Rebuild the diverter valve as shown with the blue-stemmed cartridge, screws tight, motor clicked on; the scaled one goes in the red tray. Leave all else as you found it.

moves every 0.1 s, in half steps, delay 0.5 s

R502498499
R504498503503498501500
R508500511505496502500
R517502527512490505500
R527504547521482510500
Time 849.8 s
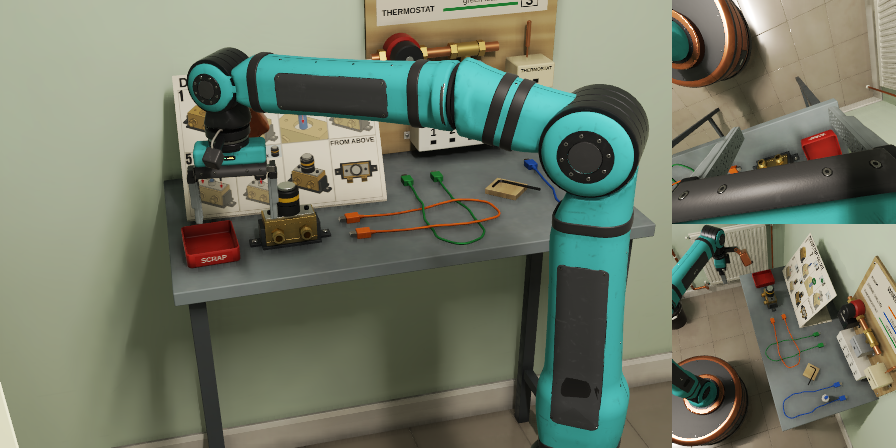C528 R453660558500600500400500493110

R536506565527476513500
R540508576532472515465
R541510583535470516500
R543510586537468515500
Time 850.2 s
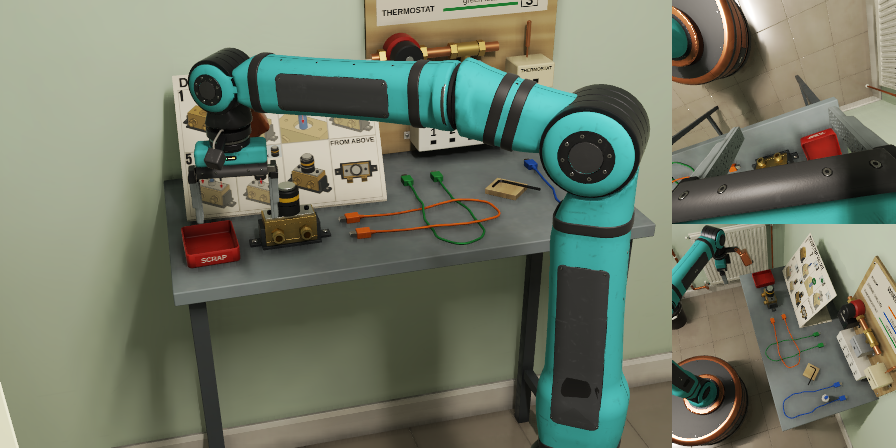C528 R454660559500600502400500491110

R544510585537468515500
R543508583535468516500
R542508584536470517500
R541506583536470517500
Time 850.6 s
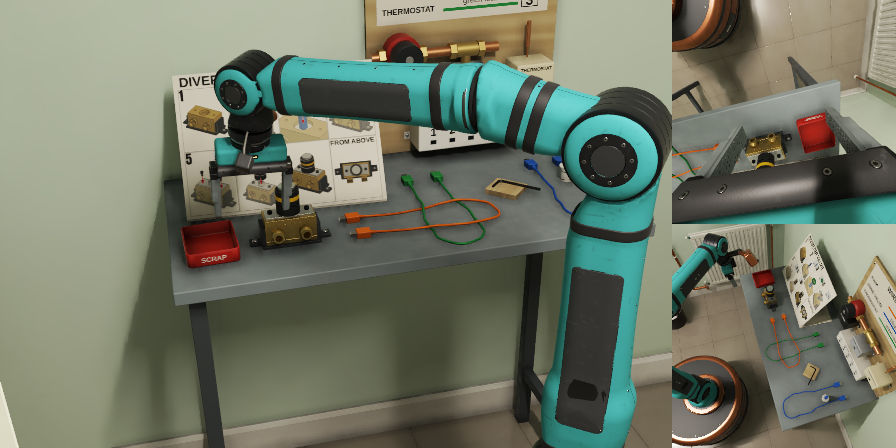C528 R459662571491598516403495477091

R541506583538470516500
R542506582538468516500
R537510580535470516500
R529516577532474513500
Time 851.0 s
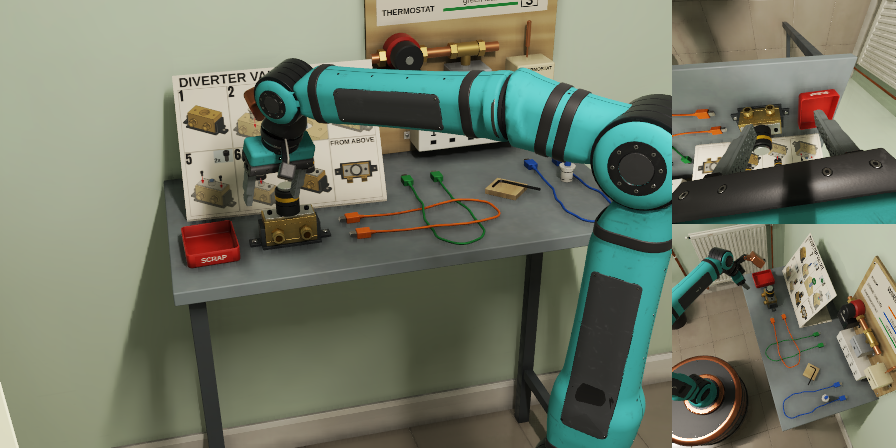C528 R466664585478592533410493457075

R514522565523482510500
R500526547514490506500
R493520526
R495512512503498501500
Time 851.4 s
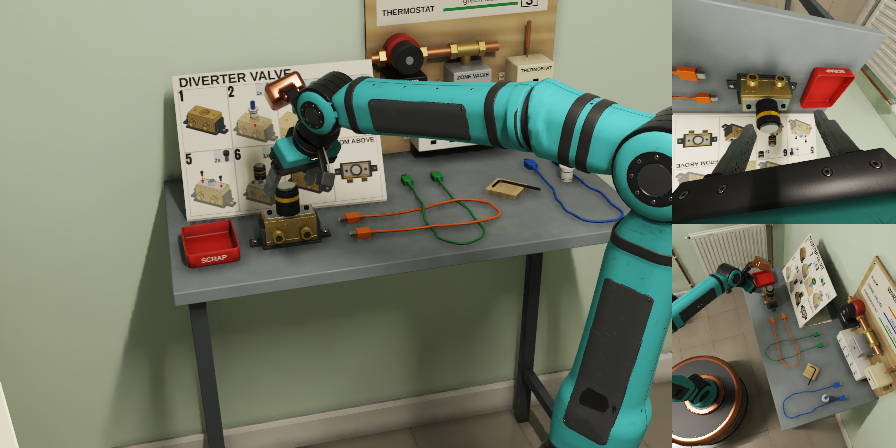C528 R472666600462581545420496440075

hold
R500498500
hold
hold
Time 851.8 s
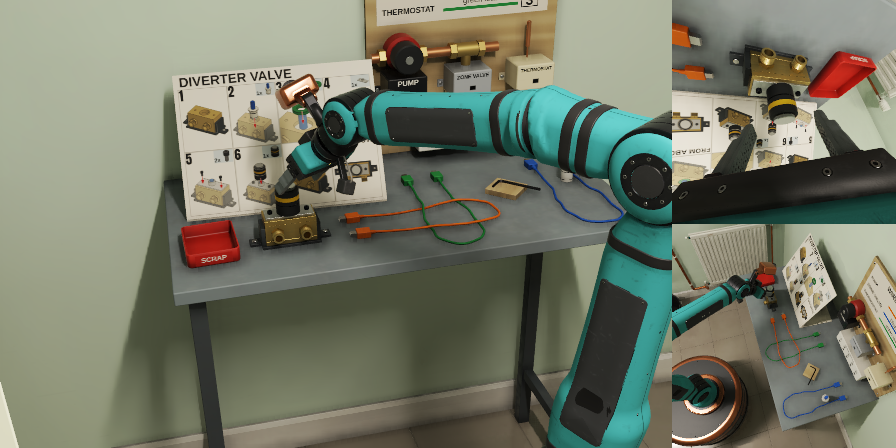C528 R474670611453572550427500432075

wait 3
R503496496
hold
R503496496
R503496496
hold
hold
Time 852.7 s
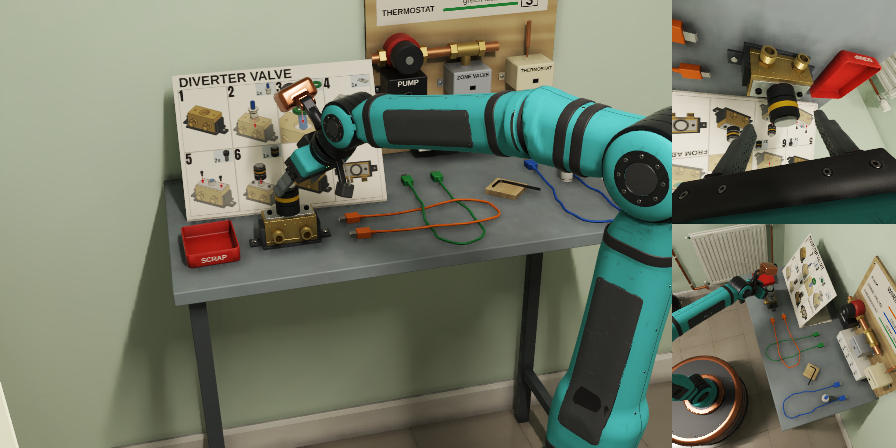C528 R473671612452572550427500431075

R501498497
R498504501
R494514505
R485528515
R478538523
R475540526
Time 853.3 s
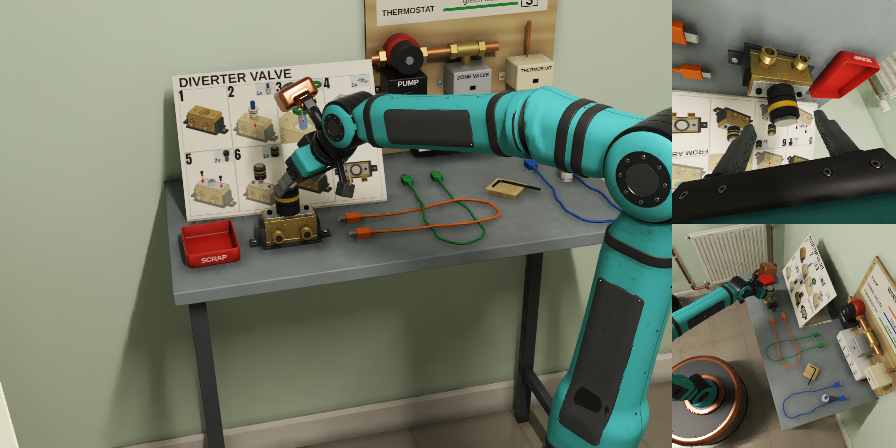C528 R474671611452572550427500431075

R478534523
R484524517
R489518513
hold
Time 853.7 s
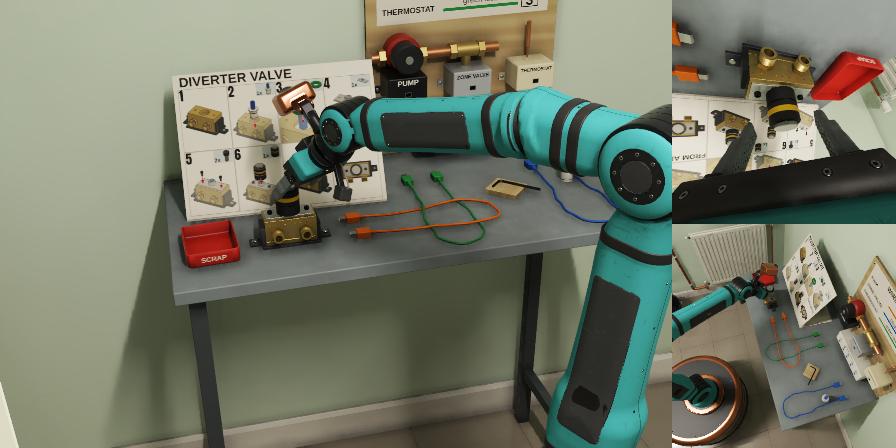C528 R472674613452572550427500431075

hold
hold
R501498497500500500460
R501498497500500500460
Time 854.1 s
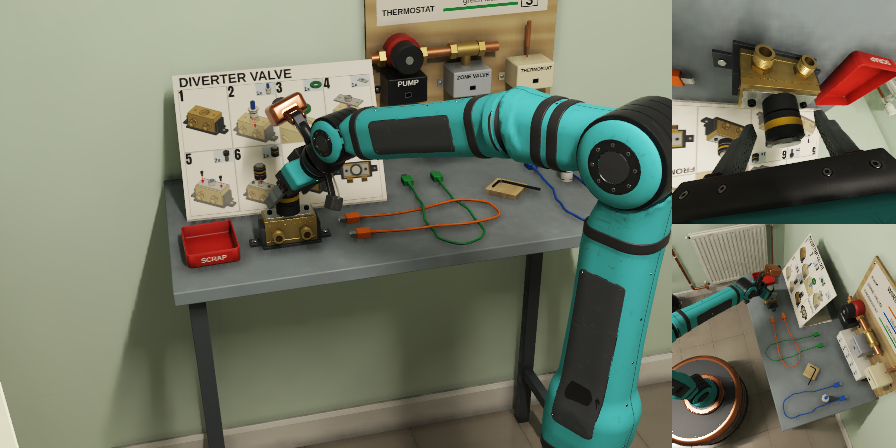C528 R468680617452572550427500431075

R502498499500500500460
R502496499500500500460
R501496497500500500490
R501496497500500500490
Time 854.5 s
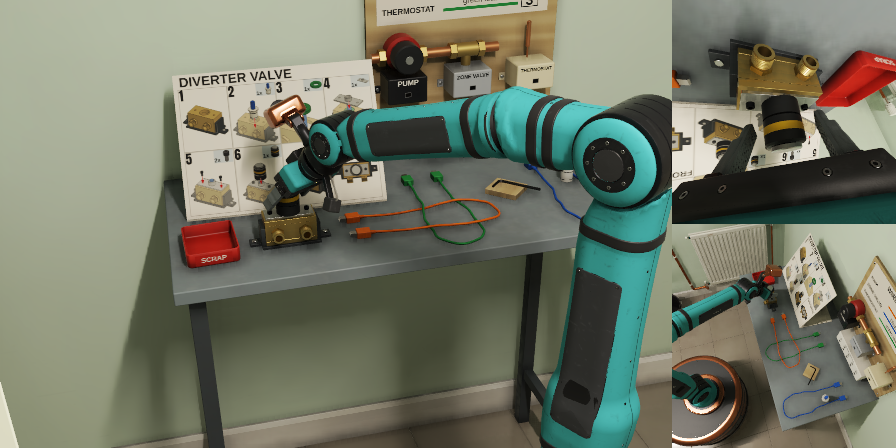C528 R468681618452572550427500431075

R501496497500500500490
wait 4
R501484497
R501472497
R501458497
R502460499
R502470499
hold
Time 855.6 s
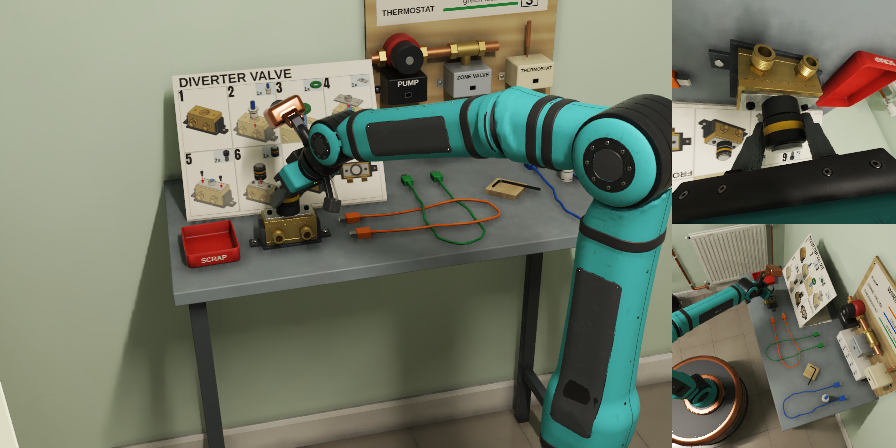C528 R468681618452572550427500431045

hold
hold
hold
R504484498
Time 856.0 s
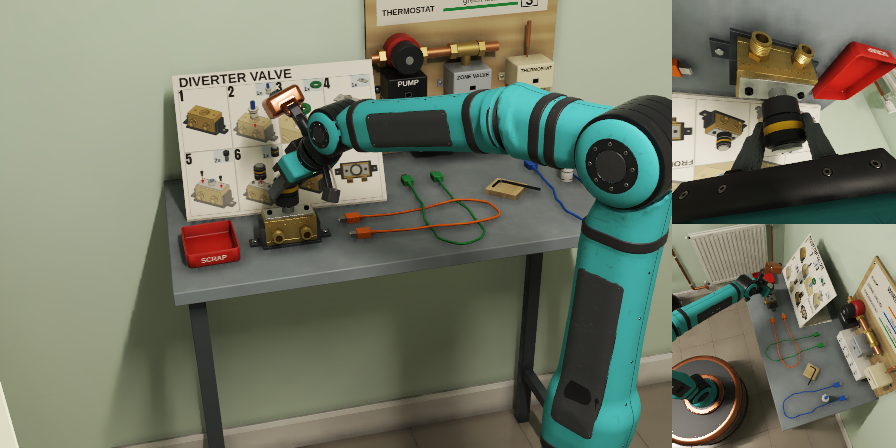C528 R467676618452572550427500431045

R510476497
R532476492501504502500
R557488488501508502500
R584504483500512500500
R600514484500514500500
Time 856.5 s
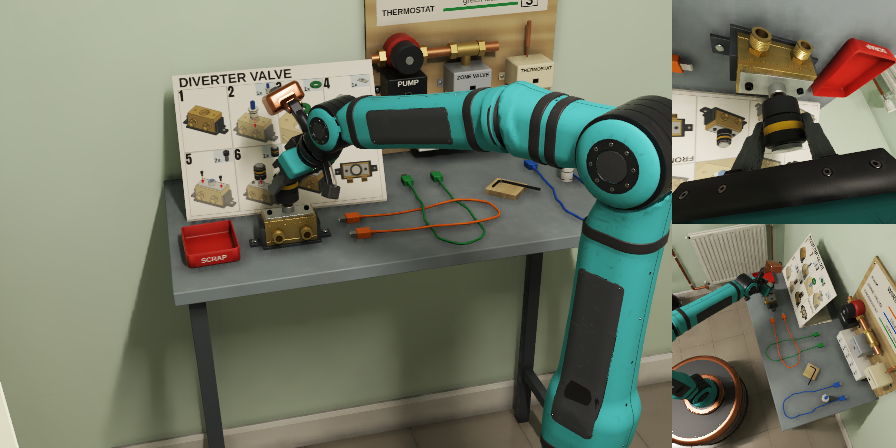C528 R467675618452572550427500431045

R611526480499516498500
R619530481502518499500
R622536479502518499500
R620538480502518499500
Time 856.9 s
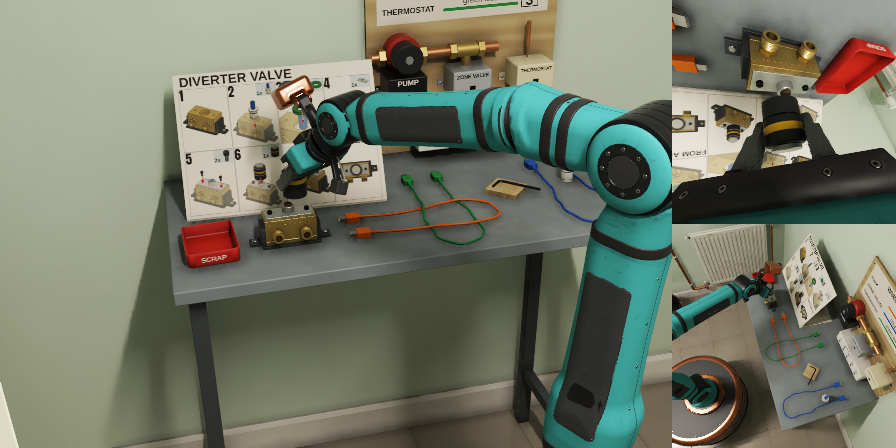C528 R473672617453572551426499433045

R611540480499516498500
R599542482499514498500
R585546485499512498500
R570552486499510498500
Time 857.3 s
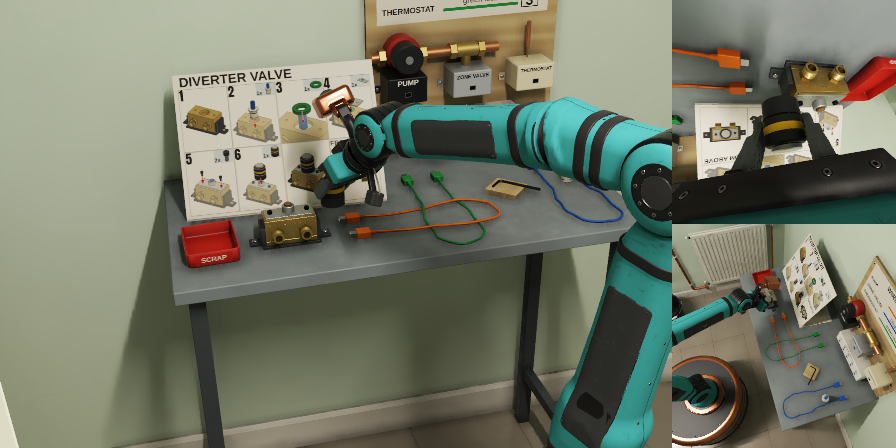C528 R492677614458572556420499440045

R545556490
R524554494
R508544498502502499500
R504532498
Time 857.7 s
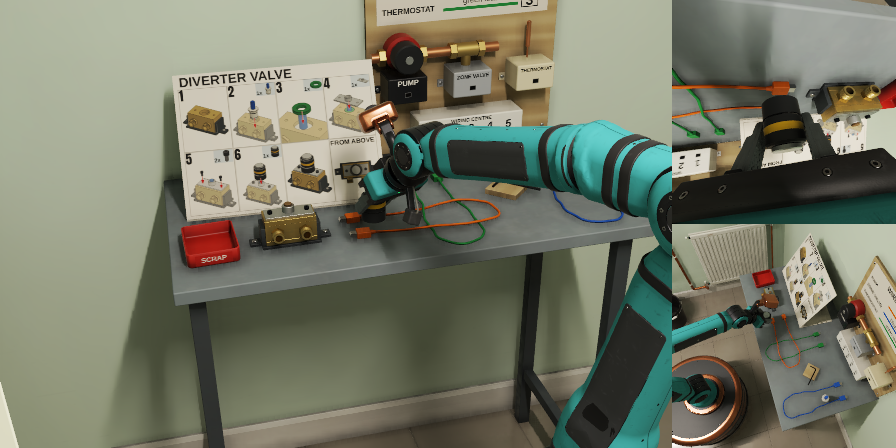C528 R511684611463572559415499448045

R501516497
hold
hold
R499498498500500500530
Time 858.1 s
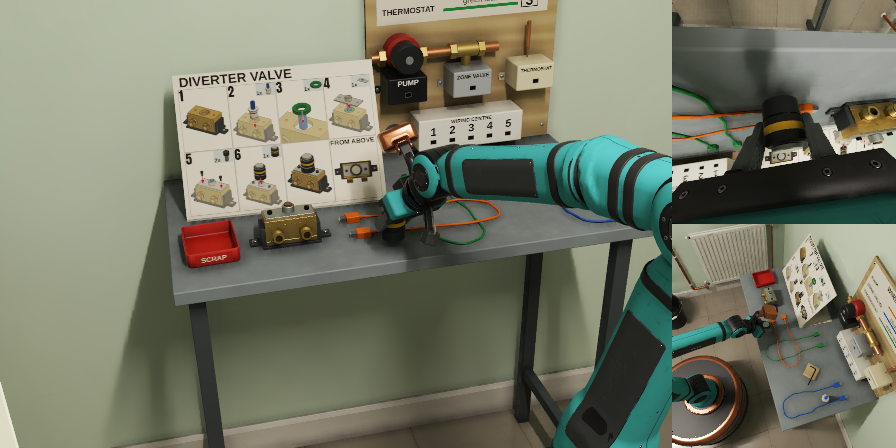C528 R518694610466572560413500451045

hold
hold
hold
R501496497
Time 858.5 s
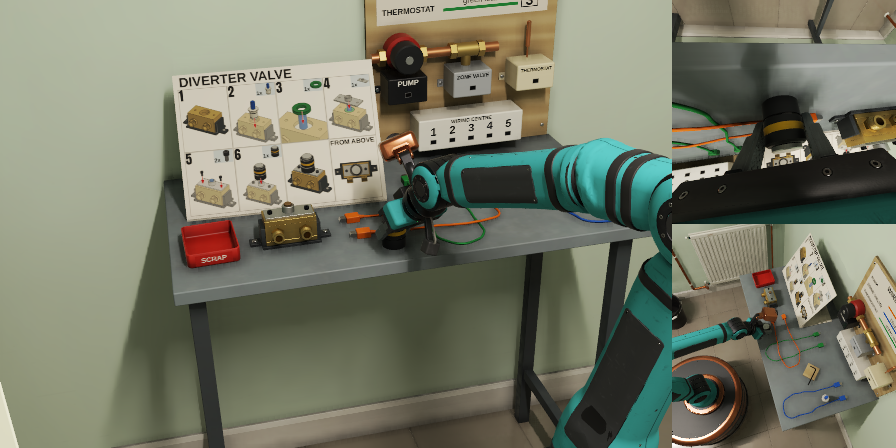C528 R519697610466572561413500451045

R504488491
R509478482
R516462467
R523452457
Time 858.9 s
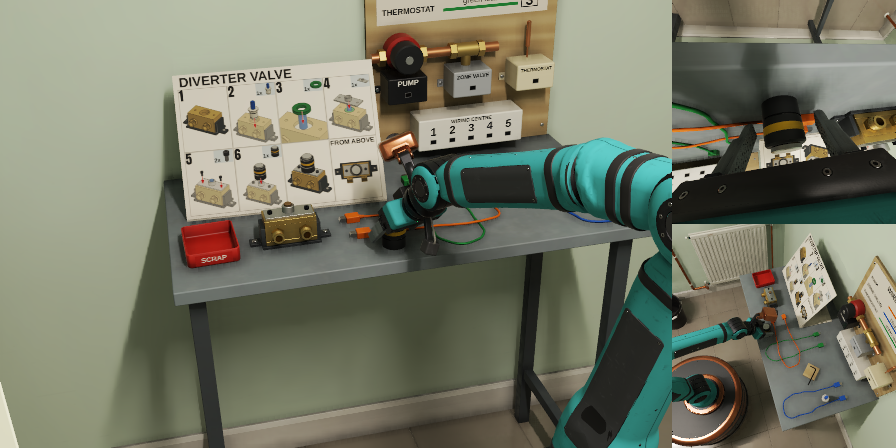C528 R518697610466572561413500451075

R523452458
R517462468
R509478482
R504490491
hold
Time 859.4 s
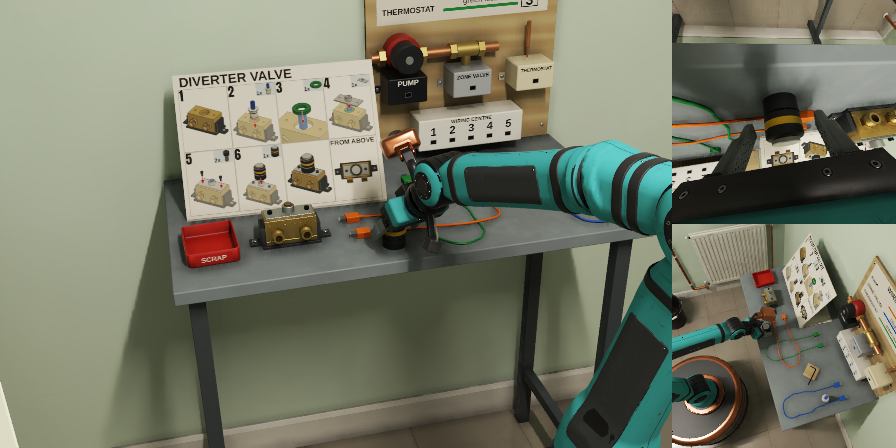C528 R520694608466572561413500451075

hold
hold
hold
hold
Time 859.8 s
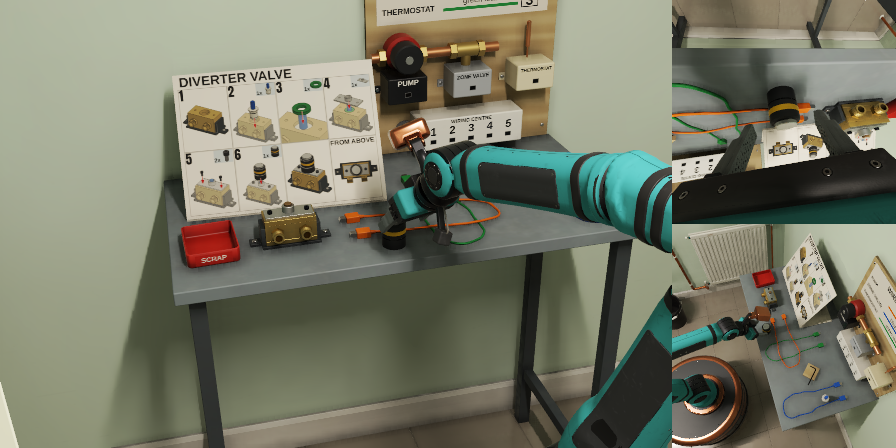C528 R523687602466572561413500451075

hold
R497498499
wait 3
R494490501497502499500
R485482506492504497500
R468468512484508495500
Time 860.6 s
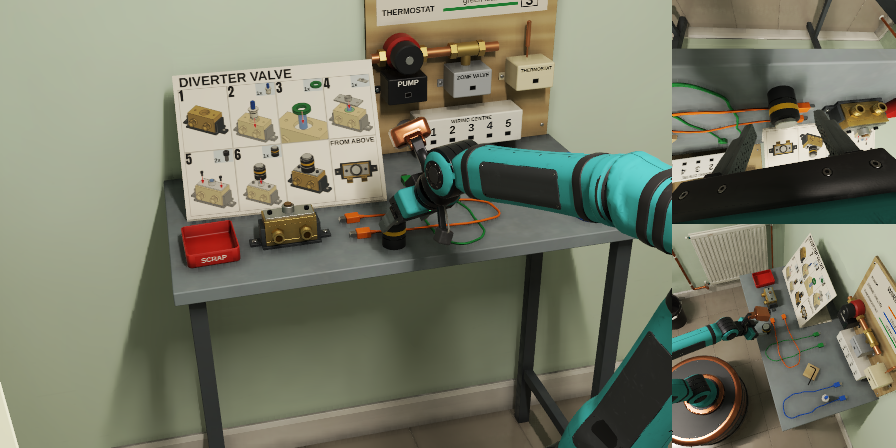C528 R523687602466572561413500451075

R454458520477512494500
R439454525470514491500
R429454528468518490460
R422460527464518487460
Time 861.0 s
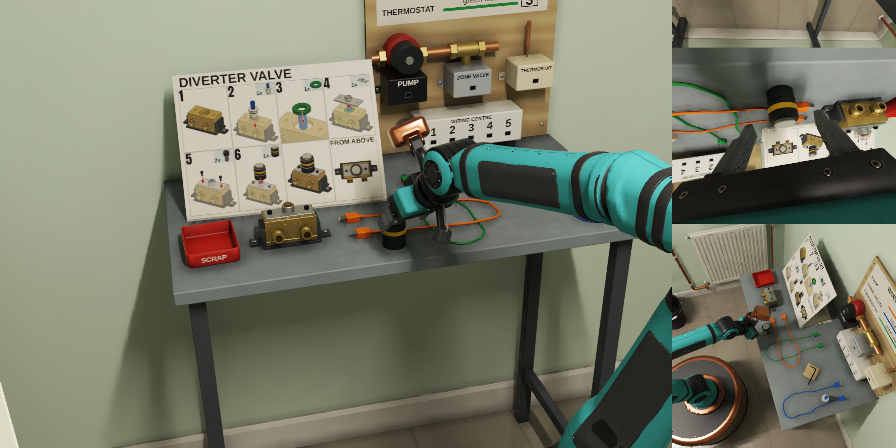C528 R522686602467573560412500452075

R420468528462520488460
R420476528462520488465
R418482529462520488500
R420488528462518488500
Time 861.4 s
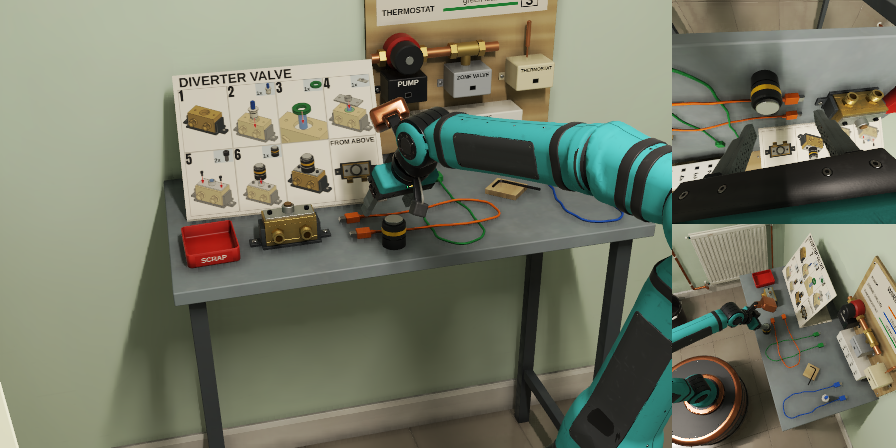C528 R514680605474582551409497458075

R421494525462518488500
R429502524466518491500
R436510520469516492500
R442522519471514492500
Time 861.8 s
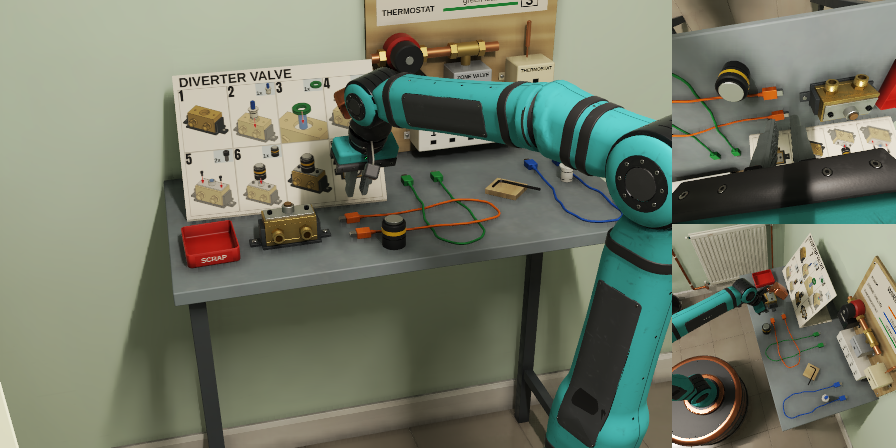C528 R500675610486593534405496470017

R450532517476512492500
R464536512482508496500
R480532506490506498500
R496520500
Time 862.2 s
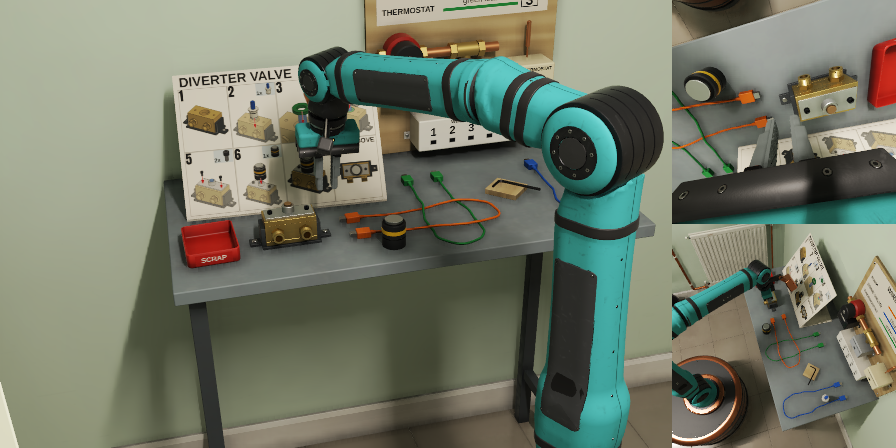C528 R487674615495599515402498482017

hold
R502502499500500500500
hold
hold
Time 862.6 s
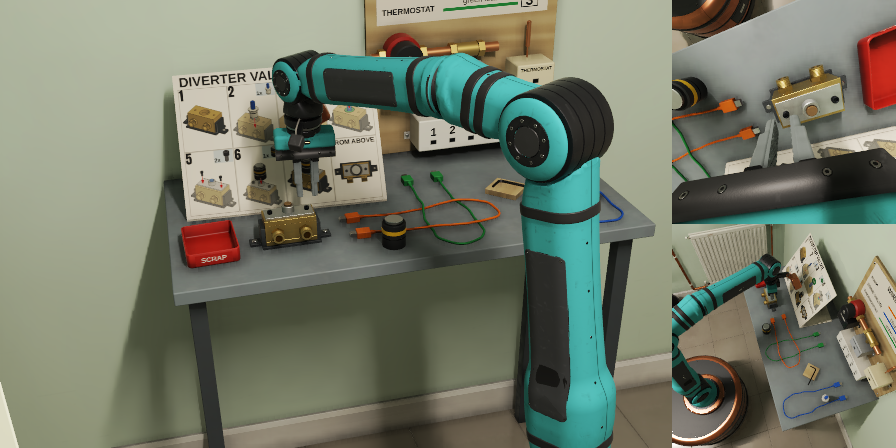C528 R478680618500600501401500489017

hold
hold
hold
R504496498
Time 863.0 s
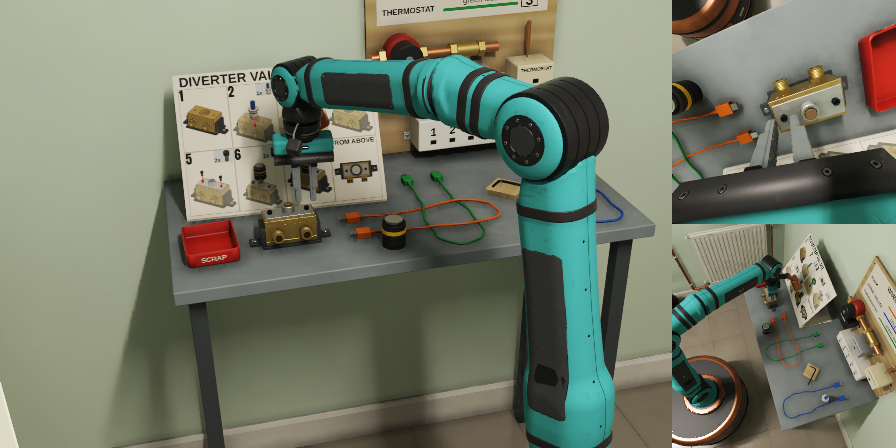C528 R478682618500600500401500490017

hold
hold
R503496496
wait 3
R502506499
R502516499
R502522499
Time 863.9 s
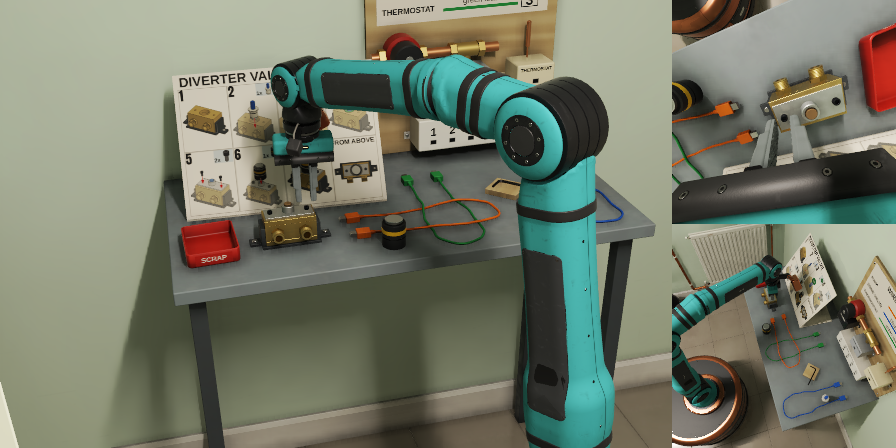C528 R478682618500600500401500490017

R502522499
R502514499
hold
hold
hold
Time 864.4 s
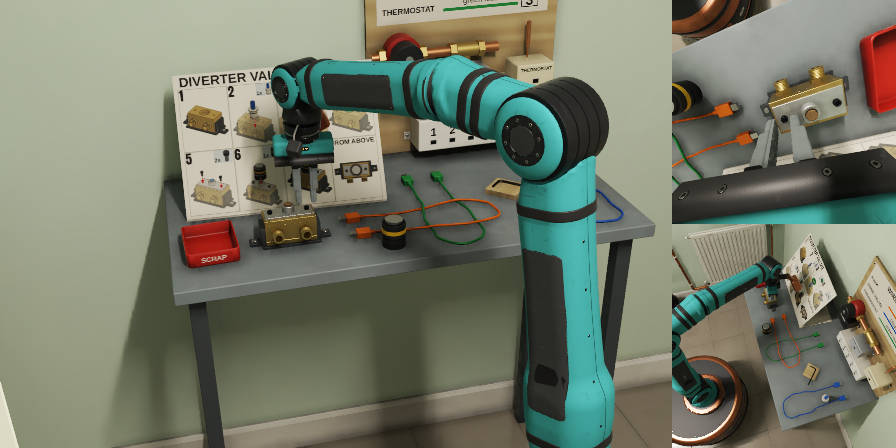C528 R478683618500600500401500490017

R501496497500500500483
hold
hold
hold
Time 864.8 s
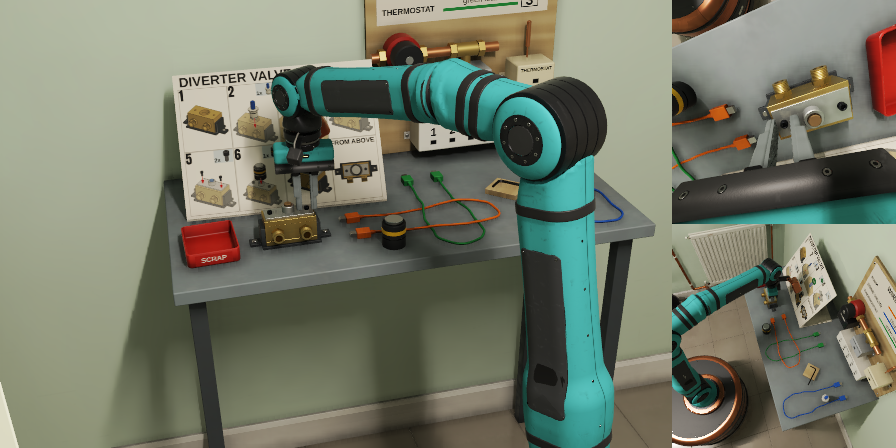C528 R478687618500600500401500490017

R502498499500476500500
R502498499500434500500
R502498499500396500500
R502498499501378502500
R502498499501372502500
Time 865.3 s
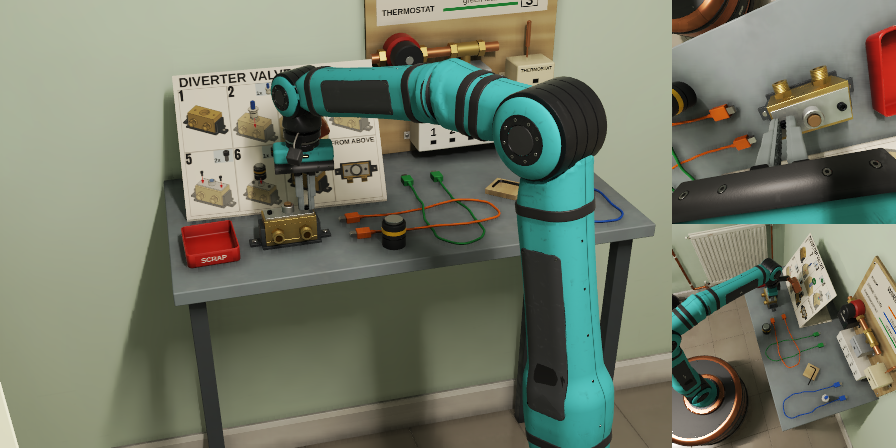C528 R478686618500600500401500490008

R502498499501372502500
R502498499498370501500
R502498499498370501500
R502498499498370501500
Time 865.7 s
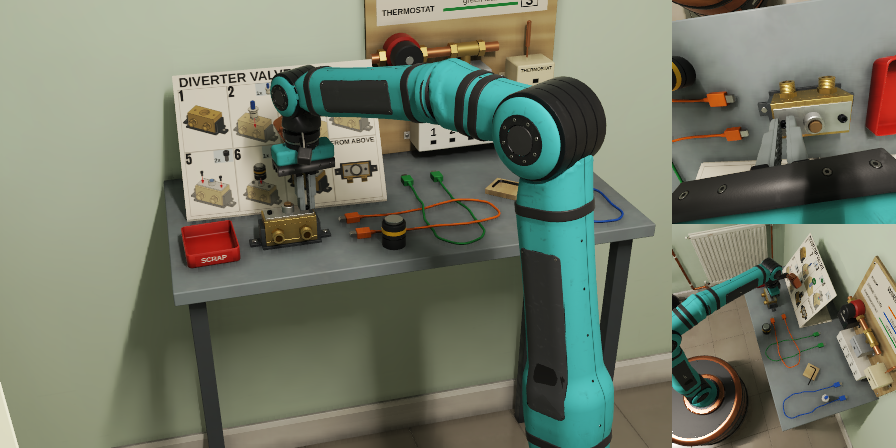C528 R478686618501600500409500459007

R502498499500370500500
R502498499500372500500
R502498499500372500500
R503498496498370501500
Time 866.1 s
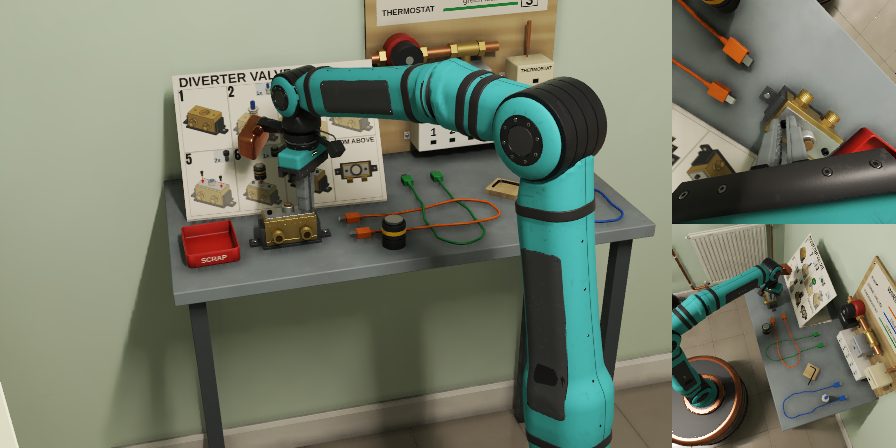C528 R478686618500600500463500407007

R503498496498370501500
R504498498498370501500
R504498498500370500500
R504498498499370498500
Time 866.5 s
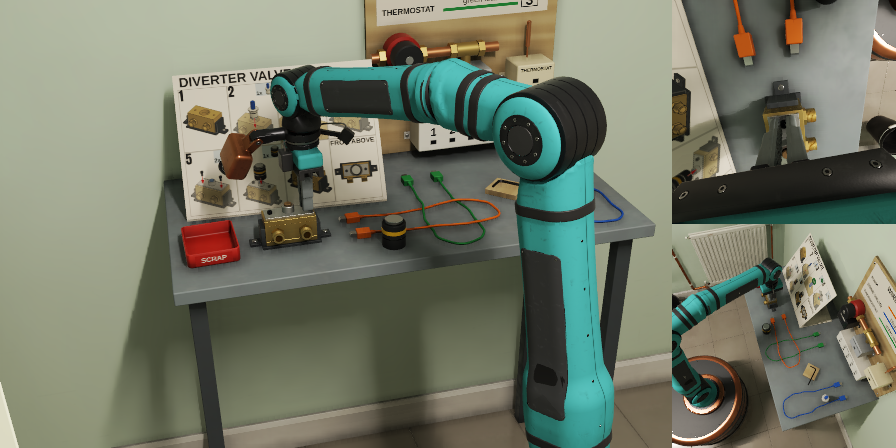C528 R478686618500600500540500408007

R504498498501370497500
R504498498501394497500
R504498498502436499500
hold
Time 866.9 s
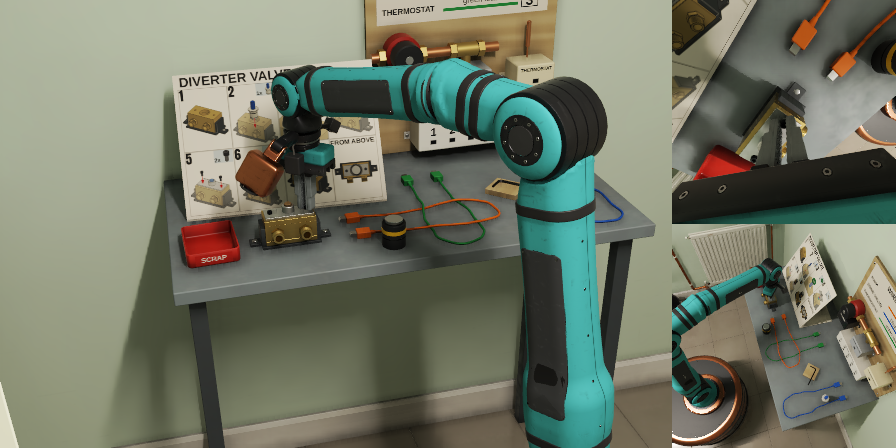C528 R478686618500600500593500463007

hold
hold
R504498498499500498500
hold
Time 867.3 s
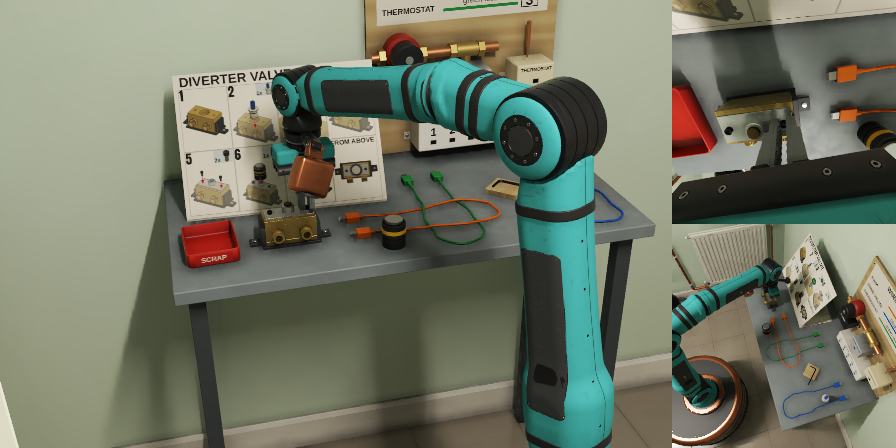C528 R478686618500600500593500537007

hold
hold
R504498498500502500510
R504498498500502500509
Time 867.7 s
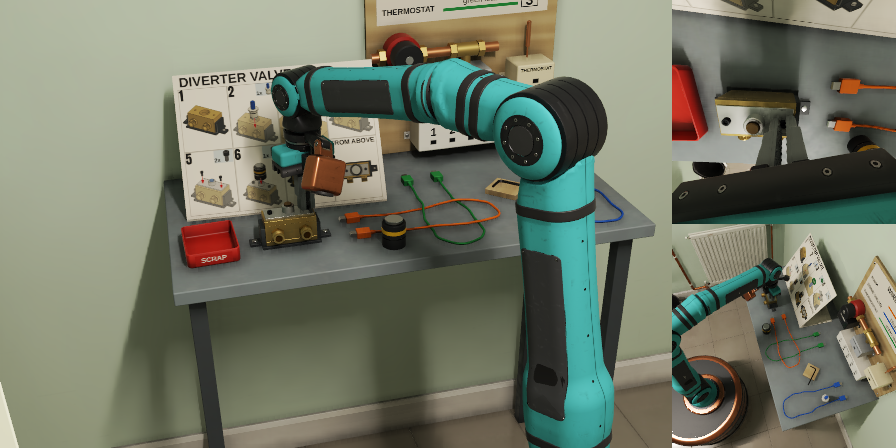C528 R478686618500600500588500547007

hold
hold
R501496497500526500500
R501496497500570500500
R501496497500610500500
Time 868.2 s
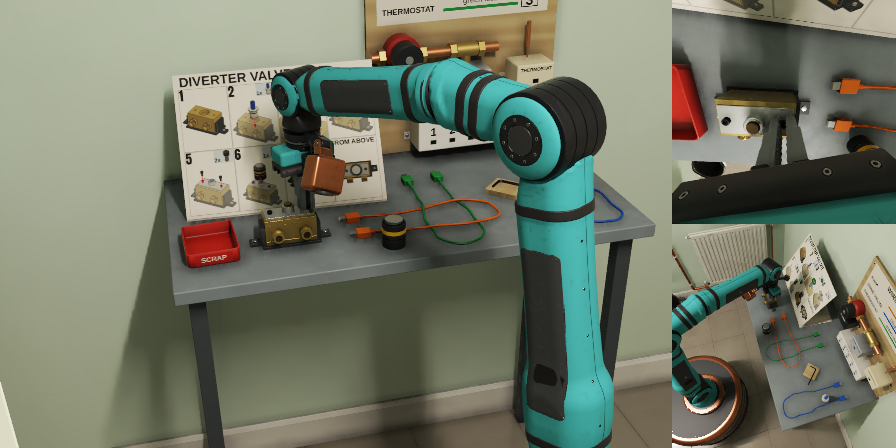C528 R478686618500600500588500548010

R502498499500632500500
R502498499500638500500
R502498499500638500500
R504496498500638500500
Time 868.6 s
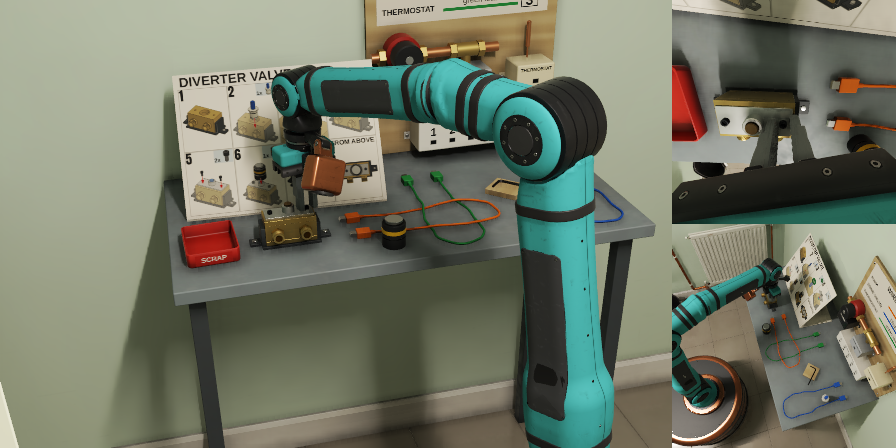C528 R478686618500600500590500544016

R503496496501638502500
R501496497503638501500
R501498497503638501500
R502498499500638500500
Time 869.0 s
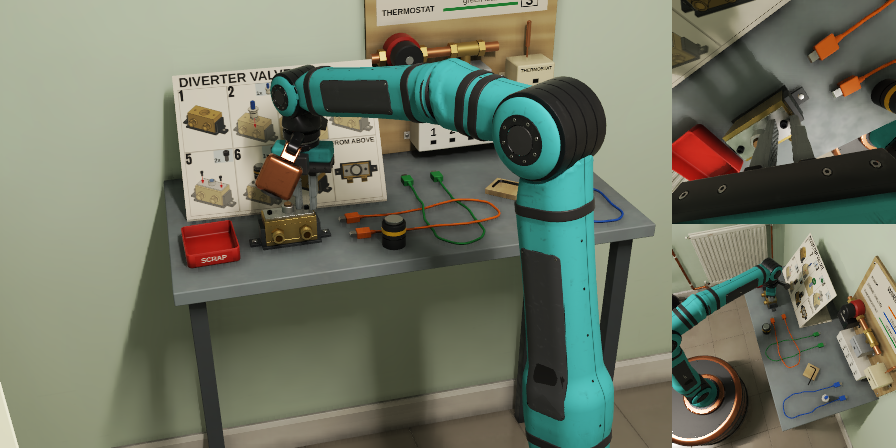C528 R478686618501600500597499475016

R504498498500638500500
R504496498500638500500
R501496497503638501500
R501496497503638501500
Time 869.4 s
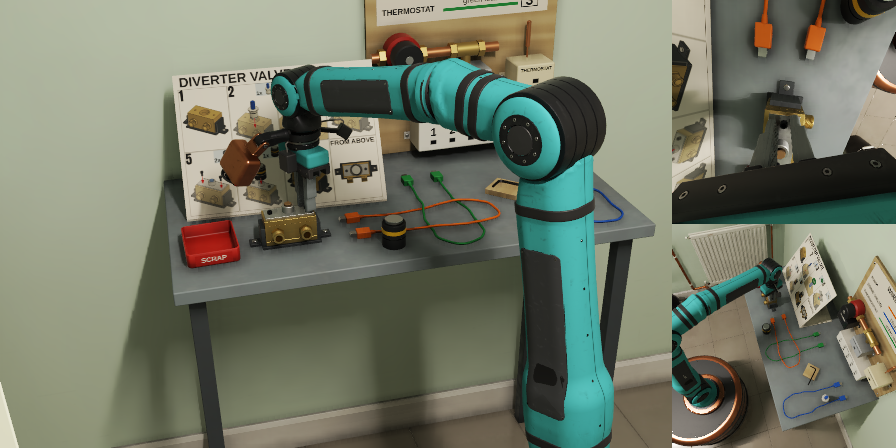C528 R478686618500600500547499412016

R501498497502638499500
R502498499500640500500
R502498499500640500500
R502496499500638500500
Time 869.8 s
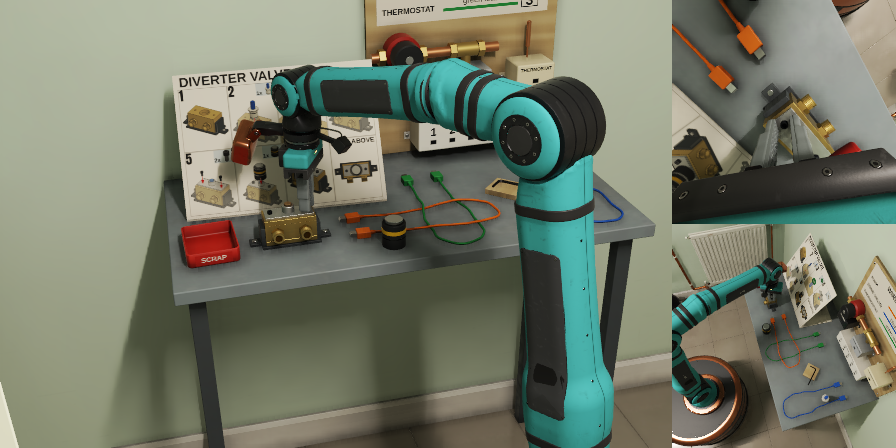C528 R478686618500600499466499406016

R502496499500638500500
R502496499500638500500
R502498499499638498500
R503498496499638498500
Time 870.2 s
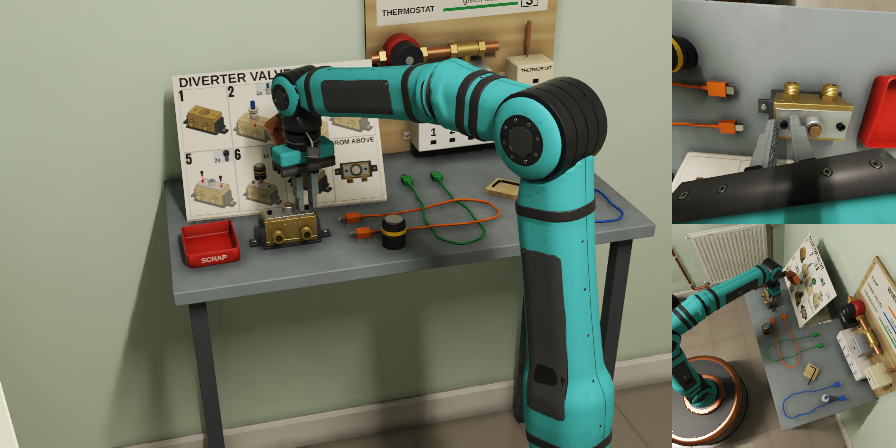C528 R478686618500600500407500462016

R501498497499638498500
R501498497500638500500
R502496499500638500500
R502496499500638500500
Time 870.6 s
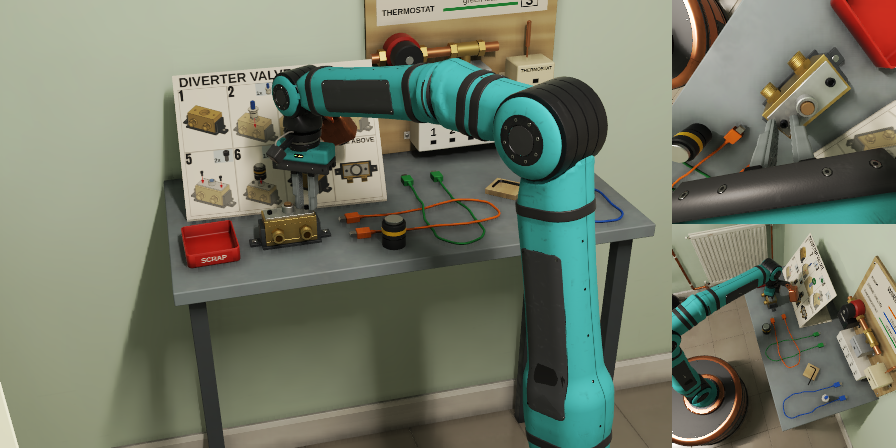C528 R478686618499600500410499544016

R502496499500638500500
R502498499500614500500
R504498498498570501500
hold
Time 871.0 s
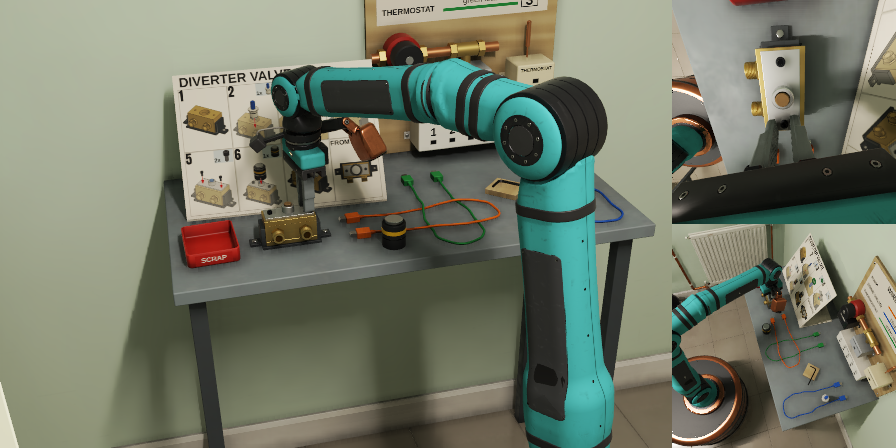C528 R478686618500600500472500596016

hold
R501496497500500500483
hold
R502498499
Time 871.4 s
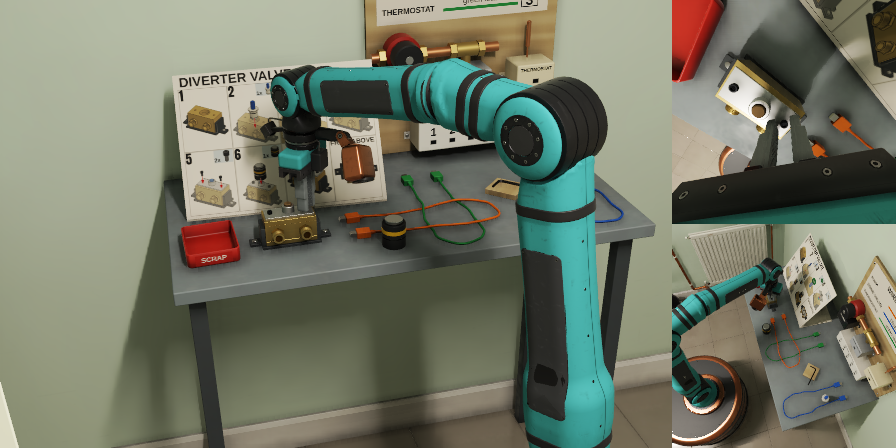C528 R478686618500600501550499587016

hold
R502498499500474500500
R502498499500430500500
R502498499500390500500
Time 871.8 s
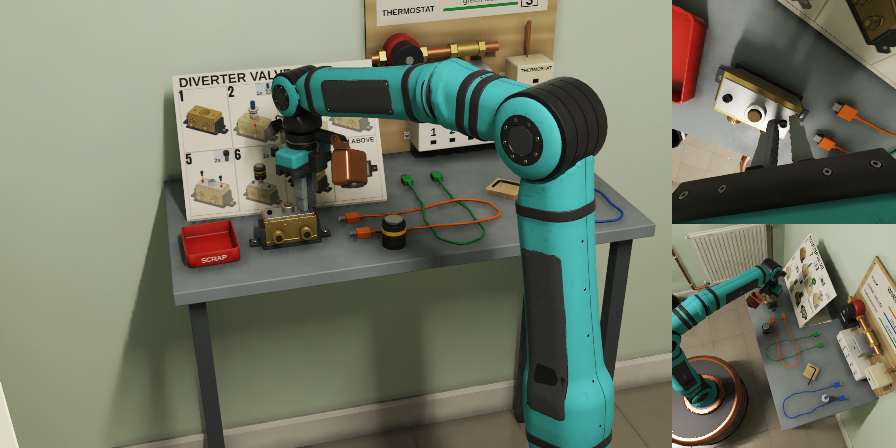C528 R478686618500600500561500580009

R502498499500370500500
R502498499500364500500
R502498499501362502500
R501498497501362502500
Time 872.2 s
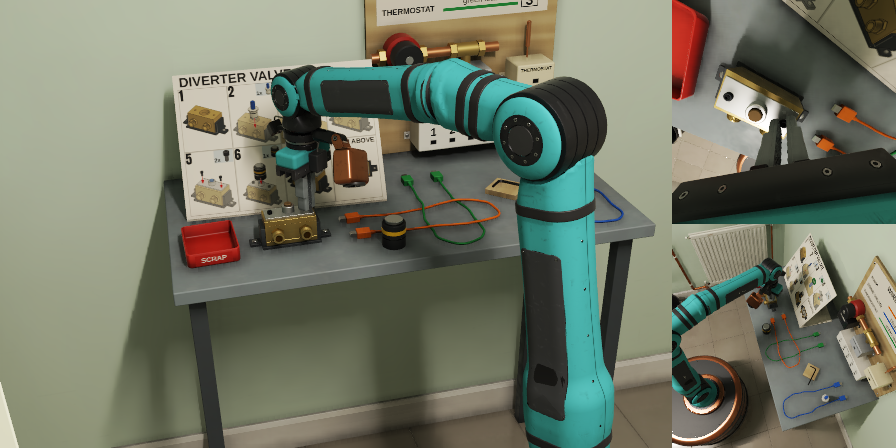C528 R478686618500600500554500584008

R501498497503362501500
R501498497503362501500
R501498497501362502500
R501498497501362502500
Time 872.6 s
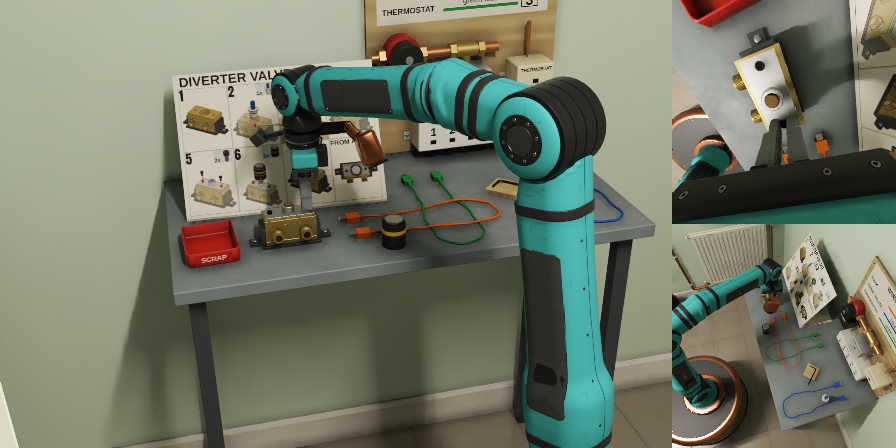C528 R478686618500600499481501598008

R503498496501362502500
R503498496501362502500
R503498496498362501500
R503498496498362501500
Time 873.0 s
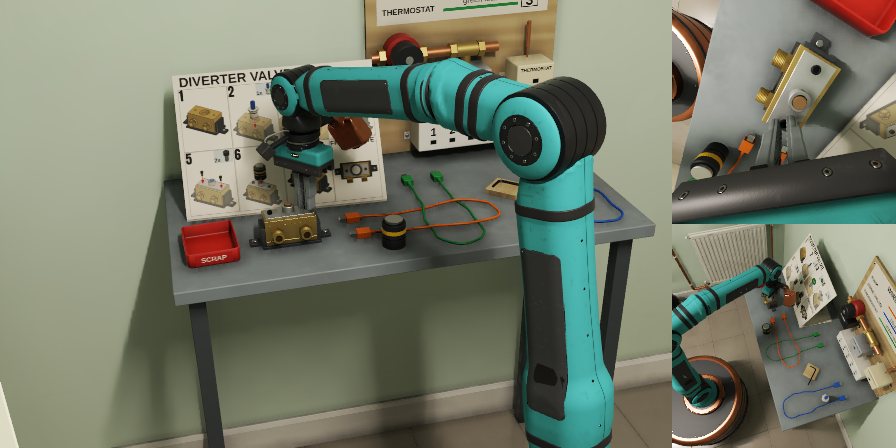C528 R478686618501600500414500551008

R503498496498362501500
R503498496498362501500
R503498496498362501500
R504498498498362501500
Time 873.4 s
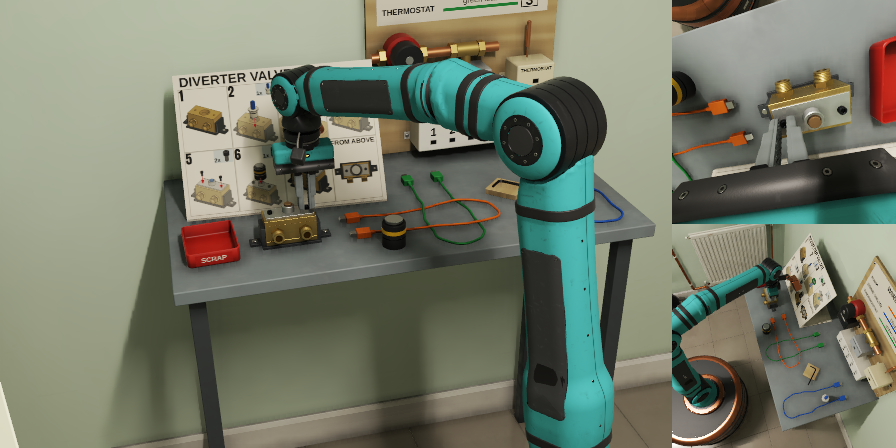C528 R478686618500600500404500471008

R504498498498362501500
R504498498498362501500
R504498498500362500500
R504498498500362500500
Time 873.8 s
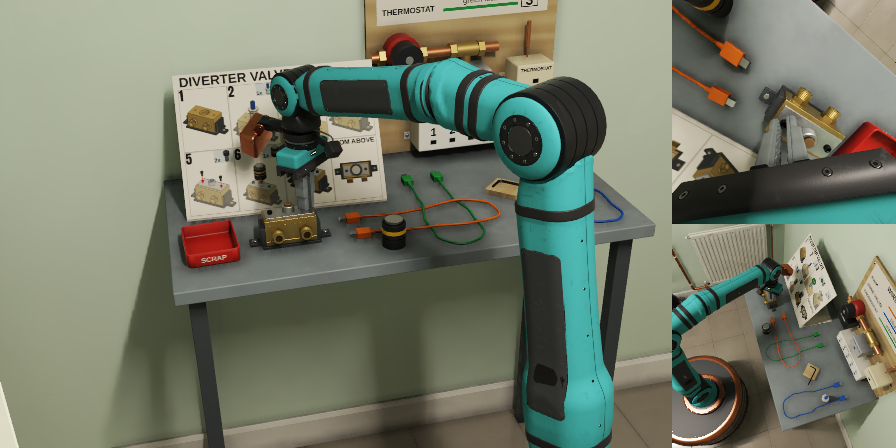C528 R478686618500600500457500410008

R504498498500362500500
R504498498499362498500
R504498498499362498500
R504498498499362498500
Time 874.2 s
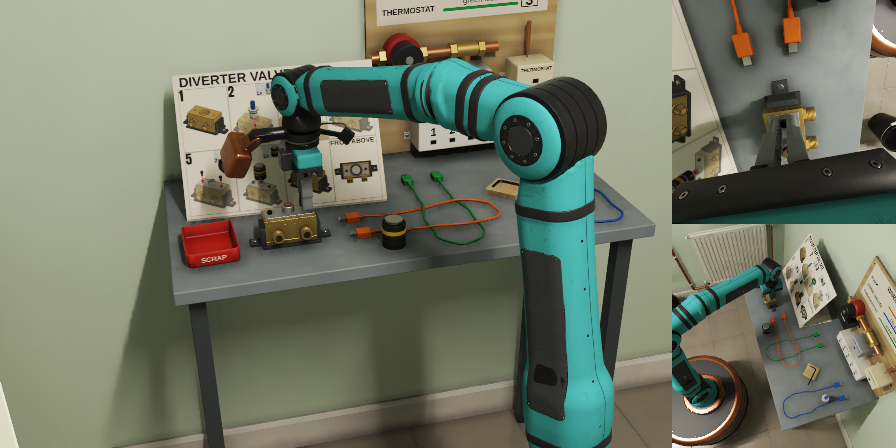C528 R478686618500600500538500408008

R504498498500362500500
R502498499500386500500
R502498499502432499500
R502498499502472499500
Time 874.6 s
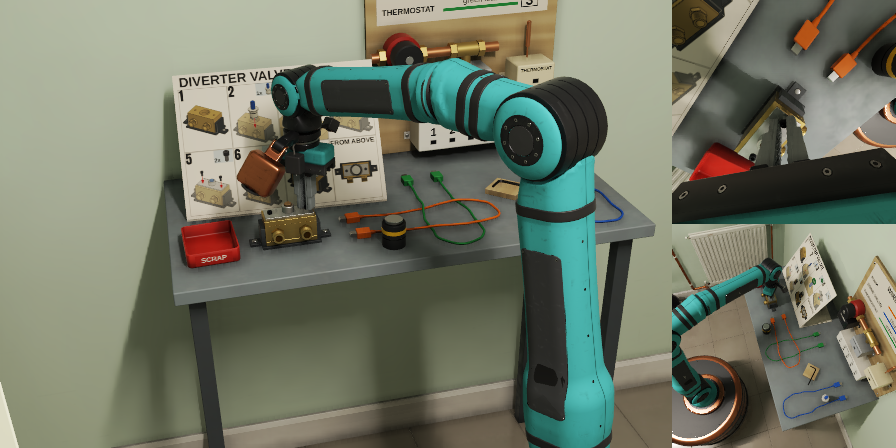C528 R478686618500600500594500466008

hold
hold
hold
R502498499500500500510
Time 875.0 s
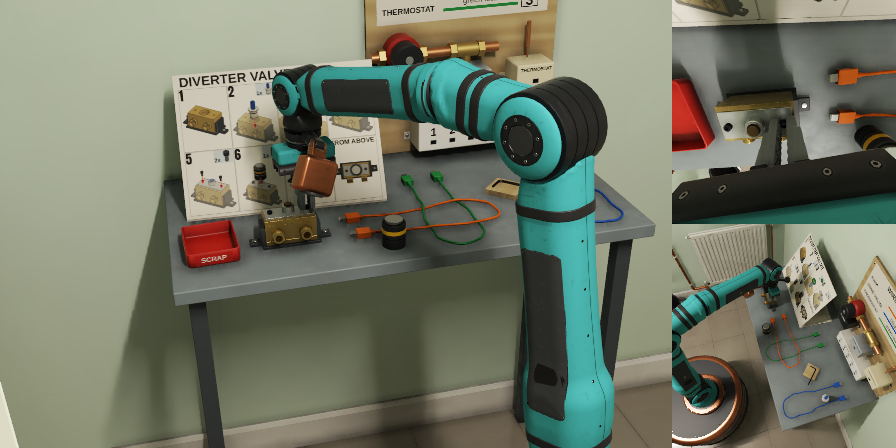C528 R478686618499600499591501540008

R502498499500500500508
hold
hold
R504496498500524500500
R504496498500570500500
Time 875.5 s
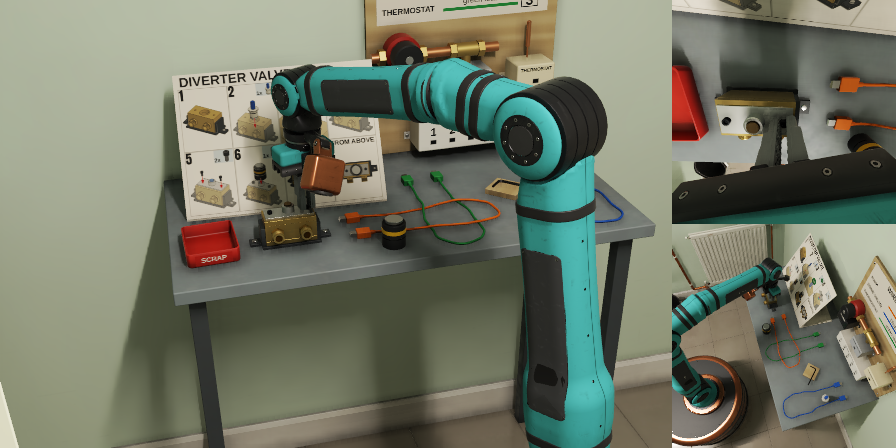C528 R478686618500600500589500546008

R502496499500610500500
R501498497500632500500
R501498497500636500500
R504498498500638500500
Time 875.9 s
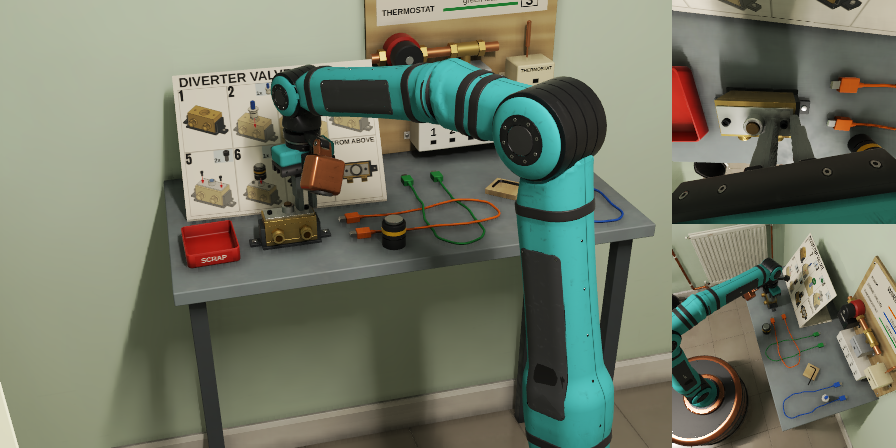C528 R478686618500600500589500546016

R504496498500638500500
R502496499501638502500
R501496497501638502500
R501498497503638501500
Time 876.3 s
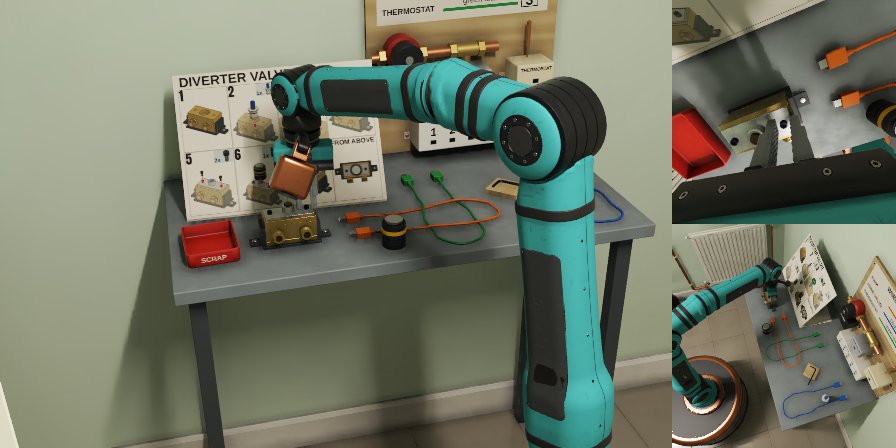C528 R478686618500600500600500495016

R502498499500638500500
R502498499500638500500
R502496499500638500500
R503496496502638499500
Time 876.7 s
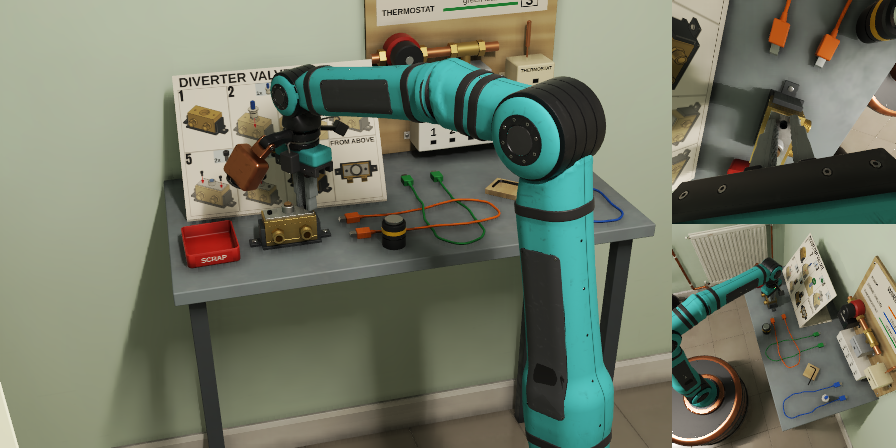C528 R478686618501600499563499423016

R503496496502638499500
R501498497502638499500
R502498499502638499500
R502498499500638500500
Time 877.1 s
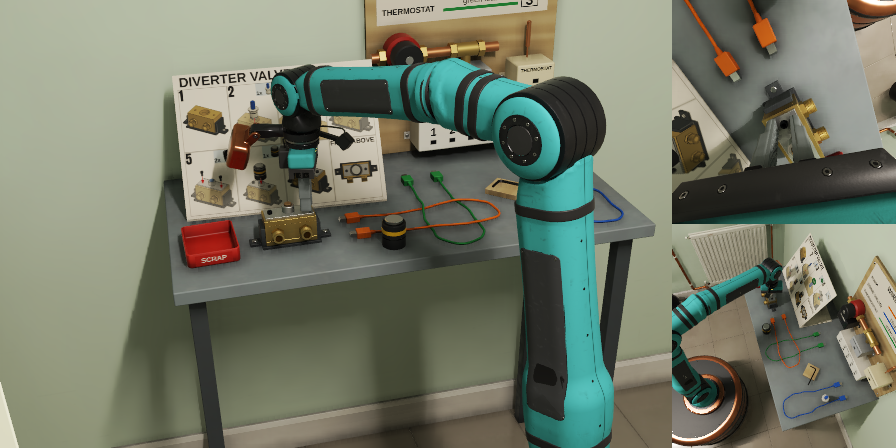C528 R478686618500600499485499401016

R502496499500638500500
R502496499500638500500
R501496497502638499500
R501498497502638499500
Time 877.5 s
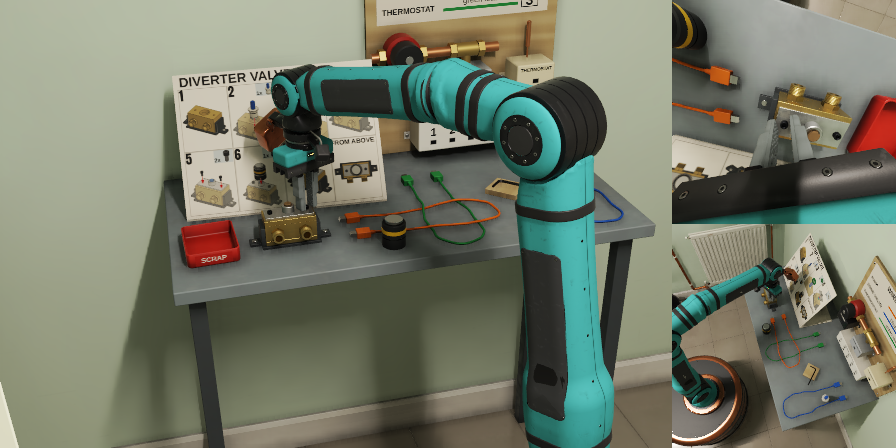C528 R478686618500600499417500444016

R503498496500638500500
R502498499500638500500
R502496499498638501500
R502496499499638498500
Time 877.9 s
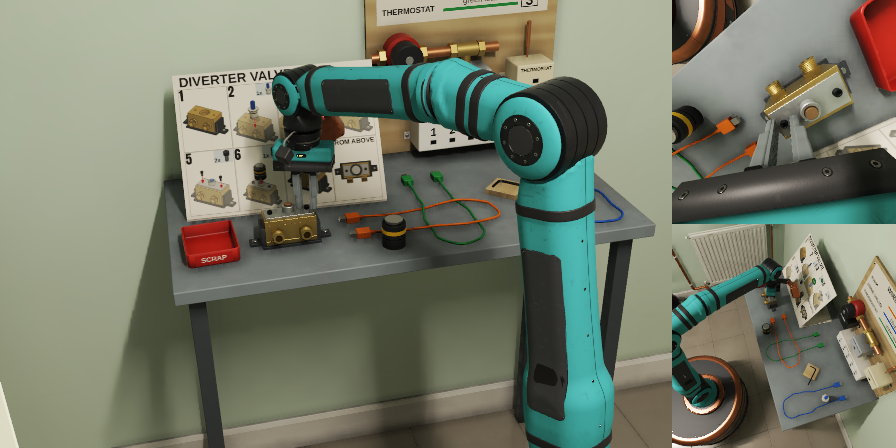C528 R478686618499600500403500524016

R502498499497638499500
R502498499500638500500
R502498499500612500500
R504496498500568500500
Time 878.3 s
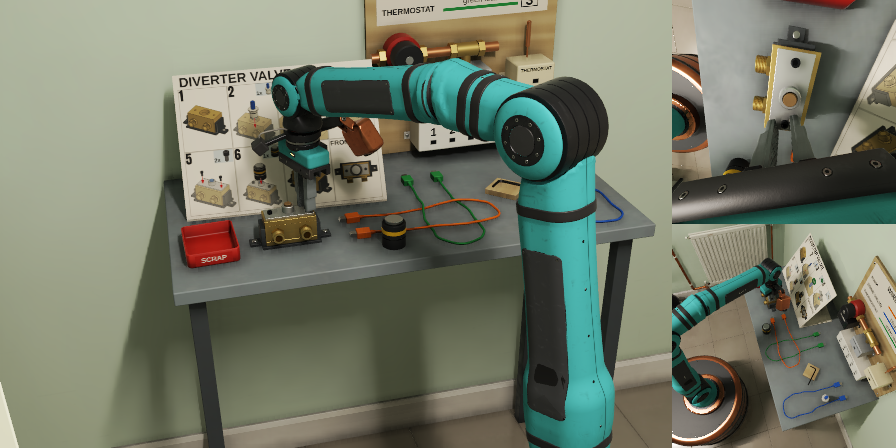C528 R478686618500600501453499588016

hold
hold
R501498497500500500483
hold
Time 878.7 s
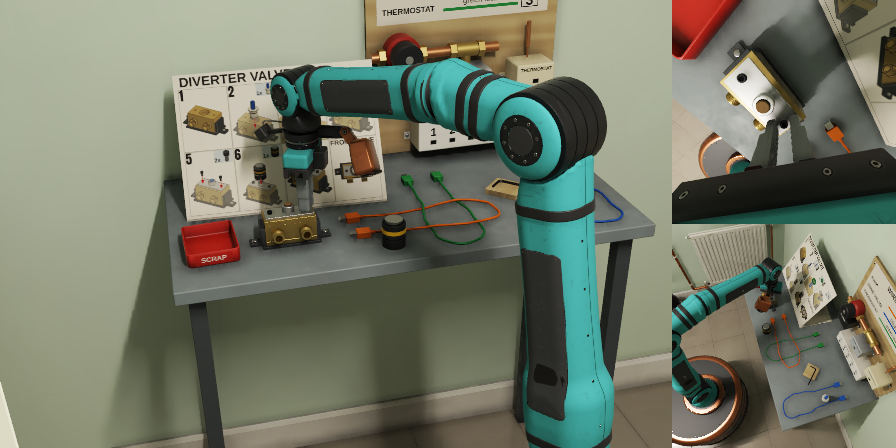C528 R478686618500600500533500594016

hold
hold
R502498499498476501500
R502498499498430501500
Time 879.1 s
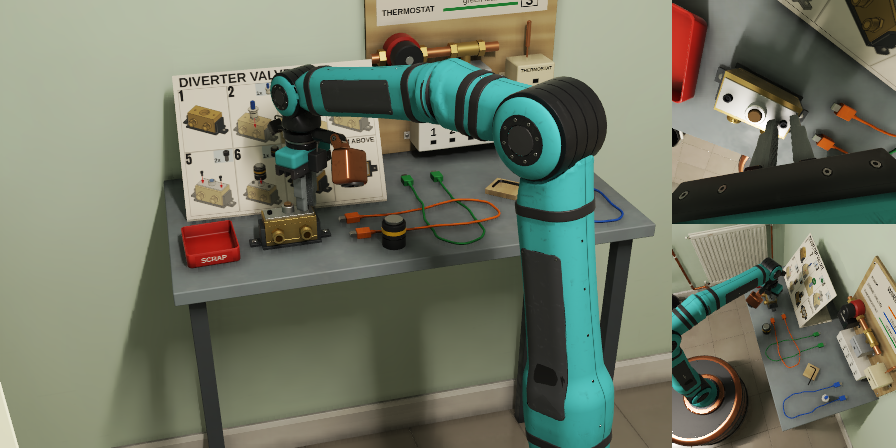C528 R478686618501600500560500580016

R502498499500390500500
R502498499501370502500
R502498499501364502500
R502498499501362502500
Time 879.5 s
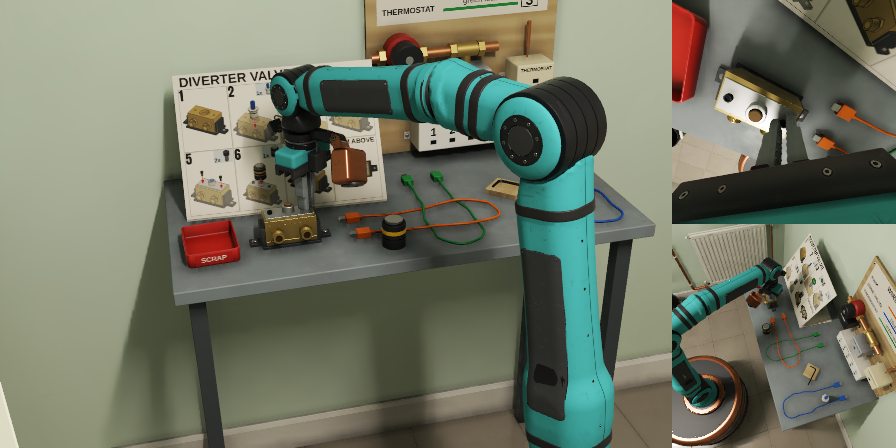C528 R478686618501600500560499580007

R502498499503362501500
R502498499503362501500
R502498499503362501500
R501498497501362502500
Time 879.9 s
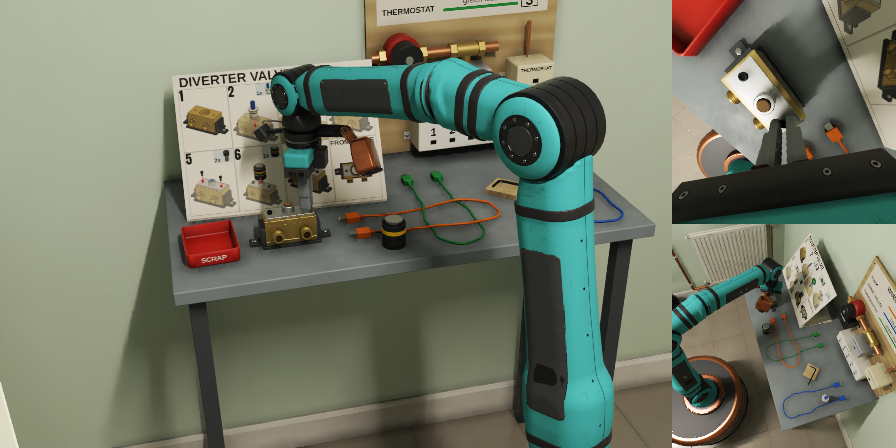C528 R478686618500600499511501599007

R503498496501362502500
R503498496501362502500
R504498498501362502500
R504498498501362502500
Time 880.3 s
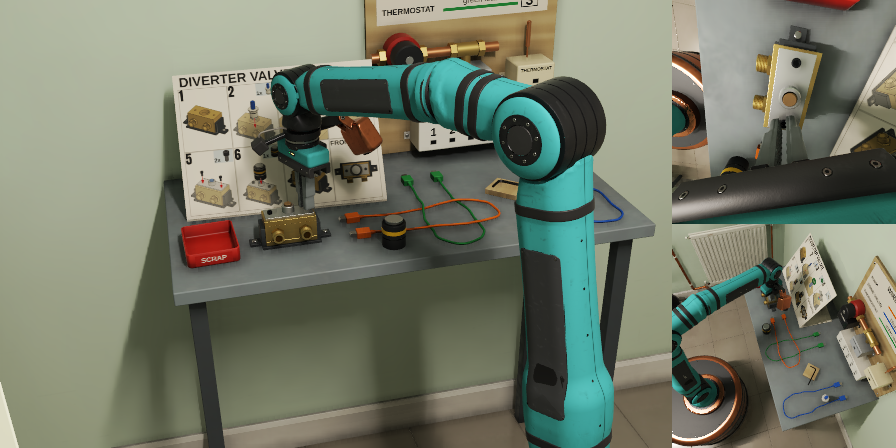C528 R478686618500600499434501575007

R504498498500362500500
R504498498500362500500
R503498496498362501500
R504498498498362501500
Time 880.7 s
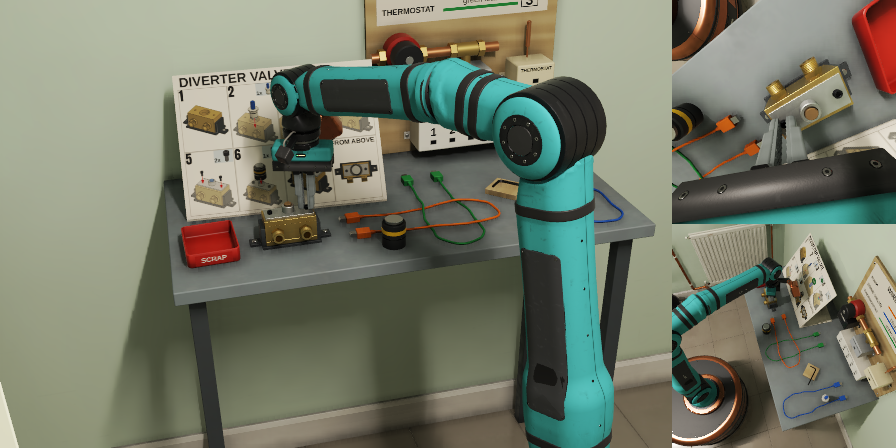C528 R478686618500600500400500501007

R504498498498362501500
R504498498500362500500
R504498498500362500500
R504498498500362500500
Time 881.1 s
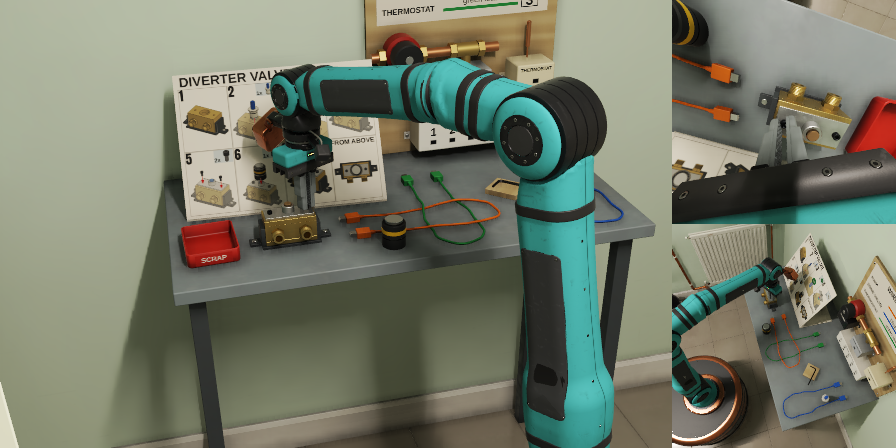C528 R478686618500600500432500427007

R504498498499362498500
R504498498499362498500
R504498498499362498500
R504498498499362498500
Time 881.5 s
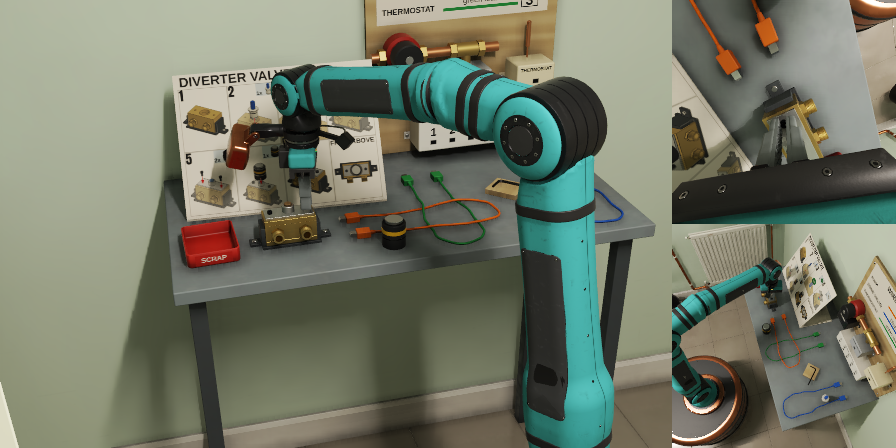C528 R478686618500600500509500400007

R504498498499362498500
R504498498499362498500
R504498498499388498500
R504498498500432500500
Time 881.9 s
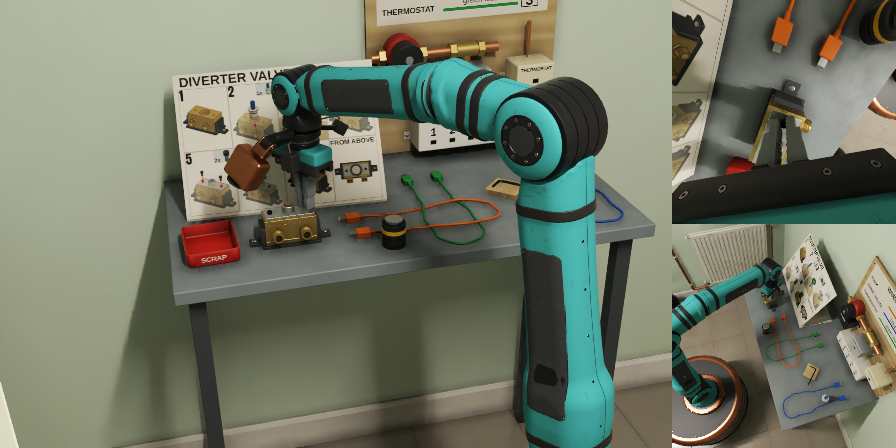C528 R478686618500600500580501439007

R502498499502472499500
hold
hold
R502498499500500500500
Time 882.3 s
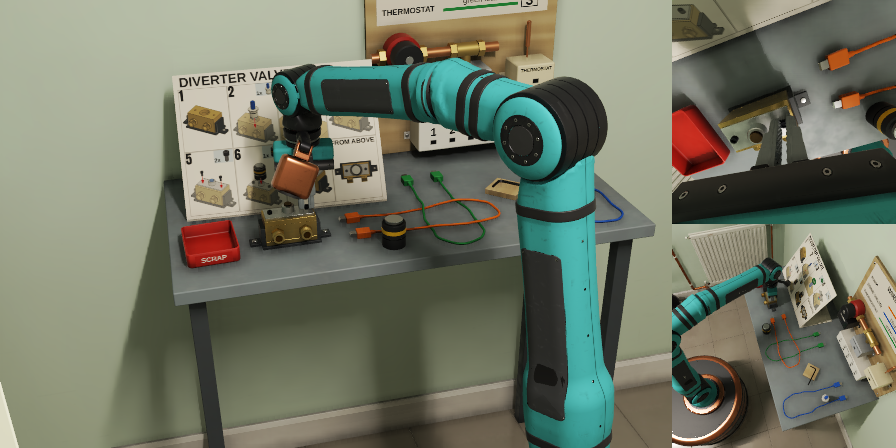C528 R478686618500600500598500518007

hold
hold
R504498498500500500510
R504498498500500500509
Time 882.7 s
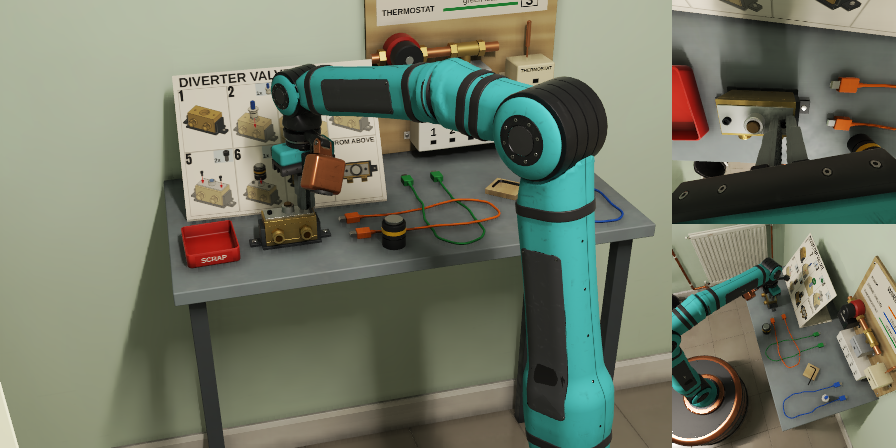C528 R478686618500600500588500547007

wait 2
R501496497500524500500
R501496497500570500500
R502498499500610500500
R502498499500632500500
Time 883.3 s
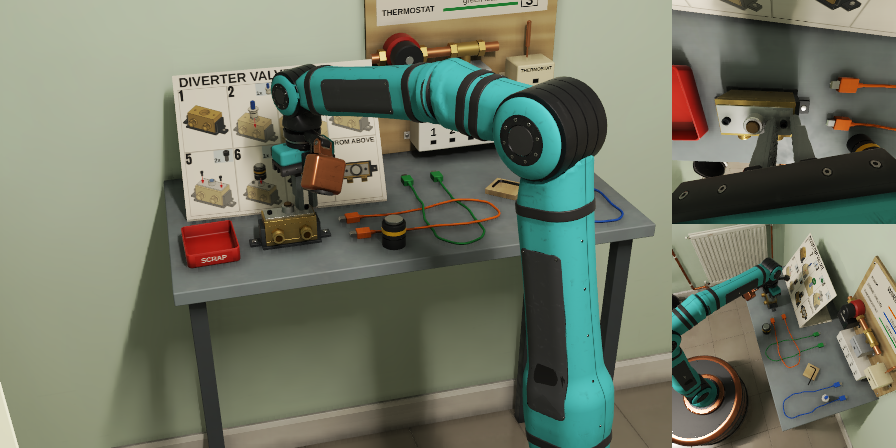C528 R478686618500600500588500547016

R502498499500636500500
R502496499500638500500
R502496499501638502500
R502496499501638502500
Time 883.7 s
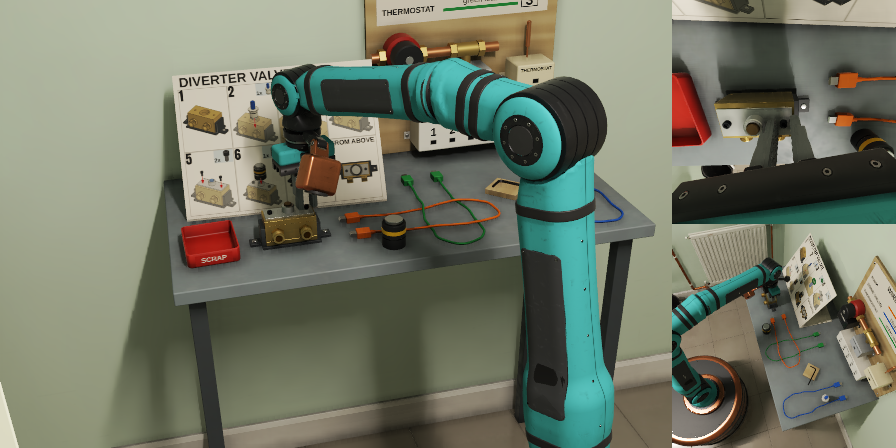C528 R478686618500600500594500534016

R503496496501638502500
R503498496500638500500
R503498496500638500500
R502498499502638499500
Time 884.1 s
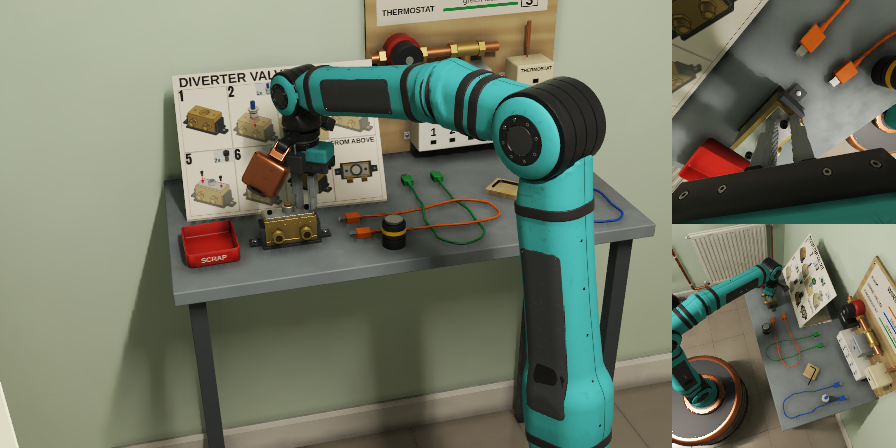C528 R478686618501600499590499456016

R502496499502638499500
R501496497502638499500
R501496497501638502500
R501498497501638502500
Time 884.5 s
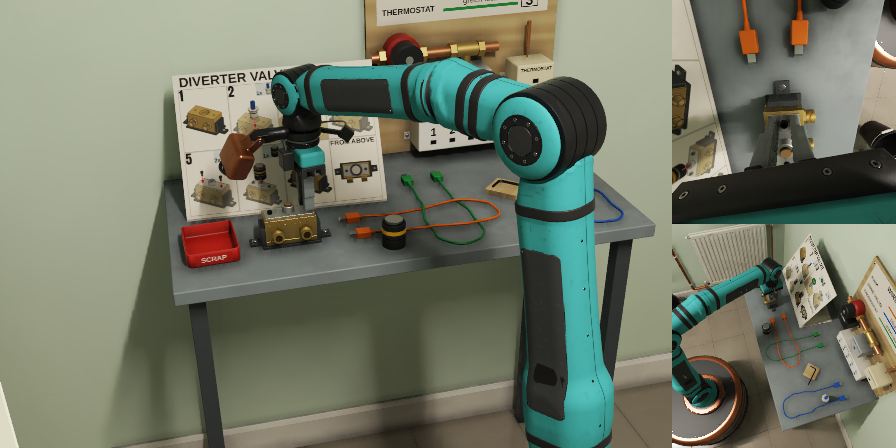C528 R478686618500600499527499404016

R502498499502638499500
R502498499501638497500
R502498499499638498500
R504496498500638500500
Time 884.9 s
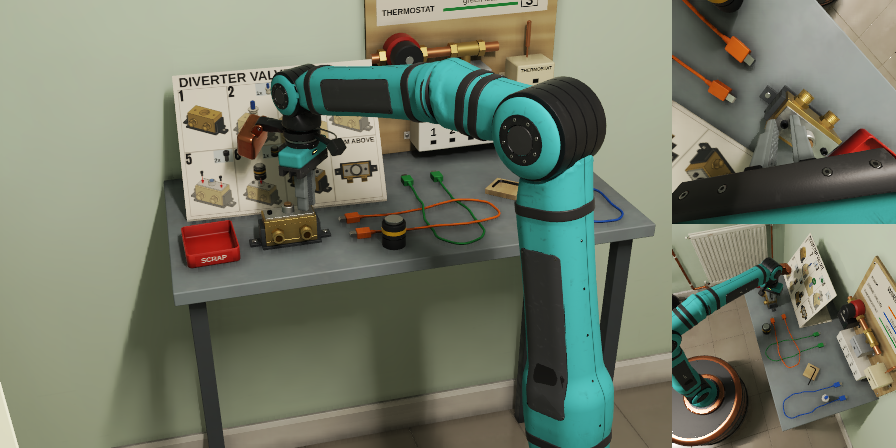C528 R478686618500600499447500415016

R504496498500638500500
R501496497502638499500
R501498497500638500500
R501498497500638500500
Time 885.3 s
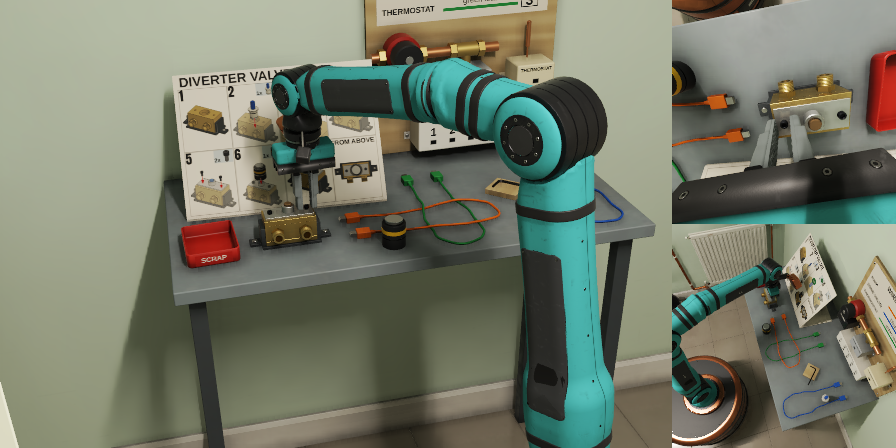C528 R478686618500600500402500482016

R504498498500638500500
R502496499499638498500
R502498499499638498500
R502498499498638501500
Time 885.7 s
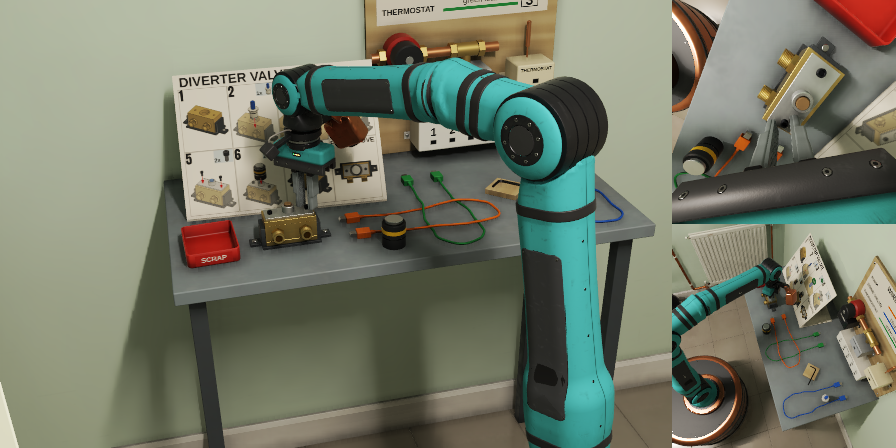C528 R478686618500600500421500561016

R502498499500614500500
R504496498500570500500
hold
hold
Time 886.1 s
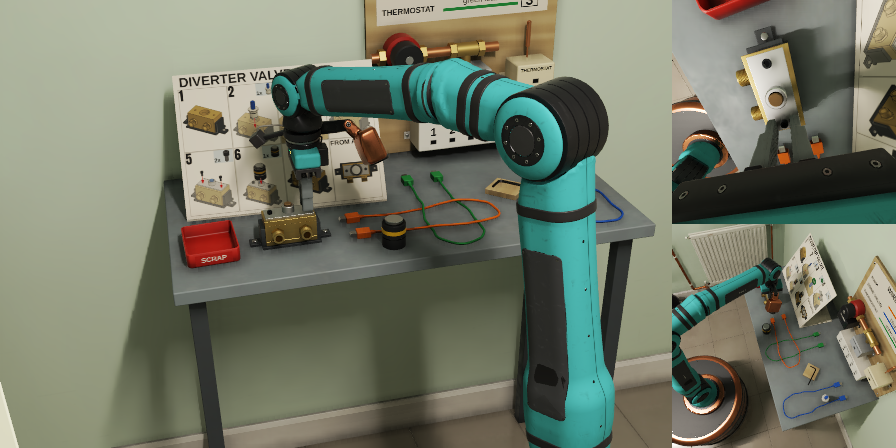C528 R478686618500600501492499600016

R502496499499500503483
hold
hold
hold
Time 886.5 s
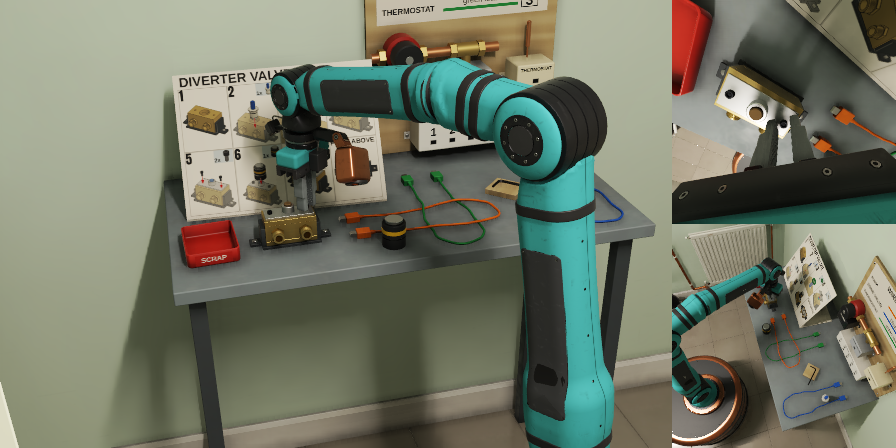C528 R478686618501600500557499582016

R502498499502474499500
R502498499502430499500
R502498499502390499500
R502498499500370500500
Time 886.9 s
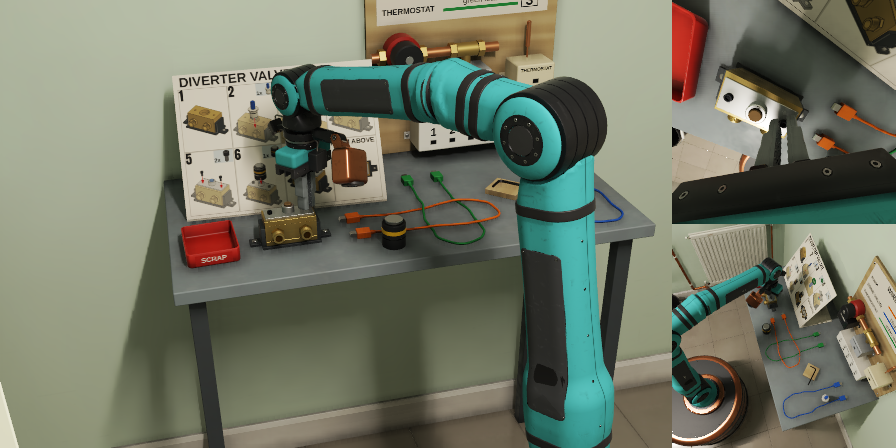C528 R478686618500600500560500580009

R502498499500364500500
R502498499500362500500
R502498499503362501500
R501498497503362501500
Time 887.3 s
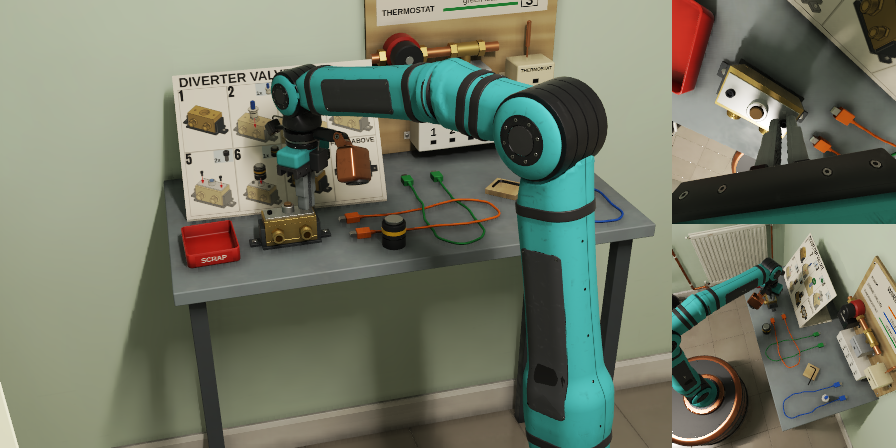C528 R478686618500600500547500588008

R501498497501362502500
R501498497501362502500
R503498496501362502500
R503498496501362502500
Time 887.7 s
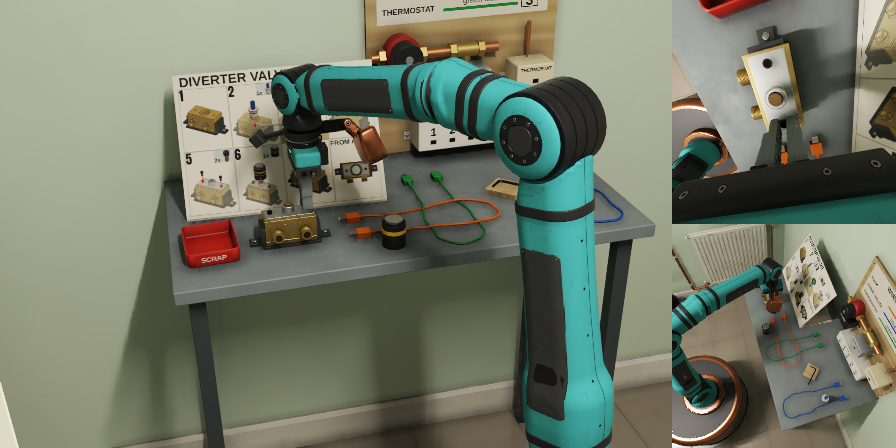C528 R478686618500600499470501595008

R503498496501362502500
R503498496500362500500
R503498496500362500500
R503498496498362501500
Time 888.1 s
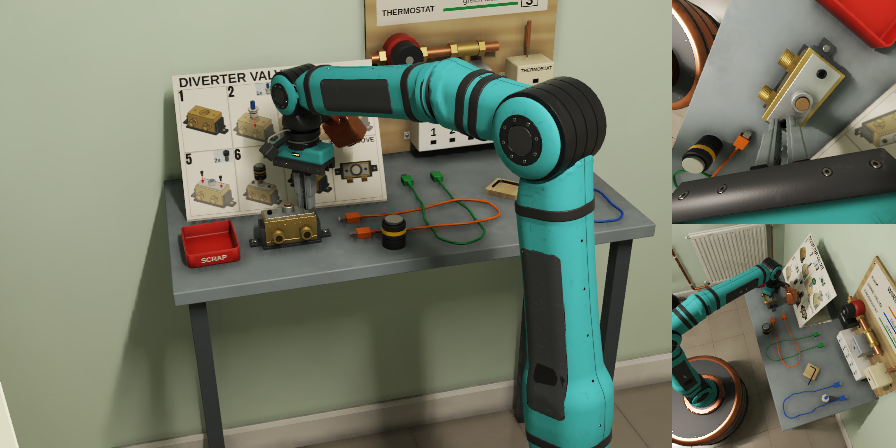C528 R478686618500600500409500541008

R503498496498362501500
R504498498498362501500
R504498498498362501500
R504498498498362501500
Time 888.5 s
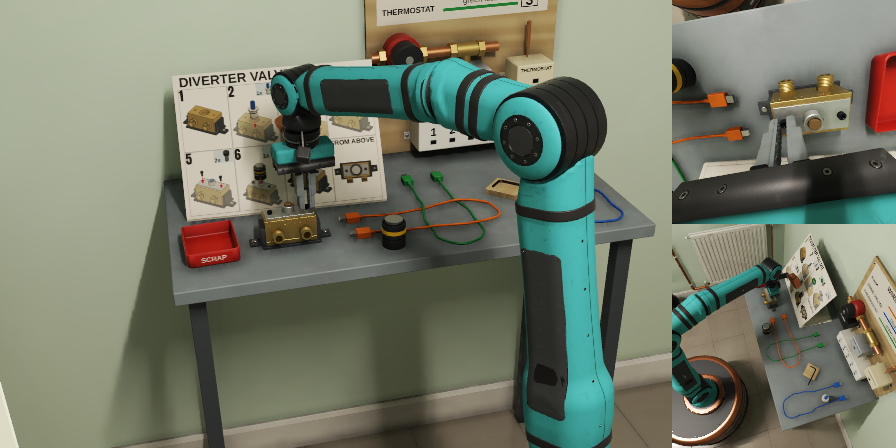C528 R478686618500600500408500461008

R504498498500362500500
R504498498500362500500
R504498498499362498500
R504498498499362498500
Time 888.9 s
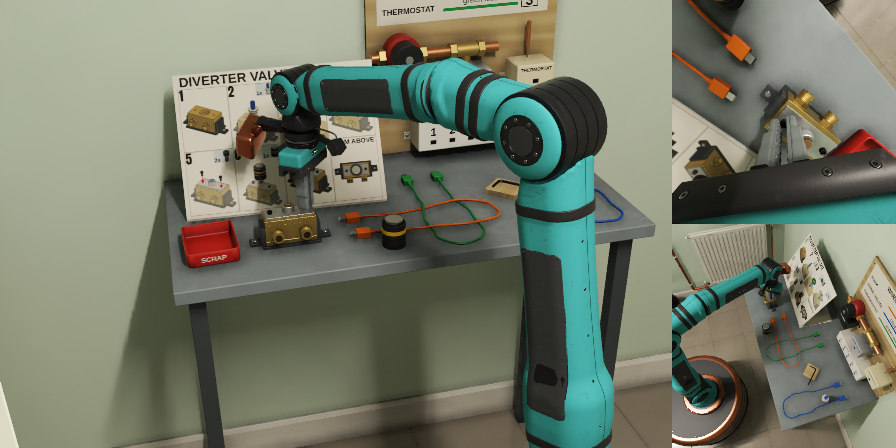C528 R478686618500600500468500405008

R504498498499362498500
R504498498499362498500
R504498498499362498500
R504498498500362500500
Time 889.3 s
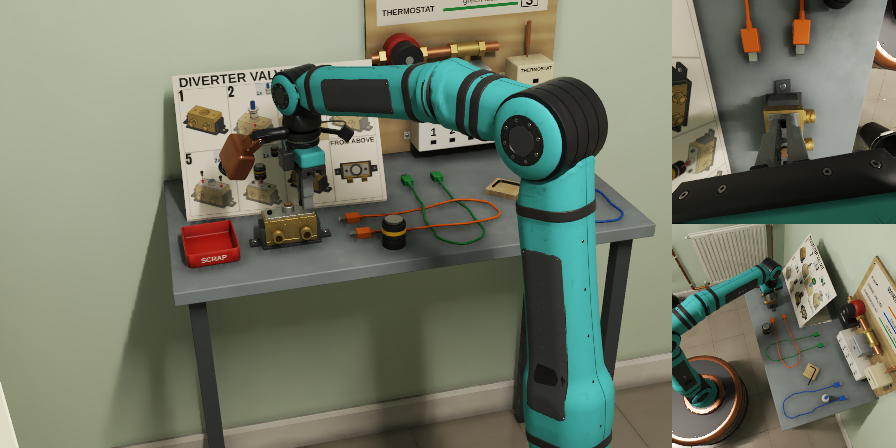C528 R478686618500600500548501412008

R502498499500386500500
R502498499502432499500
R502498499501472497500
hold
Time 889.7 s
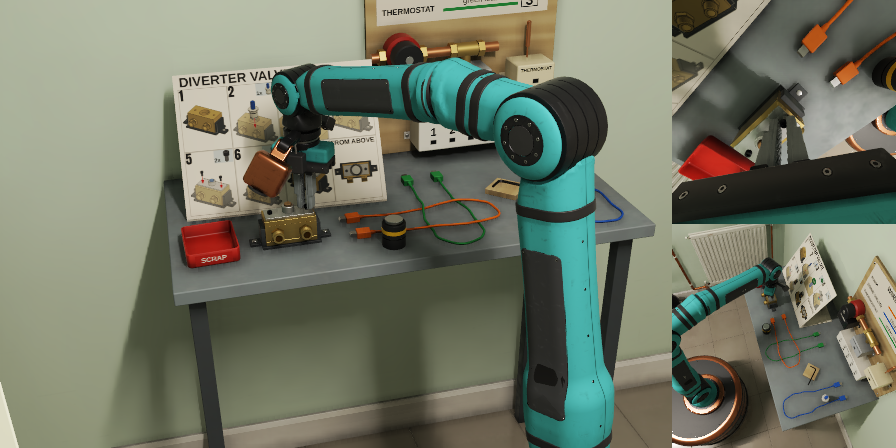C528 R478686618500600500597500477008

hold
hold
R502498499501500502510
R502498499501500502508
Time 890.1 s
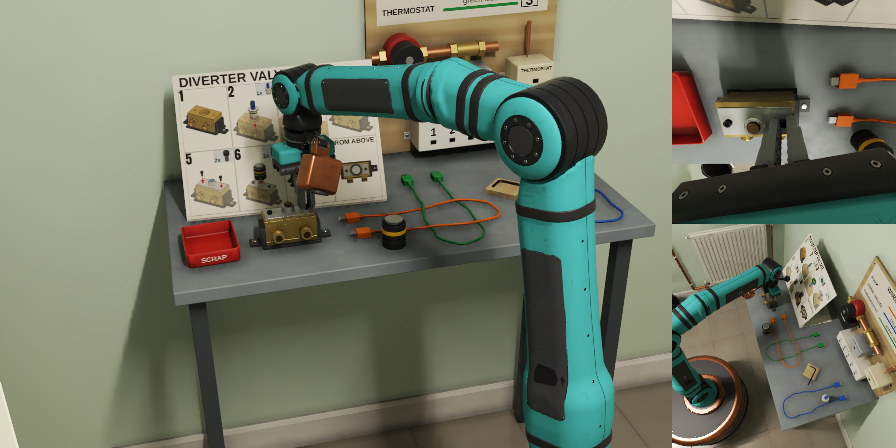C528 R478686618500600500590501544008

hold
hold
R504496498500524500500
R504496498500570500500
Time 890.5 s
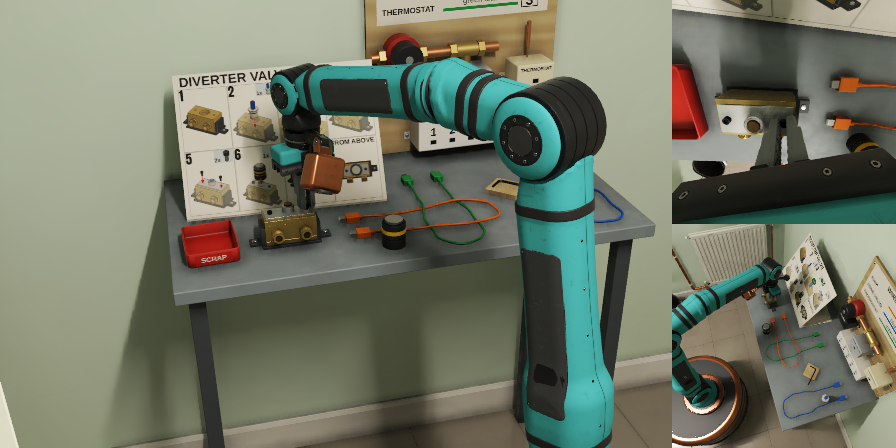C528 R478686618501600500588500547008

R502496499500610500500
R501498497500632500500
R501498497500636500500
R504498498500638500500
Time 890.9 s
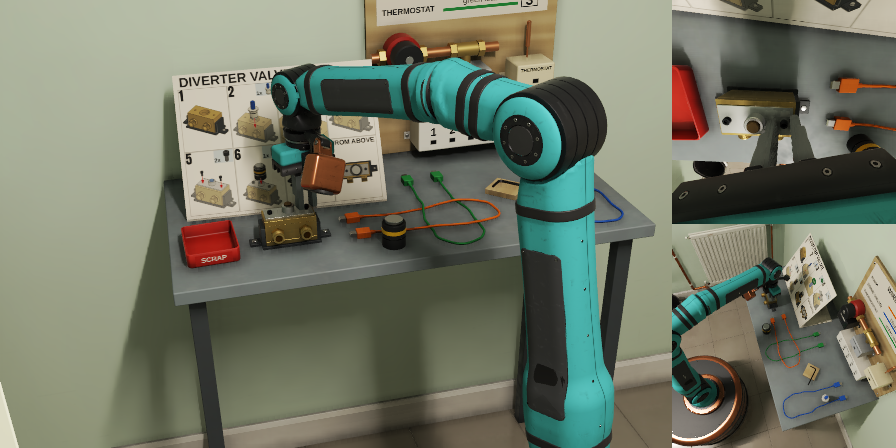C528 R478686618500600500589500547016

R504496498500638500500
R502496499501638502500
R501496497501638502500
R501498497501638502500
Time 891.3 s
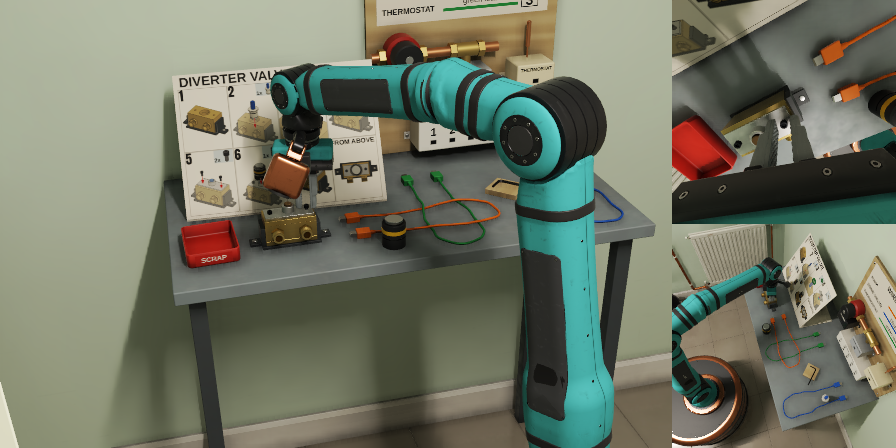C528 R478686618500600500599500485016

R502498499500638500500
R502498499500638500500
R502496499502638499500
R503496496502638499500
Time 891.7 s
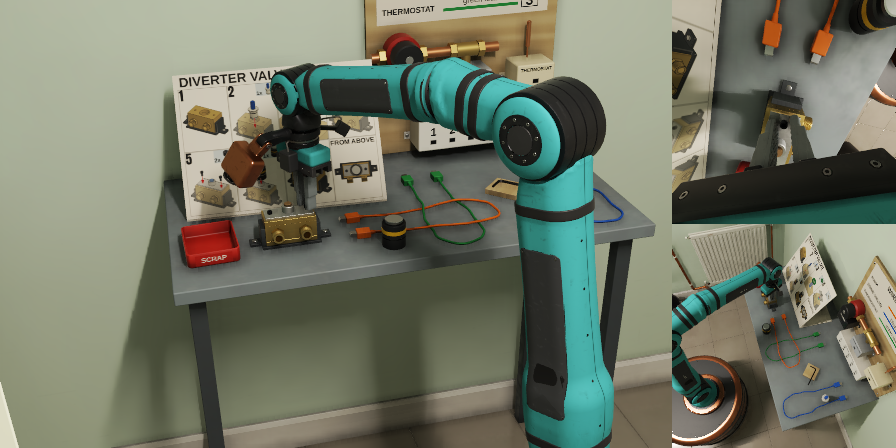C528 R478686618500600499556499417016

R503496496502638499500
R501498497502638499500
R502498499502638499500
R502498499500638500500
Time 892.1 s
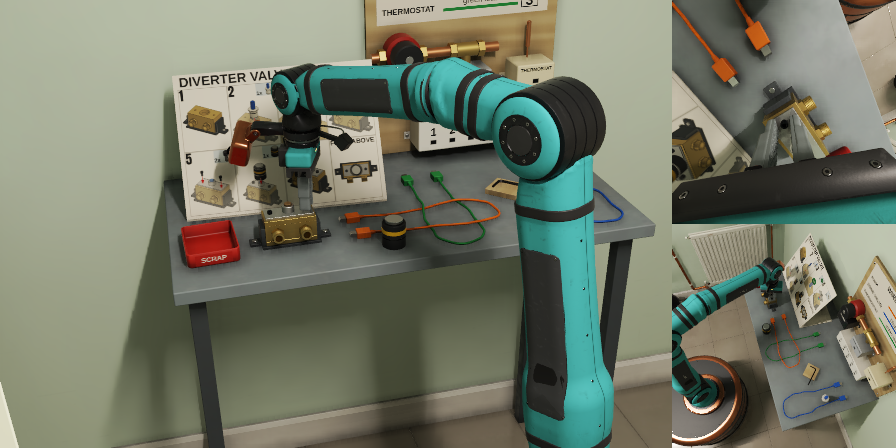C528 R478686618500600499476499403016

R502496499500638500500
R502496499500638500500
R501496497502638499500
R503498496502638499500
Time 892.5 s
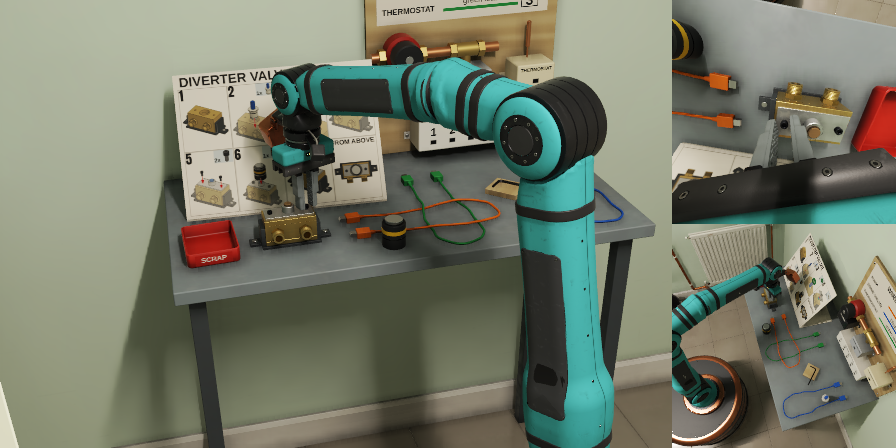C528 R478686618500600500412500452016

R503498496500638500500
R502498499500638500500
R502498499500638500500
R502498499499638498500
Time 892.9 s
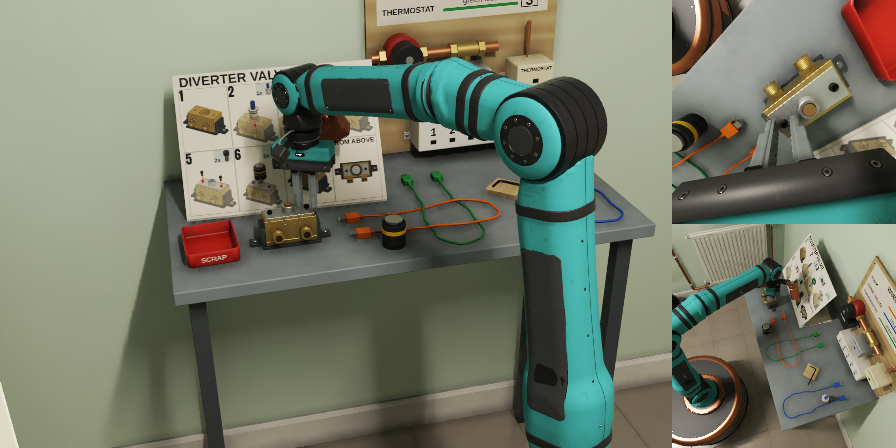C528 R478686618500600500406500533016

R502496499498638501500
R502496499498638501500
R502496499498614501500
R504498498500570500500
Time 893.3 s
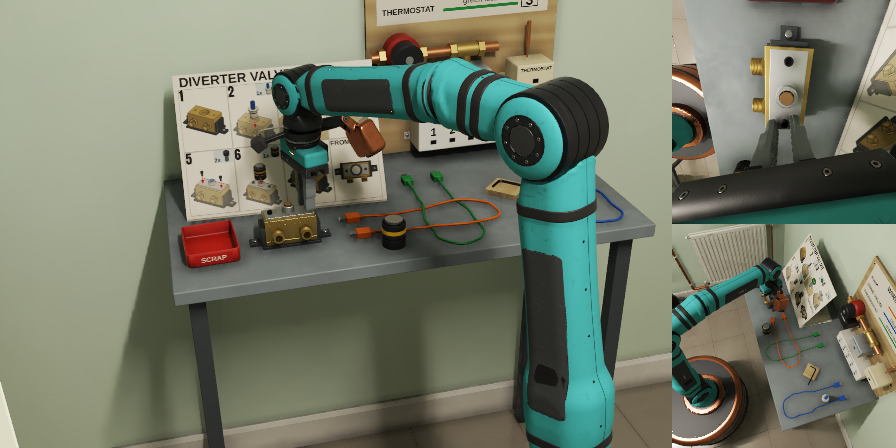C528 R478686618500600501461499592016

hold
hold
R501496497500500500483
hold
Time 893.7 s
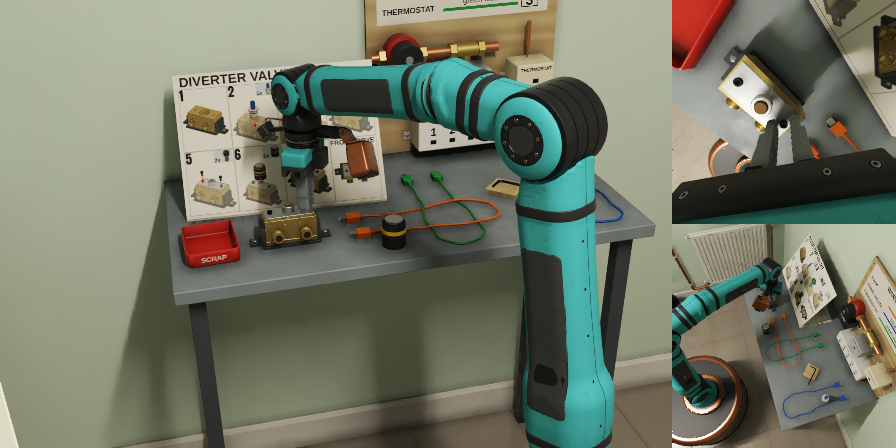C528 R478686618500600500542500591016

hold
hold
R502496499500474500500
R502496499500430500500
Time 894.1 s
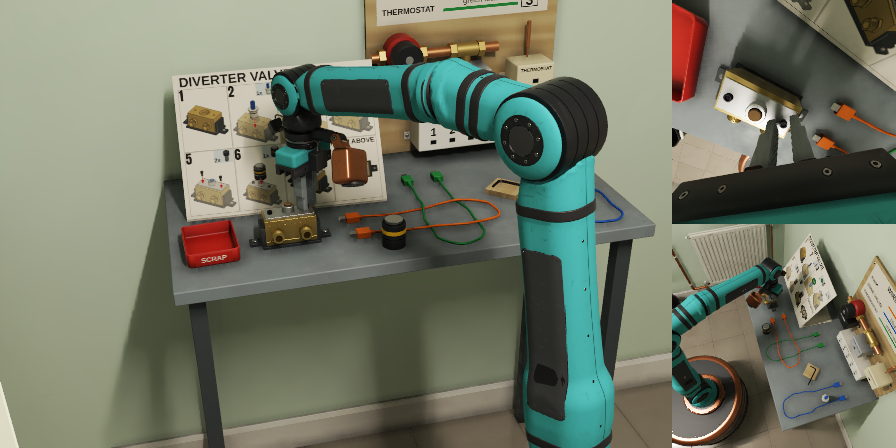C528 R478686618500600500560499580016

R502496499500390500500
R502496499500370500500
R502496499500364500500
R502496499500362500500
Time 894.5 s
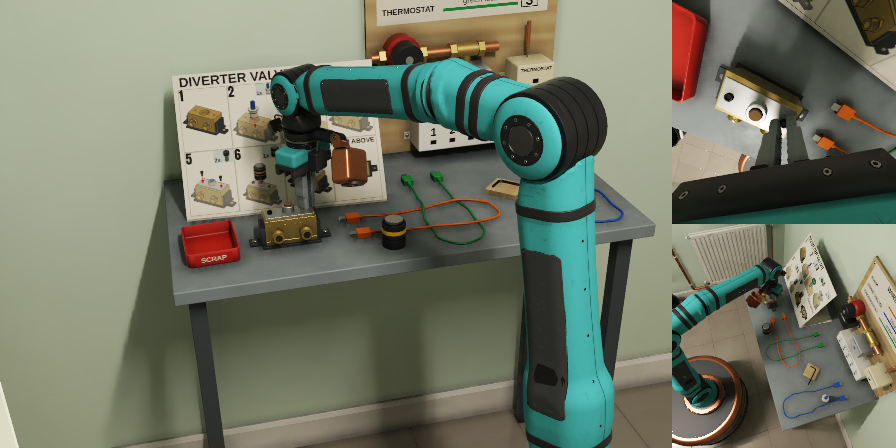C528 R478686618500600500559499581008

R501496497501362502500
R501496497501362502500
R501496497501362502500
R501498497501362502500
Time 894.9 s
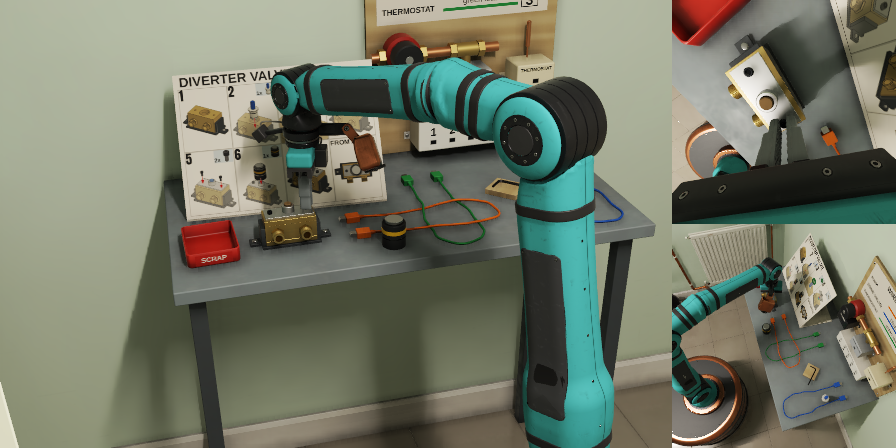C528 R478686618500600500500500600008

R503498496501362502500
R503498496501362502500
R503498496500362500500
R503498496500362500500
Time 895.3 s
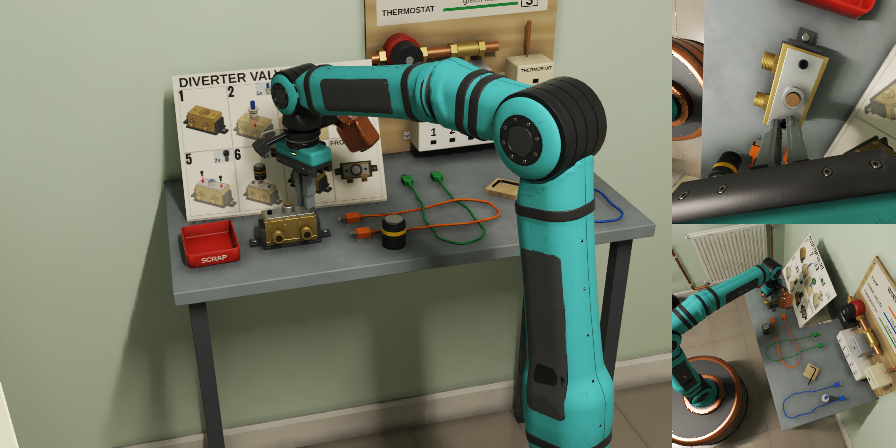C528 R478686618500600500426500567008

R503498496500362500500
R503498496498362501500
R503498496498362501500
R504498498498362501500
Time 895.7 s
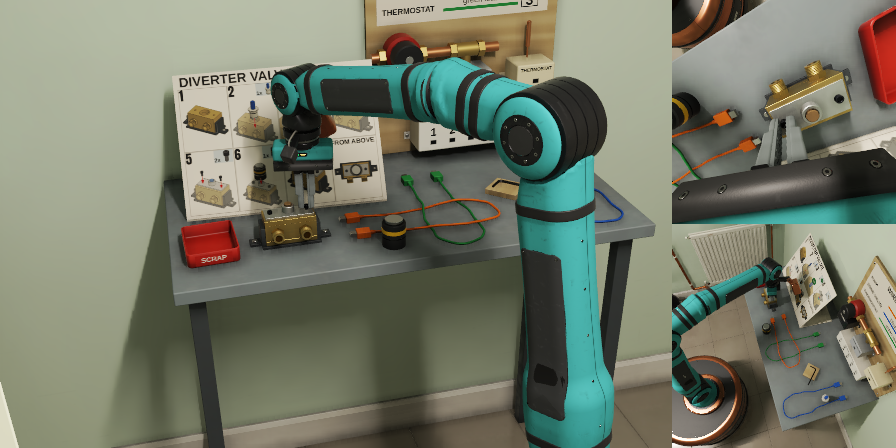C528 R478686618500600500400500490007

R504498498498362501500
R504498498500362500500
R504498498500362500500
R504498498499362498500
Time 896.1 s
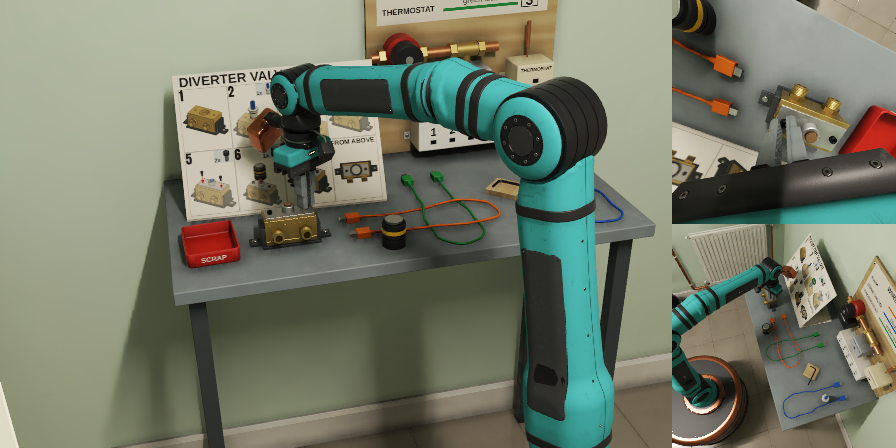C528 R478686618500600500440501420007

R504498498499362498500
R504498498499362498500
R504498498499362498500
R502498499499362498500
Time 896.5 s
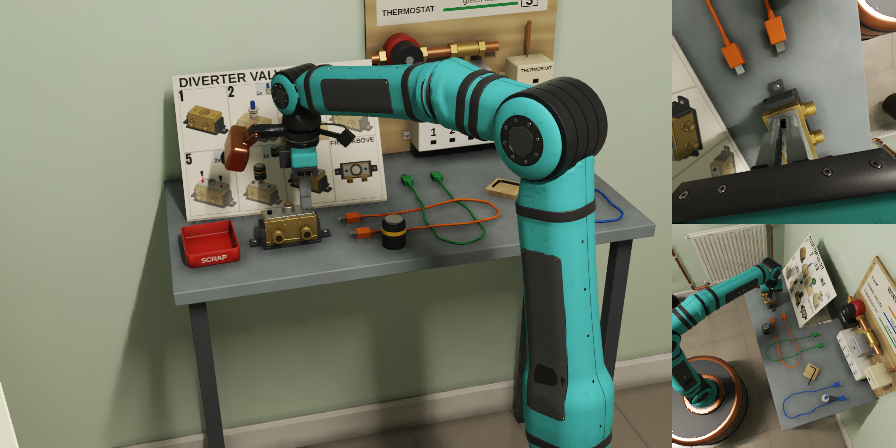C528 R478685618500600500519501402007

R502498499500362500500
R502498499500362500500
R504498498500388500500
R502498499502432499500
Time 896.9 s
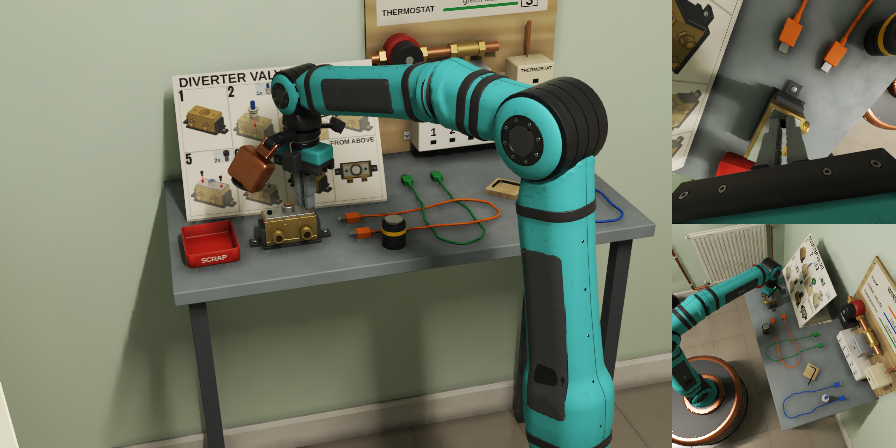C528 R478685618500600500586500448007

hold
R502498499500492500500
R502498499500498500500
hold
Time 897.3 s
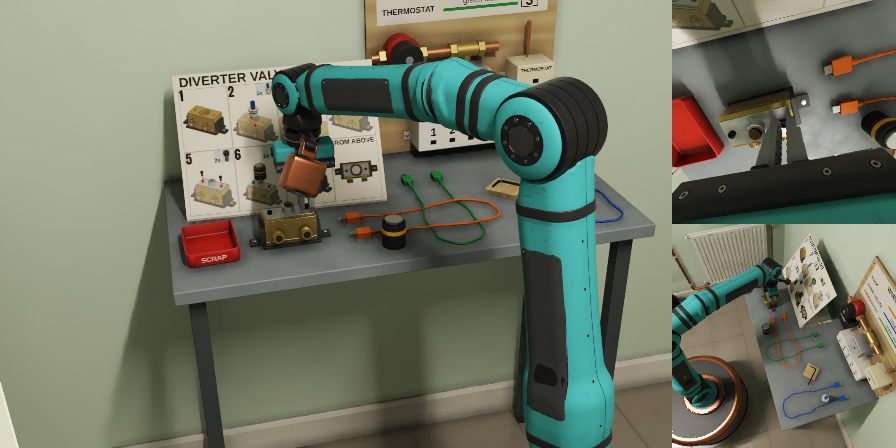C528 R478685618500600500596501528007

hold
R502498499500500500510
R502498499500500500509
hold
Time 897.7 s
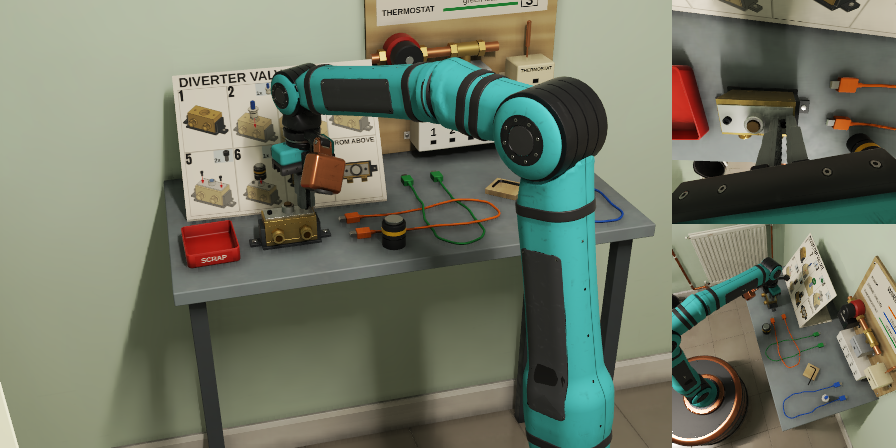C528 R478685618500600500588500547007

R503496496
R503496496500524500500
R503494496500566500500
R502494499500604500500
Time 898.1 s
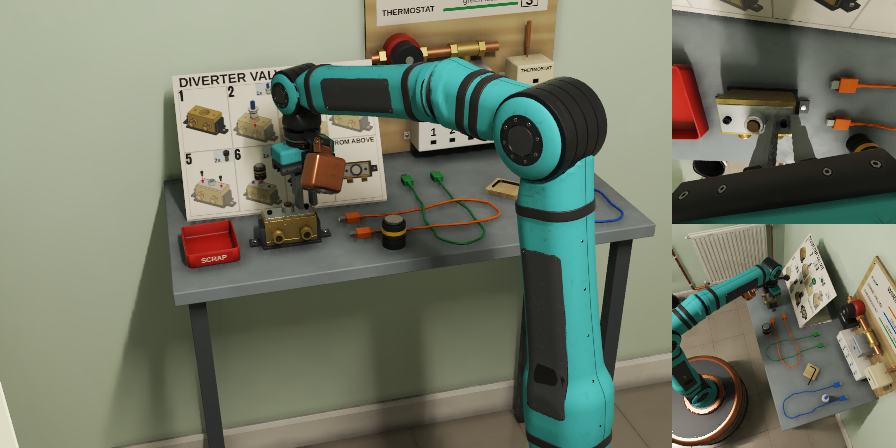C528 R478686618500600500588500547017

R502492499500622500500
R502492499500628500500
R502492499501630502500
R502494499501630502500
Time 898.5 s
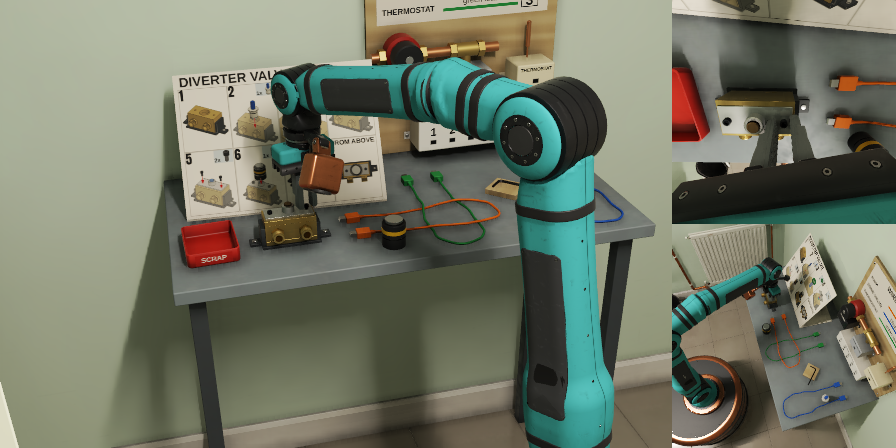C528 R478685618500600500591500541016

R504494498501630502500
R503494496500630500500
R501492497500630500500
R501492497500630500500
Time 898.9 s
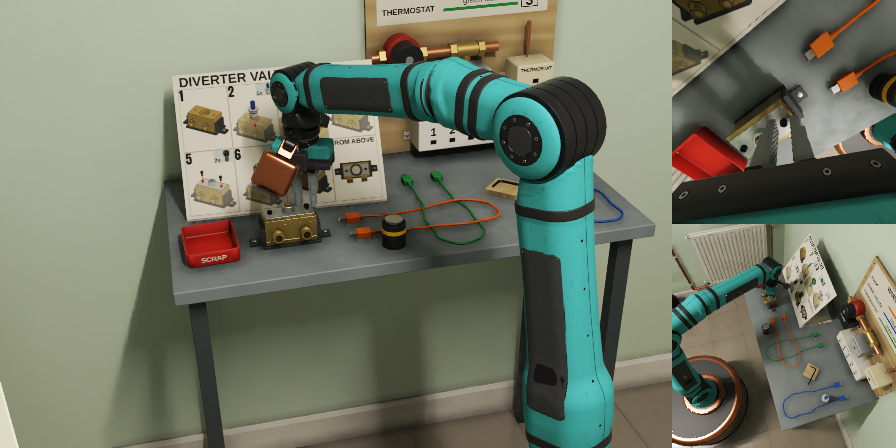C528 R478685618501600499596499470016

R502492499502630499500
R504492498502630499500
R502492499502630499500
R501494497501628502500
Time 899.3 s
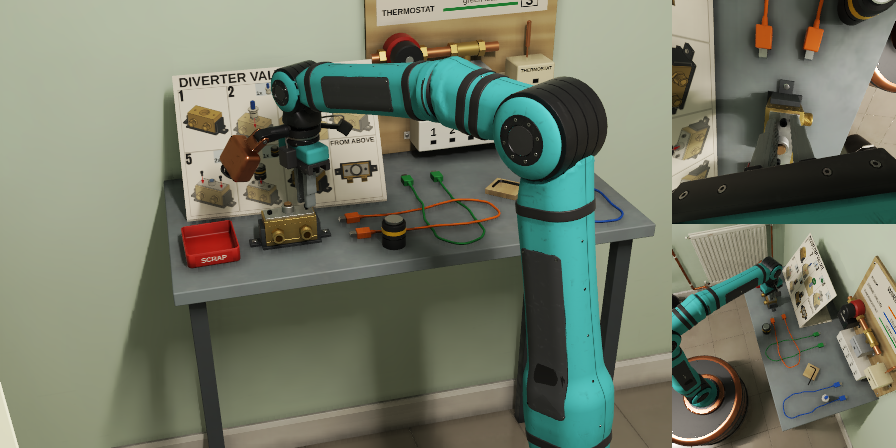C528 R478684618500600499546499411016

R501494497501628502500
R503494496500630500500
R502492499502630499500
R502486499502606499500
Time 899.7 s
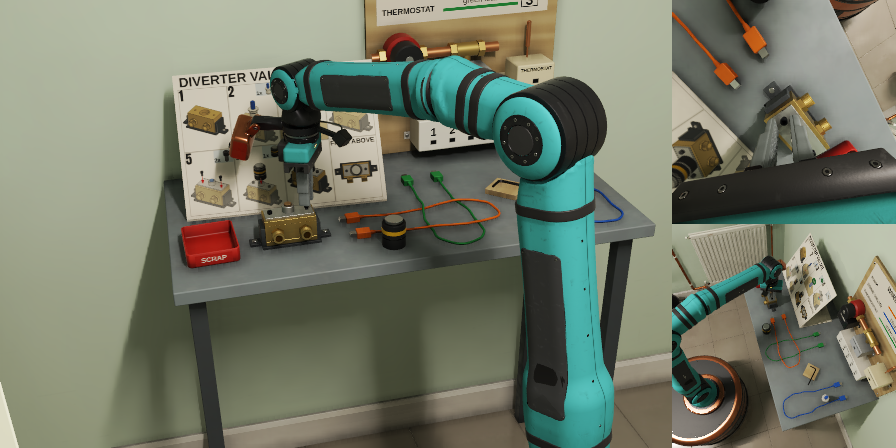C528 R478683618500600499470500405016

R499476498502564499500
R483466493500524500500
R453462488500498500500
R425474482500488500500
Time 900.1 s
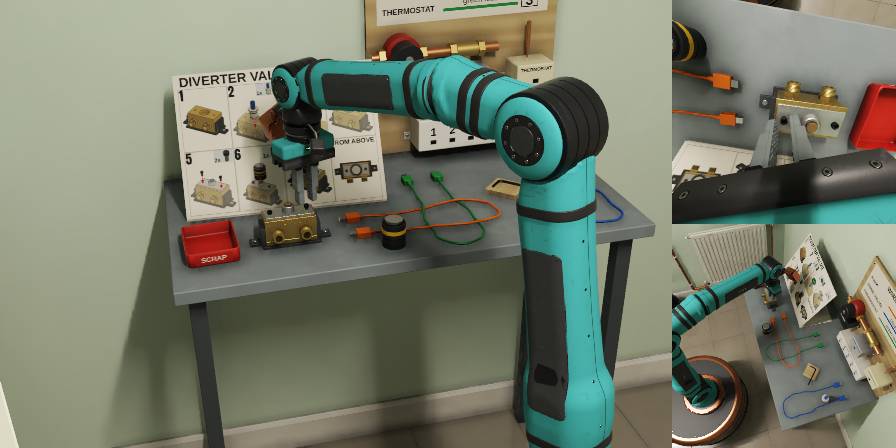C528 R478683618499600499412499453016

R410496479500484500500
R422516480500486500500
R448530487
R478526493
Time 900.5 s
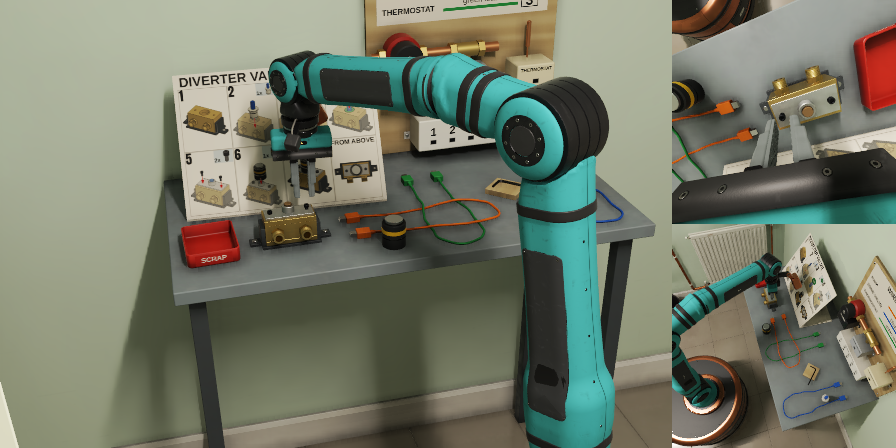C528 R477679618500600500401500489016

R494516497
hold
R502500499
hold
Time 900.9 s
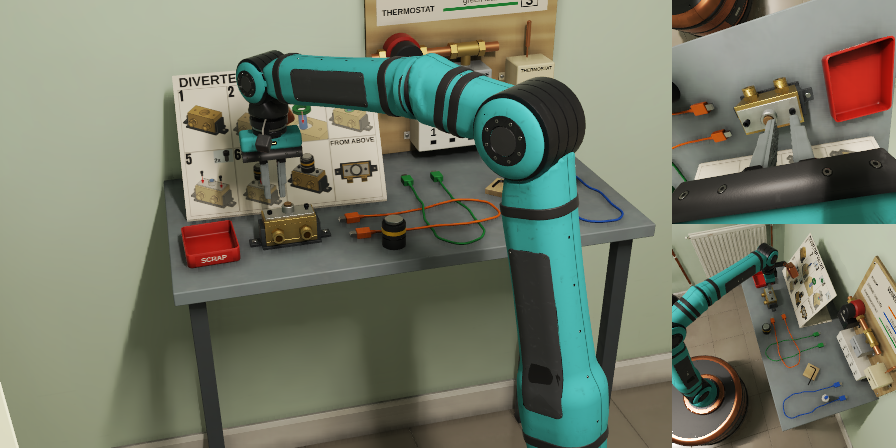C528 R462679615500600500402500481016

hold
hold
R503506496
R503514496
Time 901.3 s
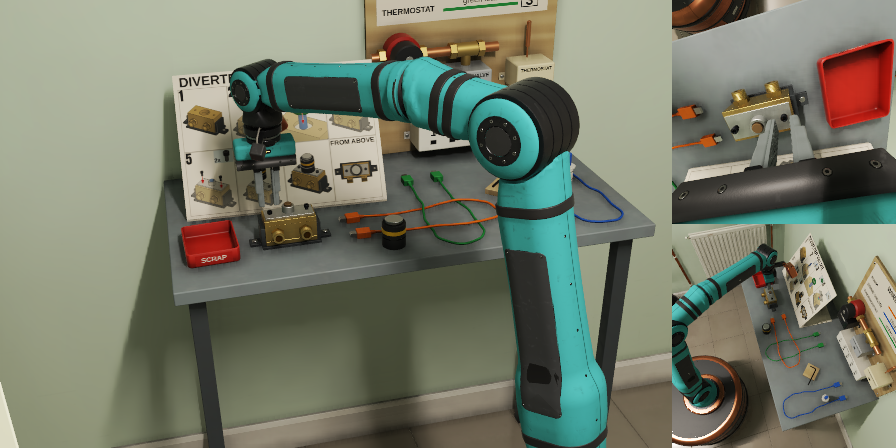C528 R460682614500600500402500480016

R501522497
R502522499
R502514499
hold
hold
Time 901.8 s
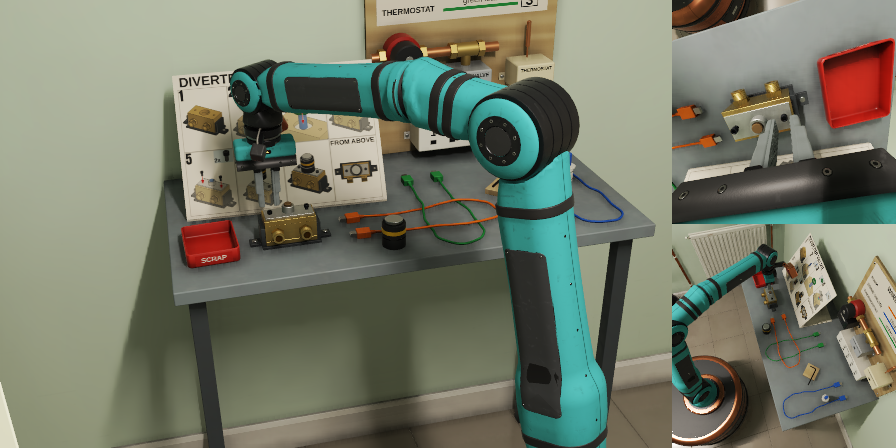C528 R461682614500600500402500480016

R502498499500500500483
hold
hold
hold
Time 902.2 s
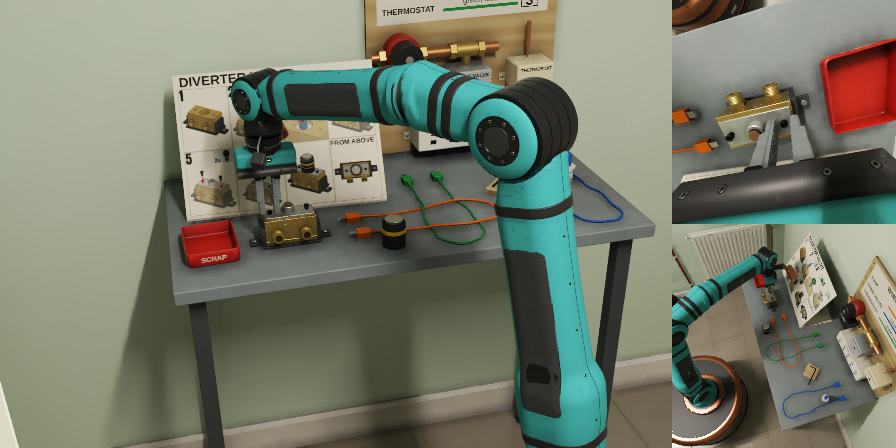C528 R460686614500600500402500480016

R504498498500492500500
R502498499500456500500
R502498499500414500500
R502498499500384500500
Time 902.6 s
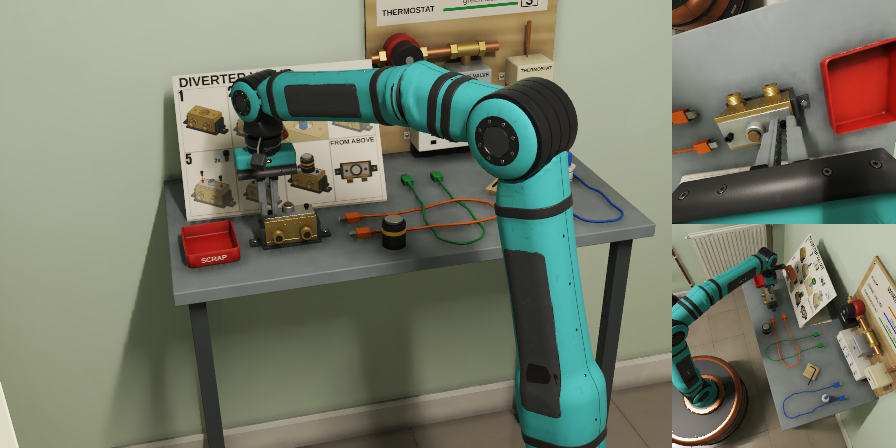C528 R460687614500600500402500480008

R502498499501374502500
R502498499501372502500
R504498498501370502500
R504498498500370500500
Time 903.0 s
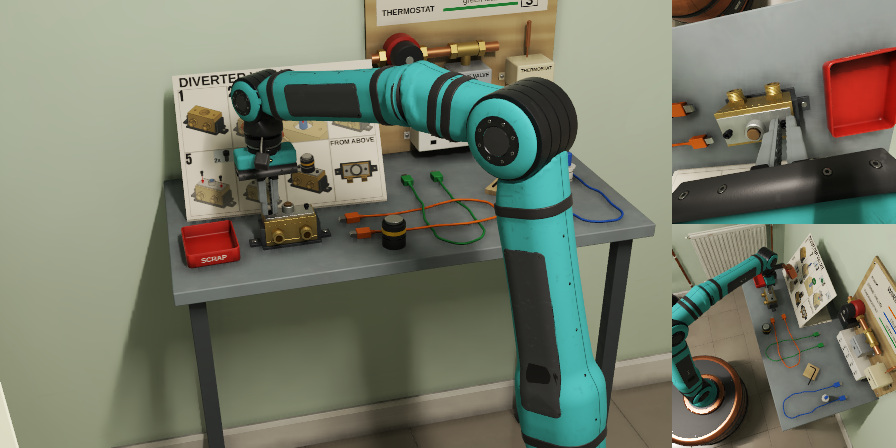C528 R460686614500600500406500467007

R504498498500370500500
R504498498500370500500
R504498498499370498500
R504498498499370498500
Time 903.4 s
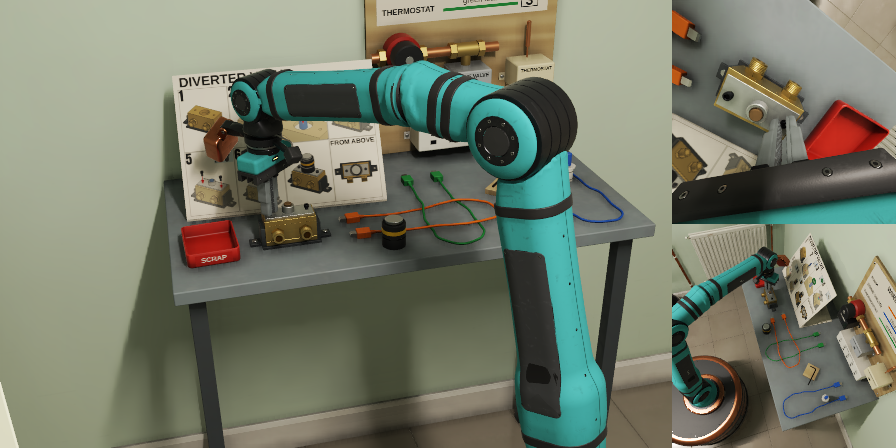C528 R460686614500600500454500411007

R504498498499372498500
R504498498499372498500
R504498498499370498500
R504498498499370498500
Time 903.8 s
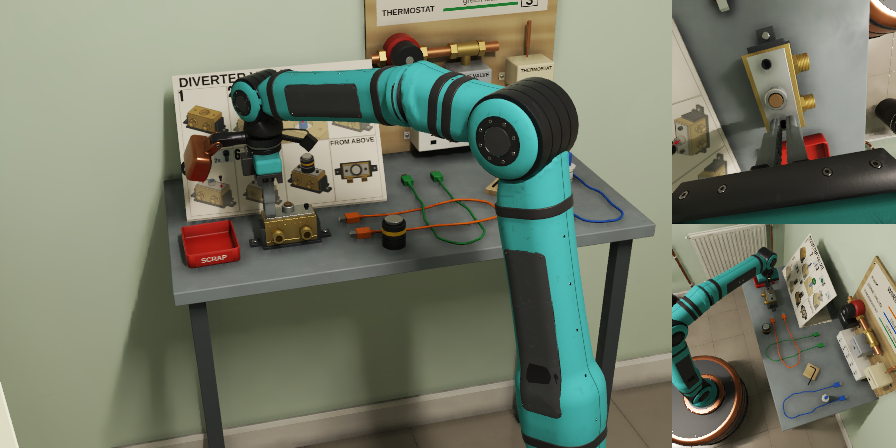C528 R460686614500600501530501405007

R504498498499370498500
R504498498499370498500
R504498498499378498500
R504498498499414498500
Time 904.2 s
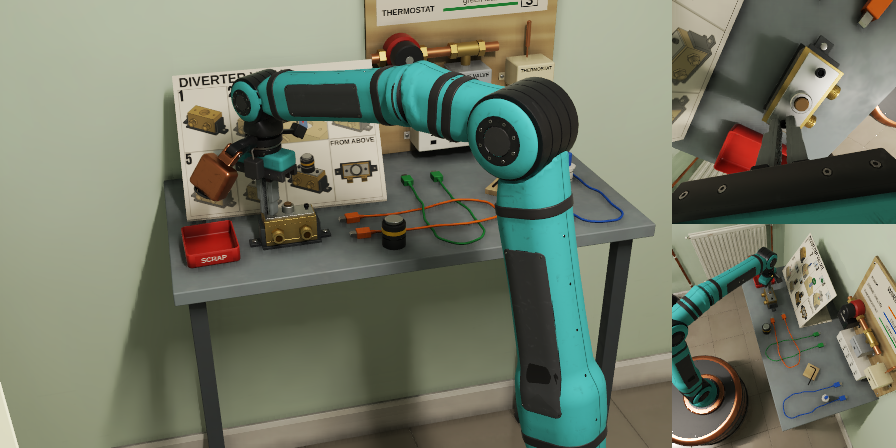C528 R460686614500600500588500453007

hold
R504498498502486499500
hold
hold
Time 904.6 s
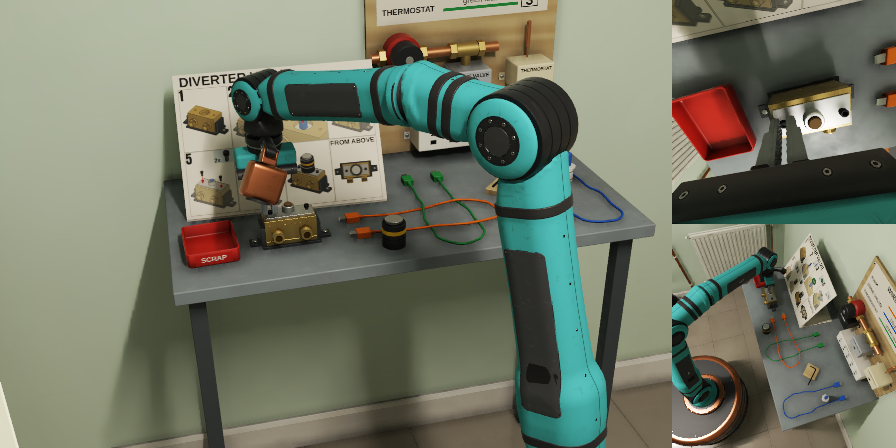C528 R460686614500600500595500530007

R504498498500502500510
R504498498500502500509
hold
hold
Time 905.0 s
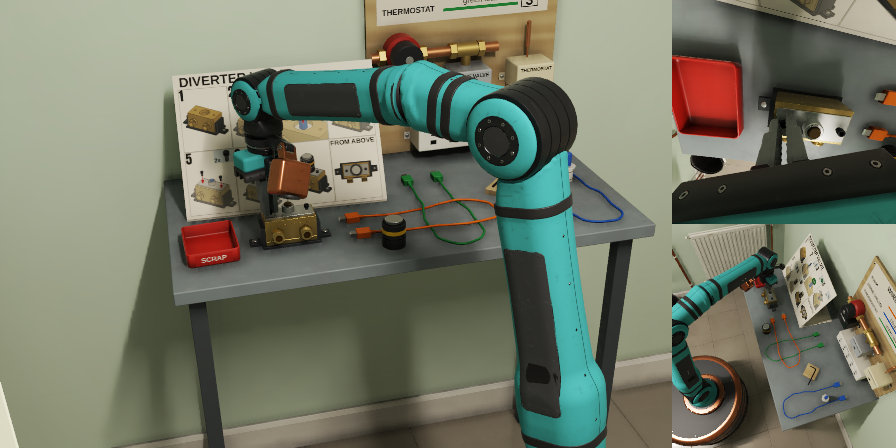C528 R460686614500600500583500556007

R501496497500508500500
R501496497500546500500
R502496499500590500500
R502498499500624500500
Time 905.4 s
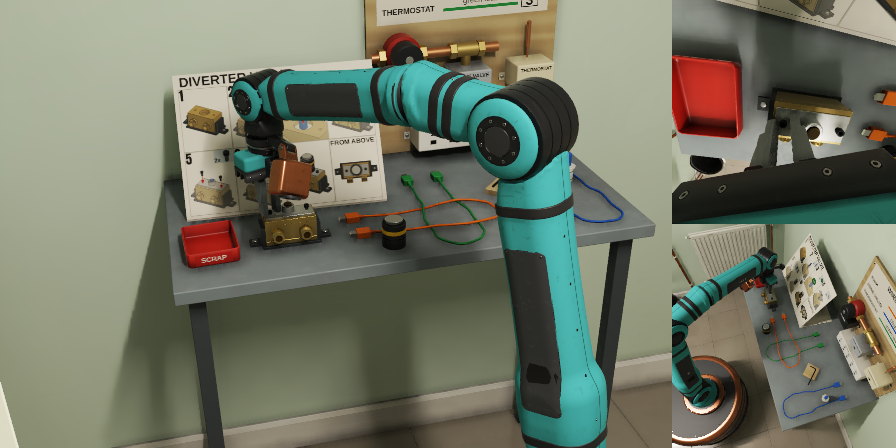C528 R461686614500600500583500555016

R502498499500636500500
R502498499500638500500
R501496497500638500500
R502496499501638502500
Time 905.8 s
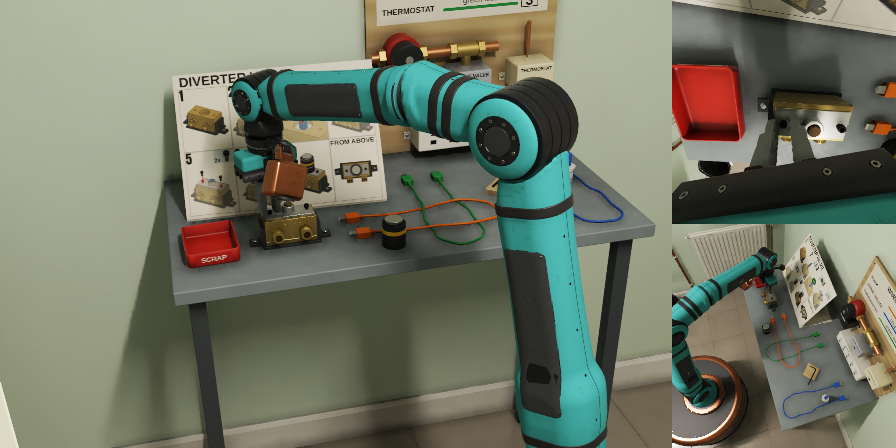C528 R461686614500600500590500543016

R501496497501640502500
R504496498501640502500
R504496498501638502500
R502496499500638500500
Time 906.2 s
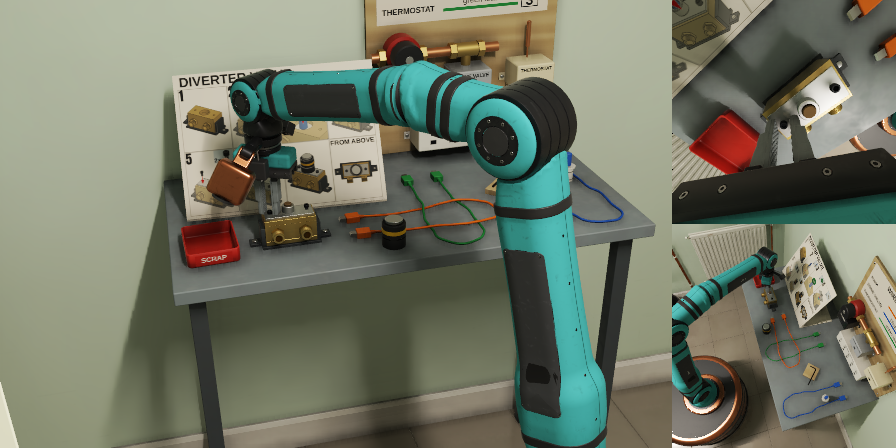C528 R461687614501600500594499465016

R501498497500638500500
R501498497500638500500
R501498497502638499500
R504496498502638499500
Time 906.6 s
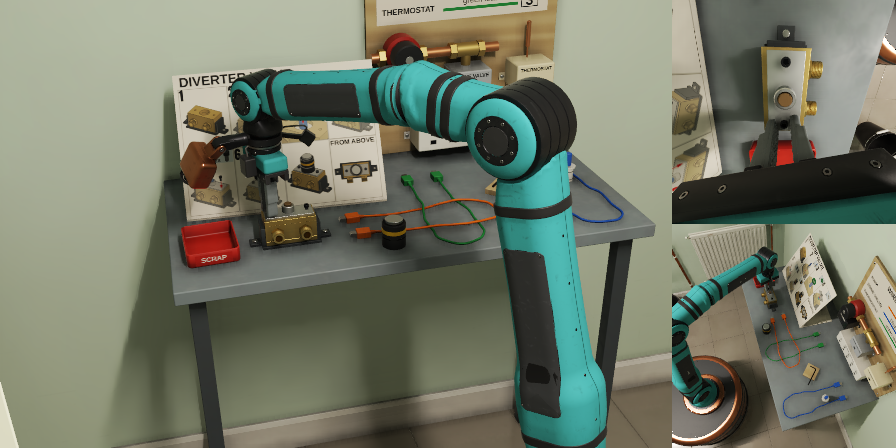C528 R461686614500600500536499407016

R502496499502638499500
R502496499502638499500
R501496497502638499500
R501498497500638500500
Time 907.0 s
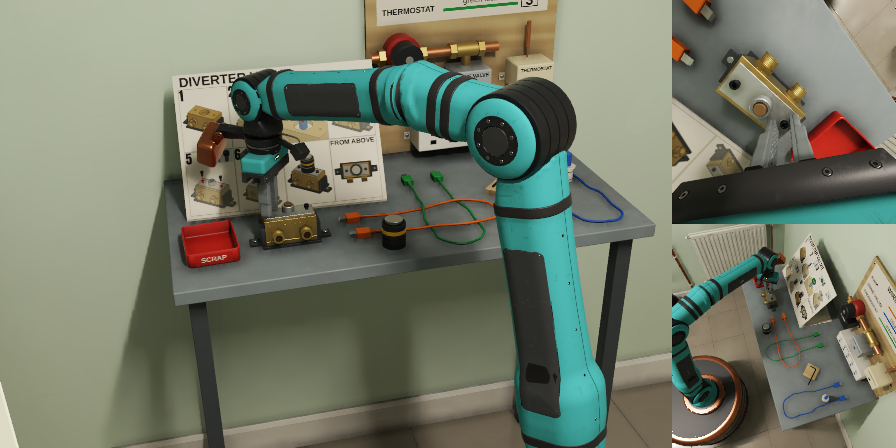C528 R460687614500600499455499411016

R501498497500638500500
R502498499500638500500
R502496499500638500500
R504496498500640500500
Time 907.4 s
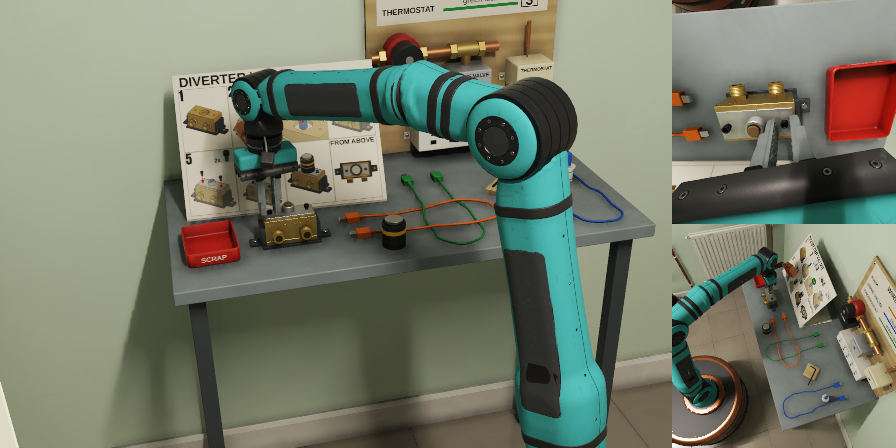C528 R461686614500600500404500473016

R504496498499640498500
R504498498499638498500
R502498499499638498500
R502498499500638500500
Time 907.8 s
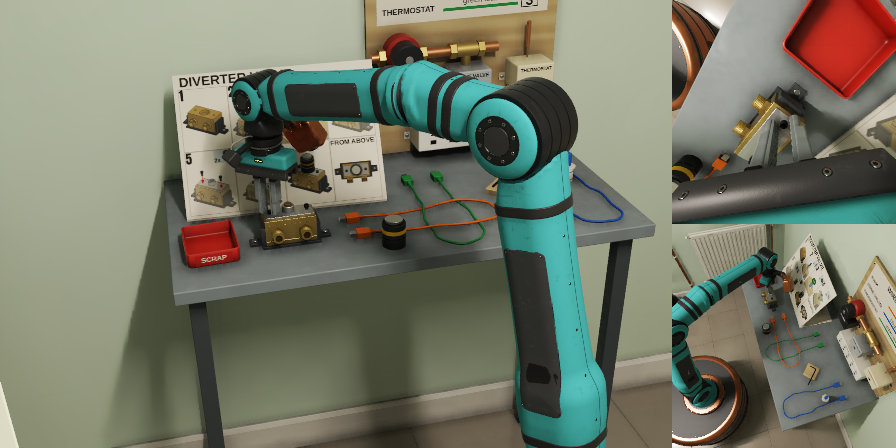C528 R460686614499600500415500553016

R501496497500630500500
R501498497500592500500
hold
R502498499
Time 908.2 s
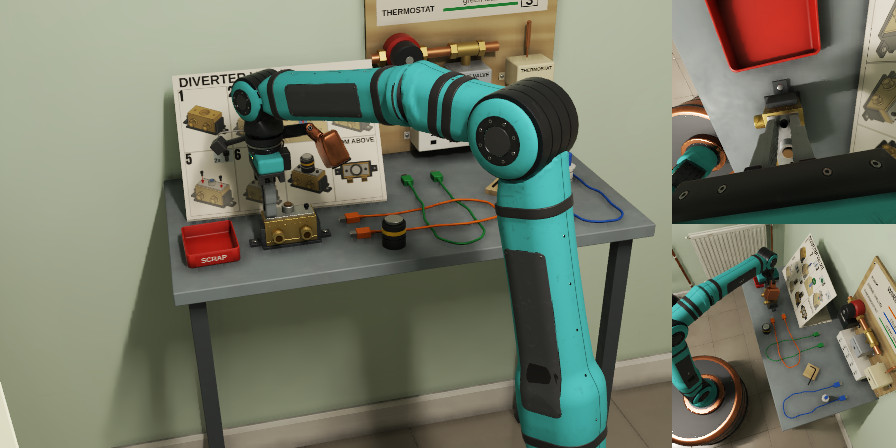C528 R461686614500600500483500599016

R502496499498502501483
hold
hold
hold
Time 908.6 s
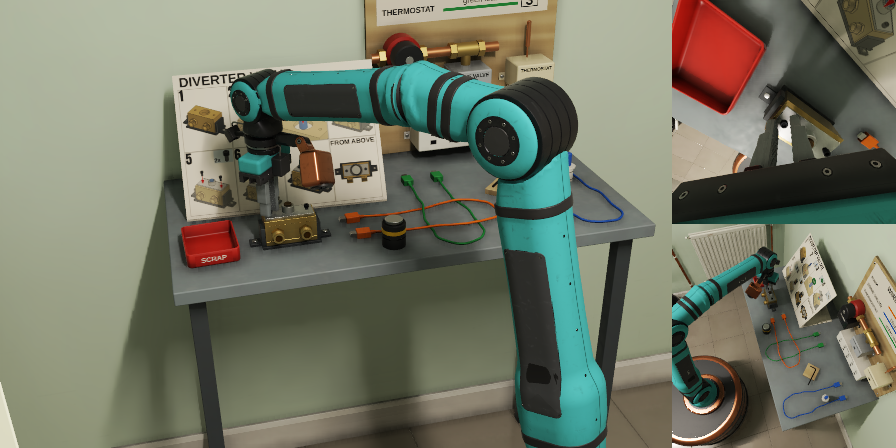C528 R460686614500600500550499587016

R502496499500492500500
R502496499500454500500
R502496499501410502500
R502496499501378502500
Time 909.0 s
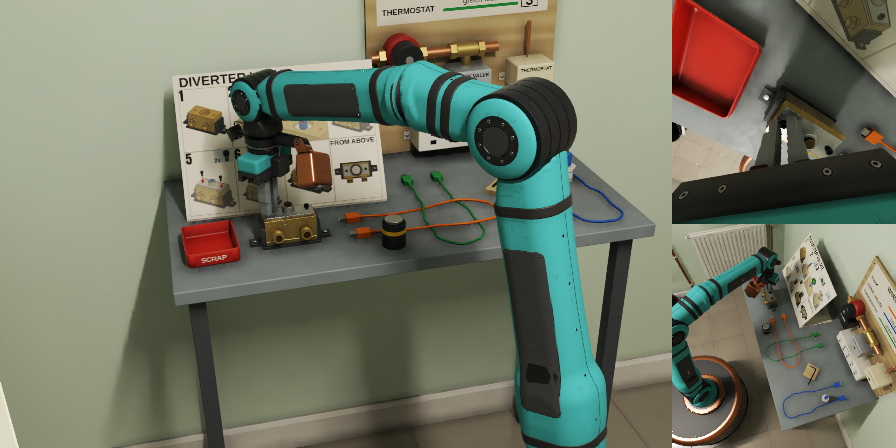C528 R460686614500600500552500585009

R502496499501366502500
R502496499502362499500
R502496499503362501500
R502496499503362501500
R502496499501362502500
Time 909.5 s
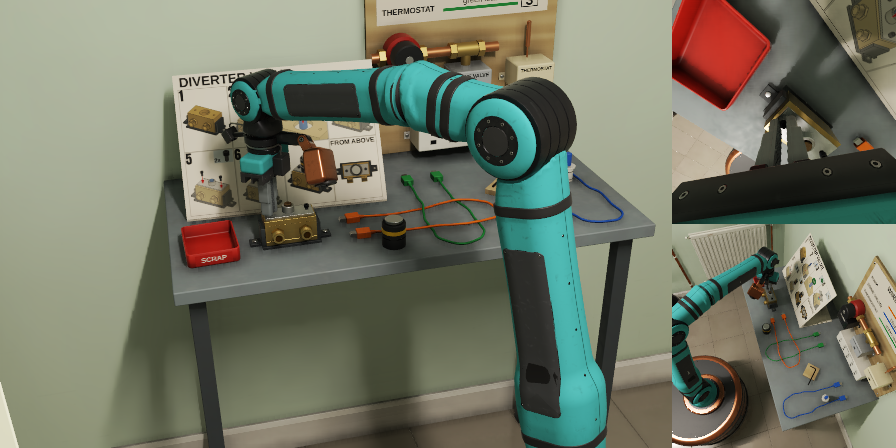C528 R460686614500600499531500595008

R502496499501362502500
R502496499501362502500
R502496499501362502500
R502496499501362502500
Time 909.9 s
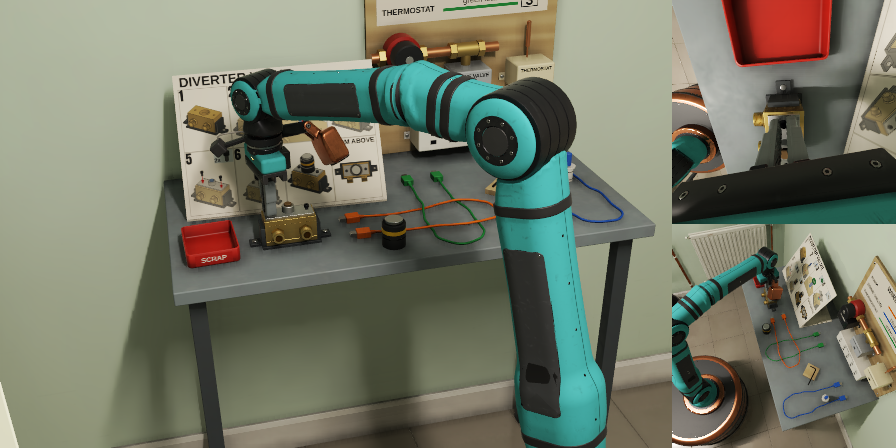C528 R460686614500600499452501588008

R502496499501362502500
R502496499501362502500
R504496498499362503500
R504496498499362503500
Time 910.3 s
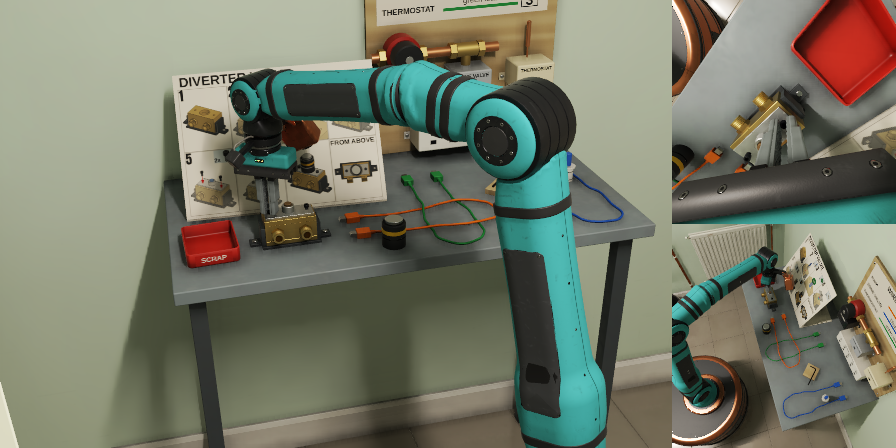C528 R460686614501600499403501523008

R504496498499362503500
R504496498500362500500
R504496498500362500500
R504496498500362500500
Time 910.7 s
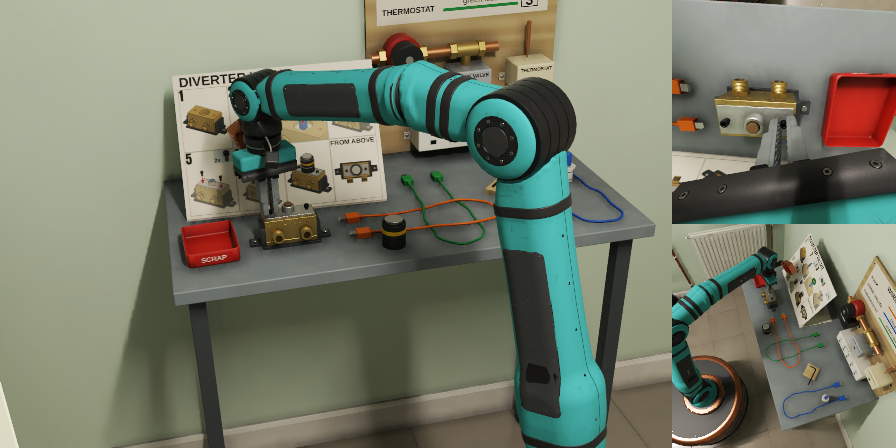C528 R460686614501600500417501444008

R504496498500362500500
R504496498499362498500
R504496498499362498500
R504496498499362498500
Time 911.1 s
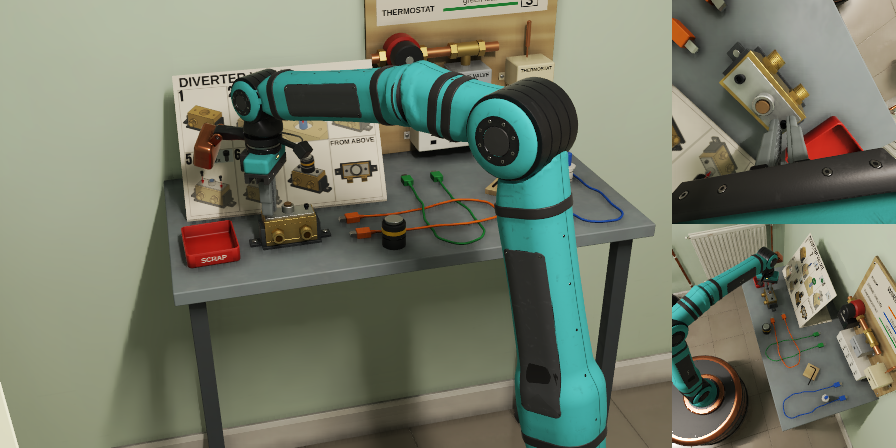C528 R460686614500600500486500401008

R504496498499362498500
R504496498499362498500
R504496498499362498500
R504496498499370498500
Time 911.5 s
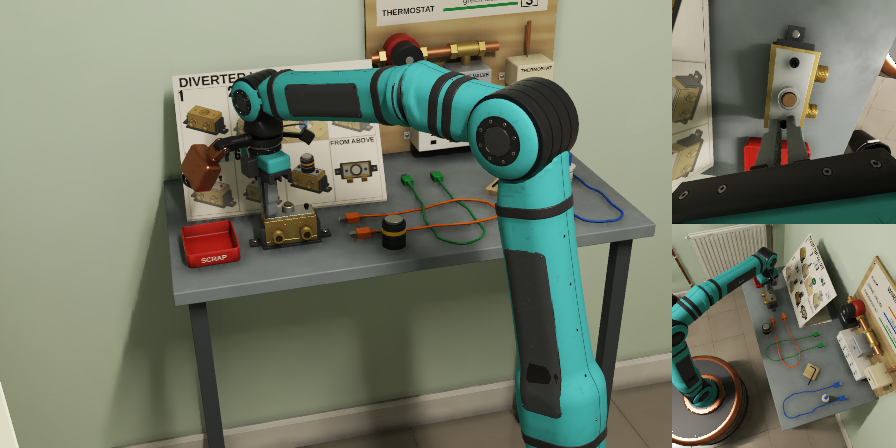C528 R460686614500600501564501423008

R504496498501408497500
R504496498502452499500
hold
hold
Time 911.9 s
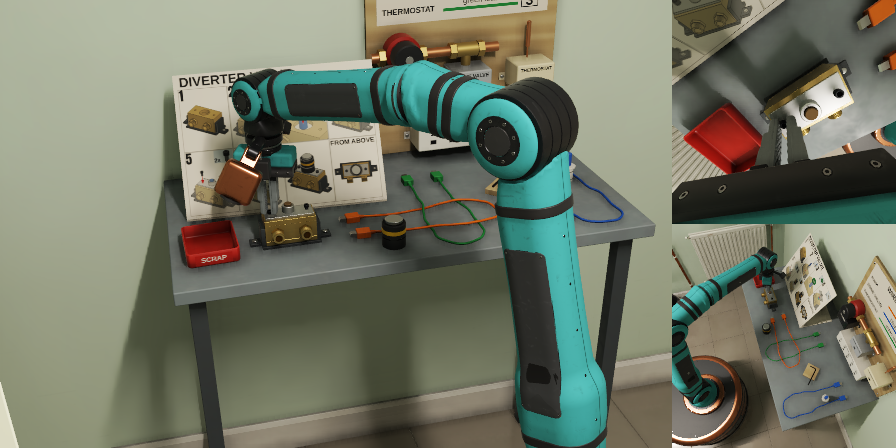C528 R460686614499600500600501496008

hold
R504496498499502498510
R504496498499502498508
hold
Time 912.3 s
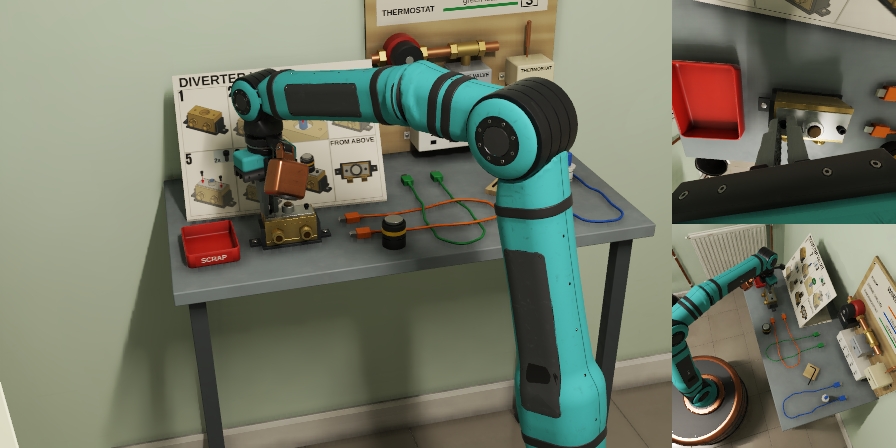C528 R460686614500600500584500554008

hold
R501498497500508500500
R501498497501546502500
R502498499501590502500
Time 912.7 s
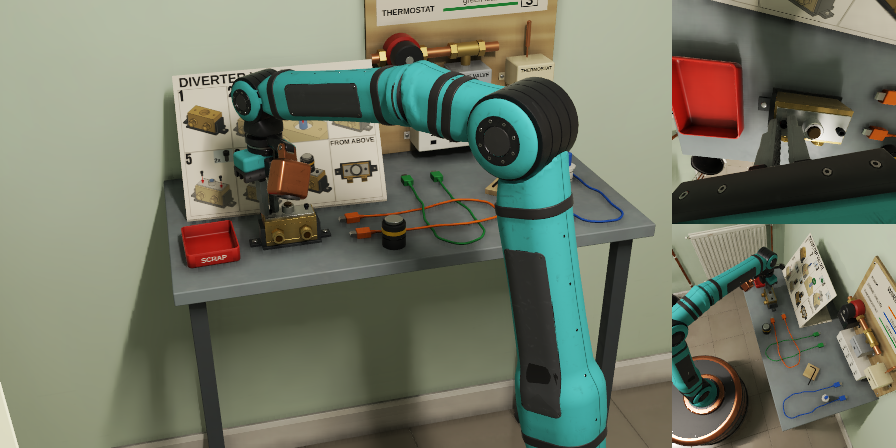C528 R461686614500600500584500555019

R502496499500622500500
R502496499500636500500
R502498499500638500500
R502498499500638500500
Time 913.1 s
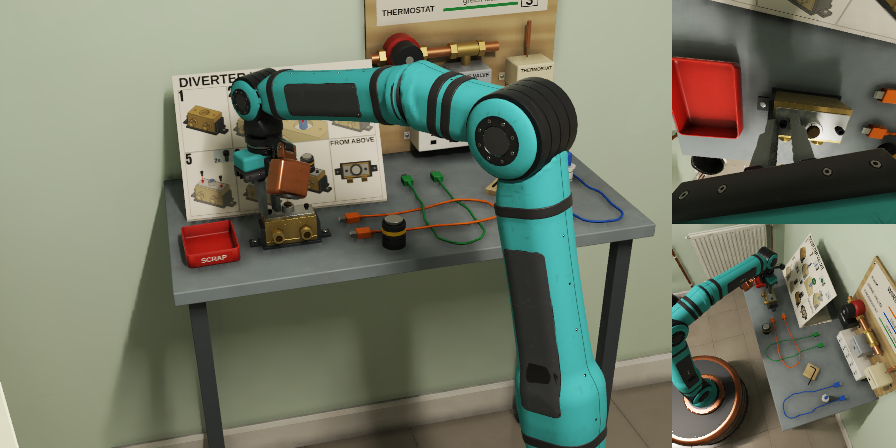C528 R461686614501600500584500554016

R502496499501638502500
R501496497501638502500
R503496496501638502500
R503498496500638500500
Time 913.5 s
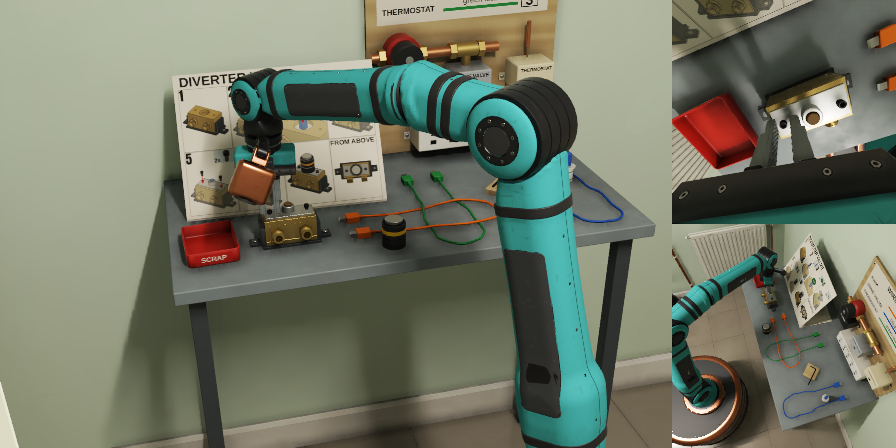C528 R461686614501600500600499494016

R502498499500638500500
R502496499500638500500
R502496499502638499500
R503496496502638499500
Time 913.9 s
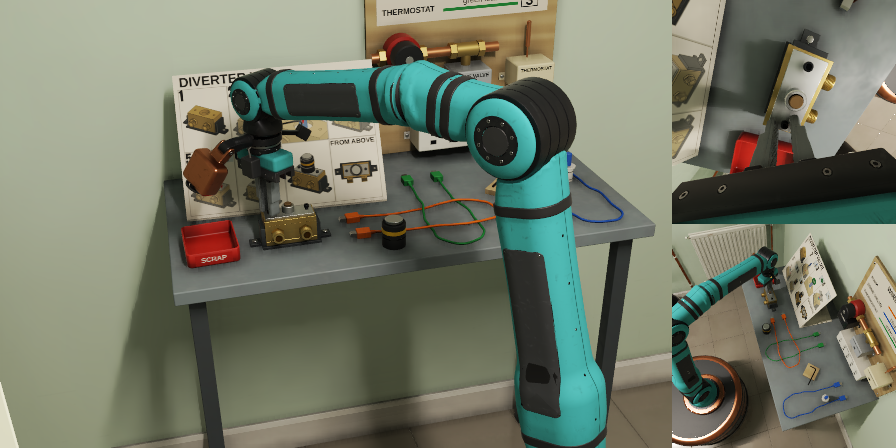C528 R460686614500600500563500422016

R501498497502638499500
R501498497503638501500
R502496499502638499500
R502496499500638500500
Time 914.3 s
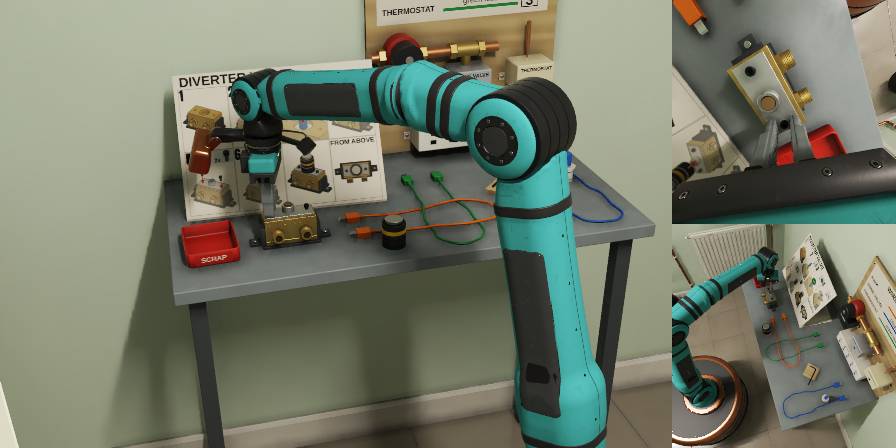C528 R460686614500600499485499401016

R502496499500638500500
R502498499500638500500
R503498496500638500500
R503498496500638500500
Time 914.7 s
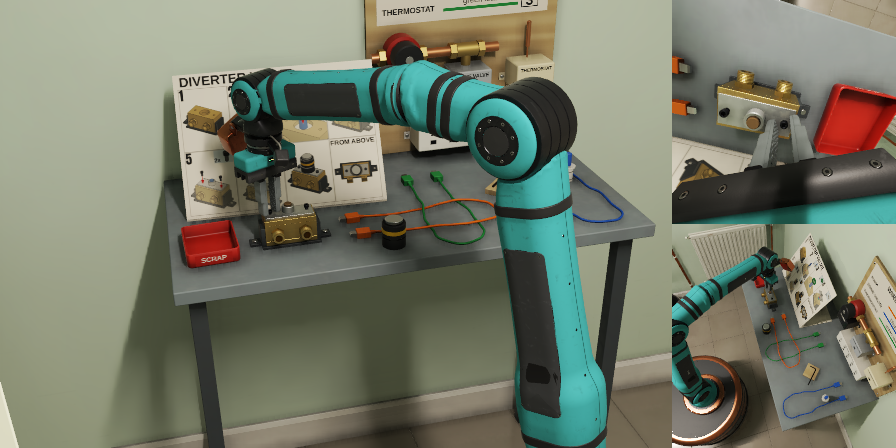C528 R460686614500600500416500445016

R502496499499638498500
R502496499499638498500
R502498499499638498500
R502498499500638500500
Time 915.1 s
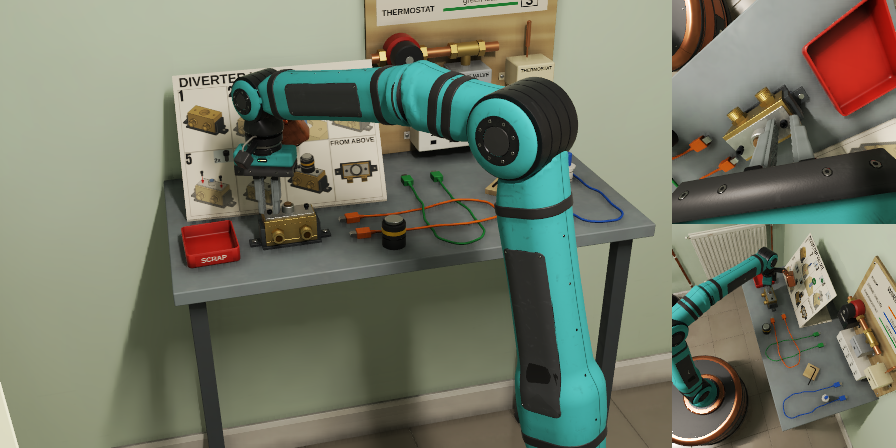C528 R460686614499600500403500525016

R502496499500638500500
R502496499500630500500
R503496496500592500500
R503498496500548500500
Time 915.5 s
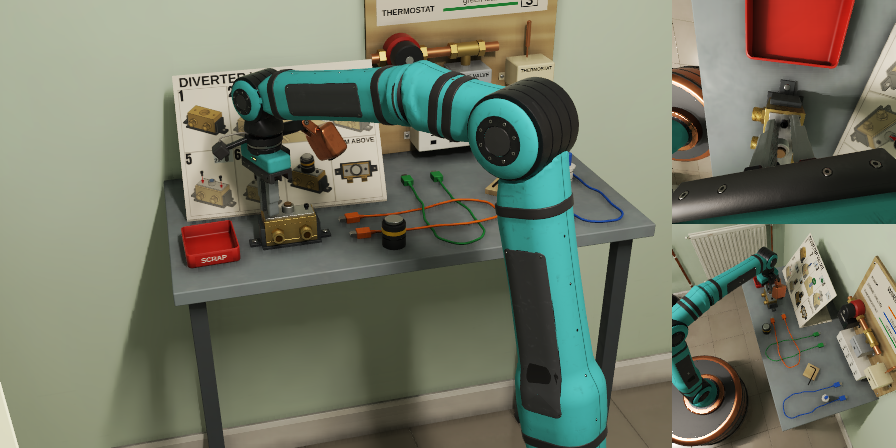C528 R461686614500600500453500588016

hold
R502498499498502501483
hold
hold
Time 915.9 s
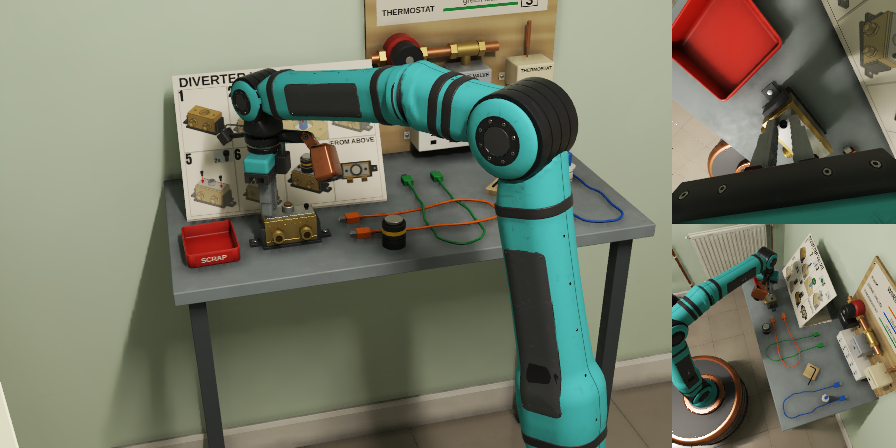C528 R460686614500600501533499594016

hold
R502496499500492500500
R502496499500454500500
R502496499500410500500
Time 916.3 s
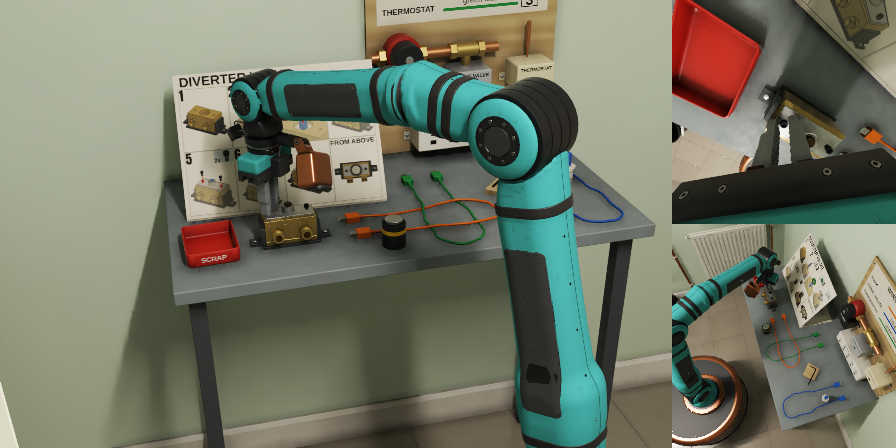C528 R461686614500600500553499585009

R502496499501378502500
R502496499501366502500
R502496499503362501500
R502496499503362501500
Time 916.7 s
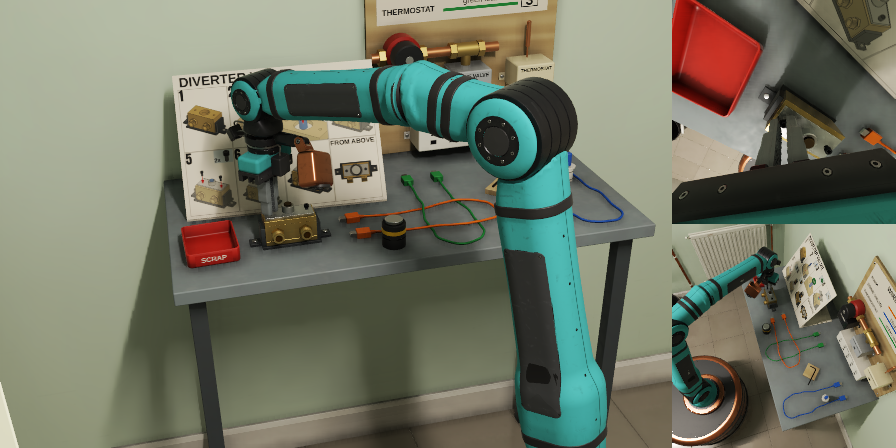C528 R461686614500600500550500587008

R501496497503362501500
R501496497501362502500
R501496497501362502500
R501496497501362502500
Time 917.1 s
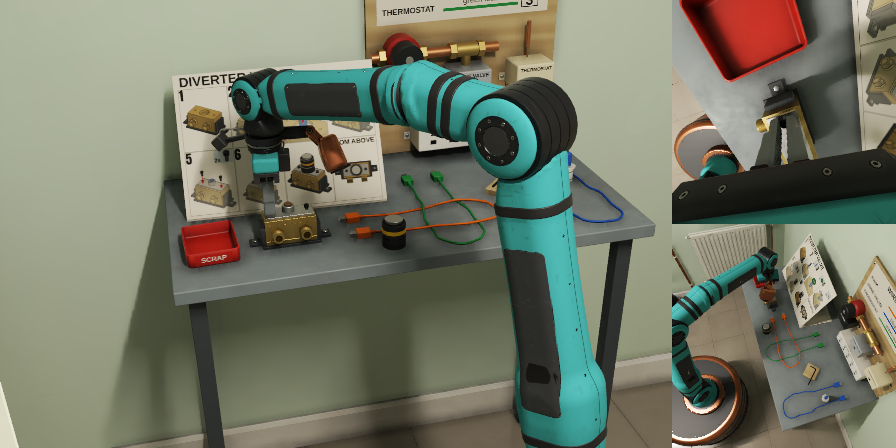C528 R461686614500600499481501598008

R503496496501362502500
R503496496501362502500
R503496496500362500500
R503496496500362500500
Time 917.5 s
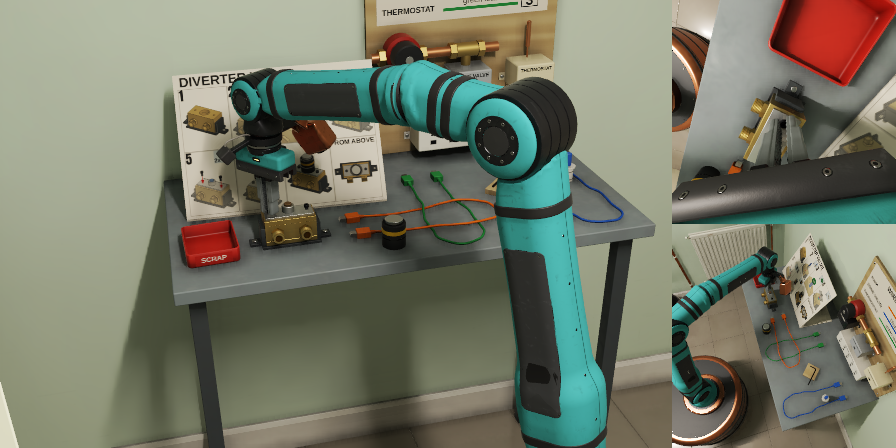C528 R461686614500600500415500552008

R503496496498362501500
R503496496498362501500
R504496498498362501500
R504496498498362501500
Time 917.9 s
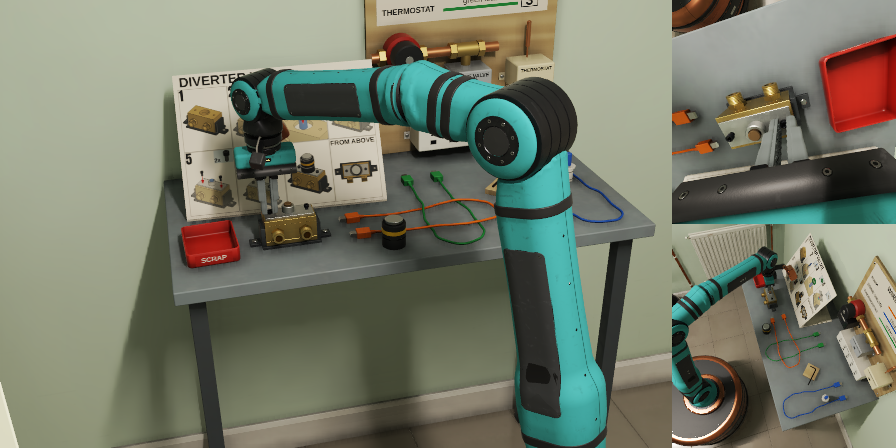C528 R460686614500600500404500472008

R504496498498362501500
R504496498500362500500
R504496498500362500500
R504496498500362500500
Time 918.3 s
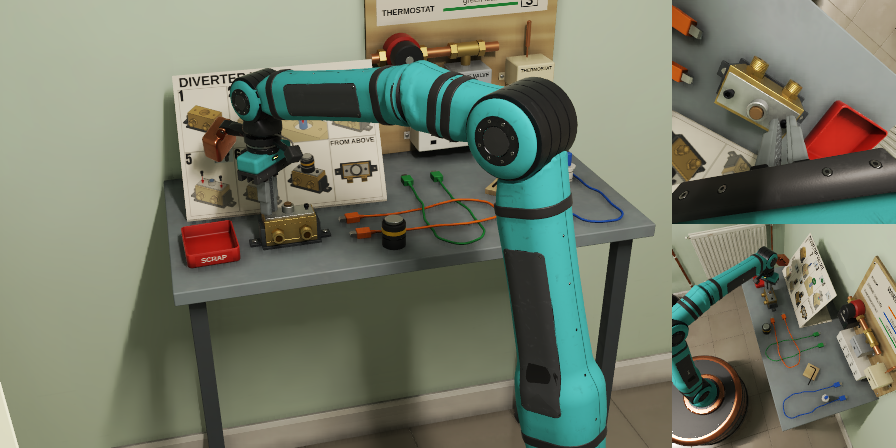C528 R460686614500600500456500410008

R504496498499362498500
R504496498499362498500
R504496498499362498500
R504496498499362498500
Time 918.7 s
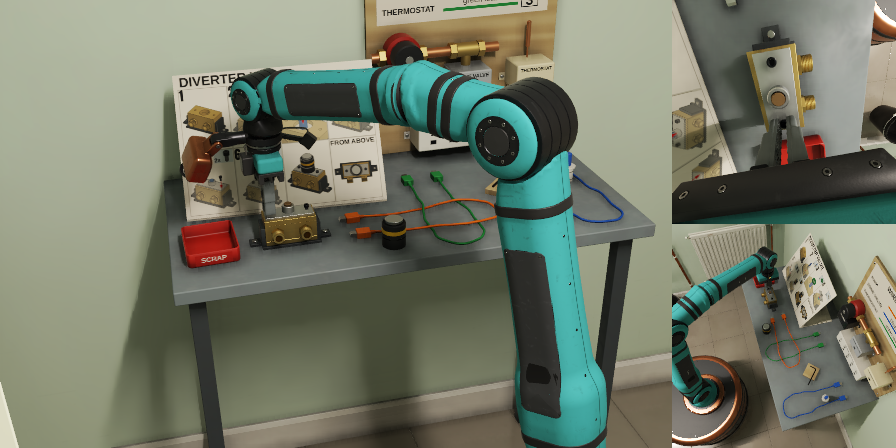C528 R460686614500600500537500407008

R502496499500362500500
R502496499500370500500
R502496499502408499500
R502496499502452499500
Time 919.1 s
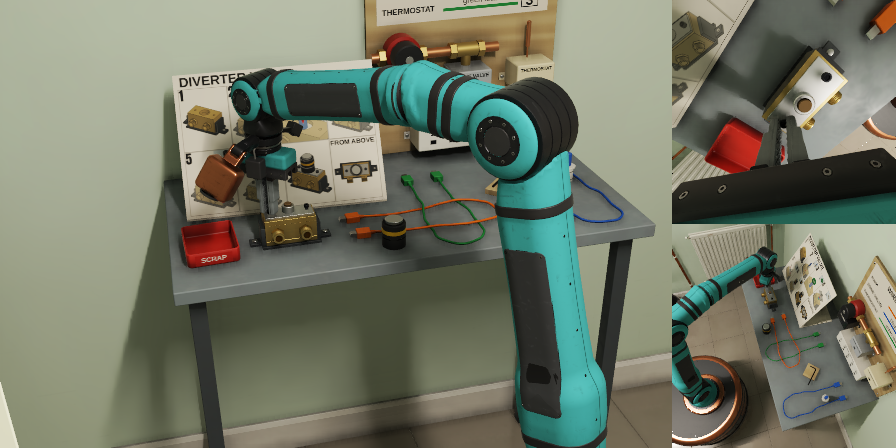C528 R460686614500600500594500466008

hold
hold
hold
R502496499500500500510
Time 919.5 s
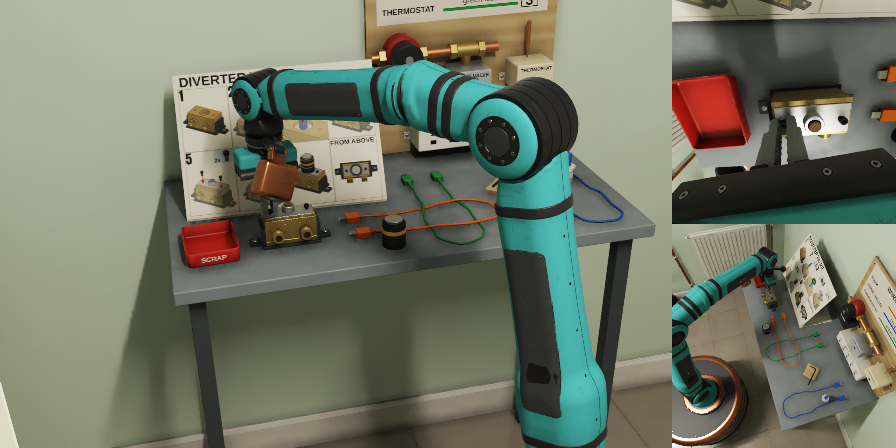C528 R460686614500600499590501544008

R502496499500500500508
hold
R502498499
R502498499500508500500
R502498499500546500500
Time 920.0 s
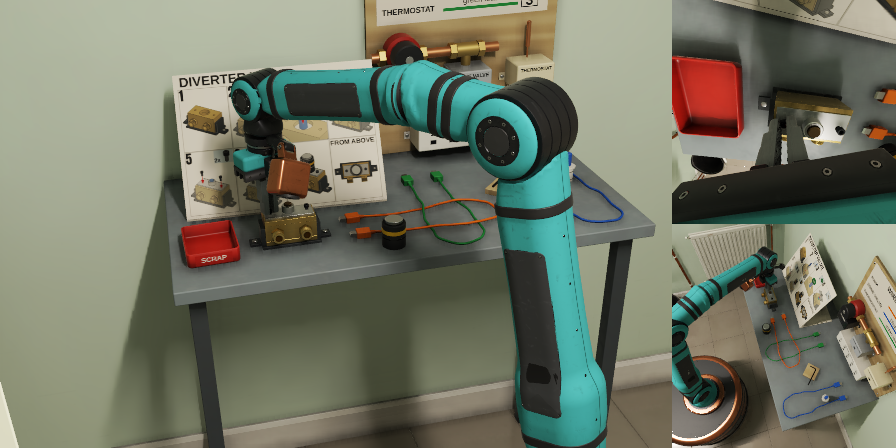C528 R460686614500600500584500555008

R504496498500590500500
R504496498500624500500
R503496496500636500500
R501498497500638500500
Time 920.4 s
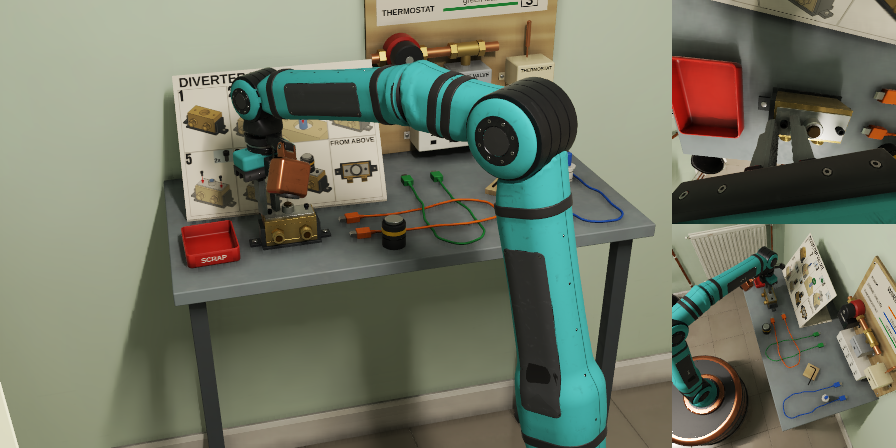C528 R460686614500600500584500555016

R501498497500638500500
R502498499501638502500
R502496499503638501500
R504496498503638501500
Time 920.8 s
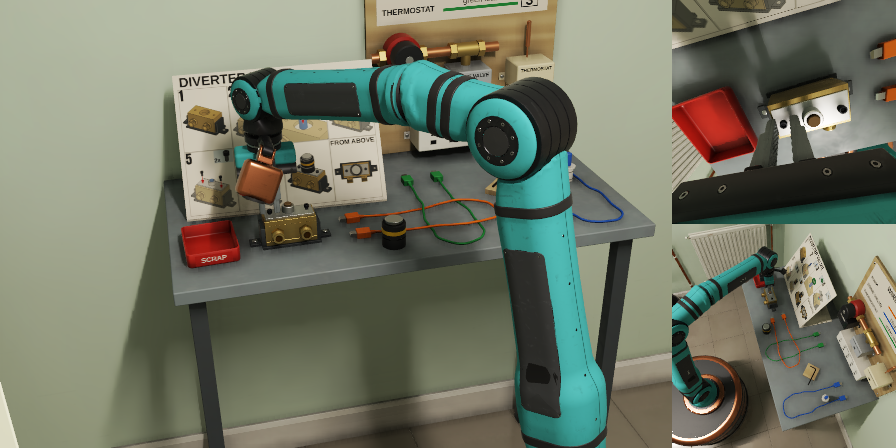C528 R461686614500600500600500505016

R502496499500638500500
R502498499500638500500
R502498499500638500500
R503498496503638501500
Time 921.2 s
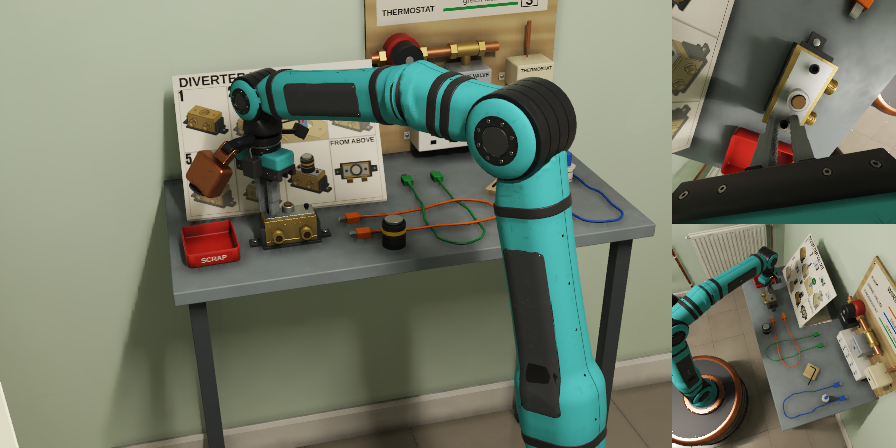C528 R460686614500600499571499429016

R503496496503638501500
R503496496503638501500
R502496499500638500500
R502498499500638500500
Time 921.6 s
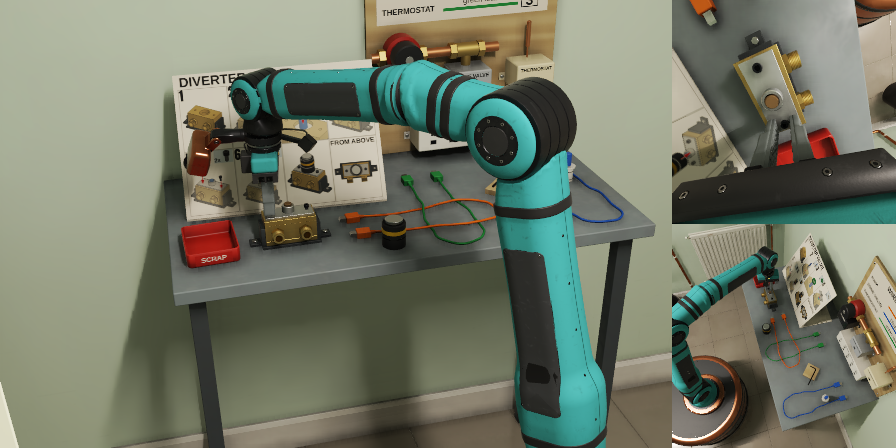C528 R460686614500600499495499400016

R502498499500638500500
R501498497500638500500
R501496497500638500500
R501496497500638500500
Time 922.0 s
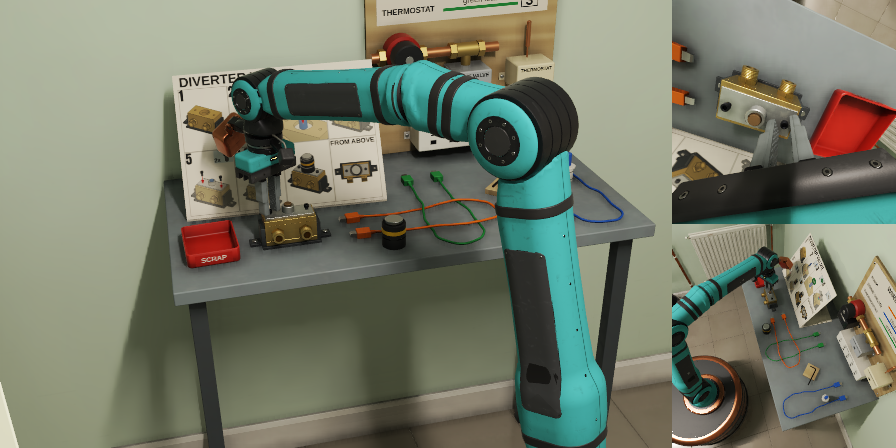C528 R461686614500600500423500436016

R502496499499638498500
R502498499499638498500
R502498499499638498500
R502498499500638500500
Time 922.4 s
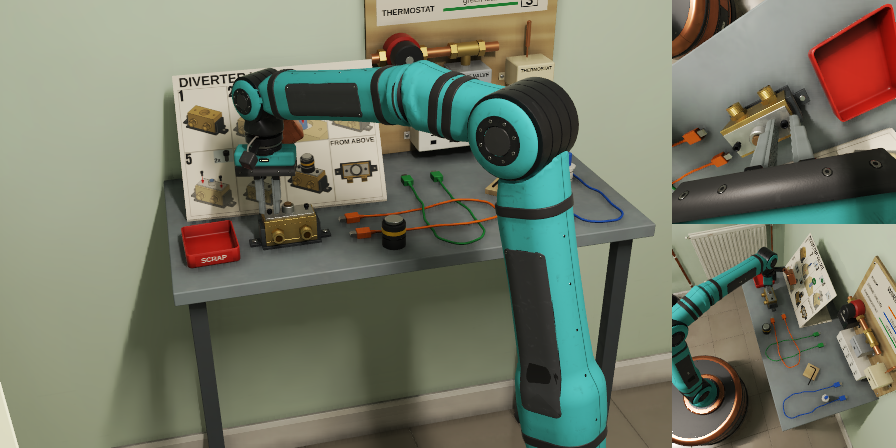C528 R461686614499600500401499515016

R504496498500638500500
R504496498500638500500
R502496499500630500500
R501498497500592500500
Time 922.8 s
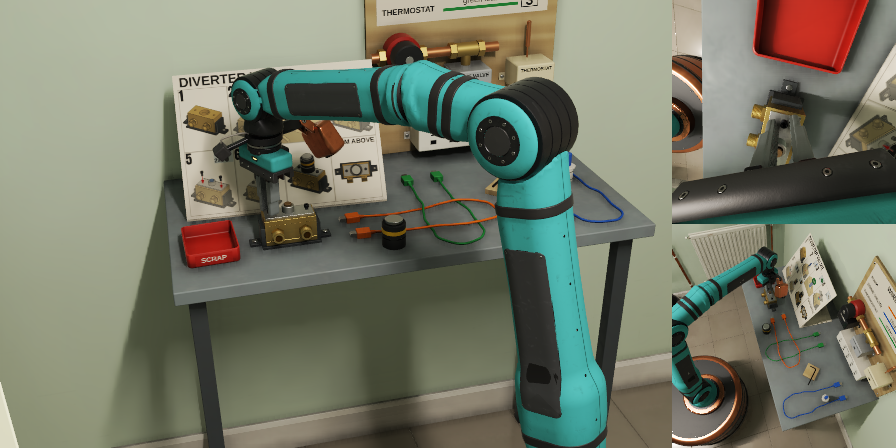C528 R460686614500600500444500583016

R501498497498548501500
hold
R502496499498502501484
hold
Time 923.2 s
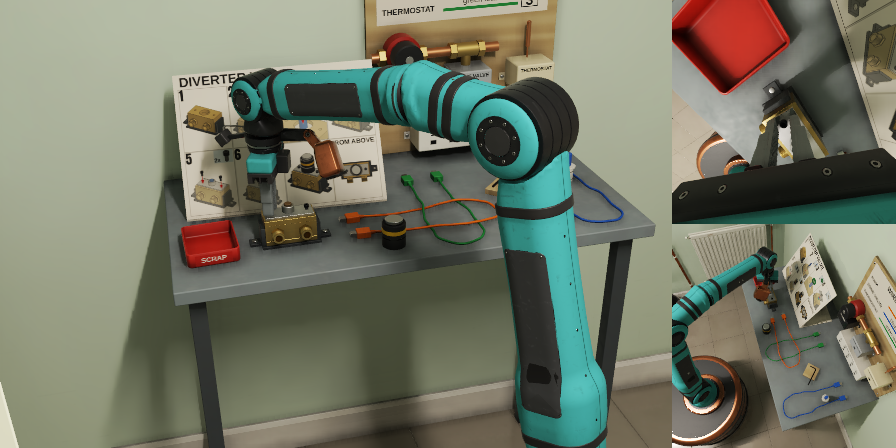C528 R461686614500600501524499597016

hold
hold
R502496499500492500500
R502496499500454500500
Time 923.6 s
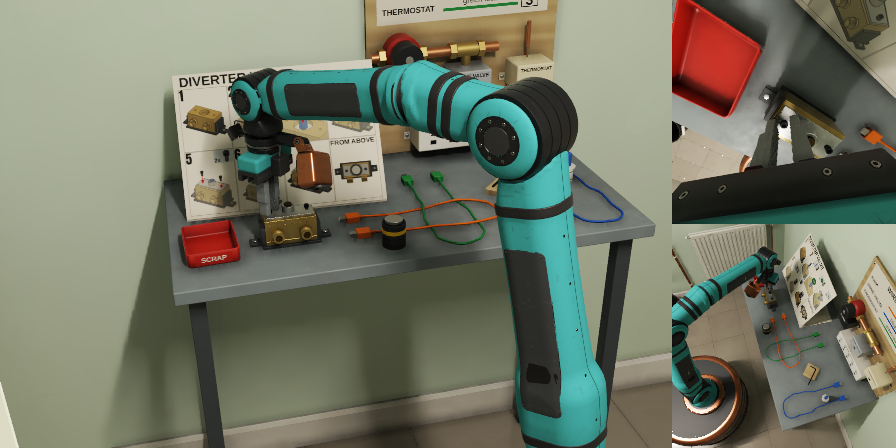C528 R460686614500600500552500585016

R502496499500410500500
R502496499501376502500
R502496499503364501500
R502496499503362501500
R502496499503362501500
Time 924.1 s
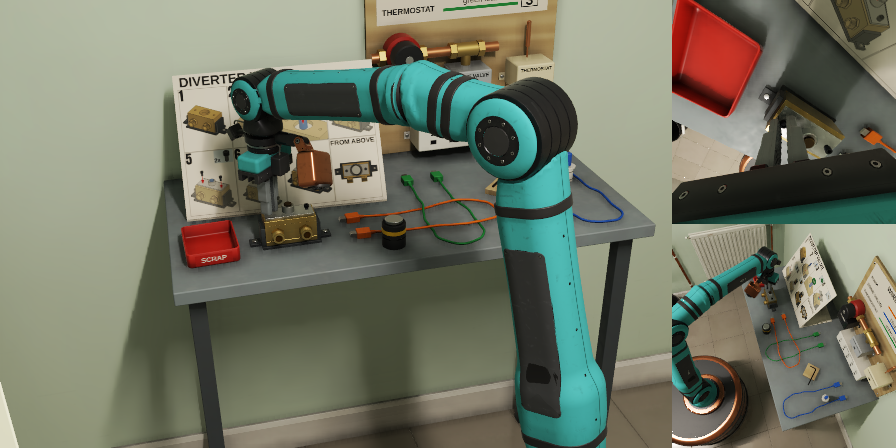C528 R460686614500600500551500586008

R502496499503362501500
R502496499501362502500
R502496499501362502500
R502496499501362502500
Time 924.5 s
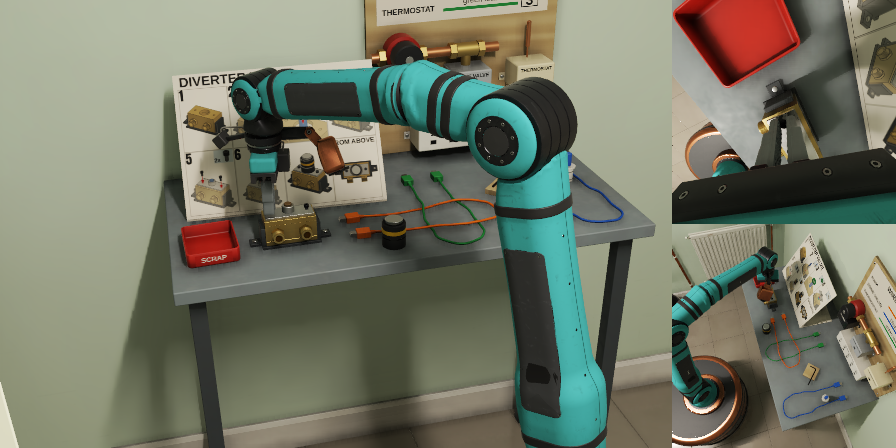C528 R460686614500600499491501600008

R502496499503362501500
R504496498501362502500
R504496498501362502500
R504496498501362502500
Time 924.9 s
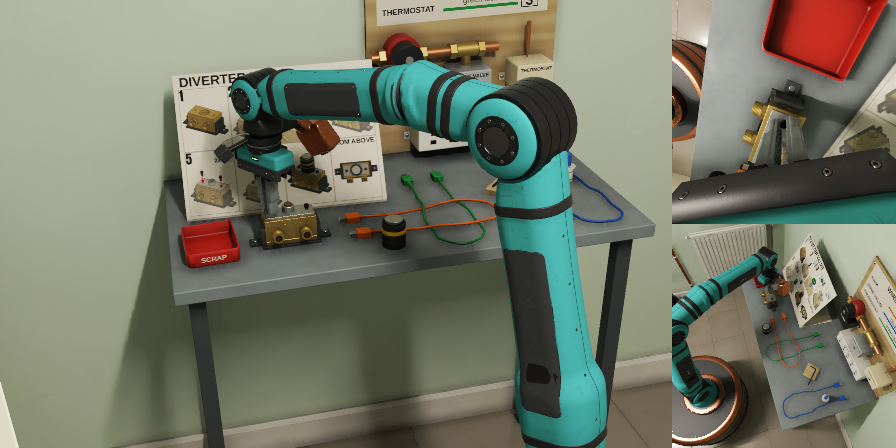C528 R460686614500600500420500560008

R504496498501362502500
R504496498500362500500
R504496498500362500500
R504496498500362500500
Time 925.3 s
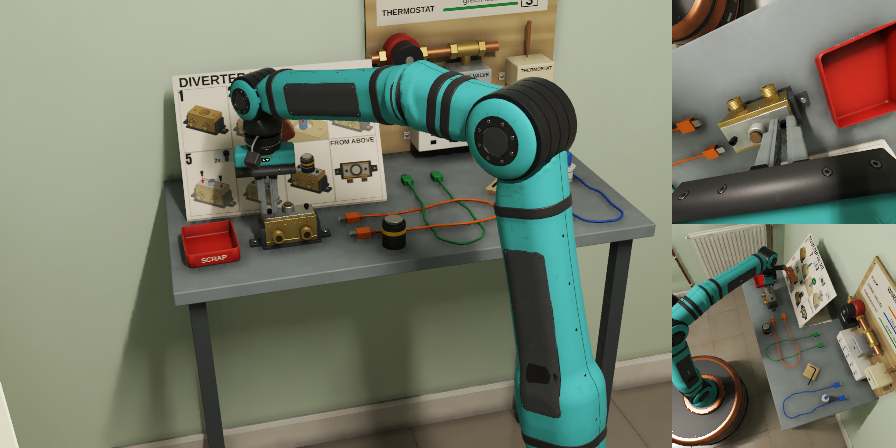C528 R460686614500600500402500481008

R504496498498362501500
R504496498499362498500
R504496498499362498500
R504496498499362498500
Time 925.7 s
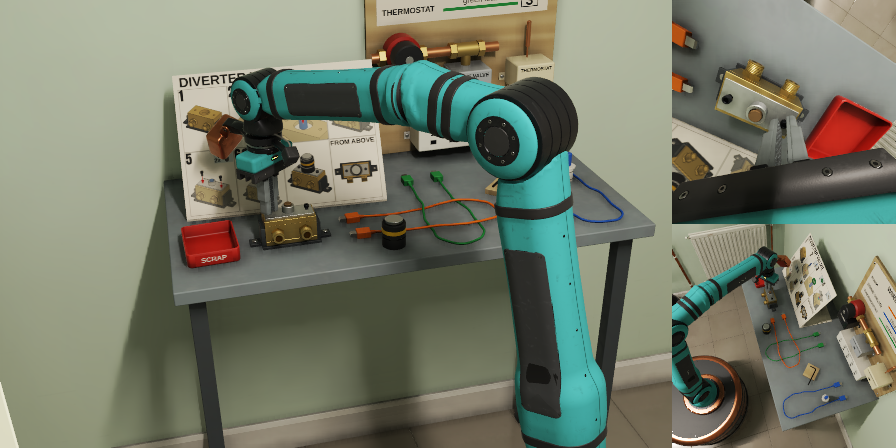C528 R460686614500600500448500415008

R504496498500362500500
R504496498500362500500
R504496498499362498500
R504496498499362498500
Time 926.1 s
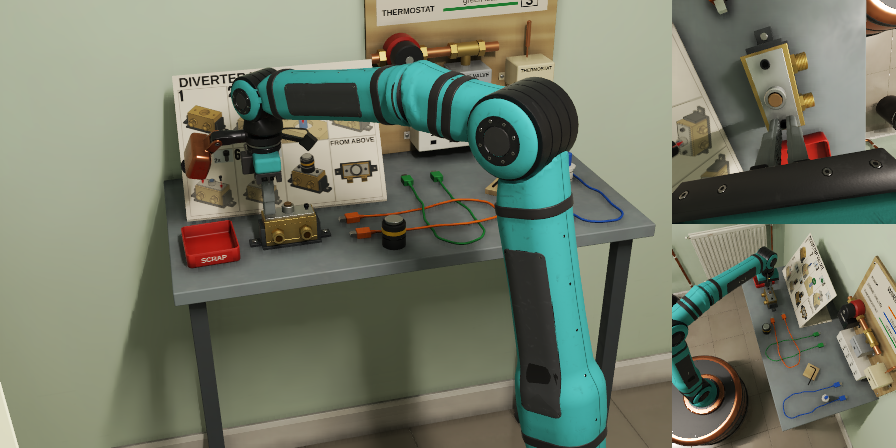C528 R460686614500600500528500404008

R504496498499362498500
R502496499499370498500
R502496499501408497500
hold
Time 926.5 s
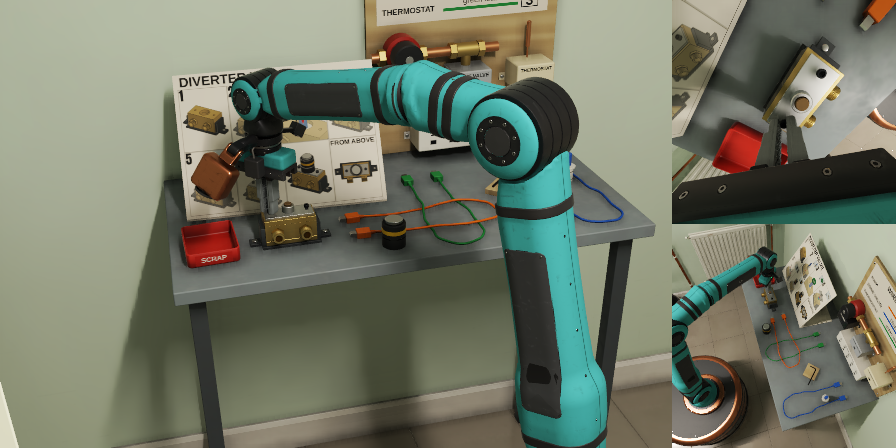C528 R460686614499600501590501457008

R502496499502486499500
hold
hold
R502498499500500500510
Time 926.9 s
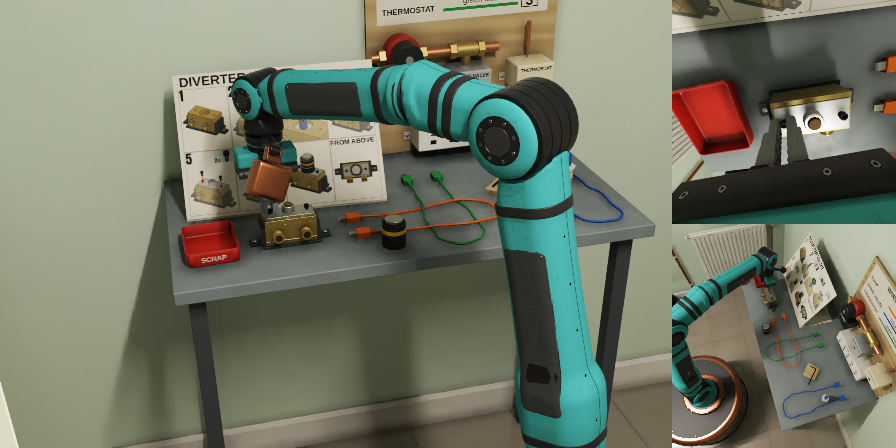C528 R460686614499600500593501537008

R502498499500500500508
hold
hold
R504496498501508502500
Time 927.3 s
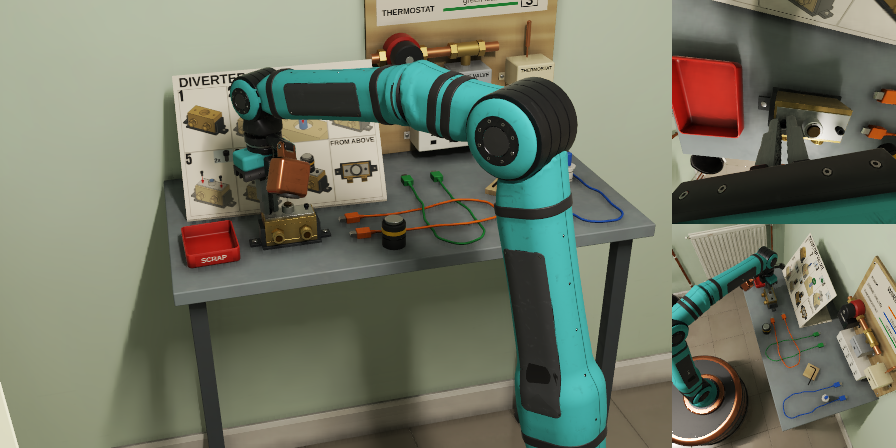C528 R460686614500600500584500555008

R504496498501546502500
R504496498500588500500
R501496497500620500500
R501498497500632500500
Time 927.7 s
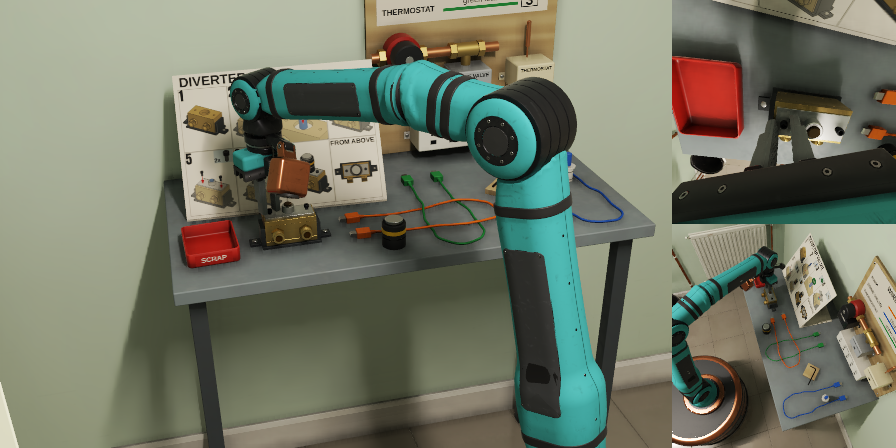C528 R460686614500600500584500555016

R501498497500636500500
R504496498500636500500
R502496499500636500500
R502496499501636502500
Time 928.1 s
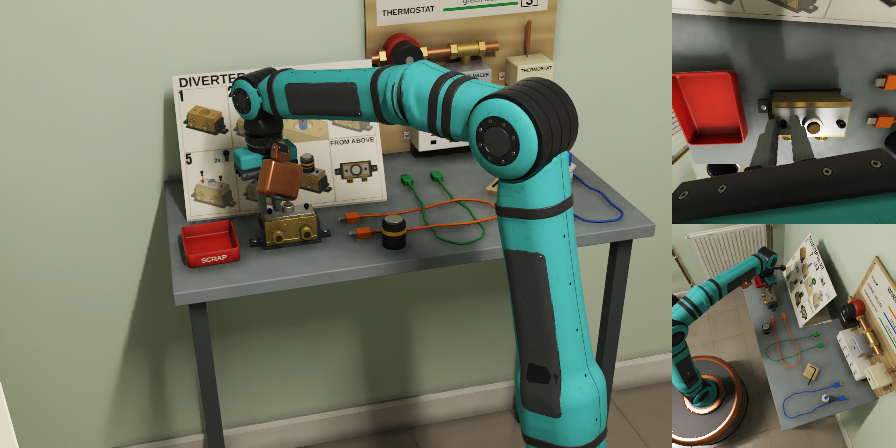C528 R461686614500600500594500535016

R502498499501636502500
R504498498501634502500
R503496496500634500500
R501496497502634499500
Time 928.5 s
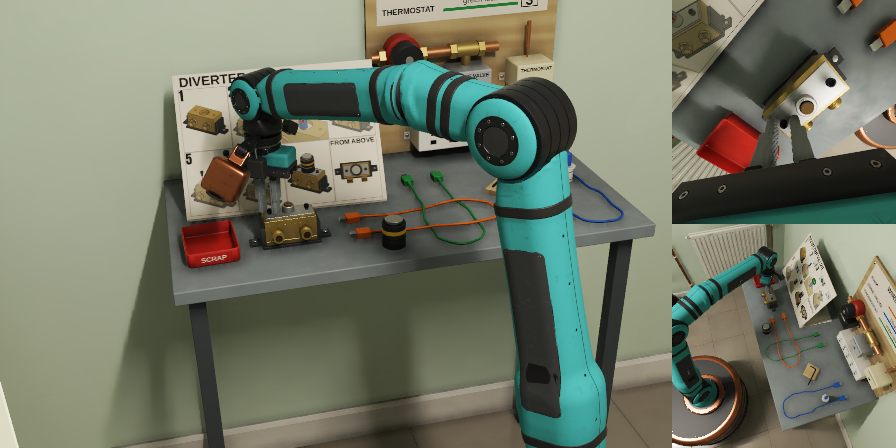C528 R460686614501600500590499457016

R501496497502636499500
R502498499502636499500
R504498498501636502500
R502498499501636502500
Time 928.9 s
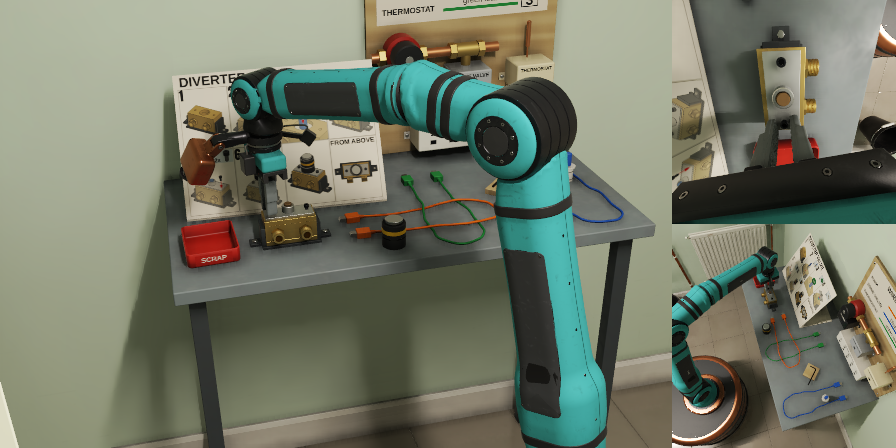C528 R461686614500600499530499405016

R501496497500634500500
R501496497502634499500
R502496499501634497500
R502496499502636499500
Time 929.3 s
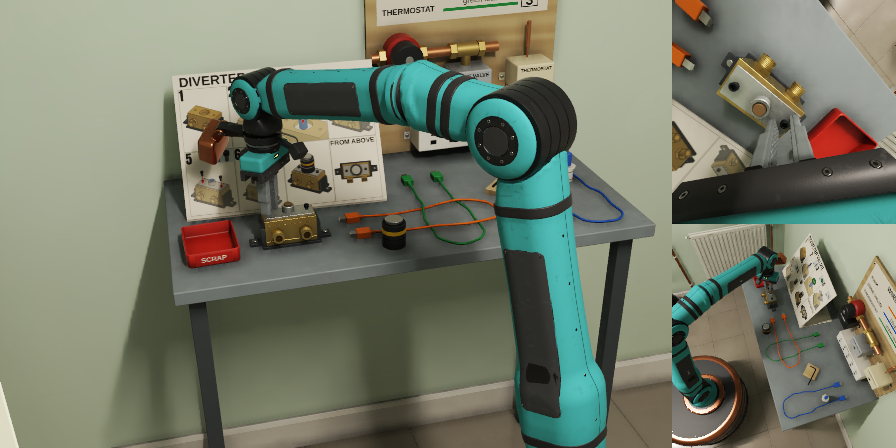C528 R460686614500600499451500413016

R502498499500636500500
R501498497500636500500
R503498496500636500500
R502496499500628500500
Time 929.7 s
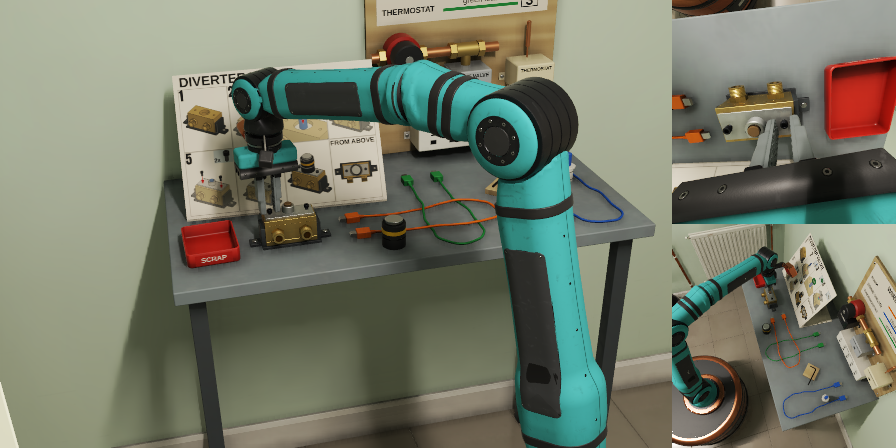C528 R460686614500600500403499476016

R502496499500590500500
hold
hold
R504498498500502500483
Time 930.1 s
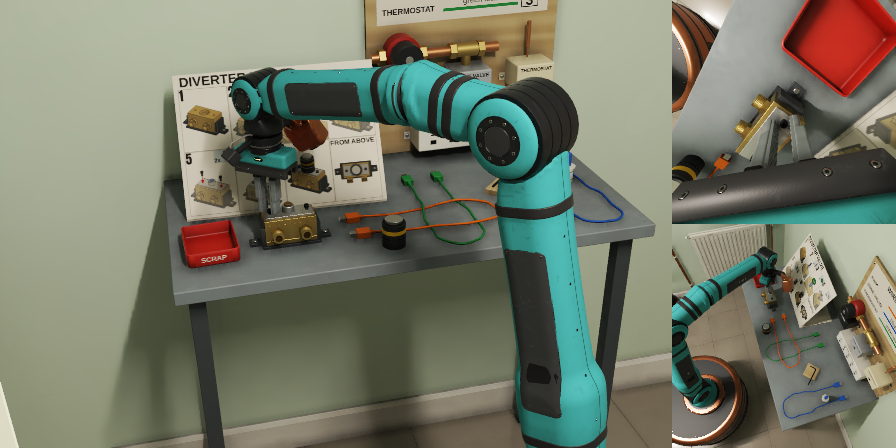C528 R460686614500600500416500555016

hold
hold
hold
R502498499500492500500
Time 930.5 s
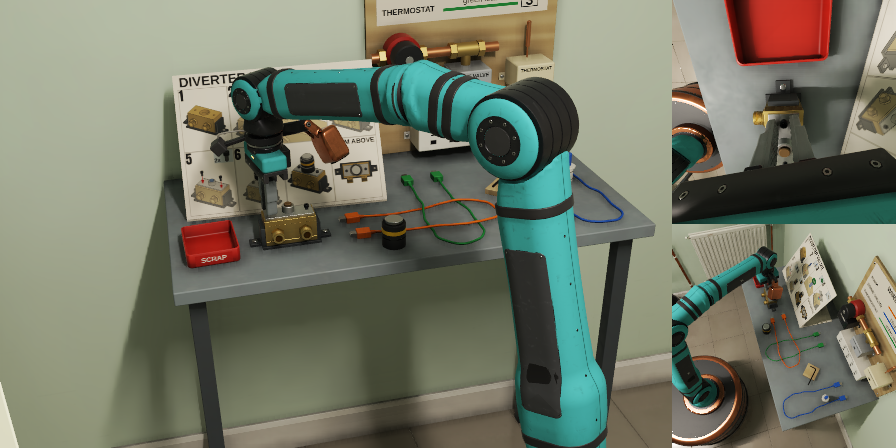C528 R460686614500600501461499592016

R502498499500454500500
R502496499500410500500
R502496499500380500500
R502498499500368500500
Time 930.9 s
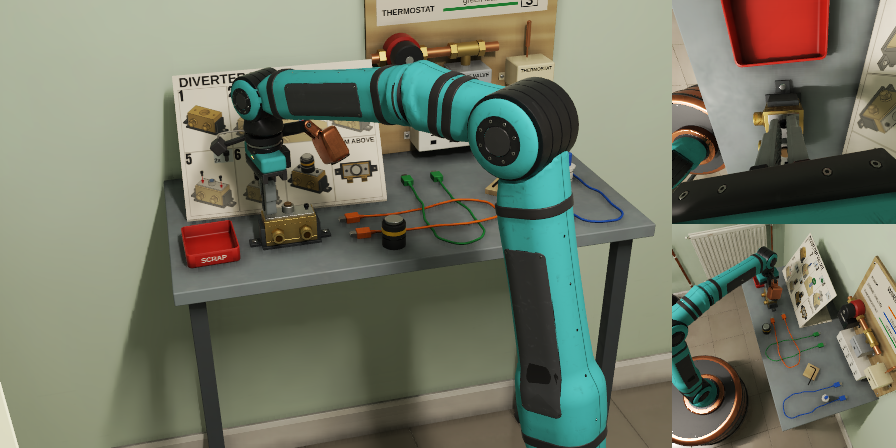C528 R460686614500600501462499593009

R502498499500366500500
R502498499501364502500
R504498498501364502500
R504498498501366502500
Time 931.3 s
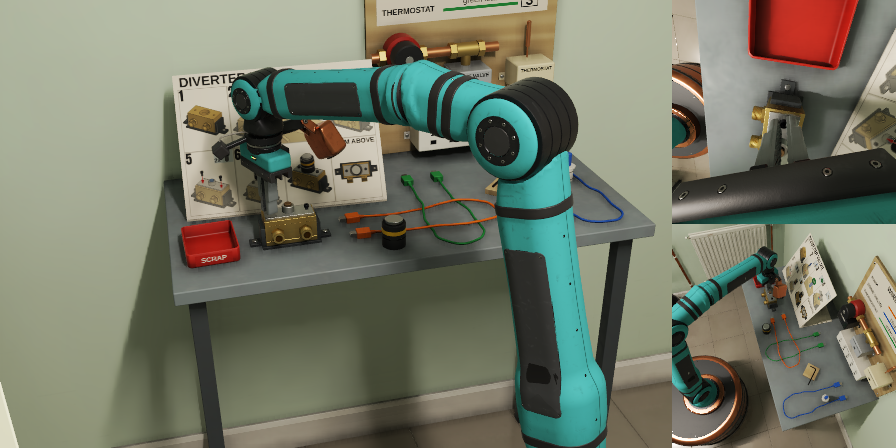C528 R460686614500600500434500575009

R504498498501366502500
R504498498501366502500
R504498498501364502500
R504498498500364500500
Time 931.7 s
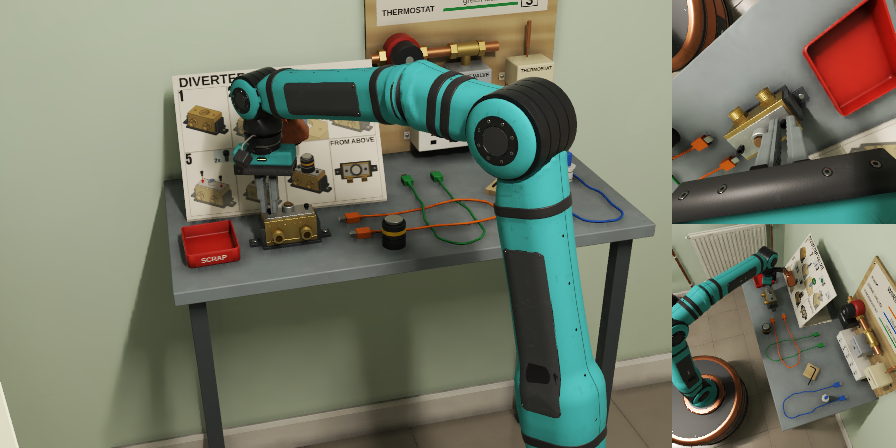C528 R460686614500600499400500504009

R504498498500364500500
R504498498500364500500
R504498498500364500500
R504498498500366500500
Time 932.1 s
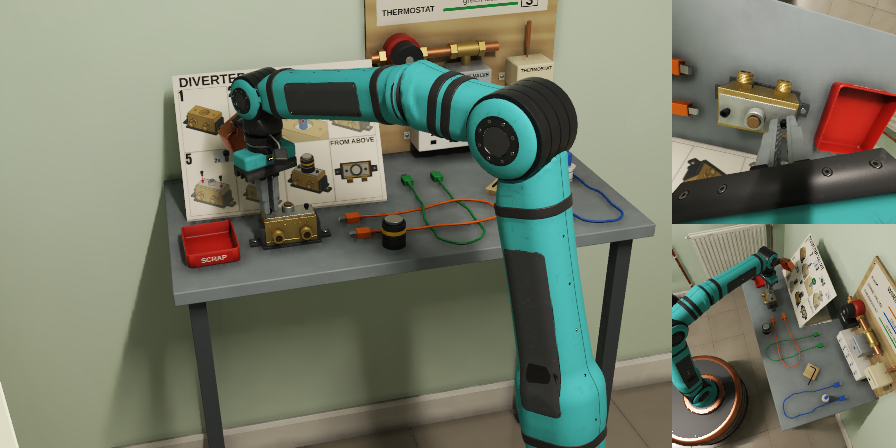C528 R460686614500600500428500431009

R504498498500366500500
R504498498499366498500
R504498498499364498500
R504498498499364498500
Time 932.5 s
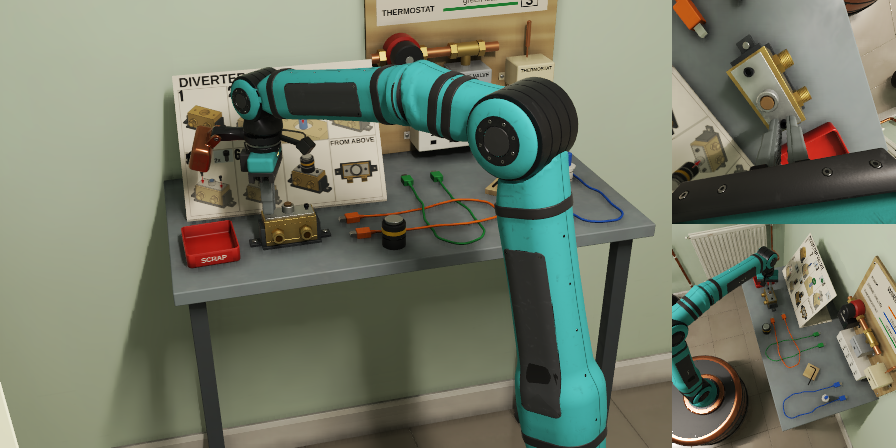C528 R460686614500600500502500400009

R504498498499364498500
R504498498499366498500
R504498498500366500500
R502498499500372500500
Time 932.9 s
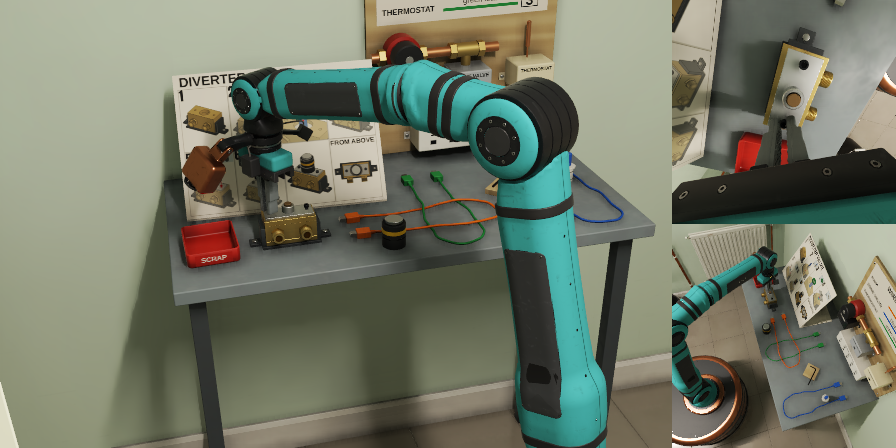C528 R460686614500600500574500433008

R502498499502410499500
R502498499501452497500
hold
hold
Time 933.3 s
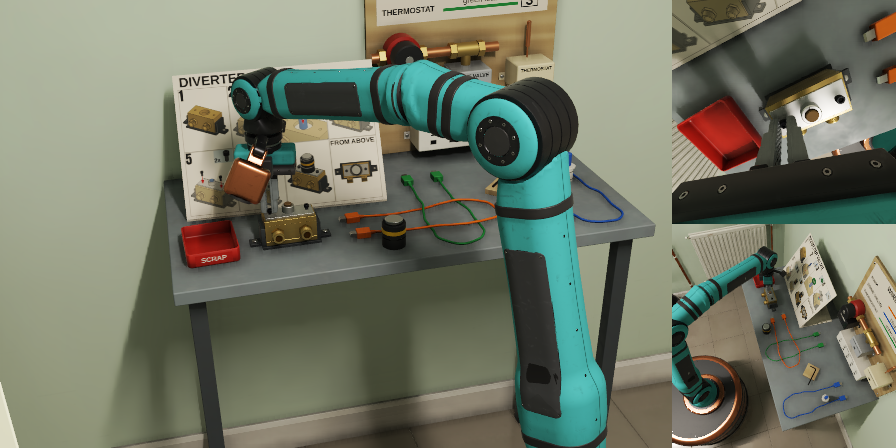C528 R461686614500600500600500508008

hold
R502498499501502502510
R502498499501502502508
hold
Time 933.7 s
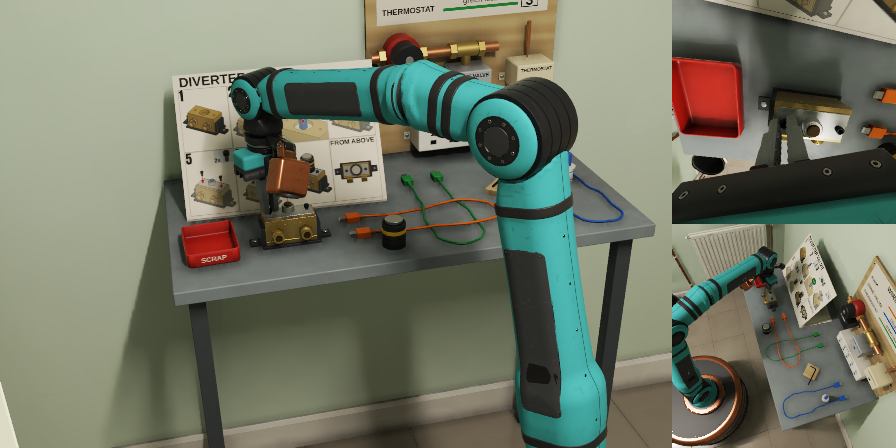C528 R461686614500600500584500555008

R503496496500500500500
R503496496500506500500
R501494497500546500500
R502492499500590500500
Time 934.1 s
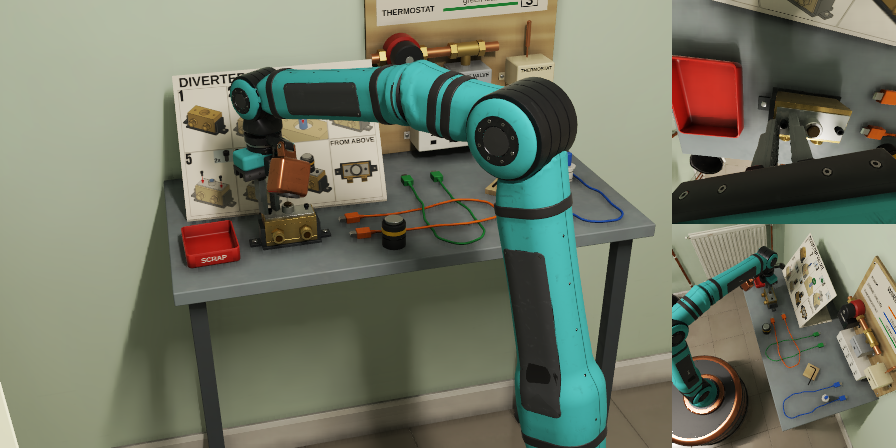C528 R460686614500600500583500555017

R502492499500624500500
R504492498500636500500
R504492498500638500500
R502492499501638502500
R502492499501638502500
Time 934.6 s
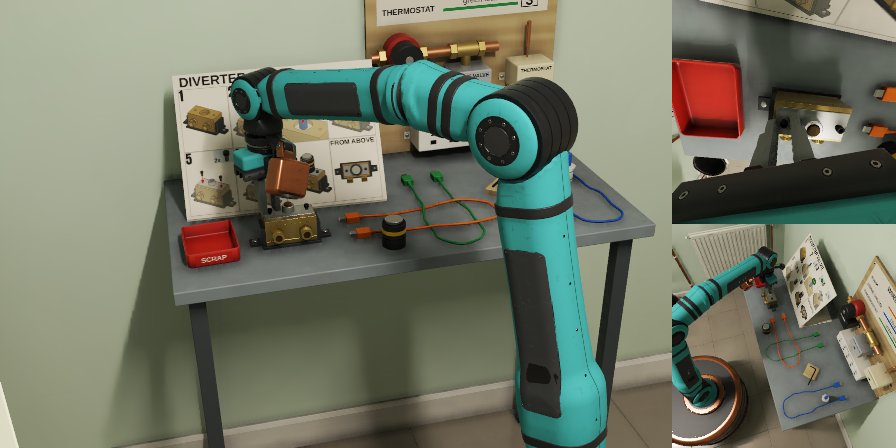C528 R461686614500600500587500549016

R501492497501638502500
R503492496500638500500
R503492496500638500500
R504492498500640500500
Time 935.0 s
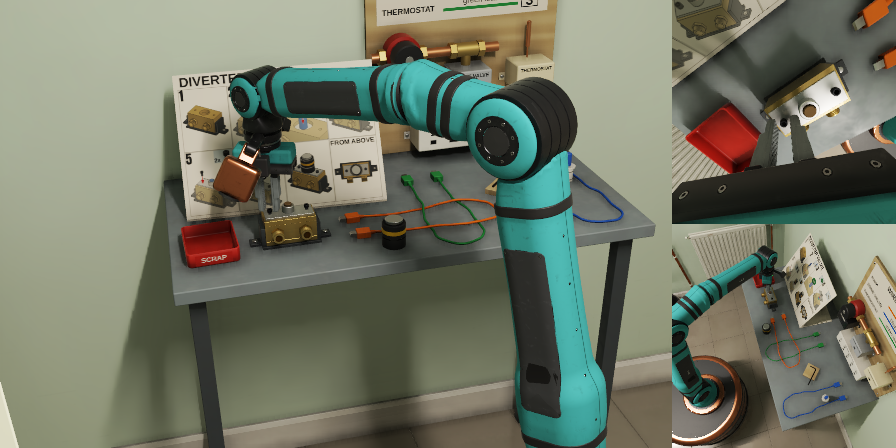C528 R461685614501600500597499474016

R502492499501640502500
R502492499503638501500
R501492497502630499500
R501494497502592499500
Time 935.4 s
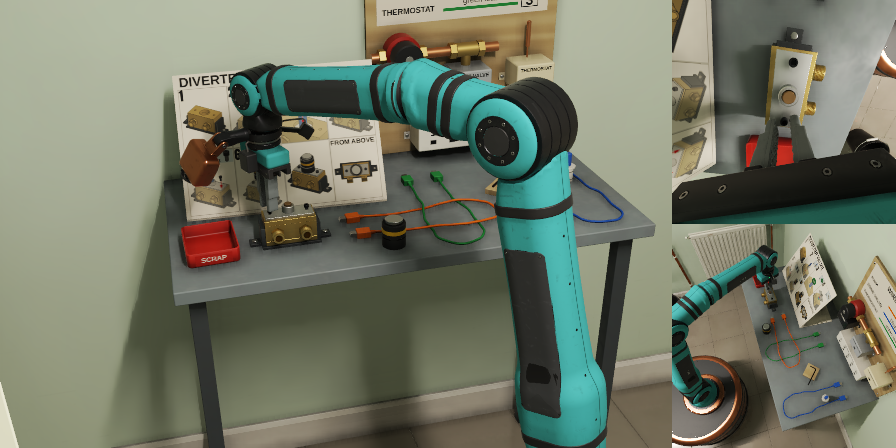C528 R460684614500600500546500411016

R501494497500548500500
R502496499
hold
hold
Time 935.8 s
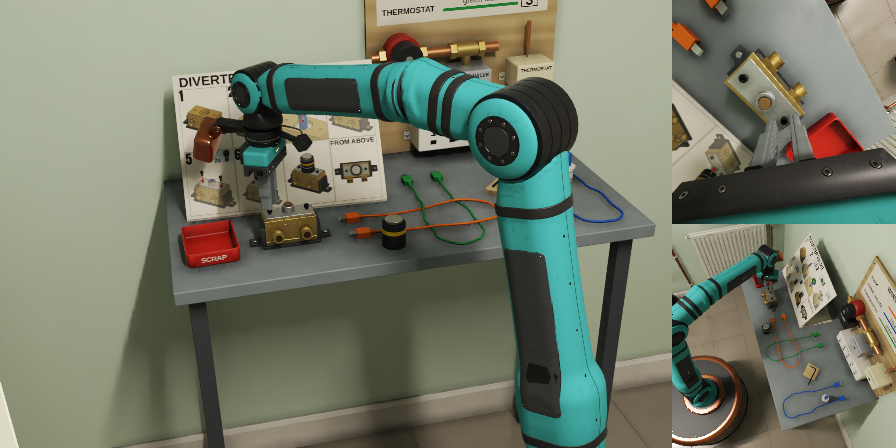C528 R461683614500600499464499407016

R504492498504500503500
R507484496507504505500
R511474494516508510500
R514468493524512515500
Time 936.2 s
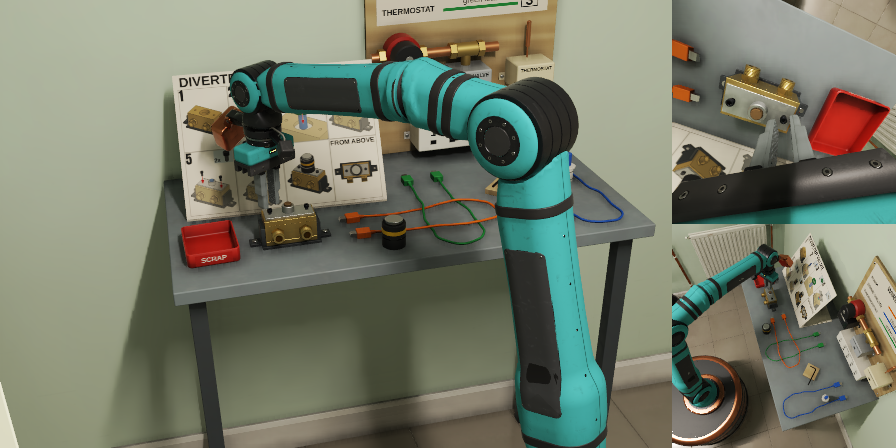C528 R460682614500600500430500429016

R518466491528516519500
R520466492532518522516
R523472492535520524500
R523478492535520524500
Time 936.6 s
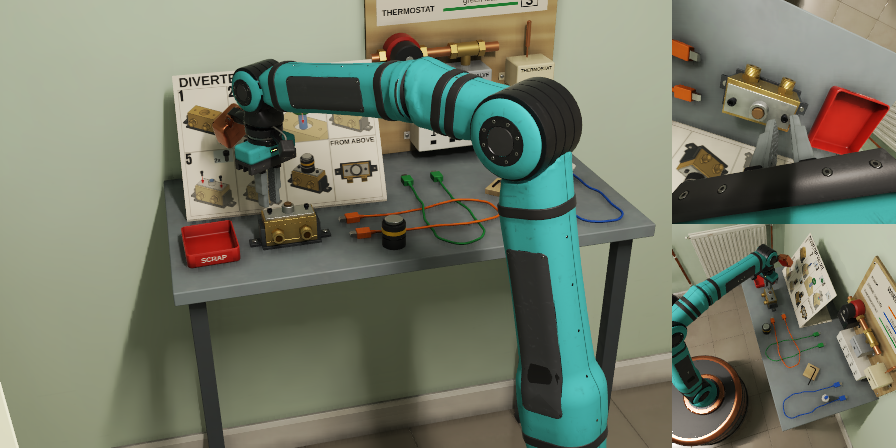C528 R461681614498600502429500429016

R522484491535520524500
R522488491535520524500
R522492491534520523500
R525496492534518523500
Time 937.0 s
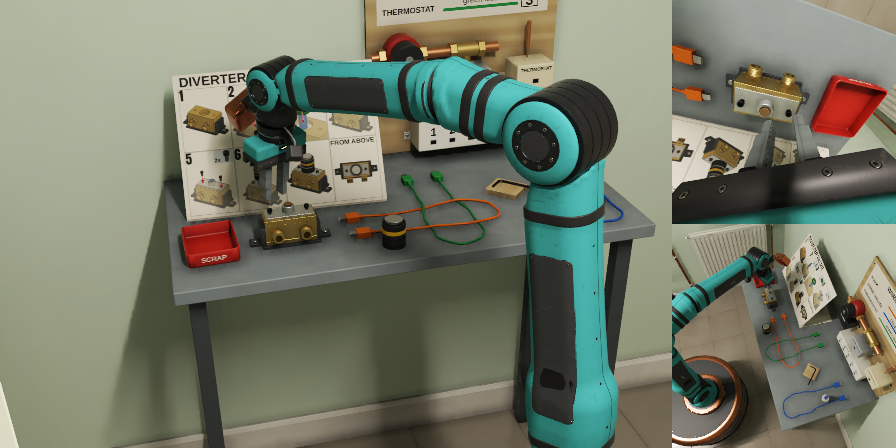C528 R464676613488597519423503437033

R520502492531516520500
R517512493525514518500
R510524502521512514500
R505536513517510511500
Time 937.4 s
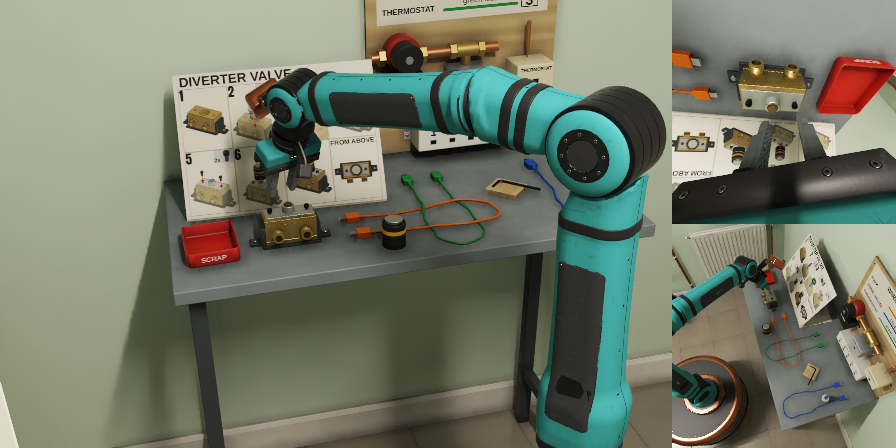C528 R467674612478589541415503448032

R497544524511506508500
R492544531
R490534528
R493522522
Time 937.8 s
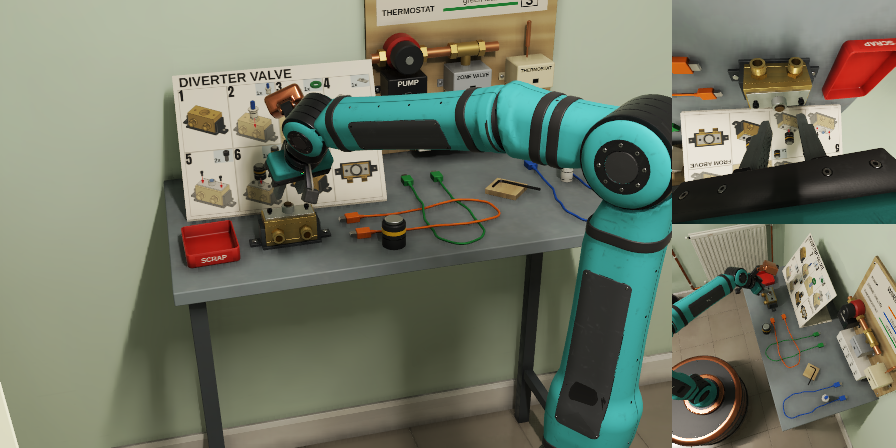C528 R470675611473577558410501457032

R497512511
hold
hold
hold
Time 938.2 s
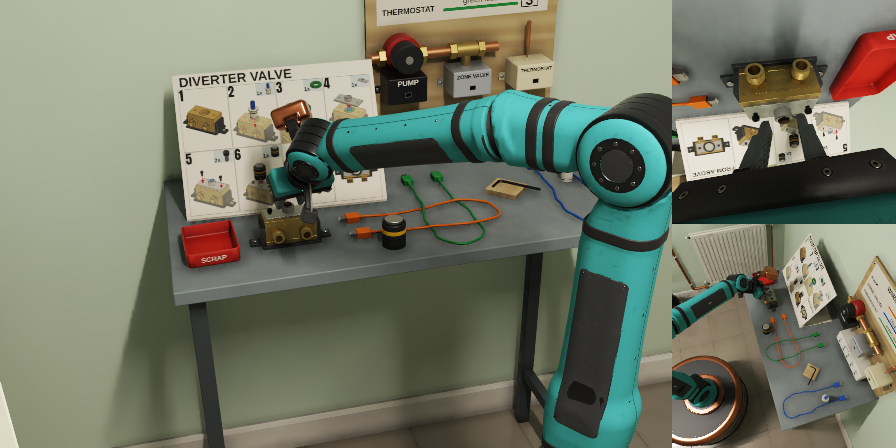C528 R469682616472572563408500460032

R501496497502500499467
hold
hold
R504498498
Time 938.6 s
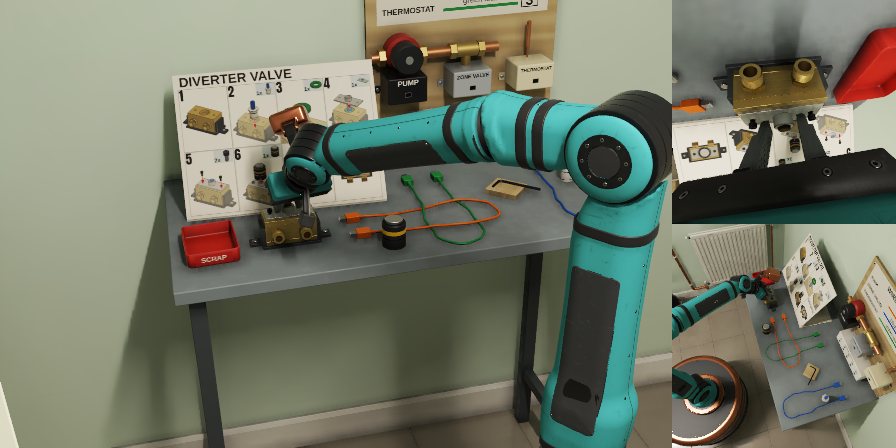C528 R469685618472572563408500460032

hold
hold
R502498499500500500500
R502496499
R502490499
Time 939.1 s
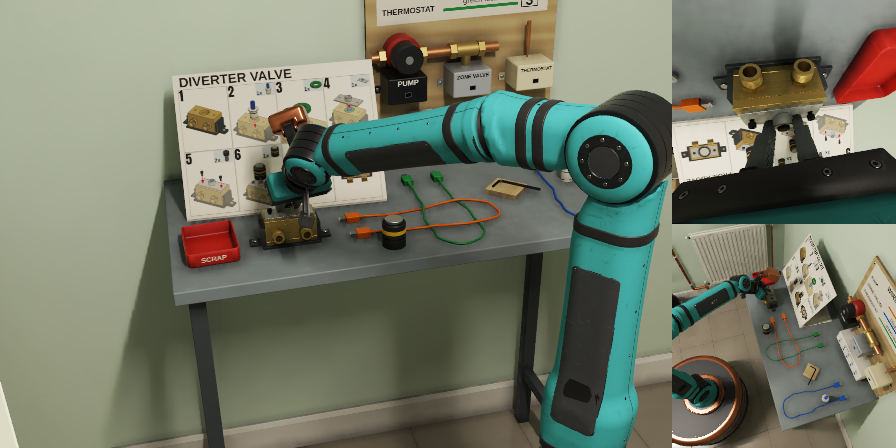C528 R468685618472572564408500460023

R502482499
R502470499
R503462496
R503462496
R501468497
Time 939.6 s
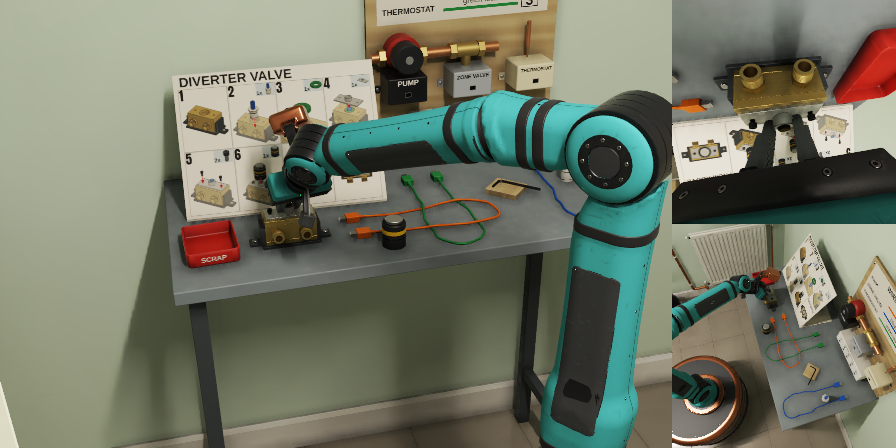C528 R469685618472572563408500460023

R502480499
R502488499
hold
hold
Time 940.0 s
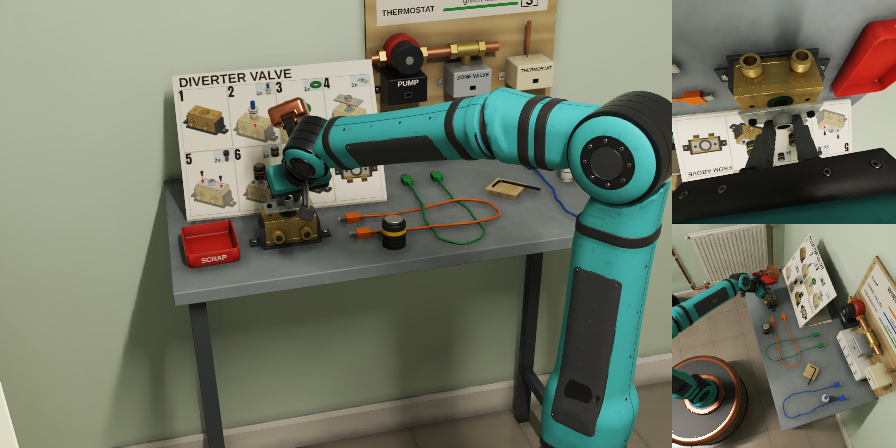C528 R469681618472572563408500460023

hold
R504484495
R511472490500498500500
R533468467501492502500
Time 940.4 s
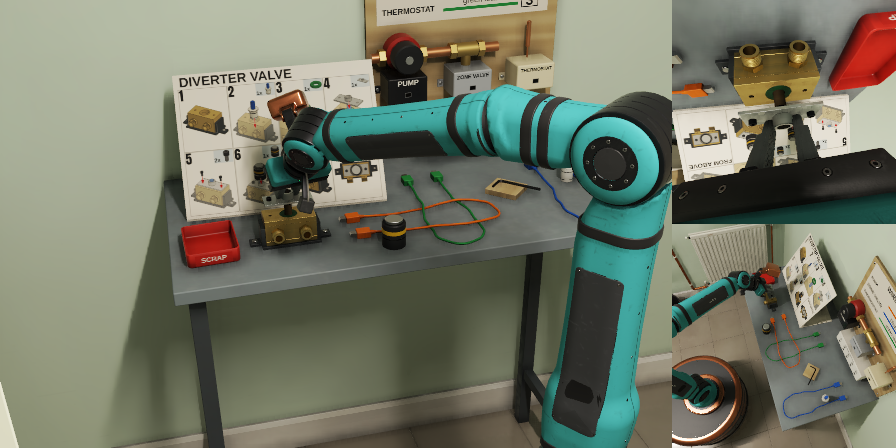C528 R469678618472572563408500460023

R554476443501486502500
R574498421501476502500
R581524413500468500500
R575556423500464500500
R559574440500464500500
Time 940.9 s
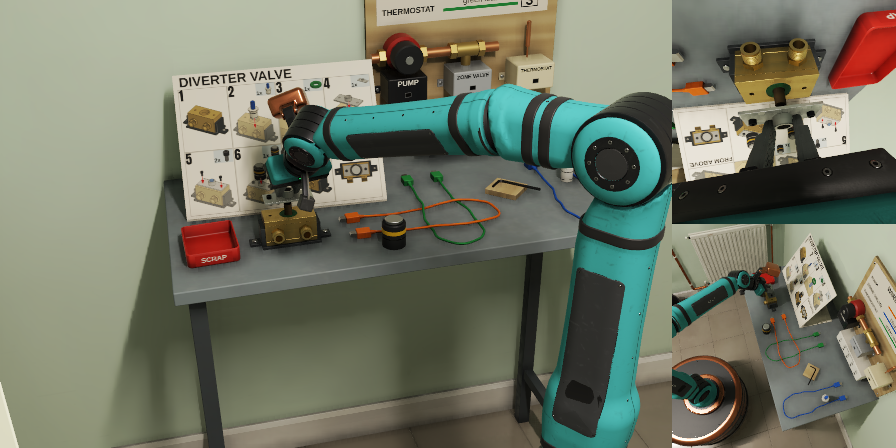C528 R469676617472572563409500460023

R532588465500470500500
R511590487500478500500
R500580500
R498562501
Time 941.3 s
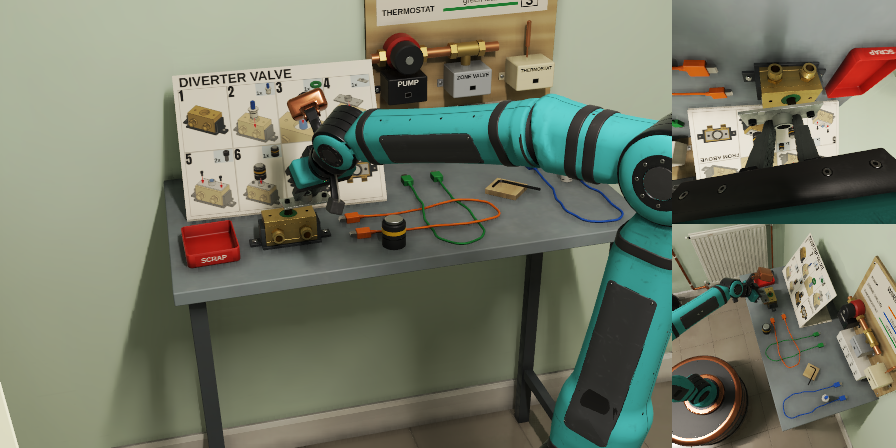C528 R480675606464572560414500449023

R501540497500498500500
R501526497
hold
hold
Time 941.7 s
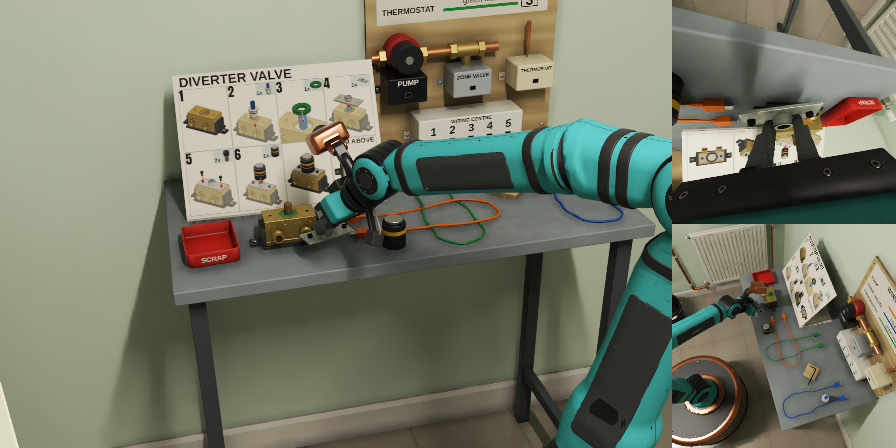C528 R487689599453571552425500433023

hold
R501498497
hold
R502498499500500500510
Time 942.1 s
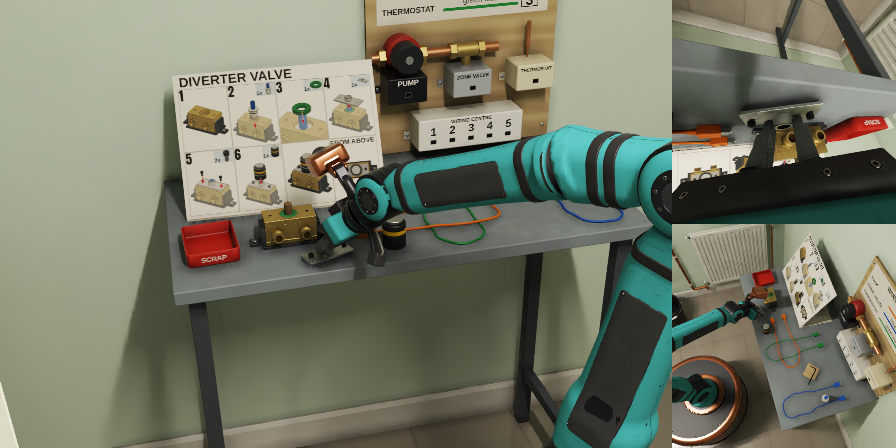C528 R487698599452571551427500432023

hold
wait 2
R501498497
R507490492
R512480485
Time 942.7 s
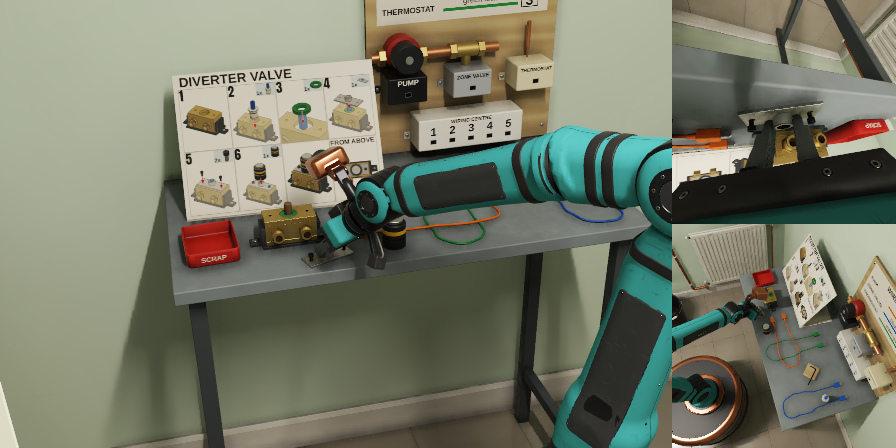C528 R487699599452572551427500432023

R524462472
R532450463
R532450465
R526460473
R514478484
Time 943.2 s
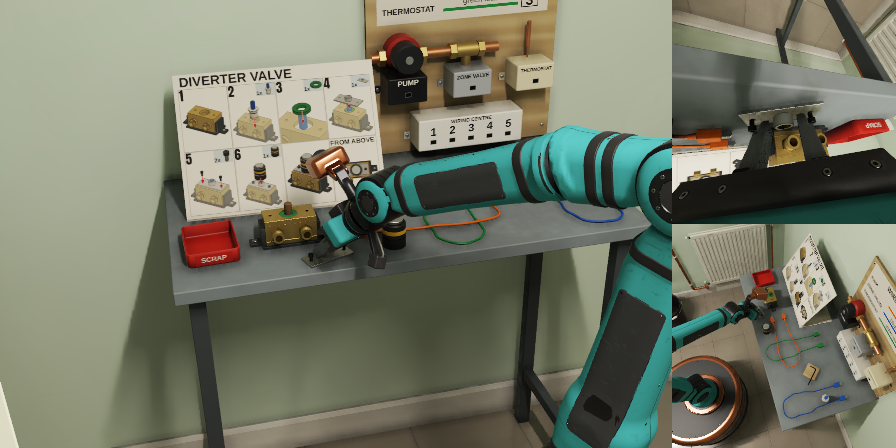C528 R487699599452572551427500432033

hold
hold
hold
hold
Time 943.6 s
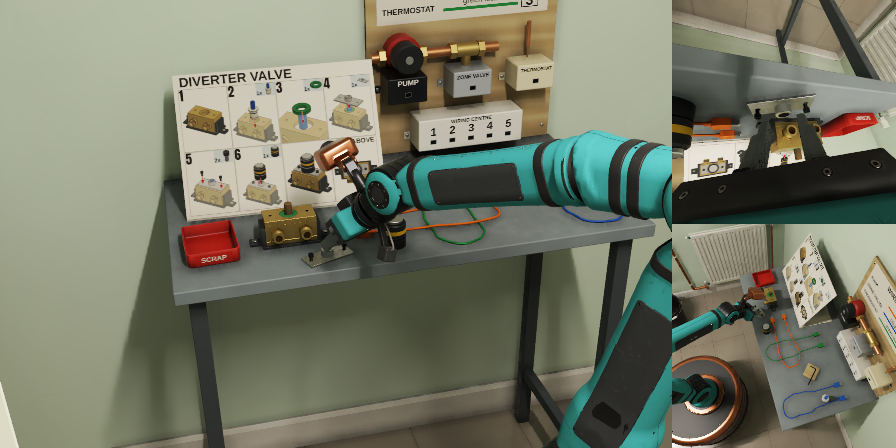C528 R491692594452571551427500432033

hold
R499498498
hold
hold
R492494506
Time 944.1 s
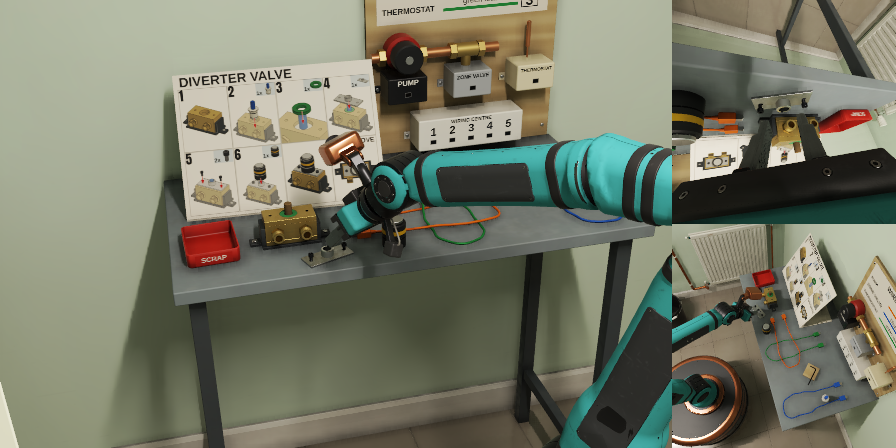C528 R493690592452572551427500432033

R480486517
R461474538
R443462555500500500497
R429452571
R421450577
R423462576
R431482567
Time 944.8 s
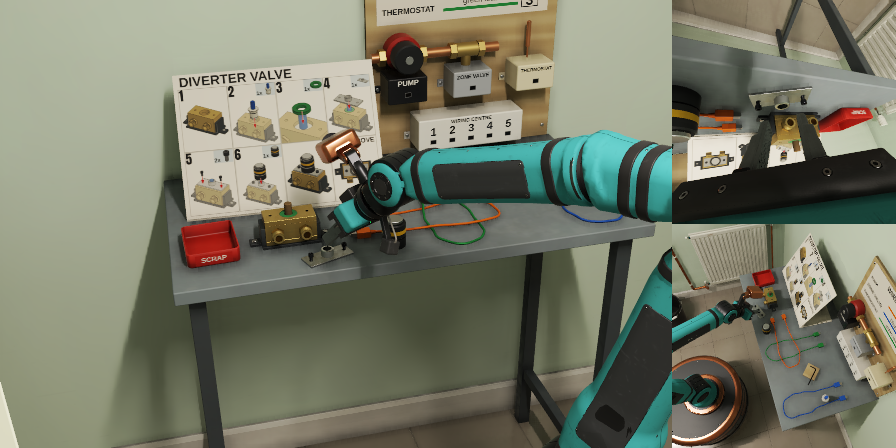C528 R491689594452572551427500432033

R447508555
R460524541
R474530527
R484522517
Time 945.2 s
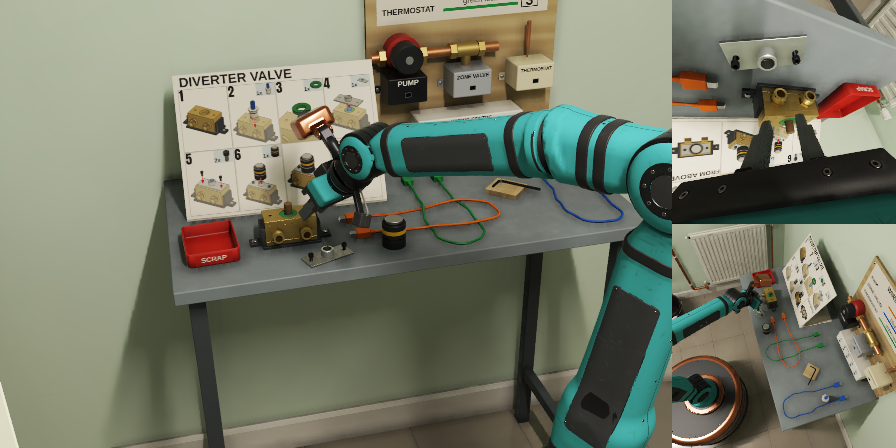C528 R479681606453572550427500432030

R493512508
hold
hold
hold
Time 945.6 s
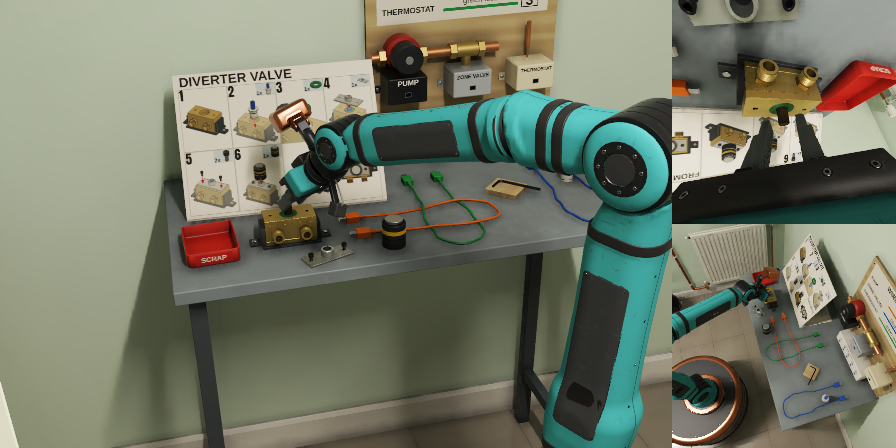C528 R470683616453572550427500432030

R502496499500500500470
hold
hold
R501498497
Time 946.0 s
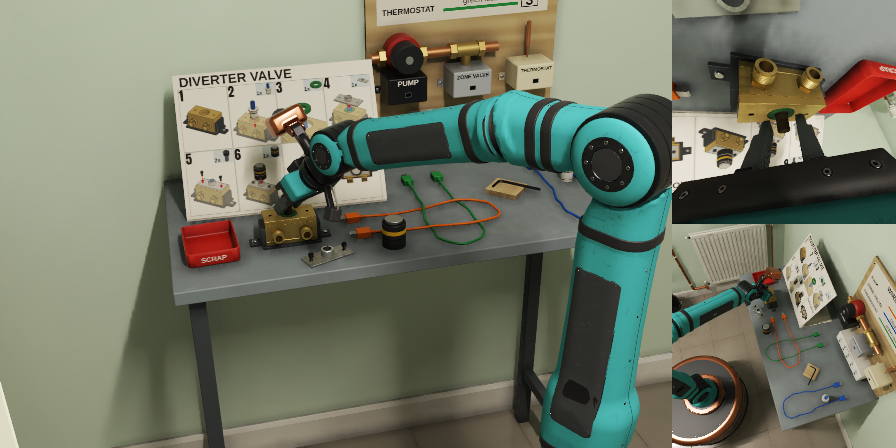C528 R468685617452572551427500432030

hold
hold
R502484499
R502470499
R502446499
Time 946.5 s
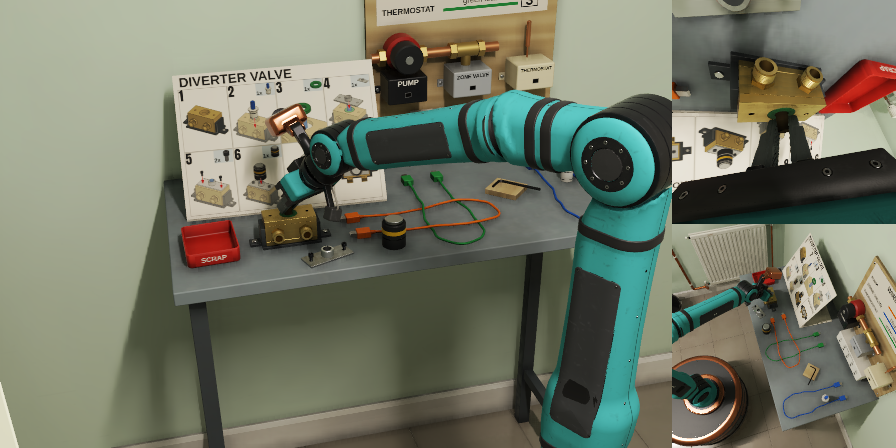C528 R468685618452572551427500432013

R501430497
R493422495500498500500
R482424491500496500500
R458444488500494500500
R433466483500490500500
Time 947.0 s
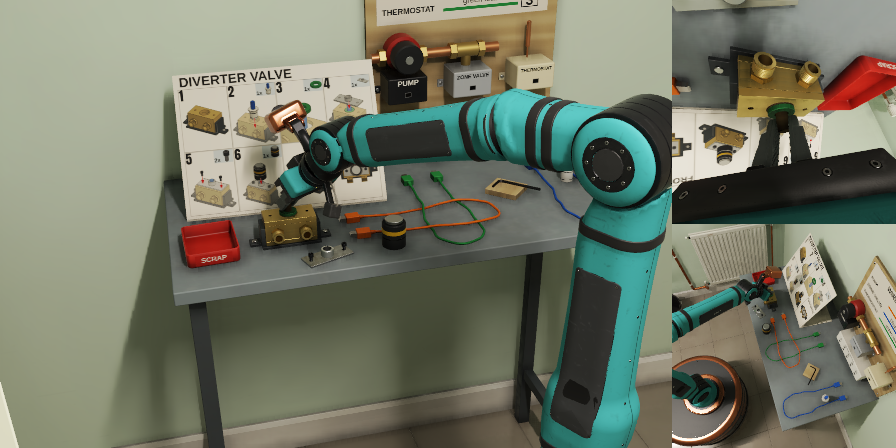C528 R468683618452572551427500432013

R404490476500486500500
R383506471501484502500
R378518469501482502500
R381522470499482503500
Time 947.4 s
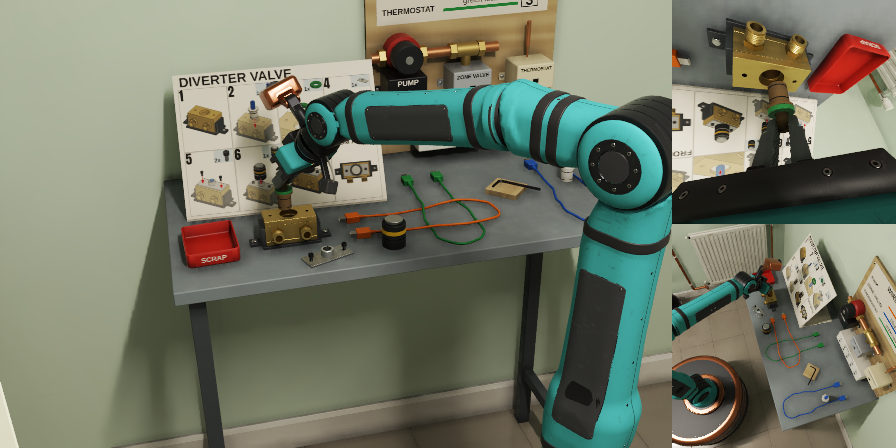C528 R466671617452572550428500431013

R398530474499484503500
R418538477499488503500
R450540486
R475536491
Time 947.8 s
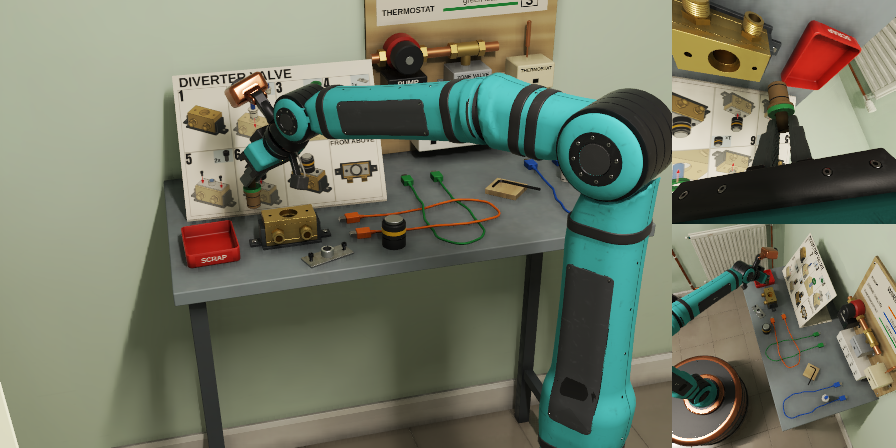C528 R449669613449572546433500425013

R494524497500498500500
hold
hold
R504498498
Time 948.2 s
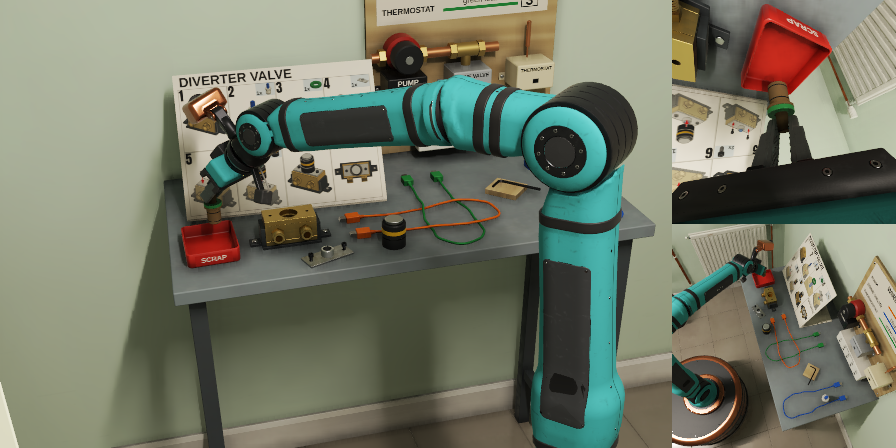C528 R432675609444572542440500420013

hold
hold
hold
hold
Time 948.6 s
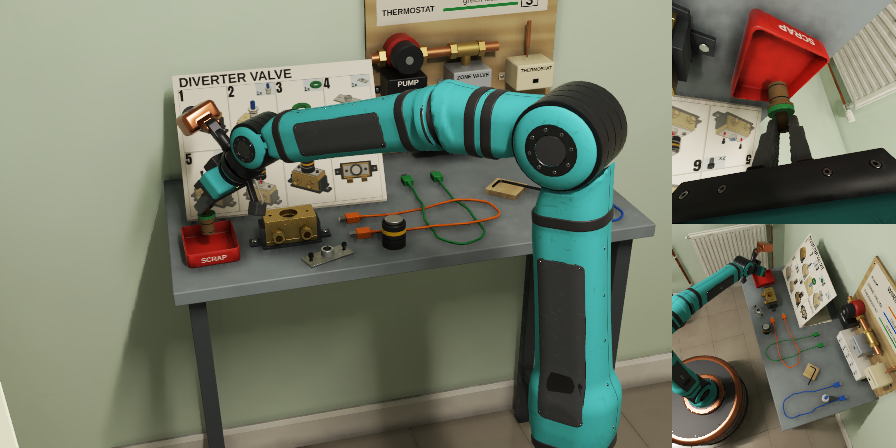C528 R430679608444572541441500419013

R504496498
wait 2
R502506499
R501520497
R501534497
R501540497
R502536499
R502526499
R504514498
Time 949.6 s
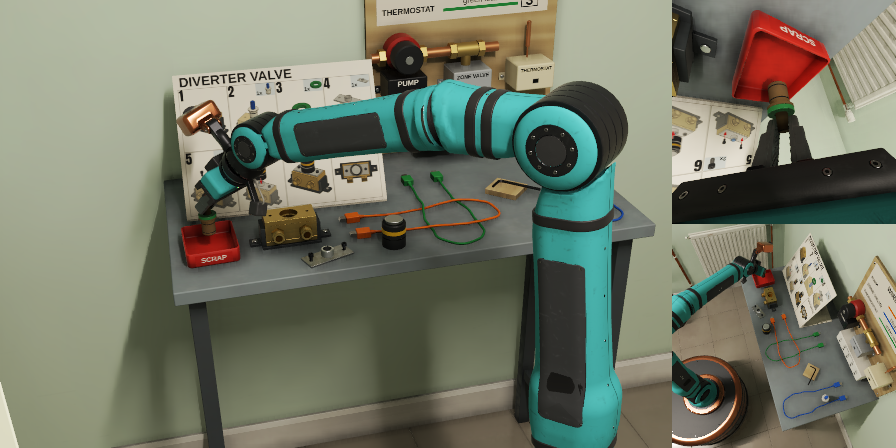C528 R430680608444572541441500419013

hold
hold
hold
hold
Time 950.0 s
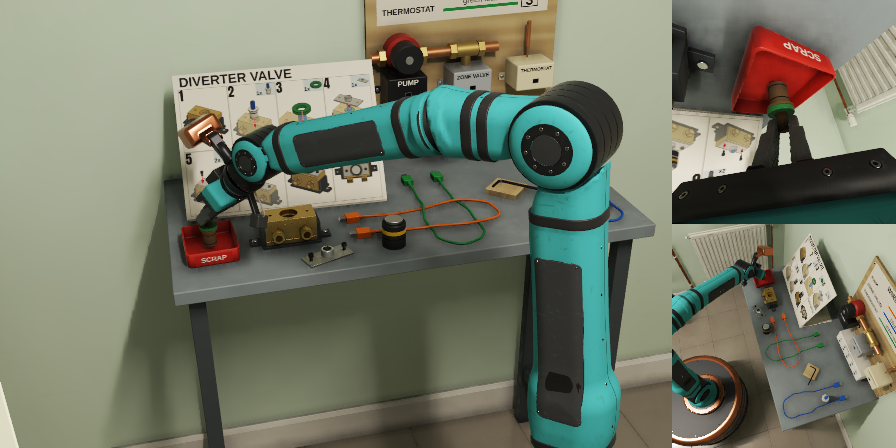C528 R430686608444572541441500419013

R501498497502500499517
hold
hold
R502496499
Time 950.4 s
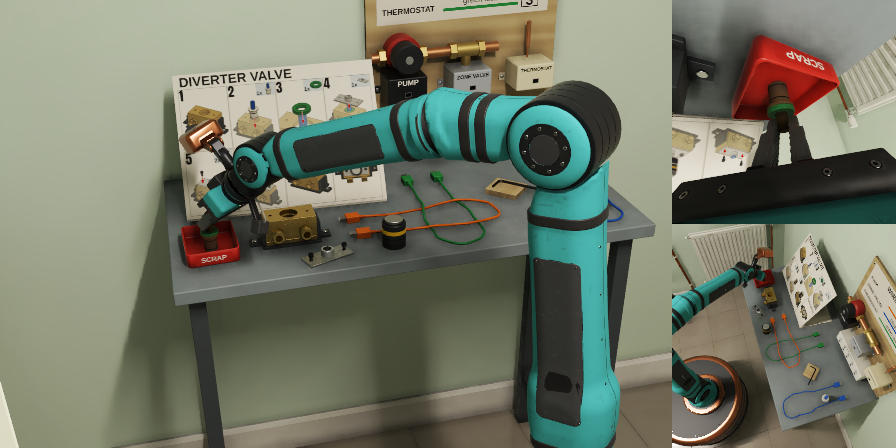C528 R430688608444572541441500419013

R505492497
R511484492
R523468484
R535452473
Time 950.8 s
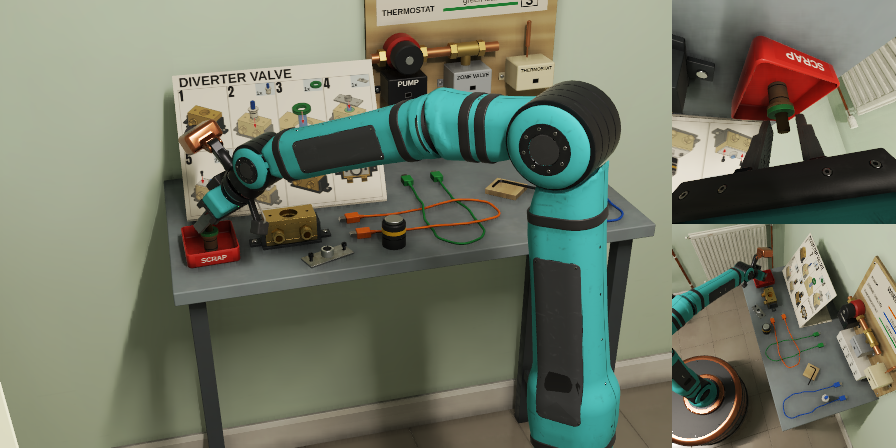C528 R430689608444572541441501419030

R541446470
R535454473
R524470481
hold
hold
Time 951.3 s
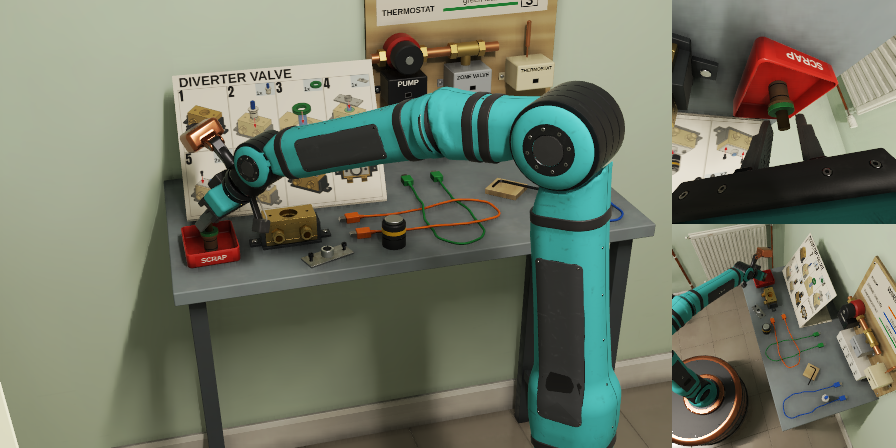C528 R431687607444572541441501419030

R504496498
hold
hold
R515494503500504500500
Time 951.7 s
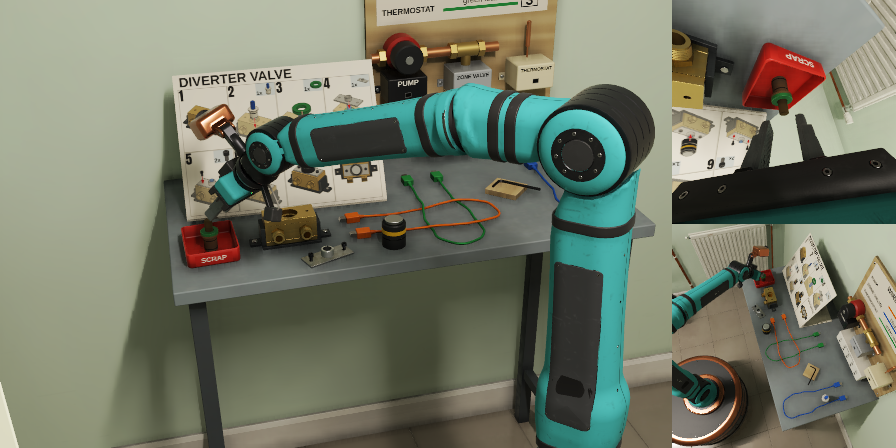C528 R437679603444572541441501419030

R533492508498510501500
R566490518498520501500
R595488527498530501500
R620486536500536500500
R636482540500542500500
R643482541499544498500
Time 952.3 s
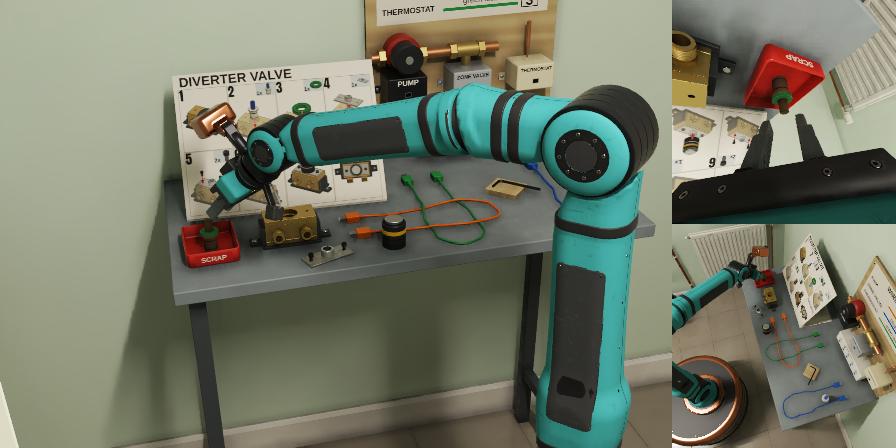C528 R438679603444572542441501419030

R646482541499546498500
R646482541499544498500
R647482543499544498500
R647482541501546497500
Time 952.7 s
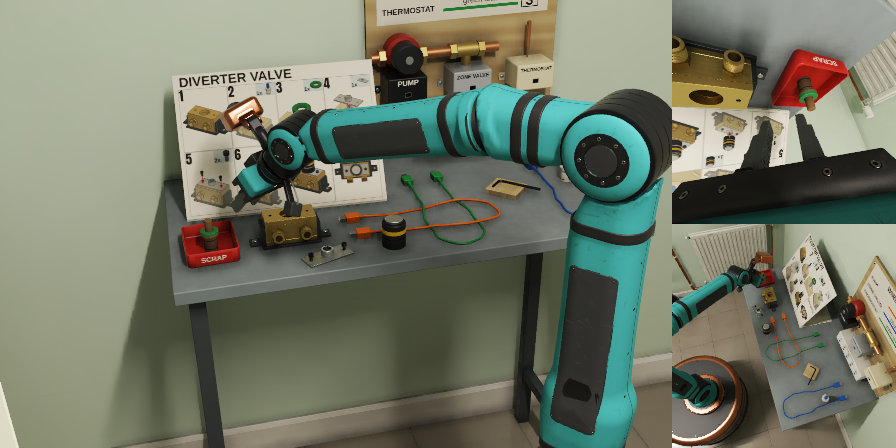C528 R452677607451572548430499429030

R647482541501546497500
R646482539501546497500
R647482541499546498500
R646482539499546498500
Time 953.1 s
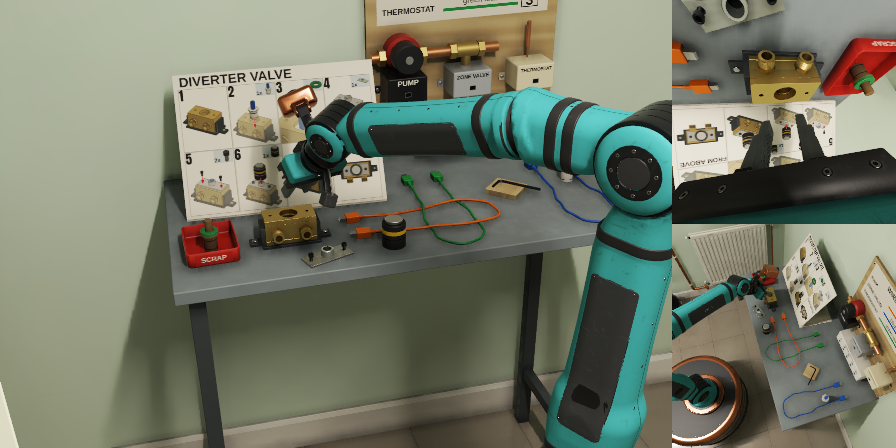C528 R476675615464573559414499449030

R646482539499546498500
R646482537499546498500
R646482537498544496500
R639482534498542496500
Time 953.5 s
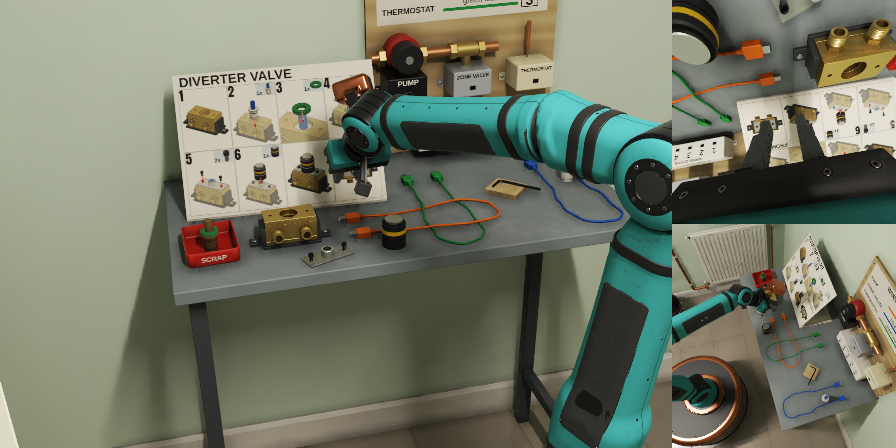C528 R501672622481573565404499473030

R627484531498540496500
R600488523501532497500
R569490516501522497500
R538492507
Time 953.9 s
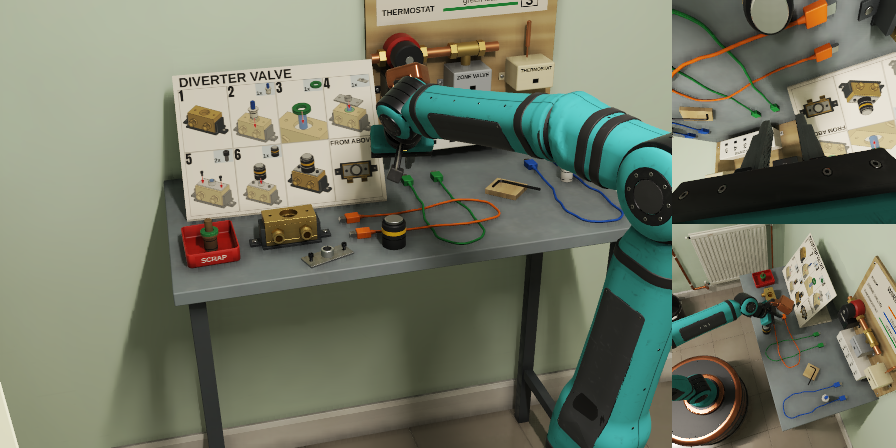C528 R526669629499574567400498500030

R517494502
hold
R502498499500502500500
hold
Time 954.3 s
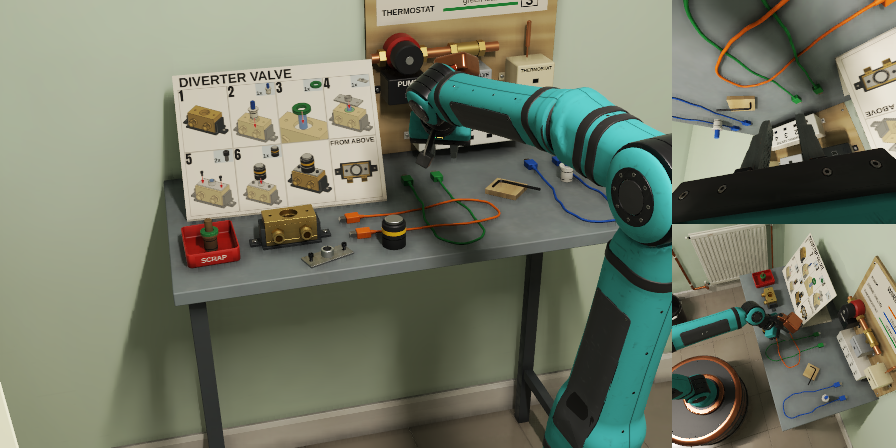C528 R547667635514575565403499523030

hold
hold
hold
hold
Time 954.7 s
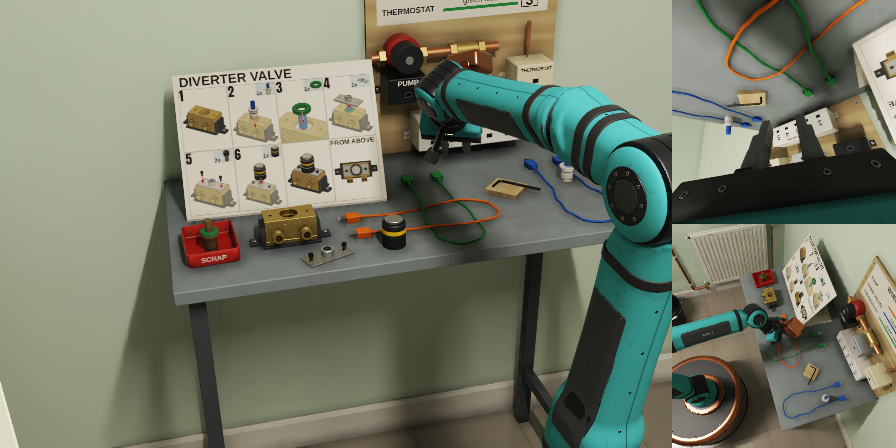C528 R552667636518574564404500527030

R499498498
hold
hold
R499498498
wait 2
R513500502
R527502509502498499500
R557506518
R582508527502498499500
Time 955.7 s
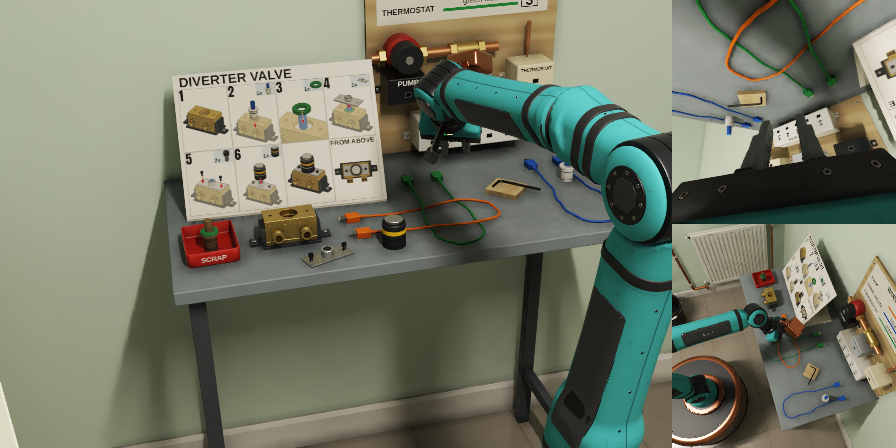C528 R552667636518575564404500528030

R604510536502496499500
R617512543
R624514544504496500500
R628516546
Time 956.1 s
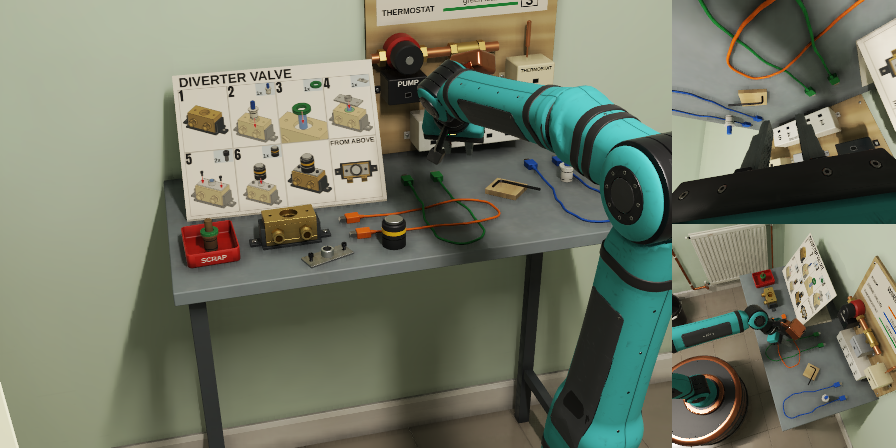C528 R555667637518574564404500527030

R628516546504496498500
R628514546504496498500
R627514544504496498500
R625514545504496498500
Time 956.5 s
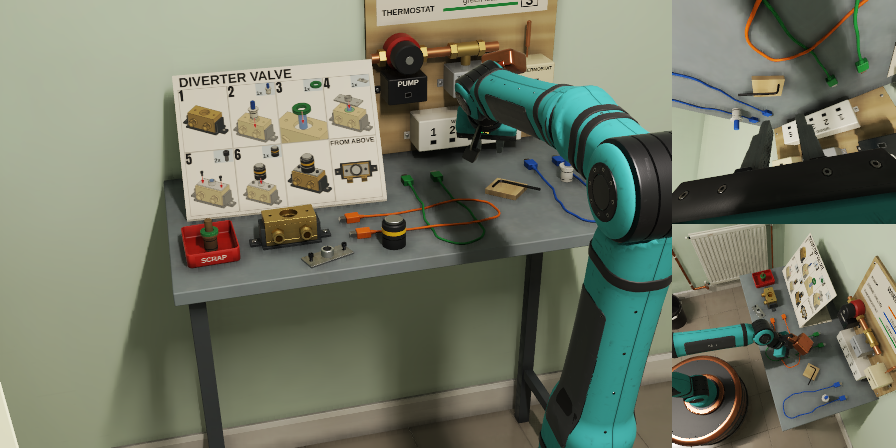C528 R572669644517574565403500525030

R614518546504498498500
R597524548504498498500
R564528541
R535526532
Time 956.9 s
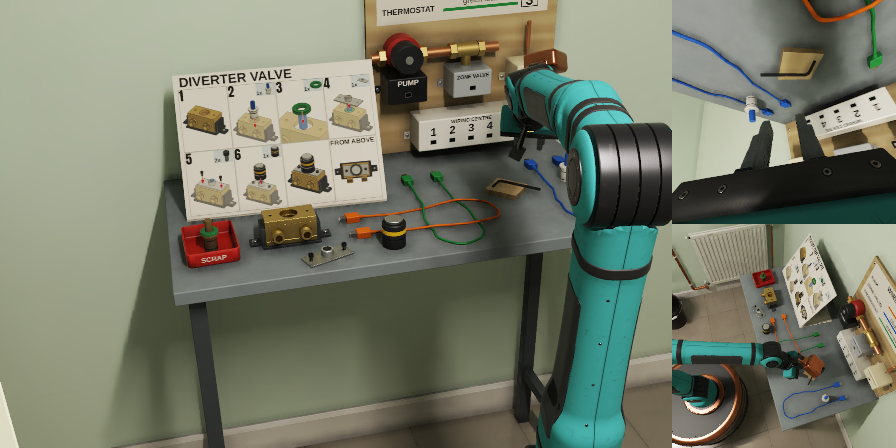C528 R594673653515573567403499522030

R512516519
hold
R501500502
hold
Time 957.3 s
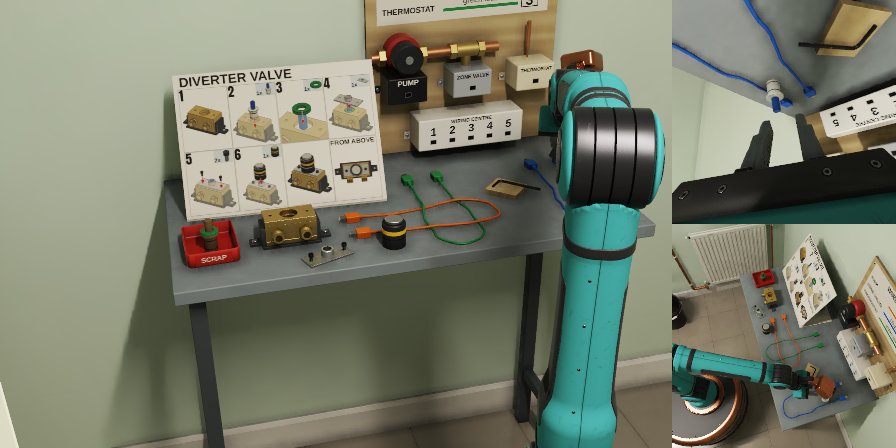C528 R612676661514572568402499521030

hold
R499498498
hold
hold
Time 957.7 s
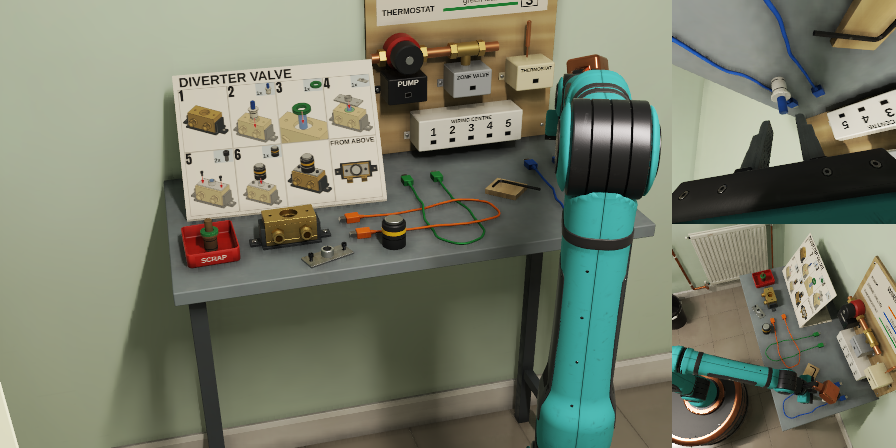C528 R615679665514571569402500521030

hold
R500504504
R502512512
R507524526
R510534536
R510536536
R508532532
R506524524
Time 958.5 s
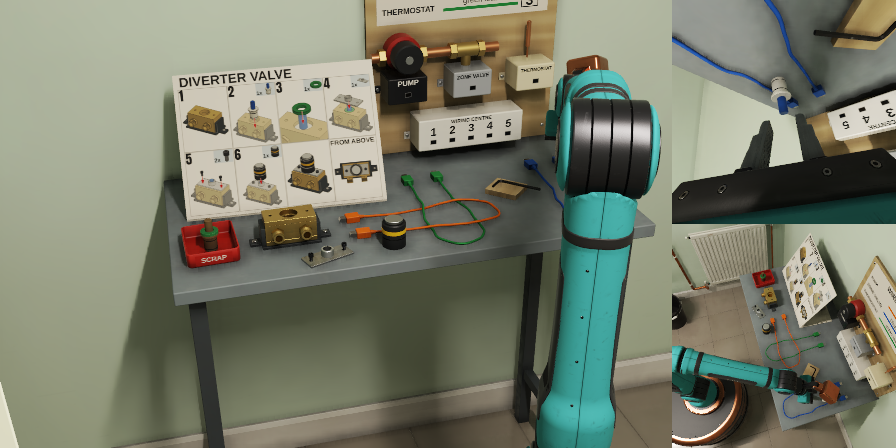C528 R615680665514571569402500521030

R505518518
hold
R500504504
hold
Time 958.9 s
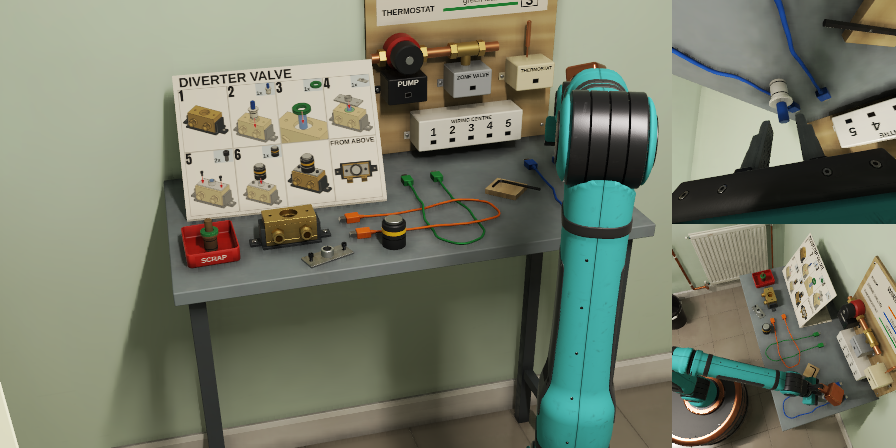C528 R617686671514571569402500521030

R499498498500500500470
hold
hold
hold
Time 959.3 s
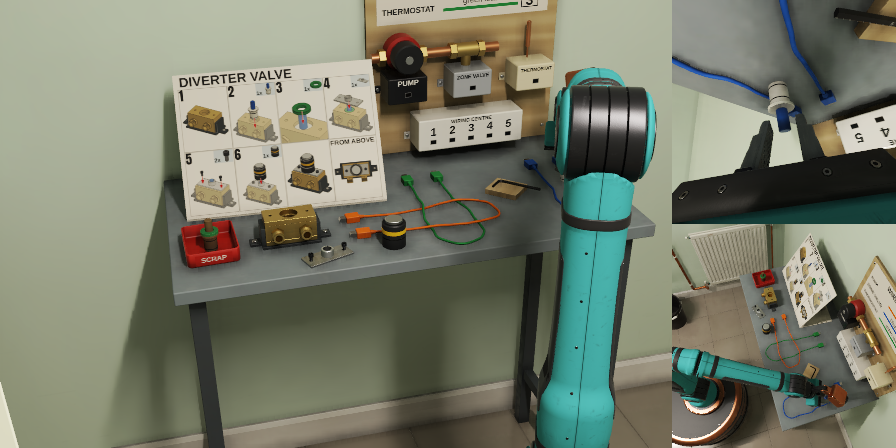C528 R618689674514571569402500521030

hold
hold
R499484498
R496470497
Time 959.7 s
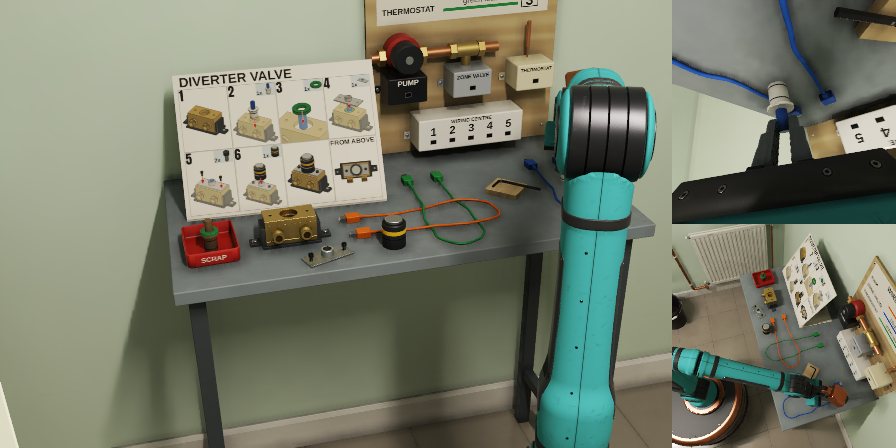C528 R618689674514571569402500521013

R485450492500498500500
R468438487502494499500
R438434476502488499500
R411438467500484500500
R396444460500482500500
R391450460500480500500
R388456459500478500500
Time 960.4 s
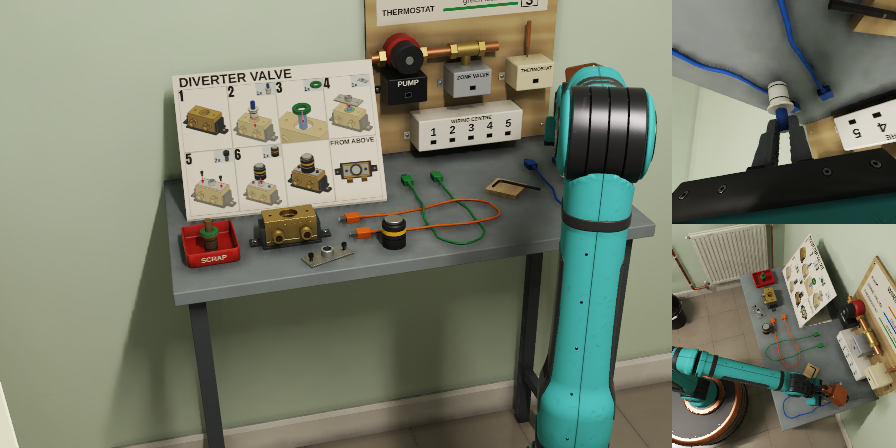C528 R617686674514572568402500520013

R386462458499478503500
R379466455499478503500
R374472453499476503500
R370476450500474500500
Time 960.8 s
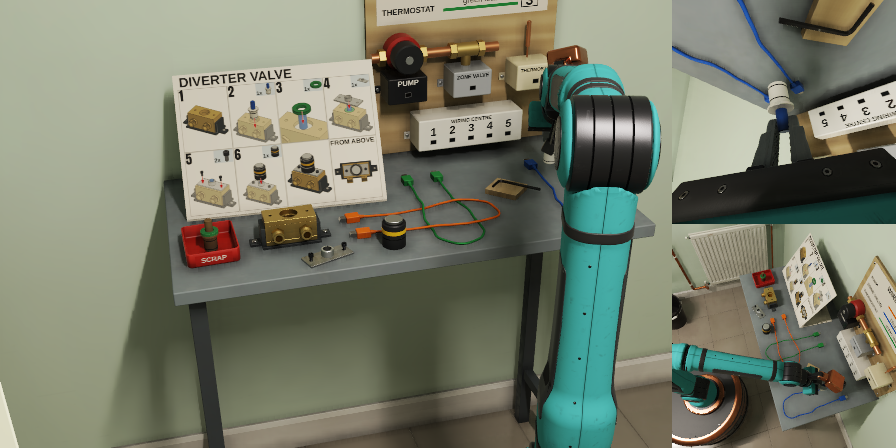C528 R604675669509571570401500513013

R369480451500474500500
R368484449501474502500
R368486449499476503500
R368488449499476503500
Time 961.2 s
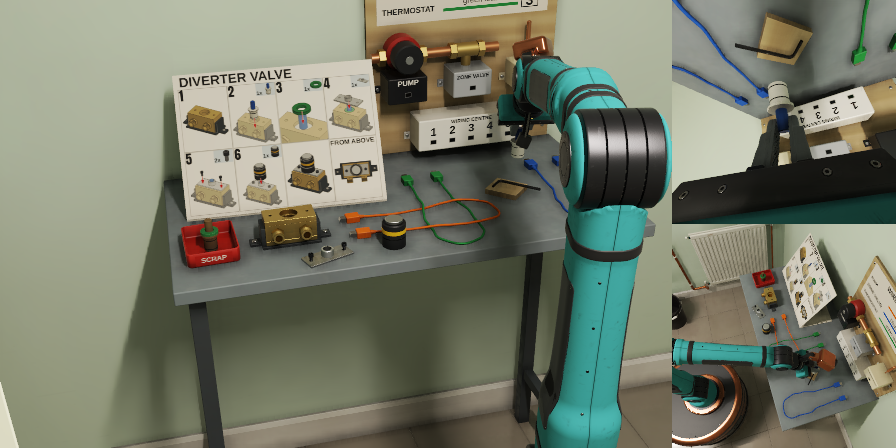C528 R585669662500571570400500501013

R368488449499474503500
R368488449499474503500
R367486448499474503500
R367486448498474501500
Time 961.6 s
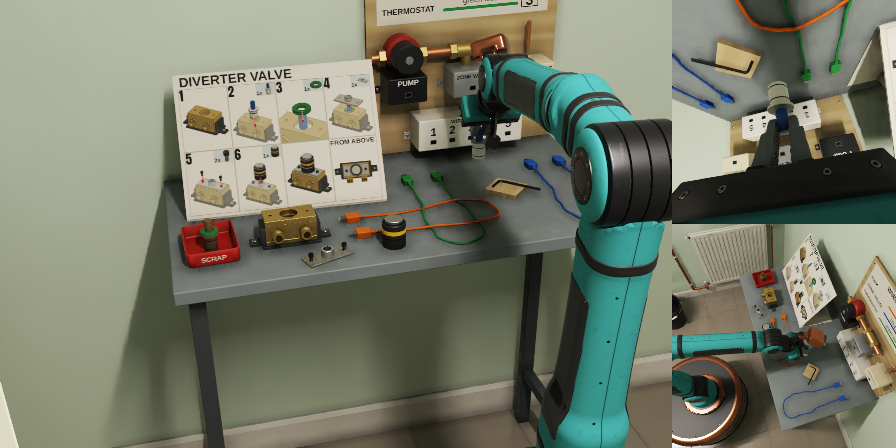C528 R563665654491571570401501486013

R367488448500474500500
R368490449501474502500
R368494449499476503500
R368498449499476503500
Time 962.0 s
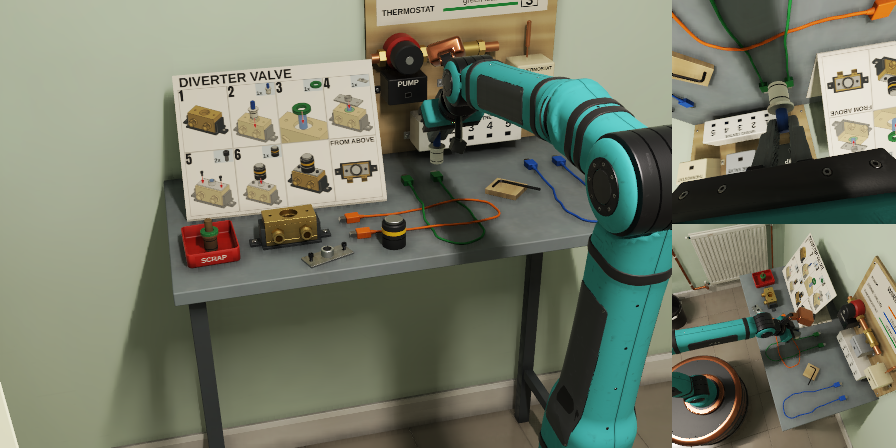C528 R540663646481571567404500472013

R369504448498476501500
R375510450499476503500
R381514454499476503500
R386522454499476503500
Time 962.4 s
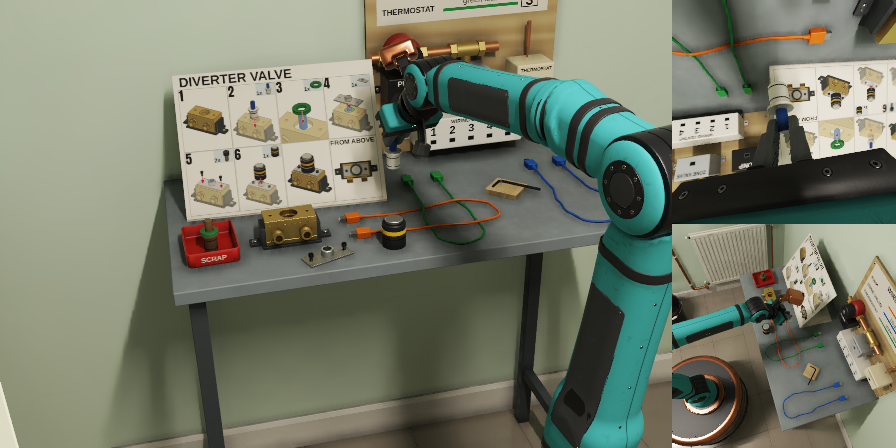C528 R518661637471572564409501458013

R388528454500478500500
R395534458500480500500
R406538463501482502500
R437538474499488503500
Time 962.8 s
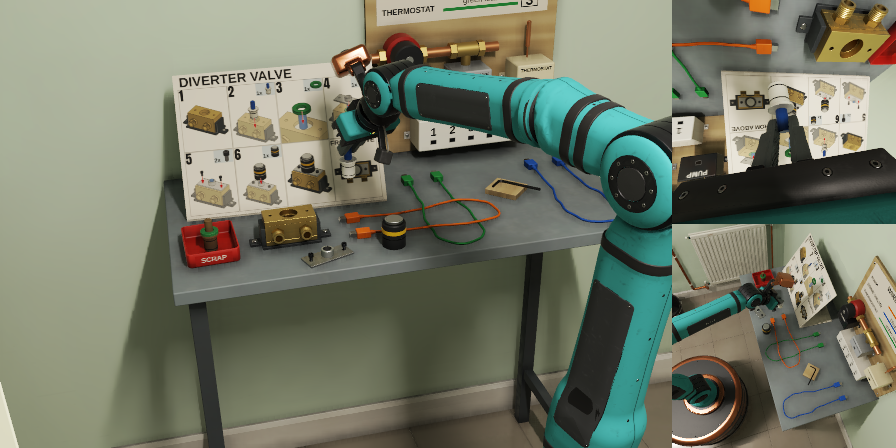C528 R495662628463572559416500446013

R468534485499492503500
R490524494
R498514496
hold
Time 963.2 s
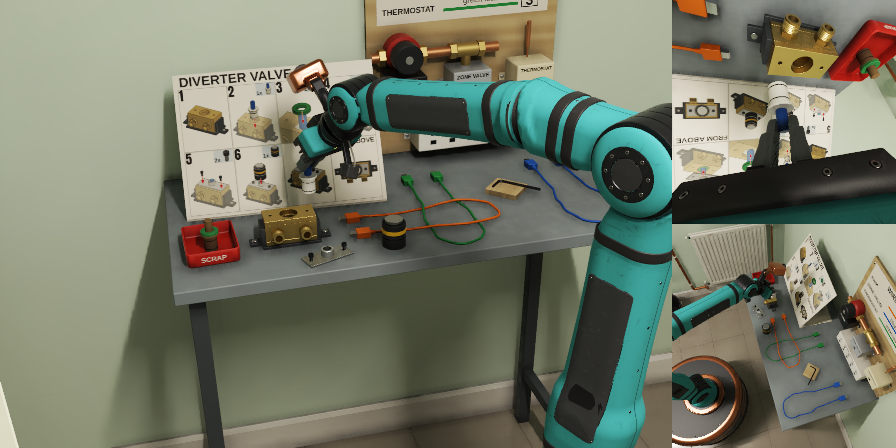C528 R476667621456572554423500436013

hold
hold
R502504499
R502512499
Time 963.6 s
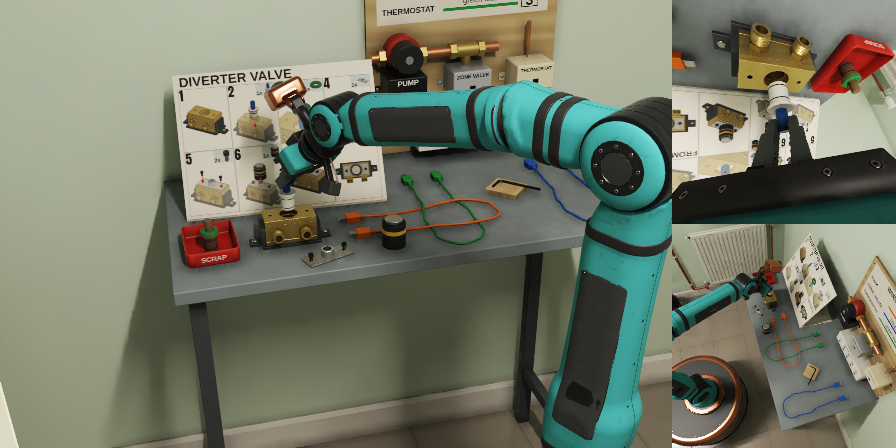C528 R468673618452571551427500432013

R502518499
R504520498
R504518498
R504516498
hold
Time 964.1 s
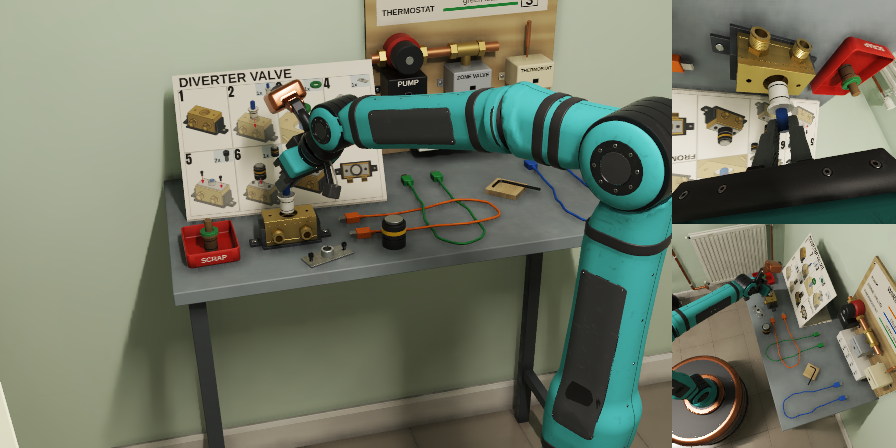C528 R468674617452571551427499432013

hold
hold
hold
hold
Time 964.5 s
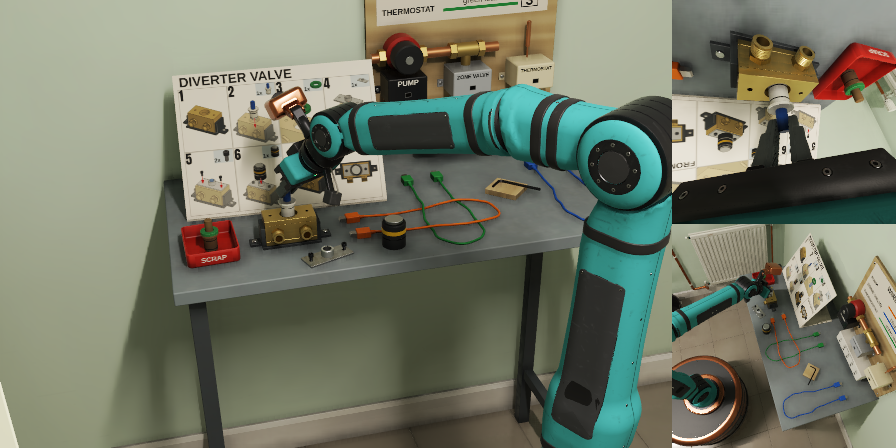C528 R468678618452571551427499432013

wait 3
R502504499
R502512499
R502522499
R501528497
R502526499
R502522499
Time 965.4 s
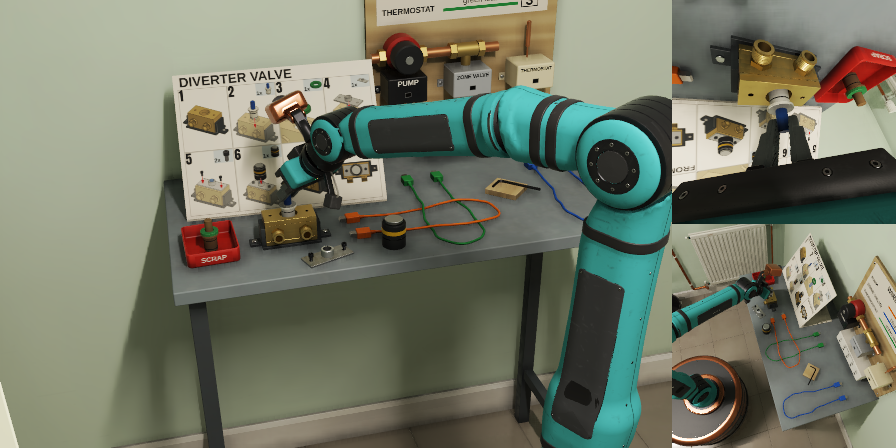C528 R468679618452571551427499432013

hold
hold
hold
hold
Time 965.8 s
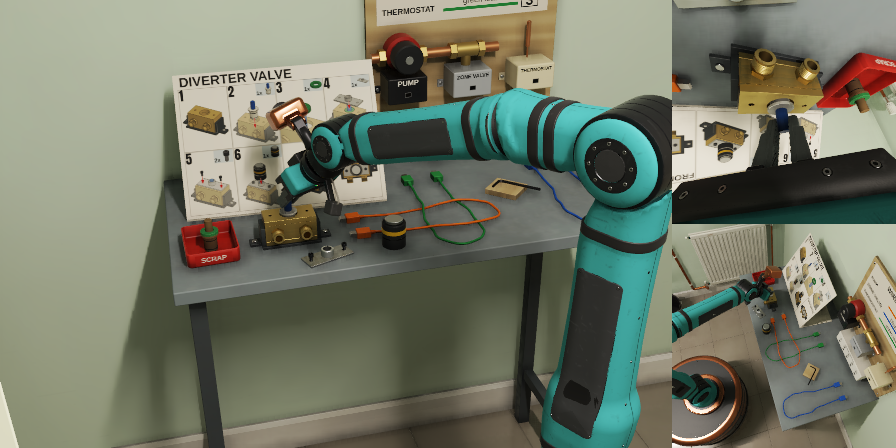C528 R468683618452571551427499432013

R502498499500500500518
hold
hold
hold
R505492493
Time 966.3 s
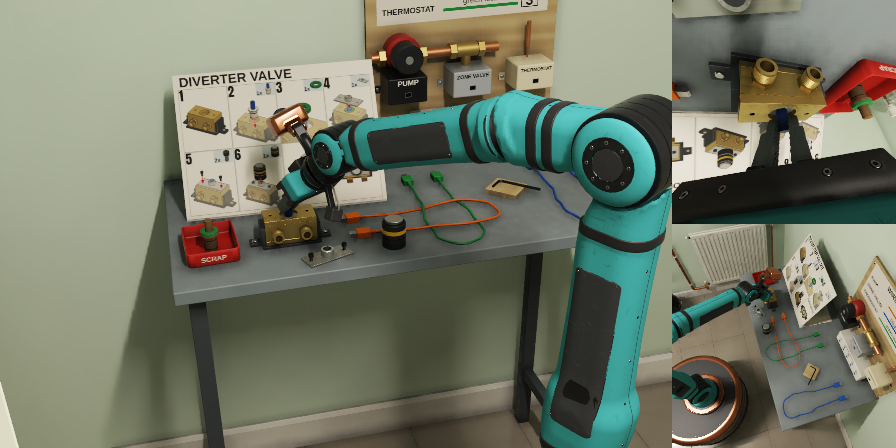C528 R468685618452572551427499431013

R510484488
R520470478
R531454468
R535448464
R530454466
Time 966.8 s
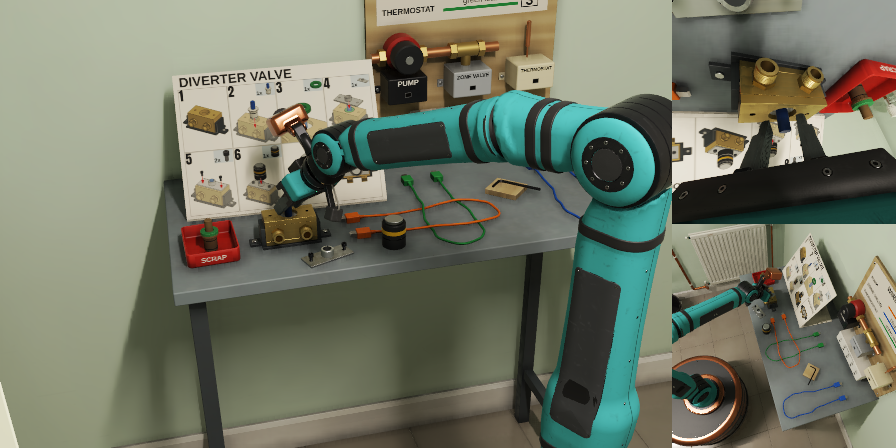C528 R468685618452572550427499431031

R520470478
R510484488
hold
hold
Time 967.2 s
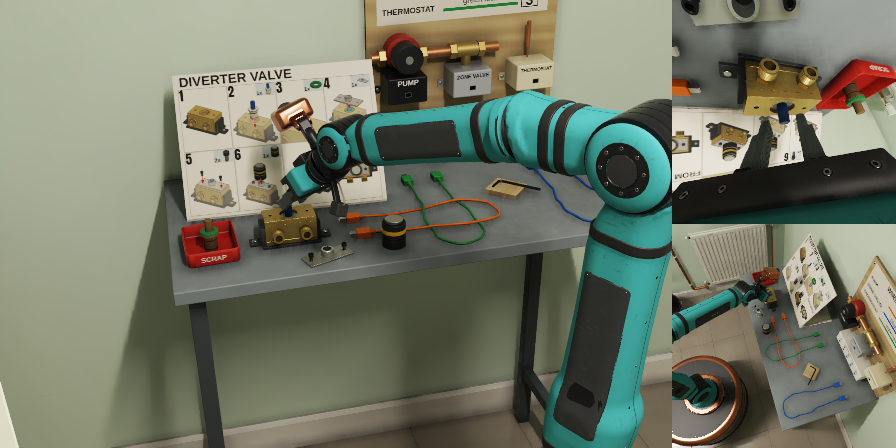C528 R472680614452572551427499431031

hold
R488498495500498500500
R471498488500496500500
R440498480502490499500
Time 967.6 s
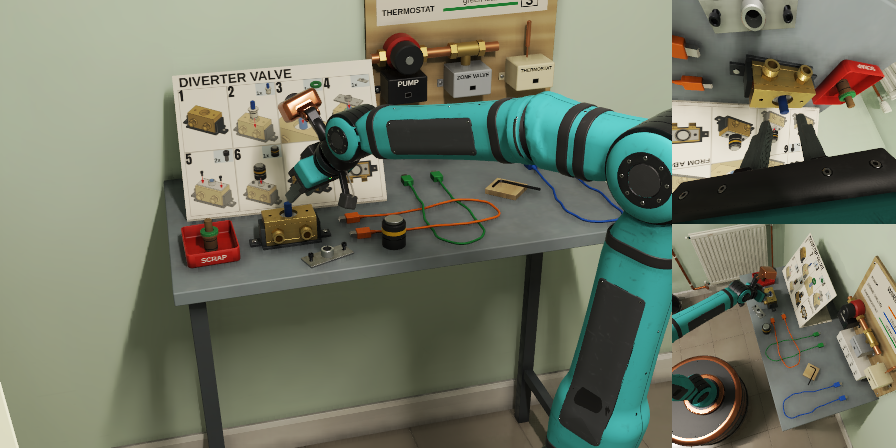C528 R475676611452572551427499431031

R412498469502486499515
R388500462501482502500
R375502459501480502500
R376506465501480502500
R385514474501482502500
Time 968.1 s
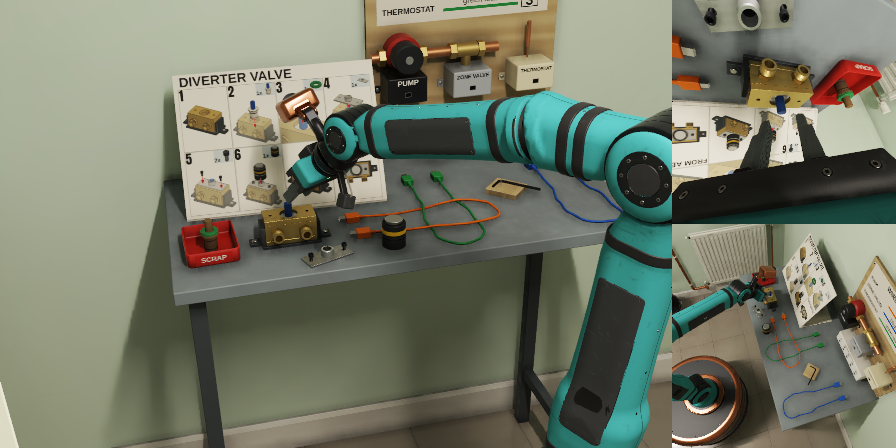C528 R473676610451572550428499431031

R416520490
R448522500
R478514505
R490506503
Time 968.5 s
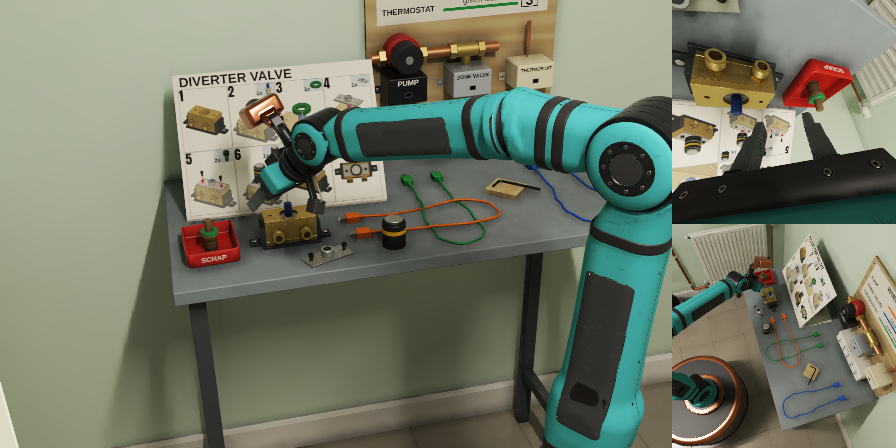C528 R456676604447571546434500425046

R498500501500498500500
hold
hold
hold
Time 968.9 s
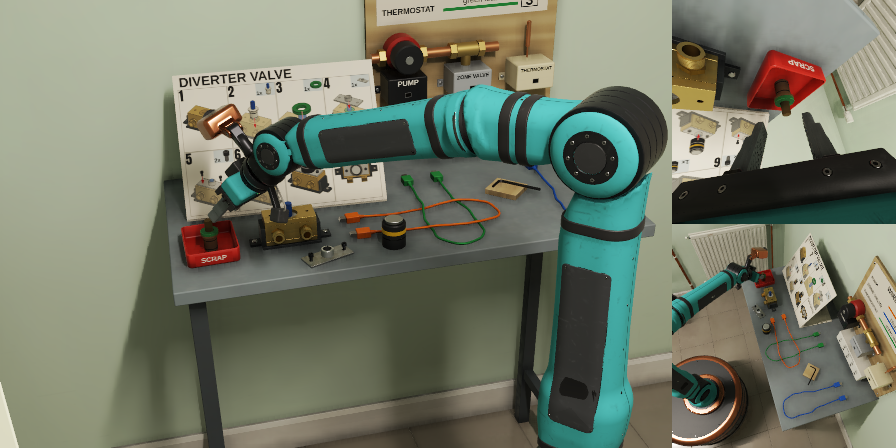C528 R439679602444571542440500420046

R496504502
R492512506
R481526515
R473534518
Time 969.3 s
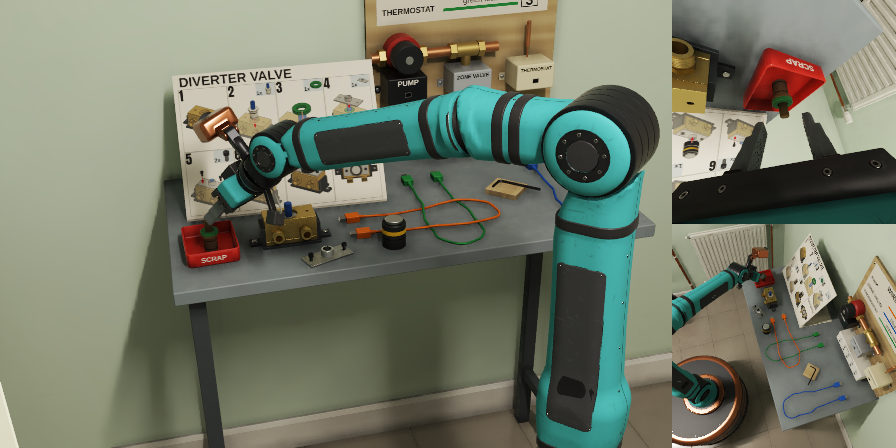C528 R438680603443571542441500419046

R470536520
R473532518
R481522515
R487516509
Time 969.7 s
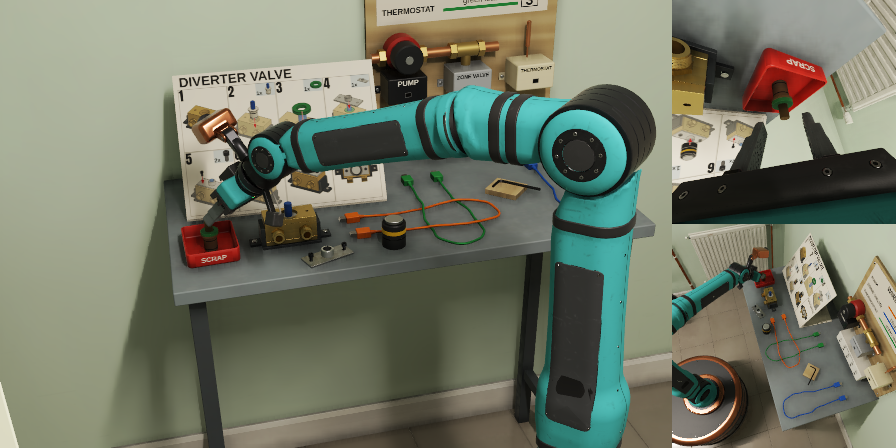C528 R437682603443571541441500419046

R494508505
R498502501
hold
hold
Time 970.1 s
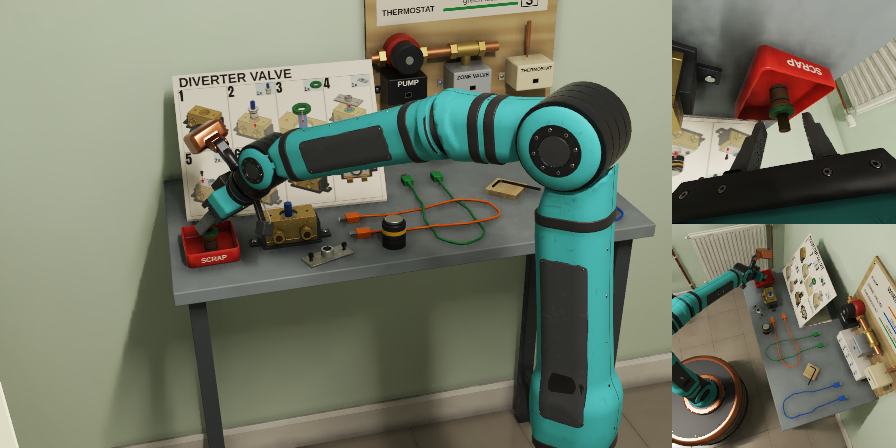C528 R432688607443571541441500419046

R502498499500500500460
R502498499500500500460
R502498499500500500466
hold
hold
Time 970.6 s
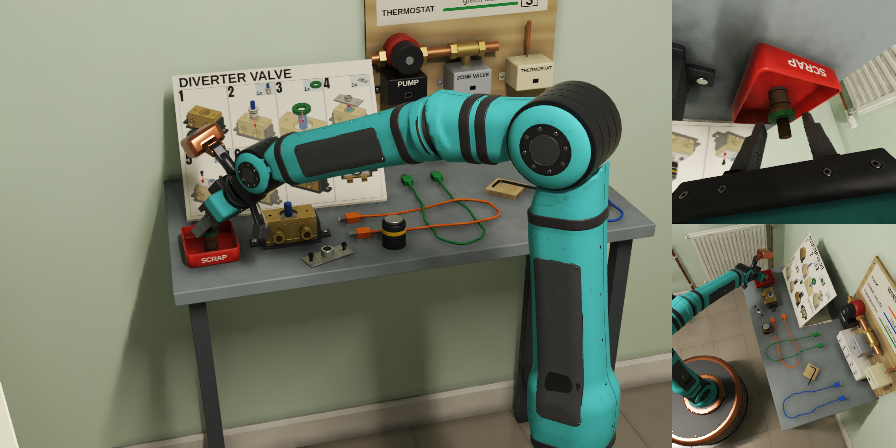C528 R430690608443571541441500419046

hold
R501488497
R501480497
R503466496
R504458498
R502458499
R502466499
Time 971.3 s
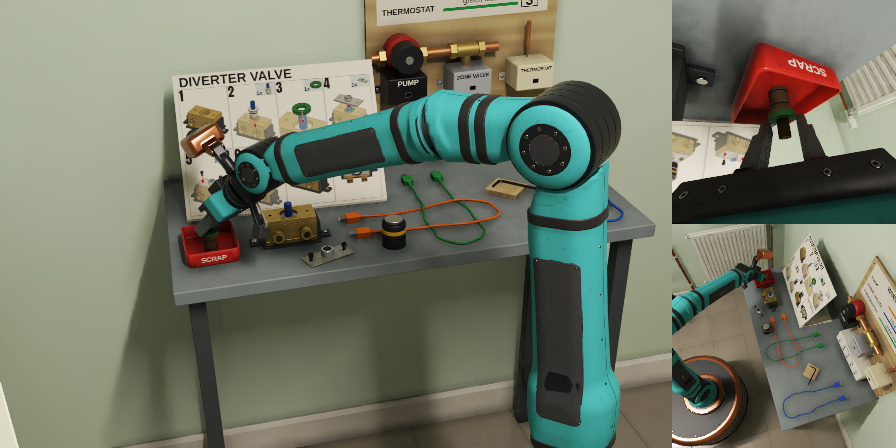C528 R430690608443571541441500419031

R502478499
R502486499
hold
hold
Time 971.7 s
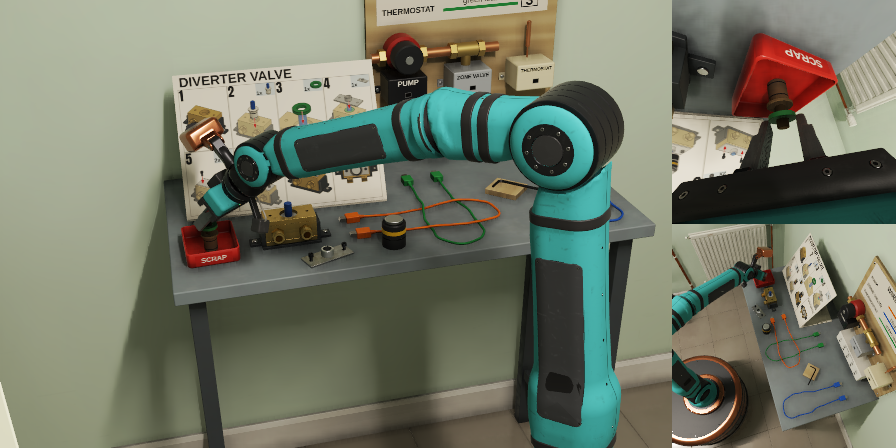C528 R430686608443571541441500419031

hold
R506486499
R516474501501502502500
R539464507501506502500
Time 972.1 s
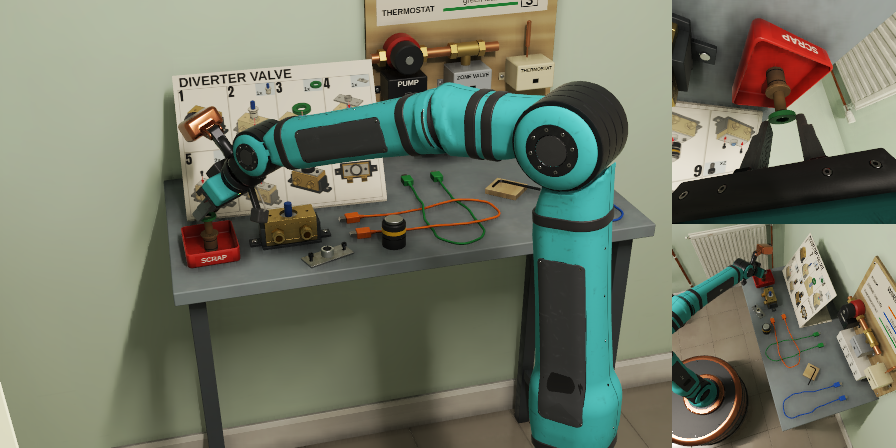C528 R430682608443571541441500419031

R566464513500510500500
R596466520500512500500
R615470526500516500500
R627476527502518499500
R625486527502518499500
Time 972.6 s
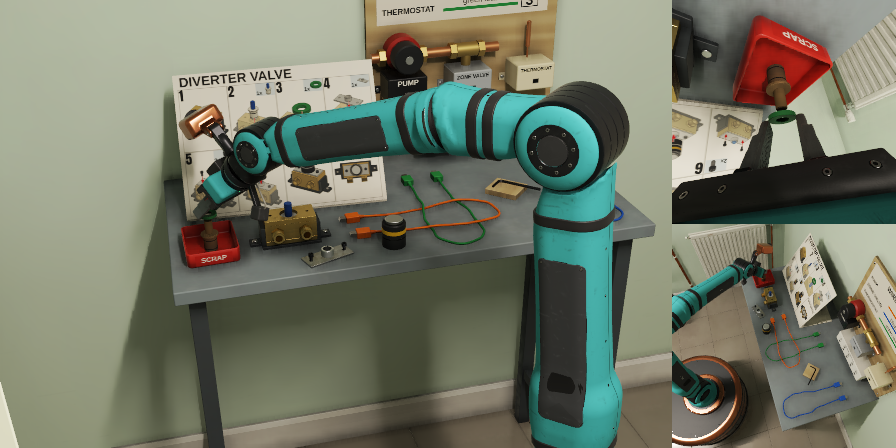C528 R431680608443571542441500419031

R611498523502516499500
R592514520499512498500
R561524513499508498500
R533530508
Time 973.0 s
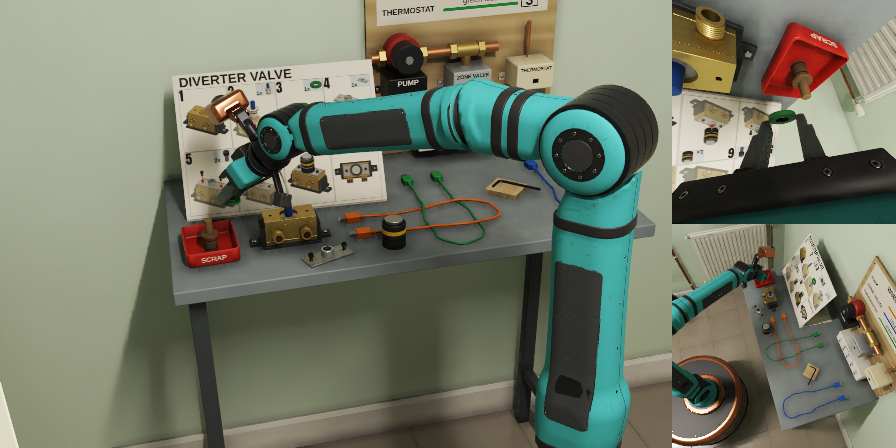C528 R445675612445571545436499423031

R513522500502502499500
R504514498
hold
hold
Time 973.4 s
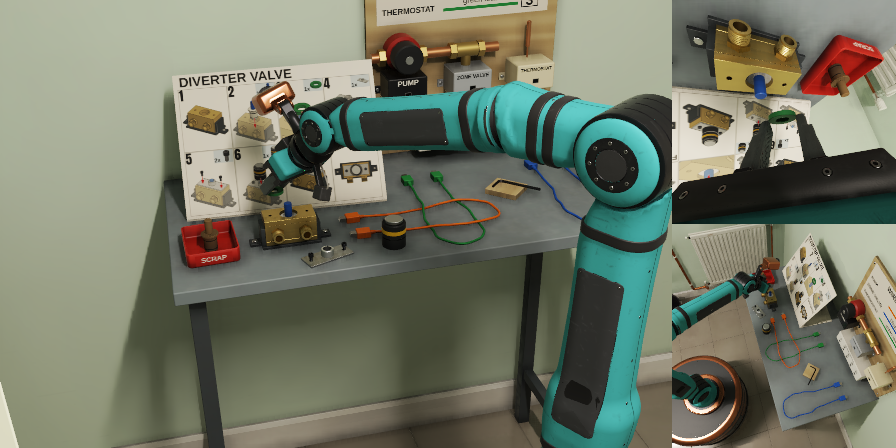C528 R464674616450571550429500430031

hold
hold
R503506496
R503514496
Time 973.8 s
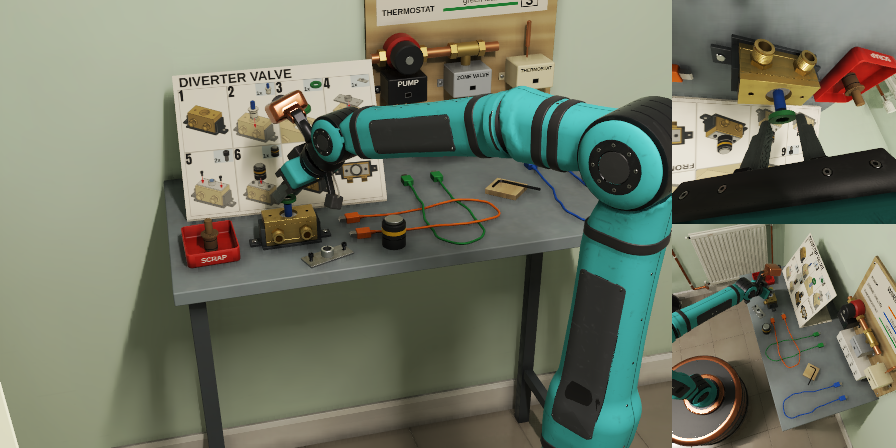C528 R468679617451571551428500431031

R504524498
R502528499
R502530499
R501522497
R501512497
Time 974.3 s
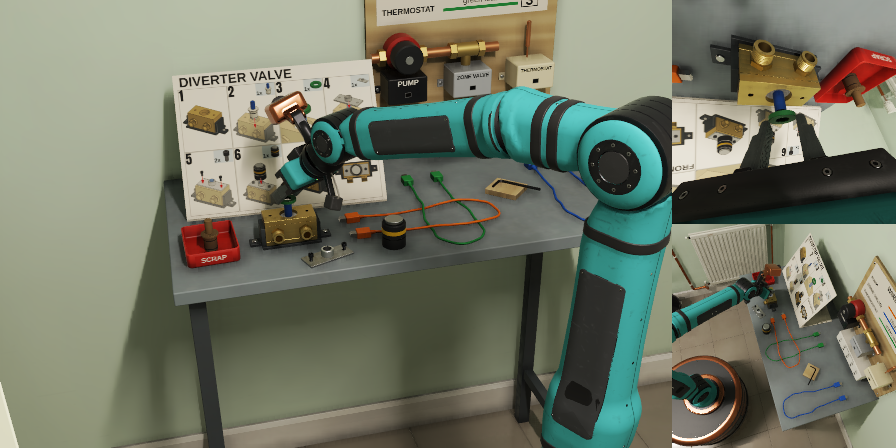C528 R468679617451571551428500431031

hold
R502500499
hold
hold
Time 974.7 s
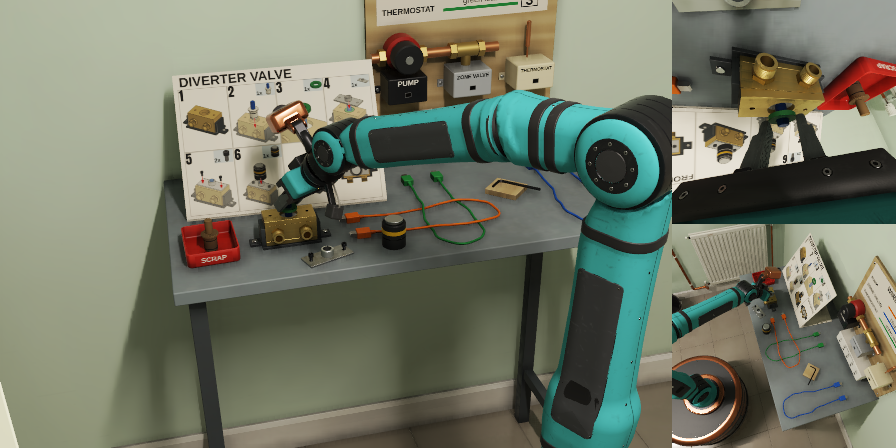C528 R468684617451571551428500431031

hold
R501498497500500500510
hold
hold
hold
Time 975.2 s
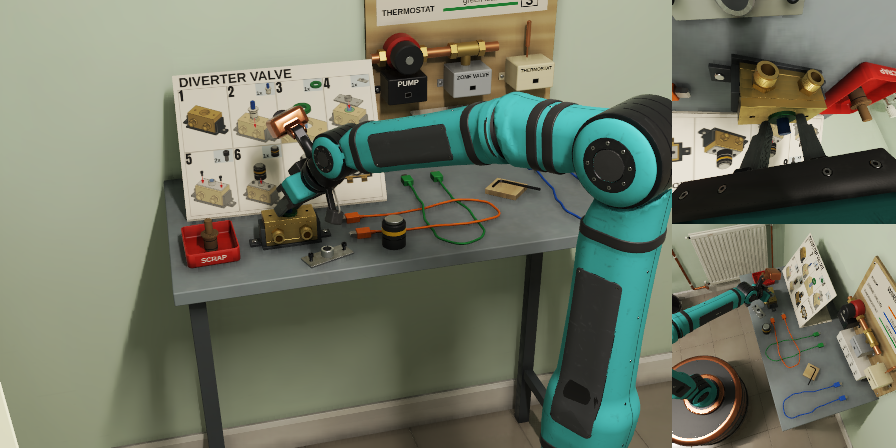C528 R468686617451571551428500431031

R504496498
R507488492
R515478485
R526460473
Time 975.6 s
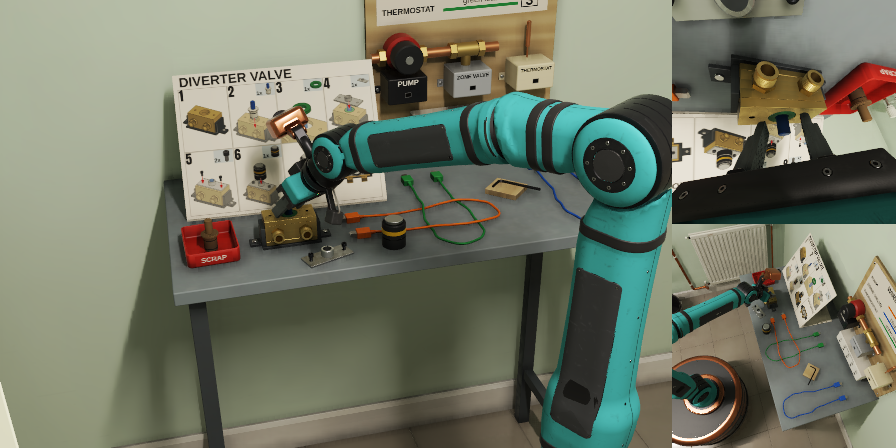C528 R468686617451571551428500431041

R535450464
R533450465
R525462471
R514478484
hold
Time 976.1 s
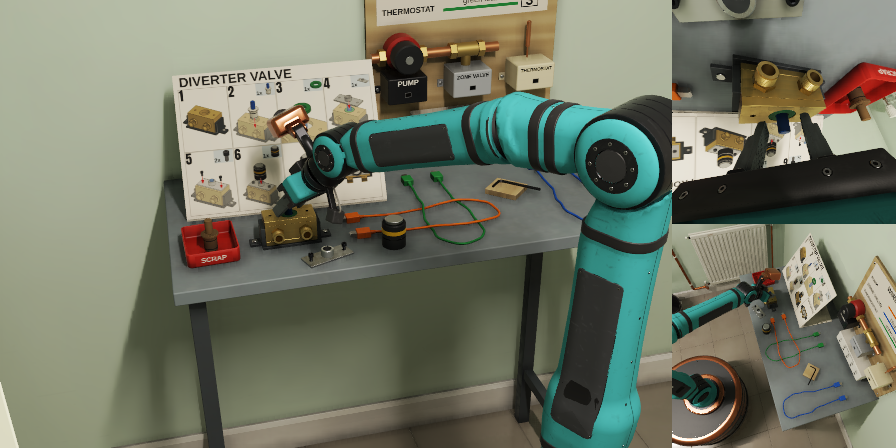C528 R469685616451571551428500431041

hold
hold
R511500490
R520504478
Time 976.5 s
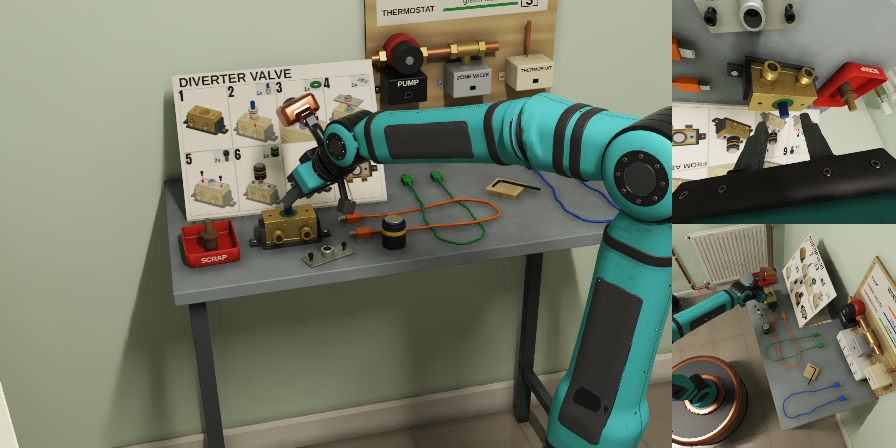C528 R474677611451571551428500431041

R541512458499500498500
R559520440497500499491
R575526423496502497500
R581530417
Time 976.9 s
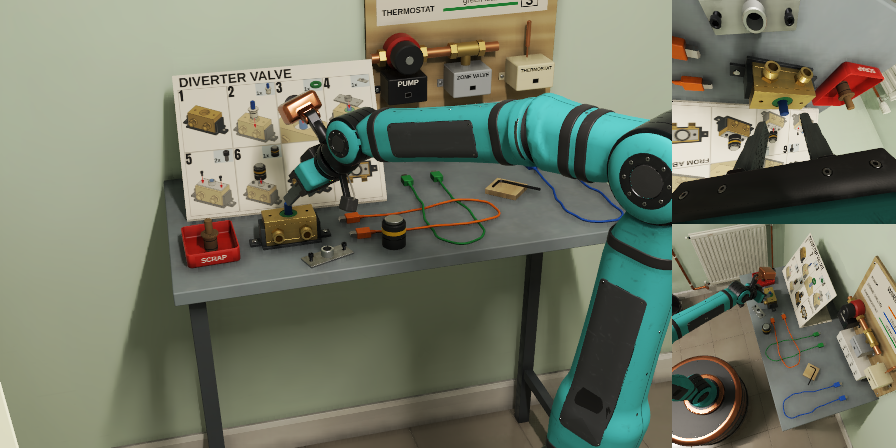C528 R475676610451571551428500431041

R572536426496500497500
R555540445
R526538473
R504532495
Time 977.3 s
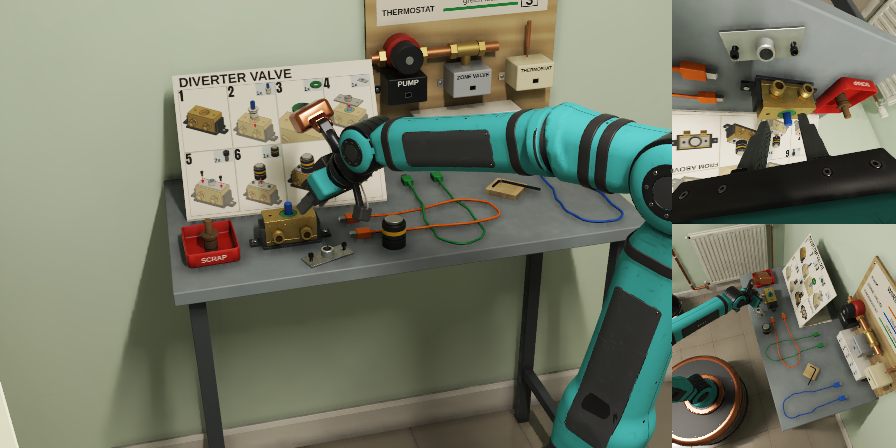C528 R482679603452572551428500431032

R494520505
hold
hold
hold
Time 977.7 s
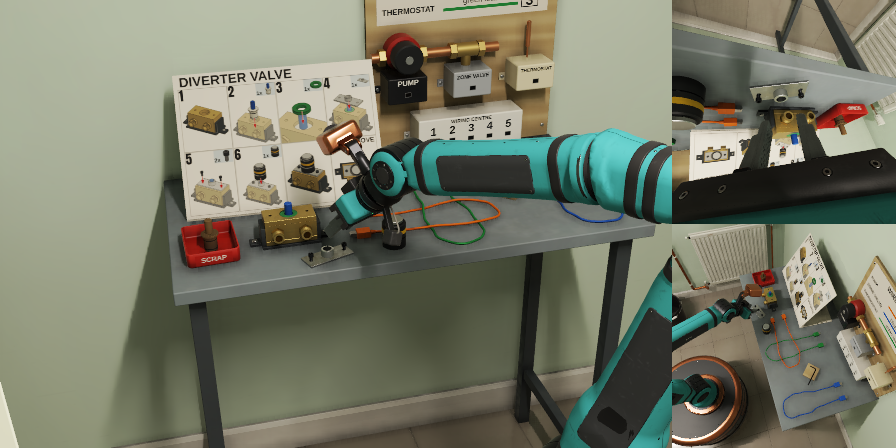C528 R494686591453573550427500431032

R497504504
R491512509
R482526518
R476536524
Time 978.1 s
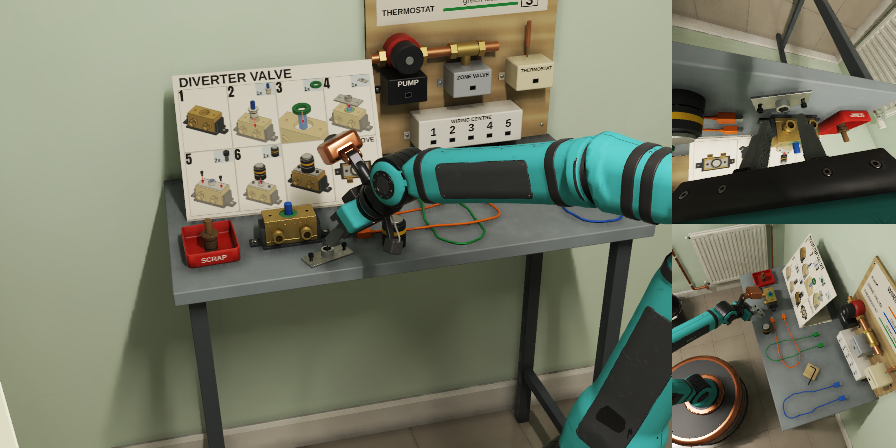C528 R493689592453573549428500431032

R475540526
R478536523
R482526518500502500500
R489518513
R493510508
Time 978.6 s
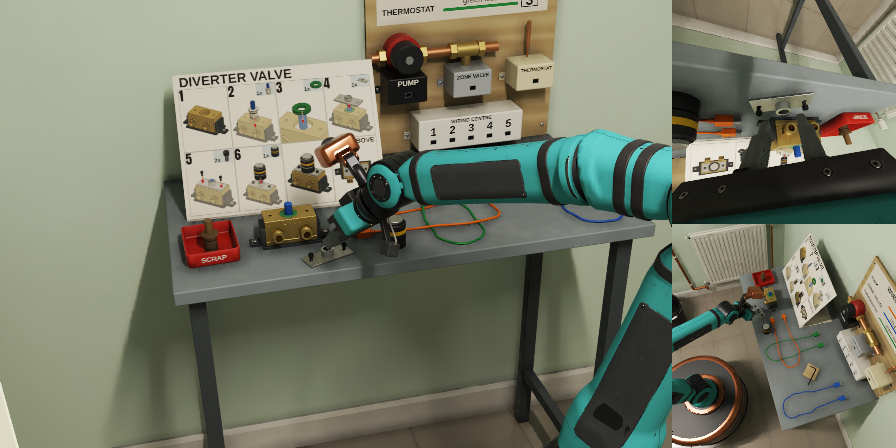C528 R491692594453573549428500431032

hold
hold
hold
R501498497500500500467
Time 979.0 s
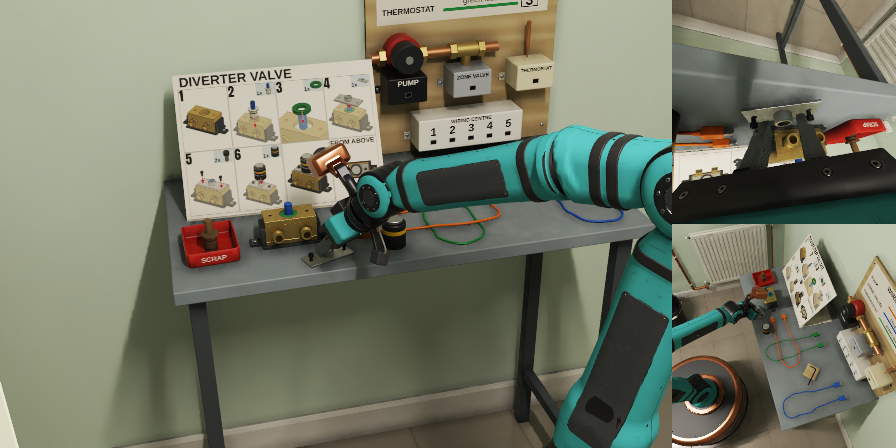C528 R487698598453573549427500432032

hold
hold
hold
hold
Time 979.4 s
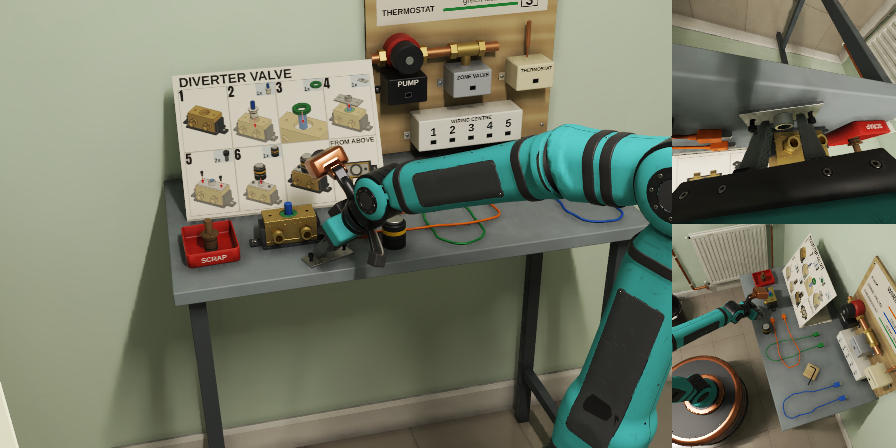C528 R487699599453573550427500432032

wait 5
R499488498
R501474497
R503452496500502500500
R504436495500504500500
R499426498500512500500
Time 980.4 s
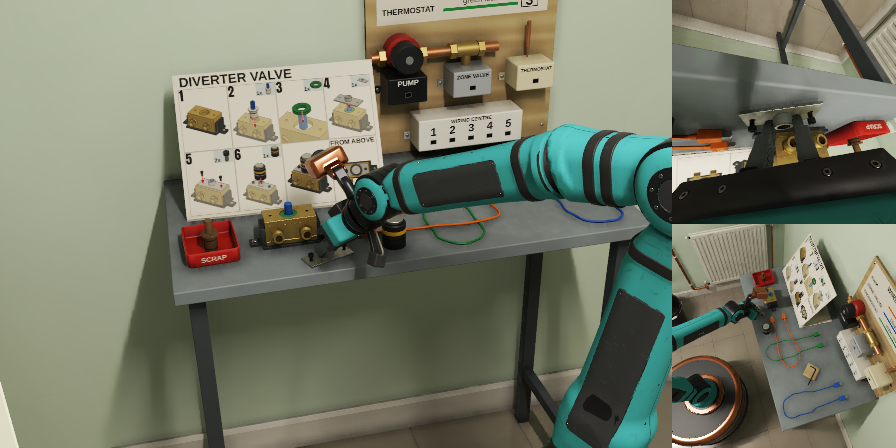C528 R487699599453573550427500432023

R492424506500520500500
R472422528501530502500
R452424550503534501500
R434436568502534499500
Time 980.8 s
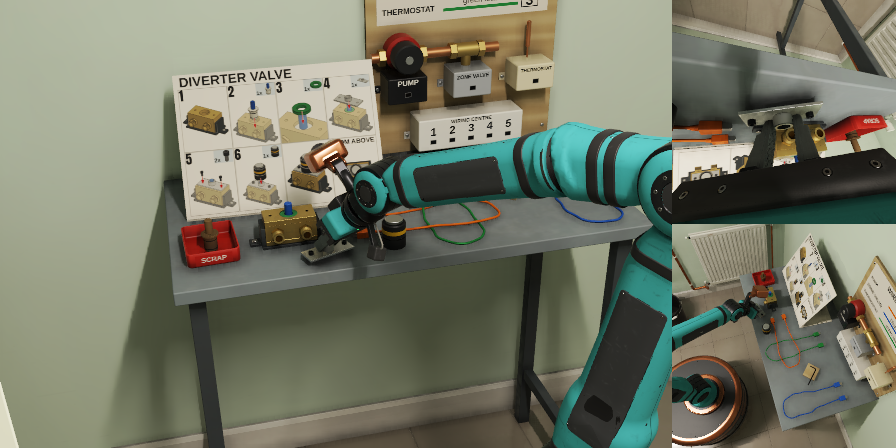C528 R487695599454573550427500432023

R428450574502532499500
R432472569500524500500
R443490559501518502500
R461510538
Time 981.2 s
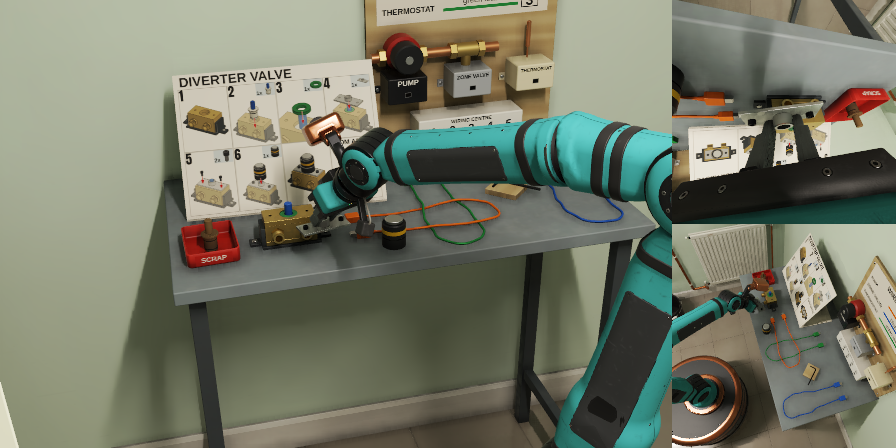C528 R484682601460574555419499442023

R481520519
R496516505
R502508499
hold
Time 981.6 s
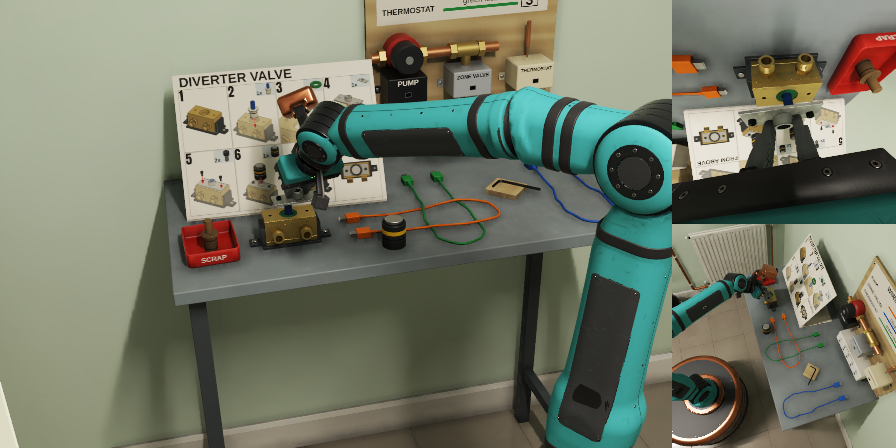C528 R472675614471574561410500457023

hold
hold
R501502497502500499500
R501508497
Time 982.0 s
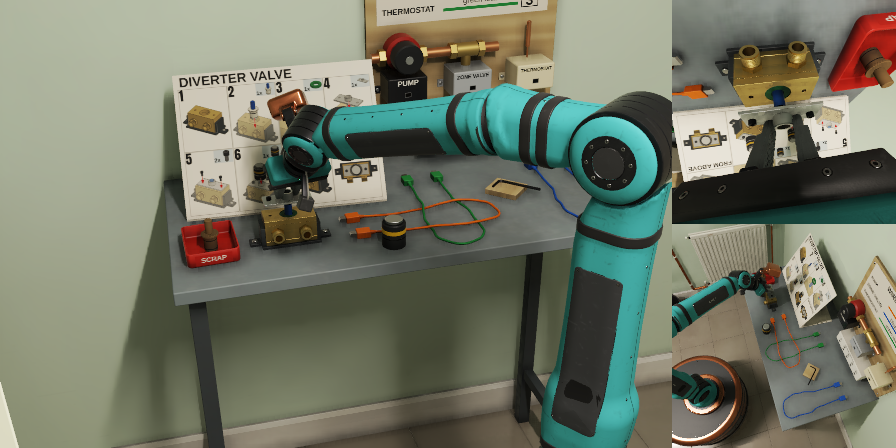C528 R468678618472573562408499460023

R501516497
R503520496
R503522496
R503518496
R502510499
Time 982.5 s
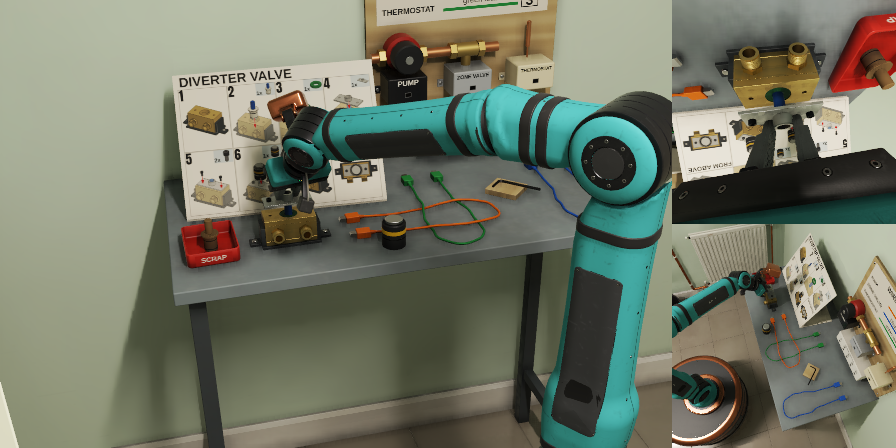C528 R468679618472573562408500460023

R502502499
hold
hold
hold
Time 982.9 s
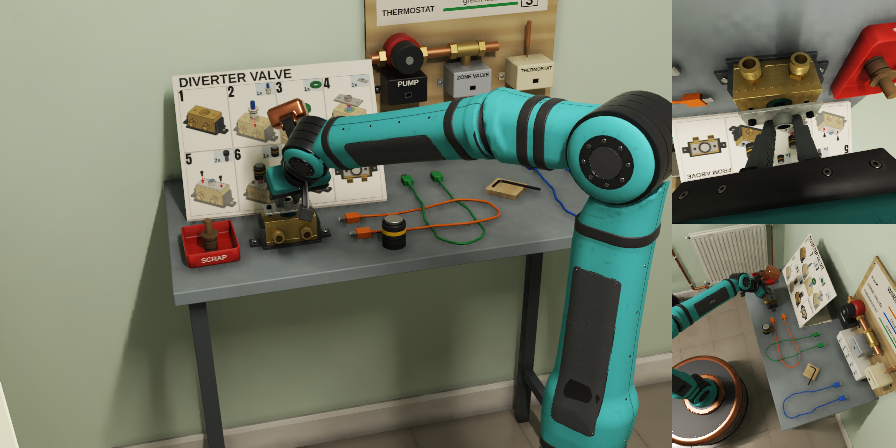C528 R468683617472573562408500460023

hold
hold
R504494498
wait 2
R504498498
R504504498502500499510
hold
R502504499
hold
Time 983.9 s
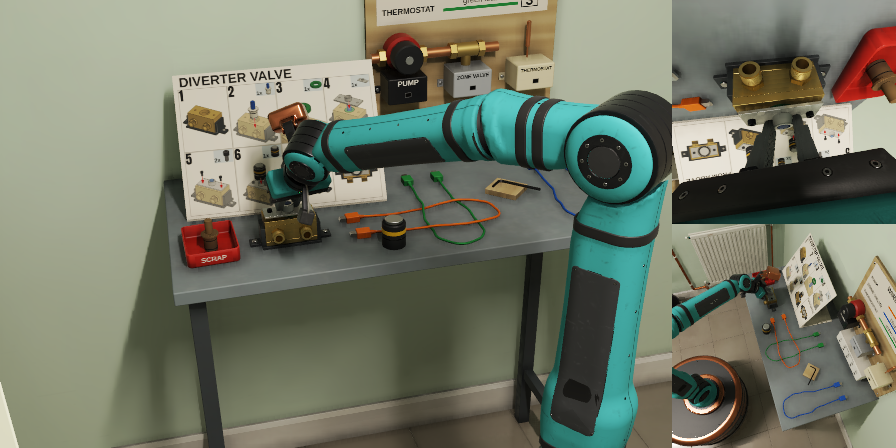C528 R468684618472573562408500460023

R503498496
R506488490
R509478482
R515460468
R520450456
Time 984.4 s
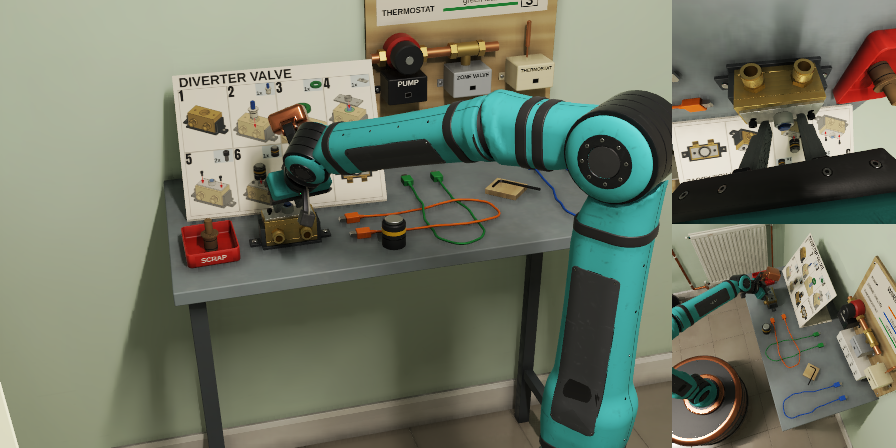C528 R469685618473573563409500460033

R521450458
R516460467
R509478482
R504488491
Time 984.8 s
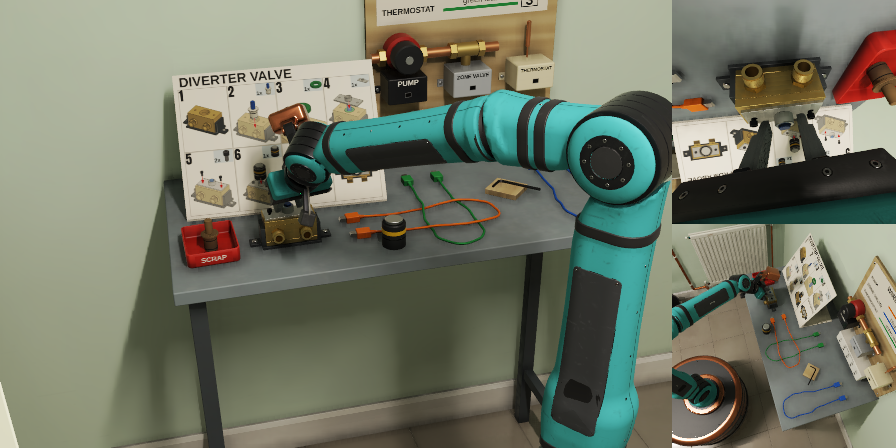C528 R469684616473573563408500460033

hold
hold
hold
R499498498497498499500
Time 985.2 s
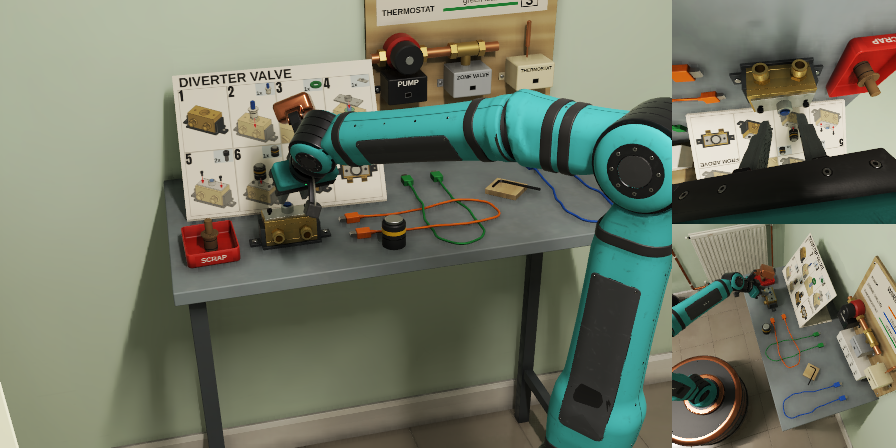C528 R472676610473573563408500460033

R496500500493496495500
R490502503486492490500
R485504506478486484483
R481504507470482482500
R480504508467480479500
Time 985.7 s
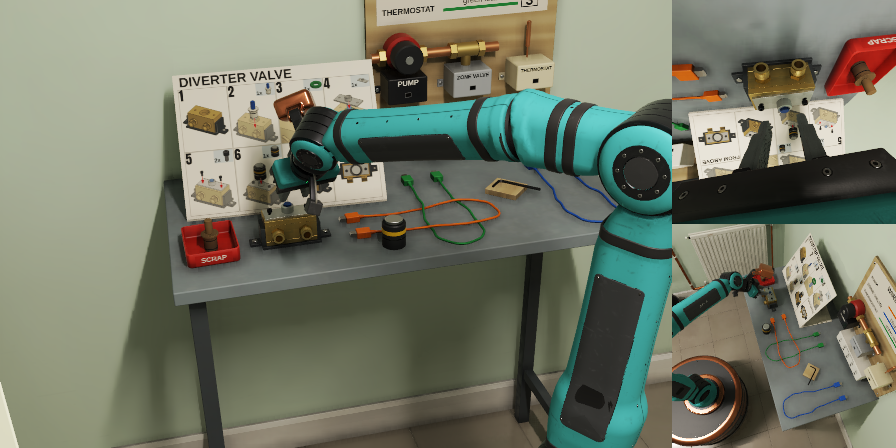C528 R472675609473573563408500460033

R478504509466480477500
R477504508466480477500
R477504508466480477500
R480502508466480477500
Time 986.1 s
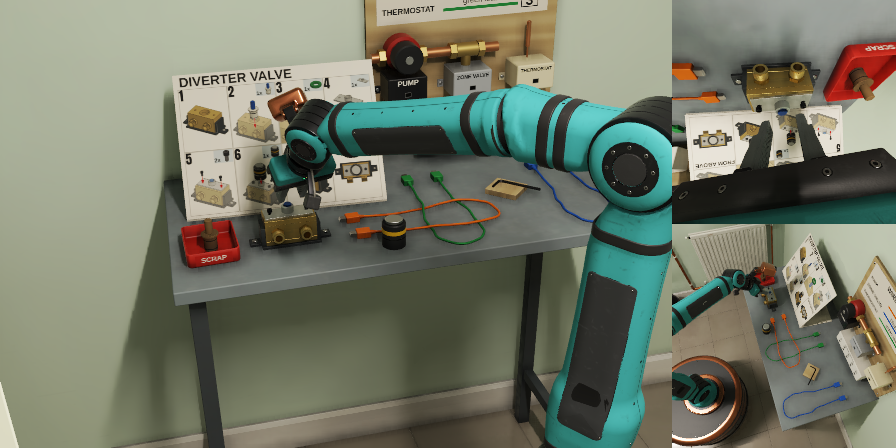C528 R471676610474579556410502456021

R481502507465480476500
R481502507466480477500
R481502507468482478500
R485504506472484481500
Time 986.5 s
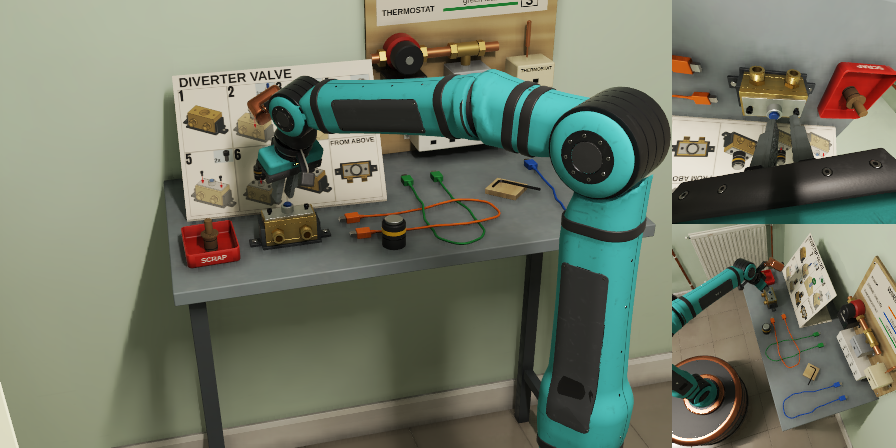C528 R467677611480591536417504445016

R491510505479488486500
R495516503486492491500
R500514500
hold
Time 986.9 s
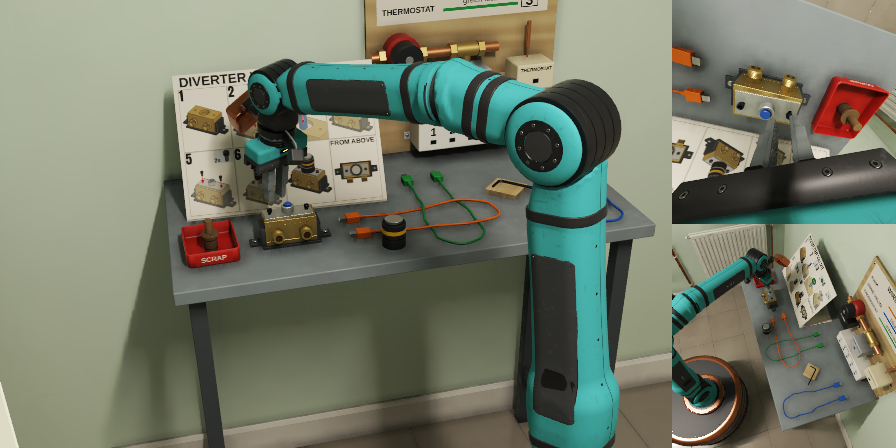C528 R463678613491598515425503434016

hold
hold
R502506499
R502516499
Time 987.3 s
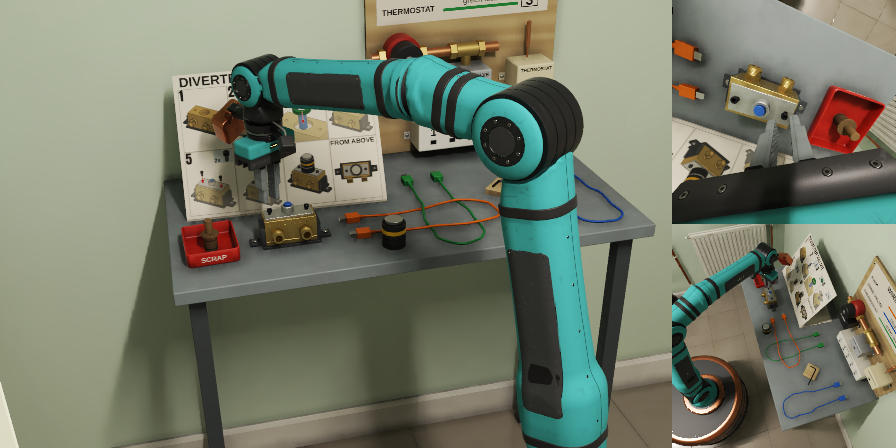C528 R461680614499600501430500428016

R502522499
R502522499
R501514497
hold
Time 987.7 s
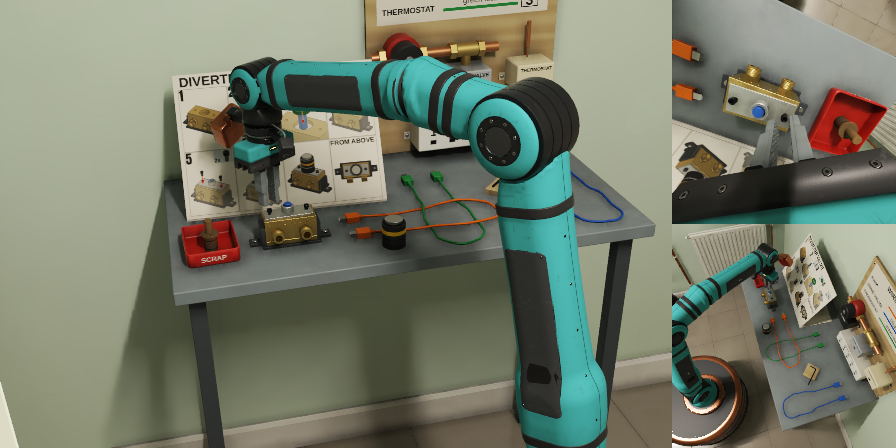C528 R461681614500600500431500428016

hold
hold
R504496498500500500484
hold
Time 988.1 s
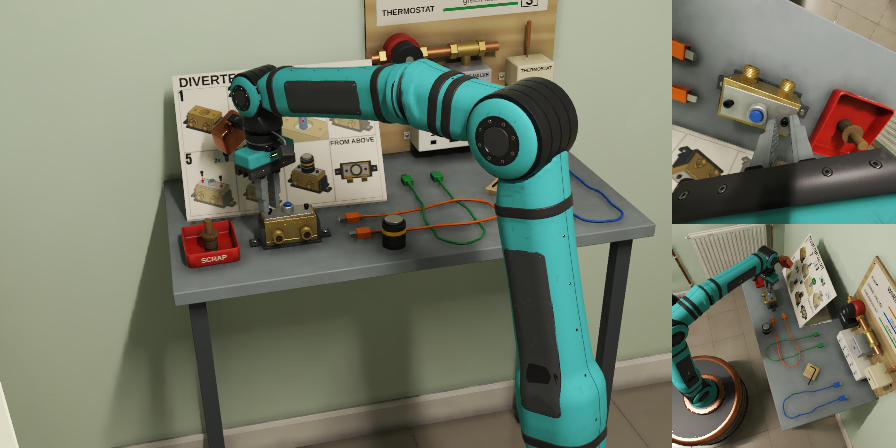C528 R460685614500600500431500428016

hold
hold
R502496499500526500500
R502496499500570500500
R502496499500610500500
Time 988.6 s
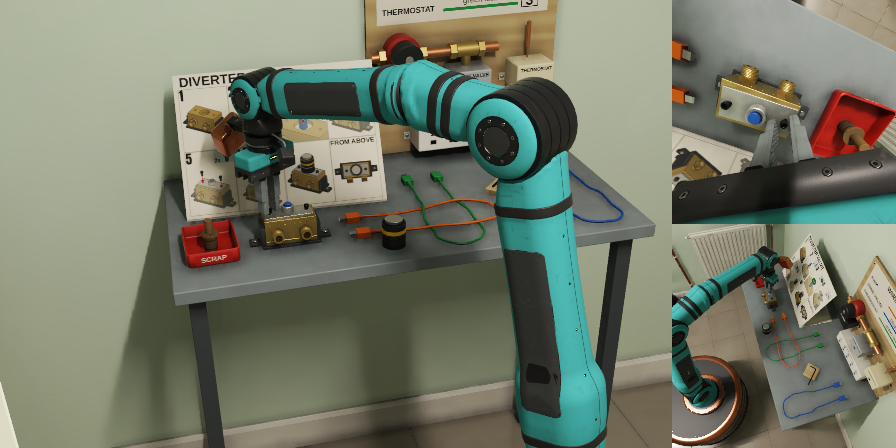C528 R460686614500600500431500428009

R502498499500630500500
R502496499502636499500
R502496499502638499500
R502498499502638499500
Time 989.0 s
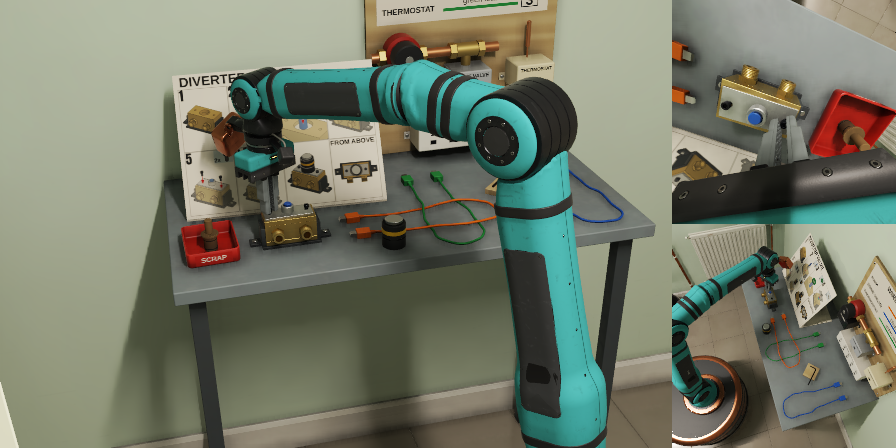C528 R460686614500600500428500430008

R502498499500638500500
R502498499500638500500
R502498499499638498500
R502498499499638498500
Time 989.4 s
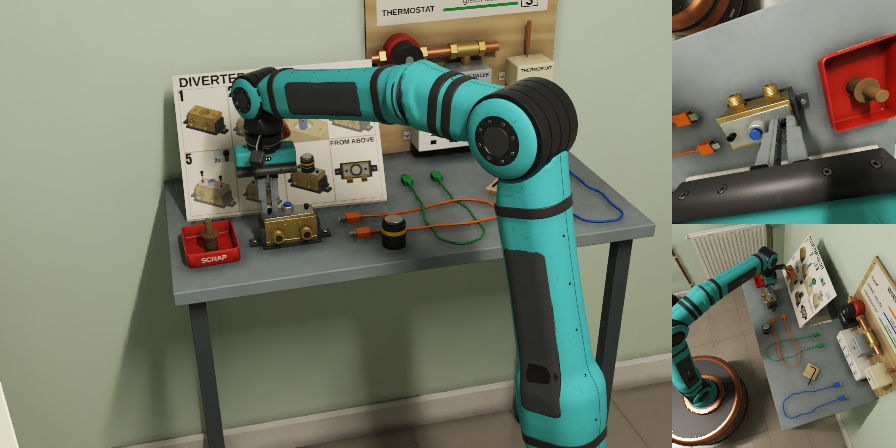C528 R460686614500600499400499494008

R502498499500638500500
R502498499500638500500
R502498499500638500500
R502498499498614501500
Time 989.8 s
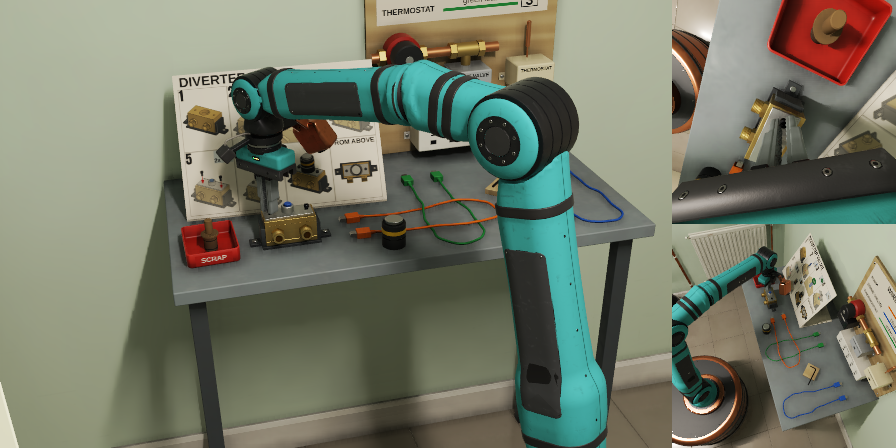C528 R460686614499600500428499570007

R502498499498570501500
hold
hold
hold
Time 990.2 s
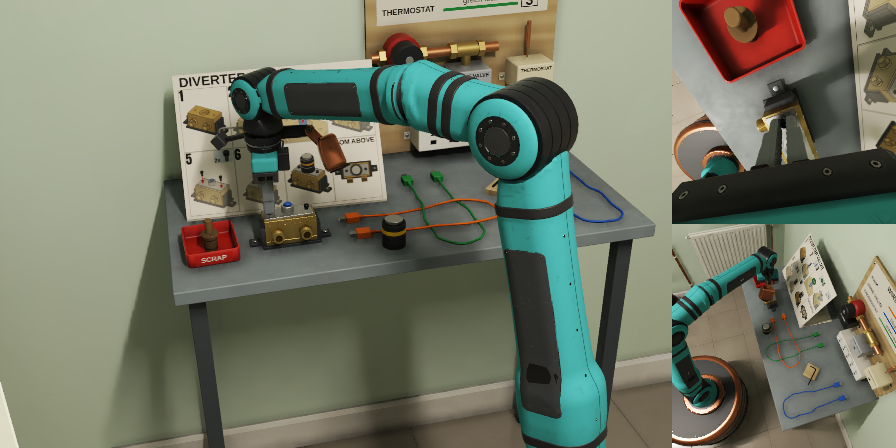C528 R460686614500600501503499600007

hold
R502498499502500499510
R502498499502500499509
hold
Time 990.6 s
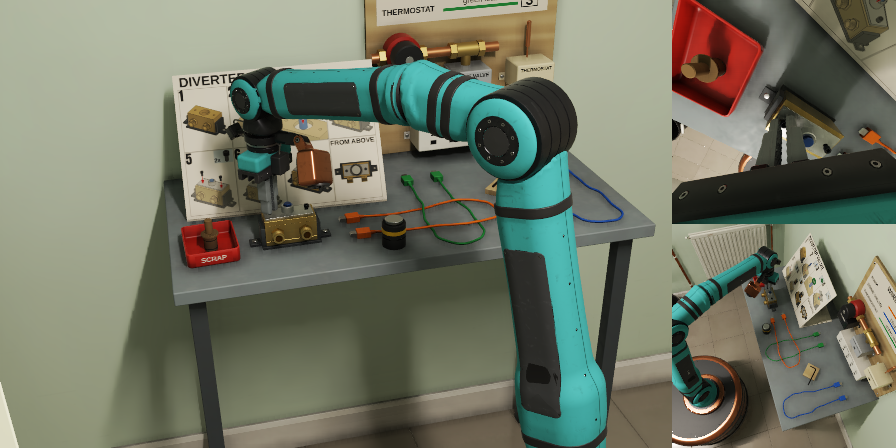C528 R460686614500600500552500585007

hold
R503496496501474502500
R503496496501430502500
R502496499500390500500
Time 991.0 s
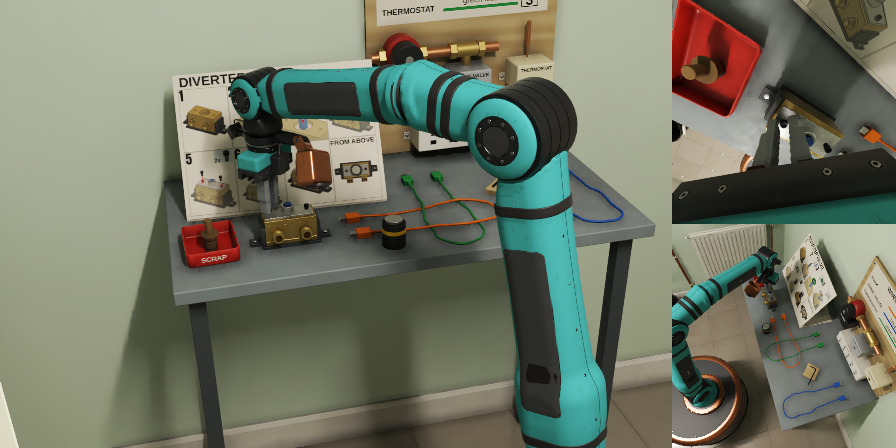C528 R460686614501600500553500585017

R502496499500368500500
R502498499500362500500
R501498497500362500500
R501496497500362500500
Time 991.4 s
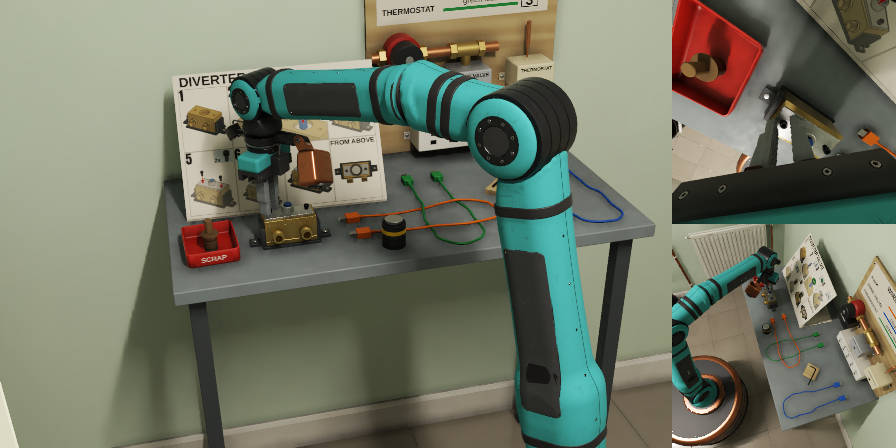C528 R460686614500600500546500589016

R501496497500362500500
R504496498501362502500
R504498498501362502500
R504498498501362502500
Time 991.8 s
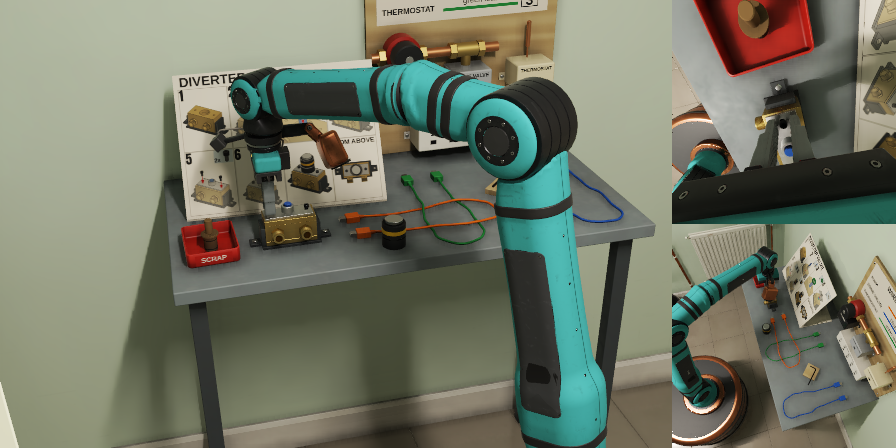C528 R460686614500600500471500596016

R502498499501362502500
R502496499501362502500
R502496499501362502500
R501496497501360502500
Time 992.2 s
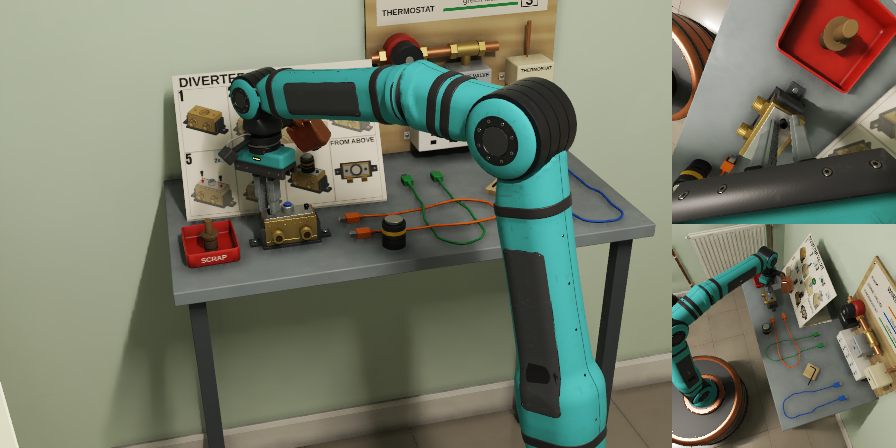C528 R460686614500600499410500543016

R501496497500360500500
R504498498500362500500
R504498498500362500500
R504498498499362503500
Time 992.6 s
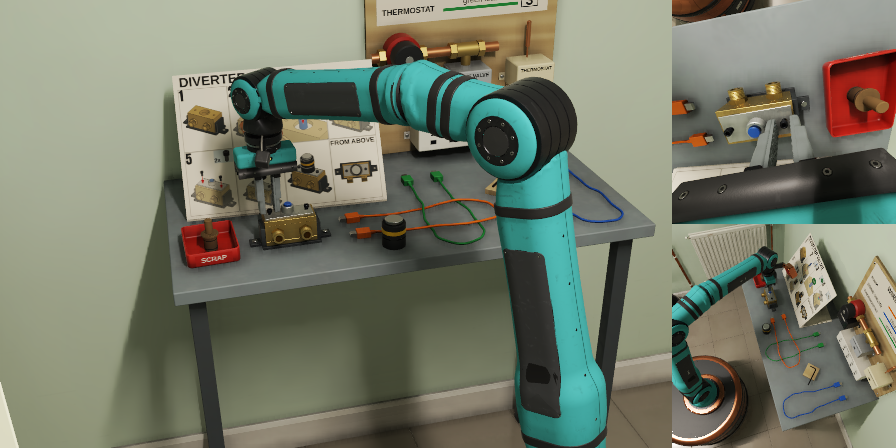C528 R460686614500600500408500462016

R502496499498362501500
R502496499500362500500
R502496499500362500500
R501496497500362500500
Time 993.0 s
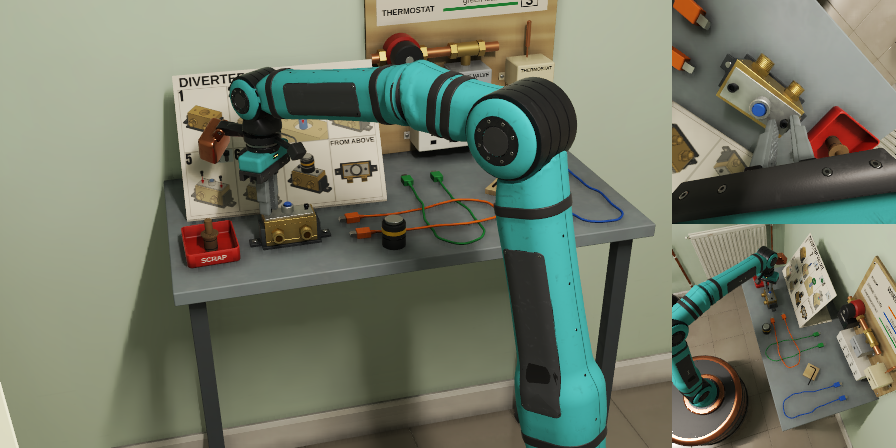C528 R460686614501600500467500406016

R502496499498362501500
R502498499500362500500
R502498499500362500500
R502498499500362500500
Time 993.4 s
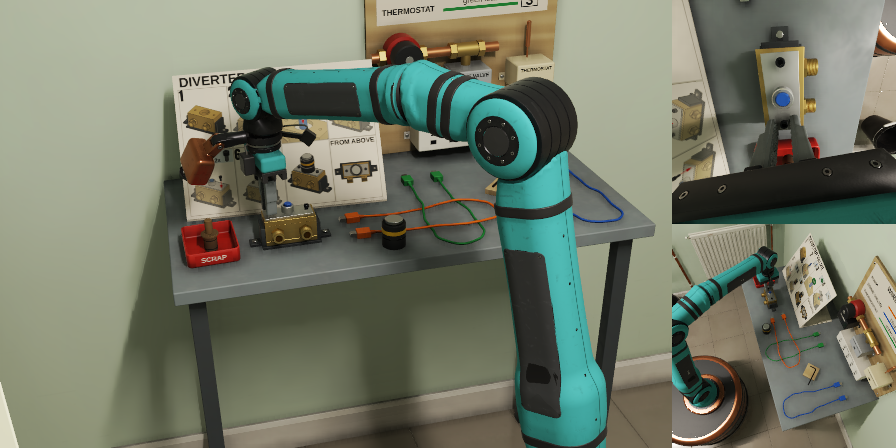C528 R460686614500600500547500412016

R501498497499362498500
R502498499499386498500
R501496497500430500500
hold
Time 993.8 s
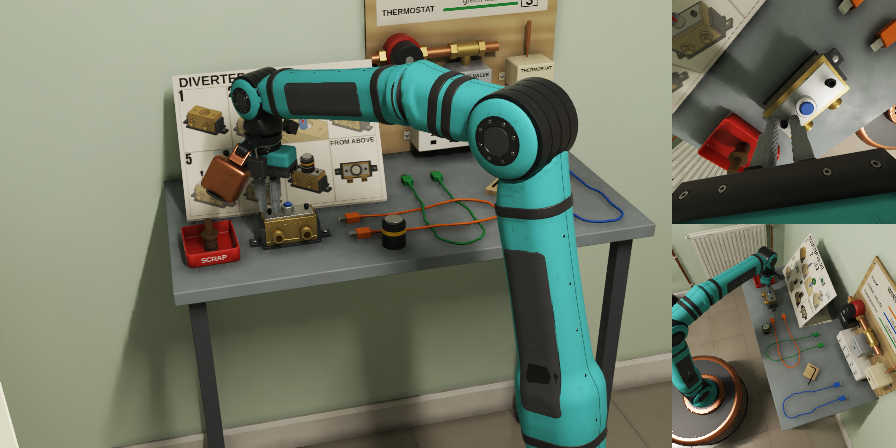C528 R460686614500600500597500476016

R504496498
R504498498500500500483
hold
hold
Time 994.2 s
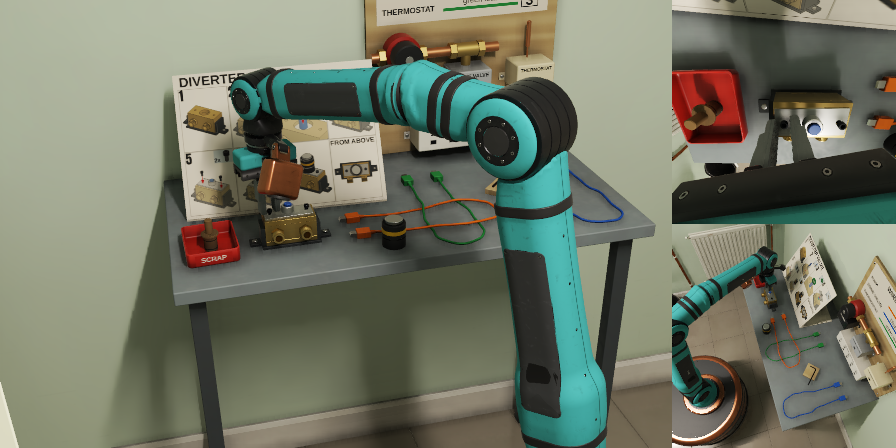C528 R460686614500600500587500550016

hold
R502498499500526500500
R502498499500570500500
R502498499500610500500
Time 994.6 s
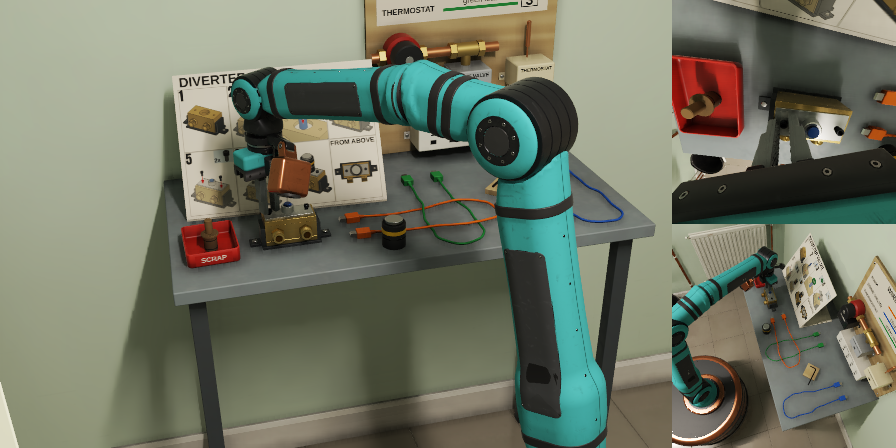C528 R460686614500600500583500555009

R502498499500630500500
R502498499500636500500
R502498499500638500500
R502498499500638500500
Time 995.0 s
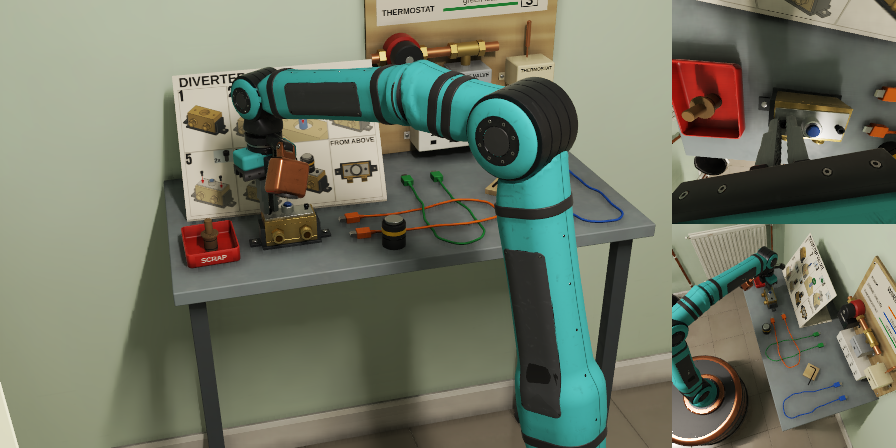C528 R460686614500600500587500549008

R502498499501638502500
R502498499503638501500
R502498499503638501500
R502498499502638499500
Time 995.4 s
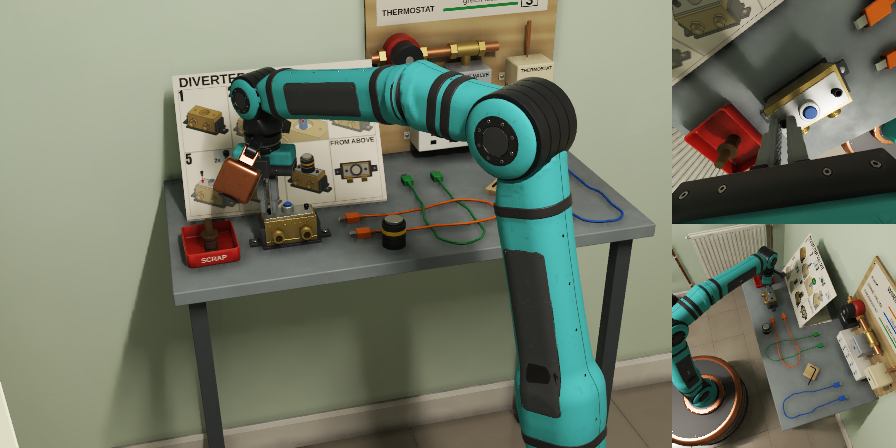C528 R460686614501600500597499474008

R502498499502638499500
R502498499502638499500
R502498499503638501500
R502498499503638501500
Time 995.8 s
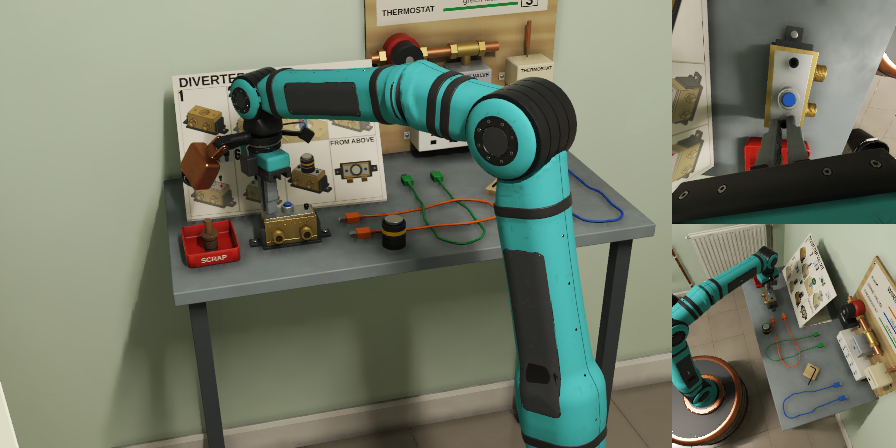C528 R460686614500600499546499411008

R502498499502638499500
R502498499502638499500
R502498499502638499500
R502498499502638499500
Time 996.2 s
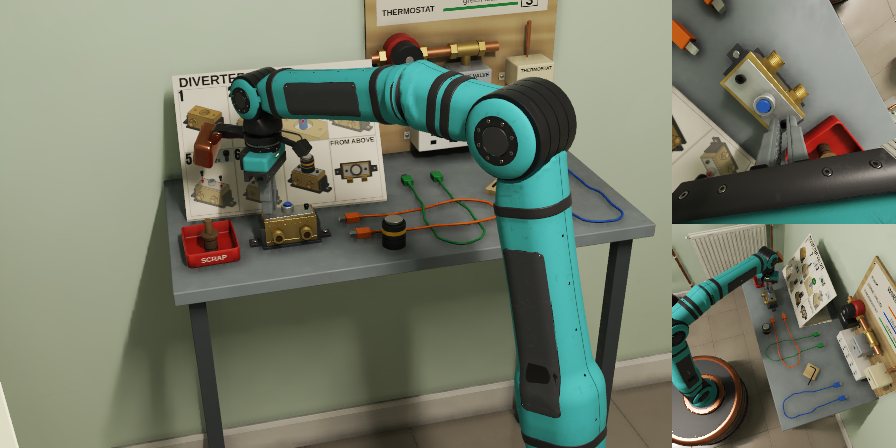C528 R460686614500600499465499406008

R502498499500638500500
R502498499500638500500
R502498499500638500500
R502498499499638498500
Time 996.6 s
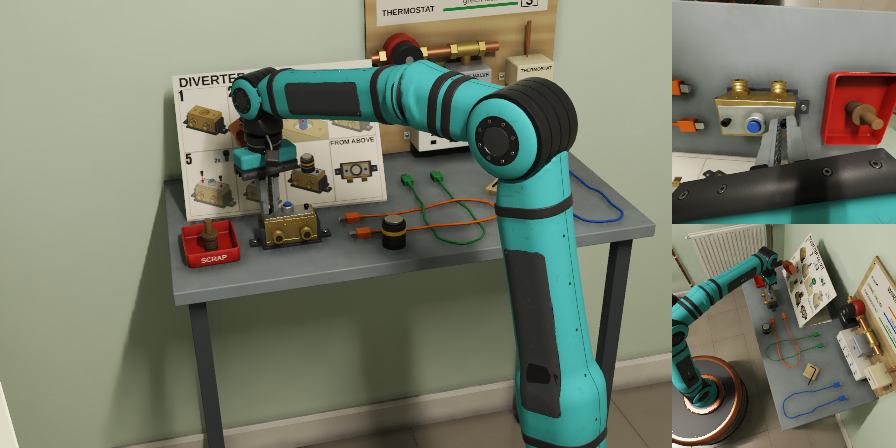C528 R460686614500600500407500463008

R502498499499638498500
R502498499499638498500
R502498499500638500500
R502498499500638500500
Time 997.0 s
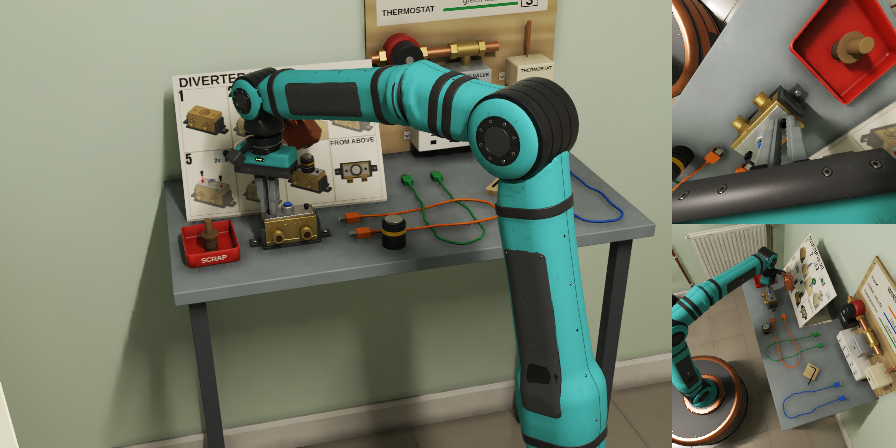C528 R460686614499600500410499544008

R502498499500638500500
R502498499500614500500
R502498499500570500500
hold
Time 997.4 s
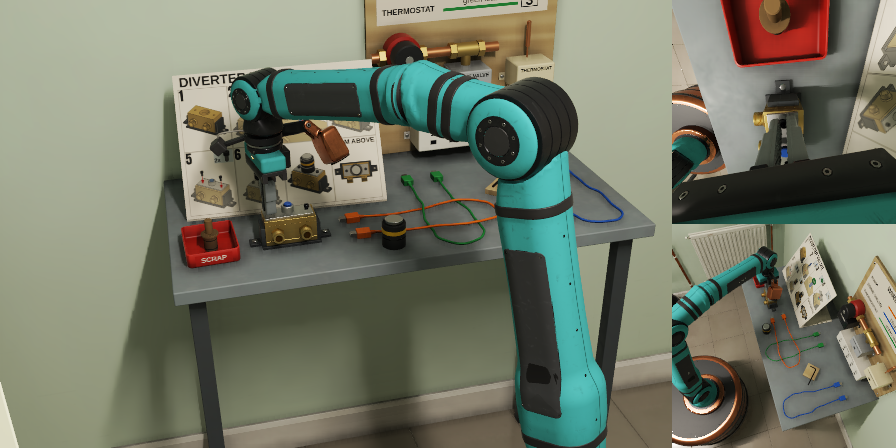C528 R460686614500600500472500596008

hold
hold
hold
R502498499500500500510
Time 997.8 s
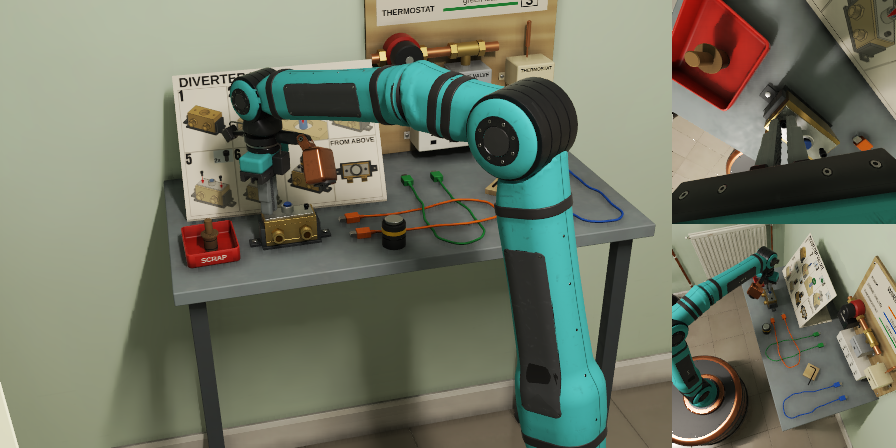C528 R460686614501600500546499589008

R502498499500500500508
hold
hold
R503496496501474502500
R503496496501430502500
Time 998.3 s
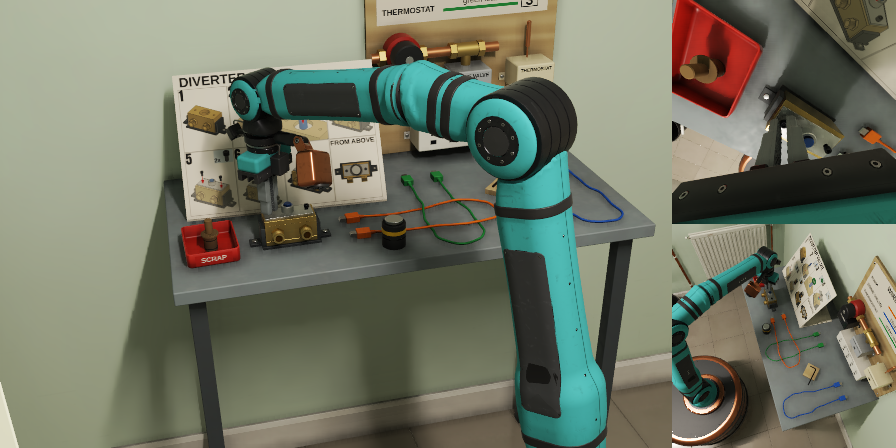C528 R460686614501600500552500585008

R502496499500390500500
R502496499500368500500
R502498499500362500500
R501496497500362500500
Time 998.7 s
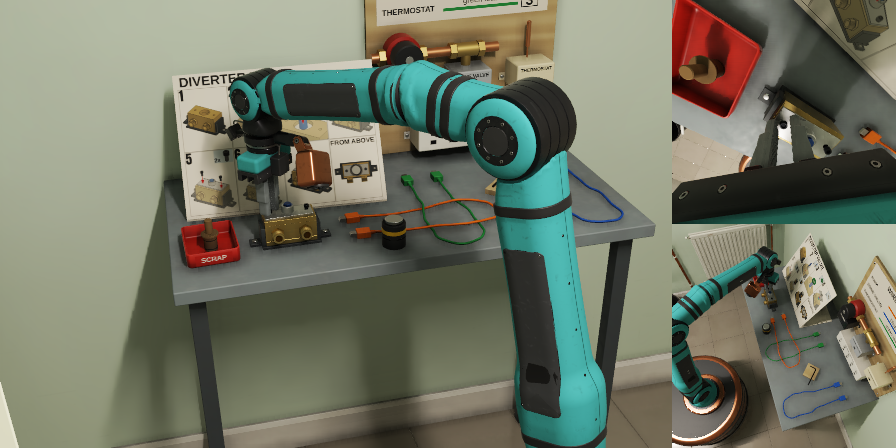C528 R460686614501600500552500585016

R503496496500362500500
R501496497501362502500
R502498499501362502500
R502498499501362502500
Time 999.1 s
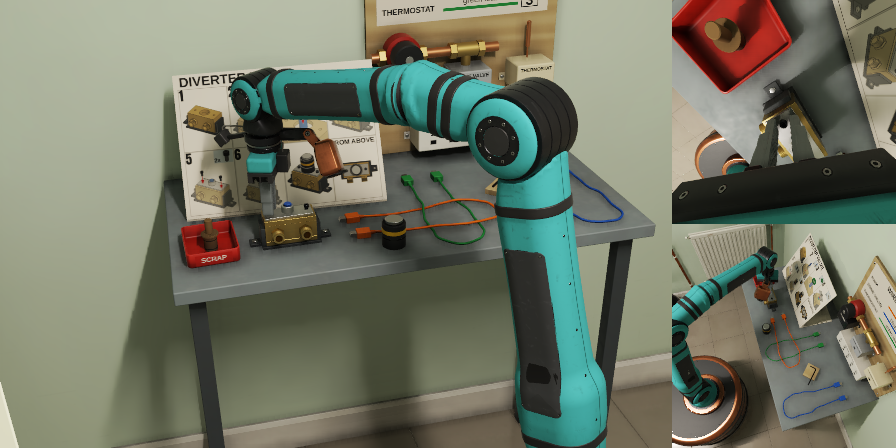C528 R460686614500600500501500600016

R504498498503362501500
R504496498501362502500
R503496496501362502500
R502496499500362500500
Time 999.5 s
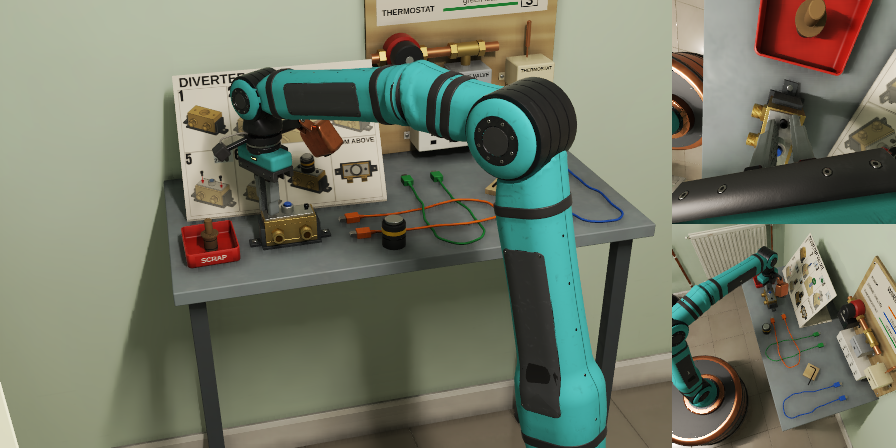C528 R460686614500600499427501568016

R502498499500362500500
R502498499500362500500
R502496499501362502500
R501496497501362502500
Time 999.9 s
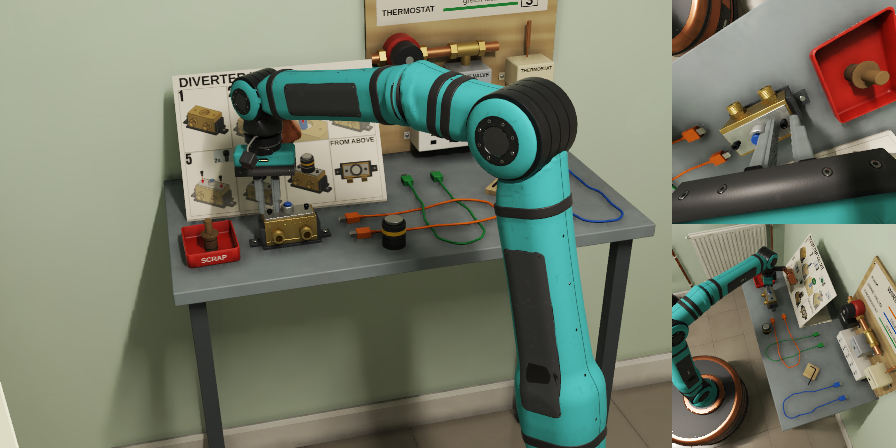C528 R460686614500600500400500491016

R504496498498362501500
R504498498498362501500
R502498499498362501500
R502496499500362500500
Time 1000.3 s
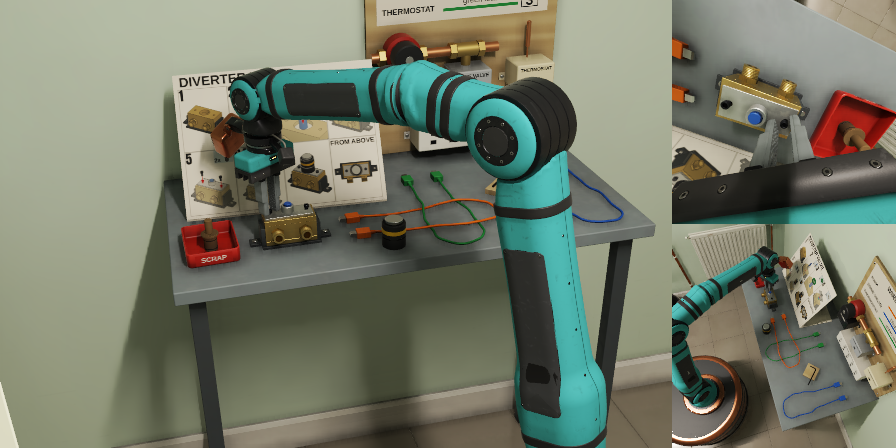C528 R460686614501600500439500420016

R501496497500362500500
R502496499500360500500
R502498499500360500500
R502498499500362500500
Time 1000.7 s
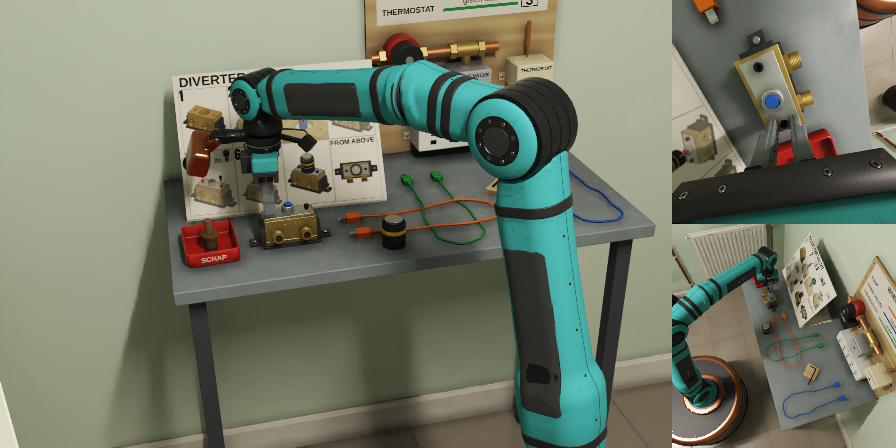C528 R460686614500600500518500402016

R501498497500362500500
R501496497499362498500
R504496498499386498500
R502498499499432498500
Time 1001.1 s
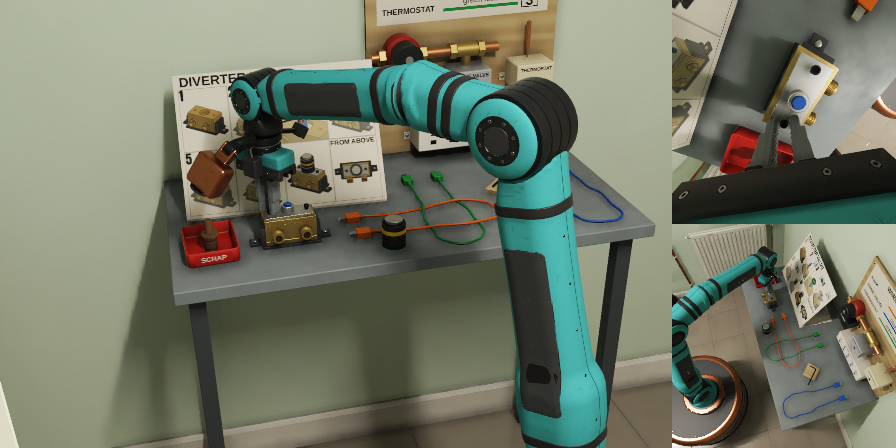C528 R460686614500600500585500448016

R502498499500472500500
hold
R503496496500500500483
hold
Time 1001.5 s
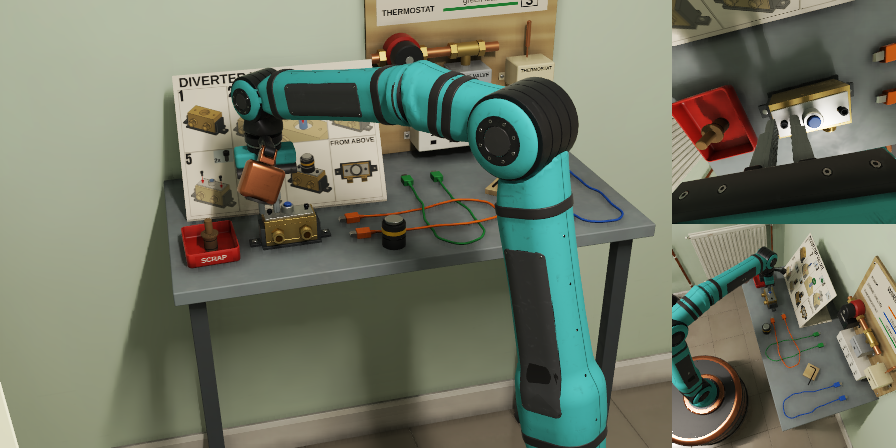C528 R460686614500600500596500528016

hold
hold
R502498499500526500500
R502498499500570500500
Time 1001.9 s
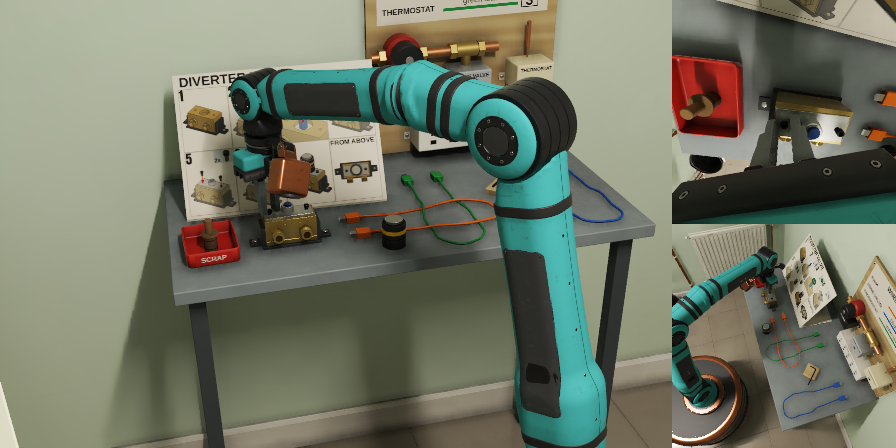C528 R460686614500600500583500556016

R502498499500610500500
R502498499500630500500
R502498499501636502500
R502498499501638502500
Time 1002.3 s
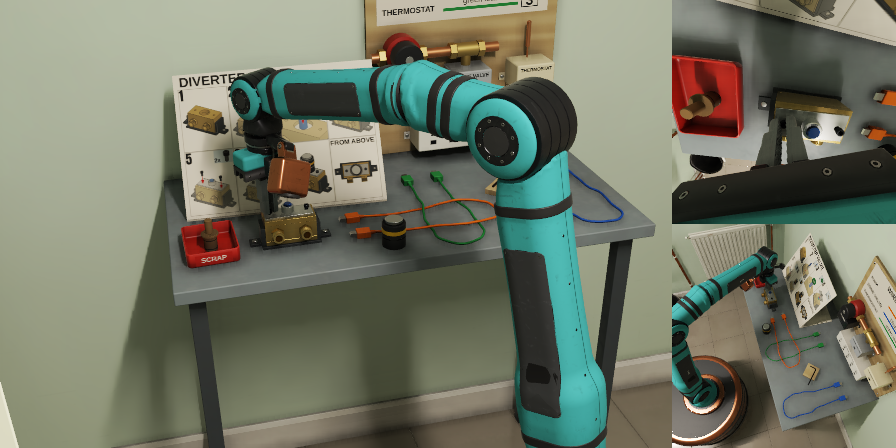C528 R460686614500600500583500556008

R502498499501638502500
R502498499501638502500
R502498499502638499500
R502498499502638499500
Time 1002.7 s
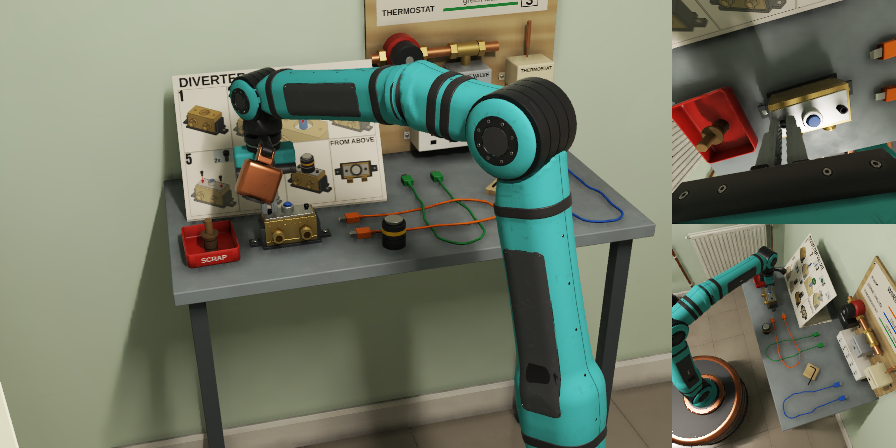C528 R460686614501600500600499505007

R502498499502638499500
R502498499503638501500
R502498499503638501500
R502498499503638501500
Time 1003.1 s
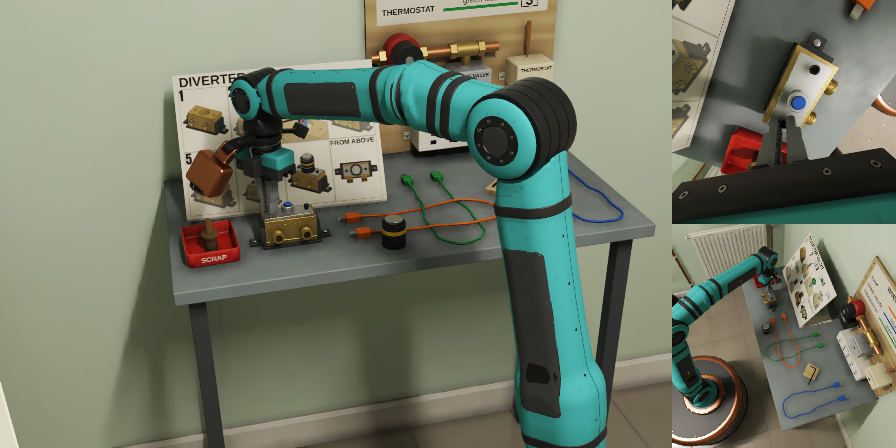C528 R460686614500600499571499430007

R502498499502638499500
R502498499502638499500
R502498499502638499500
R502498499502638499500
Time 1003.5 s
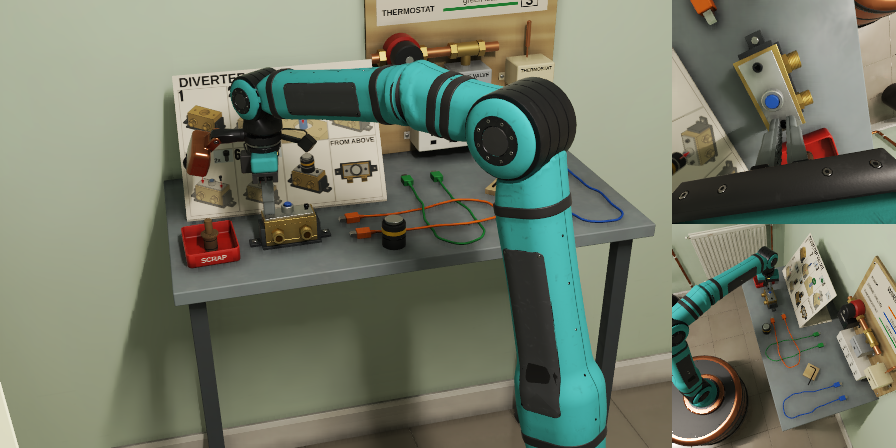C528 R460686614500600499496499400007

R502498499502638499500
R502498499500638500500
R502498499500638500500
R502498499500638500500
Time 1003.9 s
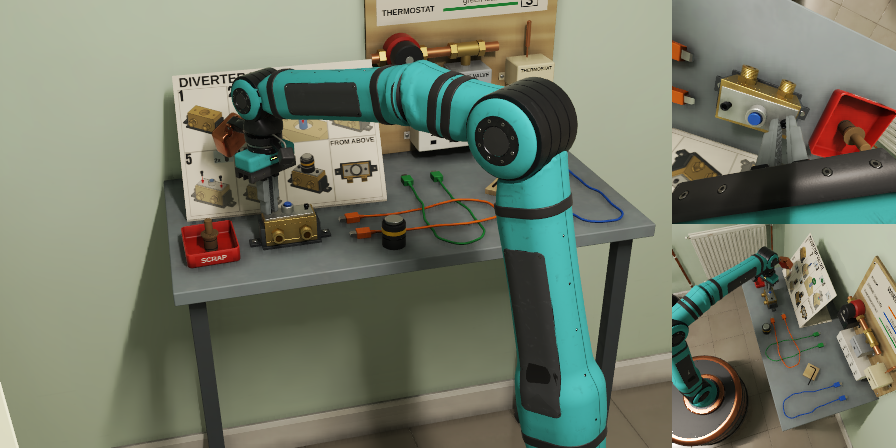C528 R460686614500600499423499436007

R502498499499638498500
R502498499499638498500
R502498499499638498500
R502498499500638500500
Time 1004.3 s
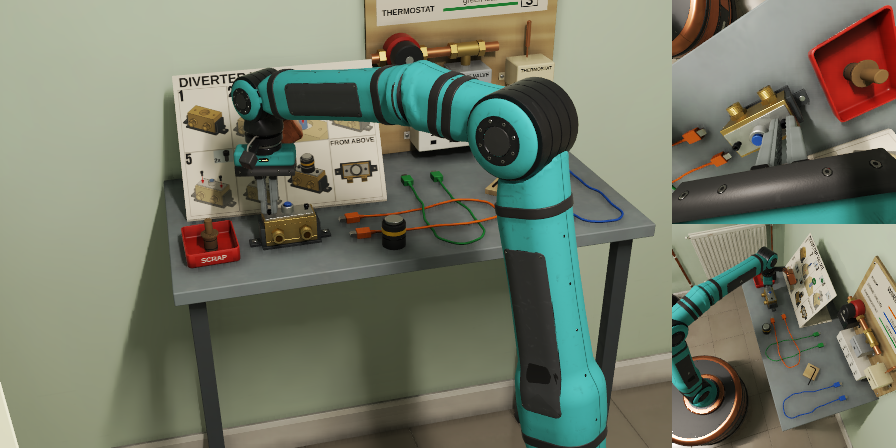C528 R460686614499600500401500514007

R502498499500638500500
R502498499500638500500
R502498499500612500500
R502498499500568500500
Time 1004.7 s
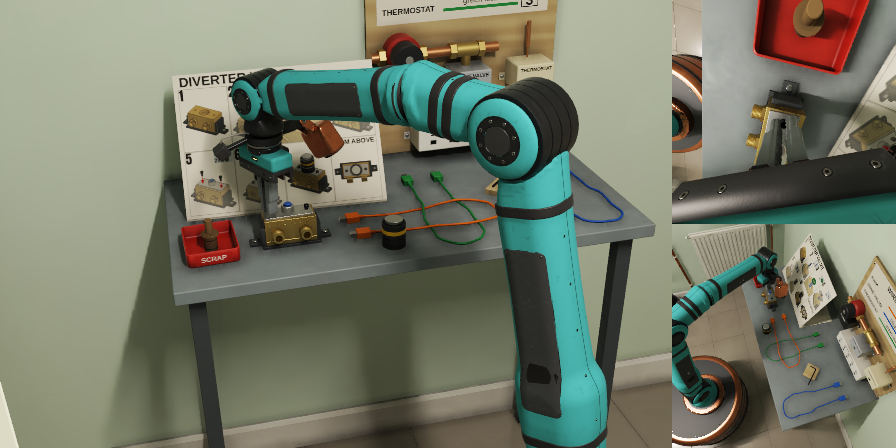C528 R460686614500600500444500583007

R502498499498528501500
hold
hold
hold
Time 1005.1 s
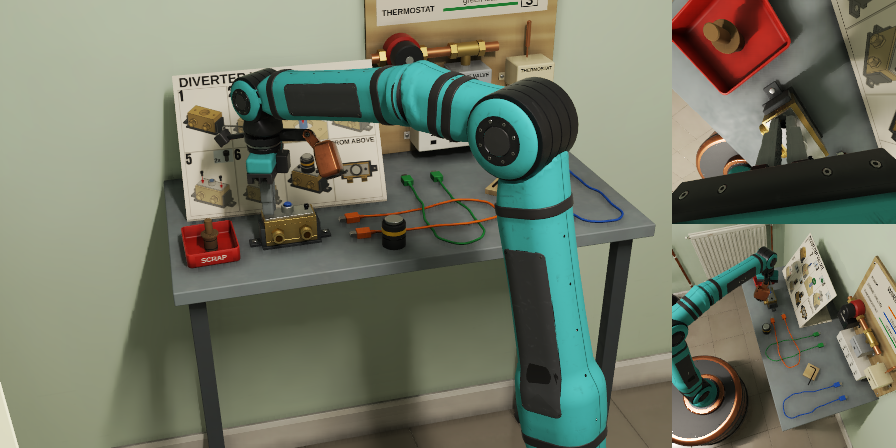C528 R460686614500600501523499597007

R502498499500500500510
R502498499500500500509
hold
hold
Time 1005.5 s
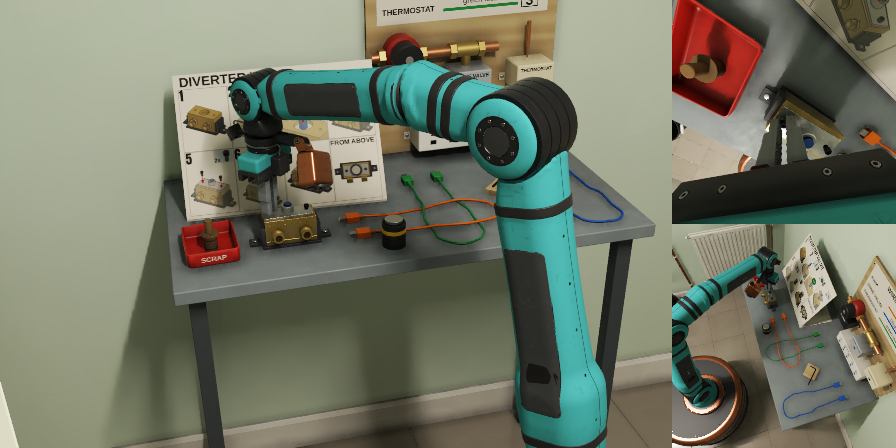C528 R460686614500600500551500586007

R503496496501474502500
R503496496501430502500
R501496497500390500500
R502496499502370499500
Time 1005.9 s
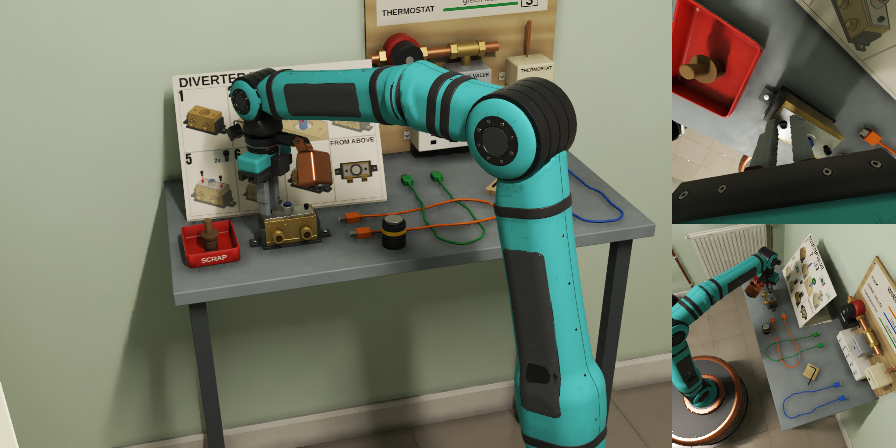C528 R460686614500600500551500586016

R502498499502364499500
R504496498501362502500
R503496496500362500500
R502496499500362500500
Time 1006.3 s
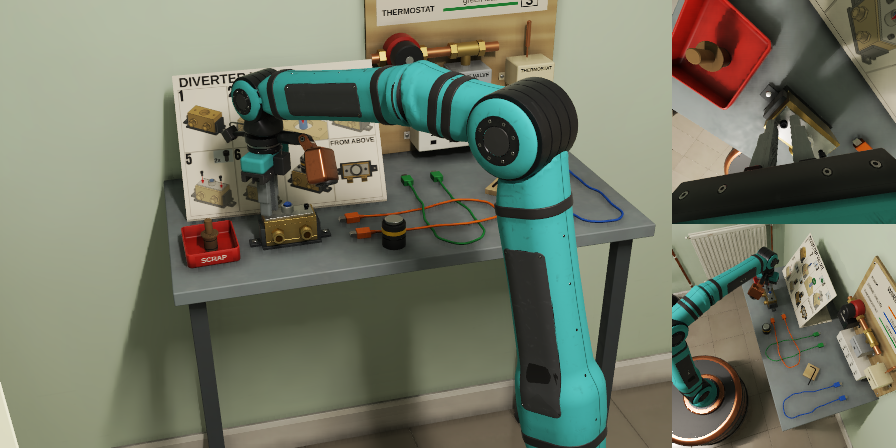C528 R460686614500600500530500595016

R501498497503362501500
R502498499501362502500
R504498498501362502500
R502496499501362502500
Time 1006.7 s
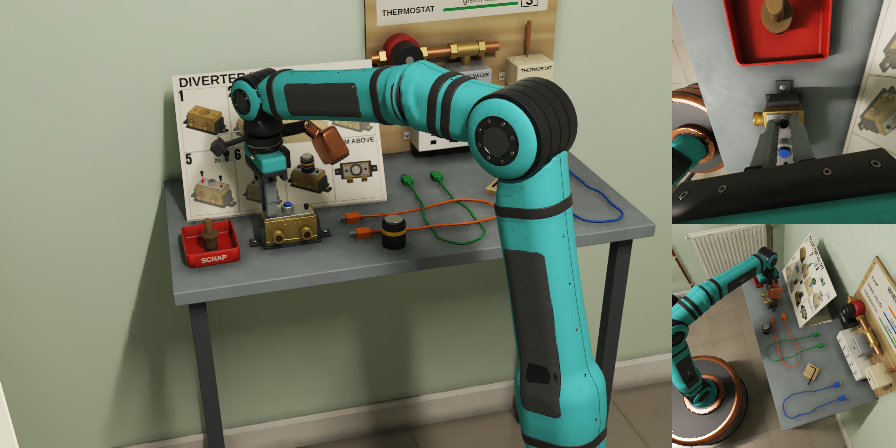C528 R460686614500600500451500587016

R502496499501362502500
R501496497501362502500
R504498498500362500500
R504498498500362500500
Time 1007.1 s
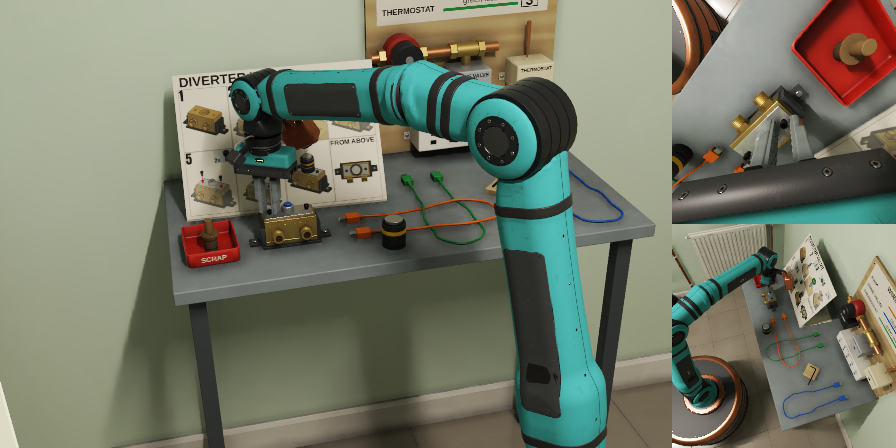C528 R460686614500600500403500523016

R502498499500362500500
R502496499501362502500
R501496497499362503500
R504496498498362501500
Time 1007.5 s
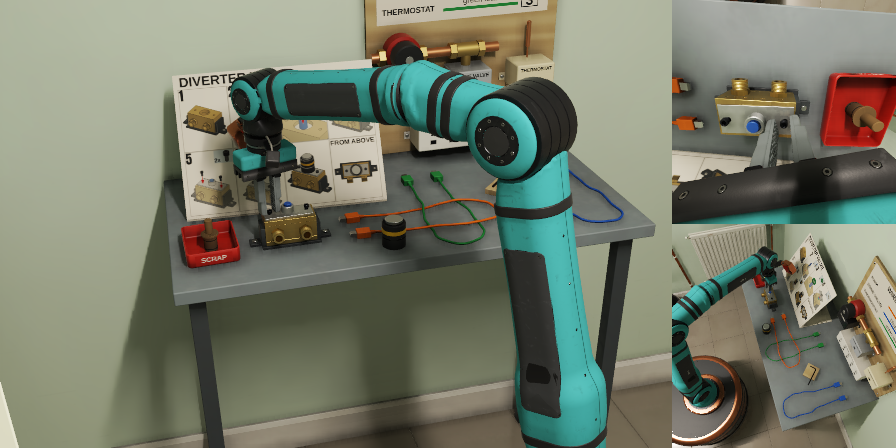C528 R460686614500600500418500443016

R502498499500362500500
R502498499500362500500
R501496497500362500500
R504496498500362500500
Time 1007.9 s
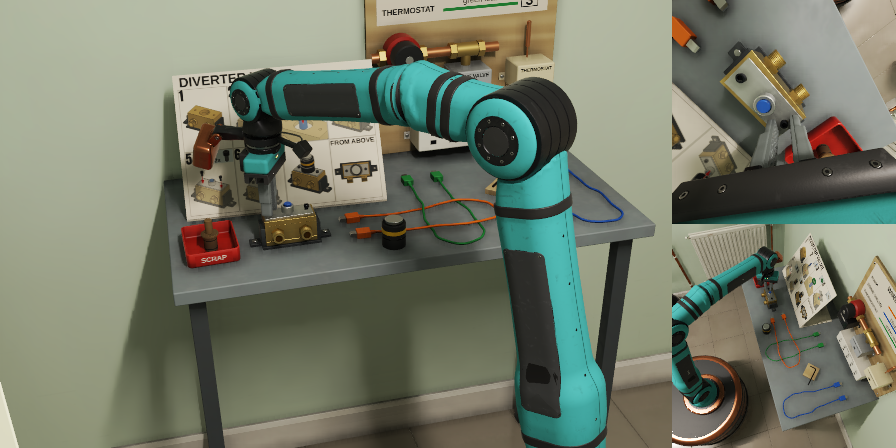C528 R460686614500600500487500401016

R502496499500362500500
R502498499499362498500
R501498497499362498500
R501498497499362498500
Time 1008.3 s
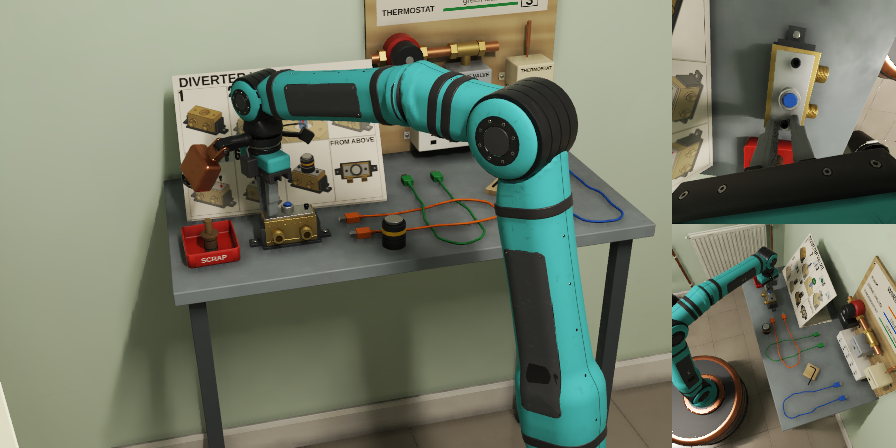C528 R460686614500600500565500424016

R502496499500388500500
R502496499500432500500
R502496499500472500500
hold
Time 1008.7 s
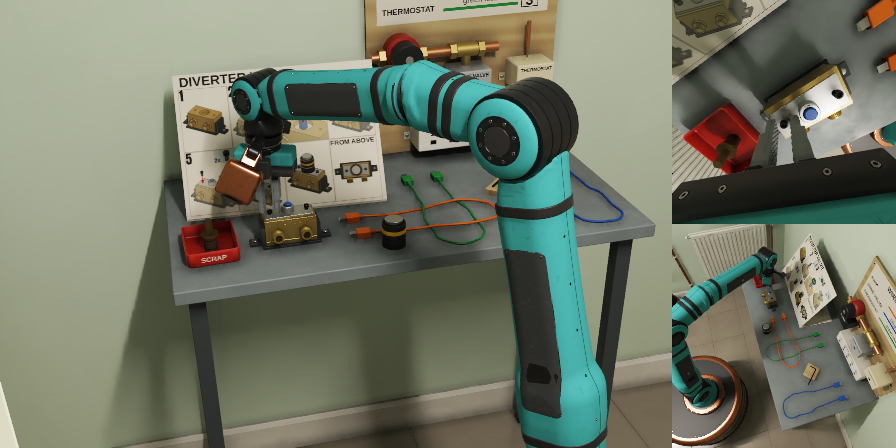C528 R460686614500600500600500497016

R504498498500500500483
hold
hold
hold
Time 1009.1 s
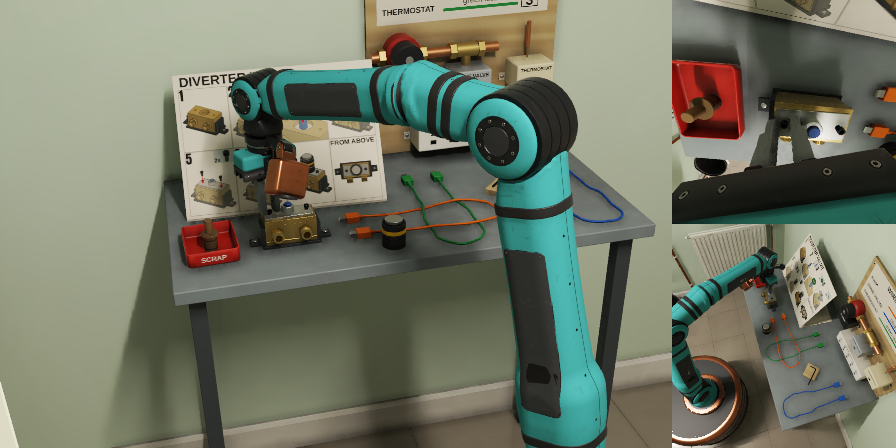C528 R460686614500600500584500554016

R502498499500524500500
R502498499500568500500
R502498499500610500500
R501498497500632500500
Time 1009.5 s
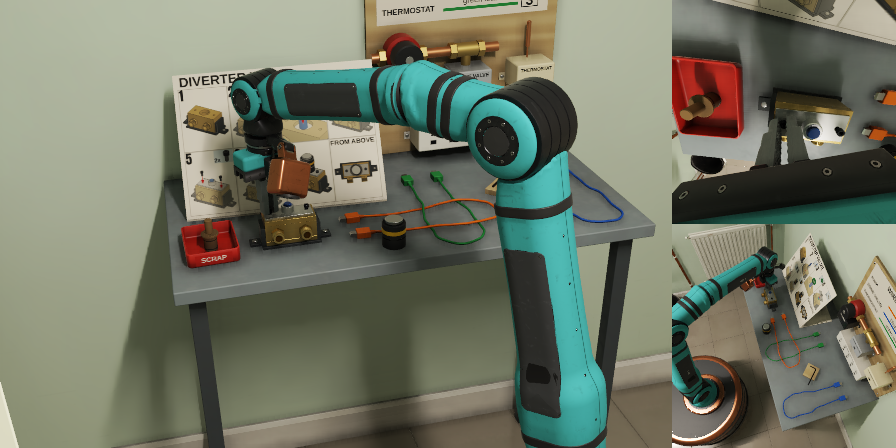C528 R460686614500600500584500555008

R501498497500636500500
R501498497500638500500
R502498499500638500500
R502498499501638502500
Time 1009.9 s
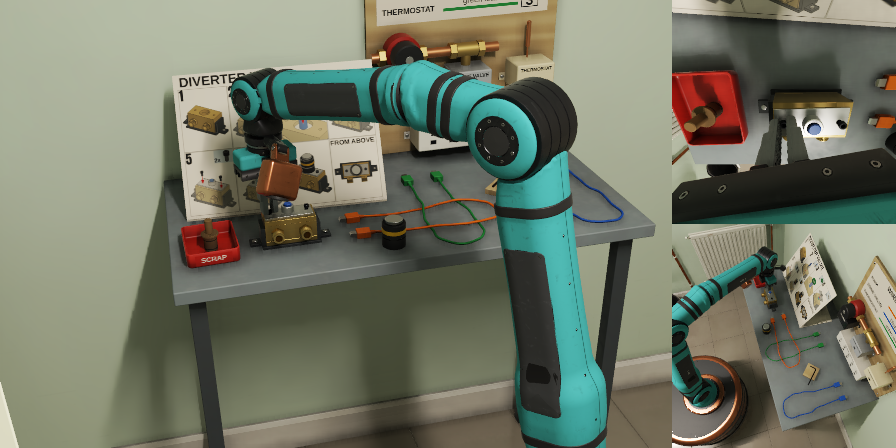C528 R460686614500600500594500535008

R502498499501638502500
R502498499503638501500
R502498499503638501500
R502498499502638499500
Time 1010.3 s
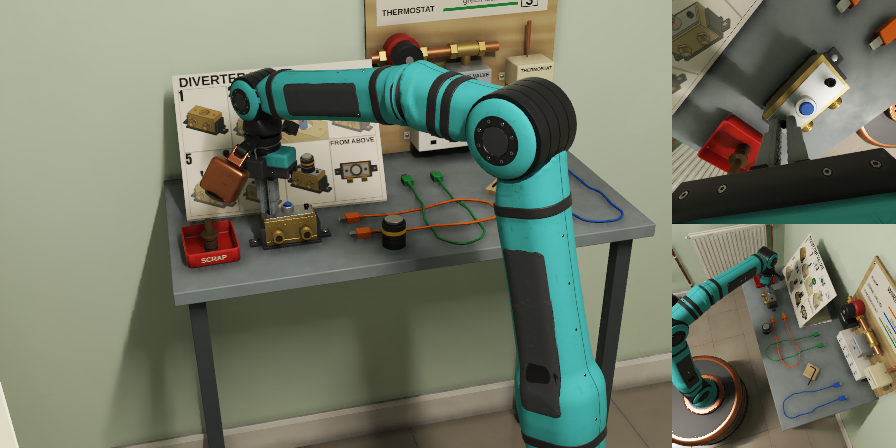C528 R460686614501600500589499455008

R502498499503638501500
R502498499502638499500
R502498499502638499500
R502498499502638499500
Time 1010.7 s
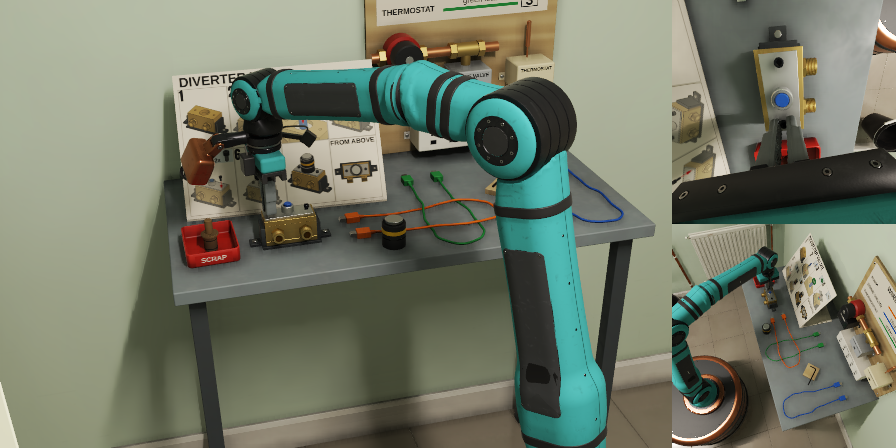C528 R460686614500600499526499404008

R502498499502638499500
R502498499502638499500
R502498499502638499500
R502498499502638499500
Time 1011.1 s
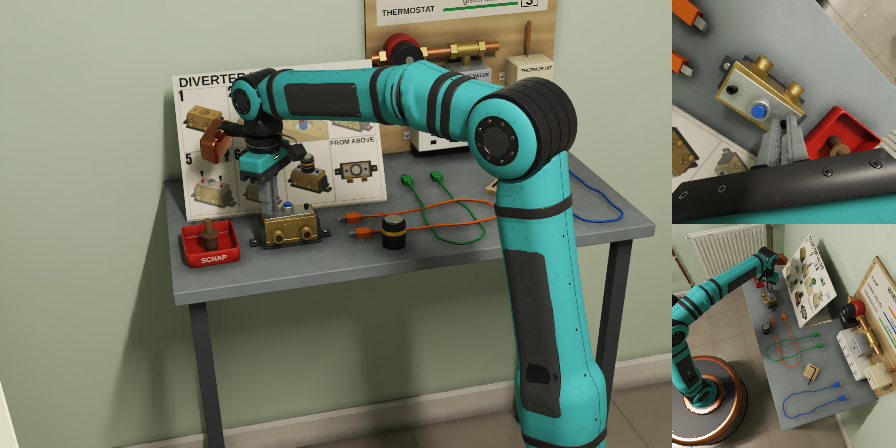C528 R460686614500600499446499416008

R502498499502638499500
R502498499500638500500
R502498499500638500500
R502498499500638500500
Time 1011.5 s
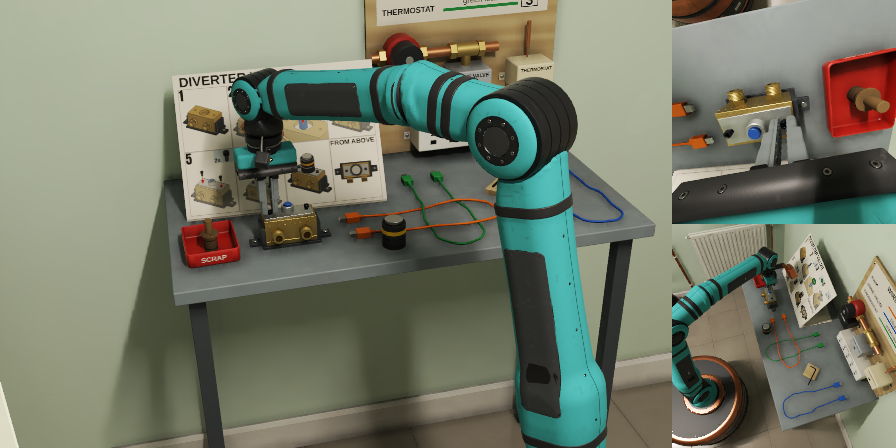C528 R460686614500600499401500483008

R502498499499638498500
R502498499499638498500
R502498499500638500500
R502498499500638500500
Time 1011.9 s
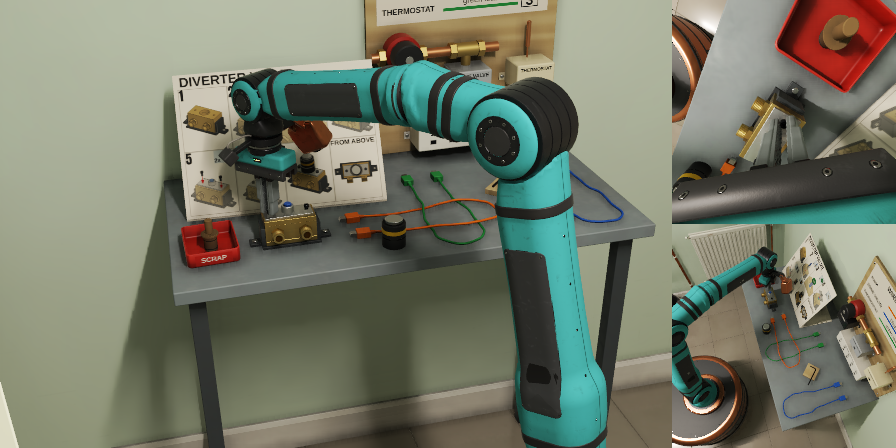C528 R460686614500600500421499562008

R502498499500614500500
R504498498498570501500
hold
hold
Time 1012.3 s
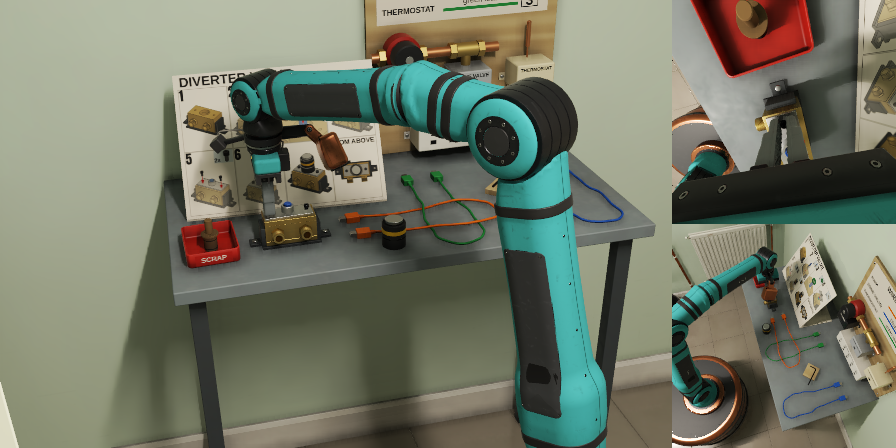C528 R460686614500600500493500600008

R502498499500500500500
hold
R502498499500498500510
R502498499500500500508
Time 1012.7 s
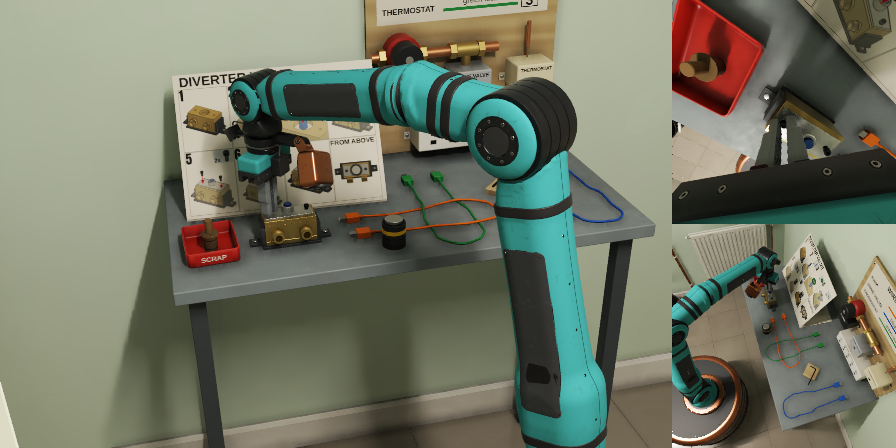C528 R460686614500600500551500586008

hold
hold
R503496496500474500500
R503496496500432500500
R503496496501394502500
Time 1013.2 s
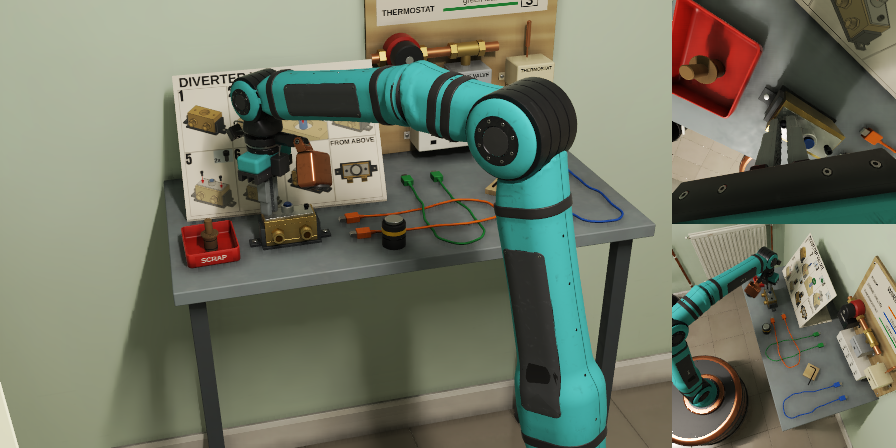C528 R460686614500600500552500585016

R502496499501374502500
R502496499501368502500
R502498499502366499500
R501498497502366499500
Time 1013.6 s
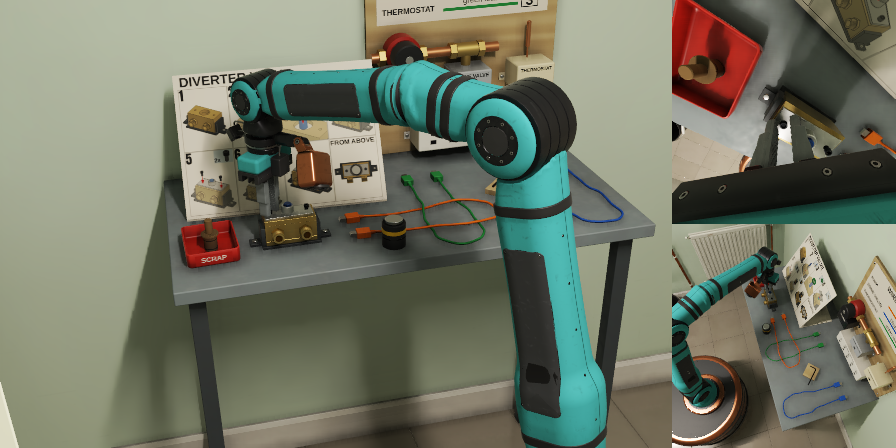C528 R460686614500600500550500587016

R501498497502366499500
R502496499501366502500
R504496498501366502500
R504496498501366502500
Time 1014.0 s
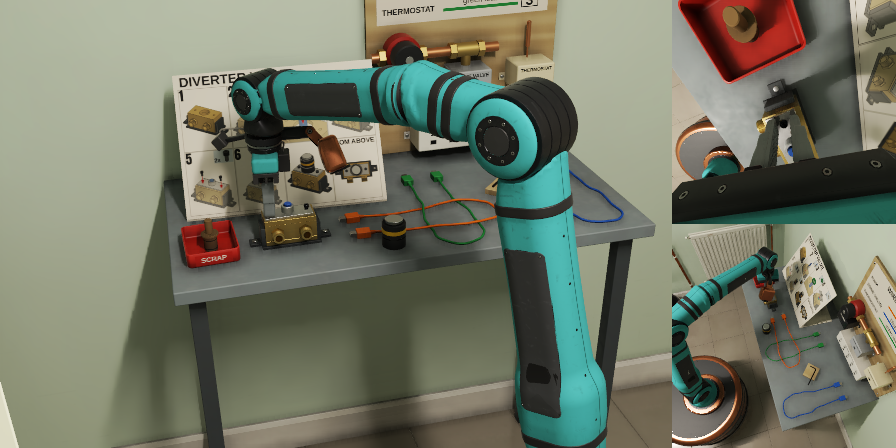C528 R460686614500600500483500599016

R503496496500366500500
R502498499500366500500
R502498499501366502500
R502498499501366502500
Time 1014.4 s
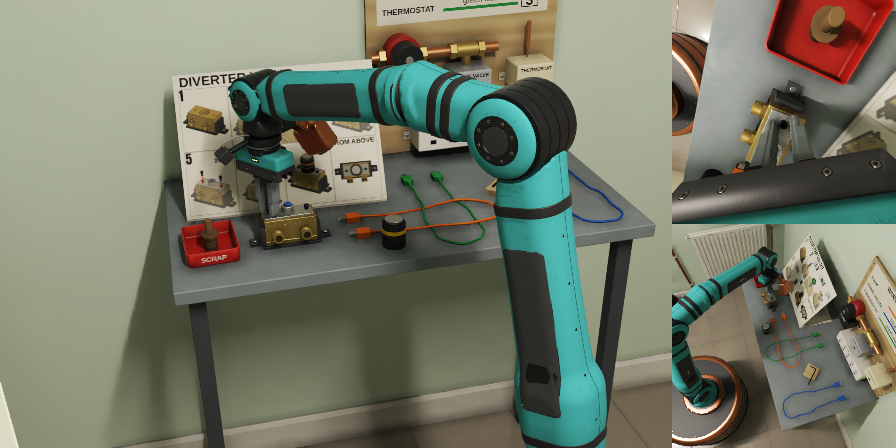C528 R460686614500600500417500556016

R504496498501366502500
R502496499500366500500
R502496499500366500500
R501498497498366501500
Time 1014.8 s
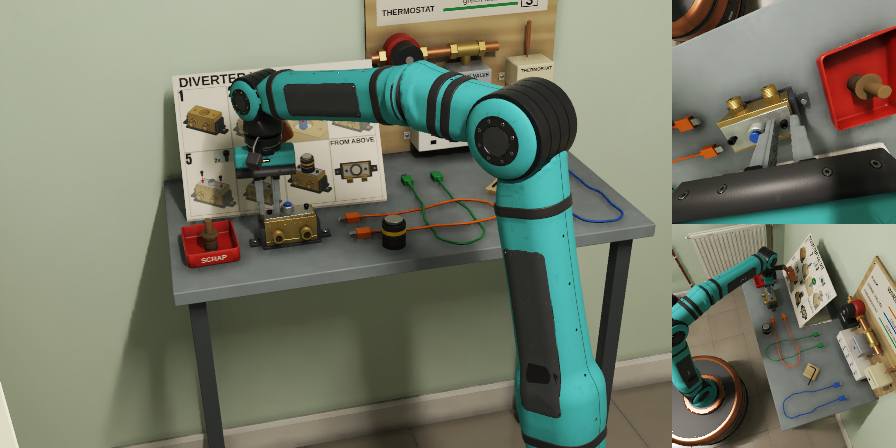C528 R460686614501600500402500479016

R503498496498366501500
R504498498498368501500
R502496499500368500500
R502496499500366500500
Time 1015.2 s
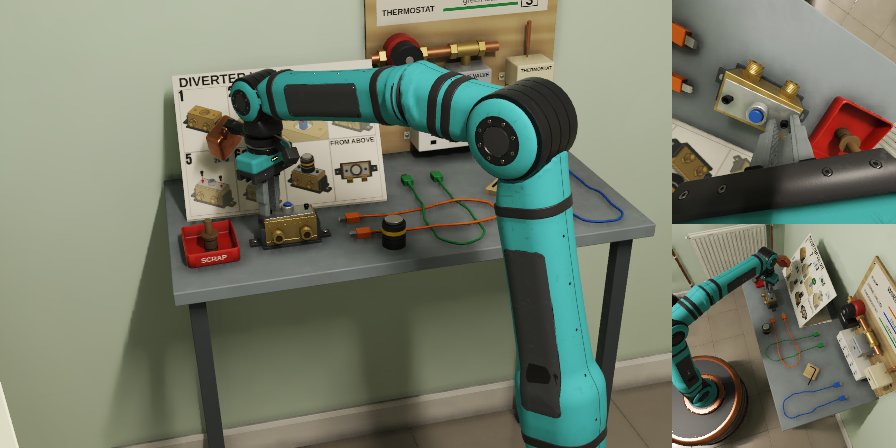C528 R460686614500600500448500415016

R502496499500366500500
R502498499498366501500
R502498499498366501500
R502498499500366500500
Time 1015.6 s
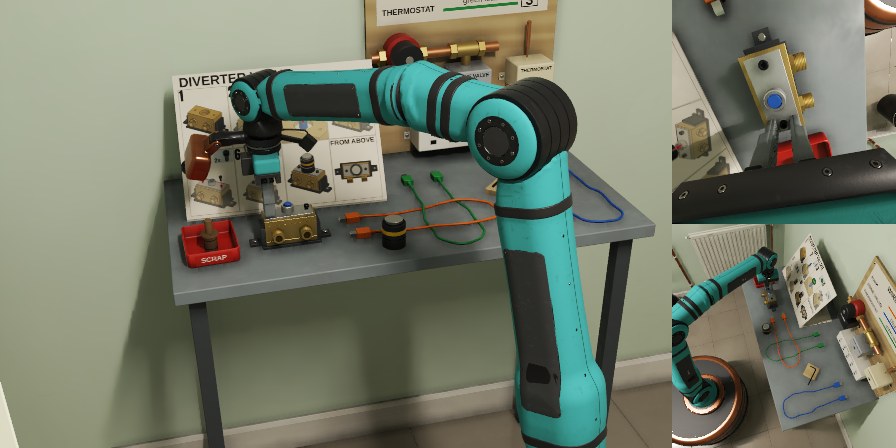C528 R460686614500600500526500403016

R501496497500366500500
R503496496500390500500
R501496497499434498500
R502498499
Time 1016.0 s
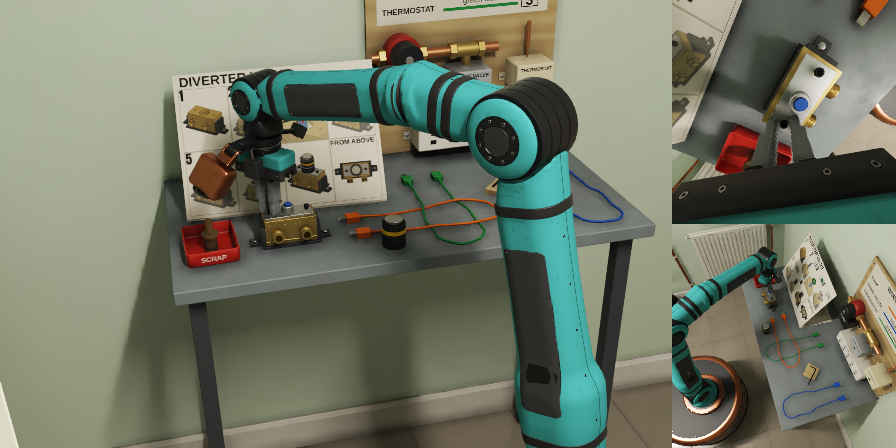C528 R460686614500600500588500452016

hold
R502498499500500500483
R504496498
hold
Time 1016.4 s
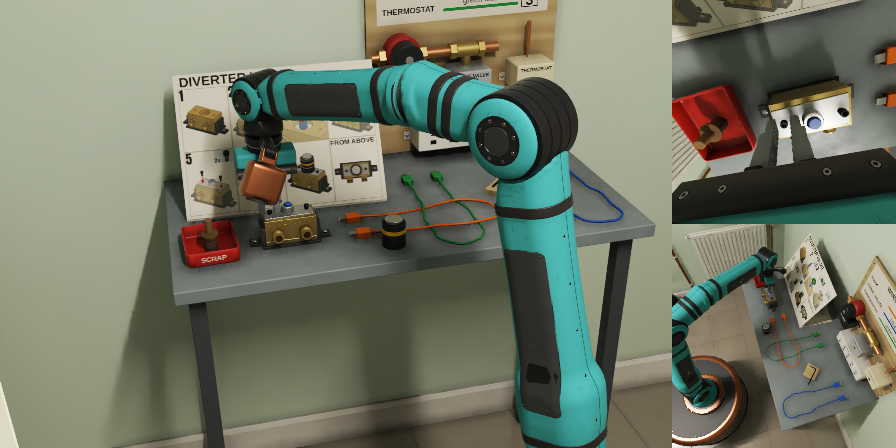C528 R460686614500600500596500528016

hold
R502496499500524500500
R501496497500568500500
R501496497502606499500
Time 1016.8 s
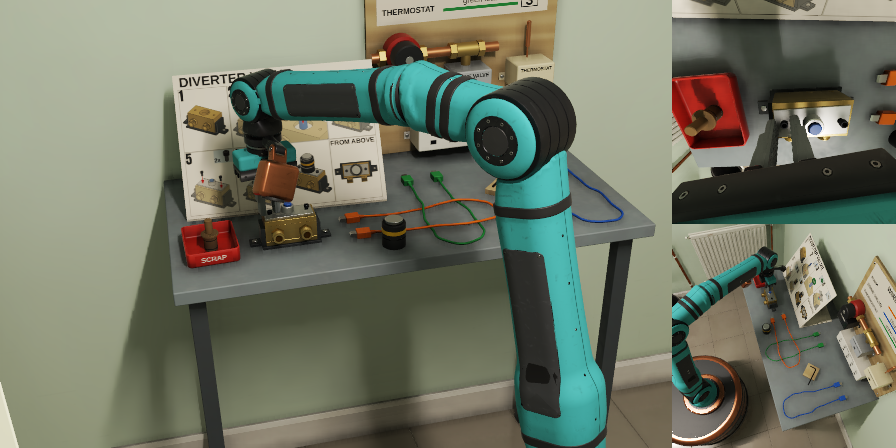C528 R460686614500600500592500539015

R501498497503626501500
R501498497501632502500
R502498499501634502500
R502498499499634503500
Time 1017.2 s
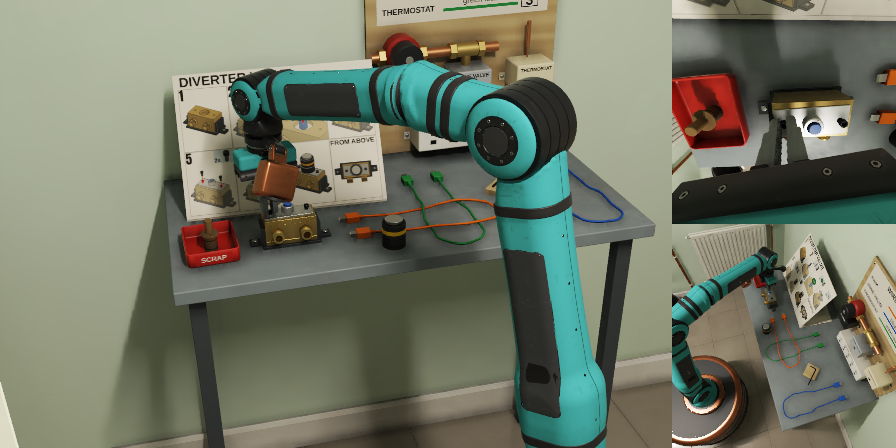C528 R460686614500600500593500536008

R502498499501634502500
R502498499501632502500
R501498497501632502500
R501498497503634501500
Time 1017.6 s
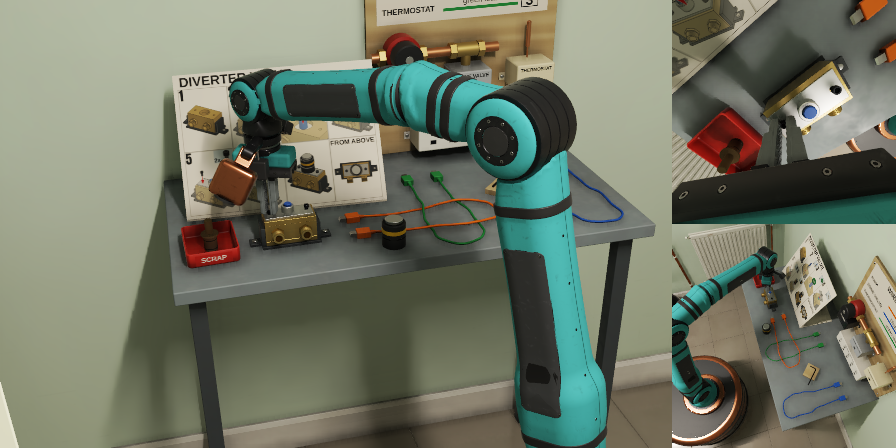C528 R460686614501600500595499469007

R501498497502634499500
R502498499502634499500
R502498499500634500500
R502498499501634502500
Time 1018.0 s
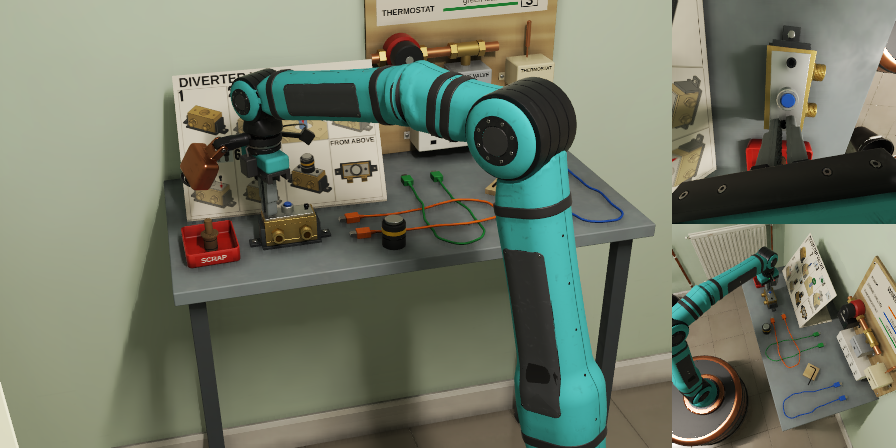C528 R460686614500600499543499410007

R502498499502634499500
R502498499502632499500
R502498499502632499500
R502498499502634499500
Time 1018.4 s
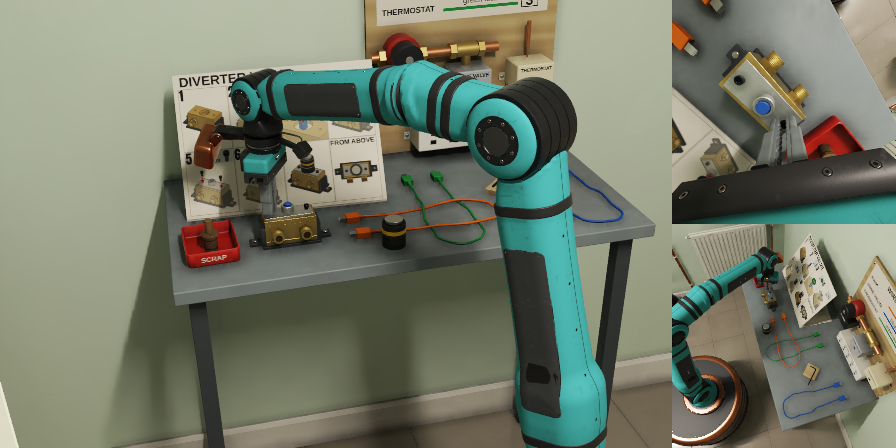C528 R460686614500600499465500407007

R502498499500634500500
R502498499500634500500
R502498499500634500500
R502498499499634498500
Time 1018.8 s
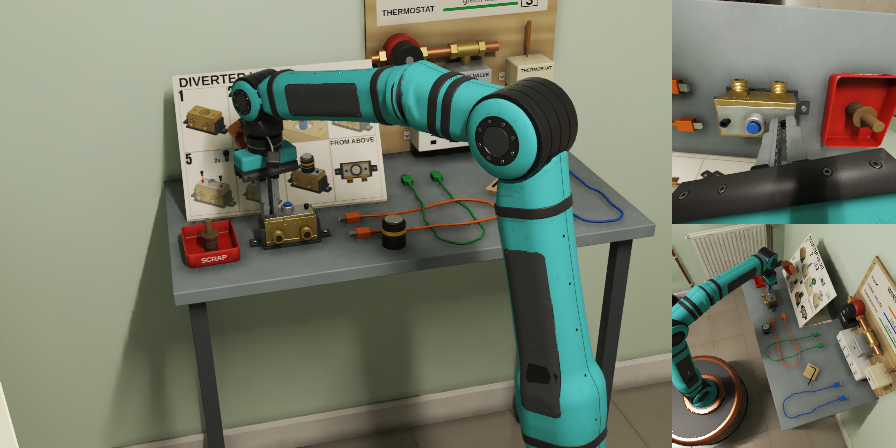C528 R460686614500600499408500461007

R502498499499634498500
R502498499499632498500
R502498499500632500500
R502498499500634500500
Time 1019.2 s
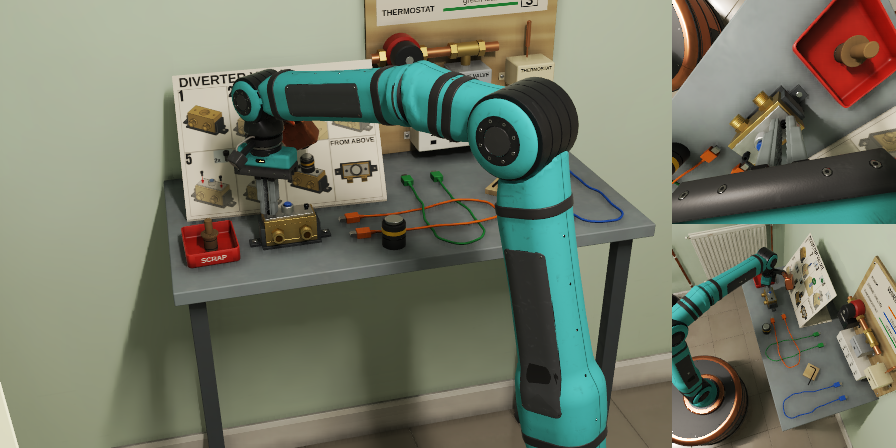C528 R460686614499600500408499540007

R502498499500634500500
R502498499498610501500
R502498499498568501500
hold
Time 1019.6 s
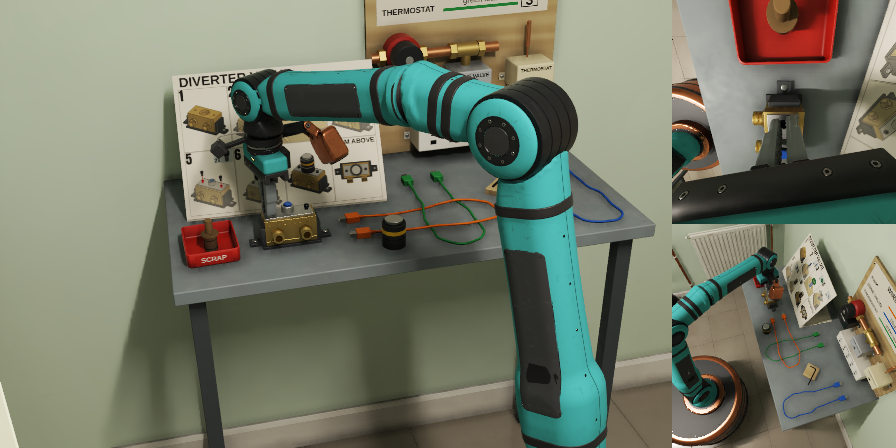C528 R460686614500600500465500594007

hold
hold
hold
R504498498502500499510
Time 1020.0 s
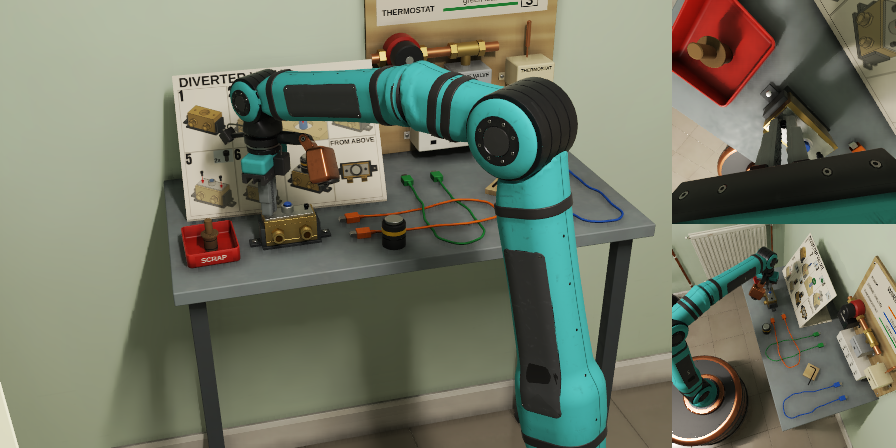C528 R460686614500600500540500592008

R504498498502500499508
hold
hold
R501496497500476500500
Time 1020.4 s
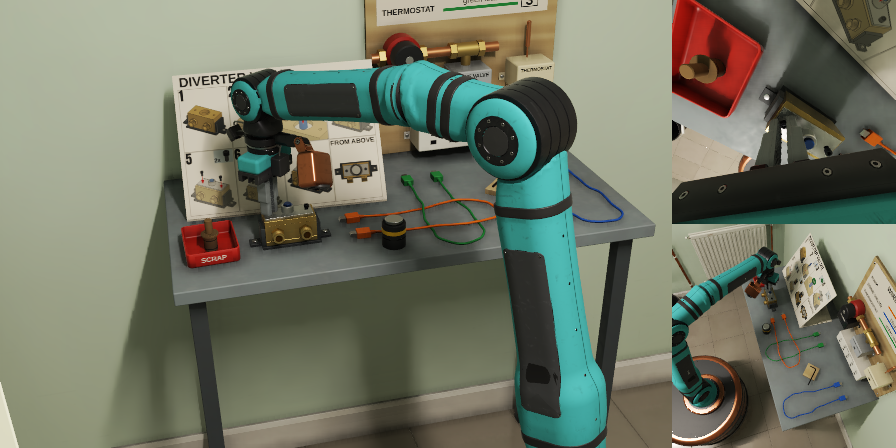C528 R460686614500600500551500586008

R501494497500432500500
R502492499500392500500
R502492499500370500500
R502492499500362500500
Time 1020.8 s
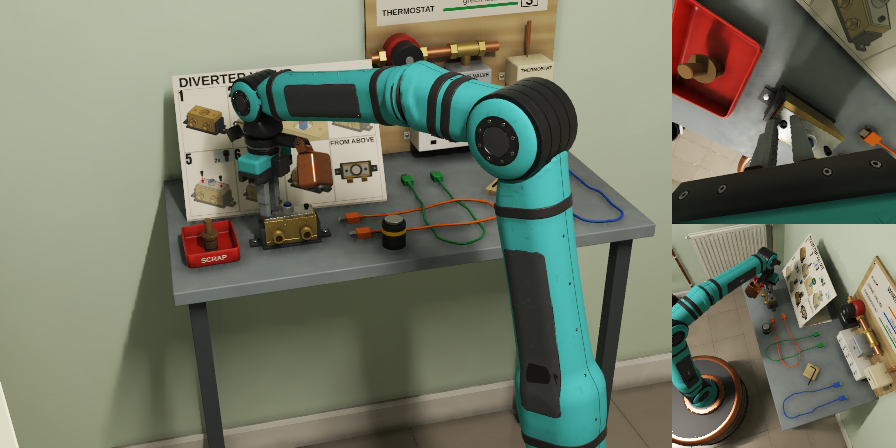C528 R461687614500600500551500586016

R501492497500362500500
R501492497500362500500
R504490498501362502500
R504492498501362502500
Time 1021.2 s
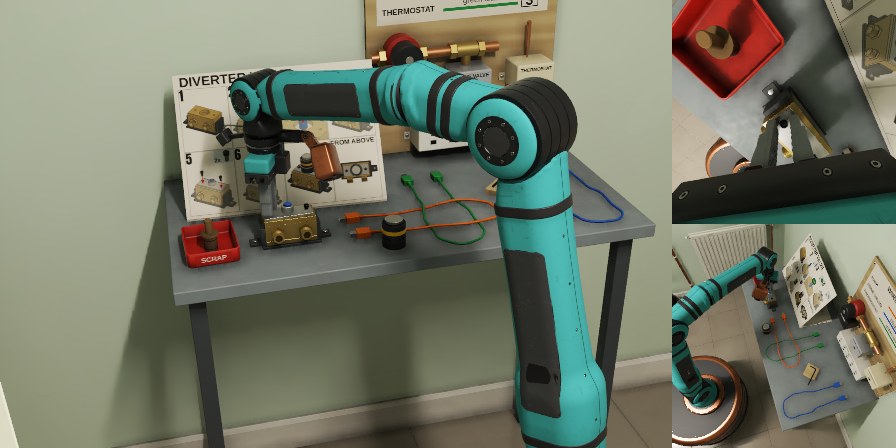C528 R460686614500600500512500599016

R504492498501362502500
R501492497500362500500
R501492497500362500500
R502492499501362502500
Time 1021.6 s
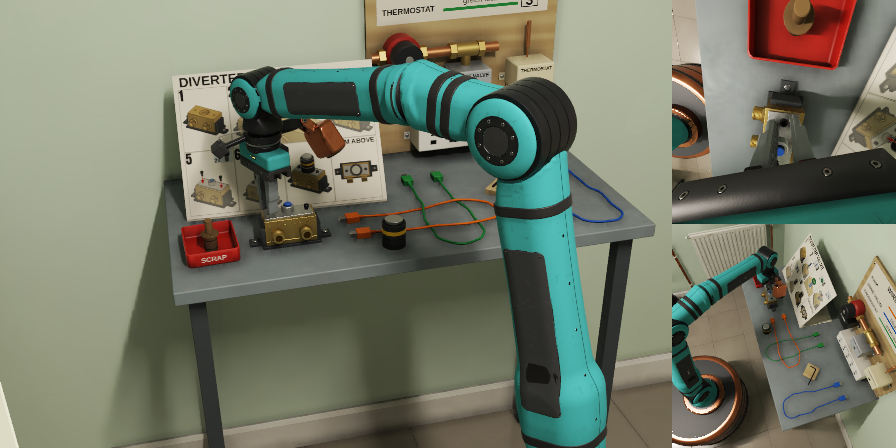C528 R460685614500600500435501576016

R504492498501364502500
R504486498501388502500
R505474497500432500500
R522464502500474500500
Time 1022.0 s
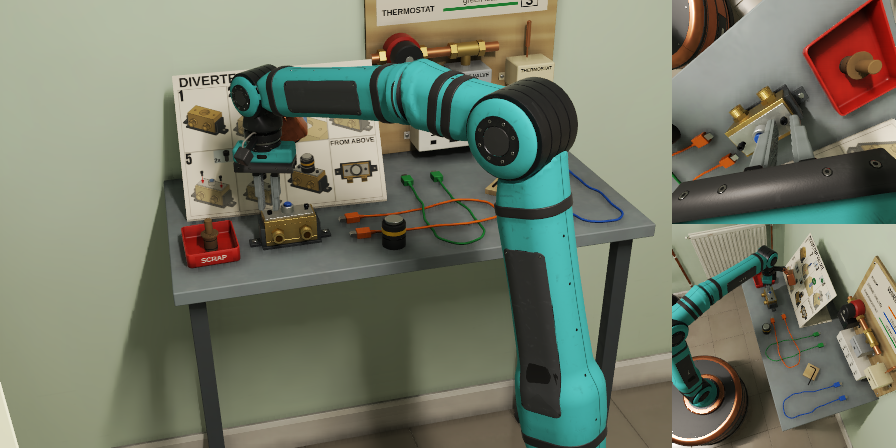C528 R460684614500600500400500502016

R549456508501500502500
R577464514501512502500
R594482516500514500500
R583506516500514500500
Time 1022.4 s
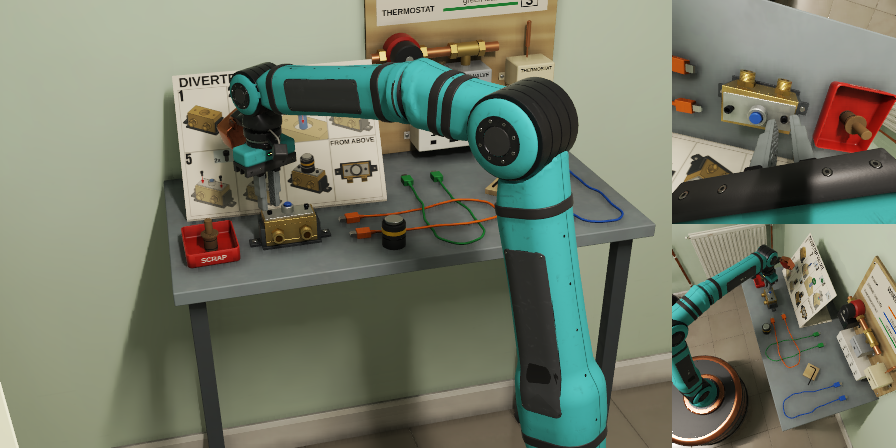C528 R460683614500600500426500433016

R555522510
R527524504
R511516499
hold
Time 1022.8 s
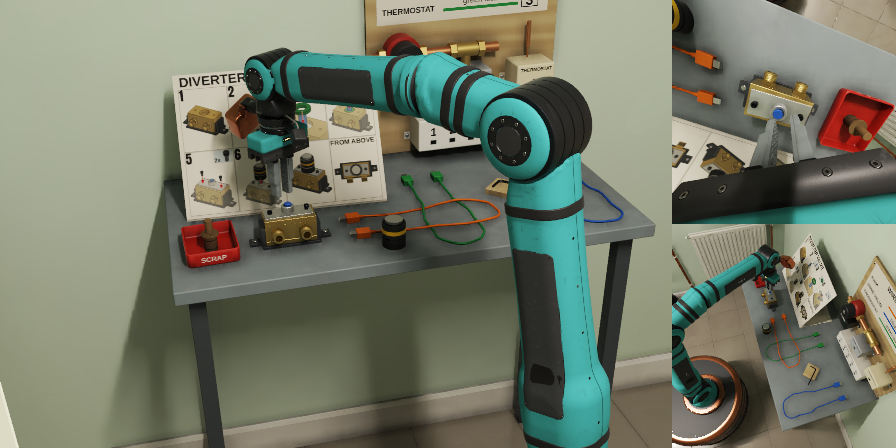C528 R469677616500600500427500431016

hold
R502498499
hold
hold
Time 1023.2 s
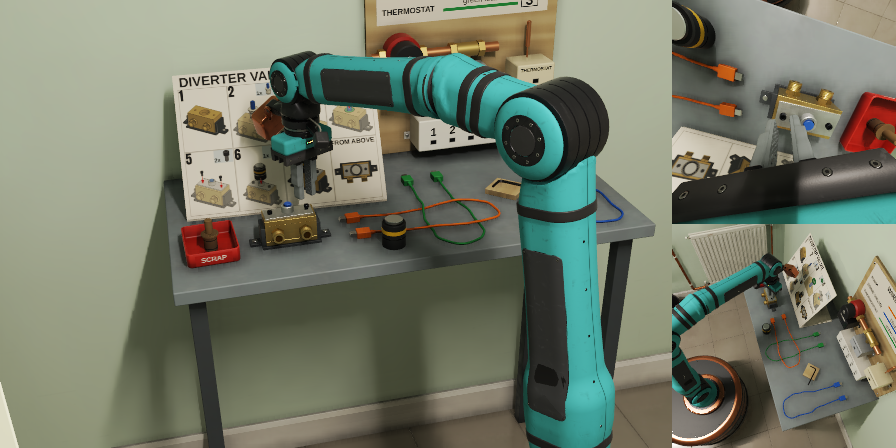C528 R478680618500600500424500435016

hold
R504506498
R504516498
R502522499
R501522497
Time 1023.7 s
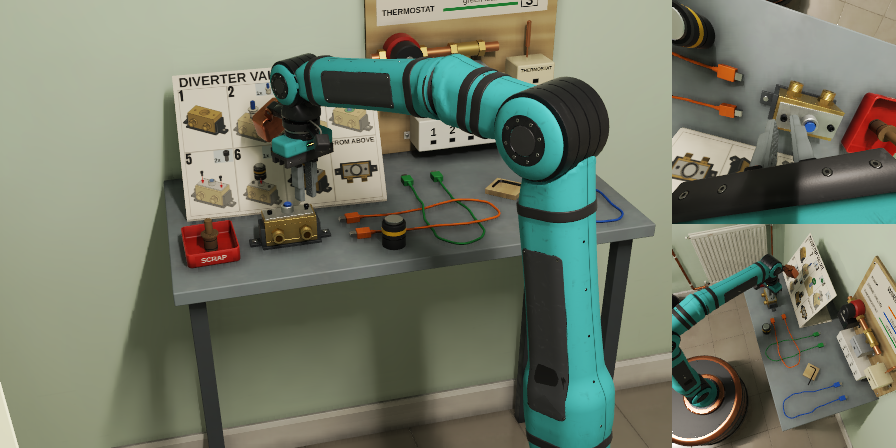C528 R478681618500600500424500435016

hold
hold
R502498499
R502498499500500500483
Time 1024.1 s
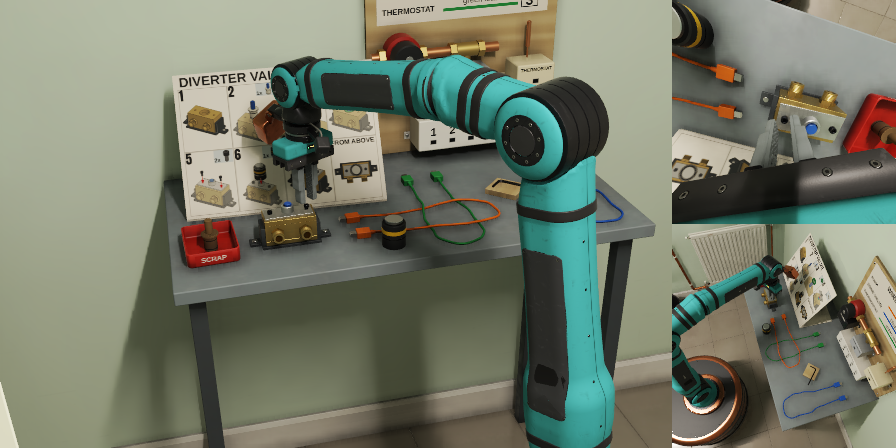C528 R478683618500600500424500435016

hold
hold
hold
R504498498500508500500
R504498498500546500500
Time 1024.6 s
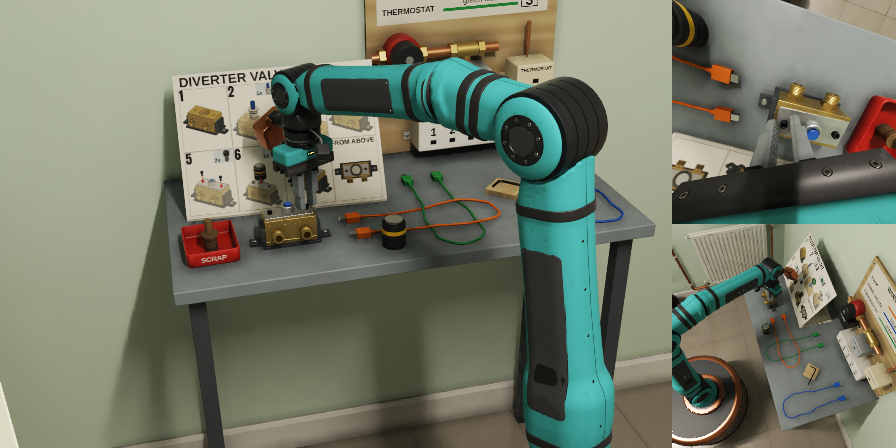C528 R478685618500600500424500435016

R504498498500590500500
R502498499500622500500
R502498499500634500500
R502498499500638500500
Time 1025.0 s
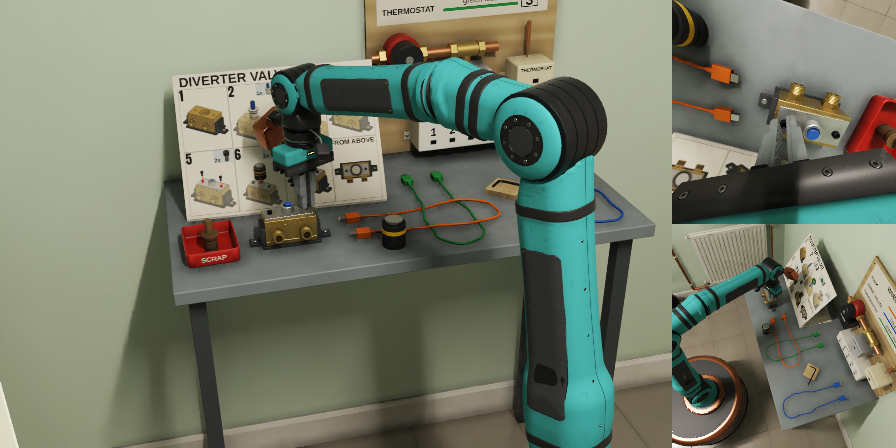C528 R478685618500600500424500435008

R502498499500638500500
R502498499499638498500
R502498499499638498500
R502498499499638498500
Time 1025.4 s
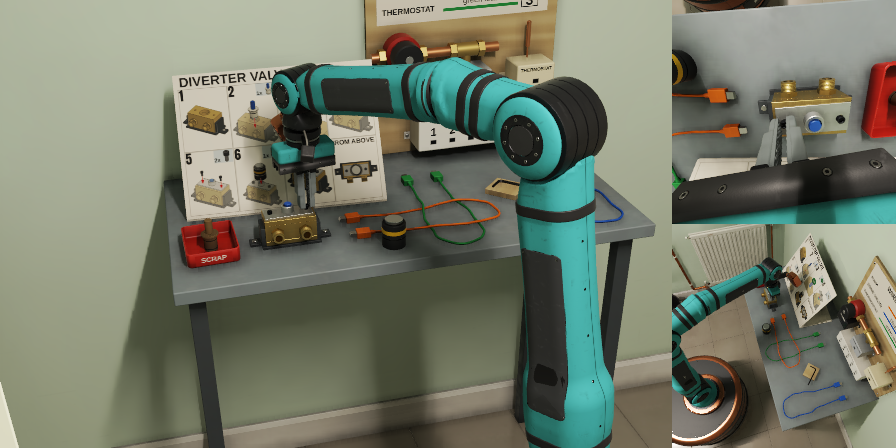C528 R478685618499600500404499472008

R502498499500638500500
R502498499500638500500
R502498499500638500500
R502498499500638500500
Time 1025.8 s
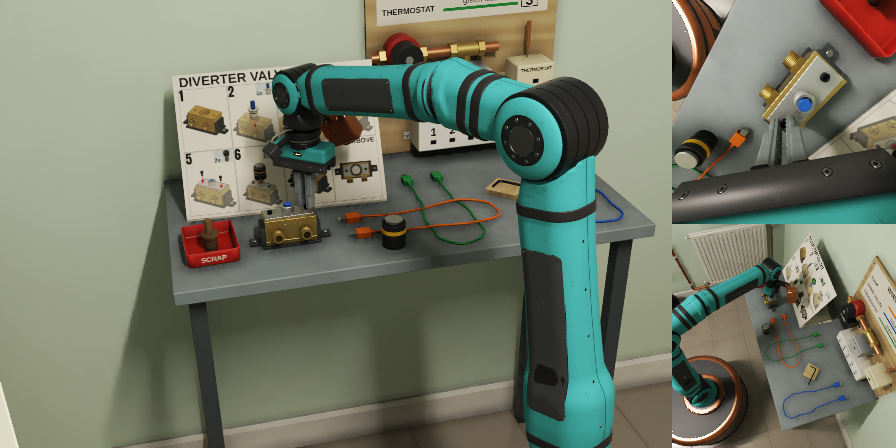C528 R478685618499600500415499552007

R502498499498630501500
R502498499498592501500
R502498499498548501500
hold
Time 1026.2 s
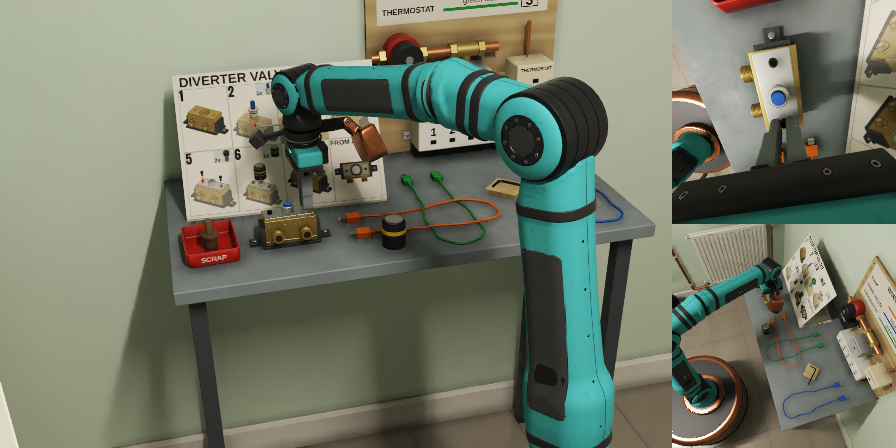C528 R478685618500600501482499598007

hold
hold
R502498499500500500510
R502498499500500500509
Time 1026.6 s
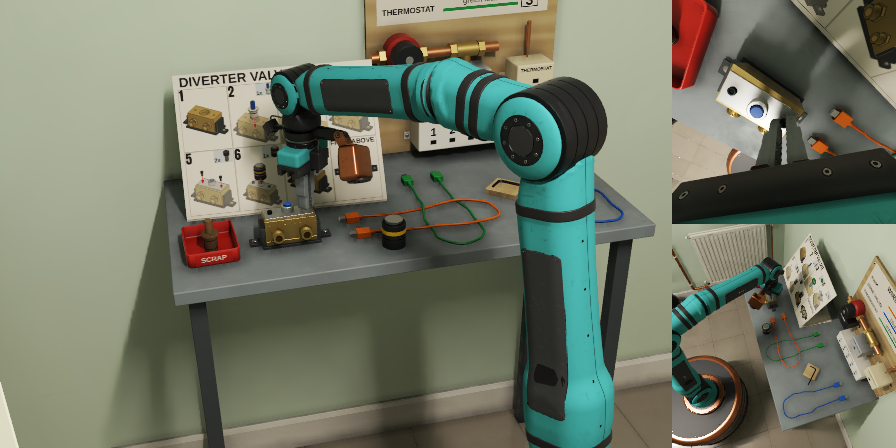C528 R478686618500600500554500584007

hold
hold
R503496496500492500500
R503496496501452502500
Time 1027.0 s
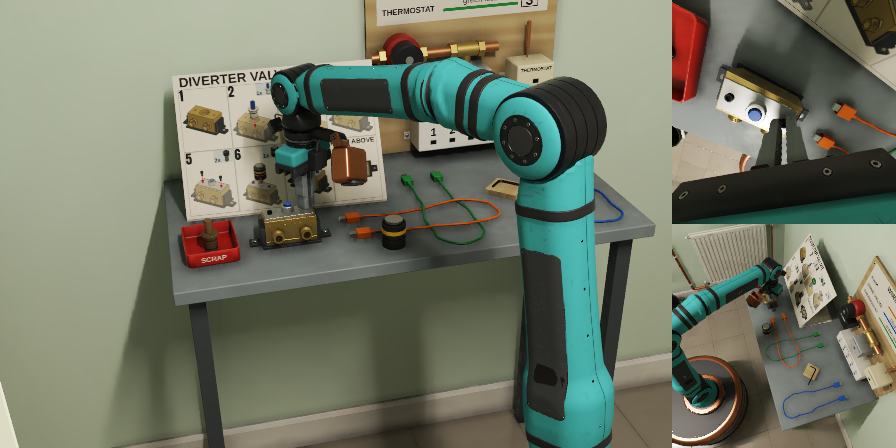C528 R478686618500600500560500580007

R502496499501408502500
R502498499501376502500
R502498499502366499500
R501498497502362499500
R503496496502362499500
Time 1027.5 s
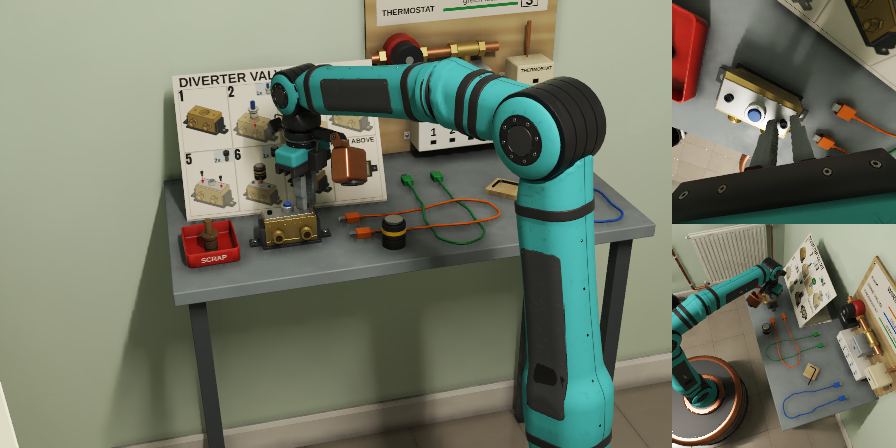C528 R478686618500600500559500581016

R503496496500362500500
R504496498500362500500
R502498499501362502500
R502498499501362502500
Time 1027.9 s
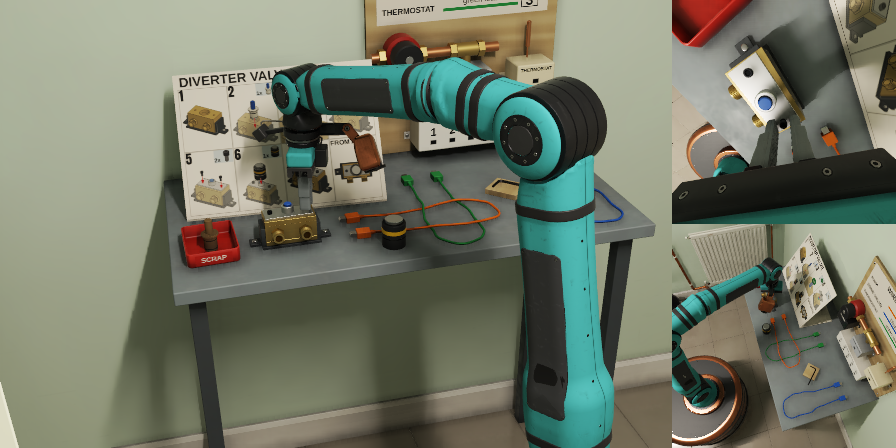C528 R478686618500600500501500600016

R502498499501362502500
R502496499501362502500
R502496499501362502500
R503496496501362502500
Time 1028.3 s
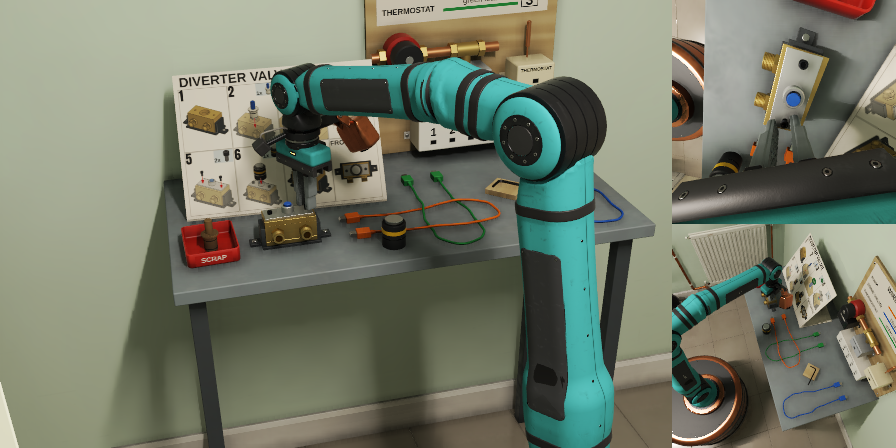C528 R478686618500600499426501568016

R503498496501362502500
R503498496500362500500
R502498499500362500500
R502496499500362500500
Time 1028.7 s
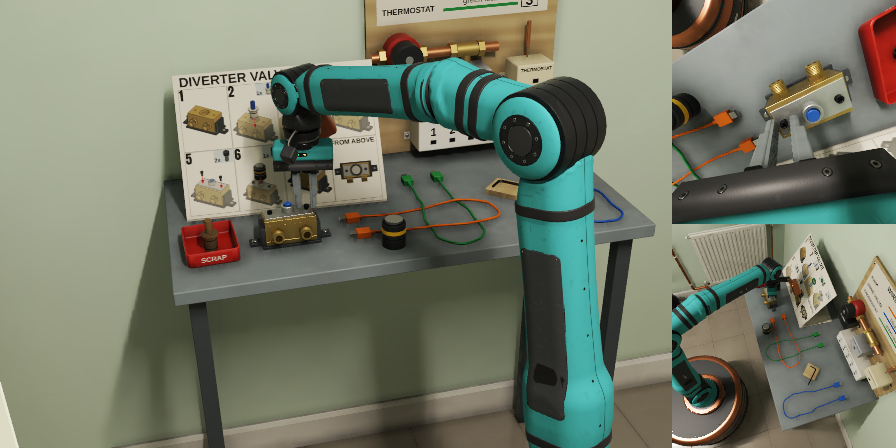C528 R478686618500600500400500491016

R502496499500362500500
R502496499498362501500
R502498499498362501500
R502498499498362501500
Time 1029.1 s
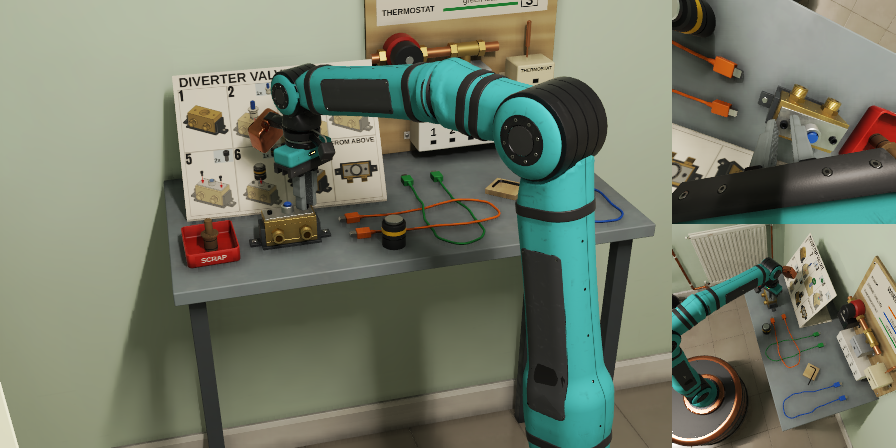C528 R478686618500600500440500420016

R504498498500360500500
R504496498500360500500
R502496499500362500500
R502498499500362500500
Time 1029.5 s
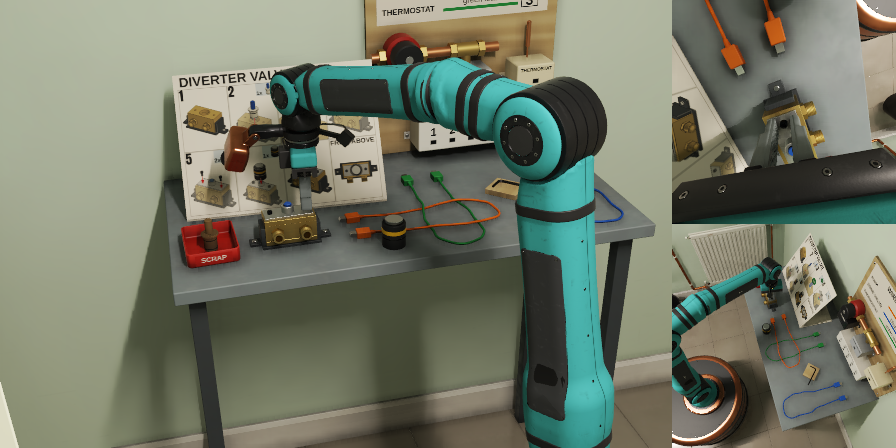C528 R478686618501600500519500402016

R501498497500362500500
R501498497499370498500
R501496497499408498500
R502498499
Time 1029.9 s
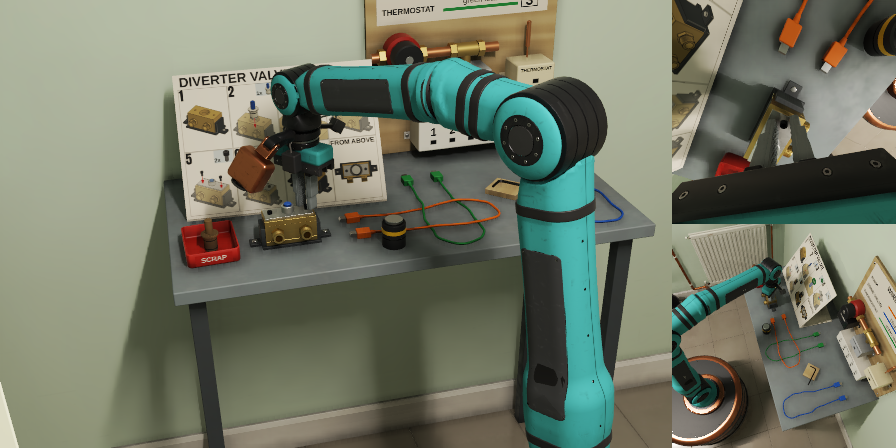C528 R478686618500600500586500448016

R502498499500486500500
R504498498500498500483
hold
hold
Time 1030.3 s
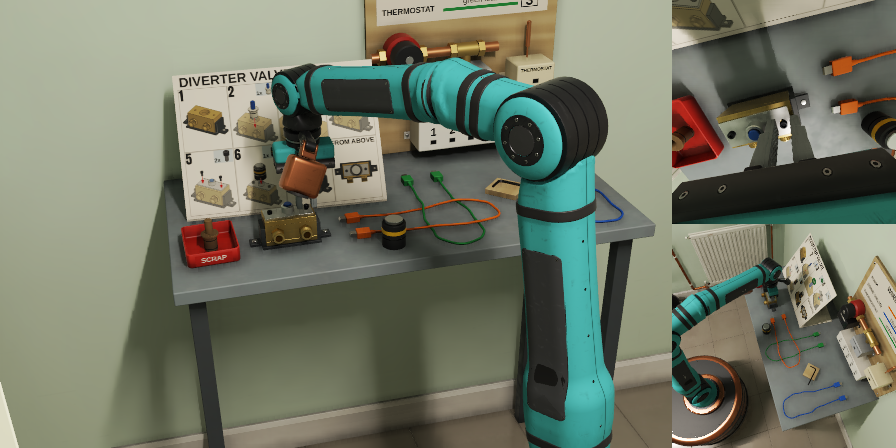C528 R478686618500600500596500528016

hold
R504496498500508500500
R504496498500546500500
R504496498500590500500
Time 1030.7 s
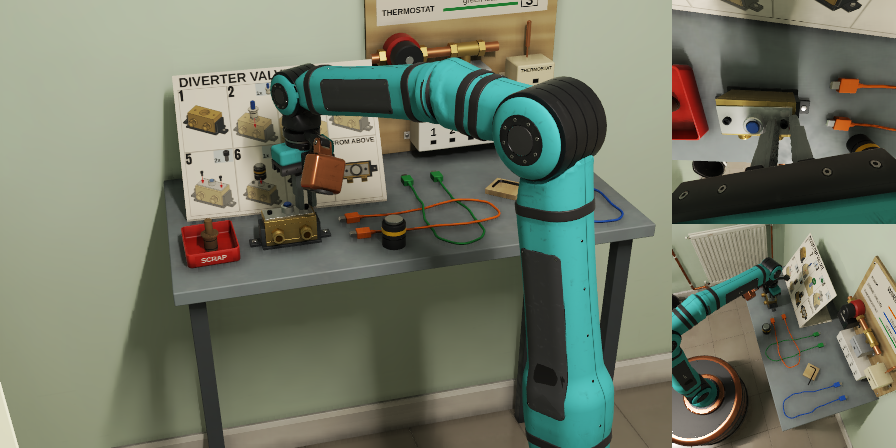C528 R478686618500600500588500547009

R504496498500624500500
R503496496500636500500
R501496497500640500500
R501496497500640500500
R502496499500640500500
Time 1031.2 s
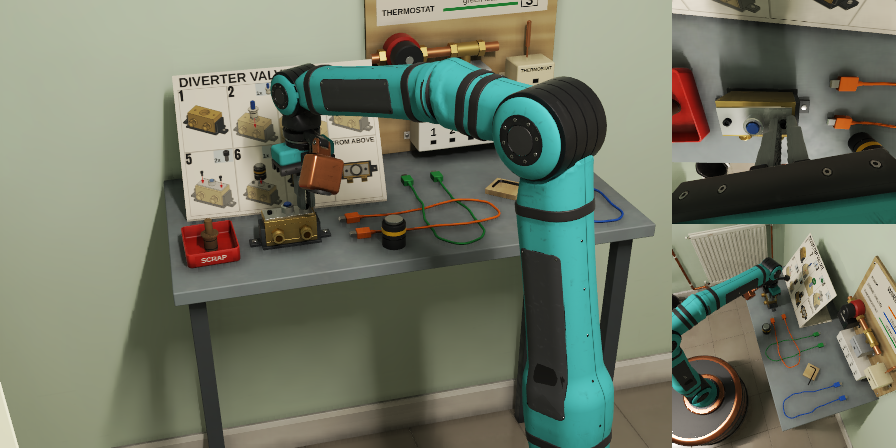C528 R478686618500600500591500541008

R502496499501638502500
R502496499501638502500
R502496499503638501500
R502496499502638499500
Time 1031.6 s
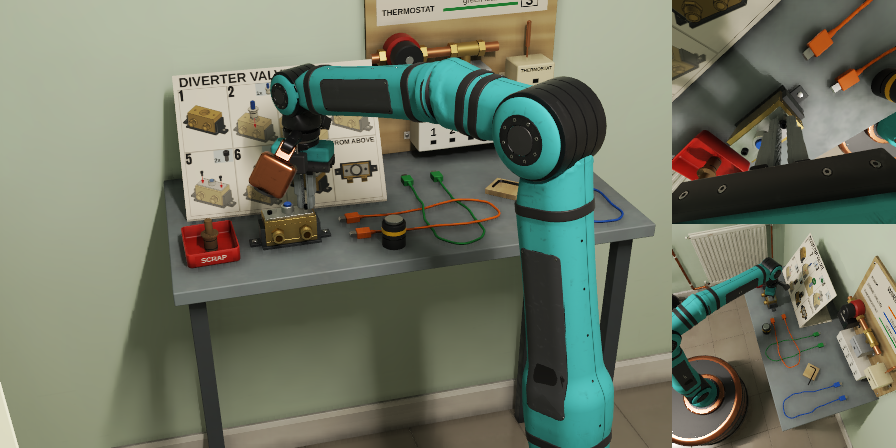C528 R478686618500600500594499466008

R502496499502638499500
R502496499502638499500
R502496499502638499500
R502496499502638499500
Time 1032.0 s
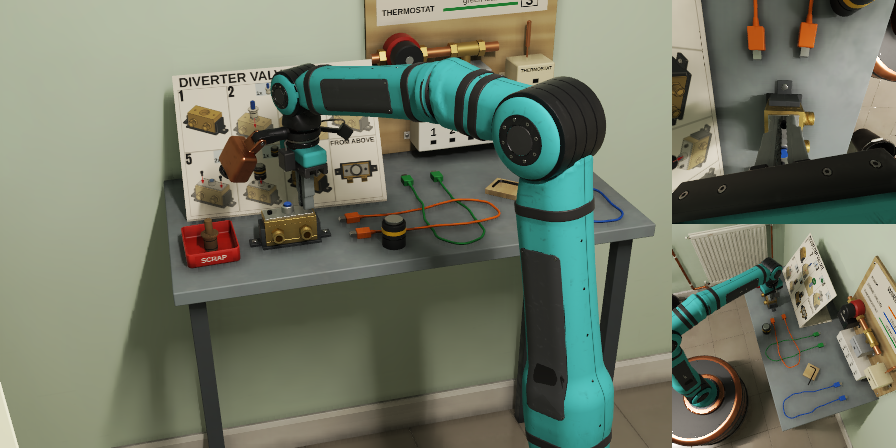C528 R478686618500600499537499407008

R502496499502638499500
R502496499502638499500
R502496499502638499500
R502496499502638499500
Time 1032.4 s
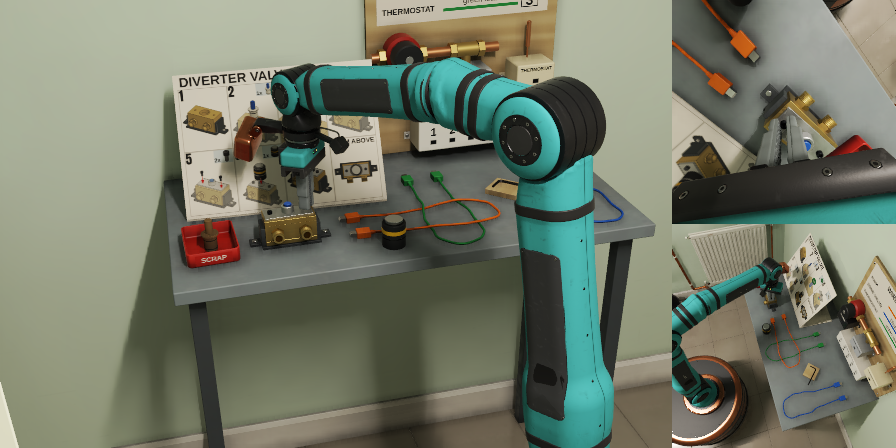C528 R478686618500600499456499410008

R502496499502638499500
R502496499499638498500
R502496499499638498500
R502496499499638498500
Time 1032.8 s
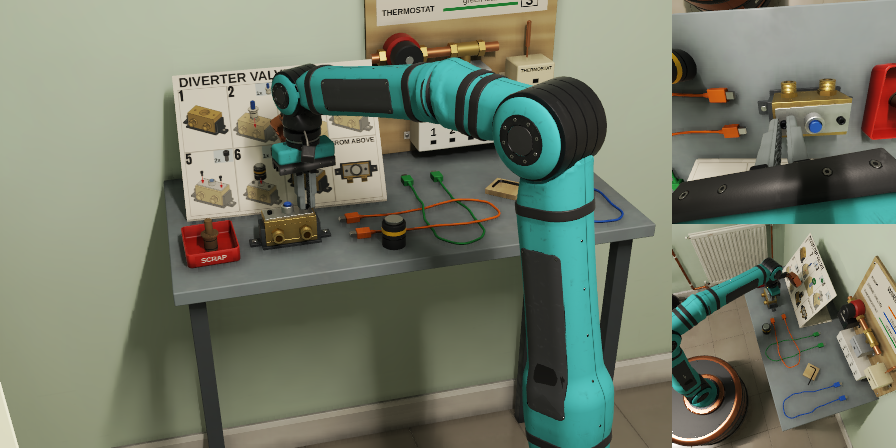C528 R478686618500600499404499472008

R502496499500638500500
R504496498500638500500
R504496498500638500500
R504496498500638500500
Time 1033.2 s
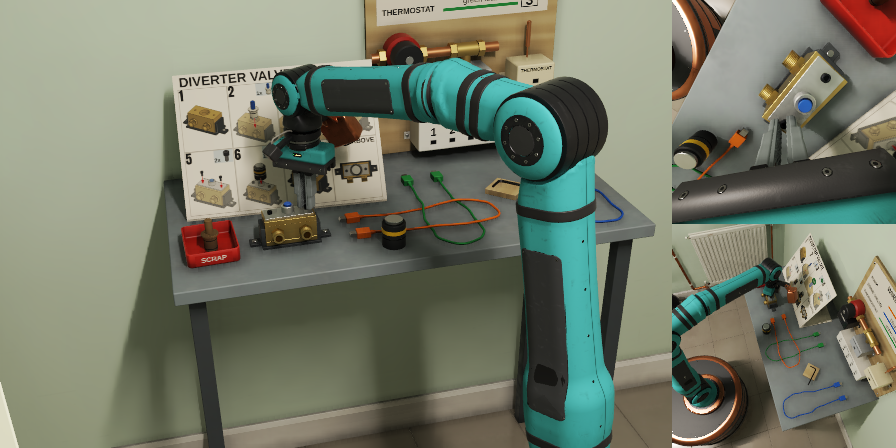C528 R478686618499600500415499552008

R504496498500630500500
R504496498498592501500
hold
hold
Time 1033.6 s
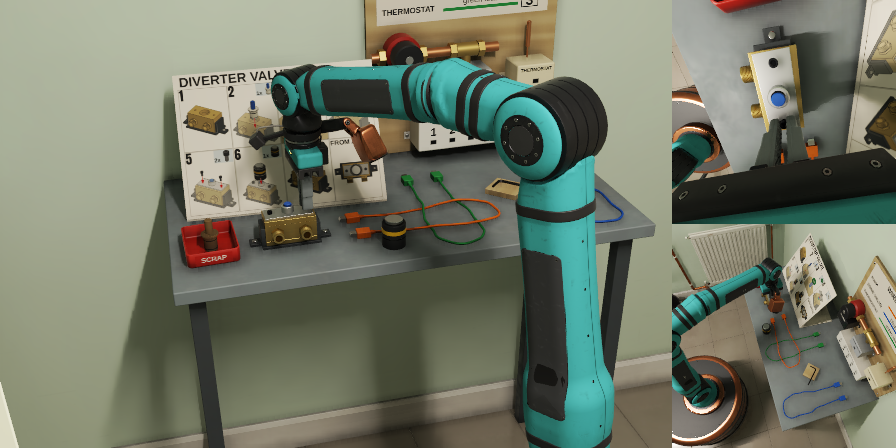C528 R478686618500600500481500598008

R504496498500502500500
hold
hold
R504496498499500498510
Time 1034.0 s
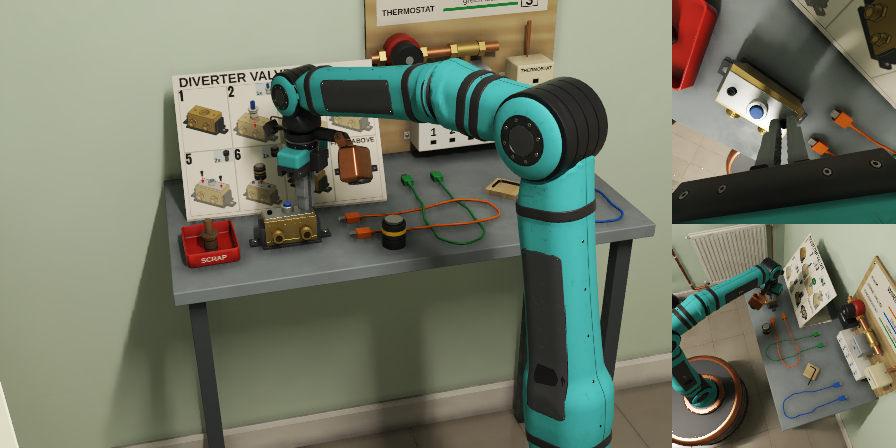C528 R478686618500600501554499584008

R504496498499500498508
hold
hold
R501498497500492500500
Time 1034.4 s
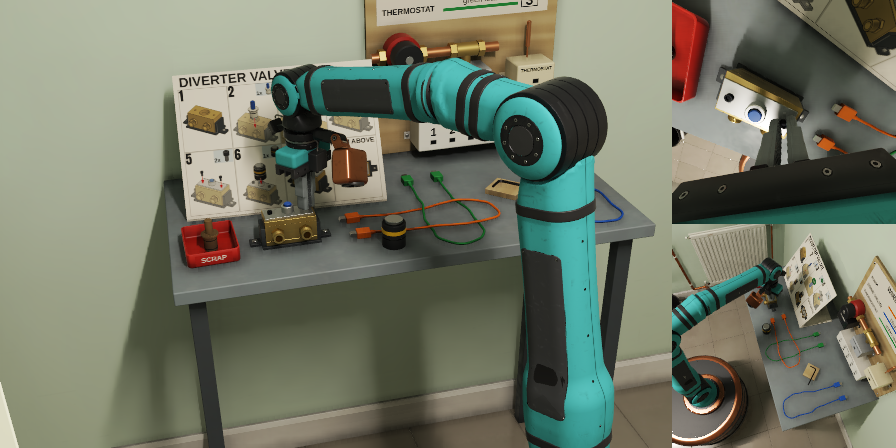C528 R478686618500600500560500580008

R501498497501452502500
R502498499501408502500
R502498499500376500500
R502496499502366499500
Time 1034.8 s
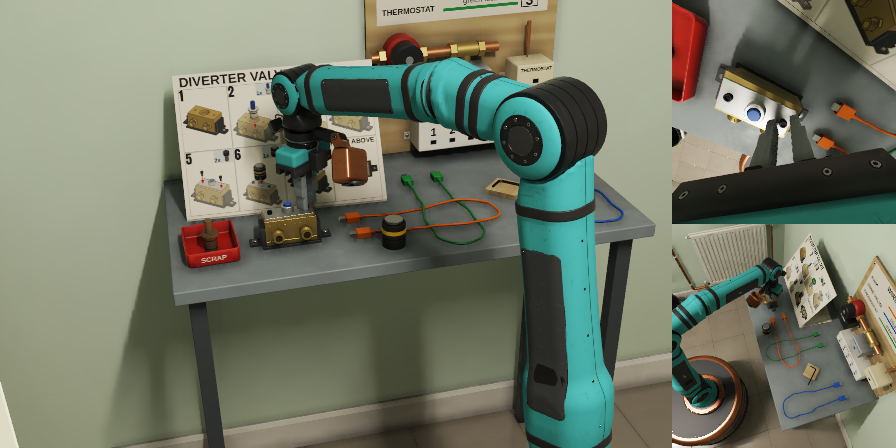C528 R478686618500600500560500580016

R501498497502362499500
R501496497501362502500
R503498496500362500500
R502496499500362500500
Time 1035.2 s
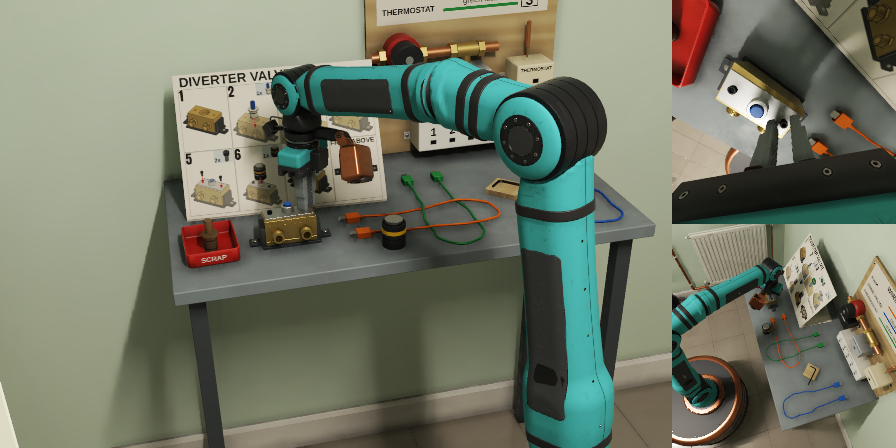C528 R478686618500600500540500592016

R502496499502362499500
R502496499501362502500
R504498498501362502500
R504498498501362502500
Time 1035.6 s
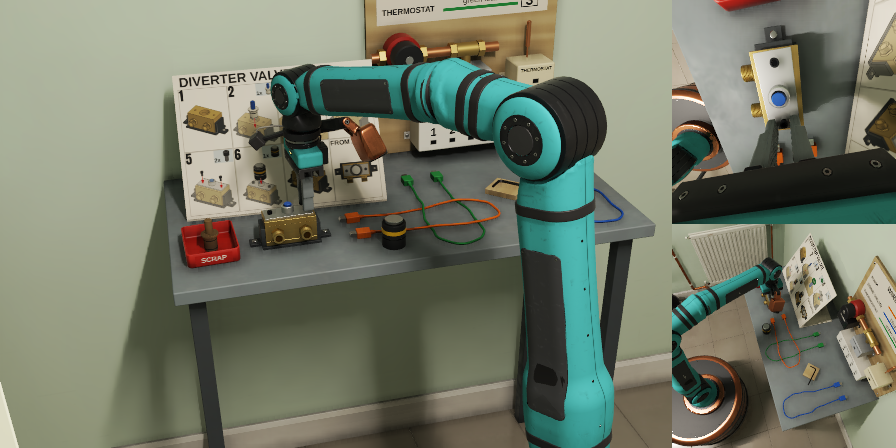C528 R478686618500600500460500592016

R504498498501362502500
R501496497501362502500
R501496497500362500500
R501496497500362500500
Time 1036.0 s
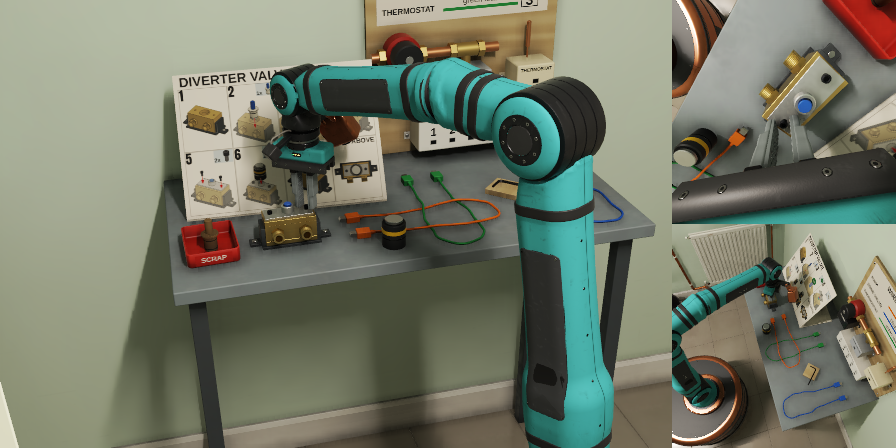C528 R478686618501600500405501532016

R502498499500362500500
R504498498498362501500
R504498498498362501500
R504496498498362501500
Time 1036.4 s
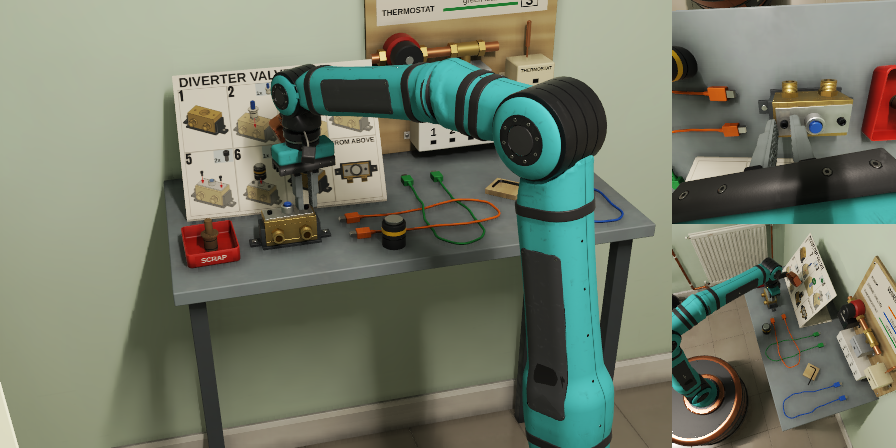C528 R478686618500600500413500451016

R502496499501362502500
R502496499500362500500
R502498499500362500500
R502498499500362500500
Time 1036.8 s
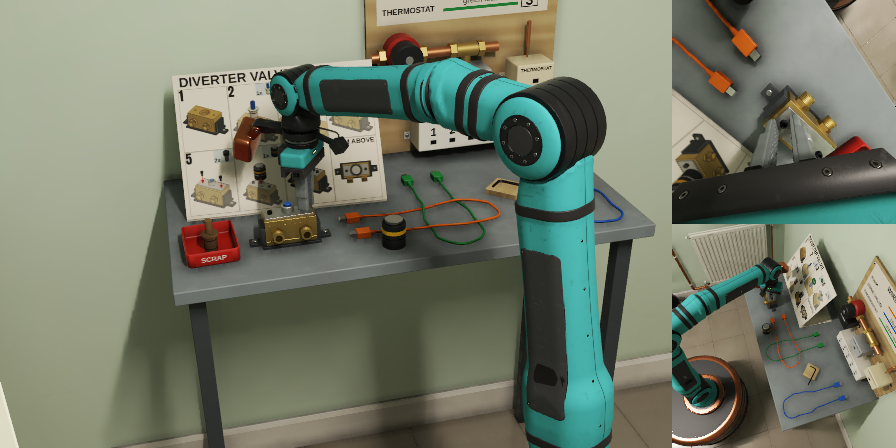C528 R478686618501600500478500403016

R502498499498362501500
R502496499499362498500
R502498499499362498500
R501498497500370500500
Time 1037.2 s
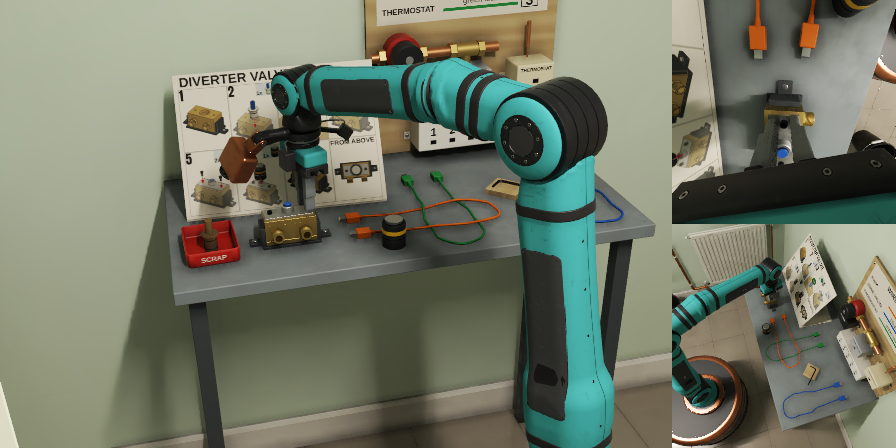C528 R478686618500600500557500418016

R503498496500408500500
hold
hold
R502496499500498500483
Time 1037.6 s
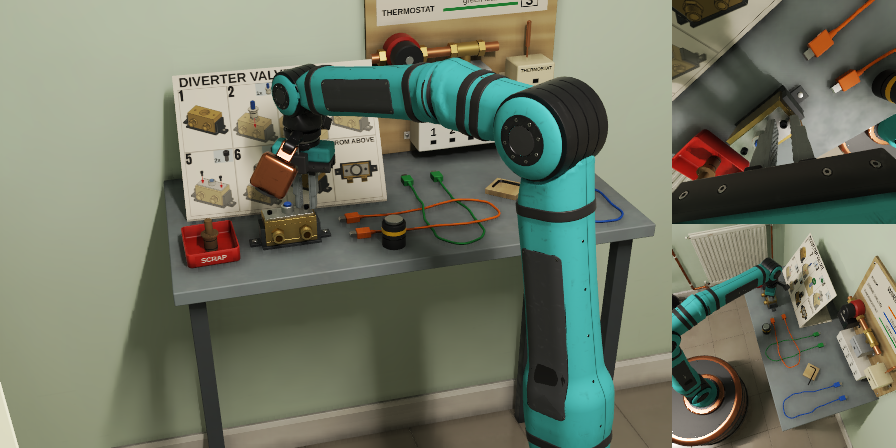C528 R478686618500600500599500487016

hold
hold
hold
R502496499500508500500
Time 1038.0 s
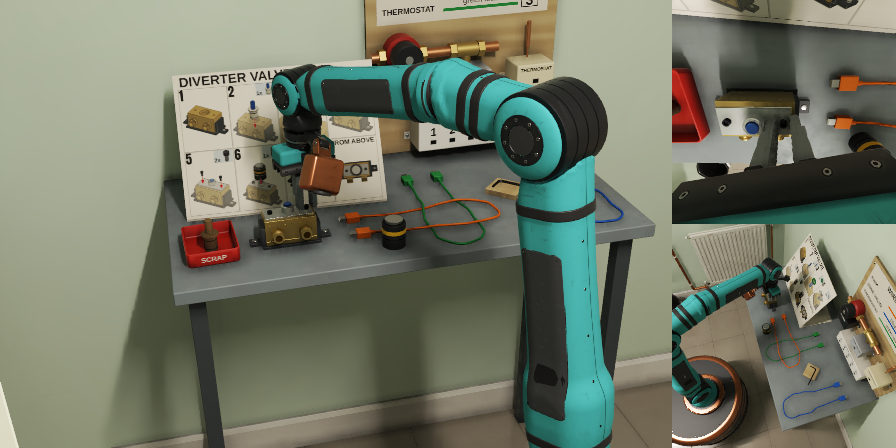C528 R478686618500600500589500546016

R502496499500546500500
R502496499500590500500
R502496499500624500500
R502496499500636500500
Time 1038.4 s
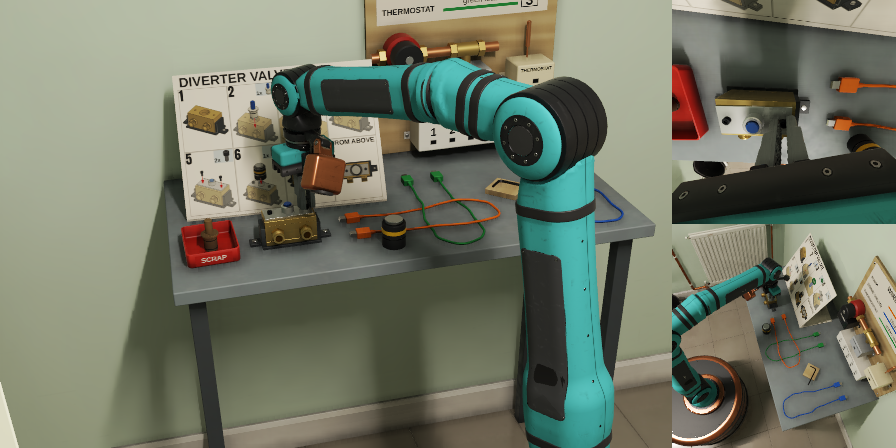C528 R478686618500600500588500547008

R502496499500638500500
R502496499502638499500
R502496499502638499500
R502496499503638501500
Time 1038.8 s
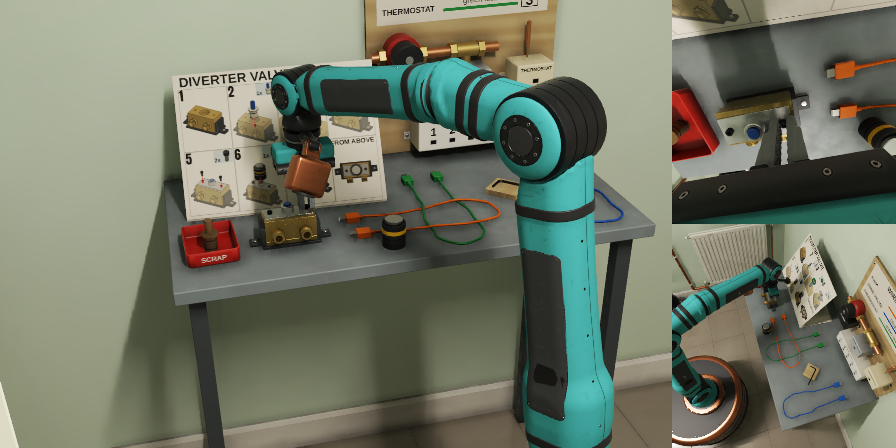C528 R478686618500600500599500516008

R504496498501638502500
R504496498501638502500
R504496498502638499500
R504496498502638499500
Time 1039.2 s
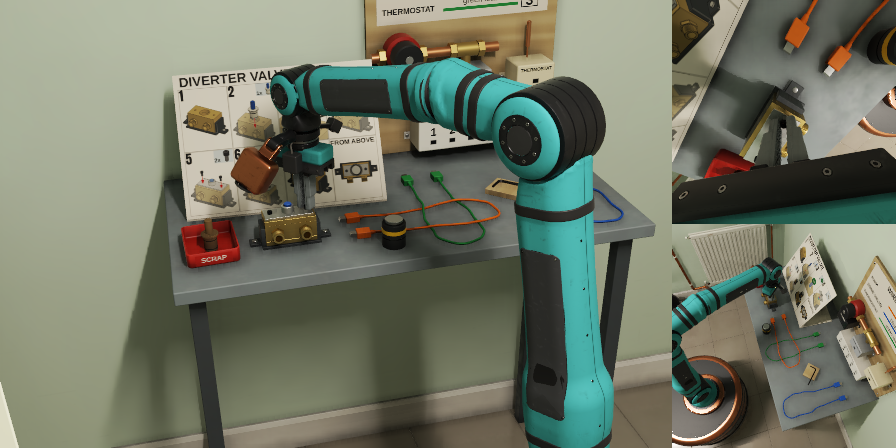C528 R478686618501600499579499438008

R504496498502638499500
R504498498502638499500
R504498498500638500500
R504498498500638500500
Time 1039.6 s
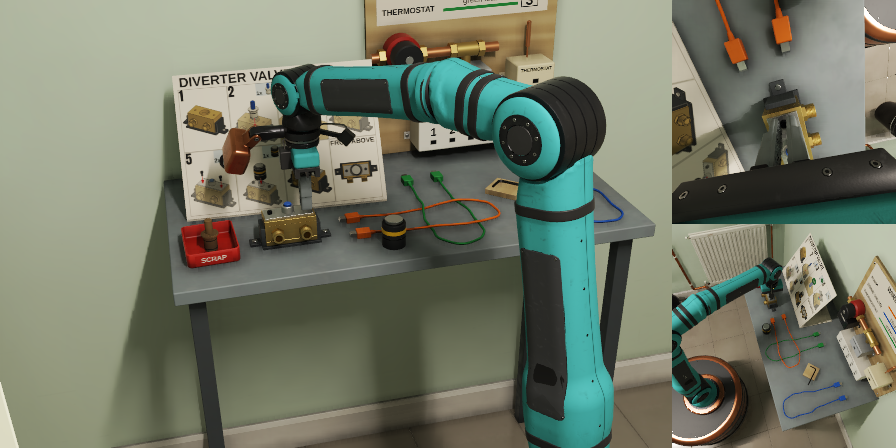C528 R478686618500600499507499400008

R504498498499638498500
R504498498499638498500
R504498498499638498500
R503498496501638497500
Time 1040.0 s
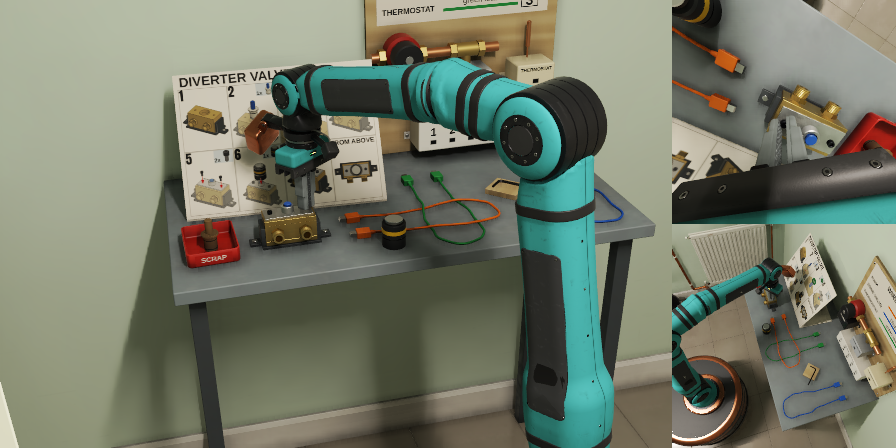C528 R478686618499600500431499428008

R501498497499638498500
R501498497499638498500
R501498497499638498500
R502498499500638500500
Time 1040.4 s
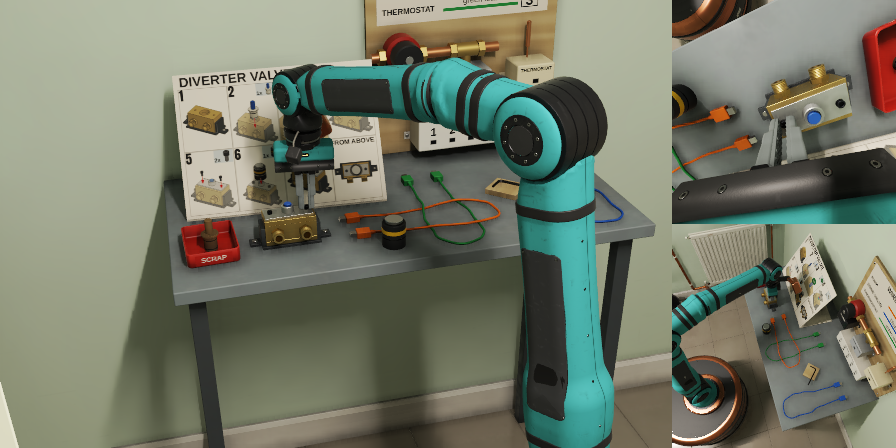C528 R478686618499600500400499503007

R502498499498638501500
R502498499498638501500
R502498499498638501500
R502498499500632500500
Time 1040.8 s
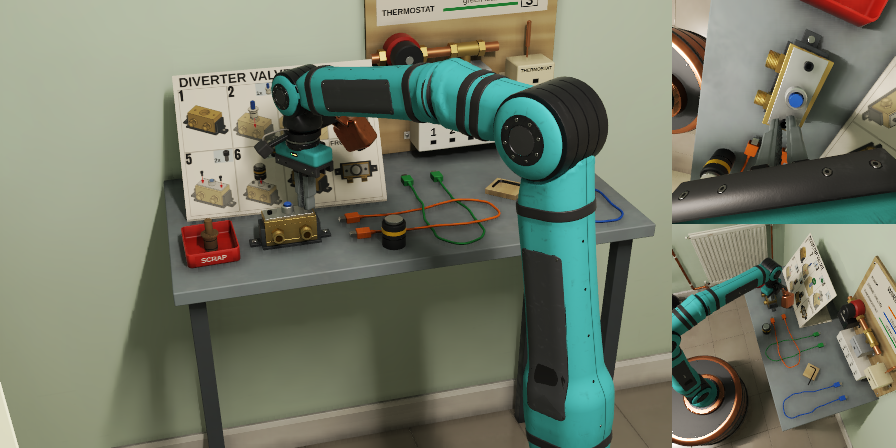C528 R478686618500600500435499576007

R502498499500592500500
R502498499500548500500
hold
hold
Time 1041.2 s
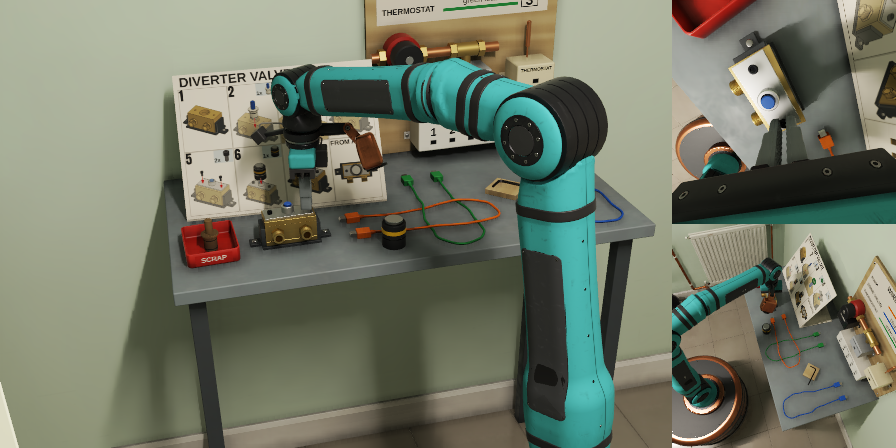C528 R478686618500600500513500599007

hold
R502498499500500500510
R502498499500500500509
hold
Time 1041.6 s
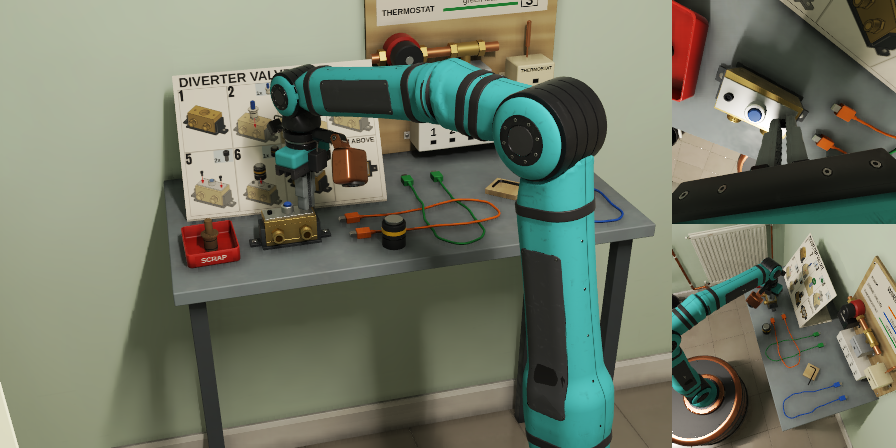C528 R478686618501600500560499580007

hold
R503496496501492502500
R501496497501454502500
R502496499500408500500
R502498499500376500500
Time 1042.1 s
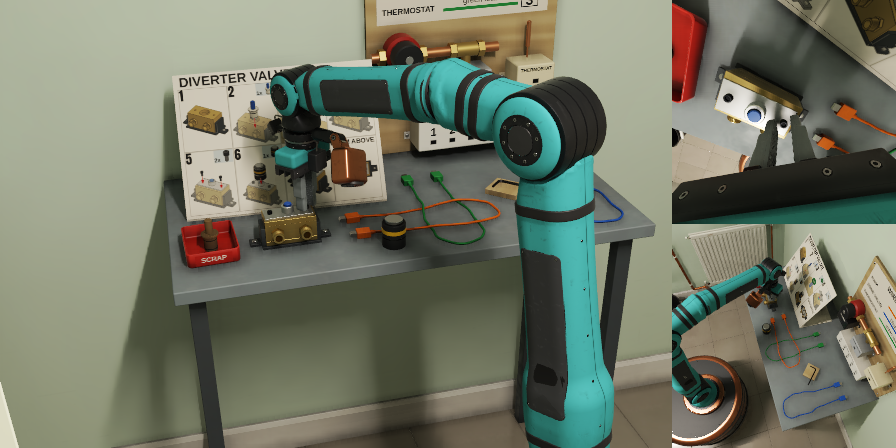C528 R478686618501600500560500580016

R502498499500364500500
R503498496500362500500
R503496496500362500500
R501496497500362500500
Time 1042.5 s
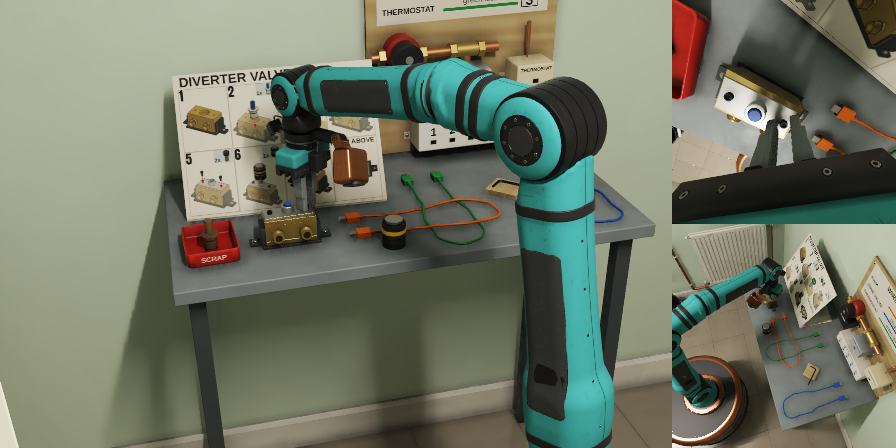C528 R478686618500600500554500584016

R502496499501362502500
R502498499501362502500
R504498498501362502500
R503498496501362502500
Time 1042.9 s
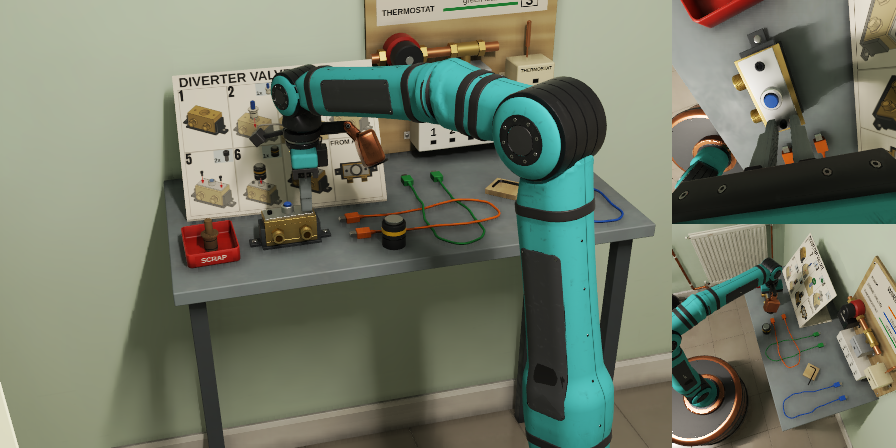C528 R478686618500600500480500598016

R501496497501360502500
R502496499501360502500
R502496499501362502500
R502498499501362502500
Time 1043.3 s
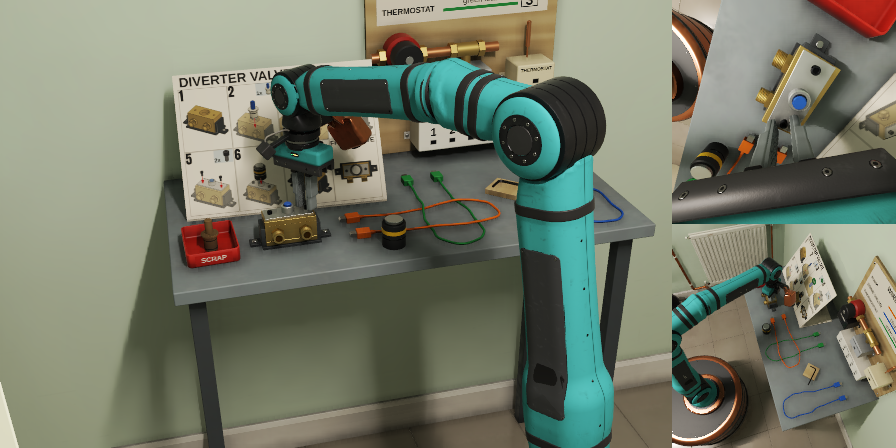C528 R478686618500600499414500551016

R504498498501362502500
R504498498500362500500
R504496498500362500500
R502496499500362500500
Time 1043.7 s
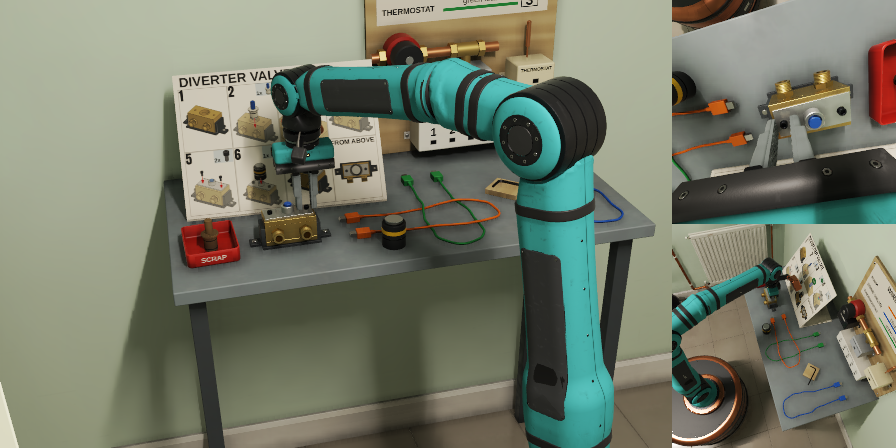C528 R478686618500600499405500470016

R502496499500362500500
R502498499498362501500
R501498497498362501500
R502498499498362501500
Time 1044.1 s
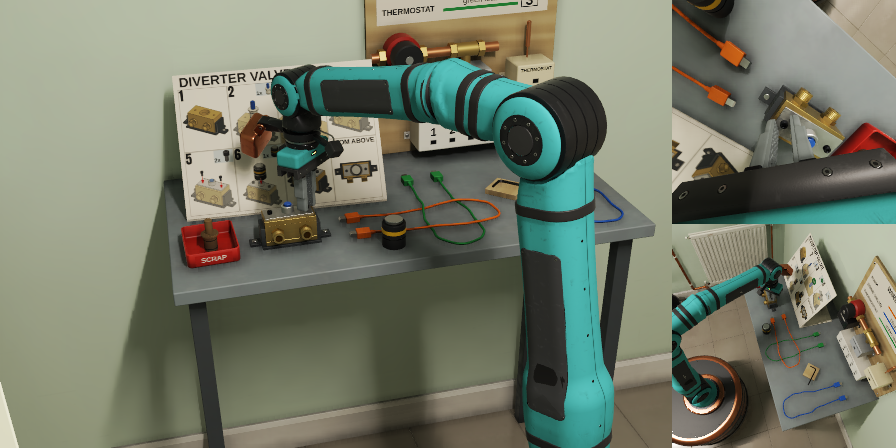C528 R478686618500600500458500409016

R502496499500362500500
R502496499500362500500
R501496497500362500500
R501498497500362500500
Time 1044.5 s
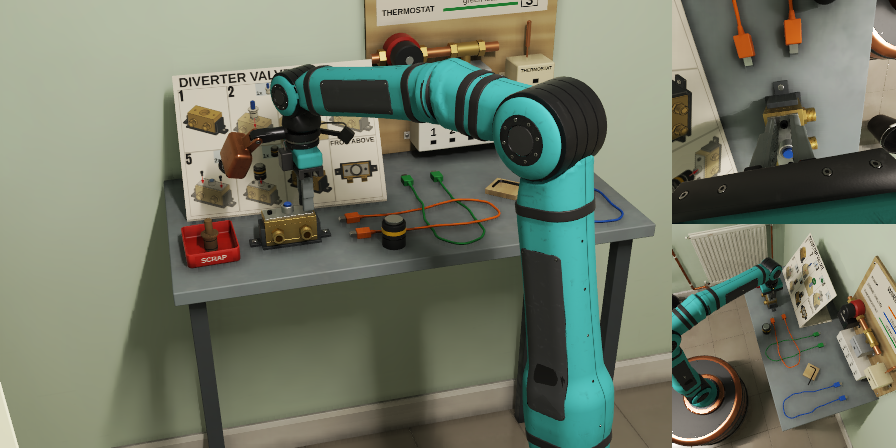C528 R478686618500600500539500408016

R504498498500368500500
R504498498500408500500
R502498499499452498500
hold
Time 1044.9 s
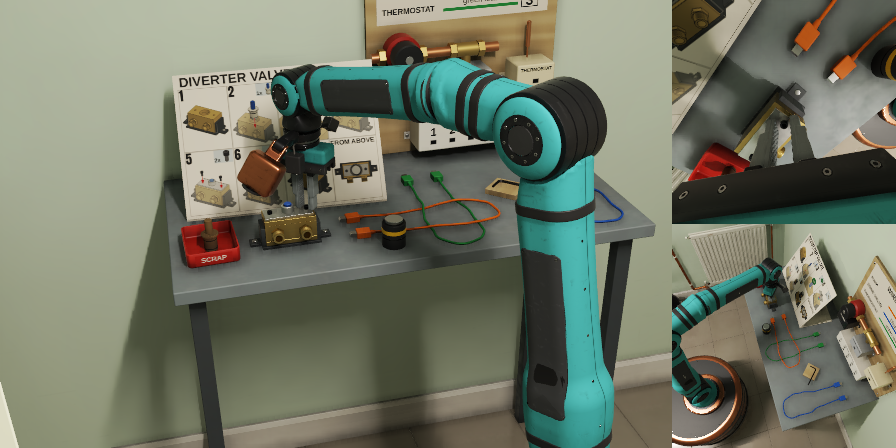C528 R478686618500600500594500467016

R501498497500498500483
hold
R504496498
hold
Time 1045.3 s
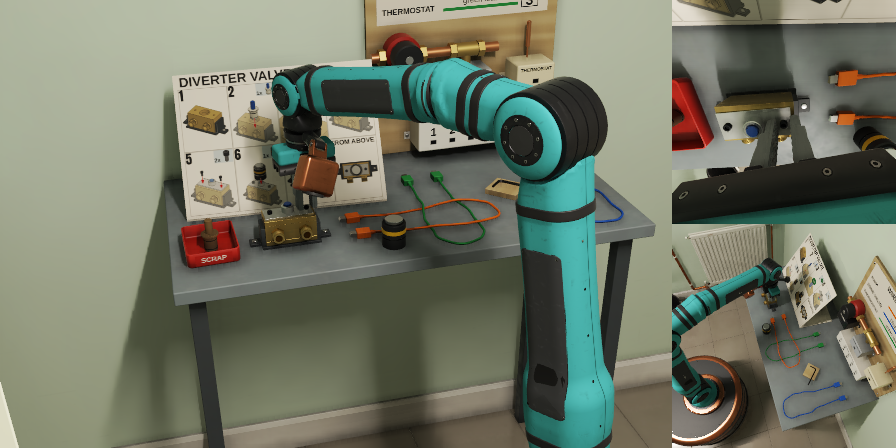C528 R478686618500600500591500542016

R504496498500508500500
R504496498500546500500
R504496498500590500500
R503496496500624500500
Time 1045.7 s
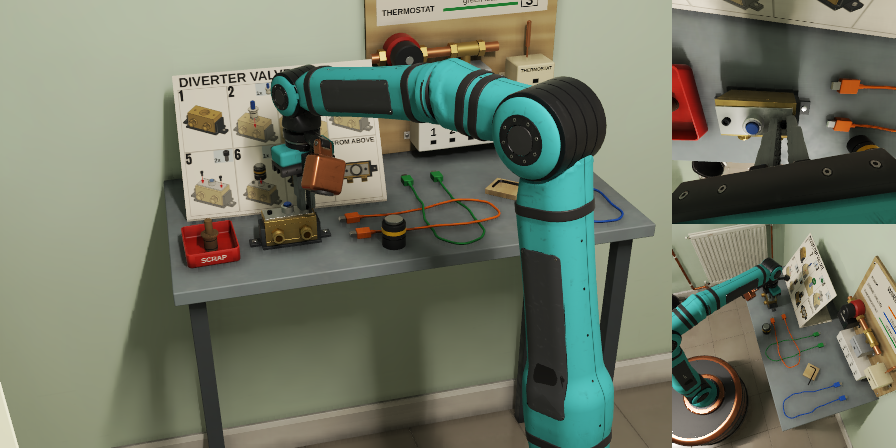C528 R478686618500600500588500548009

R503496496500636500500
R503496496500640500500
R503496496500640500500
R501496497500640500500
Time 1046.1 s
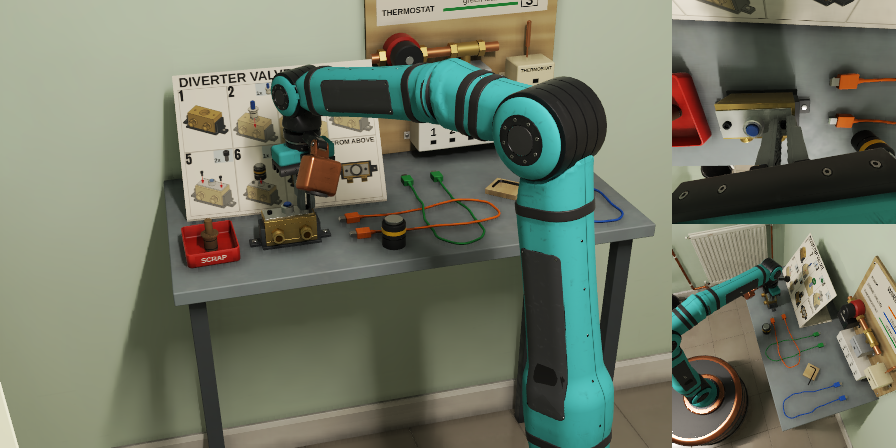C528 R478686618500600500594500534008

R501496497500638500500
R501496497500638500500
R502496499501638502500
R502496499501638502500
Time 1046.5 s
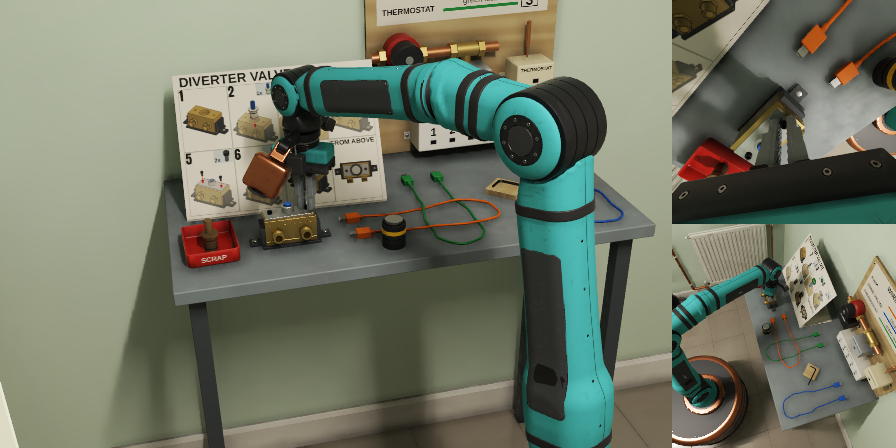C528 R478686618500600500590500456008

R502496499501638502500
R502496499502638499500
R502496499502638499500
R502496499502638499500
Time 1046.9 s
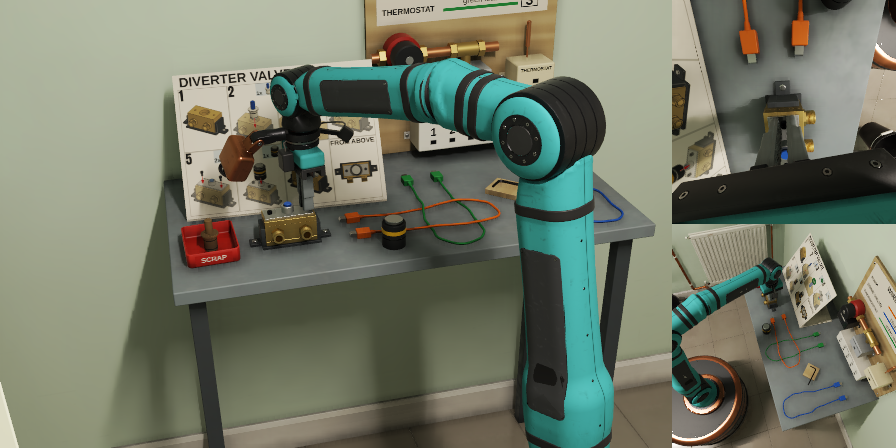C528 R478686618501600499528499404008

R502496499502638499500
R502496499502638499500
R502496499502638499500
R502496499502638499500
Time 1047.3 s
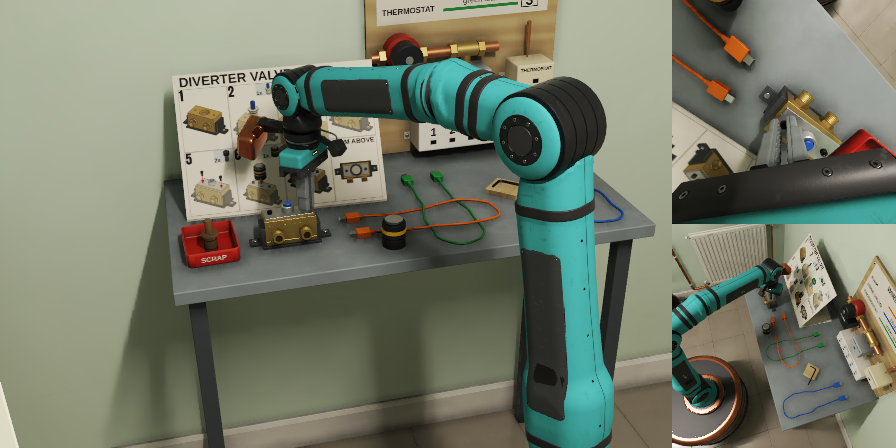C528 R478686618500600499448499415008

R502496499502638499500
R502496499500638500500
R502496499500638500500
R502496499500638500500
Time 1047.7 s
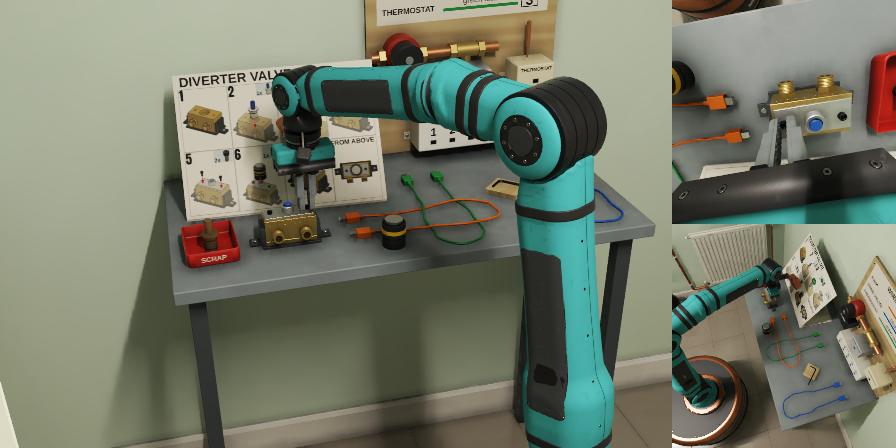C528 R478686618500600499402499481008

R504496498499638498500
R504496498499638498500
R504496498498638501500
R504496498498638501500
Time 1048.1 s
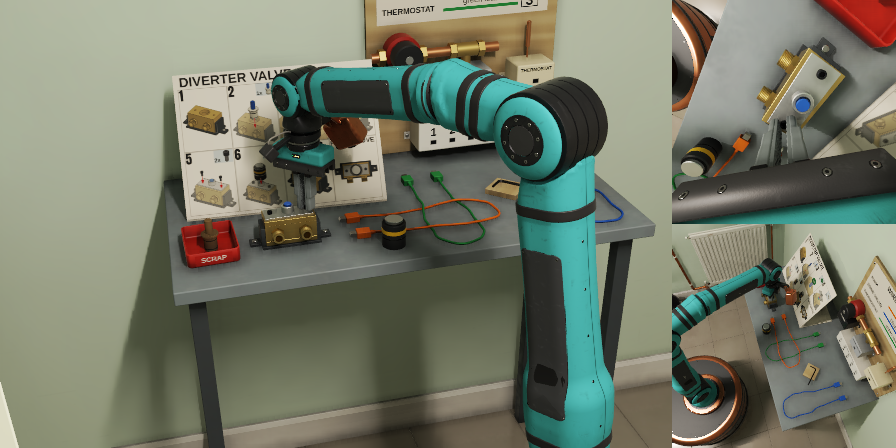C528 R478686618499600500420499560008

R504496498498632501500
R504496498497592499500
R504496498499548498500
hold
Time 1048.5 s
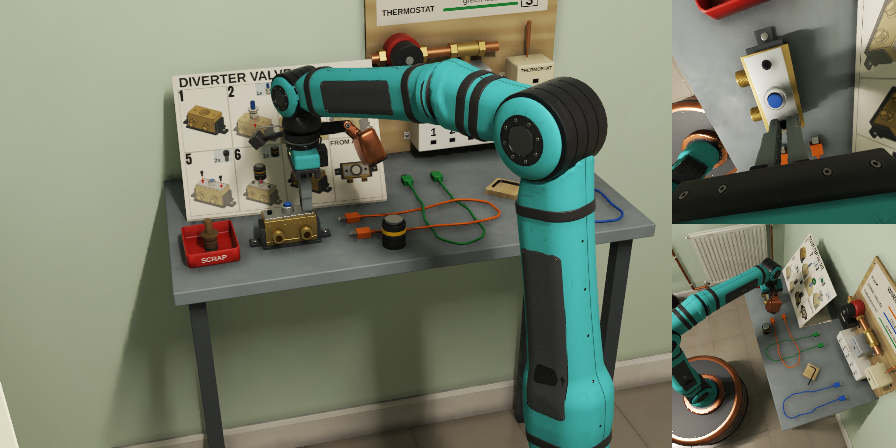C528 R478686618500600501491499600008

R504496498500502500500
hold
R504496498500500500510
R504496498500500500508
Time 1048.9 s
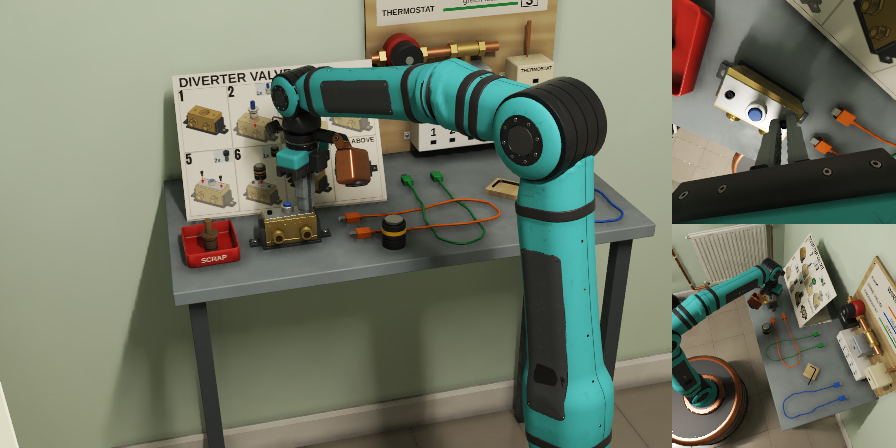C528 R478687618500600500557500582008

hold
hold
R501498497500492500500
R501498497500454500500
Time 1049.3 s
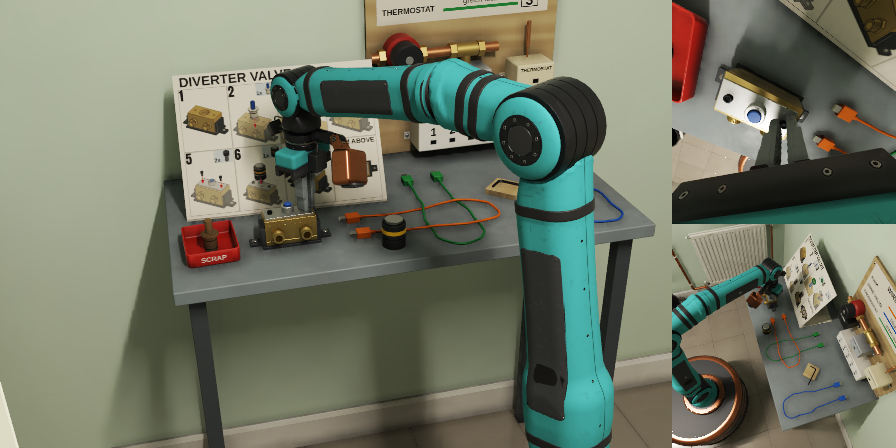C528 R478687618500600500559500580008

R501496497500412500500
R502496499500380500500
R502496499500370500500
R502498499500366500500
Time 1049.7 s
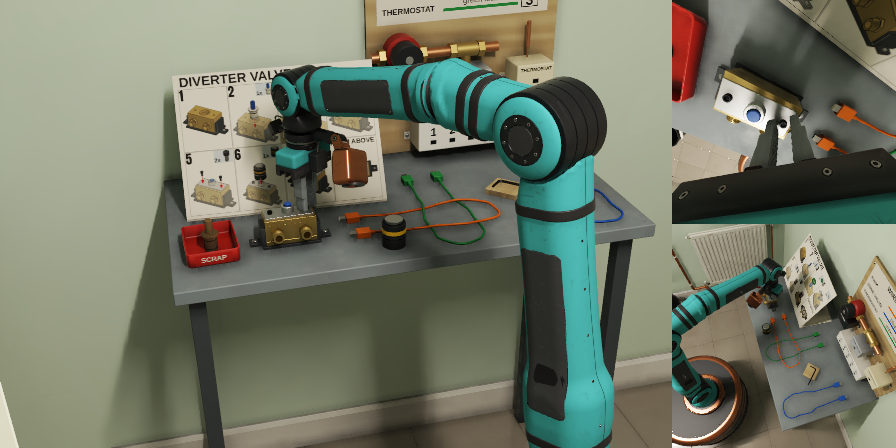C528 R478686618500600500559500580016

R501498497501366502500
R503498496501366502500
R504496498501366502500
R504496498502366499500
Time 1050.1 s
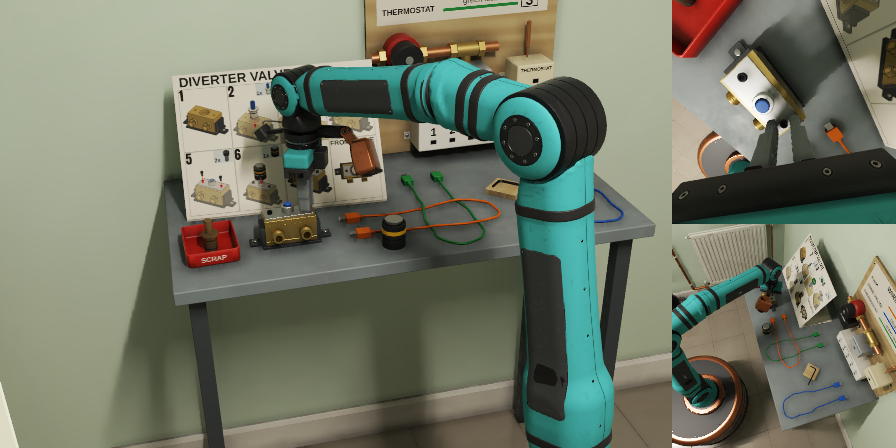C528 R478686618500600500512500599016

R502496499502366499500
R501498497501366502500
R502498499501366502500
R502498499501366502500
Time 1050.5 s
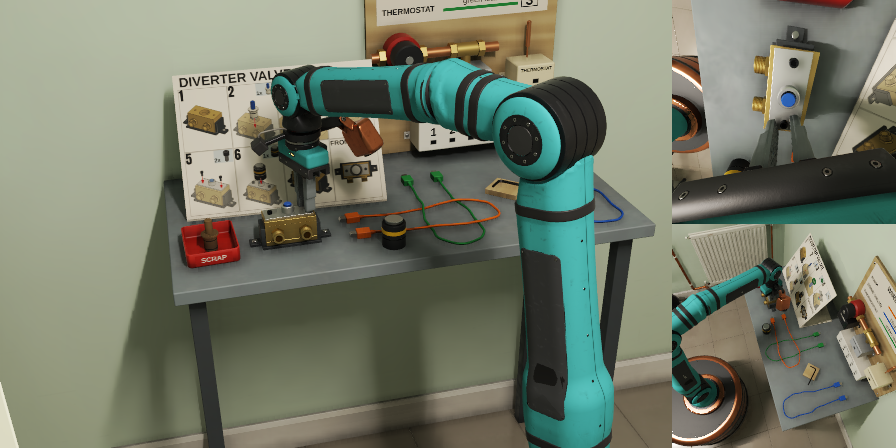C528 R478686618500600500437500577016

R502496499501366502500
R503496496500368500500
R504496498500368500500
R504498498500366500500
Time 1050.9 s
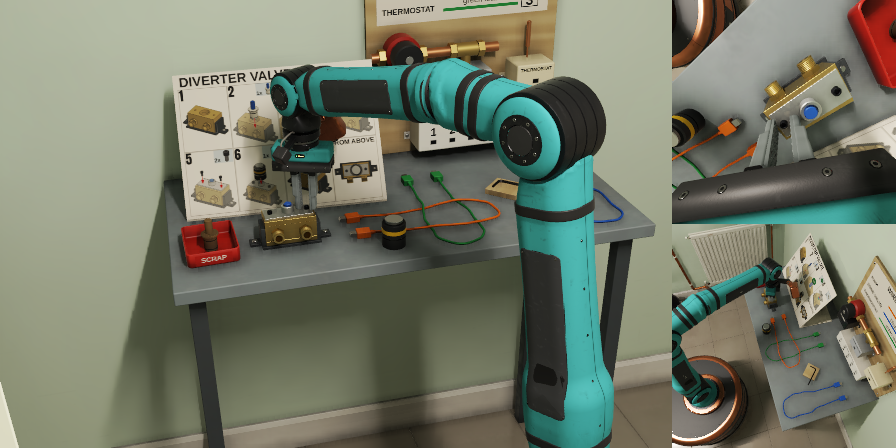C528 R478686618500600500400500507016

R502498499498366501500
R502498499498366501500
R502496499498366501500
R502496499501366502500
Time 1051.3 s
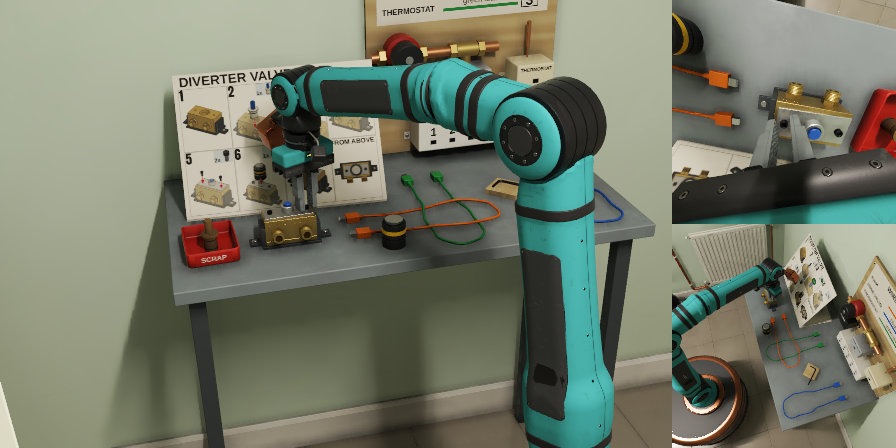C528 R478686618500600500425500433016

R501496497501366502500
R501498497500368500500
R502498499500368500500
R502498499499366498500
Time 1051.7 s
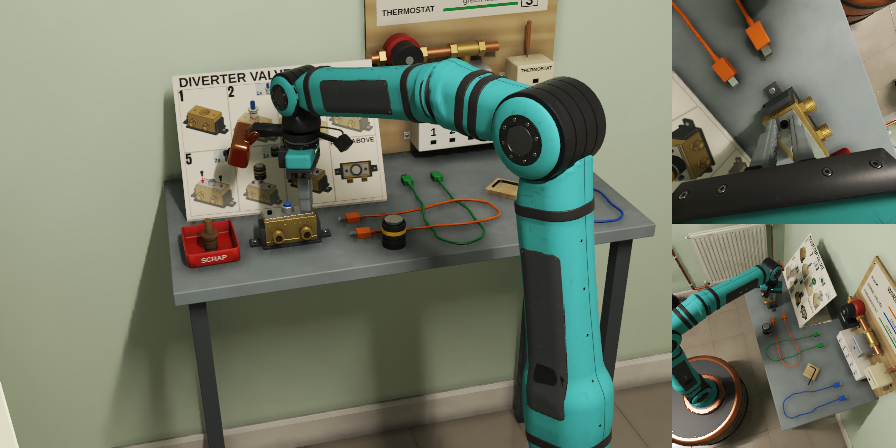C528 R478686618501600500497500400016

R504498498500366500500
R504496498499366498500
R504496498500374500500
R502496499499412498500
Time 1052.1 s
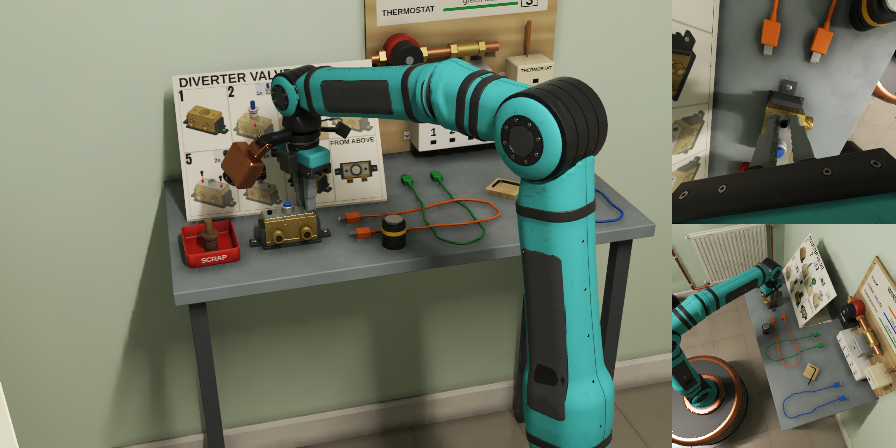C528 R478686618500600500570500428016

R501498497500454500500
hold
R501498497500498500483
hold
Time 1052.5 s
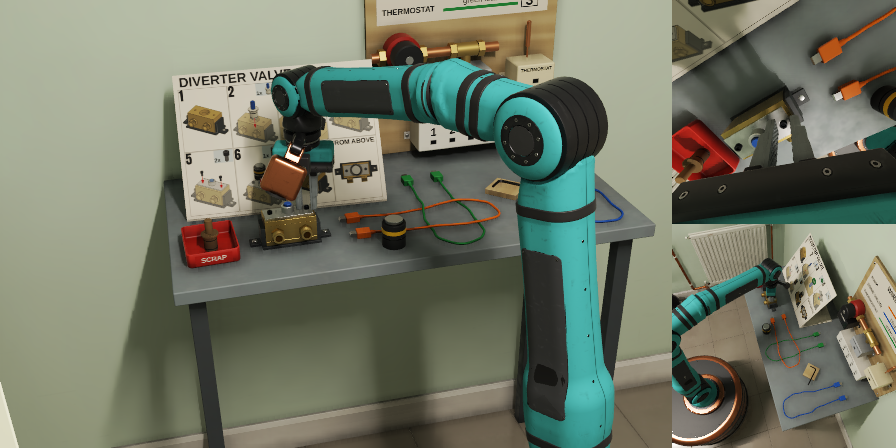C528 R478686618500600500600500501016

hold
hold
R502498499500508500500
R502498499500544500500
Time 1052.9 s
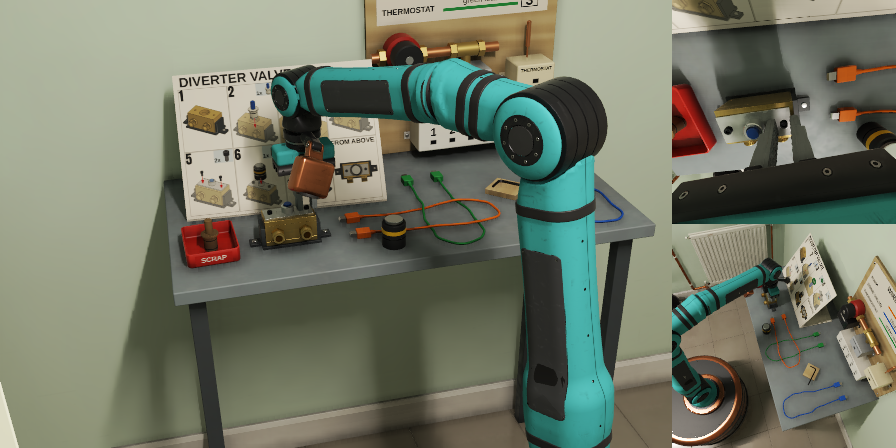C528 R478686618500600500595500531016

R502498499500588500500
R502498499500620500500
R502498499500630500500
R502498499501632502500
R502498499501634502500
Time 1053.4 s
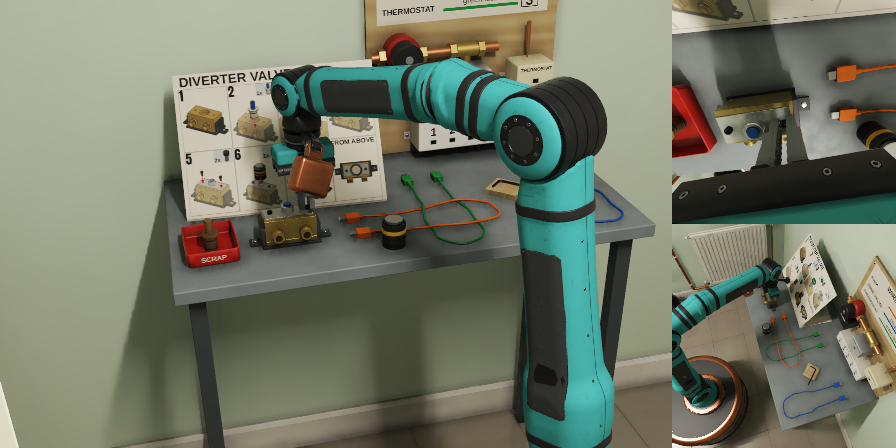C528 R478686618500600500596500529007

R502498499501634502500
R502498499501634502500
R504498498502634499500
R504498498502634499500
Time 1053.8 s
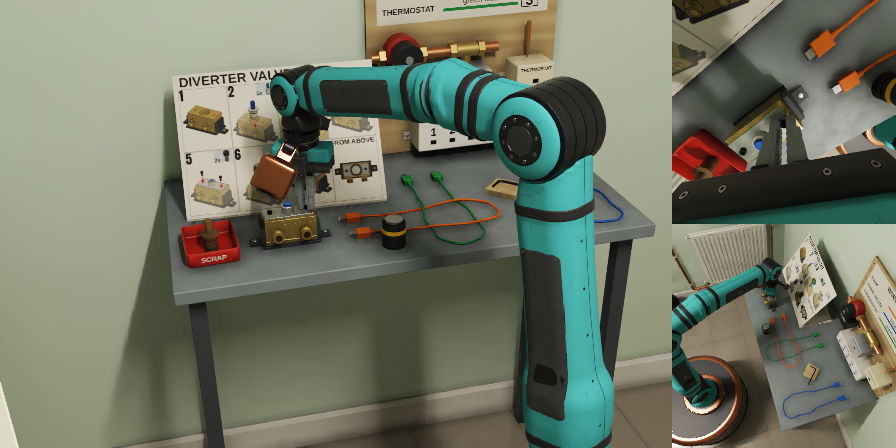C528 R478686618501600500595499469007

R504498498502634499500
R504498498502632499500
R504498498502632499500
R504498498502634499500
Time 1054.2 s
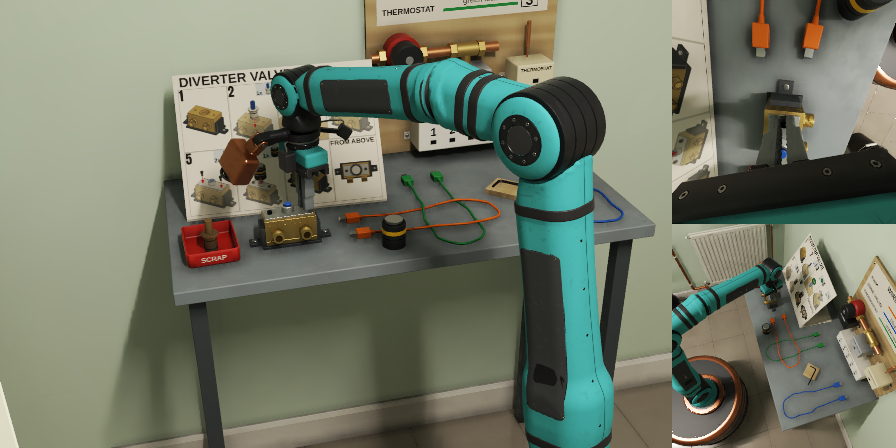C528 R478686618500600499544499410007

R504498498502634499500
R504498498500634500500
R504498498500634500500
R504498498499634498500
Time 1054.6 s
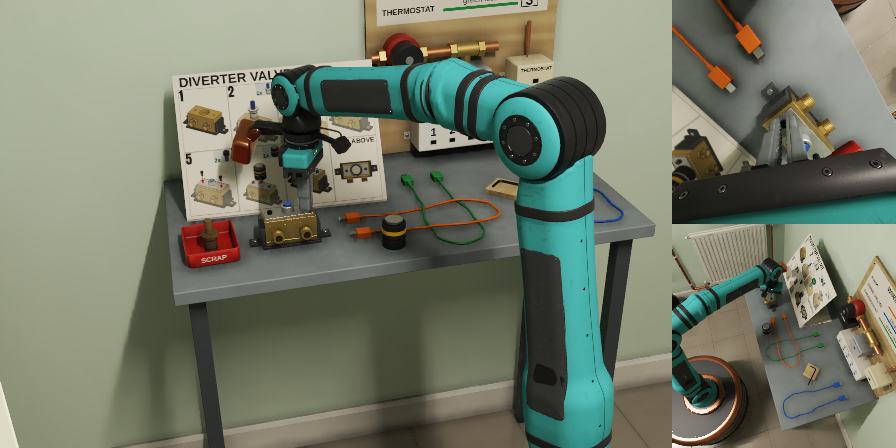C528 R478686618500600499465499406007

R504498498499634498500
R503498496499632498500
R501498497499632498500
R501498497499634498500
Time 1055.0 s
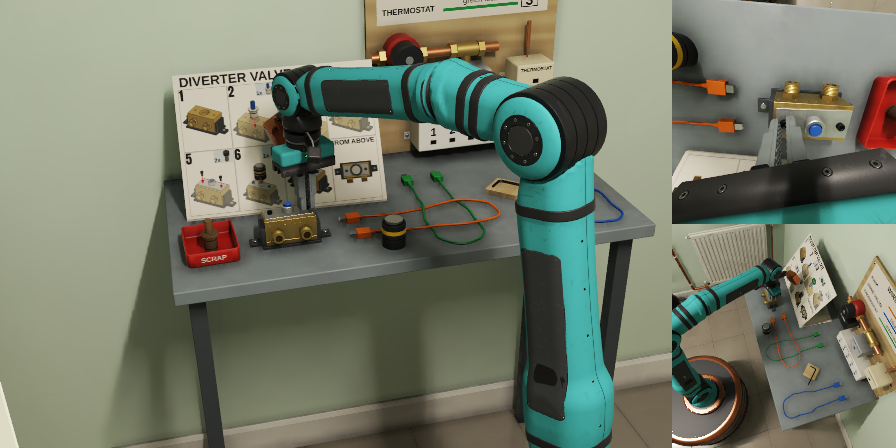C528 R478686618499600500408499460007

R502498499499634498500
R502498499499634498500
R502498499500634500500
R502498499500634500500
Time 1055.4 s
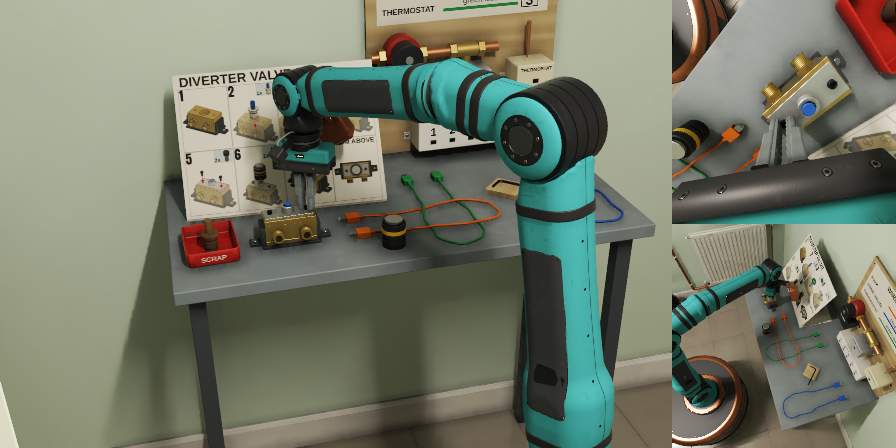C528 R478686618499600500408499539007

R502498499500634500500
R502498499498626501500
R502498499498588501500
R502498499498546501500
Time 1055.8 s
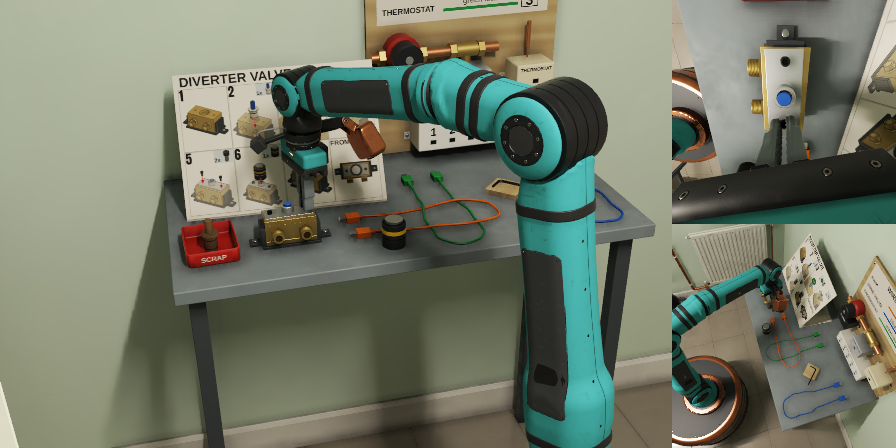C528 R478686618500600500464500593007

hold
hold
hold
R502498499503502501510
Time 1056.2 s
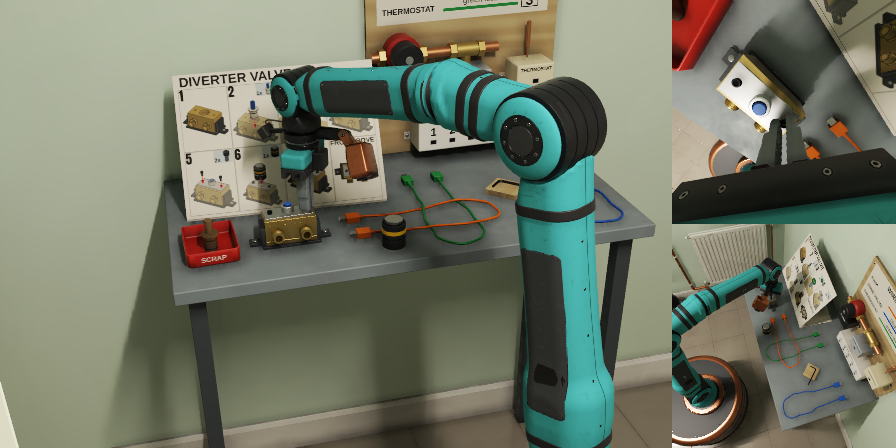C528 R478686618501600500542499591007

R502498499503502501509
hold
R503496496500500500500
R503496496500492500500
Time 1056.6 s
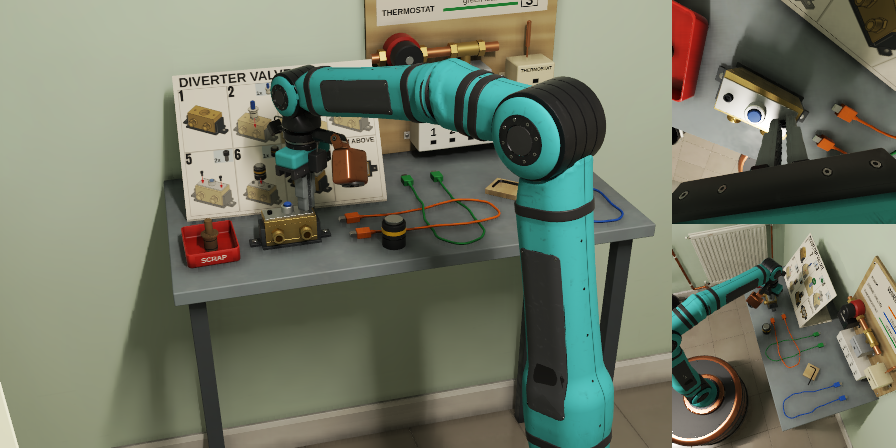C528 R478686618500600499559500581008

R501494497500454500500
R502494499500410500500
R502492499500376500500
R502492499500364500500
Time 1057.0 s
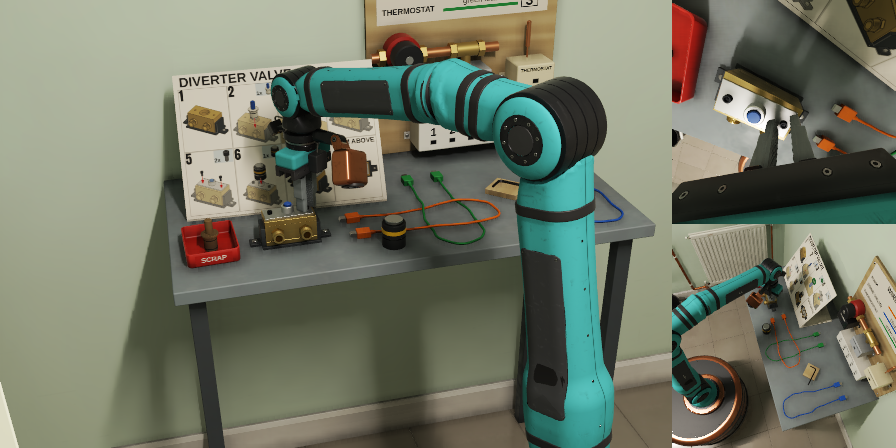C528 R478687618500600500560500580017

R502492499500362500500
R501492497500362500500
R503492496500362500500
R503492496501362502500
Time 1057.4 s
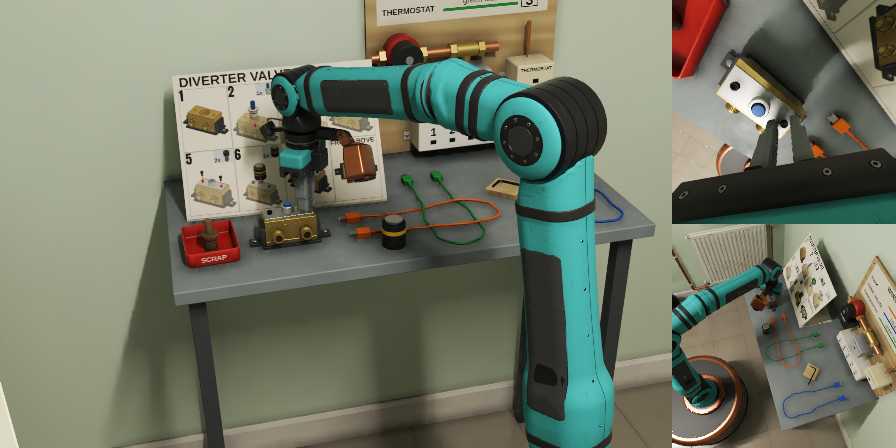C528 R478686618500600500531500595017

R502492499501364502500
R502492499501364502500
R502492499503362501500
R502492499501362502500
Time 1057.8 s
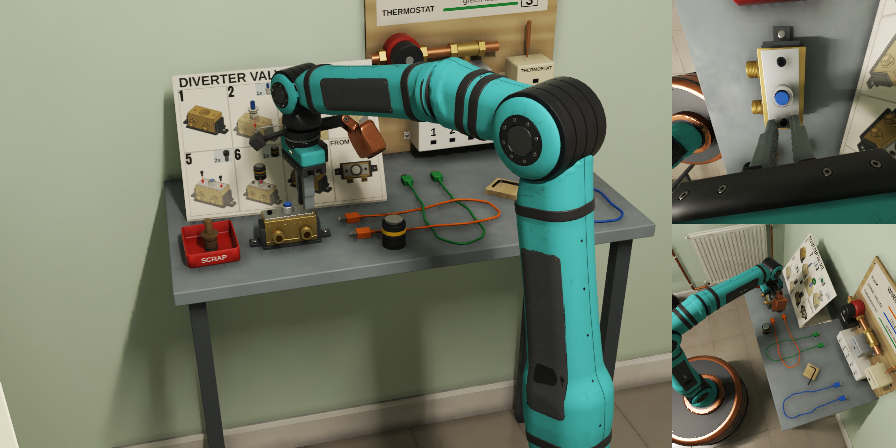C528 R478685618500600499451501587017

R504490498501362502500
R502492499501370502500
R504494498501408502500
hold
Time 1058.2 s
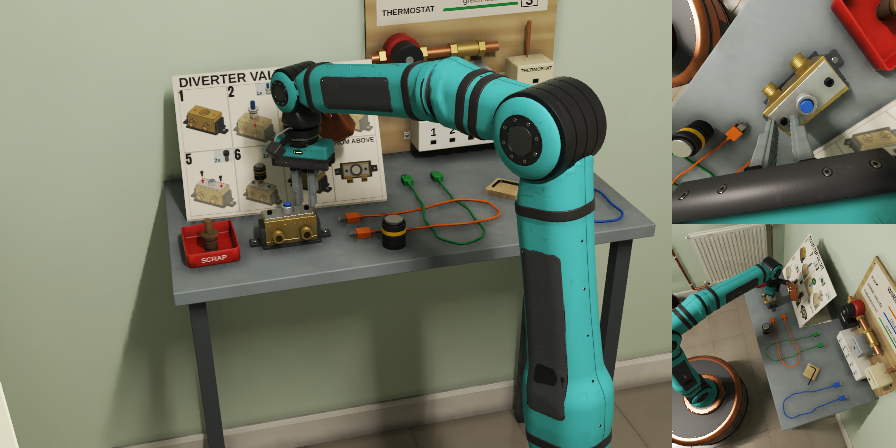C528 R478684618500600499403500523017

R502496499500486500500
hold
hold
R514494497499500503500
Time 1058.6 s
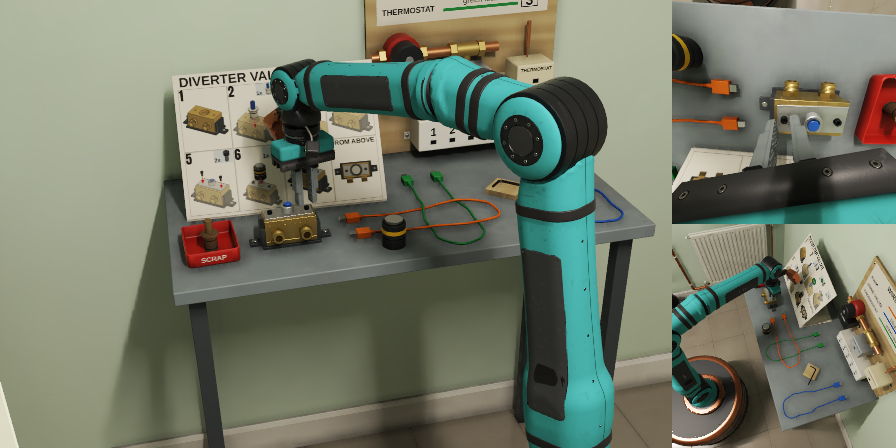C528 R478684618500600500416500445017

R533488499500500504500
R564478501497498508500
R590470505497498511500
R613468509496496513500
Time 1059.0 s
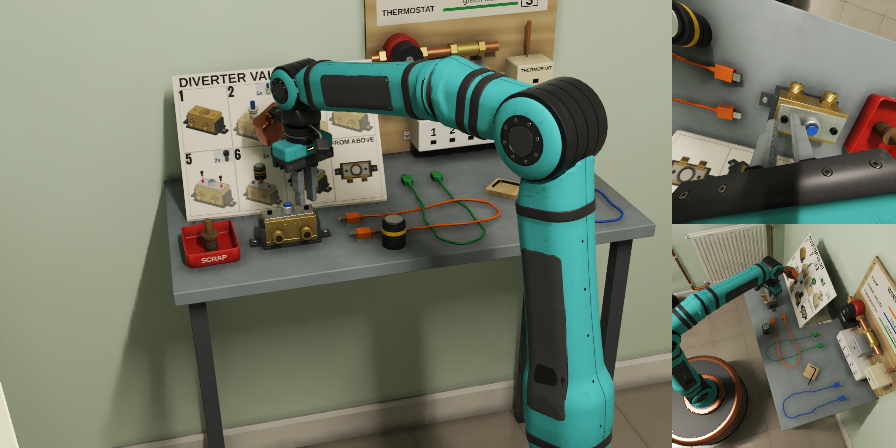C528 R478683618500600500424500435017

R625468511497496515500
R631472518498494517500
R633478521495494516494
R634482527495494516500
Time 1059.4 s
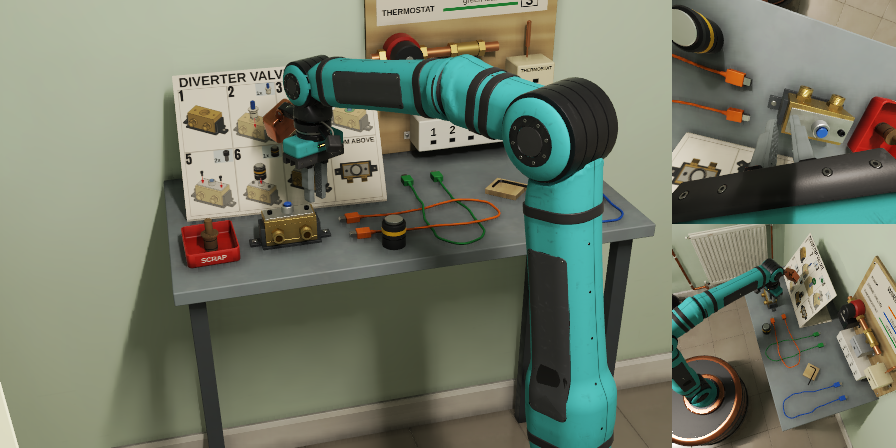C528 R484681619497600499424497435017

R634488532495494516500
R634492536497494515500
R632494537497494515500
R633496539495496516500
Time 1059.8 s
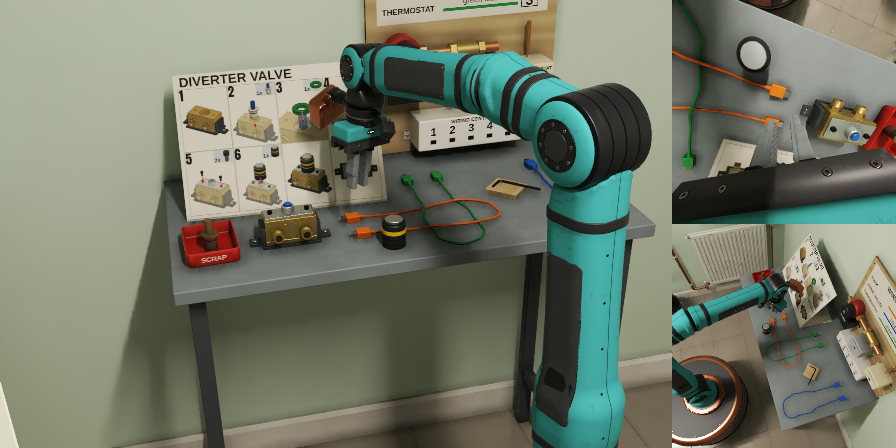C528 R506677621488599496427488433016

R632498542495496516500
R634500541495494516500
R632500542495494516500
R633500543495494516500
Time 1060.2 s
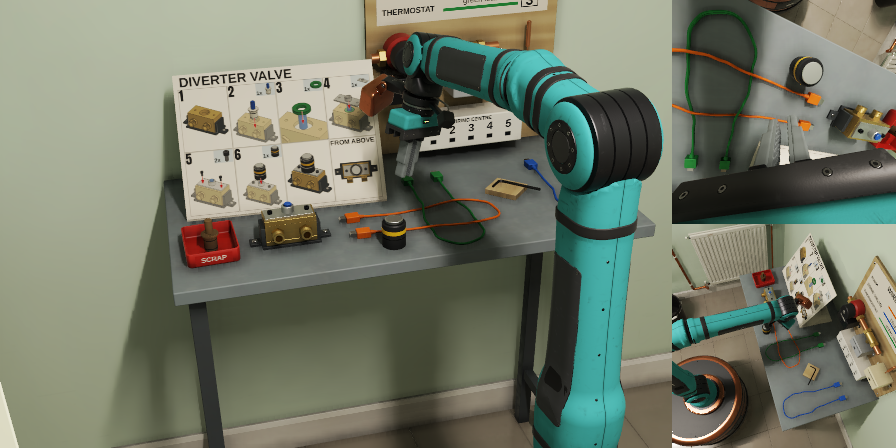C528 R528675627477597493431479431011

R631500544495494516500
R630504547495494516500
R627510549495494516500
R621514550497494515500
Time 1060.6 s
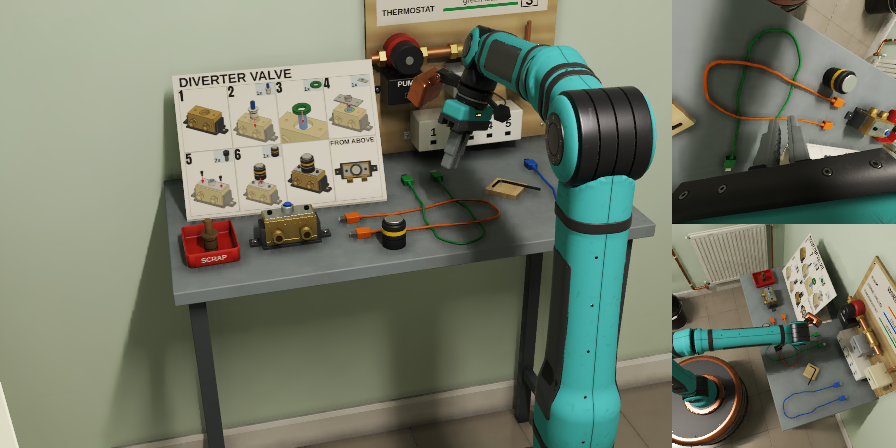C528 R551674634468594489436470429011

R613518552496496513500
R606524556496496513500
R598530559495496512500
R587538554495494512500
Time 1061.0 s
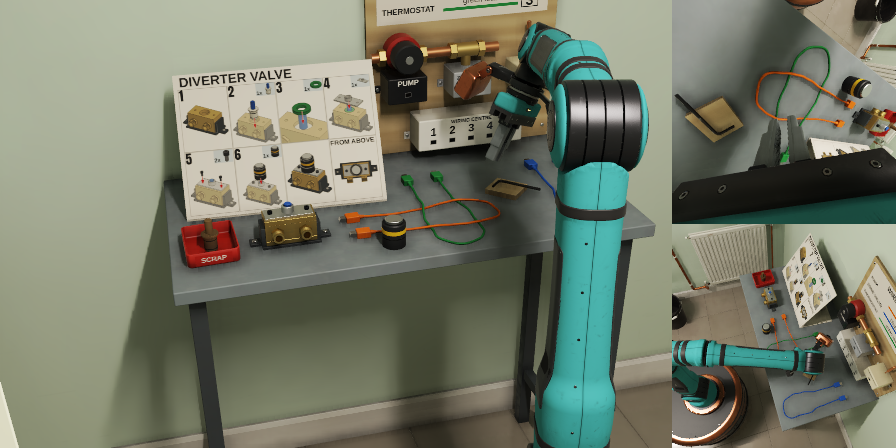C528 R574675643458590485442461428011

R571544544497496511500
R536542526
R507536510
R490522498
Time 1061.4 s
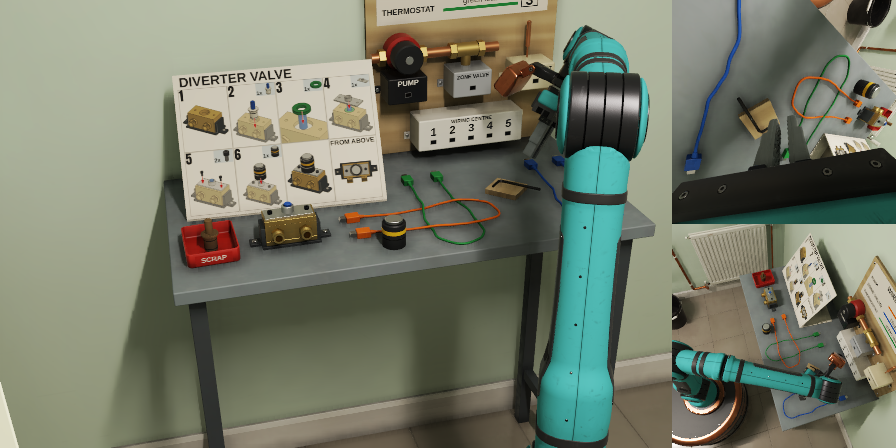C528 R593679652451585482448454428011

hold
hold
hold
hold
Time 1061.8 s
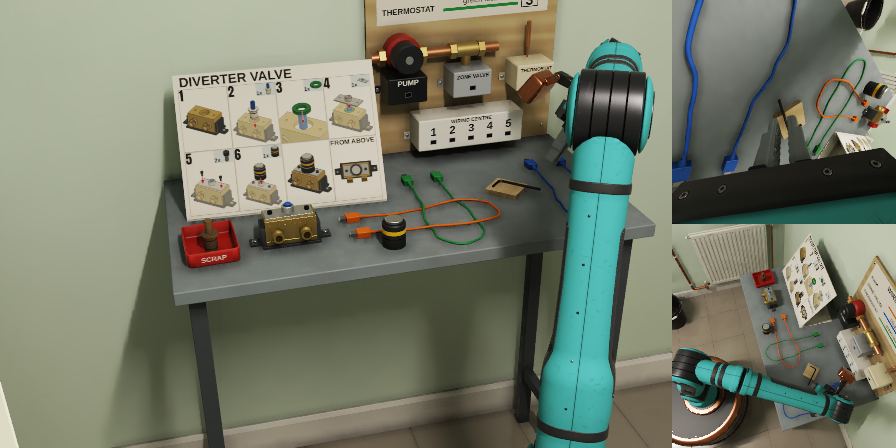C528 R604686660446581479452450428011

hold
R496498497
R495498498
R494498497
hold
R496498497
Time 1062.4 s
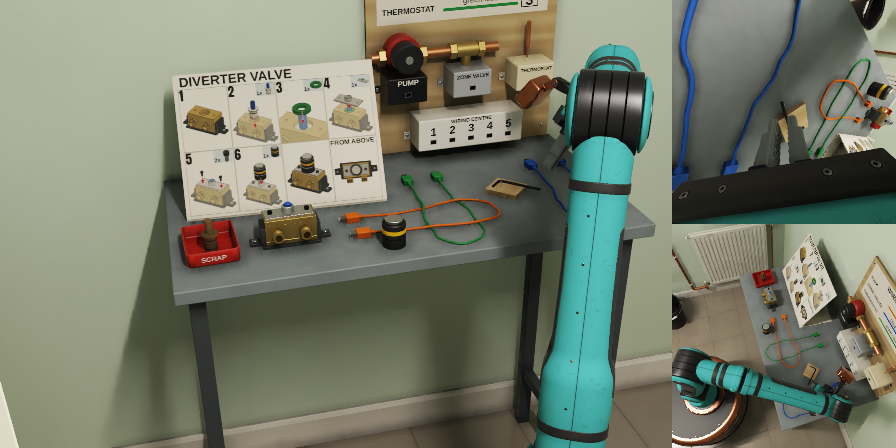C528 R603688660446582479452450428011

hold
hold
R494504497
R488514495
R479528490
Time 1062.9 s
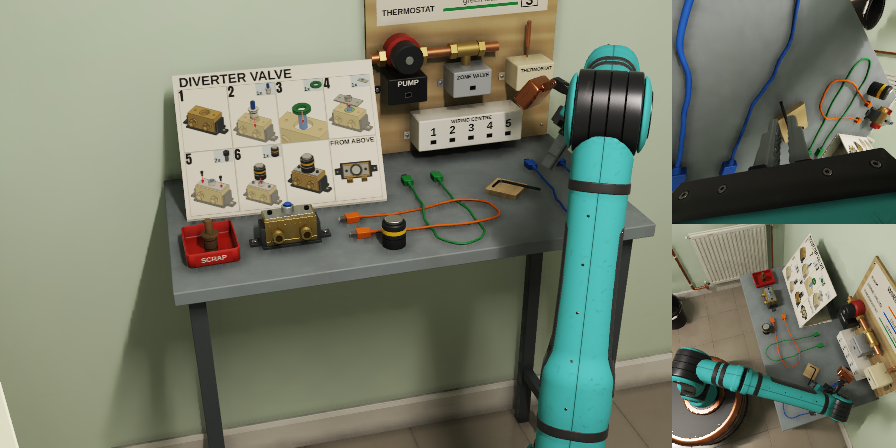C528 R603689659446582479452450428011

R472540490
R471542488
R474538489
R479528490
R483520493
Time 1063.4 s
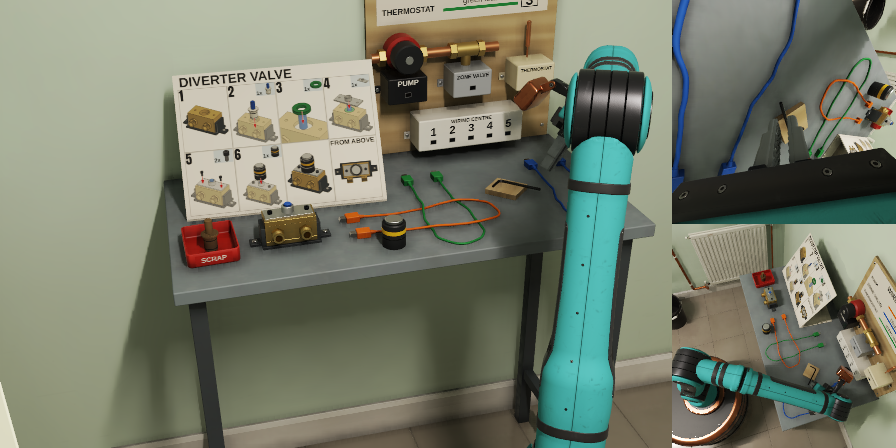C528 R602690659446582479452450428011

hold
R494504497
hold
R499498498500500500489
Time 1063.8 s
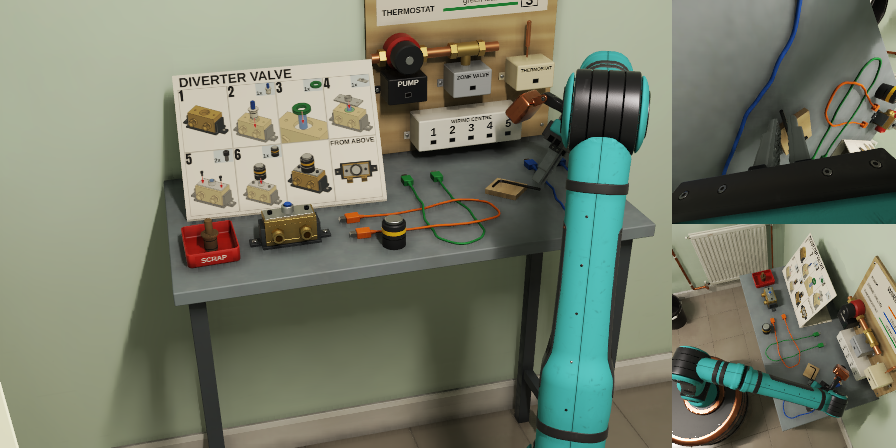C528 R598697658446582479452450428011

hold
hold
hold
hold
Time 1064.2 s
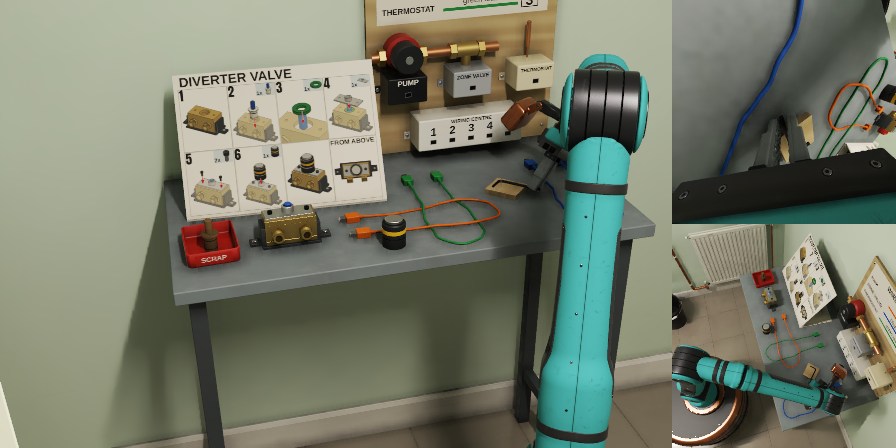C528 R595700657446582479452450428011

hold
R499486498
R496470497
R494452497502500499500
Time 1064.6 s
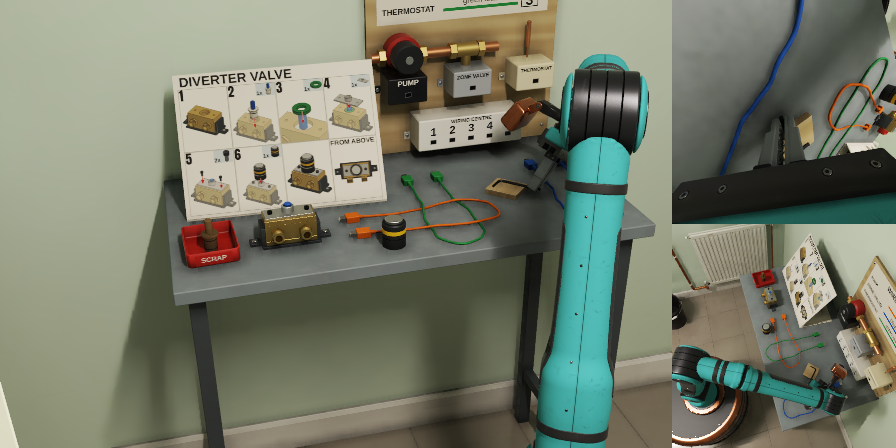C528 R596700657446582479452450428004

R485440492505500497500
R466440482514500493500
R442444471522500486500
R425452465527498483500
R419456461529498483500
R416462460533498481500
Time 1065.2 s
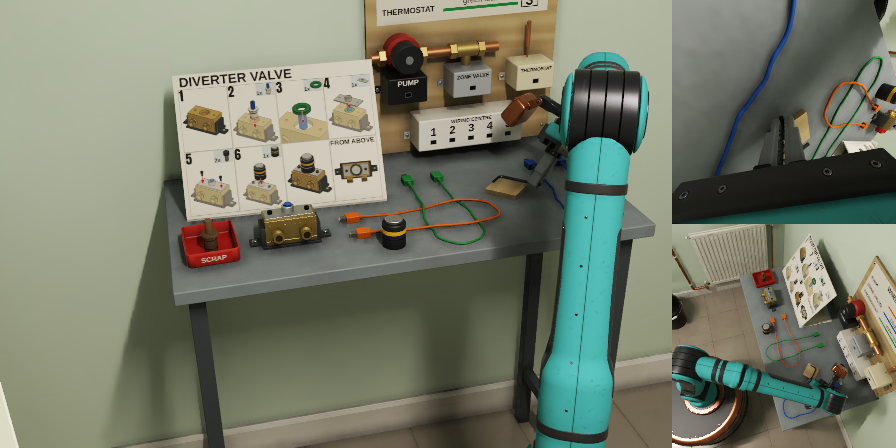C528 R595696657446582479452450428004

R413464458535500480500
R404466453538500478500
R398470452540500477500
R395474451541498474500
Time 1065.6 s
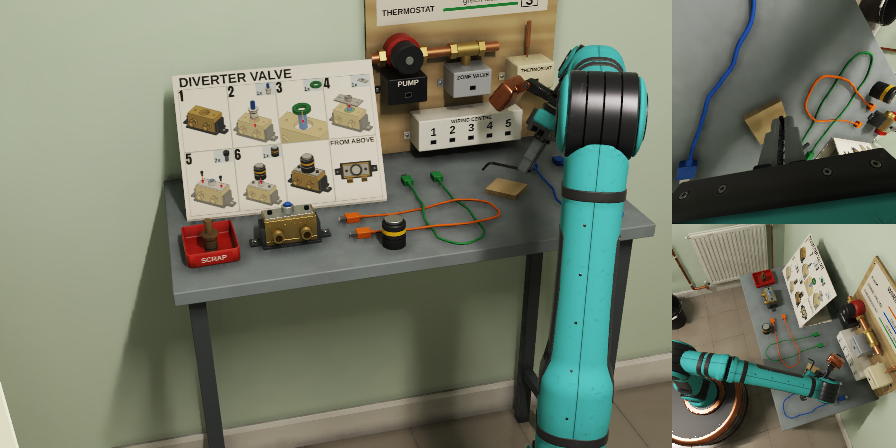C528 R587687653452587488450461423004

R393476450541498474500
R395478449542498476500
R395480449542498476500
R395480449542498476500
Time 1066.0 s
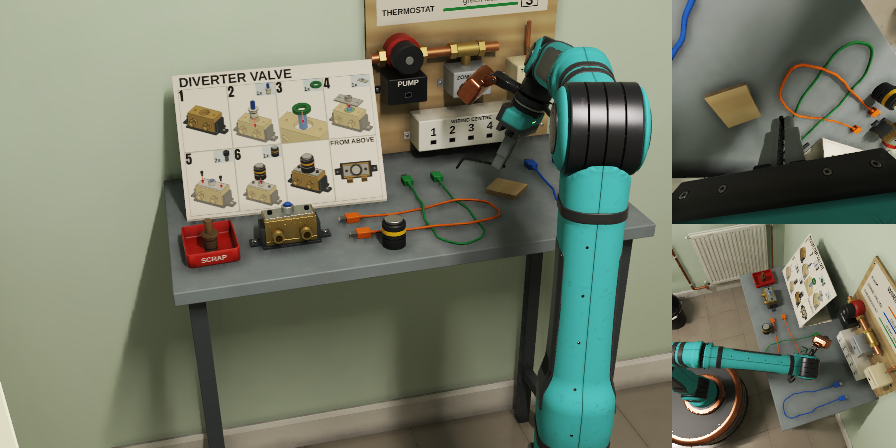C528 R572681646463593505447483417004

R395480451540498477500
R395478451540498477500
R395480451540498477500
R397482450540498477500
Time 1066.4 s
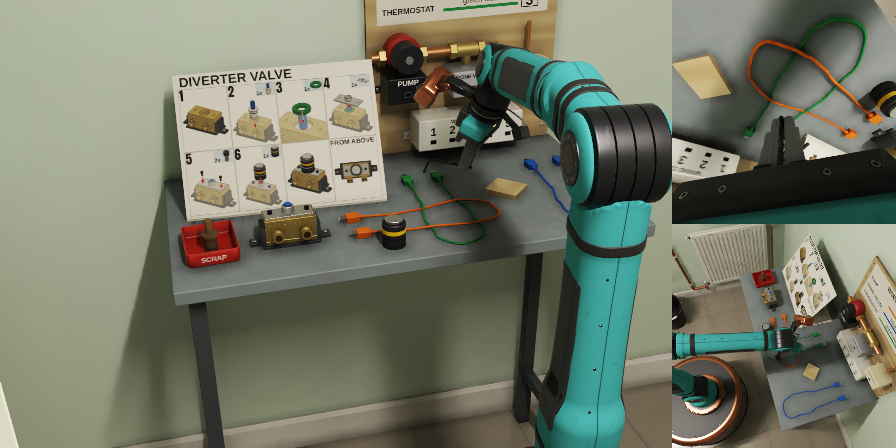C528 R554677638477594527447512416004

R397484450538498478500
R401488452539498480500
R402492454536498479500
R407500456535498480500
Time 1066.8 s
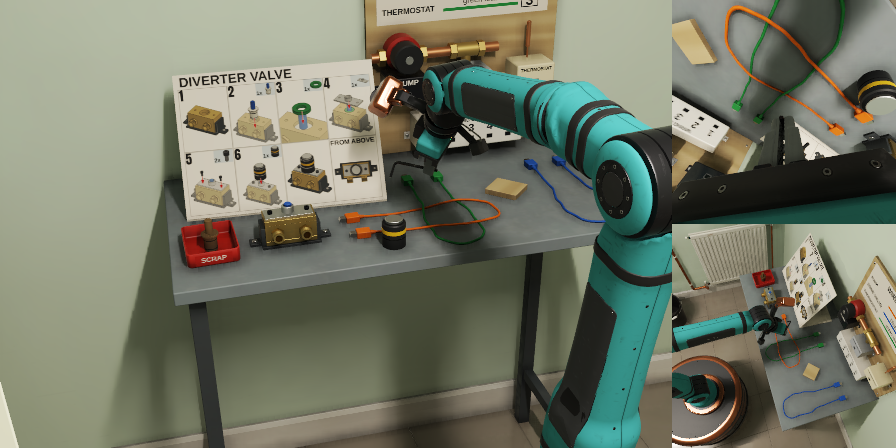C528 R536674629491587549452539422004

R415504458533498481500
R420510458531498482500
R421512460531498482500
R436518468524498485500
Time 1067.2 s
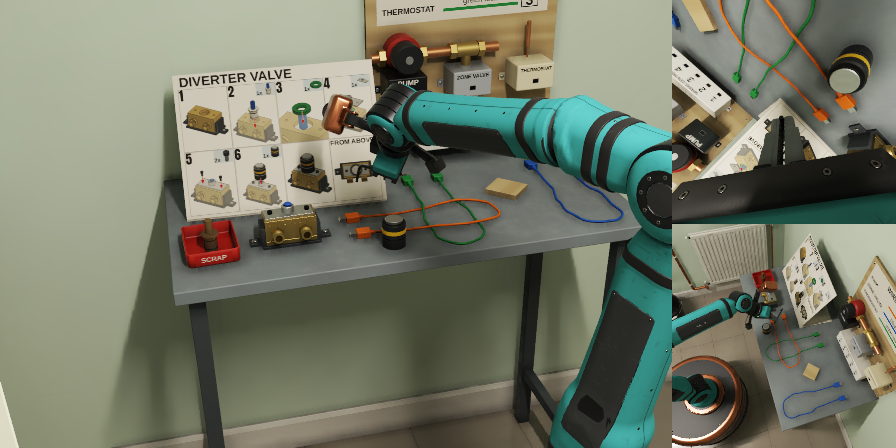C528 R519672621502573568460563433004

R460522480516498492500
R484516490507500496500
R495510496
hold
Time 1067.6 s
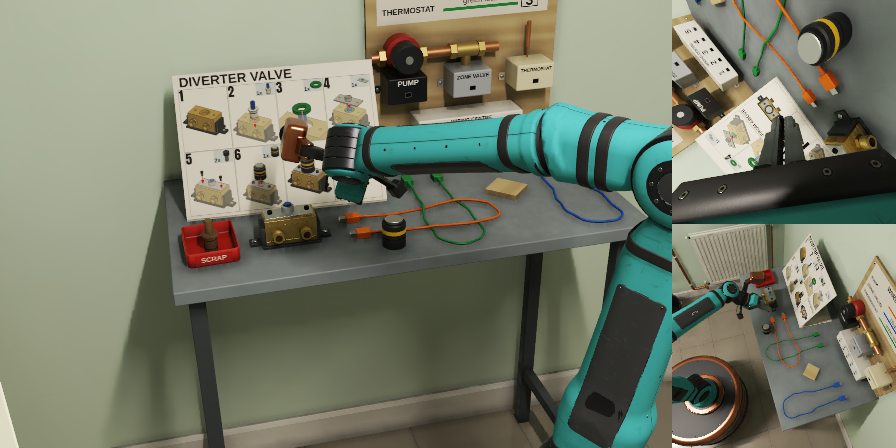C528 R503672614509558581469579447004

hold
hold
hold
hold
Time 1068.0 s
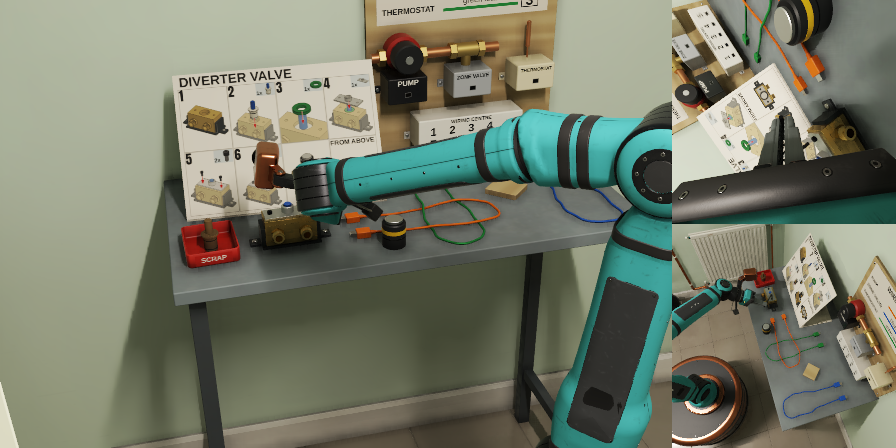C528 R495676610512547587475586456004

R504498498
R505498497
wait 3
R502502499
R501506497
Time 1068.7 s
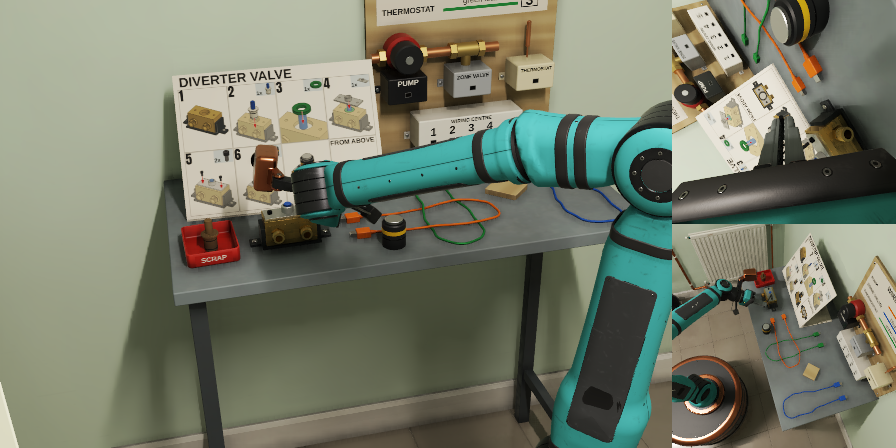C528 R494677609512547587475586456004

R501508497
R501508497
hold
hold
hold
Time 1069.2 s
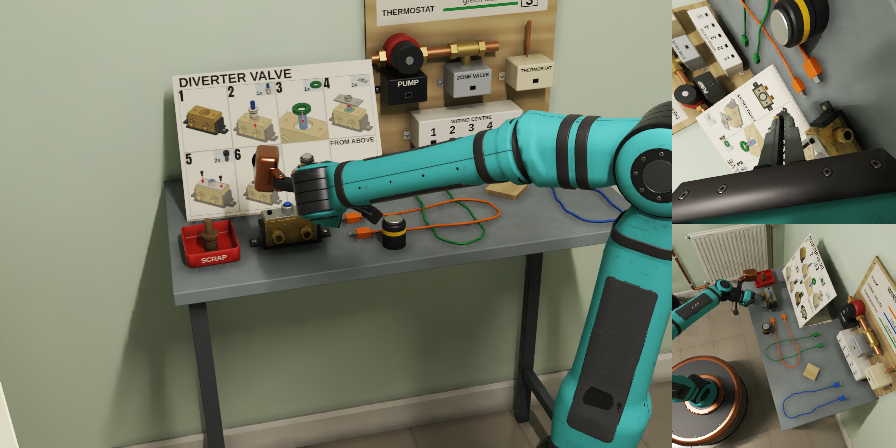C528 R495677609512547587475586456004

hold
R499498494499508498500
R496498488499518498500
R491498482500526500500
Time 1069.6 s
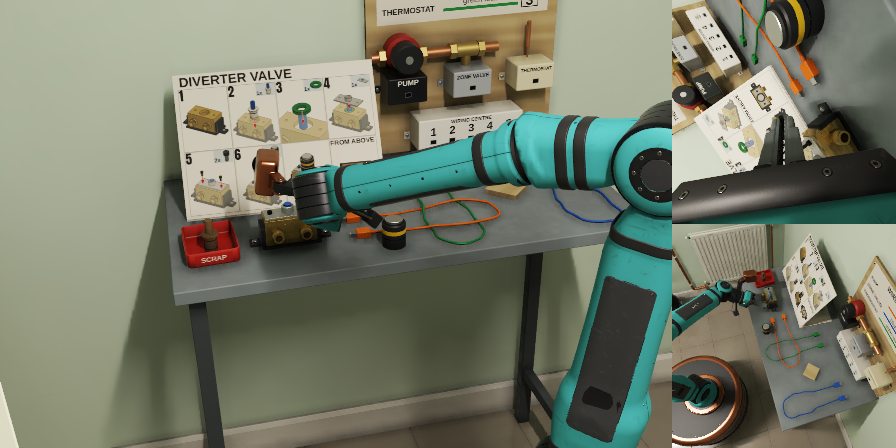C528 R495679609512547587475587457004

R487498480500530500500
R484498479500534500500
R482498478500536500500
R480498479500538500500
R478498480501538502500
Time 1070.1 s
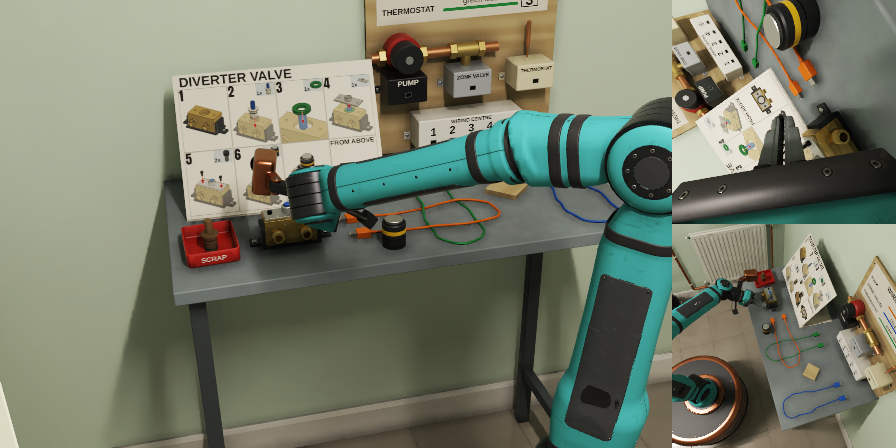C528 R494679608517548586473586458004

R477498482499536503500
R476498483499536503500
R474500484501536502500
R472500485500538500500
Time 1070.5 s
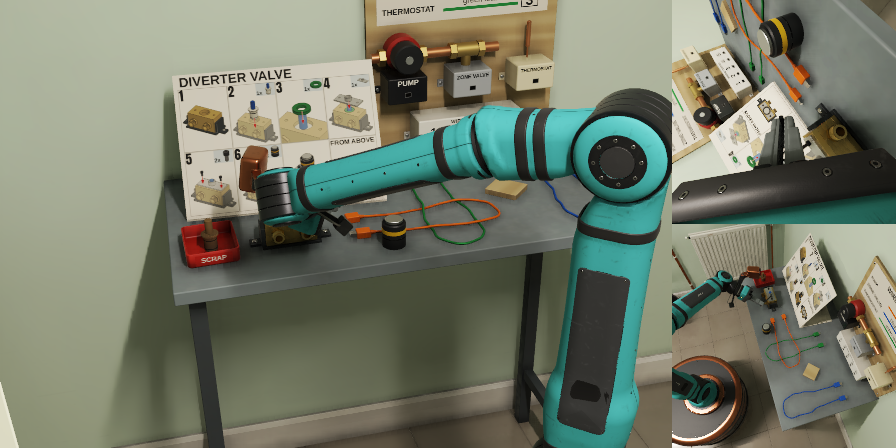C528 R492679605536547581465587465004

R473498487500536500500
R472498490499536503500
R471498492501536502500
R469500493501536502500
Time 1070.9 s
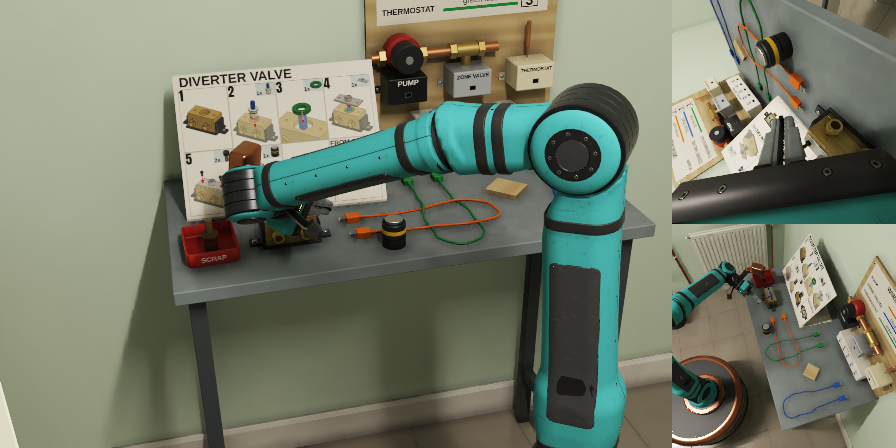C528 R488679602553548570457586474004

R470500495501534502500
R471498497501530502500
R475498500501524502500
R478498500501518502500
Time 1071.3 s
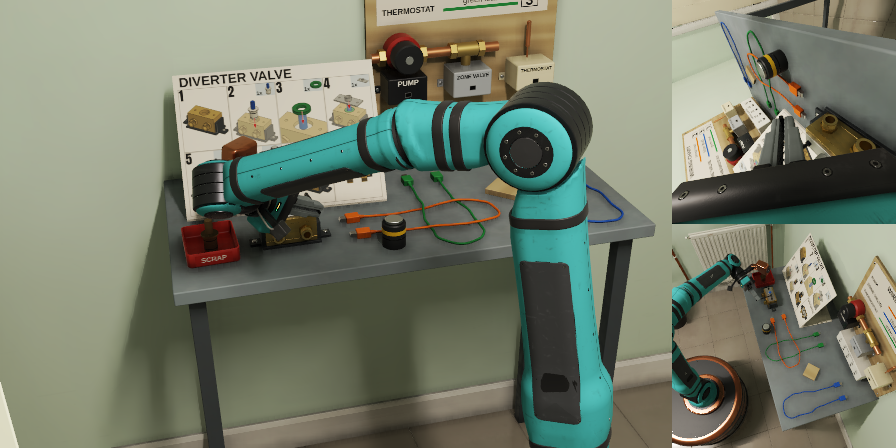C528 R484679600569547555452587485004

hold
R489498501501502502500
hold
hold
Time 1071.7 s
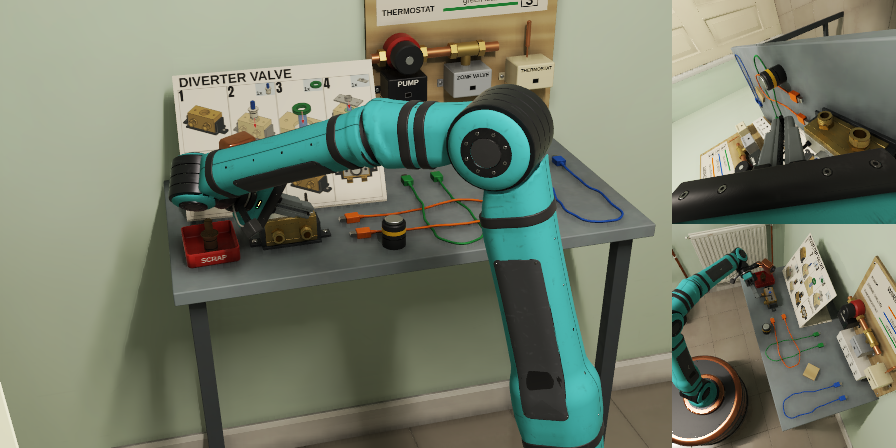C528 R480679599579547539451587496004

hold
R503498501499490503500
R511498499499484503500
R515498499499482503500
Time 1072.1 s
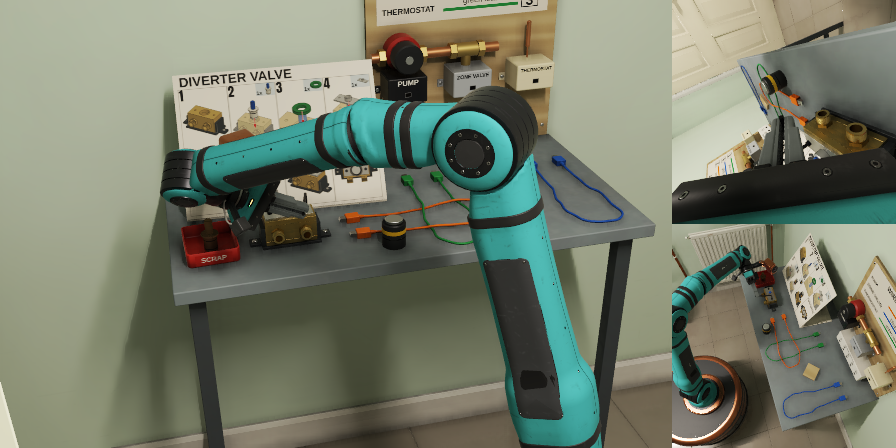C528 R479679599582547532451587500004

R512498498501486502500
R508494498501492502500
R505490497
R504486498
R504486498
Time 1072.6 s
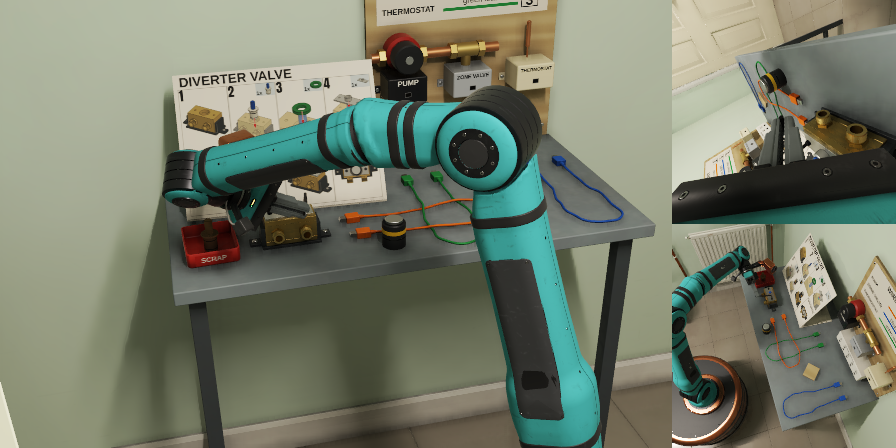C528 R479679599580547536450587498004

R504484500500498500500
R508482503500494500500
R512480505500484500500
R514480509500476500500
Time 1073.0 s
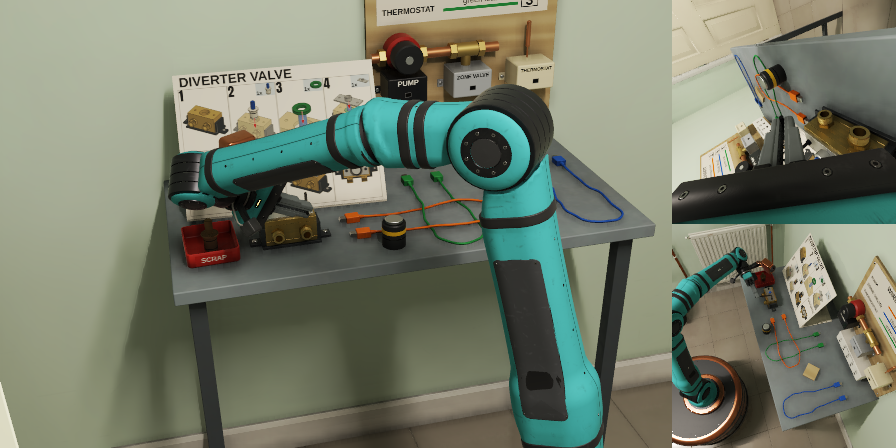C528 R480678599578548541450586495004

R517482511500472500500
R518484513500470500500
R521488514500466500500
R524488515501460502500
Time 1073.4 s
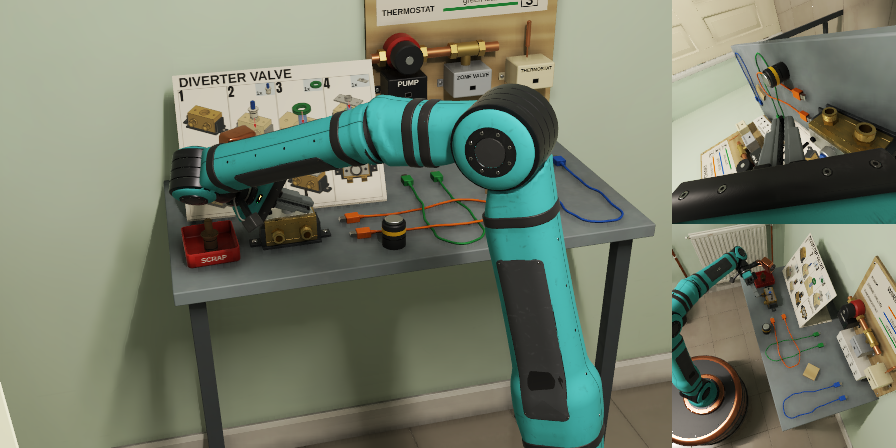C528 R481676600577548542450586494004

R524490517501456502500
R524492517501454502500
R524494517500454500500
R524494517500454500500
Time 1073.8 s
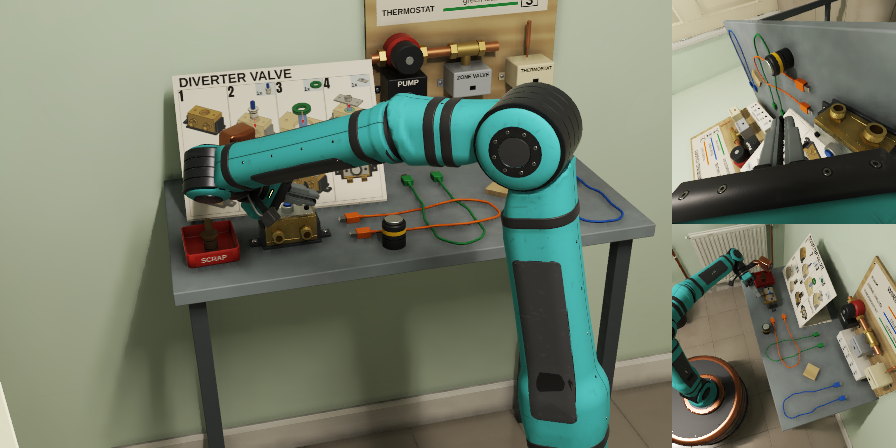C528 R483673602570547554452587486004

R524496517499454503500
R524496515499454503500
R523498513499454503500
R522500511500456500500
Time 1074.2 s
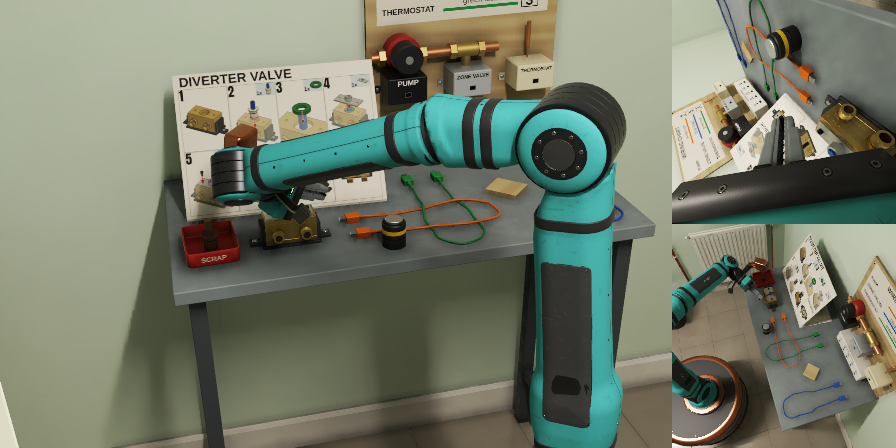C528 R487672605554547570457587474004

R519502510500460500500
R517504507501464502500
R517508507501468502500
R514510506501470502500
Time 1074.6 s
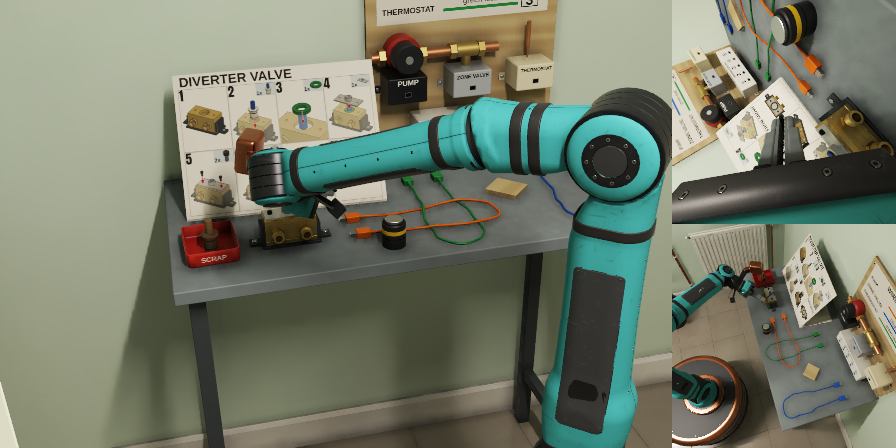C528 R491672608533548582465586463004

R512516505500478500500
R507518501500486500500
R504514500
R502508499
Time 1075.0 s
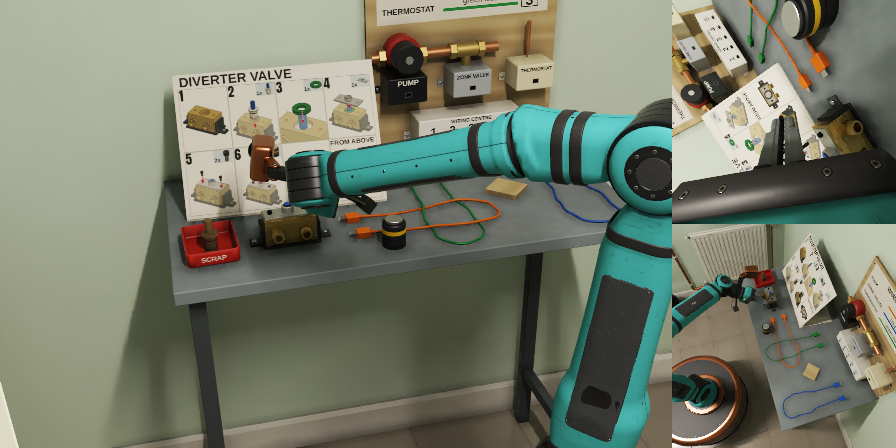C528 R494673610513548587475586456004

hold
hold
hold
R501502497500498500500
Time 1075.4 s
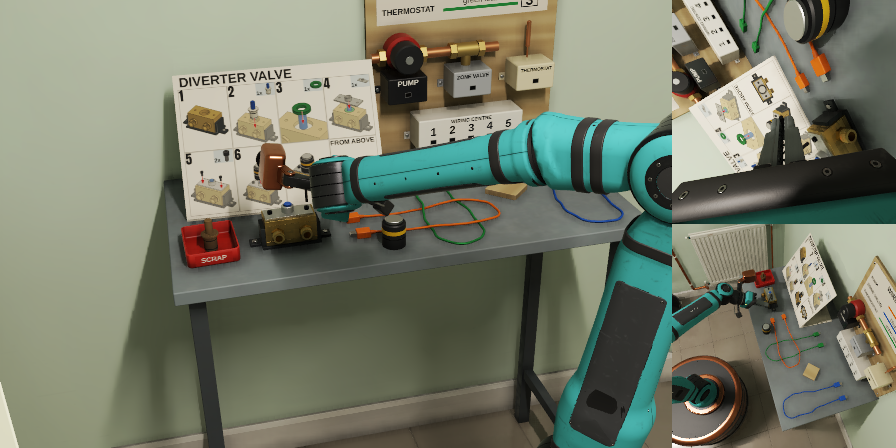C528 R496676612502548588481586454004

R500506496
R501508497
R501508497
hold
hold
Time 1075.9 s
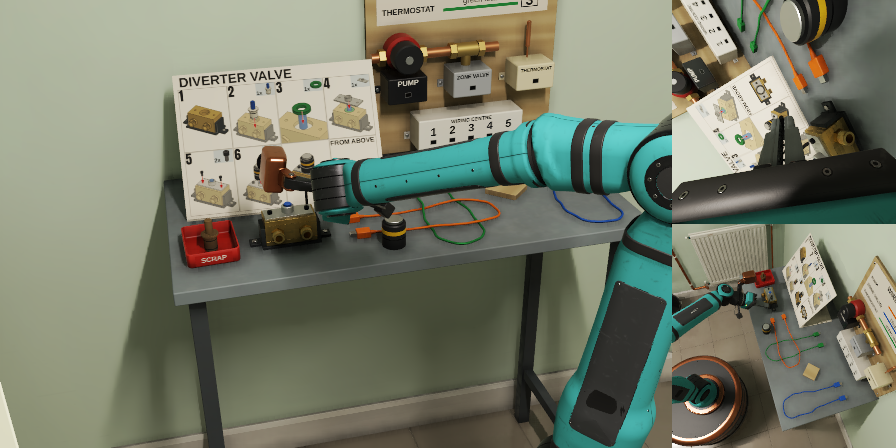C528 R496677612501548588481586453004

hold
R501498497
hold
hold
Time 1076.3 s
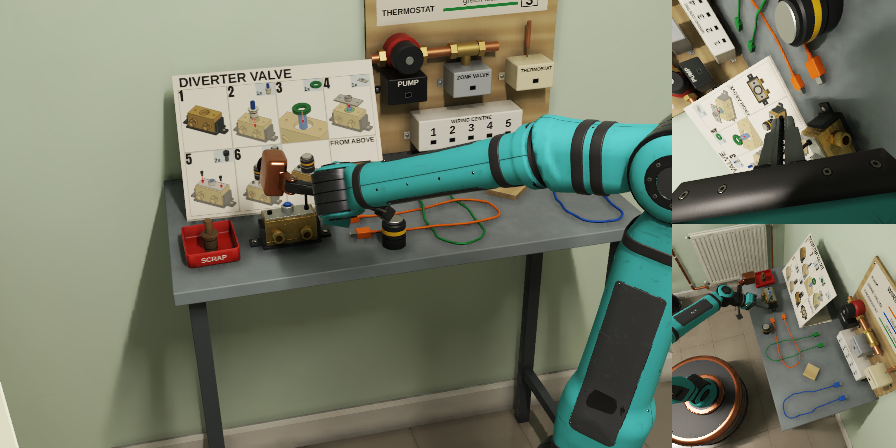C528 R496678611501548588481586453004

R501498493498508501500
R498498488498514501500
R493498481500520500500
R486498478500522500500
R483498475500526500500
R483498475498530501500
R479500473498536501500
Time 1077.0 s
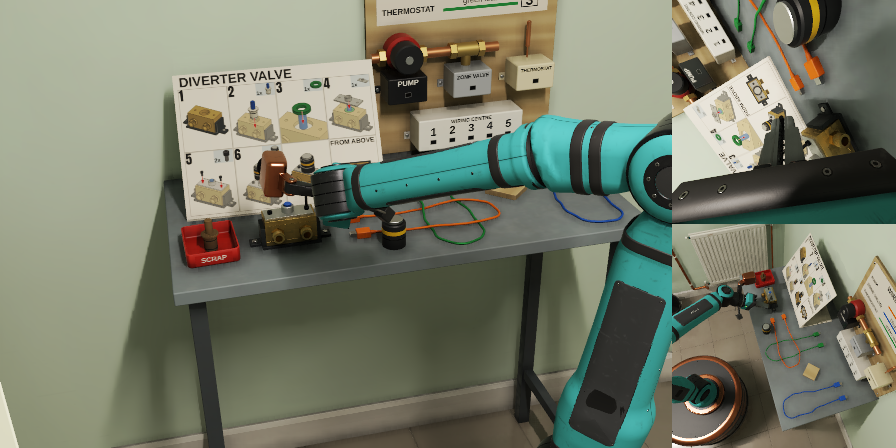C528 R496679611501548588480586453004

R477500474498538501500
R474500475500538500500
R472500476498536501500
R471500479499536503500
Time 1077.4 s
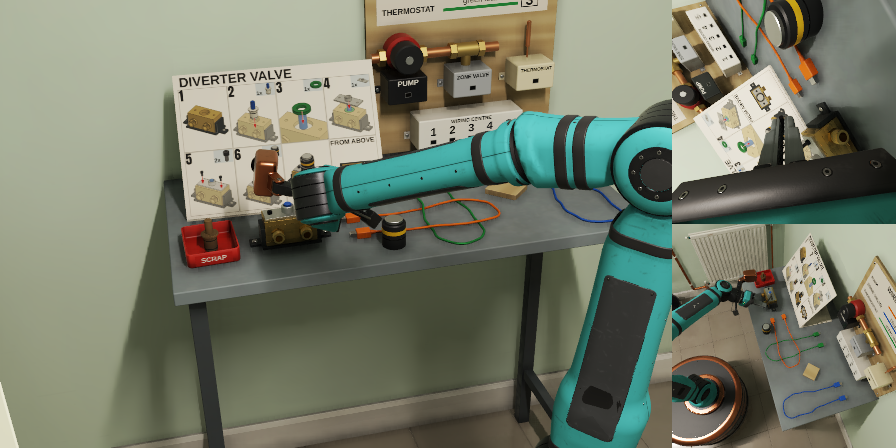C528 R494679609514547587474587457004

R469500480499536503500
R467500484499536503500
R465500484498536501500
R464500487499536503500
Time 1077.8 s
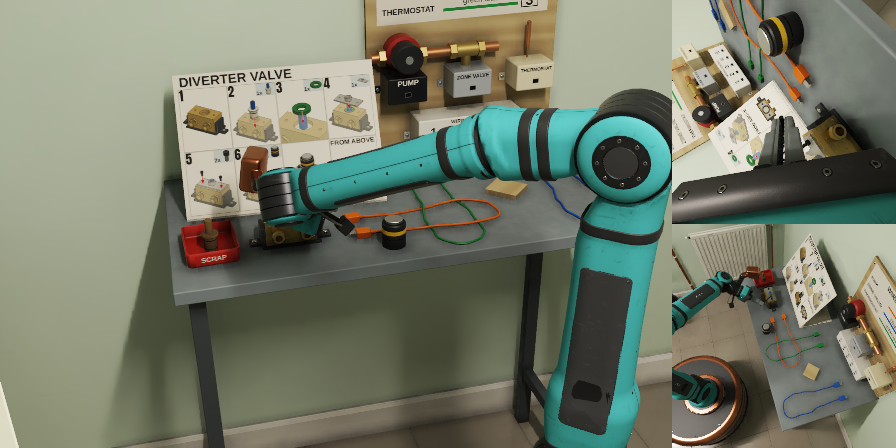C528 R492679605534547581465587464004

R463500490499536503500
R464500492499534503500
R465500493501530502500
R469500496501524502500
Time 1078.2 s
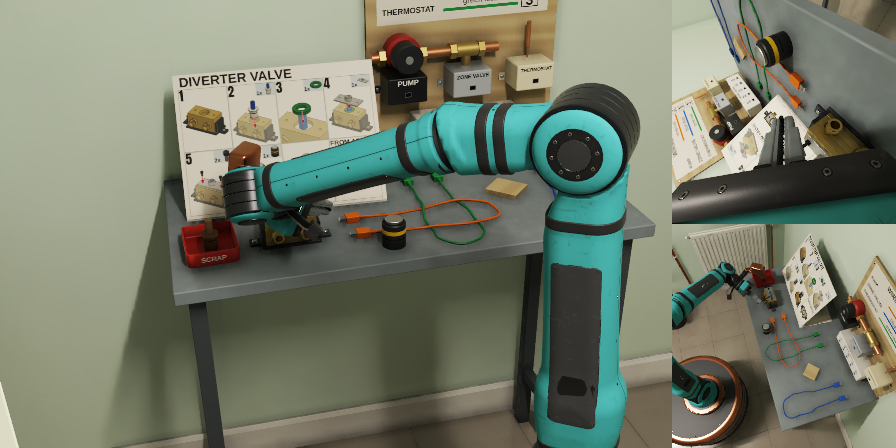C528 R488679602553547571457587474004

R472500499501516502500
R478500500500508504500
hold
hold
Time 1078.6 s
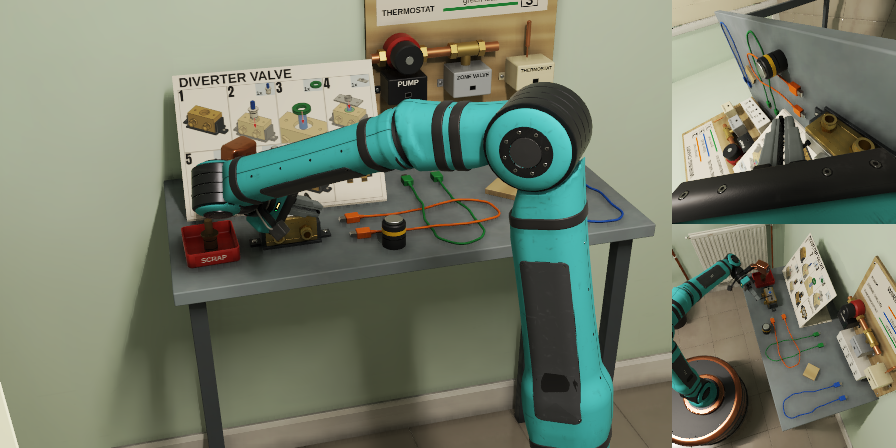C528 R484679600569547555453587485004

hold
R496500500499498503500
R502500499
R509500500499490503500
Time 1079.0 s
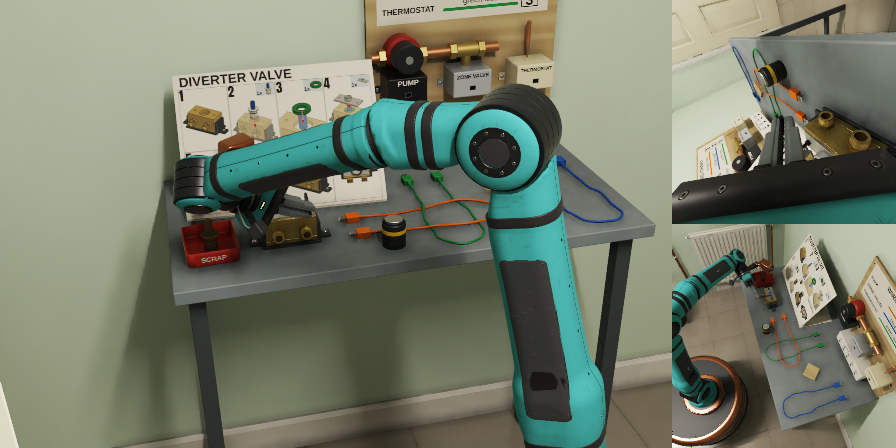C528 R481679600576546545451587492004

R513500500499482503500
R516500501499478503500
R514498502498482501500
R512494501498490501500
R506490499
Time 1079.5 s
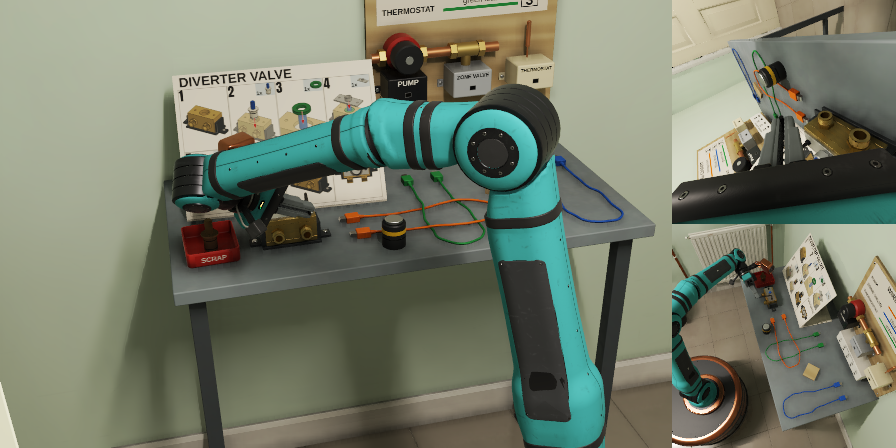C528 R481679599576547544451587493004

R504488498500498500500
R504484498
R503480501500496500500
R502474504500492500500
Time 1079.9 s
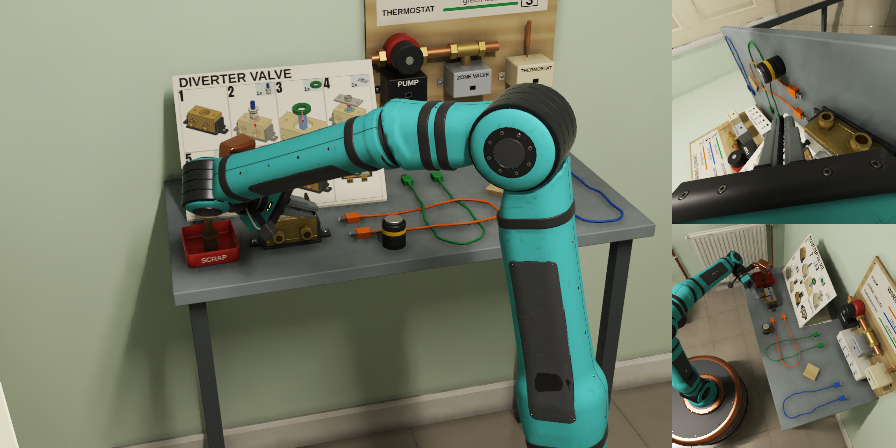C528 R483679600571548552451586488004

R501466506500484500500
R500462509500476500500
R501462511501470502500
R500466513501468502500
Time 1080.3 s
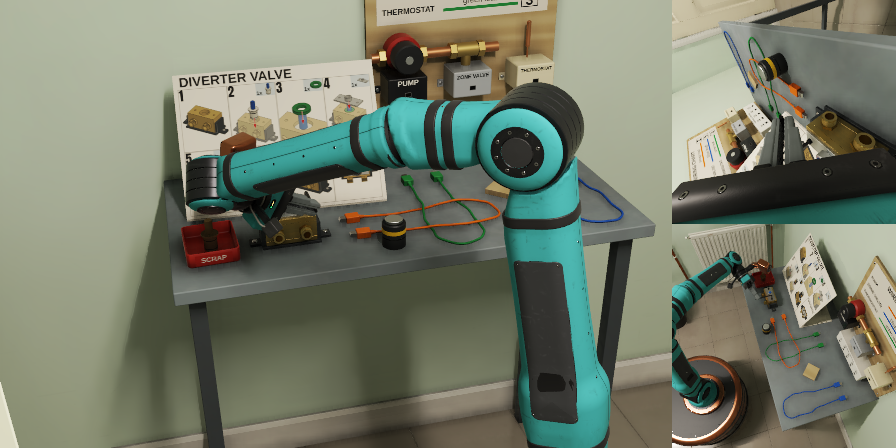C528 R483677600570548553451586486004

R499472516503464501500
R498476517500460500500
R499482519500456500500
R499484519501452502500
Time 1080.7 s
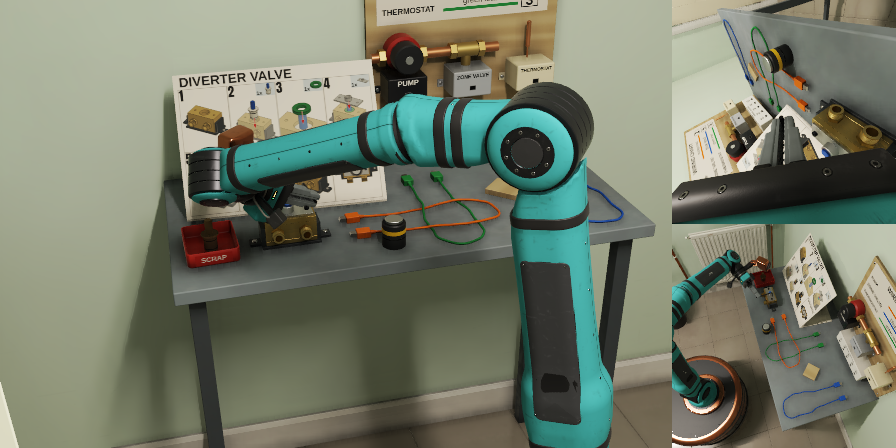C528 R483673601566548558453586482004

R497488520501450502500
R496490518501450502500
R496494518500450500500
R498498517500450500500
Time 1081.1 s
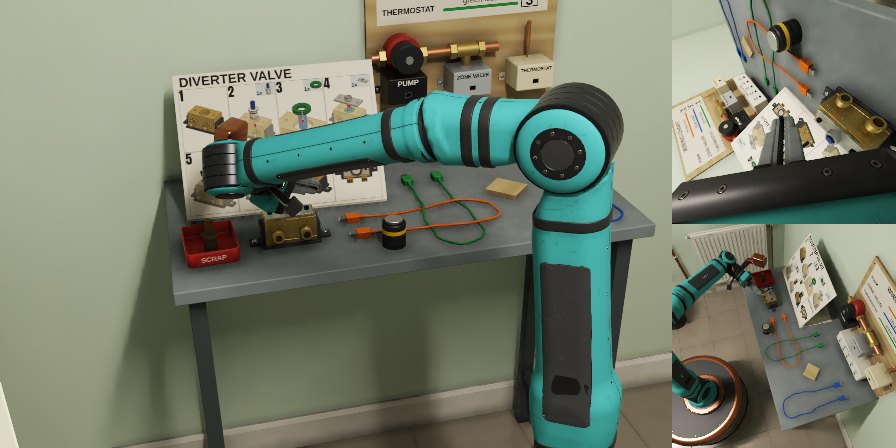C528 R483668604552548571457586473004

R497500515501450502500
R496502513501452502500
R496506513499454503500
R496510513498456501500
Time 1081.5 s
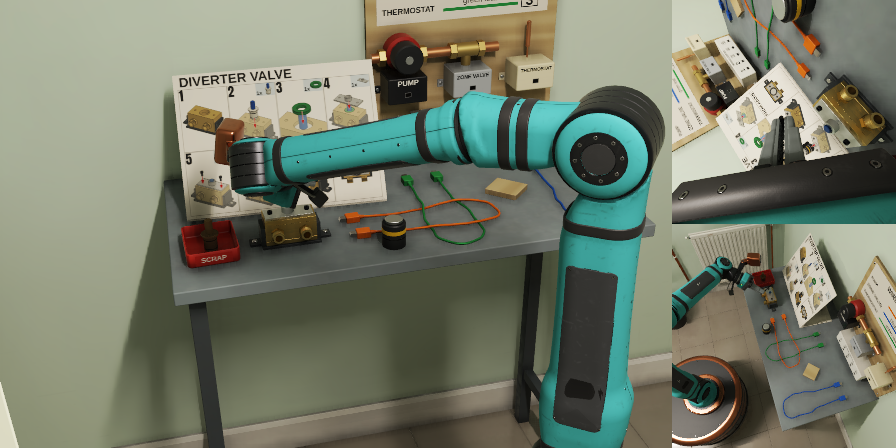C528 R482666608530548583467586462004

R498514510498460501500
R497518508500464500500
R499526507501466502500
R499532507501468502500
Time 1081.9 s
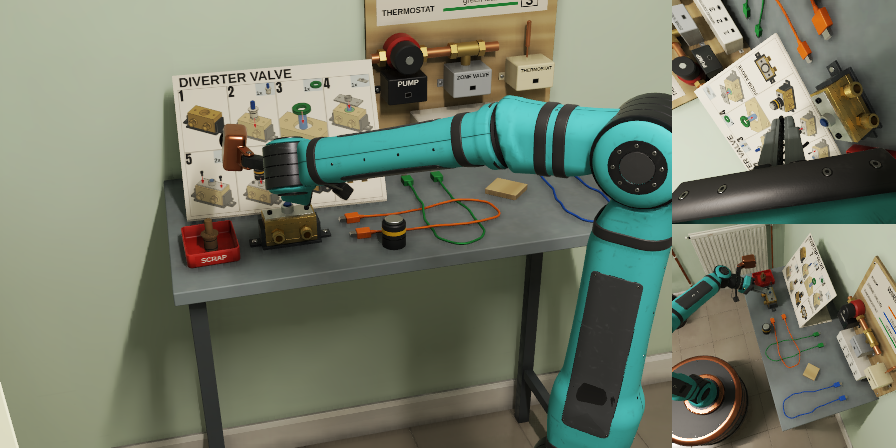C528 R481666611505547588479587454004

R498536505500474500500
R499532503500484500500
R500524500
hold
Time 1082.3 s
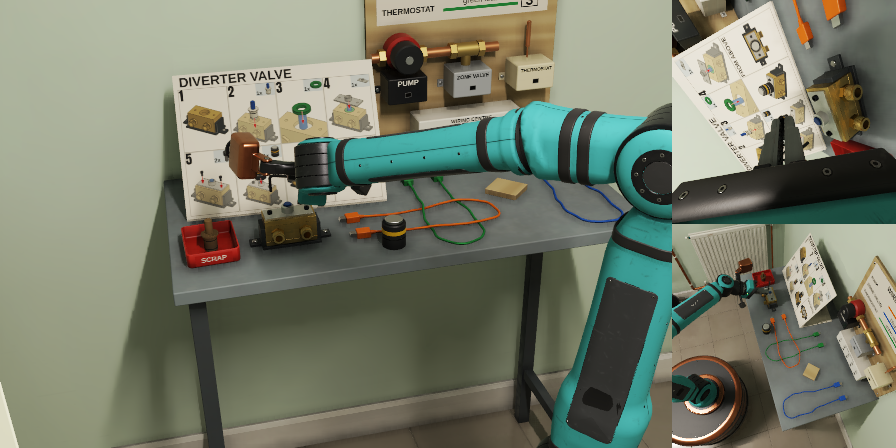C528 R480669613483548586491586450004

hold
hold
R501500497501498502500
R501502497501496502500
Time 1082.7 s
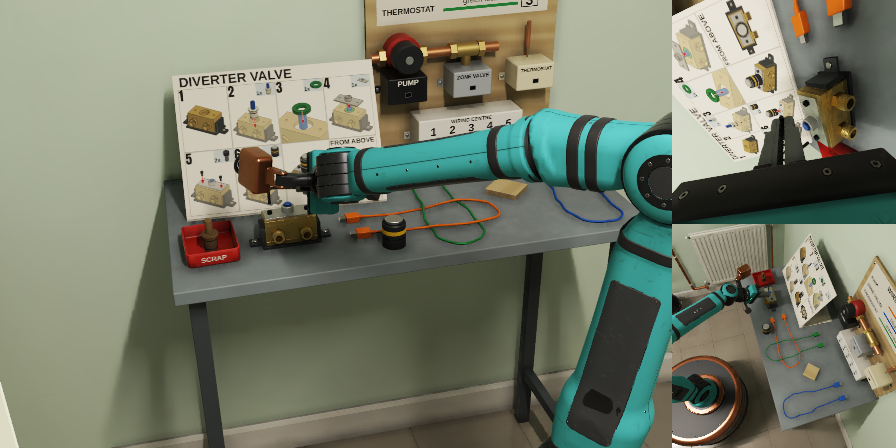C528 R479675614470548583499586450004

R501504497
R502506499
R502506499
R502506499
R501504497
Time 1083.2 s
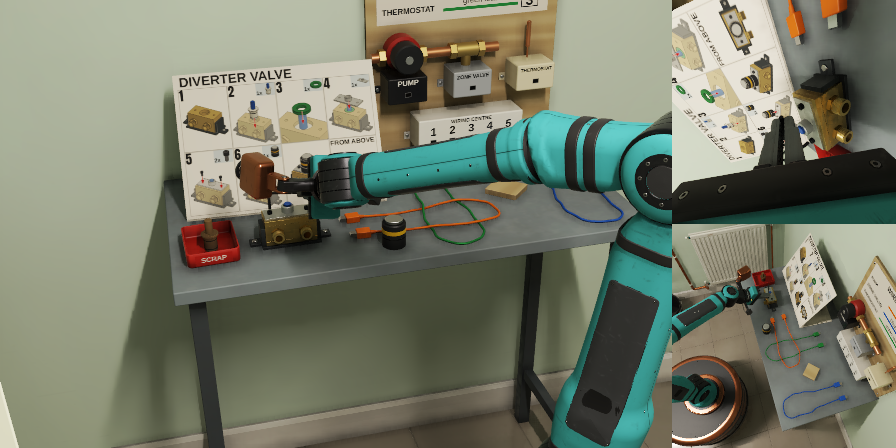C528 R479677614469548582499586450004

hold
hold
hold
R501498493498506501500
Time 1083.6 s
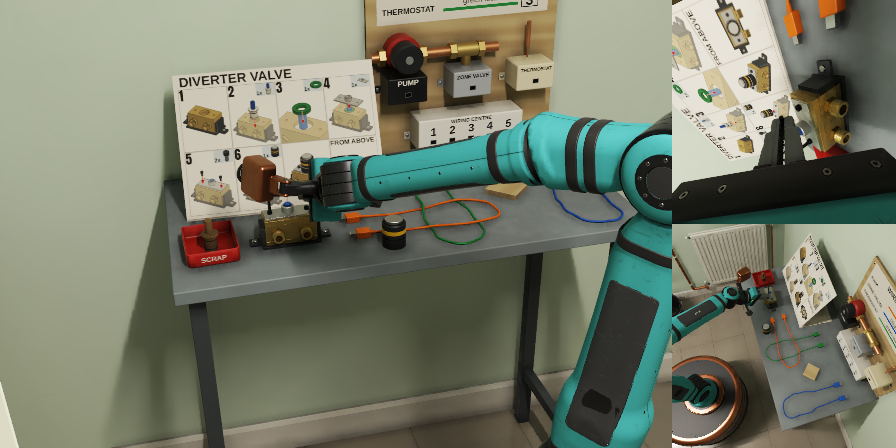C528 R479678614467547582499586450004

R501498488498514501500
R499498480500524500500
R498498474500528500500
R495498473500532500500
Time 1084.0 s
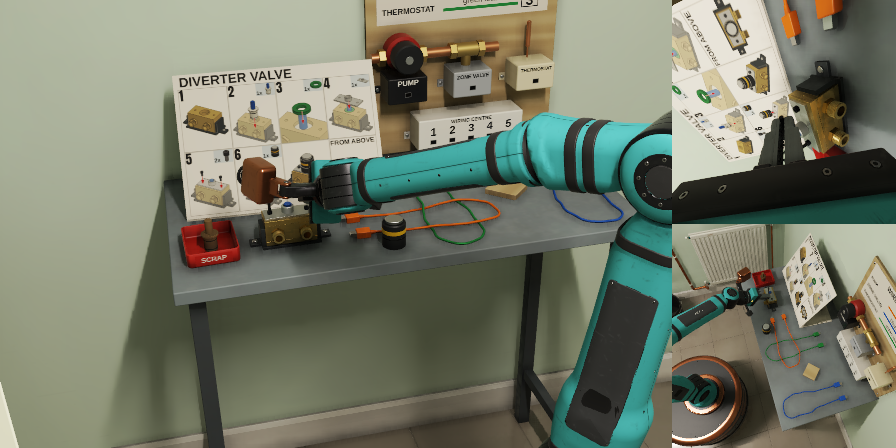C528 R479679614467547582499587450004

R494498471498532501500
R492498472498534501500
R490498472498536501500
R488498472500536500500
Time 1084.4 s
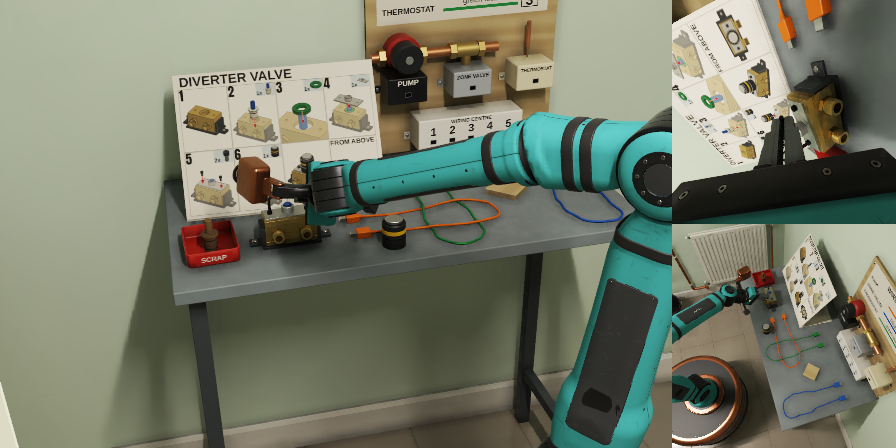C528 R479679613476547585494586450004

R488498472500536500500
R486498473500534500500
R484500474499534503500
R483500475499534503500
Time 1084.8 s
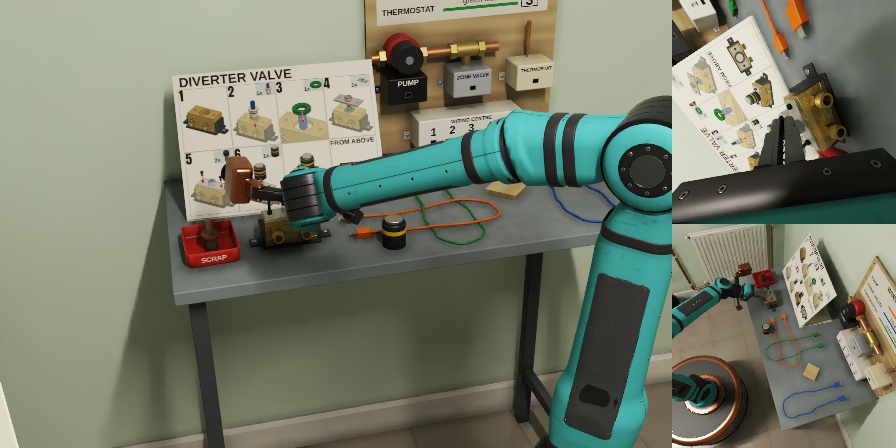C528 R478679608494547588484586452004

R481498476498536501500
R479498477498536501500
R477498478498536501500
R476500479499534503500
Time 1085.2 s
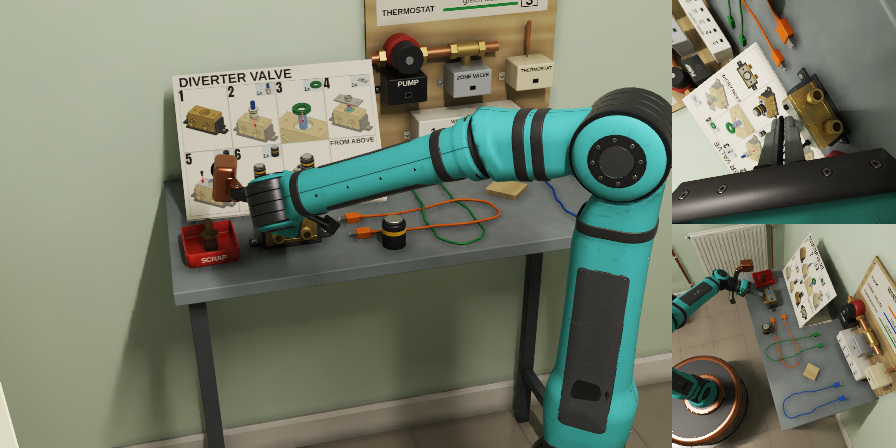C528 R477679604515547587474587458004

R475500482499534503500
R474500484501532502500
R475500486498530501500
R477500490498524501500
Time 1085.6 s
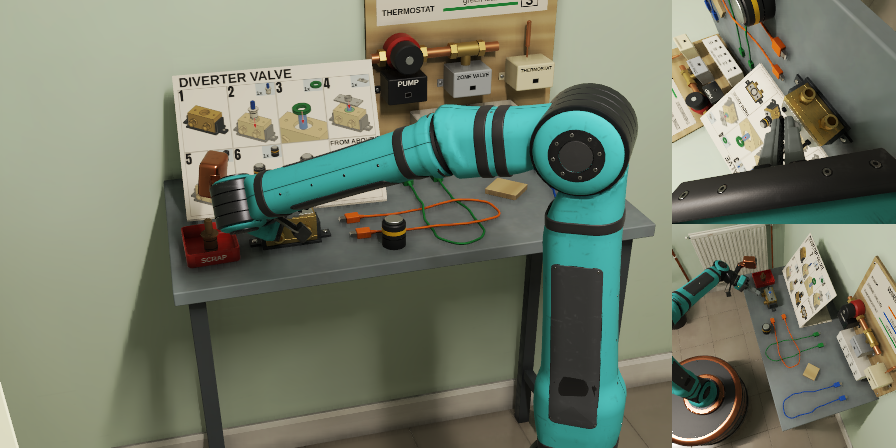C528 R474679601535547581465587465004

R480498492499516503500
R486500494499508503500
hold
hold
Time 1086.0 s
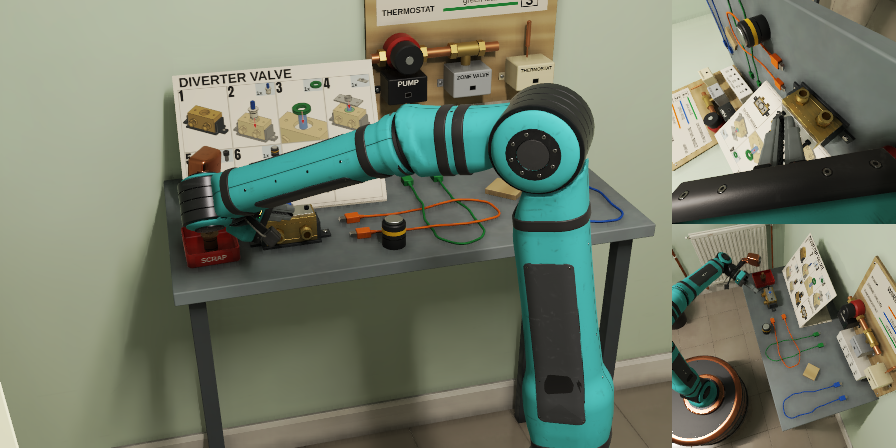C528 R471679598552547572458587474004

hold
R503498501499490503500
R511500503499484503500
R513500504499480503500
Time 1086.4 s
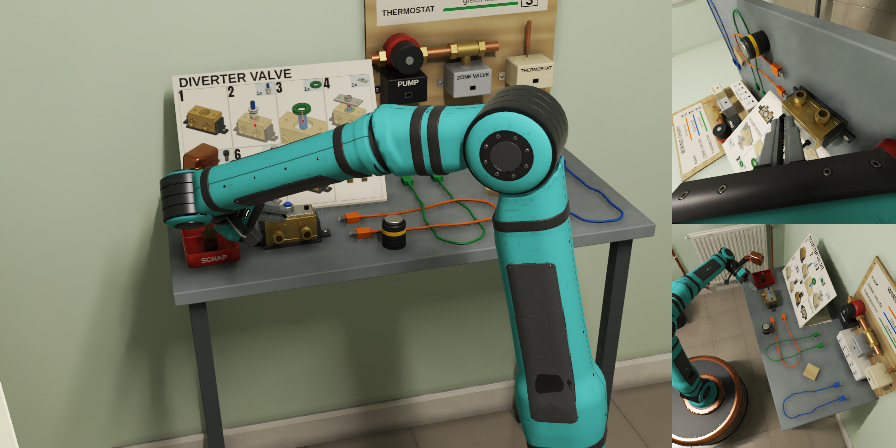C528 R469679597560547565455587479004

R513498504500484500500
R508494503
R504490500
R504486498498498501500
R504484498
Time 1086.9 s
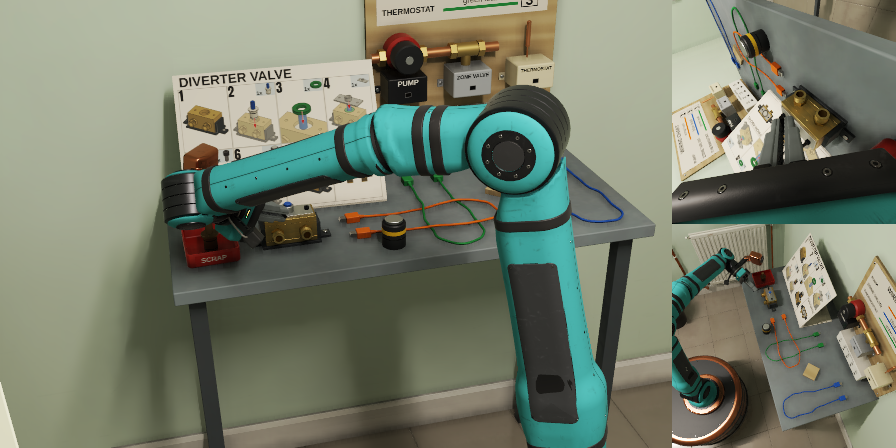C528 R469679597558547567455587478004

R504482500501496502500
R505480504500494500500
R507480510500486500500
R509480513500478500500
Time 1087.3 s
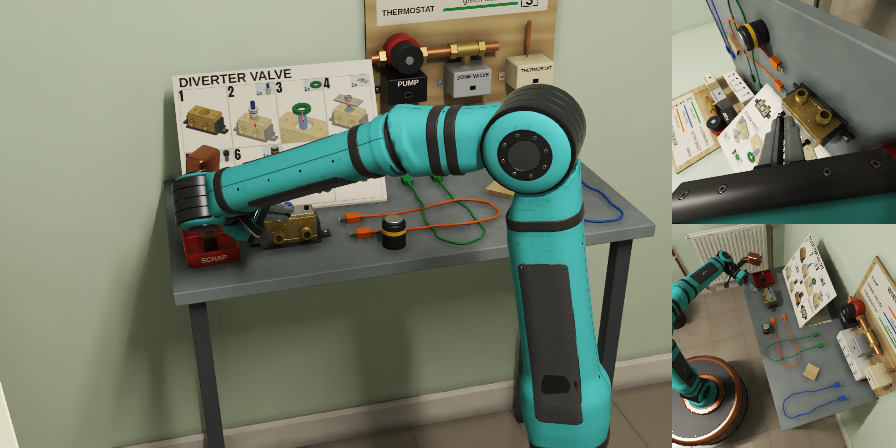C528 R470678598553547571457587475004

R512484514500472500500
R511484517500468500500
R513488520501464502500
R512488523501460502500
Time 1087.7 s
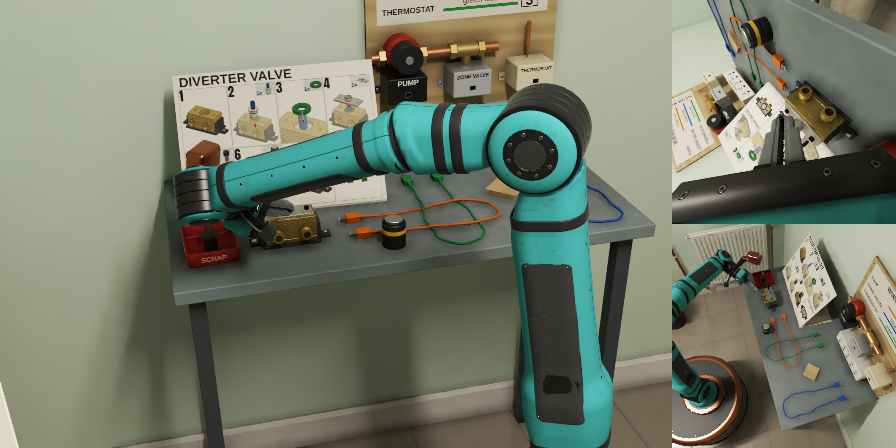C528 R471676599551547572457586474004

R515490524501458502500
R516492526500456500500
R516494526500454500500
R515496524500452500500
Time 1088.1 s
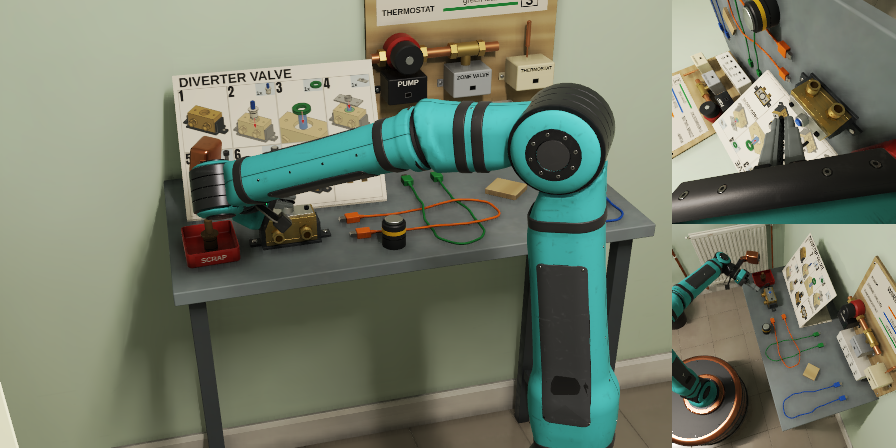C528 R472673601540548578462586467004

R514494522501452502500
R516496521501454502500
R516498521499454503500
R515500519498456501500
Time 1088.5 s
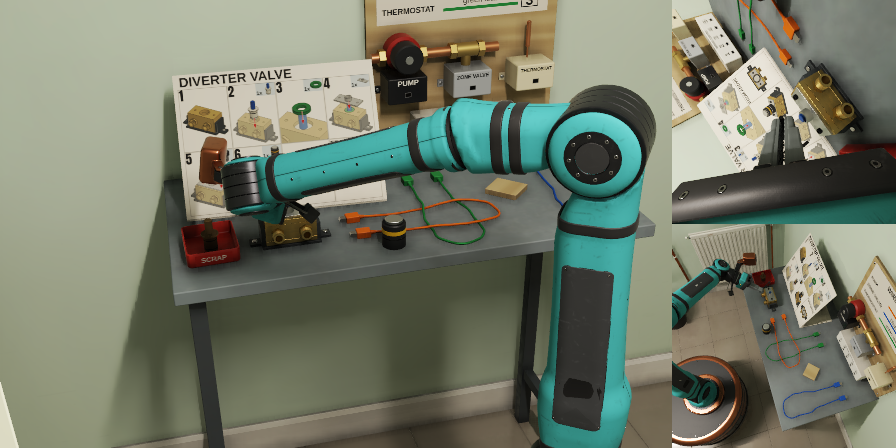C528 R474672606521547586470586459004

R513502516500460500500
R512502514500466500500
R511506512501470502500
R510510511501472502500
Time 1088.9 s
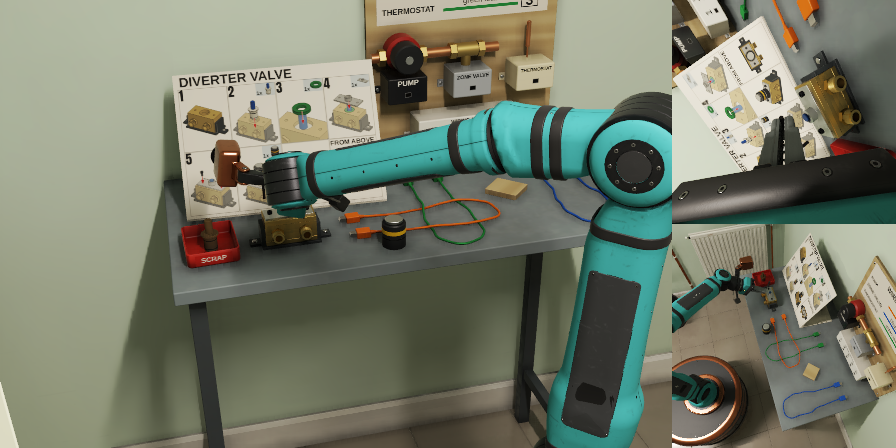C528 R476672610496547588483587453004

R508516507500478500500
R506520503500486500500
R504514503
R503508501
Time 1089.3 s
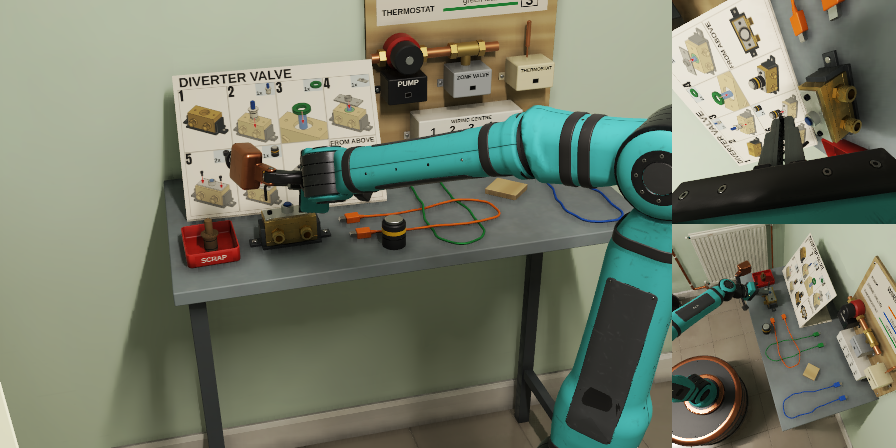C528 R478672614475548584495586450004

R502502499
hold
hold
R501500497500498500500
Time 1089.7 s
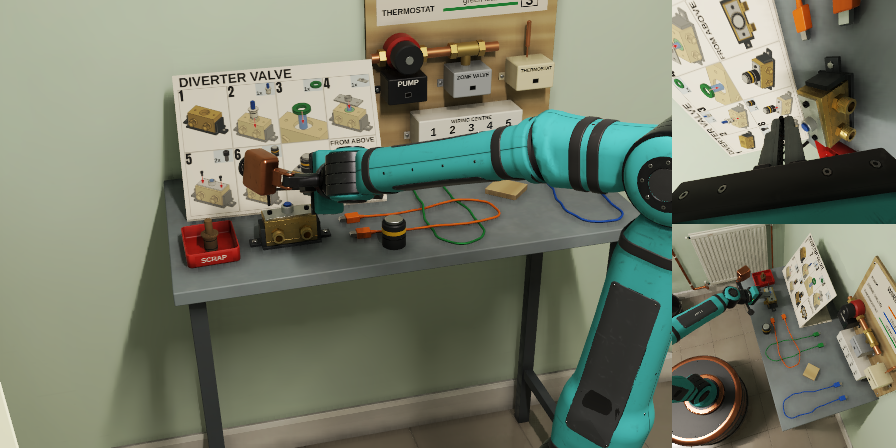C528 R479675615463547580502586450004

R501502497501496502500
R501504497
R501504497
R501506497500498500500
R501506497
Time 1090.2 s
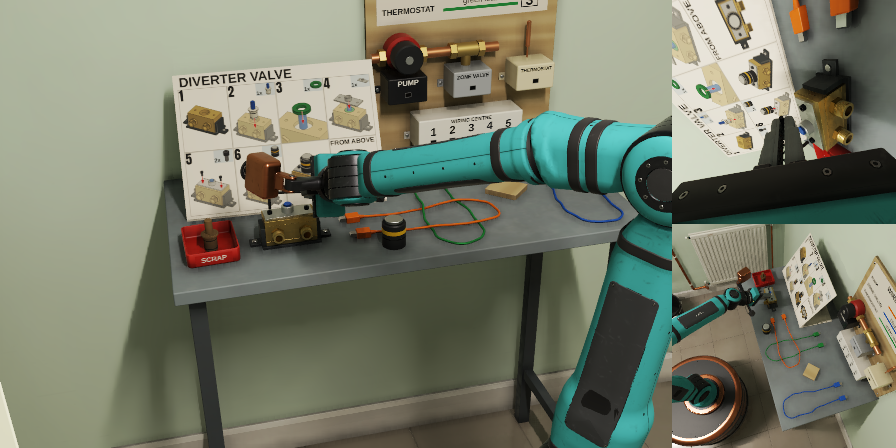C528 R479677616463547580502586450004

hold
hold
hold
hold
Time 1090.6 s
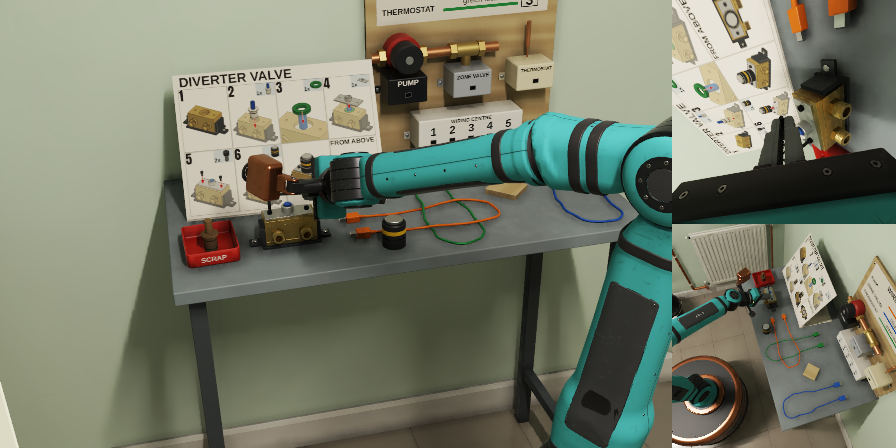C528 R479678616461547579502586450004

R503498492500508500500
R502498486500516500500
R500498478500520500500
R495498473500520500500
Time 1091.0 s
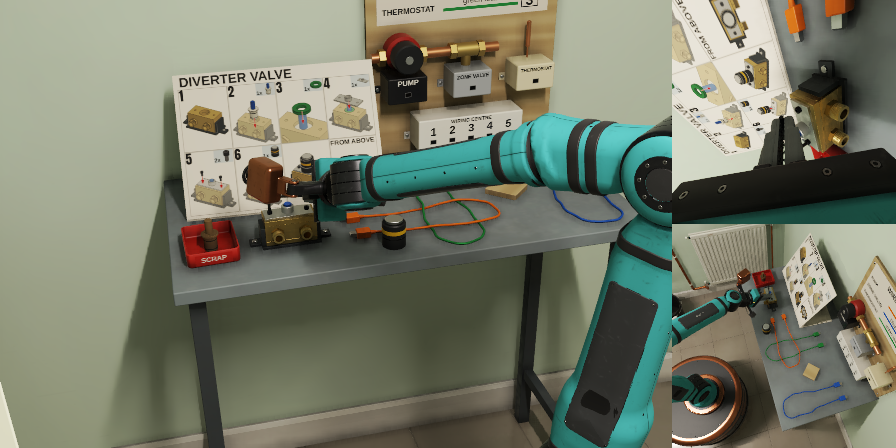C528 R479679616461547579502586450004

R493498470500524500500
R492500468498530501500
R490500464498536501500
R489498465498538501500
R485498467498538501500
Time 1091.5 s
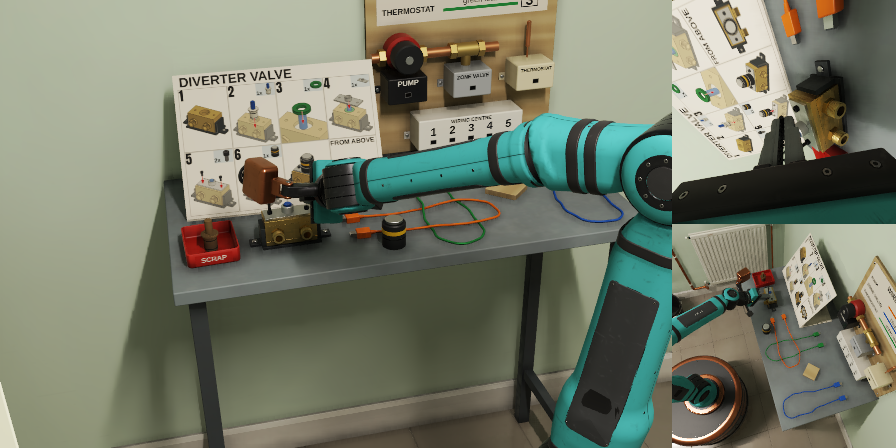C528 R479679614467547582499587450004

R482498466498536501500
R481500467498536501500
R479500468498536501500
R475500470498536501500
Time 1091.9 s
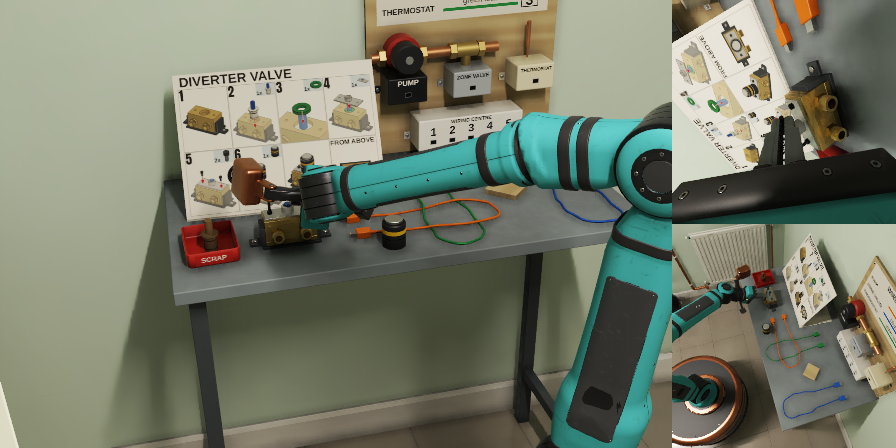C528 R479679610483546587489587452004

R474500471498536501500
R473500474498534501500
R472500476497532504500
R474500480497524504500
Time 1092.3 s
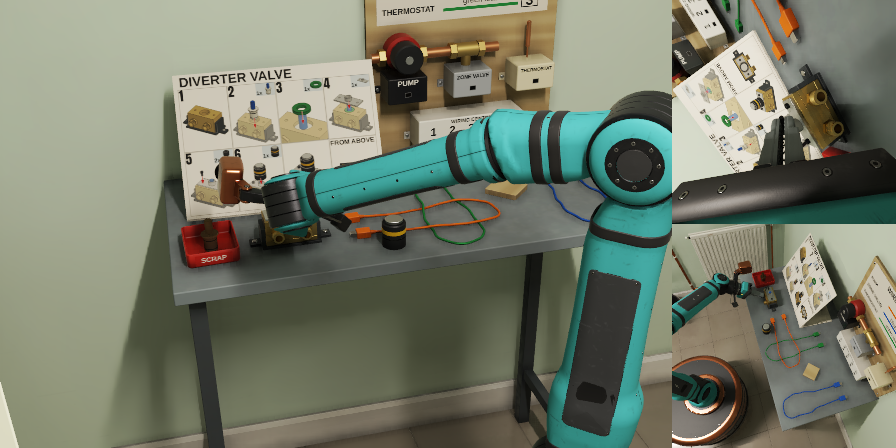C528 R477679606505546589478587456004

R476500483499518503500
R480500488498508501500
hold
hold
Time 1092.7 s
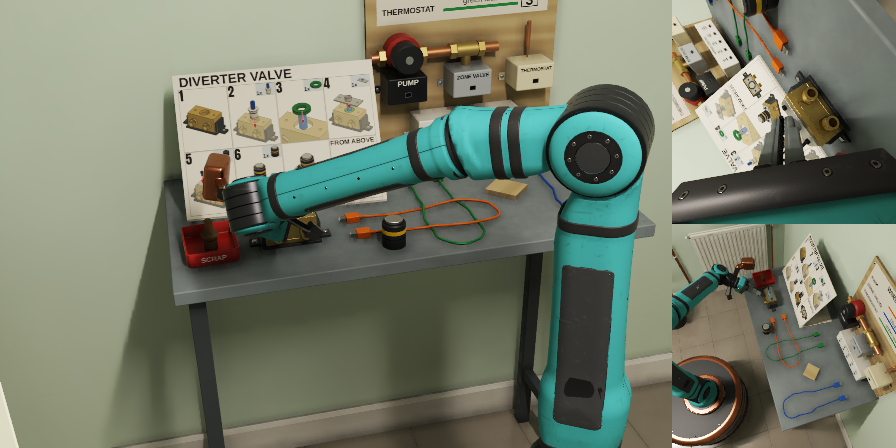C528 R475679602527546585468587463004

hold
R495500496499498503500
R502500499
R508500503499492503500
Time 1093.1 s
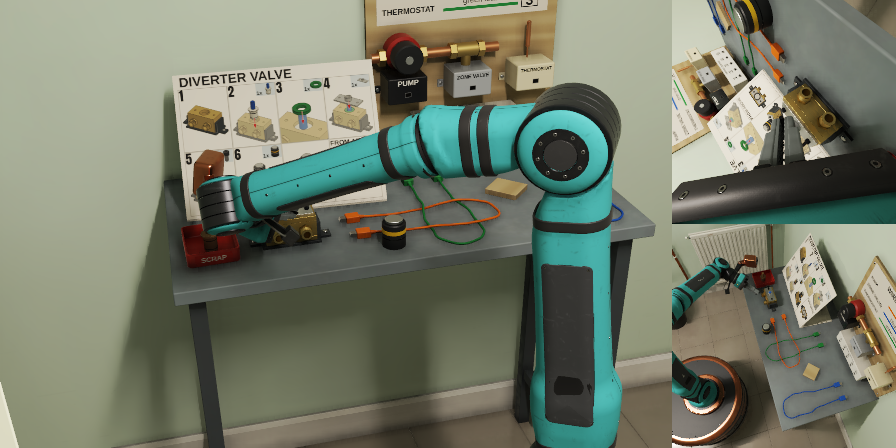C528 R473679600540546580462587468004

R510500506498484501500
R511500508498480501500
R511498508498480501500
R507496505
R505492502
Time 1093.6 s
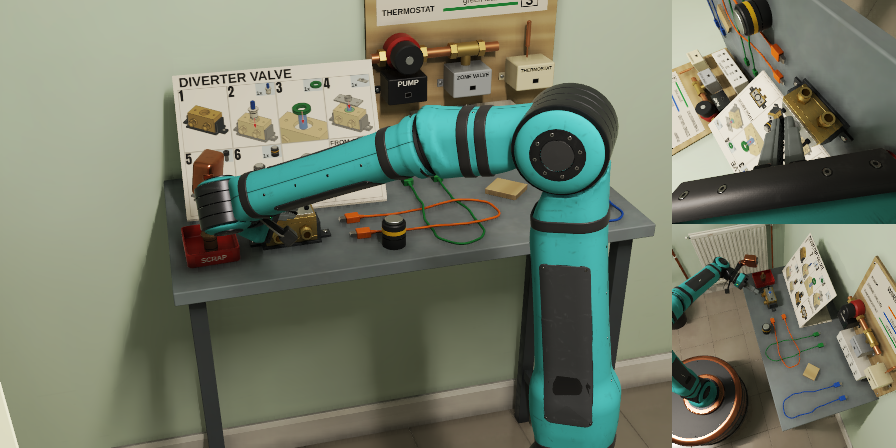C528 R473679600540546579462587469004

R502488499
R502484499
R507476501498500501500
R513468504496500502500
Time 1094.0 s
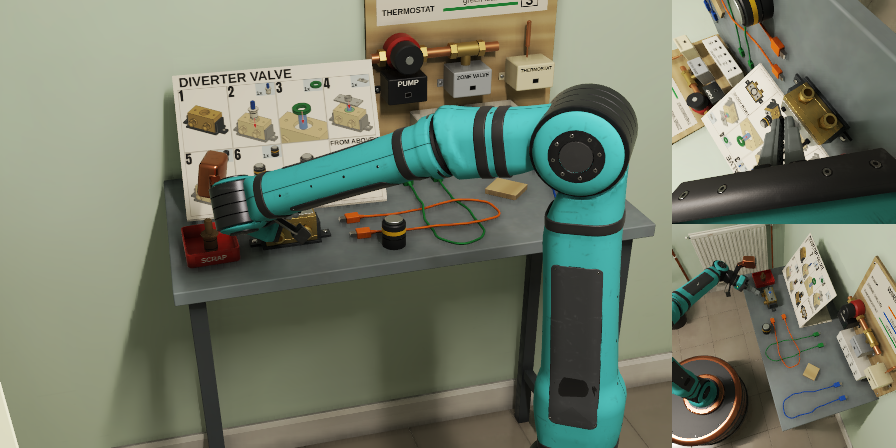C528 R474679601531547583465587464004

R530448509492498506500
R545428517489498510500
R559406523485498515500
R567398528483498515500
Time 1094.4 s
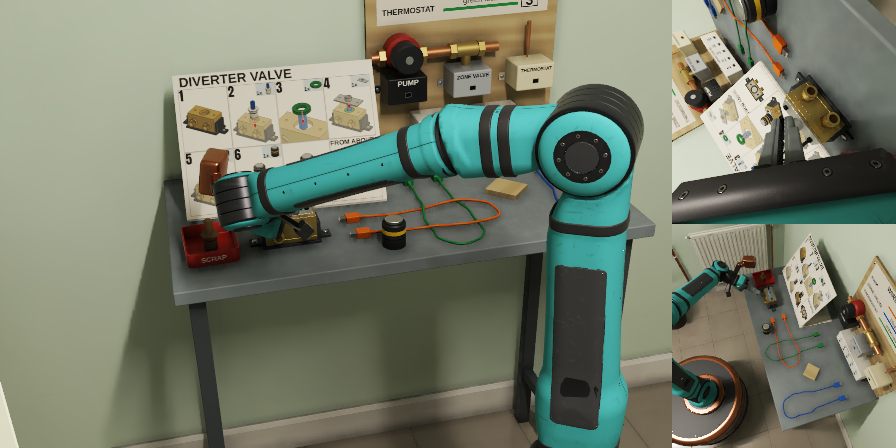C528 R474677601530547583465586463004

R570398531481498516500
R575402531481498516500
R578412534480498517500
R584424535479496520500
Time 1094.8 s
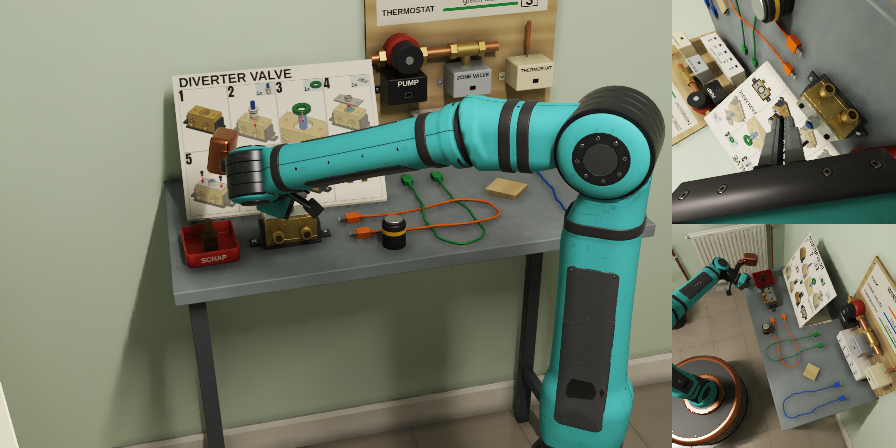C528 R479668604527552581463583459004

R590440539475496522500
R595454540474496523500
R601470542472498524500
R605482545472498524500
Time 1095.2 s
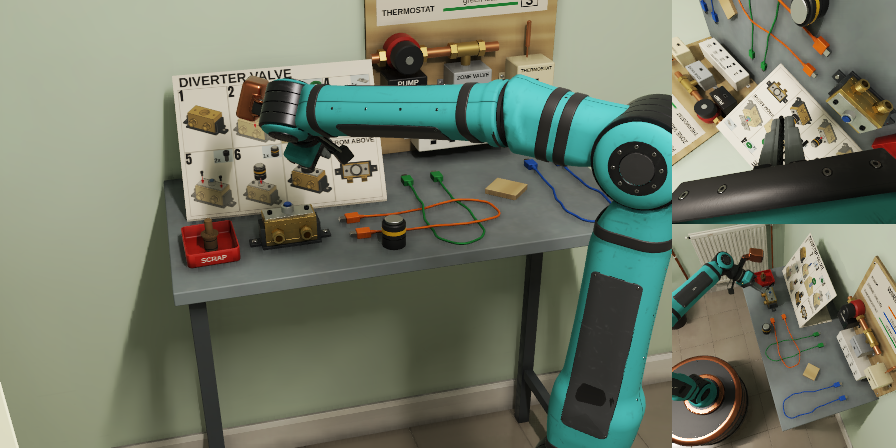C528 R491651610521564574456574449004

R607496546470496525500
R607504546470496525500
R607508546470496525500
R606510544470498525500
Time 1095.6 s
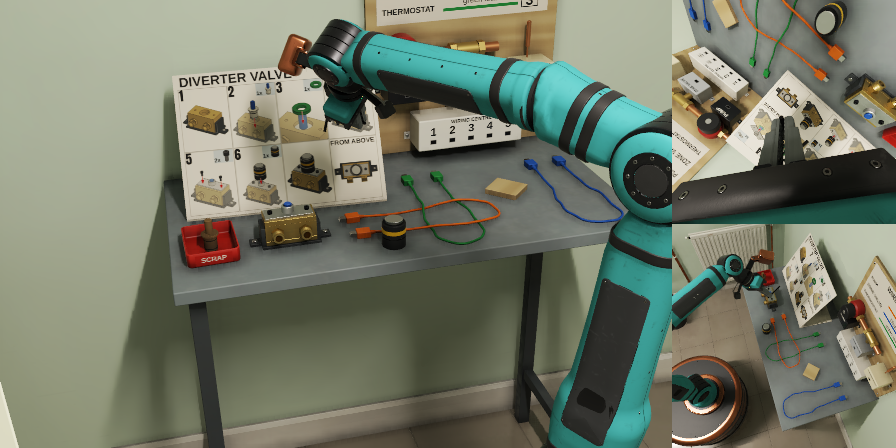C528 R507642617510577563448559438004

R607510546470498525500
R613510547468498526500
R615512548468496526500
R615514548468496526500
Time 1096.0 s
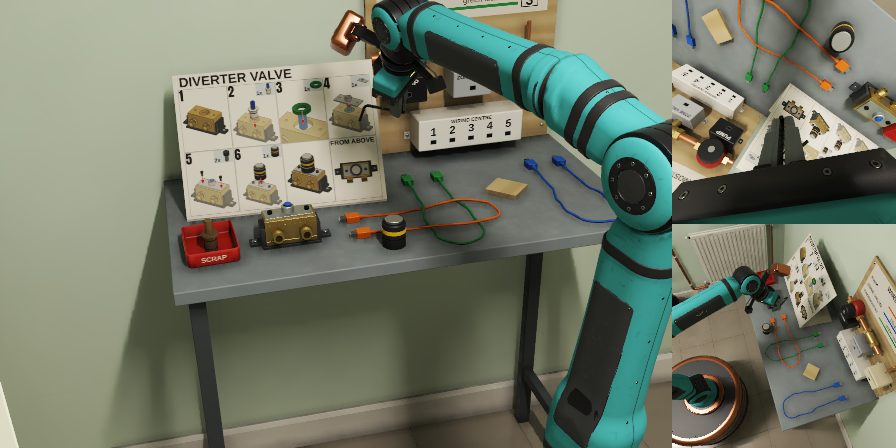C528 R525642625497588548443538427004

R610520547468496526500
R607528546469496523500
R601540542471496522500
R595552540473496521500
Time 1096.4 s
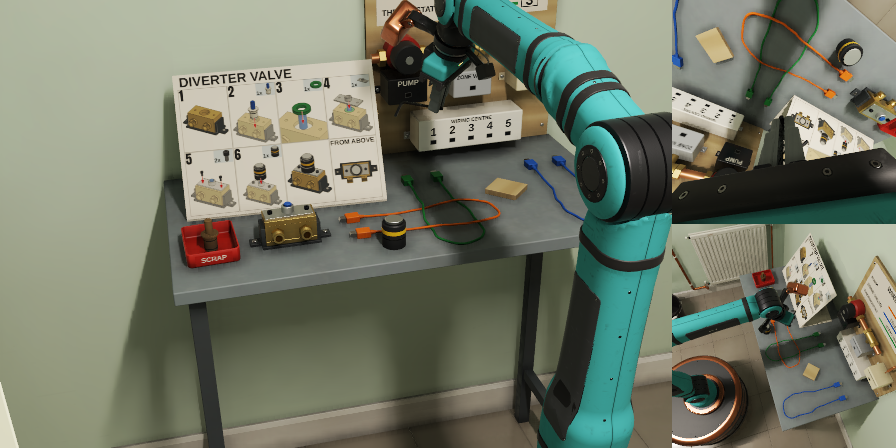C528 R544644634482593531440514421004

R586564536474498520500
R581576534475498517500
R575588531477498516500
R568598528479496516500
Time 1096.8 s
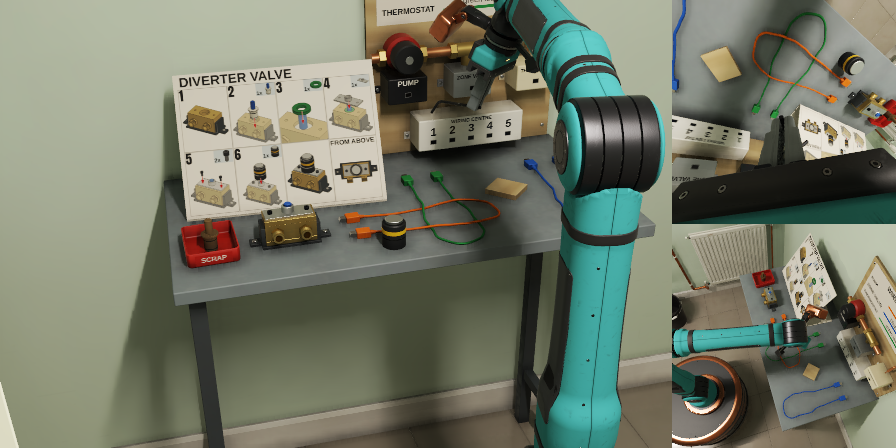C528 R563648642467594513442490419004

R566604527481498515500
R563608526482498514500
R560606525482498514500
R554600521484498513500
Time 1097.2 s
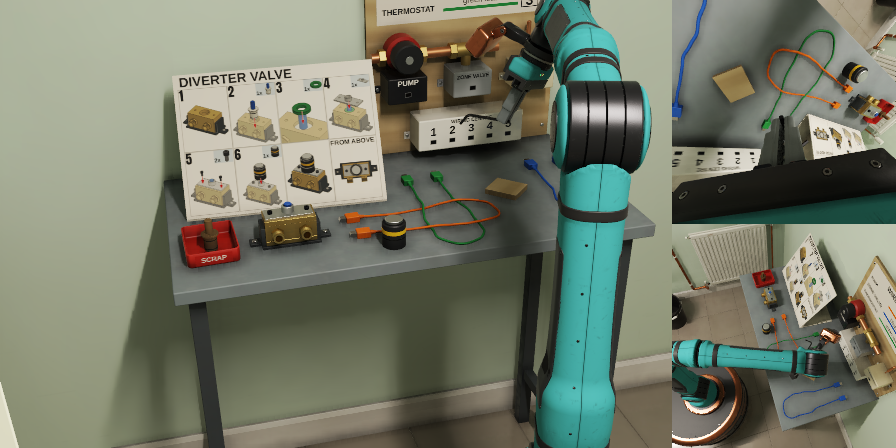C528 R578659649456590498445471421004

R541584517489498508500
R523562509493500504500
R508538503
hold
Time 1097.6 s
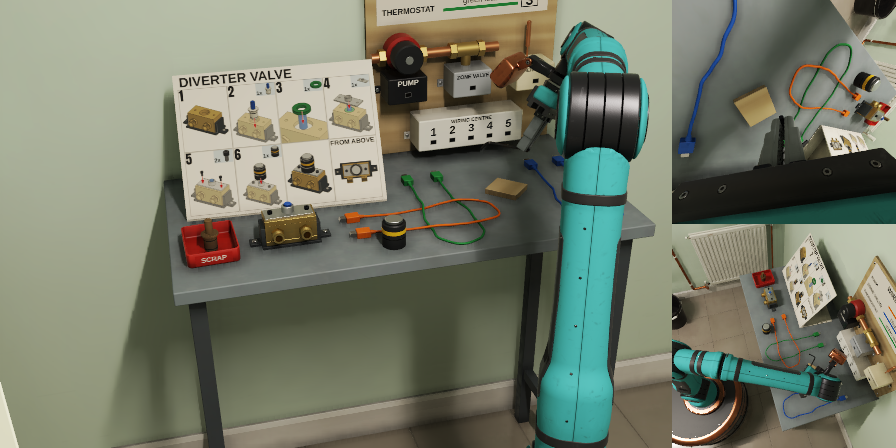C528 R589678654448584487450457425004

R499506498
hold
hold
hold
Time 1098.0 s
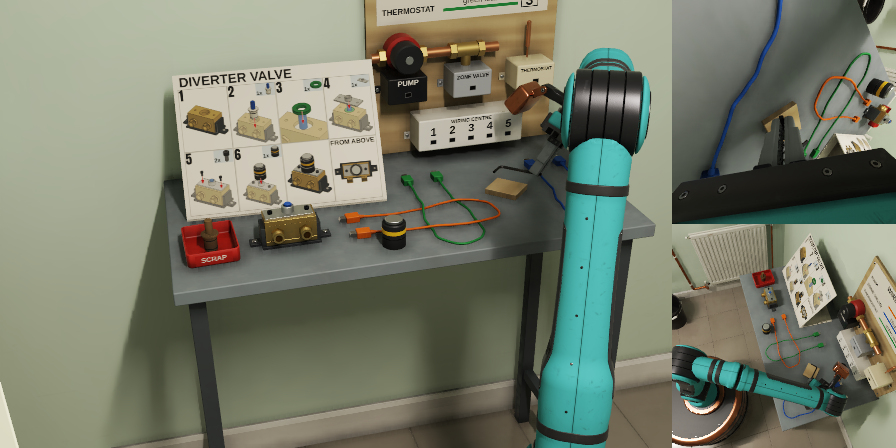C528 R596692657444580481453450428004

hold
hold
R496496497
R495496498
hold
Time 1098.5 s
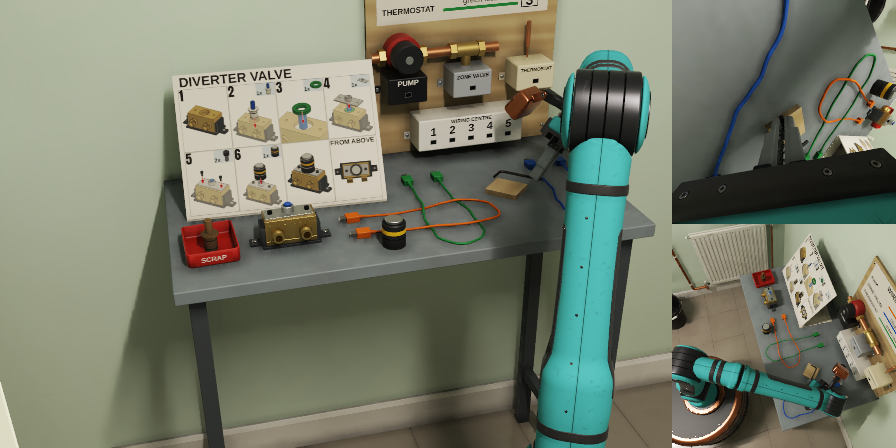C528 R596694657444581481452450428004

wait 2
R499502498501500502500
R499506498
R499516498500498504500
R499524498
R499528498
R498522496
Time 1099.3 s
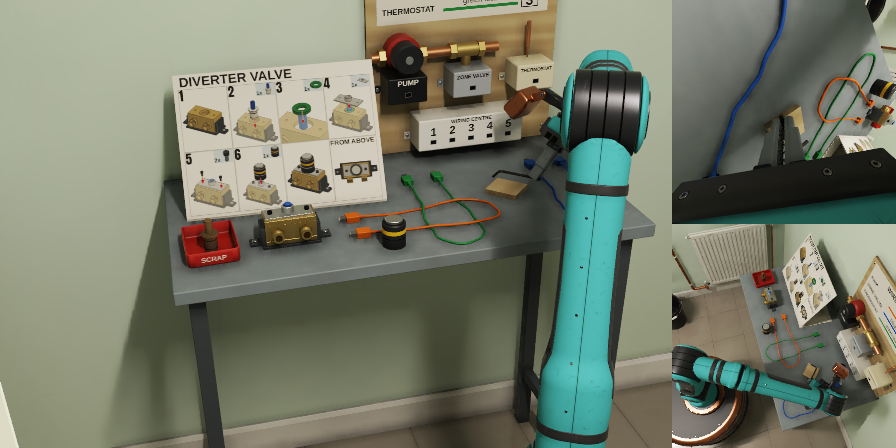C528 R596694657444581481452450428004

R498512496
hold
hold
hold
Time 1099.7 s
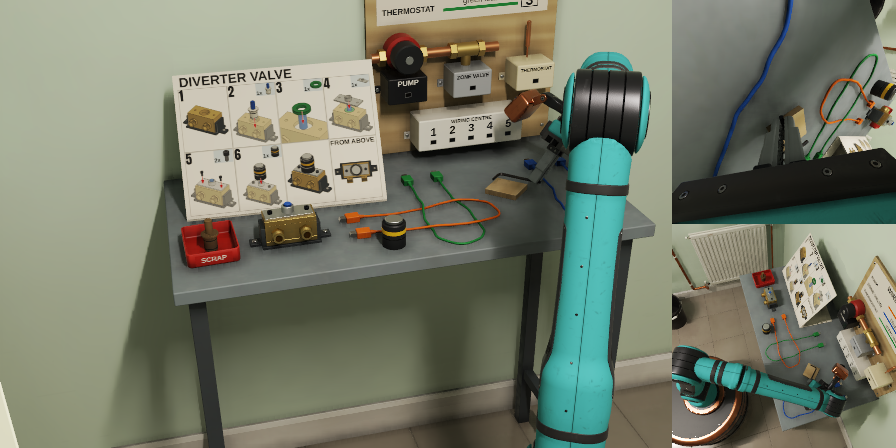C528 R596696657442579480454449427004

R497498499501500497510
R497498499501500497508
R499496498
R507488501500500500500
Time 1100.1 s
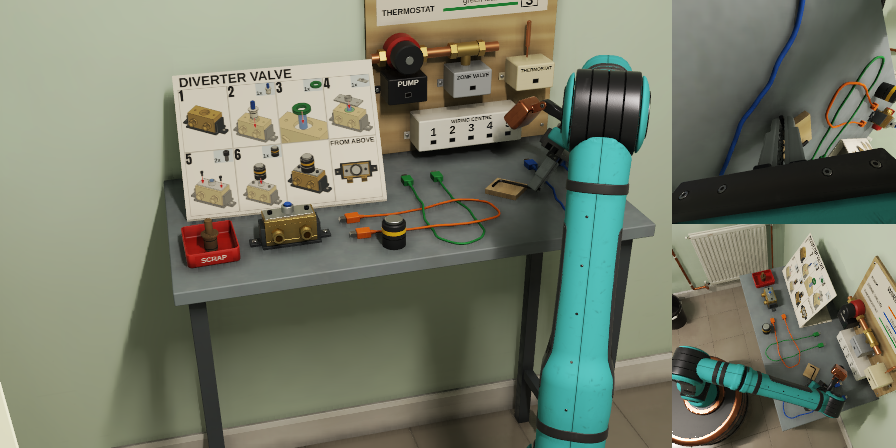C528 R596699657442579480454449427004

R515476503
R527458509
R535444511
R534446509
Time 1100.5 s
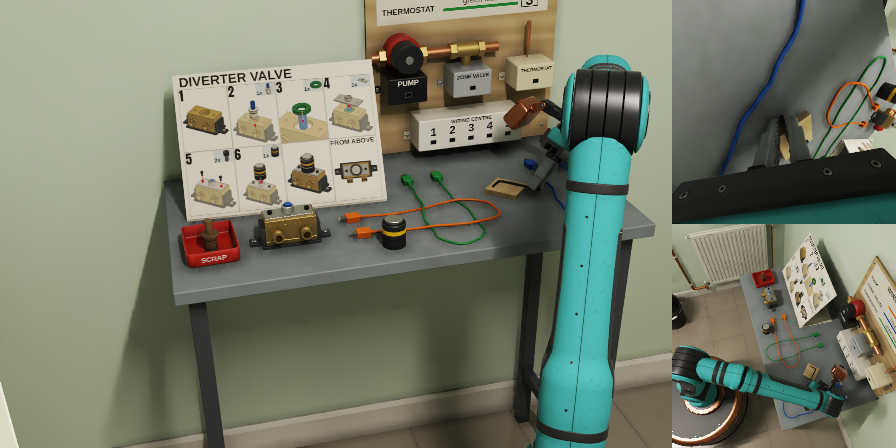C528 R595700657443580481454449427012

R528458506
R515476503
hold
R500494500
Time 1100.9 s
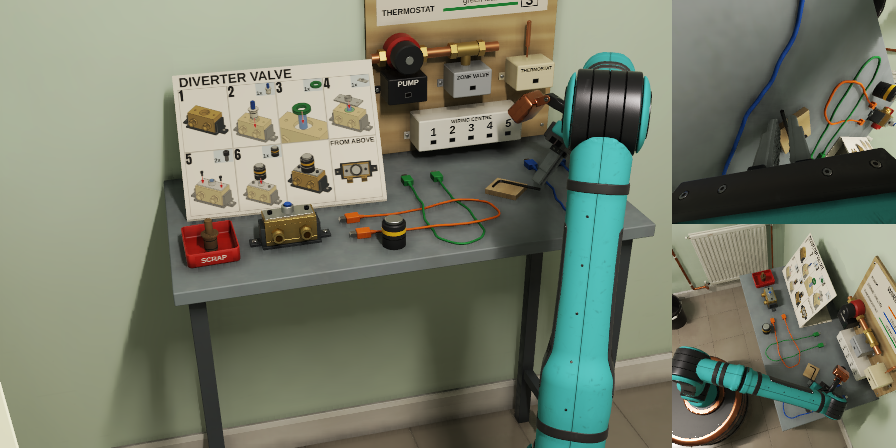C528 R599695658443580480454449427012

hold
hold
R491490491502502499500
R479482482504504500500
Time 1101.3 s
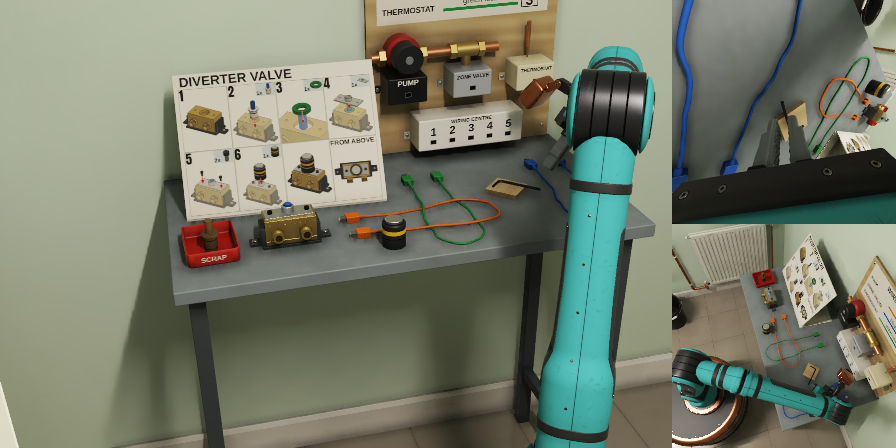C528 R603689660443580481454449427012

R458468468510508497500
R440458454514512497500
R422450441518516495500
R413450433520518494540
R406456427521520496540
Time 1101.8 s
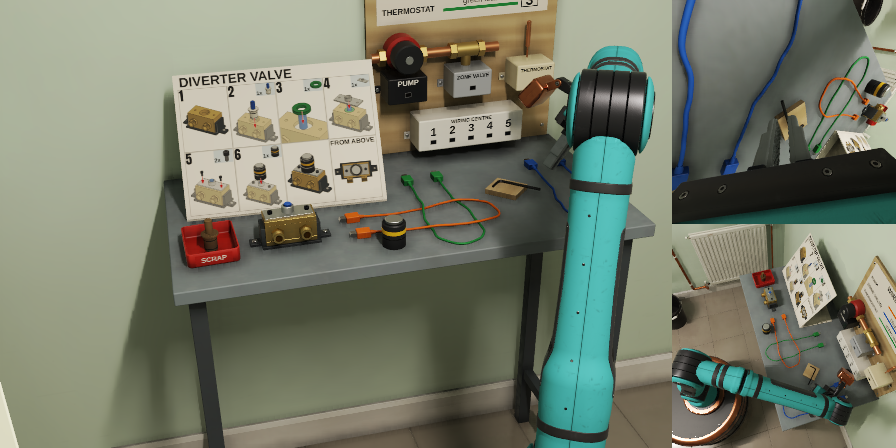C528 R603688660443580481454449427012

R402462425522520495540
R399470422522520495531
R398476420524522494500
R398482420524522494500
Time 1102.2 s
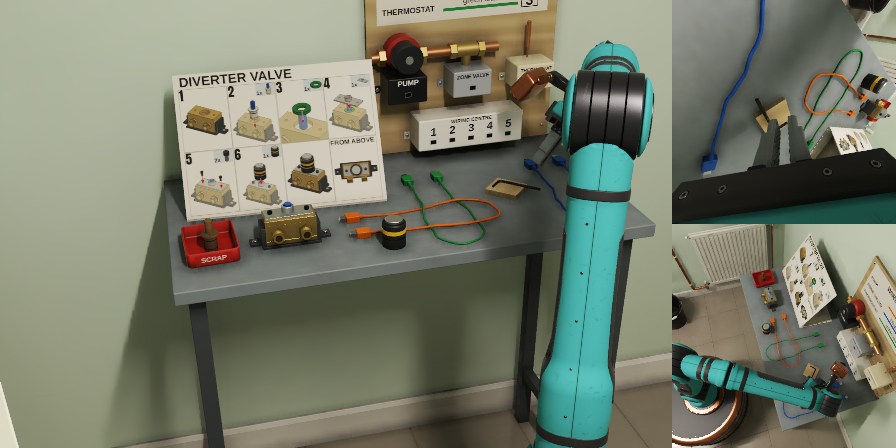C528 R594682653443582490448455427012

R399486419524522494500
R398488418524520494500
R398492418524520494500
R398494418524522494500
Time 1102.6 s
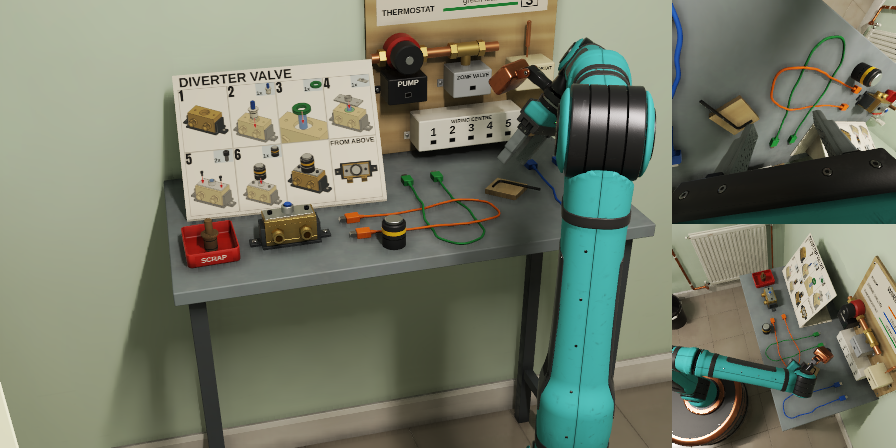C528 R578676641446584507439466429074

R399500419522522495500
R404506424523520497500
R411512429521518496500
R421522435519516497500
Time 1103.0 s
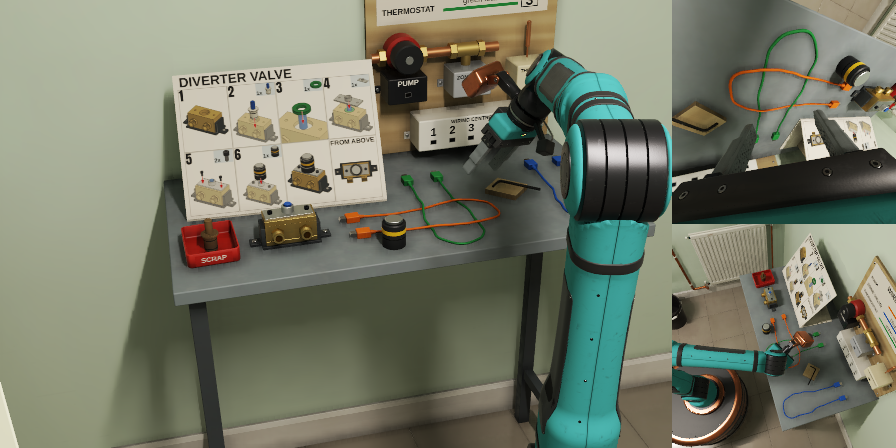C528 R560674627451583525429478434074

R427532441517514498500
R429544451517514498500
R431552464514512497500
R447546485510508497500
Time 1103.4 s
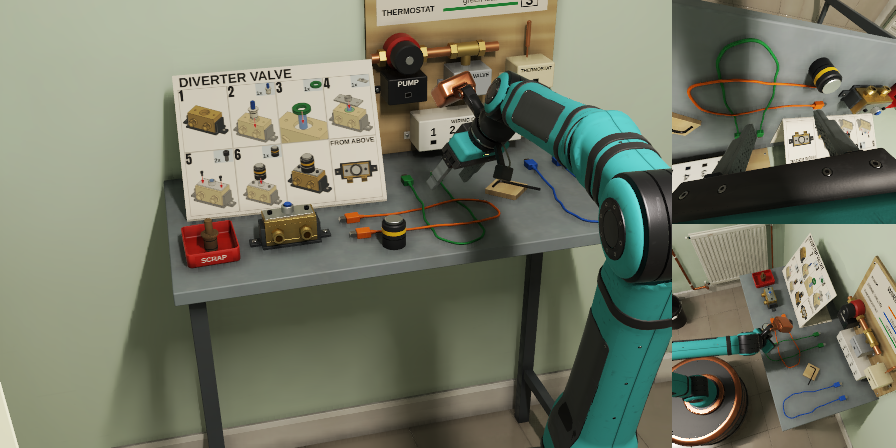C528 R543674613458580542420489441074

R467536501
R484522508
hold
hold
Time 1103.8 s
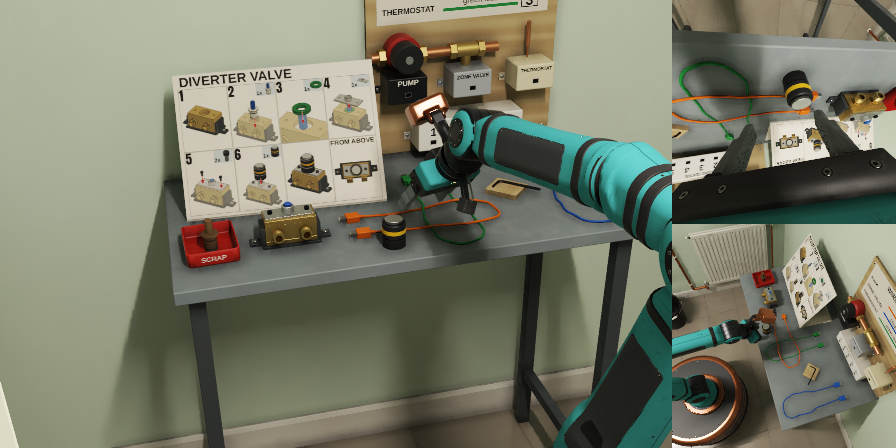C528 R530679603465576554414497449074

hold
hold
hold
R500500500
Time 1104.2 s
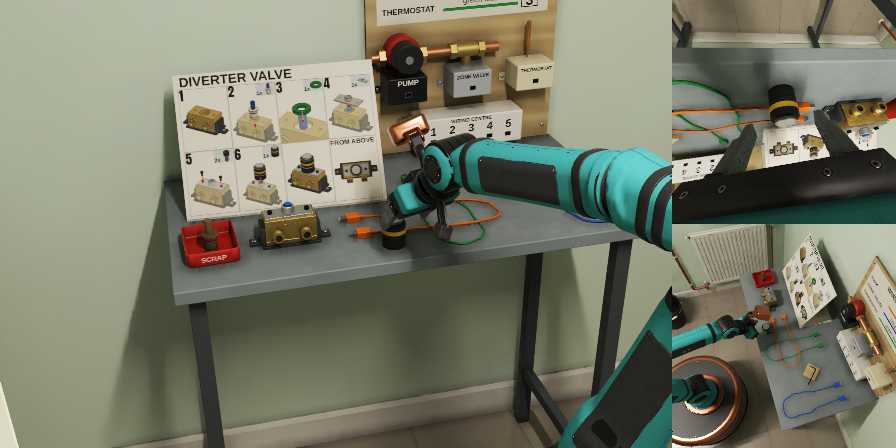C528 R523686602468574559412500452074

R502500499
hold
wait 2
R497504504
R494512510
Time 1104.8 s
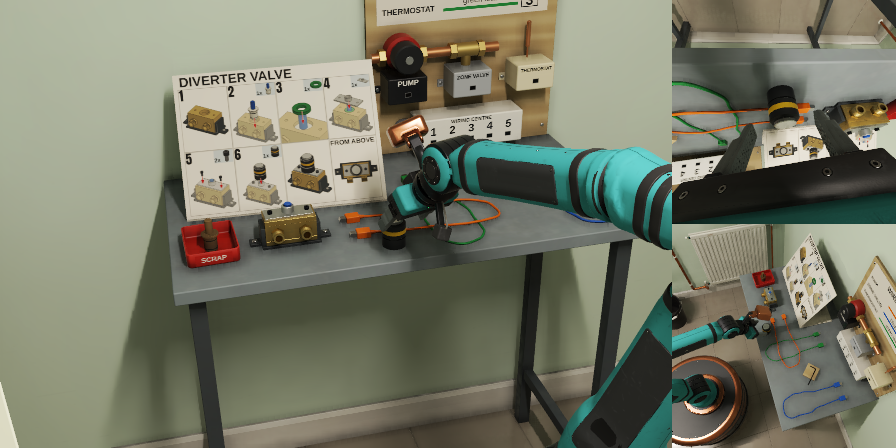C528 R523687602467574559413500451074

R487526523
R482536530
R481540533
R485534528
R489526522
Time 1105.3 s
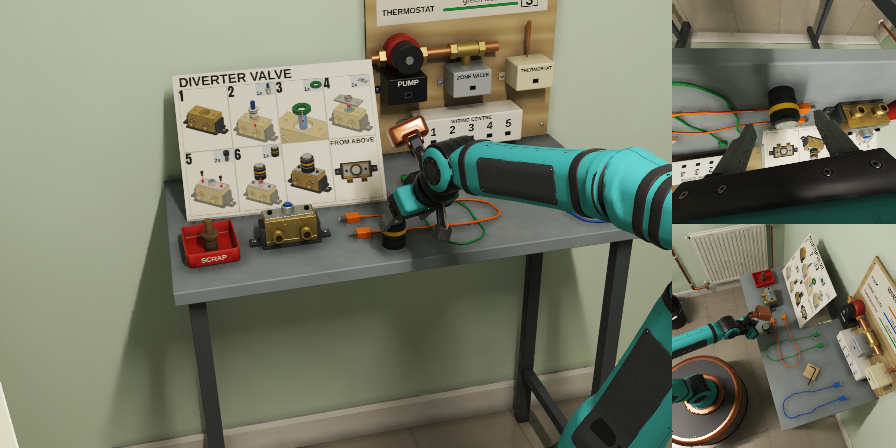C528 R523687602467574559413500451074

R492518515
R495512507
hold
hold
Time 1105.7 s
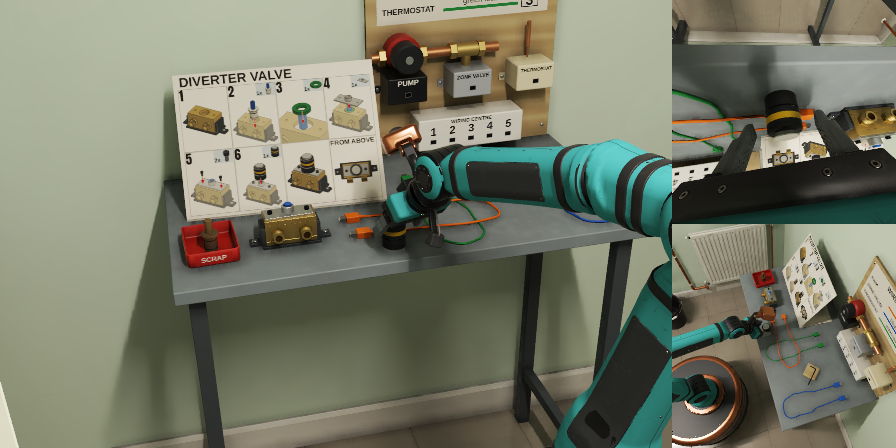C528 R520694607467574559413500451074

hold
R499498498501500502460
R499498498501500502460
R501498497500500500460
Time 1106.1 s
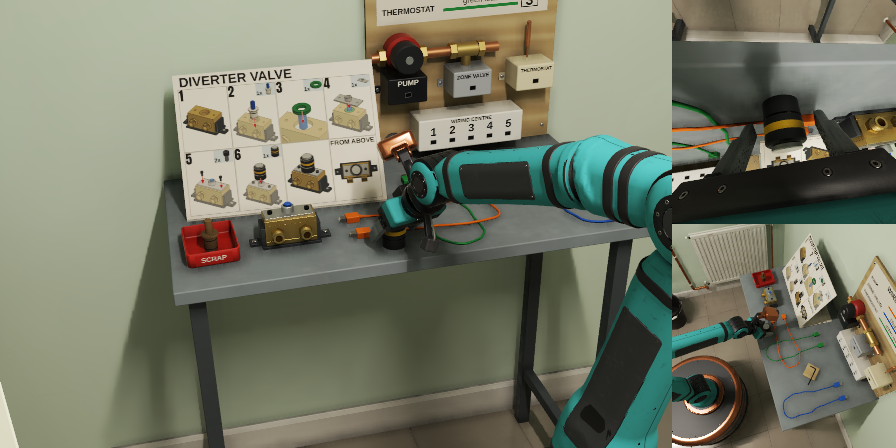C528 R518697610467574559413500451074

R502498499500500500460
R502498499500500500490
R500498500500500500490
R501498497500500500490
hold
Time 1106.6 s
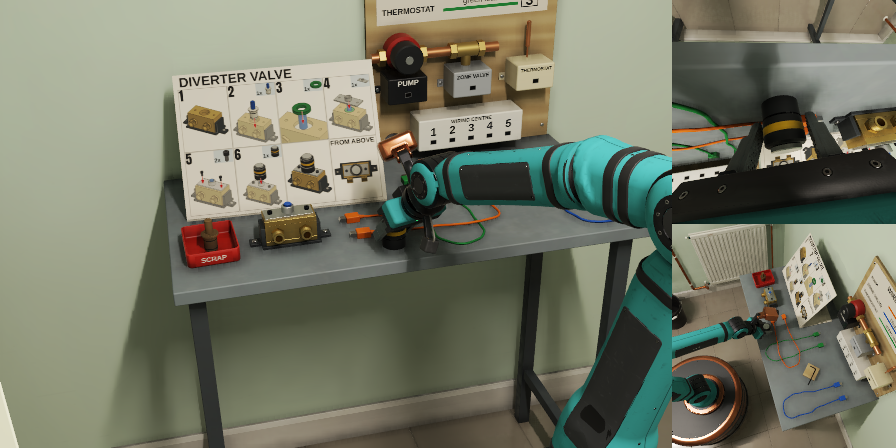C528 R518697610467574559413500451045

hold
hold
hold
hold
hold
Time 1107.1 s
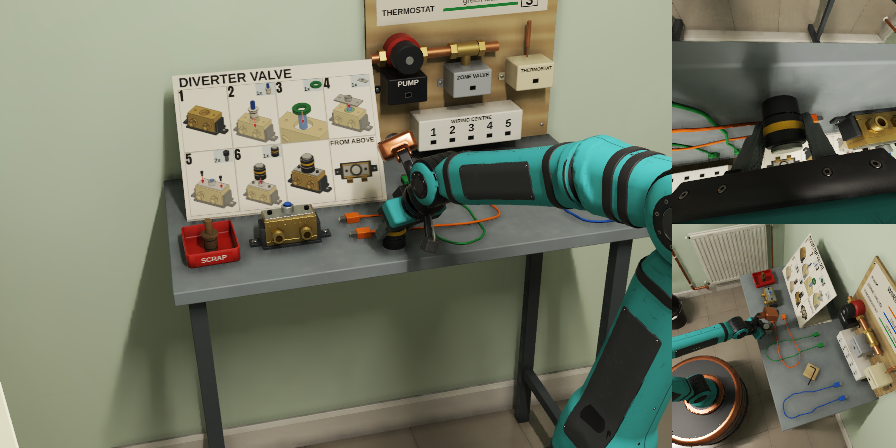C528 R518697610467574559413500451045

R499488498
R499478498
R499466498
R502458499
R502458499
R502464499
R499478498
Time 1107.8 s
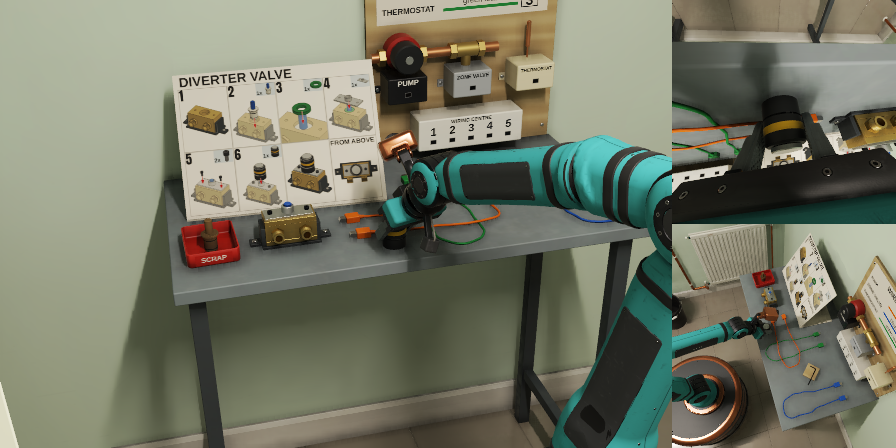C528 R518696610467574559413500451045

hold
R499494498
hold
hold
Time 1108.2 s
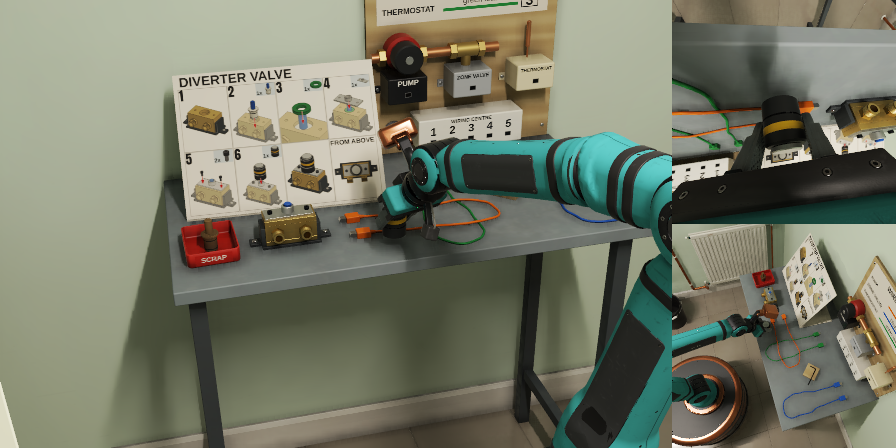C528 R519690610467574559413499451045

R499486498
R495474498
R476462501500496500500
R454458506500494500500
R427458511500490500500
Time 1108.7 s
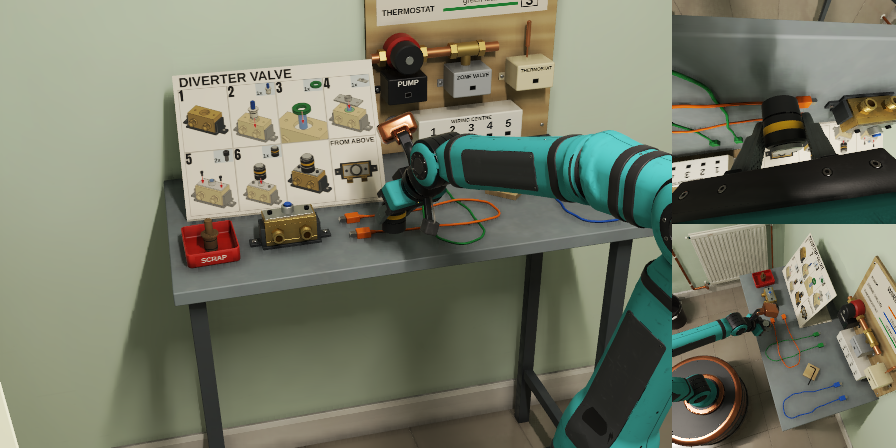C528 R518688610467574559413500451045

R413460514500488500500
R397460515500486500500
R387460516501484502500
R379462515501482502500
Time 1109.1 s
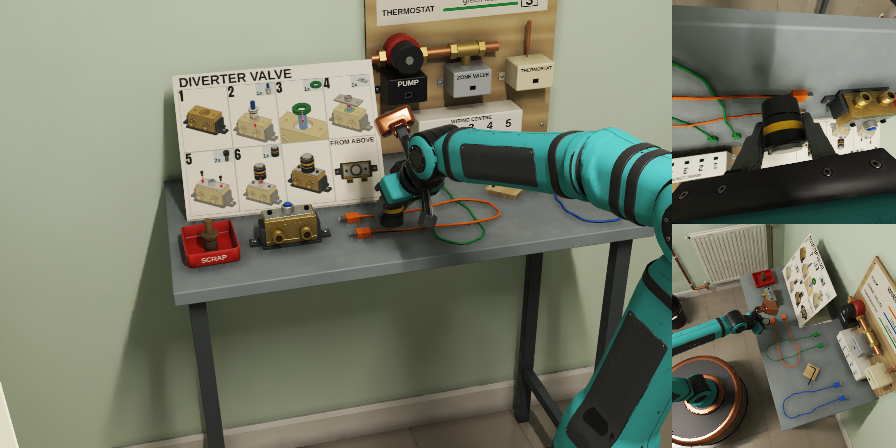C528 R516684610466574558413500451045

R378464516499482503500
R384470515499484503500
R393478515499486503500
R409490511501486502500
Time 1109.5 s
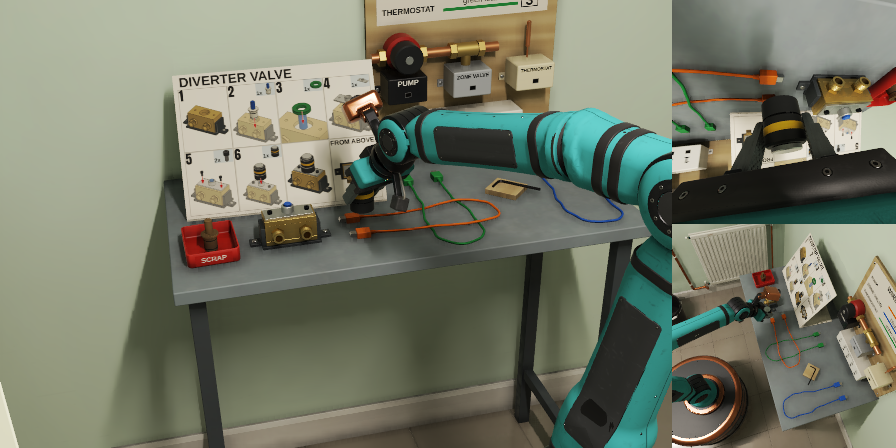C528 R501678613463574556417500445045

R424502510501488502500
R451514505
R477522503
R495518498
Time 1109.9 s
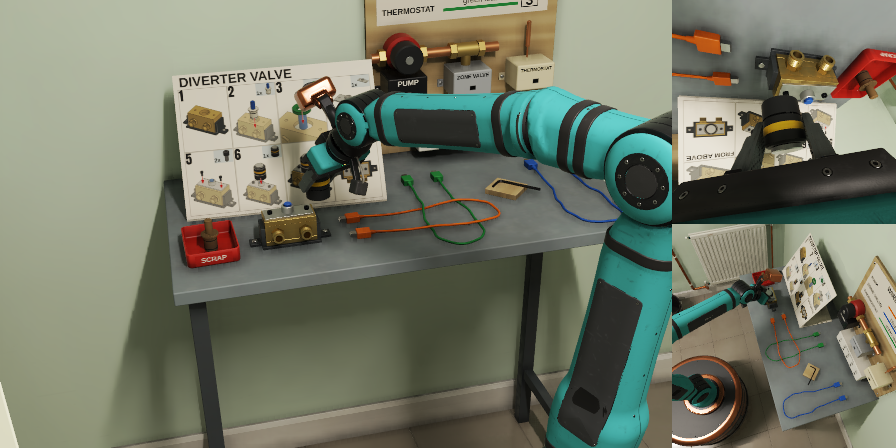C528 R480672616457574552422500437045

hold
hold
R502498499
hold
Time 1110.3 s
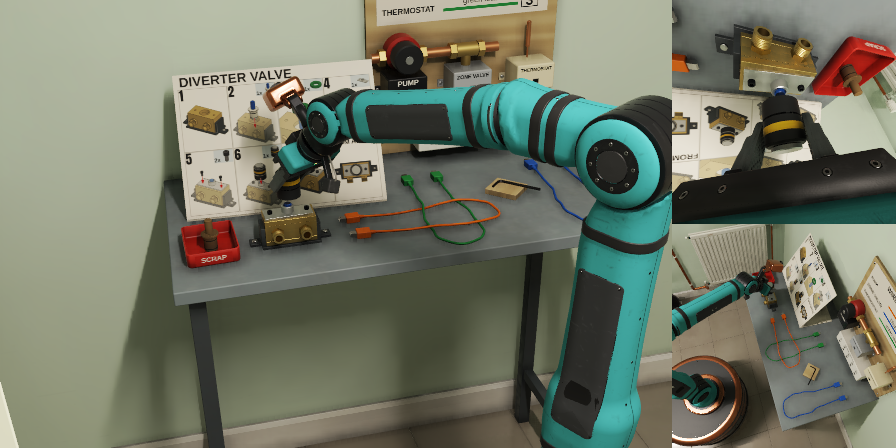C528 R468674618454574549426499432045

hold
hold
hold
R504496498
hold
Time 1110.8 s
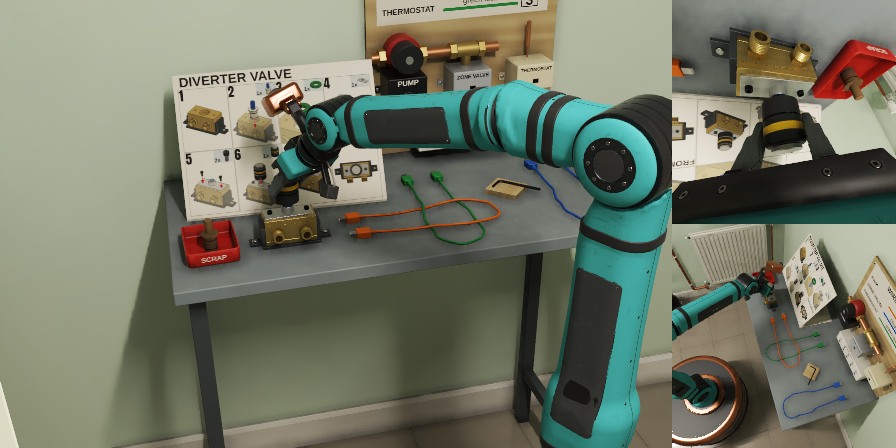C528 R467676618454574549427499432045

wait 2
R503504496
R503510496
R501518497
R501522497
R501520497
R501516497
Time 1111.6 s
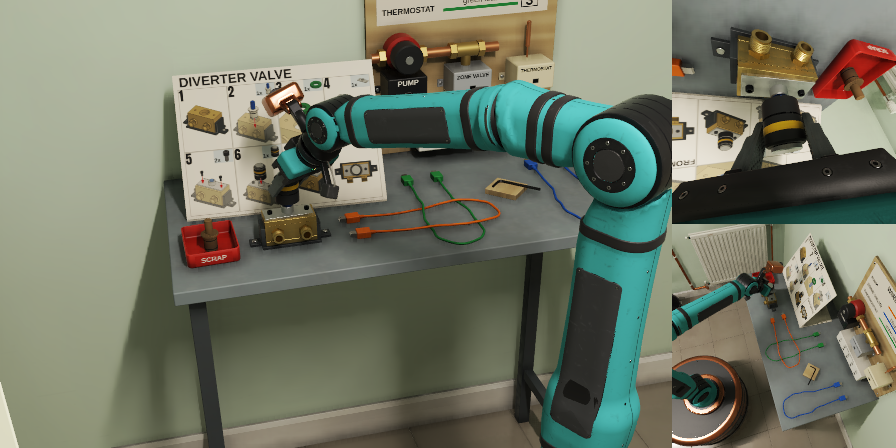C528 R467676618454574549427499432045

R502510499
hold
R504498498
hold
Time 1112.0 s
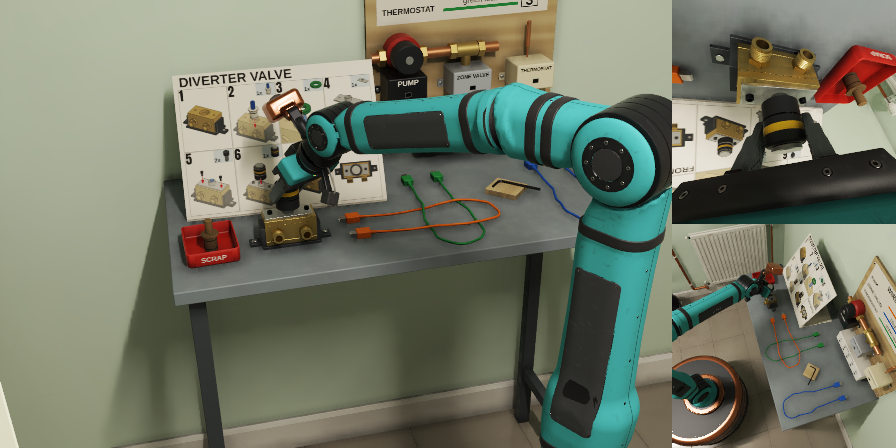C528 R467679618454574549427499432045

hold
R504502498
R504508498
R504514498
R504520498
hold
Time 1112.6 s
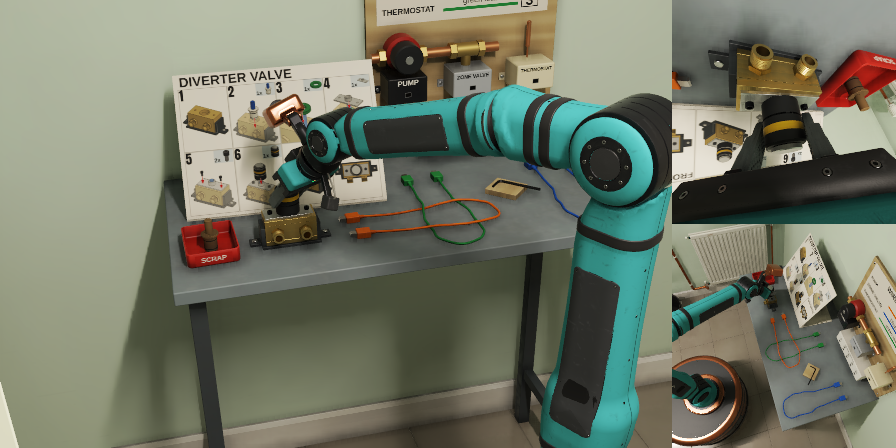C528 R467681618454574549427499432045

hold
R504512498
R504504498
R504498498
R504492498
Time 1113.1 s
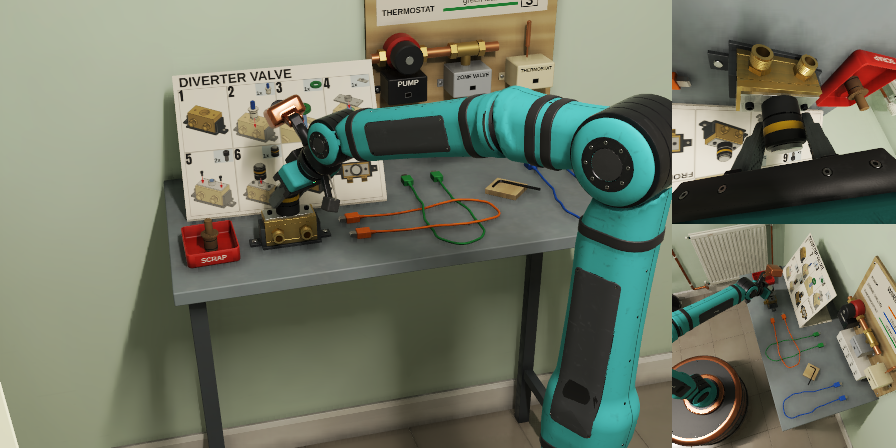C528 R467681618453573550427499432045

R504490498
hold
hold
R504492498
R504496498500500500530
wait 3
R503498496
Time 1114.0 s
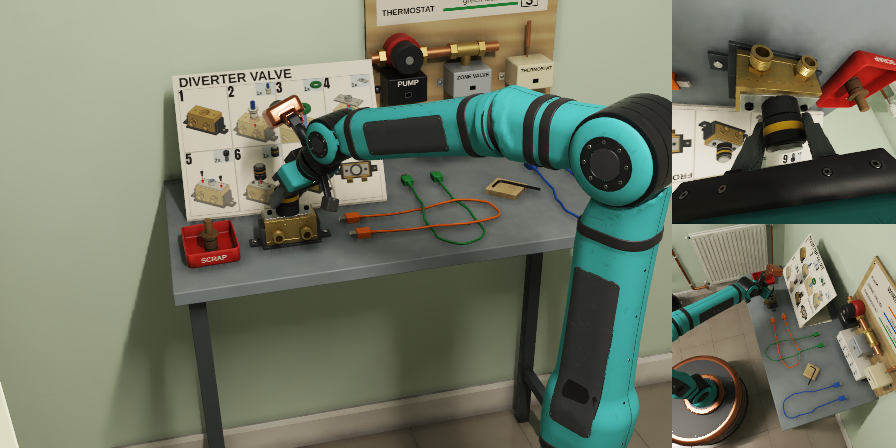C528 R467682618454574549427499432045

R507490492
R513478486
R525458474
R536442461
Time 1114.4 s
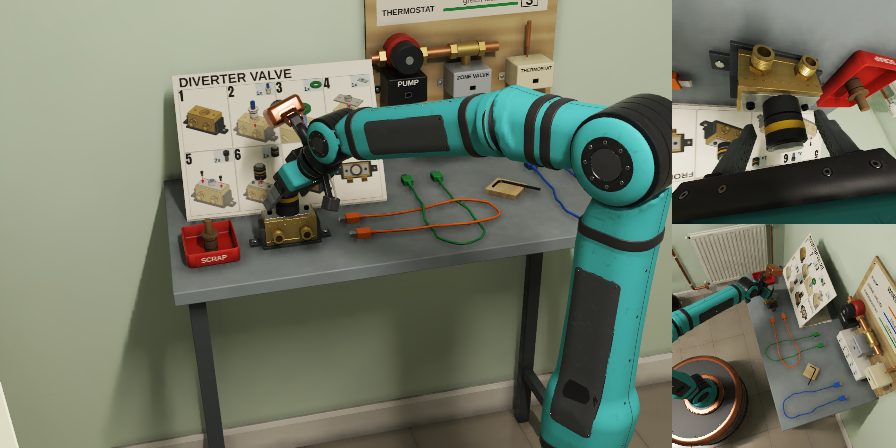C528 R468681618454574550427499432075

R545430452
R545430452
R536442461
R526458473
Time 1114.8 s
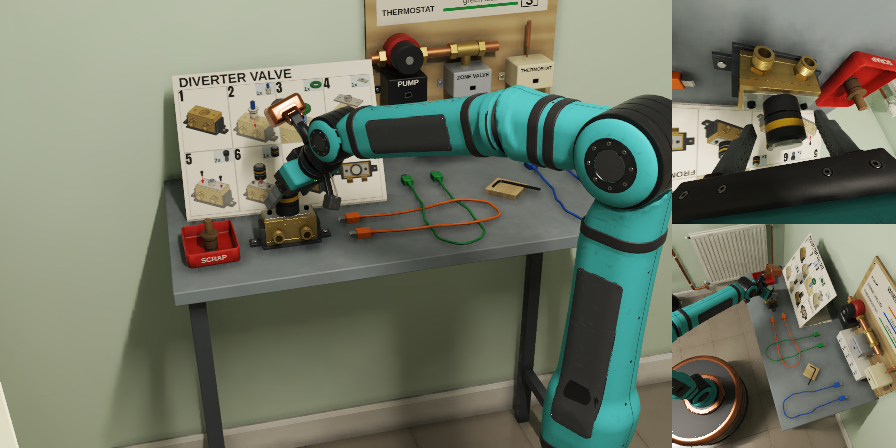C528 R469680617454574549427499432075

R514478484
hold
hold
hold
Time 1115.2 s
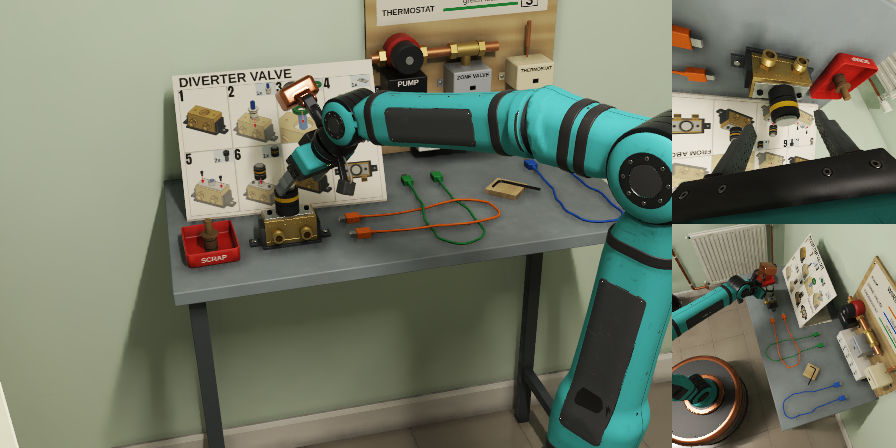C528 R476669609454573550427499432075

hold
hold
hold
hold
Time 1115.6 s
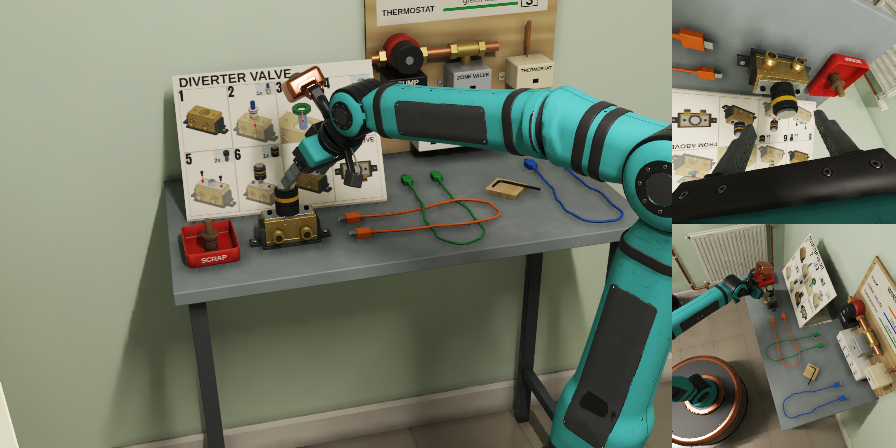C528 R478665607454574549427499432075

hold
hold
hold
hold
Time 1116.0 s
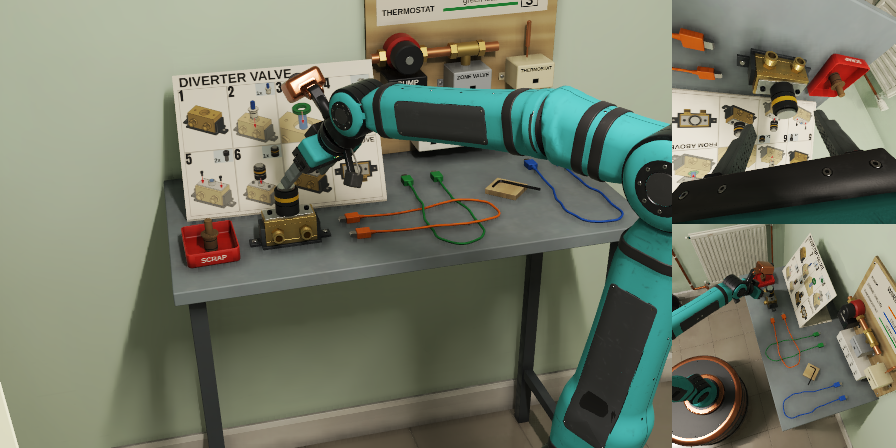C528 R478665607454574549427499432075

hold
hold
hold
hold
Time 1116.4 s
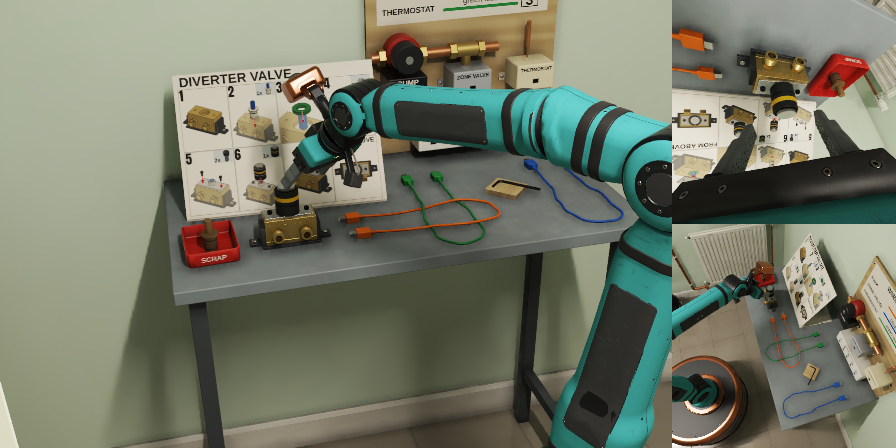C528 R478665607454574549427499432075

done
